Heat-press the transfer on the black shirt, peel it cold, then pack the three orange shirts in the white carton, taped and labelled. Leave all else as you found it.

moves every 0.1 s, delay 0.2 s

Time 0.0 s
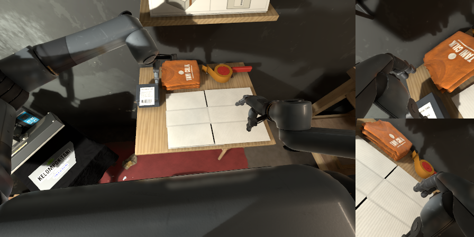C562 R568630321499600500492500600096t517487622i529606624m506607625r482607621e625532245 L478617372500600500508500400096t517513622i529394623m506393625r482393621e404558299 E494562

hold
E509494
E532478
E565456
E598434
E622417
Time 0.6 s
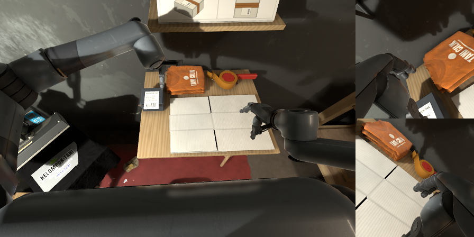C557 R578632311499600500503500600096t517487622i529606624m506607625r482607621e626533229 L494618372500600500497500400096t517513622i529394623m506393625r482393621e413559308 E501558

E633409
E629412
E612424
E582444
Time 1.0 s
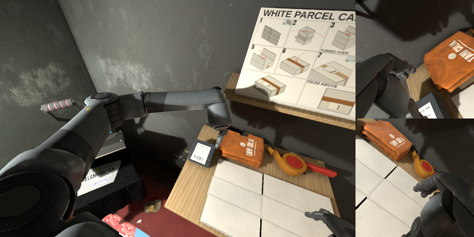C536 R608639254499600500555500584096t517487622i529606624m506607625r482607621e606541159 L567626350500600500445500416096t517513622i529394623m506393625r482393621e464567337 E533536

E547468
hold
hold
hold
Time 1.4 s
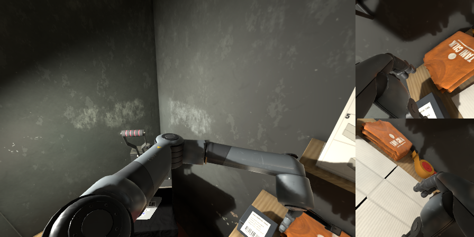C525 R611643222499600500576500565096t517487622i529606624m506607625r482607621e583545131 L598630325500600500424500435096t517513622i529394623m506393625r482393621e496571341 E549525

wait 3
B500500501
B499500505
B496500512
B494500521
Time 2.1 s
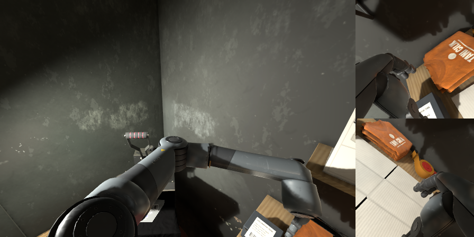C525 R610644221499600500576500565096t517487622i529606624m506607625r482607621e582545130 L599630324500600500424500435096t517513622i529394623m506393625r482393621e496571341 E549525

L498499500 B492500529
R498499501 B490500536
L498500501 B488500542
L499500501 B486499548
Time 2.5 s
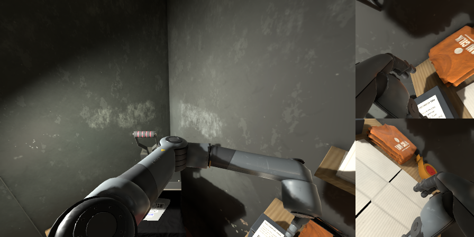C525 R610644221499600500576500565096t517487622i529606624m506607625r482607621e583545132 L599630324500600500424500435096t517513622i529394623m506393625r482393621e494571341 E549525

R500500500 B484499554
L499499500 B482499559
B481499564
R499499500 B480499569
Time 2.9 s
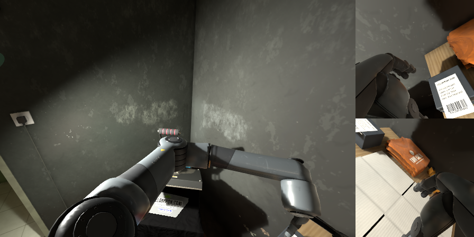C525 R610644221499600500576500565096t517487622i529606624m506607625r482607621e583545132 L599631324500600500424500435096t517513622i529394623m506393625r482393621e492571341 E549525

L499500500 B479498573
B478498577
B477498579
B476498579
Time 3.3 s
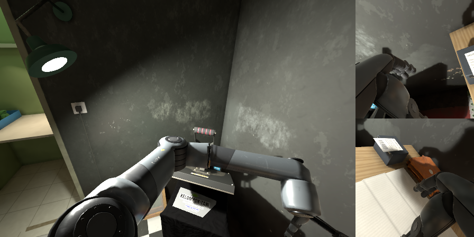C525 R610644221499600500576500565096t517487622i529606624m506607625r482607621e584545133 L599631324500600500424500435096t517513622i529394623m506393625r482393621e491571340 E549525

B476498581
L499499499 B476498582
R500500500 B476498581
B476498579
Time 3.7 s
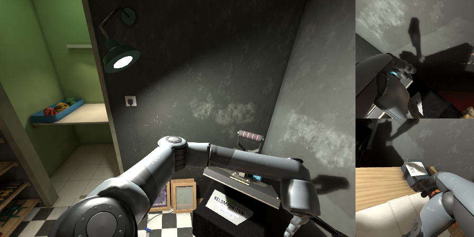C525 R610643221499600500576500565096t517487622i529606624m506607625r482607621e584545133 L599630324500600500424500435096t517513622i529394623m506393625r482393621e491571340 E549525

B477498578
B478498576
B478498573
B479498569
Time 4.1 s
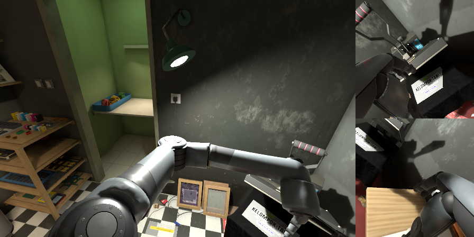C525 R610644221499600500576500565096t517487622i529606624m506607625r482607621e584545133 L599630324500600500424500435096t517513622i529394623m506393625r482393621e492571341 E549525

B481498564
B482499559
B484499554
L501500499 B486499550
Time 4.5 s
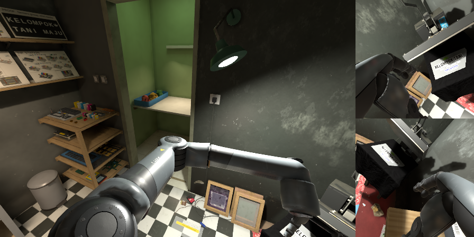C525 R611643221499600500576500565096t517487622i529606624m506607625r482607621e584545132 L599630324500600500424500435096t517513622i529394623m506393625r482393621e493571341 E549525

R501500499 B487499544
L501500500 B489499537
B492499529
L501500499 B494499523
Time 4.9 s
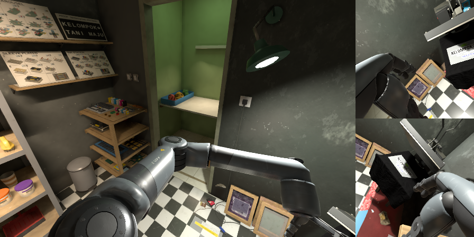C525 R611643221499600500576500565096t517487622i529606624m506607625r482607621e583545131 L599630324500600500424500435096t517513622i529394623m506393625r482393621e494571341 E549525

R501501499 B495499516
L502500499 B498499508
R500500499 L501500499
hold
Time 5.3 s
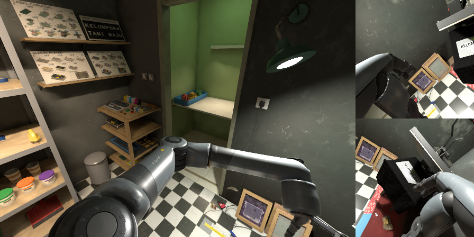C525 R611644221499600500576500565096t517487622i529606624m506607625r482607621e582545130 L599630324500600500424500435096t517513622i529394623m506393625r482393621e497571341 E549525

hold
hold
hold
B500500500 E498501
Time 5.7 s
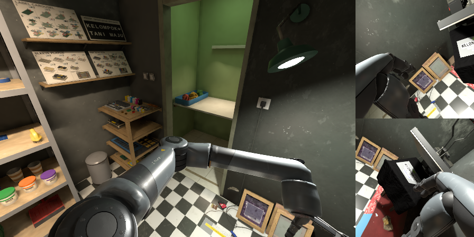C525 R610644221499600500576500565096t517487622i529606623m506607625r482607621e582545130 L599631324500600500424500435096t517513622i529394623m506393625r482393621e496571341 E549525

E482506
E453515
E419526
E389536
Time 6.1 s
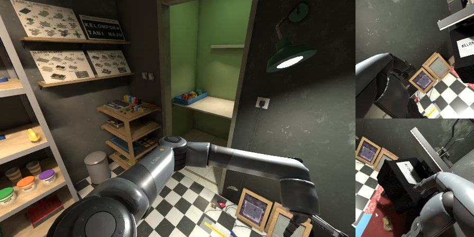C525 R611643225499600500573500568096t517487622i529606624m506607625r482607621e586545134 L595630328500600500426500432096t517513622i529394623m506393625r482393621e492571341 E547526

E369543
E360546
E365544
E383538
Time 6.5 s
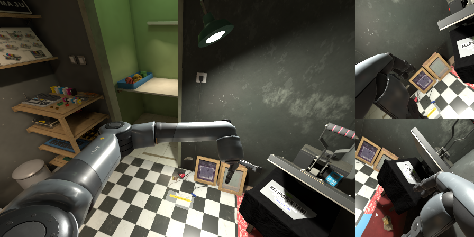C534 R599640278499600500534500594096t517487622i529606624m506607625r482607621e619542185 L537627362500600500466500406096t517513622i529394623m506393625r482393621e440567326 E519535

E412529
E447517
hold
hold
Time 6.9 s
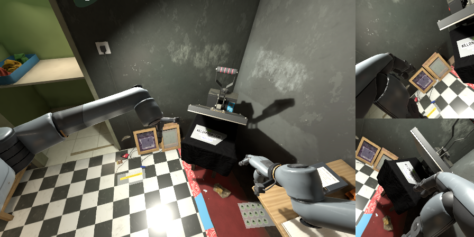C544 R563636321499600500486500599096t517487622i529606624m506607625r482607621e624538248 L470623365500600500514500401096t517513622i529394623m506393625r482393621e401564288 E491544

hold
hold
hold
hold
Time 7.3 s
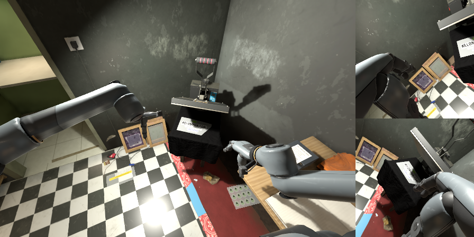C545 R558636324499600500480500598096t517487622i529606624m506607625r482607621e623538255 L462623364500600500520500402096t517513622i529394623m506393625r482393621e398564283 E488545

hold
L501500499500500499500
L504500498499499496500
L508501496498497492500
L513501494497496488500
L518500492497495484500e497505496
L522498490495493480500e496505495
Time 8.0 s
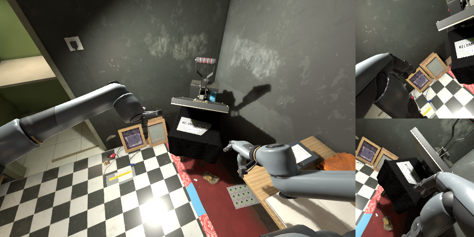C545 R558636324499600500480500598096t517487622i529606623m506607625r482607621e623538255 L465623363509600498522496403096t517513622i529394623m506393625r482393621e397566282 E488545

L524494489494491476500e495507493
L526490489493489472500e494509491
L527485489491488469500e494513489
L527479490489485465500e494514488
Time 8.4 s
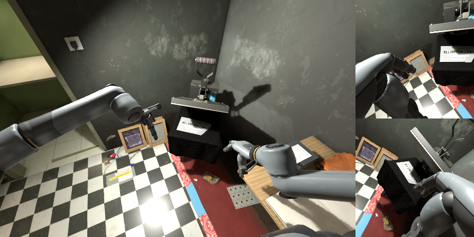C545 R558636324499600500480500598096t517487622i529606624m506607625r482607621e623538255 L476621358541591494530480407096t517513622i529394623m506393625r482393621e395568279 E488545

L525473493487482462500e493513487
L520466497485481459500e493513486
L512459501482479457500e493515484
L503453506479477455500e493516482
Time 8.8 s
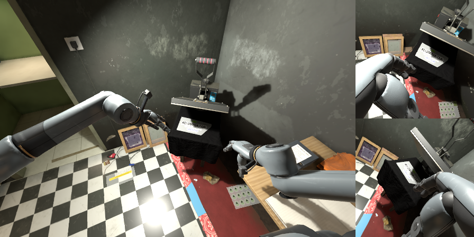C545 R558636324499600500480500598096t517487622i529606624m506607625r482607621e623538255 L490609354584555495531446422096t517513622i529394623m506393625r482393621e392574274 E488545

L492451512477475452500e494517480
L479450517475474450500e493517478
L465453521473473449500e493516477
L454460520470474448500e493517474
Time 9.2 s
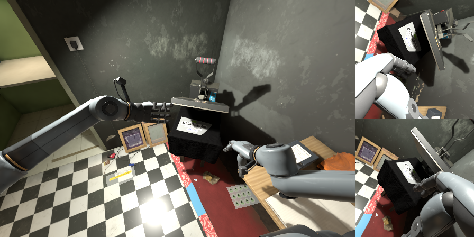C545 R558636324499600500480500598096t517487622i529606624m506607625r482607621e623538255 L489586359597491522502411454096t517513622i529394623m506393625r482393621e389581266 E488545

L448470514468476445500e493517470
L444484507467477444500e493517466
L441497503465478444500e494516464
L439511500463478444500
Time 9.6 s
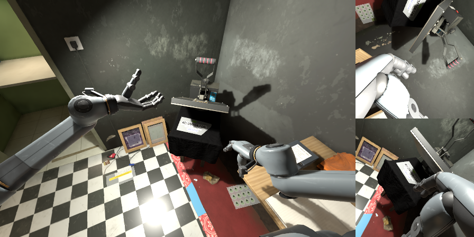C545 R558636324499600500480500598096t517487622i529606624m506607625r482607621e623538255 L467569368552450570441420487096t517513622i529394623m506393625r482393621e386587253 E488545

L441525495463479445500
L444537489462479446500
L448543484463478447500
L450537482466477451500e497502468
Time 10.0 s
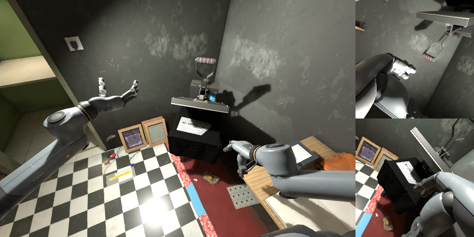C545 R558636324499600500480500598096t517487622i529606624m506607625r482607621e623538255 L439577368492485598402486489096t517513622i529394623m506393625r482393621e383590237 E488545

L451525482469476456500e495495475
L455516481472476461500e493488480
L463512478474477465500e493487483
L472511474474479468500e493486485
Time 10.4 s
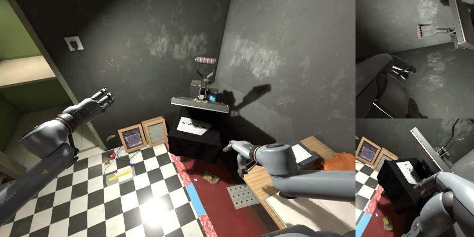C545 R558636324499600500480500598096t517487622i529606624m506607625r482607621e623538255 L416593361471549582422539450096t517513622i529394623m506393625r482393621e380588226 E488545

L480507471475480471500
L483495473478481476500
L480478477482482483500e490475497
L479463481485484488500e490473501
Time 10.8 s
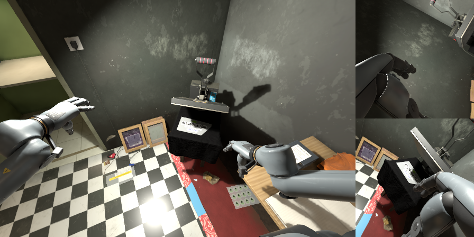C545 R558636324499600500480500598096t517487622i529606624m506607625r482607621e623538255 L404599348484586548464540415096t517513622i529394623m506393625r482393621e377580220 E488545

L483457482487486491500
L489457481489488493500
L495460479490490494500
L499464478491491495500
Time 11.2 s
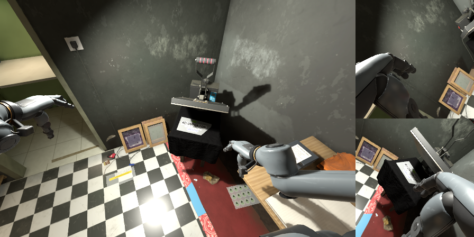C545 R558636324499600500480500598096t517487622i529606624m506607625r482607621e623538255 L397584338493597525492524403096t517513622i529394623m506393625r482393621e373569220 E488545

L501468479492493497500e497477502
Re500500500 L503473481493495498500e497478500
L504478484494496498500
L504482487495497499500
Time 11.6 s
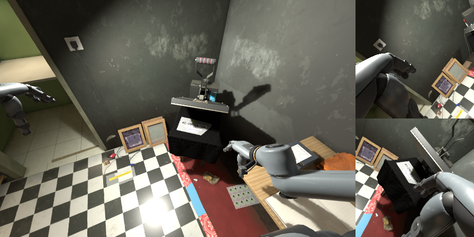C545 R558636324499600500480500598096t517487622i529606624m506607625r482607621e623538255 L396569328498599511505511401096t517513622i529394623m506393625r482393621e371560220 E488545

L503486490496497499500
L502492493
L501496496498500500500
L500498499499500500500
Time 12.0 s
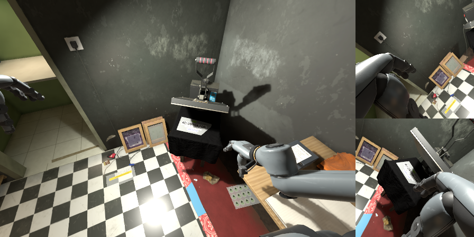C545 R558636324499600500480500598096t517487622i529606623m506607625r482607621e623538255 L398562323500600505511505401096t517513622i529394623m506393625r482393621e371557221 E488545

hold
L500500500
hold
hold
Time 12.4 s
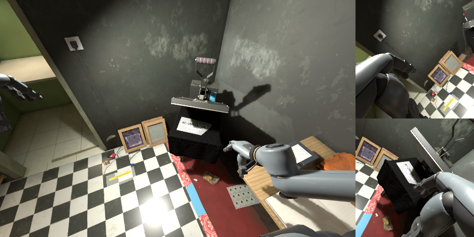C545 R558636324499600500480500598096t517487622i529606624m506607625r482607621e623538255 L398562322500600504511504401096t517513622i529394623m506393625r482393621e371556221 E488545

R501499501
R502498505501501500500
R504498508502502499500
R506496512502502498500e501504500
R508494516503503498500
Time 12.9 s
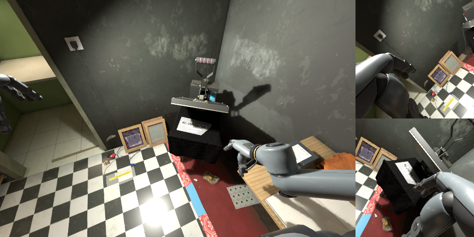C545 R559635326500600501482499598096t517487622i529606623m506607625r482607621e623538256 L398562322500600504511504401096t517513622i529394623m506393625r482393621e371556221 E488545

R510493518504503499500
R511492520504504498500e501506500
R512490524505505498500e501506502
R513487527506505498500e501508501
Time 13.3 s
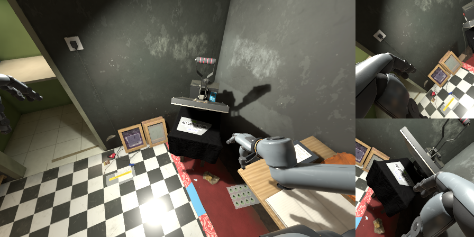C545 R563632334503600506486495599096t517487622i529606623m506607625r482607621e624540255 L398562322500600504511504401096t517513622i529394623m506393625r482393621e371556221 E488545

R514486528506506498500e501508502
R514485530506506498500e501508504
R514482531506506498500e500510505
R514481532505507499500e500512506
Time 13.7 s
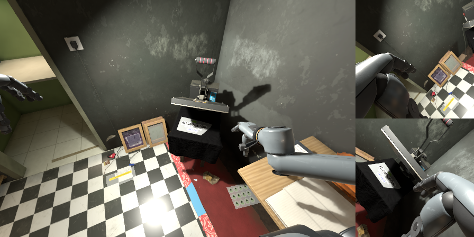C545 R570627347507599514495486599096t517487622i529606623m506607625r482607621e624543257 L398562322500600504511504401096t517513622i529394623m506393625r482393621e371556221 E488545

R513479533505508499500e500513508
R512477533506507499500e499513509
R510476532506507500500
R509475532505507501500
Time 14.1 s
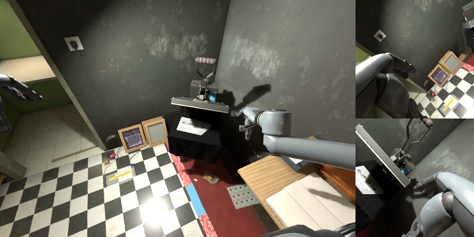C545 R576617362510597521505479598096t517487622i529606623m506607625r482607621e624548260 L398561322500600504511504401096t517513622i529394623m506393625r482393621e371556221 E488545

R507473532505507501500
R504472531504506501500e496509518
R501471530504506501500e494505520
R499469529504505502500e494504522
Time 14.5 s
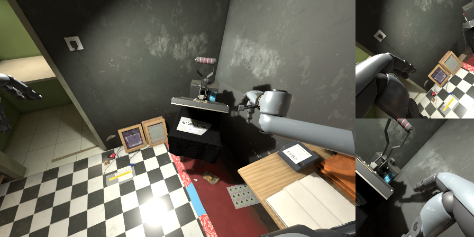C545 R579606376511596526515473595096t517487622i529606623m506607625r482607621e622553267 L398562322500600504511504401096t517513622i529394623m506393625r482393621e371556221 E488545

R496468528503504502500e492504522
R494467526502504502500e491500522
R492466524502503502500e490499523
R489464523502502502500e489497523
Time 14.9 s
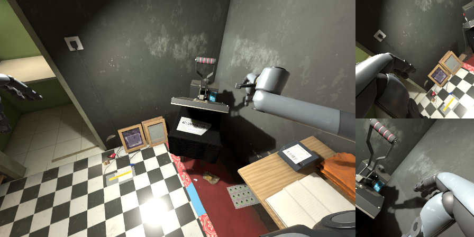C545 R577592389510595529523470592096t517487622i529606623m506607625r482607621e619554277 L398561322500600504511504401096t517513622i529394623m506393625r482393621e371556221 E488545

R487463520501502501500e488493522
R486462518501502501500e487492523
R485462516e487490521
R484462513501500501500e487488519 Le500499500
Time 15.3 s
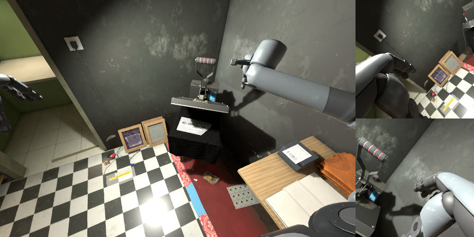C545 R572576398509595530526469591096t517487622i529606623m506607625r482607621e614551287 L398562322500600504511504401096t517513622i529394623m506393625r482393621e371556221 E488545

R484461511e487485517
R484461508501500501500e487486516
R484461506e487484514
R484464504501499500500e487482512
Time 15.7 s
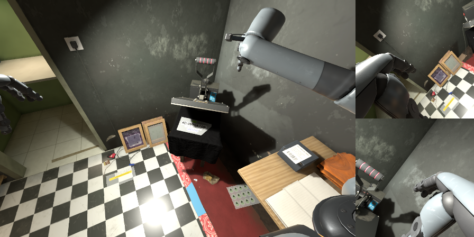C545 R565559404508595531527468591096t517487622i529606623m506607625r482607621e608546295 L398562322500600504511504401096t517513622i529394623m506393625r482393621e371556220 E488545

R485465503e488483510
R487466501e489485509
R488468499501499500500e490485507
R489472498e491485505
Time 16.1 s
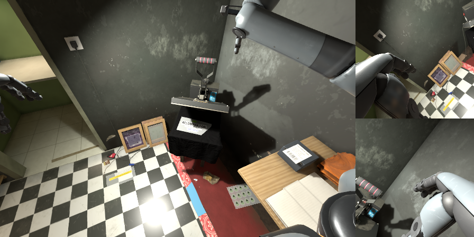C545 R558543405508594532526467591096t517487622i529606623m506607625r482607621e602538300 L398562322500600504511504401096t517513622i529394623m506393625r482393621e371556220 E488545

R491474498e491487505
R492478498500499499500e492488504
R493482498e494490502
R495485498e496492501
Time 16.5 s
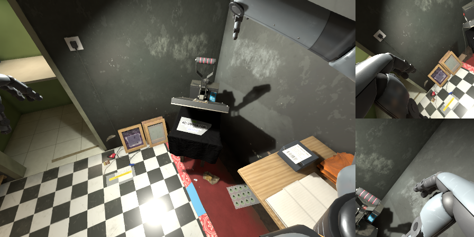C545 R554531405508594532525467591096t517487622i529606623m506607625r482607621e598532302 L398562322500600504511504401096t517513622i529394623m506393625r482393621e371556221 E488545

R496488498501500500500e497494501
R498493498e498497501
Re499499500
R500499500
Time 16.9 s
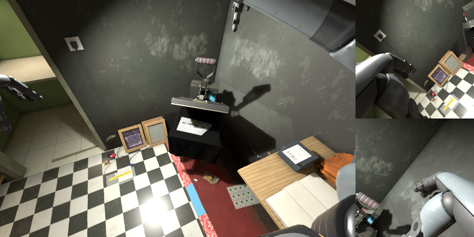C545 R552527404509594533524466591096t517487622i529606623m506607625r482607621e597529303 L398562322500600504511504401096t517513622i529394623m506393625r482393621e371556221 E488545

hold
hold
hold
R500501499 L500501500
R500505499e500505500 L500505500e500503499
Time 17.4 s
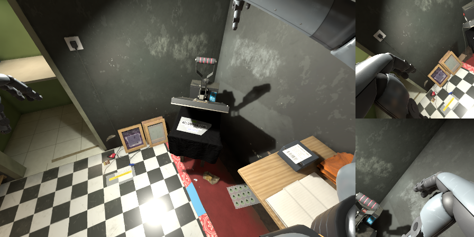C545 R552526404508594533524466591096t517487622i529606623m506607625r482607621e597529303 L398561322500600504511504401096t517513622i529394623m506393625r482393621e371556221 E488545

R500511500e500511500 L500511500e500510499
R500517501e500516500 L500516500e500516500
R500521501e500520500 L500521500e500520499
R500525500e501523499 L500525500e500524499
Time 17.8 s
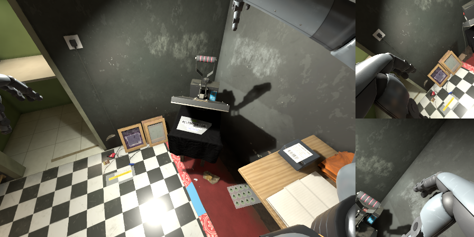C545 R552527404508594533524466591096t517487622i529606623m506607625r482607621e597529303 L398562322500600504511504401096t517513622i529394623m506393625r482393621e371556220 E488545

R500527500e502524499 L500527500e500525499
R501524500e501522500 L500524499e500523499
R501519499e500520500 L500519499e500520500
R500519499e500520500 L500520500e500520501
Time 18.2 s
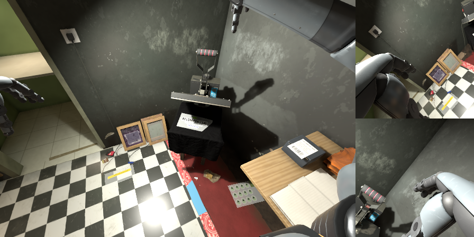C545 R552528404509594533524466591096t517487622i529606623m506607625r482607621e597530303 L398564322500600504511504401096t517513622i529394623m506393625r482393621e371557220 E488545

R500519500e500520500 L500520500e500519501
R500520500e500520500 L500520500e500520500
R500519500e499520500 L500518500e500519501
R500521500e499521500 L500520500e500521500
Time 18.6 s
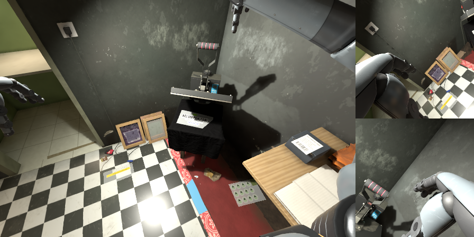C545 R552528404508594533524466591096t517487622i529606623m506607625r482607621e597530303 L398564322500600504511504401096t517513622i529394623m506393625r482393621e371557220 E488545

R500522500e500522500 L500522500e500522500
R500521500e500522500 L500522500e500522500
R500520500e500521500 L500521500e500521500
R500520500e500520500 L500520499e500520500
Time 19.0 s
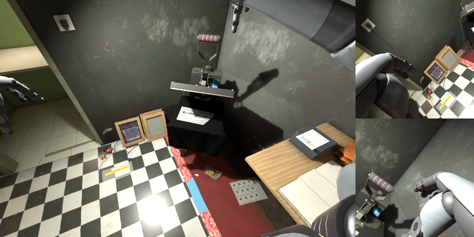C545 R552528404508594533524466591096t517487622i529606623m506607625r482607621e597529303 L398563322500600504511504401096t517513622i529394623m506393625r482393621e371557220 E488545

R500520500e500520500 L500519499e500520500
R500520499e500521500 L500520500e500520501
R500518499e499521501 L500518500e500519501
R500514500e498518501 L500514500e500516502
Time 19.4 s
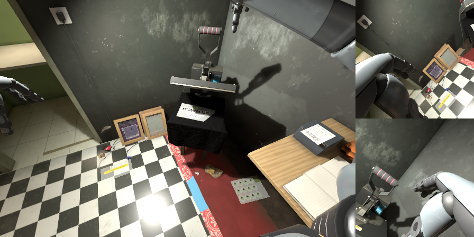C545 R552528404508594533524466591096t517487622i529606623m506607625r482607621e597530303 L398563322500600504511504401096t517513622i529394623m506393625r482393621e371557220 E488545

R500508500e498511501 L500508500e500510501
Le500504501
hold
hold
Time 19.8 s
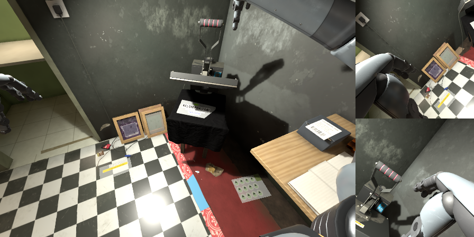C545 R552526404508594533524466591096t517487622i529606623m506607625r482607621e597529303 L398561322500600503511503401096t517513622i529394623m506393625r482393621e371555220 E488545

hold
hold
B502500500
B509500501
B522500502
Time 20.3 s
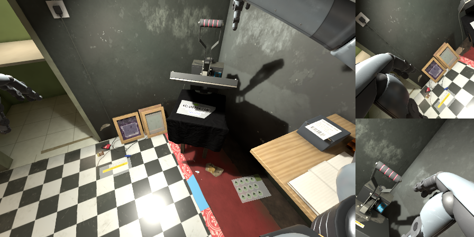C545 R552526404508594533524466591096t517487622i529606623m506607625r482607621e597529303 L398562322500600504511504401096t517513622i529394623m506393625r482393621e371556221 E488545

B535500503
B546500503
B554500504
R500502503 B559500505
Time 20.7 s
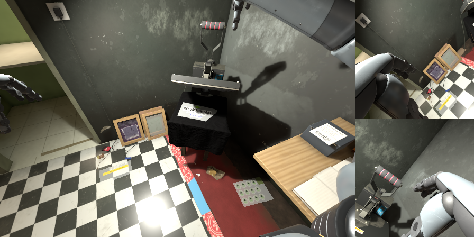C544 R552525404508594534524465591096t517487622i529606623m506607625r482607621e596529307 L398561322500600504511504401096t517513622i529394623m506393625r482393621e370556224 E488545

B560500505
B558500505
B553500505
B545500504
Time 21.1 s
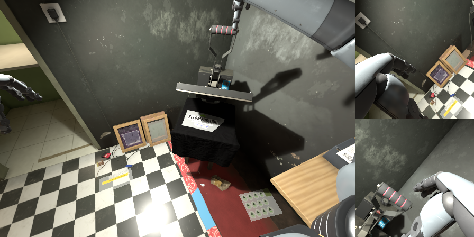C545 R552526404508594533524466591096t517487622i529606623m506607625r482607621e596529306 L398562322500600503511503401096t517513622i529394623m506393625r482393621e370556223 E488545

B534500502
B521500501
B508500500
hold
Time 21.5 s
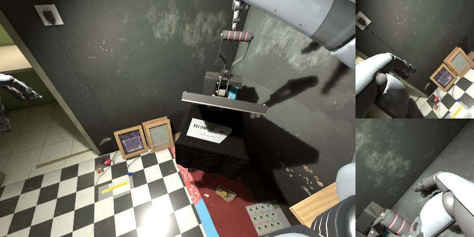C545 R552527404509594532524466591096t517487622i529606623m506607625r482607621e597529302 L398562322500600503511503401096t517513622i529394623m506393625r482393621e371556220 E488545

hold
hold
hold
hold
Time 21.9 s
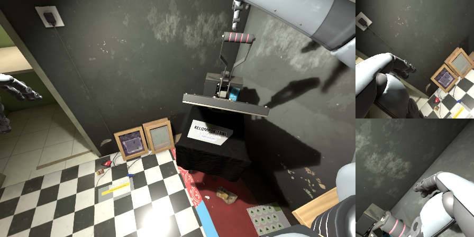C544 R552526404508594533524466591096t517487622i529606623m506607625r482607621e597529304 L398561322500600504511504401096t517513622i529394623m506393625r482393621e371556221 E488545

hold
hold
hold
hold
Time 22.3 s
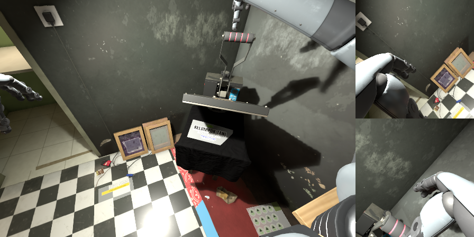C545 R552526404508594533524466591096t517487622i529606623m506607625r482607621e597529303 L398562322500600503511503401096t517513622i529394623m506393625r482393621e371556220 E488545

R503511503t500503501i500497501m500497500r500497500
R506521505500501500500t500508502i499492501m500491500r501491500
R508524506t500511502i499489501m500488500r501488500
R508524506t500510501i499488500m500488500r501489500
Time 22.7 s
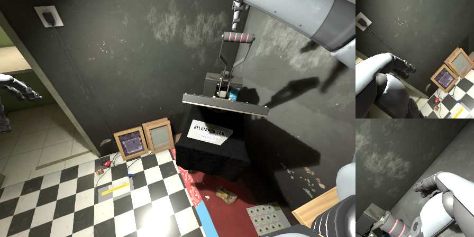C545 R553530405509594533524466591096t517488622i529604624m506606625r482605621e598531302 L398562322500600504511504401096t517513622i529394623m506393625r482393621e371556220 E488545

R506524506500501500500t500511500i499490500m500489500r501489500
R506523505t500507501i500497501m500499500r500495500
R506524505t500499500i500498500m500499500r500499500
R507523505t500502500i500498500m500497500r500498500
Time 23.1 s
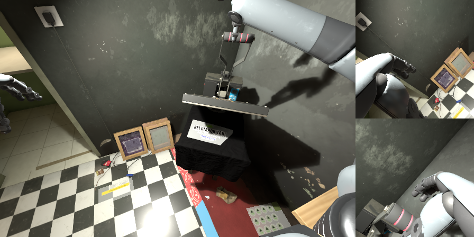C545 R556540407509594533526466590072t517502624i528590625m506591625r483591621e600534301 L398562322500600504511504401096t517513622i529394623m506393625r482393621e371556220 E488545

R505514504500501500500t500506500i500496500m500496500r500498500
Rt501520499i499491500m500494499
Rt500499499i500500499m500499500
R499499499t500500499i500499500m500498500
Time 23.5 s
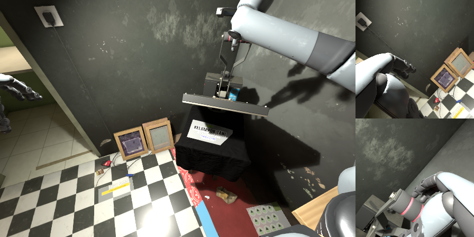C545 R558548409509594533527466590066t517506624i527587625m506589625r484589621e601537301 L398562322500600504511504401096t517513622i529394623m506393625r482393621e371556220 E488545

Rt499498500i500499500m500497501r500497500
Ri499495500m500495500r500495500
Rt500504500m500495500
Rt500503500i500496500m500495500r500495500
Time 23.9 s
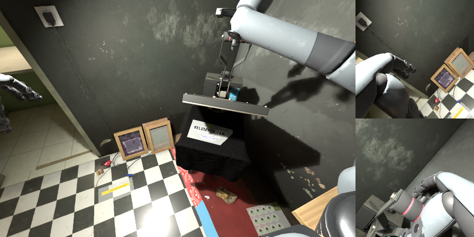C545 R558548409509594533527466590058t517510624i527584625m506585625r484587621e601537301 L398562322500600504511504401096t517513622i529394623m506393625r482393621e371556220 E488545

Rt500503500i500495500m500495500r500495500
Rt500503500i500495500m500495500r500495500
Rt500503500i500495500m500495500r500495500
Rt500504500i500495500m500495500r500495500
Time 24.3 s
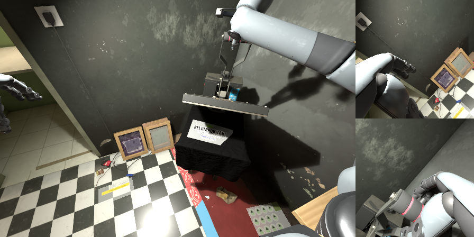C545 R558548409509594533527466590048t517514624i526578625m506579625r484581621e601537301 L398562322500600504511504401096t517513622i529394623m506393625r482393621e371556220 E488545

Rt500504500i500495500m500495500r500495500
Rt500504500i500495500m500495500r500495500
Rt500505500i500495500m500495500r500495500
Rt500505500i500495500m500495500r500495500
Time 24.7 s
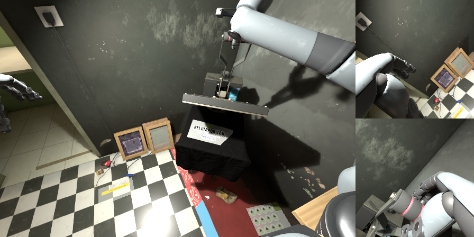C545 R558548409509594533527466590038t517518624i526572625m506573625r485575621e601537301 L398562322500600504511504401096t517513622i529394623m506393625r482393621e371556220 E488545

Rt500505500i500495500m500495500r500495500
Rt500505500i500495500m500495500r500495500
Rt500505500i500495500m500495500r500495500
Rt500501500i499495500m500495500r500495500
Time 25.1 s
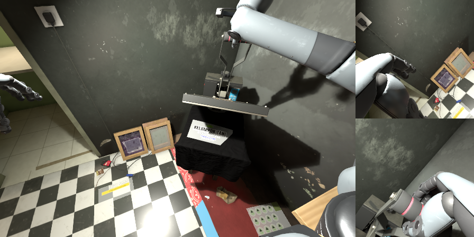C545 R558548409509594533527466590027t517523624i525566625m506567625r485569621e601537301 L398562322500600504511504401096t517513622i529394623m506393625r482393621e371556220 E488545

Ri499495500m500495500r500495500
Ri499494500m500495500r500495500
Ri499494500m500495500r500495500
Ri499494500m500495500r500495500
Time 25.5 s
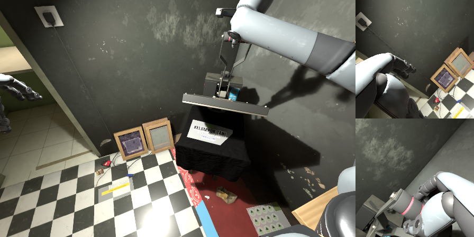C545 R558548409509594533527466590020t517524624i525560625m506561625r486563621e601537301 L398562322500600504511504401096t517513622i529394623m506393625r482393621e371556220 E488545

Ri499494500m500495500r500494500
Rm500495500r500494500
Rt500505499i500497499m500499500r501493500
Rt501516496i499491496m500498498r501493500
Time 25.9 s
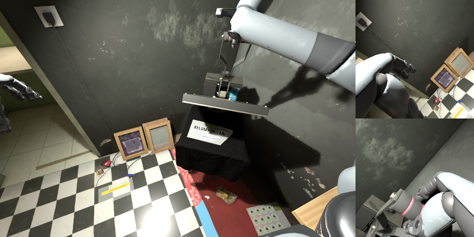C545 R558548409509594533527466590015t517523624i524555626m506555625r487557621e601537301 L398562322500600504511504401096t517513622i529394623m506393625r482393621e371556220 E488545

Rt502527492i499486493m500496497
Rt503533489i499483492m500493496r500494497
Rt503529490r501494497
Rm500497498r501493497
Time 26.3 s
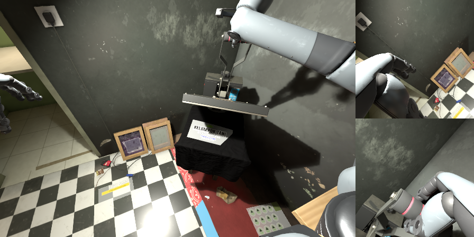C545 R558548409509594533527466590007t517528623i524552624m506551623r487551622e601537301 L398562322500600504511504401096t517513622i529394623m506393625r482393621e371556220 E488545

Rm500499499r500494497
hold
R500500498500500499500
R496512483504500498500
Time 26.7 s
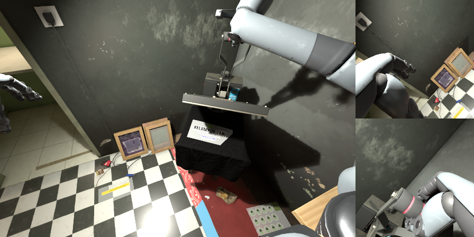C545 R558548409509594533527466590005t517529622i524552624m506549621r487550621e602537301 L398562322500600504511504401096t517513622i529394623m506393625r482393621e371556220 E488545

R490527465507500498500e522501476
R487539455508500497500t503522492i498480491m500497498
R487544456509500497500
R488546460508500497500
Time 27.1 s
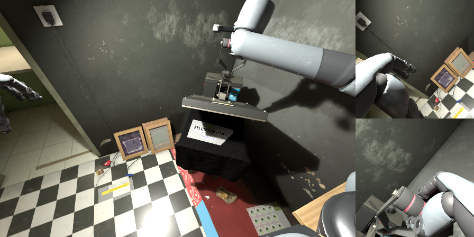C545 R555557397513589543525455586003t517533622i524555625m506550622r487552621e609538292 L398562322500600503511503401096t517513622i529394623m506393625r482393621e371556220 E488545

R489549462508500497500
R489552465508500497500
R490554468507500497500
R491555471508499498500e499522502
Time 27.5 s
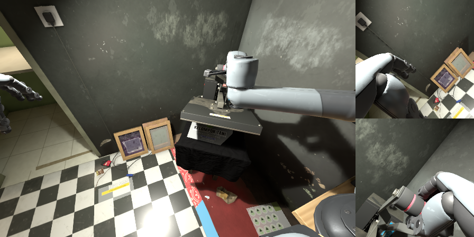C545 R550576382517581556523441578002t517533621i524554624m506549621r487551621e613543287 L398562322500600503511503401096t517513622i529394623m506393625r482393621e371556220 E488545

R492557474508499498500
R493559477508500497500
R494560480507500497500
R495561483508500497500t503519494m500500501e489539508
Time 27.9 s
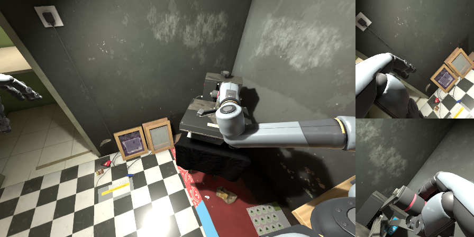C544 R547598372519571568520430568000t517534621i524554624m506548620r487550621e613555288 L398562322500600504511504401096t517513622i529394623m506393625r482393621e371556221 E488545

R496562486508500497500e486540507
R497563489508500497500e483542505
R498562492508500497500e480542504
R499557496507499497500e480537503
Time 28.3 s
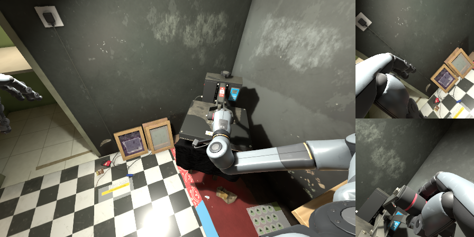C544 R546622367523560577517420557000t517534621i524553624m506548621r487549620e607572291 L398562322500600504511504401096t517513622i529394623m506393625r482393621e371556221 E488545

R499551498506499498500e480533501
R500548499506500498500e479531500
R501549501505500498500t503520492i499484493r500498499e477531499
R501550503504500498500e475531497
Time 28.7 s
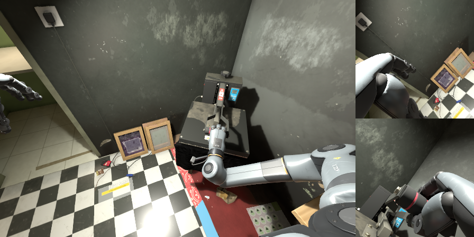C544 R546641367524549584514413546000t517537621i524554624m506548621r487550620e598586293 L398561322500600504511504401096t517513622i529394623m506393625r482393621e371556221 E488545

R501546504504500498500e474529496
R500526502504499498500
hold
hold
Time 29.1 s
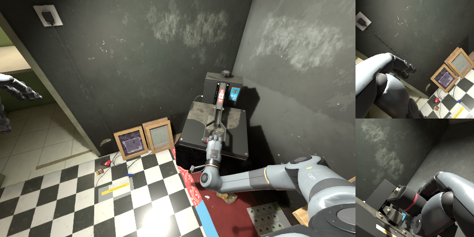C545 R546658367525542587512409540000t517536621i524550623m506548621r487548619e588597290 L398562322500600503511503401096t517513622i529394623m506393625r482393621e371556219 E488545

hold
hold
hold
hold
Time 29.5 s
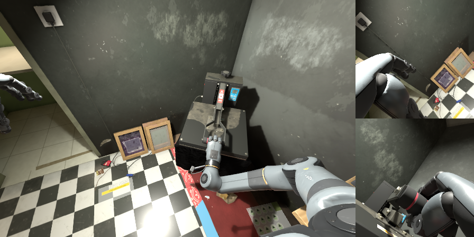C545 R546658368525542587511409540000t517536621i524551623m506548621r487548619e588597291 L398562322500600503511503401096t517513622i529394623m506393625r482393621e371556220 E488545

hold
hold
hold
hold
hold
hold
hold
hold
hold
hold
hold
Rt503520493i499485494
hold
R499498496
Ri499483492
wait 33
Rt503520493i499483492
hold
hold
hold
hold
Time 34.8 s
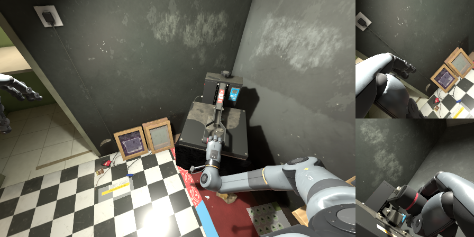C545 R546658368525542587512409540000t518535621i524551623m506548621r487548619e588597291 L398562322500600503511503401096t517513622i529394623m506393625r482393621e371556220 E488545

hold
R499498496500500500500
hold
hold
hold
hold
hold
hold
hold
hold
Rt503520493i499482491r500500501
hold
hold
Ri499483492r500498499
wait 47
Rt503519494i499482491r500498499
hold
hold
hold
hold
hold
hold
hold
hold
hold
hold
hold
hold
hold
hold
hold
hold
hold
hold
hold
hold
hold
hold
hold
hold
hold
hold
hold
R498476493496500501500
R497453491492500502500
R496436490493500503500t502526490i499489495e534459503
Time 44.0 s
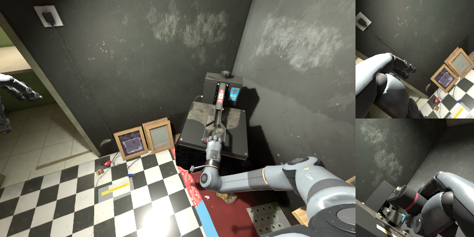C545 R546657367526544586512410542000t518533622i524549623m506548621r487547620e591595291 L398562322500600503511503401096t517513622i529394623m506393625r482393621e371556220 E488545

R496427491493500504500e531455503
R498430496492500504500e528456499
R500445501490500503500t502519494r500497499e523460497
R501448505490500502500t502517494i498482491e518463496
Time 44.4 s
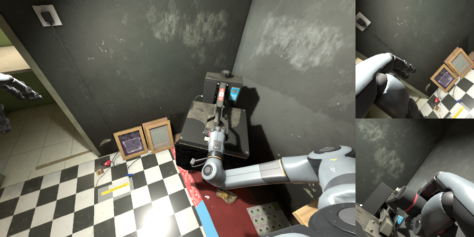C544 R546633366524555580516417553000t518537621i524552624m506548621r487548620e604578292 L398561322500600504511504401096t517513622i529394623m506393625r482393621e371556221 E488545

R502442508491500503500i498480491e516460495
R503440511492500503500e514459494
R503441513492500502500e512460493
R504442516492500503500i499485492
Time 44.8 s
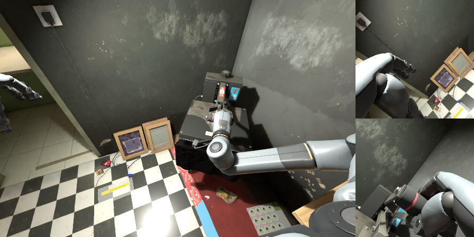C545 R546612368521568570519427565000t518534621i524550623m506548621r487547620e611561289 L398562322500600503511503401096t517513622i529394623m506393625r482393621e371556220 E488545

R505443518492500503500
R505444521492500502500i499484491
R506446523492500503500
R507447525492499503500e498475499
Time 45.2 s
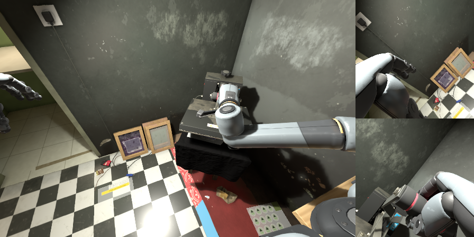C545 R549589376518578559522438575000t517534621i524548622m506548621r488546619e613547286 L398561322500600503511503401096t517513622i529394623m506393625r482393621e371555220 E488545

R507448527492499503500e496480503
R508450529493500503500e493486508
R508453530493500503500t503521492i499489495r500499500e489489513
R508456529494500502500
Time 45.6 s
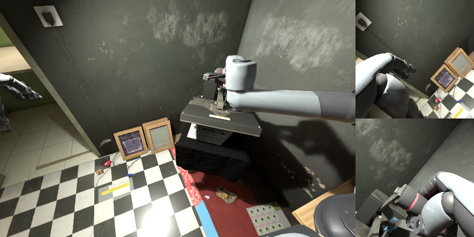C545 R552570388514587547524450583000t517535621i524548622m506548621r488546619e611539288 L398562322500600503511503401096t517513622i529394623m506393625r482393621e371556220 E488545

R508461527495500502500
R507466524495500502500
R505471520497500502500
R502479510499500501500
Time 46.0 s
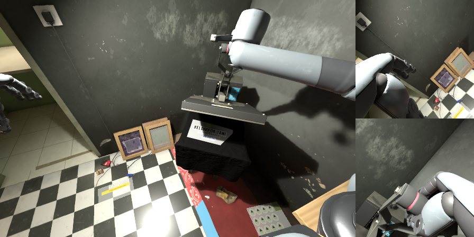C545 R556556401511592536526462589000t517537620i524550623m506548621r487547620e605537296 L398562322500600503511503401096t517513622i529394623m506393625r482393621e371556219 E488545

R500487500r500498499
hold
hold
Rt501509498i499492497r500498499
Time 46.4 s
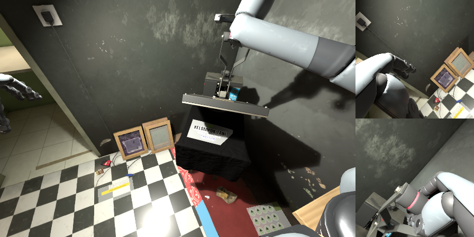C545 R557551406510594532526466590000t518538620i524551623m506548621r487548621e602536298 L398562322500600503511503401096t517513622i529394623m506393625r482393621e371556219 E488545

Rt500499500i500499500r500499500
Rt500499500i500501500m500501500r500501500
Rt500499499m500502500r500501500
Rt500499499i500500499m500503500r500502500
Rt500499499i500500499m500504500r500502500
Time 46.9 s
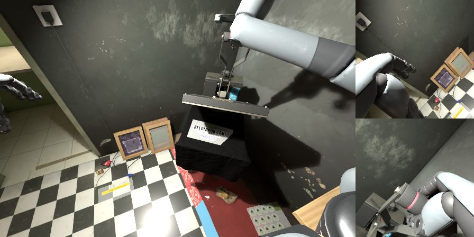C545 R557551406510594533526466590000t517535621i524555625m506548621r487550622e603536298 L398562322500600503511503401096t517513622i529394623m506393625r482393621e371556219 E488545

Rt500490502i501512500m500515502r499506498
Rt500481503i502521500m500521503r498522498
Rt500472503i503527499m500527503r497531497
Ri502521500m500524502r497534496
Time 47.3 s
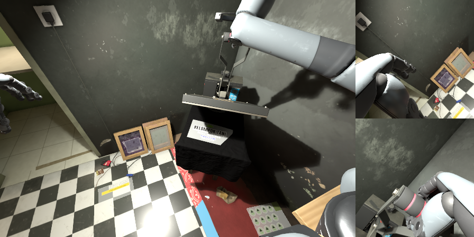C545 R557549406510593534526464590014t517529621i525562624m506558622r487557621e603536298 L398562322500600503511503401096t517513622i529394623m506393625r482393621e371556220 E488545

Rt500483501i502516500m500517501r498523499
Rt500489500i501510501m500515500r499510501
Rt500494500
Rt500499500
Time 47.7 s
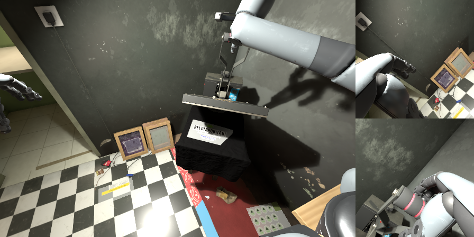C545 R557549406510593534526464590068t517502624i527588625m506585625r483593619e603536299 L398562322500600504511504401096t517513622i529394623m506393625r482393621e371556220 E488545

Rt500502500i500501500r500500501
hold
R499489496
R496469488
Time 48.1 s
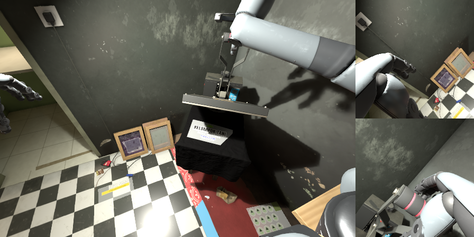C545 R557549406510593534526464590076t517500624i528593625m506593625r483593621e603536299 L398562322500600504511504401096t517513622i529394623m506393625r482393621e371556220 E488545

R491462477499498500500
R485471466497496501500
R481485459495494501500
R479498457493493501500e509490486
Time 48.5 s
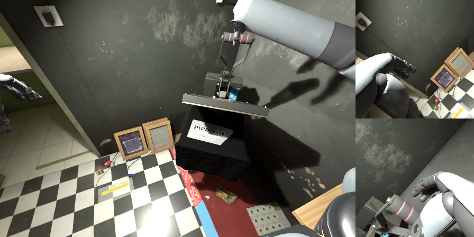C545 R553537397508594533524466591076t517500624i528593625m506593625r483593621e604532297 L398562322500600503511503401096t517513622i529394623m506393625r482393621e371556220 E488545

R477508459492493501500e509492486
R475516461493493501500
R474525466493494501500
R475534473494495501500
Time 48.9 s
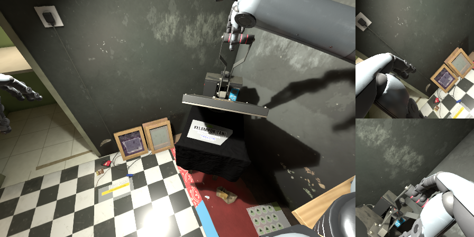C545 R543539378504597525514475596076t517500624i528593625m506593625r483593621e608529291 L398562322500600503511503401096t517513622i529394623m506393625r482393621e371556220 E488545

R477540481495496501500
R479545487495497501500
R480547491496498500500
R480547492497498500500
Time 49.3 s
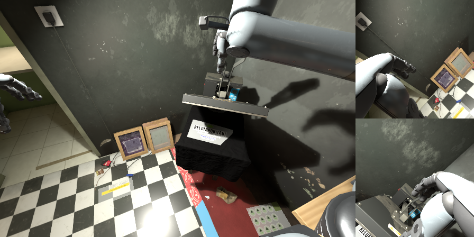C545 R532556369502598517509483598076t517500624i528593625m506593625r483593621e608532291 L398561322500600504511504401096t517513622i529394623m506393625r482393621e371556220 E488545

R480547493497498500500e495514511
R481547493498498501500e493515511
R481547493498498501500e492519512
R482548494497498500500e491521513
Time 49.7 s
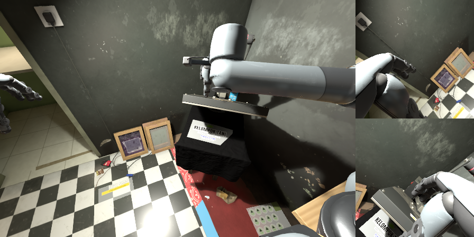C545 R524577365501599513506487599076t517500624i528593625m506593625r483593621e606539296 L398562322500600504511504401096t517513622i529394623m506393625r482393621e371556220 E488545

R483549496497500500500e490523514
R485549499497501500500e487525514
R487550501497502501500e485526513
R489550504498504501500e484526512
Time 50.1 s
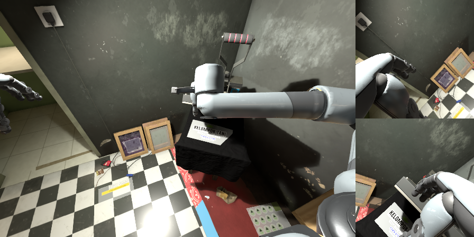C545 R516599363501600509505491599076t517500624i528593625m506593625r483593621e601550303 L398562322500600504511504401096t517513622i529394623m506393625r482393621e371556220 E488545

R491550507498506500500e483527511
R493549510498507500500e483527509
R495549512498508501500e483525507
R496550513498508501500e480525507
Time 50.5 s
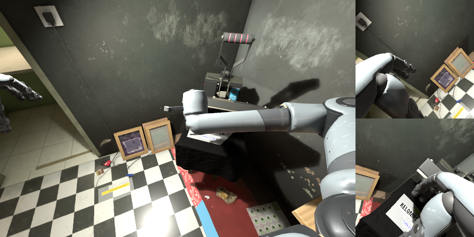C545 R512621366501600505514495599076t517500624i528593625m506593625r483593621e594561308 L398562322500600504511504401096t517513622i529394623m506393625r482393621e371556220 E488545

R497549515498507501500e479524506
R499547518498507501500e480523504
R503543524499505500500e480521503
R508536532499502500500e483516502
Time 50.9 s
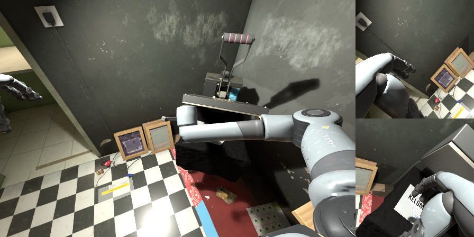C545 R510643373500600500525500597076t517500624i528593625m506593625r483593621e585572310 L398562322500600504511504401096t517513622i529394623m506393625r482393621e371556220 E488545

R510524528e488509502
R506510514e495501502
Re500499500
R501498501
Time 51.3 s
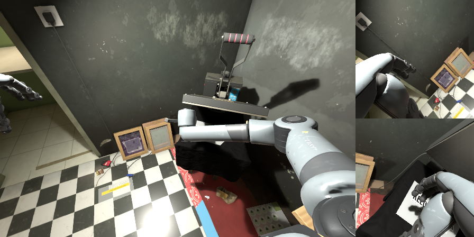C545 R513655383500600499527501596076t517500624i528593625m506593625r483593621e579576311 L398562322500600503511503401096t517513622i529394623m506393625r482393621e371556220 E488545

hold
hold
hold
hold
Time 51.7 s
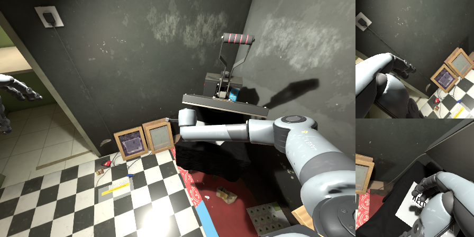C545 R513654383500600499527500596076t517500624i528593625m506593625r483593621e579577311 L398562322500600504511504401096t517513622i529394623m506393625r482393621e371556220 E488545

hold
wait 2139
R504508506501508500500
R507515512502516500500
R508518513502518499500
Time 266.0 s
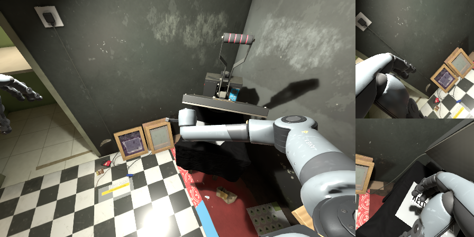C544 R514656384500600500532500595076t517500624i528593625m506593625r483593621e578578311 L398562322500600504511504401096t517513622i529394623m506393625r482393621e371556220 E488545

R509518514502518499500
R509519514502518499500
R509520514502516499500
R509521513502511499500
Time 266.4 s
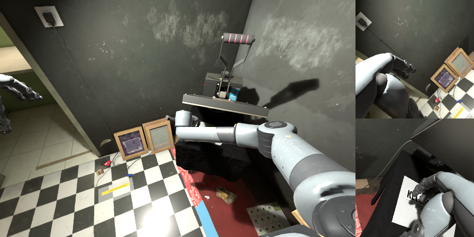C545 R518664391502600502557497582076t517500624i528593625m506593625r483593621e567584312 L398562322500600504511504401096t517513622i529394623m506393625r482393621e371556220 E488545

R508521512501505500500
R506519508501502500500
R504516505
R502514502
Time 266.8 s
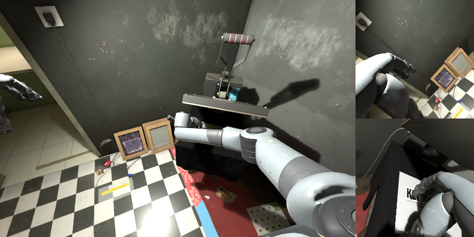C545 R521673396502600503565496575076t517500624i528593625m506593625r483593621e557589311 L398562322500600504511504401096t517513622i529394623m506393625r482393621e371556220 E488545

R500512500e492503499
R499507500
hold
hold
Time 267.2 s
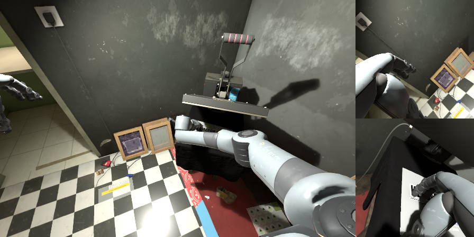C544 R521677397502600503565496575076t516500624i528593625m506593625r483593621e553590311 L398562322500600504511504401096t517513622i529394623m506393625r482393621e371556221 E488545

Rt501503500i500498500m500497500r500497500
Rt501505500i500496500m500495500r500495500
hold
Rt501506500i500496500m500496500r500496500
Rt501506501i500499500m500499500r500495500
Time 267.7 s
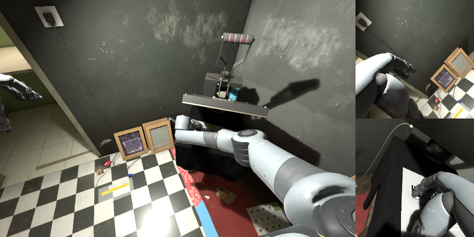C544 R521677397502600503565496576072t516501623i527590625m506589625r484589621e553590311 L398562322500600504511504401096t517513622i529394623m506393625r482393621e371556221 E488545

Rt501504501i500499500m500499500r500499500
Rt501505501i500499500m500499500r500496500
Rt502509501i500497500m500498500r500497500
Rt502513500i500495500m500497500
Rt502514500i500495500r500498500
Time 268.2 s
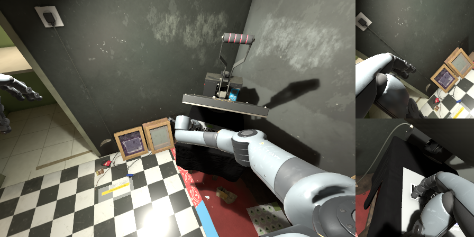C544 R521677397502600503565496576069t515502624i527588625m506587625r484585621e553590311 L398562322500600504511504401096t517513622i529394623m506393625r482393621e371556221 E488545

Rt501500500i500500499m500499500r500503500
Rt501501500i500503500m500502500r500504500
Rt501500500
hold
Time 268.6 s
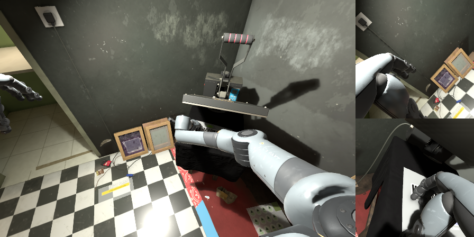C544 R521677397502600503565496576062t516506624i527584624m506585625r484584621e554590311 L398562322500600504511504401096t517513622i529394623m506393625r482393621e371556221 E488545

Rt501503500i500498500m500498500r500498500
Rt501506500i500495500m500495500r500495500
hold
Rt501506500i500496500m500496500
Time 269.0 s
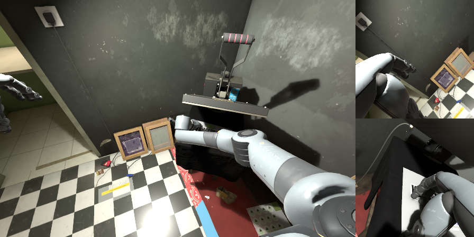C544 R521677397502600503565496576063t516505623i527585625m506585625r484585621e553590311 L398562322500600504511504401096t517513622i529394623m506393625r482393621e371556221 E488545

R502503500t501506500
Rt501502500i500499500m500499500r500498500
Rt501507501i500497500m500499500r501494500
Rt501504501i500499500r500497500
Rt501509501i500497500m500498500r500495500
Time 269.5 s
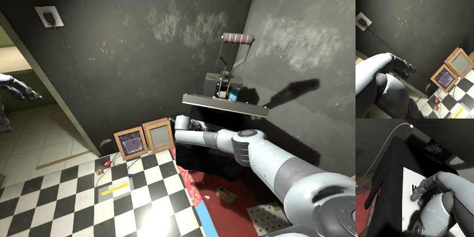C544 R521677397502600503565496576059t516506623i527581625m506581625r484580621e554590311 L398562322500600504511504401096t517513622i529394623m506393625r482393621e371556221 E488545

Rt501513500i500496500m500497500
Rt501514499i500495499m500497499
hold
Rt501503500i500505500m500503500r499506500
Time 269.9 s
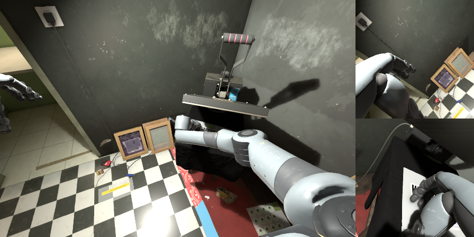C544 R521677397502600503565496576051t516510624i526576625m506578625r485576621e554590311 L398562322500600504511504401096t517513622i529394623m506393625r482393621e371556221 E488545

hold
hold
Rt501502500
hold
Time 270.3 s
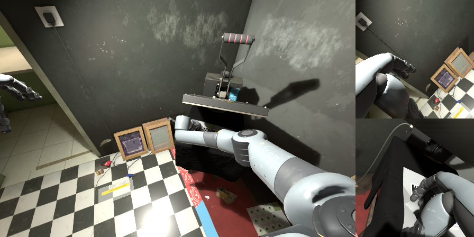C544 R521677397502600503565496576053t516511624i527581625m506581624r484581621e554590311 L398562322500600504511504401096t517513622i529394623m506393625r482393621e371556221 E488545

Rt501503500
hold
Rt501504500
Rt501505500i500497500m500497500r500497500
Rt500506500i500495500m500495500r500495500
hold
Ri500496500m500496500r500496500
Rt501503500i500499500m500499500r500495500
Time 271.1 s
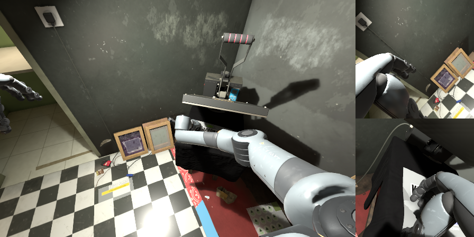C544 R521677397502600503565496576049t516511624i526577625m506577624r485577621e554590311 L398562322500600504511504401096t517513622i529394623m506393625r482393621e371556221 E488545

Rt501507500i500498500m500499500r500495500
Rt501512499i500496499m500498499r500496500
Rt501513499i500495499r500497500
Rt501513499i500495500m500497500
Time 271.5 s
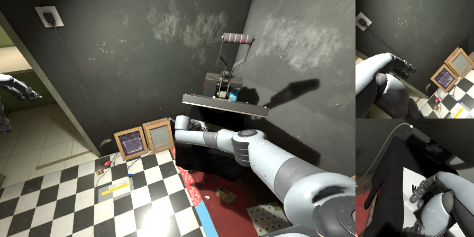C544 R521677397502600503565496576046t516512624i526574624m506575624r485572621e554590311 L398562322500600504511504401096t517513622i529394623m506393625r482393621e371556221 E488545

Rt501512499i500496500r500498500
Rm500497500r500497500
Ri500498500m500497500r500496500
Rt501504500r500496500
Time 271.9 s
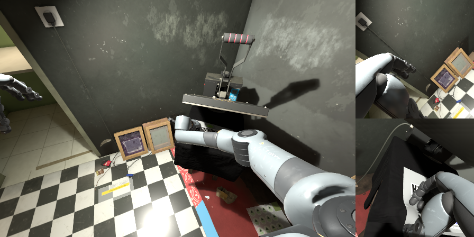C544 R521677397502600503565496576034t516520623i526569624m506572624r485570621e554590311 L398562322500600504511504401096t517513622i529394623m506393625r482393621e371556221 E488545

Rt501503500r500497500
Rt501502500m500499500r500498500
Rr500498500
hold
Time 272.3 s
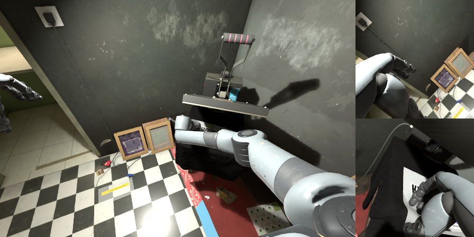C544 R521677397502600503565496576032t516521623i525568624m506570624r486566621e554590311 L398562322500600504511504401096t517513622i529394623m506393625r482393621e371556221 E488545

Rt501506499i500498500m500498500
Rt501510499i500496500m500497500
Rt501511498i500496499
Ri500496499m500497499r500499500
Rt501507499m500498500r500497500
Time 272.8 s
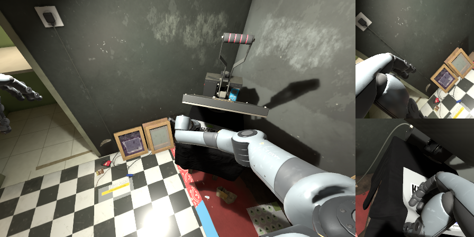C544 R521677397502600503565496576027t517523623i525566624m506568624r486564621e554590311 L398562322500600504511504401096t517513622i529394623m506393625r482393621e371556221 E488545

Rt501503500i500500501
Rt500501501
Rr500498500
Rm500499500r500498500
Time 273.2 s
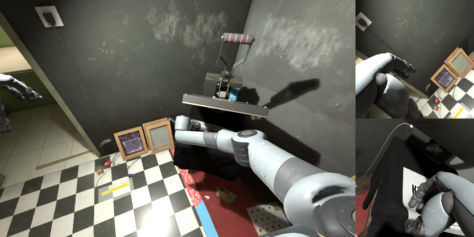C544 R521677397502600504565496576021t517527623i525564624m506565624r486562621e553590311 L398562322500600504511504401096t517513622i529394623m506393625r482393621e371556221 E488545

Rr500498500
Rt501505499i500497499m500497500r500498500
Rt501509498i500495499m500497500
Rt501510498i500495499
Ri500496499m500498499
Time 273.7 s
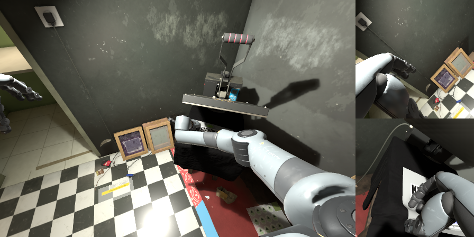C544 R521677397502600504565496576020t517527623i525563624m506563624r486559621e553590311 L398562322500600504511504401096t517513622i529394623m506393625r482393621e371556221 E488545

Rt501508498i500496499m500497499r500498500
hold
Rt501505499
hold
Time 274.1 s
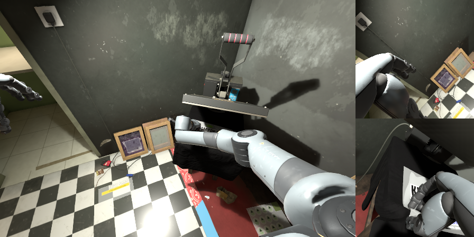C545 R521677397503600504565495576011t517533622i525560623m506562624r486558621e553590310 L398562322500600504511504401096t517513622i529394623m506393625r482393621e371556221 E488545

Ri500498500m500498500
Rt500504499i500497500m500497500r500498500
Rt500504499
Rt500505499i500497499m500497499
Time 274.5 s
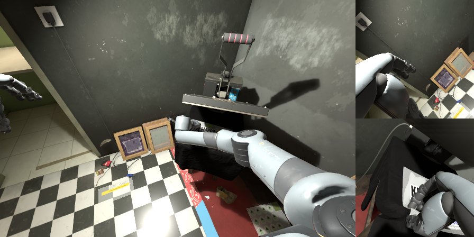C545 R522677397503600504565495576009t518535622i525559623m506561624r486558621e553590310 L398562322500600504511504401096t517513622i529394623m506393625r482393621e371556221 E488545

Ri500497499m500497499r500498499
Rt500505499i500497499r500498499
hold
Rm500498500r500498500
Rt501504499i500497500
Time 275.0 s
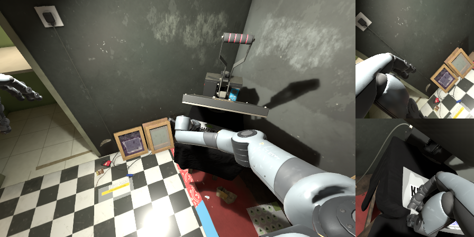C545 R522678397503600504565495576005t517537622i524557623m506558624r487556621e553590310 L398562322500600504511504401096t517513622i529394623m506393625r482393621e371556221 E488545

Rm500498500r500498500
Rt501505499i500496499r500498499
Rm500497499r500497499
Ri500496499
R500499499t501505499
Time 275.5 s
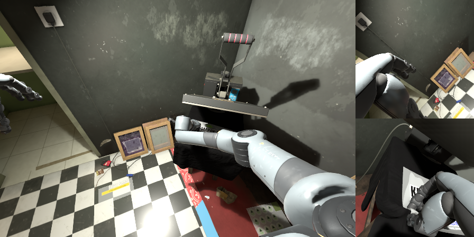C544 R522677397503600504565495576003t517537622i524556624m506558624r487555621e553590310 L398562322500600504511504401096t517513622i529394623m506393625r482393621e371556221 E488545

R501497498
R501495498t501506499i500497499m500497499r500498500
R501494499i500496499r500498500
R501493499m500497499r500498500
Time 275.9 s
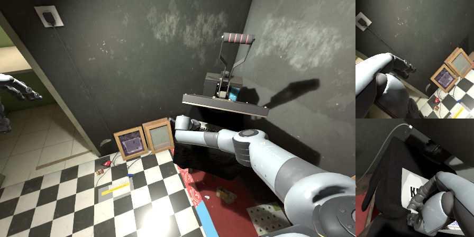C545 R522677396503600504565495576001t517538622i524555624m506557624r487554621e556589310 L398562322500600504511503401096t517513622i529394623m506393625r482393621e371556220 E488545

R501493499t500506498m500497499r500497500
R500496499i500496499m500496499
hold
hold
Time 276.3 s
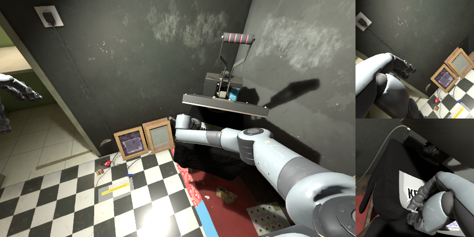C545 R522674396503600504565495576000t517539622i524554624m506556624r487552622e558588311 L398562322500600504511504401096t517513622i529394623m506393625r482393621e371556220 E488545

Ri500496499
Rt501507498
hold
Ri500496498r500499499
R504497498i500495498m500496499
R507495496
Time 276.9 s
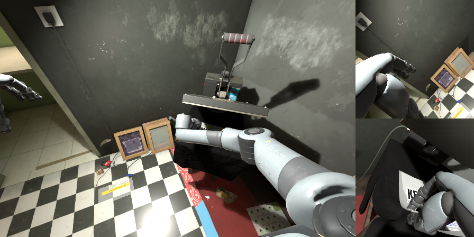C545 R522674396503600504565495576000t517538623i524554624m506555624r487550621e558588311 L398562322500600504511504401096t517513622i529394623m506393625r482393621e371556220 E488545

R509494496
R509494496
R509494496
R509495496t501508498r500499500
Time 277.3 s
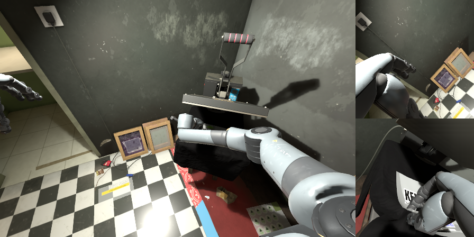C545 R526671394503600504565495576000t517538623i524553624m506554625r487550620e564587311 L398562322500600504511504401096t517513622i529394623m506393625r482393621e371556220 E488545

R509495496
R509495496
R506497497m500497499
R502499499
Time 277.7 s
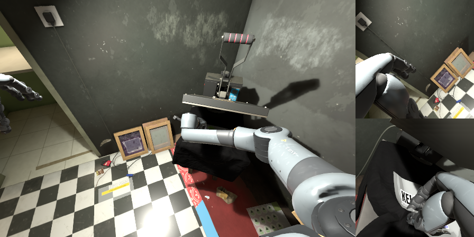C545 R529669392502600504565495576000t517539623i524554624m506554624r487549620e570586310 L398562322500600504511504401096t517513622i529394623m506393625r482393621e371556220 E488545

hold
Ri500494498
Rt501508497
hold
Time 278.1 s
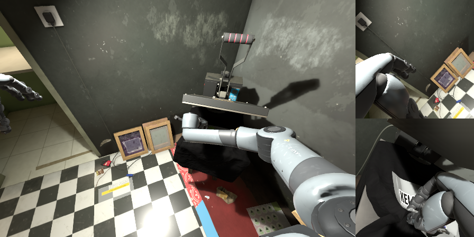C545 R530669392503600504565495576000t517539623i524554624m506553624r487549620e570586310 L398562322500600504511504401096t517513622i529394623m506393625r482393621e371556220 E488545

hold
hold
hold
hold
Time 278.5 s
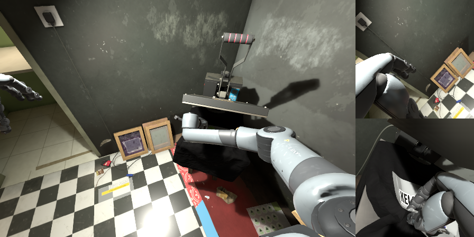C545 R530669392503600504565496576000t517539623i524553624m506553624r487549620e570586310 L398562322500600504511504401096t517513622i529394623m506393625r482393621e371556220 E488545

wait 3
R495502501
R490504502
R488505502
R487505502
R488504502
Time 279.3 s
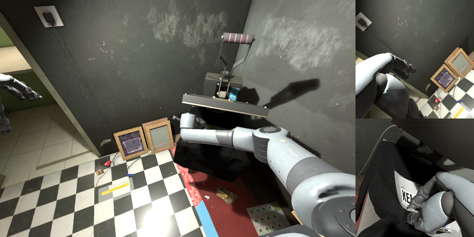C545 R526670393503600504565496576000t517539623i524553624m506553624r487549620e566587310 L398562322500600504511504401096t517513622i529394623m506393625r482393621e371556220 E488545

R488504502
R489505502
R490506502
R492506502
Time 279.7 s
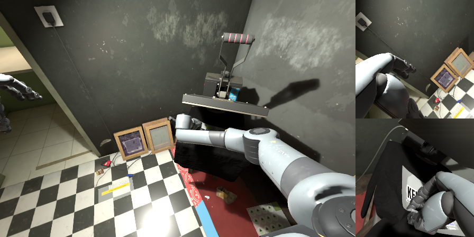C545 R521673394503600503565496576000t517539623i524554624m506553624r487549620e559589311 L398562322500600504511504401096t517513622i529394623m506393625r482393621e371556220 E488545

R493506501
R496504500
hold
hold
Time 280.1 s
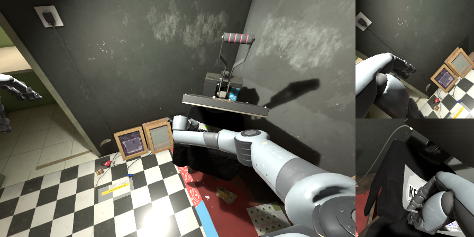C545 R518675394503600504565496575000t517539623i524554624m506553624r487549620e555590310 L398562322500600504511504401096t517513622i529394623m506393625r482393621e371556220 E488545

hold
hold
hold
hold
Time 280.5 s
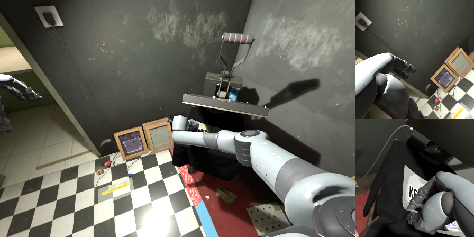C545 R518675394503600504565495576000t517539623i524554624m506553624r487549620e555590310 L398562322500600504511504401096t517513622i529394623m506393625r482393621e371556220 E488545

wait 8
Ri500495498
Rt501503499i500499499m500502499r500504501
Rt500495500i501506500m500507500r499507500
Rt500492501i501509501m500510501r499513501
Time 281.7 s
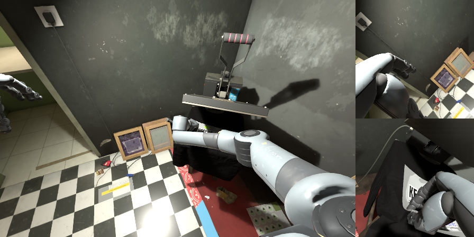C545 R518675394503600504565495576000t517539623i524554624m506553624r487549620e555590310 L398562322500600504511504401096t517513622i529394623m506393625r482393621e371556220 E488545

Rt500490501i501509501m500509501r499509500
Rt500494501m500505500r499508500
Ri500502500
hold
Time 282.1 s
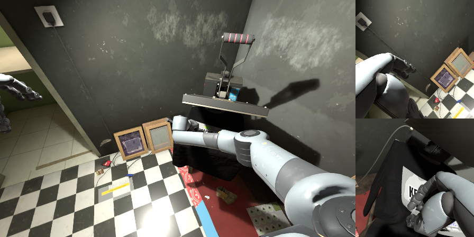C545 R518675394503600504565496576015t517531623i525562625m506563625r486560621e555590310 L398562322500600504511504401096t517513622i529394623m506393625r482393621e371556220 E488545

hold
Rt500501500
hold
hold
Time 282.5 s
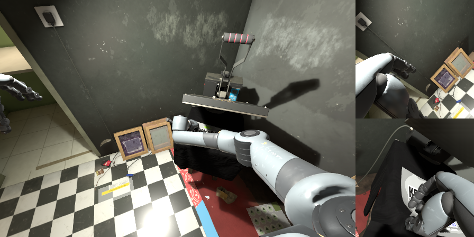C545 R518675394503600504565496576017t517530624i525563625m506563624r486563621e555590310 L398562322500600504511504401096t517513622i529394623m506393625r482393621e371556220 E488545

hold
hold
hold
hold
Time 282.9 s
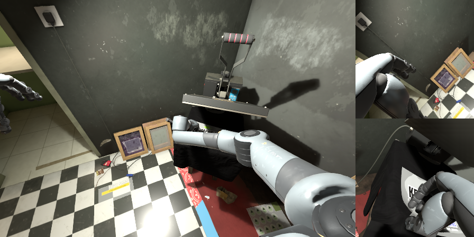C545 R518675394503600504565496576017t517530624i525563625m506563624r486563621e555590310 L398562322500600504511504401096t517513622i529394623m506393625r482393621e371556220 E488545

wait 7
Rt500499500i500501500r500501500
Rt500493500i501506500m500506501r499507500
Rt500488500i501512500m500512500r499510500
Rt500485500i501515500m500514500r499515500
Rm500512500
Rt500493500r499507500
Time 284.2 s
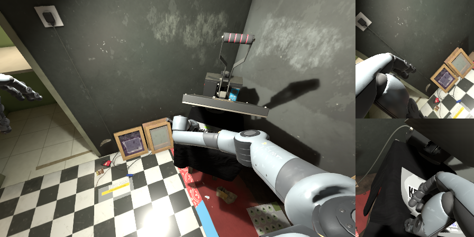C545 R518675394503600504565495576032t517523624i526571625m506571625r485571621e555590310 L398562322500600504511504401096t517513622i529394623m506393625r482393621e371556220 E488545

Rm500503500
hold
Rr500501500
hold
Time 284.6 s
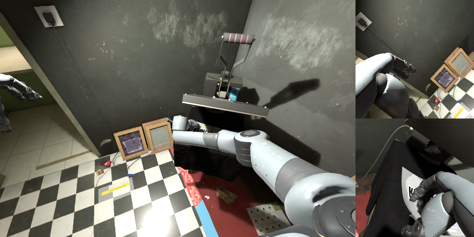C545 R518675394503600504565495576050t517514624i527580625m506580625r484580621e555590310 L398562322500600504511504401096t517513622i529394623m506393625r482393621e371556220 E488545

hold
hold
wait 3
R500497499e503495503
R500493499
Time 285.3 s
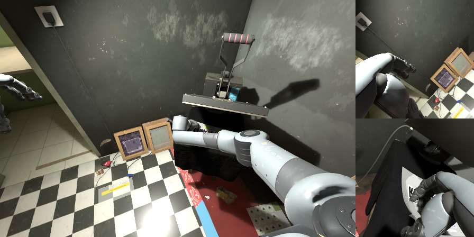C545 R518675394503600504565496576050t516513624i527580625m506580625r484580621e555590310 L398562322500600504511504401096t517513622i529394623m506393625r482393621e371556220 E488545

R501490498
R501489497
R500489498
R500490498
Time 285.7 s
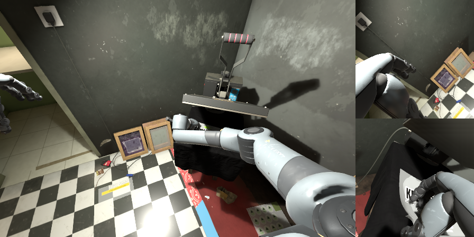C545 R518671393503600504565495576050t516513624i527580625m506580625r484580621e559588311 L398562322500600504511504401096t517513622i529394623m506393625r482393621e371556220 E488545

R500493498
hold
hold
R503506502t500501500i500499500m500499500r500499500
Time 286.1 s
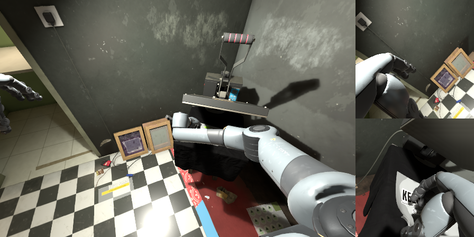C545 R518668393503600504565495576050t516513624i527580625m506580625r484580621e561586312 L398562322500600504511504401096t517513622i529394623m506393625r482393621e371556220 E488545

R506511503
R507513502
R506512502
R504512502
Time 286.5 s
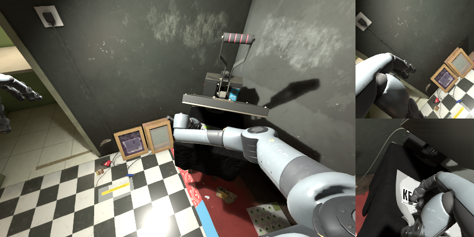C545 R520672393503600504565496575049t517514624i526579625m506579625r484580621e560588311 L398562322500600504511504401096t517513622i529394623m506393625r482393621e371556220 E488545

R502510501
R501506500
hold
hold
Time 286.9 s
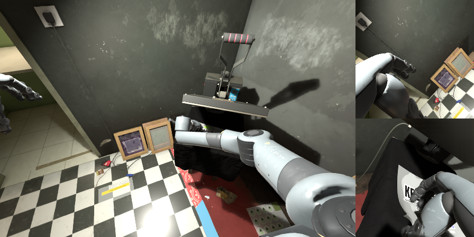C545 R522676394503600504565496576049t517514624i526579625m506579625r484579621e557590310 L398562322500600504511504401096t517513622i529394623m506393625r482393621e371556220 E488545

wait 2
R501499502t500505500i500495500m500495500r500495500
R503500503
R503500504i500495500m500495500
R503500503t500504500i500495500m500495500r500495500
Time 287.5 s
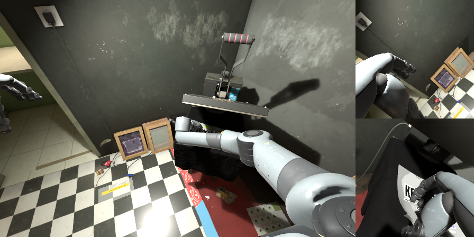C545 R522676394503600504565496576045t517516624i526577625m506577625r485577621e557590310 L398562322500600504511504401096t517513622i529394623m506393625r482393621e371556220 E488545

Rt500501500i500499500m500499500
Rt500504499i500497499m500499499r501493500
Rt500502500i500499500m500499500r500499500
Rt500503500i500498500m500499500r500497500
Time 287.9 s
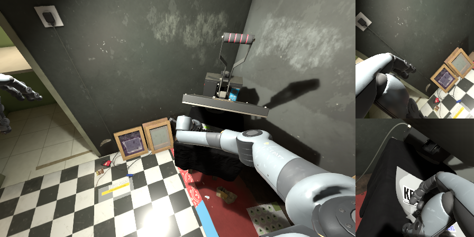C545 R523676395503600504565496576036t517519624i526572625m506572625r485572621e557590310 L398562322500600504511504401096t517513622i529394623m506393625r482393621e371556220 E488545

Rt501505499i500497500m500498500r500497500
Rt500501500i500501500m500499500r500502500
Ri500501500r500503500
hold
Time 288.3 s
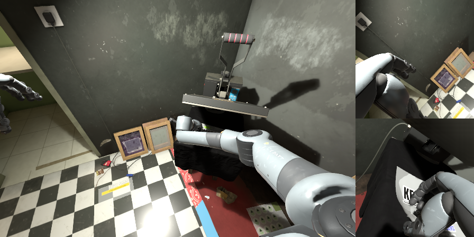C545 R523676395503600504565496576029t517524623i526569625m506571624r486568621e557590310 L398562322500600504511504401096t517513622i529394623m506393625r482393621e371556220 E488545

hold
R501500501t500501500i500499500r500499500
R501500502t500505500i500495500m500496500r500495500
hold
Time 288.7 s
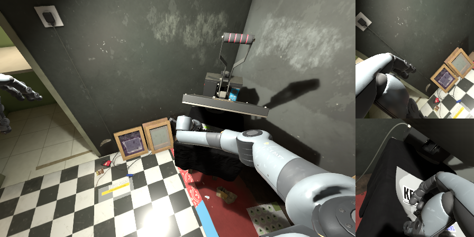C545 R523676396503600504565496576032t517523624i526571625m506571624r485571621e557590310 L398562322500600504511504401096t517513622i529394623m506393625r482393621e371556220 E488545

Rt500505500i500495500m500496500r500495500
Rt500500499i500499500m500501500r500496500
Rt500504499i500498499m500499500r500495500
Rt500501500i500498500m500498500r500499500
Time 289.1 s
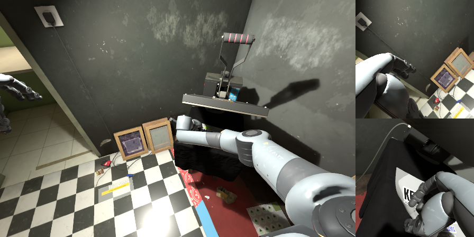C545 R523676396503600504565496576022t517528623i525566625m506567624r486565621e556590310 L398562322500600504511504401096t517513622i529394623m506393625r482393621e371556220 E488545

Ri500499500m500499500r500497500
Rt500504500i500497500m500499500
Rt501509498i500494499m500498500r500497500
Rm500497499r500497500
Rt501507498i500495499m500496499
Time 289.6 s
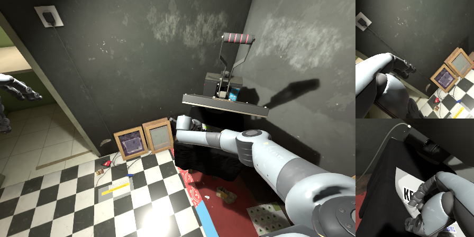C545 R523676396503600504565496576018t517531623i525563624m506566624r486562621e556590310 L398562322500600504511504401096t517513622i529394623m506393625r482393621e371556220 E488545

Rt500504499i500497499r500497500
Rt500503499
Ri500498500m500499500
Rt500502500m500499500
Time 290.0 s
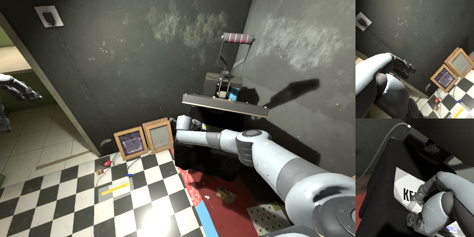C545 R523676396503600504565496576005t518538621i524557623m506562623r486558621e556590310 L398562322500600504511504401096t517513622i529394623m506393625r482393621e371556220 E488545

Rr500499500
Rt500502500i500498500m500498500
Rt500503499r500498500
Ri500498499m500498500
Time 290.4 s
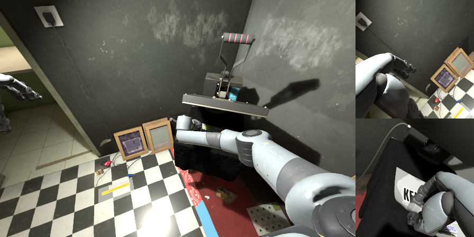C545 R523676396503600504565496576002t518540621i524556623m506561623r487557621e556590310 L398562322500600504511504401096t517513622i529394623m506393625r482393621e371556220 E488545

Rt500503499i500498499r500498500
Rm500499500
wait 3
R501497499
R502493498
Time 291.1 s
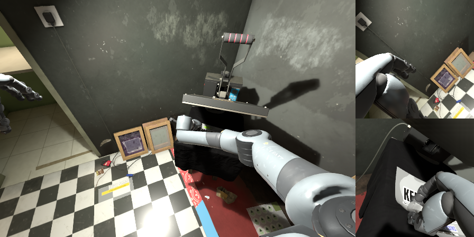C545 R523676396503600504565496576000t517541621i524555623m506559623r487555621e556590310 L398562322500600504511504401096t517513622i529394623m506393625r482393621e371556220 E488545

R503492498
R503493498
R502494498
R501494498
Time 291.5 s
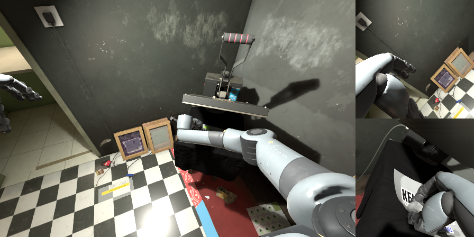C545 R524673395503600504565495576000t517541621i524555623m506559623r487555621e560589310 L398562322500600504511504401096t517513622i529394623m506393625r482393621e371556220 E488545

R501496498
hold
hold
Rm500499500
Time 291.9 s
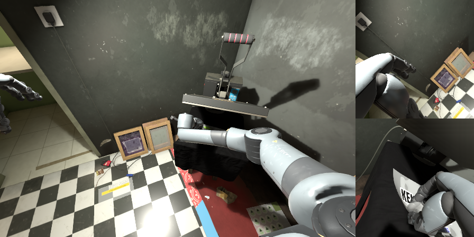C545 R525672394503600504565495576000t517541621i524555623m506558623r487555621e562588311 L398562322500600504511504401096t517513622i529394623m506393625r482393621e371556220 E488545

hold
Ri500498500
R500499500
Rr500499500
Rt501503500i500497499
R500500500
R501499499
R505498497t500503499i500496499m500499500r500499500e508495501
R509497495
R509496495t501503499
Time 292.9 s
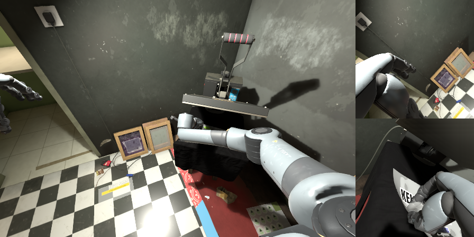C545 R525671394503600504565495576000t517542622i524555624m506558623r487554621e564587311 L398562322500600504511504401096t517513622i529394623m506393625r482393621e371556220 E488545

R510496495t501504499m500499500r500499500
R511497495
R513498494
R516499494i500496499m500499500r500499500
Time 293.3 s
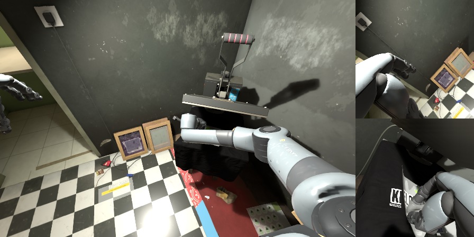C545 R529670392503600504565495576000t517542622i524555624m506557623r487553621e570586310 L398562322500600504511504401096t517513622i529394623m506393625r482393621e371556220 E488545

R517499495500501499500
R518500495501501499500i500495499
R518500495t501505499
R518500495m500499500
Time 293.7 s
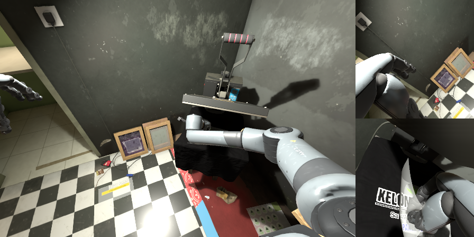C545 R536669390503600504566495575000t517542622i524555624m506556624r487552621e577585308 L398562322500600504511504401096t517513622i529394623m506393625r482393621e371556220 E488545

R517500495501501499500r500499500
R518500495t501506498i500495498m500498500
R518499495i500494498e513494497
R517500494500501499500r500499500e513493496
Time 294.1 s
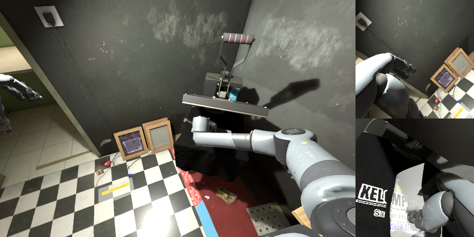C545 R544669387504600506567493574000t517542622i524554624m506556624r487551621e583584305 L398562322500600504511504401096t517513622i529394623m506393625r482393621e371556220 E488545

R518500494m500498499
R518500495501501499500
R515499496
R508500498
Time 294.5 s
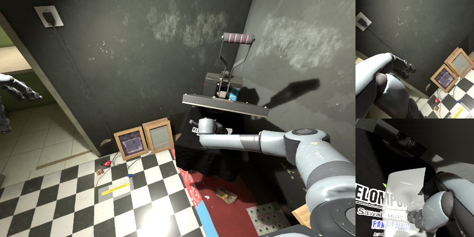C545 R552669385505600506567492573000t517542622i524554624m506555624r487550621e589582303 L398562322500600504511504401096t517513622i529394623m506393625r482393621e371556220 E488545

hold
hold
hold
hold
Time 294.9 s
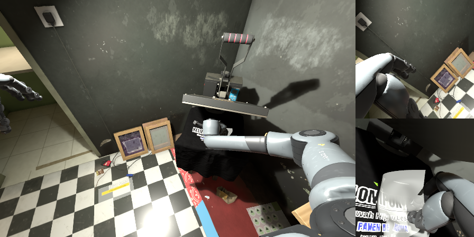C545 R555669384506600507568491573000t517542622i524554624m506555624r487550621e590581303 L398562322500600504511504401096t517513622i529394623m506393625r482393621e371556220 E488545

hold
hold
hold
hold
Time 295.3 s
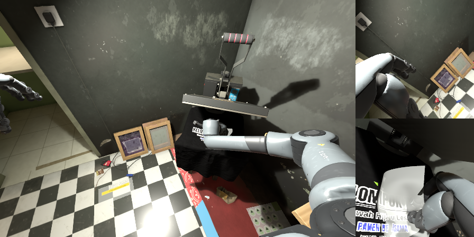C545 R555669384506600507568491573000t517542622i524554624m506555624r487550621e590581303 L398562322500600504511504401096t517513622i529394623m506393625r482393621e371556220 E488545

R509500497
R518500494
R522500493501501499500
R522500494
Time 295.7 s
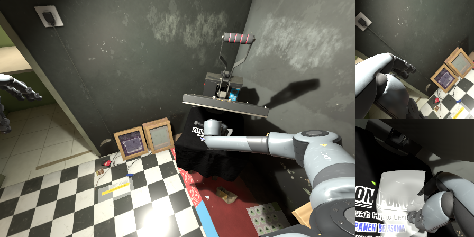C545 R559669383506600507568491573000t517542622i524554624m506555624r487550621e593581301 L398562322500600504511504401096t517513622i529394623m506393625r482393621e371556220 E488545

R521500494
R520499494500501500500e512492494
R521499494e512491494
R524500493501501499500e512492492
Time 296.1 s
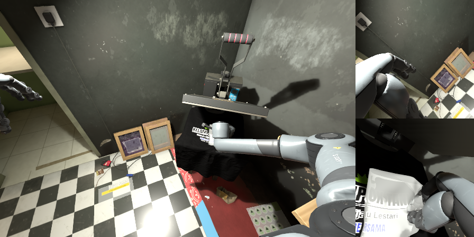C545 R568669380507599508569490572000t517542622i524554624m506555624r487550621e598578298 L398562322500600504511504401096t517513622i529394623m506393625r482393621e371556220 E488545

R525500492
R525499492501501499500
R525499493
R524500492500501499500
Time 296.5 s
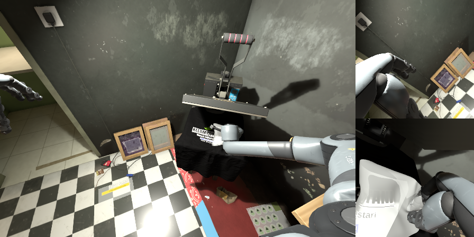C545 R579669377508599509570488571000t517542622i524554624m506555624r487550621e604575294 L398562322500600504511504401096t517513622i529394623m506393625r482393621e371556220 E488545

R524499493501501499500
R525499492501501499500
R525499492
R525499493500501499500
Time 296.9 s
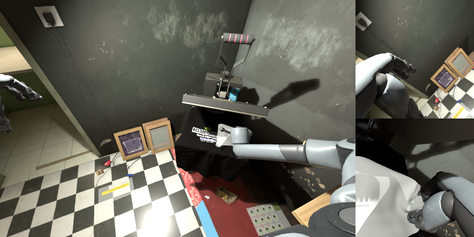C545 R590669373509599510570486570000t517542622i524554624m506555624r487550621e609572289 L398562322500600504511504401096t517513622i529394623m506393625r482393621e371556220 E488545

R524499493501501499500
R524499492e508490493
R525499492501501500500
R525499493501501499500
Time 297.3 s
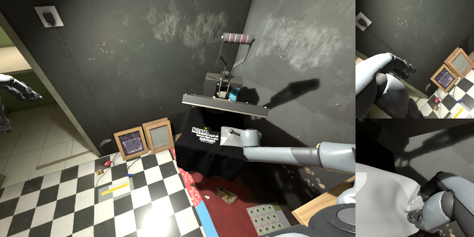C545 R601668370511599511571485569000t517542622i524554624m506555624r487550621e612568285 L398562322500600504511504401096t517513622i529394623m506393625r482393621e371556220 E488545

R524499492501501499500
R524498491
R524496490500501499500
R525494488
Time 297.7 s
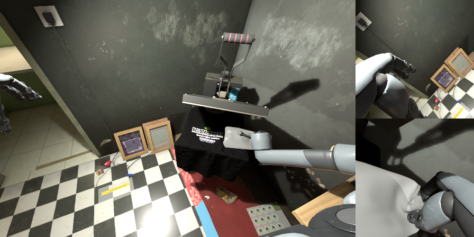C545 R611668366512599512572483567000t517542622i524554624m506555624r487550621e615565281 L398562322500600504511504401096t517513622i529394623m506393625r482393621e371556220 E488545

R526491484501501500500
R527489480
R526486479500500500500
R524483479
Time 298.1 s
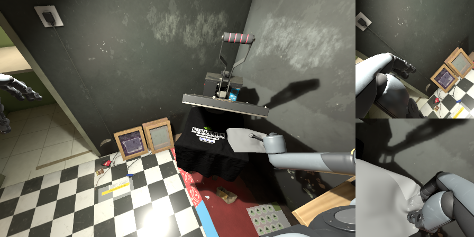C545 R623664359512598512573482566000t517542622i524554624m506555624r487550621e619558275 L398562322500600504511503401096t517513622i529394623m506393625r482393621e371556220 E488545

R519477480
R514471483499500501500
R506465487499501501500
R499460491499501501500
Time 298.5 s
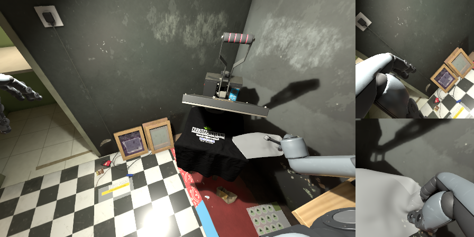C545 R631654351512599512573483566000t517542622i524554624m506555624r487550621e622545268 L398562322500600503511503401096t517513622i529394623m506393625r482393621e371556220 E488545

R494458494498501501500
R493458495498501502500
R493458495
R493458494499501501500
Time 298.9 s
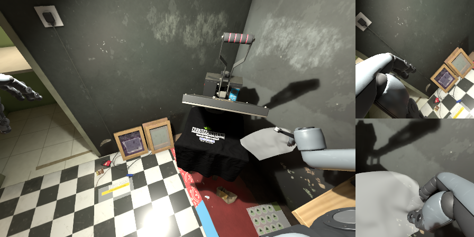C545 R630636347510599510574486566000t517542622i524554624m506555624r487550621e620529262 L398562322500600503511503401096t517513622i529394623m506393625r482393621e371556220 E488545

R492458495498501501500e491473481
R493458495498501502500e491476479
R493458495
R493458495499500501500
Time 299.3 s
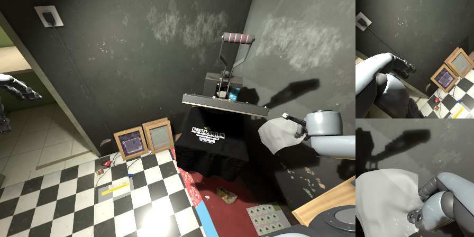C545 R626617345508599508575488565000t517542622i524554624m506555624r487550621e616517254 L398562322500600503511503401096t517513622i529394623m506393625r482393621e371556220 E488545

R493458495498501501500
R493461495498501502500
R495476497
R499492499
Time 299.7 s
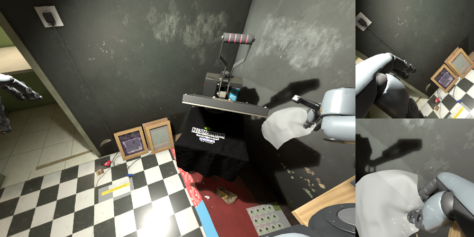C545 R623599343507600506576491564000t517542622i524554624m506555624r487550621e610508245 L398562322500600504511504401096t517513622i529394623m506393625r482393621e371556220 E488545

hold
hold
hold
hold
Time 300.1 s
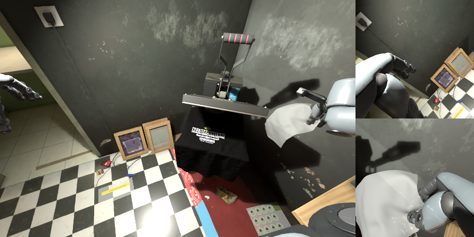C545 R623597342506600506576492564000t517542622i524554624m506555624r487550621e609507244 L398562322500600504511504401096t517513622i529394623m506393625r482393621e371556220 E488545

hold
hold
hold
hold
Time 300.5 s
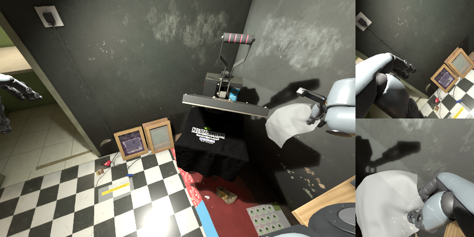C545 R623597342506600506576491564000t517542622i524554624m506555624r487550621e609507244 L398562322500600504511504401096t517513622i529394623m506393625r482393621e371556220 E488545

hold
hold
hold
hold
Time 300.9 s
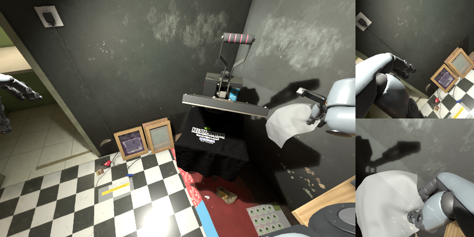C545 R623597342506600506576491564000t517542622i524554624m506555624r487550621e609507244 L398562322500600504511504401096t517513622i529394623m506393625r482393621e371556220 E488545

hold
hold
hold
R500499500 L500499500
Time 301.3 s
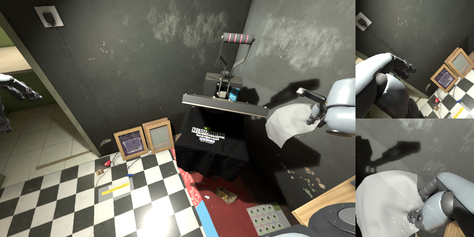C545 R623597342506600506576492564000t517542622i524554624m506555624r487550621e609507244 L398562322500600504511504401096t517513622i529394623m506393625r482393621e371556220 E488545

R500494500e500494500 L500494500e500494500
R500487500e500486500 L500487500e500487500
R500480500e500480500 L500480500e500481500
R500475500e499478499 L500475499e500477501
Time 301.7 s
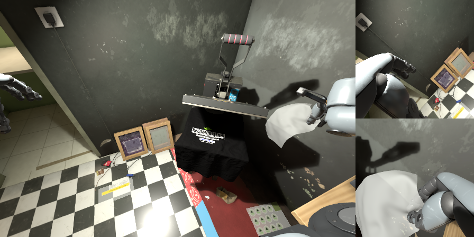C545 R623597342506600506576491564000t517542622i524554624m506555624r487550621e609507243 L398561322500600504511504401096t517513622i529394623m506393625r482393621e371556220 E488545

R500474500e498478498 L500474499e500476501
R500478500e499480499 L500478500e500479501
R499481500e500481500 L500481500e500481500
R500481500e501481500 L500482500e500481500
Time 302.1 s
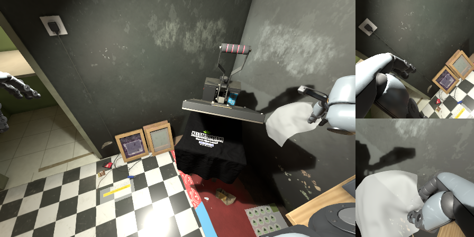C545 R623595343506600506576491564000t517542622i524554624m506555624r487550621e609506243 L398560322500600504511504401096t517513622i529394623m506393625r482393621e371555221 E488545

R500481500e501480500 L500481500e500480500
R500480500e500479501 L500480500e500480500
R500484500e501481502 L500483500e500482499
R500491500e502487503 L500491500e500488498
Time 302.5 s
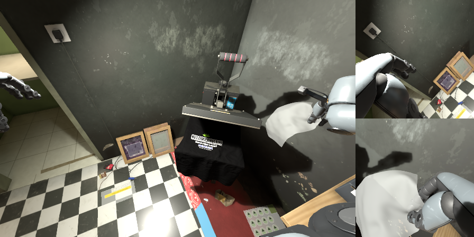C545 R623596343506600506576492564000t517542622i524554624m506555624r487550621e609506243 L398560322500600504511504401096t517513622i529394623m506393625r482393621e371555221 E488545

R500497500
hold
hold
hold
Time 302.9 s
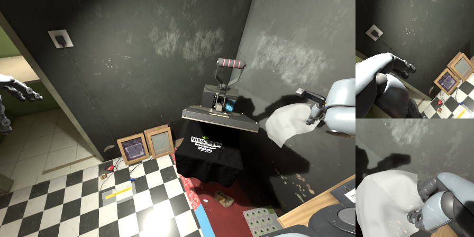C545 R623598343506600506576492564000t517542622i524554624m506555624r487550621e609507244 L398562322500600504511503401096t517513622i529394623m506393625r482393621e371556220 E488545

hold
hold
L500499500
E499500
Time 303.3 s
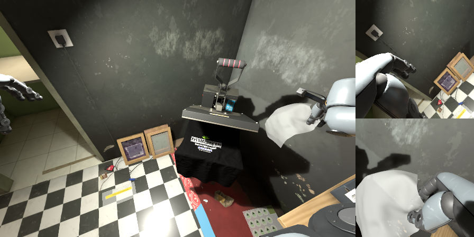C545 R623597343506600506576492564000t517542622i524554624m506555624r487550621e609507244 L398562322500600504511504401096t517513622i529394623m506393625r482393621e371556220 E488545

E486498
E460495
E432491
E418490
E426491
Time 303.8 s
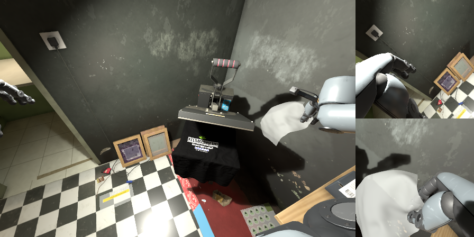C544 R612598354506600506570491571000t517542622i524554624m506555624r487550621e607507254 L390562312500600504520504402096t517513622i529394623m506393625r482393621e372556208 E483544

E453494
hold
hold
hold
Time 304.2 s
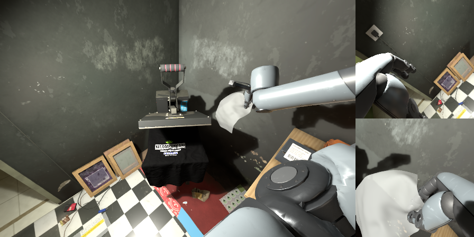C542 R571598380504600508546492588000t517542622i524554624m506555624r487550621e596508283 L371563277498600503547504412096t517513622i529394623m506393625r482393621e384557172 E466542

hold
hold
hold
hold
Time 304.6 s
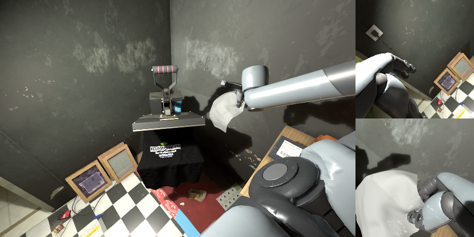C542 R569598381503600508545492589000t517542622i524554624m506555624r487550621e595508285 L370563275498600503549504413096t517513622i529394623m506393625r482393621e385557170 E465542

B497500500
B492500500
B487500500
B482500500
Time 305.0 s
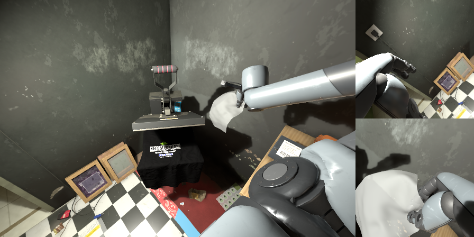C542 R569598381504600508545492589000t517542622i524554624m506555624r487550621e595508284 L370563274499600503549503413096t517513622i529394623m506393625r482393621e385557170 E465542

B476500499
B471500499
B467500499
B463500500
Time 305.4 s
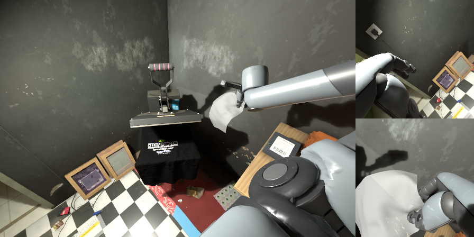C542 R569598381504600508545492589000t517542622i524554624m506555624r487550621e595508284 L370563275499600503549503413096t517513622i529394623m506393625r482393621e385557170 E465542

B458500500
B453500499
B449500499
B446500499
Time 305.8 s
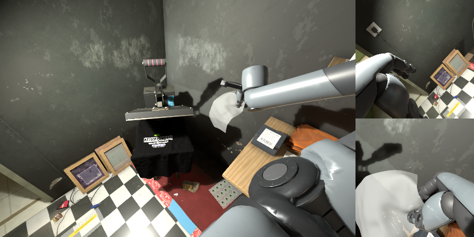C542 R569598381504600508545492589000t517542622i524554624m506555624r487550621e595508284 L370563275499600503549503413096t517513622i529394623m506393625r482393621e385557170 E465542

B443500499
B440500499
B437500499
B434500499
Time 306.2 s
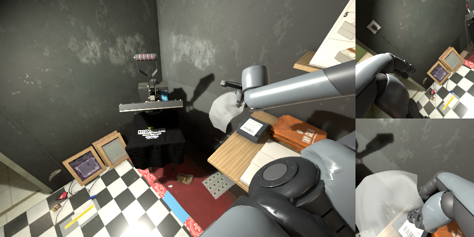C542 R569598381503600508545492589000t517542622i524554624m506555624r487550621e595508285 L370563275499600503549503413096t517513622i529394623m506393625r482393621e385557170 E465542

B432500499
B430500499
B429500499
B428500499
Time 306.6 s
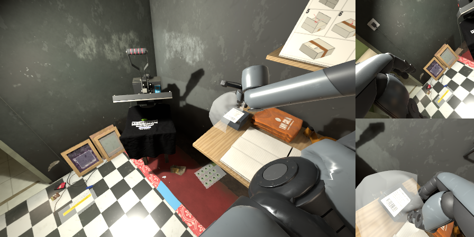C542 R569598381503600508545492589000t517542622i524554624m506555624r487550621e595508285 L370563275498600503549503413096t517513622i529394623m506393625r482393621e385557170 E465542

B427500499
B427500499
B427500499
B428500499
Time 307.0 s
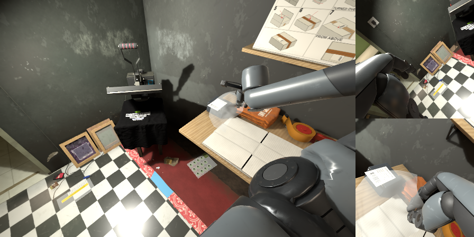C542 R569598381503600508545492589000t517542622i524554624m506555624r487550621e595508285 L370563275498600503549504413096t517513622i529394623m506393625r482393621e385557170 E465542

B428500499
B430500499
B431500499
B433500499
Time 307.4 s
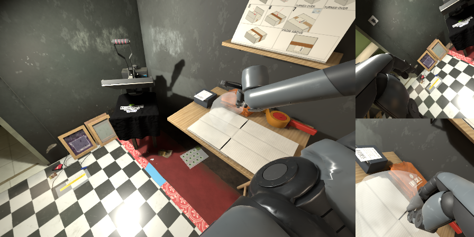C542 R569598381503600508545491589000t517542622i524554624m506555624r487550621e595508285 L370563275498600503549504413096t517513622i529394623m506393625r482393621e385557171 E465542

B436500499
B438500499
B441500499
B444500499
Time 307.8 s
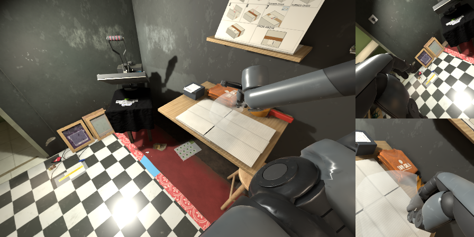C542 R569598381503600508545491589000t517542622i524554624m506555624r487550621e595508285 L370563275498600503549504413096t517513622i529394623m506393625r482393621e385557171 E465542

B448500499
B452500500
B456500500
B460500500
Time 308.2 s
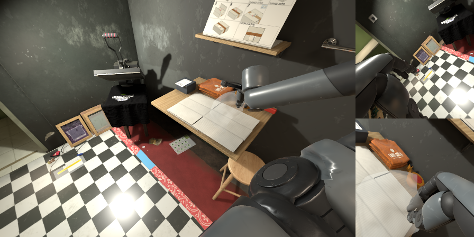C542 R569598381503600508545491589000t517542622i524554624m506555624r487550621e595508285 L370563275498600503549504413096t517513622i529394623m506393625r482393621e384557171 E465542

B464500499
B469500499
B474500499
B479500500
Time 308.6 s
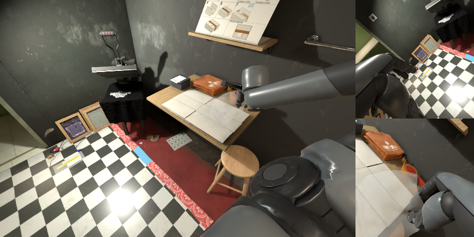C542 R569598381503600508545491589000t517542622i524554624m506555624r487550621e595508285 L370563275498600503549504413096t517513622i529394623m506393625r482393621e384557171 E465542

B484500500
B489500500
B494500500
B499500499
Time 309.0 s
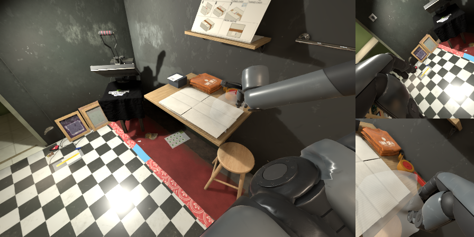C542 R569598381503600508545491589000t517542622i524554624m506555624r487550621e595508285 L370563275498600503549504413096t517513622i529394623m506393625r482393621e384557171 E465542

B501500495
B502500490
B503500483
B505500477
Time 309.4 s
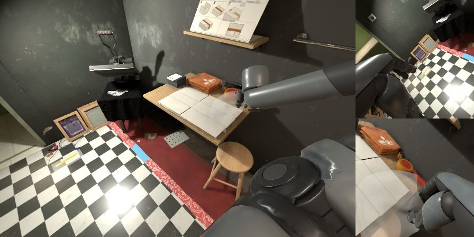C542 R569598381503600508545491589000t517542622i524554624m506555624r487550621e595508285 L370563275499600503549504413096t517513622i529394623m506393625r482393621e385557170 E465542

B506500471
R501501500 L500500502 B506500466
B507500461
B508500456
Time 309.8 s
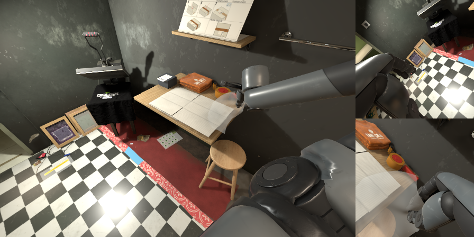C542 R569598381503600508545491589000t517542622i524554624m506555624r487550621e595508285 L370563275499600503549504413096t517513622i529394623m506393625r482393621e385557171 E465542

B509500452
R501500500 B510500447
B511500443
L501500501 B512499438
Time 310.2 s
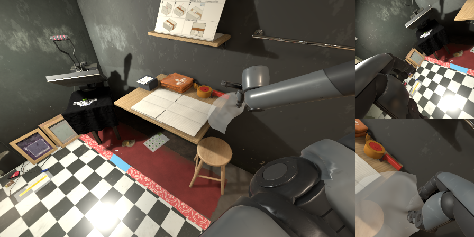C542 R569598381503600508545491589000t517542622i524554624m506555624r487550621e595508285 L370563275499600503549504413096t517513622i529394623m506393625r482393621e385556171 E465542

B513499434
R501500500 B513499431
B514499429
B514499425
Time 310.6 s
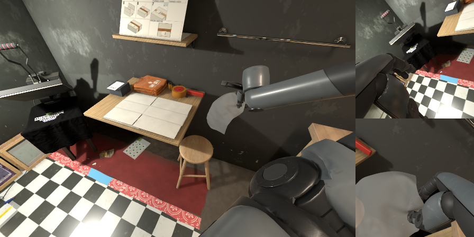C542 R570598381503600508545491589000t517542622i524554624m506555624r487550621e595508284 L370563275499600503549503413096t517513622i529394623m506393625r482393621e385556171 E465542

B515499422
B515499420
L500500501 B516499418
B516499417
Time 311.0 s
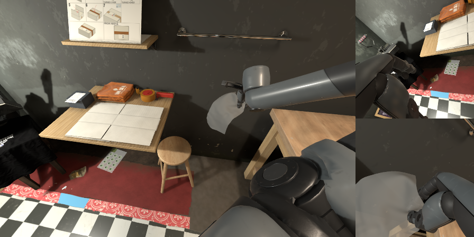C542 R570598381503600508545491589000t517542622i524554624m506555624r487550621e595508284 L370563275499600503549504413096t517513622i529394623m506393625r482393621e385556171 E465542

B516499416
B516498415
B516498414
R501500500 B516498415
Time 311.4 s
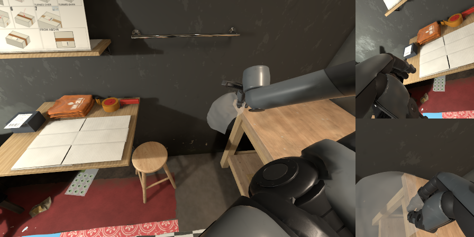C542 R570598381503600508545492589000t517542622i524554624m506555624r487550621e595508284 L370563275499600503549503413096t517513622i529394623m506393625r482393621e385556171 E465542

B516498417
B516498418
B515498420
B515498422
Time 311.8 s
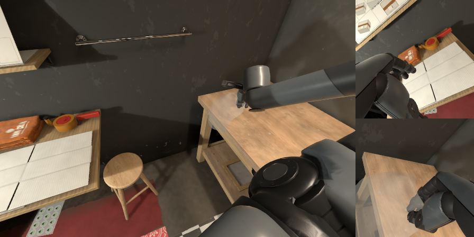C542 R570598381503600508545492589000t517542622i524554624m506555624r487550621e595508284 L370563275499600503549503413096t517513622i529394623m506393625r482393621e385556171 E465542

B515498424
B514498426
B514498428
B513499432
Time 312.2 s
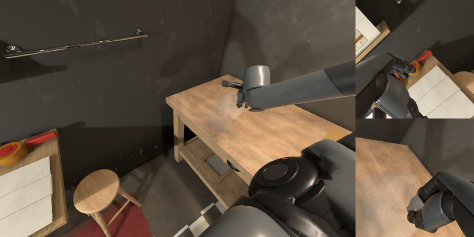C542 R570598381503600508545492589000t517542622i524554625m506555624r487550621e595508284 L370563275499600503549503413096t517513622i529394623m506393625r482393621e385556171 E465542

B512499436
B512499439
B511499441
R499500500 L500500499 B510499446
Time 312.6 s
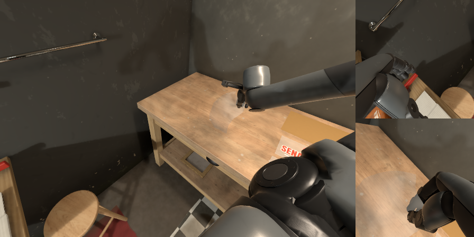C542 R570598381503600508545492589000t517542622i524554625m506555624r487550621e595508284 L370563275498600503549503413096t517513622i529394623m506393625r482393621e385556171 E465542

B509499451
B508499456
B507499461
B506499465
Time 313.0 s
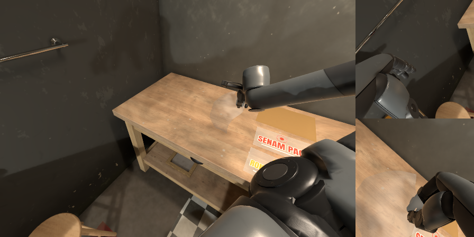C542 R570598381503600508545492589000t517542622i524554625m506555624r487550621e595508284 L370563275498600503549503413096t517513622i529394623m506393625r482393621e385556170 E465542

B505499471
R499500500 L500500499 B505499476
B504499482
R499499500 L499500499 B502499487
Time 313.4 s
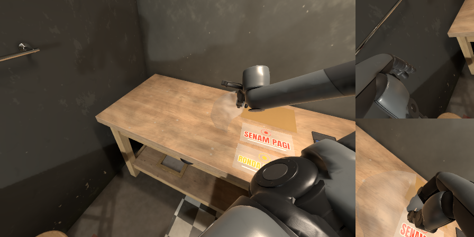C542 R569598381503600508545492589000t517542622i524554625m506555624r487550621e595508285 L370563275498600503549504413096t517513622i529394623m506393625r482393621e385556171 E465542

R499499500 B501499493
hold
hold
hold
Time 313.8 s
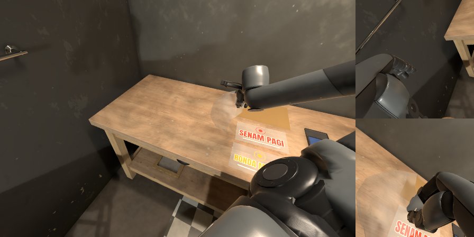C542 R569598381503600508545492589000t517542622i524554625m506555624r487550621e595508285 L370563275498600503549504413096t517513622i529394623m506393625r482393621e385557170 E465542

hold
B500500500
hold
hold
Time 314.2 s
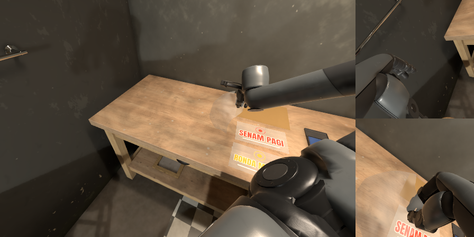C542 R569598381503600508545492589000t517542622i524554625m506555624r487550621e595508285 L370563275498600503549504413096t517513622i529394623m506393625r482393621e385557170 E465542

hold
hold
hold
hold
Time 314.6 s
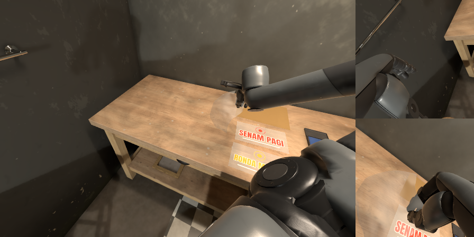C542 R569598381503600508545492589000t517542622i524554625m506555624r487550621e595508285 L370563275498600503549504413096t517513622i529394623m506393625r482393621e385557170 E465542

hold
hold
hold
hold
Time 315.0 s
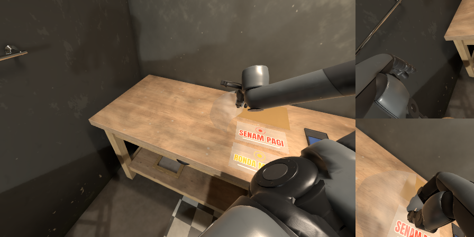C542 R569598381503600508545492589000t517542622i524554625m506555624r487550621e595508285 L370563275498600503549504413096t517513622i529394623m506393625r482393621e385557170 E465542

hold
R480500512501498500500
R461500524501497500500
R454501529501496499500
R454501529502496499500
R454500528502496500500
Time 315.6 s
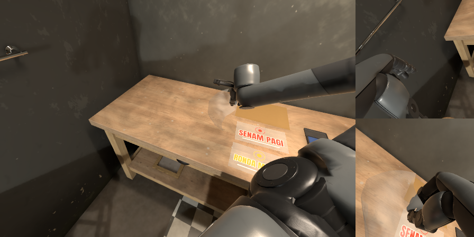C542 R558598388503600509542491590000t517542622i524554625m506555624r487550621e596517297 L370563275498600503549504413096t517513622i529394623m506393625r482393621e385557171 E465542

R455499526502496500500
R455499526502496499500
R455500527502496499500
R455501528502496499500
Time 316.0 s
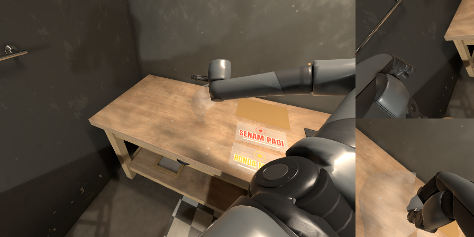C542 R538598401504599511536488592000t517542622i524554625m506555624r487550621e593536314 L370563275498600503549504413096t517513622i529394623m506393625r482393621e385557171 E465542

R454500528503496500500e470533530
R454500527503496500500e464526528
R455499526503496499500
R455500526502496499500
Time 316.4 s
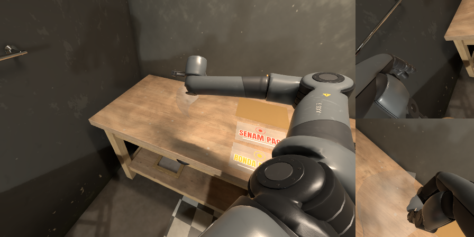C542 R518598413504599514530485594000t517542622i524554625m506555624r487550621e580551328 L370563275498600503549504413096t517513622i529394623m506393625r482393621e385557170 E465542

R455500527502495500500
R456501528503495500500
R456502528503496500500
R459507528503496500500e449504510
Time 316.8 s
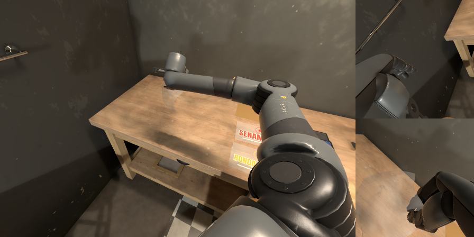C542 R498598425504599516524483596000t517542622i524554625m506555624r487550621e559559337 L370563275498600503549504413096t517513622i529394623m506393625r482393621e385557170 E465542

R464515527503496500500
R479526521
R494536515502499500500
R506541510
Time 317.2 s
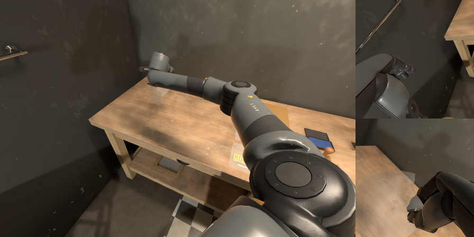C542 R481603437504598519518481596000t517542622i524554625m506555624r487550621e539563339 L370563275498600503549504413096t517513622i529394623m506393625r482393621e385557170 E465542

R514541506
R521537501500501501500
R523531496
R525527493499501500500
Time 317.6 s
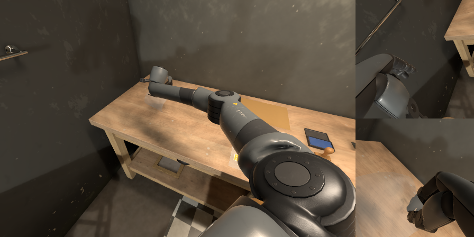C542 R484620441504598520518480596000t517542622i524554625m506555624r487550621e537570338 L370563275498600503549504413096t517513622i529394623m506393625r482393621e385557170 E465542

R527525492499502500500e523506498
R528525492499502501500
R528524491499502501500
R526520491498502500500
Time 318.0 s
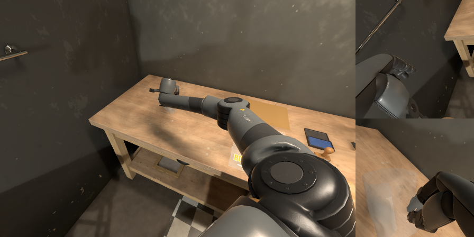C542 R495632438504598518521481596000t517542622i524554625m506555624r487550621e548574336 L370563275499600503549504413096t517513622i529394623m506393625r482393621e385557170 E465542

R525516491498502500500
R524513490
R524512489499501500500
R524511489499501500500
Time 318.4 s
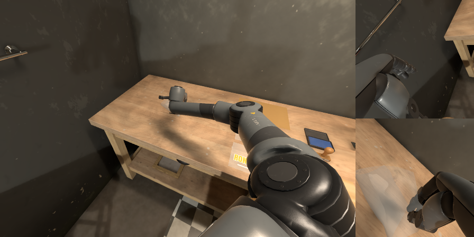C542 R506641433504599516524483596000t517542622i524554625m506555624r487550621e558575334 L370563275499600503549503413096t517513622i529394623m506393625r482393621e385557170 E465542

R524511489499501500500
R524511489498501501500e520495495
R522510490498501501500e517493496
R514506494499501500500e510497497
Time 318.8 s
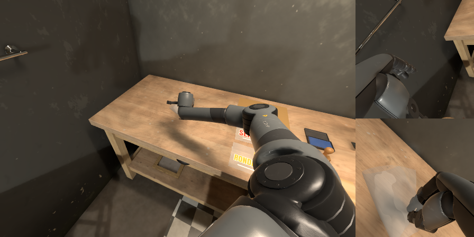C542 R517646428504599515525485596000t517542622i524554625m506555624r487550621e567575331 L370563275499600503549504413096t517513622i529394623m506393625r482393621e385557170 E465542

hold
R500500500
hold
hold
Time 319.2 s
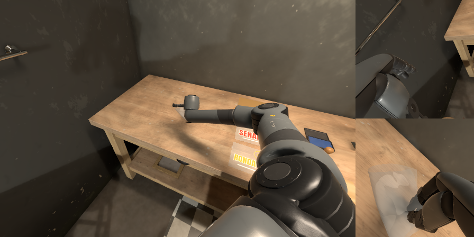C542 R521648426503599513526486595000t517542622i524554625m506555624r487550621e569574330 L370562275498600503549504413096t517513622i529394623m506393625r482393621e385557171 E465542

hold
hold
Rt501497500i500503500m500506501r499508501
Rt500481502i501516501m500516501r498521502
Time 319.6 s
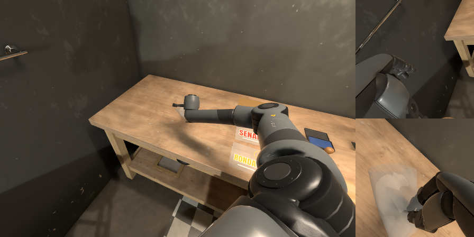C542 R522648426504599513526486596000t517542622i524554625m506555624r487550621e570574330 L370562275498600503549504413096t517513622i529394623m506393625r482393621e385557171 E465542

Rt500470502i503527501m500521501r497532501
Rt500472501i502524500m500522500r498525499
Ri501515499r499513498
Rr500505499
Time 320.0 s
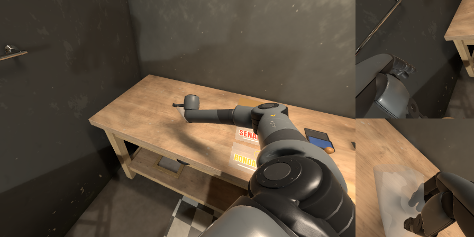C542 R522648426504599513526486596042t517518624i526577626m506575625r485578622e570574330 L370563275498600503549504413096t517513622i529394623m506393625r482393621e385557171 E465542

Rm500503500
Ri500501500
hold
hold
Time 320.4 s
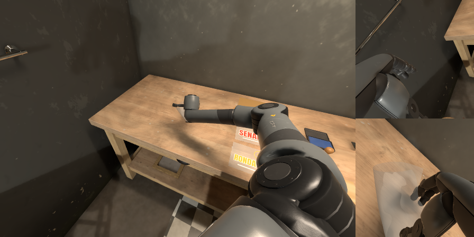C542 R522648426504599513526486596056t517510623i527582625m506583625r484583621e570574330 L370563275498600503549504413096t517513622i529394623m506393625r482393621e385557170 E465542

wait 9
R501499499
R505495494
R509491489
R510488487
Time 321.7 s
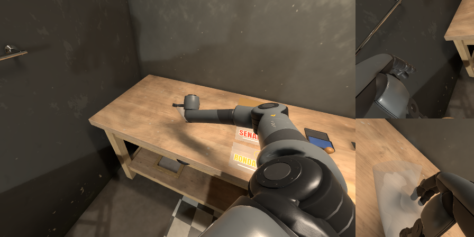C542 R522648425504599513526486596056t517510623i527582625m506583625r484583621e571573329 L370563275498600503549504413096t517513622i529394623m506393625r482393621e385557170 E465542

R509484488
R508472490
R506459492
R503454489500498500500
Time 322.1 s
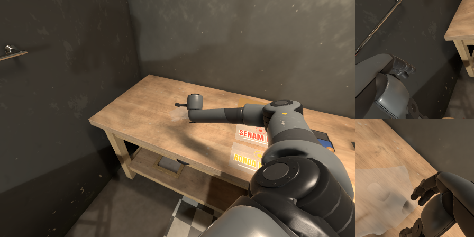C542 R526641420504599514526486595056t517510623i527582625m506583625r484583621e579566327 L370562275498600503549504413096t517513622i529394623m506393625r482393621e385557171 E465542

R499456484500495500500
R492465474500490500500
R485475466500486500500e518469486
R481483463500484500500
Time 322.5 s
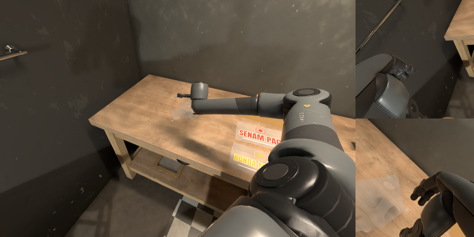C542 R526622414503599515521485597056t517510623i527583625m506583625r484583621e587554322 L370563275499600503549503413096t517513622i529394623m506393625r482393621e385557171 E465542

R479488463500483500500
R479489463500483500500
R480489463500483500500
R480489463500482500500
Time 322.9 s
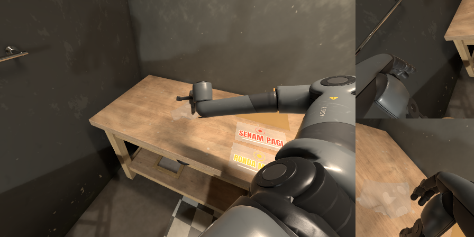C542 R518615398499599516497484599056t517510623i527583625m506583625r484583621e593544317 L370563275498600503549504413096t517513622i529394623m506393625r482393621e385557170 E465542

R479490463500482500500
R479489463500483500500
R481490465500484500500
R489494479500490500500
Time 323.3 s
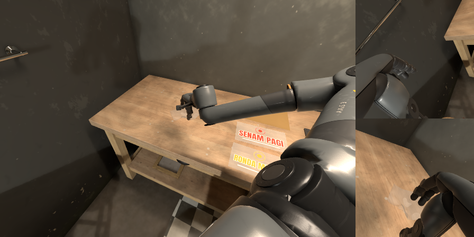C542 R509610381495598517471483594056t517510623i527583625m506583625r484583621e595535311 L370563275498600503549504413096t517513622i529394623m506393625r482393621e385557170 E465542

R496498493
hold
hold
hold
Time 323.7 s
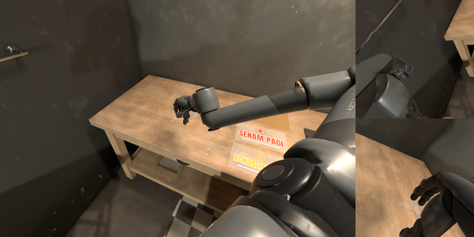C542 R505608374493598516460482590056t517510623i527583625m506583625r484583621e596532310 L370563275498600503549504413096t517513622i529394623m506393625r482393621e385557171 E465542

R500500500
E508501
E532504
E564507
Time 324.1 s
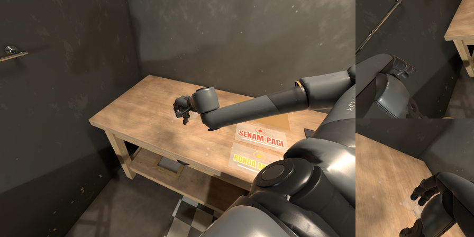C542 R505608374493598516460483590056t517510623i527583625m506583625r484583621e596532309 L370563275498600503548504413096t517513622i529394623m506393625r482393621e385557171 E465542

E593510
E606512
E600512
E575509
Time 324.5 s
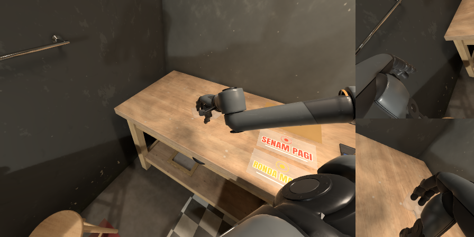C543 R545608367498598517487483598056t517510623i527583625m506583625r484583621e614531280 L388563310499600503522504403096t517513622i529394623m506393625r482393621e373556205 E481544

hold
hold
hold
hold
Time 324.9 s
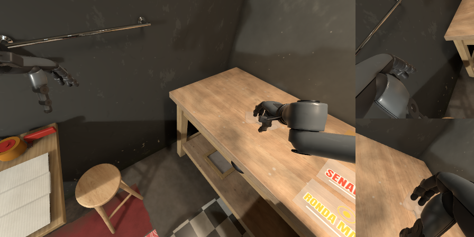C546 R585607347503598517517483597056t517510623i527583625m506583625r484583621e624531242 L418562340501600504491504400096t517513622i529394623m506393625r482393621e372556246 E499546

hold
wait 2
B500500499
B498500493
B496500485
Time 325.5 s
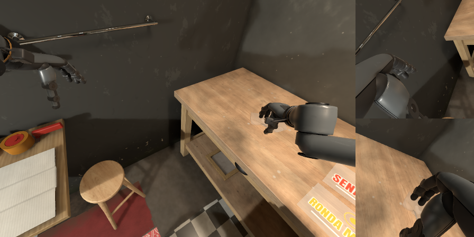C546 R587607346504598517519483597056t517510623i527583625m506583625r484583621e624531241 L419562341501600504490504401096t517513622i529394623m506393625r482393621e372556247 E500546

B494500475
R502499498 L502499499 B492500467
B490500460
B488501454
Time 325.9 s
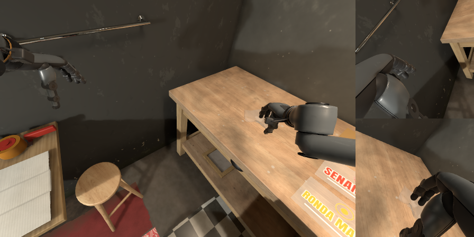C546 R587607345504598517519483597056t517510623i527583625m506583625r484583621e624530241 L420562341501600503490503401096t517513622i529394623m506393625r482393621e372556247 E500546

B486501447
R501500499 B485501441
B484501436
L501499500 B482501431
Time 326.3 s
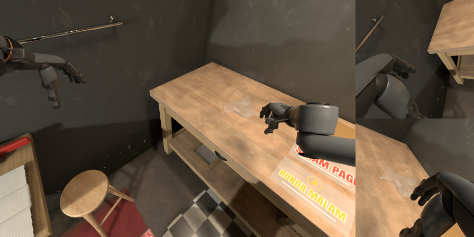C546 R587607345504598517519483597056t517510623i527583625m506583625r484583621e624530240 L420562341501600503490503401096t517513622i529394623m506393625r482393621e372555247 E500546

B481501427
B480502423
L500500499 B479502420
R500499499 B479502418
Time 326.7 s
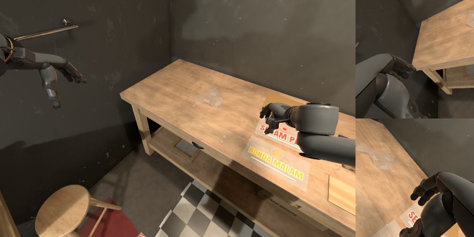C546 R587607345504598517519483597056t517510623i527583625m506583625r484583621e624530240 L420562341501600503490503401096t517513622i529394623m506393625r482393621e372555247 E500546

B479502419
B479502419
B479502420
B479502421
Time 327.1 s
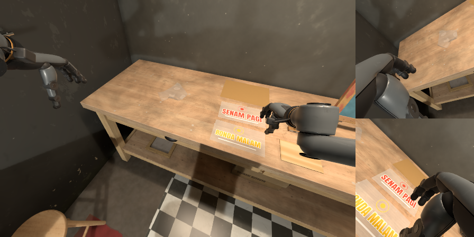C546 R587607345503598517519483597056t517510623i527583625m506583625r484583621e624530240 L420562341501600503490503401096t517513622i529394623m506393625r482393621e372555247 E500546

B480502424
B481502428
R499500500 B482502432
B483502437
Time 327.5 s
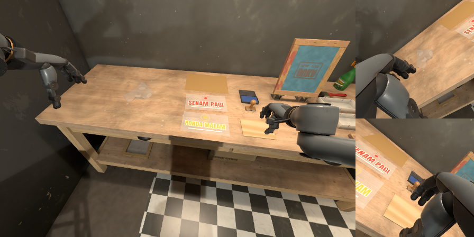C546 R587607345503598517519483597056t517510623i527583625m506583625r484583621e624530240 L420562342500600503490503401096t517513622i529394623m506393625r482393621e372555248 E500546

B485501442
B486501448
L499500500 B488501453
R499500501 B490501459
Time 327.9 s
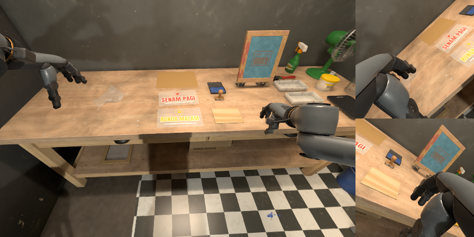C546 R587607345503598517519483597056t517510623i527583625m506583625r484583621e624530241 L420562342500600503490504401096t517513622i529394623m506393625r482393621e372555248 E500546

R499500501 L499501500 B492501467
B493501475
B496501483
R498500501 L498500499 B498501491
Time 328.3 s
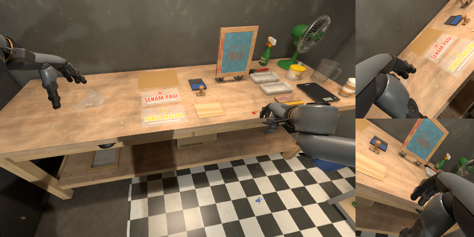C546 R587607345503598517519483597056t517510623i527583625m506583625r484583621e624530241 L420562341500600503490504401096t517513622i529394623m506393625r482393621e372555247 E500546

L498500500 B497501497
R499500501 B490501499
B480501500
B469501502
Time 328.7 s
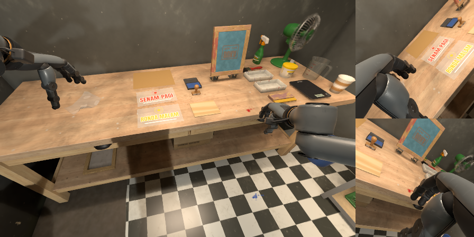C546 R587607345504599517519483597056t517510623i527583625m506583625r484583621e625530240 L419562341501600503490503401096t517513622i529394623m506393625r482393621e372556246 E500546

B459500506
B451500507
B445500505
B440500504
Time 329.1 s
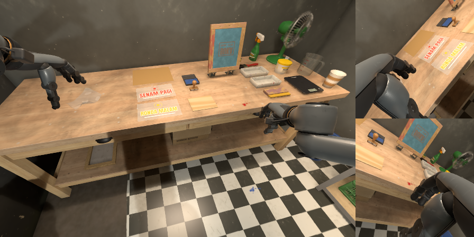C546 R586607346503598517519483597056t517510623i527583625m506583625r484583621e624531241 L419562341500600503490503401096t517513622i529394623m506393625r482393621e372556247 E500546

B436499504
B435499504
B435499502
B437499501
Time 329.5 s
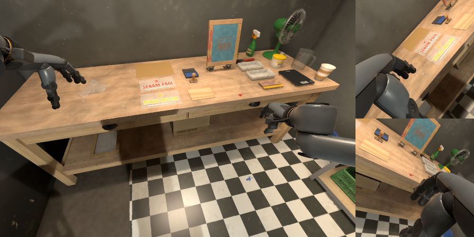C546 R587607346504598517519483597056t517510623i527583625m506583625r484583621e624531241 L419562341501600503490503401096t517513622i529394623m506393625r482393621e372556247 E500546

B441499501
B447499500
B454499499
B462499498
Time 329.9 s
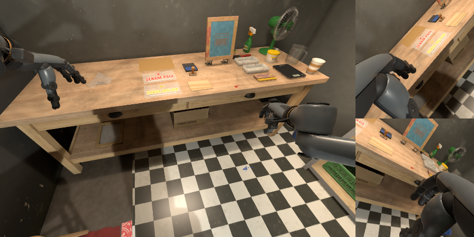C545 R587607346504598517519482597056t517510623i527583625m506583625r484583621e624531242 L419562341501600504490504401096t517513622i529394623m506393625r482393621e372556248 E500546

B472499498
B483499498
B493499499
B499499501
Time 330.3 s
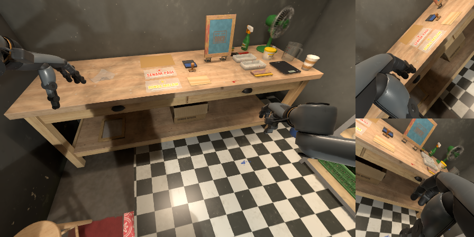C545 R587606346504598518519482597056t517510623i527583625m506583625r484583621e624531242 L419562341501600504490504401096t517513622i529394623m506393625r482393621e372556249 E500546

B500499507
B499499515
B498499522
B498499528
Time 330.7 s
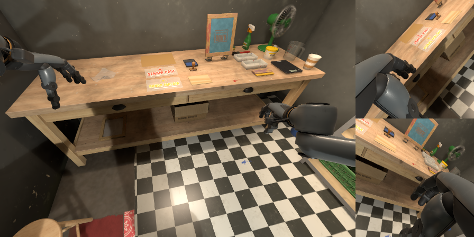C546 R587607345503599517519483597056t517510623i527583625m506583625r484583621e624530240 L419562341500600503490503401096t517513622i529394623m506393625r482393621e372556246 E500546

B497499533
L499501501 B496499539
R499500501 B496499544
B496499549
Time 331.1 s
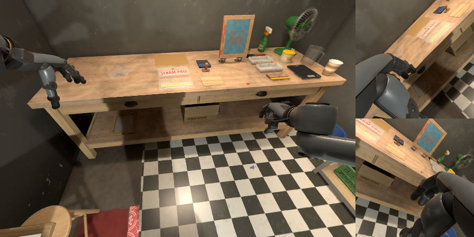C546 R587607346504598517519483597056t517510623i527583625m506583625r484583621e624531241 L419562341501600503490503401096t517513622i529394623m506393625r482393621e372556247 E500546

B496499553
L499499499 B495499558
B494499562
R500500500 B494499566
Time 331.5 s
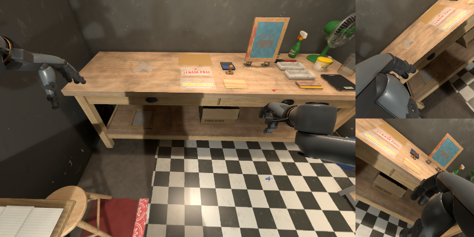C546 R586607346504598517519483597056t517510623i527583625m506583625r484583621e624531241 L419562341501600504490504401096t517513622i529394623m506393625r482393621e372556247 E500546

B494499569
L500500499 B494499573
R499500500 B494499575
B494499578
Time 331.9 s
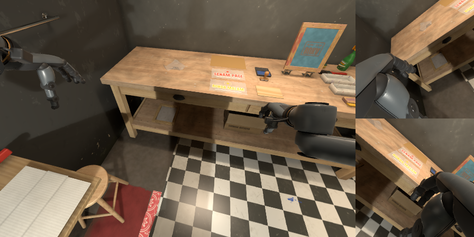C546 R586607346504598517519483597056t517510623i527583625m506583625r484583621e624531241 L419562341501600503490504401096t517513622i529394623m506393625r482393621e372556247 E500546

B493499580
B493499582
B493498582
B493498582
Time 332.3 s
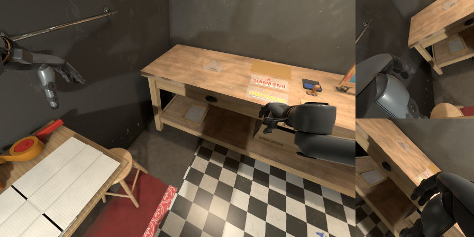C546 R586607346504598517519483597056t517510623i527583625m506583625r484583621e625531241 L419562341501600503490503401096t517513622i529394623m506393625r482393621e372556247 E500546

B493498583
B494498582
B494498581
B494498580
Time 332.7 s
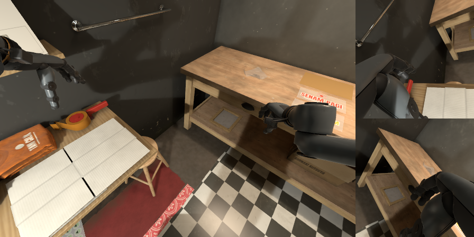C546 R586607346504598517519483597056t517510623i527583625m506583625r484583621e625531241 L419562341501600503490504401096t517513622i529394623m506393625r482393621e372556247 E500546

B493498579
B494498577
B494498574
R501500500 B495498571
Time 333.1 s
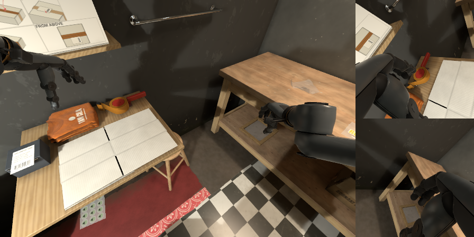C546 R586607346504598517519483597056t517510623i527583625m506583625r484583621e625531241 L419562341501600503490504401096t517513622i529394623m506393625r482393621e372556247 E500546

B495498568
B495498564
B495498561
B496498556
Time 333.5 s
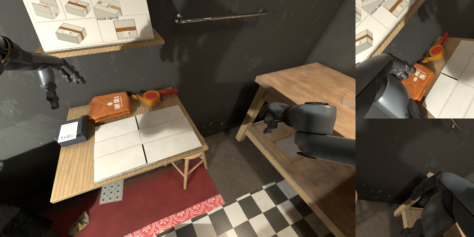C546 R586607346504598517519483597056t517510623i527583625m506583625r484583621e625531241 L419562341501600503490504401096t517513622i529394623m506393625r482393621e372556247 E500546

B497498551
R501500500 B497498547
L501500501 B498498543
B498498537
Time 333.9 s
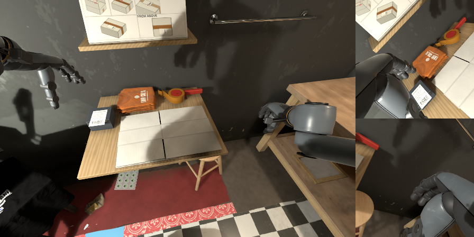C546 R586607346504598517519483597056t517510623i527583625m506583625r484583621e625531241 L419562341501600504490504401096t517513622i529394623m506393625r482393621e372556247 E500546

B498498531
L501500500 B499498526
R501500499 B500498519
B500498514
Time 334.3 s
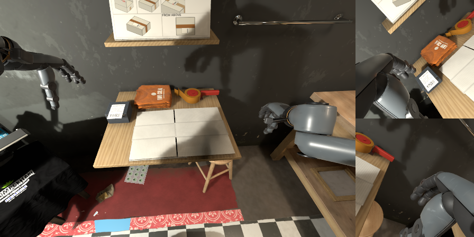C546 R586607346504598517519483597056t517510623i527583625m506583625r484583621e625531241 L419562341501600504490504401096t517513622i529394623m506393625r482393621e372556247 E500546

L501500501 B500498508
hold
hold
hold
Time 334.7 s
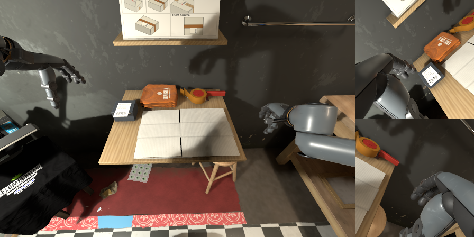C546 R587607346504598517519483597056t517510623i527583625m506583625r484583621e624531241 L419562341501600504490504401096t517513622i529394623m506393625r482393621e372556247 E500546

Lt505497501i500498499 B500500500
Lt534477502i501491496m500492499r500497499
Lt557446490i503475485m500480496r499488495
Lt555419470i504466476m500465486r498476488
Lt519409454i503471477m500468483r497473484
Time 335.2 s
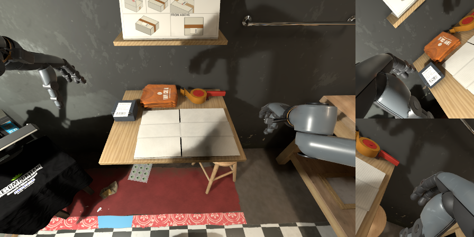C546 R587607346504598517519483597056t517510623i527583625m506583625r484583621e624531241 L419562341501600503490504401092t548494624i530386620m506385624r482390620e372556247 E500546

Lt489431460i502483484m500479486r497475482
Lm500490491
Li500497496m500493493r499492492
Lt491494498m500495495
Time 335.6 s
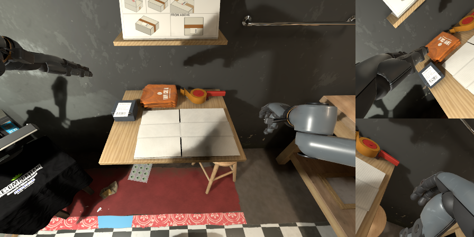C546 R587607346504598517519483597056t517510623i527583625m506583625r484583621e624531241 L419562341501600503490504401030t567403576i533360600m506353607r478358600e372556247 E500546

Rt504502501i500504500m500501500
Rt529516500i502519498m500512502r500504500
Rt550540488i504537490m500536498r498520499 Lm500499499
Rt551562470i505546480m500556486r496542491
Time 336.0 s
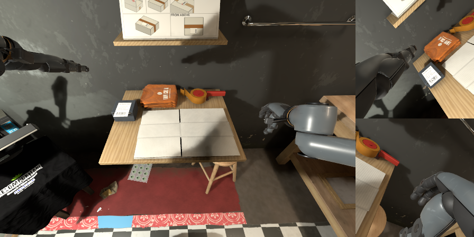C546 R587607346504598517519483597057t524513625i527588625m506585625r484584621e624531241 L419562341501600504490504401027t559397574i533360600m506348602r478356597e372556247 E500546

Rt524572455i504538478m500551481r495548484
Rt493559460i502521486m500532482r496535482
Rt484534477i501509492m500514489r498517488
Rt488513492i501507493m500508492r499508492
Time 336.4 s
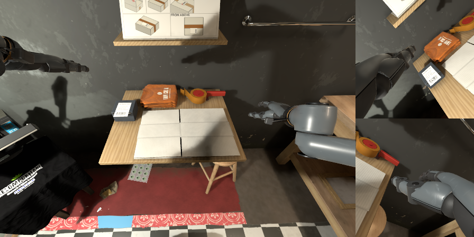C546 R586607346504598517519483597036t574588583i532636603m506644610r479633608e624531241 L419562341501600503490504401027t558397574i533360600m506347601r478356597e372556247 E500546

Rt496504498r499508492
R500501503497503505500t496503498 L501505504497497495500
R499502509493507513500t496503499 L504515510491491487500
R499503514490510518500 L506522515487486482500
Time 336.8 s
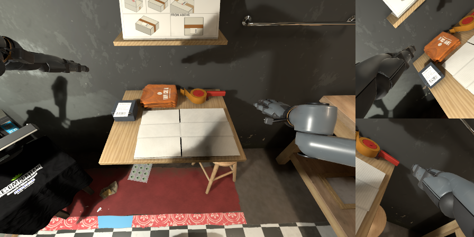C546 R586607346501599515521485597030t561601575i533643597m506652602r478643598e625531242 L420563342504600502492502400027t558397574i533360600m506347601r478356597e372556248 E500546

R498504516489511520500 L506524517486485481500
R498503515489511520500t501500500 L506524517486485480500
R498503513489512520500t499501500 L506524515486486480500
R498504512489512520500 L506524514487486480500
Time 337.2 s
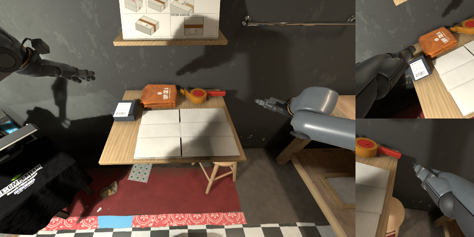C546 R585609352473596501537509592028t559603574i533643596m506652602r478644597e625537247 L424573348533593484511480403027t558397574i533360600m506347601r478356597e373556254 E500546

R498504512489511520500t501500500 L506524514487485481500
R498504513489511520500t498501500 L507525515486485481500
R498505513489511520500 L507525515486485480500
R497505513489511520500t501500500 L507525514486485480500
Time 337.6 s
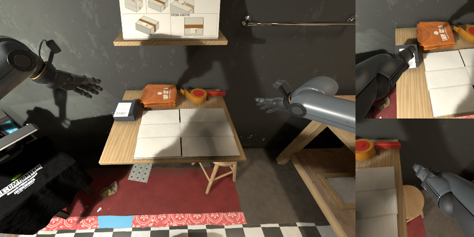C546 R583610357444583493545538581028t560603574i533643596m506652602r478644597e625544254 L428583354563574476521454414027t558397574i533360600m506347601r478356597e376564261 E500546

R497505512489512520500 L507526513486486481500
R498505511490512520500 L507526512487486481500
R498505511490511520500t499500500 L508526512487485481500
R497506512489511520500 L508525512486485481500
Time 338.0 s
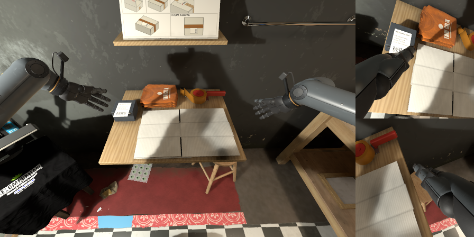C546 R581611363420560493542564564029t561602574i533643596m506652602r478644597e624551260 L432594360587545480520430432027t558397574i533360600m506347601r478356597e380573264 E500546

R497506512489511520500 L508526512486485481500
R497506511489511520500t497501500 L508526513486485480500
R497506511489512519500 L509526512486486480500
R496507511489512519500e492515513 L510526511486485481500
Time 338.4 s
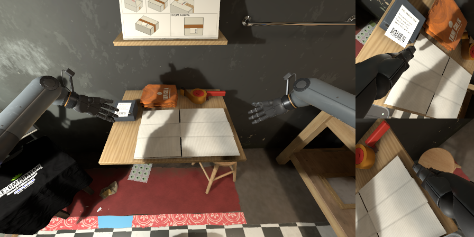C546 R579613368405531500528585546029t560602574i533643596m506652602r478644597e621559266 L436604367599514494509412453027t558397574i533360600m506347601r478356597e384583265 E500546

R496507510489511520500e492514511 L510525511486485481500
R497504508492508516500 L507519509489489485500
R499502504496504507500 L503509504495495493500
Rt499501500
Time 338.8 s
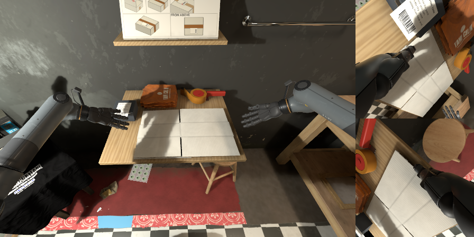C546 R577614373401504512508596528028t558603574i533643596m506652602r478644597e617565271 L440613372598487514491404472027t558397574i533360600m506347601r478356597e390591266 E500546

Rt501500500
Rt500500501
Rt499500500 L500500500
Rt499500500
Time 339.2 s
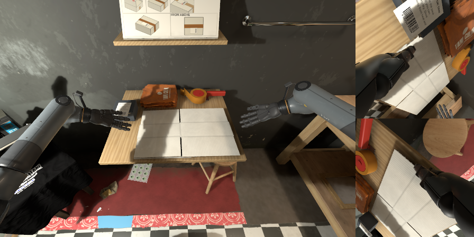C546 R577614374401504513507596527028t559603574i533643596m506652602r478644597e617566271 L440614372598486515490404473027t558397574i533360600m506347601r478356597e390592266 E500546

R499500500e499509497
Ri500500499e497519495
Rt498501500i500499500e495524495
Rt499500500e494524495
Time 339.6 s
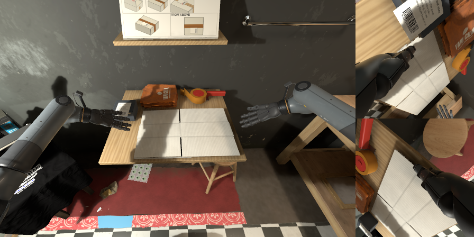C546 R577615374401504513507596528028t559603574i533643596m506652602r478644597e617570270 L440614372598486515490404473027t558397574i533360600m506347601r478356597e390592266 E500546

R500501500t499501500e492525496
R499501500t501500500i500501500e490526498
Re487526499
Re485525500
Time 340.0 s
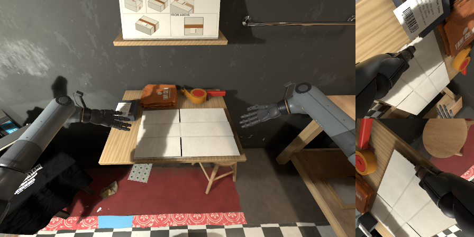C546 R577614374401504514508596528027t558603574i533642596m506652602r478644597e613580269 L440614372598486515491404473027t558397574i533360600m506347601r478356597e390592266 E500546

Rt501500500e487520501
hold
R500500500t499500500
Rt497501500
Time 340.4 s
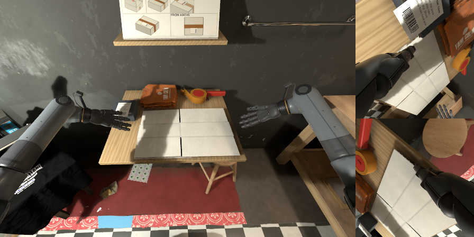C546 R577614374401504514508596528029t560603574i533643596m506652602r478644597e609589269 L440614372598486515490404473027t558397574i533360600m506347601r478356597e390592266 E500546

hold
Rt496502500
R499506500t500500501 L501506500
R498516500499500501500t501500500 L503516500500499500500
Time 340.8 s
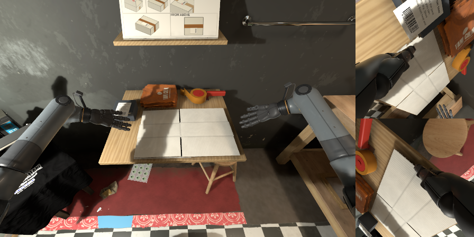C546 R577614374401504514508596528028t557604574i533643596m506652602r478644597e609588269 L440614372598486515491404473027t558397574i533360600m506347601r478356597e390592266 E500546

R498522499 L504522500
R499523500t501500500 L504523500
R498523500t499500500 L503523500
R498523499 L504523500
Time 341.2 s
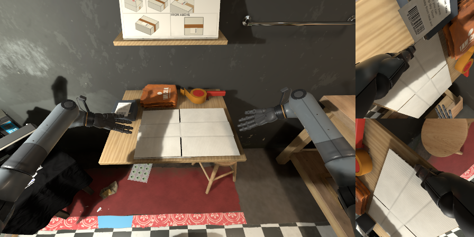C546 R576623374401503513506596527028t559603574i533643596m506652602r478644597e606591269 L441622372598486516491404473027t558397574i533360600m506347601r478356597e393595266 E500546

R499517499t497501500 L503517500
R500507500t498501500i500501499
R495503500i500499500 L505504499r500500499
R488503500t502499500i500499500 L511504500r500500499
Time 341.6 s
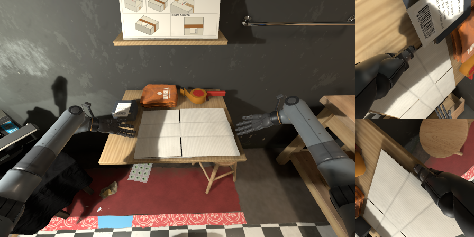C546 R576629374401503514507596528027t557603574i533643596m506651603r478644598e605593271 L442629373598486516491404472026t558397574i533360600m506349604r478357599e395597267 E500546

R483503500t501500500m500502498 L515504500m500497497r500499498
R482504500 L516503501m500496496r500498498
R486504500m500503497 L513503500m500495495r500497497
Rm500503497 L508504500m500495495
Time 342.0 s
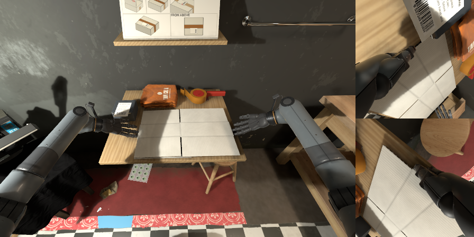C545 R570629374401504514508596528027t559603574i533642596m506651603r478644597e604594270 L447629373598487516492404472026t558397574i533360600m506349604r478357598e396598267 E500546

R493502501498499502500m500502498 Lm500496495
R491497501498499500500 L506506501m500495494
R490492501499500499500m500501498 Lm500496495
R490488502499500499500m500499501r500497504 Lm500496494
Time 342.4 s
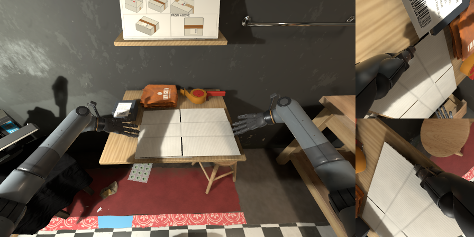C545 R568628374401508514512595528029t559603574i533642596m506656598r478647594e605594269 L448628373598489517494404472026t558397574i533360600m506348603r478356597e395598267 E500546

R490485502499500499500m500497504
R489482502500499499500m500498503 Lm500496494
R487480501500499499500m500497504r501494508 Lm500495493
R486479502500500499500m500496505r501493509 L504506499r500499499
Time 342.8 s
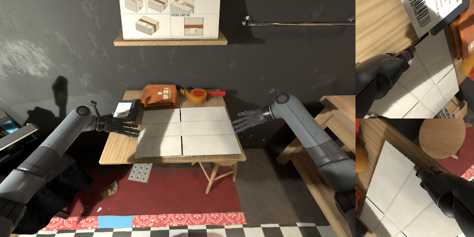C545 R566622374402514514517595527030t559603574i533642596m506657596r478649592e607592268 L448628373598489517494404472026t558397574i533360600m506349604r478356597e395597267 E500546

R484477502500500498500m500495506r501491510 L503506499m500495492
R481475502500499497500m500495507 Lm500495492
R478472501500499496500m500494507r501491510 Lm500495491
R475471501500499496500m500493508 L505506500m500495491
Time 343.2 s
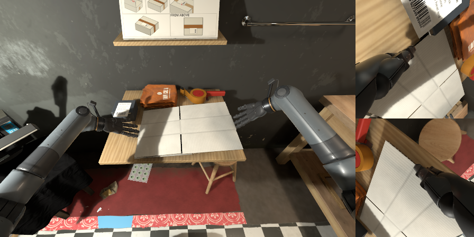C545 R562613374404523514526593527030t559603574i533642596m506657596r478648592e609588269 L448628373598489517495404472026t558397574i533360600m506348603r478356597e395597267 E500546

R473469501500499497500m500491510 L507506499m500495490
R471468500499499497500r501491510 L510506499m500494490
R468468500499499496500r501491510 L514508498m500494489
R469468500500500494500m500493508r501491509 L519508498m500497493r500501501
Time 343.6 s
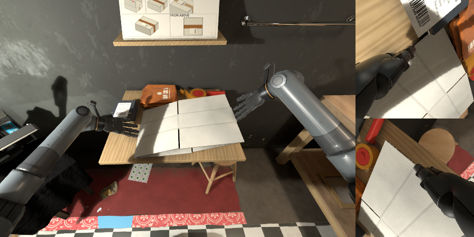C545 R554600374407535514537589527028t559603574i533642596m506654600r478645596e610583274 L449628373598490517495404471027t558397574i533360600m506347599r478354595e395597267 E500546

R469469499500500493500 L522507497m500496492r500501501
R468471499500500492500r500496504 L525507496m500495493
R467477498r500498502 L531506496m500495494e507506500
R466483497500500502500m500498502r500500501 L536506496m500495495r500501501
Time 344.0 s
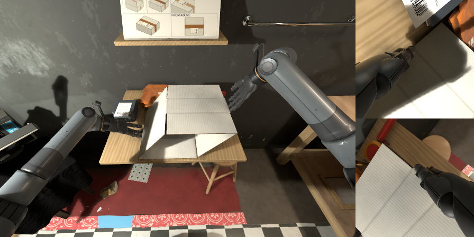C546 R542586373413547514549582527026t559603574i533642596m506649606r479639602e607576282 L456628372598490516495404471027t558397574i533360600m506347597r478355596e396599267 E500546

R465493497499499506500 L533507496m500495496
R464507498499499508500m500499501r500501500 L526507496
R462510501500500505500m500502498r500499501 Lm500495497
R458509501499500498500m500503497 L504506498m500495496r500501501
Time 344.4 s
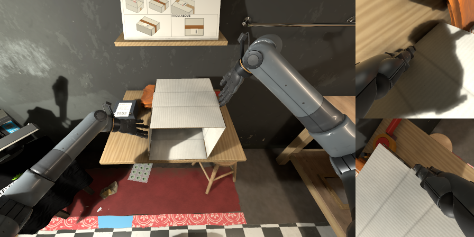C545 R527582371411544514546584528025t559603574i533642596m506648607r479640602e602577287 L467628371598489516494404471026t558397574i533360600m506348599r478356597e398600267 E500546

R454509500500500494500m500501499r500499500 L498506498499500494500m500495496
R455512500500500493500m500503497 L495506498499500491500m500496496
R459515501500500493500m500502497r500501498e475496518 L492506499498501488500m500496496
R464517501500501493500m500502497r500503497e476496516 L490507499498501486500m500495494r500499500
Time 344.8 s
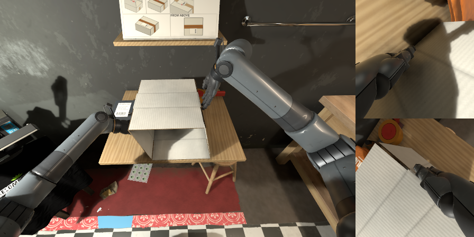C546 R508587370415550513552581528027t559603574i533642596m506650604r479640601e592577295 L466629371597484516489405471026t558397574i533360600m506349603r478357598e399601266 E500546

R467518500500501493500r500504496 L487508498499500484500r500499500
R469518500500500493500m500501499 L485508498499500482500m500494493r500499499
R477513500501500496500 L488507498499501486500m500493492
R490506500 L495505499m500493491r500498498
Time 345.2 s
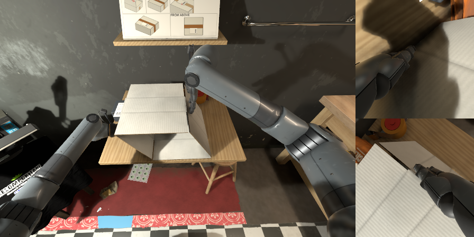C546 R493595370421560513561574527028t558603574i533642596m506653601r478644597e581576301 L460630370592463516469410471026t558397574i533360600m506349603r478357599e403605265 E500546

R499501500500500500500
L501502499499500500500m500492490r500497496
hold
Lr500498496
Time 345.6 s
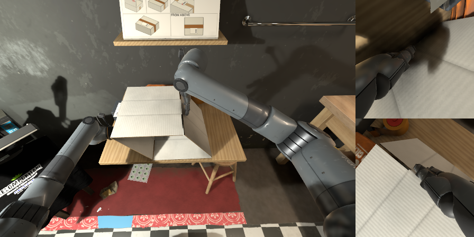C546 R490596370422561513562573528028t558603574i533642596m506653601r478645596e579576302 L458630370589458516464411471026t558397574i533360600m506348602r478357599e404606266 E500546

Lm500492490
Lr500497495
Lr500497494
R501501501 Lm500492489r500498497
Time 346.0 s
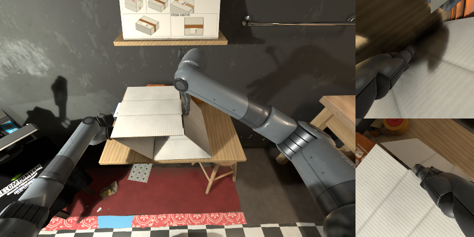C546 R490596370422561513562573528028t558603574i533642596m506653601r478645596e579576302 L459630370589458516463412471026t558397574i533360600m506348603r478357599e405606266 E500546

Lm500492489r500499498
R500501502 Lm500490486
Lm500491488r500499499
Lr500498497
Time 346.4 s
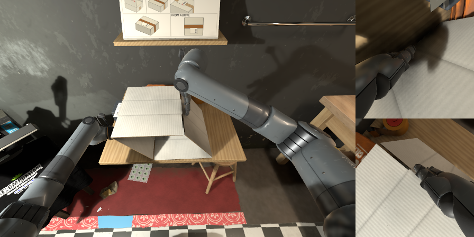C546 R490596370422561514562573528028t558603574i533642596m506653601r478645596e579576302 L459630370589458516463412471026t558397574i533360600m506348603r478358600e405606266 E500546

R504498501500500501500 L502503499499500503500m500490485
R520489501500500504500 L510501500498500511500m500491487r500500499
R537480501500500508500 L518500500498500519500r500501500
R546479501500500510500 L520499499498500518500m500491487r500498498
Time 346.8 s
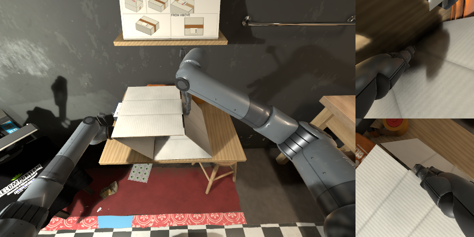C546 R494594370420559514560575528028t558603574i533642596m506653601r478645596e583576300 L461629370592464516469409471026t558397574i533360600m506349603r478358600e404605265 E500546

R548482502499500510500 L517501499498500514500m500490487r500497495
R547486502499499509500e531499479 L511504499498501509500r500496494
R545490503500499508500 L507505499498500505500
R539493506500499508500 L507503499499499505500r500500499
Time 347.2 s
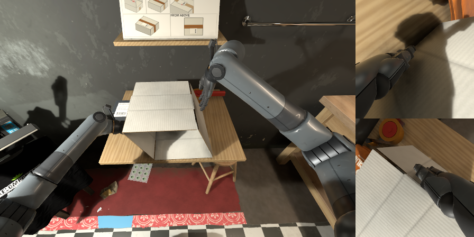C546 R514585371413547514548583527028t558603574i533642596m506653601r478645596e596577292 L467628371598485516490405471027t558397574i533360600m506347601r478358600e398601266 E500546

R531496508500499507500 L509500497501499508500
R520500510501498504500 L511496496504498512500
R511504507504498502500 L511492495506498514500m500493490r500496495
R504510499510498502500 L510491494510498514500m500494491r499495494
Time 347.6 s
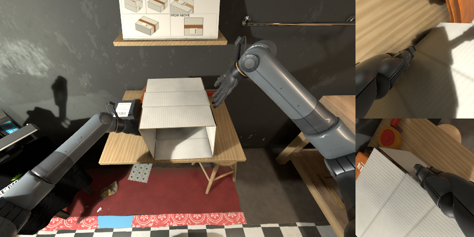C546 R528583373408538512540587529028t558603574i533642596m506653601r478645596e602578285 L471627369598497518503406467029t558397574i533359599m506344597r479360602e395599265 E500546

R501516490515499502500 L510492493514499512500m500503504r499496494
R501518485517499502500 L511493492515499511500m500505508
R502518485517499502500 L511493493514499511500m500507510r500500499
R501519486517499502500 L510494494514500512500m500505507
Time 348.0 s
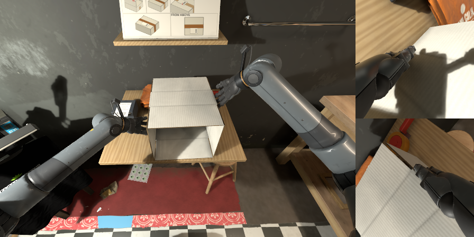C546 R529589370407532517537580547028t558603574i533642596m506653601r478645596e607585275 L476625366597513521522416450030t558397574i533359599m506342594r478358600e393598262 E500546

R501520487517499502500 L509496494515500511500r500500499
R500522488518499502500 L507497494517499507500m500502502r500496495
R500523489518500502500 L504500492517499504500
R499525490518500501500 L502501491518500502500
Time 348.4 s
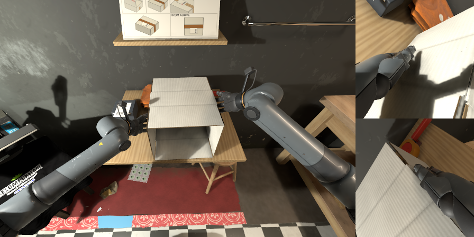C546 R530597365406524523534565568028t558603574i533642596m506653601r478645596e609594259 L479623364594523526535434433027t558397574i533359599m506347601r479361603e395602257 E500546

R499527491518500501500 L501502492519500501500
R499527491518500501500 L500503492519500500500
R499527491519500501500 L500503492519500499500
R499527491519500501500m500499501 L500503492519500499500
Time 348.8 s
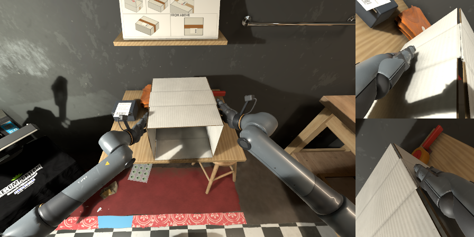C546 R530607361406516529534544583028t558603574i533642596m506653601r478645596e605603245 L480623360593517532536457417027t558397574i533359599m506347601r479359601e400610246 E500546

R499528491518500501500 L500503492519499500500
R499527492518500501500 L500503492519499500500
R498526492517500501500 L501503493518500500500
R495520494513500501500 L504503495513500500500
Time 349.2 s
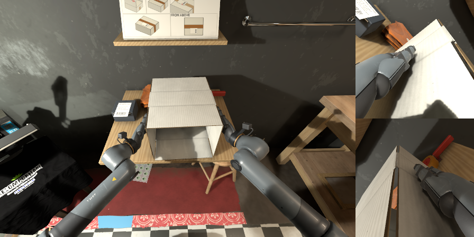C546 R530618357406507533533517593028t558603574i533642596m506653601r478645596e599610235 L480624357593507535536483408027t558397574i533359599m506347601r479359601e410617235 E500546

R492509497507500501500i500499501 L506497497507500499500
R493486499497499501500r500499501 L505479499498500499500i500499498r500497496
R496465502488498501500i500499502m500497504 L504462501490500499500i500499498r500498496
R497457505484497500500r500498503 L504457502485500499500m500501501e474488518
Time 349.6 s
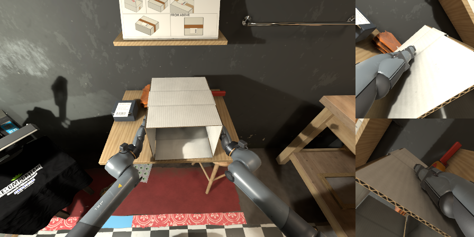C546 R528621356406503534534508594029t558603574i533644595m506655599r478646595e595613233 L481621355593504537537492408028t558397574i533357597m506347600r478357599e414619231 E500546

R498459506483497500500m500496505r500497503e525480524 L504460502483500499500i500499498r500498496e472485525
R498462507482496500500r500497504e529473530 L504464502483499499500i500499498m500501502r500499496e475485528
R498465508482496500500i500498503r500497503e528469534 L504467502483499498500i500499497m500502502r500499496e480485530
R498469508483495499500r500497503e525466536 L504470502483499498500i500500497m500502503
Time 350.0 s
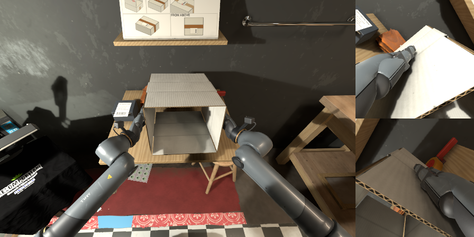C546 R529604358405511530532531590029t558603574i533644595m506654600r478645596e604606240 L481604356592512538540470414029t558397574i533357597m506346600r478355597e405614240 E500546

R498472508483495499500i500498502m500496504e521465536 L503473502483499498500r500499497
R497475509482495499500i500496504m500496504 L502477502483499498500i500502499m500503504r500501501
R497478510483495498500 L503480503483499498500i500499496
R497479510483495498500i500499501r500499502 L503481503483498498500i500500499m500505506r500502503
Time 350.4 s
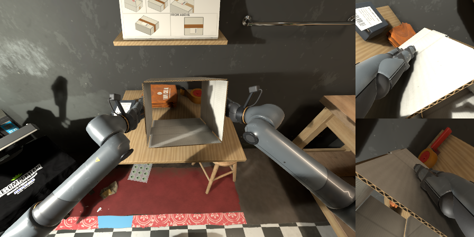C546 R528593361404519521528554580028t558603574i533643597m506653602r478643598e613592255 L482593357590519539543447427030t558397574i533357594m506344598r478354592e401608253 E500546

R497480509482495499500m500497503 L503482503483498498500i500500501r500502503
R497485510483495498500r500499501 L502486504483498497500i500500503m500506507r500502503
R496490511483495498500r500499500 L501491504483498497500i500498500m500506507r500502504
R494492511482495498500m500497504 L500494505483498496500i500500502m500506507
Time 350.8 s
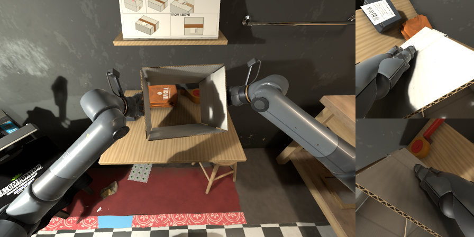C546 R528586366404526510526571565028t558603574i533642597m506652602r478643598e613582269 L482586359589526538544429445030t558397574i533357594m506345599r478355594e402604267 E500546

R494493511483496497500 L500495506483498496500i500501502
R494495511483496497500r500500501 L500496506483498496500r500502503
R494497511482495498500 L500497506483498496500
R493500511482495498500r500499502 L500501506483498495500r500502503e506491516
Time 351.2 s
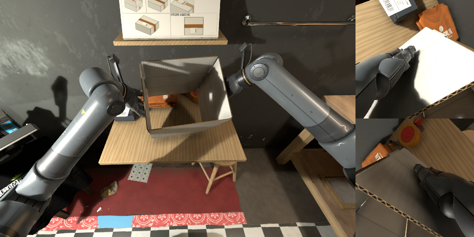C546 R527585371405532497527585546028t558603574i533643597m506653601r478644597e606575282 L481584361588532535543415468029t558397574i533357596m506346600r478355596e405600276 E500546

R492505511483496497500m500497504 L499505507483498495500
R491507511483496496500r500499501 L498508507484498495500
R492509511482497497500m500496504 L498510508484498494500
R493512511483498497500m500494506 L499512509484498494500m500505505r500503503
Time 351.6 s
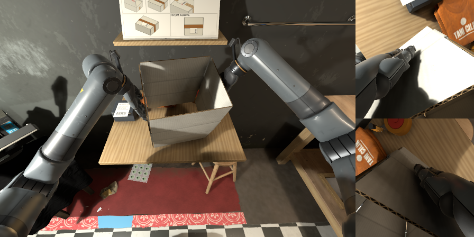C546 R525587376408535483530592525028t558603574i533643597m506653601r478644597e596569295 L480587364589535530538408493029t558397574i533357596m506346601r478355597e408596283 E500546

R493514509485498497500 L499514509486499495500
R494516503491499499500m500497503 L501516505492500497500m500505505r500502502
R495515499m500497503 L502515500m500506506
R497508497499500501500 L503508498r500502501
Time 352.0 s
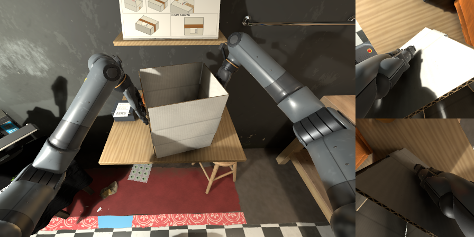C546 R524594380410535474535594507028t558603574i533642597m506653602r478644597e584565303 L478594368590536525534407513029t558397574i533357596m506347601r478356597e412596285 E500546

L503503499500500498500r500501501
hold
Ri500500499 L503501501
R500500499 L501501500
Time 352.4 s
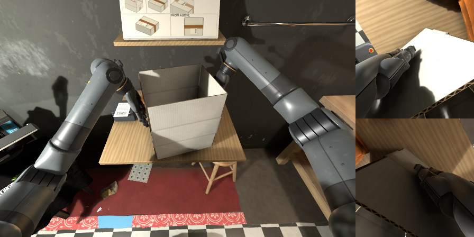C546 R523596380410536474535593507028t558603574i533642597m506653601r478644597e583566303 L478596368590536524534407513028t558397574i533357596m506348602r478357598e411596286 E500546

R507500501r500499501 L495501498m500505505r500501500
R514500503r500499501 L487501496m500505505r500500499
R518498504m500500501r500500499 L482500494r500499499
R518498504i500500501m500502498r500501499 L483499494m500496497
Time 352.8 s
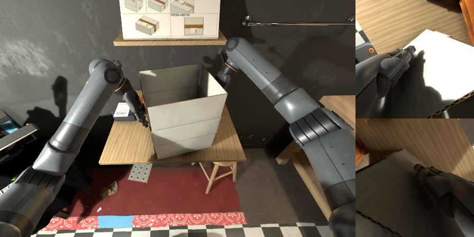C546 R526596381410535474534594506027t558603574i533642596m506650604r478643598e584566303 L475596367590535525533407513026t558397574i533357596m506353607r478358598e410597284 E500546

R510499502m500502497 L489499496m500495495
R503499500m500503496 Lm500495495
Rm500503496
Rm500503496
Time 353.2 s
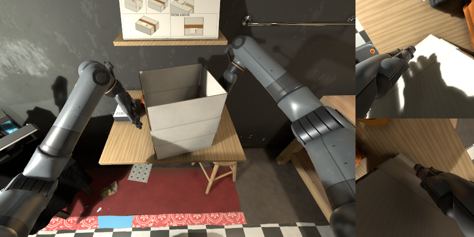C546 R531596382410534474534594506027t558603574i533642597m506650605r478645597e584565303 L470596365591534525532406513028t558397574i533357596m506349603r478356597e407597281 E500546

Ri500500499m500502498
Rm500503497
R499500499
R499500499i500501500m500502497
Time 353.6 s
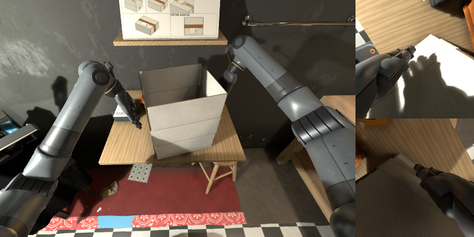C546 R531596382410534474534594506027t558603574i533642597m506652603r478644597e584565303 L470596365591534524532406513028t558397574i533357596m506347602r478356597e407597281 E500546

hold
Rm500499500
Rm500499501
hold
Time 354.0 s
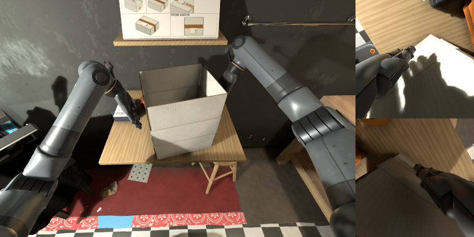C546 R531596382410534474534594506028t558603574i533643596m506653601r478644597e584565303 L470596365591534524532406513028t558397574i533357596m506347602r478356597e407597281 E500546

R500497500 L500497500
R500490500e501488500 L500491500e500491500
R500482499e501480500 L500483500e499482500
R500476499e500477500 L500477499e499478501
R500475499e499478501 L500475499e500478502
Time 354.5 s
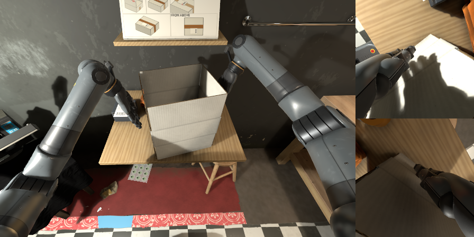C546 R531595382410534474534594506028t558603574i533643597m506653601r478644597e585563303 L470596365591534524532406513028t558397574i533357596m506347602r478356597e407596281 E500546

R500477500e499479500 L500477500e500479501
R500480500e500480500 L500480500e500480500
R500481500e500480500 L500481500e500481500
R500483500e500481500 L500483500e500482499
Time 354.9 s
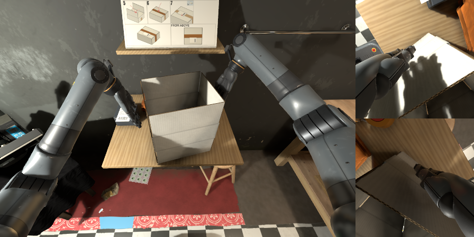C546 R531594382410534474534594506028t558603574i533643597m506653601r478644597e585563303 L471594365591534524532406513028t558397574i533357596m506347602r478356597e407595282 E500546

R500488499e499485500 L500489500e500485497
R500496499e499494501
Re500500500
hold
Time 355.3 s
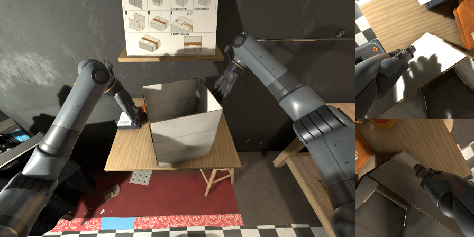C546 R531596382410534474534594506028t558603574i533643597m506653601r478644597e585565303 L470596365591535524532406513028t558397574i533357596m506347602r478356597e407597281 E500546

hold
hold
R501497500501500501500 L497498498503507501500
R501496500501500502500 L494498497505515501500
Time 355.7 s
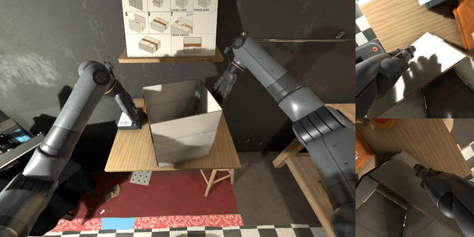C546 R531596382410534474534594506028t558603574i533643597m506653601r478644597e585565303 L470596365591535524532406513028t558397574i533357596m506347602r478356597e407597281 E500546

R501496500501500502500 L493499497506518501500
R501497501502501502500 L493499498506518502500e490488502
R501497501502501502500 L493499498506517502500e485484502
R501496500 L494499497506517501500e490487503
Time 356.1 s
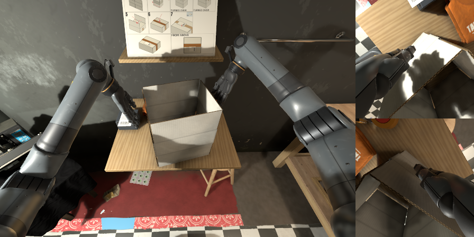C546 R531594382409532475531595507028t558603574i533643597m506653601r478644597e586565302 L468596364593535507535406498028t558397574i533357596m506347602r478356597e405594282 E500546

R501495500501500502500 L494499496506517501500
R501495500502501502500 L494499497506517502500e493487504
R501497500502501502500 L494499498506517502500e490483504
R501496500502501502500 L494498497506517501500e494487505
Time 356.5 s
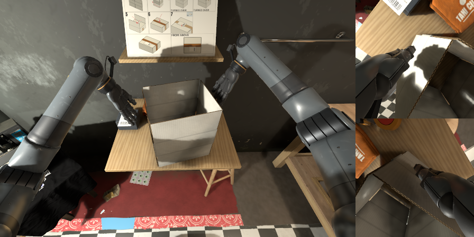C546 R532593382408530476529595509028t558603574i533643597m506653601r478644597e588565301 L466596362592537486534408480028t558397574i533357596m506347602r478356597e401588284 E500546

R501496500501500502500 L494498497506518501500e496488505
R501496501501500502500 L494499497506517502500e493484505
R501496501502501502500 L495498498506517502500e495485505
R501496500502501502500 L495499497506517502500
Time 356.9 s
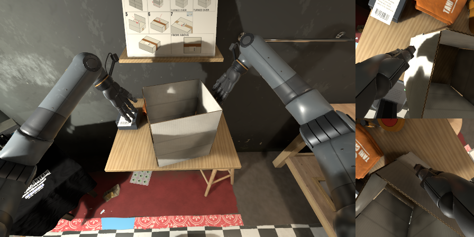C546 R532591383407528478526596511028t558603574i533643597m506653601r478644597e588566301 L463595360584542465529412463028t558397574i533357596m506347602r478356597e398582286 E500546

R501496500501501502500 L495498496506517502500e499491504
R501496500501500502500 L495498497506517501500e496485504
R501496500502500502500 L495498497506517501500e497487504
R501497500502501502500 L495498497506517502500e499491503
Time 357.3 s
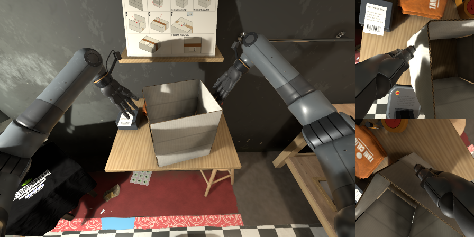C546 R533589383406526480523596513028t558603574i533643597m506653601r478644597e590566300 L460595358571548449519417448028t558397574i533357596m506347602r478356597e397576288 E500546

R501497500501501502500 L495499496506517502500e497486504
R502495501501501502500 L496498496506517502500e497486503
R501496501502501502500 L495498496506517501500
R501496500502500502500 L495499496506518501500
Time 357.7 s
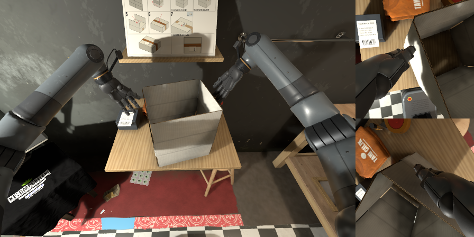C546 R533588383405523481521597515028t558603574i533643597m506653601r478644597e591567299 L457595356555555437506422437028t558397574i533357596m506347602r478356597e396571290 E500546

R501496500502500502500 L496498496506518502500e500492503
R501496501 L496498496506517502500e497487502
R501497500501501502500 L496498495506517501500e497489501
R501496500502501502500 L496499495506517501500
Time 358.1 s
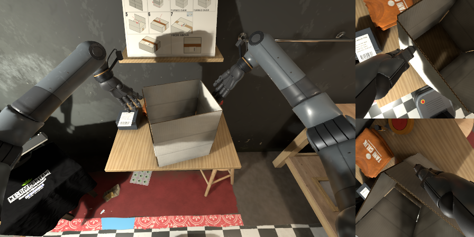C546 R533586383404521482518597518028t558603574i533643597m506653601r478644597e592567298 L455594354535562430489429431028t558397574i533357596m506347602r478356597e396567291 E500546

R501496500502501502500 L496499495506517502500
R501496500501500502500 L496498495506517502500
R501496500501500502500 L496498495506517501500e495489498
R500496501502501502500 L495499495506517501500e494486498
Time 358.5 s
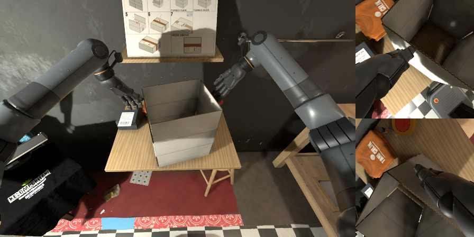C546 R534584384403519484516597520028t558603574i533643597m506653601r478644597e593568297 L452594352515570430472435430028t558397574i533357596m506347602r478356597e396566291 E500546

R501496500502501502500 L495498494506517502500
R501496500501501502500 L495498494506517502500
R501496500501501502500 L496499494506517501500
R501497501502500502500 L496499494506518501500
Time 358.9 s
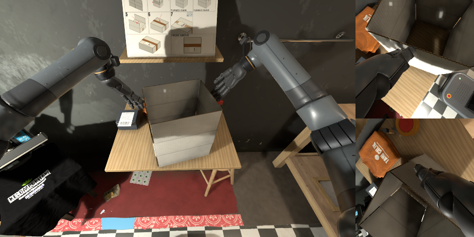C546 R534582384402516485513597522028t558603574i533643597m506653601r478644597e594569296 L449594350495576436455441433028t558397574i533357596m506347602r478356597e394562290 E500546

R501497501502500502500 L495499494506518502500
R501496500502501502500 L495499494506517502500
R501495500502501502500 L495499494506517501500
R501496500 L495498493506517501500
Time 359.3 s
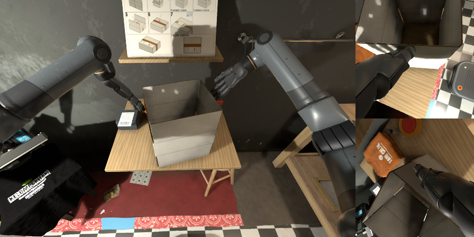C546 R535581384402514486510596525028t558603574i533643597m506653601r478644597e595569295 L446593348477582447439445442028t558397574i533357596m506347602r478356597e392561289 E500546

R501497500501501502500 L495499493506517502500
R501496500502501502500 L495499494506517502500
R501497500502500502500 L495499494506517502500
R500496501501500502500 L496499494506517501500
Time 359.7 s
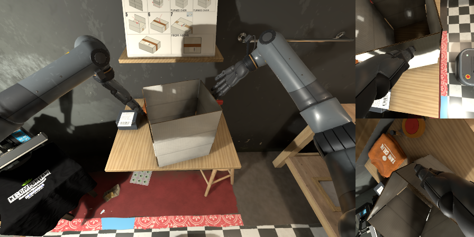C546 R535579385401511488508596527028t558603574i533643597m506653601r478644597e596570294 L444593346463585464427449455028t558397574i533357596m506347602r478356597e389561286 E500546

R496496500501501502500 L499502494506515498500
R490496497 L503505496506513496500
R478499494501500499500 L514507501506508492500
R470500492501500498500 L522508505504502490500
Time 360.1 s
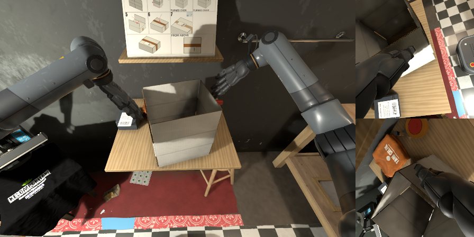C546 R534578385401509489505596529028t558603574i533643597m506653601r478644597e596571294 L442594344457588482417453469028t558397574i533357596m506347602r478356597e386561282 E500546

R479501495501500498500 L516506504502500493500
Lm500498498
R498500499 L502501500m500496496
hold
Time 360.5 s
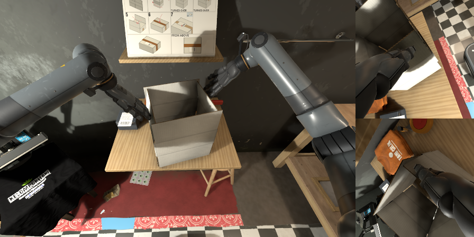C546 R525577382401512489508595530029t558603574i533643597m506654600r478646596e596572294 L449596346466593489411464471027t558397574i533357596m506350605r478356597e387564282 E500546

Rm500498502 Lm500497496
Rr500498502 Lm500494492
R497502499 L503501501
R484506496500500499500m500498503r500497503 L513509503501500497500m500494493
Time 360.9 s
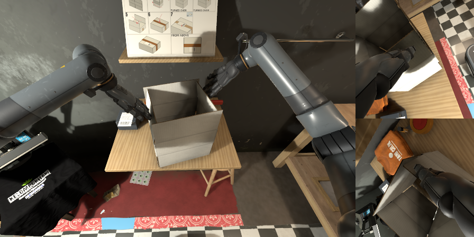C546 R525577382401512489509595531029t558603574i533643597m506654600r478646595e596572294 L449597346466593489411464471027t558397574i533357596m506350605r478356597e387564282 E500546

R469512492500500497500 L524518506502500493500
R464518491501500496500 L527526507503500490500m500495494
R466522491501500496500r500497504e495507501 L525532507504500488500
R471526493500500497500m500499501 L520536505504500488500m500495494e501520491
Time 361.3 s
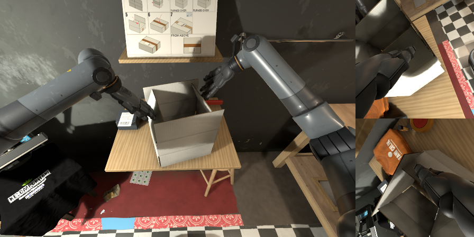C546 R517581380402517490513594531028t558603574i533643597m506653601r478645596e593574295 L456602348473596491409471470028t558397574i533357596m506348603r478356597e389570283 E500546

R477528494500500498500 L516538503504501489500
R483530495501500498500m500499500r500496504 L512539502503501489500
R487531496500500497500m500498502r500500499 L509540501503500489500
R493529499500500498500m500497503r500502498 L506537501503500491500m500499498
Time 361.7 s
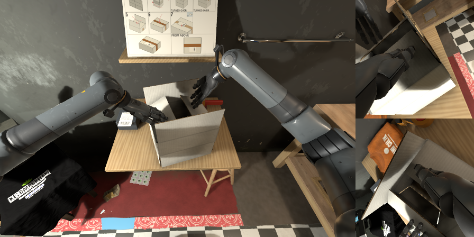C546 R506592378404525490520592534029t558603574i533643597m506654600r478643599e592577295 L465617350490600497406490469030t558397574i533357596m506344598r478356597e389579278 E500546

R498526500500500498500 L505533502503501492500
R502516502 L514526505503501490500m500501501
R505505505499500501500r500500499 L525519507503501489500i500501501m500503504
R508501506499500502500r500501498 L530516509503501489500m500504505
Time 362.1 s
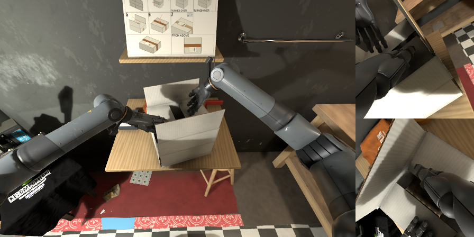C546 R503602377405529490524590535027t558603574i533643597m506651604r478644597e590580295 L469631351507600503405507469031t558397574i533356596m506343596r478355596e391587272 E500546

R509500506499500502500r500501498 L531516509503501489500
R509500506r500501499 L530516509503501489500
R507500505499500501500m500502498r500502498 L530515509504501488500
R507499505m500503497 L530515509504501488500i500501501
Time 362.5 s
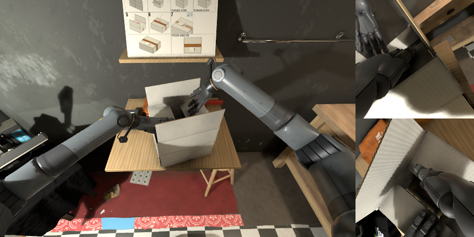C546 R506602379404527490522591534027t558603574i533643597m506650605r478643598e590579295 L482637355525596508408527471028t558397574i533357596m506347601r478355596e398596273 E500546

R507496505500500502500r500502498 L528517508504501489500
R505480505501501504500m500504496r500502498 L519517505502501494500
R502462505502502506500 Lt499499500i500499500
R500453504503501507500m500501499r500500501 L504513502m500501501
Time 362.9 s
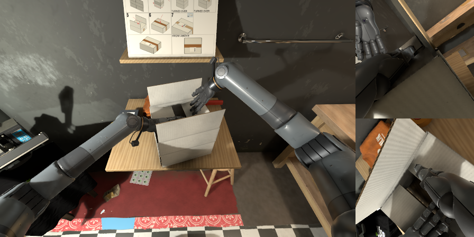C545 R509600381404525490520592534028t558603574i533643597m506652602r478644597e591579296 L494640359541590513413543475028t559397574i533358597m506347601r478356597e406601276 E500546

R497451502503501507500r500499501 L500509500500500498500m500501502
R496450502503501508500m500499501 Lt499500500
R496452504503501508500e501487505 Lt499500500m500502503
R488461511504502507500 Lm500502502
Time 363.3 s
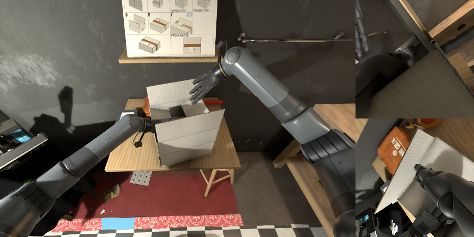C546 R508578381401515493511592538029t558603574i533643597m506653601r478644597e592574296 L495641359541590512413543475029t558397574i533357597m506346600r478356597e406601276 E500546

R479472519505502507500 Lm500503503
R470488528505502506500 Lt499499500m500502502
R464501534505503505500 Lt501500500m500503503
R462508535505503504500 Lt500499500
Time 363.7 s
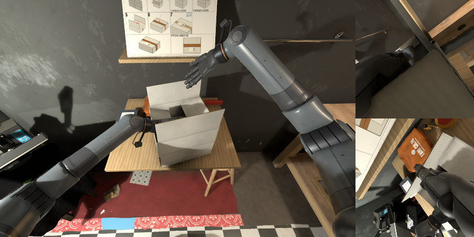C545 R501562387400504496502590544028t558603574i533643597m506653602r478644597e585570302 L495641359541590513413543475028t557397574i533357597m506346600r478356597e406601276 E500546

R465512533504503503500 Lt501500500m500503504
R477526523503503502500
R491539511 Lt499500500
R509534494 Lt499500500
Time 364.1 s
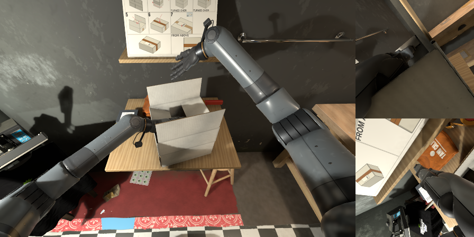C546 R486565400400499499499587550028t558603574i533643597m506653602r478644597e571570307 L495641359541590513413543475028t558397574i533357597m506346600r478356597e406601275 E500546

R522519480 Lt500501500
R525512473496499499500e534514483
R522512472493497498500 Lt500500501
R515516474493497498500 Lt504501500
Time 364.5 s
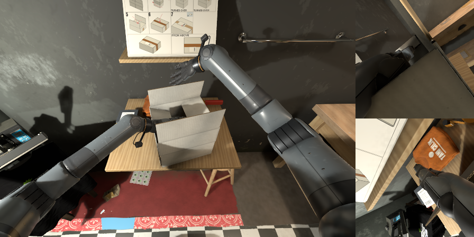C546 R490576395400498501499586550028t558603574i533643597m506653602r478643598e580578301 L495641359541590513413543475028t557397574i533357597m506346601r478356597e406602275 E500546

R510519478494498499500r500502498 Lt503501500
R505513488 Lt500500499
R501507496497499499500 Lt498499500
Lt499499500
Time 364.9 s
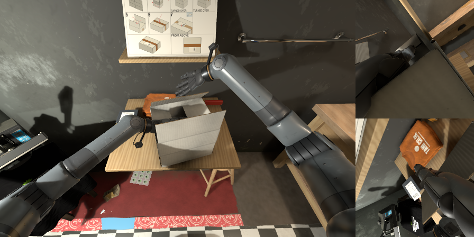C546 R496582384400500497498590544028t558603574i533643597m506653602r478643599e586582296 L495641359541590513413543475029t560398574i533357597m506346601r478356597e406602275 E500546

Lt499500500m500503503
Rr500503497 L497505501499500500500
R501504500r500503496 L491489499497500506500
L484469498495500512500t499500501
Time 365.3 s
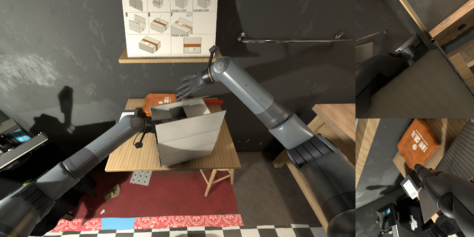C546 R496582384400500497498590544028t558603574i533643597m506653602r478643599e586582296 L495641359541590513413543475028t558397574i533357597m506346601r478356597e406601275 E500546

R500504499r500503496 L481457496494500516500t500500501m500503503
R500504498r499505494 L482454495494500517500
R501504498 L483453495494500517500m500499499
R502505498r499505494 L484453496494500518500m500498498
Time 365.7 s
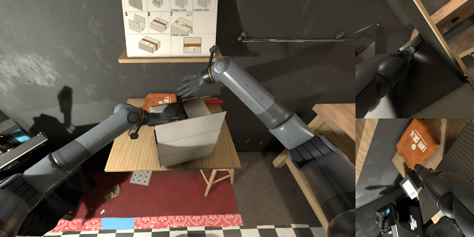C546 R496583383400500497499590543028t558603574i533643597m506653602r478643599e587582295 L488627357522597507407523473027t558397574i533357597m506349604r478356597e399590280 E500546

R504509498 L487453495494500518500m500497497
R507512497r499505493 L490452492494500517500
R512517495 L495451488494499517500m500499499
R517522493r499507491 L500451485495498516500e508464522
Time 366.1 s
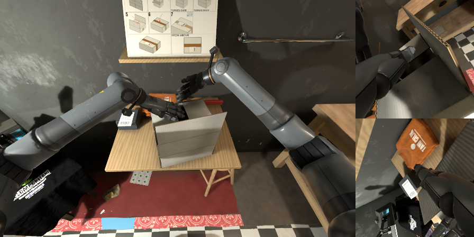C546 R497584382400500497499590543028t558603574i533643597m506653602r478642600e588583294 L481606354496600499404496472028t558397574i533357597m506347602r478356597e398576290 E500546

R519524492r499509490 L505453480495498515500
R518523493r499509489 L507459475495498514500
R513519497r499509489 L510474466496498510500
R506514499 L514490456497498506500
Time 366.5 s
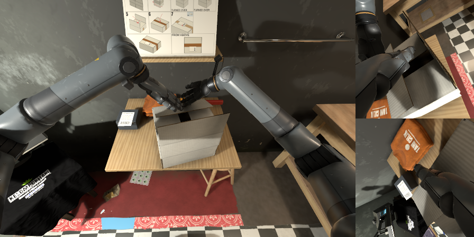C546 R502591379400500497498590543028t558603574i533643597m506653602r478642600e592587289 L480585346473596492409472470028t558397574i533357597m506347601r478356597e402561298 E500546

R502510500r499507491 L514498452498498504500
R501511500 L513503453498499503500
R501512500 L511516463498499503500
R501512500 L508529477
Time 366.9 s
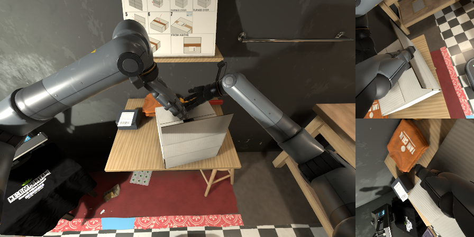C546 R505594379400500497499590544028t558603574i533643597m506653602r478641600e593587288 L485581326464593488413462469028t558397574i533357597m506347601r478356597e402560299 E500546

R501512501r499510488 L503534496
Rr499511487 L498533512
Rm500502497r499512486 L493519528
Rr499512485 L490505539
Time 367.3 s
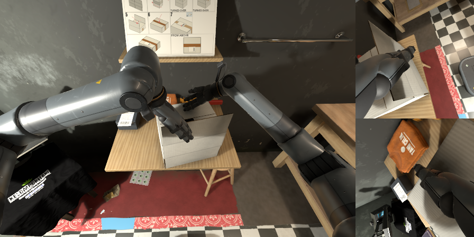C545 R505595379400500497499590545027t558603574i533643597m506651603r479639601e593588288 L487592318462592487414460468028t558397574i533357597m506347601r478356597e401566297 E500546

Rm500502497r499513485 L489505545r500499499
Rm500501499r499513483 L488511546
L489518542
Rr498514482 L490525538
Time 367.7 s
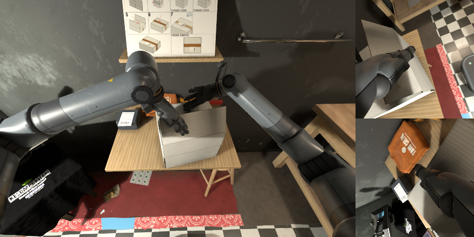C545 R505595380400500497499589546028t558603574i533643597m506652601r479640601e593588288 L484597333462592486413460470028t558397574i533357597m506347601r478357598e403566298 E500546

L491531534
Rr498514481 L492533529501497500500
Rr498515479 L496528518503491496500
Rr498514480 L499521507506485491500m500501501
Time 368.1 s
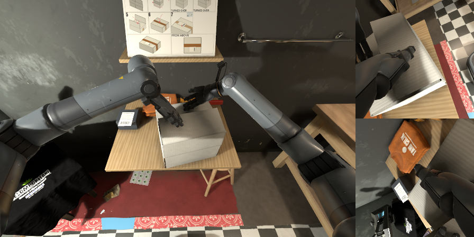C545 R504594379400500497499589546028t558603574i533643597m506653601r479641601e593588288 L480608348463592487413461469028t558397574i533357597m506347601r478355596e405570299 E500546

Rm500500501r498516476 L499517502508482488500
Rr498515478 L500516500509481488500m500502502
Rr498515477 L501516500508480488500
Rm500500499r498515476 L502517500508481487500i500502502m500502503
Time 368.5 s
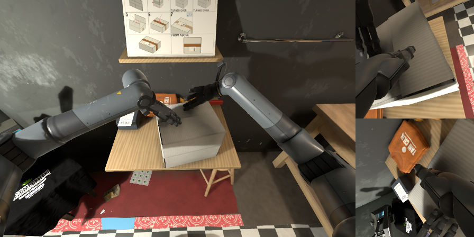C545 R504594379400500497499589545029t558603574i533643597m506654601r478641601e593588289 L480616351480597490418478448029t558397574i533357597m506346599r478355596e398577290 E500546

Rm500501498 L505522503510482488500m500500501
Rr498515478 L508525505512482490500i500502502m500499500
Rm500502498r498516477 L509527506512482490500i500501500
R505510501m500501498r498515479 L509526506512484491500i500500499m500500499
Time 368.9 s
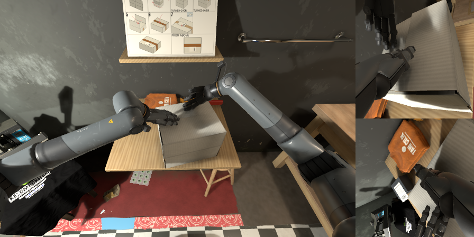C545 R504594379400500497499589545028t558603574i533643597m506652603r478641598e593588289 L482624351501600502433502425028t558397574i533357597m506347602r478355596e394588278 E500546

R516496502m500502498r498515480 L506519503507490495500i500501501m500501501
R532481505496500498500m500501498 Lm500502502r500501501
R548480508496499495500m500500499r499508487 Li500501502
R557486507496498492500r501496508 Li500502502m500503503
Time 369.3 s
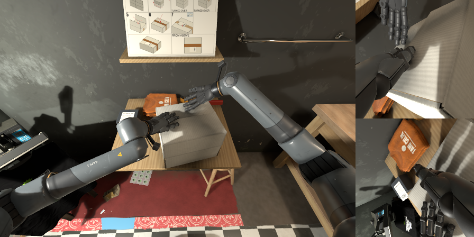C545 R509592379400501497499590543028t558603574i533643597m506653601r477652586e596585288 L486631353511597519449522417030t558397574i534356594m506344598r478354595e397598269 E500546

R562495505497497490500r501491516e517475499 Li500503503m500503503r500502502
R563501504498496487500r501490516 Li500503504m500504503r500502503
R562508503502495484500r501493510 Lm500504503r500502503
R559513500506493482500 Lm500504503r500503503
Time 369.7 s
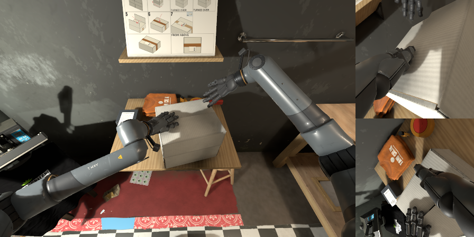C546 R534588380401514493510592539028t558603574i533643597m506653601r478650590e603575287 L485631353511597520450523417030t558397574i533356594m506345599r478355596e397598268 E500546

R554516496509492480500r500499501 Li500503504m500503502r500501501
R548518493512491479500 L500507499m500503502
R544519492513490479500 Lm500501499r500502502
R543519493513491480500 Li500502502m500502500
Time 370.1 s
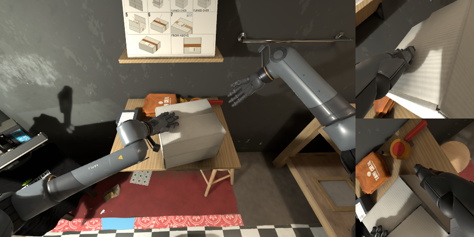C546 R559595379410542487530581550028t558603574i533643597m506653601r478645597e609571282 L485631353511597520450523417029t558397574i533356595m506345600r478355596e396598268 E500546

R542520493513491480500r500499500 Lm500500498
R541520492513491480500 Lm500501498
R541520491513491480500 Li499505505m500503501r500503504
R541520491513491480500e516492474 Lr501504504
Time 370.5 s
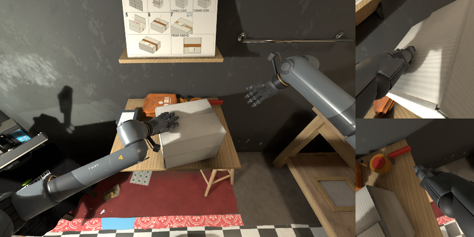C546 R579604375430570486543557570028t558603574i533643597m506653601r478644597e616569272 L485631353511597520450523417030t558397574i534356594m506344596r478355595e397598268 E500546

R541520491512491480500 Li499506506m500502503r501505505
R542520491512491480500 Lm500502503
R541521491513490480500 Lm500502504r501504505
R541521491513491480500 Li499504505r501505505
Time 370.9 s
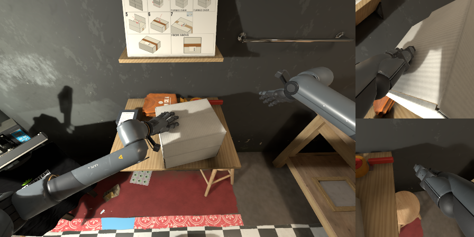C546 R598613371456590494546528585028t558603574i533643597m506653601r478644597e622565260 L485631353511597520450523417029t558397574i533357595m506345597r478355596e396598268 E500546

R541521491513491480500 Lm500503504
R541522490513491480500 Lm500503504r501505505
R542523490513491480500 Li499505506m500503505r500503504
R539522491512491482500 Li499506507m500503505
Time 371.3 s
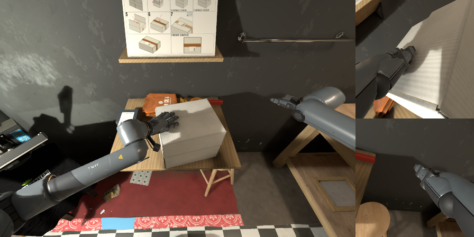C546 R618623367486599509536496593028t558603574i533643597m506653601r478644597e626564248 L485631353511597520450523417029t558397574i533357595m506346598r478356596e396598268 E500546

R523514495508495489500 Lm500504505
R508506499 Lm500503504r501504505
Lm500504505
hold
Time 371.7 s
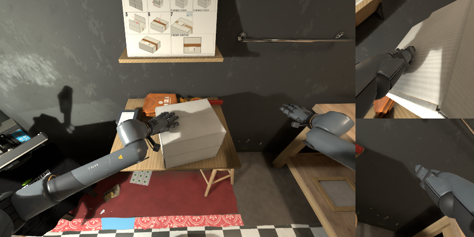C546 R631630364506597524523476594028t558603574i533643597m506653601r478644597e625567242 L485630353511597520450523417029t558397574i533357596m506346599r478356597e396598268 E500546

Lm500504505
Lm500505505
R500501502 Lm500505506
R500501503
Lm500505506
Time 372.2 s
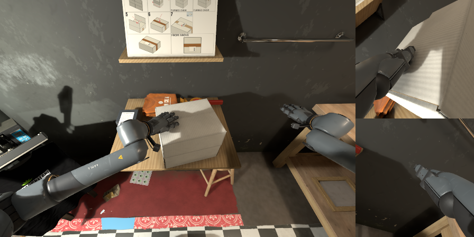C546 R631630364506597523524476594028t558603574i533643597m506653601r478644597e626568242 L485630353511597521450524417028t558397574i533358597m506346600r478356598e396598268 E500546

hold
Li499504505
Lr500502503
L500510500497500500500m500506506
L501513502501500497500i499503504r500502502
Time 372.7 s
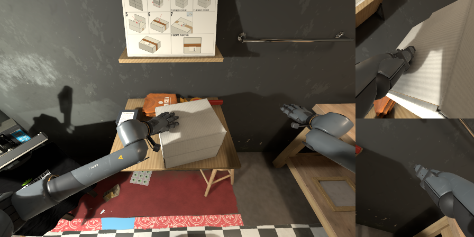C546 R631630364506597523524476594028t558603574i533643597m506653601r478644597e626568243 L485630353511597521450524417028t558397574i533357597m506346600r478356598e396598268 E500546

L502515502504500496500m500506506r501506506
L502516503505500496500i499504504r501506506
L502517503505500495500m500505506r500501500
L502518503505500495500r500500499
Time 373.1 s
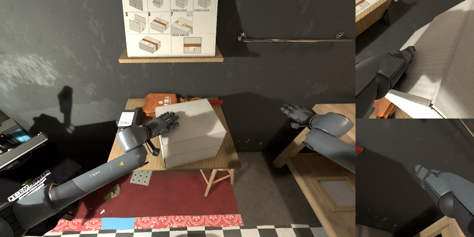C546 R631630364506597523524476594028t558603574i533643597m506653601r478644597e626568243 L486633355518593531452536420027t558397574i533358598m506349603r478358600e398603262 E500546

L502516502503500496500r500500498
Lt500500499i500502502m500503503r500500498
Lt501500499i500502501r500500498
L500510501i500501501r500500498
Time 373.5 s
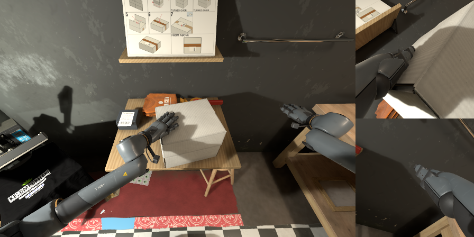C546 R631630364506597524524476594028t558603574i533643597m506653601r478644597e626568243 L487635356525588540455547424026t557396574i533359599m506349604r478357599e402609255 E500546

Lt501500500i500501501m500502502r500500497
Rt503498501i500499501m500500501 Lt501500500i500502502r500500497
Rt518482511i499491510m500494507r500498503 Lt502501500i500501501r500500496
Rt521453530i498482517m500481516r501490511 Lm500503503r500499496
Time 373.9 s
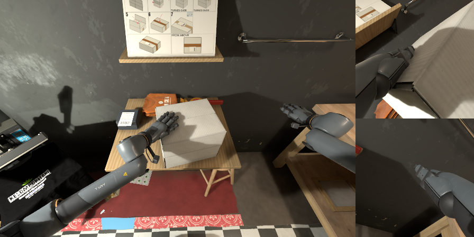C546 R631630364506597524524476594028t559603574i533643597m506653601r478644597e626568243 L487636356525588539455547424027t558396574i533358597m506347602r478356596e402608255 E500546

Rt501424544i497473521m500468519r502481516 Li500502502r500496494
Rt459408541i497473517m500466515r503475517 Lt502501501r500498499
Rt444425523i498481510m500475509r502479513 Lt501501501r500501504
Rt451453505i499489505m500484504r502485507 Lt502501501i499503503
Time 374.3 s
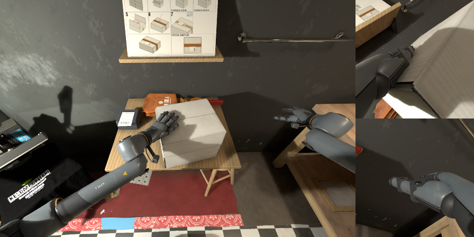C546 R631630364506597523524476594069t568535617i530617618m506623621r480626612e626568243 L487636356525589539455546423028t557396574i533357596m506347601r478353591e401608256 E500546

Rt478478497r501488505 Li499503504r500502505
Rt489491497 Lm500504504
Rt495497499 Lm500504505
Lt501500500i499502503r500501500
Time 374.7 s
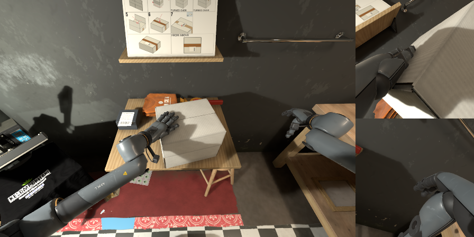C546 R631630364506597523524476594096t521488622i529606623m506607625r482609620e626568243 L487636356525589539456546423028t559397574i533357596m506347601r478354596e401608256 E500546

Lr500502502
L500508500r500501501
L501508500t499500500i500501502r500502501
R499501502 L502508498r500501500 B502500502
R498501503500499500500 L502508496r500501501 B504500504
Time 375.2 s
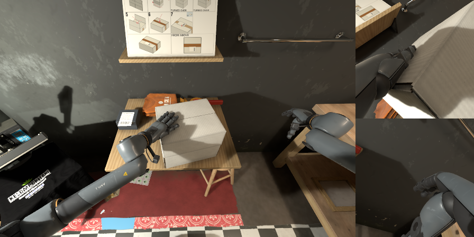C546 R631630364506597523524476594096t517487622i529606623m506607625r482607621e626568243 L487636356525589539456547423028t559397574i533357597m506347602r478355597e402608255 E500546

R497502505 L503508496497501502500i499502502r500500499 B505500506
R497502506 L503509495t501500500m500503503 B506500507
R496501505 L503509493497501501500t500499500i500501501r500500498 B508500509
R496500504499499500500 L503509491497501501500t501500500i500501500r500500498 B510500510
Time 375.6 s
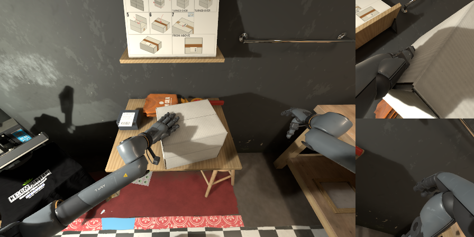C546 R630630365505597524523476594096t517487622i529606623m506607625r482607621e625568244 L488635354525589539454547424027t557397574i533358598m506348602r478356598e401609254 E500546

R495500505 L503509491i500501500r500500497 B511500512
R495500505500499500500 L504509490497501501500i500502501m500502503r500499496 B511500513
R495501504 L506508489497502501500i500501500r500499496 B512500514
L507508487i500501499r500498495 B514500514
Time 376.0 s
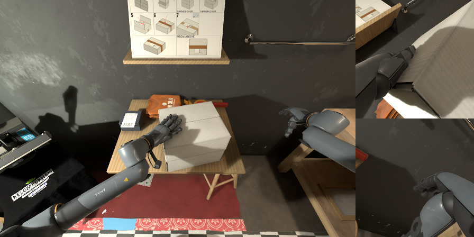C546 R628630367505597523522476595096t517487622i529606623m506607625r482607621e625569246 L491635350526588539453547425028t559397574i533357597m506347601r478355597e401610252 E500546

R498500502 L509509486497502501500i500500499m500504504r500501502e500500498 B515500514
R498501503 L510509486497502501500i500500498m500505505r500502504 B515500515
R498501503 L509508486497502501500i500500498 B515500516
R498500502 L509508485497502501500i500499496m500503503r500502504 B516500517
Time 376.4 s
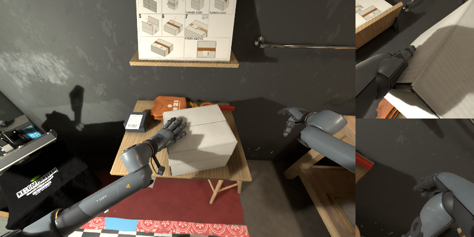C546 R628630367505597523522476595096t517487622i529606623m506607625r482607621e624569247 L496636344527589538450547427029t559397574i533357596m506346601r478355594e402610251 E500546

R497499502 L509508484498502502500m500504504r500501502 B517500516
L510508485498502502500i500498495 B516500516
R499501502 L511508485498503501500i500500499 B516500516
R500501501500499500500 L511508484497503501500i500500501m500505505 B516500516
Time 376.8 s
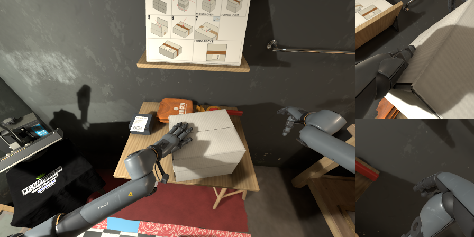C546 R627630368505597523522476595096t517487622i529606623m506607625r482607621e624570247 L501636337528589536446546429029t559397574i534356593m506346600r478355596e403612249 E500546

L510508484497502501500t499500501i500500502 B516500516
L510508485498502501500i500501502 B515500515
R500500500 L509508486498503501500i500502504m500505506r500502503 B514500515
R501500499 L508508486498503501500t500501500m500506506 B514500514
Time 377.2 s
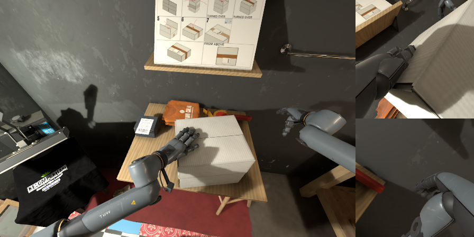C546 R627630368505597523521476595096t517487622i529606623m506607625r482607621e624570247 L507636329530589534443546432030t559397574i534355593m506346600r478355596e405613247 E500546

R501500499500501499500 L508508487498502501500m500506507 B513500513
R501500499 L508508488498502501500t499500500i500500499 B512500511
R502500499 L507508488498502501500t499500500i500501501m500506507r500503503 B511500510
R502500498 L506508490498502501500t498500500m500505506 B509500509
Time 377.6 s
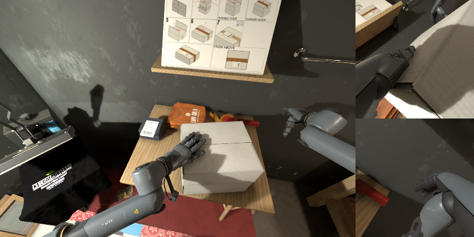C546 R628630367506597523522476595096t517487622i529606623m506607625r482607621e625570246 L512636323532589533440546434029t558397574i533356596m506347601r478355597e406614245 E500546

R502500498500501500500 L505508491498502501500t499500500i500501501 B508500508
R502500498 L504507492498502501500t501500500r500502502 B507500506
R503500498 L504507494 B505500505
R504500498 L504508496498501502500e500499505 B504500503
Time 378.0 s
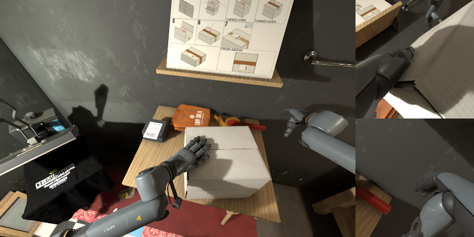C546 R629630366506597524522476594096t517487622i529606623m506607625r482607621e625569245 L516636319533589532438546436028t555396574i533357596m506347602r478355597e408615244 E500546

R504500497500501501500 L504507497m500505505 B503500502
R504501498 L503507499498502502500t500500501
R505502498500501500500 L504507500i500501501
L504507500498501502500t500500501
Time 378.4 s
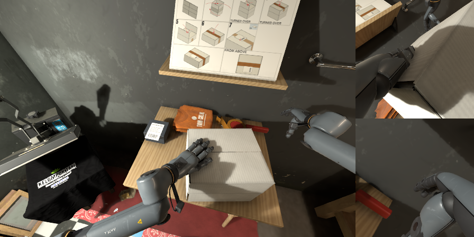C546 R631630365505597523523476594096t517487622i529606623m506607625r482607621e626568243 L518636317534589532438546437028t557397574i533357596m506347602r478355596e408615245 E500546

R502501499 Lt501500500r500503503
R501501500 Lt502501500
R501501500 Lt500500499
Lt501501500
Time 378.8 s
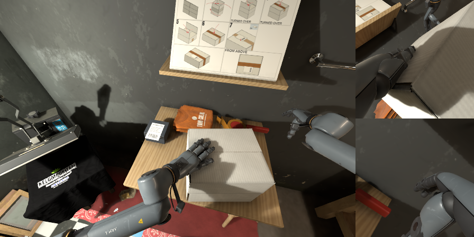C546 R632630364506597523524476594096t517487622i529606623m506607625r482607621e626568242 L518636317534589531437546438028t558397574i533357596m506347602r478356597e408615245 E500546

Lt501500500
R501501501 Lt501500500m500504504
R501501502 Lr500503503
R499504504t500503501i499492502m500497500r500496500 L501500501500500500500
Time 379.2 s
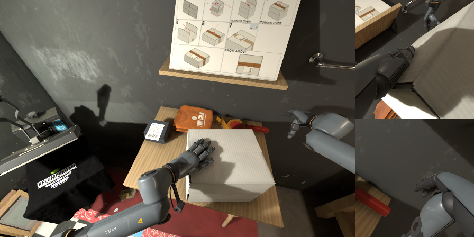C546 R632630364506597523524476594096t517487622i529606623m506607625r482607621e626568242 L518636317535588531437547438028t558397574i533357596m506348602r478356597e408615245 E500546

R492512514498500501500t500508502i499486502m500491500r501491500 Lt500501500
R484519525495500501500t500511502i498484501m500488500r501488500 Lm500503504r500503504
R480522531495500501500t500510501i499489500m500488500r501488500 Lt500501500m500503504
R478523532495500501500t500512500i499490500m500488500r501488500 Lt502501500m500502503
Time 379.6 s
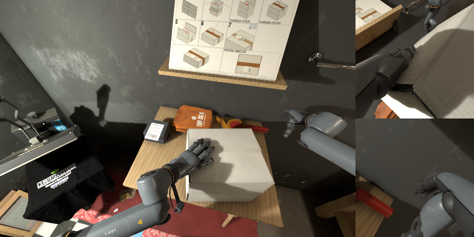C546 R628635369505598520524479595086t517494624i528593625m506599625r483599621e623573249 L518635317535588532438548438027t557397574i533358597m506349603r478358598e408615244 E500546

R478522531495500501500t499510500i499490500m500488500r501488500 Lt504501500m500502502r500500501
R479522530495499501500t499510500i500496500m500488500r501488500 Lt505501500
R480522530495500501500t500509500i500496500m500495500r500495500 Lt503501500
R483520527496500501500t500502500m500495500r500496500 Lt499500500m500501501r500500499
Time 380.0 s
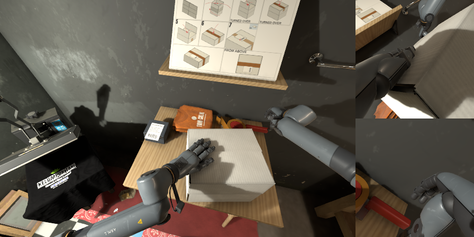C546 R618645383503599512523488596060t517507624i527582625m506585625r484584621e615582265 L518635317535588532437548438027t560398574i533358597m506349604r478357599e408615244 E500546

R490512516t500502500 Lt497499500m500501500
Rt500502500 Lt498500501m499500500
Ri500498500m500499500 Lt498500501r500499498
R501499499t500509499i500494499m500498499 Lt498500501
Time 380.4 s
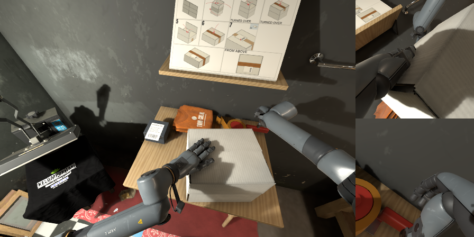C546 R613650390502600508523492597053t517511624i527580625m506580625r484581621e608585274 L518635317535588532437548438027t559397574i533358597m506349603r478357599e408615244 E500546

Rt500500499i500499500m500499500 Lt498499500m500499499r500499497
R500501501t500500499i500501500m500501500 Lr500499497
R497512506t500497500m500501500 Lr500499496
R491528513500498500500m500501500 Lt498499500
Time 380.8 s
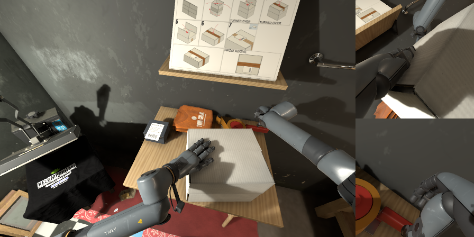C546 R613650390502600509523491597048t517514623i526578625m506579624r484580621e608585274 L518635317535588532437547438028t558397574i533358597m506348602r478357599e408615244 E500546

R489533514500497499500 L500505501499500501500r500500497
R493528509 L499506502498500502500t499500500r500499497
R498524503 L499507501t499500500r500500501
R500522500500500500500 L499508500498500502500t500501500r500499501
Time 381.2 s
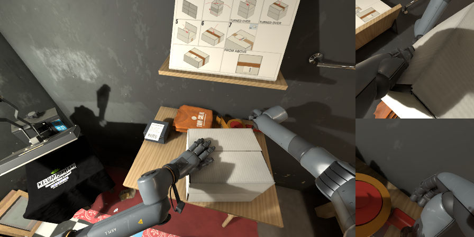C546 R610662395502600508521491597050t517513623i526579625m506580624r484580621e598589281 L518636317534589531437546438028t557396574i533357595m506346601r478356595e408615245 E500546

R500516500 L499508500498500502500t499500500
R500507501 Lt499499500
Lt501500500i500501502m500502502r500501502
Lt499500500r500502503
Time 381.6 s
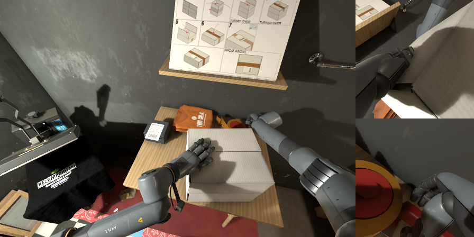C546 R610668395502600508521491597050t517513623i526579625m506580624r484580621e594591284 L518636317534589530436545437028t555396574i533357595m506346600r478354595e408615246 E500546

Rt500501500i500499500 Lt501501500i500502503m500503503r500503504
Rt500505500i500495500m500495500r500495500 Lt501501500m500503504
Lt503501500r500503504
Rt500505500i499495500m500495500r500495500 Lt503501500i500503503m500503504
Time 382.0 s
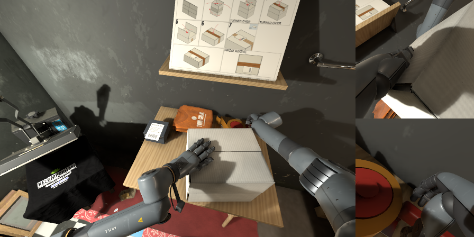C546 R610668395502600508521491597048t517514623i526578625m506579624r484580621e594591284 L518636317534589530437546438028t555396574i533356596m506346600r478354596e408615246 E500546

Rt500504500i499494500m500495500r500495500
Rt500504500i499494500m500495500r500495500 Lt501501500i500502502r501505505
Ri499494500m500495500r500495500 Lr501506505
Rt500504500i499494500m500495500r500495500 Lt500501501m500503503r501505504
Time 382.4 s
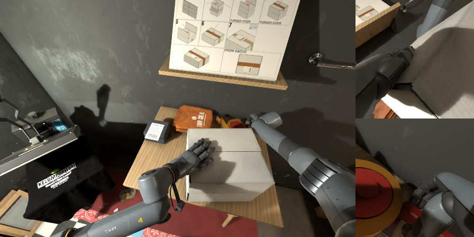C546 R610668395502600508521491597035t517520623i526571625m506572624r485573621e594591284 L518636317534589531437546438028t556396574i533357596m506346601r478355597e408615246 E500546

Rt500504500i499494500m500495500r500495500 Lt501501501r500503502
Rt500504500i499494500m500495500r500495500 Lm500503503
Rt500504500i499494499m500495500r500495500 Lt502500500r500501502
Rt500504500i499494499m500495500r500495500 Lt501500500r500501501
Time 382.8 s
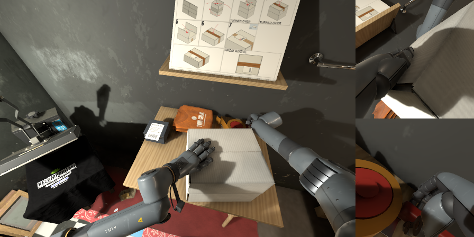C546 R610668395502600508521491597025t517524623i525564625m506567624r486567621e594591284 L518636317534589531436546438028t555397574i533357596m506347601r478356596e408615246 E500546

Rt500504500i500498500m500495500r500495500 Lr500501502
Rt500499500i500499500m500495500r500495500 L499508501t498499500r500503504
Rt500499500m500495500r500495500 Lr500502503
Rt501508498i500494498m500499499r501494500 Lr500503504
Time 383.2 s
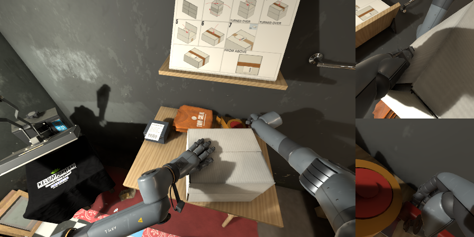C546 R610668395502600509521491597020t517525624i525562625m506561625r486561621e594591284 L518636317534589531437546438028t556396574i533357596m506347601r478355596e408615246 E500546

Rt502522494i499489496m500497498r500496500 Lt498500500m500504504
Rt503532489i499484494m500495497r500496499 Lr501504504
Rt503532489i499484494m500493497r500495498 Lr500503503
Rr500494498 Li500502502m500504505r500503504
Ri499483494 Lr501504504
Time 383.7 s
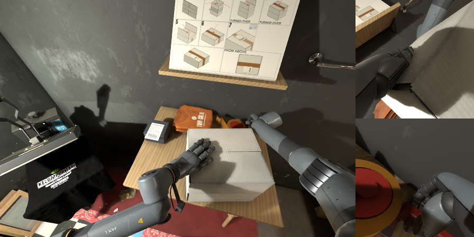C546 R610668395502600508521491597016t517527623i525560624m506560624r486559622e594591284 L518636317534589531437546438027t553396574i533357596m506347601r478355596e408615246 E500546

Lt501500500
Lt502501500
Lt501500500
Lr501504505
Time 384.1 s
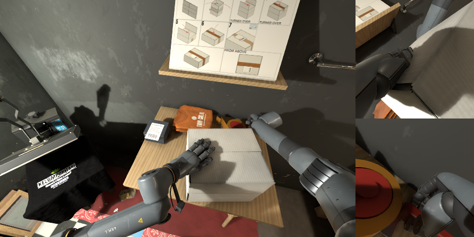C546 R610668395502600508521491597016t517527624i525560625m506560624r486559622e594591284 L518636317534589531436546438027t554396574i533357596m506347601r478356596e408615246 E500546

hold
hold
Lt499500500
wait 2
Lt500500501
Lt501501501
Lt500500501
Rr500493497
hold
Lt499500500
Lm500504504
hold
R500502501 Lt499499500
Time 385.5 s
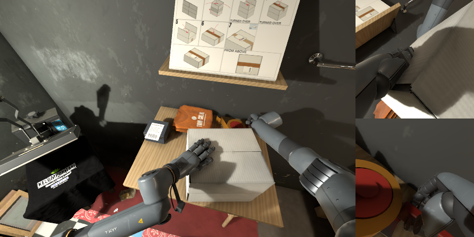C546 R610668395502600508521491597016t517527624i525559625m506560624r486559622e594591284 L518636317534589531437546438027t553396574i533357596m506347602r478356597e408615245 E500546

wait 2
R500501502501499499500 Lt498500499
R500494502504494495500 Lt499500499
R500486503508489490500
R500482502510486488500 Lt499500500
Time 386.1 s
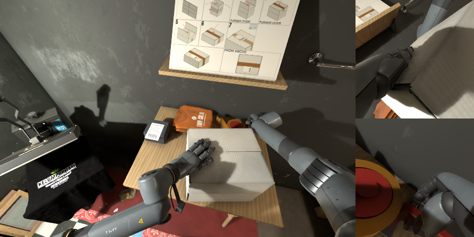C546 R610668395504599510519490598016t517527624i525560625m506560624r486559622e595592283 L518636317534589531437546438026t553395574i533357596m506347601r478356597e408615245 E500546

R499481501510485488500
R498481501510486488500
R497481501510486488500 Lt499500501
R496481500510485489500t503531488i499483493m500495498r500496498
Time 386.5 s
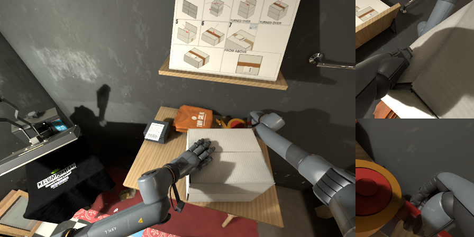C546 R610660396518595526495474596016t518527624i525560625m506559624r487557621e601593275 L518636317534589531436546438026t551395573i533357596m506347601r478356597e408615245 E500546

R496481498510485489500 Lm500503504
R496482498510486488500
R495483498510486488500r500498499
R494482496510486489500 Lr501505504
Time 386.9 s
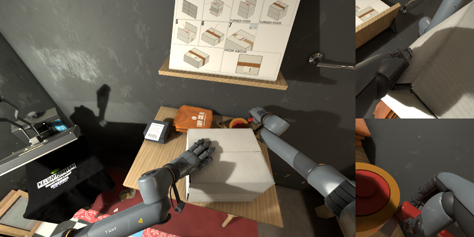C546 R609651396527585546468463587016t518527624i525560625m506559624r487557620e604595268 L518636317534589531437546438026t551395574i533357596m506347601r478356597e408615245 E500546

R493483494511486489500 Lm500503503
R493484494511487489500
R494484494510487489500 Lr501504504
R493483493511487489500 Lr501503503
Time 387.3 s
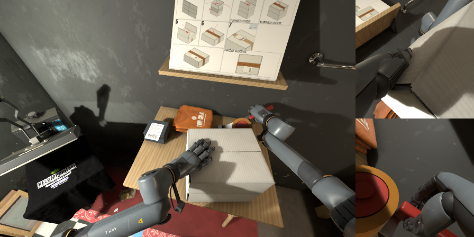C546 R606642395530570565444458571016t518527624i525560625m506559624r486558620e604600261 L518636317534589531437546438026t551395574i533357596m506347602r478356597e408615245 E500546

R493483491511487488500 Lt500499499
R493483491511487488500 Lr501502503
R494483491511487488500
R493483490511488488500
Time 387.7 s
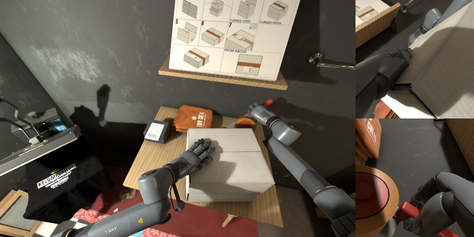C546 R603634392527552581424460551016t517527624i525560625m506559624r486558620e604602255 L518636317534589531437546438026t551395574i533357596m506347601r478356596e408615245 E500546

R493482489511488488500 Lm500504504r501504505
R495481488511488488500 Lt500501500r501505506
R501481487510489488500
R518480487508493491500 Lm500504505
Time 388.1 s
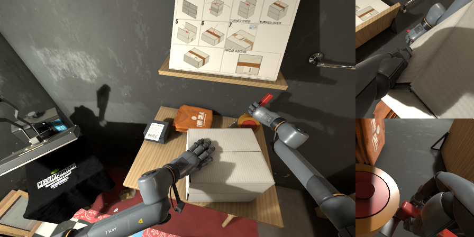C546 R600625387519531593409470529016t517527624i525560625m506559624r486558620e606602250 L518636317534589531437546438026t552394573i533357596m506347601r478355596e408615245 E500546

R535479486506496493500 Lt501500501i500502503
R544479486506496494500 Lt501500501
R545479486505496494500 Lt500500501
R544478487505497494500 Li500501501
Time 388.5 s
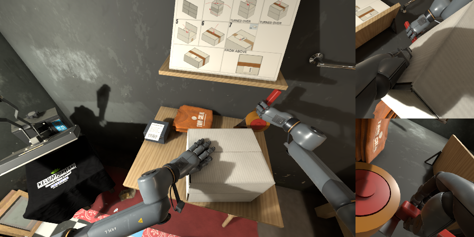C546 R610616381513518598403480516016t518527624i525560625m506559624r486558620e611597246 L518636317534589531436546438026t552395573i533357596m506347601r478356597e408615245 E500546

R544478487505498494500t501530488m500495498r500497499
R544479487505497494500 Lr501505505
R544478486506497494500
R543478486506497494500
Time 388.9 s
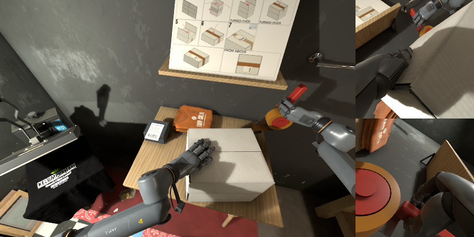C546 R629607374509509599401488510016t517527623i525560625m506560624r486559621e616590246 L518636317534589532437546438026t552395574i533357596m506347602r478356597e408615245 E500546

R540481488505498494500
R525487493503499496500 Lm500504504
Lt500500501
Lt500501500
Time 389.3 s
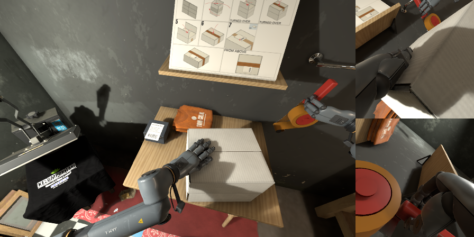C546 R647598368505500600400497505016t517528623i525560625m506560624r486559621e618584250 L518636317534589532437546438026t552395574i533357596m506347602r478356597e408615245 E500546

R499500502
Lt502501499
R501500500 L497509501498499502500t501500500 B500500497
R504499497500501500500 L495509501m500503503 B500500492
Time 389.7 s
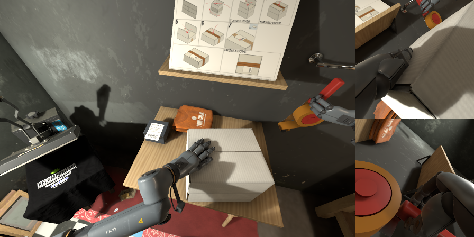C546 R647597368505500600400497505016t517528623i525561625m506560624r486559621e618584251 L518636317534589531437546438026t550395574i533357597m506347602r478356597e408615245 E500546

R508499493 L495508500497498502500t500499500r501504505 B500500487
R509500491500502500500 L497508500t499499500 B500500486
L499508500t499500500 B500500490
R499500502500500500500 L498508501498499502500t501501500 B500500495
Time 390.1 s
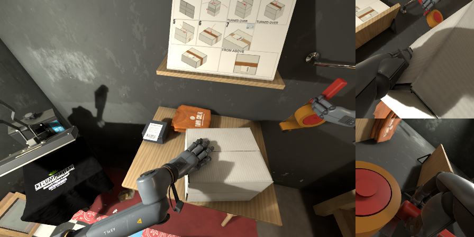C546 R650597366506500600400497506016t517528623i525561625m506560624r486559621e619584248 L517636317534589532438546437026t553395574i533357596m506347601r478356597e408615244 E500546

R493499509500498499500 L495508502
R491500510 L494508503497499502500t503501500m500504504 B499500501
R493500508500499500500 L494508504 B497500501
L494508504498498502500t502501500m500504505 B496500501
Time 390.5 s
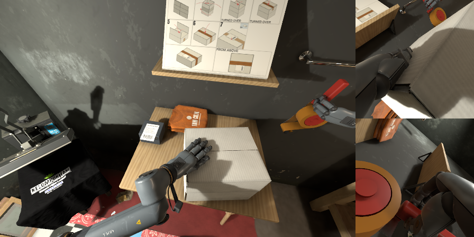C546 R649597367506500600400497506016t517528623i525561625m506560624r486559621e618584250 L515636317533589532438546436026t552395574i533357596m506347601r478356597e406614243 E500546

R497497500t502529489i499481492r500495498 L494508505m500505505 B495500501
L495509506 B495500501
L496509507t501500500m500504505 B494500501
L497509509t501500500m500505506 B492500501
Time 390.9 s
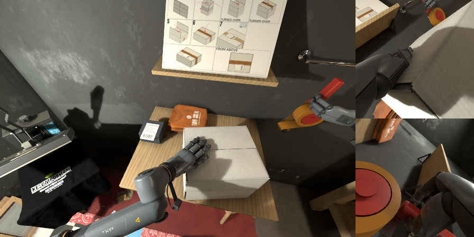C546 R647597368505500600400496505016t517528623i525560625m506560624r486559621e618584250 L514636319532589533439546436027t552395574i533357596m506347601r478356597e406614244 E500546

L496509510i499502501r501504504 B491500501
R499499500 L496508509m500504505 B491500500
R499499500 L497509510 B490500500
L497509512i499503503 B489500500
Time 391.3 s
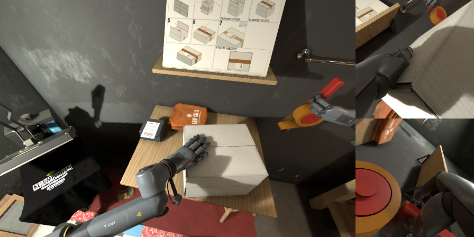C546 R647597368505500600400497505016t517528623i525560625m506560624r486559621e618584250 L514636323532589533438546436026t553395574i533357596m506347601r478356597e407614247 E500546

L496508513i499502502m500505505r501504505 B489500500
L496508513 B488500500
L496509514 B487500500
L496509515m500504504r501504504 B486500500
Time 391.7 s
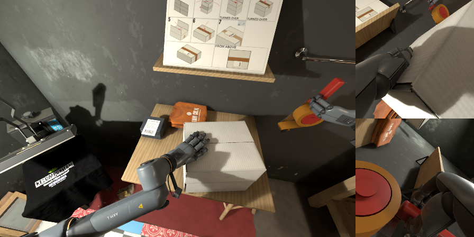C546 R647598368505500600400497505016t517528623i525560625m506560624r486559621e618584250 L515636328532589533438546436026t553395574i533358596m506347602r478356597e408614251 E500546

L496509515r501503503 B486500500
L496509516 B485500500
R499499501 L496509517i499502503r501504505 B485500500
L496509517t500501501 B484500500
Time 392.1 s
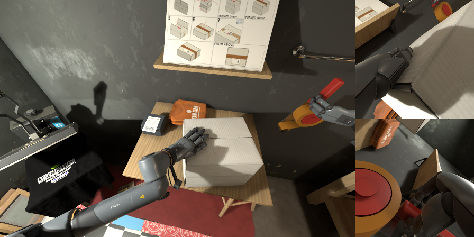C546 R647598368505500600400497505016t517528623i525560625m506560624r486559621e618584250 L515636334532589533439546436026t553395574i533358596m506347601r478356597e408613256 E500546

L496509517i499501503 B484500500
L496509517i499502503 B484500500
L496509517i499501502r501505505 B484500500
R499499501 L496510518t501500500i499502502 B483500500
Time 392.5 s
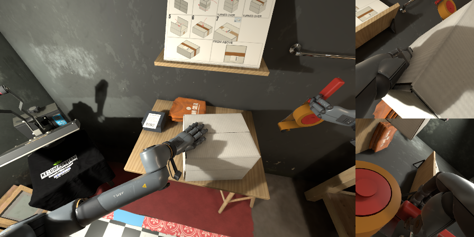C546 R647598368505500600400497505016t517528623i525560625m506560624r486559621e618584250 L515636341533589532439546436027t552396574i533357596m506347601r478356597e410612261 E500546

L496510518t502500500i500501501r501505504 B483500500
L496510518t501500500i499502502r501504504e501493515 B483500500
L496509518i499501501r501504504e501493515 B483500500
L495509518r501505505e503495513 B483500500
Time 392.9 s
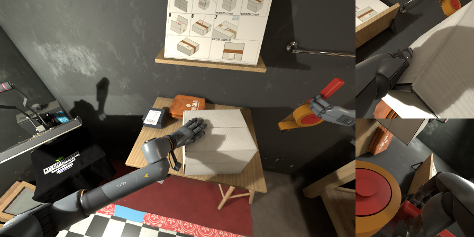C546 R647597368505500600400497505016t517528623i525560625m506560624r486559621e618584250 L515636348533589532439546436027t553396574i533357596m506347601r478356597e411609267 E500546

L496509518r501504505e504496511 B483500501
L496510518r501505505e505496511 B484500501
L495510517e504496511 B484500500
L495510517r501504504e504496510 B484500500
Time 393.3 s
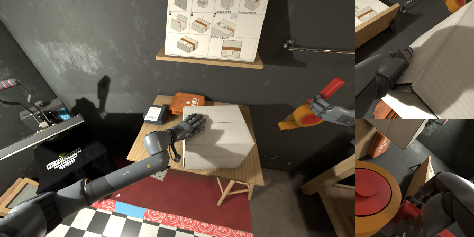C546 R647597368505500600400497505016t517528623i525560625m506560624r486559621e618584250 L515636356533589532439546436027t553396574i533357596m506347601r478356597e412607272 E500546

L495510517t500500499r501505505e505496510 B484500500
L496510516i499502502e505496509 B485500500
L496510515r501505506e505496509 B486500500
L496509515e505496509 B486500500
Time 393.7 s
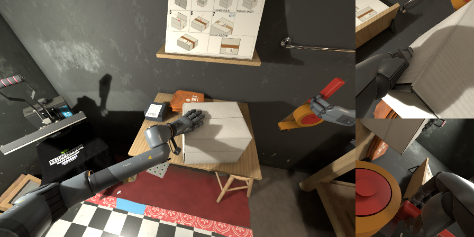C546 R647597368505500600400497505016t517528623i525560625m506560624r486559621e618584250 L515636363532589532438546436027t552395574i533357596m506347601r478356597e414605277 E500546

L496509515r501505506e505497508 B486500500
L496509514t502501500r501505505e505497508 B487500500
L496509513t502500501e505496507 B488500501
L496509512t503501501r501504505e505496507 B489500501
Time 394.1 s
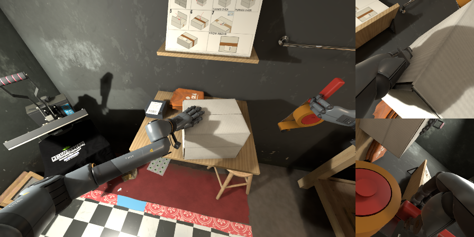C546 R647597368505500600400497505016t517528623i525560625m506560624r486559621e618584250 L515636369533589533438546436026t551395573i533357596m506347601r478356597e416603281 E500546

L495510511t501500501r501504505e504497506 B490500500
L495510511t499500500i499502503e504497506 B490500500
L495510510r501504504e504497506 B491500500
L496510509t498500500m500504505e504497505 B492500500
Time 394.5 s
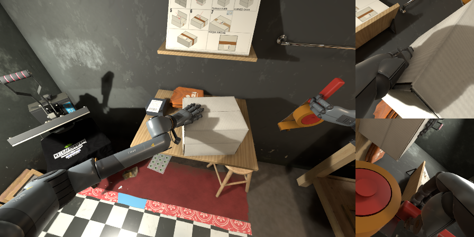C546 R647598368505500600400497505016t517528623i525560625m506560624r486559621e618584250 L515636374533589533438546436027t554396574i533357596m506347601r478356597e417601284 E500546

L496510508t498499500r501504504e503498505 B493500500
L495510507i499501502e503498504 B494500500
L495510506e503499503 B495500500
L496509505t499500500i499502502m499504504e503499503 B496500500
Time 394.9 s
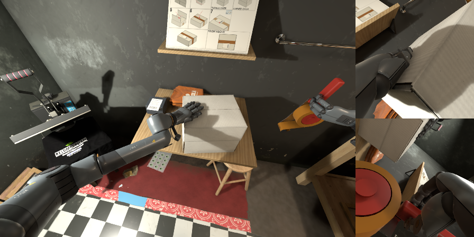C546 R647597368505500600400496505016t517528623i525560625m506560624r486559621e618584250 L516636377533589533438546436026t552395574i533357596m506347601r478356597e418599287 E500546

L496509504t500501501i499504504m499504505e502499503 B497500500
L496509503m499504504r501505505e501499502 B498500500
L496509502t502501501i499502502e501499501
R498499502 L497510502t501501500r501504505e502499502 B499500502
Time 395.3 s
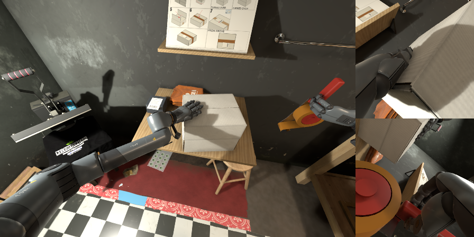C546 R647597368505500600400496505016t517528623i525560625m506560624r486559621e618584251 L516636379533589533439546436027t552395574i533357596m506347601r478356597e419599288 E500546

R496499504 L500510502497500502500r501504505e503499503 B500500505
R494500506500499500500 L501510501r501504505e504500503 B500500509
R491500510500498500500 L502510501498500501500t500499500 B500500513
R489500511500498499500 L503510501498500501500t501500500i499502502r501504504 B500500517
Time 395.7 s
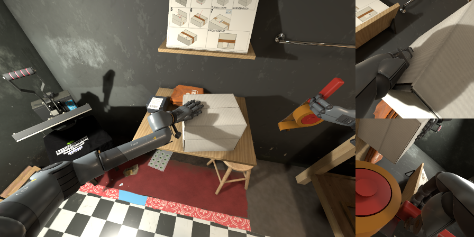C545 R647597369505500600400496505016t517528623i525560625m506560624r486559621e618584252 L517635379532589532438546437027t552396574i533357596m506347601r478356597e420598289 E500546

R489499510500498499500 L505511500497500501500m499504505r501504504 B500500520
R491499509 L508511500497501501500r501504504 B500500521
R494499506 L510512500497501502500i499503504r501504504 B500500520
L513512499496501502500i499503504 B500500519
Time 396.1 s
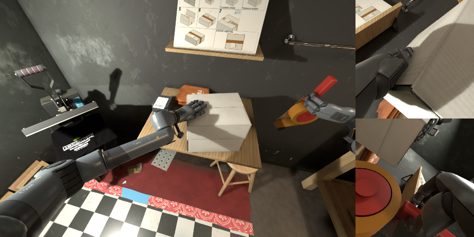C546 R643597372502499600400497502016t517528623i525560625m506560624r486559621e617584256 L521635379534588532436547439028t553395574i533356595m506346600r478356597e422598290 E500546

R501500500 L515513498496502502500i499504505 B500500517
R503501499 L514513499497502503500i499505506m499506506r501503504 B500500514
R505500497500501500500 L512513499497501503500i499505506r501503504 B500500510
R507499494 L509512499496500503500i499505506 B500500505
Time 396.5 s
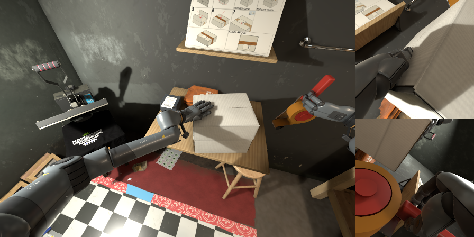C545 R643597372502499600400497502016t517528623i525560625m506560624r486559621e617584255 L529635378536588530433547442028t553395574i534356594m506346600r478356597e427597293 E500546

R508499492500502499500 L507512499496500503500i499505506r501503503
R508500493 L505512499497501503500r501503503
R506500496500501500500 L503511499r501503503
R503499499 Li499504504r501503503
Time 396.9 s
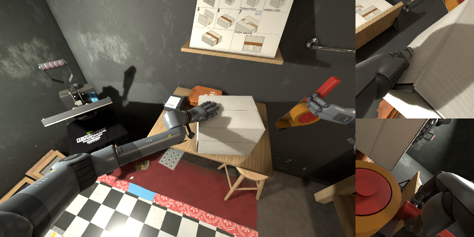C546 R646597369504499600400497504016t517528623i525560625m506560624r486559621e618584251 L535635376536589529431546444027t553396574i533357596m506347601r478356597e431597294 E500546

Lm499505505r501503503
Li499503503m499505505r501503503
hold
Lt500500499m499505506r501503503
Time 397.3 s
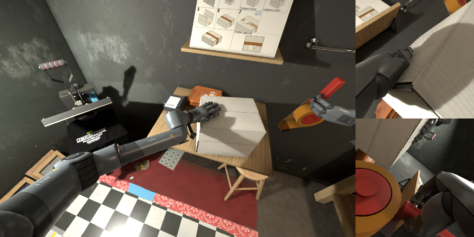C546 R648597368505499600400497505016t517528623i525560625m506560624r486559621e618584251 L536635376536589528431546444026t553396574i533358597m506348602r478356597e432596295 E500546

Li499503504m499505506
Li499503504m499505506r501503504
L500501501500500500500t501500500m499505505r501504504
Re497505502 Lt503501500i499503503m499505505r501503504
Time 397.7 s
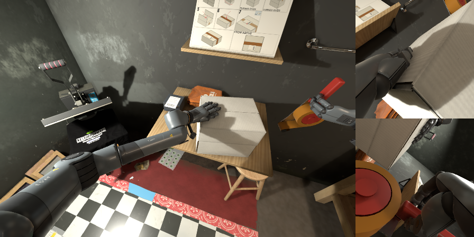C546 R648597368505499600400497505016t517528623i525560625m506560624r486559621e618584251 L536636376536589528431546444026t552395573i533357597m506347602r478356597e431596295 E500546

Re494509505 Lt502500501i499502502m499503503
Rt501529490e493509505 L499503500i499501500m499502502r501501502
R499500500 Li499502501m499501502r501500500
Lt498500500i499501501m499501501r501500500
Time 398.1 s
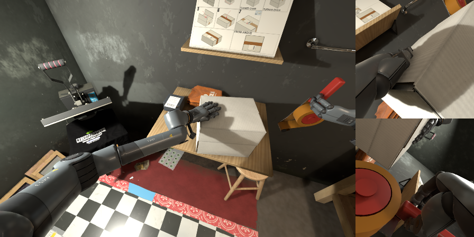C546 R648597368505499600400497505016t517528623i525560625m506560624r486559621e616587252 L536635376537588529431547445025t554396573i533359599m506349604r478358599e431597294 E500546

Lt498500500i499500501m499501501r501501501
Lt499500500i499500500m499502502r501500500
Lm499501501r501499499
Lm499500500
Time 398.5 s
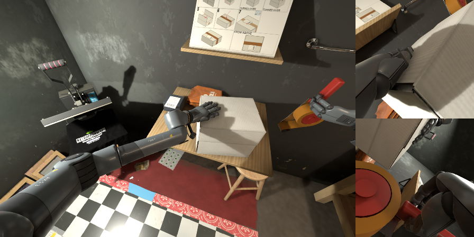C546 R648597368505499600400497505016t517528624i525560625m506560624r486559621e616587252 L536635376537588529431547445025t553395574i533359598m506349603r478357599e431597294 E500546

R486496503500500498500 L500505500m499500500
R468492507499499496500 L499507500498500501500t499500500i499501502m499500500r500499499
R457489509499499495500 L499508499i499502502
R455488510500499494500 L499510499498499502500i499501502m499501501
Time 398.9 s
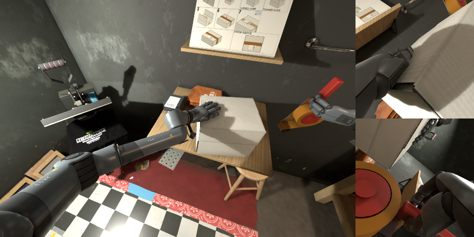C546 R643596369505500600400499505016t517527624i525560625m506560624r486559621e616589249 L536635376537588529431547445026t554395574i533358597m506348602r478356597e431596294 E500546

R456490510500498495500 L499511499i499501501m499501501
R459491509 L499513500i499501502m499502502
R466494507500499503500 Lm499502502
R474498505501499509500m500495499 Li499502502m499502503
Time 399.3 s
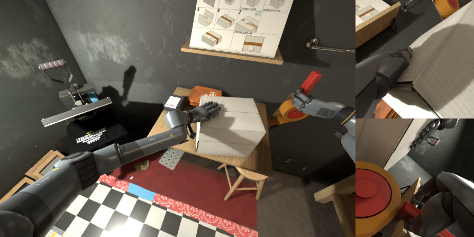C546 R624591373503500600400506503016t517528624i525560625m506560624r486559621e617590244 L536636376537589528431546444027t552395574i533357596m506346600r478355596e432596295 E500546

R479500505501499513500 Lt501501501i499501501m499503503
R480500505501500514500 Li499501501m499503503
R479500504502500514500 Li499502502m499502502
R479501504502499514500 Li499502502m499503503
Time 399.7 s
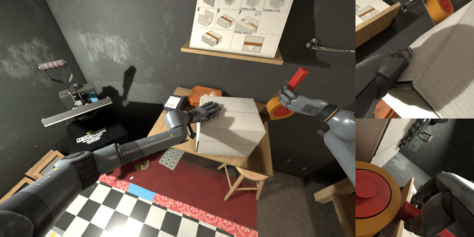C545 R612590375502500600400491502016t515527624i525559624m506560625r486561621e613596244 L536636376537589527431546444027t552395574i533357596m506346601r478354596e432596295 E500546

R485500504501499510500t508531489i499487495r500491496 Lt501500500i499502502m499503503
R493500503t511533489i499490496m500495498 Li499502502m499503504
R498501502500500502500t513533488i499492496m500496498 Li499502503m499503504r501502501
Rt514534488r500490496 Li499503503m499504504
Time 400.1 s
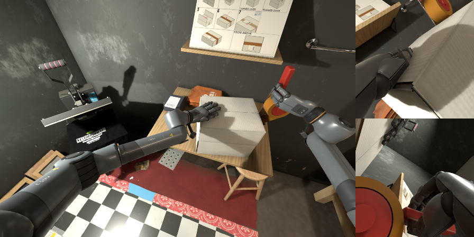C545 R606590376503498600403476502016t509524624i524553623m506560625r486566622e609600244 L536636376537589527431546444027t552395574i533357596m506347600r478354596e432596295 E500546

R498500502 L498513501m499504504r501503502
Rt515534489i500493497 Li499502503m499504504r501501502
Li499503504m499504505r501500501
Rt516534488r500491496 Li499503504m499504505
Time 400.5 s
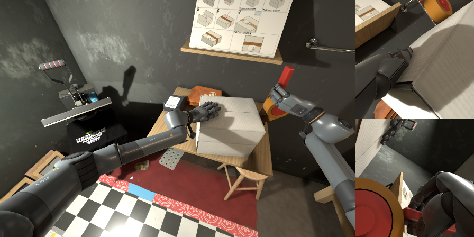C545 R605590376503498600403476502016t509524623i524554623m506560624r486566622e609600244 L536636376537589528431546444026t552395574i533357596m506347601r478355595e432596295 E500546

Li499502503m499504505r501503504
R497496503 Li499502503m499504505r501503504
R497490503500499501500t517535488r500492497 Li499502502m499504505r501503504
R496486503 Li499505505m499504505
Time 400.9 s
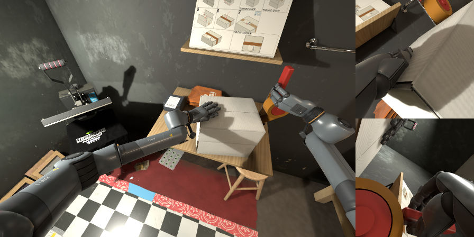C545 R605590376503498600403476502016t511524624i524554623m506560624r486566621e609600244 L536636376537589528431546444027t552395574i533357596m506347601r478355596e432596295 E500546

R496485503500500501500 Li499506506m499504504r501503503
R496485502500500501500 Li499502502m499505505
R496485502500499501500t517535487r500492497 Li499501500m499505505
R496486502500499500500 L498514500i499501500m499503503r501502502
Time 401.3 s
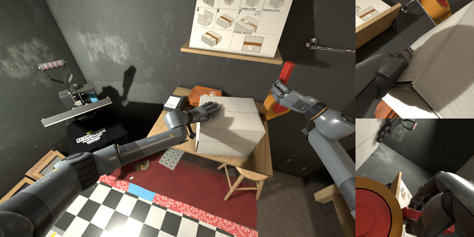C545 R604584376503498600402478502017t512524624i524554623m506561624r486566621e611597244 L536636377538588528432547444026t552395574i533358598m506348602r478356597e432597295 E500546

R493487503500500498500 Lt501500500i499501500m499503503r501502502
R487492503499500494500 Li499501500m499503503r501502502
R482496504499500489500 Li499501499m499503503r501502503
R480498504499499487500 Lt499500500i499501499m499503503r501503503
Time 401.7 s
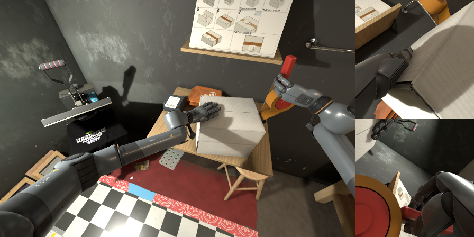C545 R602578376503498600401483503018t515524624i524555623m506561625r486566621e614594244 L536636376538588528432547444026t553395574i533358597m506347602r478356597e432597295 E500546

R480499504498499487500i499492497m500494498r500493497 Lt499500500i499501499m499503503r501503503
R480499504498500487500 Li499501498m499503503r501503503
R479498504499500487500 Lt499500500i499500497m499503503
R479498505499499486500r499495498 Li499502499m499503504r501504504
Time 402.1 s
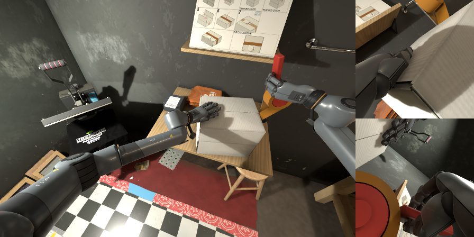C545 R594578377503501600400506502018t517524624i524556623m506561625r486566620e619586244 L536636376538588528431547444026t552395574i533357597m506347601r478356597e432597295 E500546

R479499505498499486500 Li499500497m499504504r501504504
R479499504498500486500 Li500499497m499504504r501504505
R479500504499500487500t509533488i499489496m500493497r499495498 Li499499499m499504504r501504505
R480500504499500487500 Lt499500500i500500503m499504505r501504505
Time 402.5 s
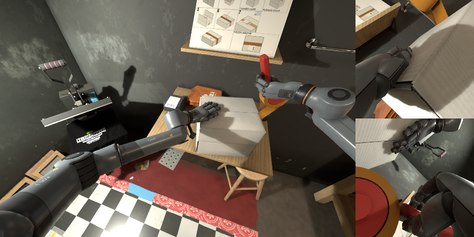C545 R586578378503503600404529502018t519525624i524557624m506562625r486565620e623574246 L536636376537589528431546444026t551395574i533358594m506347601r478356596e432596295 E500546

R480501505498500486500 Lm499505506r501504505
R480501505498500489500e502473513 Li500502504m499505506r501504505
R479501505499500493500t507531488i499487495m500492497r499496499e499482514 Li500501502m499504505r501504505
R477503505499499495500e498482515 Lt501500501m499504505r501504505
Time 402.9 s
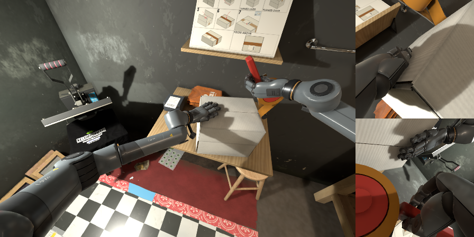C545 R577578379504504600413549501017t520527624i525559624m506562625r486565620e626560251 L536636376537589528431546444026t550395574i533357595m506347601r478355596e432596295 E500546

R477503505499499496500e497482516 Lm499504505r501504504
R477505505499500497500t505531488r500496499e497485516 Li500501502m499504504r501503503
R476506505499500498500e495491516 Lt500501500m499505505r501503503
R476506506499500499500 Lt502501500m499505505r501504504
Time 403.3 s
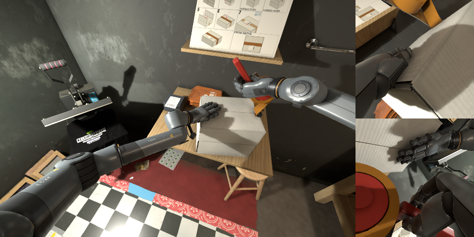C545 R567578380504504600418557501017t520527624i525559625m506562625r486565620e625551258 L536636376537589528431546444026t552395574i533357596m506347601r478355597e432597295 E500546

R475506506499500499500 Lt502501500i500501501m499504505r501504505
R474506505499500499500 Lt501500500m499504504r501504505
R475506504498500499500t505530489m500491496r500495499 Lm499504504r501504505
R483505504 L499503501m499503503r501504504
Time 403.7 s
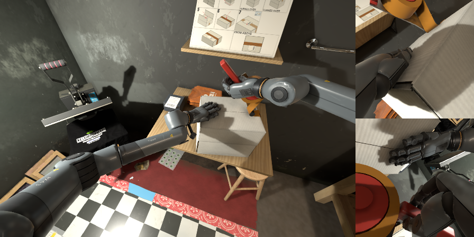C545 R556580381504504600421561501017t519527624i525559625m506562625r486565620e622550266 L536636376537589528431546444027t552395574i533357596m506347601r478356597e432597295 E500546

L499488501m499504504r501504504
R500502502500500501500 L507482492499498501500t501501500m499504504r501503503
L518484478500496499500t503501500m500501501
L526492466502495498500m500497497r500497497
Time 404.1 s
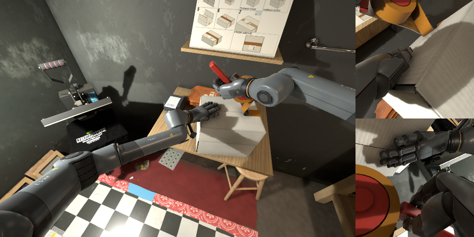C546 R550581382504505600421562500017t518527624i525559625m506562625r486566620e621552268 L536632375535589528431545443025t552395574i533358597m506350604r478359600e431596294 E500546

L530497461503494498500t504501500
L531501460503493498500t504501500e527532466
Rt505530489m500490495r500494498 L530503461503492498500e529527465
L524508468503494498500
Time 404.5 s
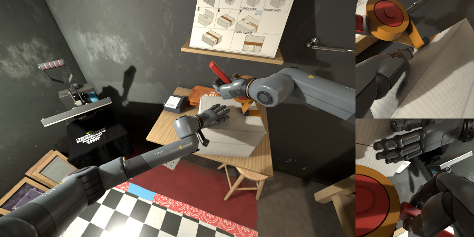C546 R550581382504505600422562500017t518527624i525559625m506562625r486566621e621552268 L547630361535588533437548439027t556396574i533358597m506348602r478356598e440610282 E500546

L517514479503497499500
L509521489501498500500
L503524496500499500500
L500518500
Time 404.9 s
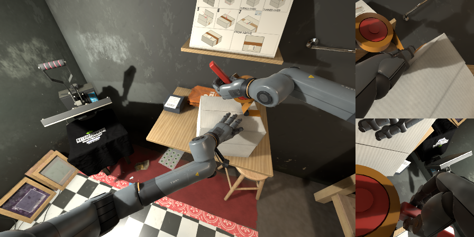C546 R550582382504505600422562500017t518527624i525559625m506562625r486566620e621552268 L556635349534586539443552436028t558397574i533358597m506348602r478356598e449617270 E500546

Rt504530489 Lr500501501
hold
Lm500503504
Li499504505r500504504
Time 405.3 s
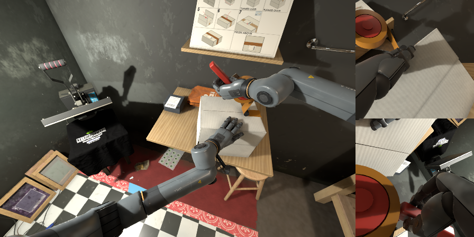C546 R550582382504505600422562500017t518527624i525559625m506562625r486566620e621552268 L557639348535584540444554436031t558397574i534354593m506345599r478353594e450618268 E500546

R492503502 Li499505506m500504505r501505505
R482505503500500500500 Lr501505506
R476506503499500499500 Li499506507r500503504
R475507504499500499500 Li499506507m500504505r501506507
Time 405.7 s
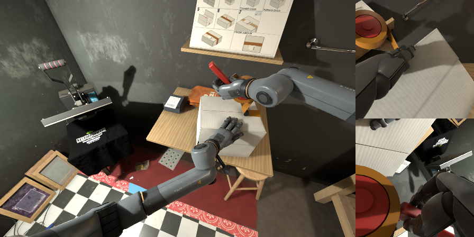C546 R548582382504505600422562500017t517527624i525559624m506563625r486566620e620554271 L557639348536584541445554437030t558397574i534355593m506345599r478354594e450618268 E500546

R475506504500500500500e489509517 Li499507508r501505506
R476505503500500500500 Lm500504505r501505507
R475504503 Li499507508m500505505r501505506
R475503503 Li499507508m500505505r501506506
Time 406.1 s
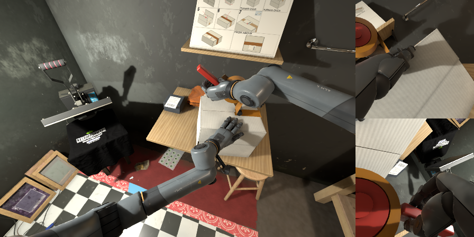C546 R537585383504505600424564500017t516527624i524558624m506563625r486567621e615558279 L557638348536584541445554437030t558397574i534356594m506346600r478354595e450618268 E500546

R475501504 L499509501i499507508
R475500504i499489496m500489495r500494498
R475501504 Li499506506
R475501504e485506514
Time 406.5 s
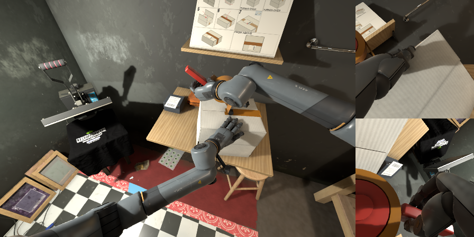C546 R525585384504506600424565500017t516527624i524558624m506563625r486567621e609563286 L557638348536584542445555437027t558397574i533358597m506348602r478356598e450618268 E500546

R475501504e484505514 Lm500502502r500503503
R475501504e484506513 Li499505505
R475501503 Lr500503502
R476501504 Lr500503502
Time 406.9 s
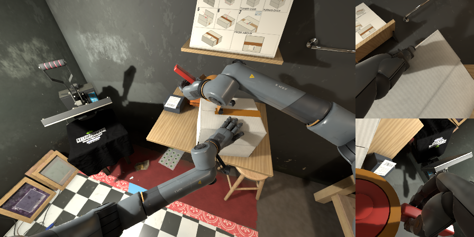C546 R514585386504506600424565500017t516527624i524558624m506563625r486568620e601566293 L557638348536583542445555437027t558397574i533358597m506348603r478356598e450618267 E500546

R476502504500500501500 Lr500503502
R477502504500500499500 Lm500501502r500502501
R479504503499500498500 Lr500501499
R479504503499500498500 Li499505505m500501501r500501498
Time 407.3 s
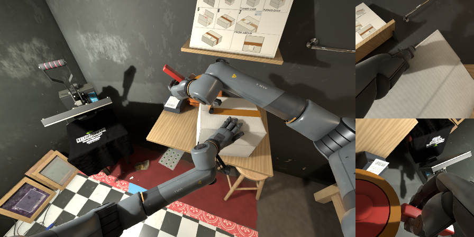C546 R503585387505505600424565500017t516527624i524558624m506563625r486568620e592568298 L557638348536583542445555437027t558397574i533358597m506348602r478356598e450618267 E500546

R484506503499500493500e482495511 Lm500501500r500500498
R489508503498500487500e484489511 Li499505506m500501500r500500497
R491510502498499484500 Lm500502503r500501498
R492511502498500483500 Li499507508r500502501
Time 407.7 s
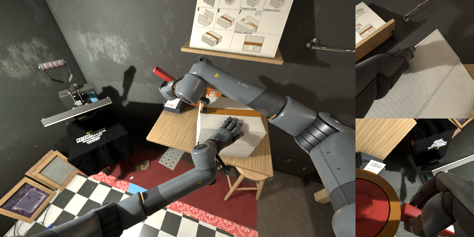C546 R495588388505506600432573499017t517527624i525558625m506563625r486567620e584566304 L557638348536584541445555437029t558397574i533356595m506346600r478355594e450618267 E500546

R492510502498500483500i499486495m500488495r500496499 Lr500502501
R492509501498500482500 Lm500505505r500502502
R492510501498500482500 Li499508509r500502502
R492510502498500483500t500528489i499483493m500488494 Li499509509r500501503
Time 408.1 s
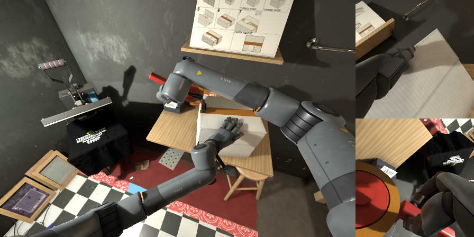C546 R491592388507508599454589496016t520529623i525561625m506562625r486565620e574562308 L557638348536584541445554437030t558397574i534355594m506345600r478355593e450618267 E500546

R489513502498500483500 Li499509510r500501504
R485516502498500482500 Li499509510r500502504
R483519502498500482500t498526490i499481493r500500501 Li499509510m500504505
R483520502498500483500 Lr500502503
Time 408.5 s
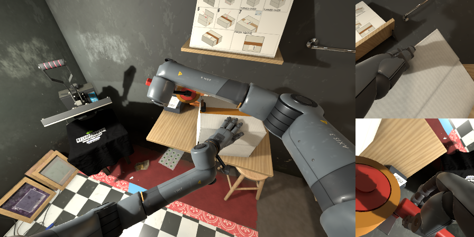C546 R486598389509508599480598494015t522530623i525562625m506561624r486562619e561560311 L557638348536584541445555437029t558397574i533356595m506346600r478355594e450618267 E500546

R485521501498500486500t496526490e463498499 Li499509509m500504505r500503504
R488521501499500489500t495526490m500490495r500499500e467495498
R490520502499500490500e470495496
R492520501499500491500e471498495 Li499509509m500504504r500503504
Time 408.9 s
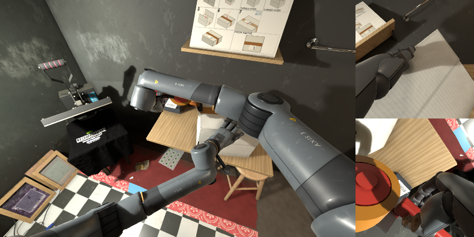C546 R479607389511509599502600491015t522530623i525563626m506561624r486563620e545559311 L557638348536584541445555437028t558397574i533357596m506347601r478355596e450618267 E500546

R495520501499500493500e478502494
R498521501499500495500t494525490i498480492r500498500 Li499509509m500504504r500503505
R500515500 Lm500504504r500503504
Li499509509
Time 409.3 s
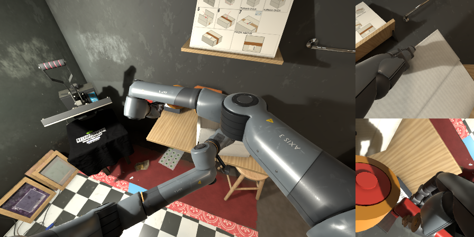C546 R476617390513508599513599490015t522530623i525563626m506561624r486562620e535561308 L557638348536584541445555437028t558397574i533357596m506347601r478355597e451618267 E500546

Rt493525490r500498500 Lr501504504
R501500501499500498500 Li499509509
Lr500503503
Rt492526490r500497499
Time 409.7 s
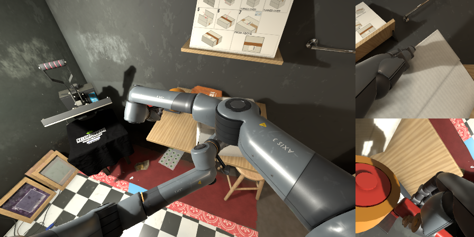C546 R476620390513509599514598490015t521530623i525563625m506561624r486560620e534562308 L557638348536584541445555437028t558397574i533357596m506348602r478356597e450618267 E500546

hold
hold
R501499500
hold
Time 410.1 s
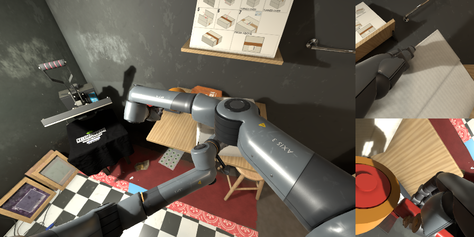C546 R476620390513509599515598489015t520530623i525562625m506561624r486560620e534562308 L557638348536584541445555437028t558397574i533357596m506348602r478356597e450618267 E500546

R501499500
hold
Rt493526490
hold
R503500500
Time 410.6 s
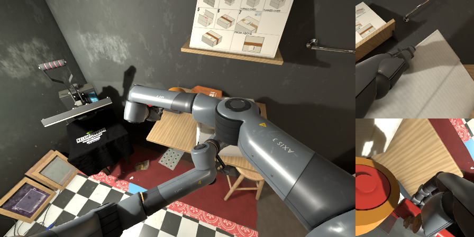C546 R476620389513509599515598489016t519530623i525562625m506561624r486560620e534561308 L557638348536584541445555437028t558397574i533357596m506348602r478356597e450618267 E500546

R509500500
R515500499
R517500499
R515500500500500500500 Lm500503504
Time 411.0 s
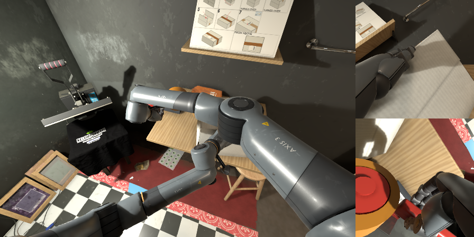C546 R479620389513509599515598489016t516529623i525561625m506561624r486561620e538561309 L557638348536584541445555437028t558397574i533357596m506348602r478356597e450618267 E500546

R508500500
Lr500503504
R500499501
R500501501
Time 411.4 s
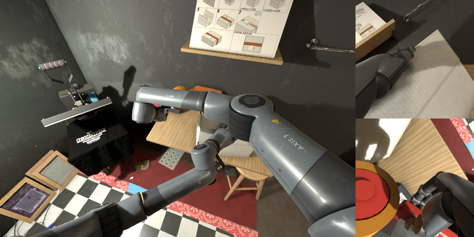C546 R483620389512509599515598489016t515529623i525561625m506562624r486562621e542560310 L557638348536584541445555437028t558397574i533357596m506347602r478355597e450618267 E500546

R501506501 Lm500503503r500503503
R502511501
R502512501
R502512500500500500500t499527490i499484494m500490496
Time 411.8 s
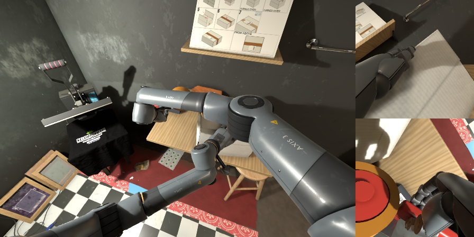C546 R483622389512509599515598489016t514529623i525560625m506562624r486563621e542562310 L557638348536584541445555437028t558397574i533357596m506347602r478355597e450618267 E500546

R502513500 Lr501504504
R502513501
R502513501
R500508500500500503500t503528490i499486495r501492497
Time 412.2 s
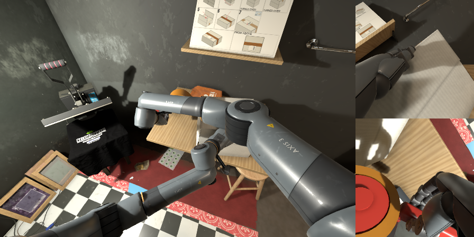C546 R484628389512509599515598489016t512528623i525559624m506562624r486565621e541565309 L557638348536584541445555437028t558397574i533357596m506347602r478356597e450618267 E500546

R497495501501500510500
R495484502502500517500
R496482501502500520500t506529490i499489496
R501484501502500521500 Lm500502503
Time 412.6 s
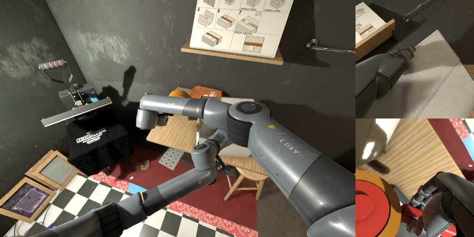C546 R482626389511508599501600491016t511527623i524557624m506562624r486566622e545564310 L557638348536584541445555437028t558397574i533357596m506347602r478356597e450618267 E500546

R510488501502500522500
R518491500502500524500t510530490i500491496m500490496r501490496
R521493499503500526500t512531490i500493497 Lm500502502
R521494499503500526500t515532490i500496498m500491496
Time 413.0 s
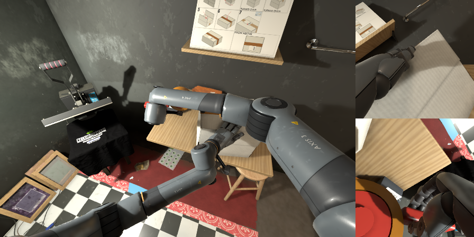C546 R485620388509508599470595494016t506525623i524554623m506561624r485569622e561563310 L557638348536584541445555437028t558397574i533357596m506347602r478356597e451618267 E500546

R521495499502499526500t518533489i500498499r501488496 Lm500501501
R518496500502499524500t521534489i500501500r500491497
R511500501501500515500t525536489i499494497m500495498r500492497 Lm500502501
R504503501500500508500t528537489r500492497 Lm500501501
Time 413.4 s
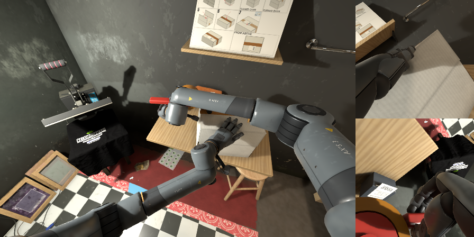C545 R493616388505507600441580498016t500523622i524550621m506560624r485573622e579566306 L557638348536584541445555437028t558397574i533357596m506347601r478356597e450618268 E500546

Rt530537488r500492497 Lm500502502
Rt531537488r500493498
R501502502i500498499r500494498
R501492501500500507500r500494498e506497499
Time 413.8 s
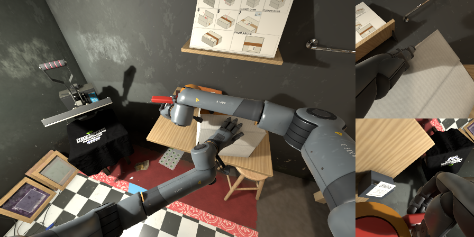C545 R494615388505506600439579498014t501523622i524547620m506560624r485575621e580567305 L557638348536584541445555437028t558397574i533357596m506347601r478356597e451618268 E500546

R501483501500500509500i500497499r500492497
R501479502499500509500r500490497 Lm500502502
R503478502500500509500t527536488i500495498r500491497 Lr501504505
R504478501500500508500i499493497r499492498
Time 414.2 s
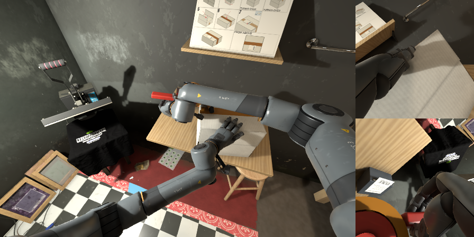C546 R494607388505506600436577499016t505523623i524550621m506561624r485574620e582563305 L557638348536584541445555437028t558397574i533357596m506347601r478356597e450618268 E500546

R506478501500500507500e510491497
R507478502500500507500e512490496
R509479501500500507500i499489494r499494499e512492495
R511479501500500507500e515494493
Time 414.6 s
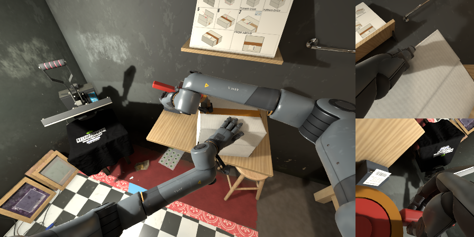C546 R497597387505506600431572499017t511524623i524553623m506562624r485571620e587558304 L557638348536584541445555437028t558397574i533357596m506347601r478356597e450618268 E500546

R512479501501500506500e514493493
R513481501500500505500t518534488i499485493r499496499e516492492
R512483501500500505500e513492493
R507491502i499482492m499494498r499497499
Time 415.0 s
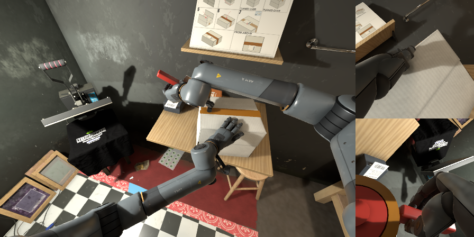C546 R501587387505506600426568499017t516526624i524556623m506562624r485568620e593554301 L557638348536584541445555437028t558397574i533357596m506347601r478356597e450618267 E500546

R502498502 Lr500504504
hold
R500502502500500502500t514532488i498480491r499498500
hold
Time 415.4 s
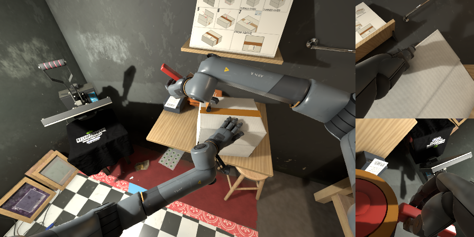C546 R503584387505506600425567500017t517526624i524557624m506562625r486567619e594552300 L557638348536584541445555437028t558397574i533357596m506347601r478356597e450618267 E500546

R498502500500500501500
R490503498500500500500
R483503497499500498500
R481504497499500497500
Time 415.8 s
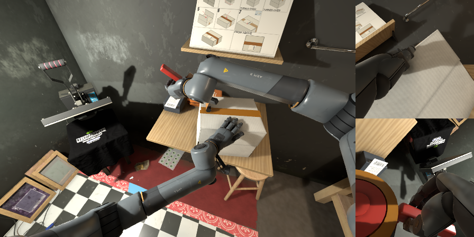C546 R501585386505505600426567500017t518526624i524557624m506562625r486567620e593553301 L557638348536584541445555437028t558397574i533357596m506347601r478356597e450618268 E500546

R482506498499500495500i498479490m499494498
R486509500499500490500
R489510501498500485500e479492510
R490512502498500484500t512531488i498478488r500499501e477490510
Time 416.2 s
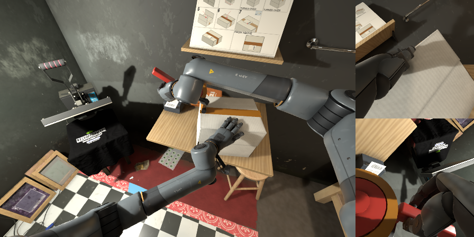C546 R494587384505506600434575499017t519526624i524557624m506562625r486566619e585553305 L557638348536584541445555437028t558397574i533357596m506347601r478356597e450618267 E500546

R490512503498500484500
R490512502497500483500
R490511503498500483500t509530489i498477488m499496498r500498500
R489513502498500484500
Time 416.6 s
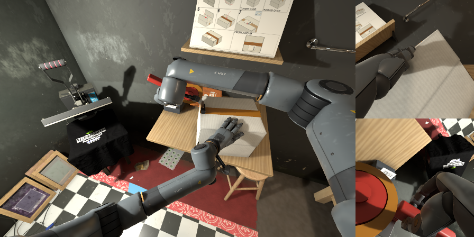C546 R489593385507508599457590496016t522526624i525558624m506560624r486565620e573550310 L557638348536584541445555437028t558397574i533357596m506347601r478356597e450618267 E500546

R487515502498500484500t506530489r500497500 Li499508509
R484518503498500483500t505530489i498476488m499498499
R482521503498501484500
R483521502498501486500t503530490i498477489m500499500r500498499 Li499507508
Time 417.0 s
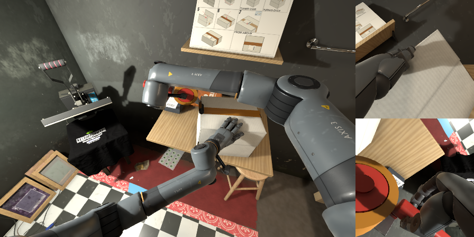C546 R483600386509508599483598493016t524526624i525558624m506559624r486563620e558550312 L557638348536584541445555437028t558397574i533357596m506347601r478356597e450618267 E500546

R487521502498500488500t500528491i498479490m500495498r500498499
R489520502499499490500t493526492i498479491 Li499508509
R490519501499500491500t488525492r500499500
R493520501499500493500 Li499509509
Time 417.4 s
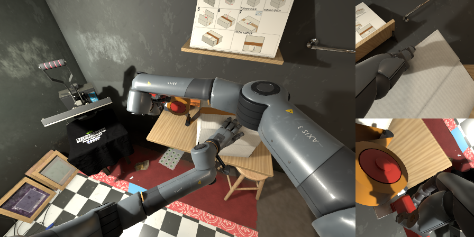C546 R476609386511509599501600491013t532528624i525561625m506555622r486561619e544554311 L557638348536584541445555437028t558397574i533357596m506347601r478356597e450618267 E500546

R496521501500500494500t489525491i498477490
R498521501500500495500 Li499508508
R499518500499500497500 Li499507507
R500509500t490525491m500498499r500499500
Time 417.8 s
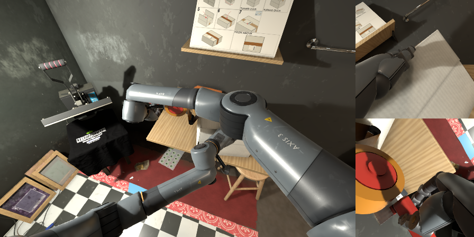C546 R473618387512508599509599491014t527528624i525562625m506556622r486560620e535559309 L557638348537584541445555437028t558397574i533357597m506347601r478356597e450618267 E500546

R501502501 Li499508508
hold
R501500501500500498500t491525491i498476489r500499500
R501500500t492525491i498475488 Li499509508
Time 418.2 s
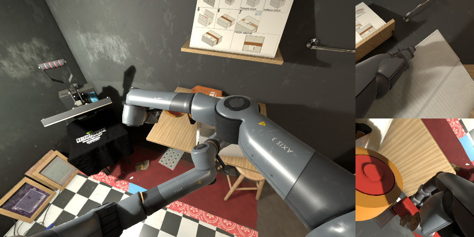C546 R473621387512509599510599490015t524528624i525561625m506558623r486559620e534560308 L557638348536584541445555437028t558397574i533357596m506347601r478356597e450618267 E500546

Lr501504505
hold
R501500501499500497500 Li499510509
R503500500499500491500t494525491i498475488m500493498r500499500
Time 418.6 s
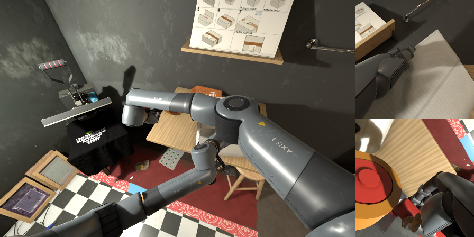C546 R473621386512509599511599490016t521528624i525561624m506559623r486559620e534560308 L557638348536584541445555437028t558397574i533357596m506347601r478355597e450618267 E500546

R505499500499500487500 Li499510510r500504504
R510499500499500491500 Li499509509
R514499499499500496500
R517499499 Li499510510
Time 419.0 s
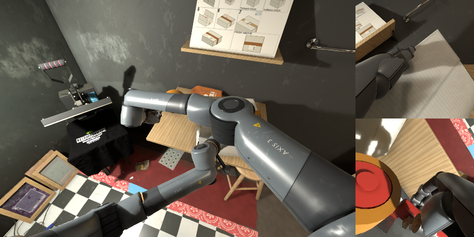C546 R476621386513508599523597489016t519527624i525560624m506559624r486559620e532560308 L557638348536584541445555437028t558397574i533358596m506347601r478356597e451618267 E500546

R515500499t495526491m500492496r500499500 Lr501504505
R508500500
hold
Lr500503504
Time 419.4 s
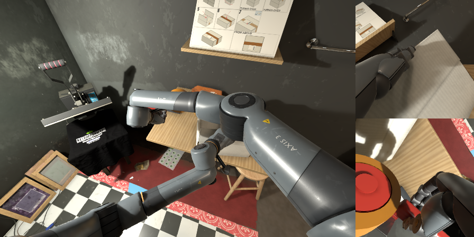C546 R481621386513509599523597488016t519527624i525559624m506559624r486559620e537559309 L557638348536584541445555437028t558397574i533358596m506347601r478356597e450618267 E500546

R501502501 Lm499502503r501504504
R502507501 Li499510510r501505505
R502513500 Lr501506506
R502515500 Lr500504504
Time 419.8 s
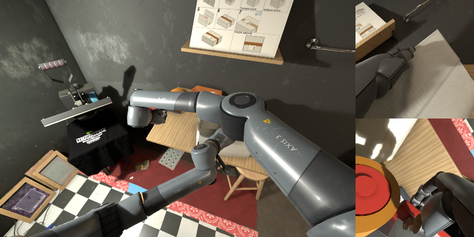C546 R481622386513509599523597488016t518526624i525559624m506559623r486559620e537559309 L557638348536584541445555437028t558397574i533358596m506347602r478356597e450618267 E500546

R502515501 Li499509510m499501501
R502515501
R502513500
R502507500t500529491r500497499 Li499508509
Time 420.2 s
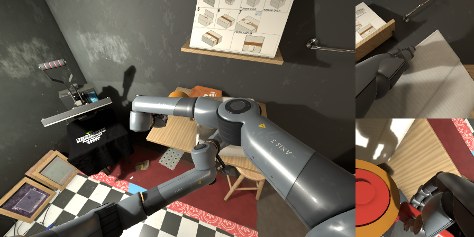C546 R482629386513509599524596488016t515525624i524557623m506559623r486560621e536563308 L557638348536584541445555437028t558397574i533357597m506347602r478356597e450618267 E500546

Lm499501502
hold
R501500501500500500500 Li499509510
R500498501500500501500t502529490m500493497 Li499508509m499503504
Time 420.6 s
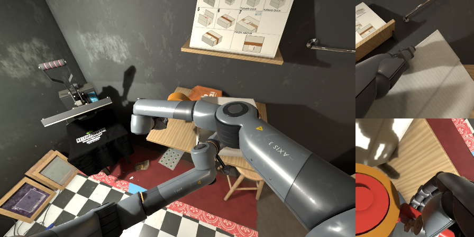C546 R482631386513509599524596488016t514524624i524556623m506558623r486561621e535564308 L557638348537583541445555437028t558397574i533357597m506347602r478356597e450618267 E500546

R499490501500500502500 Li499509509m499504504
R498483501500500503500 Li499508508m499504505
R498481501501500504500 Li499509509m499505505
R498481502501500504500 Li499507507m499499499r500502502
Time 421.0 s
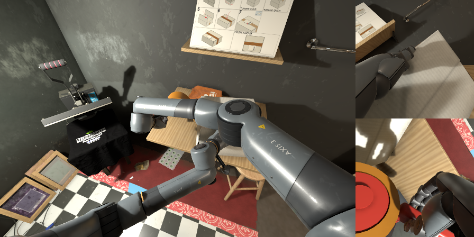C546 R481627386512509599521597489016t516525624i524556623m506558623r486560620e537562309 L557637348537583541445555438027t558397574i533359598m506349604r478357598e450618267 E500546

R498481502500500504500 Li499507506
R498481502500500503500 Li499507506m499498498r500501501
R498481501500500503500 Li499507506
R498481501501500503500 Li499506505r500501501
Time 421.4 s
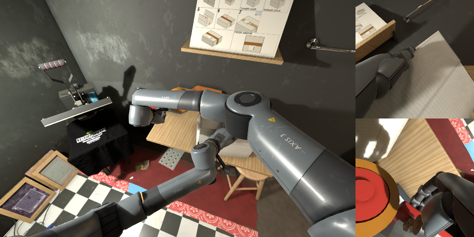C546 R480618386512509599514598489016t517525624i524557623m506558623r486558620e541557310 L557637348537583541445555437027t558397574i533359598m506348603r478357598e450618267 E500546

R496483502 Li499506505m500500499
R493486502500501499500 Li499505504r500501501
R490492502499501497500 Li500504503r500501501
R490499502 Li500503502
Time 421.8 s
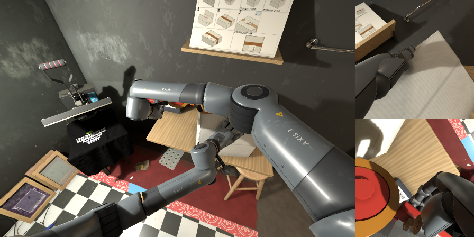C546 R478611386512508599511599490016t517525624i524557623m506558623r486558620e541554311 L557638348537583541445555437027t558397574i533358598m506348603r478357598e450618267 E500546

R493506502500499498500t500529491i498478489m500494498r500500501 Li500503501m500499498
R497511501 Li500502500m500499498r500501501
R501514501500500499500 Li500502500m500500498r500501502
R502513501t499528491r500496499 Li500503501m500503502
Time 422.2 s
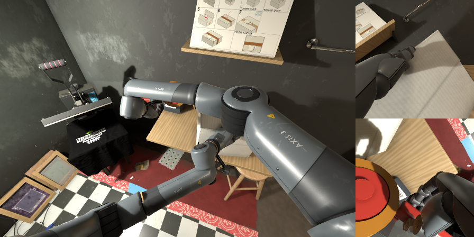C546 R474613386512509599513599490016t518525624i524557623m506558623r486559621e536555310 L557638348536584541445555437029t558397574i533357595m506346601r478355596e450618267 E500546

Lm500503502
R501502500 Lm500504502
R501500500
Li500503504m500503501
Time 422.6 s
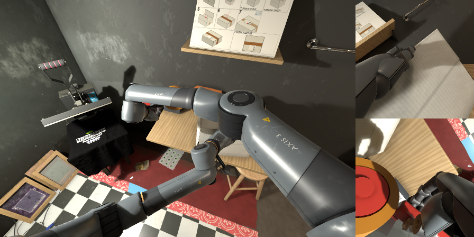C546 R474616386512509599513599490016t518525624i524557623m506557623r487557620e536557309 L557638348536584541445555437029t558397574i533357593m506346600r478354595e450618267 E500546

Lm500502500
Li499504505r501504505
Li499504506
R501501501500500502500 Lm500502503
R501502501500500505500 Lr501505505
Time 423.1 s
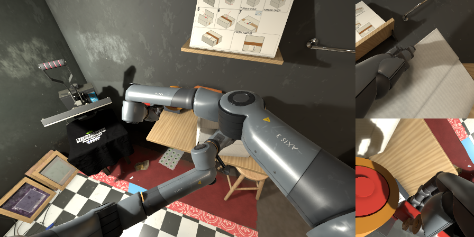C546 R474616386512509599513599490016t518525624i524557624m506557623r487557620e536557309 L557639348536584541445554437029t558397574i534356593m506346598r478353594e450618267 E500546

R501502500501500506500 Li499505506m500503504
R501502500501500505500 Li499505506r501505505
R500502500500500505500 Li499505507m500503504
R501501501500500504500 Lm500503504
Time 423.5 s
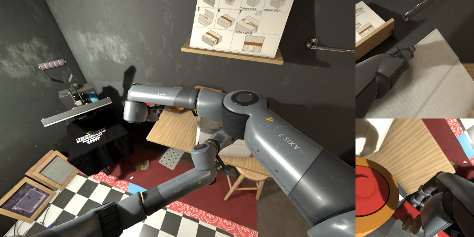C546 R474617386511509599504599491016t518525624i524557624m506557623r487556620e539558310 L557639348536584541444554437029t558397574i534356593m506346598r478354595e450618267 E500546

R501501500500500502500t497529490m500495498r500499500 Li499506507m500503505r501505506
Li499507509
R501500501 Lm500504505r501505506
Li499507508m500504505r501506506
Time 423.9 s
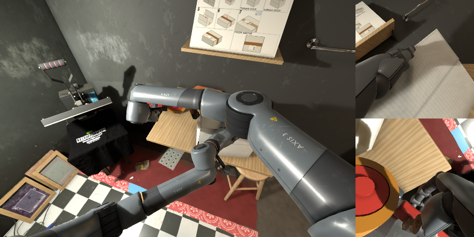C546 R474618386511509599498600491016t518525624i524557624m506557623r487556621e541558310 L557638348536584541445555437029t558397574i534356595m506346600r478354595e450618267 E500546

Li499507508m500504505r501506506
Li499507508m500504505
R502500500 Li499506506m500503504r501505506
R506500500 Li499507507m500502503r501504505
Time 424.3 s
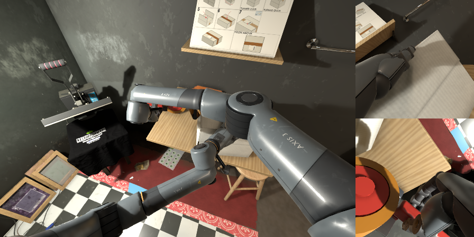C546 R474618386511509599498600491016t518525624i524557624m506557623r487557621e541558310 L557638348537583541445555437028t558397574i533357597m506348602r478357597e450618267 E500546

R509499500 Li499506506r501505506
R510499500 Li499506506m500502502r501504504
R510500500 Li499505505m500504504
R510500501 Li499505504m500503503
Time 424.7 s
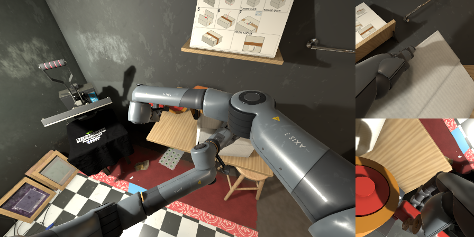C546 R477618386511509599498600491016t518525624i524557624m506557623r487557621e544558311 L557638348537583541445555437027t558397574i533358598m506348603r478357598e450618267 E500546

R510500501500500499500t496528491i498480490m500496499r500497499 Li499505504m500501501r500503503
Li499505504
Li499504503r500502503
Li500503502m500501500
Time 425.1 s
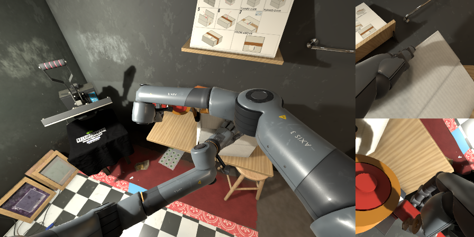C546 R480618386510509599498600491016t520525624i525558624m506556623r487555620e547557311 L557638348537583541445555437027t558397574i533358598m506348603r478357598e451618267 E500546

Li500502501m500501500r500502503
Li500503501m500501500r500502502
Rt494528490i498479490r500499500 Li500502501m500501501r500502502
Li500501499m500500501
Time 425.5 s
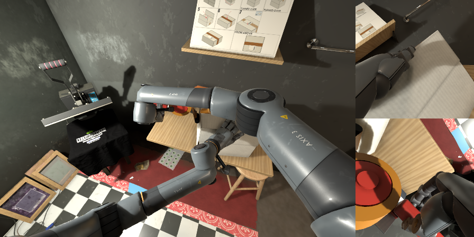C546 R480618386510509599497600491016t520525624i525559624m506556623r487554620e547557311 L557638348537584541445555437028t558397574i533357596m506348602r478356597e450618267 E500546

Li500502500m500500501r500503503
Li499505503m500502503
Li499504504m500504505r501505505
R503500501500500497500 Lr501507507
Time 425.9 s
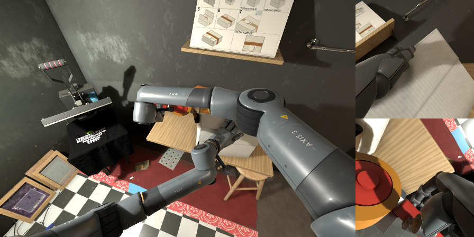C546 R480618386510509599497600491016t520526624i525559624m506557623r487554620e547557311 L557639348536584541444554437030t558397574i534355592m506345599r478353594e450618267 E500546

R503501501500500495500 Li499503505
R503503500500500493500 Li499504506m500504505r501506506
R503503500499500492500t493528490 Lr501505506
R503503501499501492500 Li499504506r501506507
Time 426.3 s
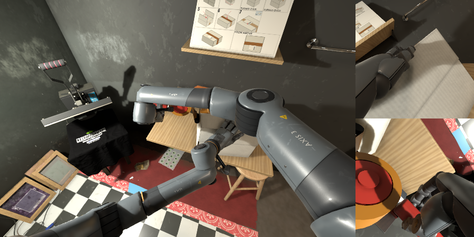C546 R480618386510509599500600491016t520526624i525559624m506557623r487553620e546558311 L557639348536584541444554437030t558397574i534356593m506345600r478354595e450618267 E500546

R503503501499501492500t492527491m501497499r500498499 Lr501507508
R503504501499500492500 Li499505506r501506507
R503504501499500492500 Li499504505r501507508
R504503501500500493500 Li499505505
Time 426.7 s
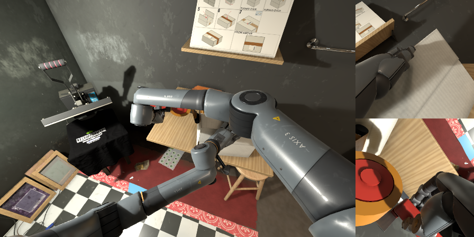C546 R480620386512509599508599490016t520526624i525560624m506557623r487553620e542558310 L557638348536584541444554437029t558397574i534356594m506346600r478355595e450618267 E500546

R504501501500500494500 Li499505506
Lr501507508
Li499505506
Li499506507
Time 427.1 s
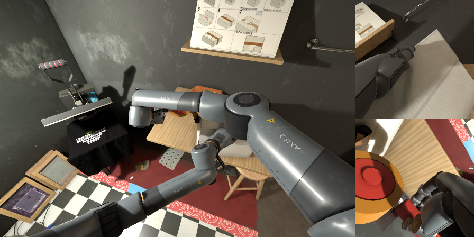C546 R479621386511509599514598490016t520526624i525560624m506556623r487552619e540559310 L557638348536584541444555437029t558397574i533356595m506346601r478355596e450618267 E500546

Lm500503503
hold
Lm500504503
Li499506507m500505504
R504498501
R504494501 Lm500506505
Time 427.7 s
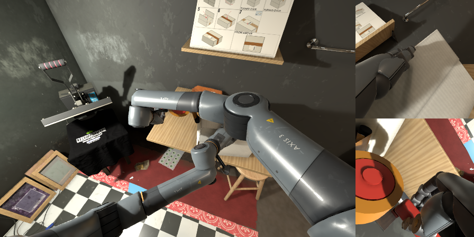C546 R479621386511509599514598490016t520526624i525560624m506556623r487552619e540559310 L557638348536584541444555438028t558397574i533357596m506347601r478355597e450618267 E500546

R504491501
R504490501 Lm500504504
R505490501 Lm500504505r501506506
R505490501 Li499505506
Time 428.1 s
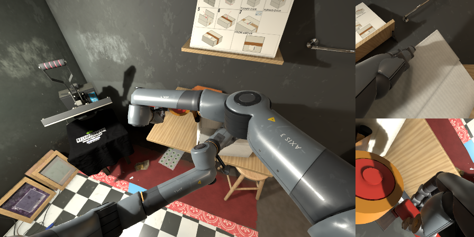C546 R479619386511509599514598490016t520526624i525560624m506556623r487552619e541557310 L557638348536584541444555438028t558397574i533357596m506349601r478356597e450618267 E500546

R504490501 Lm500504504
R504489501 Li499505505m500505505
R504491501 Li499506506m500505506
R504495502 Lm500504505r501506506
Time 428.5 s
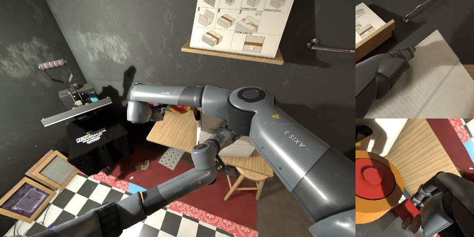C546 R479615385511509599514598490016t520526624i525560624m506556623r487552619e542555311 L557638348536583541444555438028t558397574i533357596m506348602r478356597e450618267 E500546

hold
R504499501
hold
Lm500504505
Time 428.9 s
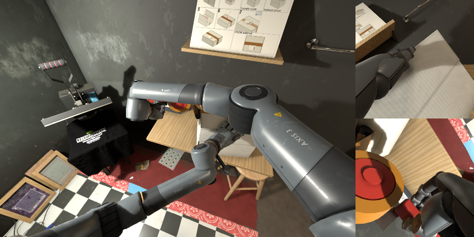C546 R479613386512509599514598490016t520526624i525561624m506556623r487552619e542554311 L557638348536583541444555438028t558397574i533357596m506348602r478356597e450618267 E500546

hold
Lm500503504
hold
R504501501 Li499506506
R504505501 Lm500503503
R504509501 Lm500502502
R505511502499501496500t492528490i498478490m501498499 Lr501505505
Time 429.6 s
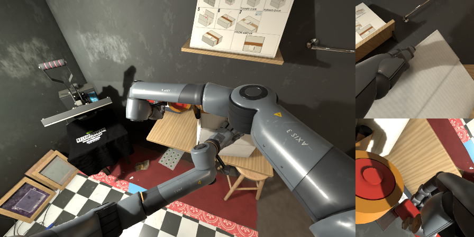C546 R479613386511509599514598490016t520526624i525560624m506556623r487552619e542555311 L557638348536583541444555438028t558397574i533357596m506347602r478356597e450618267 E500546

R505511502 Lm500503503
R505511501500500496500 Lm500503503
R505511501
R505511501500501497500 Lr501506506
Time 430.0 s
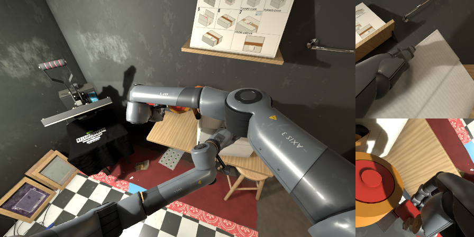C546 R479618386512509599516598489016t518526624i525560624m506557623r487553620e539557310 L557638348536584541444555438028t558397574i533357596m506347602r478356597e451618267 E500546

R505511501499501497500i498477489m501496498r500499500
R505511501i498475488m501496498 Lr501506507
R505510501500500497500
hold
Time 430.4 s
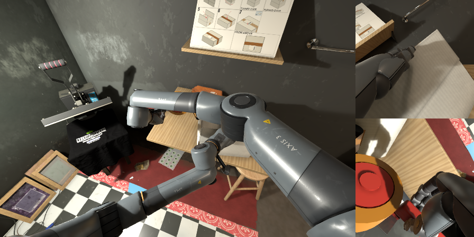C546 R479623386512509599518598489016t515526624i525560624m506558624r487555620e537560309 L557638348536584541444555438028t558397574i533357596m506347601r478356597e450618268 E500546

R506501501500501498500 Li499507507m500502503r501506506
Rt498528490i498477489m501496498r500497499
hold
Li499507508m500502502
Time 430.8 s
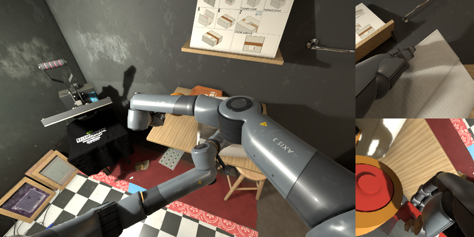C546 R479625385512509599519598489016t515526624i525559624m506558624r487555621e537561309 L557638348536584541444555438028t558397574i533357596m506347601r478356597e450618268 E500546

Rt499528491i498476489 Lm500503503
R504499502500501499500
R501497502500501502500
R498496502500500505500 Lm500502502
R495495502501500506500t500528491 Lr501505506
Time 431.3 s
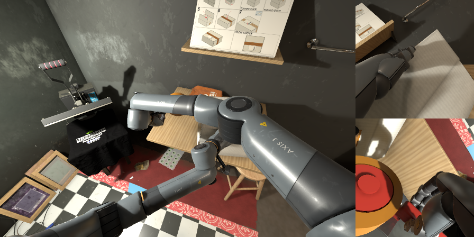C546 R479624386512509599517598489016t515525624i525559624m506558623r487555621e537561309 L557638348536584541444555438028t558397574i533357596m506347602r478356597e450618268 E500546

R493495502501500506500
R492495501501499506500 L497510502
R494495501501500506500
R496494501500500506500 Li499508508r501505505
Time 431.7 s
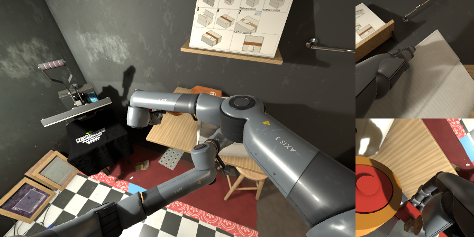C546 R476622386511509599506599491017t515525624i525559624m506558623r487555621e538560309 L557638348536584541444555438028t558397574i533357596m506347601r478356597e450618267 E500546

R496494501500500506500
R496495502501500506500t501529491
R497496502501500505500
Lr501505506
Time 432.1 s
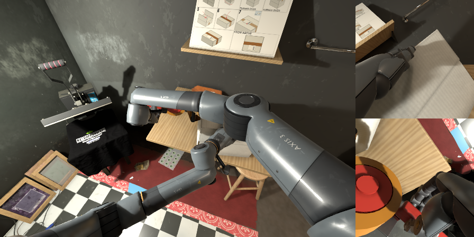C546 R473620387511509599495600492017t515525624i525559624m506558623r487555621e540559310 L557638348536584541444555438028t558397574i533357596m506347601r478356597e450618267 E500546

R500499500500499500500
hold
Lr501505505
R501500501500501499500 L498510502
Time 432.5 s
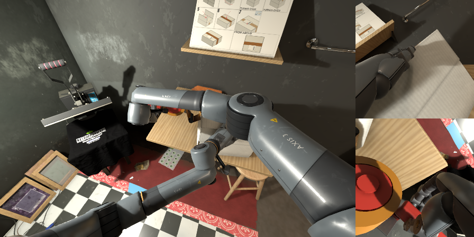C546 R473619386509509599492599492016t516525624i525559624m506558623r487555621e541559310 L557638348536584541444555438028t558397574i533357596m506347601r478356597e450618268 E500546

hold
hold
R504505501499500496500
R507511500499500493500
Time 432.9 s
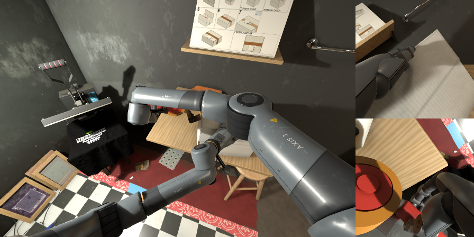C546 R473619386510509599492599492016t516525624i525559624m506558623r487555621e541559310 L557638348536584541444555438028t558397574i533357596m506347601r478356597e450618267 E500546

R509512500499500492500
R509509500499500493500 Li499508509
R509504500500500495500t501529491i498477489
R510501499500500496500
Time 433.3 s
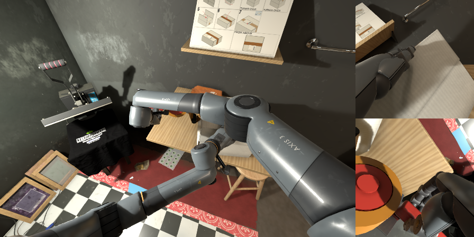C546 R477624386511509599501600491016t516525624i525559624m506558623r487555621e540561310 L557638348536584541444555438028t558397574i533357596m506347601r478356597e450618267 E500546

R509499500499500495500
R507499501499500493500 Li499509509
R504499501499500492500
R503499501499501491500t500529490i498478490m501497499 Li499509508
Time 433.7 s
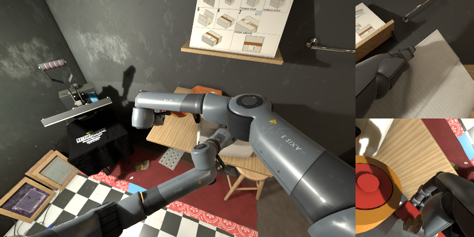C546 R480624386511509599508599490017t517525624i525559624m506557623r487554620e541560310 L557638348537584541444555438028t558397574i533357596m506347601r478356597e450618267 E500546

R503499501 Li499508507
R503500500500500497500m501499500r500498499 Li499508508
Li499509508
Rm501498499r500499500 Li498509509
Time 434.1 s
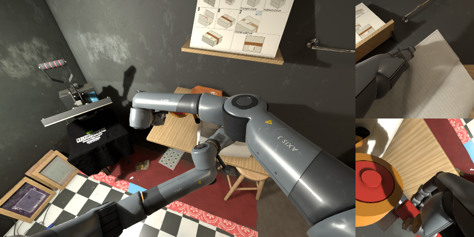C546 R480624385512509599514598489017t519526624i525560625m506557623r487552620e539560309 L557638348536584541444555438028t558397574i533357596m506347601r478356597e450618268 E500546

R504499502
Li499508508m500502503
Rt498528491m501497499r500501500 Li499508509
hold
R503500501500500499500 Lm500501501
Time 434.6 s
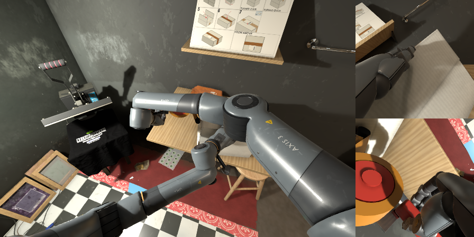C546 R480623386512509599514598490017t519526624i525560625m506557623r487552620e539560310 L557638348536584541444555438028t558397574i533357596m506347601r478356597e450618268 E500546

R502498502501500506500t497528490m501498499r500498499 Li498509509
R500496502501501513500
R500495502502500517500i498476489m501497499r500499500 Lr501505506
R501495501502499519500 Lm500502502
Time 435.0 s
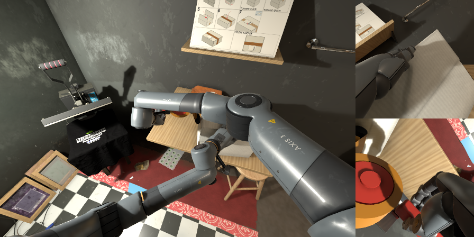C546 R480623386512509599503599491016t518526624i525560625m506558624r487553620e543560310 L557638348536584541444555438028t558397574i533357596m506347601r478356597e450618267 E500546

R508494500502500521500
R515492499502500522500 L497510502r501505505
R520492499503500523500
R521492499503500523500 Li498509509
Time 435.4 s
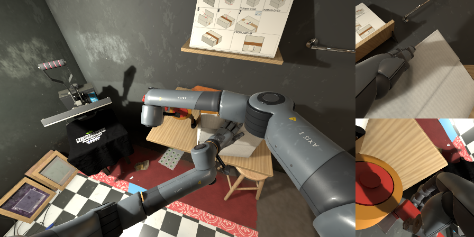C546 R483620385509509599471595494016t518526624i525560625m506558624r487554621e558560311 L557638348537584541444555438028t558397574i533357596m506347601r478356597e450618267 E500546

R521493499502499523500e545505490
R519493499502499521500e540506488
R512495500502500513500e523504492
Ri498475488m501496498r500499500e508501497 L497510502
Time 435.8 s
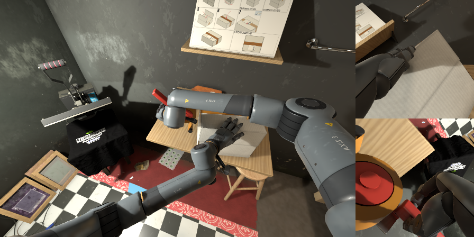C546 R491616384505508600438579497016t518526624i525560625m506558624r487554621e578562307 L557638348536584541444555438028t558397574i533357596m506347601r478356597e450618267 E500546

hold
L498510502
R501500501 L498510502
hold
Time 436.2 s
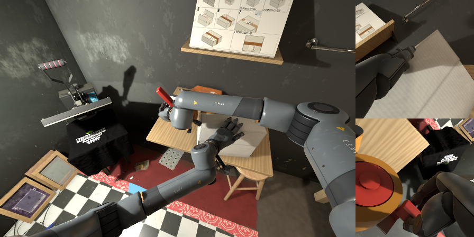C546 R492616384505507600435576498016t518526624i525560624m506558624r487554621e580563306 L557638348536584541444555438028t558397574i533357596m506347601r478356597e450618267 E500546

R498488503500500498500 L497501502
R491468507499500495500e491478507 L496484501
R489455508498499494500e491469508 L489477492495498503500e483493516
R493454505497498496500e498470504 L476482475494496504500i499502502m500499499r500498498e472496508
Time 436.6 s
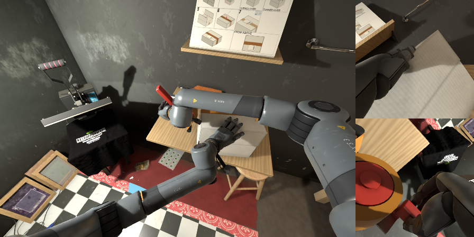C546 R491609386505507600437578498016t518526624i525560625m506558624r487554621e578559307 L556635348535585540444553436025t558397574i533363602m506348603r479360601e448617269 E500546

R498455503497498499500m501496498r500500499e503474500 L468490463493494505500i501494494r500496496e474505488
R501455502497498500500e505476499 L468493459493494505500i501492492e480510475
R502456502497497499500e504478498 L469494459493494506500i501493493m500499499r500498497e482508475
R502457504496497499500e504480497 L468495461493494506500
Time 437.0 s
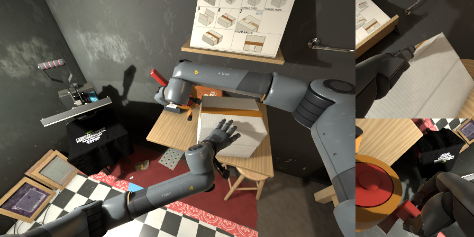C546 R489590388502512599439579492016t517526624i525560625m506558624r487555621e579547307 L544629334527590534446544428026t558397574i533361600m506348602r478357598e438619265 E500546

R505461505496497500500e505483497 L462494468493494506500r500499499
R511467505496497500500 L455492479493494505500
R520477503495497500500 L450491494493495504500
R529488502495497500500 L447491510494497504500
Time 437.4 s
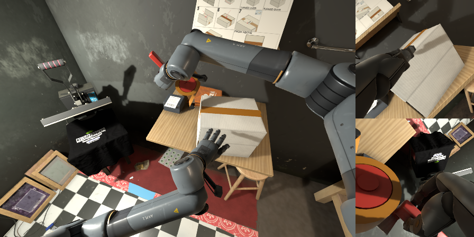C546 R492574389497518598439578484016t517526624i525560624m506558624r487555620e582540306 L527627321517595527451532419028t558397574i533357597m506347601r478355597e428620255 E500546

R534495502496497500500 L446490520495498504500
R535498503496497499500 L445489523495498503500e467485502
R534498503495497499500 L445489523495497503500e467483502
R533497502495497500500 L444489522496497503500e470483501
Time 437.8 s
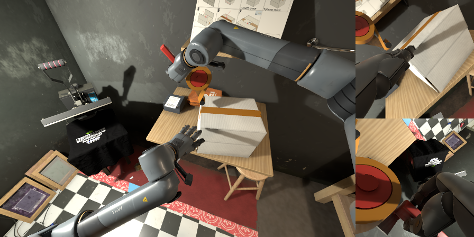C546 R505571390492525596440576475016t517526624i525560624m506558623r487555620e591541301 L502623328512597520453523415028t558397574i533357597m506347601r478356597e413616254 E500546

R534496501496497500500 L444489522496497503500
R534497501496497500500 L445489522496498502500
R535497502495497500500 L446490522495498502500
R535497502495497500500 L446490522495497503500
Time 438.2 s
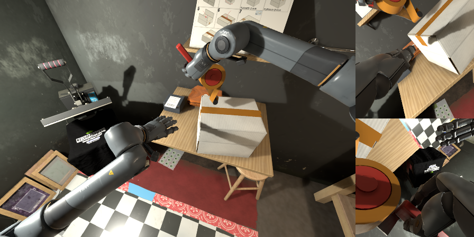C546 R520570391487532594440573467016t517526624i525560624m506558623r487555620e600543295 L478618338508599514455516412028t558397574i533357597m506347601r478356597e401608254 E500546

R540496501496497501500 L447490522496497503500
R549496499496498503500 L450490520496498503500
R556495496497500505500 L460492515497498502500
R559495494498502507500 L475494509
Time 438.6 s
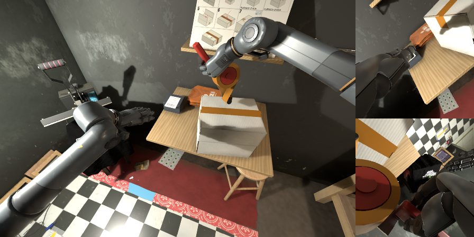C546 R539569391481538591439568459016t517526624i525560624m506558623r487555620e607546288 L454614348504600507457507410028t558397574i533357597m506347601r478356597e393600255 E500546

R561496492499504509500 L487497505499499501500
R561496491500505510500 L495498502
R559496492500505510500t500528490r500500501
R559496492500505510500 L499500499
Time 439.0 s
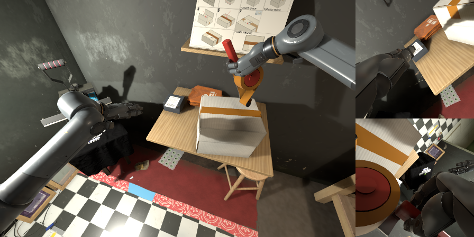C546 R565567388480537591428557461016t516526624i525560624m506558623r487556620e617548275 L447612351503600505459505409028t558397574i533357597m506347601r478356597e390597256 E500546

R559496491501505510500
R559495491501505510500r500497499
R558496491500505510500
R558499491501505511500
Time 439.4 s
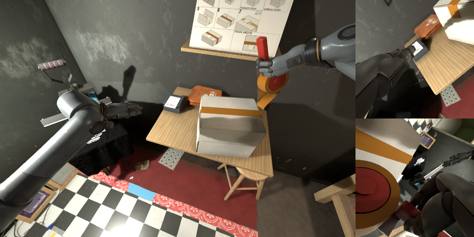C546 R592566385481533592416544467016t516526624i525559624m506558623r487556622e622550265 L447612351502600505459505409028t558397574i533357597m506347601r478356597e390597255 E500546

R557507490503506512500
R553517488505507512500t502529491i498477489
R548527486507508512500
R544534485508509512500
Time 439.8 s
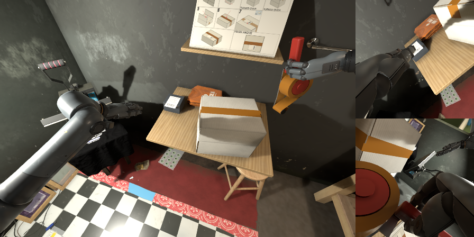C546 R617569380483526595407528476016t516525624i525559624m506558623r487556621e624555259 L447612351502600505459505409028t558397574i533357597m506347601r478356597e390597255 E500546

R541538484509509512500
R540539484509509512500
R539539485509509512500
R539538485510509512500
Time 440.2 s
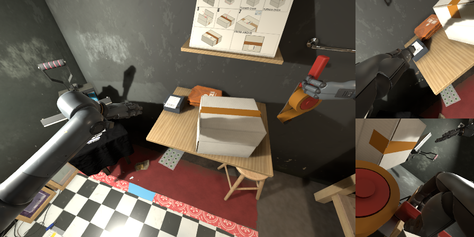C546 R637585374493511599401510492016t516525624i525558624m506558623r487556621e623569252 L447612351502600505459505409028t558397574i533357597m506347601r478356597e390598256 E500546

R529529489507507509500
R512513495503504504500t503530490
hold
hold
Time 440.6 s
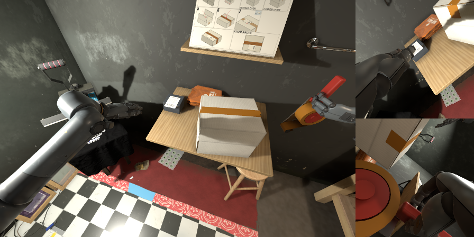C546 R649597369502500600400497502016t515525624i524557624m506558623r487556622e619579254 L447612351502600505459505409028t558397574i533357597m506347601r478356597e390597255 E500546

hold
hold
R500499500t505530490
hold
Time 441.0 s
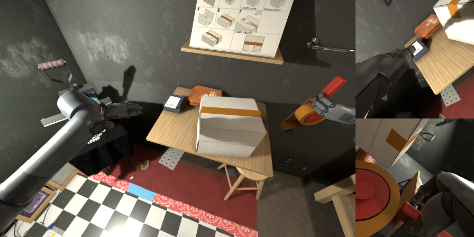C546 R649597369502500600400497502016t515525624i524557624m506558623r487556622e620579254 L447612351502600505459505409028t558397574i533357597m506347601r478356597e390597255 E500546

hold
R498497499
hold
hold
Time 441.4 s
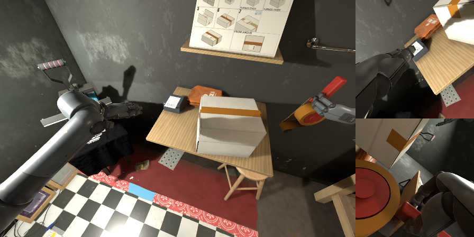C546 R649597369502500600400497502016t516525624i524558624m506557623r487556622e620579254 L447612351502600505459505409028t558397574i533357597m506347601r478356597e390597255 E500546

hold
B507500499
B519500496
R499500503500500500500 B531500493
B542500491
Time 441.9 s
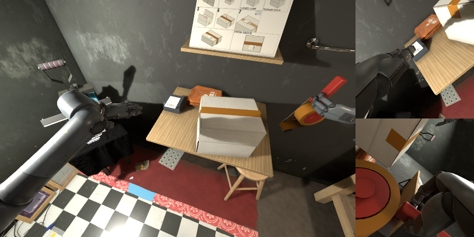C545 R649596369502500600400497502016t516525624i524558624m506557623r487556622e620579256 L447612351502600505459506409028t558397574i533357597m506347601r478356597e390598259 E500546

B551499489
B558499487
B561499487
B562499488
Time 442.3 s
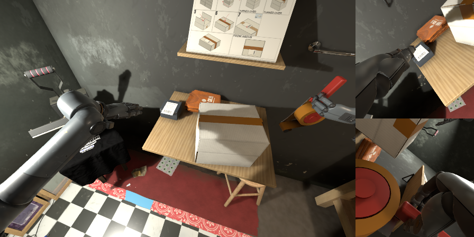C546 R649597369502500600400497502016t516525624i524558624m506557623r487556621e620579256 L447612351502600505459505409028t558397574i533357597m506347601r478356597e391597259 E500546

B560499487
B554499488
B546500491
R500497496 B537500493
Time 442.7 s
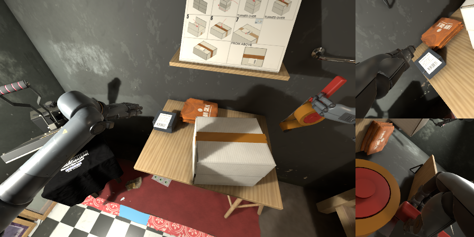C546 R649597369502500600400497502016t516525624i524558624m506557623r487556621e620579255 L447613351502600505459505409028t558397574i533357597m506347601r478356597e390597258 E500546

B525500495
B512500496
hold
hold
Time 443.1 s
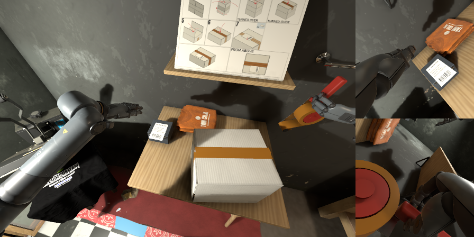C546 R649597369502500600400497502016t516525624i524558624m506557623r487556621e620579252 L447613350502600504459505409028t558397574i533357597m506347601r478356597e390597254 E500546

Rt505531489m501497499
hold
hold
R479508506498501501500
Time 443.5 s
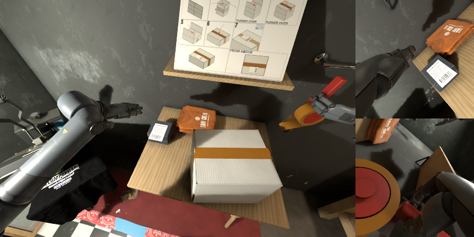C546 R649596369502500600400497502016t517525624i524558624m506557623r487556621e620579254 L447612351502600505459505409028t558397574i533357597m506347601r478356597e390598256 E500546

R459515510496503502500
R452518510495503502500
R452517510495503502500
R451518511495503503500
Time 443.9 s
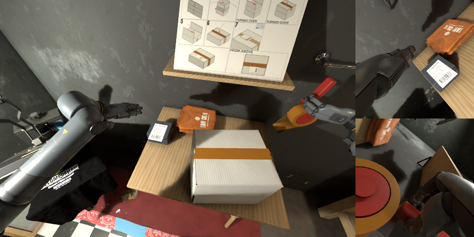C546 R638601372505504600400495505016t517525624i524558624m506557623r487555621e619583247 L447612351502600505459505409028t558397574i533357597m506347601r478356597e390597255 E500546

R452519512495503503500
R453519512495502502500
R454518511495503503500
R463517511495505505500
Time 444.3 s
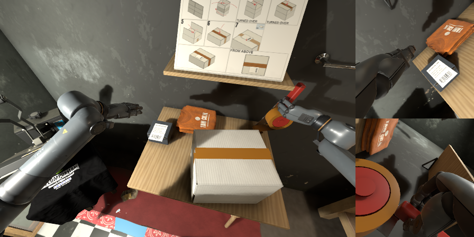C546 R618610378510512599401491511016t517525624i524558624m506557623r487555621e617589245 L447612351502600505459505409028t558397574i533357597m506347601r478356597e390597255 E500546

R475518511493507507500
R491518511491510510500
R502519510490512512500
R507519511490513513500
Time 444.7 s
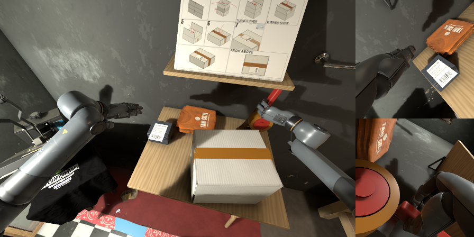C546 R604619383517523596404483521016t517525624i524558624m506557623r487555621e613594248 L447612351502600505459505409028t558397574i533357597m506347601r478356597e390597255 E500546

R507518511489513513500
R507518509489513513500
R507516509489513513500
R506516508489513513500
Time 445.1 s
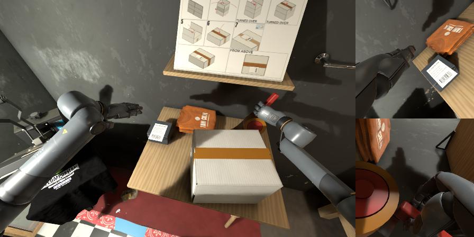C546 R608629388528543586415470543016t517525624i524558624m506557623r487556621e610596252 L447612351502600505459505409028t558397574i533357597m506347601r478356597e390597255 E500546

R507515508490513513500
R507516506490514513500
R506515506489514513500
R506516505489513514500
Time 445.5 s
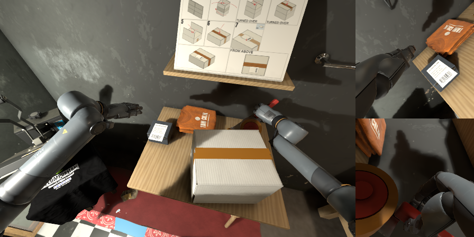C546 R611638392533562571432463564016t516525624i524558624m506557623r487556621e608596258 L447612351502600505459505409028t558397574i533357597m506347601r478356597e390597255 E500546

R506516505489513514500
R506517504489513513500
R505517503489514513500
R504518502489514513500
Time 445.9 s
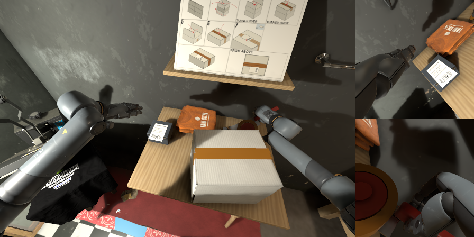C546 R614646394531579553455463582016t516525624i524558624m506557623r487556621e607593265 L447612351502600505459505409028t558397574i533357597m506347601r478356597e390597255 E500546

R503518502490513513500
R503519501490513513500
R502520501489513513500
R502519501489513513500
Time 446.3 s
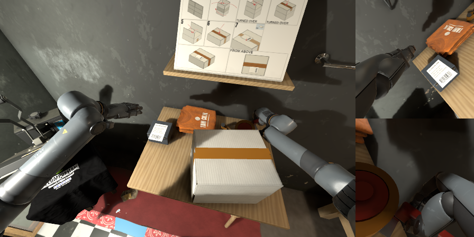C546 R615656394522592533480471594016t515525624i524557624m506558624r487557622e605590272 L447612351502600505459505409028t558397574i533357597m506347601r478356597e390598256 E500546

R501518500490513512500
R500517499491512511500
R500515499492510510500
R500509500495506506500
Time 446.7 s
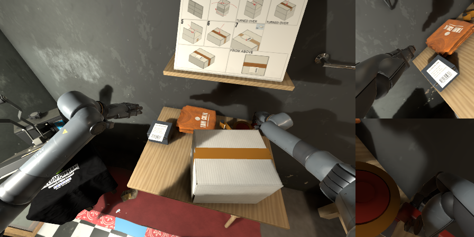C546 R616665394508599515504485599016t515525624i524557624m506558624r486558622e599588281 L447612351502600505459505409028t558397574i533357597m506347601r478356597e390598255 E500546

hold
hold
Rt505523494i499484493m500497499r500496499
Rt502508499i499494498m500499500r500499500
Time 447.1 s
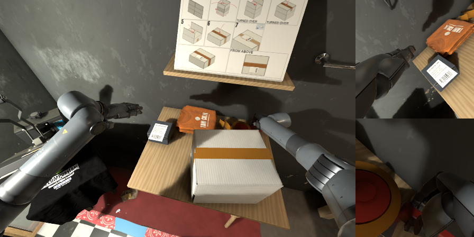C546 R616668393501600508511492599016t515525624i524557624m506559624r486558622e596587285 L447612351502600505459505409028t558397574i533357597m506347601r478356597e390598256 E500546

Rt500499500i500501500m500501500r500501500
Rt500499500i500501500m500501500r500501500
Rt500498500i500502500m500502500r500502499
Rt500498500i500502500m500503500r500503499
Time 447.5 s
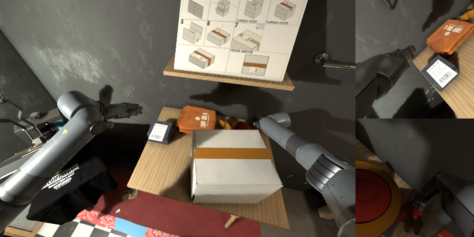C546 R615668393501600508512492599019t514524624i525559624m506560624r486559623e596588285 L447612351502600505459505409028t558397574i533357597m506347601r478356597e390598256 E500546

Rt501496499i501506500m500507500r499507499
Rt502493499i501512500m500512500r499509499
Rt502490499i502517500m500516500r499513499
Rt501493500i501514500m500513500r499510500
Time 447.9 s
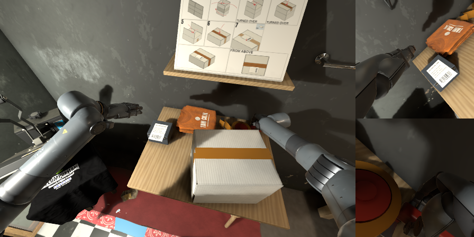C546 R615668394501600508512492599030t515519624i525565624m506567624r486566622e596588285 L447612351502600505459505409028t558397574i533357597m506347601r478356597e390597256 E500546

Rt501497500m500508500r499511500
Ri500504500
hold
hold
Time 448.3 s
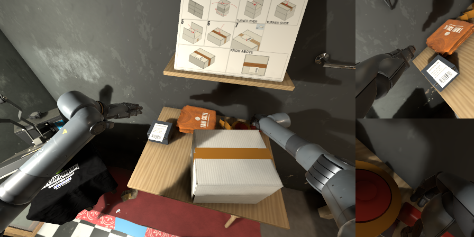C546 R615668393501600508512492599050t516513623i526579624m506579624r485579621e596588285 L447612351502600505459505409028t558397574i533357597m506347601r478356597e390597256 E500546

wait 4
R500497500
R500484500
R500470499
R504462494501501500500
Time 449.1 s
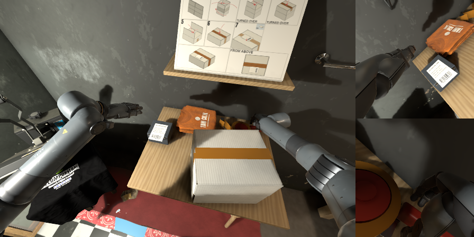C546 R615667393501600508512492599050t517513623i527580624m506580624r484580621e598587283 L447612351502600505459505409028t558397574i533357597m506347601r478356597e390598255 E500546

R508463488503501500500
R516467477506501500500
R522471467508501500500
R525472463508501499500
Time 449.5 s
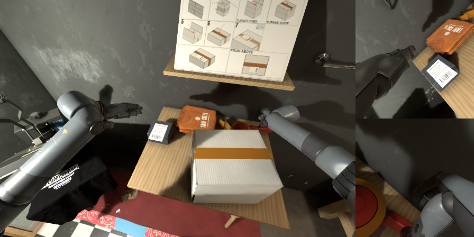C546 R618651390502599512513488598050t517513623i527580624m506580624r484580621e611582271 L447612351502600505459505409028t558397574i533357597m506347601r478356597e390597256 E500546

R526472462508501499500
R525472462509501500500
R522475466508501500500
R514485479505500500500
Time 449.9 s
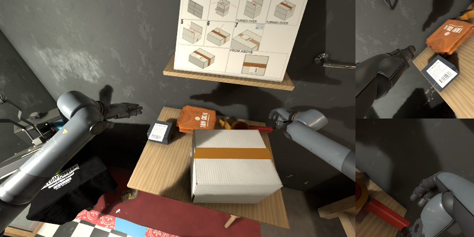C546 R629638374504597524515475596050t517513623i527580624m506580624r484580621e623575249 L447612351502600505459505409028t558397574i533357597m506347601r478356597e390598256 E500546

hold
R501501500
hold
hold
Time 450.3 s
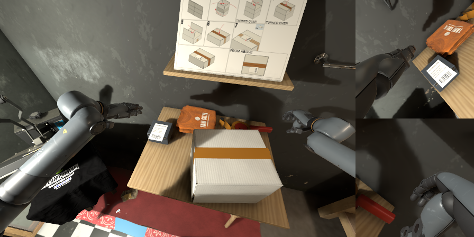C546 R634633367505595531515469594050t517513623i527580624m506580624r484580621e624572243 L447612351502600505459505409028t558397574i533357597m506347601r478356597e390598256 E500546

Rt516508501i501511500m500505501r500501500
Rt541527495i503530496m500520502r499511500
Rt553550479i505551482m500543497r497533497
Rt540566462i505547477m500560482r495550487
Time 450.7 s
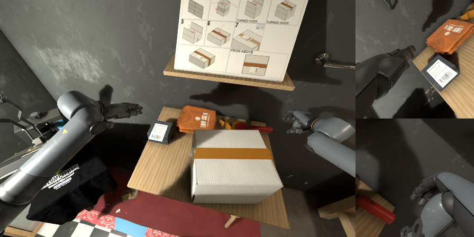C546 R634633367505595531515469594051t525516624i527585625m506582625r484581621e625572242 L447612351502600505459505409028t558397574i533357597m506347601r478356597e390598256 E500546

Rt503568455m500548480r495550478
Rt488545468i501512490r497532480
Rt485522485i501507493m500511491r498514487
Rt492506497i501505494m500507494r499506494
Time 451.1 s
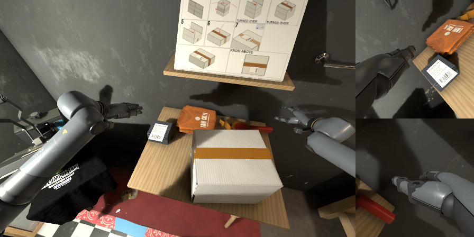C546 R634633367505595530515469594034t573589583i533637603m506643610r479635607e625572242 L447612351502600505459505409028t558397574i533357597m506347601r478356597e390597255 E500546

Rt495503498m500505495 B499500499
Rm500503497 B492500494
Rr500500499 B478500484
Rr500499500 B463501473
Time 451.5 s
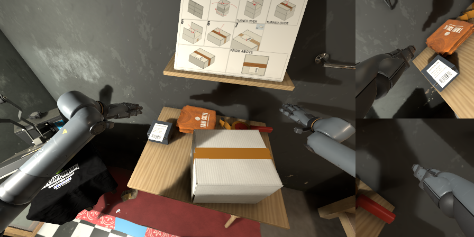C546 R634633366505595530515469594028t559602575i533642597m506652603r478645597e625572241 L447612351502600505459505409028t558397574i533357597m506347601r478356597e390597255 E500546

R502496492501501500500 B452502465
Rr500499500 L502495492 B446502461
Rr500499500 B445502462
Rr500503496 L499501501 B449502465
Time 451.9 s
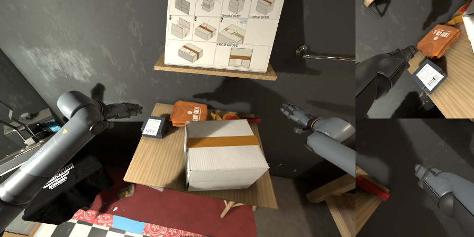C546 R634633366505595530516469594028t558603574i533643596m506653601r478641601e625572237 L447612351502600504459505409028t558397574i533357597m506347601r478356597e391597254 E500546

B457501471
B470501480
B485500491
R499502504 L499502504
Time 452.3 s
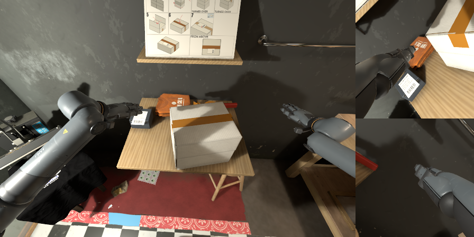C545 R634632367505595531516469594028t558603574i533643596m506653601r479641602e625572241 L447612351502600505459506409028t558397574i533357597m506347601r478356597e391598256 E500546

L498503505
hold
hold
hold
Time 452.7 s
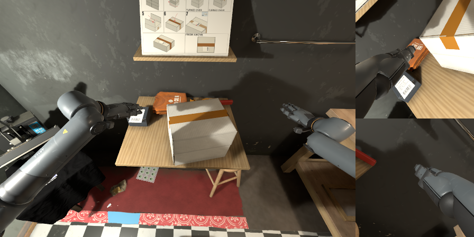C546 R634633366505595530516469594028t558603574i533643596m506653601r479641601e624572241 L447613351502600505459505409028t558397574i533357597m506347601r478356597e390597255 E500546

hold
hold
L500501502
hold
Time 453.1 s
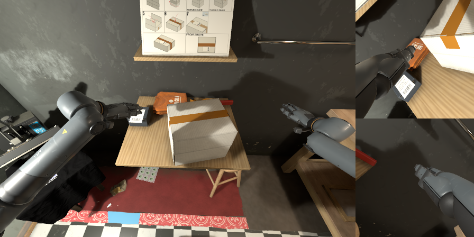C546 R634633367505595531516469594028t558603574i533643596m506653601r479641601e624572243 L447612351502600505459505409028t558397574i533357597m506347601r478356597e390598256 E500546

hold
R500501499 L500501499
R500507499e500507500 L500507499e500507500
R500514500e500515500 L500515500e500515500
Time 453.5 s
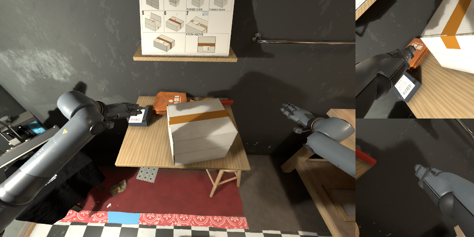C546 R634633367505595530516469594028t558603574i533643596m506653601r479641601e624573242 L447612351502600505459505409028t558397574i533357597m506347601r478356597e390598255 E500546

R500520501e500520500 L500520501e500520500
R500524501e499523500 L500524501e500521499
R500526500e499525500 L500525500e500522498
R500522499e500522500 L500522499e500522499
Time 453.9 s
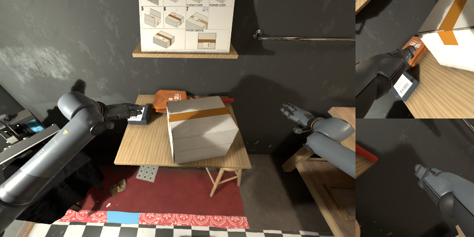C546 R634633367505595530516469594028t558603574i533643596m506653601r478641601e624574242 L447613351502600505459505409028t558397574i533357597m506347601r478356597e390599255 E500546

R500520499e500521500 L500521499e500521499
R500519500e500520500 L500519500e500520500
R500519500e500519500 L500518500e500520501
R500520500e500520500 L500520500e500521500
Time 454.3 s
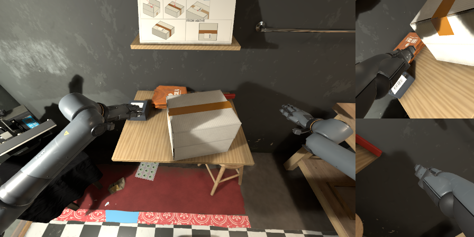C546 R634635366505595531516469594028t558603574i533643596m506653601r478641601e624575242 L447614351502600505459505409028t558397574i533357597m506347601r478356597e390599255 E500546

R500520500e500520500 L500520500e500520500
R500520500e500520500 L500520500e500520500
R500520500e500520500 L500520500e500520500
R500519500e500520500 L500519500e500520500
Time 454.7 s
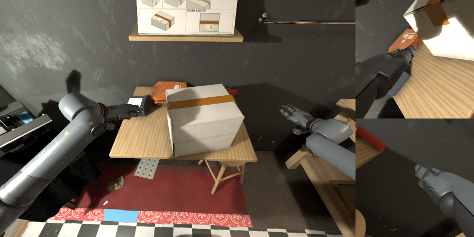C546 R634634367505595531516469594028t558603574i533643596m506653601r478641601e624575242 L447614351502600505459505409028t558397574i533357597m506347601r478356597e390599255 E500546

R500517500e500518500 L500518500e500519500
R500514500e501515499 L500514500e499517501
R500509500e502510499 L500508500e499513502
hold
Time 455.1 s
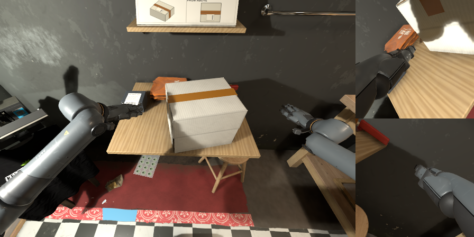C546 R634634367505595531516469594028t558603574i533643596m506653601r478641601e624574242 L447614351502600505459505409028t558397574i533357597m506347601r478356597e390599255 E500546

hold
hold
hold
R500500500
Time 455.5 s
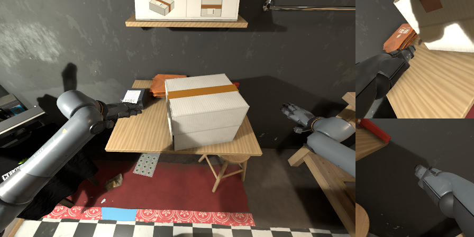C546 R634633367505595531516469594028t558603574i533643596m506653601r478641601e624572242 L447612351502600505459505409028t558397574i533357597m506347601r478356597e390597256 E500546

R495497499500500503500 L503499500500498497500
R486490498499500509500r500499500 L509495499499494491500
R479485498498500514500r500503496 L514493499498491486500
R476484498498500516500 L515492499498491484500
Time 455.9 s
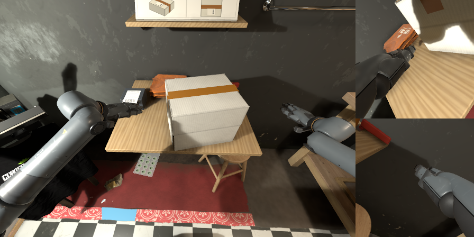C546 R631631366499595530518471594028t558603574i533643596m506653602r479641601e625569242 L449611351508600504463507407028t558397574i533357597m506347601r478356597e391599255 E500546

R477485497497500517500 L515492499498491484500
R477485497497500516500 L516493499498490484500
R477484497498500516500 L516492499498490484500
R477485497498500516500 L516492499498490484500
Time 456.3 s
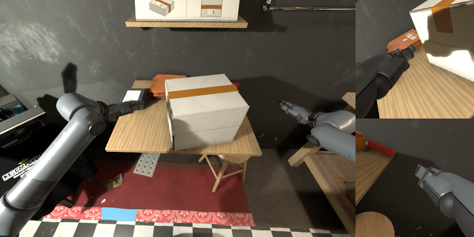C546 R620624365476593527524479595028t558603574i533643596m506653602r478641601e627558243 L457608350532595504479511403028t558397574i533357597m506347601r478356597e397605253 E500546

R477485497498499516500 L516493498499490484500
R476485497498499516500 L516493498499491484500
R476485497497500516500 L516493499498491484500
R476485498497500516500 L516494499498490484500
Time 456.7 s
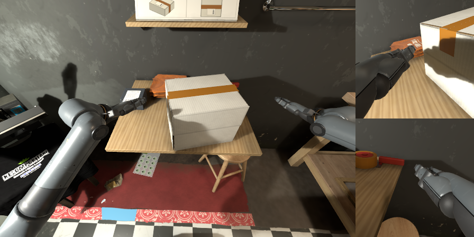C546 R609617364453585524528488595028t558603574i533643596m506653602r478641601e627551243 L464604350554584508497511401028t558397574i533357597m506347601r478356597e404611250 E500546

R476486498497500516500r500499500 L517493498498490485500
R476486497498500517500r500503496 L517493498498491485500
R476486497498500517500 L517493498498491484500
R476487497498500516500 L517494498498490484500
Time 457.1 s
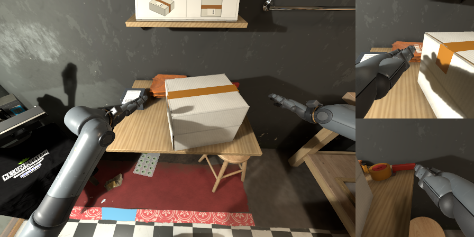C546 R597610363434572521529499596028t558603574i533643596m506653602r479639603e627550243 L472600349571569514514506401028t558397574i533357597m506347601r478356597e413617246 E500546

R476487497497499516500 L517493498499490484500
R476486498497499516500 L517494498499491484500
R476486498498500516500 L517494499498491484500e527508487
R476487497498500516500 L517494498498490484500e516504489
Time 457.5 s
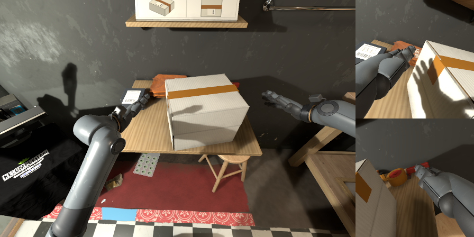C546 R586603361418554519528510596028t558603574i533643596m506653602r478641601e627554242 L480597349583550524529498404028t558397574i533357597m506347601r478356597e425622240 E500546

R476487497498500516500 L518494498498490484500e508502490
R475487497498500516500 L518494498498490484500e507501491
R475486498498500516500 L518494498498491484500e510501491
R475487497498500516500 L518494498498491484500e513502491
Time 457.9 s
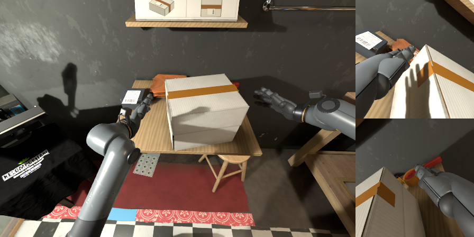C546 R575596360407533518525519595028t558603574i533643596m506653602r478641601e627559241 L488593348588531536542486410028t558397574i533357597m506347601r478356597e431624236 E500546

R475488497498500515500 L518494499498491486500e515502494
R475491497498500512500r500499500 L520495500499493488500e516502498
R476494497499500507500r500503496 L521497501499496492500e512502502
R478497496 L520499502e504501509
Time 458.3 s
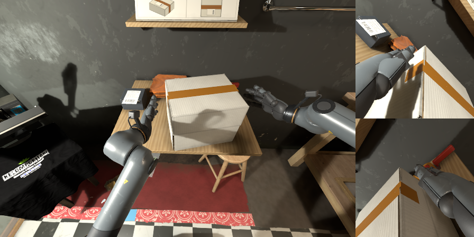C546 R564590359402513517520526594028t558603574i533643596m506653602r479641601e626564242 L496590348588513547548474416028t558397574i533357597m506347601r478356597e437625233 E500546

R480499496500500501500 L520500503500499499500e497500514
R481500497 L519501503e495499515
R485500497 L515500503e497499513
R492500498 L508500502
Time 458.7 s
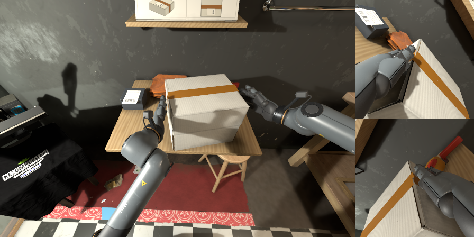C546 R554590358402510517519527594028t558603574i533643596m506653602r478641601e627561244 L505590349587510549549472418028t558397574i533357597m506347601r478356597e438625238 E500546

Rr500501498 Lm500501501
Ri500499501r500501498
Rr500501498 Lm500502502r500502502
R498492500497499500500r500501498 L502492501498502499500i500502502m500503503e493498513
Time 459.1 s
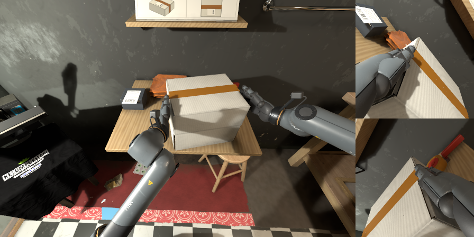C546 R553590357402510518520527594029t558603574i533643596m506654600r478644598e627558244 L507590350586511550550473418030t558397574i533356595m506345599r478354595e438624240 E500546

R498475502493499500500i500499502r500501497 L502476504493503498500i500502503m500503504r500503503e485494538
R497463504488500499500m500498501r500501497 L502465508488504497500m500504504e483488558
R498462506483501498500r500500497 L502464511483505497500i500502503m500504504e492482564
R500466507480502498500 L503467513480505497500i500501502m500504505r500503503e498476564
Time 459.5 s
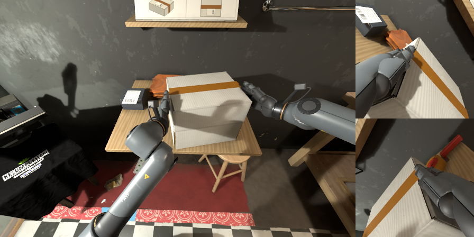C546 R553581358402513518521537591030t558603574i533643596m506655600r478645597e626544246 L507581352587513547548463421030t558397574i533356595m506345599r478355596e434622254 E500546

R502474508479503498500r500498500 L505473514480505498500i500502502r500503503e504474557
R502480510479503498500m500499501r500501497 L506479515480506498500m500504505r500503503e508473549
R501482511480502499500r500499500 L506481516480506498500i500502502r500503504e505470545
R500485512480502499500r500499501 L505484517480505498500i500500499m500502502e507469540
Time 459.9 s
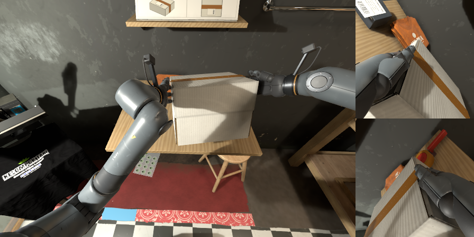C546 R555570362404523517528562573030t558603574i533644595m506655598r478645594e625536250 L508570358590523537543438434027t558397574i533358598m506347602r478357598e436611278 E500546

R500491512479502499500 L504490517480505498500i500500499m500502502e505470534
R501497512479501500500i500497503m500498503r500499503 L505496518479505498500i500500498r500499500e503471529
R501501513479501500500m500497504r500498503 L506499519479505498500i500499498m500501501e506472525
R501502514479502500500r500498503 L506501519480505498500i500499497e503470523
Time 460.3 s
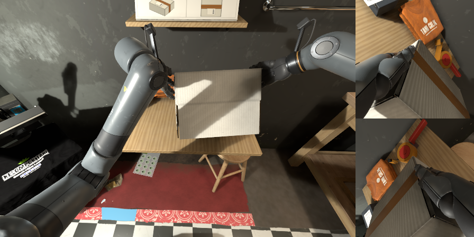C546 R557566367406530514533581549030t558603574i533644595m506655598r478645594e623541261 L510566365592531524539419455027t558397574i533359599m506348603r478357599e438598294 E500546

R501503514479502501500i500497503m500496505r500498503 L506502519480505498500i500499497m500501501r500500499e503470521
R500508514479501501500i500497503m500496506r500498503 L504507518480504498500i500498496
R498518515479500501500i500497503m500495506r500498503 L503516516479502498500i500498495r500499498
R497525516479500501500i500497503m500494506r500499501 L503524515479501498500i500497494r500501500e505480511
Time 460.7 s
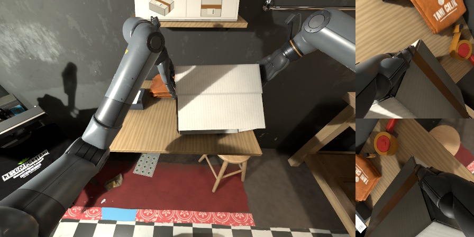C546 R559568373406534507535592520029t558603574i533643596m506654600r478644596e616545277 L512569374593535509536409481028t558397574i533358598m506347602r478356597e441586303 E500546

R497527517479500501500i500497504m500497504r500499502 L501526516479501498500i500497494e502478510
R496528516479499501500i500497504m500495505 L500526516480500498500i500499496r500502502e509478510
R495530514480499501500i500498503r500500501 L501528514481500498500i500500501r500500501
R496530512483500501500i500499501m500495505r500501500 L501528512483500499500i500500502e514476508
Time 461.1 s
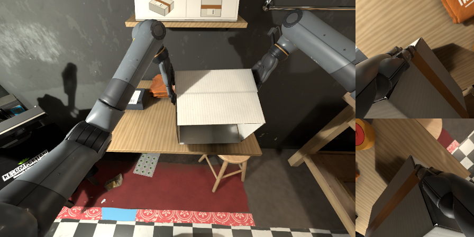C546 R559580380406535496535593490028t558603574i533641598m506653601r478644597e602548293 L512580380594535497535407511030t558397574i534355591m506346600r478355595e444576307 E500546

R496526507489500501500 L502525507489500499500m500504505r500501502e507483505
R499521502494500501500m500497504 L499519503495500498500i500503504r500503504e501495501
R509512498499500501500i500499500 L490510498500500498500m500505506r500504505
R517503497503500501500i500501500 L483503496504500499500m500505505
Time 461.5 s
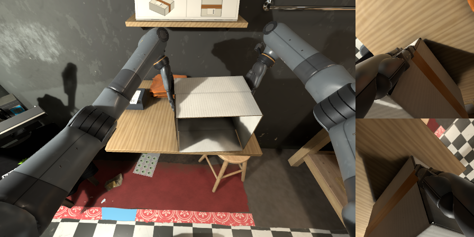C546 R559591384406534490535590473027t558603574i533641598m506652602r478645597e586550304 L511592384594534490535411528030t558397574i534355594m506346600r478355596e447569310 E500546

R514502495509500501500i500502498m500499500e531503482 L487503494509500500500m500501501r500501500
R505504491513500500500m500503497e545504472 L496504491513500500500m500498497r500499498
R502504489514500500500i500502498m500504496e542504469 L500504489515500500500
R501505487518500501500i500502497e541503463 L501504487518500500500m500498497
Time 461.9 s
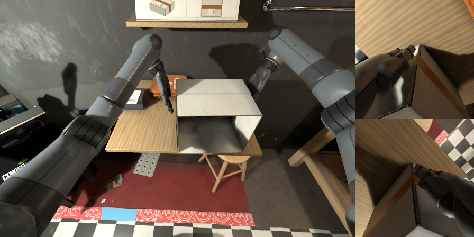C546 R564593382406534494535592484026t558603574i533641599m506650605r478645597e598552297 L506594382594534494535408516027t558397574i533357596m506350604r478358599e440579306 E500546

R501506485523500501500m500501498e542503456 L500506485522500500500
R501506483526500500500 L501508482525501500500
R501507482526500500500m500500499 L501507482525501500500m500499500e483535468
R500507482526500500500m500499500 L501507482525500499500e486533466
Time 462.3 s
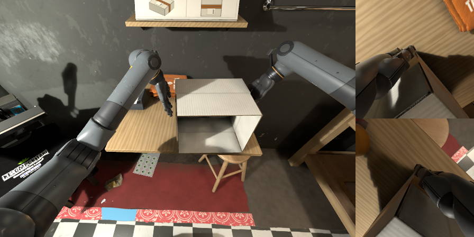C546 R564596376406534505534593515027t558603574i533641599m506652603r478645597e615552279 L506596376594535506535408485028t558397574i533358596m506348601r478356597e430593296 E500546

R501507483526501500500m500499500 L501508483525500499500
R500508484525500501500m500499500 L500508483525500500500
R500507484525500501500m500504494 L500508484526500500500
R501508483526500500500 L500509484526500499500
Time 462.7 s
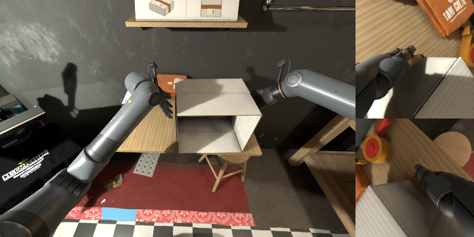C546 R563599369406529517534580550024t558603574i533640600m506647608r478645597e623550261 L506599369594530518535420451028t558397574i533358596m506347601r478356597e423606281 E500546

R500508483526500500500 L501508483525500499500
R500508484524500501500 L501508485523500500500
R500508486522500501500 L500508487522500500500
R499508488520500501500m500499500e504525482 L500508488521499499500e501512465
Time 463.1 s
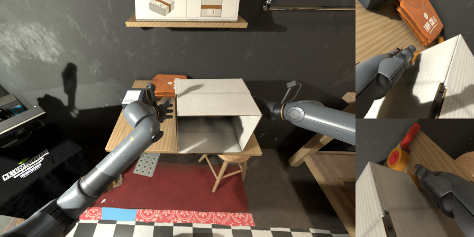C546 R563602362406520527534555577026t558603574i533640600m506650606r478645597e626547250 L507602362594521528535445424028t558397574i533358596m506347601r478356597e419615264 E500546

R497508489519499501500m500503496e502548475 L501508489519499499500e504511467
R499508488518499501500 L501507489519500499500e509511467
R500507488519500501500 L502507489519500499500
R499508487520501501500 L504508489519500500500
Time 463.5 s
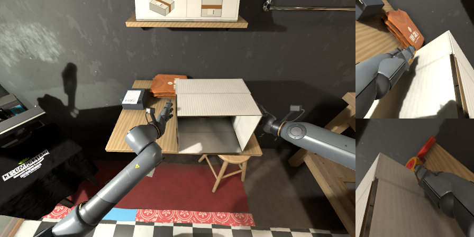C546 R562605357406511531533530590025t558603574i533640600m506649607r478645597e626565239 L507604357594511533535471411028t558397574i533358596m506347601r478356597e420620249 E500546

R494507490515501500500 L509506491515500500500
R486504495507500500500e488520494 L514504497
R486494501499499500500 L514496502498499499500
R495481504492499500500m500503496 L511484504492499499500m500500499
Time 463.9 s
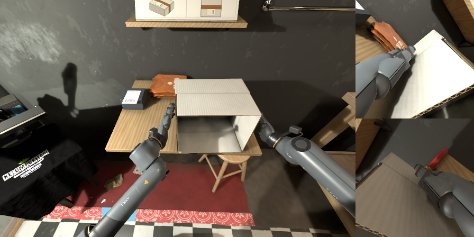C546 R560606353406504534534510593026t558603574i533641600m506650605r478645597e617590228 L510606353594504534535490407028t558397574i533357596m506346601r478356597e430623240 E500546

R500473504487498500500 L509475503487500499500r500501502
R501473505482497500500m500501498r500498502 L509474503482501499500i500501502m500502502r500501502
R502478505483498500500m500500498 L509480502483501500500e495493536
R502487504491499500500i500501497m500500498r500498501 L507490501490502500500
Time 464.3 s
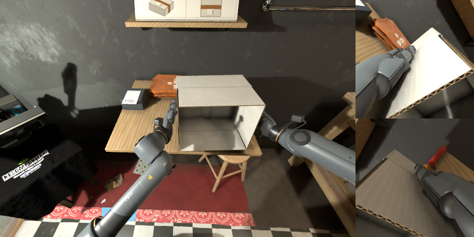C546 R560598355406510532534527590028t558603574i533642598m506653602r478645597e627557239 L513598355593509536537473411030t558397574i534355593m506345598r478354595e430623248 E500546

R499495501497498500500i500501497m500500498r500499500 L504497500497502500500i500504505m500503504
Ri500502496m500500498 Lm500503504r500502502
Ri500502496m500500498r500499501 Lm500504505
Ri500502495m500496501r500500501 L502500500m500504505r500501501
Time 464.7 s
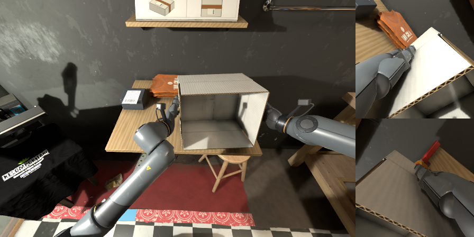C546 R562595355406513531534534588028t558603574i533642598m506653601r478644596e627547241 L515595355593513535537466414030t558397574i534356595m506345599r478355597e430621253 E500546

Rm500500497r500500501 Lm500504505r500501501
R497497502497498501500i500499498m500498499r500499502 L504498502497501500500
R500491505489498501500i500501500m500502495 L507491504488501499500i500503503r500500499
R504486509482498500500i500499502m500499500r500498503 L509487506481501499500m500503503r500499499
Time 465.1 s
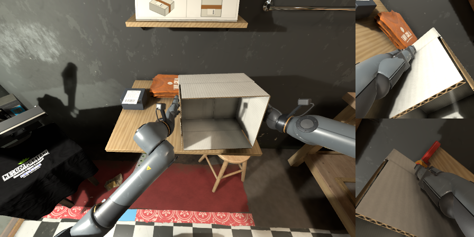C546 R562595356406514531533536587029t558603574i533643594m506654597r478647594e627546242 L515595355593514535538464414028t558397574i533357596m506347601r478356598e431621254 E500546

R506486512479498499500i500499502m500499502 L510489508479501499500i500503503m500504504e513489537
R506490512479498499500i500498503m500498504 L510491509479500499500m500503503e505484541
R506491512479499500500m500498504r500496504 L510491509479500499500e503480542
R505492512479499500500m500498504 L510493510479501499500e501477541
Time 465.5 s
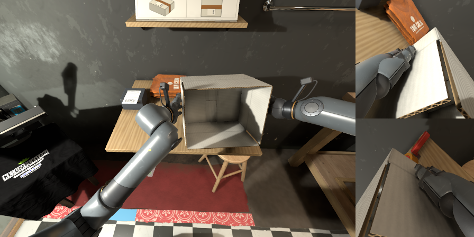C546 R565590360405523523532560573030t558603574i534644594m506655597r478647594e626538246 L518591358593522531538440430028t558397574i533358597m506347602r478355596e435617269 E500546

R505497513479498500500m500498504 L509498511479501499500e504478535
R504502515479498500500i500498503m500497504r501494506 L508502512479500499500e508479529
R504505516479498500500m500497504r501495505 L509505513479500498500e505478528
R504507516479498500500i500497503r501495505 L509507513478500498500e507479525
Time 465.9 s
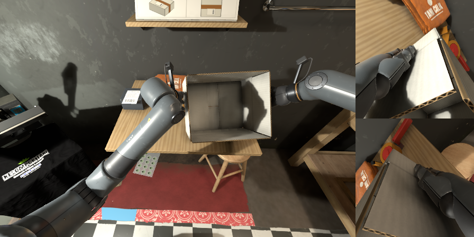C546 R568590365406530514532580551030t558603574i533644596m506655599r478646595e625545256 L521590363592530524538421453028t558397574i533357596m506347602r478355597e437608284 E500546

R504508516479498499500i499495504r500496504 L509508513478500498500e508478523
R504510515479499499500i499495504m500497504r500497503 L509510513479500497500e506478521
R502515515479499500500i500500498 L508515513479500497500e508481518
R501520516480498500500i500501497m500498503r500498503 L508519512479500497500m500503503e507480517
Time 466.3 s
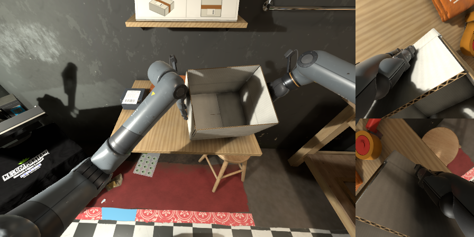C546 R572594371406534502534591524027t558603574i533640600m506653601r478643597e618552273 L524594368593535516537409481028t558397574i533357596m506347601r478355597e440598294 E500546

R502521516480498500500i500502496r500499502 L508520512480500496500e507480515
R501520512483499500500i500501496 L506519511484499497500e505481513
R498519507490499500500i500501496m500498502r500497504 L505518507490499497500i499503504e501488508
R502515503495500500500m500499501 L499514502495500498500m500503504
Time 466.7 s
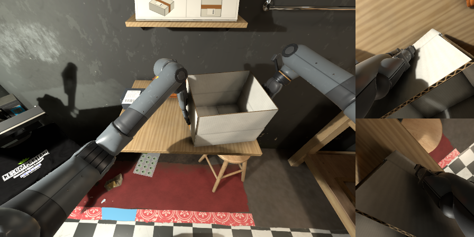C546 R574603377407535490535594497028t558603574i533642598m506653601r478644597e604556290 L527603373593536506535407509028t558397574i533357596m506347601r478355597e443589300 E500546

R512507502i500501497m500498502 L488507497
R522500499501501501500i500501500m500498502 L479499495500500498500
R527490492505500501500m500499500r500501499 L475489493503500499500i500499499m500499499
R529481484509500501500i500501501m500501499r500503497 L478478487506500500500i500498497m500498497
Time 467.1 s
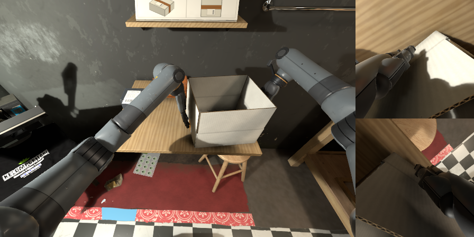C546 R579606379407534488535594494028t558603574i533643594m506652603r479641601e599557295 L522607373594535505534407512025t558397574i533360600m506350605r478355597e439590300 E500546

R529472475513500501500i500500502r500503496 L482468481509500501500i500498497m500497497
R528470470516498500500r500502497 L484465480512503502500
R526475473518493497500 L482471484515509505500i500499499
R522486481519489494500 L481482493516514508500m500500499
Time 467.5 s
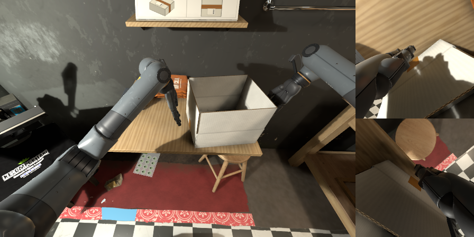C546 R591596369407535493534593513029t558603574i533644596m506653602r478643598e615553278 L513594367593535509535406499028t558397574i533358597m506347601r478355597e429593296 E500546

R517499492517485492500 L483495502516517510500m500499498
R513507499515483490500 L484503507516519512500m500500499
R512510501515483489500 L486506508516520512500
R511510500515483489500 L487506506516520512500m500501501
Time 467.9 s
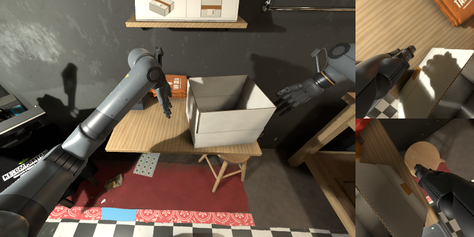C546 R600594364414549485539581544028t558603574i533643597m506653602r478644597e621550268 L506591366588548497544417466028t558397574i533357596m506346600r478355597e422589297 E500546

R511509498515483489500 L487506505517520512500
R512509498515484489500 L487506506517520512500
R511510499515484488500e504496489 L487507506516520512500
R511510499515483488500e504494489 L487507505516519512500
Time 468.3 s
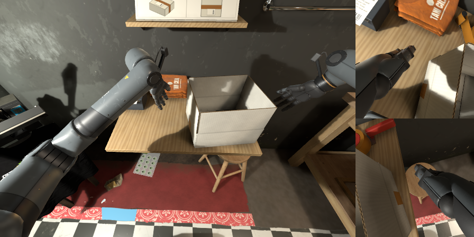C546 R605599363429567478535561571028t558603574i533643597m506653602r478644597e622550265 L499594368574566487542439433028t558397574i533357596m506347601r478355597e417585297 E500546

R511510499515483489500 L487506505516519512500
R511510498515483489500 L487506505516520512500
R510510498515484488500 L488507505517520512500
R510511498515484488500 L488507504517519512500
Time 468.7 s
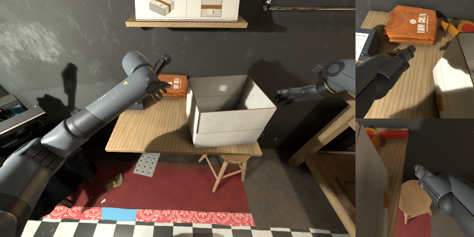C546 R611605363448583480522536591028t558603574i533643597m506653602r478644597e624549260 L493598371556582485527466410028t558397574i533357596m506347601r478355597e411582295 E500546

R510511497514483489500 L487507504516519512500
R511510497514483489500 L487507504516519512500
R511511497515483489500 L487507504516520512500
R511511497515483489500 L487508504516520512500
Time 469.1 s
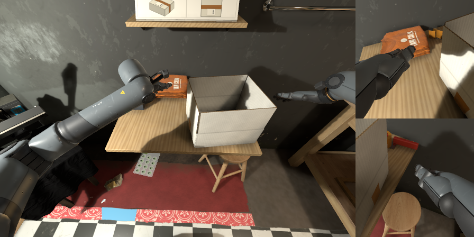C546 R616610362468594489502512599028t558603574i533643597m506653602r478644597e625548254 L487601373536593494501494400028t558397574i533357596m506347601r478355597e405581292 E500546

R511511497515484489500 L487508504516519512500
R511511497515484488500 L487508503516519512500
R511512497515483488500 L487508503516520512500
R509510497512485491500 L489508502514517510500
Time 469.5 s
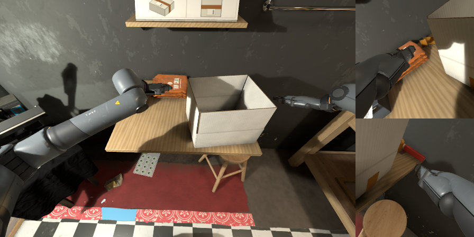C546 R622615361486599506477491597028t558603574i533643597m506653602r478644597e626547249 L481605376518598511470516406028t558397574i533357596m506347601r478355597e398580288 E500546

R506506499506492495500 L494504501507508505500
R502502500 L498501501502502501500
hold
hold
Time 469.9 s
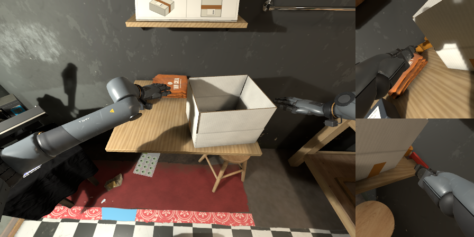C546 R625618361494598516462482591028t558603574i533643597m506653602r478644597e627549248 L477607377511597522454524414028t558397574i533357596m506347601r478355597e395579285 E500546

hold
hold
R500500499
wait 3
Lt506504502i500503504m500501502
Lt521526516i499509510m500510509r500504505
Lt518556535i497524521m500526518r502514513
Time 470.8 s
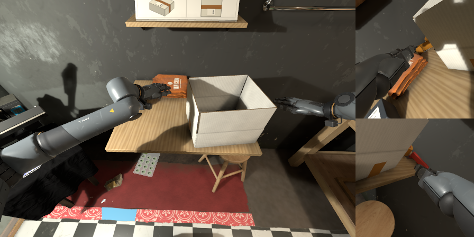C546 R625618361494599516462483591028t558603574i533643597m506653602r478644597e627549248 L477607377511597521454524414028t558397574i533357597m506347601r478355597e395579285 E500546

Lt490583546i496532523m500530518r502521517
Lt444593535m500530513r503530518
Lt441568517i498516508m500523507r502518510
Lt458536502r502515507
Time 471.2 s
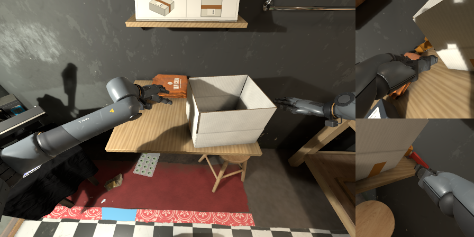C546 R625618361494599516463483591028t558603574i533643597m506653602r478644597e627549248 L477607377511597521454524414064t571459614i530383619m506374620r480372611e395579285 E500546

Lt485515497r501508503
Lt494506498
R500496500e500495500 L500496500m500501500e500495500
R500489500e500487500 L500489500e500488500
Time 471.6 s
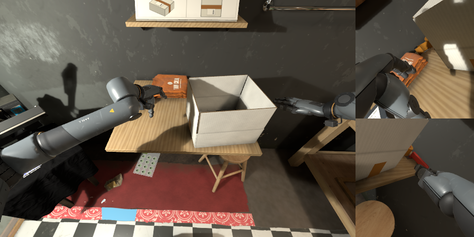C546 R625618361494599516463483591028t558603574i533643597m506653602r478644597e627549248 L477607377511597521454524414096t519511623i529395624m506392624r482391621e395579285 E500546

R500480499e500480500 L500481499e500481500
R500476499e500477499 L500476499e500477501
R500475500e500477500 L500475499e500477501
R500478500e500479500 L500478500e500479500
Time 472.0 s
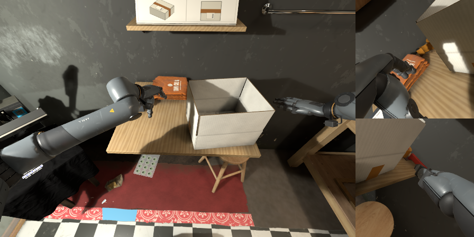C546 R625617361494599516463483591028t558603574i533643597m506653602r478644597e627547247 L478606377511597521454524414096t517513622i529396624m506393624r482393621e395577285 E500546

R500483500e500482500 L499484501e500481499
R499492500e500491500 L499492500
Re500497501
hold
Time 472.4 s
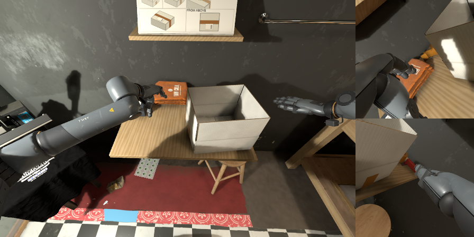C546 R625618361494598516462483591028t558603574i533643597m506653602r478644597e627549248 L477607377511597522454524414096t517513622i529396624m506393624r482393621e395578285 E500546

hold
hold
hold
B507500496
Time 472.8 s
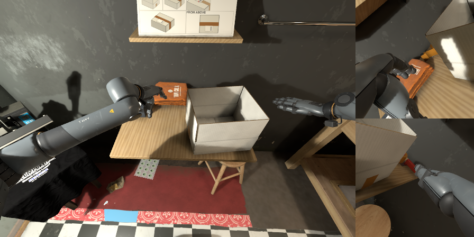C546 R624618361493599516462483591028t558603574i533643597m506653602r478644597e627548248 L477607377511597521454524414096t517513622i529396624m506393624r482393621e395578285 E500546

L500500500 B521500488
B536499479
B545499475
R502504505 L502504506 B546499476
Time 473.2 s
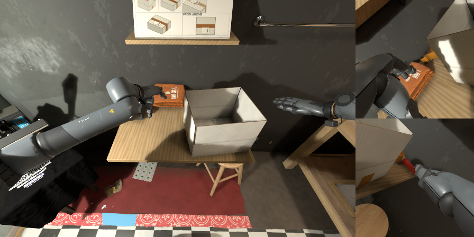C545 R625617361494598517463482591028t558603574i533643597m506653602r478644597e627549250 L477606377511597522455525415096t517514622i529396624m506393624r482393621e395579287 E500546

R501501501 B539500480
B525500486
hold
hold
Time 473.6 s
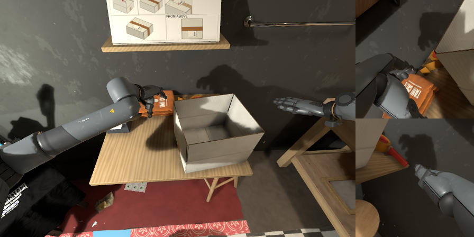C546 R625619360493599515463483591028t558603574i533643597m506653602r478644597e626548245 L477608376511597521454523414096t517513622i529396624m506393624r482393621e395578282 E500546

hold
R499499500 L499499499
R500503504
hold
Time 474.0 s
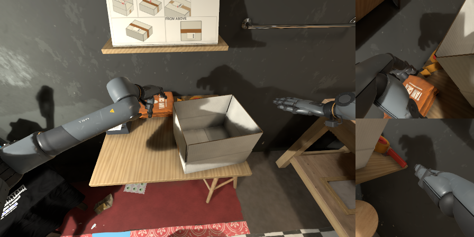C545 R625617361494598516462482591028t558603574i533643597m506653602r478644597e627549249 L478606377511597522454525414096t517513622i529396624m506393624r482393621e395579286 E500546

hold
hold
hold
hold
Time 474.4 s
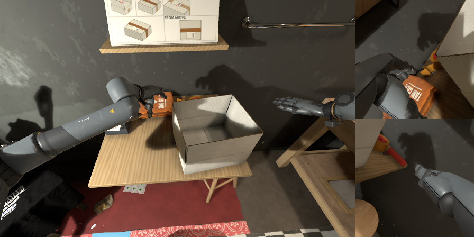C546 R625618361493599516463483591028t558603574i533643597m506653602r478644597e627549248 L477607377511597521454524414096t517513622i529396624m506393624r482393621e395579285 E500546

L494506510501493500500t500496501i500504501m500504500r500504500
L489511518502486500500t500491502i499509501m500510500r501510500
L487513519502484499500t500489501i499511500m500512500r501512500
L487513519503485499500t500492501i499509499m500512500r501512500
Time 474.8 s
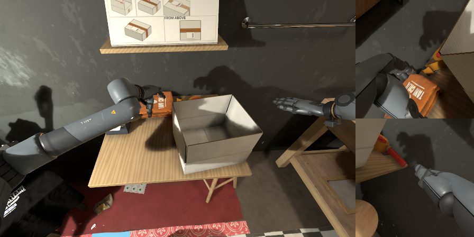C546 R625618361494599516463483591028t558603574i533643597m506653602r478644597e627548248 L475609381509597524464525410094t517510623i528401626m506397624r482397621e397581285 E500546

L487513519503485500500t500494500i500501499m500505500r500505500
L487512520502484500500t500494500i500502500m500505500r500505500
L487512520502484500500i500502500m500501500
L488511518503485500500t500489501i499508500m500503500
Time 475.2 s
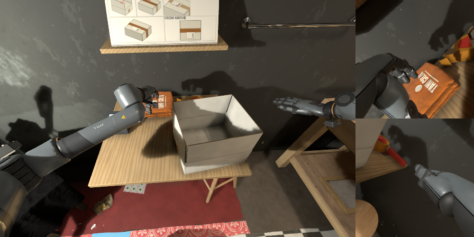C546 R625618361494599516463483591028t558603574i533643597m506653602r478644597e627548248 L469615390504596528486528405076t517500624i528408625m506407624r483407621e403587286 E500546

L493507511502491500500t500497500i500501500m500501500
L498502503501497500500t500501500m500502500
Lm500501500
Lt500503500
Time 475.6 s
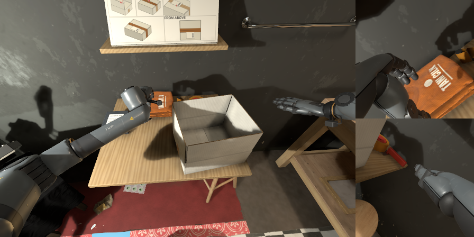C546 R625618361494599516463483591028t558603574i533643597m506653602r478644597e627548248 L466618395500595531500531405067t517494624i527411625m506409624r484410621e407590288 E500546

L500502502t500501500
L501515513500498500500
L502528522500496500500
L502533522500497500500e521505510
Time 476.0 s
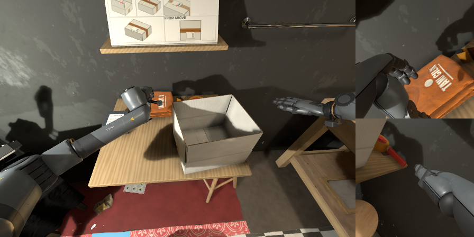C546 R625618361494598516463483591028t558603574i533643597m506653602r478644597e627548248 L466621397500595531501531405070t517497624i527410625m506410624r484410621e409591289 E500546

L501533516499498500500e517504507
L500530511498499500500e516505505
L499528507e513504504
L499516508499500500500e510501504
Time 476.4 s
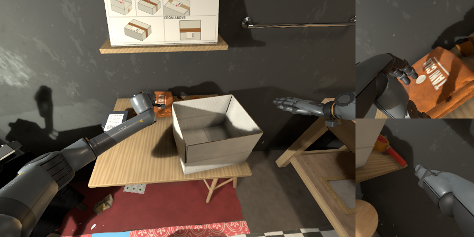C546 R625618361494599516463483591028t558603574i533643597m506653602r478644597e626548248 L466635405498596528504528404070t517497624i527410625m506410624r484410621e418593292 E500546

L499504511e510498506
L500499513e509496507
L499500511e508496506
L499500507e505497503
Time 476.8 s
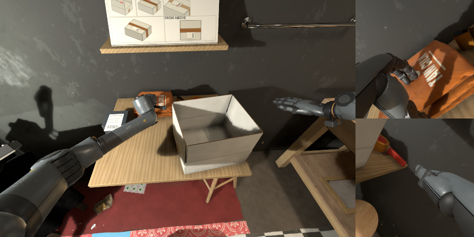C546 R625618361494599516463483591028t558603574i533643597m506653602r478644597e627548248 L466639409499596527505527404071t517497624i527410625m506410624r484410621e422592295 E500546

L499498502502500500500t500498500
L499490500506500500500
L499482500510500500500
L500478501515499501500t500497500
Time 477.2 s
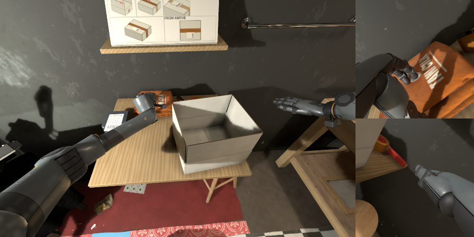C546 R625618361494599516463483591028t558603574i533643597m506653602r478644597e627549248 L466637411498595531504531405071t517498623i527410625m506410624r484410621e422592295 E500546

L500477503520499501500t500496500
L500479506521500501500
L499482509521501501500t501494501
L498486512522500501500e505506497
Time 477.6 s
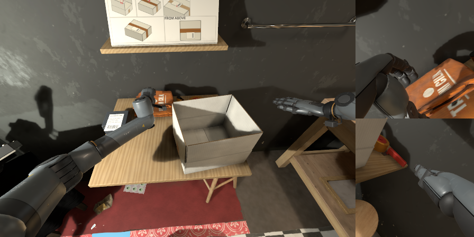C546 R625618361493598516463483591028t558603574i533643597m506653602r478644597e627549248 L466627413497584555505555417073t516500623i527410625m506410624r484410621e420596291 E500546

L498491515522500501500t501493501e508502502
L499497517521500502500e511498507
L499500517518500501500t501499500
L500497510511501500500t500502500
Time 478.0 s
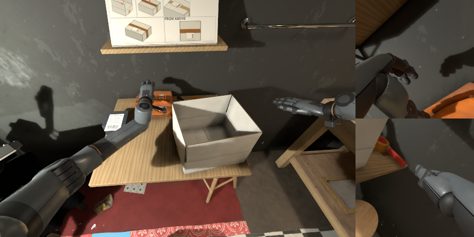C546 R625618361494598516462483591028t558603574i533643597m506653602r478644597e627549248 L465620419495562578503578438066t517493624i527410625m506410624r484410621e423597291 E500546

L500498502504501500500t500504500
hold
hold
hold
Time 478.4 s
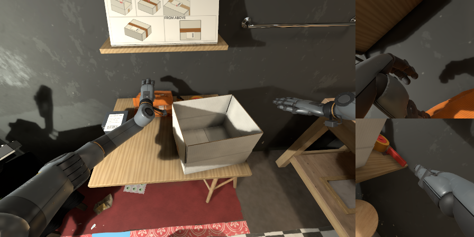C546 R625618361494598516463483591028t558603574i533643597m506653602r478644597e627548248 L466619422496554584503584446069t517495624i527410625m506410624r484410621e425595293 E500546

hold
hold
L499500500
hold
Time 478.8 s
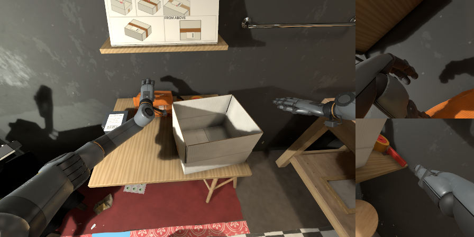C546 R625618361494599516463483591028t558603574i533643597m506653602r478644597e627548248 L466619421496555584503584445069t517496624i527410625m506410624r484410621e425595293 E500546

hold
hold
L500504501493500500500t500497500i500505500m500505500r500505500
L499509502485500499500
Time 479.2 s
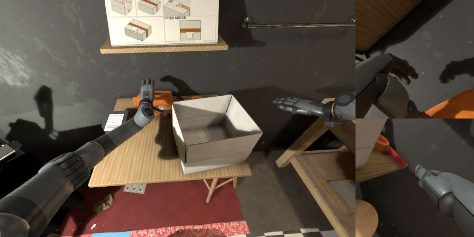C546 R625618361494599516463483591028t558603574i533643597m506653602r478644597e627548248 L465620422496555584503584445069t517496624i527410625m506410624r484410621e425595293 E500546

L500511501482500499500t500496500m500505500r500505500
L501511501483500499500t500497500i500505500m500505500r500505500
L500511501483500499500t500497500i500505500m500505500r500505500
L500511501483500499500t500497500m500505500r500505500
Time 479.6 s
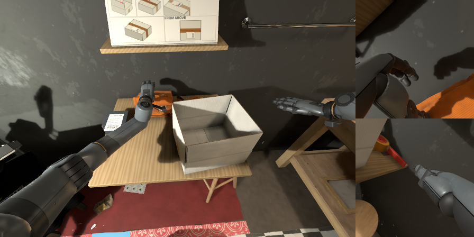C546 R625618361494599516463483591028t558603574i533643597m506653602r478644597e627548248 L465625422497573568504568427060t517493624i527415625m506416624r484415621e427597293 E500546

L500511500484500499500t500496500i500505500m500505500r500505500
L500510499486500500500i500505500m500505500r500505500
L500508497490499500500t500496500i500505500m500505500r500505500
L500505496495499500500t500496500i500505500m500505500r500505500
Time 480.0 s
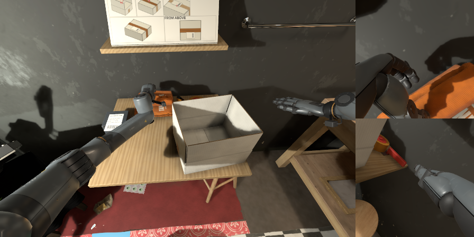C546 R625618361494599516463483591028t558603574i533643597m506653602r478644597e627548248 L465630421498587549504549413050t517489624i526422625m506422624r485422621e429594296 E500546

L500505496497500500500t500496500i499505500m500505500r500505500
L500505496497500500500t500496500i499505500m500505500r500505500
L500504496497500500500t500495500i499505500m500505500r500505500
L500504496498500500500t500495500i499506500m500505500r500505500
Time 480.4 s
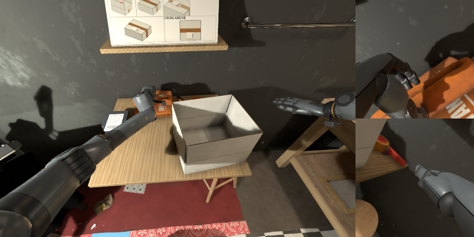C546 R625618361494599516463483591028t558603574i533643597m506653602r478644597e627548248 L466632419498590543504543410040t517485624i526428625m506428624r485428621e429593296 E500546

L500504496498500500500t500495500i499506500m500505500r500505500
L500504496497500500500t500501500i499506500m500505500r500505500
L500504496497500500500i499506500m500505500r500505500
L500503496498500500500i499506500m500505500r500505500
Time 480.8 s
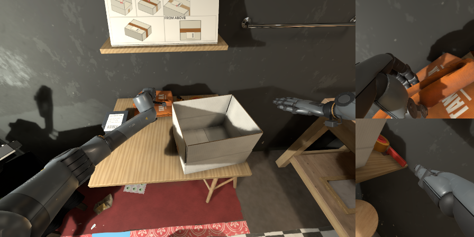C546 R625618361494599516463483591028t558603574i533643597m506653602r478644597e627548248 L466634417498592539504540408030t517481624i525435625m506434625r486434621e428594295 E500546

L500502497i499506500m500505500r500505500
Li499506500m500505500r500505500
L500500500i499506500m500505500r500505500
Li499507500m500505500r500505500
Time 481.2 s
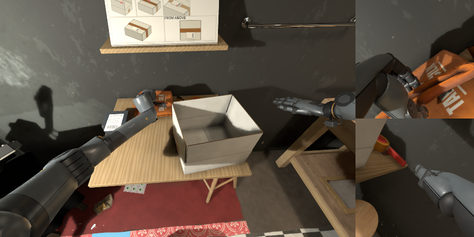C546 R625618361494599516463483591028t558603574i533643597m506653602r478644597e627548248 L466635416498593538504538408026t517483624i525442625m506440625r486439621e427594295 E500546

Lm500505500r500505500
Lm500505500r500505500
Lt500490499i500506498m500501499r501507500
Lt501478496i499511495m500503498r501507500
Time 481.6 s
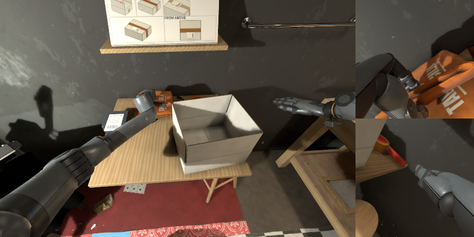C546 R625618361494599516463483591028t558603574i533643597m506653602r478644597e627548248 L466635416498593538504538408020t517484624i524447626m506446625r487445621e427594295 E500546

Lt502469492i499517492m500505496
Lt503468491i498519491m500506497r500506497
Lt503468490i498521491m500508497r501508496
Li498522490m500508497
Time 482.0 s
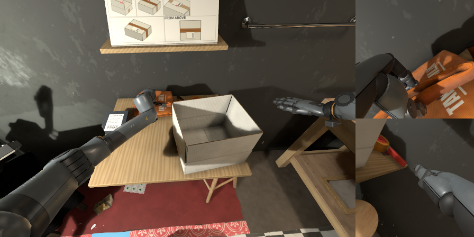C546 R625618361494599516463483591028t558603574i533643597m506653602r478644597e627548248 L466635416498592538504538408014t516478623i524448625m506447623r487448622e427594295 E500546

hold
hold
L499479496497500499500
L500458492494500499500e483485505
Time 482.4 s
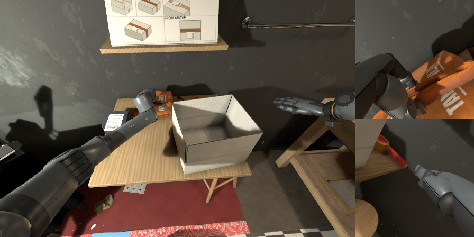C546 R625618361494599516463483591028t558603574i533643597m506653602r478644597e627548248 L466635416498592538504538408013t516478624i524448625m506448624r487449622e427594295 E500546

L501448490494500500500e483481507
L501450488494500500500e486483506
L502454480495500500500e485488502
L503460471496500500500
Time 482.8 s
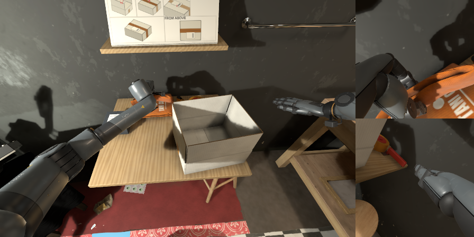C546 R625618361493599516462483591028t558603574i533643597m506653602r478644597e627549248 L466616412499595530505530405013t517478624i524448625m506448624r487449622e420588297 E500546

L502465464497500500500
L502468460498499500500
L503468460498499500500
L505467462497500500500
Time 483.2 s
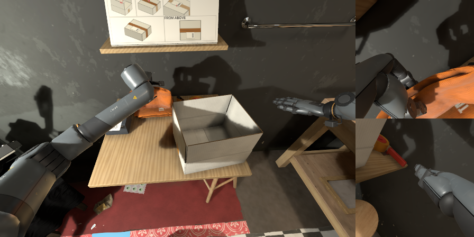C546 R625618361493599516462483591028t558603574i533643597m506653602r478644597e627549248 L467600397499596527505527404013t517478624i524448625m506448624r487449622e412587293 E500546

L507464465497500500500e491491500
L509461468497500500500
L511458473497500500500
L512456476497500500500
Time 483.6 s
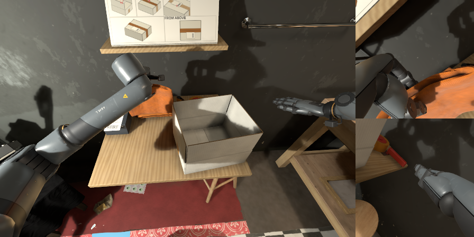C546 R625618361493599516462483591028t558603574i533643597m506653602r478644597e627549248 L469585381499597524505524403013t517478624i524448625m506448624r487449622e409584293 E500546

L514454478497500500500
L514454480497500500500
L514454480497500500500
L513457481497500500500e512472517
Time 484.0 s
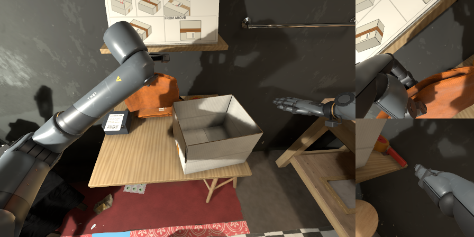C546 R625618361494599516463483591028t558603574i533643597m506653602r478644597e627549248 L475566371499598520506520402013t517478624i524448625m506448624r487449622e413577299 E500546

L508474488e504478510
L502491496
hold
hold
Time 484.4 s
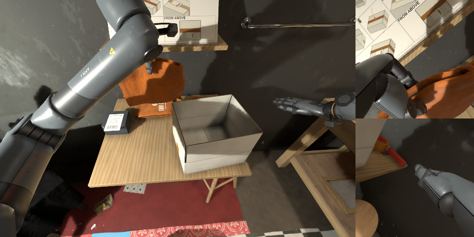C546 R625618361493598516463483591028t558603574i533643597m506653602r478644597e626548248 L478554366499598518506518402013t517478624i524448625m506448624r487449622e416569304 E500546

L522500499501499500500
L545499498503497501500
L555498498503496501500
L556499497503496501500
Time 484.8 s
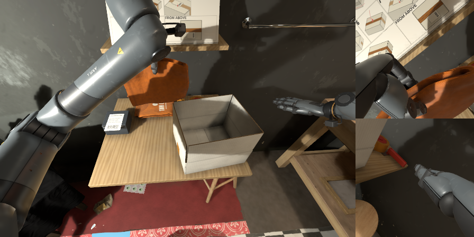C546 R625618361494599516462483591028t558603574i533643597m506653602r478644597e627548248 L488554366499598519508519402013t517478624i524448625m506448624r487449622e424567307 E500546

L553499497504497500500
L551499498504497500500e540484508
L551500498503497500500e540484505
L550502497503497500500t504469490r501508496e541486502
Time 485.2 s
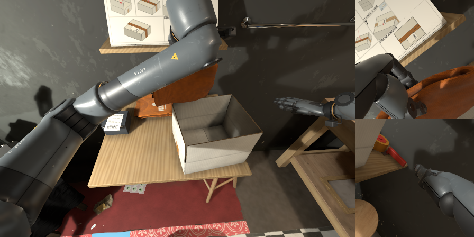C546 R625618361494599516463483591028t558603574i533643597m506653602r478644597e627548248 L512554364496597523513524404013t517478624i524448625m506448624r487449622e441561312 E500546

L545514497505497500500e532494499
L536528498507498501500e517499498
L519541500508499501500e503507499
L504549501507500500500e491519498
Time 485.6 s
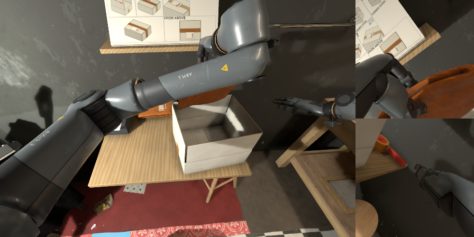C546 R624618361493598516463483591028t558603574i533643597m506653602r478644597e626548248 L531560364494595530517531406013t518478624i524448625m506448624r487450621e455558312 E500546

L497551501507500500500e487526496
L498549500506500501500e491524495
L500544500505501501500e493518496
L501539500504501501500
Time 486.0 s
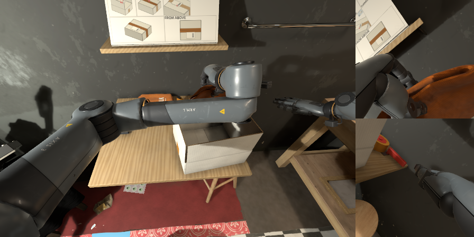C546 R625618361494599516462483591028t558603574i533643597m506653602r478644597e627548248 L533582364492591540517541410013t518478624i524448625m506448624r487450621e452567310 E500546

L499537501503500501500
L499537501503500500500
L499537501503500500500
L499535499e499512495
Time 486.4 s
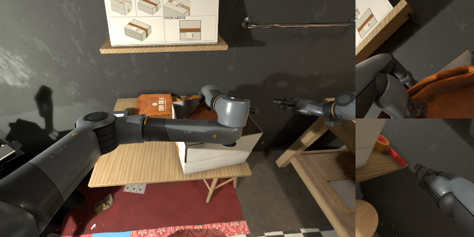C546 R625618361493599516463483591028t558603574i533643597m506653602r478644597e626548248 L533599365492589545516546413013t518478624i524448625m506448624r487450621e450574308 E500546

L501527495494500499500e500507497
L502518491487500497500
L502513489483500496500t502469490
L500516490481500497500
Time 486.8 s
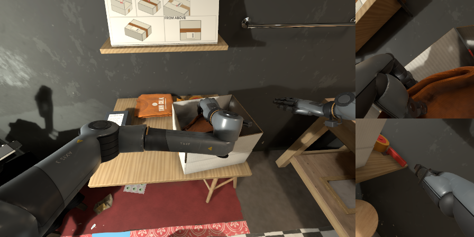C546 R625618361494599516463483591028t558603574i533643597m506653602r478644597e626548248 L533610363493592538517539409013t518478624i524448625m506448624r487450621e450578306 E500546

L501513491481500497500
L501514491482500496500
L502516490482500496500
L502518489483500497500
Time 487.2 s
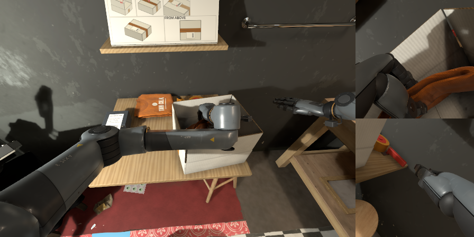C546 R625618361493599516463483591028t558603574i533643597m506653602r478644597e627548248 L534618357498599511518511402013t518478624i524448625m506448624r487450621e451582304 E500546

L502520489487500498500e502505497
L501522490491500498500
L501524491493500499500
L502522491494500499500
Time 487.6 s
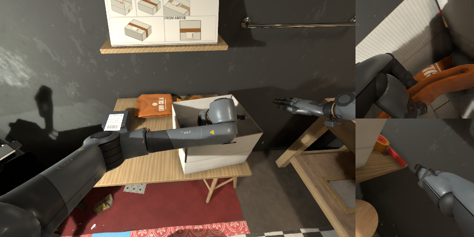C546 R625618361494599516463483591028t558603574i533643597m506653602r478644597e626548248 L535627352502599490518490402013t518478624i524448625m506448624r487450621e452585303 E500546

L501513494
hold
Lt501469490i498521490
hold
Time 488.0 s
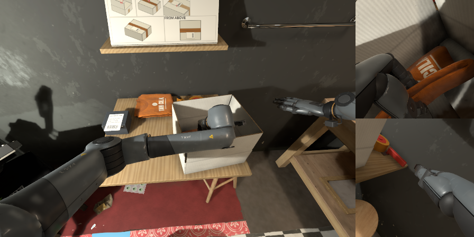C546 R625618361494599516463483591028t558603574i533643597m506653602r478644597e626548248 L535633350503599485518484403013t518478624i524448625m506448624r487450621e452588301 E500546

hold
hold
L501499500
hold
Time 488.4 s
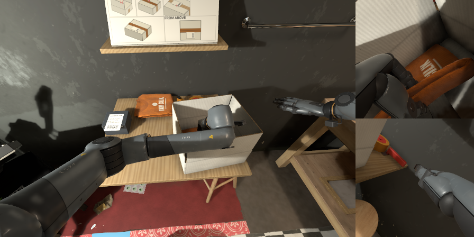C546 R625618361494599516463483591028t558603574i533643597m506653602r478644597e627548248 L535633350503599485518484403013t517478624i524448625m506448624r487450621e452588301 E500546

hold
hold
L500498500t500484497i499511496m500504498r500504498
Lt500501500i500501500m500501500r500501500
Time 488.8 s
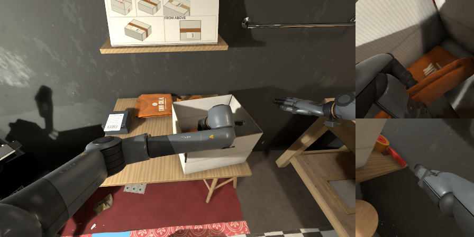C546 R625618361494599516463483591028t558603574i533643597m506653602r478644597e627548248 L535633350503599485518484403013t517478624i524448625m506448624r487450621e452588301 E500546

L500498499i500499500m500499500r500499500
Lt500501500i500495501m500498500r500498500
Lt500500499i500496500m500497499r500497500
Lt500501500i500497500m500497500r500497500
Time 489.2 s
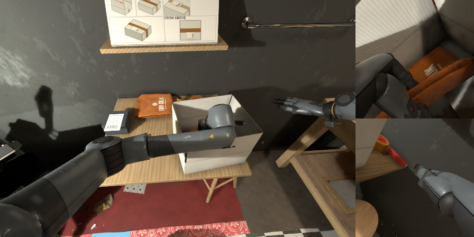C546 R625618361493599516463483591028t558603574i533643597m506653602r478644597e627548248 L536632349503599485518485403017t517481624i524448625m506447624r487449621e452588301 E500546

Lt500504499i501486498m500488500r499488500
L500496499t500508499i502476497m500486500r498482500
L501478495501500500500t500512500i502474498m500482501r498479500e497487508
L501458491503500501500t500514500i502480499m500482501r498480500e494470517
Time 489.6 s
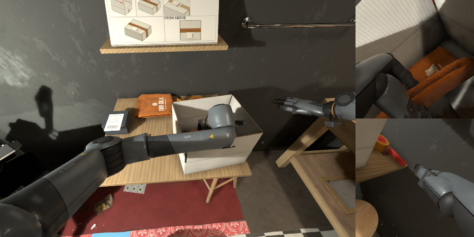C546 R625618361493599516463483591028t558603574i533643597m506653602r478644597e627548248 L536632349503599485518484403030t517485623i525438625m506437624r486439621e452587301 E500546

L501449491505500501500t500515501i502482501m500481501r498479500e495464518
L501448495507500502500t500509500m500484500r499484499e499471512
L500448498508500502500t500503500m500489500e503476509
L499448501508500502500t500498500i500498500
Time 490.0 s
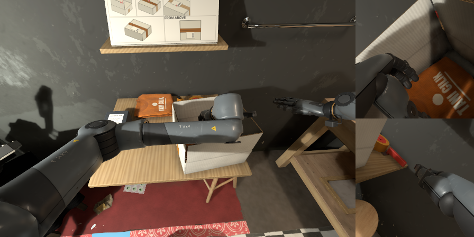C546 R625618361493599516462483591028t558603574i533643597m506653602r478644597e627549248 L536611346501600493518493402071t517501624i527412625m506415625r484413622e451575308 E500546

L493450503509500502500t500496500r500499500
L484455505510501502500t500496500
L469471508508502502500
L456488511506502501500e457498499
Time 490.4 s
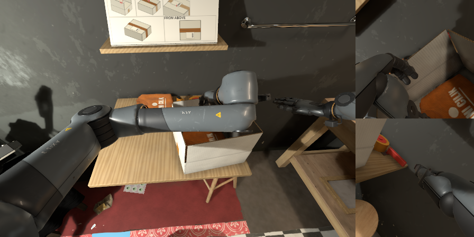C546 R624618361493598516463483591028t558603574i533643597m506653602r478644597e626548248 L532589348499600507517507402072t517498624i528410625m506410625r484410621e449566311 E500546

L450500512505502501500e450501495
L449505512504502501500
L449507511503503501500
L450506511503503501500
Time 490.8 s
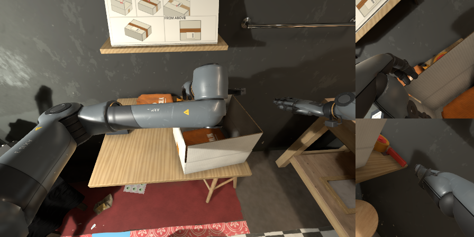C546 R625618361493599516462483591028t558603574i533643597m506653602r478644597e627549248 L512587354498599516514516402070t517497624i528410625m506410625r484410621e429566309 E500546

L450506511504502500500e452500478
L450506512504502500500e453497475
L450507512504503501500e458503471
L451509514504503501500
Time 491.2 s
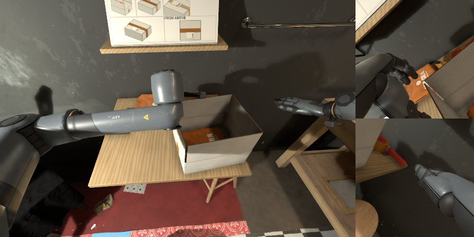C546 R625618361493598516462483591028t558603574i533643597m506653602r478644597e627549248 L490590359498598522510522403070t517497624i528410625m506410625r484410621e406567299 E500546

L456515519503502500500
L463522525503501500500
L476529532503501500500
L488534535502501500500
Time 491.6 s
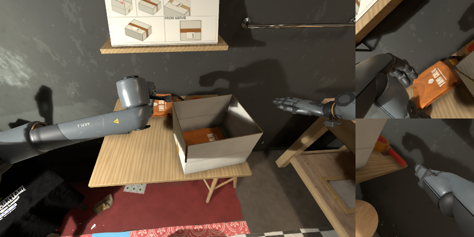C546 R625618361493598516462483591028t558603574i533643597m506653602r478644597e627549248 L470596368499596527506527404070t517497624i528410625m506410625r484410621e393569288 E500546

L496537536502500500500
L499537537502500500500e517515510
L500537537502500500500e519513512
L500534534502500500500e520513511
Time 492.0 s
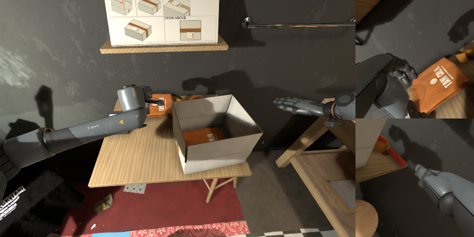C546 R625618361494599516463483591028t558603574i533643597m506653602r478644597e627548248 L467612384498596529505529404070t517497624i528410625m506410625r484410621e397575289 E500546

L501521521
hold
hold
hold
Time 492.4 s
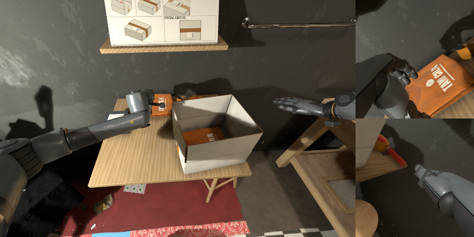C546 R625618360494599516463483591028t558603574i533643597m506653602r478644597e627548247 L467621394498595530505530405070t517497624i528410625m506410625r484410621e403578292 E500546

hold
L500501500
L500502500
hold
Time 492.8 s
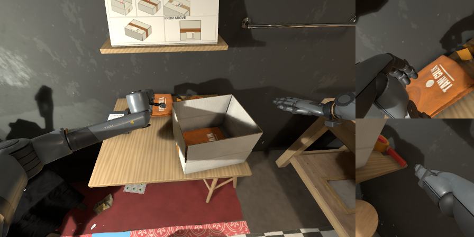C546 R625618361494599516463483591028t558603574i533643597m506653602r478644597e627548248 L467621394498595531505531405070t517497624i528410625m506410625r484410621e403578292 E500546

L500500500
L500500500
hold
hold
L500516512
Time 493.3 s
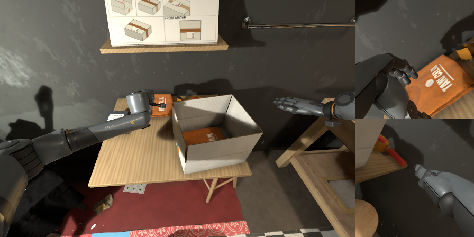C546 R625618361494599516463483591028t558603574i533643597m506653602r478644597e627548248 L467622394498595531505531405070t517497624i528410625m506410625r484410621e403579292 E500546

L500531524500499500500
L500535524
L500534518499499500500
L500533511e518509505
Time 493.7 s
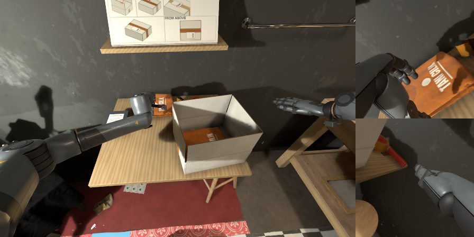C546 R625618361494599516463483591028t558603574i533643597m506653602r478644597e627548248 L467632402498595530506530405070t517497624i528410625m506410625r484410621e411583295 E500546

L500528508499500499500
L499516509499500499500
L499505511
L499500512
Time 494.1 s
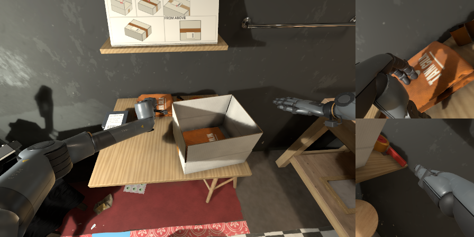C546 R625618361494599516463483591028t558603574i533643597m506653602r478644597e627548248 L467644406498596528506528404070t517497624i528410625m506410625r484410621e418586297 E500546

L500499511
L499499507
L500498502501500500500t499499500
L500489500505500501500
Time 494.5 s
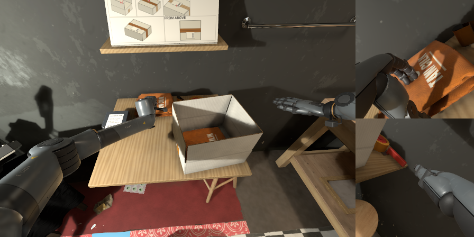C546 R625618361494599516463483591028t558603574i533643597m506653602r478644597e626548248 L467644411498596528506528404071t517497624i528410625m506410625r484410621e421585299 E500546

L499481500510500501500
L499478501516500501500
L499478503520500501500t500498500
L499480506521500501500t500497500e496508493
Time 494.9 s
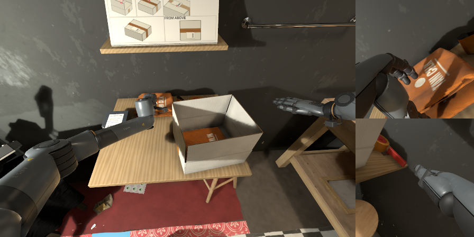C546 R625618361493598516463483591028t558603574i533643597m506653602r478644597e627549248 L466637411497591541506541409072t516499623i528410625m506410625r484410621e418587297 E500546

L499482509521500502500t500495501
L499485511522500502500
L498490514522500501500t501493501
L497496517521500501500
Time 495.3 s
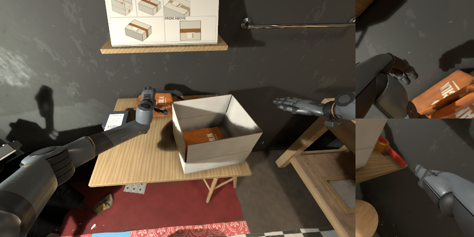C545 R625618361493598516463483591028t558603574i533643597m506653602r478644597e626549249 L466626415495573568505568427072t515498623i528410625m506410625r484410621e418590295 E500546

L499497516518501501500t501499500
L500497508511501501500t500502500
L500497501
hold
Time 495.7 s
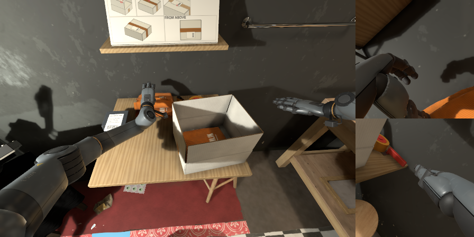C546 R625618360494599516463483591028t558603574i533643597m506653602r478644597e627548247 L466624421494555584504584445068t517494624i528410625m506410625r484410621e424590296 E500546

hold
hold
hold
L500505501492500499500t500497500i500505500m500505500r500505500
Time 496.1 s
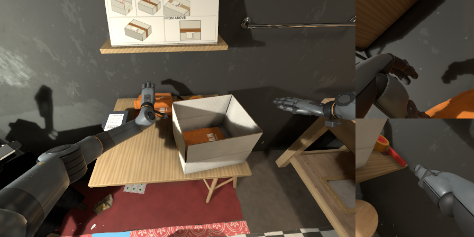C546 R625618361494599516463483591028t558603574i533643597m506653602r478644597e627548248 L466624421494554584504584446069t516496624i528410625m506410625r484410621e424590296 E500546

L500509501485500499500
L500511501483500499500i500505500m500505500r500505500
L499511502483500499500t500497500i500505500m500505500r500505500e501497502
L500511502483500499500t500497500i500505500m500505500r500505500e502495504
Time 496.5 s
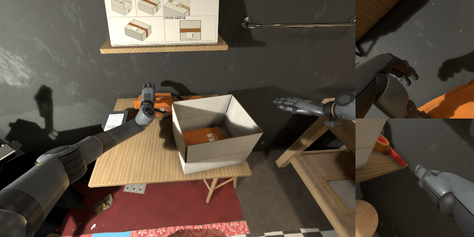C546 R625618361494599516463483591028t558603574i533643597m506653602r478644597e627548248 L466628421495568573505573432062t517494624i527415625m506415625r484414621e424591296 E500546

L500511501483500499500t500497500i500505500m500505500r500505500e503494505
L501511500484499499500t500497500i500505500m500505500r500505500e504493506
L500510499486499499500t500497500i500505500m500505500r500505500
L500508497490500499500t500496500i500505500m500505500r500505500
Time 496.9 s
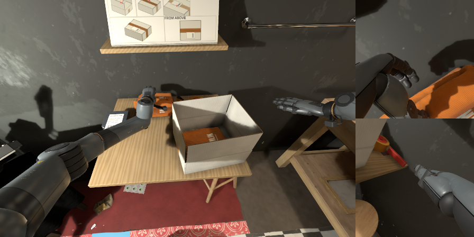C546 R625618361494599516463483591028t558603574i533643597m506653602r478644597e627548248 L466633421497585553506553416054t517491624i527420625m506420625r484420621e425588298 E500546

L500505496495500500500t500496500i500505500m500506500r500505500
L500504496497500500500t500496500i500505500m500506500r500505500
L500504495497500500500t500496500i500505500m500506500r500505500
L499504496498500500500t500495500i500505500m500506500r500505500
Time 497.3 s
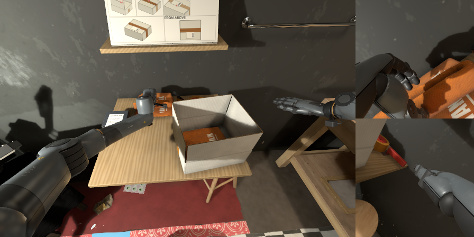C546 R625618361494599516463483591028t558603574i533643597m506653602r478644597e627548248 L466636419497590544506544410043t517487624i526426625m506427625r485426621e425587299 E500546

L500504496498500500500t500495500i500505500m500506500r500505500
L500504496497500499500t500495500i500505500m500506500r500505500
L500504496497500500500t500494500i500505500m500506500r500505500
L500504496498499500500t500494500i500505500m500506500r500505500
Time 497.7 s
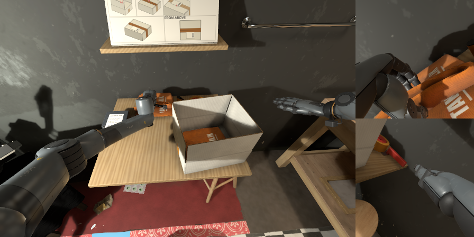C546 R625618361494599516463483591028t558603574i533643597m506653602r478644597e627548248 L466638417498591540506541409032t517482624i525432625m506434625r486432621e424587299 E500546

L500504496498500500500t500494500i500505500m500506500r500505500
Lt500494500i500505500m500506500r500505500
L500500499t500494500i500505500m500506500r500505500
Lt500499500i500505500m500501500r500505500
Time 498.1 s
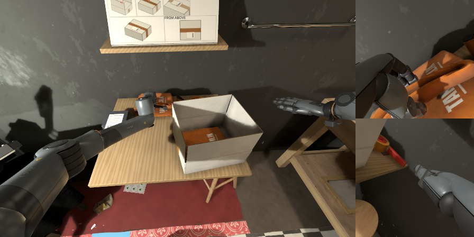C546 R625618361493599516463483591028t558603574i533643597m506653602r478644597e627548248 L466640416498593538506538408019t517475624i525438625m506441625r486438621e424587298 E500546

Li499505500m500501499r500505500
Lr500505500
Lt501484497i500505498m500506498r501507500
Lt503472492i499510496m500509497r500505500
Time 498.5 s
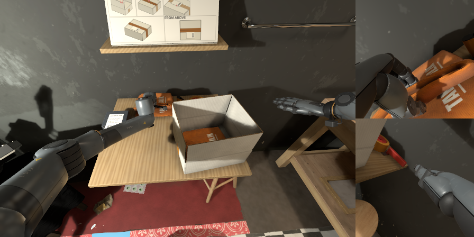C546 R625618361494599516463483591028t558603574i533643597m506653602r478644597e627548248 L466640416498593538506538408017t516476624i524443625m506442625r487444621e424587298 E500546

Lt504464486i499514493m500511495r500505498
Lt504466487i499515493r501507497
Li499517492m500512494
Lt503468488
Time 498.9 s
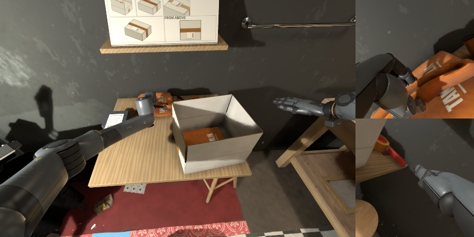C546 R625618361494599516463483591028t558603574i533643597m506653602r478644597e627548248 L466640416497592538506538408013t517472624i524442625m506443625r487445622e424587298 E500546

Li499517493
hold
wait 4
L500478496497499499500
L500456492494499499500
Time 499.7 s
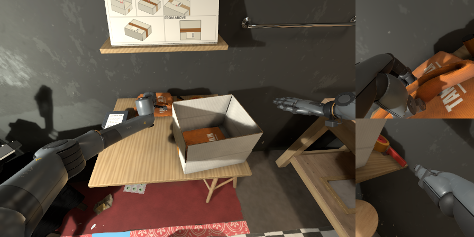C546 R625618361494599516463483591028t558603574i533643597m506653602r478644597e627548248 L466640416497592538506538408013t517472624i524442625m506443625r487445622e424587298 E500546

L500447490494500500500e478473505
L501448487494500500500e480473504
L502452479495500500500e479478499
L502457471496501500500
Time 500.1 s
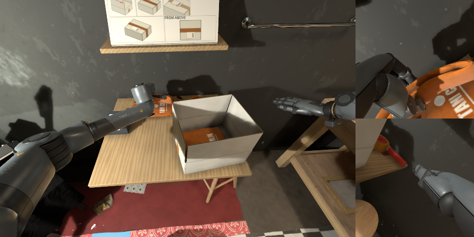C546 R625618361493599516462483591028t558603574i533643597m506653602r478644597e627548248 L466619411498595530507531405013t517472624i524442625m506444625r487446622e415578300 E500546

L502461466497501500500
L502463462497500500500
L502463461
L504463462498501500500e482484492
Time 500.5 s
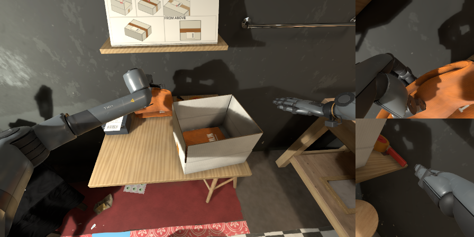C546 R625618361493599516462483591028t558603574i533643597m506653602r478644597e627549248 L467602397498596527506527404013t517472624i524442625m506444625r487446622e404572296 E500546

L506461466497501500500
L508458469497500500500
L511456473497500500500
L513454476497500500500
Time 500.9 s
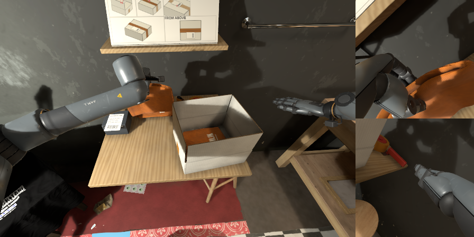C546 R625618361493599516463483591028t558603574i533643597m506653602r478644597e627549248 L469586381499597524506524403013t517472624i524442625m506444625r487446622e398566294 E500546

L514453478497500500500e506478510
L514453478497500500500
L514453479497500500500t501468488r501507497
L513457481497500500500
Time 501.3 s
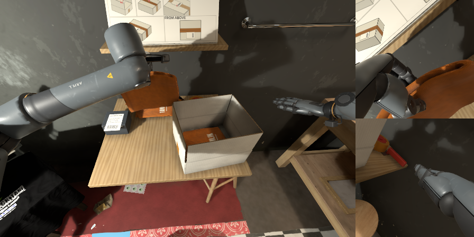C546 R625618361494599516463483591028t558603574i533643597m506653602r478644597e627548248 L475565371499598520506520402013t517472624i524442625m506444625r487446622e401557297 E500546

L508473488
L503491495
L500499500
hold
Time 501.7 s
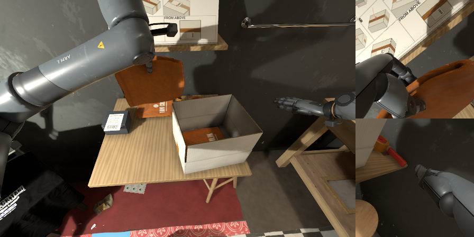C546 R624618361493598516463483591028t558603574i533643597m506653602r478644597e626548248 L478554365499598518506518402013t517472624i524442625m506444625r487446622e404552301 E500546

L503500500
L522499499501499501500
L542499498502497501500
L552499498503497501500e540491521
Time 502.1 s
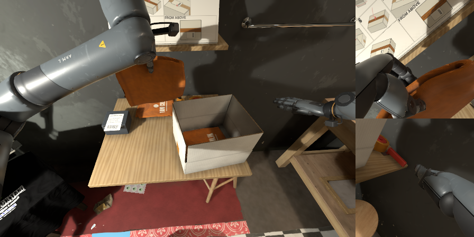C546 R625617361494599516462483591028t558603574i533643597m506653602r478644597e627548248 L483554365499598518506518402013t517472624i524442625m506444625r487446622e408551303 E500546

L554499498503497500500e542489519
L552499498503496500500e545490516
L550499498504496500500e546492513
L550499497504497500500e545492509
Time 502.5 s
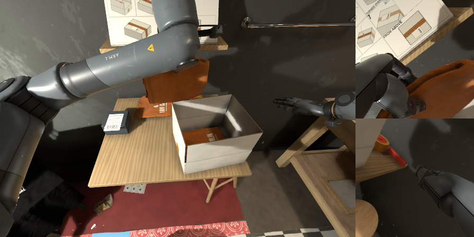C546 R625618361494599516463483591028t558603574i533643597m506653602r478644597e626548248 L505553364497598522512522403013t517472624i524442625m506444625r487446622e427547311 E500546

L550501497504497500500e545491505
L545511498505497501500e540497502
L538524499506498501500e532505500
Re500500499 L522537499508499501500e514514500
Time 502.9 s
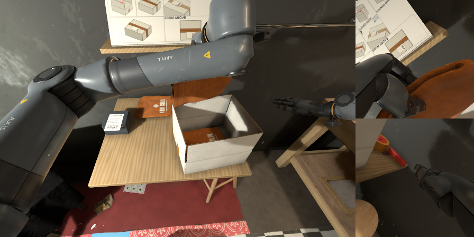C546 R625618361494599516463483591028t558603574i533643597m506653602r478644597e626548248 L527555363495596527517528405013t517472624i524442625m506444625r487446622e447544313 E500546

L506546500509500501500e500521500
L499548501508500501500e494524499
L499545500506501501500e496520499
L500541500504501501500e498516499
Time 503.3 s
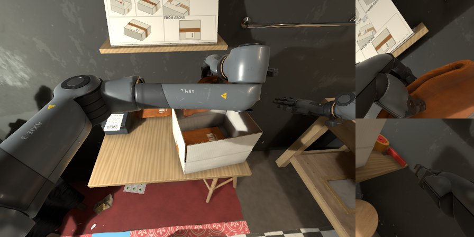C546 R625618361494599516462483591028t558603574i533643597m506653602r478644597e627548248 L533574364493592539517539410013t517472624i524442625m506444625r487446622e450552313 E500546

L500538501504500500500
L499536501503500500500
L499536500503500500500
L499535500e502515497
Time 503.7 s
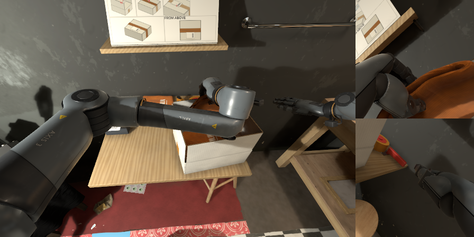C546 R624618361493599516463483591028t558603574i533643597m506653602r478644597e626548248 L533591365492589544516545412013t517472624i524442625m506444625r487446622e449560312 E500546

L499534499500500500500e501513497
L501525495493500499500e500509498
L502515491486500497500t500468488r501508496
L502511489483500496500
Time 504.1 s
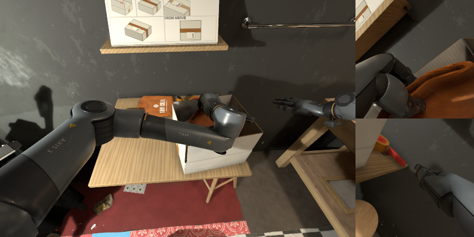C546 R625618361494599516463483591028t558603574i533643597m506653602r478644597e627548248 L533605364492590542517543411013t517472624i524442625m506444625r487446622e450565311 E500546

L501511490482500496500
L501513490482500497500
L502515490482500497500
L502516490482500497500e500506498
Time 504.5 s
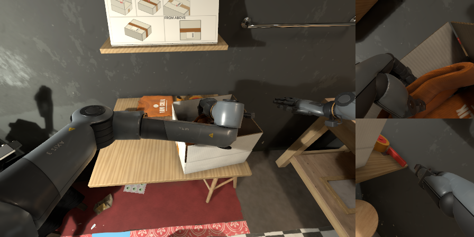C546 R625618361494599516463483591028t558603574i533643597m506653602r478644597e627548248 L534611358497599517518517403013t517472624i524442625m506444625r487446621e449569310 E500546

L502518490483500496500e500506498
L502520490488500497500
L501522491492500499500
L502522491494500499500
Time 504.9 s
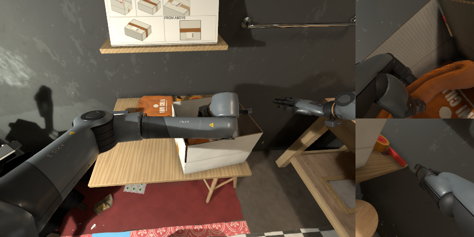C546 R625618361494599516462483591028t558603574i533643597m506653602r478644597e627548248 L535620353502600492518492402013t517472624i524442625m506444625r487446621e449573309 E500546

L501522492495500499500i499515494
L500514495497500499500
hold
hold
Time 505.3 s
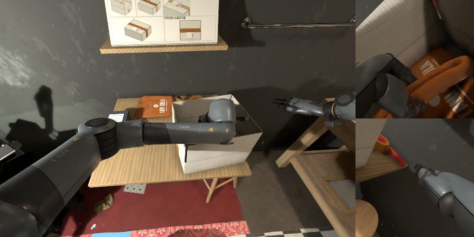C546 R625618361493599516463483591028t558603574i533643597m506653602r478644597e626548248 L535628349503599485518484403013t517472624i524442625m506444625r487446621e450577307 E500546

hold
hold
hold
L500499500t500483495i499508497m500506497r500504498
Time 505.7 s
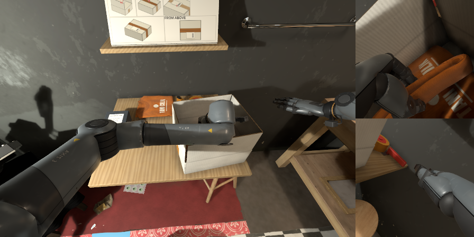C546 R625618361493599516463483591028t558603574i533643597m506653602r478644597e627548248 L535628349503599485518484403013t517472624i524442625m506444625r487446621e450577307 E500546

L500498500t500499500i500501500m500501500r500501500
Lt500501500i500499500m500499500r500499500
L500499500t500501500i500498500m500498500r500498500
Lt500501500i500497500m500497500r500497500
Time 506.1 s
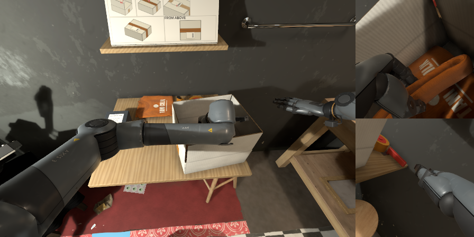C546 R625618361494599516463483591028t558603574i533643597m506653602r478644597e627548248 L535628349503599485518484403016t517475625i525442625m506443625r487446622e450577307 E500546

Lt500502500i500497500m500497500r500497500
Lt500506499i501491500m500489500r499490500
L500496499t500509499i501487500m500485499r499486500
L501478494502500501500t500512499i502483500m500482499r498483500
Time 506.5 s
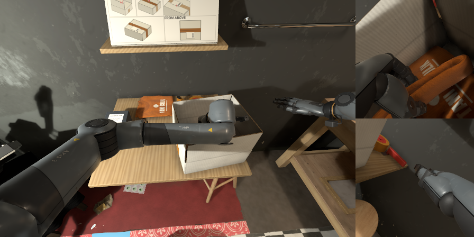C546 R625618361493599516463483591028t558603574i533643597m506653602r478644597e627548248 L535628349503599485518484403023t517477624i525437625m506439625r486441622e450577307 E500546

L501459490503500501500t500514500i502482500m500482500r498480500e499484506
L501450491505500501500t500515500i502483500m500484500r499485500e499480507
L501448495507500502500t500510500m500488500r499487500e503478507
L500448499509500502500t500504500r499491499e503478506
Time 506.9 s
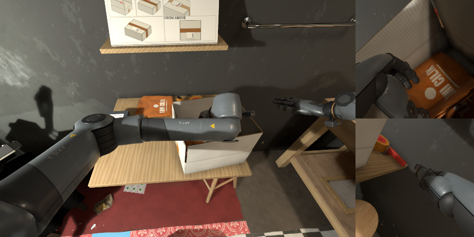C546 R625618361493599516462483591028t558603574i533643597m506653602r478644597e627549248 L536613346502599490518490402059t517493624i527416625m506417625r484419622e449571309 E500546

L497450502510500502500e500479505
L485456505510501502500e489480505
L472465508510501502500
L460481510508502502500
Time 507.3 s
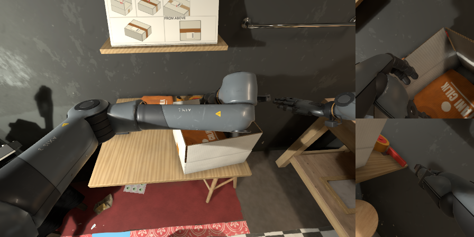C546 R624618361493598516463483591028t558603574i533643597m506653602r478644597e626549248 L533591348500600505518505402070t517497624i527411625m506410625r484410621e447562312 E500546

L452497511505503501500
L450505512504502501500
L450506511504502501500e450502487
L451506511504503501500e450499483
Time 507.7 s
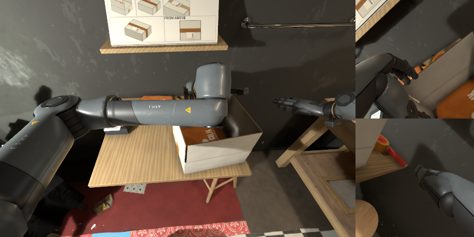C546 R625618361493599516462483591028t558603574i533643597m506653602r478644597e627549248 L514587353498599515514515402070t517497624i527411625m506410625r484410621e429562310 E500546

L450506511503503501500e452500479
L450506511503502500500e453500475
L450507512504502500500e456499472
L451509513504502501500e460497470
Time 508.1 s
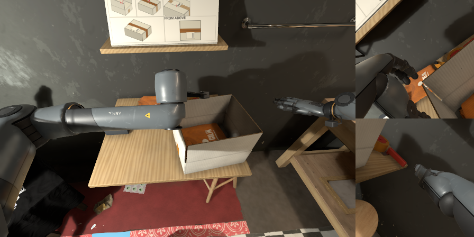C546 R625618361493598516462483591028t558603574i533643597m506653602r478644597e627548248 L492589359499598521510521403070t517497624i527411625m506410625r484410621e407562301 E500546

L453512515504502501500e466497470
L462520521503502500500e476501476
L472528528503501500500
L484534532
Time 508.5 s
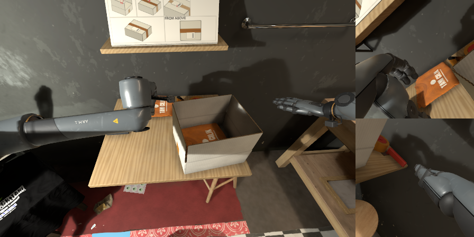C546 R625618361494598516462483591028t558603574i533643597m506653602r478644597e627549248 L472595367498596527506527404070t517497624i527411625m506410625r484410621e392561289 E500546

L494538533502500500500
L499541533
L500540533502500500500e518518511
L501540533e520516512
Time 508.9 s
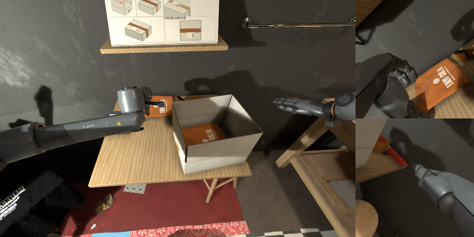C546 R625618361494599516463483591028t558603574i533643597m506653602r478644597e627549248 L467611381498596529506529405070t517497624i527411625m506410625r484410621e395569290 E500546

L501536531502499500500
L502522519
L502508506
hold
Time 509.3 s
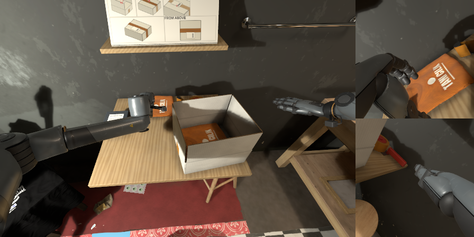C546 R625618360494599516463483591028t558603574i533643597m506653602r478644597e627548247 L467626393497595530506531405070t517497624i527411625m506410625r484410621e403575294 E500546

hold
hold
hold
hold
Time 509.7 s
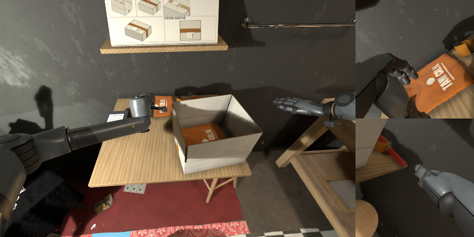C546 R625618361494598516463483591028t558603574i533643597m506653602r478644597e627549248 L468626393498595531507531405070t517497624i527411625m506410625r484410621e404575294 E500546

L501499501
hold
hold
hold
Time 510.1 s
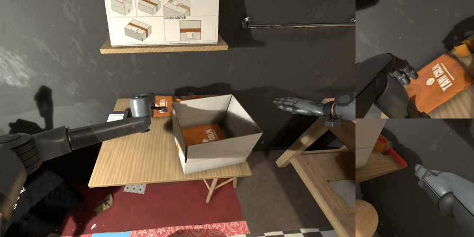C546 R625618361494599516463483591028t558603574i533643597m506653602r478644597e627549248 L468626394498595531507531405070t517497624i527411625m506410625r484410621e404575294 E500546

L499516514500502500500
L498531527500504500500
L498536526499503500500
L499535520499502500500
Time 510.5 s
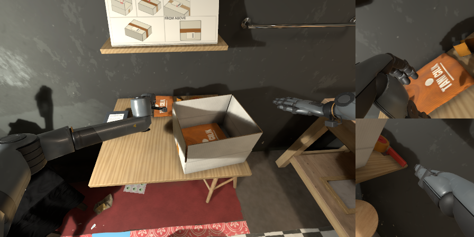C546 R625618361494598516463483591028t558603574i533643597m506653602r478644597e627549248 L468633400499595531504531405070t517497624i527411625m506410625r484410621e408578296 E500546

L500533514499501499500e520511505
L499529509498500499500
L499517509
L499506511
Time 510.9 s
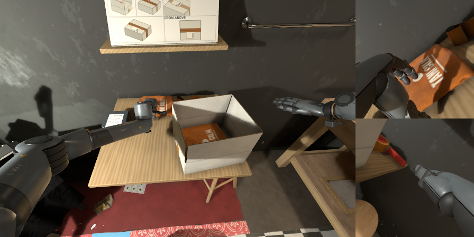C546 R625618361494599516463483591028t558603574i533643597m506653602r478644597e627548248 L467647406500596528502528404070t517497624i527411625m506410625r484410621e417583298 E500546

L499503512
L499503513t500497500
L499503509
L499501503502500501500t500496500
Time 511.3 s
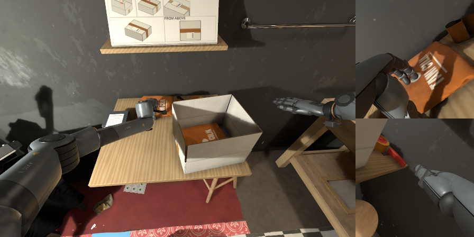C546 R625618361494598516463483591028t558603574i533643597m506653602r478644597e627548248 L467648412500596527502527404072t516499623i527411625m506410625r484410621e423583301 E500546

L499493501506500501500t501494501
L499483501511500500500t501494501
L499478502516500500500t501493501
L499477504520500501500t501491501e491509490
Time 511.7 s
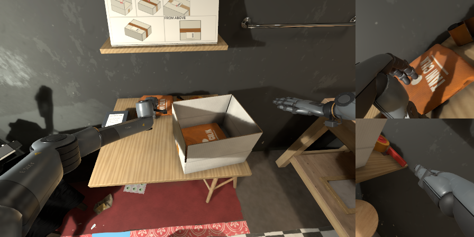C546 R625618361493599516463483591028t558603574i533643597m506653602r478644597e627548248 L468644412499594534502534406074t516501623i527411625m506410625r484410621e420584299 E500546

L499478507522500501500t501490501e496510492
L499481510522500500500t501488501e502511494
L498486514523500500500t501487501e509510497
L498492517523500500500t502486501e515507502
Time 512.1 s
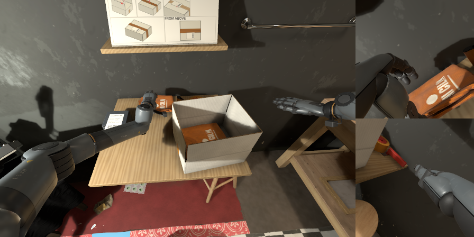C545 R625618361493598516463482591028t558603574i533643597m506653602r478644597e627549249 L468633415499579561502561421075t516502623i527411625m506410625r484410621e418588297 E500546

L497499519521500501500t502489500
L499501518519500501500
L501498511513501500500t500505500
Lt500508500
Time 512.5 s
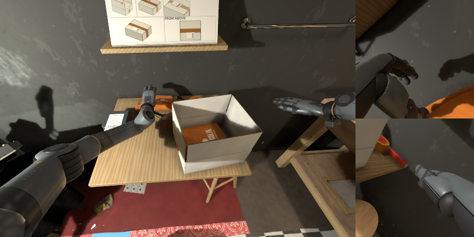C546 R625618360494599516463483591028t558603574i533643597m506653602r478644597e627548247 L467629421497558581501581442060t518487623i527411625m506410625r484410621e426589297 E500546

Lt499508500
Lt499506500
hold
Lt500502500
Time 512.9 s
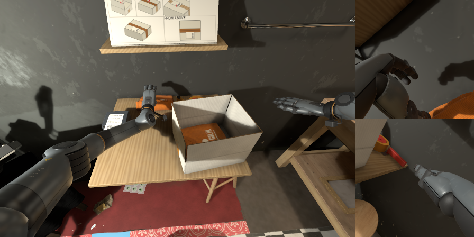C546 R625618361494598516463483591028t558603574i533643597m506653602r478644597e627548248 L467628423498554584501584446068t517495623i527411625m506410625r484410621e427589299 E500546

L499501501
L498500500
hold
hold
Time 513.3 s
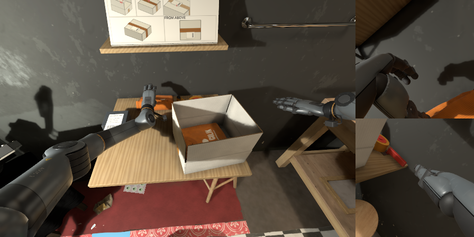C546 R625618361493599516463483591028t558603574i533643597m506653602r478644597e627548248 L467629422498554584501584446069t517496624i527411625m506410625r484410621e427589298 E500546

hold
L499505501492499500500t500497500i500501500m500502500r500503500
L499510501485499499500t500494500i500504500m500505500r500505500
L500511501483500499500r500506500
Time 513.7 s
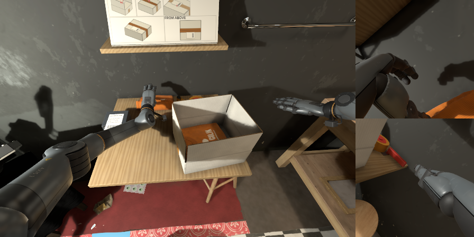C546 R625618361494599516463483591028t558603574i533643597m506653602r478644597e627548248 L467630423498558581501581442069t517496623i527411625m506410625r484410621e427589298 E500546

L500510502483500500500t500495500i500504500m500505500r500505500
L500511502482500500500t500495500i500504500m500505500r500505500
L500511501482500499500i500504500m500505500r500505500
L501510500484500499500t500496500i500504500m500505500r500505500
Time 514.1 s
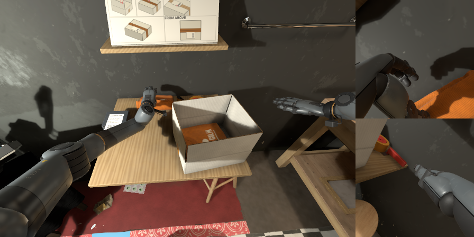C546 R625618361494599516463483591028t558603574i533643597m506653602r478644597e627548248 L466636423498578563502563422057t517490623i527415625m506416625r484417621e427589298 E500546

L500510499487500500500t500496500i500504500m500505500r500505500
L500508497491500500500t500496500i500505500m500505500r500505500
L500505496495500500500t500496500i500505500m500505500r500505500
L499505495497500501500t500496500i500505500m500505500r500505500
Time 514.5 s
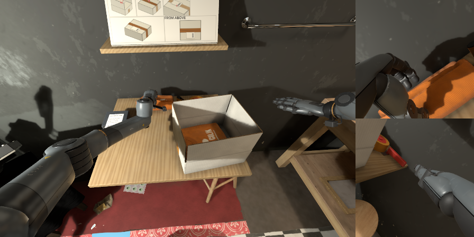C546 R625618361494599516463483591028t558603574i533643597m506653602r478644597e626548248 L467640422500589546502546411047t517485623i527420625m506423625r485423621e428587300 E500546

L499505495497499500500t500496500i499505500m500505500r500505500
L500504496t500496500i499506500m500505500r500505500e497497501
L500504496498500500500t500496500i499506500m500505500r500504500
L500504496497500500500t500501500i499506500m500505500r500505500
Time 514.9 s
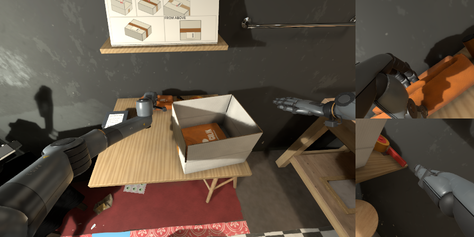C546 R625618361494599516463483591028t558603574i533643597m506653602r478644597e627548248 L467642420500591542503542410037t517481623i526427625m506429625r485429621e427587300 E500546

L500504496497500500500i499506500m500505500r500504500
L500504496497500500500i499506500m500505500r500504500
L500504496i499506500m500505500r500504500
L500502498499500500500i499507500m500505500r500504500
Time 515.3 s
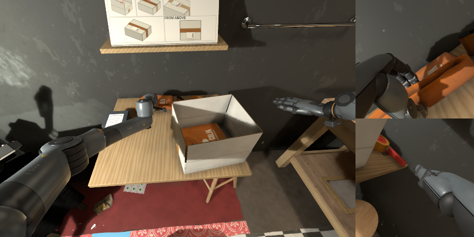C546 R625618361494599516463483591028t558603574i533643597m506653602r478644597e627548248 L467644418499592538502538408031t517482624i525434625m506435625r486434621e426586300 E500546

Li499507500m500505500r500504500
Li499507499m500505500r500505500
Li499507499m500505500r500504500
Li499506500m500505500r500505500
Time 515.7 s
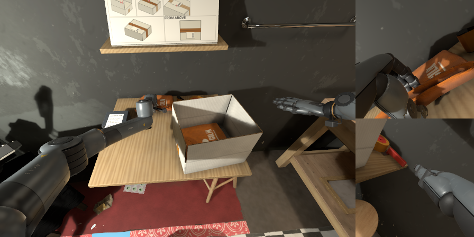C546 R625618361494599516463483591028t558603574i533643597m506653602r478644597e627548248 L467645417499593538502538407024t517482624i524442625m506441625r486439621e426586300 E500546

Li500505500m500505500r500505500
Lm500505500r500505500
Lt501485498i500506497m500503498r501508500
Lt502474494i499511495m500504497
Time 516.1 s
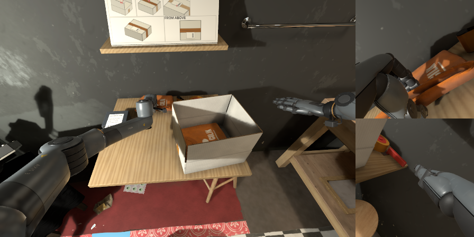C546 R625618361494599516463483591028t558603574i533643597m506653602r478644597e627548248 L467645417499593538502538407019t517482624i524448625m506446625r487445621e426586300 E500546

Lt503466490i499515492m500506496
Lt503469491i499517492m500507496r500506497
Lt503469490i498520491m500510495r501507497
hold
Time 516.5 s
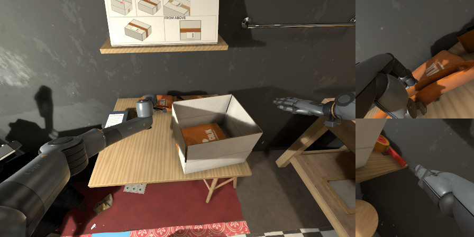C546 R625618361494599516463483591028t558603574i533643597m506653602r478644597e627548248 L467645417499593538502538407013t517477623i524447625m506447624r487448622e426586300 E500546

Lm500510496
L500500499m500509496
L500499499
L500499499
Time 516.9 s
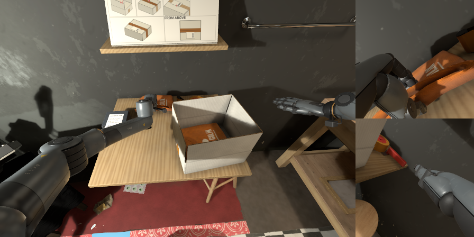C546 R625618361494599516463483591028t558603574i533643597m506653602r478644597e627548248 L467644417499593538502538407013t517477623i524448625m506448624r487449622e426586300 E500546

hold
hold
L500477496497500500500
L500454492494500500500
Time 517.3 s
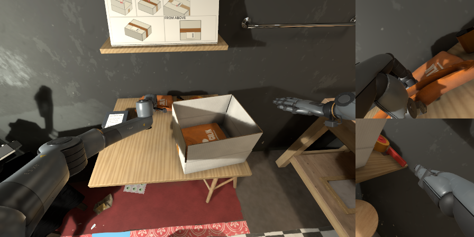C546 R625618361494599516463483591028t558603574i533643597m506653602r478644597e627548248 L467644417499593538502538407013t517477623i524447625m506448624r487449622e425586300 E500546

L500445489494500500500e473469504
L500447486494500500500e476469503
L501451479495500500500e475473498
L501455471496499500500
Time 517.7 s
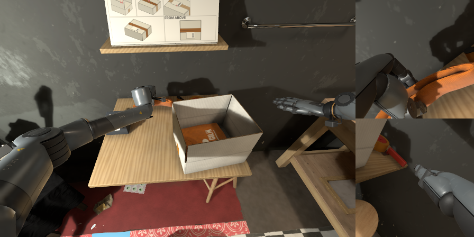C546 R625618361493599516462483591028t558603574i533643597m506653602r478644597e627549248 L467623412499595530502530405013t517477623i524447625m506448624r487449622e414574301 E500546

L500458465497499500500
L501459462498499500500t502469490r501507497
L502460461498499500500
L503460463497499500500e482478491
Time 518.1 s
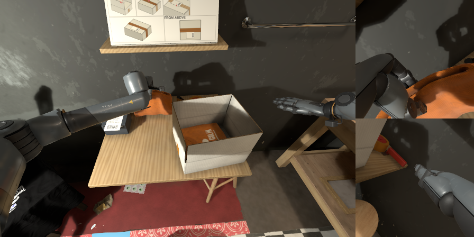C546 R625618361493599516462483591028t558603574i533643597m506653602r478644597e627548248 L467605397499596527504527404013t517477623i524447625m506448624r487449622e403567297 E500546

L505458466497499500500
L507456468497499500500
L510454471
L512452475497500500500
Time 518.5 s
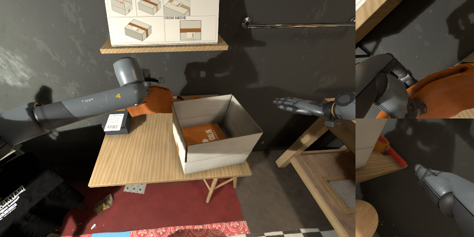C546 R625618361493599516462483591028t558603574i533643597m506653602r478644597e627549248 L469587382499597524505524403013t517477623i524447625m506448624r487449622e396558293 E500546

L513451477496500500500
L515451478e507476508
L516451479497500501500e509474509
L514454480497500500500
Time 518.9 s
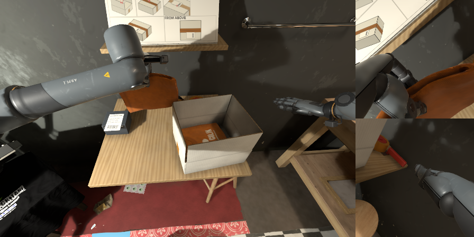C546 R625618361494599516462483591028t558603574i533643597m506653602r478644597e627549248 L474567371500598520506520402013t517477623i524447625m506448624r487449622e398550296 E500546

L508472487498500500500
hold
L499499500
Lm500508496r501508496
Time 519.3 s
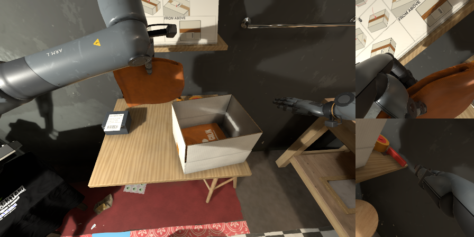C546 R624618361493598516463483591028t558603574i533643597m506653602r478644597e626549248 L478554365499598518506518402013t517477623i524447625m506448624r487449622e400543298 E500546

L504499500
L524499499501499500500
L544499498503497500500
L554499498503496501500
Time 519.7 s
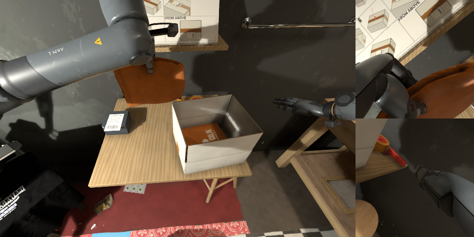C546 R625618361494599516462483591028t558603574i533643597m506653602r478644597e627549248 L483554365499598518506518402013t517477623i524447625m506448624r487450622e405543300 E500546

L555499499503496501500e548491522
L554499498503496501500e546489517
L552499497504497500500
L552499497504497500500
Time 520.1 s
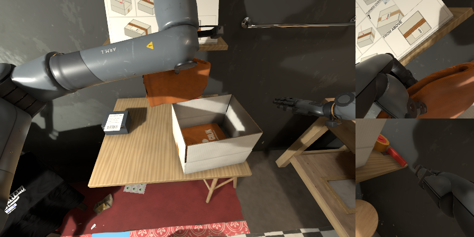C546 R624618361494599516463483591028t558603574i533643597m506653602r478644597e626548247 L506553364497598522512522403013t517477623i524447625m506448624r487450622e425540310 E500546

L551502497504496500500
L544516498506497501500
L533532499509498501500e527508501
L516543500510499501500
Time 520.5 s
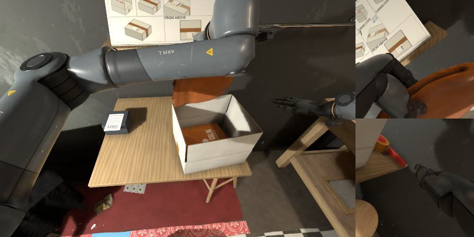C546 R625618361494599516463483591028t558603574i533643597m506653602r478644597e626548248 L528556363494596528517529406013t517477623i524447625m506448624r487450622e446538313 E500546

L503548501510500501500
L498546500507501501500
L498540500505501501500e499517501
L500537501504500501500e501513500
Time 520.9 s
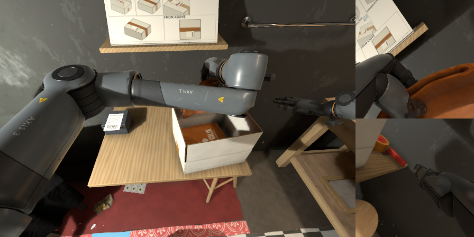C546 R625617361494599516463483591028t558603574i533643597m506653602r478644597e627548248 L532575364492591541517541411013t517477623i524447625m506448624r487450622e449546313 E500546

L501538501503500500500e501516499
L500538500503500500500e503518499
L499535500e501515498
L499529496495500499500e501512499
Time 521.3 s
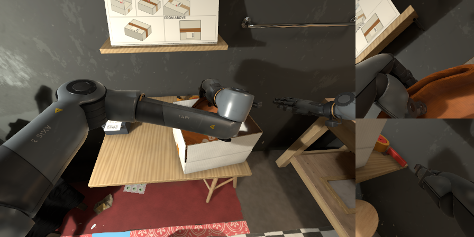C546 R625618361494598516462483591028t558603574i533643597m506653602r478644597e626549248 L532593365492589546516547413013t517477623i524447625m506448624r487450622e449554313 E500546

L501520491488500498500
L502514489484500497500t501469490m500507497
L502514490482500496500
L502513490481500496500
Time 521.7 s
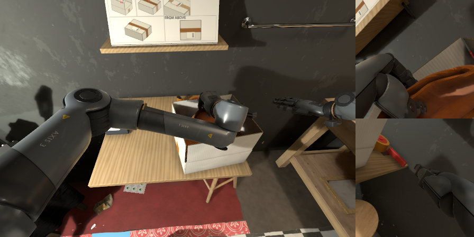C546 R625618361494598516463483591028t558603574i533643597m506653602r478644597e627548248 L533603361494594532518533407013t517477623i524447625m506448625r487450621e449559312 E500546

L502514490481500496500
L502516490482500496500
L501518490483500497500
L502521490486500498500e500507498
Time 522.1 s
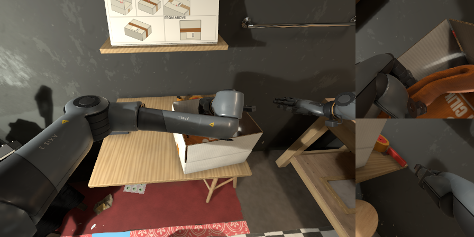C546 R625618361494599516463483591028t558603574i533643597m506653602r478644597e627548248 L534610356500600504519504402013t517477623i524447625m506448625r487450622e448563311 E500546

L502523490490500498500
L501524490493500498500
L501522491495500499500
L501513494
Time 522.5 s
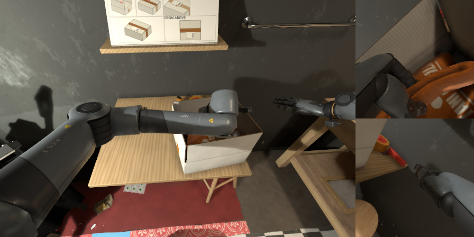C546 R625618361494599516463483591028t558603574i533643597m506653602r478644597e626548248 L535620351503599487518487403013t517477623i524447625m506448625r487450622e448567310 E500546

L501504498499500500500
L500500500
hold
Lt500477495i499515494m500505498r500506497
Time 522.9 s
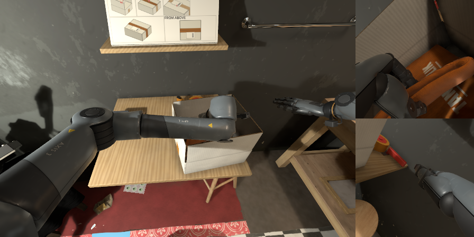C546 R625618361493599516463483591028t558603574i533643597m506653602r478644597e626548248 L535624349503599485518484403013t517477623i524447625m506448625r487450622e449569310 E500546

L499498500t500492499i500505498m500502499r500502499
Lt500501500i500499500m500499500r500499500
L500498500
Lt500501499i500498500m500498500r500498500
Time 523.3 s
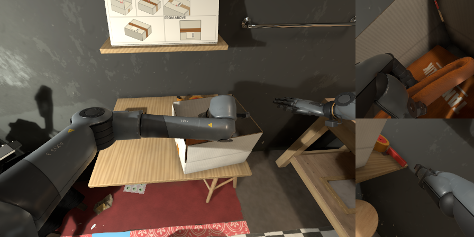C546 R625618361494599516463483591028t558603574i533643597m506653602r478644597e627548248 L535623349503599485518484403015t517479624i524447625m506447625r487449622e449569310 E500546

Lt500501500i500498500m500497500r500497500
Lt500504499i501493499m500492500r499493500
Lt500507500i502482499m500486500r499485500
L500497499t500510500i502478500m500482500r498482500
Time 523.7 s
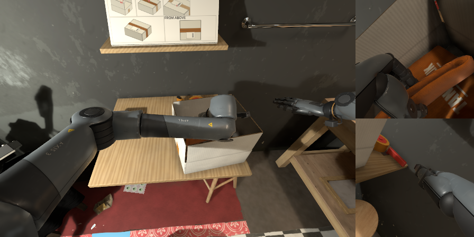C546 R625618361493599516463483591028t558603574i533643597m506653602r478644597e627548248 L535623349503599485518484403021t517481623i524444625m506444625r487446622e449569310 E500546

L501482495501500500500t500511500i502482500m500481499r498481499
L501465492503500500500t499507500i501490500
L501457491504500501500r499491499e499480505
L501455493506500502500t500499500m500497500
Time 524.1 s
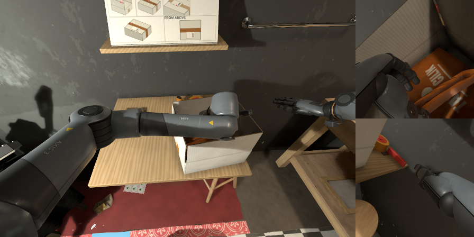C546 R625618361493599516463483591028t558603574i533643597m506653602r478644597e627548248 L535615347503599487518486403053t517492623i526422625m506423624r485425621e448567310 E500546

L501455498508500502500t500497500r500497500
L500456501510500502500t500496501
L499457502511500503500t500496500
L499459502510500503500t500496500e504477502
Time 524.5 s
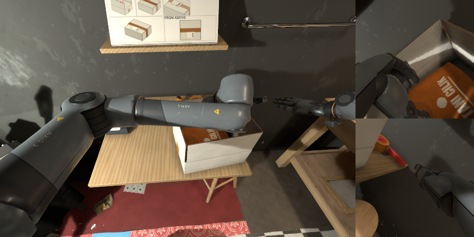C546 R625618361493599516463483591028t558603574i533643597m506653602r478644597e626548248 L535595347501600499519499402054t517491623i527420625m506420624r484420621e449557312 E500546

L500475500506500501500
hold
hold
hold
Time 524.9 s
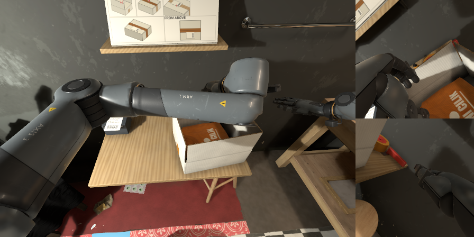C546 R625618361493598516462483591028t558603574i533643597m506653602r478644597e626548248 L535584347499600509519509402050t517487623i527420625m506420624r484420621e450551313 E500546

hold
Li500499500
Lt516492501i501490500m500496501r500499500
Lt541472494i503471495m500477502r499488501
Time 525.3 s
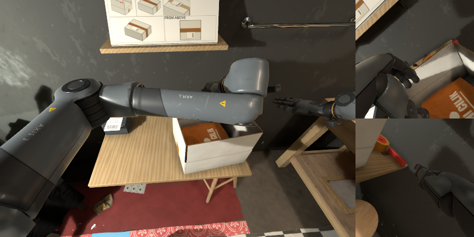C546 R625618361493599516463483591028t558603574i533643597m506653602r478644597e627548248 L535584347499600509519509402050t517487623i527420625m506420624r484420621e450551313 E500546

Lt553450479i505454485m500454496r497465497
Lt539434462i506449474m500439482r495447484
L500499500t502432455i504465477r495453480
Lt484453468r497474485
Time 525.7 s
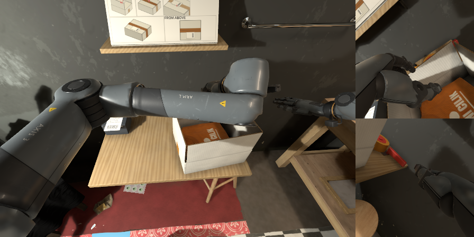C546 R625618361494599516463483591028t558603574i533643597m506653602r478644597e627548248 L535584347499600509519509402051t572443607i531376613m506376622r481388619e450552313 E500546

Lt483477485i501495494m500490491r499490492
Li500497497m500493492r499493493
R499498500499501501500 L499500499499501500500t498498499
R493490501493506507500 L495500495498506501500
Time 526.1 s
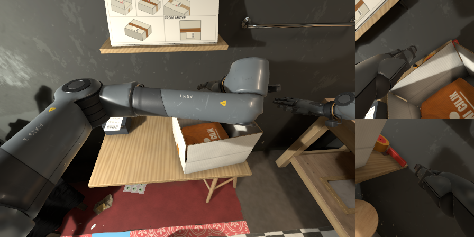C546 R625618361494599516463483591028t558603574i533643597m506653602r478644597e627548248 L535584347499600509519509402027t559398575i533358597m506350605r479360602e450551313 E500546

R486481503486511513500 L492500491496511502500m500499499r500498498
R483477504483513515500 L490499489495512502500t498499500r500498498
R483477504483514515500 L489499490495512501500t497499500
R484478503483514515500 L490499489495513501500t499500500
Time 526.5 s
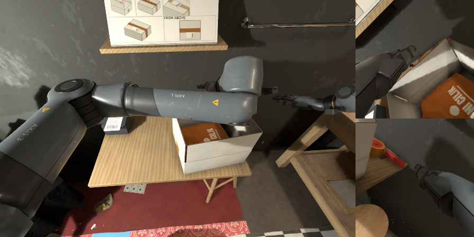C546 R619611361479598501478495597028t558603574i533643597m506653602r478644597e626548251 L533584344497600504505504400028t559397574i533357596m506347601r478355597e444552313 E500546

R484478502483513516500 L492499489495513502500t501500500
R484478502483513516500 L492500489495512502500t501500500r500501501
R484479503483514516500 L491499489495512501500
R483479503483514516500 L490499489494512501500
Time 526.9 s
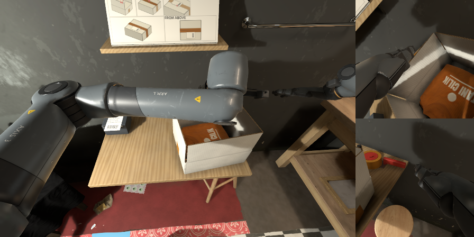C546 R611601362454587483497518598028t558603574i533643597m506653602r478644597e624549257 L528584339495600498486497401028t559397574i533357596m506347601r478354596e437553312 E500546

R483479502483513515500 L490499489494513502500r500501501e484499497
R484479501483513515500 L490499489495513502500t501500500e485499497
R484480501483514516500 L491499489495512501500e487501497
R483480501483514516500 L492500489495512501500e488501497
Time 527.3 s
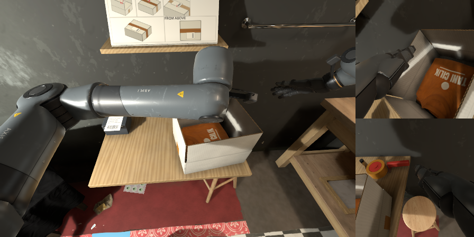C546 R603591363431568474510544589028t558603574i533643597m506653602r478644597e623549263 L524584334491599491467489406028t559397574i533357596m506347601r478356597e430553311 E500546

R483479501483513516500 L491499489495512502500
R483479501483513516500 L490499489495512502500
R483479501483514516500 L491499489495513501500t498499500
R483480500483514515500 L491499489495513501500
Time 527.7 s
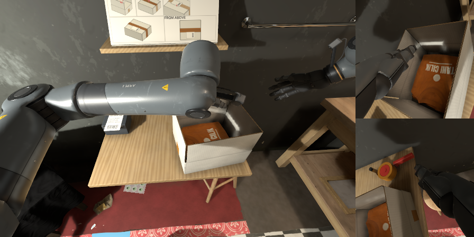C546 R595581363412541476513568572028t558603574i533643597m506653602r478644597e621548266 L520583329487598486450481415029t560398574i533357596m506347601r478356597e424553310 E500546

R482480500483513515500 L491500489495512502500
R479480499483513516500e501492496 L491499489494513502500t501500500
R474481499484513515500 L491500491494514503500
R463486498488510511500 L492499496495515505500
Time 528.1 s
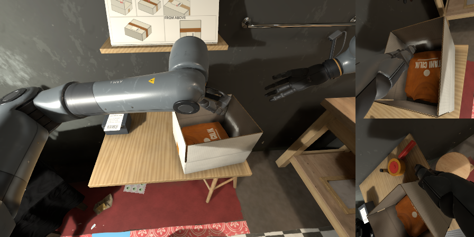C546 R586571364402514488507587548028t558603574i533643597m506653602r478644597e622546266 L515583324481597482435474429028t559397574i533357596m506347601r478356597e420554308 E500546

R453493497493505506500 L493499502495516506500t499500500
R448498497497502503500 L494500506495516506500
R447501497 L495500508495515506500t498499500
R447502496 L496500508496515506500t497499500
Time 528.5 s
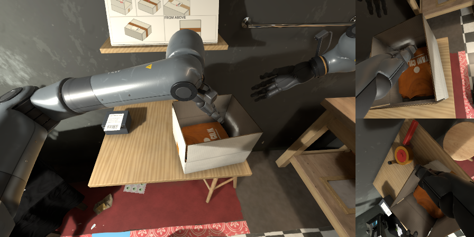C546 R567566363400502497501593537028t558603574i533643597m506653602r478644597e622544264 L512583324468593481422463449029t561398574i533357596m506347601r478356597e421553309 E500546

R447502496 L496501508497515506500t498499500
R448507496 L498505506497513506500t499500500
R452514497e495505512 L502512505497511506500t499500500
R464529499e496509512 L510528503498507504500
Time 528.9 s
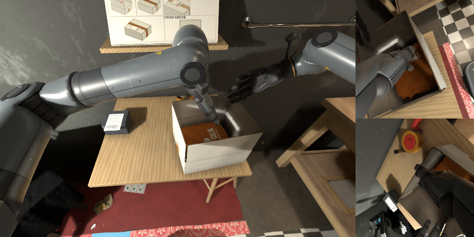C546 R543568362400502497500593537028t558603574i533643597m506653602r478644597e621546267 L510583328456588484417453469028t559397574i533357596m506347601r478356597e426552310 E500546

R476542503e495516511 L517540499499503501500
R484539511e492518515 L518535489500501500500
R488526520 L516523479
R490512527 L512509471
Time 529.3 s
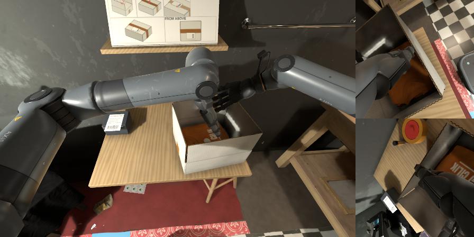C546 R531583363400501497500593537028t558603574i533643597m506653602r478644597e618553273 L516598326451586485417449476028t557397574i533357596m506347601r478356597e431557311 E500546

R491503529i500497503 L507501468
R494499519 L503499479
R499495506 L501497492
R509482493i500501498 L493484504
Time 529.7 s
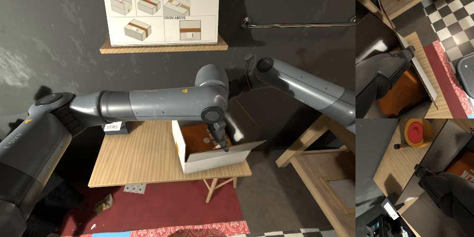C546 R527586374400502497500593536027t558603574i533640600m506653602r478644597e612557282 L519600316452586486418450474028t557397574i533357597m506347601r478356597e433559311 E500546

R517466484i500503496 L483469511
R523461480i501504495 L476465514
R526464480i501504495 L471468515i500500499
R535477485i500501499 L463479512
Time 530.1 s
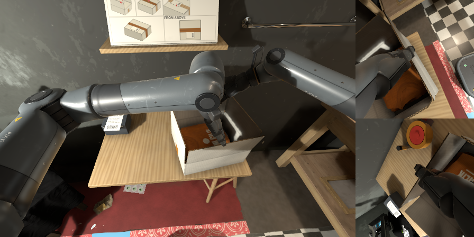C546 R533575369400502498501593536028t558603574i533642597m506653602r478644597e617551276 L513590320452587486417450475028t557397574i533357596m506347601r478356597e428555311 E500546

R543489491 L456491508i500500499
R548496495e508492483 L453497506i500500501
R549499495e506492484 L453499504i500500501
R548500494e505495488 L453501503
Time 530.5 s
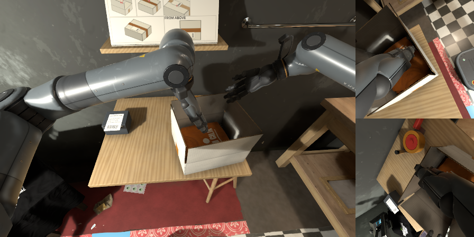C546 R551569364400502498501593537028t558603574i533643596m506653602r478644597e621547266 L495585324452587486417450476028t557397574i533357596m506347601r478356597e413554305 E500546

R545503495500499499500e503499493 L455504502i500500499
R532517499498498497500e500504502 L467517502
R515532502495497496500e497511510 L481533501500500500500i500498498
R499535503494497496500 L496538502501500497500
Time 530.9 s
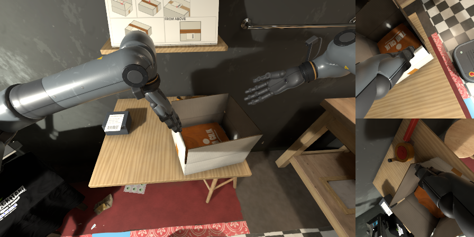C546 R570572363400504497502593536028t558603574i533643596m506653602r478644597e623546264 L476588326452587486417450476027t557397574i533359598m506347601r478356597e398555296 E500546

R486529502495498496500 L507536502502500493500
R475517497498499496500 L518525503502500491500i500498498
R470505493500500496500 L523513503503500491500
R480500494 L516505502502500494500
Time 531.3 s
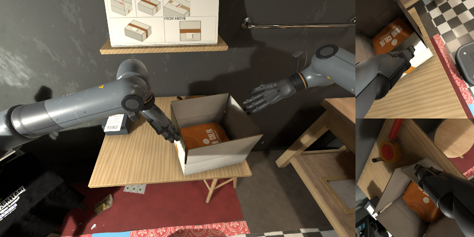C546 R565585362401509493506595529028t558603574i533643596m506653602r478644597e621550266 L479602326460591488413458475028t557397574i533356596m506348603r478356597e396563292 E500546

Rr500499502
R499500500500500500500m500499501r500499502 Lm500496496
Lm500495495
Rm500499501 Lm500495494
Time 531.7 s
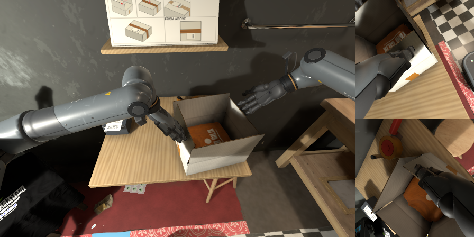C546 R560585361401512493510595530029t558603574i533643596m506654601r478645596e621549266 L483604327465593489411463474027t557397574i533356596m506351605r478356597e397565293 E500546

R496501499 L502501500501500499500m500494493
R483506496500500499500m500498502 L514508503502500496500m500493491
R469512493501500497500 L525517506502500493500m500494493
R465518492501500496500 L527525506503500490500
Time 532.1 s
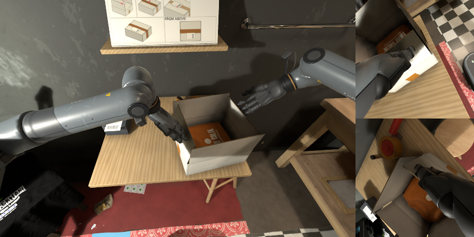C546 R557586361401514493511595530028t558603574i533643596m506653601r478645596e622549267 L485606328467594491410466473027t557397574i533356596m506350605r478356597e398566293 E500546

R467523493500500496500 L525531505503501488500m500494493
R472527494500500497500r500499501 L521535504503501488500m500494492
R477529495501500497500e497506506 L517538503504500488500m500495493
R483531497501500497500r500499501 L511540502504500488500m500496494e495522484
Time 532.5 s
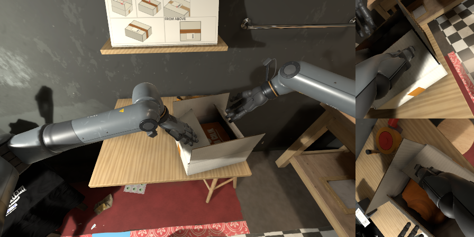C546 R544595358403522493519593532028t558603574i533643596m506653601r478645597e621551268 L496618330483598495406482472029t557397574i533356596m506346600r478356597e400576291 E500546

R487531498500500497500 L507539502503501489500m500497496
R492529499500500498500m500499502 L504537501502501491500m500499499
R497524500500500499500r500500499 L505533501502500491500m500501502
R502515501 L515525504503500490500i500501500m500503504
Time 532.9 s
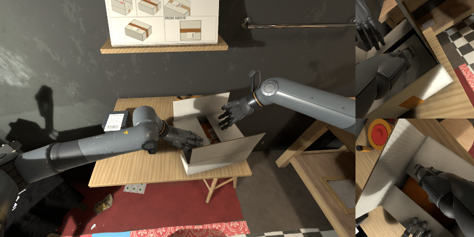C546 R538606357404528494525591534028t558603574i533643596m506652602r478644598e620554271 L501634331500600500404500472031t557397574i533356596m506342595r478355597e398585284 E500546

R505506503 L525519506503501489500m500504505
R507501505499500502500 L529516508503501489500m500504505
R508500506m500503496r500499501 L530516508503501489500i500501500m500502503r500501501
R508500505m500504495r500499501 L530516508504501488500i500499498
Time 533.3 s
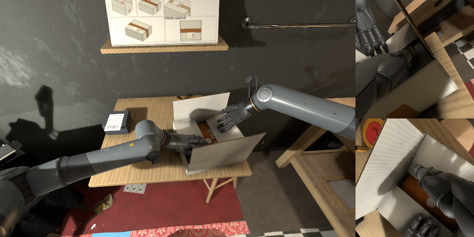C546 R539609358404528494524591533027t558603574i533643596m506650605r478643597e619555271 L510642334518598505405519473028t557397574i533358598m506346600r478356597e402593281 E500546

R508500504500500501500m500504495 L530516508504501488500
R509500505m500503496r500501500 L529515508504501488500
R508497505500500502500m500504495 L527515508503501489500i500497495
R505480504501501504500m500505494r500502499 L517515505502501494500i500497496
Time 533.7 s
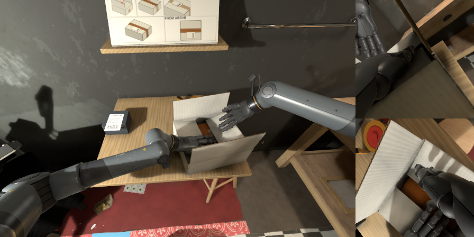C546 R542609360404526494523592533026t558603574i533643596m506649605r478643598e619556272 L524647337537592510411538477027t558397574i533359599m506347601r478356597e411600281 E500546

R502462503502501506500m500505494 L507512503501500498500
R499452503503501507500m500501499 Li500498497
R498451503503501507500m500499501r500500499
R499451503503501508500r500499500e503485492
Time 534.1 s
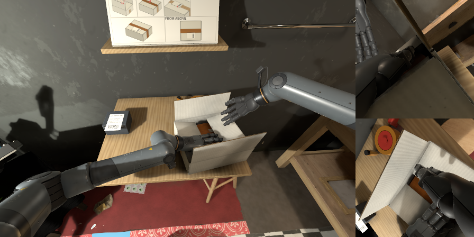C545 R543594361402519496516592536029t558603574i533643596m506654599r478645597e621552269 L529647339541590511412543478028t558397574i533359599m506346601r478356597e414601283 E500546

R499453505503501508500r500500499e502486494 Li500498496
R493461514504502507500m500500501e498493503 Lt501500500i500498496m500501501
R486472525505502507500 Li500498495
R479486536505502506500 Lm500501500
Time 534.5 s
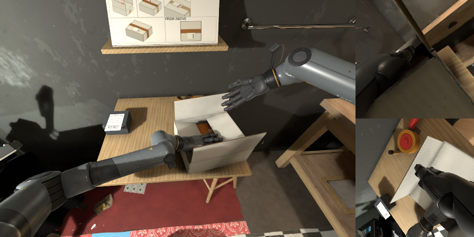C545 R541573363400509499508591541028t558603574i533643596m506653601r478644597e621547268 L529647339541590511412543478028t558397574i533359599m506346601r478356597e414601283 E500546

R475498543505503505500r500500501
R474506544505503505500 L502513500i500499500m500502501
R476511541505503504500 Lm500502502
R485528526503502502500 Li500501502m500500501
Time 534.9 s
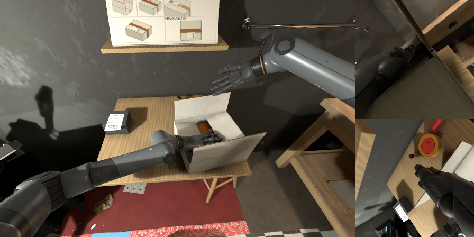C545 R530569379400500503502588548028t558603574i533643596m506653602r478645597e614553282 L529647339541590511412543478029t559397574i533357594m506346600r478356597e414601283 E500546

R496542508501502501500 Lt499500501
R506537487r500500499 Lm500501502
R510521471r500501499e520497475 Lt498500501m500503503
R511517466496498499500r500501499e520491474 Lm500503504
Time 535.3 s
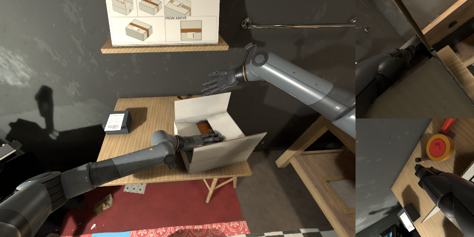C546 R526581382400498505501586552028t558603574i533643596m506653602r478643599e612560284 L529647339541590511412543478029t559397574i533357596m506346600r478356597e414601282 E500546

R512520468491497499500r500502498 Lt498499500m500503504
R510521473492497499500r500502498
R509520477494497500500r500502497 Lm500502502
R506514486
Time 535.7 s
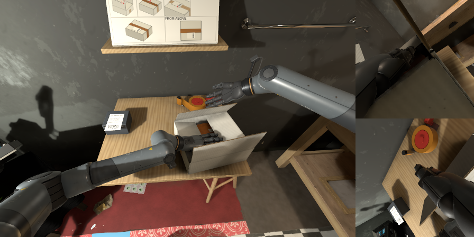C545 R530586368400501502502589546028t558603574i533643596m506653602r478642600e618556274 L529647339541590512412543478028t558397574i533358596m506346601r478356597e414601282 E500546

R504508495r500503496 Lt500500499
Lt501500499m500503503
Lt500500499
Rr500504494 L500509499499501500500
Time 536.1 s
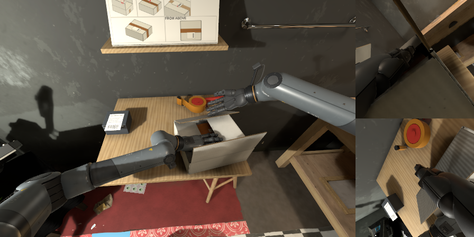C545 R531589364400500500500589545028t558603574i533643596m506653602r478642601e620557272 L529647339541590512412543478028t558397574i533358596m506347601r478356597e414601282 E500546

R502505500r500504493 L495493498497501506500m500503503
Rr499505492 L488472496495500513500t501500500
R501504498r499506491 L483457496496500516500m500503503
R500504497r499507489 L481454496496500517500t500500501m500503503
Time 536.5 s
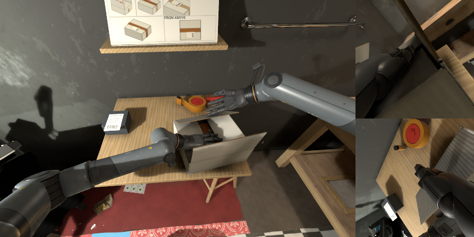C546 R530589364400500500500590544028t558603574i533643596m506653602r479640602e619556270 L525641337531595508408532477027t558397573i533358596m506348602r478356597e411598283 E500546

R500504497r499507488 L482453497495500518500m500502502
R501505497r499508487 L484453497495500518500m500498499
R504508497r499507487 L486452495495500518500t501500500m500497497
R508512495r499508486 L489451492495500518500
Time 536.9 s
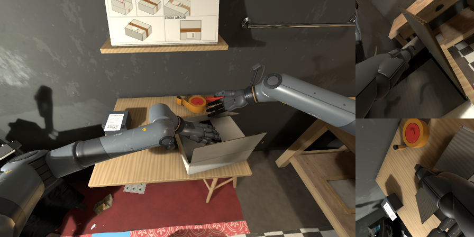C546 R530590363400500500500590544028t558603574i533643596m506653602r478643597e619556271 L517621336506600502403506475027t558397574i533358596m506349604r478356597e410585293 E500546

R514517493r499508489 L496450488495499517500t499500500
R518521491r499507491 L502450484495498516500t497499500
R520523491r499506494 L505452480495498516500
R519523492 L506458475495498515500t496498500
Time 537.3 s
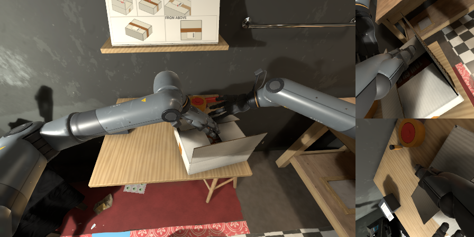C546 R535595361400499500500590544028t558603574i533643596m506653602r478645592e621558267 L513600330481598495406480474028t560397574i533358596m506347601r478356597e416569304 E500546

R512518495r500504496 L509473465497498511500t501500500
R505512497 L511489455498498507500t501500500
R502510498r500505496 L512497450498499504500e514494505
R501511498498500499500 L512502452498499503500t502501500
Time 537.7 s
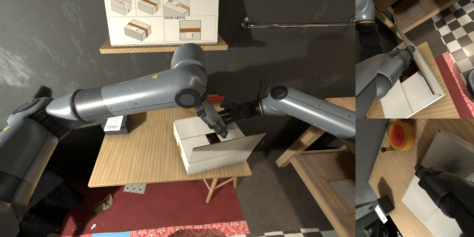C546 R539601359400500500500590544028t558603574i533643596m506653602r478644595e621559265 L516588315465593490411463472028t558397574i533358596m506347601r478356597e425560309 E500546

R500512498r499508490 L510515463499499503500t501500500
Rr499507491 L507528477499499502500t500501500
R499512499 L502534495t498499500
Rr499509489 L497533512t499500500
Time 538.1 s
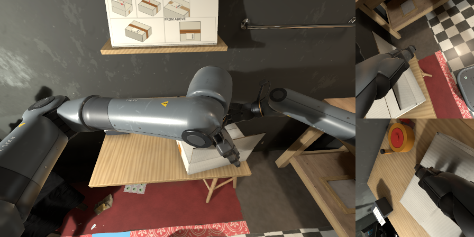C545 R540603359400502501502589545028t558603574i533643596m506653602r478641600e621559266 L520595298461591488413459471029t560398574i533358596m506347601r478356597e430562311 E500546

Rr499510487 L493519528t497499500i500501501
Rm500499500r499511487 L491505539t501500500i500499500
R498510498m500500499r499511486 L490504543t499500500
Rr499512486 L491511543500499500500
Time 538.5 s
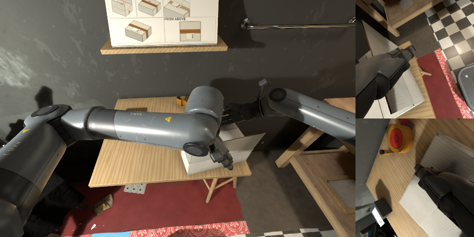C545 R540603360400503501503589545028t558603574i533643596m506652602r479640600e622559266 L518603307461591488413459472028t558397574i533358596m506347601r478356598e426566309 E500546

Rr499510487 L491519542r500499498
Rr499510486 L491526540i500501501r500498498
Rr499511485 L492532536r500498498
L493534530501497499500
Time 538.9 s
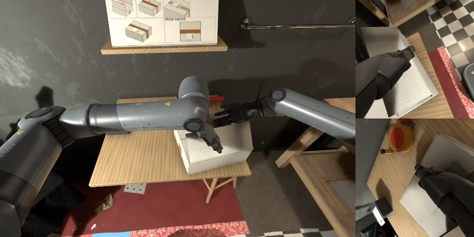C545 R540603360400502501503589546028t558603574i533643596m506653601r478642601e622559266 L515610324461591488413459473028t557397574i533357596m506347601r478356597e424568309 E500546

Rr499511484 L496529518503491495500
L498522509506484491500
Rr499512483 L499518503507481489500m500501502r500501501
Rr499512482 L500517501508480488500
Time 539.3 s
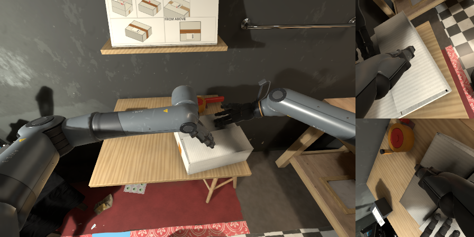C545 R540603360400502501503589545028t558603574i533643596m506653601r478642601e622559266 L513621331471595488413469461029t557397574i533357597m506346599r478355596e419574305 E500546

Rr499512482 L501518501508480488500
Rr499512482 L501519501508481488500
Rr499512481 L504522502509482488500m500504504
Rr499512481 L507526505511482489500m500504505
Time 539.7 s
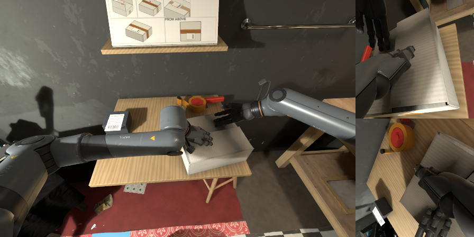C545 R539602360400502501502589545028t558603574i533643596m506653601r478642600e622559266 L515628331493600496424492435029t557397574i533357597m506345599r478356597e411584296 E500546

Rr499512480 L509528506512482490500
R503510499 L509526504511484490500m500503503
R515495500r499511481 L505520503506489495500i500501501m500502502e506521485
R530480501496500501500r499510482 Li500502502
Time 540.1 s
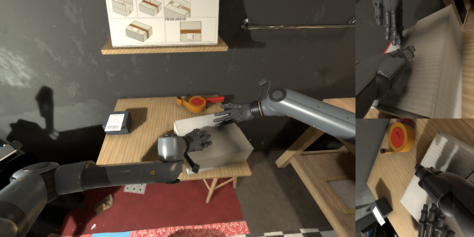C545 R540602359400502501502589545028t558603574i533643596m506653601r478643598e622559266 L519637333510598515443518420030t557397574i534356595m506345600r478356597e412599284 E500546

R546478504496499497500r499506488 Lm500505506
R556486504496498492500r500497504 Lm500506507
R561495505496497489500r501495508 Li500503503m500507508r500502502
R561500506498495487500r501495508e499491504
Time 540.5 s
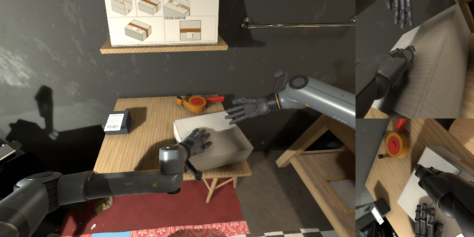C546 R558595359400508499507591540028t558603574i533643596m506653601r477651587e624553261 L519638333511598519446522419030t557397574i534356594m506345598r478355596e412600282 E500546

R556503508502493483500 Li500503504m500508508r500502503
R548504510507492479500 L499507502496499501500m500508509
R537505510510491479500 Li500503504m500508509
R529505510512490479500 L498507501r500501501
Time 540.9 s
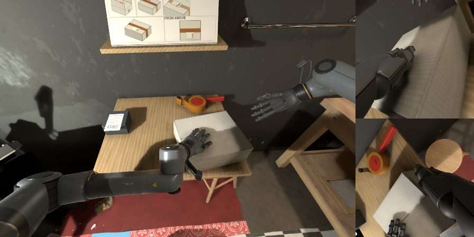C546 R582596361406532491525586545028t558603574i533643596m506653601r478646595e623550263 L519638333512597519446523419029t557397574i533356595m506346599r478355597e412600282 E500546

R523506510513490479500 Lm500508509
R521505510513490479500 Li500503503
R520505509513490480500 Lm500509509r500501501
R520506509513490480500 Li500503503m500509509r500502502
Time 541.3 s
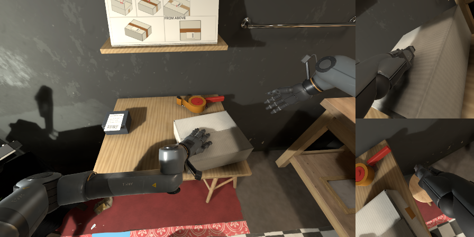C546 R594599365422562487541565564028t558603574i533643596m506653601r478646595e623548263 L519638333512597520446523419029t557397574i533357596m506346600r478355597e412600282 E500546

R520506509513490480500
R520506508513490480500 Lm500509510
R519506508513490480500 Li500503504
R519506508513490480500 Lm500509510r500501501
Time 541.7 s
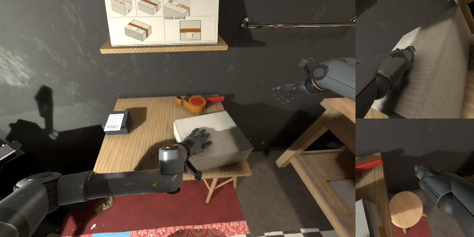C546 R604602368447584492545536582028t558603574i533643596m506653601r478646595e624547261 L519637333512597520446523419028t557397574i533357596m506346600r478356597e412600282 E500546

R520507508513491480500
R520507508513491481500 Li500503503
R519508507513490481500 Li500502502
R520508507513490480500
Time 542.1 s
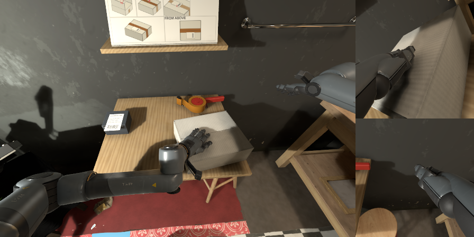C546 R614605372475597504538506592028t558603574i533643596m506653601r478646595e625546257 L519637333512597520446523419028t557397574i533357597m506346601r478356597e412600282 E500546

R519508507513491480500 Li500503503m500510510
R518508507512491482500
R511506505507494489500
Lm500510510
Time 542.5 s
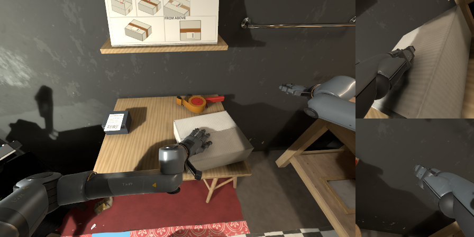C546 R623608375502598522522478595028t558603574i533643596m506653601r478646595e626548253 L519637333512597520446523419028t557397574i533358597m506347601r478356597e412600282 E500546

hold
Li500502502m500510510
hold
hold
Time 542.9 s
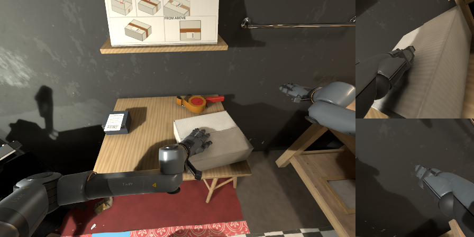C546 R624608375505597524519476595028t558603574i533643596m506653601r478646595e626548253 L519637333512597520446523419028t557397574i533358596m506347601r478356597e412600282 E500546

R500501502
R500502503 Lm500511510r500500501
hold
Li500503503m500511511
Lm500512512r500501500
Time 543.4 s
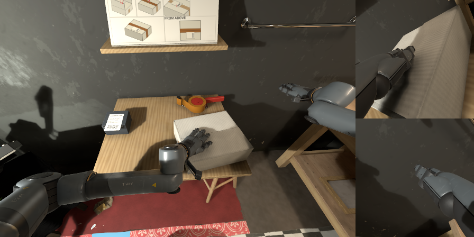C546 R624609376505597524520476595028t558603574i533643596m506653601r478646595e626549253 L519637333512597520446523419028t557397574i533357596m506347601r478355597e412600282 E500546

hold
Rt502499501i500499502 Lm500511511r500500499
Rt517484510i499492510m500495506r500499502 Lm500511511
Rt522457528i498481518m500484514r501491509
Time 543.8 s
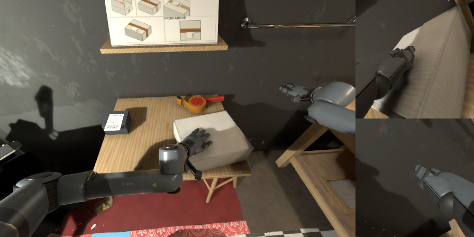C546 R624609376505597524520476595028t558603574i533643596m506653601r478646595e626549253 L519637333512597520446523419028t557397574i533358596m506347601r478357599e412600282 E500546

Rt505427543i497471522m500469520r502477519 Li500502503r500499498
Rt464409543i497473518m500466516r503475518 Lr500499497
Rt440421525i498481510m500471510r503472515 Li499503504r500499497
Rt453451508m500483504r502482508 Lr500498497
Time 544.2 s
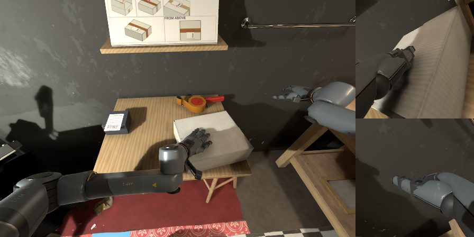C546 R624609376505597524520476595065t570538615i530614620m506624621r480626613e626549253 L519637333512597520446523419028t557397574i533357597m506347601r478357599e412600282 E500546

Rt472476497r501488504 Lr500498496
Rt489491497 Li500502503r500498496
Lr500498495
L499508500i500502502r500497494
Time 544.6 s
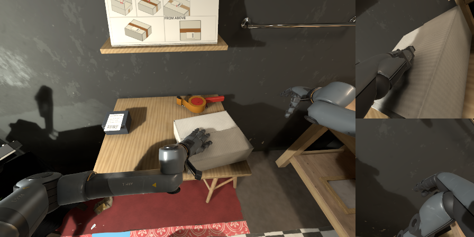C546 R624609376505597524520476595096t520488622i529606623m506608624r482607621e626549253 L519637333512597520446523419028t557397574i533358597m506347601r478356598e412600282 E500546

R499501502e500496500 L500508500i499505505r499496493 B501500503
R497501504 L501508499i499506506r500500501 B501500506
R494501506500499500500 L501509498i500501500r500502504 B502500509
R493501507500498500500 L501509497496500503500i500500499m500510510 B503500511
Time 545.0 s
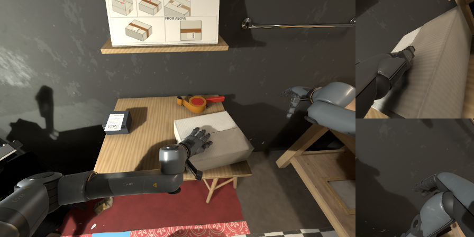C546 R624609376505597524520476595096t517487622i529606623m506608624r482607621e625548254 L520637333513597520446524419027t557397574i533360599m506348602r478352592e412600282 E500546

R492500507 L501509496496500503500i500499498 B504500514
R492501506500499500500 L503509496495500502500i500500498 B504500516
R493501506500499500500 L506509495495501502500i500500498m500510510 B504500518
R494501506 L509508493495501503500i500500498m500510510 B505500519
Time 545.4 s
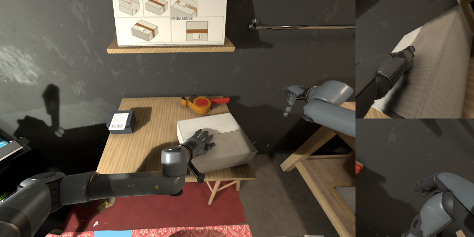C546 R621609378504597524517475595096t517487622i529606623m506608624r482607621e625550256 L523637331513597520444524421027t557397574i533359598m506347602r478356597e414601282 E500546

R495501505500499500500 L510508492495501503500i500500498 B505500521
R496500504 L510508493496501502500i500501498 B505500522
R496500503 L511508492496502502500i500500497 B506500522
L512508491496502502500i500500497 B506500522
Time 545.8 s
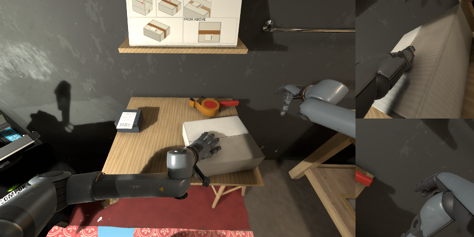C546 R619609380504597524516475596096t517487622i529606623m506608624r482607621e624551257 L528638327514597519440523424028t557397574i533357597m506347601r478356597e417602284 E500546

R499501502 L513508491496502502500i500499497e513500507 B505500522
L513508491496502503500i500501501m500511511 B505500522
L513507490495502503500i500502503 B505500521
R501501500 L512507491495502502500m500511512 B505500519
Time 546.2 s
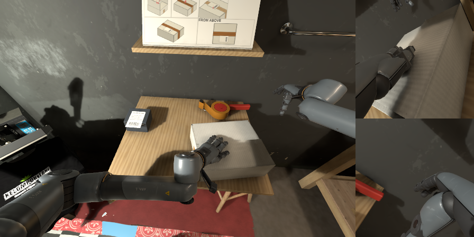C546 R618609380504597524516475596096t517487622i529606623m506608624r482607621e625551257 L535638322515597518435523428030t557397574i534355591m506346601r478356597e422602286 E500546

R503501499 L511508492496502502500i499503505 B505500517
R504501498 L511508492496502503500m500512512 B504500515
R505501498500501500500 L511508493496501503500i499503505m500510511 B503500513
R506501497 L510508494496501503500i499503504m500510511 B502500510
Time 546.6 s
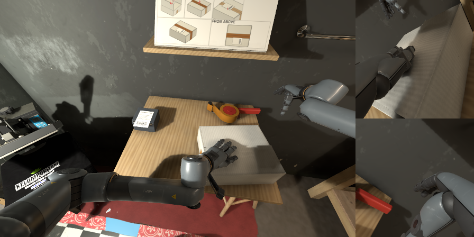C546 R620609379504597524516475596096t517487622i529606623m506608624r482607621e625551257 L541637318516597517431523432029t557397574i534356593m506346601r478356597e427603286 E500546

R507501496500501500500 L509508495496502503500i499503504m500510510 B502500508
R507501496 L508508496i500502502m500511511 B501500505
R508501496499501500500 L507508496495502504500i500502502m500511510
R510501496499502500500 L507509496i500502502m500509509
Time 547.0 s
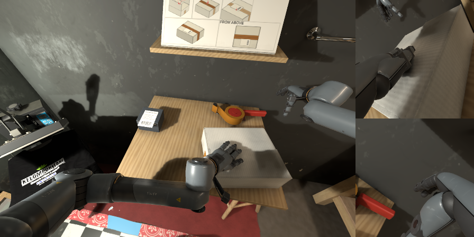C546 R622609377505597524518475595096t517487622i529606623m506608624r482607621e626550255 L545637316517597517430525433027t557397574i533358596m506349604r478356597e430604286 E500546

R509502496 L507509496495503505500i500501502m500509508
Lm500509507
R503501500 Li500501502m500508507
L502510498m500508507
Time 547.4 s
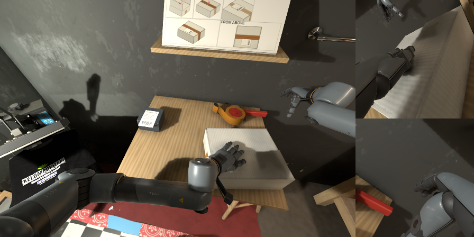C546 R625609376505597524519476595096t517487622i529606623m506608624r482607621e626548253 L547637315517597517429524434027t557397574i533358597m506349604r478356597e431604287 E500546

L502508498496502504500m500509507
R500501501
hold
R501501501 Lm500507507
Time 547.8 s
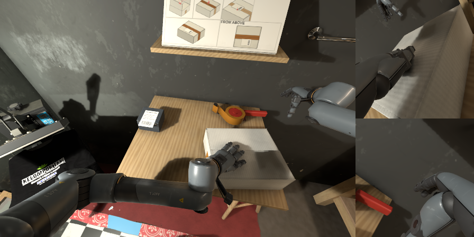C546 R625609375505597523519476595096t517487622i529606623m506608624r482607621e626548253 L547638315517597516429524434028t557397574i533357596m506347600r478356597e431604286 E500546

R500502502t500505502i500498501m500497500r500497500 L501500500500500500500m500506507
R491512515497498501500t500511502i499493501m500492500r501491500
R480524529495496501500t500515501i499489501m500488500r501487500 Lm500507507
R473529538494495501500i499489500m500488500r501487500 Lm500507507
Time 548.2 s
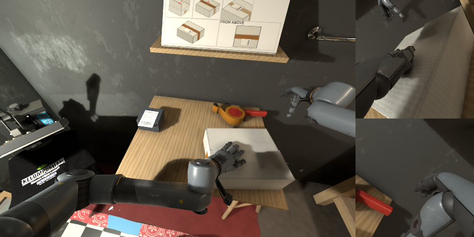C546 R623611378504597522518478596096t517491623i529603624m506605624r482603621e625551256 L546637316519597518430526434027t557397574i533358597m506349603r478356597e430605286 E500546

R471530540493495501500t500507500i499492499m500488500r501487500 L500503501
R471530539493495501500t500504500i499492499m500488500r501487500
R474528535494496500500t500507499i499489500m500488500r501494500
R484518522496497500500t499501498i499489500m500495500r500495500 Lm500505506
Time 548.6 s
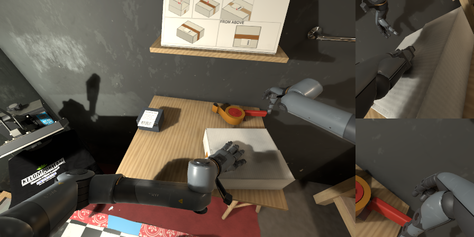C546 R611624394501599512511488599069t517505626i528590625m506589624r484587621e615563276 L546637315519597518429526434026t557397574i533358597m506350604r478356597e430605286 E500546

R494507508499499500500t499505499i500495500m500495500r500497500 Lm500505505
Ri500497500m500497500 Li500501501m500504505
Lm500505505
Rt501500500i500499500m500499500
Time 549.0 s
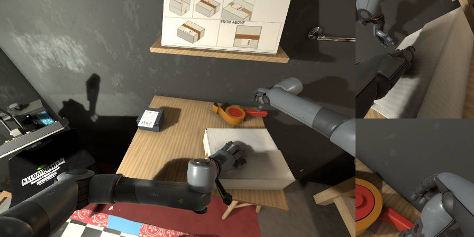C546 R606628400500600508508492599055t517509624i527581625m506582625r484581621e610567283 L547637315519597518429526434027t557397574i533358597m506350604r478356597e430604286 E500546

Rt501504500i500497500m500498500 Lm500503504
R498508505t500501500i500499500m500499500 Lm500503503
R493524512500498500500t500506500i500497500m500498500 Lm500503503
R490535514t500501500i500501500m500501500 L501504500m500505505
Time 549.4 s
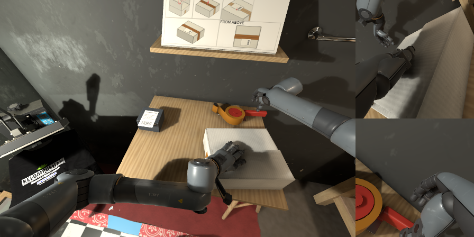C546 R606629401501600509509491599051t517512623i526579625m506580625r484581621e609567284 L546637315519597518429526434027t557397574i533357596m506349604r478356597e430605286 E500546

R493533510500499500500t500501500m500501500 L501505501497500503500m500503502
R497526505m500501500 L501507501496501504500m500502502
R500523502 L501508501495501504500m500502501
R501519501 L502508501495500504500
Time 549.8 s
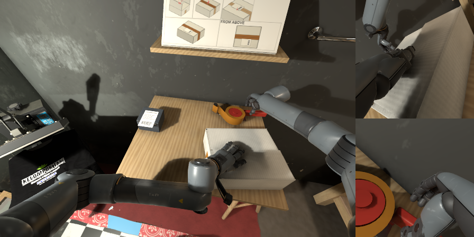C546 R603642405500600508506492599050t517514623i526579625m506580625r484581621e601574290 L547637315518597517429525434028t557397574i533357596m506348602r478356597e431604286 E500546

Lm500503504
R501503501 Lm500503504
hold
Li499503503m500505506
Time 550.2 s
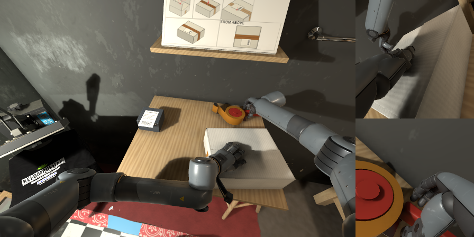C546 R603647405500600509506491599050t517514623i527579625m506580625r484581621e598576291 L547638316517597516428523434029t557397574i533357596m506346599r478355596e431604287 E500546

Lr500501501
R501501501500499500500 Lm500506507
R502502501
R502501501500500500500 Li499503504
R501501501 Lm500506507r500501501
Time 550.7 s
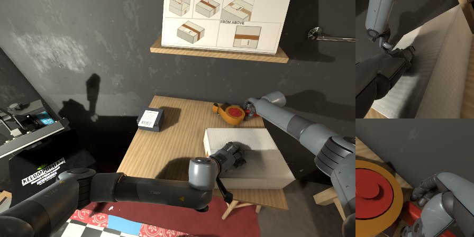C546 R603647405500600509505491599050t517514623i527579625m506580625r484581621e598576291 L547638316517597516429523434029t557397574i533357596m506346600r478355596e431604287 E500546

Lm500507507
Lm500507508r500501502
Rt500502500i500498500m500498500r500498500
Rt500505500i500495500m500495500r500495500
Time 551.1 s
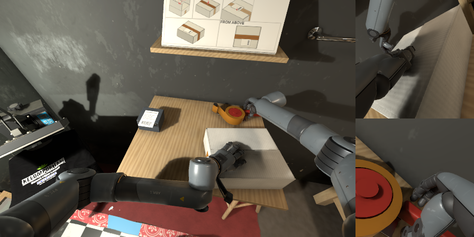C546 R603647405500600509506491599050t517514623i527579625m506580625r484581621e598576291 L547638316517597516429523434028t557397574i533358597m506346600r478355597e431604287 E500546

L500507500i500502502r500501501
Rt500505500i500495500m500495500r500495500
Rt500504500i499495500m500495500r500495500
Ri499495500m500495500r500495500 Lr500501501
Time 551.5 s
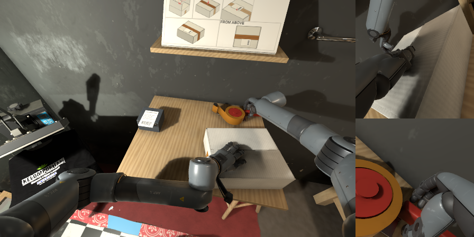C546 R603647405500600509506491599040t517518623i526575625m506575625r485576621e598576291 L547638316517597516429524434028t557397574i533358597m506346601r478356598e431604287 E500546

Rt500503500i499494500m500495500r500495500 Lm500506506r500500499
Rt500504500i499494500m500495500r500496500 Lr500500499
Ri499494500m500495500r500496500 Lr500500498
Rt500504500i499494500m500495500r500496500 Lm500507507r500500498
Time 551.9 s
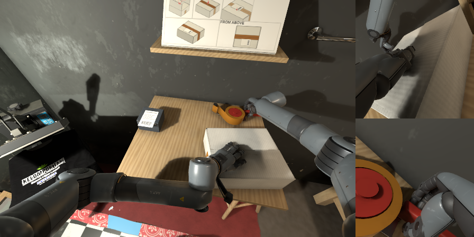C546 R603647405500600509506491599030t517522624i525568625m506569625r485570621e598576291 L547638316517597516429524434028t557397574i533358597m506347601r478356598e431604287 E500546

Rt500504500i499494500m500495500r500496500 Lr500500498
Rt500504500i499494500m500495500r500496500 Lr500500497
Rt500505500i500498500m500495500r500496500 Lr500499496
Rt499500500m500495500r500496500 Lm500507508r500498495
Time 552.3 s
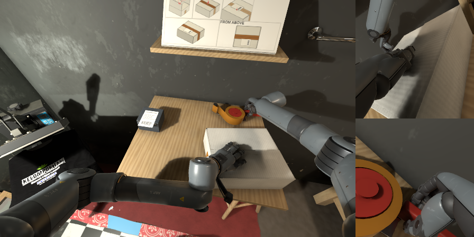C546 R603647405500600509506491599020t517526624i525562625m506563625r486565621e598576291 L547638316517597516429524434028t557397574i533358597m506347601r478356598e431604287 E500546

Rt500504499i500495498m500499499r501494500 Li500502502r500498495
Rt501516496i499488496m500496498r501492500 Lm500508509r500501502
Rt503527491i499483494m500494497 Lr500501503
Rt503531488i498482493m500493496r500496498 Lm500509509r500502504
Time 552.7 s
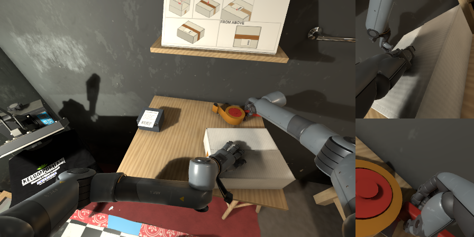C546 R603647405500600509506491599018t517526624i525560625m506561624r486560621e598576291 L547638316517597516428523434029t557397574i533357596m506346600r478355593e431604287 E500546

Rt504531488i498482493m500492497r500494498 Lr500502503
Lm500509509r500500501
Rr500495498 Lr500501501
Rr500494498 Lm500509510r500501501
Lr500500501
hold
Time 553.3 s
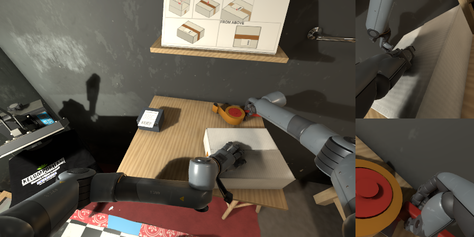C546 R603647405500600509506491599016t517527623i525560625m506560624r486560621e598576291 L547638316517597516428523434028t557397574i533357596m506347600r478356597e431604287 E500546

hold
Lr500500499
Lr500503503
Lr500501500
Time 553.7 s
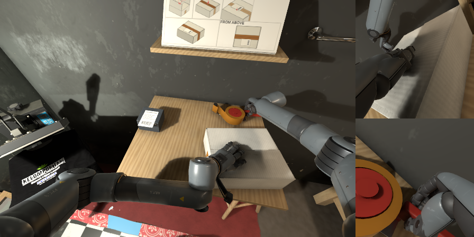C546 R603647405500600509506491599016t517527623i525560625m506560624r486560621e598576291 L547638316517597516429524434028t557397574i533357596m506347601r478355597e431604287 E500546

Lr500499498
Lm500509509r500499497
Lr500499497
Lr500499497
Li500502503r500499496
hold
Lm500509508
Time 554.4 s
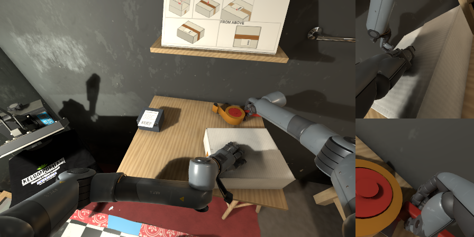C546 R603647405500600509506491599016t517527623i525560625m506560624r486560621e598576291 L547637316517597516429524434028t557397574i533357596m506347602r478357599e431604287 E500546

Li500502502r500499500
R501500501501500499500 Lr500501503
R502491499505498494500e514496490 Lm500510510
R501480496510495488500 Lm500509509r500501501
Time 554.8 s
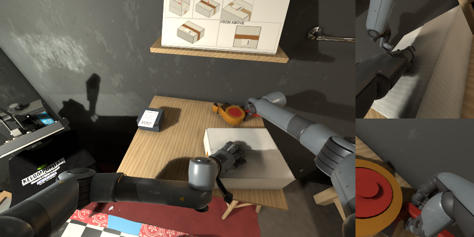C546 R603647405501600509505491599016t517527623i525560625m506560624r486560621e599576290 L547638316517597516428523434028t557397574i533357597m506347600r478355595e431604287 E500546

R499475494512493485500
R498473494513493485500 Lm500509510
R497474494512492484500
R496476494511491484500
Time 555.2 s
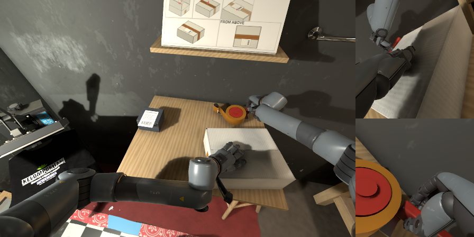C546 R604638403518595524495476597016t518527624i525560625m506559624r486558621e608576280 L547638316517597516428523434028t557397574i533358597m506347600r478356597e431604287 E500546

R496477494511491484500 Li500501502m500510511
R496478494510490484500m500495498
R495479495509489485500
R494481495509489485500 Li499503504m500510510
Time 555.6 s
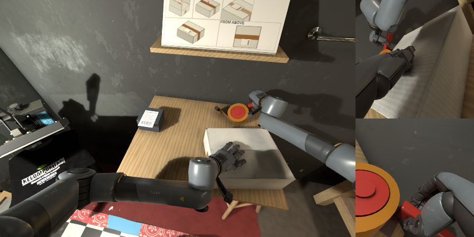C546 R603627401536582544475463590016t518527624i525560625m506559624r487557621e613579272 L547638316517597516428524434029t557397574i533357597m506347601r478356597e431604287 E500546

R494482494509489485500 Li499504505
R494483494509488486500
R494483494508487486500 Li500501500
R493484493508486486500 Li500500499
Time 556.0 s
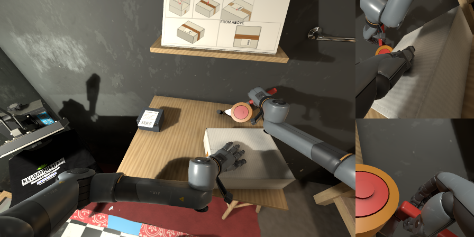C546 R600617399545564562451460578016t518527624i525560625m506559624r486557621e615582265 L547637316518597516428524434028t557397574i533358598m506347601r478356597e431604287 E500546

R493484493508486487500 Li500500498
R493486493508486487500 Li500499498
R494485493508485487500 Li500499498
R495486491507485488500t502531488 Li500499497
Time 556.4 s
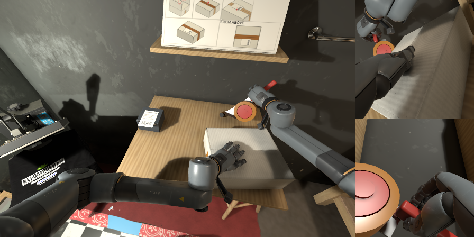C546 R597609396543545578428465560016t518527624i525560625m506559624r486558621e613590258 L547637316518597516429524434027t557397574i533359598m506347602r478356597e431604287 E500546

R497485491508486489500 Li500499497
R500485490508486489500 Li500499497
R516487485506490492500 Li500499496
R535488479504494495500 Li500499496
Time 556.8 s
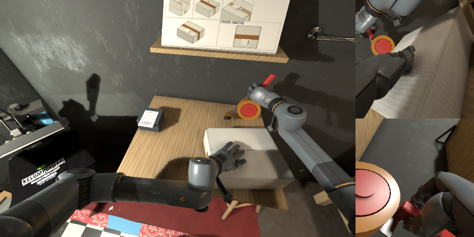C546 R594602392531527591411474538016t518527624i525560625m506559624r486558621e607600253 L547637316518597516429524434028t557397574i533358598m506347601r478356597e431604287 E500546

R544489476503496496500 Li500499496
R545489476503496497500 Li500499496
R545489476503496497500 Li500501500
R545489476503496497500t501530488r500495498 Li500502502
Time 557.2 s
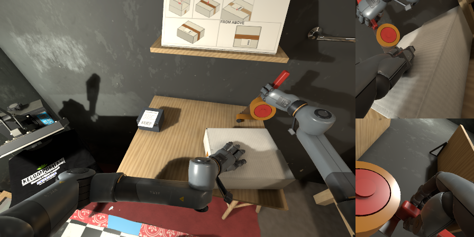C546 R609596383524519595406481527016t518527624i525560625m506559624r486558621e609600245 L547638316517597516429524434029t557397574i534355592m506347601r478356597e431604287 E500546

R545489477503496497500 Li499502504m500510510
R545489477503497496500 Li499502504
R545489476503497496500e507492496 Li499503505
R545489476503496497500e507490499
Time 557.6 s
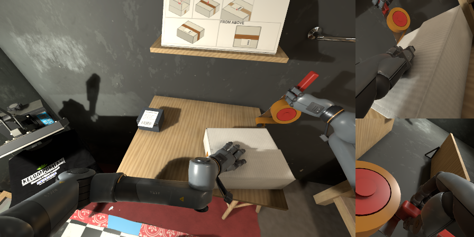C546 R628591371519512597403485520016t518527623i525560625m506559624r486558621e613596240 L547638316517597516429524434029t557397574i534355591m506347601r478356597e431604287 E500546

R545488477503496497500 Li499503505
R545488477504497496500 Lm500510510
R545488477504497496500
R545488477503497497500 Li500502502
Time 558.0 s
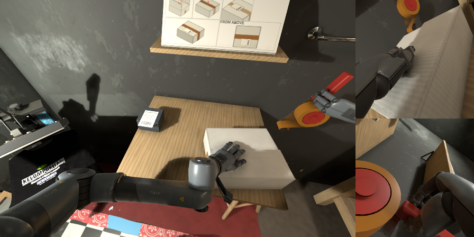C546 R647587360513507599401490514016t518527623i525560625m506559624r486558621e616591241 L547637316518597516429524434029t557397574i534356594m506347601r478356597e431604287 E500546

R545488477503496497500 Li499503503
R543489478503497496500 Li499503504
R529491487
R511495496500500499500
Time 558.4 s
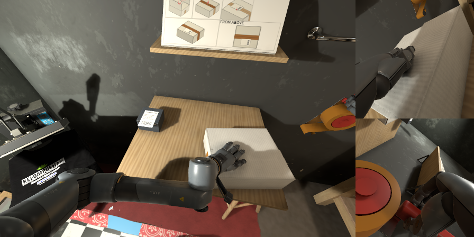C546 R666582349507500600400495507016t518527623i525560625m506559624r486558621e621581248 L547638316518597516429524434028t557397574i533357595m506347601r478356597e431604287 E500546

Li499503504
hold
hold
hold
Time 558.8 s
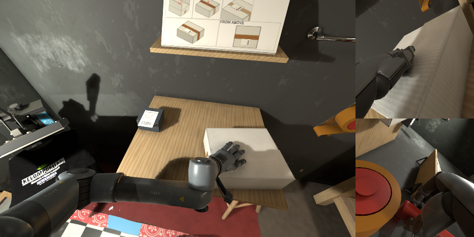C546 R671581346506500600400497506016t518527623i525560625m506559624r486558621e621578250 L547637316518597516429524434028t557397574i533357596m506347601r478356597e431604287 E500546

Lm500510509
R500499501
Rt500530489m500496499r500494497
Lm500511511
hold
Li499502502m500512511
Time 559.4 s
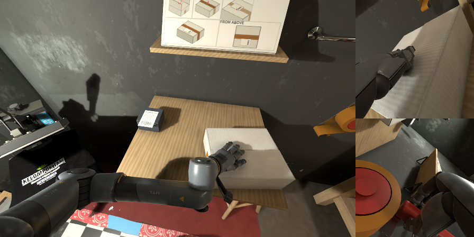C546 R671580346507500600400497507016t517527623i525560625m506559624r486558621e621578250 L547638316517597516429524434028t557397574i533358597m506347601r478356597e431604287 E500546

Lm500511511
L500507501 B499500501
R500499502 L500507502 B497500501
R499499502 L500507504 B496500502
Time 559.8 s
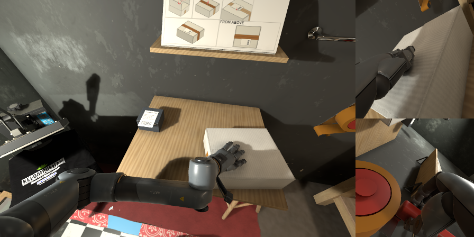C546 R671580346507500600400497507016t517527623i525560625m506560624r486558621e621578250 L547637316517597516428524434028t557397574i533358597m506348601r478356597e431604287 E500546

R499499502 L500508505m500511511 B494500503
R498500502500499500500 L500508507496501504500i500501501 B493500504
R498500503 L500508508 B492500505
R499500503 L500507509 B491500505
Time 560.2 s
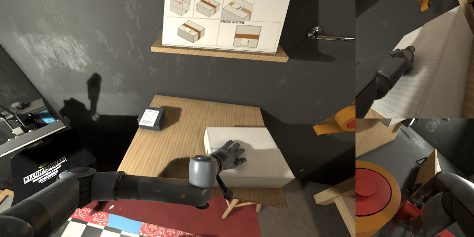C546 R670580347506500600400496506016t517527623i525560625m506560624r486558621e621578251 L547637318517597516428524435028t557397574i533357597m506347601r478356597e431603288 E500546

R499500503 L501507511 B489500506
R498499502 L501508512497500504500 B488500506
R498499502 L501508512 B487500507
R499499502 L501507513496500503500 B487500507
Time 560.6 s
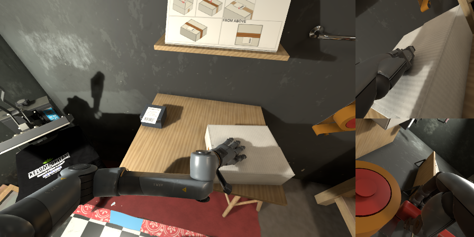C546 R670580348506500600400496506016t517527623i525560625m506560624r486558621e621578251 L549637322517597516426523436028t557397574i533357596m506347601r478356597e432602289 E500546

R499499502 L501507514 B486500507
R498499502 L501508515496500503500i499503503 B485500507
L501508516 B484500508
R499500502 L502508516496499503500i499503504m500511512e509491510 B484500509
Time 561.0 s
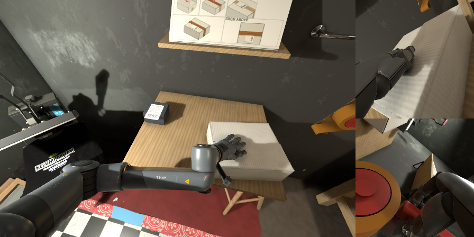C546 R669580348506500600400496506016t517527623i525560625m506560624r486558621e621578251 L551637327517597515425523438028t557397574i533357595m506347601r478356597e434600291 E500546

R499500503500499500500 L502508516496499503500 B484500509
L501507517496499503500 B484500508
R499499502500500499500 L502508517496499503500m500510511 B483500508
R500499500 L502508517496499503500 B483500508
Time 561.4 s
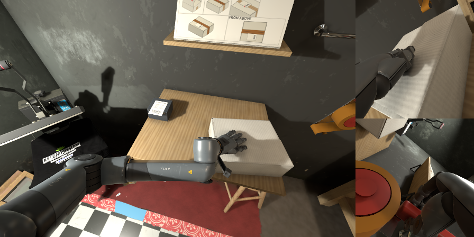C546 R669580349505500600400496505016t517527623i525560625m506560624r486558621e621578252 L553637333518597515423523440029t557397574i533357596m506346601r478356597e437597295 E500546

L503508515m500511512 B484500508
L503508515497499504500m500512512 B485500507
L503508515497500504500m500511511 B485500507
R499500502 L503508514m500511511 B485500507
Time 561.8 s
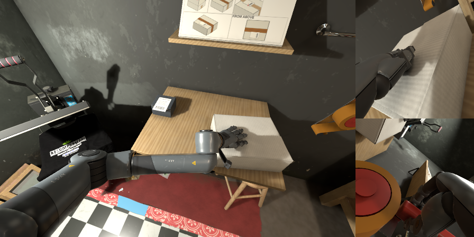C545 R669580349505500600400497505016t517527623i525560625m506560624r486558621e621578252 L556637340518597515422523442028t557397574i533357596m506347602r478356597e440595297 E500546

L503508513496499503500m500511511 B486500507
R501500500 L503508512496499503500m500510510 B487500506
R501500500 L502508511496499503500 B488500506
L502508510496500503500m500510509 B489500505
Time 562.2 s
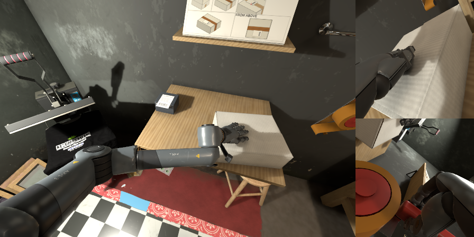C546 R669580348505500600400497505016t517527623i525560625m506560624r486558621e621578252 L559637344518597514421523443029t557397574i533357596m506347601r478356597e444593299 E500546

R500499500 L502507509m500511510 B491500505
R501499499 L502507508497499504500m500512511 B492500504
L502507507m500512511r500500501 B493500503
R501500500500501500500 L501508505497499503500m500513512 B494500502
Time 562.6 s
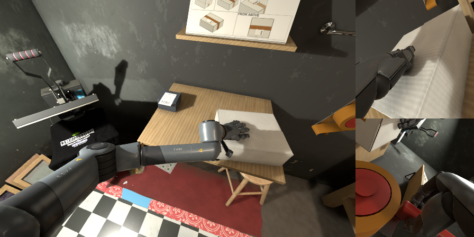C546 R670580348505500600400497505016t517527623i525560625m506560624r486558621e621578252 L561637348518597514420523444028t557397574i533357597m506347601r478356597e447591300 E500546

R502500499 L501508503m500512511 B496500502
L500508502497500503500r500500499 B497500501
R501499500 L500508501i499502502r500499498
R501499499 L500508500i499502501m500511511r500499499
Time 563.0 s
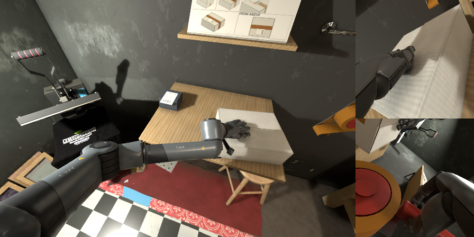C546 R670580347506500600400496506016t517527623i525560625m506560624r486558621e621578251 L562637349519597514420524445028t557397574i533358597m506348601r478356597e448591300 E500546

R501500499 L500507499r500501500
Lr500501501
Lm500511512r500501501
L499508499496500504500i500501501m500512512
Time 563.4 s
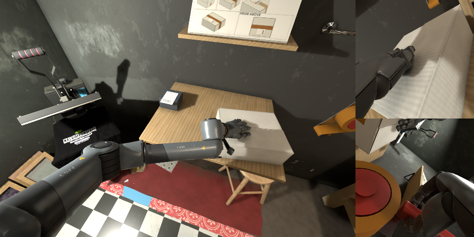C546 R671580346506500600400497506016t517527623i525560625m506560624r486558621e621578251 L563637349519597514420524445027t557397574i533358597m506348601r478356597e449591300 E500546

Ri499483494
L500508499i500500501
R501500501
Lm500511511
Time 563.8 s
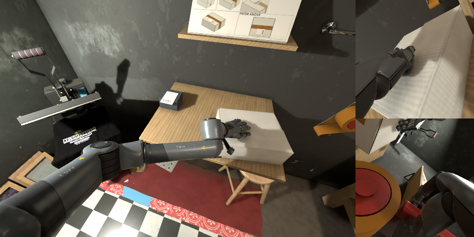C546 R671580346506500600400497506016t517527623i525560625m506560624r486558621e621578251 L563637349519597514420524445028t557397574i533358596m506348602r478356597e449591300 E500546

R500500501 L500501501500500500500i499502503
R489508504500500498500 L501502501
R471518506499500496500 L500505500497500503500
R460523506499500495500 L499508499496500505500m500508508
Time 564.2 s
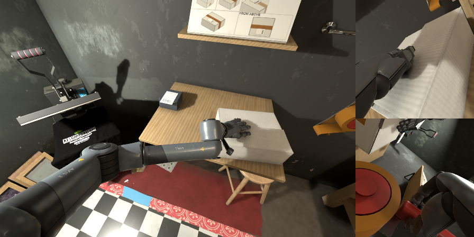C546 R669582347506500600400498506016t517527623i525560625m506560624r486558621e621580248 L563637350522596516421527445026t557397574i533357597m506351606r478356597e448592299 E500546

R457523506500500495500 L499510499496500505500i499501501m500506505
R457525508500500495500 L499511499496500505500i499501501m500508508
R459526508500500496500 L500513500496500505500m500506505
R464520507500499501500 L501512500496500505500m500507507
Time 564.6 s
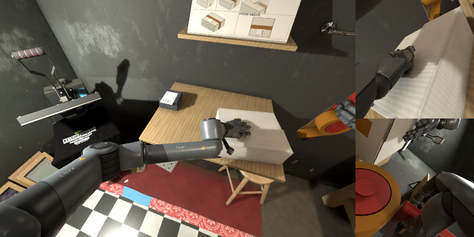C546 R651592350507500600400505507016t517527623i525560626m506560624r486558621e617591236 L563637350520597515420525445028t557397574i533356595m506348603r478356597e449591300 E500546

R471510505501499507500 Li499503503
R476503505502499512500
R478501504502499515500 Li499504504
R479500504502500515500 L500510500i499504504
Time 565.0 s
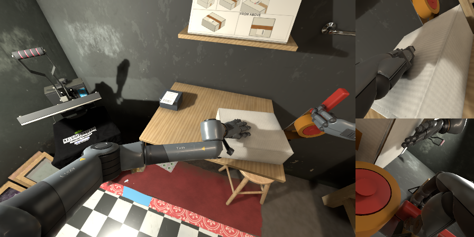C546 R637597352507499600400496507016t517527623i525560625m506560624r486559621e612598232 L563638350520597515420525445029t557397574i533356595m506347601r478356597e449592300 E500546

R478501504502500515500
R484500504502500512500t507532489i499488495r501490495 Li499504505
R493501503t510533489i500492497 Li499504505
R498501502500499502500t513534488 Li499504505
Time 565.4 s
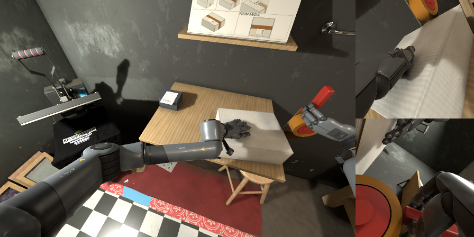C546 R628597353507498600403476507016t509524623i524554624m506560625r486565622e606604230 L563638350520597515421525445028t557397574i533357595m506347601r478356597e449592299 E500546

Ri500494497r501488495 L501510500i499504504
Rt514534488r500489495
Rt514534488
Rt515534488r500489495 Li499504504
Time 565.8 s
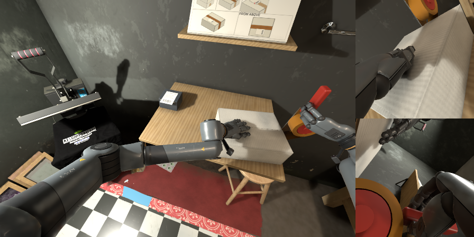C545 R628597353507498600403476506016t509524623i524554624m506560625r486566622e606604230 L563638350520597515421525445028t557397574i533358597m506347601r478356597e449592299 E500546

Rt515534488r500490496 Li499503504
Rt516534488i500494498r500490496 Li499503504m500509509
R499497502r500491496 Li499503504
R498490502t516534488
R497486502500499501500
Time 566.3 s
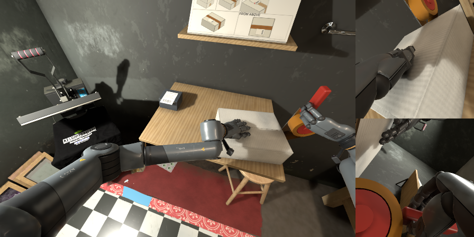C546 R628597353507498600403476507017t511524623i524555624m506560625r486566621e606604230 L563638350520597515421525445028t557397574i533358597m506347601r478356597e449592299 E500546

R497485502t517535487r500491496
R498485502500500501500
R498485502 Li499503503
R495486502500499500500t516535487r500492497 Li499502503
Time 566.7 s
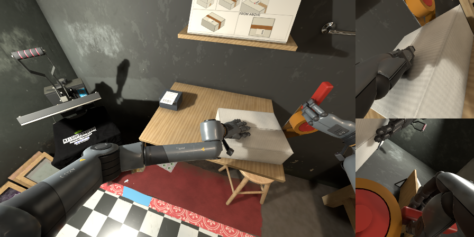C546 R627591353507498600403478507017t512524624i524555624m506561625r486567621e608602229 L563638350520597515421525445028t557397574i533358597m506347601r478356597e449592299 E500546

R493489503500499498500
R489492504499499495500 Lm500509510
R485496504498499490500 Li499505505
R481499504498499488500 Li499502502
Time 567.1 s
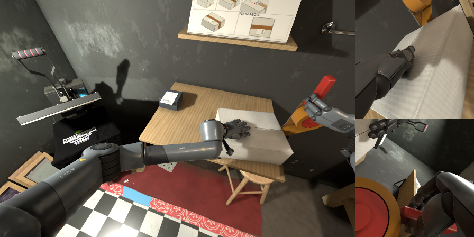C546 R625585354507498600402484507017t514524624i524555624m506561625r486567620e610600228 L563638350520597515421525445028t557397574i533357597m506347601r478356597e449592299 E500546

R480499505498499487500e504495496 Li499505505
R480500505498499487500e505494497 Li499503502m500509509
R481499505498499487500 Li499501501m500509509
R481499504498499487500i499491497m500493497r500493497 Li499501501
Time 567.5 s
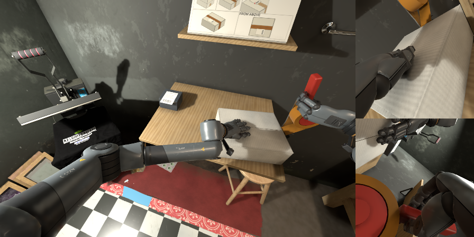C545 R617584355507500600400506507018t517525624i524556624m506562625r486566620e613596226 L563638350520597515421525445028t557397574i533358597m506347601r478356597e449592299 E500546

R481500504498499487500 Lm500509509
R480500504498499487500 Li499502502
R480501505498500487500t510533487i499489495m500492496r500494498 Li499502502m500510510
R480502505498500487500 Li499502502
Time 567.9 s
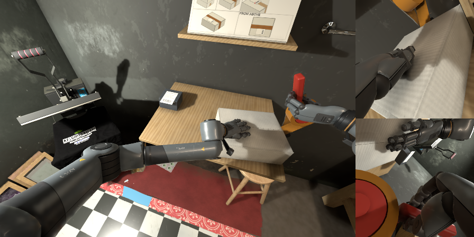C545 R609584356507502600404528506017t519526624i524558625m506562625r486566620e617589224 L563638350520597515421525445028t557397574i533357596m506347601r478355597e449592300 E500546

R481502505498499486500
R481502504497499489500 Li499503503
R479502505498500493500t507531488i499487496m500491497r500495498 Li499503503
R477503505499500495500 Li499503503
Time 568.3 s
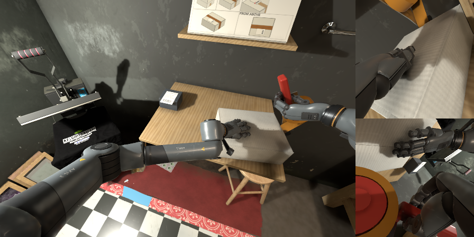C546 R600584357508504600413549505017t520527624i525559625m506562625r486565619e622579225 L563638350520597515421525445028t557397574i533357596m506347601r478355597e449592300 E500546

R478504505499500495500 Li499502503r500501501
R479505505499500496500
R478505506499499498500 Li499502503m500510511
R477506506499499499500 Li499502503
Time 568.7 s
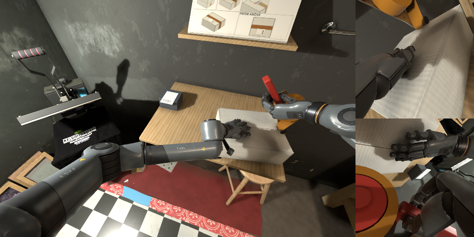C545 R590585359509504600418558504017t520527624i525559625m506562625r486565619e626570228 L563638350520597515420525445028t557397574i533358597m506347601r478356597e450592300 E500546

R477506506499500499500
R476506505500500499500t506531488m500491496r500496499 Li499502502m500510510
R476506505500500499500e502480517 Li499501501
R484505505e500487515 L501501501i499501501
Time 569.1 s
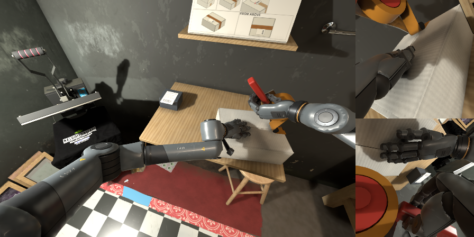C545 R579587361508505600421561504017t520527624i525559625m506562625r486565619e628559236 L563638350520597515420525445028t557397574i533357597m506346601r478356597e450592300 E500546

L501487500i499502502m500511510
L506483494498498502500i499501501
R500501500t506531488r500495498 L512488483502496497500i500499499m500507506
L517497474506494493500i500498498m500494495r500500499
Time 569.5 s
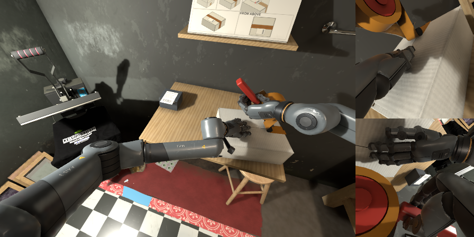C546 R573588361509505599422562504017t519527623i525559625m506562625r486566620e628554238 L563634349518597513420522444024t557397574i533359598m506354608r478356598e449590300 E500546

L519506470509492491500m500491492
R499500500 L521511468510492489500
L522512468510492489500m500495495r500499500e515531462
R499500500 L519515473508493491500e515523467
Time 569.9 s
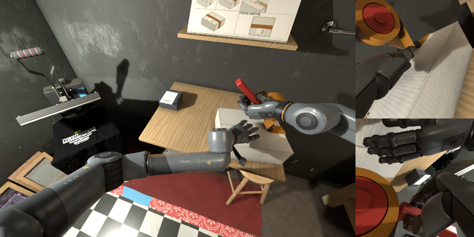C546 R573588361508505599422562503017t518527623i525559625m506562625r486566619e628555239 L570634338527593525430537439026t557397574i533357597m506350605r478357597e453603289 E500546

L513519482505496494500e510514479
L506523490503498496500e505505493
Rt505531488m500489495r500495499 L502524496e502500498
L500518499
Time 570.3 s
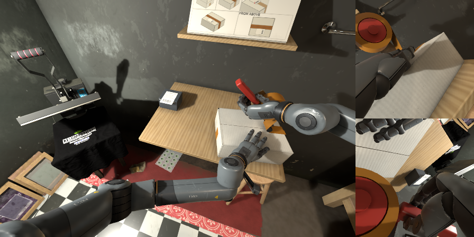C546 R573588361508505599422562503017t518527623i525559625m506562625r486566619e627555239 L577641329535586537440551438028t557397574i533357597m506347601r478355597e457610280 E500546

R500500500 L499511500i500501501m500501501
Li500503504
Li499504505m500504504r500504504
hold
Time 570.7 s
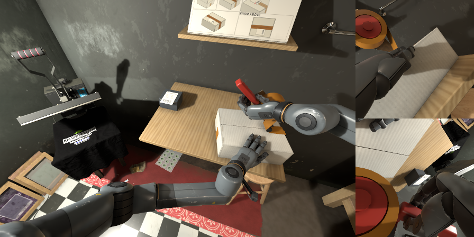C546 R573588361508505600422562503017t518527623i525559625m506562625r486566620e628555239 L578646329537585539442553439031t557397574i534354592m506344598r478352593e458610279 E500546

Li499506507m500504505r501505505
Li499506507
R500501500 L499506500m500504505r500503504
Li499507508m500505506r500504504
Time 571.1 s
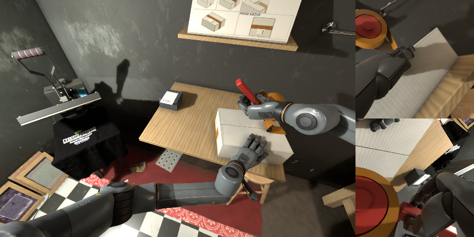C546 R573588361508505600422562503017t518527623i525559625m506562625r486566620e628555239 L578646329537584539442554439031t557397574i534355593m506345599r478353593e458610279 E500546

Li499507508r501504505
Li499508508m500506506
Li499508509m500506506r501507508
R497502501 Lm500506506r501505506
R488504502500500500500 Lm500506506r501505506
R479506503 Li499508509m500506507r501505507
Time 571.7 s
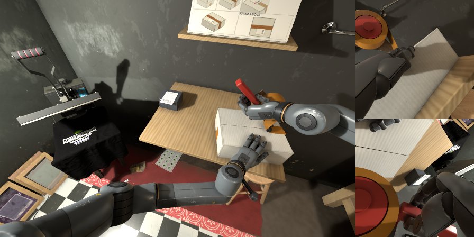C546 R572589361508505599422562503017t518527623i525559625m506562625r486566620e628555239 L578645329537584539442554439029t557397574i534356594m506346600r478354595e458610279 E500546

R475506503499500500500 Lm500506507r501506507
R474506503499500500500 Li499509509m500505506
R475506503500500500500 Li499509509m500506507r501507507
R475506503500499500500 Lr501505506
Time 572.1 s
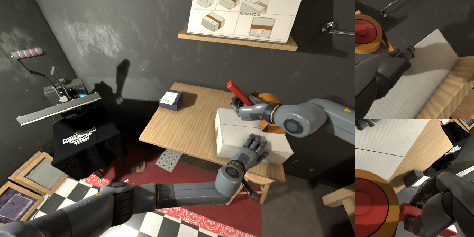C546 R564591362509506599423564503017t517527623i525558625m506563625r486567620e627560246 L578645329538584539442554439029t557397574i533356595m506347601r478355596e458610279 E500546

R474503503e492522516 Lr501506506
R474501504e491520517
R474501504e489521518 Li499508509r501505505
R474501504t507531489i499489496m500488494r500493498e488520518 Lr501506506
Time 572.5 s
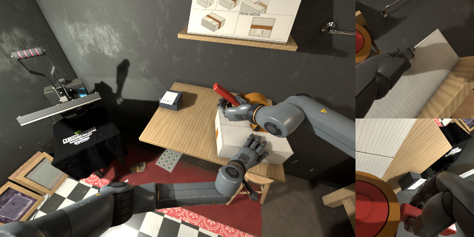C546 R552592364508505600424565503017t516527623i524558625m506563625r486568620e623571254 L578645329538584539442554439028t557397574i533357596m506347602r478356597e458610279 E500546

R474500504 Li499509509
R474500504
R475500504 Li499508508m500506505
R475501504 Li499509509
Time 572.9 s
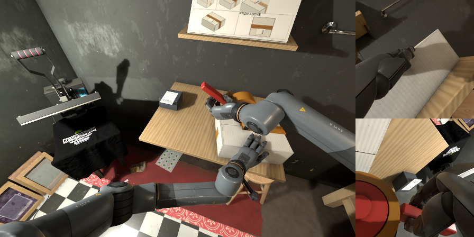C546 R540592366508505600424565503017t516527624i524558625m506563625r486568620e617579262 L578645329538584539442554439028t557397574i533357596m506347602r478356597e458610279 E500546

R475501504 Lm500505505
R475501504499500501500e483511518 Lm500506506
R476501504499500500500e483508518 Lm500507507
R477502504500500499500e483507517 Lm500506506r501506507
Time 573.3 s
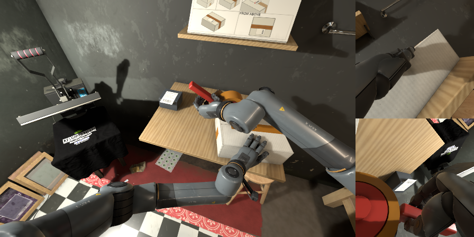C546 R529592367508505600424565502017t516526624i524558625m506562625r486568620e610586270 L578645329538584539442554439028t557397574i533357596m506348601r478356597e458610279 E500546

R478503503500500497500 Lm500505505
R480504503499500495500
R485507503498500491500 Lr501506506
R489510502497500486500 Lr501505506
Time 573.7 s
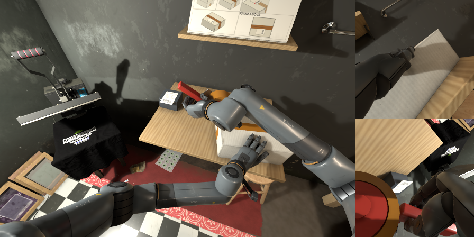C546 R519593369509506599428569502017t516527624i524558625m506562625r486567620e602588278 L578645329538584539442555439028t557397574i533357596m506348602r478356597e458610279 E500546

R491510502497500484500 Lm500505506
R492510502497500484500
R492511502497500483500i499486495m500488494r500496499 Lm500505506
R491511502498500483500 Lr501505505
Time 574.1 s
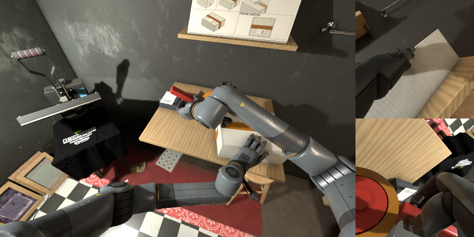C546 R514598369510507599445584499017t519528624i525560625m506562625r486565620e595586287 L578645329538584539442555439028t557397574i533357596m506348602r478355597e458610279 E500546

R491510502498500483500 L498510500497501503500
R490511501497500483500t502528489i499483494m500488494e481490518 Lr501504504
R486515502497500484500e478483522 Lm500505505r501505505
R483518503497500484500t499528489i499482493e474478524
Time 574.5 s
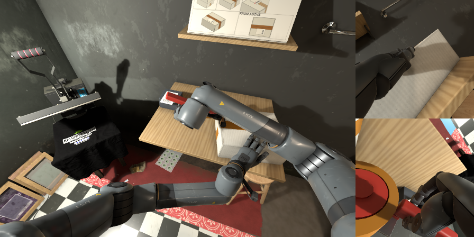C546 R510603370512508599470595496016t522529624i525562626m506562624r486563619e587583294 L578645329538584539442554439028t557397574i533357596m506347602r478356597e458610279 E500546

R483520503497500485500i499481493r500501501e471480521 Lr501506506
R484520503498500486500e471484517
R487519502498500488500e473488513
R489519502498499491500t497527489r500499500e477489510 Lm500504505
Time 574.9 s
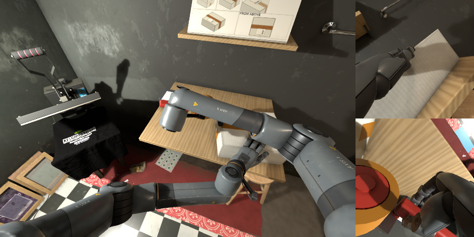C546 R502612371514509599493599492015t522530623i525562626m506561624r486563619e575575304 L578645329538584539442554439028t557397574i533357596m506348602r478356597e458610279 E500546

R491519501499499493500e480490508
R494518501499500495500t494526489i498479492m500491496e483492506
R498516501500500499500e490493504 Lm500504504
R501514500500500502500t493526489r500499500e497494502 Lm500504505
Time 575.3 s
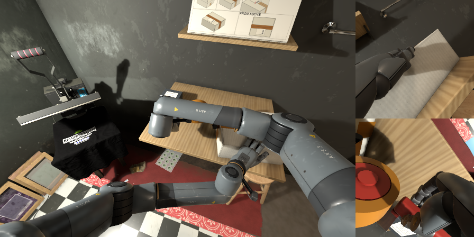C546 R498620372515509598506599491015t524530623i525563626m506560624r486562620e566571307 L578645329538584539442555439028t557397574i533357596m506347602r478356597e458610279 E500546

R502508500500500502500e500496501 Lm500504504
Rt492526489
hold
Li499509509m500505505
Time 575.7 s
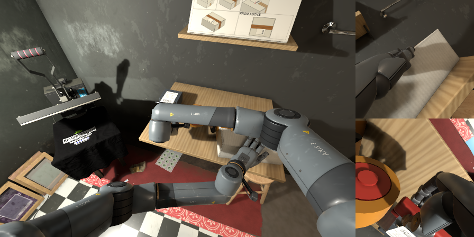C546 R497625372515508598503600491015t523530623i525563626m506560624r486561620e566569308 L578645329538584539442555440028t557397574i533357596m506347602r478356597e458610279 E500546

Rt492526489r500499500 Lm500503503
R501500500499500498500 Lr501505505
hold
Lm500503502
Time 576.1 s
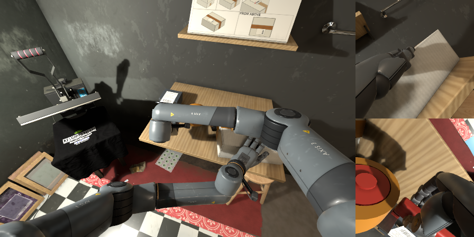C546 R497625372515509598503600491015t521530623i525563626m506561624r486561620e566569308 L578645329538584539442555440028t557397574i533358597m506347602r478356598e458610279 E500546

Li499508508m500503502
Lm500503501
R501498500t493526490r500498500
Lm500502500r501505506
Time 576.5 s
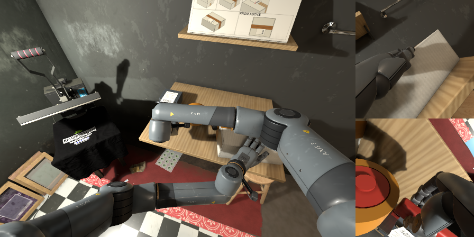C546 R497625372515509598504599490015t520530623i525563626m506561624r486561620e566569308 L578645329538584539442555440028t557397574i533358597m506347602r478356597e458610279 E500546

Lm500503501
Lm500502501
Lm500499498
Lm500502502
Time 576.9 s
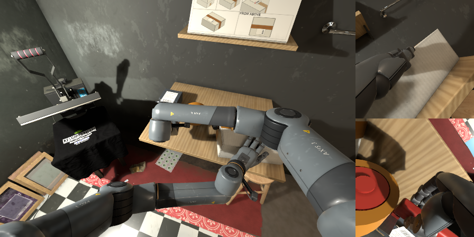C546 R497625372515509598504599490016t518530623i525562626m506561624r486561620e566569308 L578645329538584539442554439028t557397574i533357596m506348599r478355596e458610279 E500546

R501501497 Li499509510m500498498
R502502491e501496501 Lm500502504
R504502491e501492502
R506501495e503491502 Li499509509m500501503
R507500498t494526490r500497499e504493501 Li499508509m500500501
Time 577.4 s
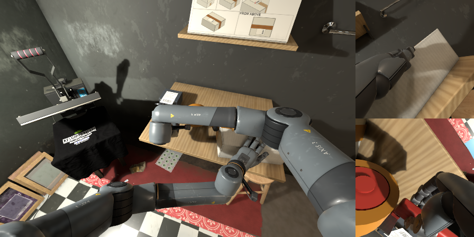C546 R498626369515509598504599490016t518530623i525562626m506561624r486561620e566568308 L578645329538584539442554439029t557397574i533356596m506347600r478355596e458610279 E500546

R509500499e506496500
R510500500e507498499 Li499509509m500502502
R511500499e507498499 Li499510510m500502503
R510500500 Lm500502503
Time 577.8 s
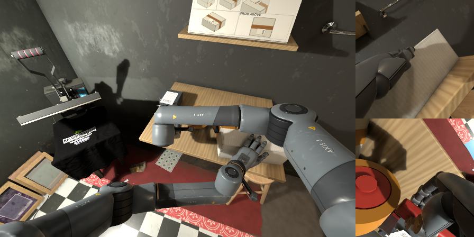C546 R501626368514509599503599490016t516529623i525563626m506561624r486560620e569566308 L578645328538584539442554440029t557397574i533356596m506346600r478355596e458610279 E500546

hold
Rt496527490i499480493m500491496 Li499510510
hold
Ri498478492 Li498511510
Lr501507507
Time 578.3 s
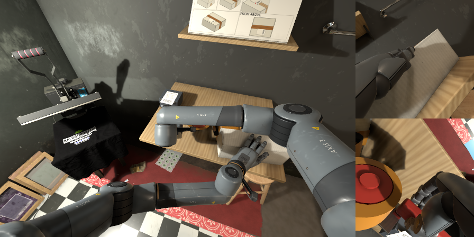C546 R502626368515509598503599490016t516529623i525564626m506560624r486558619e570566308 L578645328538584539442554440029t557397574i533357596m506346601r478355597e458610279 E500546

Lm500503502
hold
Li498511511m500502501
R507502500 Li498512511m500502502
R509504500 Lm500501501
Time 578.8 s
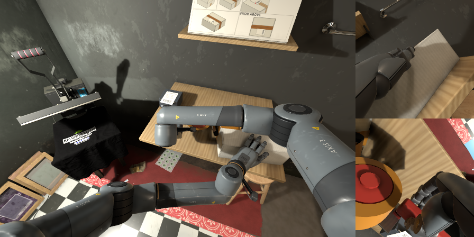C546 R502626368515509598502599490016t516529623i525564626m506560624r486558619e570566308 L578645328538584539442554440028t557397574i533357596m506347601r478356597e458610279 E500546

L499510500
R506502500i499479492m500492496 Li498512511m500501502
Li498512512
R505501501
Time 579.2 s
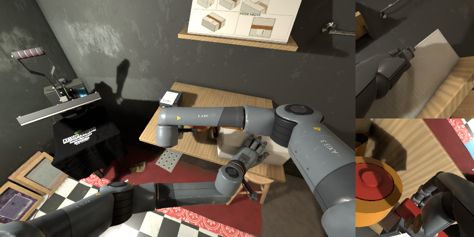C546 R503627368515509598502599490016t517529623i525564626m506560624r486558619e571566308 L578645328538584539442554440028t557397574i533358596m506347601r478356597e458610279 E500546

R502502502 Lm500502502
R498505502e490497503 Li498511511
R494505502501500499500e488495504
R493501502501500501500t496526490i498476491e492494503
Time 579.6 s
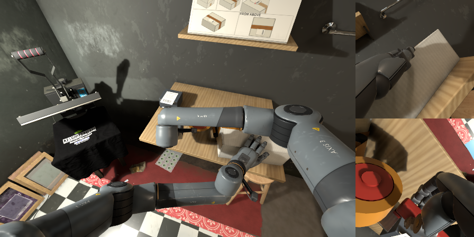C546 R502628368515509598503599490016t517530623i525564626m506560624r486558619e570566308 L578645328538584539442555440028t557397574i533358597m506347602r478356597e458610279 E500546

R496495501501500505500e502494501 Lm500502502
R499488500501500511500e512493499 L498510501
R501483500502500514500 Lm500502503
R502483501502500514500
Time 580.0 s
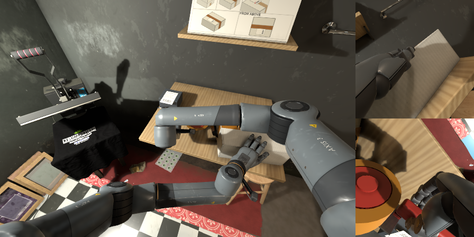C546 R500626368514509599492599492016t515530623i525563626m506561624r486560620e571563308 L578645328538584539442555440028t557397574i533358597m506348601r478356597e458610279 E500546

R501488501501499510500 L498510501497499503500r501505506
R501494501 Li498510510m500502502
R501498500501500500500t499526490r500498499 Lm500501502
Lr501505505
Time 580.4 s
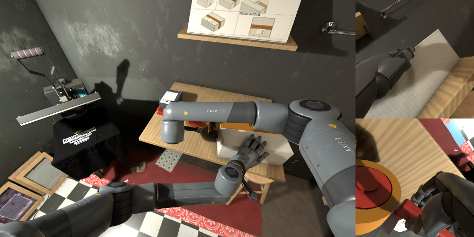C546 R500621368512509599477597494016t515530623i525563626m506561624r486560620e577562307 L578645328538584539442555440028t557397574i533358597m506347602r478356597e457610279 E500546

hold
R507496500501500505500 Lm500501501r501504505
R518491499502500515500 L499510501r501505505
R525488498503500522500 Lm500502502
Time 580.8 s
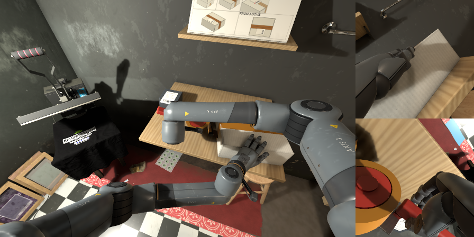C546 R501620368512508599473596495016t516530623i525563626m506561624r486560620e579562306 L578645328538584539442555440028t557397574i533357596m506347602r478356597e458610279 E500546

R526486497504500524500 Lm500501500r501505505
R526486497504500523500 Lm500501501r501505505
R525486497504500523500t500526490r500498500e540497470 Lm500502502
R523488498503499522500 Lm500502502
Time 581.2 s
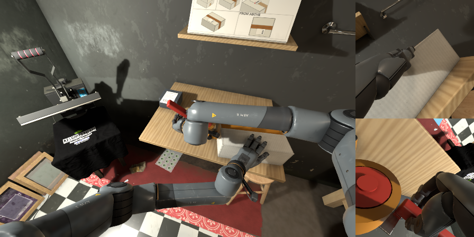C546 R512614367510507599440580500016t515529623i525563626m506561624r486560620e599562295 L578645328538584539442555440028t557397574i533357596m506347601r478356597e458610279 E500546

R519490498502499519500e529517465
R518492498502500518500t502527490i499480492m500491497r500496499e524535459
R521491497503500520500e521539452 Lm500502502
R524489497504500522500t504528490i499482493r500495498e518534450 Lm500502503
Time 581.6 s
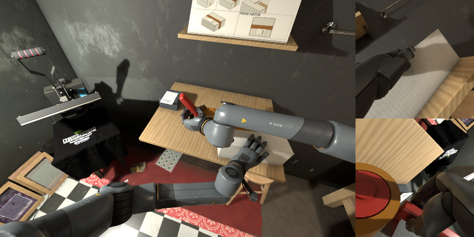C546 R520609365507506600418557502016t513528623i525560625m506561624r486561621e612569279 L578645328538584539442555440028t557397574i533357596m506347601r478356597e458610279 E500546

R526489497504501523500e513528452 Lm500503503
R526490498504501522500e508525457 Lm500502503r501505506
R519496500503501514500t505527490e503517472 Li498511510
R510503502501501505500
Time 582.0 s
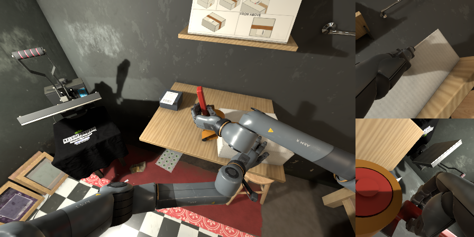C546 R530602364506502600403525505016t514529623i525561626m506561625r486561620e618581259 L578645328538584539442555440028t557397574i533357596m506347601r478356597e458610279 E500546

hold
R505507504 Lm500502502r501505505
R505507504 Li498511511r501505505
R501507508499501502500t506527490i499481492 Lm500502501r501505505
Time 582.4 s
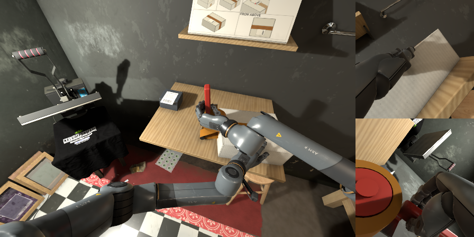C546 R531601364506501600402520505016t514529623i525561626m506561625r486561621e618583257 L578645328538584539442554440028t557397574i533357596m506347602r478356597e459610279 E500546

R497508513499500505500e489518503 Lm500502502
R498509514500500508500e487523499
R501507512501500510500 Lm500503503
R505505507502500511500 Lm500502503
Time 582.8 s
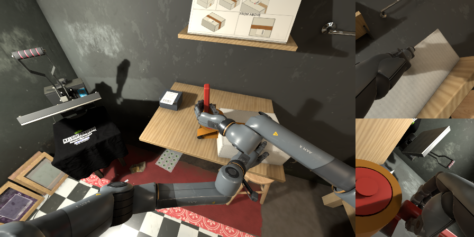C546 R530603367506502600401513506016t517528623i525562626m506560624r486559620e614589257 L578645328538584539442555440028t557397574i533357596m506347601r478356597e458610279 E500546

R507504503502500511500 L498509501
R505503502501500507500 Lm500502503
R502501501 Lm500502502
R500499501501500501500 Lm500501501
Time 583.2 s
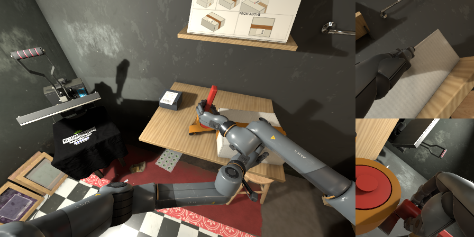C546 R532605369506500600400498506016t517528623i525562625m506560624r486558619e611594254 L578645328538584539442555440028t557397574i533357596m506347602r478356597e457610279 E500546

Lm500501501
Lm500502502
R500499500500500499500
R494495501499500493500e500496507 L498505501
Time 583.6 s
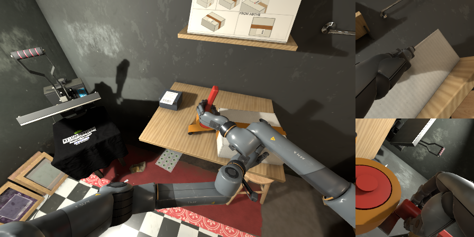C546 R532605369506499600400497506016t517528623i525562625m506560624r486558619e611595253 L578645328538584539442555440028t557397574i533357597m506347601r478356597e458610279 E500546

R486489502498500485500e499495515 L498500501
R483486501497500482500e495498517 L499496501
R482486500497500481500i498480492m500494497e491502517 L498494501i499508508m500499499
R481485500497500481500e490500521 L498492501r501502502
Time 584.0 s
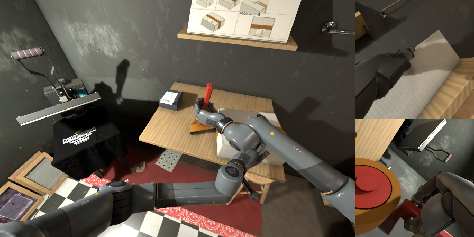C546 R527601369506501600401515506016t518528623i525562625m506560624r486558619e610594258 L578643328537585538441553439025t557397574i533361601m506349603r478359600e457610279 E500546

R482485500497500482500 L498490500i499504503r500497497
R489480501497499486500 L490489491497498502500i499501501m500499499r500496495
R497474502497498490500 L480490479496496504500i500496496r500496495
R505470502496497495500 L471492469495495505500i501492492
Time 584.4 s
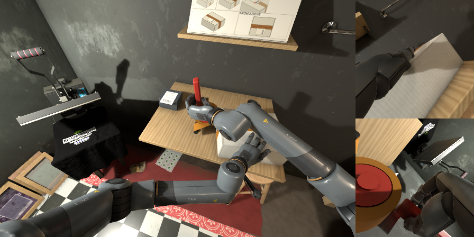C546 R521594369506504600408540504016t518529623i525562626m506560624r486558619e607592267 L575639327535586537441550437023t557397574i532367606m506348602r478358600e455609280 E500546

R510468501496497499500e512471509 L466493464494494505500i501492492e476509490
R513467502497498500500e513471506 L464494462493493506500e477509488
R513467503497497500500 L463494463493493506500e479509485
R515470503496497500500 L459492469493494506500i500499499e476508485
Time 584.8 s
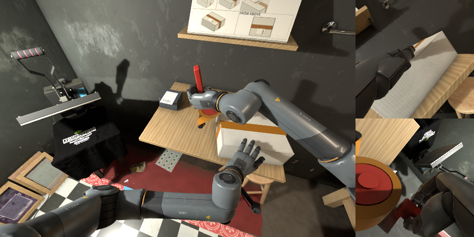C546 R524581371503510599410544498016t518529623i525562626m506560624r486557619e611580273 L561636312526591532444541428028t557397574i533358597m506347601r478356597e445613276 E500546

R518474502496497500500 L454488479493494506500e472505487
R521483502496497500500 L450484497494495505500e466499493
R524492501497498500500t500527490i498478492m500494498 L447481515496496503500e461492499
R526498501497498500500 L446480525497497502500e458488501
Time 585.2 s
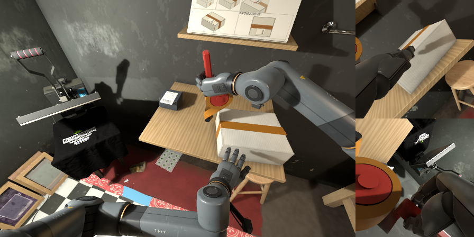C546 R532571372497516599410543490016t518529623i525562626m506560624r486557619e616571271 L541631304517596524448529420028t557397574i533357596m506347601r478356597e432615271 E500546

R526498501497498501500 L446479527497497502500e459485500
R526498500497498501500 L447478526496497503500e460482499
R525498499497498500500 L447478525497497503500e461480498
R525498499497498499500 L447478525497497502500e461478495
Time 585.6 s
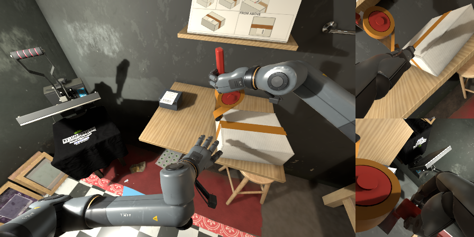C546 R543571372494521598410540485016t518529623i525563626m506560624r486557619e620569264 L517622315513597520451524416028t557397574i533357596m506347601r478356597e413609270 E500546

R525498500496498500500 L447479526497497502500e463476493
R525498501497498500500 L447479526497497502500e465473492
R526498500497498500500 L447479525497496502500e466471491
R526498500496498500500 L447479525497496502500e469470489
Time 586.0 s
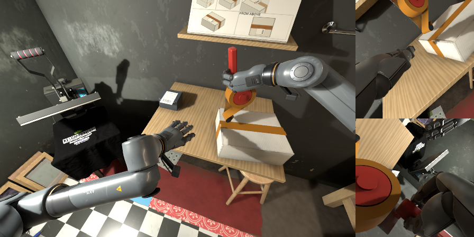C546 R554570372490526596410539480016t518529623i525563626m506560624r486557619e621570260 L493613327509598516454518413028t557397574i533357596m506347601r478356597e396598267 E500546

R525498500497498500500 L447479525497497502500
R525498500497498500500 L447479525497497502500
R525498499496498500500 L447479526497497502500
R526497499496498500500 L447479526497497502500
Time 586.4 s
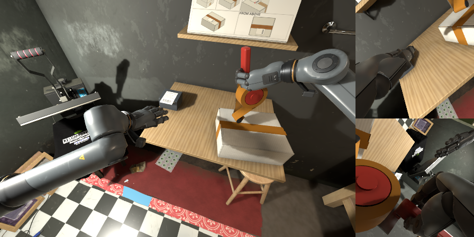C546 R566570372486531594411537474016t518529623i525563626m506560624r486557619e622571258 L470603339506599511458513410028t557397574i533357596m506347601r478356597e384584262 E500546

R529498500497498500500 L447479525497497502500
R539498498498499500500 L451480523497497502500
R549499494498500500500 L456482521497497502500
R557500491499501501500 L469487514
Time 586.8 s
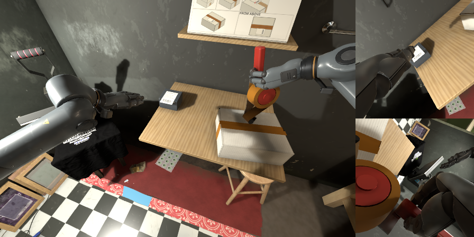C546 R580570371483535592411534470016t518529623i525563626m506560624r486557619e622570256 L447594350503600507461507408028t557397574i533357596m506347601r478356597e378573259 E500546

R561501490501501501500 L484493507
R562502489501502501500t499527491i498477491 L494498502500499500500
R561502488501503501500 L498499500
R560502488502503502500
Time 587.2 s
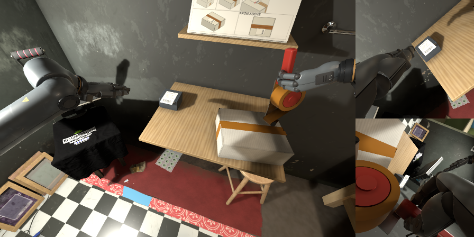C546 R606570367483534592410532471016t518529623i525562626m506560624r486557619e624569251 L438591354502600505463506407028t557397574i533357596m506347601r478356597e377570259 E500546

R560502488503503502500
R559504486505505504500
R558507484506507507500
R553510482508508510500t501528489i498479491
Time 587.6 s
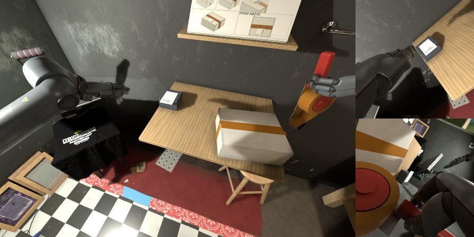C546 R633572361486528595407529477016t516528624i525561626m506560624r486558619e624569249 L438591354502600505463506407028t557397574i533357596m506347601r478356597e377570259 E500546

R547511482509509512500
R543512482510510512500 L499500500
R541511483510510512500
R540511483510510513500
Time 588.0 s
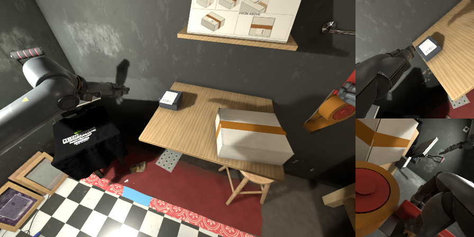C546 R655576353494513599401513493016t516528623i525561626m506560624r486558619e622575248 L438591354502600505463506407028t557397574i533357596m506347601r478356597e377570259 E500546

R538510484510509512500
R524507490506506507500t503528490m500495498
hold
R500498500500501500500
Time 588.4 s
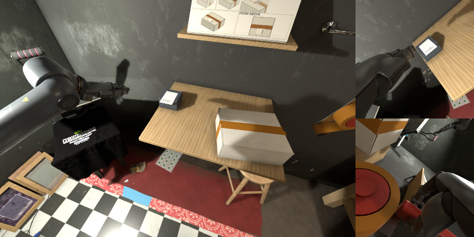C546 R671581347505500600400497505016t515528623i525560625m506560624r486559620e620577253 L438591355502600505463506407028t557397574i533357596m506347601r478356597e376570259 E500546

hold
hold
R499499500
B503500499
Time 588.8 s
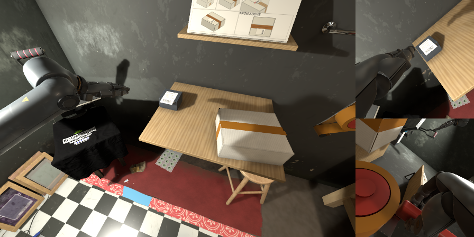C546 R671580347506500600400496506016t515528623i525560625m506560624r486559620e621577253 L438591355502600505463506407028t557397574i533357596m506347601r478356597e377570259 E500546

B513500494
B528500487
Rt504529490 B542499480
B551499476
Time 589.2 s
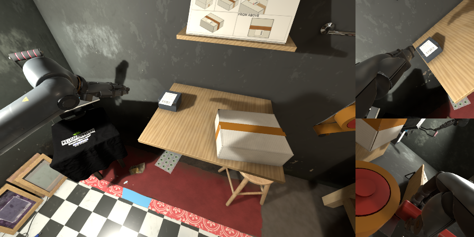C545 R671580347506499600400497506016t515528623i525560625m506560624r486559620e621578255 L438590355502600506463506407028t557397574i533357596m506347601r478356597e377571261 E500546

R501502504 L501502505 B555499475
B554499476
B549499477
B539499481
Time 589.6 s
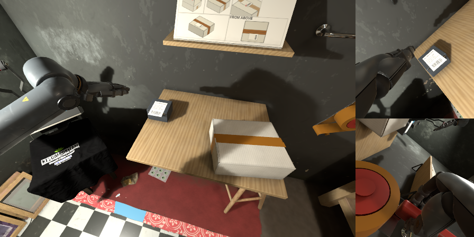C546 R671581347506500600400496506016t516528623i525560625m506560624r486559620e621577251 L438591354502600505463505407028t557397574i533357596m506347601r478356597e377570258 E500546

R499497498 L499499496 B526499489
B511500497
Rt505529490
hold
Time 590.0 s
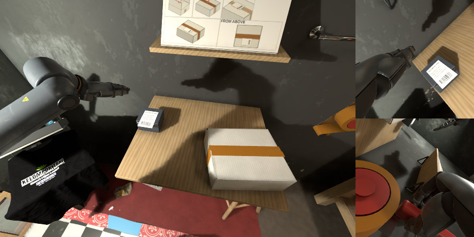C546 R671581347506501600400496506016t516528623i525560625m506560624r486559620e620577251 L438591354502600505463505407028t557397574i533357596m506347601r478356597e376570257 E500546

hold
hold
hold
hold
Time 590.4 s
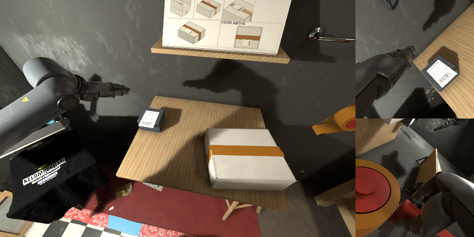C546 R671580347506500600400497506016t517528624i525561625m506560624r486558619e621577253 L438591354502600505463506407028t557397574i533357596m506347601r478356597e377570259 E500546

hold
L499499498500500500500
hold
R496500502
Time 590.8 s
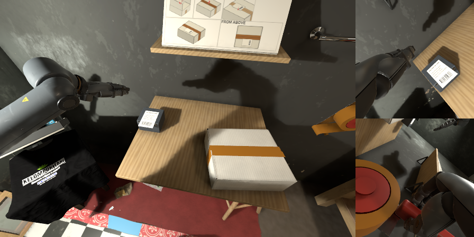C546 R671580347506500600400497506016t517528624i525561625m506560624r486558619e621577253 L438591355502600505463506407028t557397574i533357596m506347601r478356597e377570259 E500546

R481503511499501501500
R464505520498502502500
R455505522498503502500
R452505523498504501500
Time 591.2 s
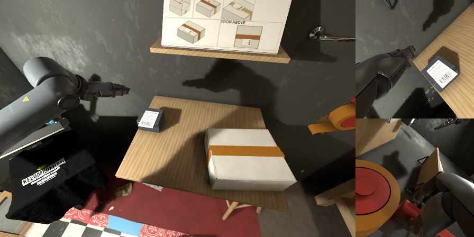C546 R663582352508502600400495508016t517528624i525561625m506560624r486558619e619583247 L438591354502600505463505407028t557397574i533357596m506347601r478356597e376570259 E500546

R452507524498503502500
R454507524498503502500
R454508525497503502500
R453507525497503502500
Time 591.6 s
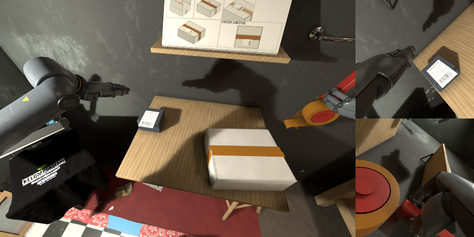C546 R643586363513506599401492514016t517528624i525561625m506560624r486558619e615592241 L438591354502600505463505407028t557397574i533357596m506347601r478356597e377570259 E500546

R452506524498503502500
R452506524498503502500
R452507525498503502500
R453507525498503502500
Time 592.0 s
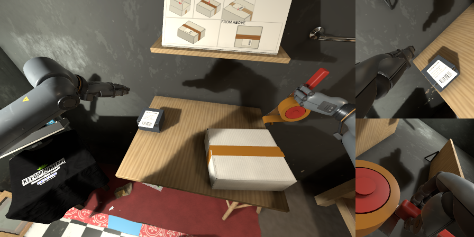C546 R623589374518511598402490519016t517528624i525561625m506560624r486558619e612597243 L438591354502600505463505407028t557397574i533357596m506347601r478356597e377570259 E500546

R453507525497503502500e491507515
R454507524497503502500e492505518
R456507523497504503500m500496499r500497499
R462508521497505504500
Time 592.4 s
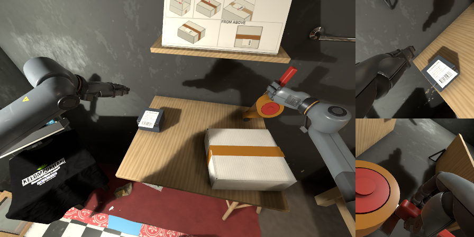C546 R603593385522515596404487524016t517528624i525561625m506560624r486558619e608599249 L438591354502600505463505407028t557397574i533357596m506347601r478356597e377570259 E500546

R479511516496509507500
R497514511494514511500
R505516508493516512500
R506515508493516513500
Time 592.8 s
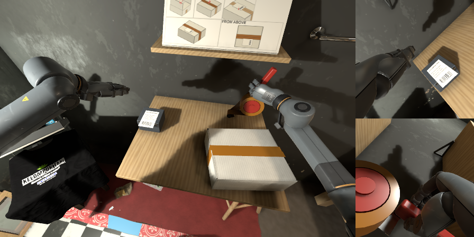C546 R594599393534525591410479539016t517528624i525561625m506560624r486558619e609597254 L438591354502600505463505407028t557397574i533357596m506347601r478356597e377570259 E500546

R507515508493516513500
R509514507493516513500
R510515506493515514500
R509516505493515515500
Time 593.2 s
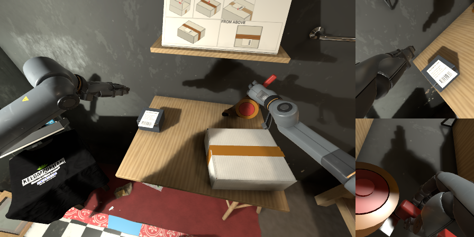C546 R597607396547543577428468562016t517527624i525561625m506560624r486558619e617580261 L438591354502600505463505407028t557397574i533357596m506347601r478356597e377570259 E500546

R508516504492515515500
R507516504492514515500
R506516505493513516500
R505517505492512517500
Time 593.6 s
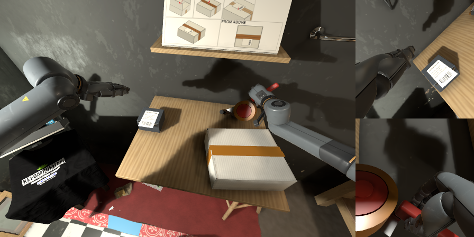C546 R602616398551562560453462579016t517527624i525560625m506560624r486558619e616576267 L438591354502600505463505407028t557397574i533357596m506347601r478356597e377570259 E500546

R505518505492511517500
R504518505492511517500
R504520505491510518500
R504521505491509518500
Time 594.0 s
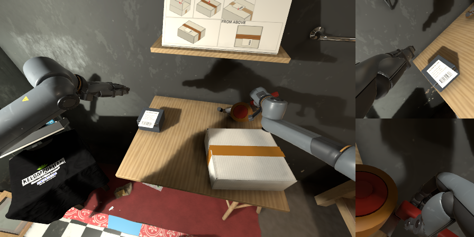C546 R604625400541580543478463590016t517527624i525560625m506560624r486558619e613576273 L438591354502600505463505407028t557397574i533357596m506347601r478356597e377570259 E500546

R503524505490509517500
R503524506489508517500
R502523506489507516500
R500521505490506514500
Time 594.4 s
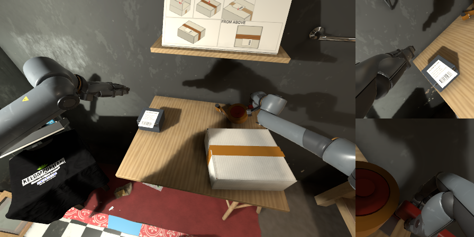C546 R605637402522594525499475597016t516527624i525560625m506560625r486558620e608576280 L438591355502600505463505407028t557397574i533357596m506347601r478356597e377570259 E500546

R500518504491505513500e485495518
R500515503492505511500e484495518
R499509502495503506500
Rt506529489
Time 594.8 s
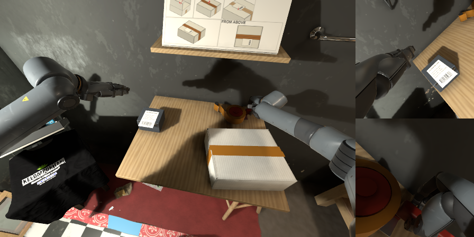C546 R605646404503599510510490599016t516528624i525560625m506560625r486559620e601574288 L438591355502600505463505407028t557397574i533357596m506347601r478356597e377570259 E500546

R500501499500501500500
hold
hold
hold
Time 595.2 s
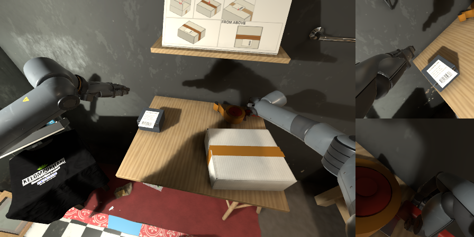C546 R604647404501600509512491599016t516528623i525560625m506560625r486559620e600574289 L438591355502600505463505407028t557397574i533357596m506347601r478356597e377570259 E500546

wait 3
Rt507529490m500495498r500495498
hold
hold
Rt504516496i499489497m500497499r500497499
Rt500502500i500499500m500499500r500499500
Rt500499500i500501500m500501500r500501500
Rt500499500i500501500m500502500r500502500
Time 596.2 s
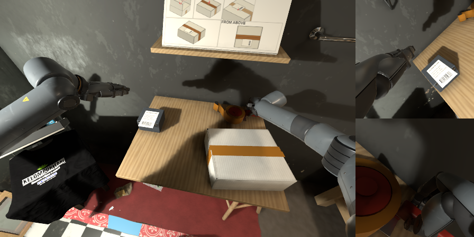C546 R604647404501600509511491599017t516527624i525561626m506561625r486559620e600574289 L438591355502600505463505407028t557397574i533357596m506347601r478356597e377570259 E500546

R499499500500500500500t500499499i500502499m500503499r500503500
Rt500498499i500502499m500503499r500503500
R500499500t500494500i501510499m500508500r499508500
Rt501490500i501514500m500513500r499513501
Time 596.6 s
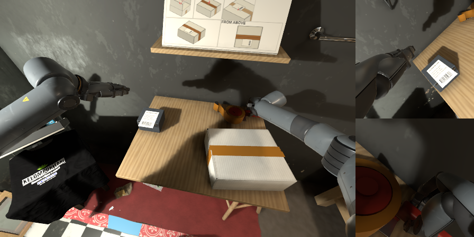C546 R604647404501600509511491599022t516525624i525563625m506563625r486562620e600574289 L438591355502600505463505407028t557397574i533357596m506347601r478356597e377570259 E500546

Rt501488500i501515500m500514500r499513501
Rt501493500m500511500r499512500
Rt500497500
hold
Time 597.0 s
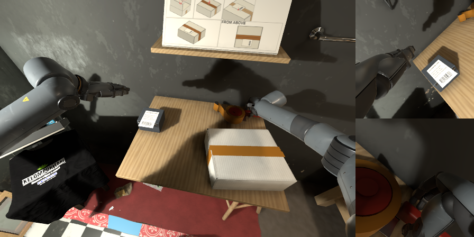C546 R604647404501600509512491599046t517515623i526577625m506576625r485575621e600574289 L438591355502600505463505407028t557397574i533357596m506347601r478356597e377570259 E500546

R500500500r500501500
hold
hold
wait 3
R500493500
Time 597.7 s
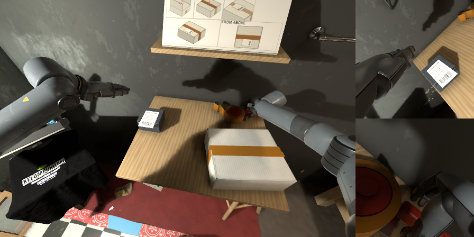C546 R604647404501600509512491599050t517513623i527580625m506580625r484580621e600574289 L438591355502600505463505407028t557397574i533357596m506347601r478356597e377570259 E500546

R500478500
R502465498501500500500
R505461493502500500500
R511464484503500500500
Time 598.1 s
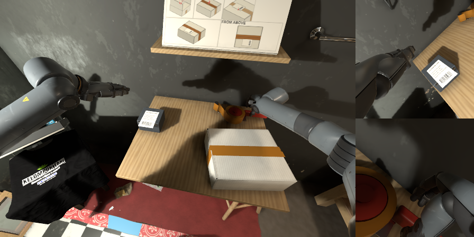C546 R604638404501600509512491599050t517513623i527580625m506580625r484580621e604570287 L438591354502600505463505407028t557397574i533357596m506347601r478356597e377570259 E500546

R520468473506500499500
R526471465508500499500e535478456
R528472463509500500500e530476455
R527472463509500500500e524474455
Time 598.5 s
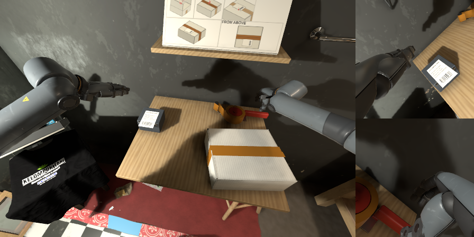C546 R612623393503598518512482598050t517513623i527580625m506580625r484580621e618562272 L438591354502600505463505407028t557397574i533357596m506347601r478356597e377570259 E500546

R527473463508500499500
R521479470506500500500
R510489485
R502498498501499500500 L499500500
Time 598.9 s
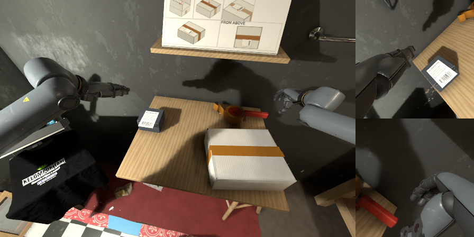C546 R623612379504595530512470595050t517513623i527580625m506580625r484580621e626551254 L438591355502600505463505407028t557397574i533357596m506347601r478356597e377571259 E500546

hold
hold
R501500498t503502501i500503500 L501499500
R501500498t526514500i501515499m500510502r500504501
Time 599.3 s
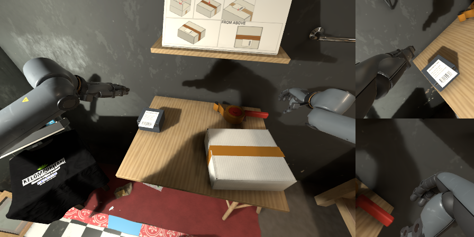C546 R624611378504595531511469594050t517513623i527580625m506580625r484580621e626550253 L438591354502600505463505407028t557397574i533357596m506347601r478356597e377570259 E500546

Rt548536489i504537492m500535500r499516500
Rt552558471i506552479m500556489r497537496
Rt527569457i505546474m500555480r495550485
Rt496559460i503526481r496542481
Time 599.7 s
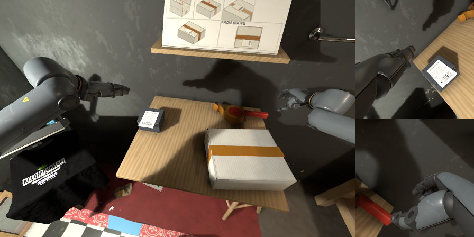C546 R624611378504595531511469594054t563543615i530614618m506612626r483596621e626550253 L438591354502600505463505407028t557397574i533357596m506347601r478356597e377570259 E500546

Rt485535475i501510490m500515489r497524484
Rt488515490i501505495m500508492r499510492
Rt495505497m500506494r499508492
Rt495503498m500505495 Lt503501500i500501501
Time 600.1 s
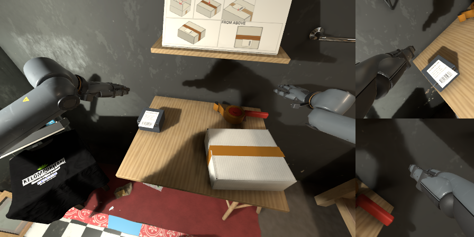C546 R624611378504595531511469594028t563600576i533641598m506648607r479638603e626550253 L438591354502600505463505407028t557397574i533357596m506347601r478356597e377570259 E500546

Ri500501499 Lt518516510i499508509m500505505r500501502
Rt499501499i500501498 Lt522544528i497521519m500517514r501508508
Rt498501500i500499500 Lt504574544i496530523m500530519r502517515
Lt462591542m500534515r503530520
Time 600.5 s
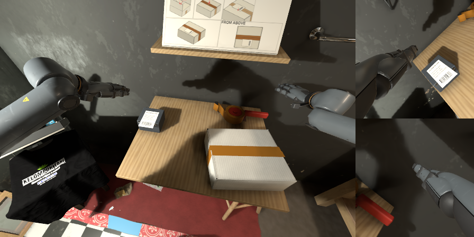C546 R624611378504595531511469594030t561602574i533644596m506653601r478644597e626550253 L438591354502600505463505407035t573410582i532364605m506353607r478358599e377570259 E500546

Rt500500501i500501498 Lt445577525i498516509m500529510
Rt499500500i500502497 Lt454548507i499510504m500518504
Lt473523497r501510504
Rt500500499 Lt487510497m500503501
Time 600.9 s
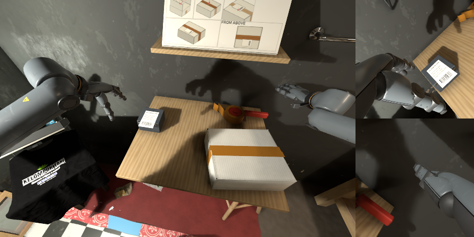C546 R624611378504595531511469594028t560602574i533640600m506653601r478644597e626550253 L438591354502600505463505407096t530503625i529391622m506390624r481387618e377570259 E500546

Rt499501500i500502497
Rt497501500
Rt499501500
Rt499500500 Lt499497501i500501501m500501500r500501500
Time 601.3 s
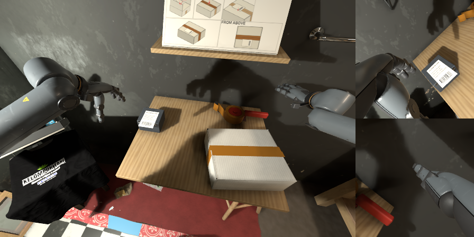C546 R624611378504595531511469594027t559603574i533640600m506653601r478644597e626550253 L438591354502600505463505407096t518513622i529394623m506393624r482393621e377570259 E500546

L504507499505499499500t499488502i499511502m500506500r501507500
L511518498512497497500t499482502i498517502m500512500r501512500
L516524497516496495500i499514501m500512500r501512500
L517525497517496495500t500490499i499510499m500512500r501512500
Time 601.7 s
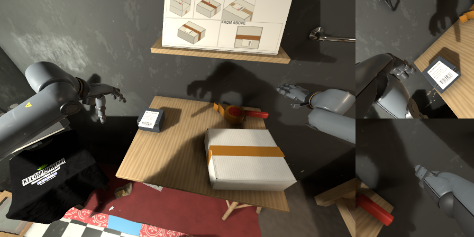C546 R624612378504595531511469594027t558603574i533640600m506653601r478644597e626550253 L440595354504599514465514407085t517503624i528404625m506398625r483399621e377574255 E500546

L517526497517496495500t500491499i499510499m500512500r501512500
L518526497517496494500t500489500i499511500m500512500r501512500
L518526497517496494500t500486500i499512500m500512500r501512500
L518526497517495495500t500489500i499512500m500512500r501512500
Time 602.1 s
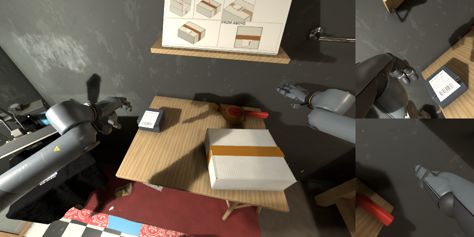C546 R624611378504595531511469594027t558603574i533640600m506653601r478644597e626550253 L448605354510592538473540412057t517489623i527418624m506414625r484414621e383591244 E500546

L518528498518495495500t500491500i499511500m500512500r501512500
L517530501518496495500t500493500i500505500m500511500r501510500
L513534505517497496500t500498500i500503500m500505500r500505500
L509538509517499496500t500498500m500504500r500503500
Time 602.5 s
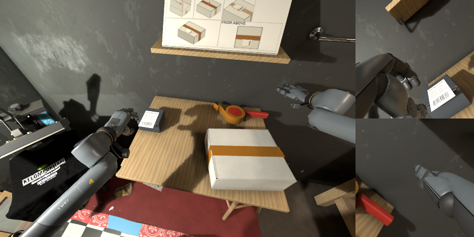C546 R624611378504595531511469594027t558603574i533640600m506653601r478644597e626550253 L455617354514578562483563424031t517477624i526431625m506428625r485429621e404613229 E500546

L507539514515500497500t500498500i500503500m500501500
L506537518513500497500t501493498i500506499m500502499
L506527521509500498500t500498500i500501500m500501500
L506514523505500499500t500501500i500499500
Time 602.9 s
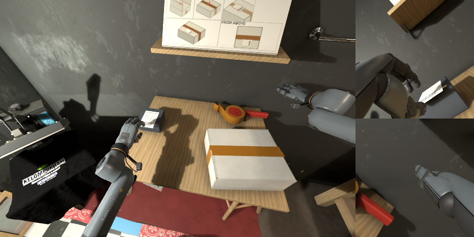C546 R624611378504595531511469594027t558603574i533640600m506653601r478644597e626550253 L458632361516561577487579440025t517474623i525433625m506431624r485431621e438624223 E500546

L505505524
L504502523
L502500516i500499500
L501499507
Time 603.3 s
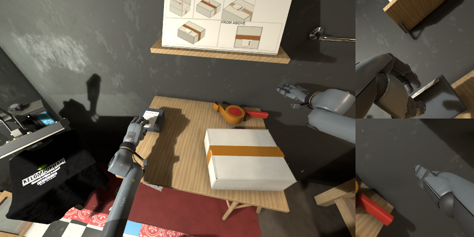C546 R624611378504595531511469594027t558603574i533640600m506653601r478644597e626550253 L461636371517557580488582444026t517474623i525433625m506432625r485432621e446625232 E500546

hold
hold
hold
hold
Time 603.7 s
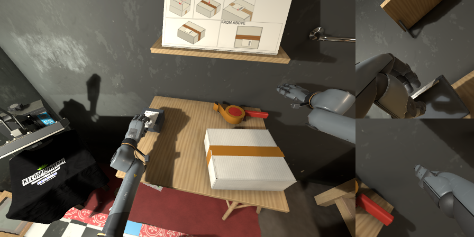C546 R624611378504595531511469594027t558603574i533640600m506653601r478644597e626550253 L461636373517558580488582444026t517475623i525432625m506432625r485432621e446625234 E500546

Lt500495500i500504500m500505500r500505500
hold
Li500504500m500505500r500505500
Lt500496500i500505500m500505500r500505500
Lt500496500i500505500m500505500r500505500
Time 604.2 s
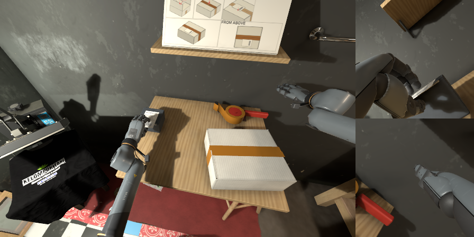C546 R624611378504595531511469594027t558603574i533640600m506653601r478644597e626550253 L461636373517558580488582444018t517470623i525436625m506437625r486436621e446625234 E500546

Li500505500m500505500r500505500
Lt500496500i500505500m500505500r500505500
Lt500496500i500505500m500505500r500505500
Lt500496500i500505500m500501500r500505500
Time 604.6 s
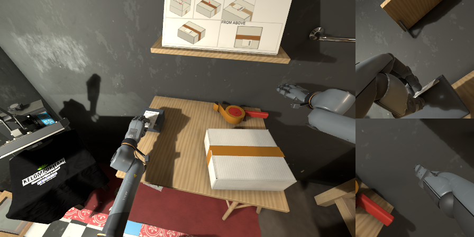C546 R624611378504595531511469594027t558603574i533640600m506653601r478644597e626550253 L461636373517558580488582444008t517466623i525441625m506442625r486442621e446625234 E500546

Lt500496500i499506500m500500499r500505500
Lt500495500i500501500
Lt500498499i500503499m500503499r500501500
Lt501494498i500505498m500504499r500502499
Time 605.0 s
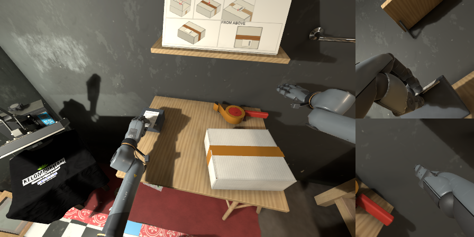C546 R624611378504595531511469594027t558603574i533640600m506653601r478644597e626550253 L461636373517557580488582444005t517464624i524444626m506442625r487446622e446625234 E500546

Lt501491497i499508497m500505499r500503499
Lt501490497r500503499
Lt501492497
Li499507497r500504498
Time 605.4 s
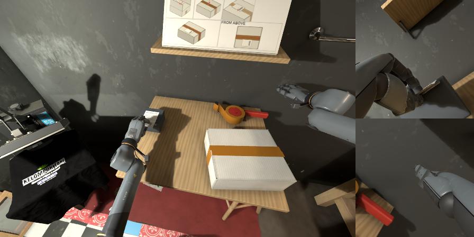C546 R624611378504595531511469594027t558603574i533640600m506653601r478644597e626550253 L461635373517557580488582444000t517461623i524445625m506444625r487447622e446625234 E500546

Lt501494498
hold
Ri500503496 Lr500502499
hold
L499497494
L497486485
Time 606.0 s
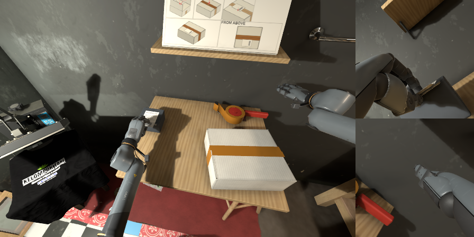C546 R624611378504595531511469594027t558603574i533640600m506653601r478644597e626550253 L461635373517557580488582444000t517461623i524445625m506445625r487447621e446625234 E500546

L497472476500503500500m500504498
R498497497 L500461470500508500500t501493498m500503499r500501500
L506459474499514500500
R500500500 L513461480497519500500
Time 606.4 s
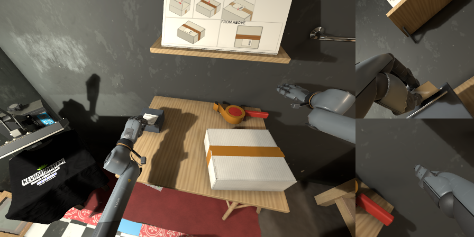C546 R624611378504595531511469594027t558603574i533640600m506653601r478644597e625550253 L461624364521557579484582445000t517460622i524447624m506446624r487449620e432624227 E500546

R501502502 L516462484497522501500
L516461484497523501500
L512470487498517501500
L505486493
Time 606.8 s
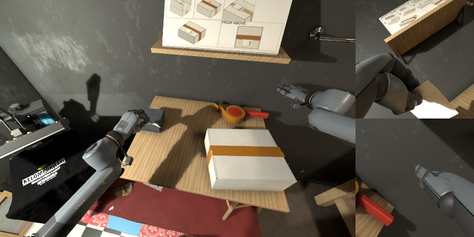C546 R624612378504595531511469594027t558603574i533640600m506653601r478644597e626550252 L468607355543561566467579449000t517460623i524447624m506446625r487449621e396607235 E500546

hold
hold
hold
hold
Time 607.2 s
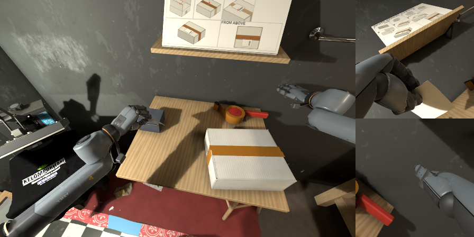C546 R624611378504595531511469594027t558603574i533640600m506653601r478644597e626550253 L470604353547562563463579451000t517460623i524447624m506446625r487449621e391602238 E500546

hold
L500499501
hold
hold
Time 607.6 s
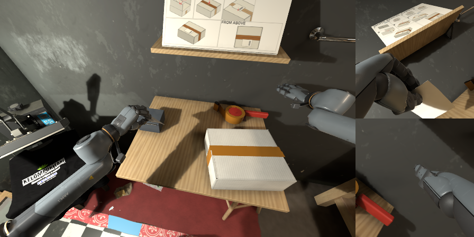C546 R624611378504595531511469594027t558603574i533640600m506653601r478644597e626550253 L470604354547561563463579451000t517460623i524447624m506446625r487449621e391602238 E500546

R500500499499499500500 L503499500500501500500
R501499493498492499500 L516498499500506500500
R503498487498484499500 L530497498500511500500
R506498486498484499500 L531497498499511500500
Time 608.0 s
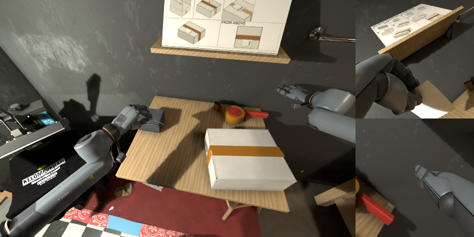C546 R624612376503595530506470595027t558603574i533640600m506653601r478644597e626548253 L473603353549561562461579452000t517460623i524447624m506446625r487449621e390601240 E500546

R507498488498488499500 L526497499499509500500
R504499489498489499500 L522497499500508500500
R502499490498489499500 L521497499500507500500
R502499489498487499500 L524497499500508501500
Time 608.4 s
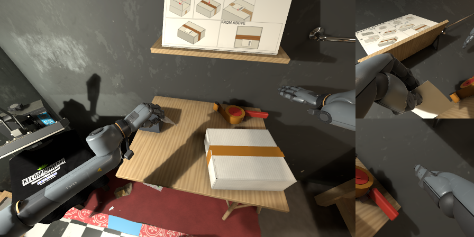C546 R626611371498596528485472595027t558603574i533640600m506653601r478644597e625539251 L486602352558562553454579458000t517460623i524447624m506446625r487449621e389598251 E500546

R503499485497483498500 L532496499500512501500
R504499483496480498500 L540495499500514500500
R505498482496478499500 L543496499500514500500
R505498481496477499500 L544495499499515501500
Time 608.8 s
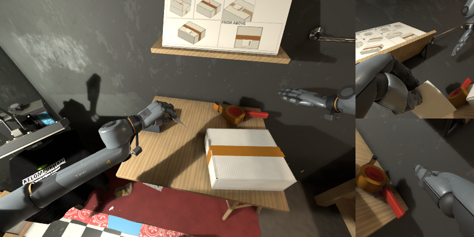C546 R627610365495597524462476589027t558603574i533640600m506653602r478644597e625539251 L500600352565562543448578467000t517460623i524447624m506446625r487449621e391595264 E500546

R505498480496477499500 L545494498499516501500
R505499479496477498500 L544495499500516500500
R505499480496477498500 L545495499500515500500e528489538
R506499480496477498500 L546494498500515501500e532488537
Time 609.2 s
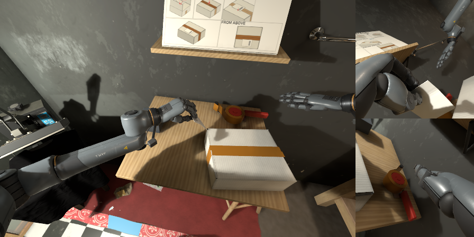C546 R629609356490598517432481571027t558603574i533640600m506653602r478644597e625542253 L520598350573563526440578480000t517460623i524447624m506446625r487449621e400588282 E500546

R506500480495477498500 L546494498500515501500
R505500480495477498500 L546495499499515501500
R503501481495478498500 L548497499499515500500
R499506485496481498500 L549500499500513500500
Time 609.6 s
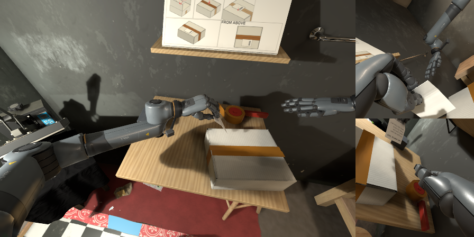C546 R631608347489599509411486544027t558603574i533640600m506653602r478644597e624546258 L541596348576564508436577494000t517460623i524447624m506446625r487449621e415582298 E500546

R490514494497487499500 L548508499500508500500
R483519502498494499500 L545515499500504500500
R480520506 L539521498
R483517506 L529523498501499501500
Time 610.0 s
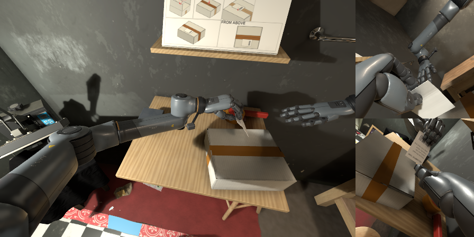C546 R627613344489599503404489525027t558603574i533641599m506653602r478644597e623550261 L562600347577564496436577503000t517460623i524447624m506446625r487449621e437581305 E500546

R490509503 L510522499
L493521501500499502500
L485520501500500502500
R499500499 L483518500500500502500
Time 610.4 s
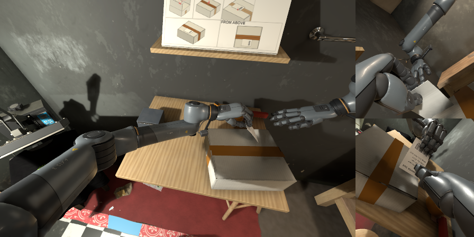C546 R623618346489599503404489525027t558603574i533641599m506653602r478644597e623552262 L568610347575566497434576503000t517460623i524447624m506446625r487449621e445585303 E500546

R499501500 L485520500
R497504500 L487521500500500502500t501492497i500504499m500504498
R491509500 L490521500500500504500
R489511500i500501499e500500501 L493518500500500505500
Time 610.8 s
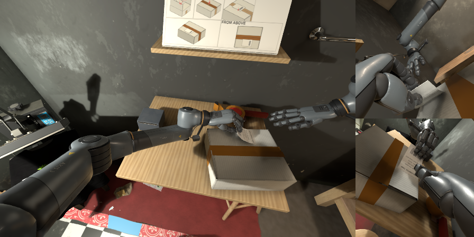C546 R622619346490599503404489525027t558603574i533641599m506653602r478644597e623552262 L562618347574567497433574503000t516460623i524447624m506446625r487449621e441588302 E500546

R493506500 L496509500
hold
Ri500501498 L499500500
Ri500501498
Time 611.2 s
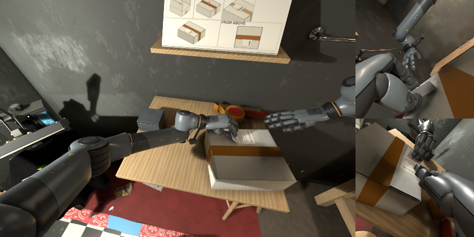C546 R619622346490599503404489525028t558603574i533641599m506653602r478644597e623552262 L560624347571571497430571503000t516459622i524447624m506446624r487449621e441588301 E500546

R500500500
Ri500501499
R489504495i500501499
R475509488
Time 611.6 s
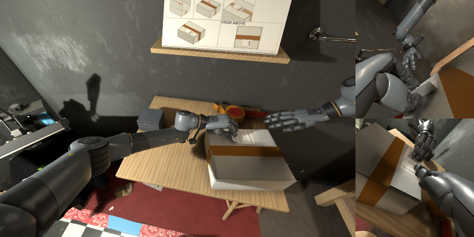C546 R619622346489599503404489525027t558603574i533640600m506653602r478644597e623552262 L560624347571571497429571503000t516459622i524447624m506446624r487449621e441588301 E500546

R468511484i500502497
R466511484i500501498
R470513487 L499500499
R478516490i500501499
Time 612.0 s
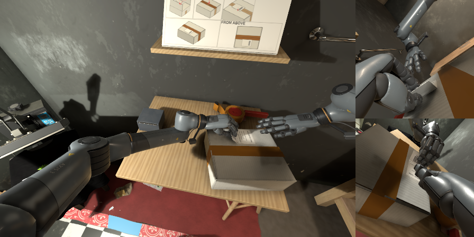C546 R606627340490599503404489525027t558603574i533640600m506653602r478644597e625549255 L560624348571571497429571503000t516459622i524447624m506446624r487449621e441588302 E500546

R487518494i500501499
R494519498
R498520500i500502498
R499520500i500501498e499508506
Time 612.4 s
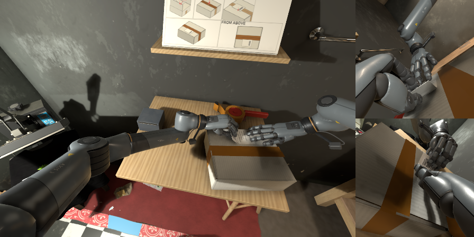C546 R600634337489599503404489525027t558603574i533641600m506653602r478644597e625550254 L560624347571571497429571503000t516459622i524447624m506446624r487449621e441588301 E500546

R498516499499500499500i500501498
R498512499i500498502m500497504 L500500500500501500500
R497511500i500497503 L500500501
Rm500496506 L499501501500500500500
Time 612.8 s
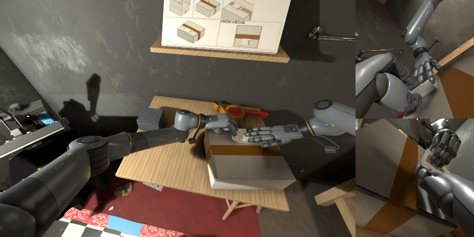C546 R599637338485599504404485525031t558603574i533644595m506657596r478646595e625552256 L560623348571571497429571503000t516459622i524447624m506446624r487449621e440588302 E500546

R498509500m500495507
Ri500496503m500493508r500498503
Ri500498500m500492509
Ri500496502r500497504
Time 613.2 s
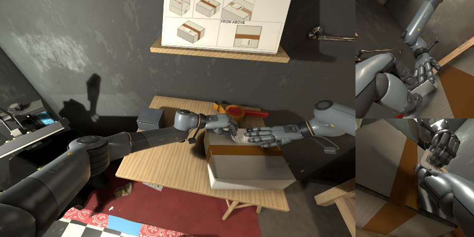C545 R599637338484599505405483525031t558603574i533644596m506656597r478646595e625553257 L559623348571571498429571503000t516459622i524447624m506446624r487449621e440588302 E500546

Ri500497501m500492508 L500500501t502493498m500502499
R499509499i500498500m500492509 Lt501497499i500502499m500501499
Ri500498501 Lt500501500i500499500m500499500
R500509499m500493508 L500500500r500499500
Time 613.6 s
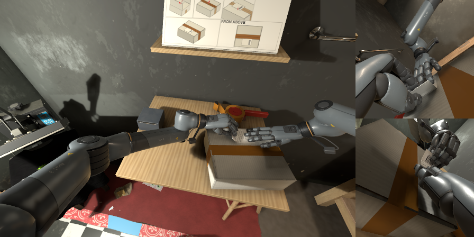C546 R599637338484599505405483525030t558603574i533643594m506656597r478645596e625552256 L560623348571571497429571503000t516460623i524447624m506446624r487449621e441588302 E500546

Ri500498503m500492509r500497504 Lt500502500i500498500m500498500r500498500
Rm500492510 L500501501t500502500i500497500m500497500r500496500
Ri500498504m500491510 Lt501504500i500495500m500496500r500495500
Rm500491511 Lt501512500i501489500m500490500r499487500
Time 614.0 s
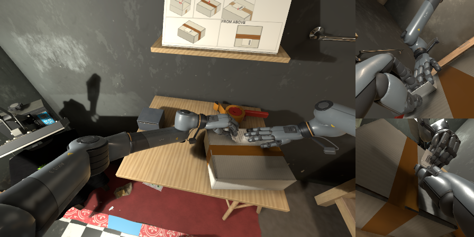C546 R599637338485599506405484525030t558603574i533643594m506656597r478646596e625552256 L560623347571571497429571503001t515462623i524445624m506444624r487447621e441588302 E500546

Ri500497504m500489513r501496504 Lt502516500i501489500m500489500
R500509499r501496505 Lt502516500r499491500
Ri500497504m500487514r501496504 Lt503516501r500495500
Ri500497504m500489512r500497503 Lt503516502
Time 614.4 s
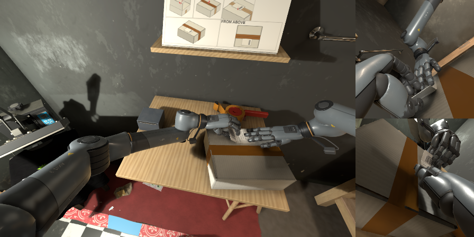C546 R599637338484599506405483525030t558603574i533643595m506656598r478645596e625552256 L560622347571571497430571503019t515469621i525433624m506433624r486435621e441588302 E500546

Ri500496505m500488513r501496504 Lt503516502
Ri499496505m500488512r501496504 L493501502t503516502
Rm500488512r500497502 L488499502t503516502
Rm500487513 L483498502t502516502
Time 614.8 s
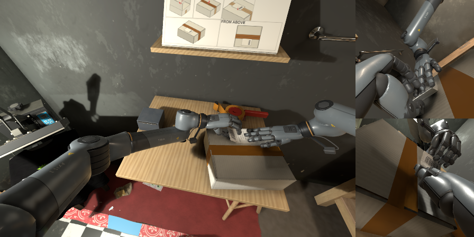C545 R598637338484599506405483525029t558603574i533643596m506655599r478644598e625552256 L560622347571570497430571504024t517473622i525432624m506432624r486432621e440587303 E500546

Ri500497504m500485514r500497502 L479498503t502515502
Rm500485515r500497502 L472493504500500502500
Rm500484515r500498501 L465486505500500504500t500512501
Rr500498500 L459478505499498506500
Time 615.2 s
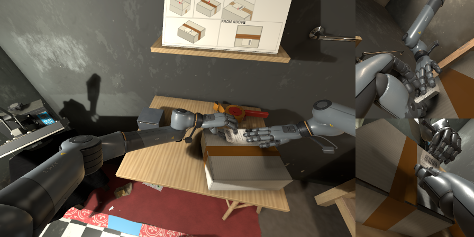C546 R598637338484599505404483524030t558603574i533644596m506655599r478644598e625552256 L553620347571571497429571504031t519480624i525432624m506432624r486432621e433586302 E500546

Rm500483516r500499499 L456473502499495508500t498502500
Rr500500498 L462478497498492508500t498490499
Rr500499499 L468484495497488508500t498487499
R506511498r500502496 L472488494497486507500
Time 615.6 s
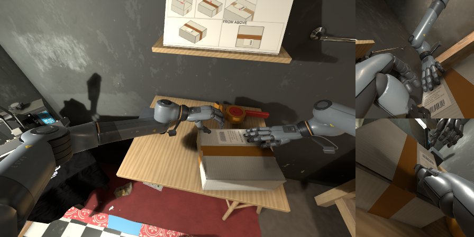C546 R599637338485599505404484524029t558603574i533643596m506654599r478644596e626552257 L536610347563577502423563497037t518486624i525432624m506432624r486432621e415574302 E500546

Rr500500501 L473491493498485507500
Rm500483517r500501501 L474492493498484506500
Rm500482517r500501501 L474491493497484506500t500499500
R505510499i499496504m500482518r500499502 L474491493497484507500
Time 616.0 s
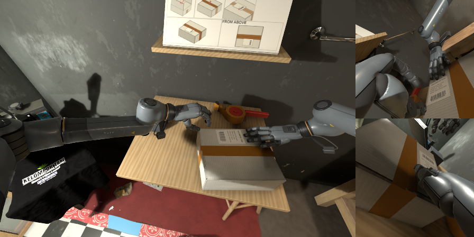C546 R599637338485599505404484525030t558603574i533643596m506655599r478645595e626552256 L522605344553584513420555476027t517475623i525432624m506432624r486432621e400562296 E500546

Rm500480519 L474492493497485507500
L474492494497485507500
L474492494497484507500
Rm500479519r500499502 L475492494498484507500
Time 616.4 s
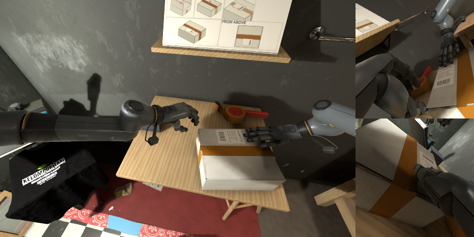C546 R598637338485599505404484525030t558603574i533643596m506655599r478645596e626552257 L509601341541589521424546455026t517475623i525432624m506432624r486432621e392545290 E500546

Ri499496505 L476492494498485507500
Rm500478519 L483494496498490505500
Rm500478520r500499501 L494498499499496502500
hold
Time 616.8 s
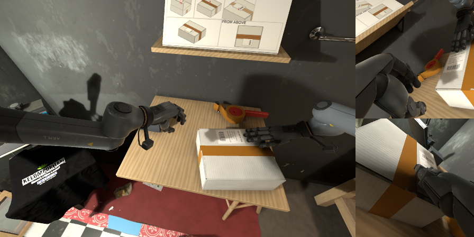C545 R598637338485599505404484525029t558603574i533643597m506654600r478645597e626552257 L498597338529592526432539438026t517475623i525432624m506432624r486432621e388533283 E500546

Ri500497503m500478519
Rr500500499
Rm500477519
Rm500477520r500499500 L503501502
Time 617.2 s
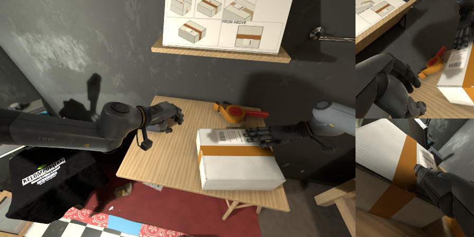C546 R598636338484599505404484524029t558603574i533642597m506654600r478644597e626552256 L498597338528592526432538438026t517475623i525432624m506432624r486432621e388532283 E500546

L504502503
L504502503
Rm500477520
Rm500476520 L503501502
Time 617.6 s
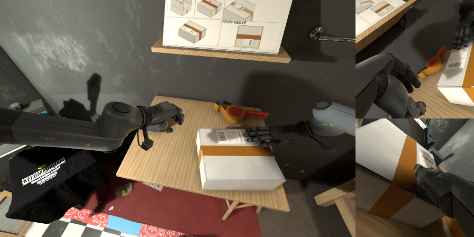C546 R598636338484599505404484524029t558603574i533642597m506654600r478644597e626552257 L498598338528592526432538438026t517475623i525432624m506432624r486432621e389533284 E500546

hold
Ri500497502
R506503498m500476520
R506489498m500476520
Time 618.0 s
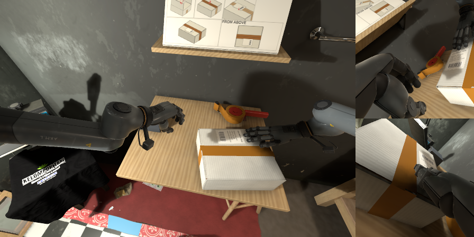C545 R598636338484599505404484524028t558603574i533642597m506654601r478644597e626552257 L499598338528592526432538438026t517475623i525432624m506432624r486432621e389533284 E500546

R499481499
R488479500498500494500i500501500m500481514
R473483502498499493500i500501499
R459489504498499493500i500502499m500502499
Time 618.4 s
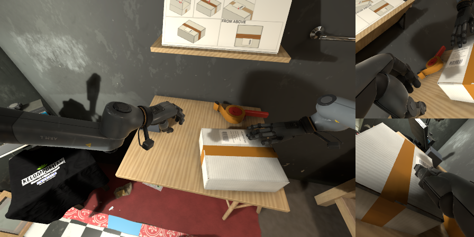C546 R596629337489599503404489525017t558603574i533640599m506632619r478644597e625547254 L498598338528593526432538438026t517475623i525432624m506432624r486432621e388533283 E500546

R461499504498499494500i500502498m500516488 L498500500
R474510503499499496500m500520484
R487518501i500501499m500515487
R496522500m500510491
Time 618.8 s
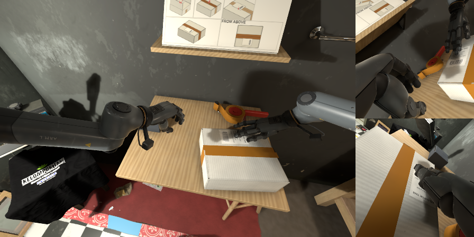C546 R582628339498600500403498524023t558603574i533642597m506642612r478644597e625547257 L498598338528592526432538438026t517475623i525432624m506432624r486432621e389533283 E500546

R501517499m500504496
R501511498m500501499
R499507499r500499501
R499505500498499497500
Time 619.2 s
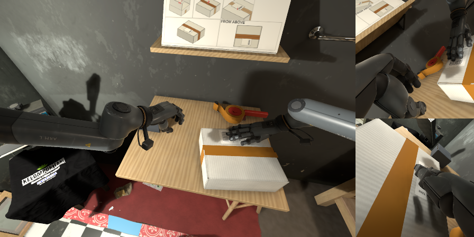C546 R580634340496600502403495524030t558603574i533643596m506656598r478644596e624551258 L498598338528592526432538438026t517475623i525432624m506432624r486432621e388533284 E500546

R499496499r500499502e498494501
R499483499i500499501m500497504e500488499
R491478500m500497504r500501500e500488499
R478482500m500499502e499493502 L500500500
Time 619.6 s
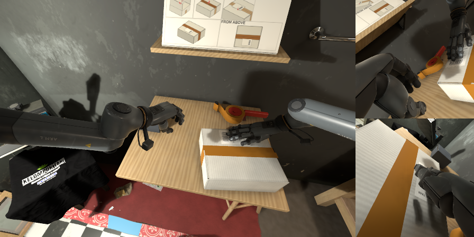C546 R580631339497600500403497523029t558603574i533643596m506654600r478643598e624549257 L498598338528593526432538438026t517475623i525432624m506432624r486432621e388533283 E500546

R475496500m500500501
R483510500
R492519500
R498522500m500500499
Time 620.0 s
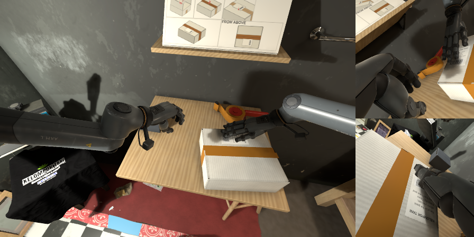C546 R572629339498600500403498523028t558603574i533642597m506653602r478644597e624548259 L499598338528592526432538438026t517475623i525432624m506432624r486432621e388533283 E500546

R500516500
R500510499m500497503r500500499
R500507499
Rm500496505r500499501
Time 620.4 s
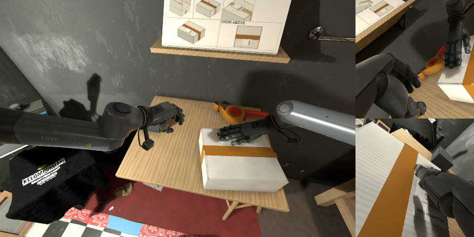C545 R570634340496600501403496523030t558603574i533643596m506655599r478645596e624552261 L498598338528592526432538438026t517475623i525432624m506432624r486432621e388533284 E500546

Rm500495505
Rm500495505
Rm500495504
Rm500495504 L499501501
Rm500497502
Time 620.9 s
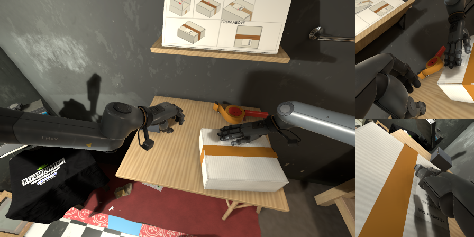C546 R570634340495600502403495523029t558603574i533643596m506655600r478644597e624552260 L498598338528592526432538438026t517475623i525432624m506432624r486432621e388533284 E500546

R500497499m500494504
R501483499m500495503 L501500501
R506472498499501497500m500497501
R514468496500502498500m500502497
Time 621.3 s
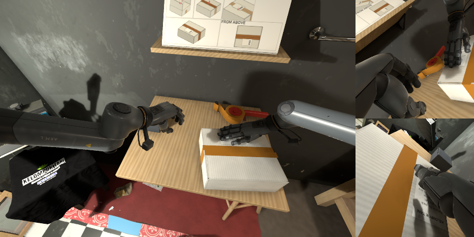C546 R571631339496600501403496523027t558603574i533642597m506650604r478644597e624550259 L498598338528593526432538438026t517475623i525432624m506432624r486432621e388533283 E500546

R527473492500504499500m500503498
R541480489500506500500
R548484487499506501500
R550485487499507501500
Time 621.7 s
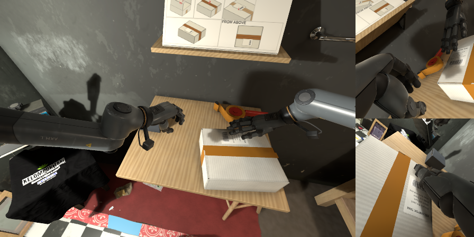C546 R582619336498600501404498529028t558603574i533642597m506653601r478644597e625540251 L499598338528592526432538438026t517475623i525432624m506432624r486432621e388533284 E500546

R549485487500507501500
R549485486500507500500
R549484486500507500500
R549485486500507501500
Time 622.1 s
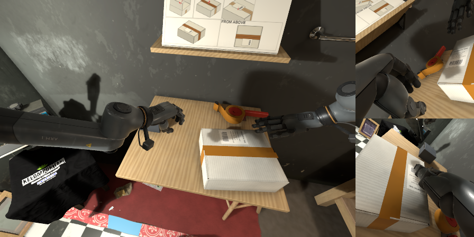C546 R604613330497600502408496539028t558603574i533642597m506653601r478644597e624530242 L498598338528593526432538438026t517475623i525432624m506432624r486432621e388533283 E500546

R549486486500507501500
R549485487499507500500
R549485487499506500500
R549485486500506500500
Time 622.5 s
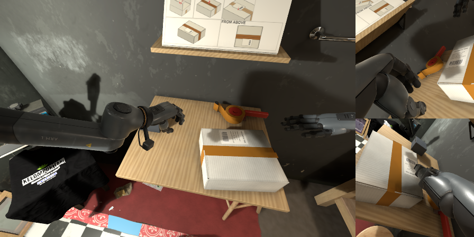C546 R626606324496600502413495549028t558603574i533642597m506653601r478644597e623525238 L498598338528592526432538438026t517475623i525432624m506432624r486432621e388533283 E500546

R536489489500505500500
R515496495
hold
R499500501
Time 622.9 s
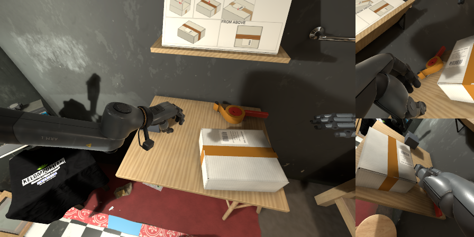C546 R641601319495600503416494554028t558603574i533642597m506653601r478644597e622525238 L498598338528592526432538438026t517475623i525432624m506432624r486432621e388533284 E500546

hold
hold
hold
hold
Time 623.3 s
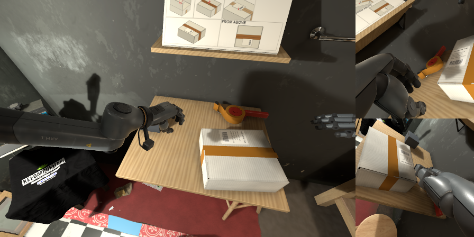C546 R641601319495600503416495554028t558603574i533642597m506653601r478644597e623525238 L499598338528593526432538438026t517475623i525432624m506432624r486432621e388533283 E500546

hold
hold
hold
hold
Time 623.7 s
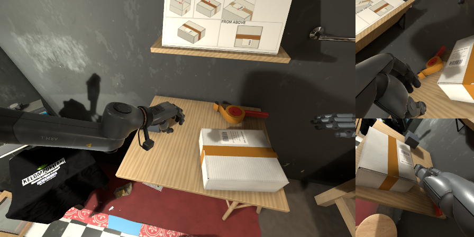C546 R641601320495600503416495554028t558603574i533642597m506653601r478644597e623525238 L498598338528593526432538438026t517475623i525432624m506432624r486432621e388533283 E500546

hold
hold
hold
hold
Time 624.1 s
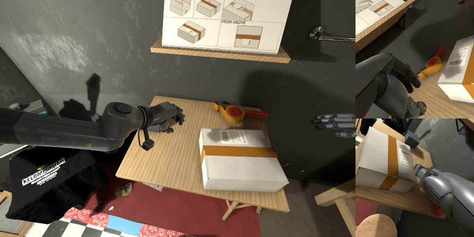C546 R641601320495600503416495554028t558603574i533642597m506653601r478644597e623525238 L498598338528593526432538438026t517475623i525432624m506432624r486432621e388533283 E500546

done
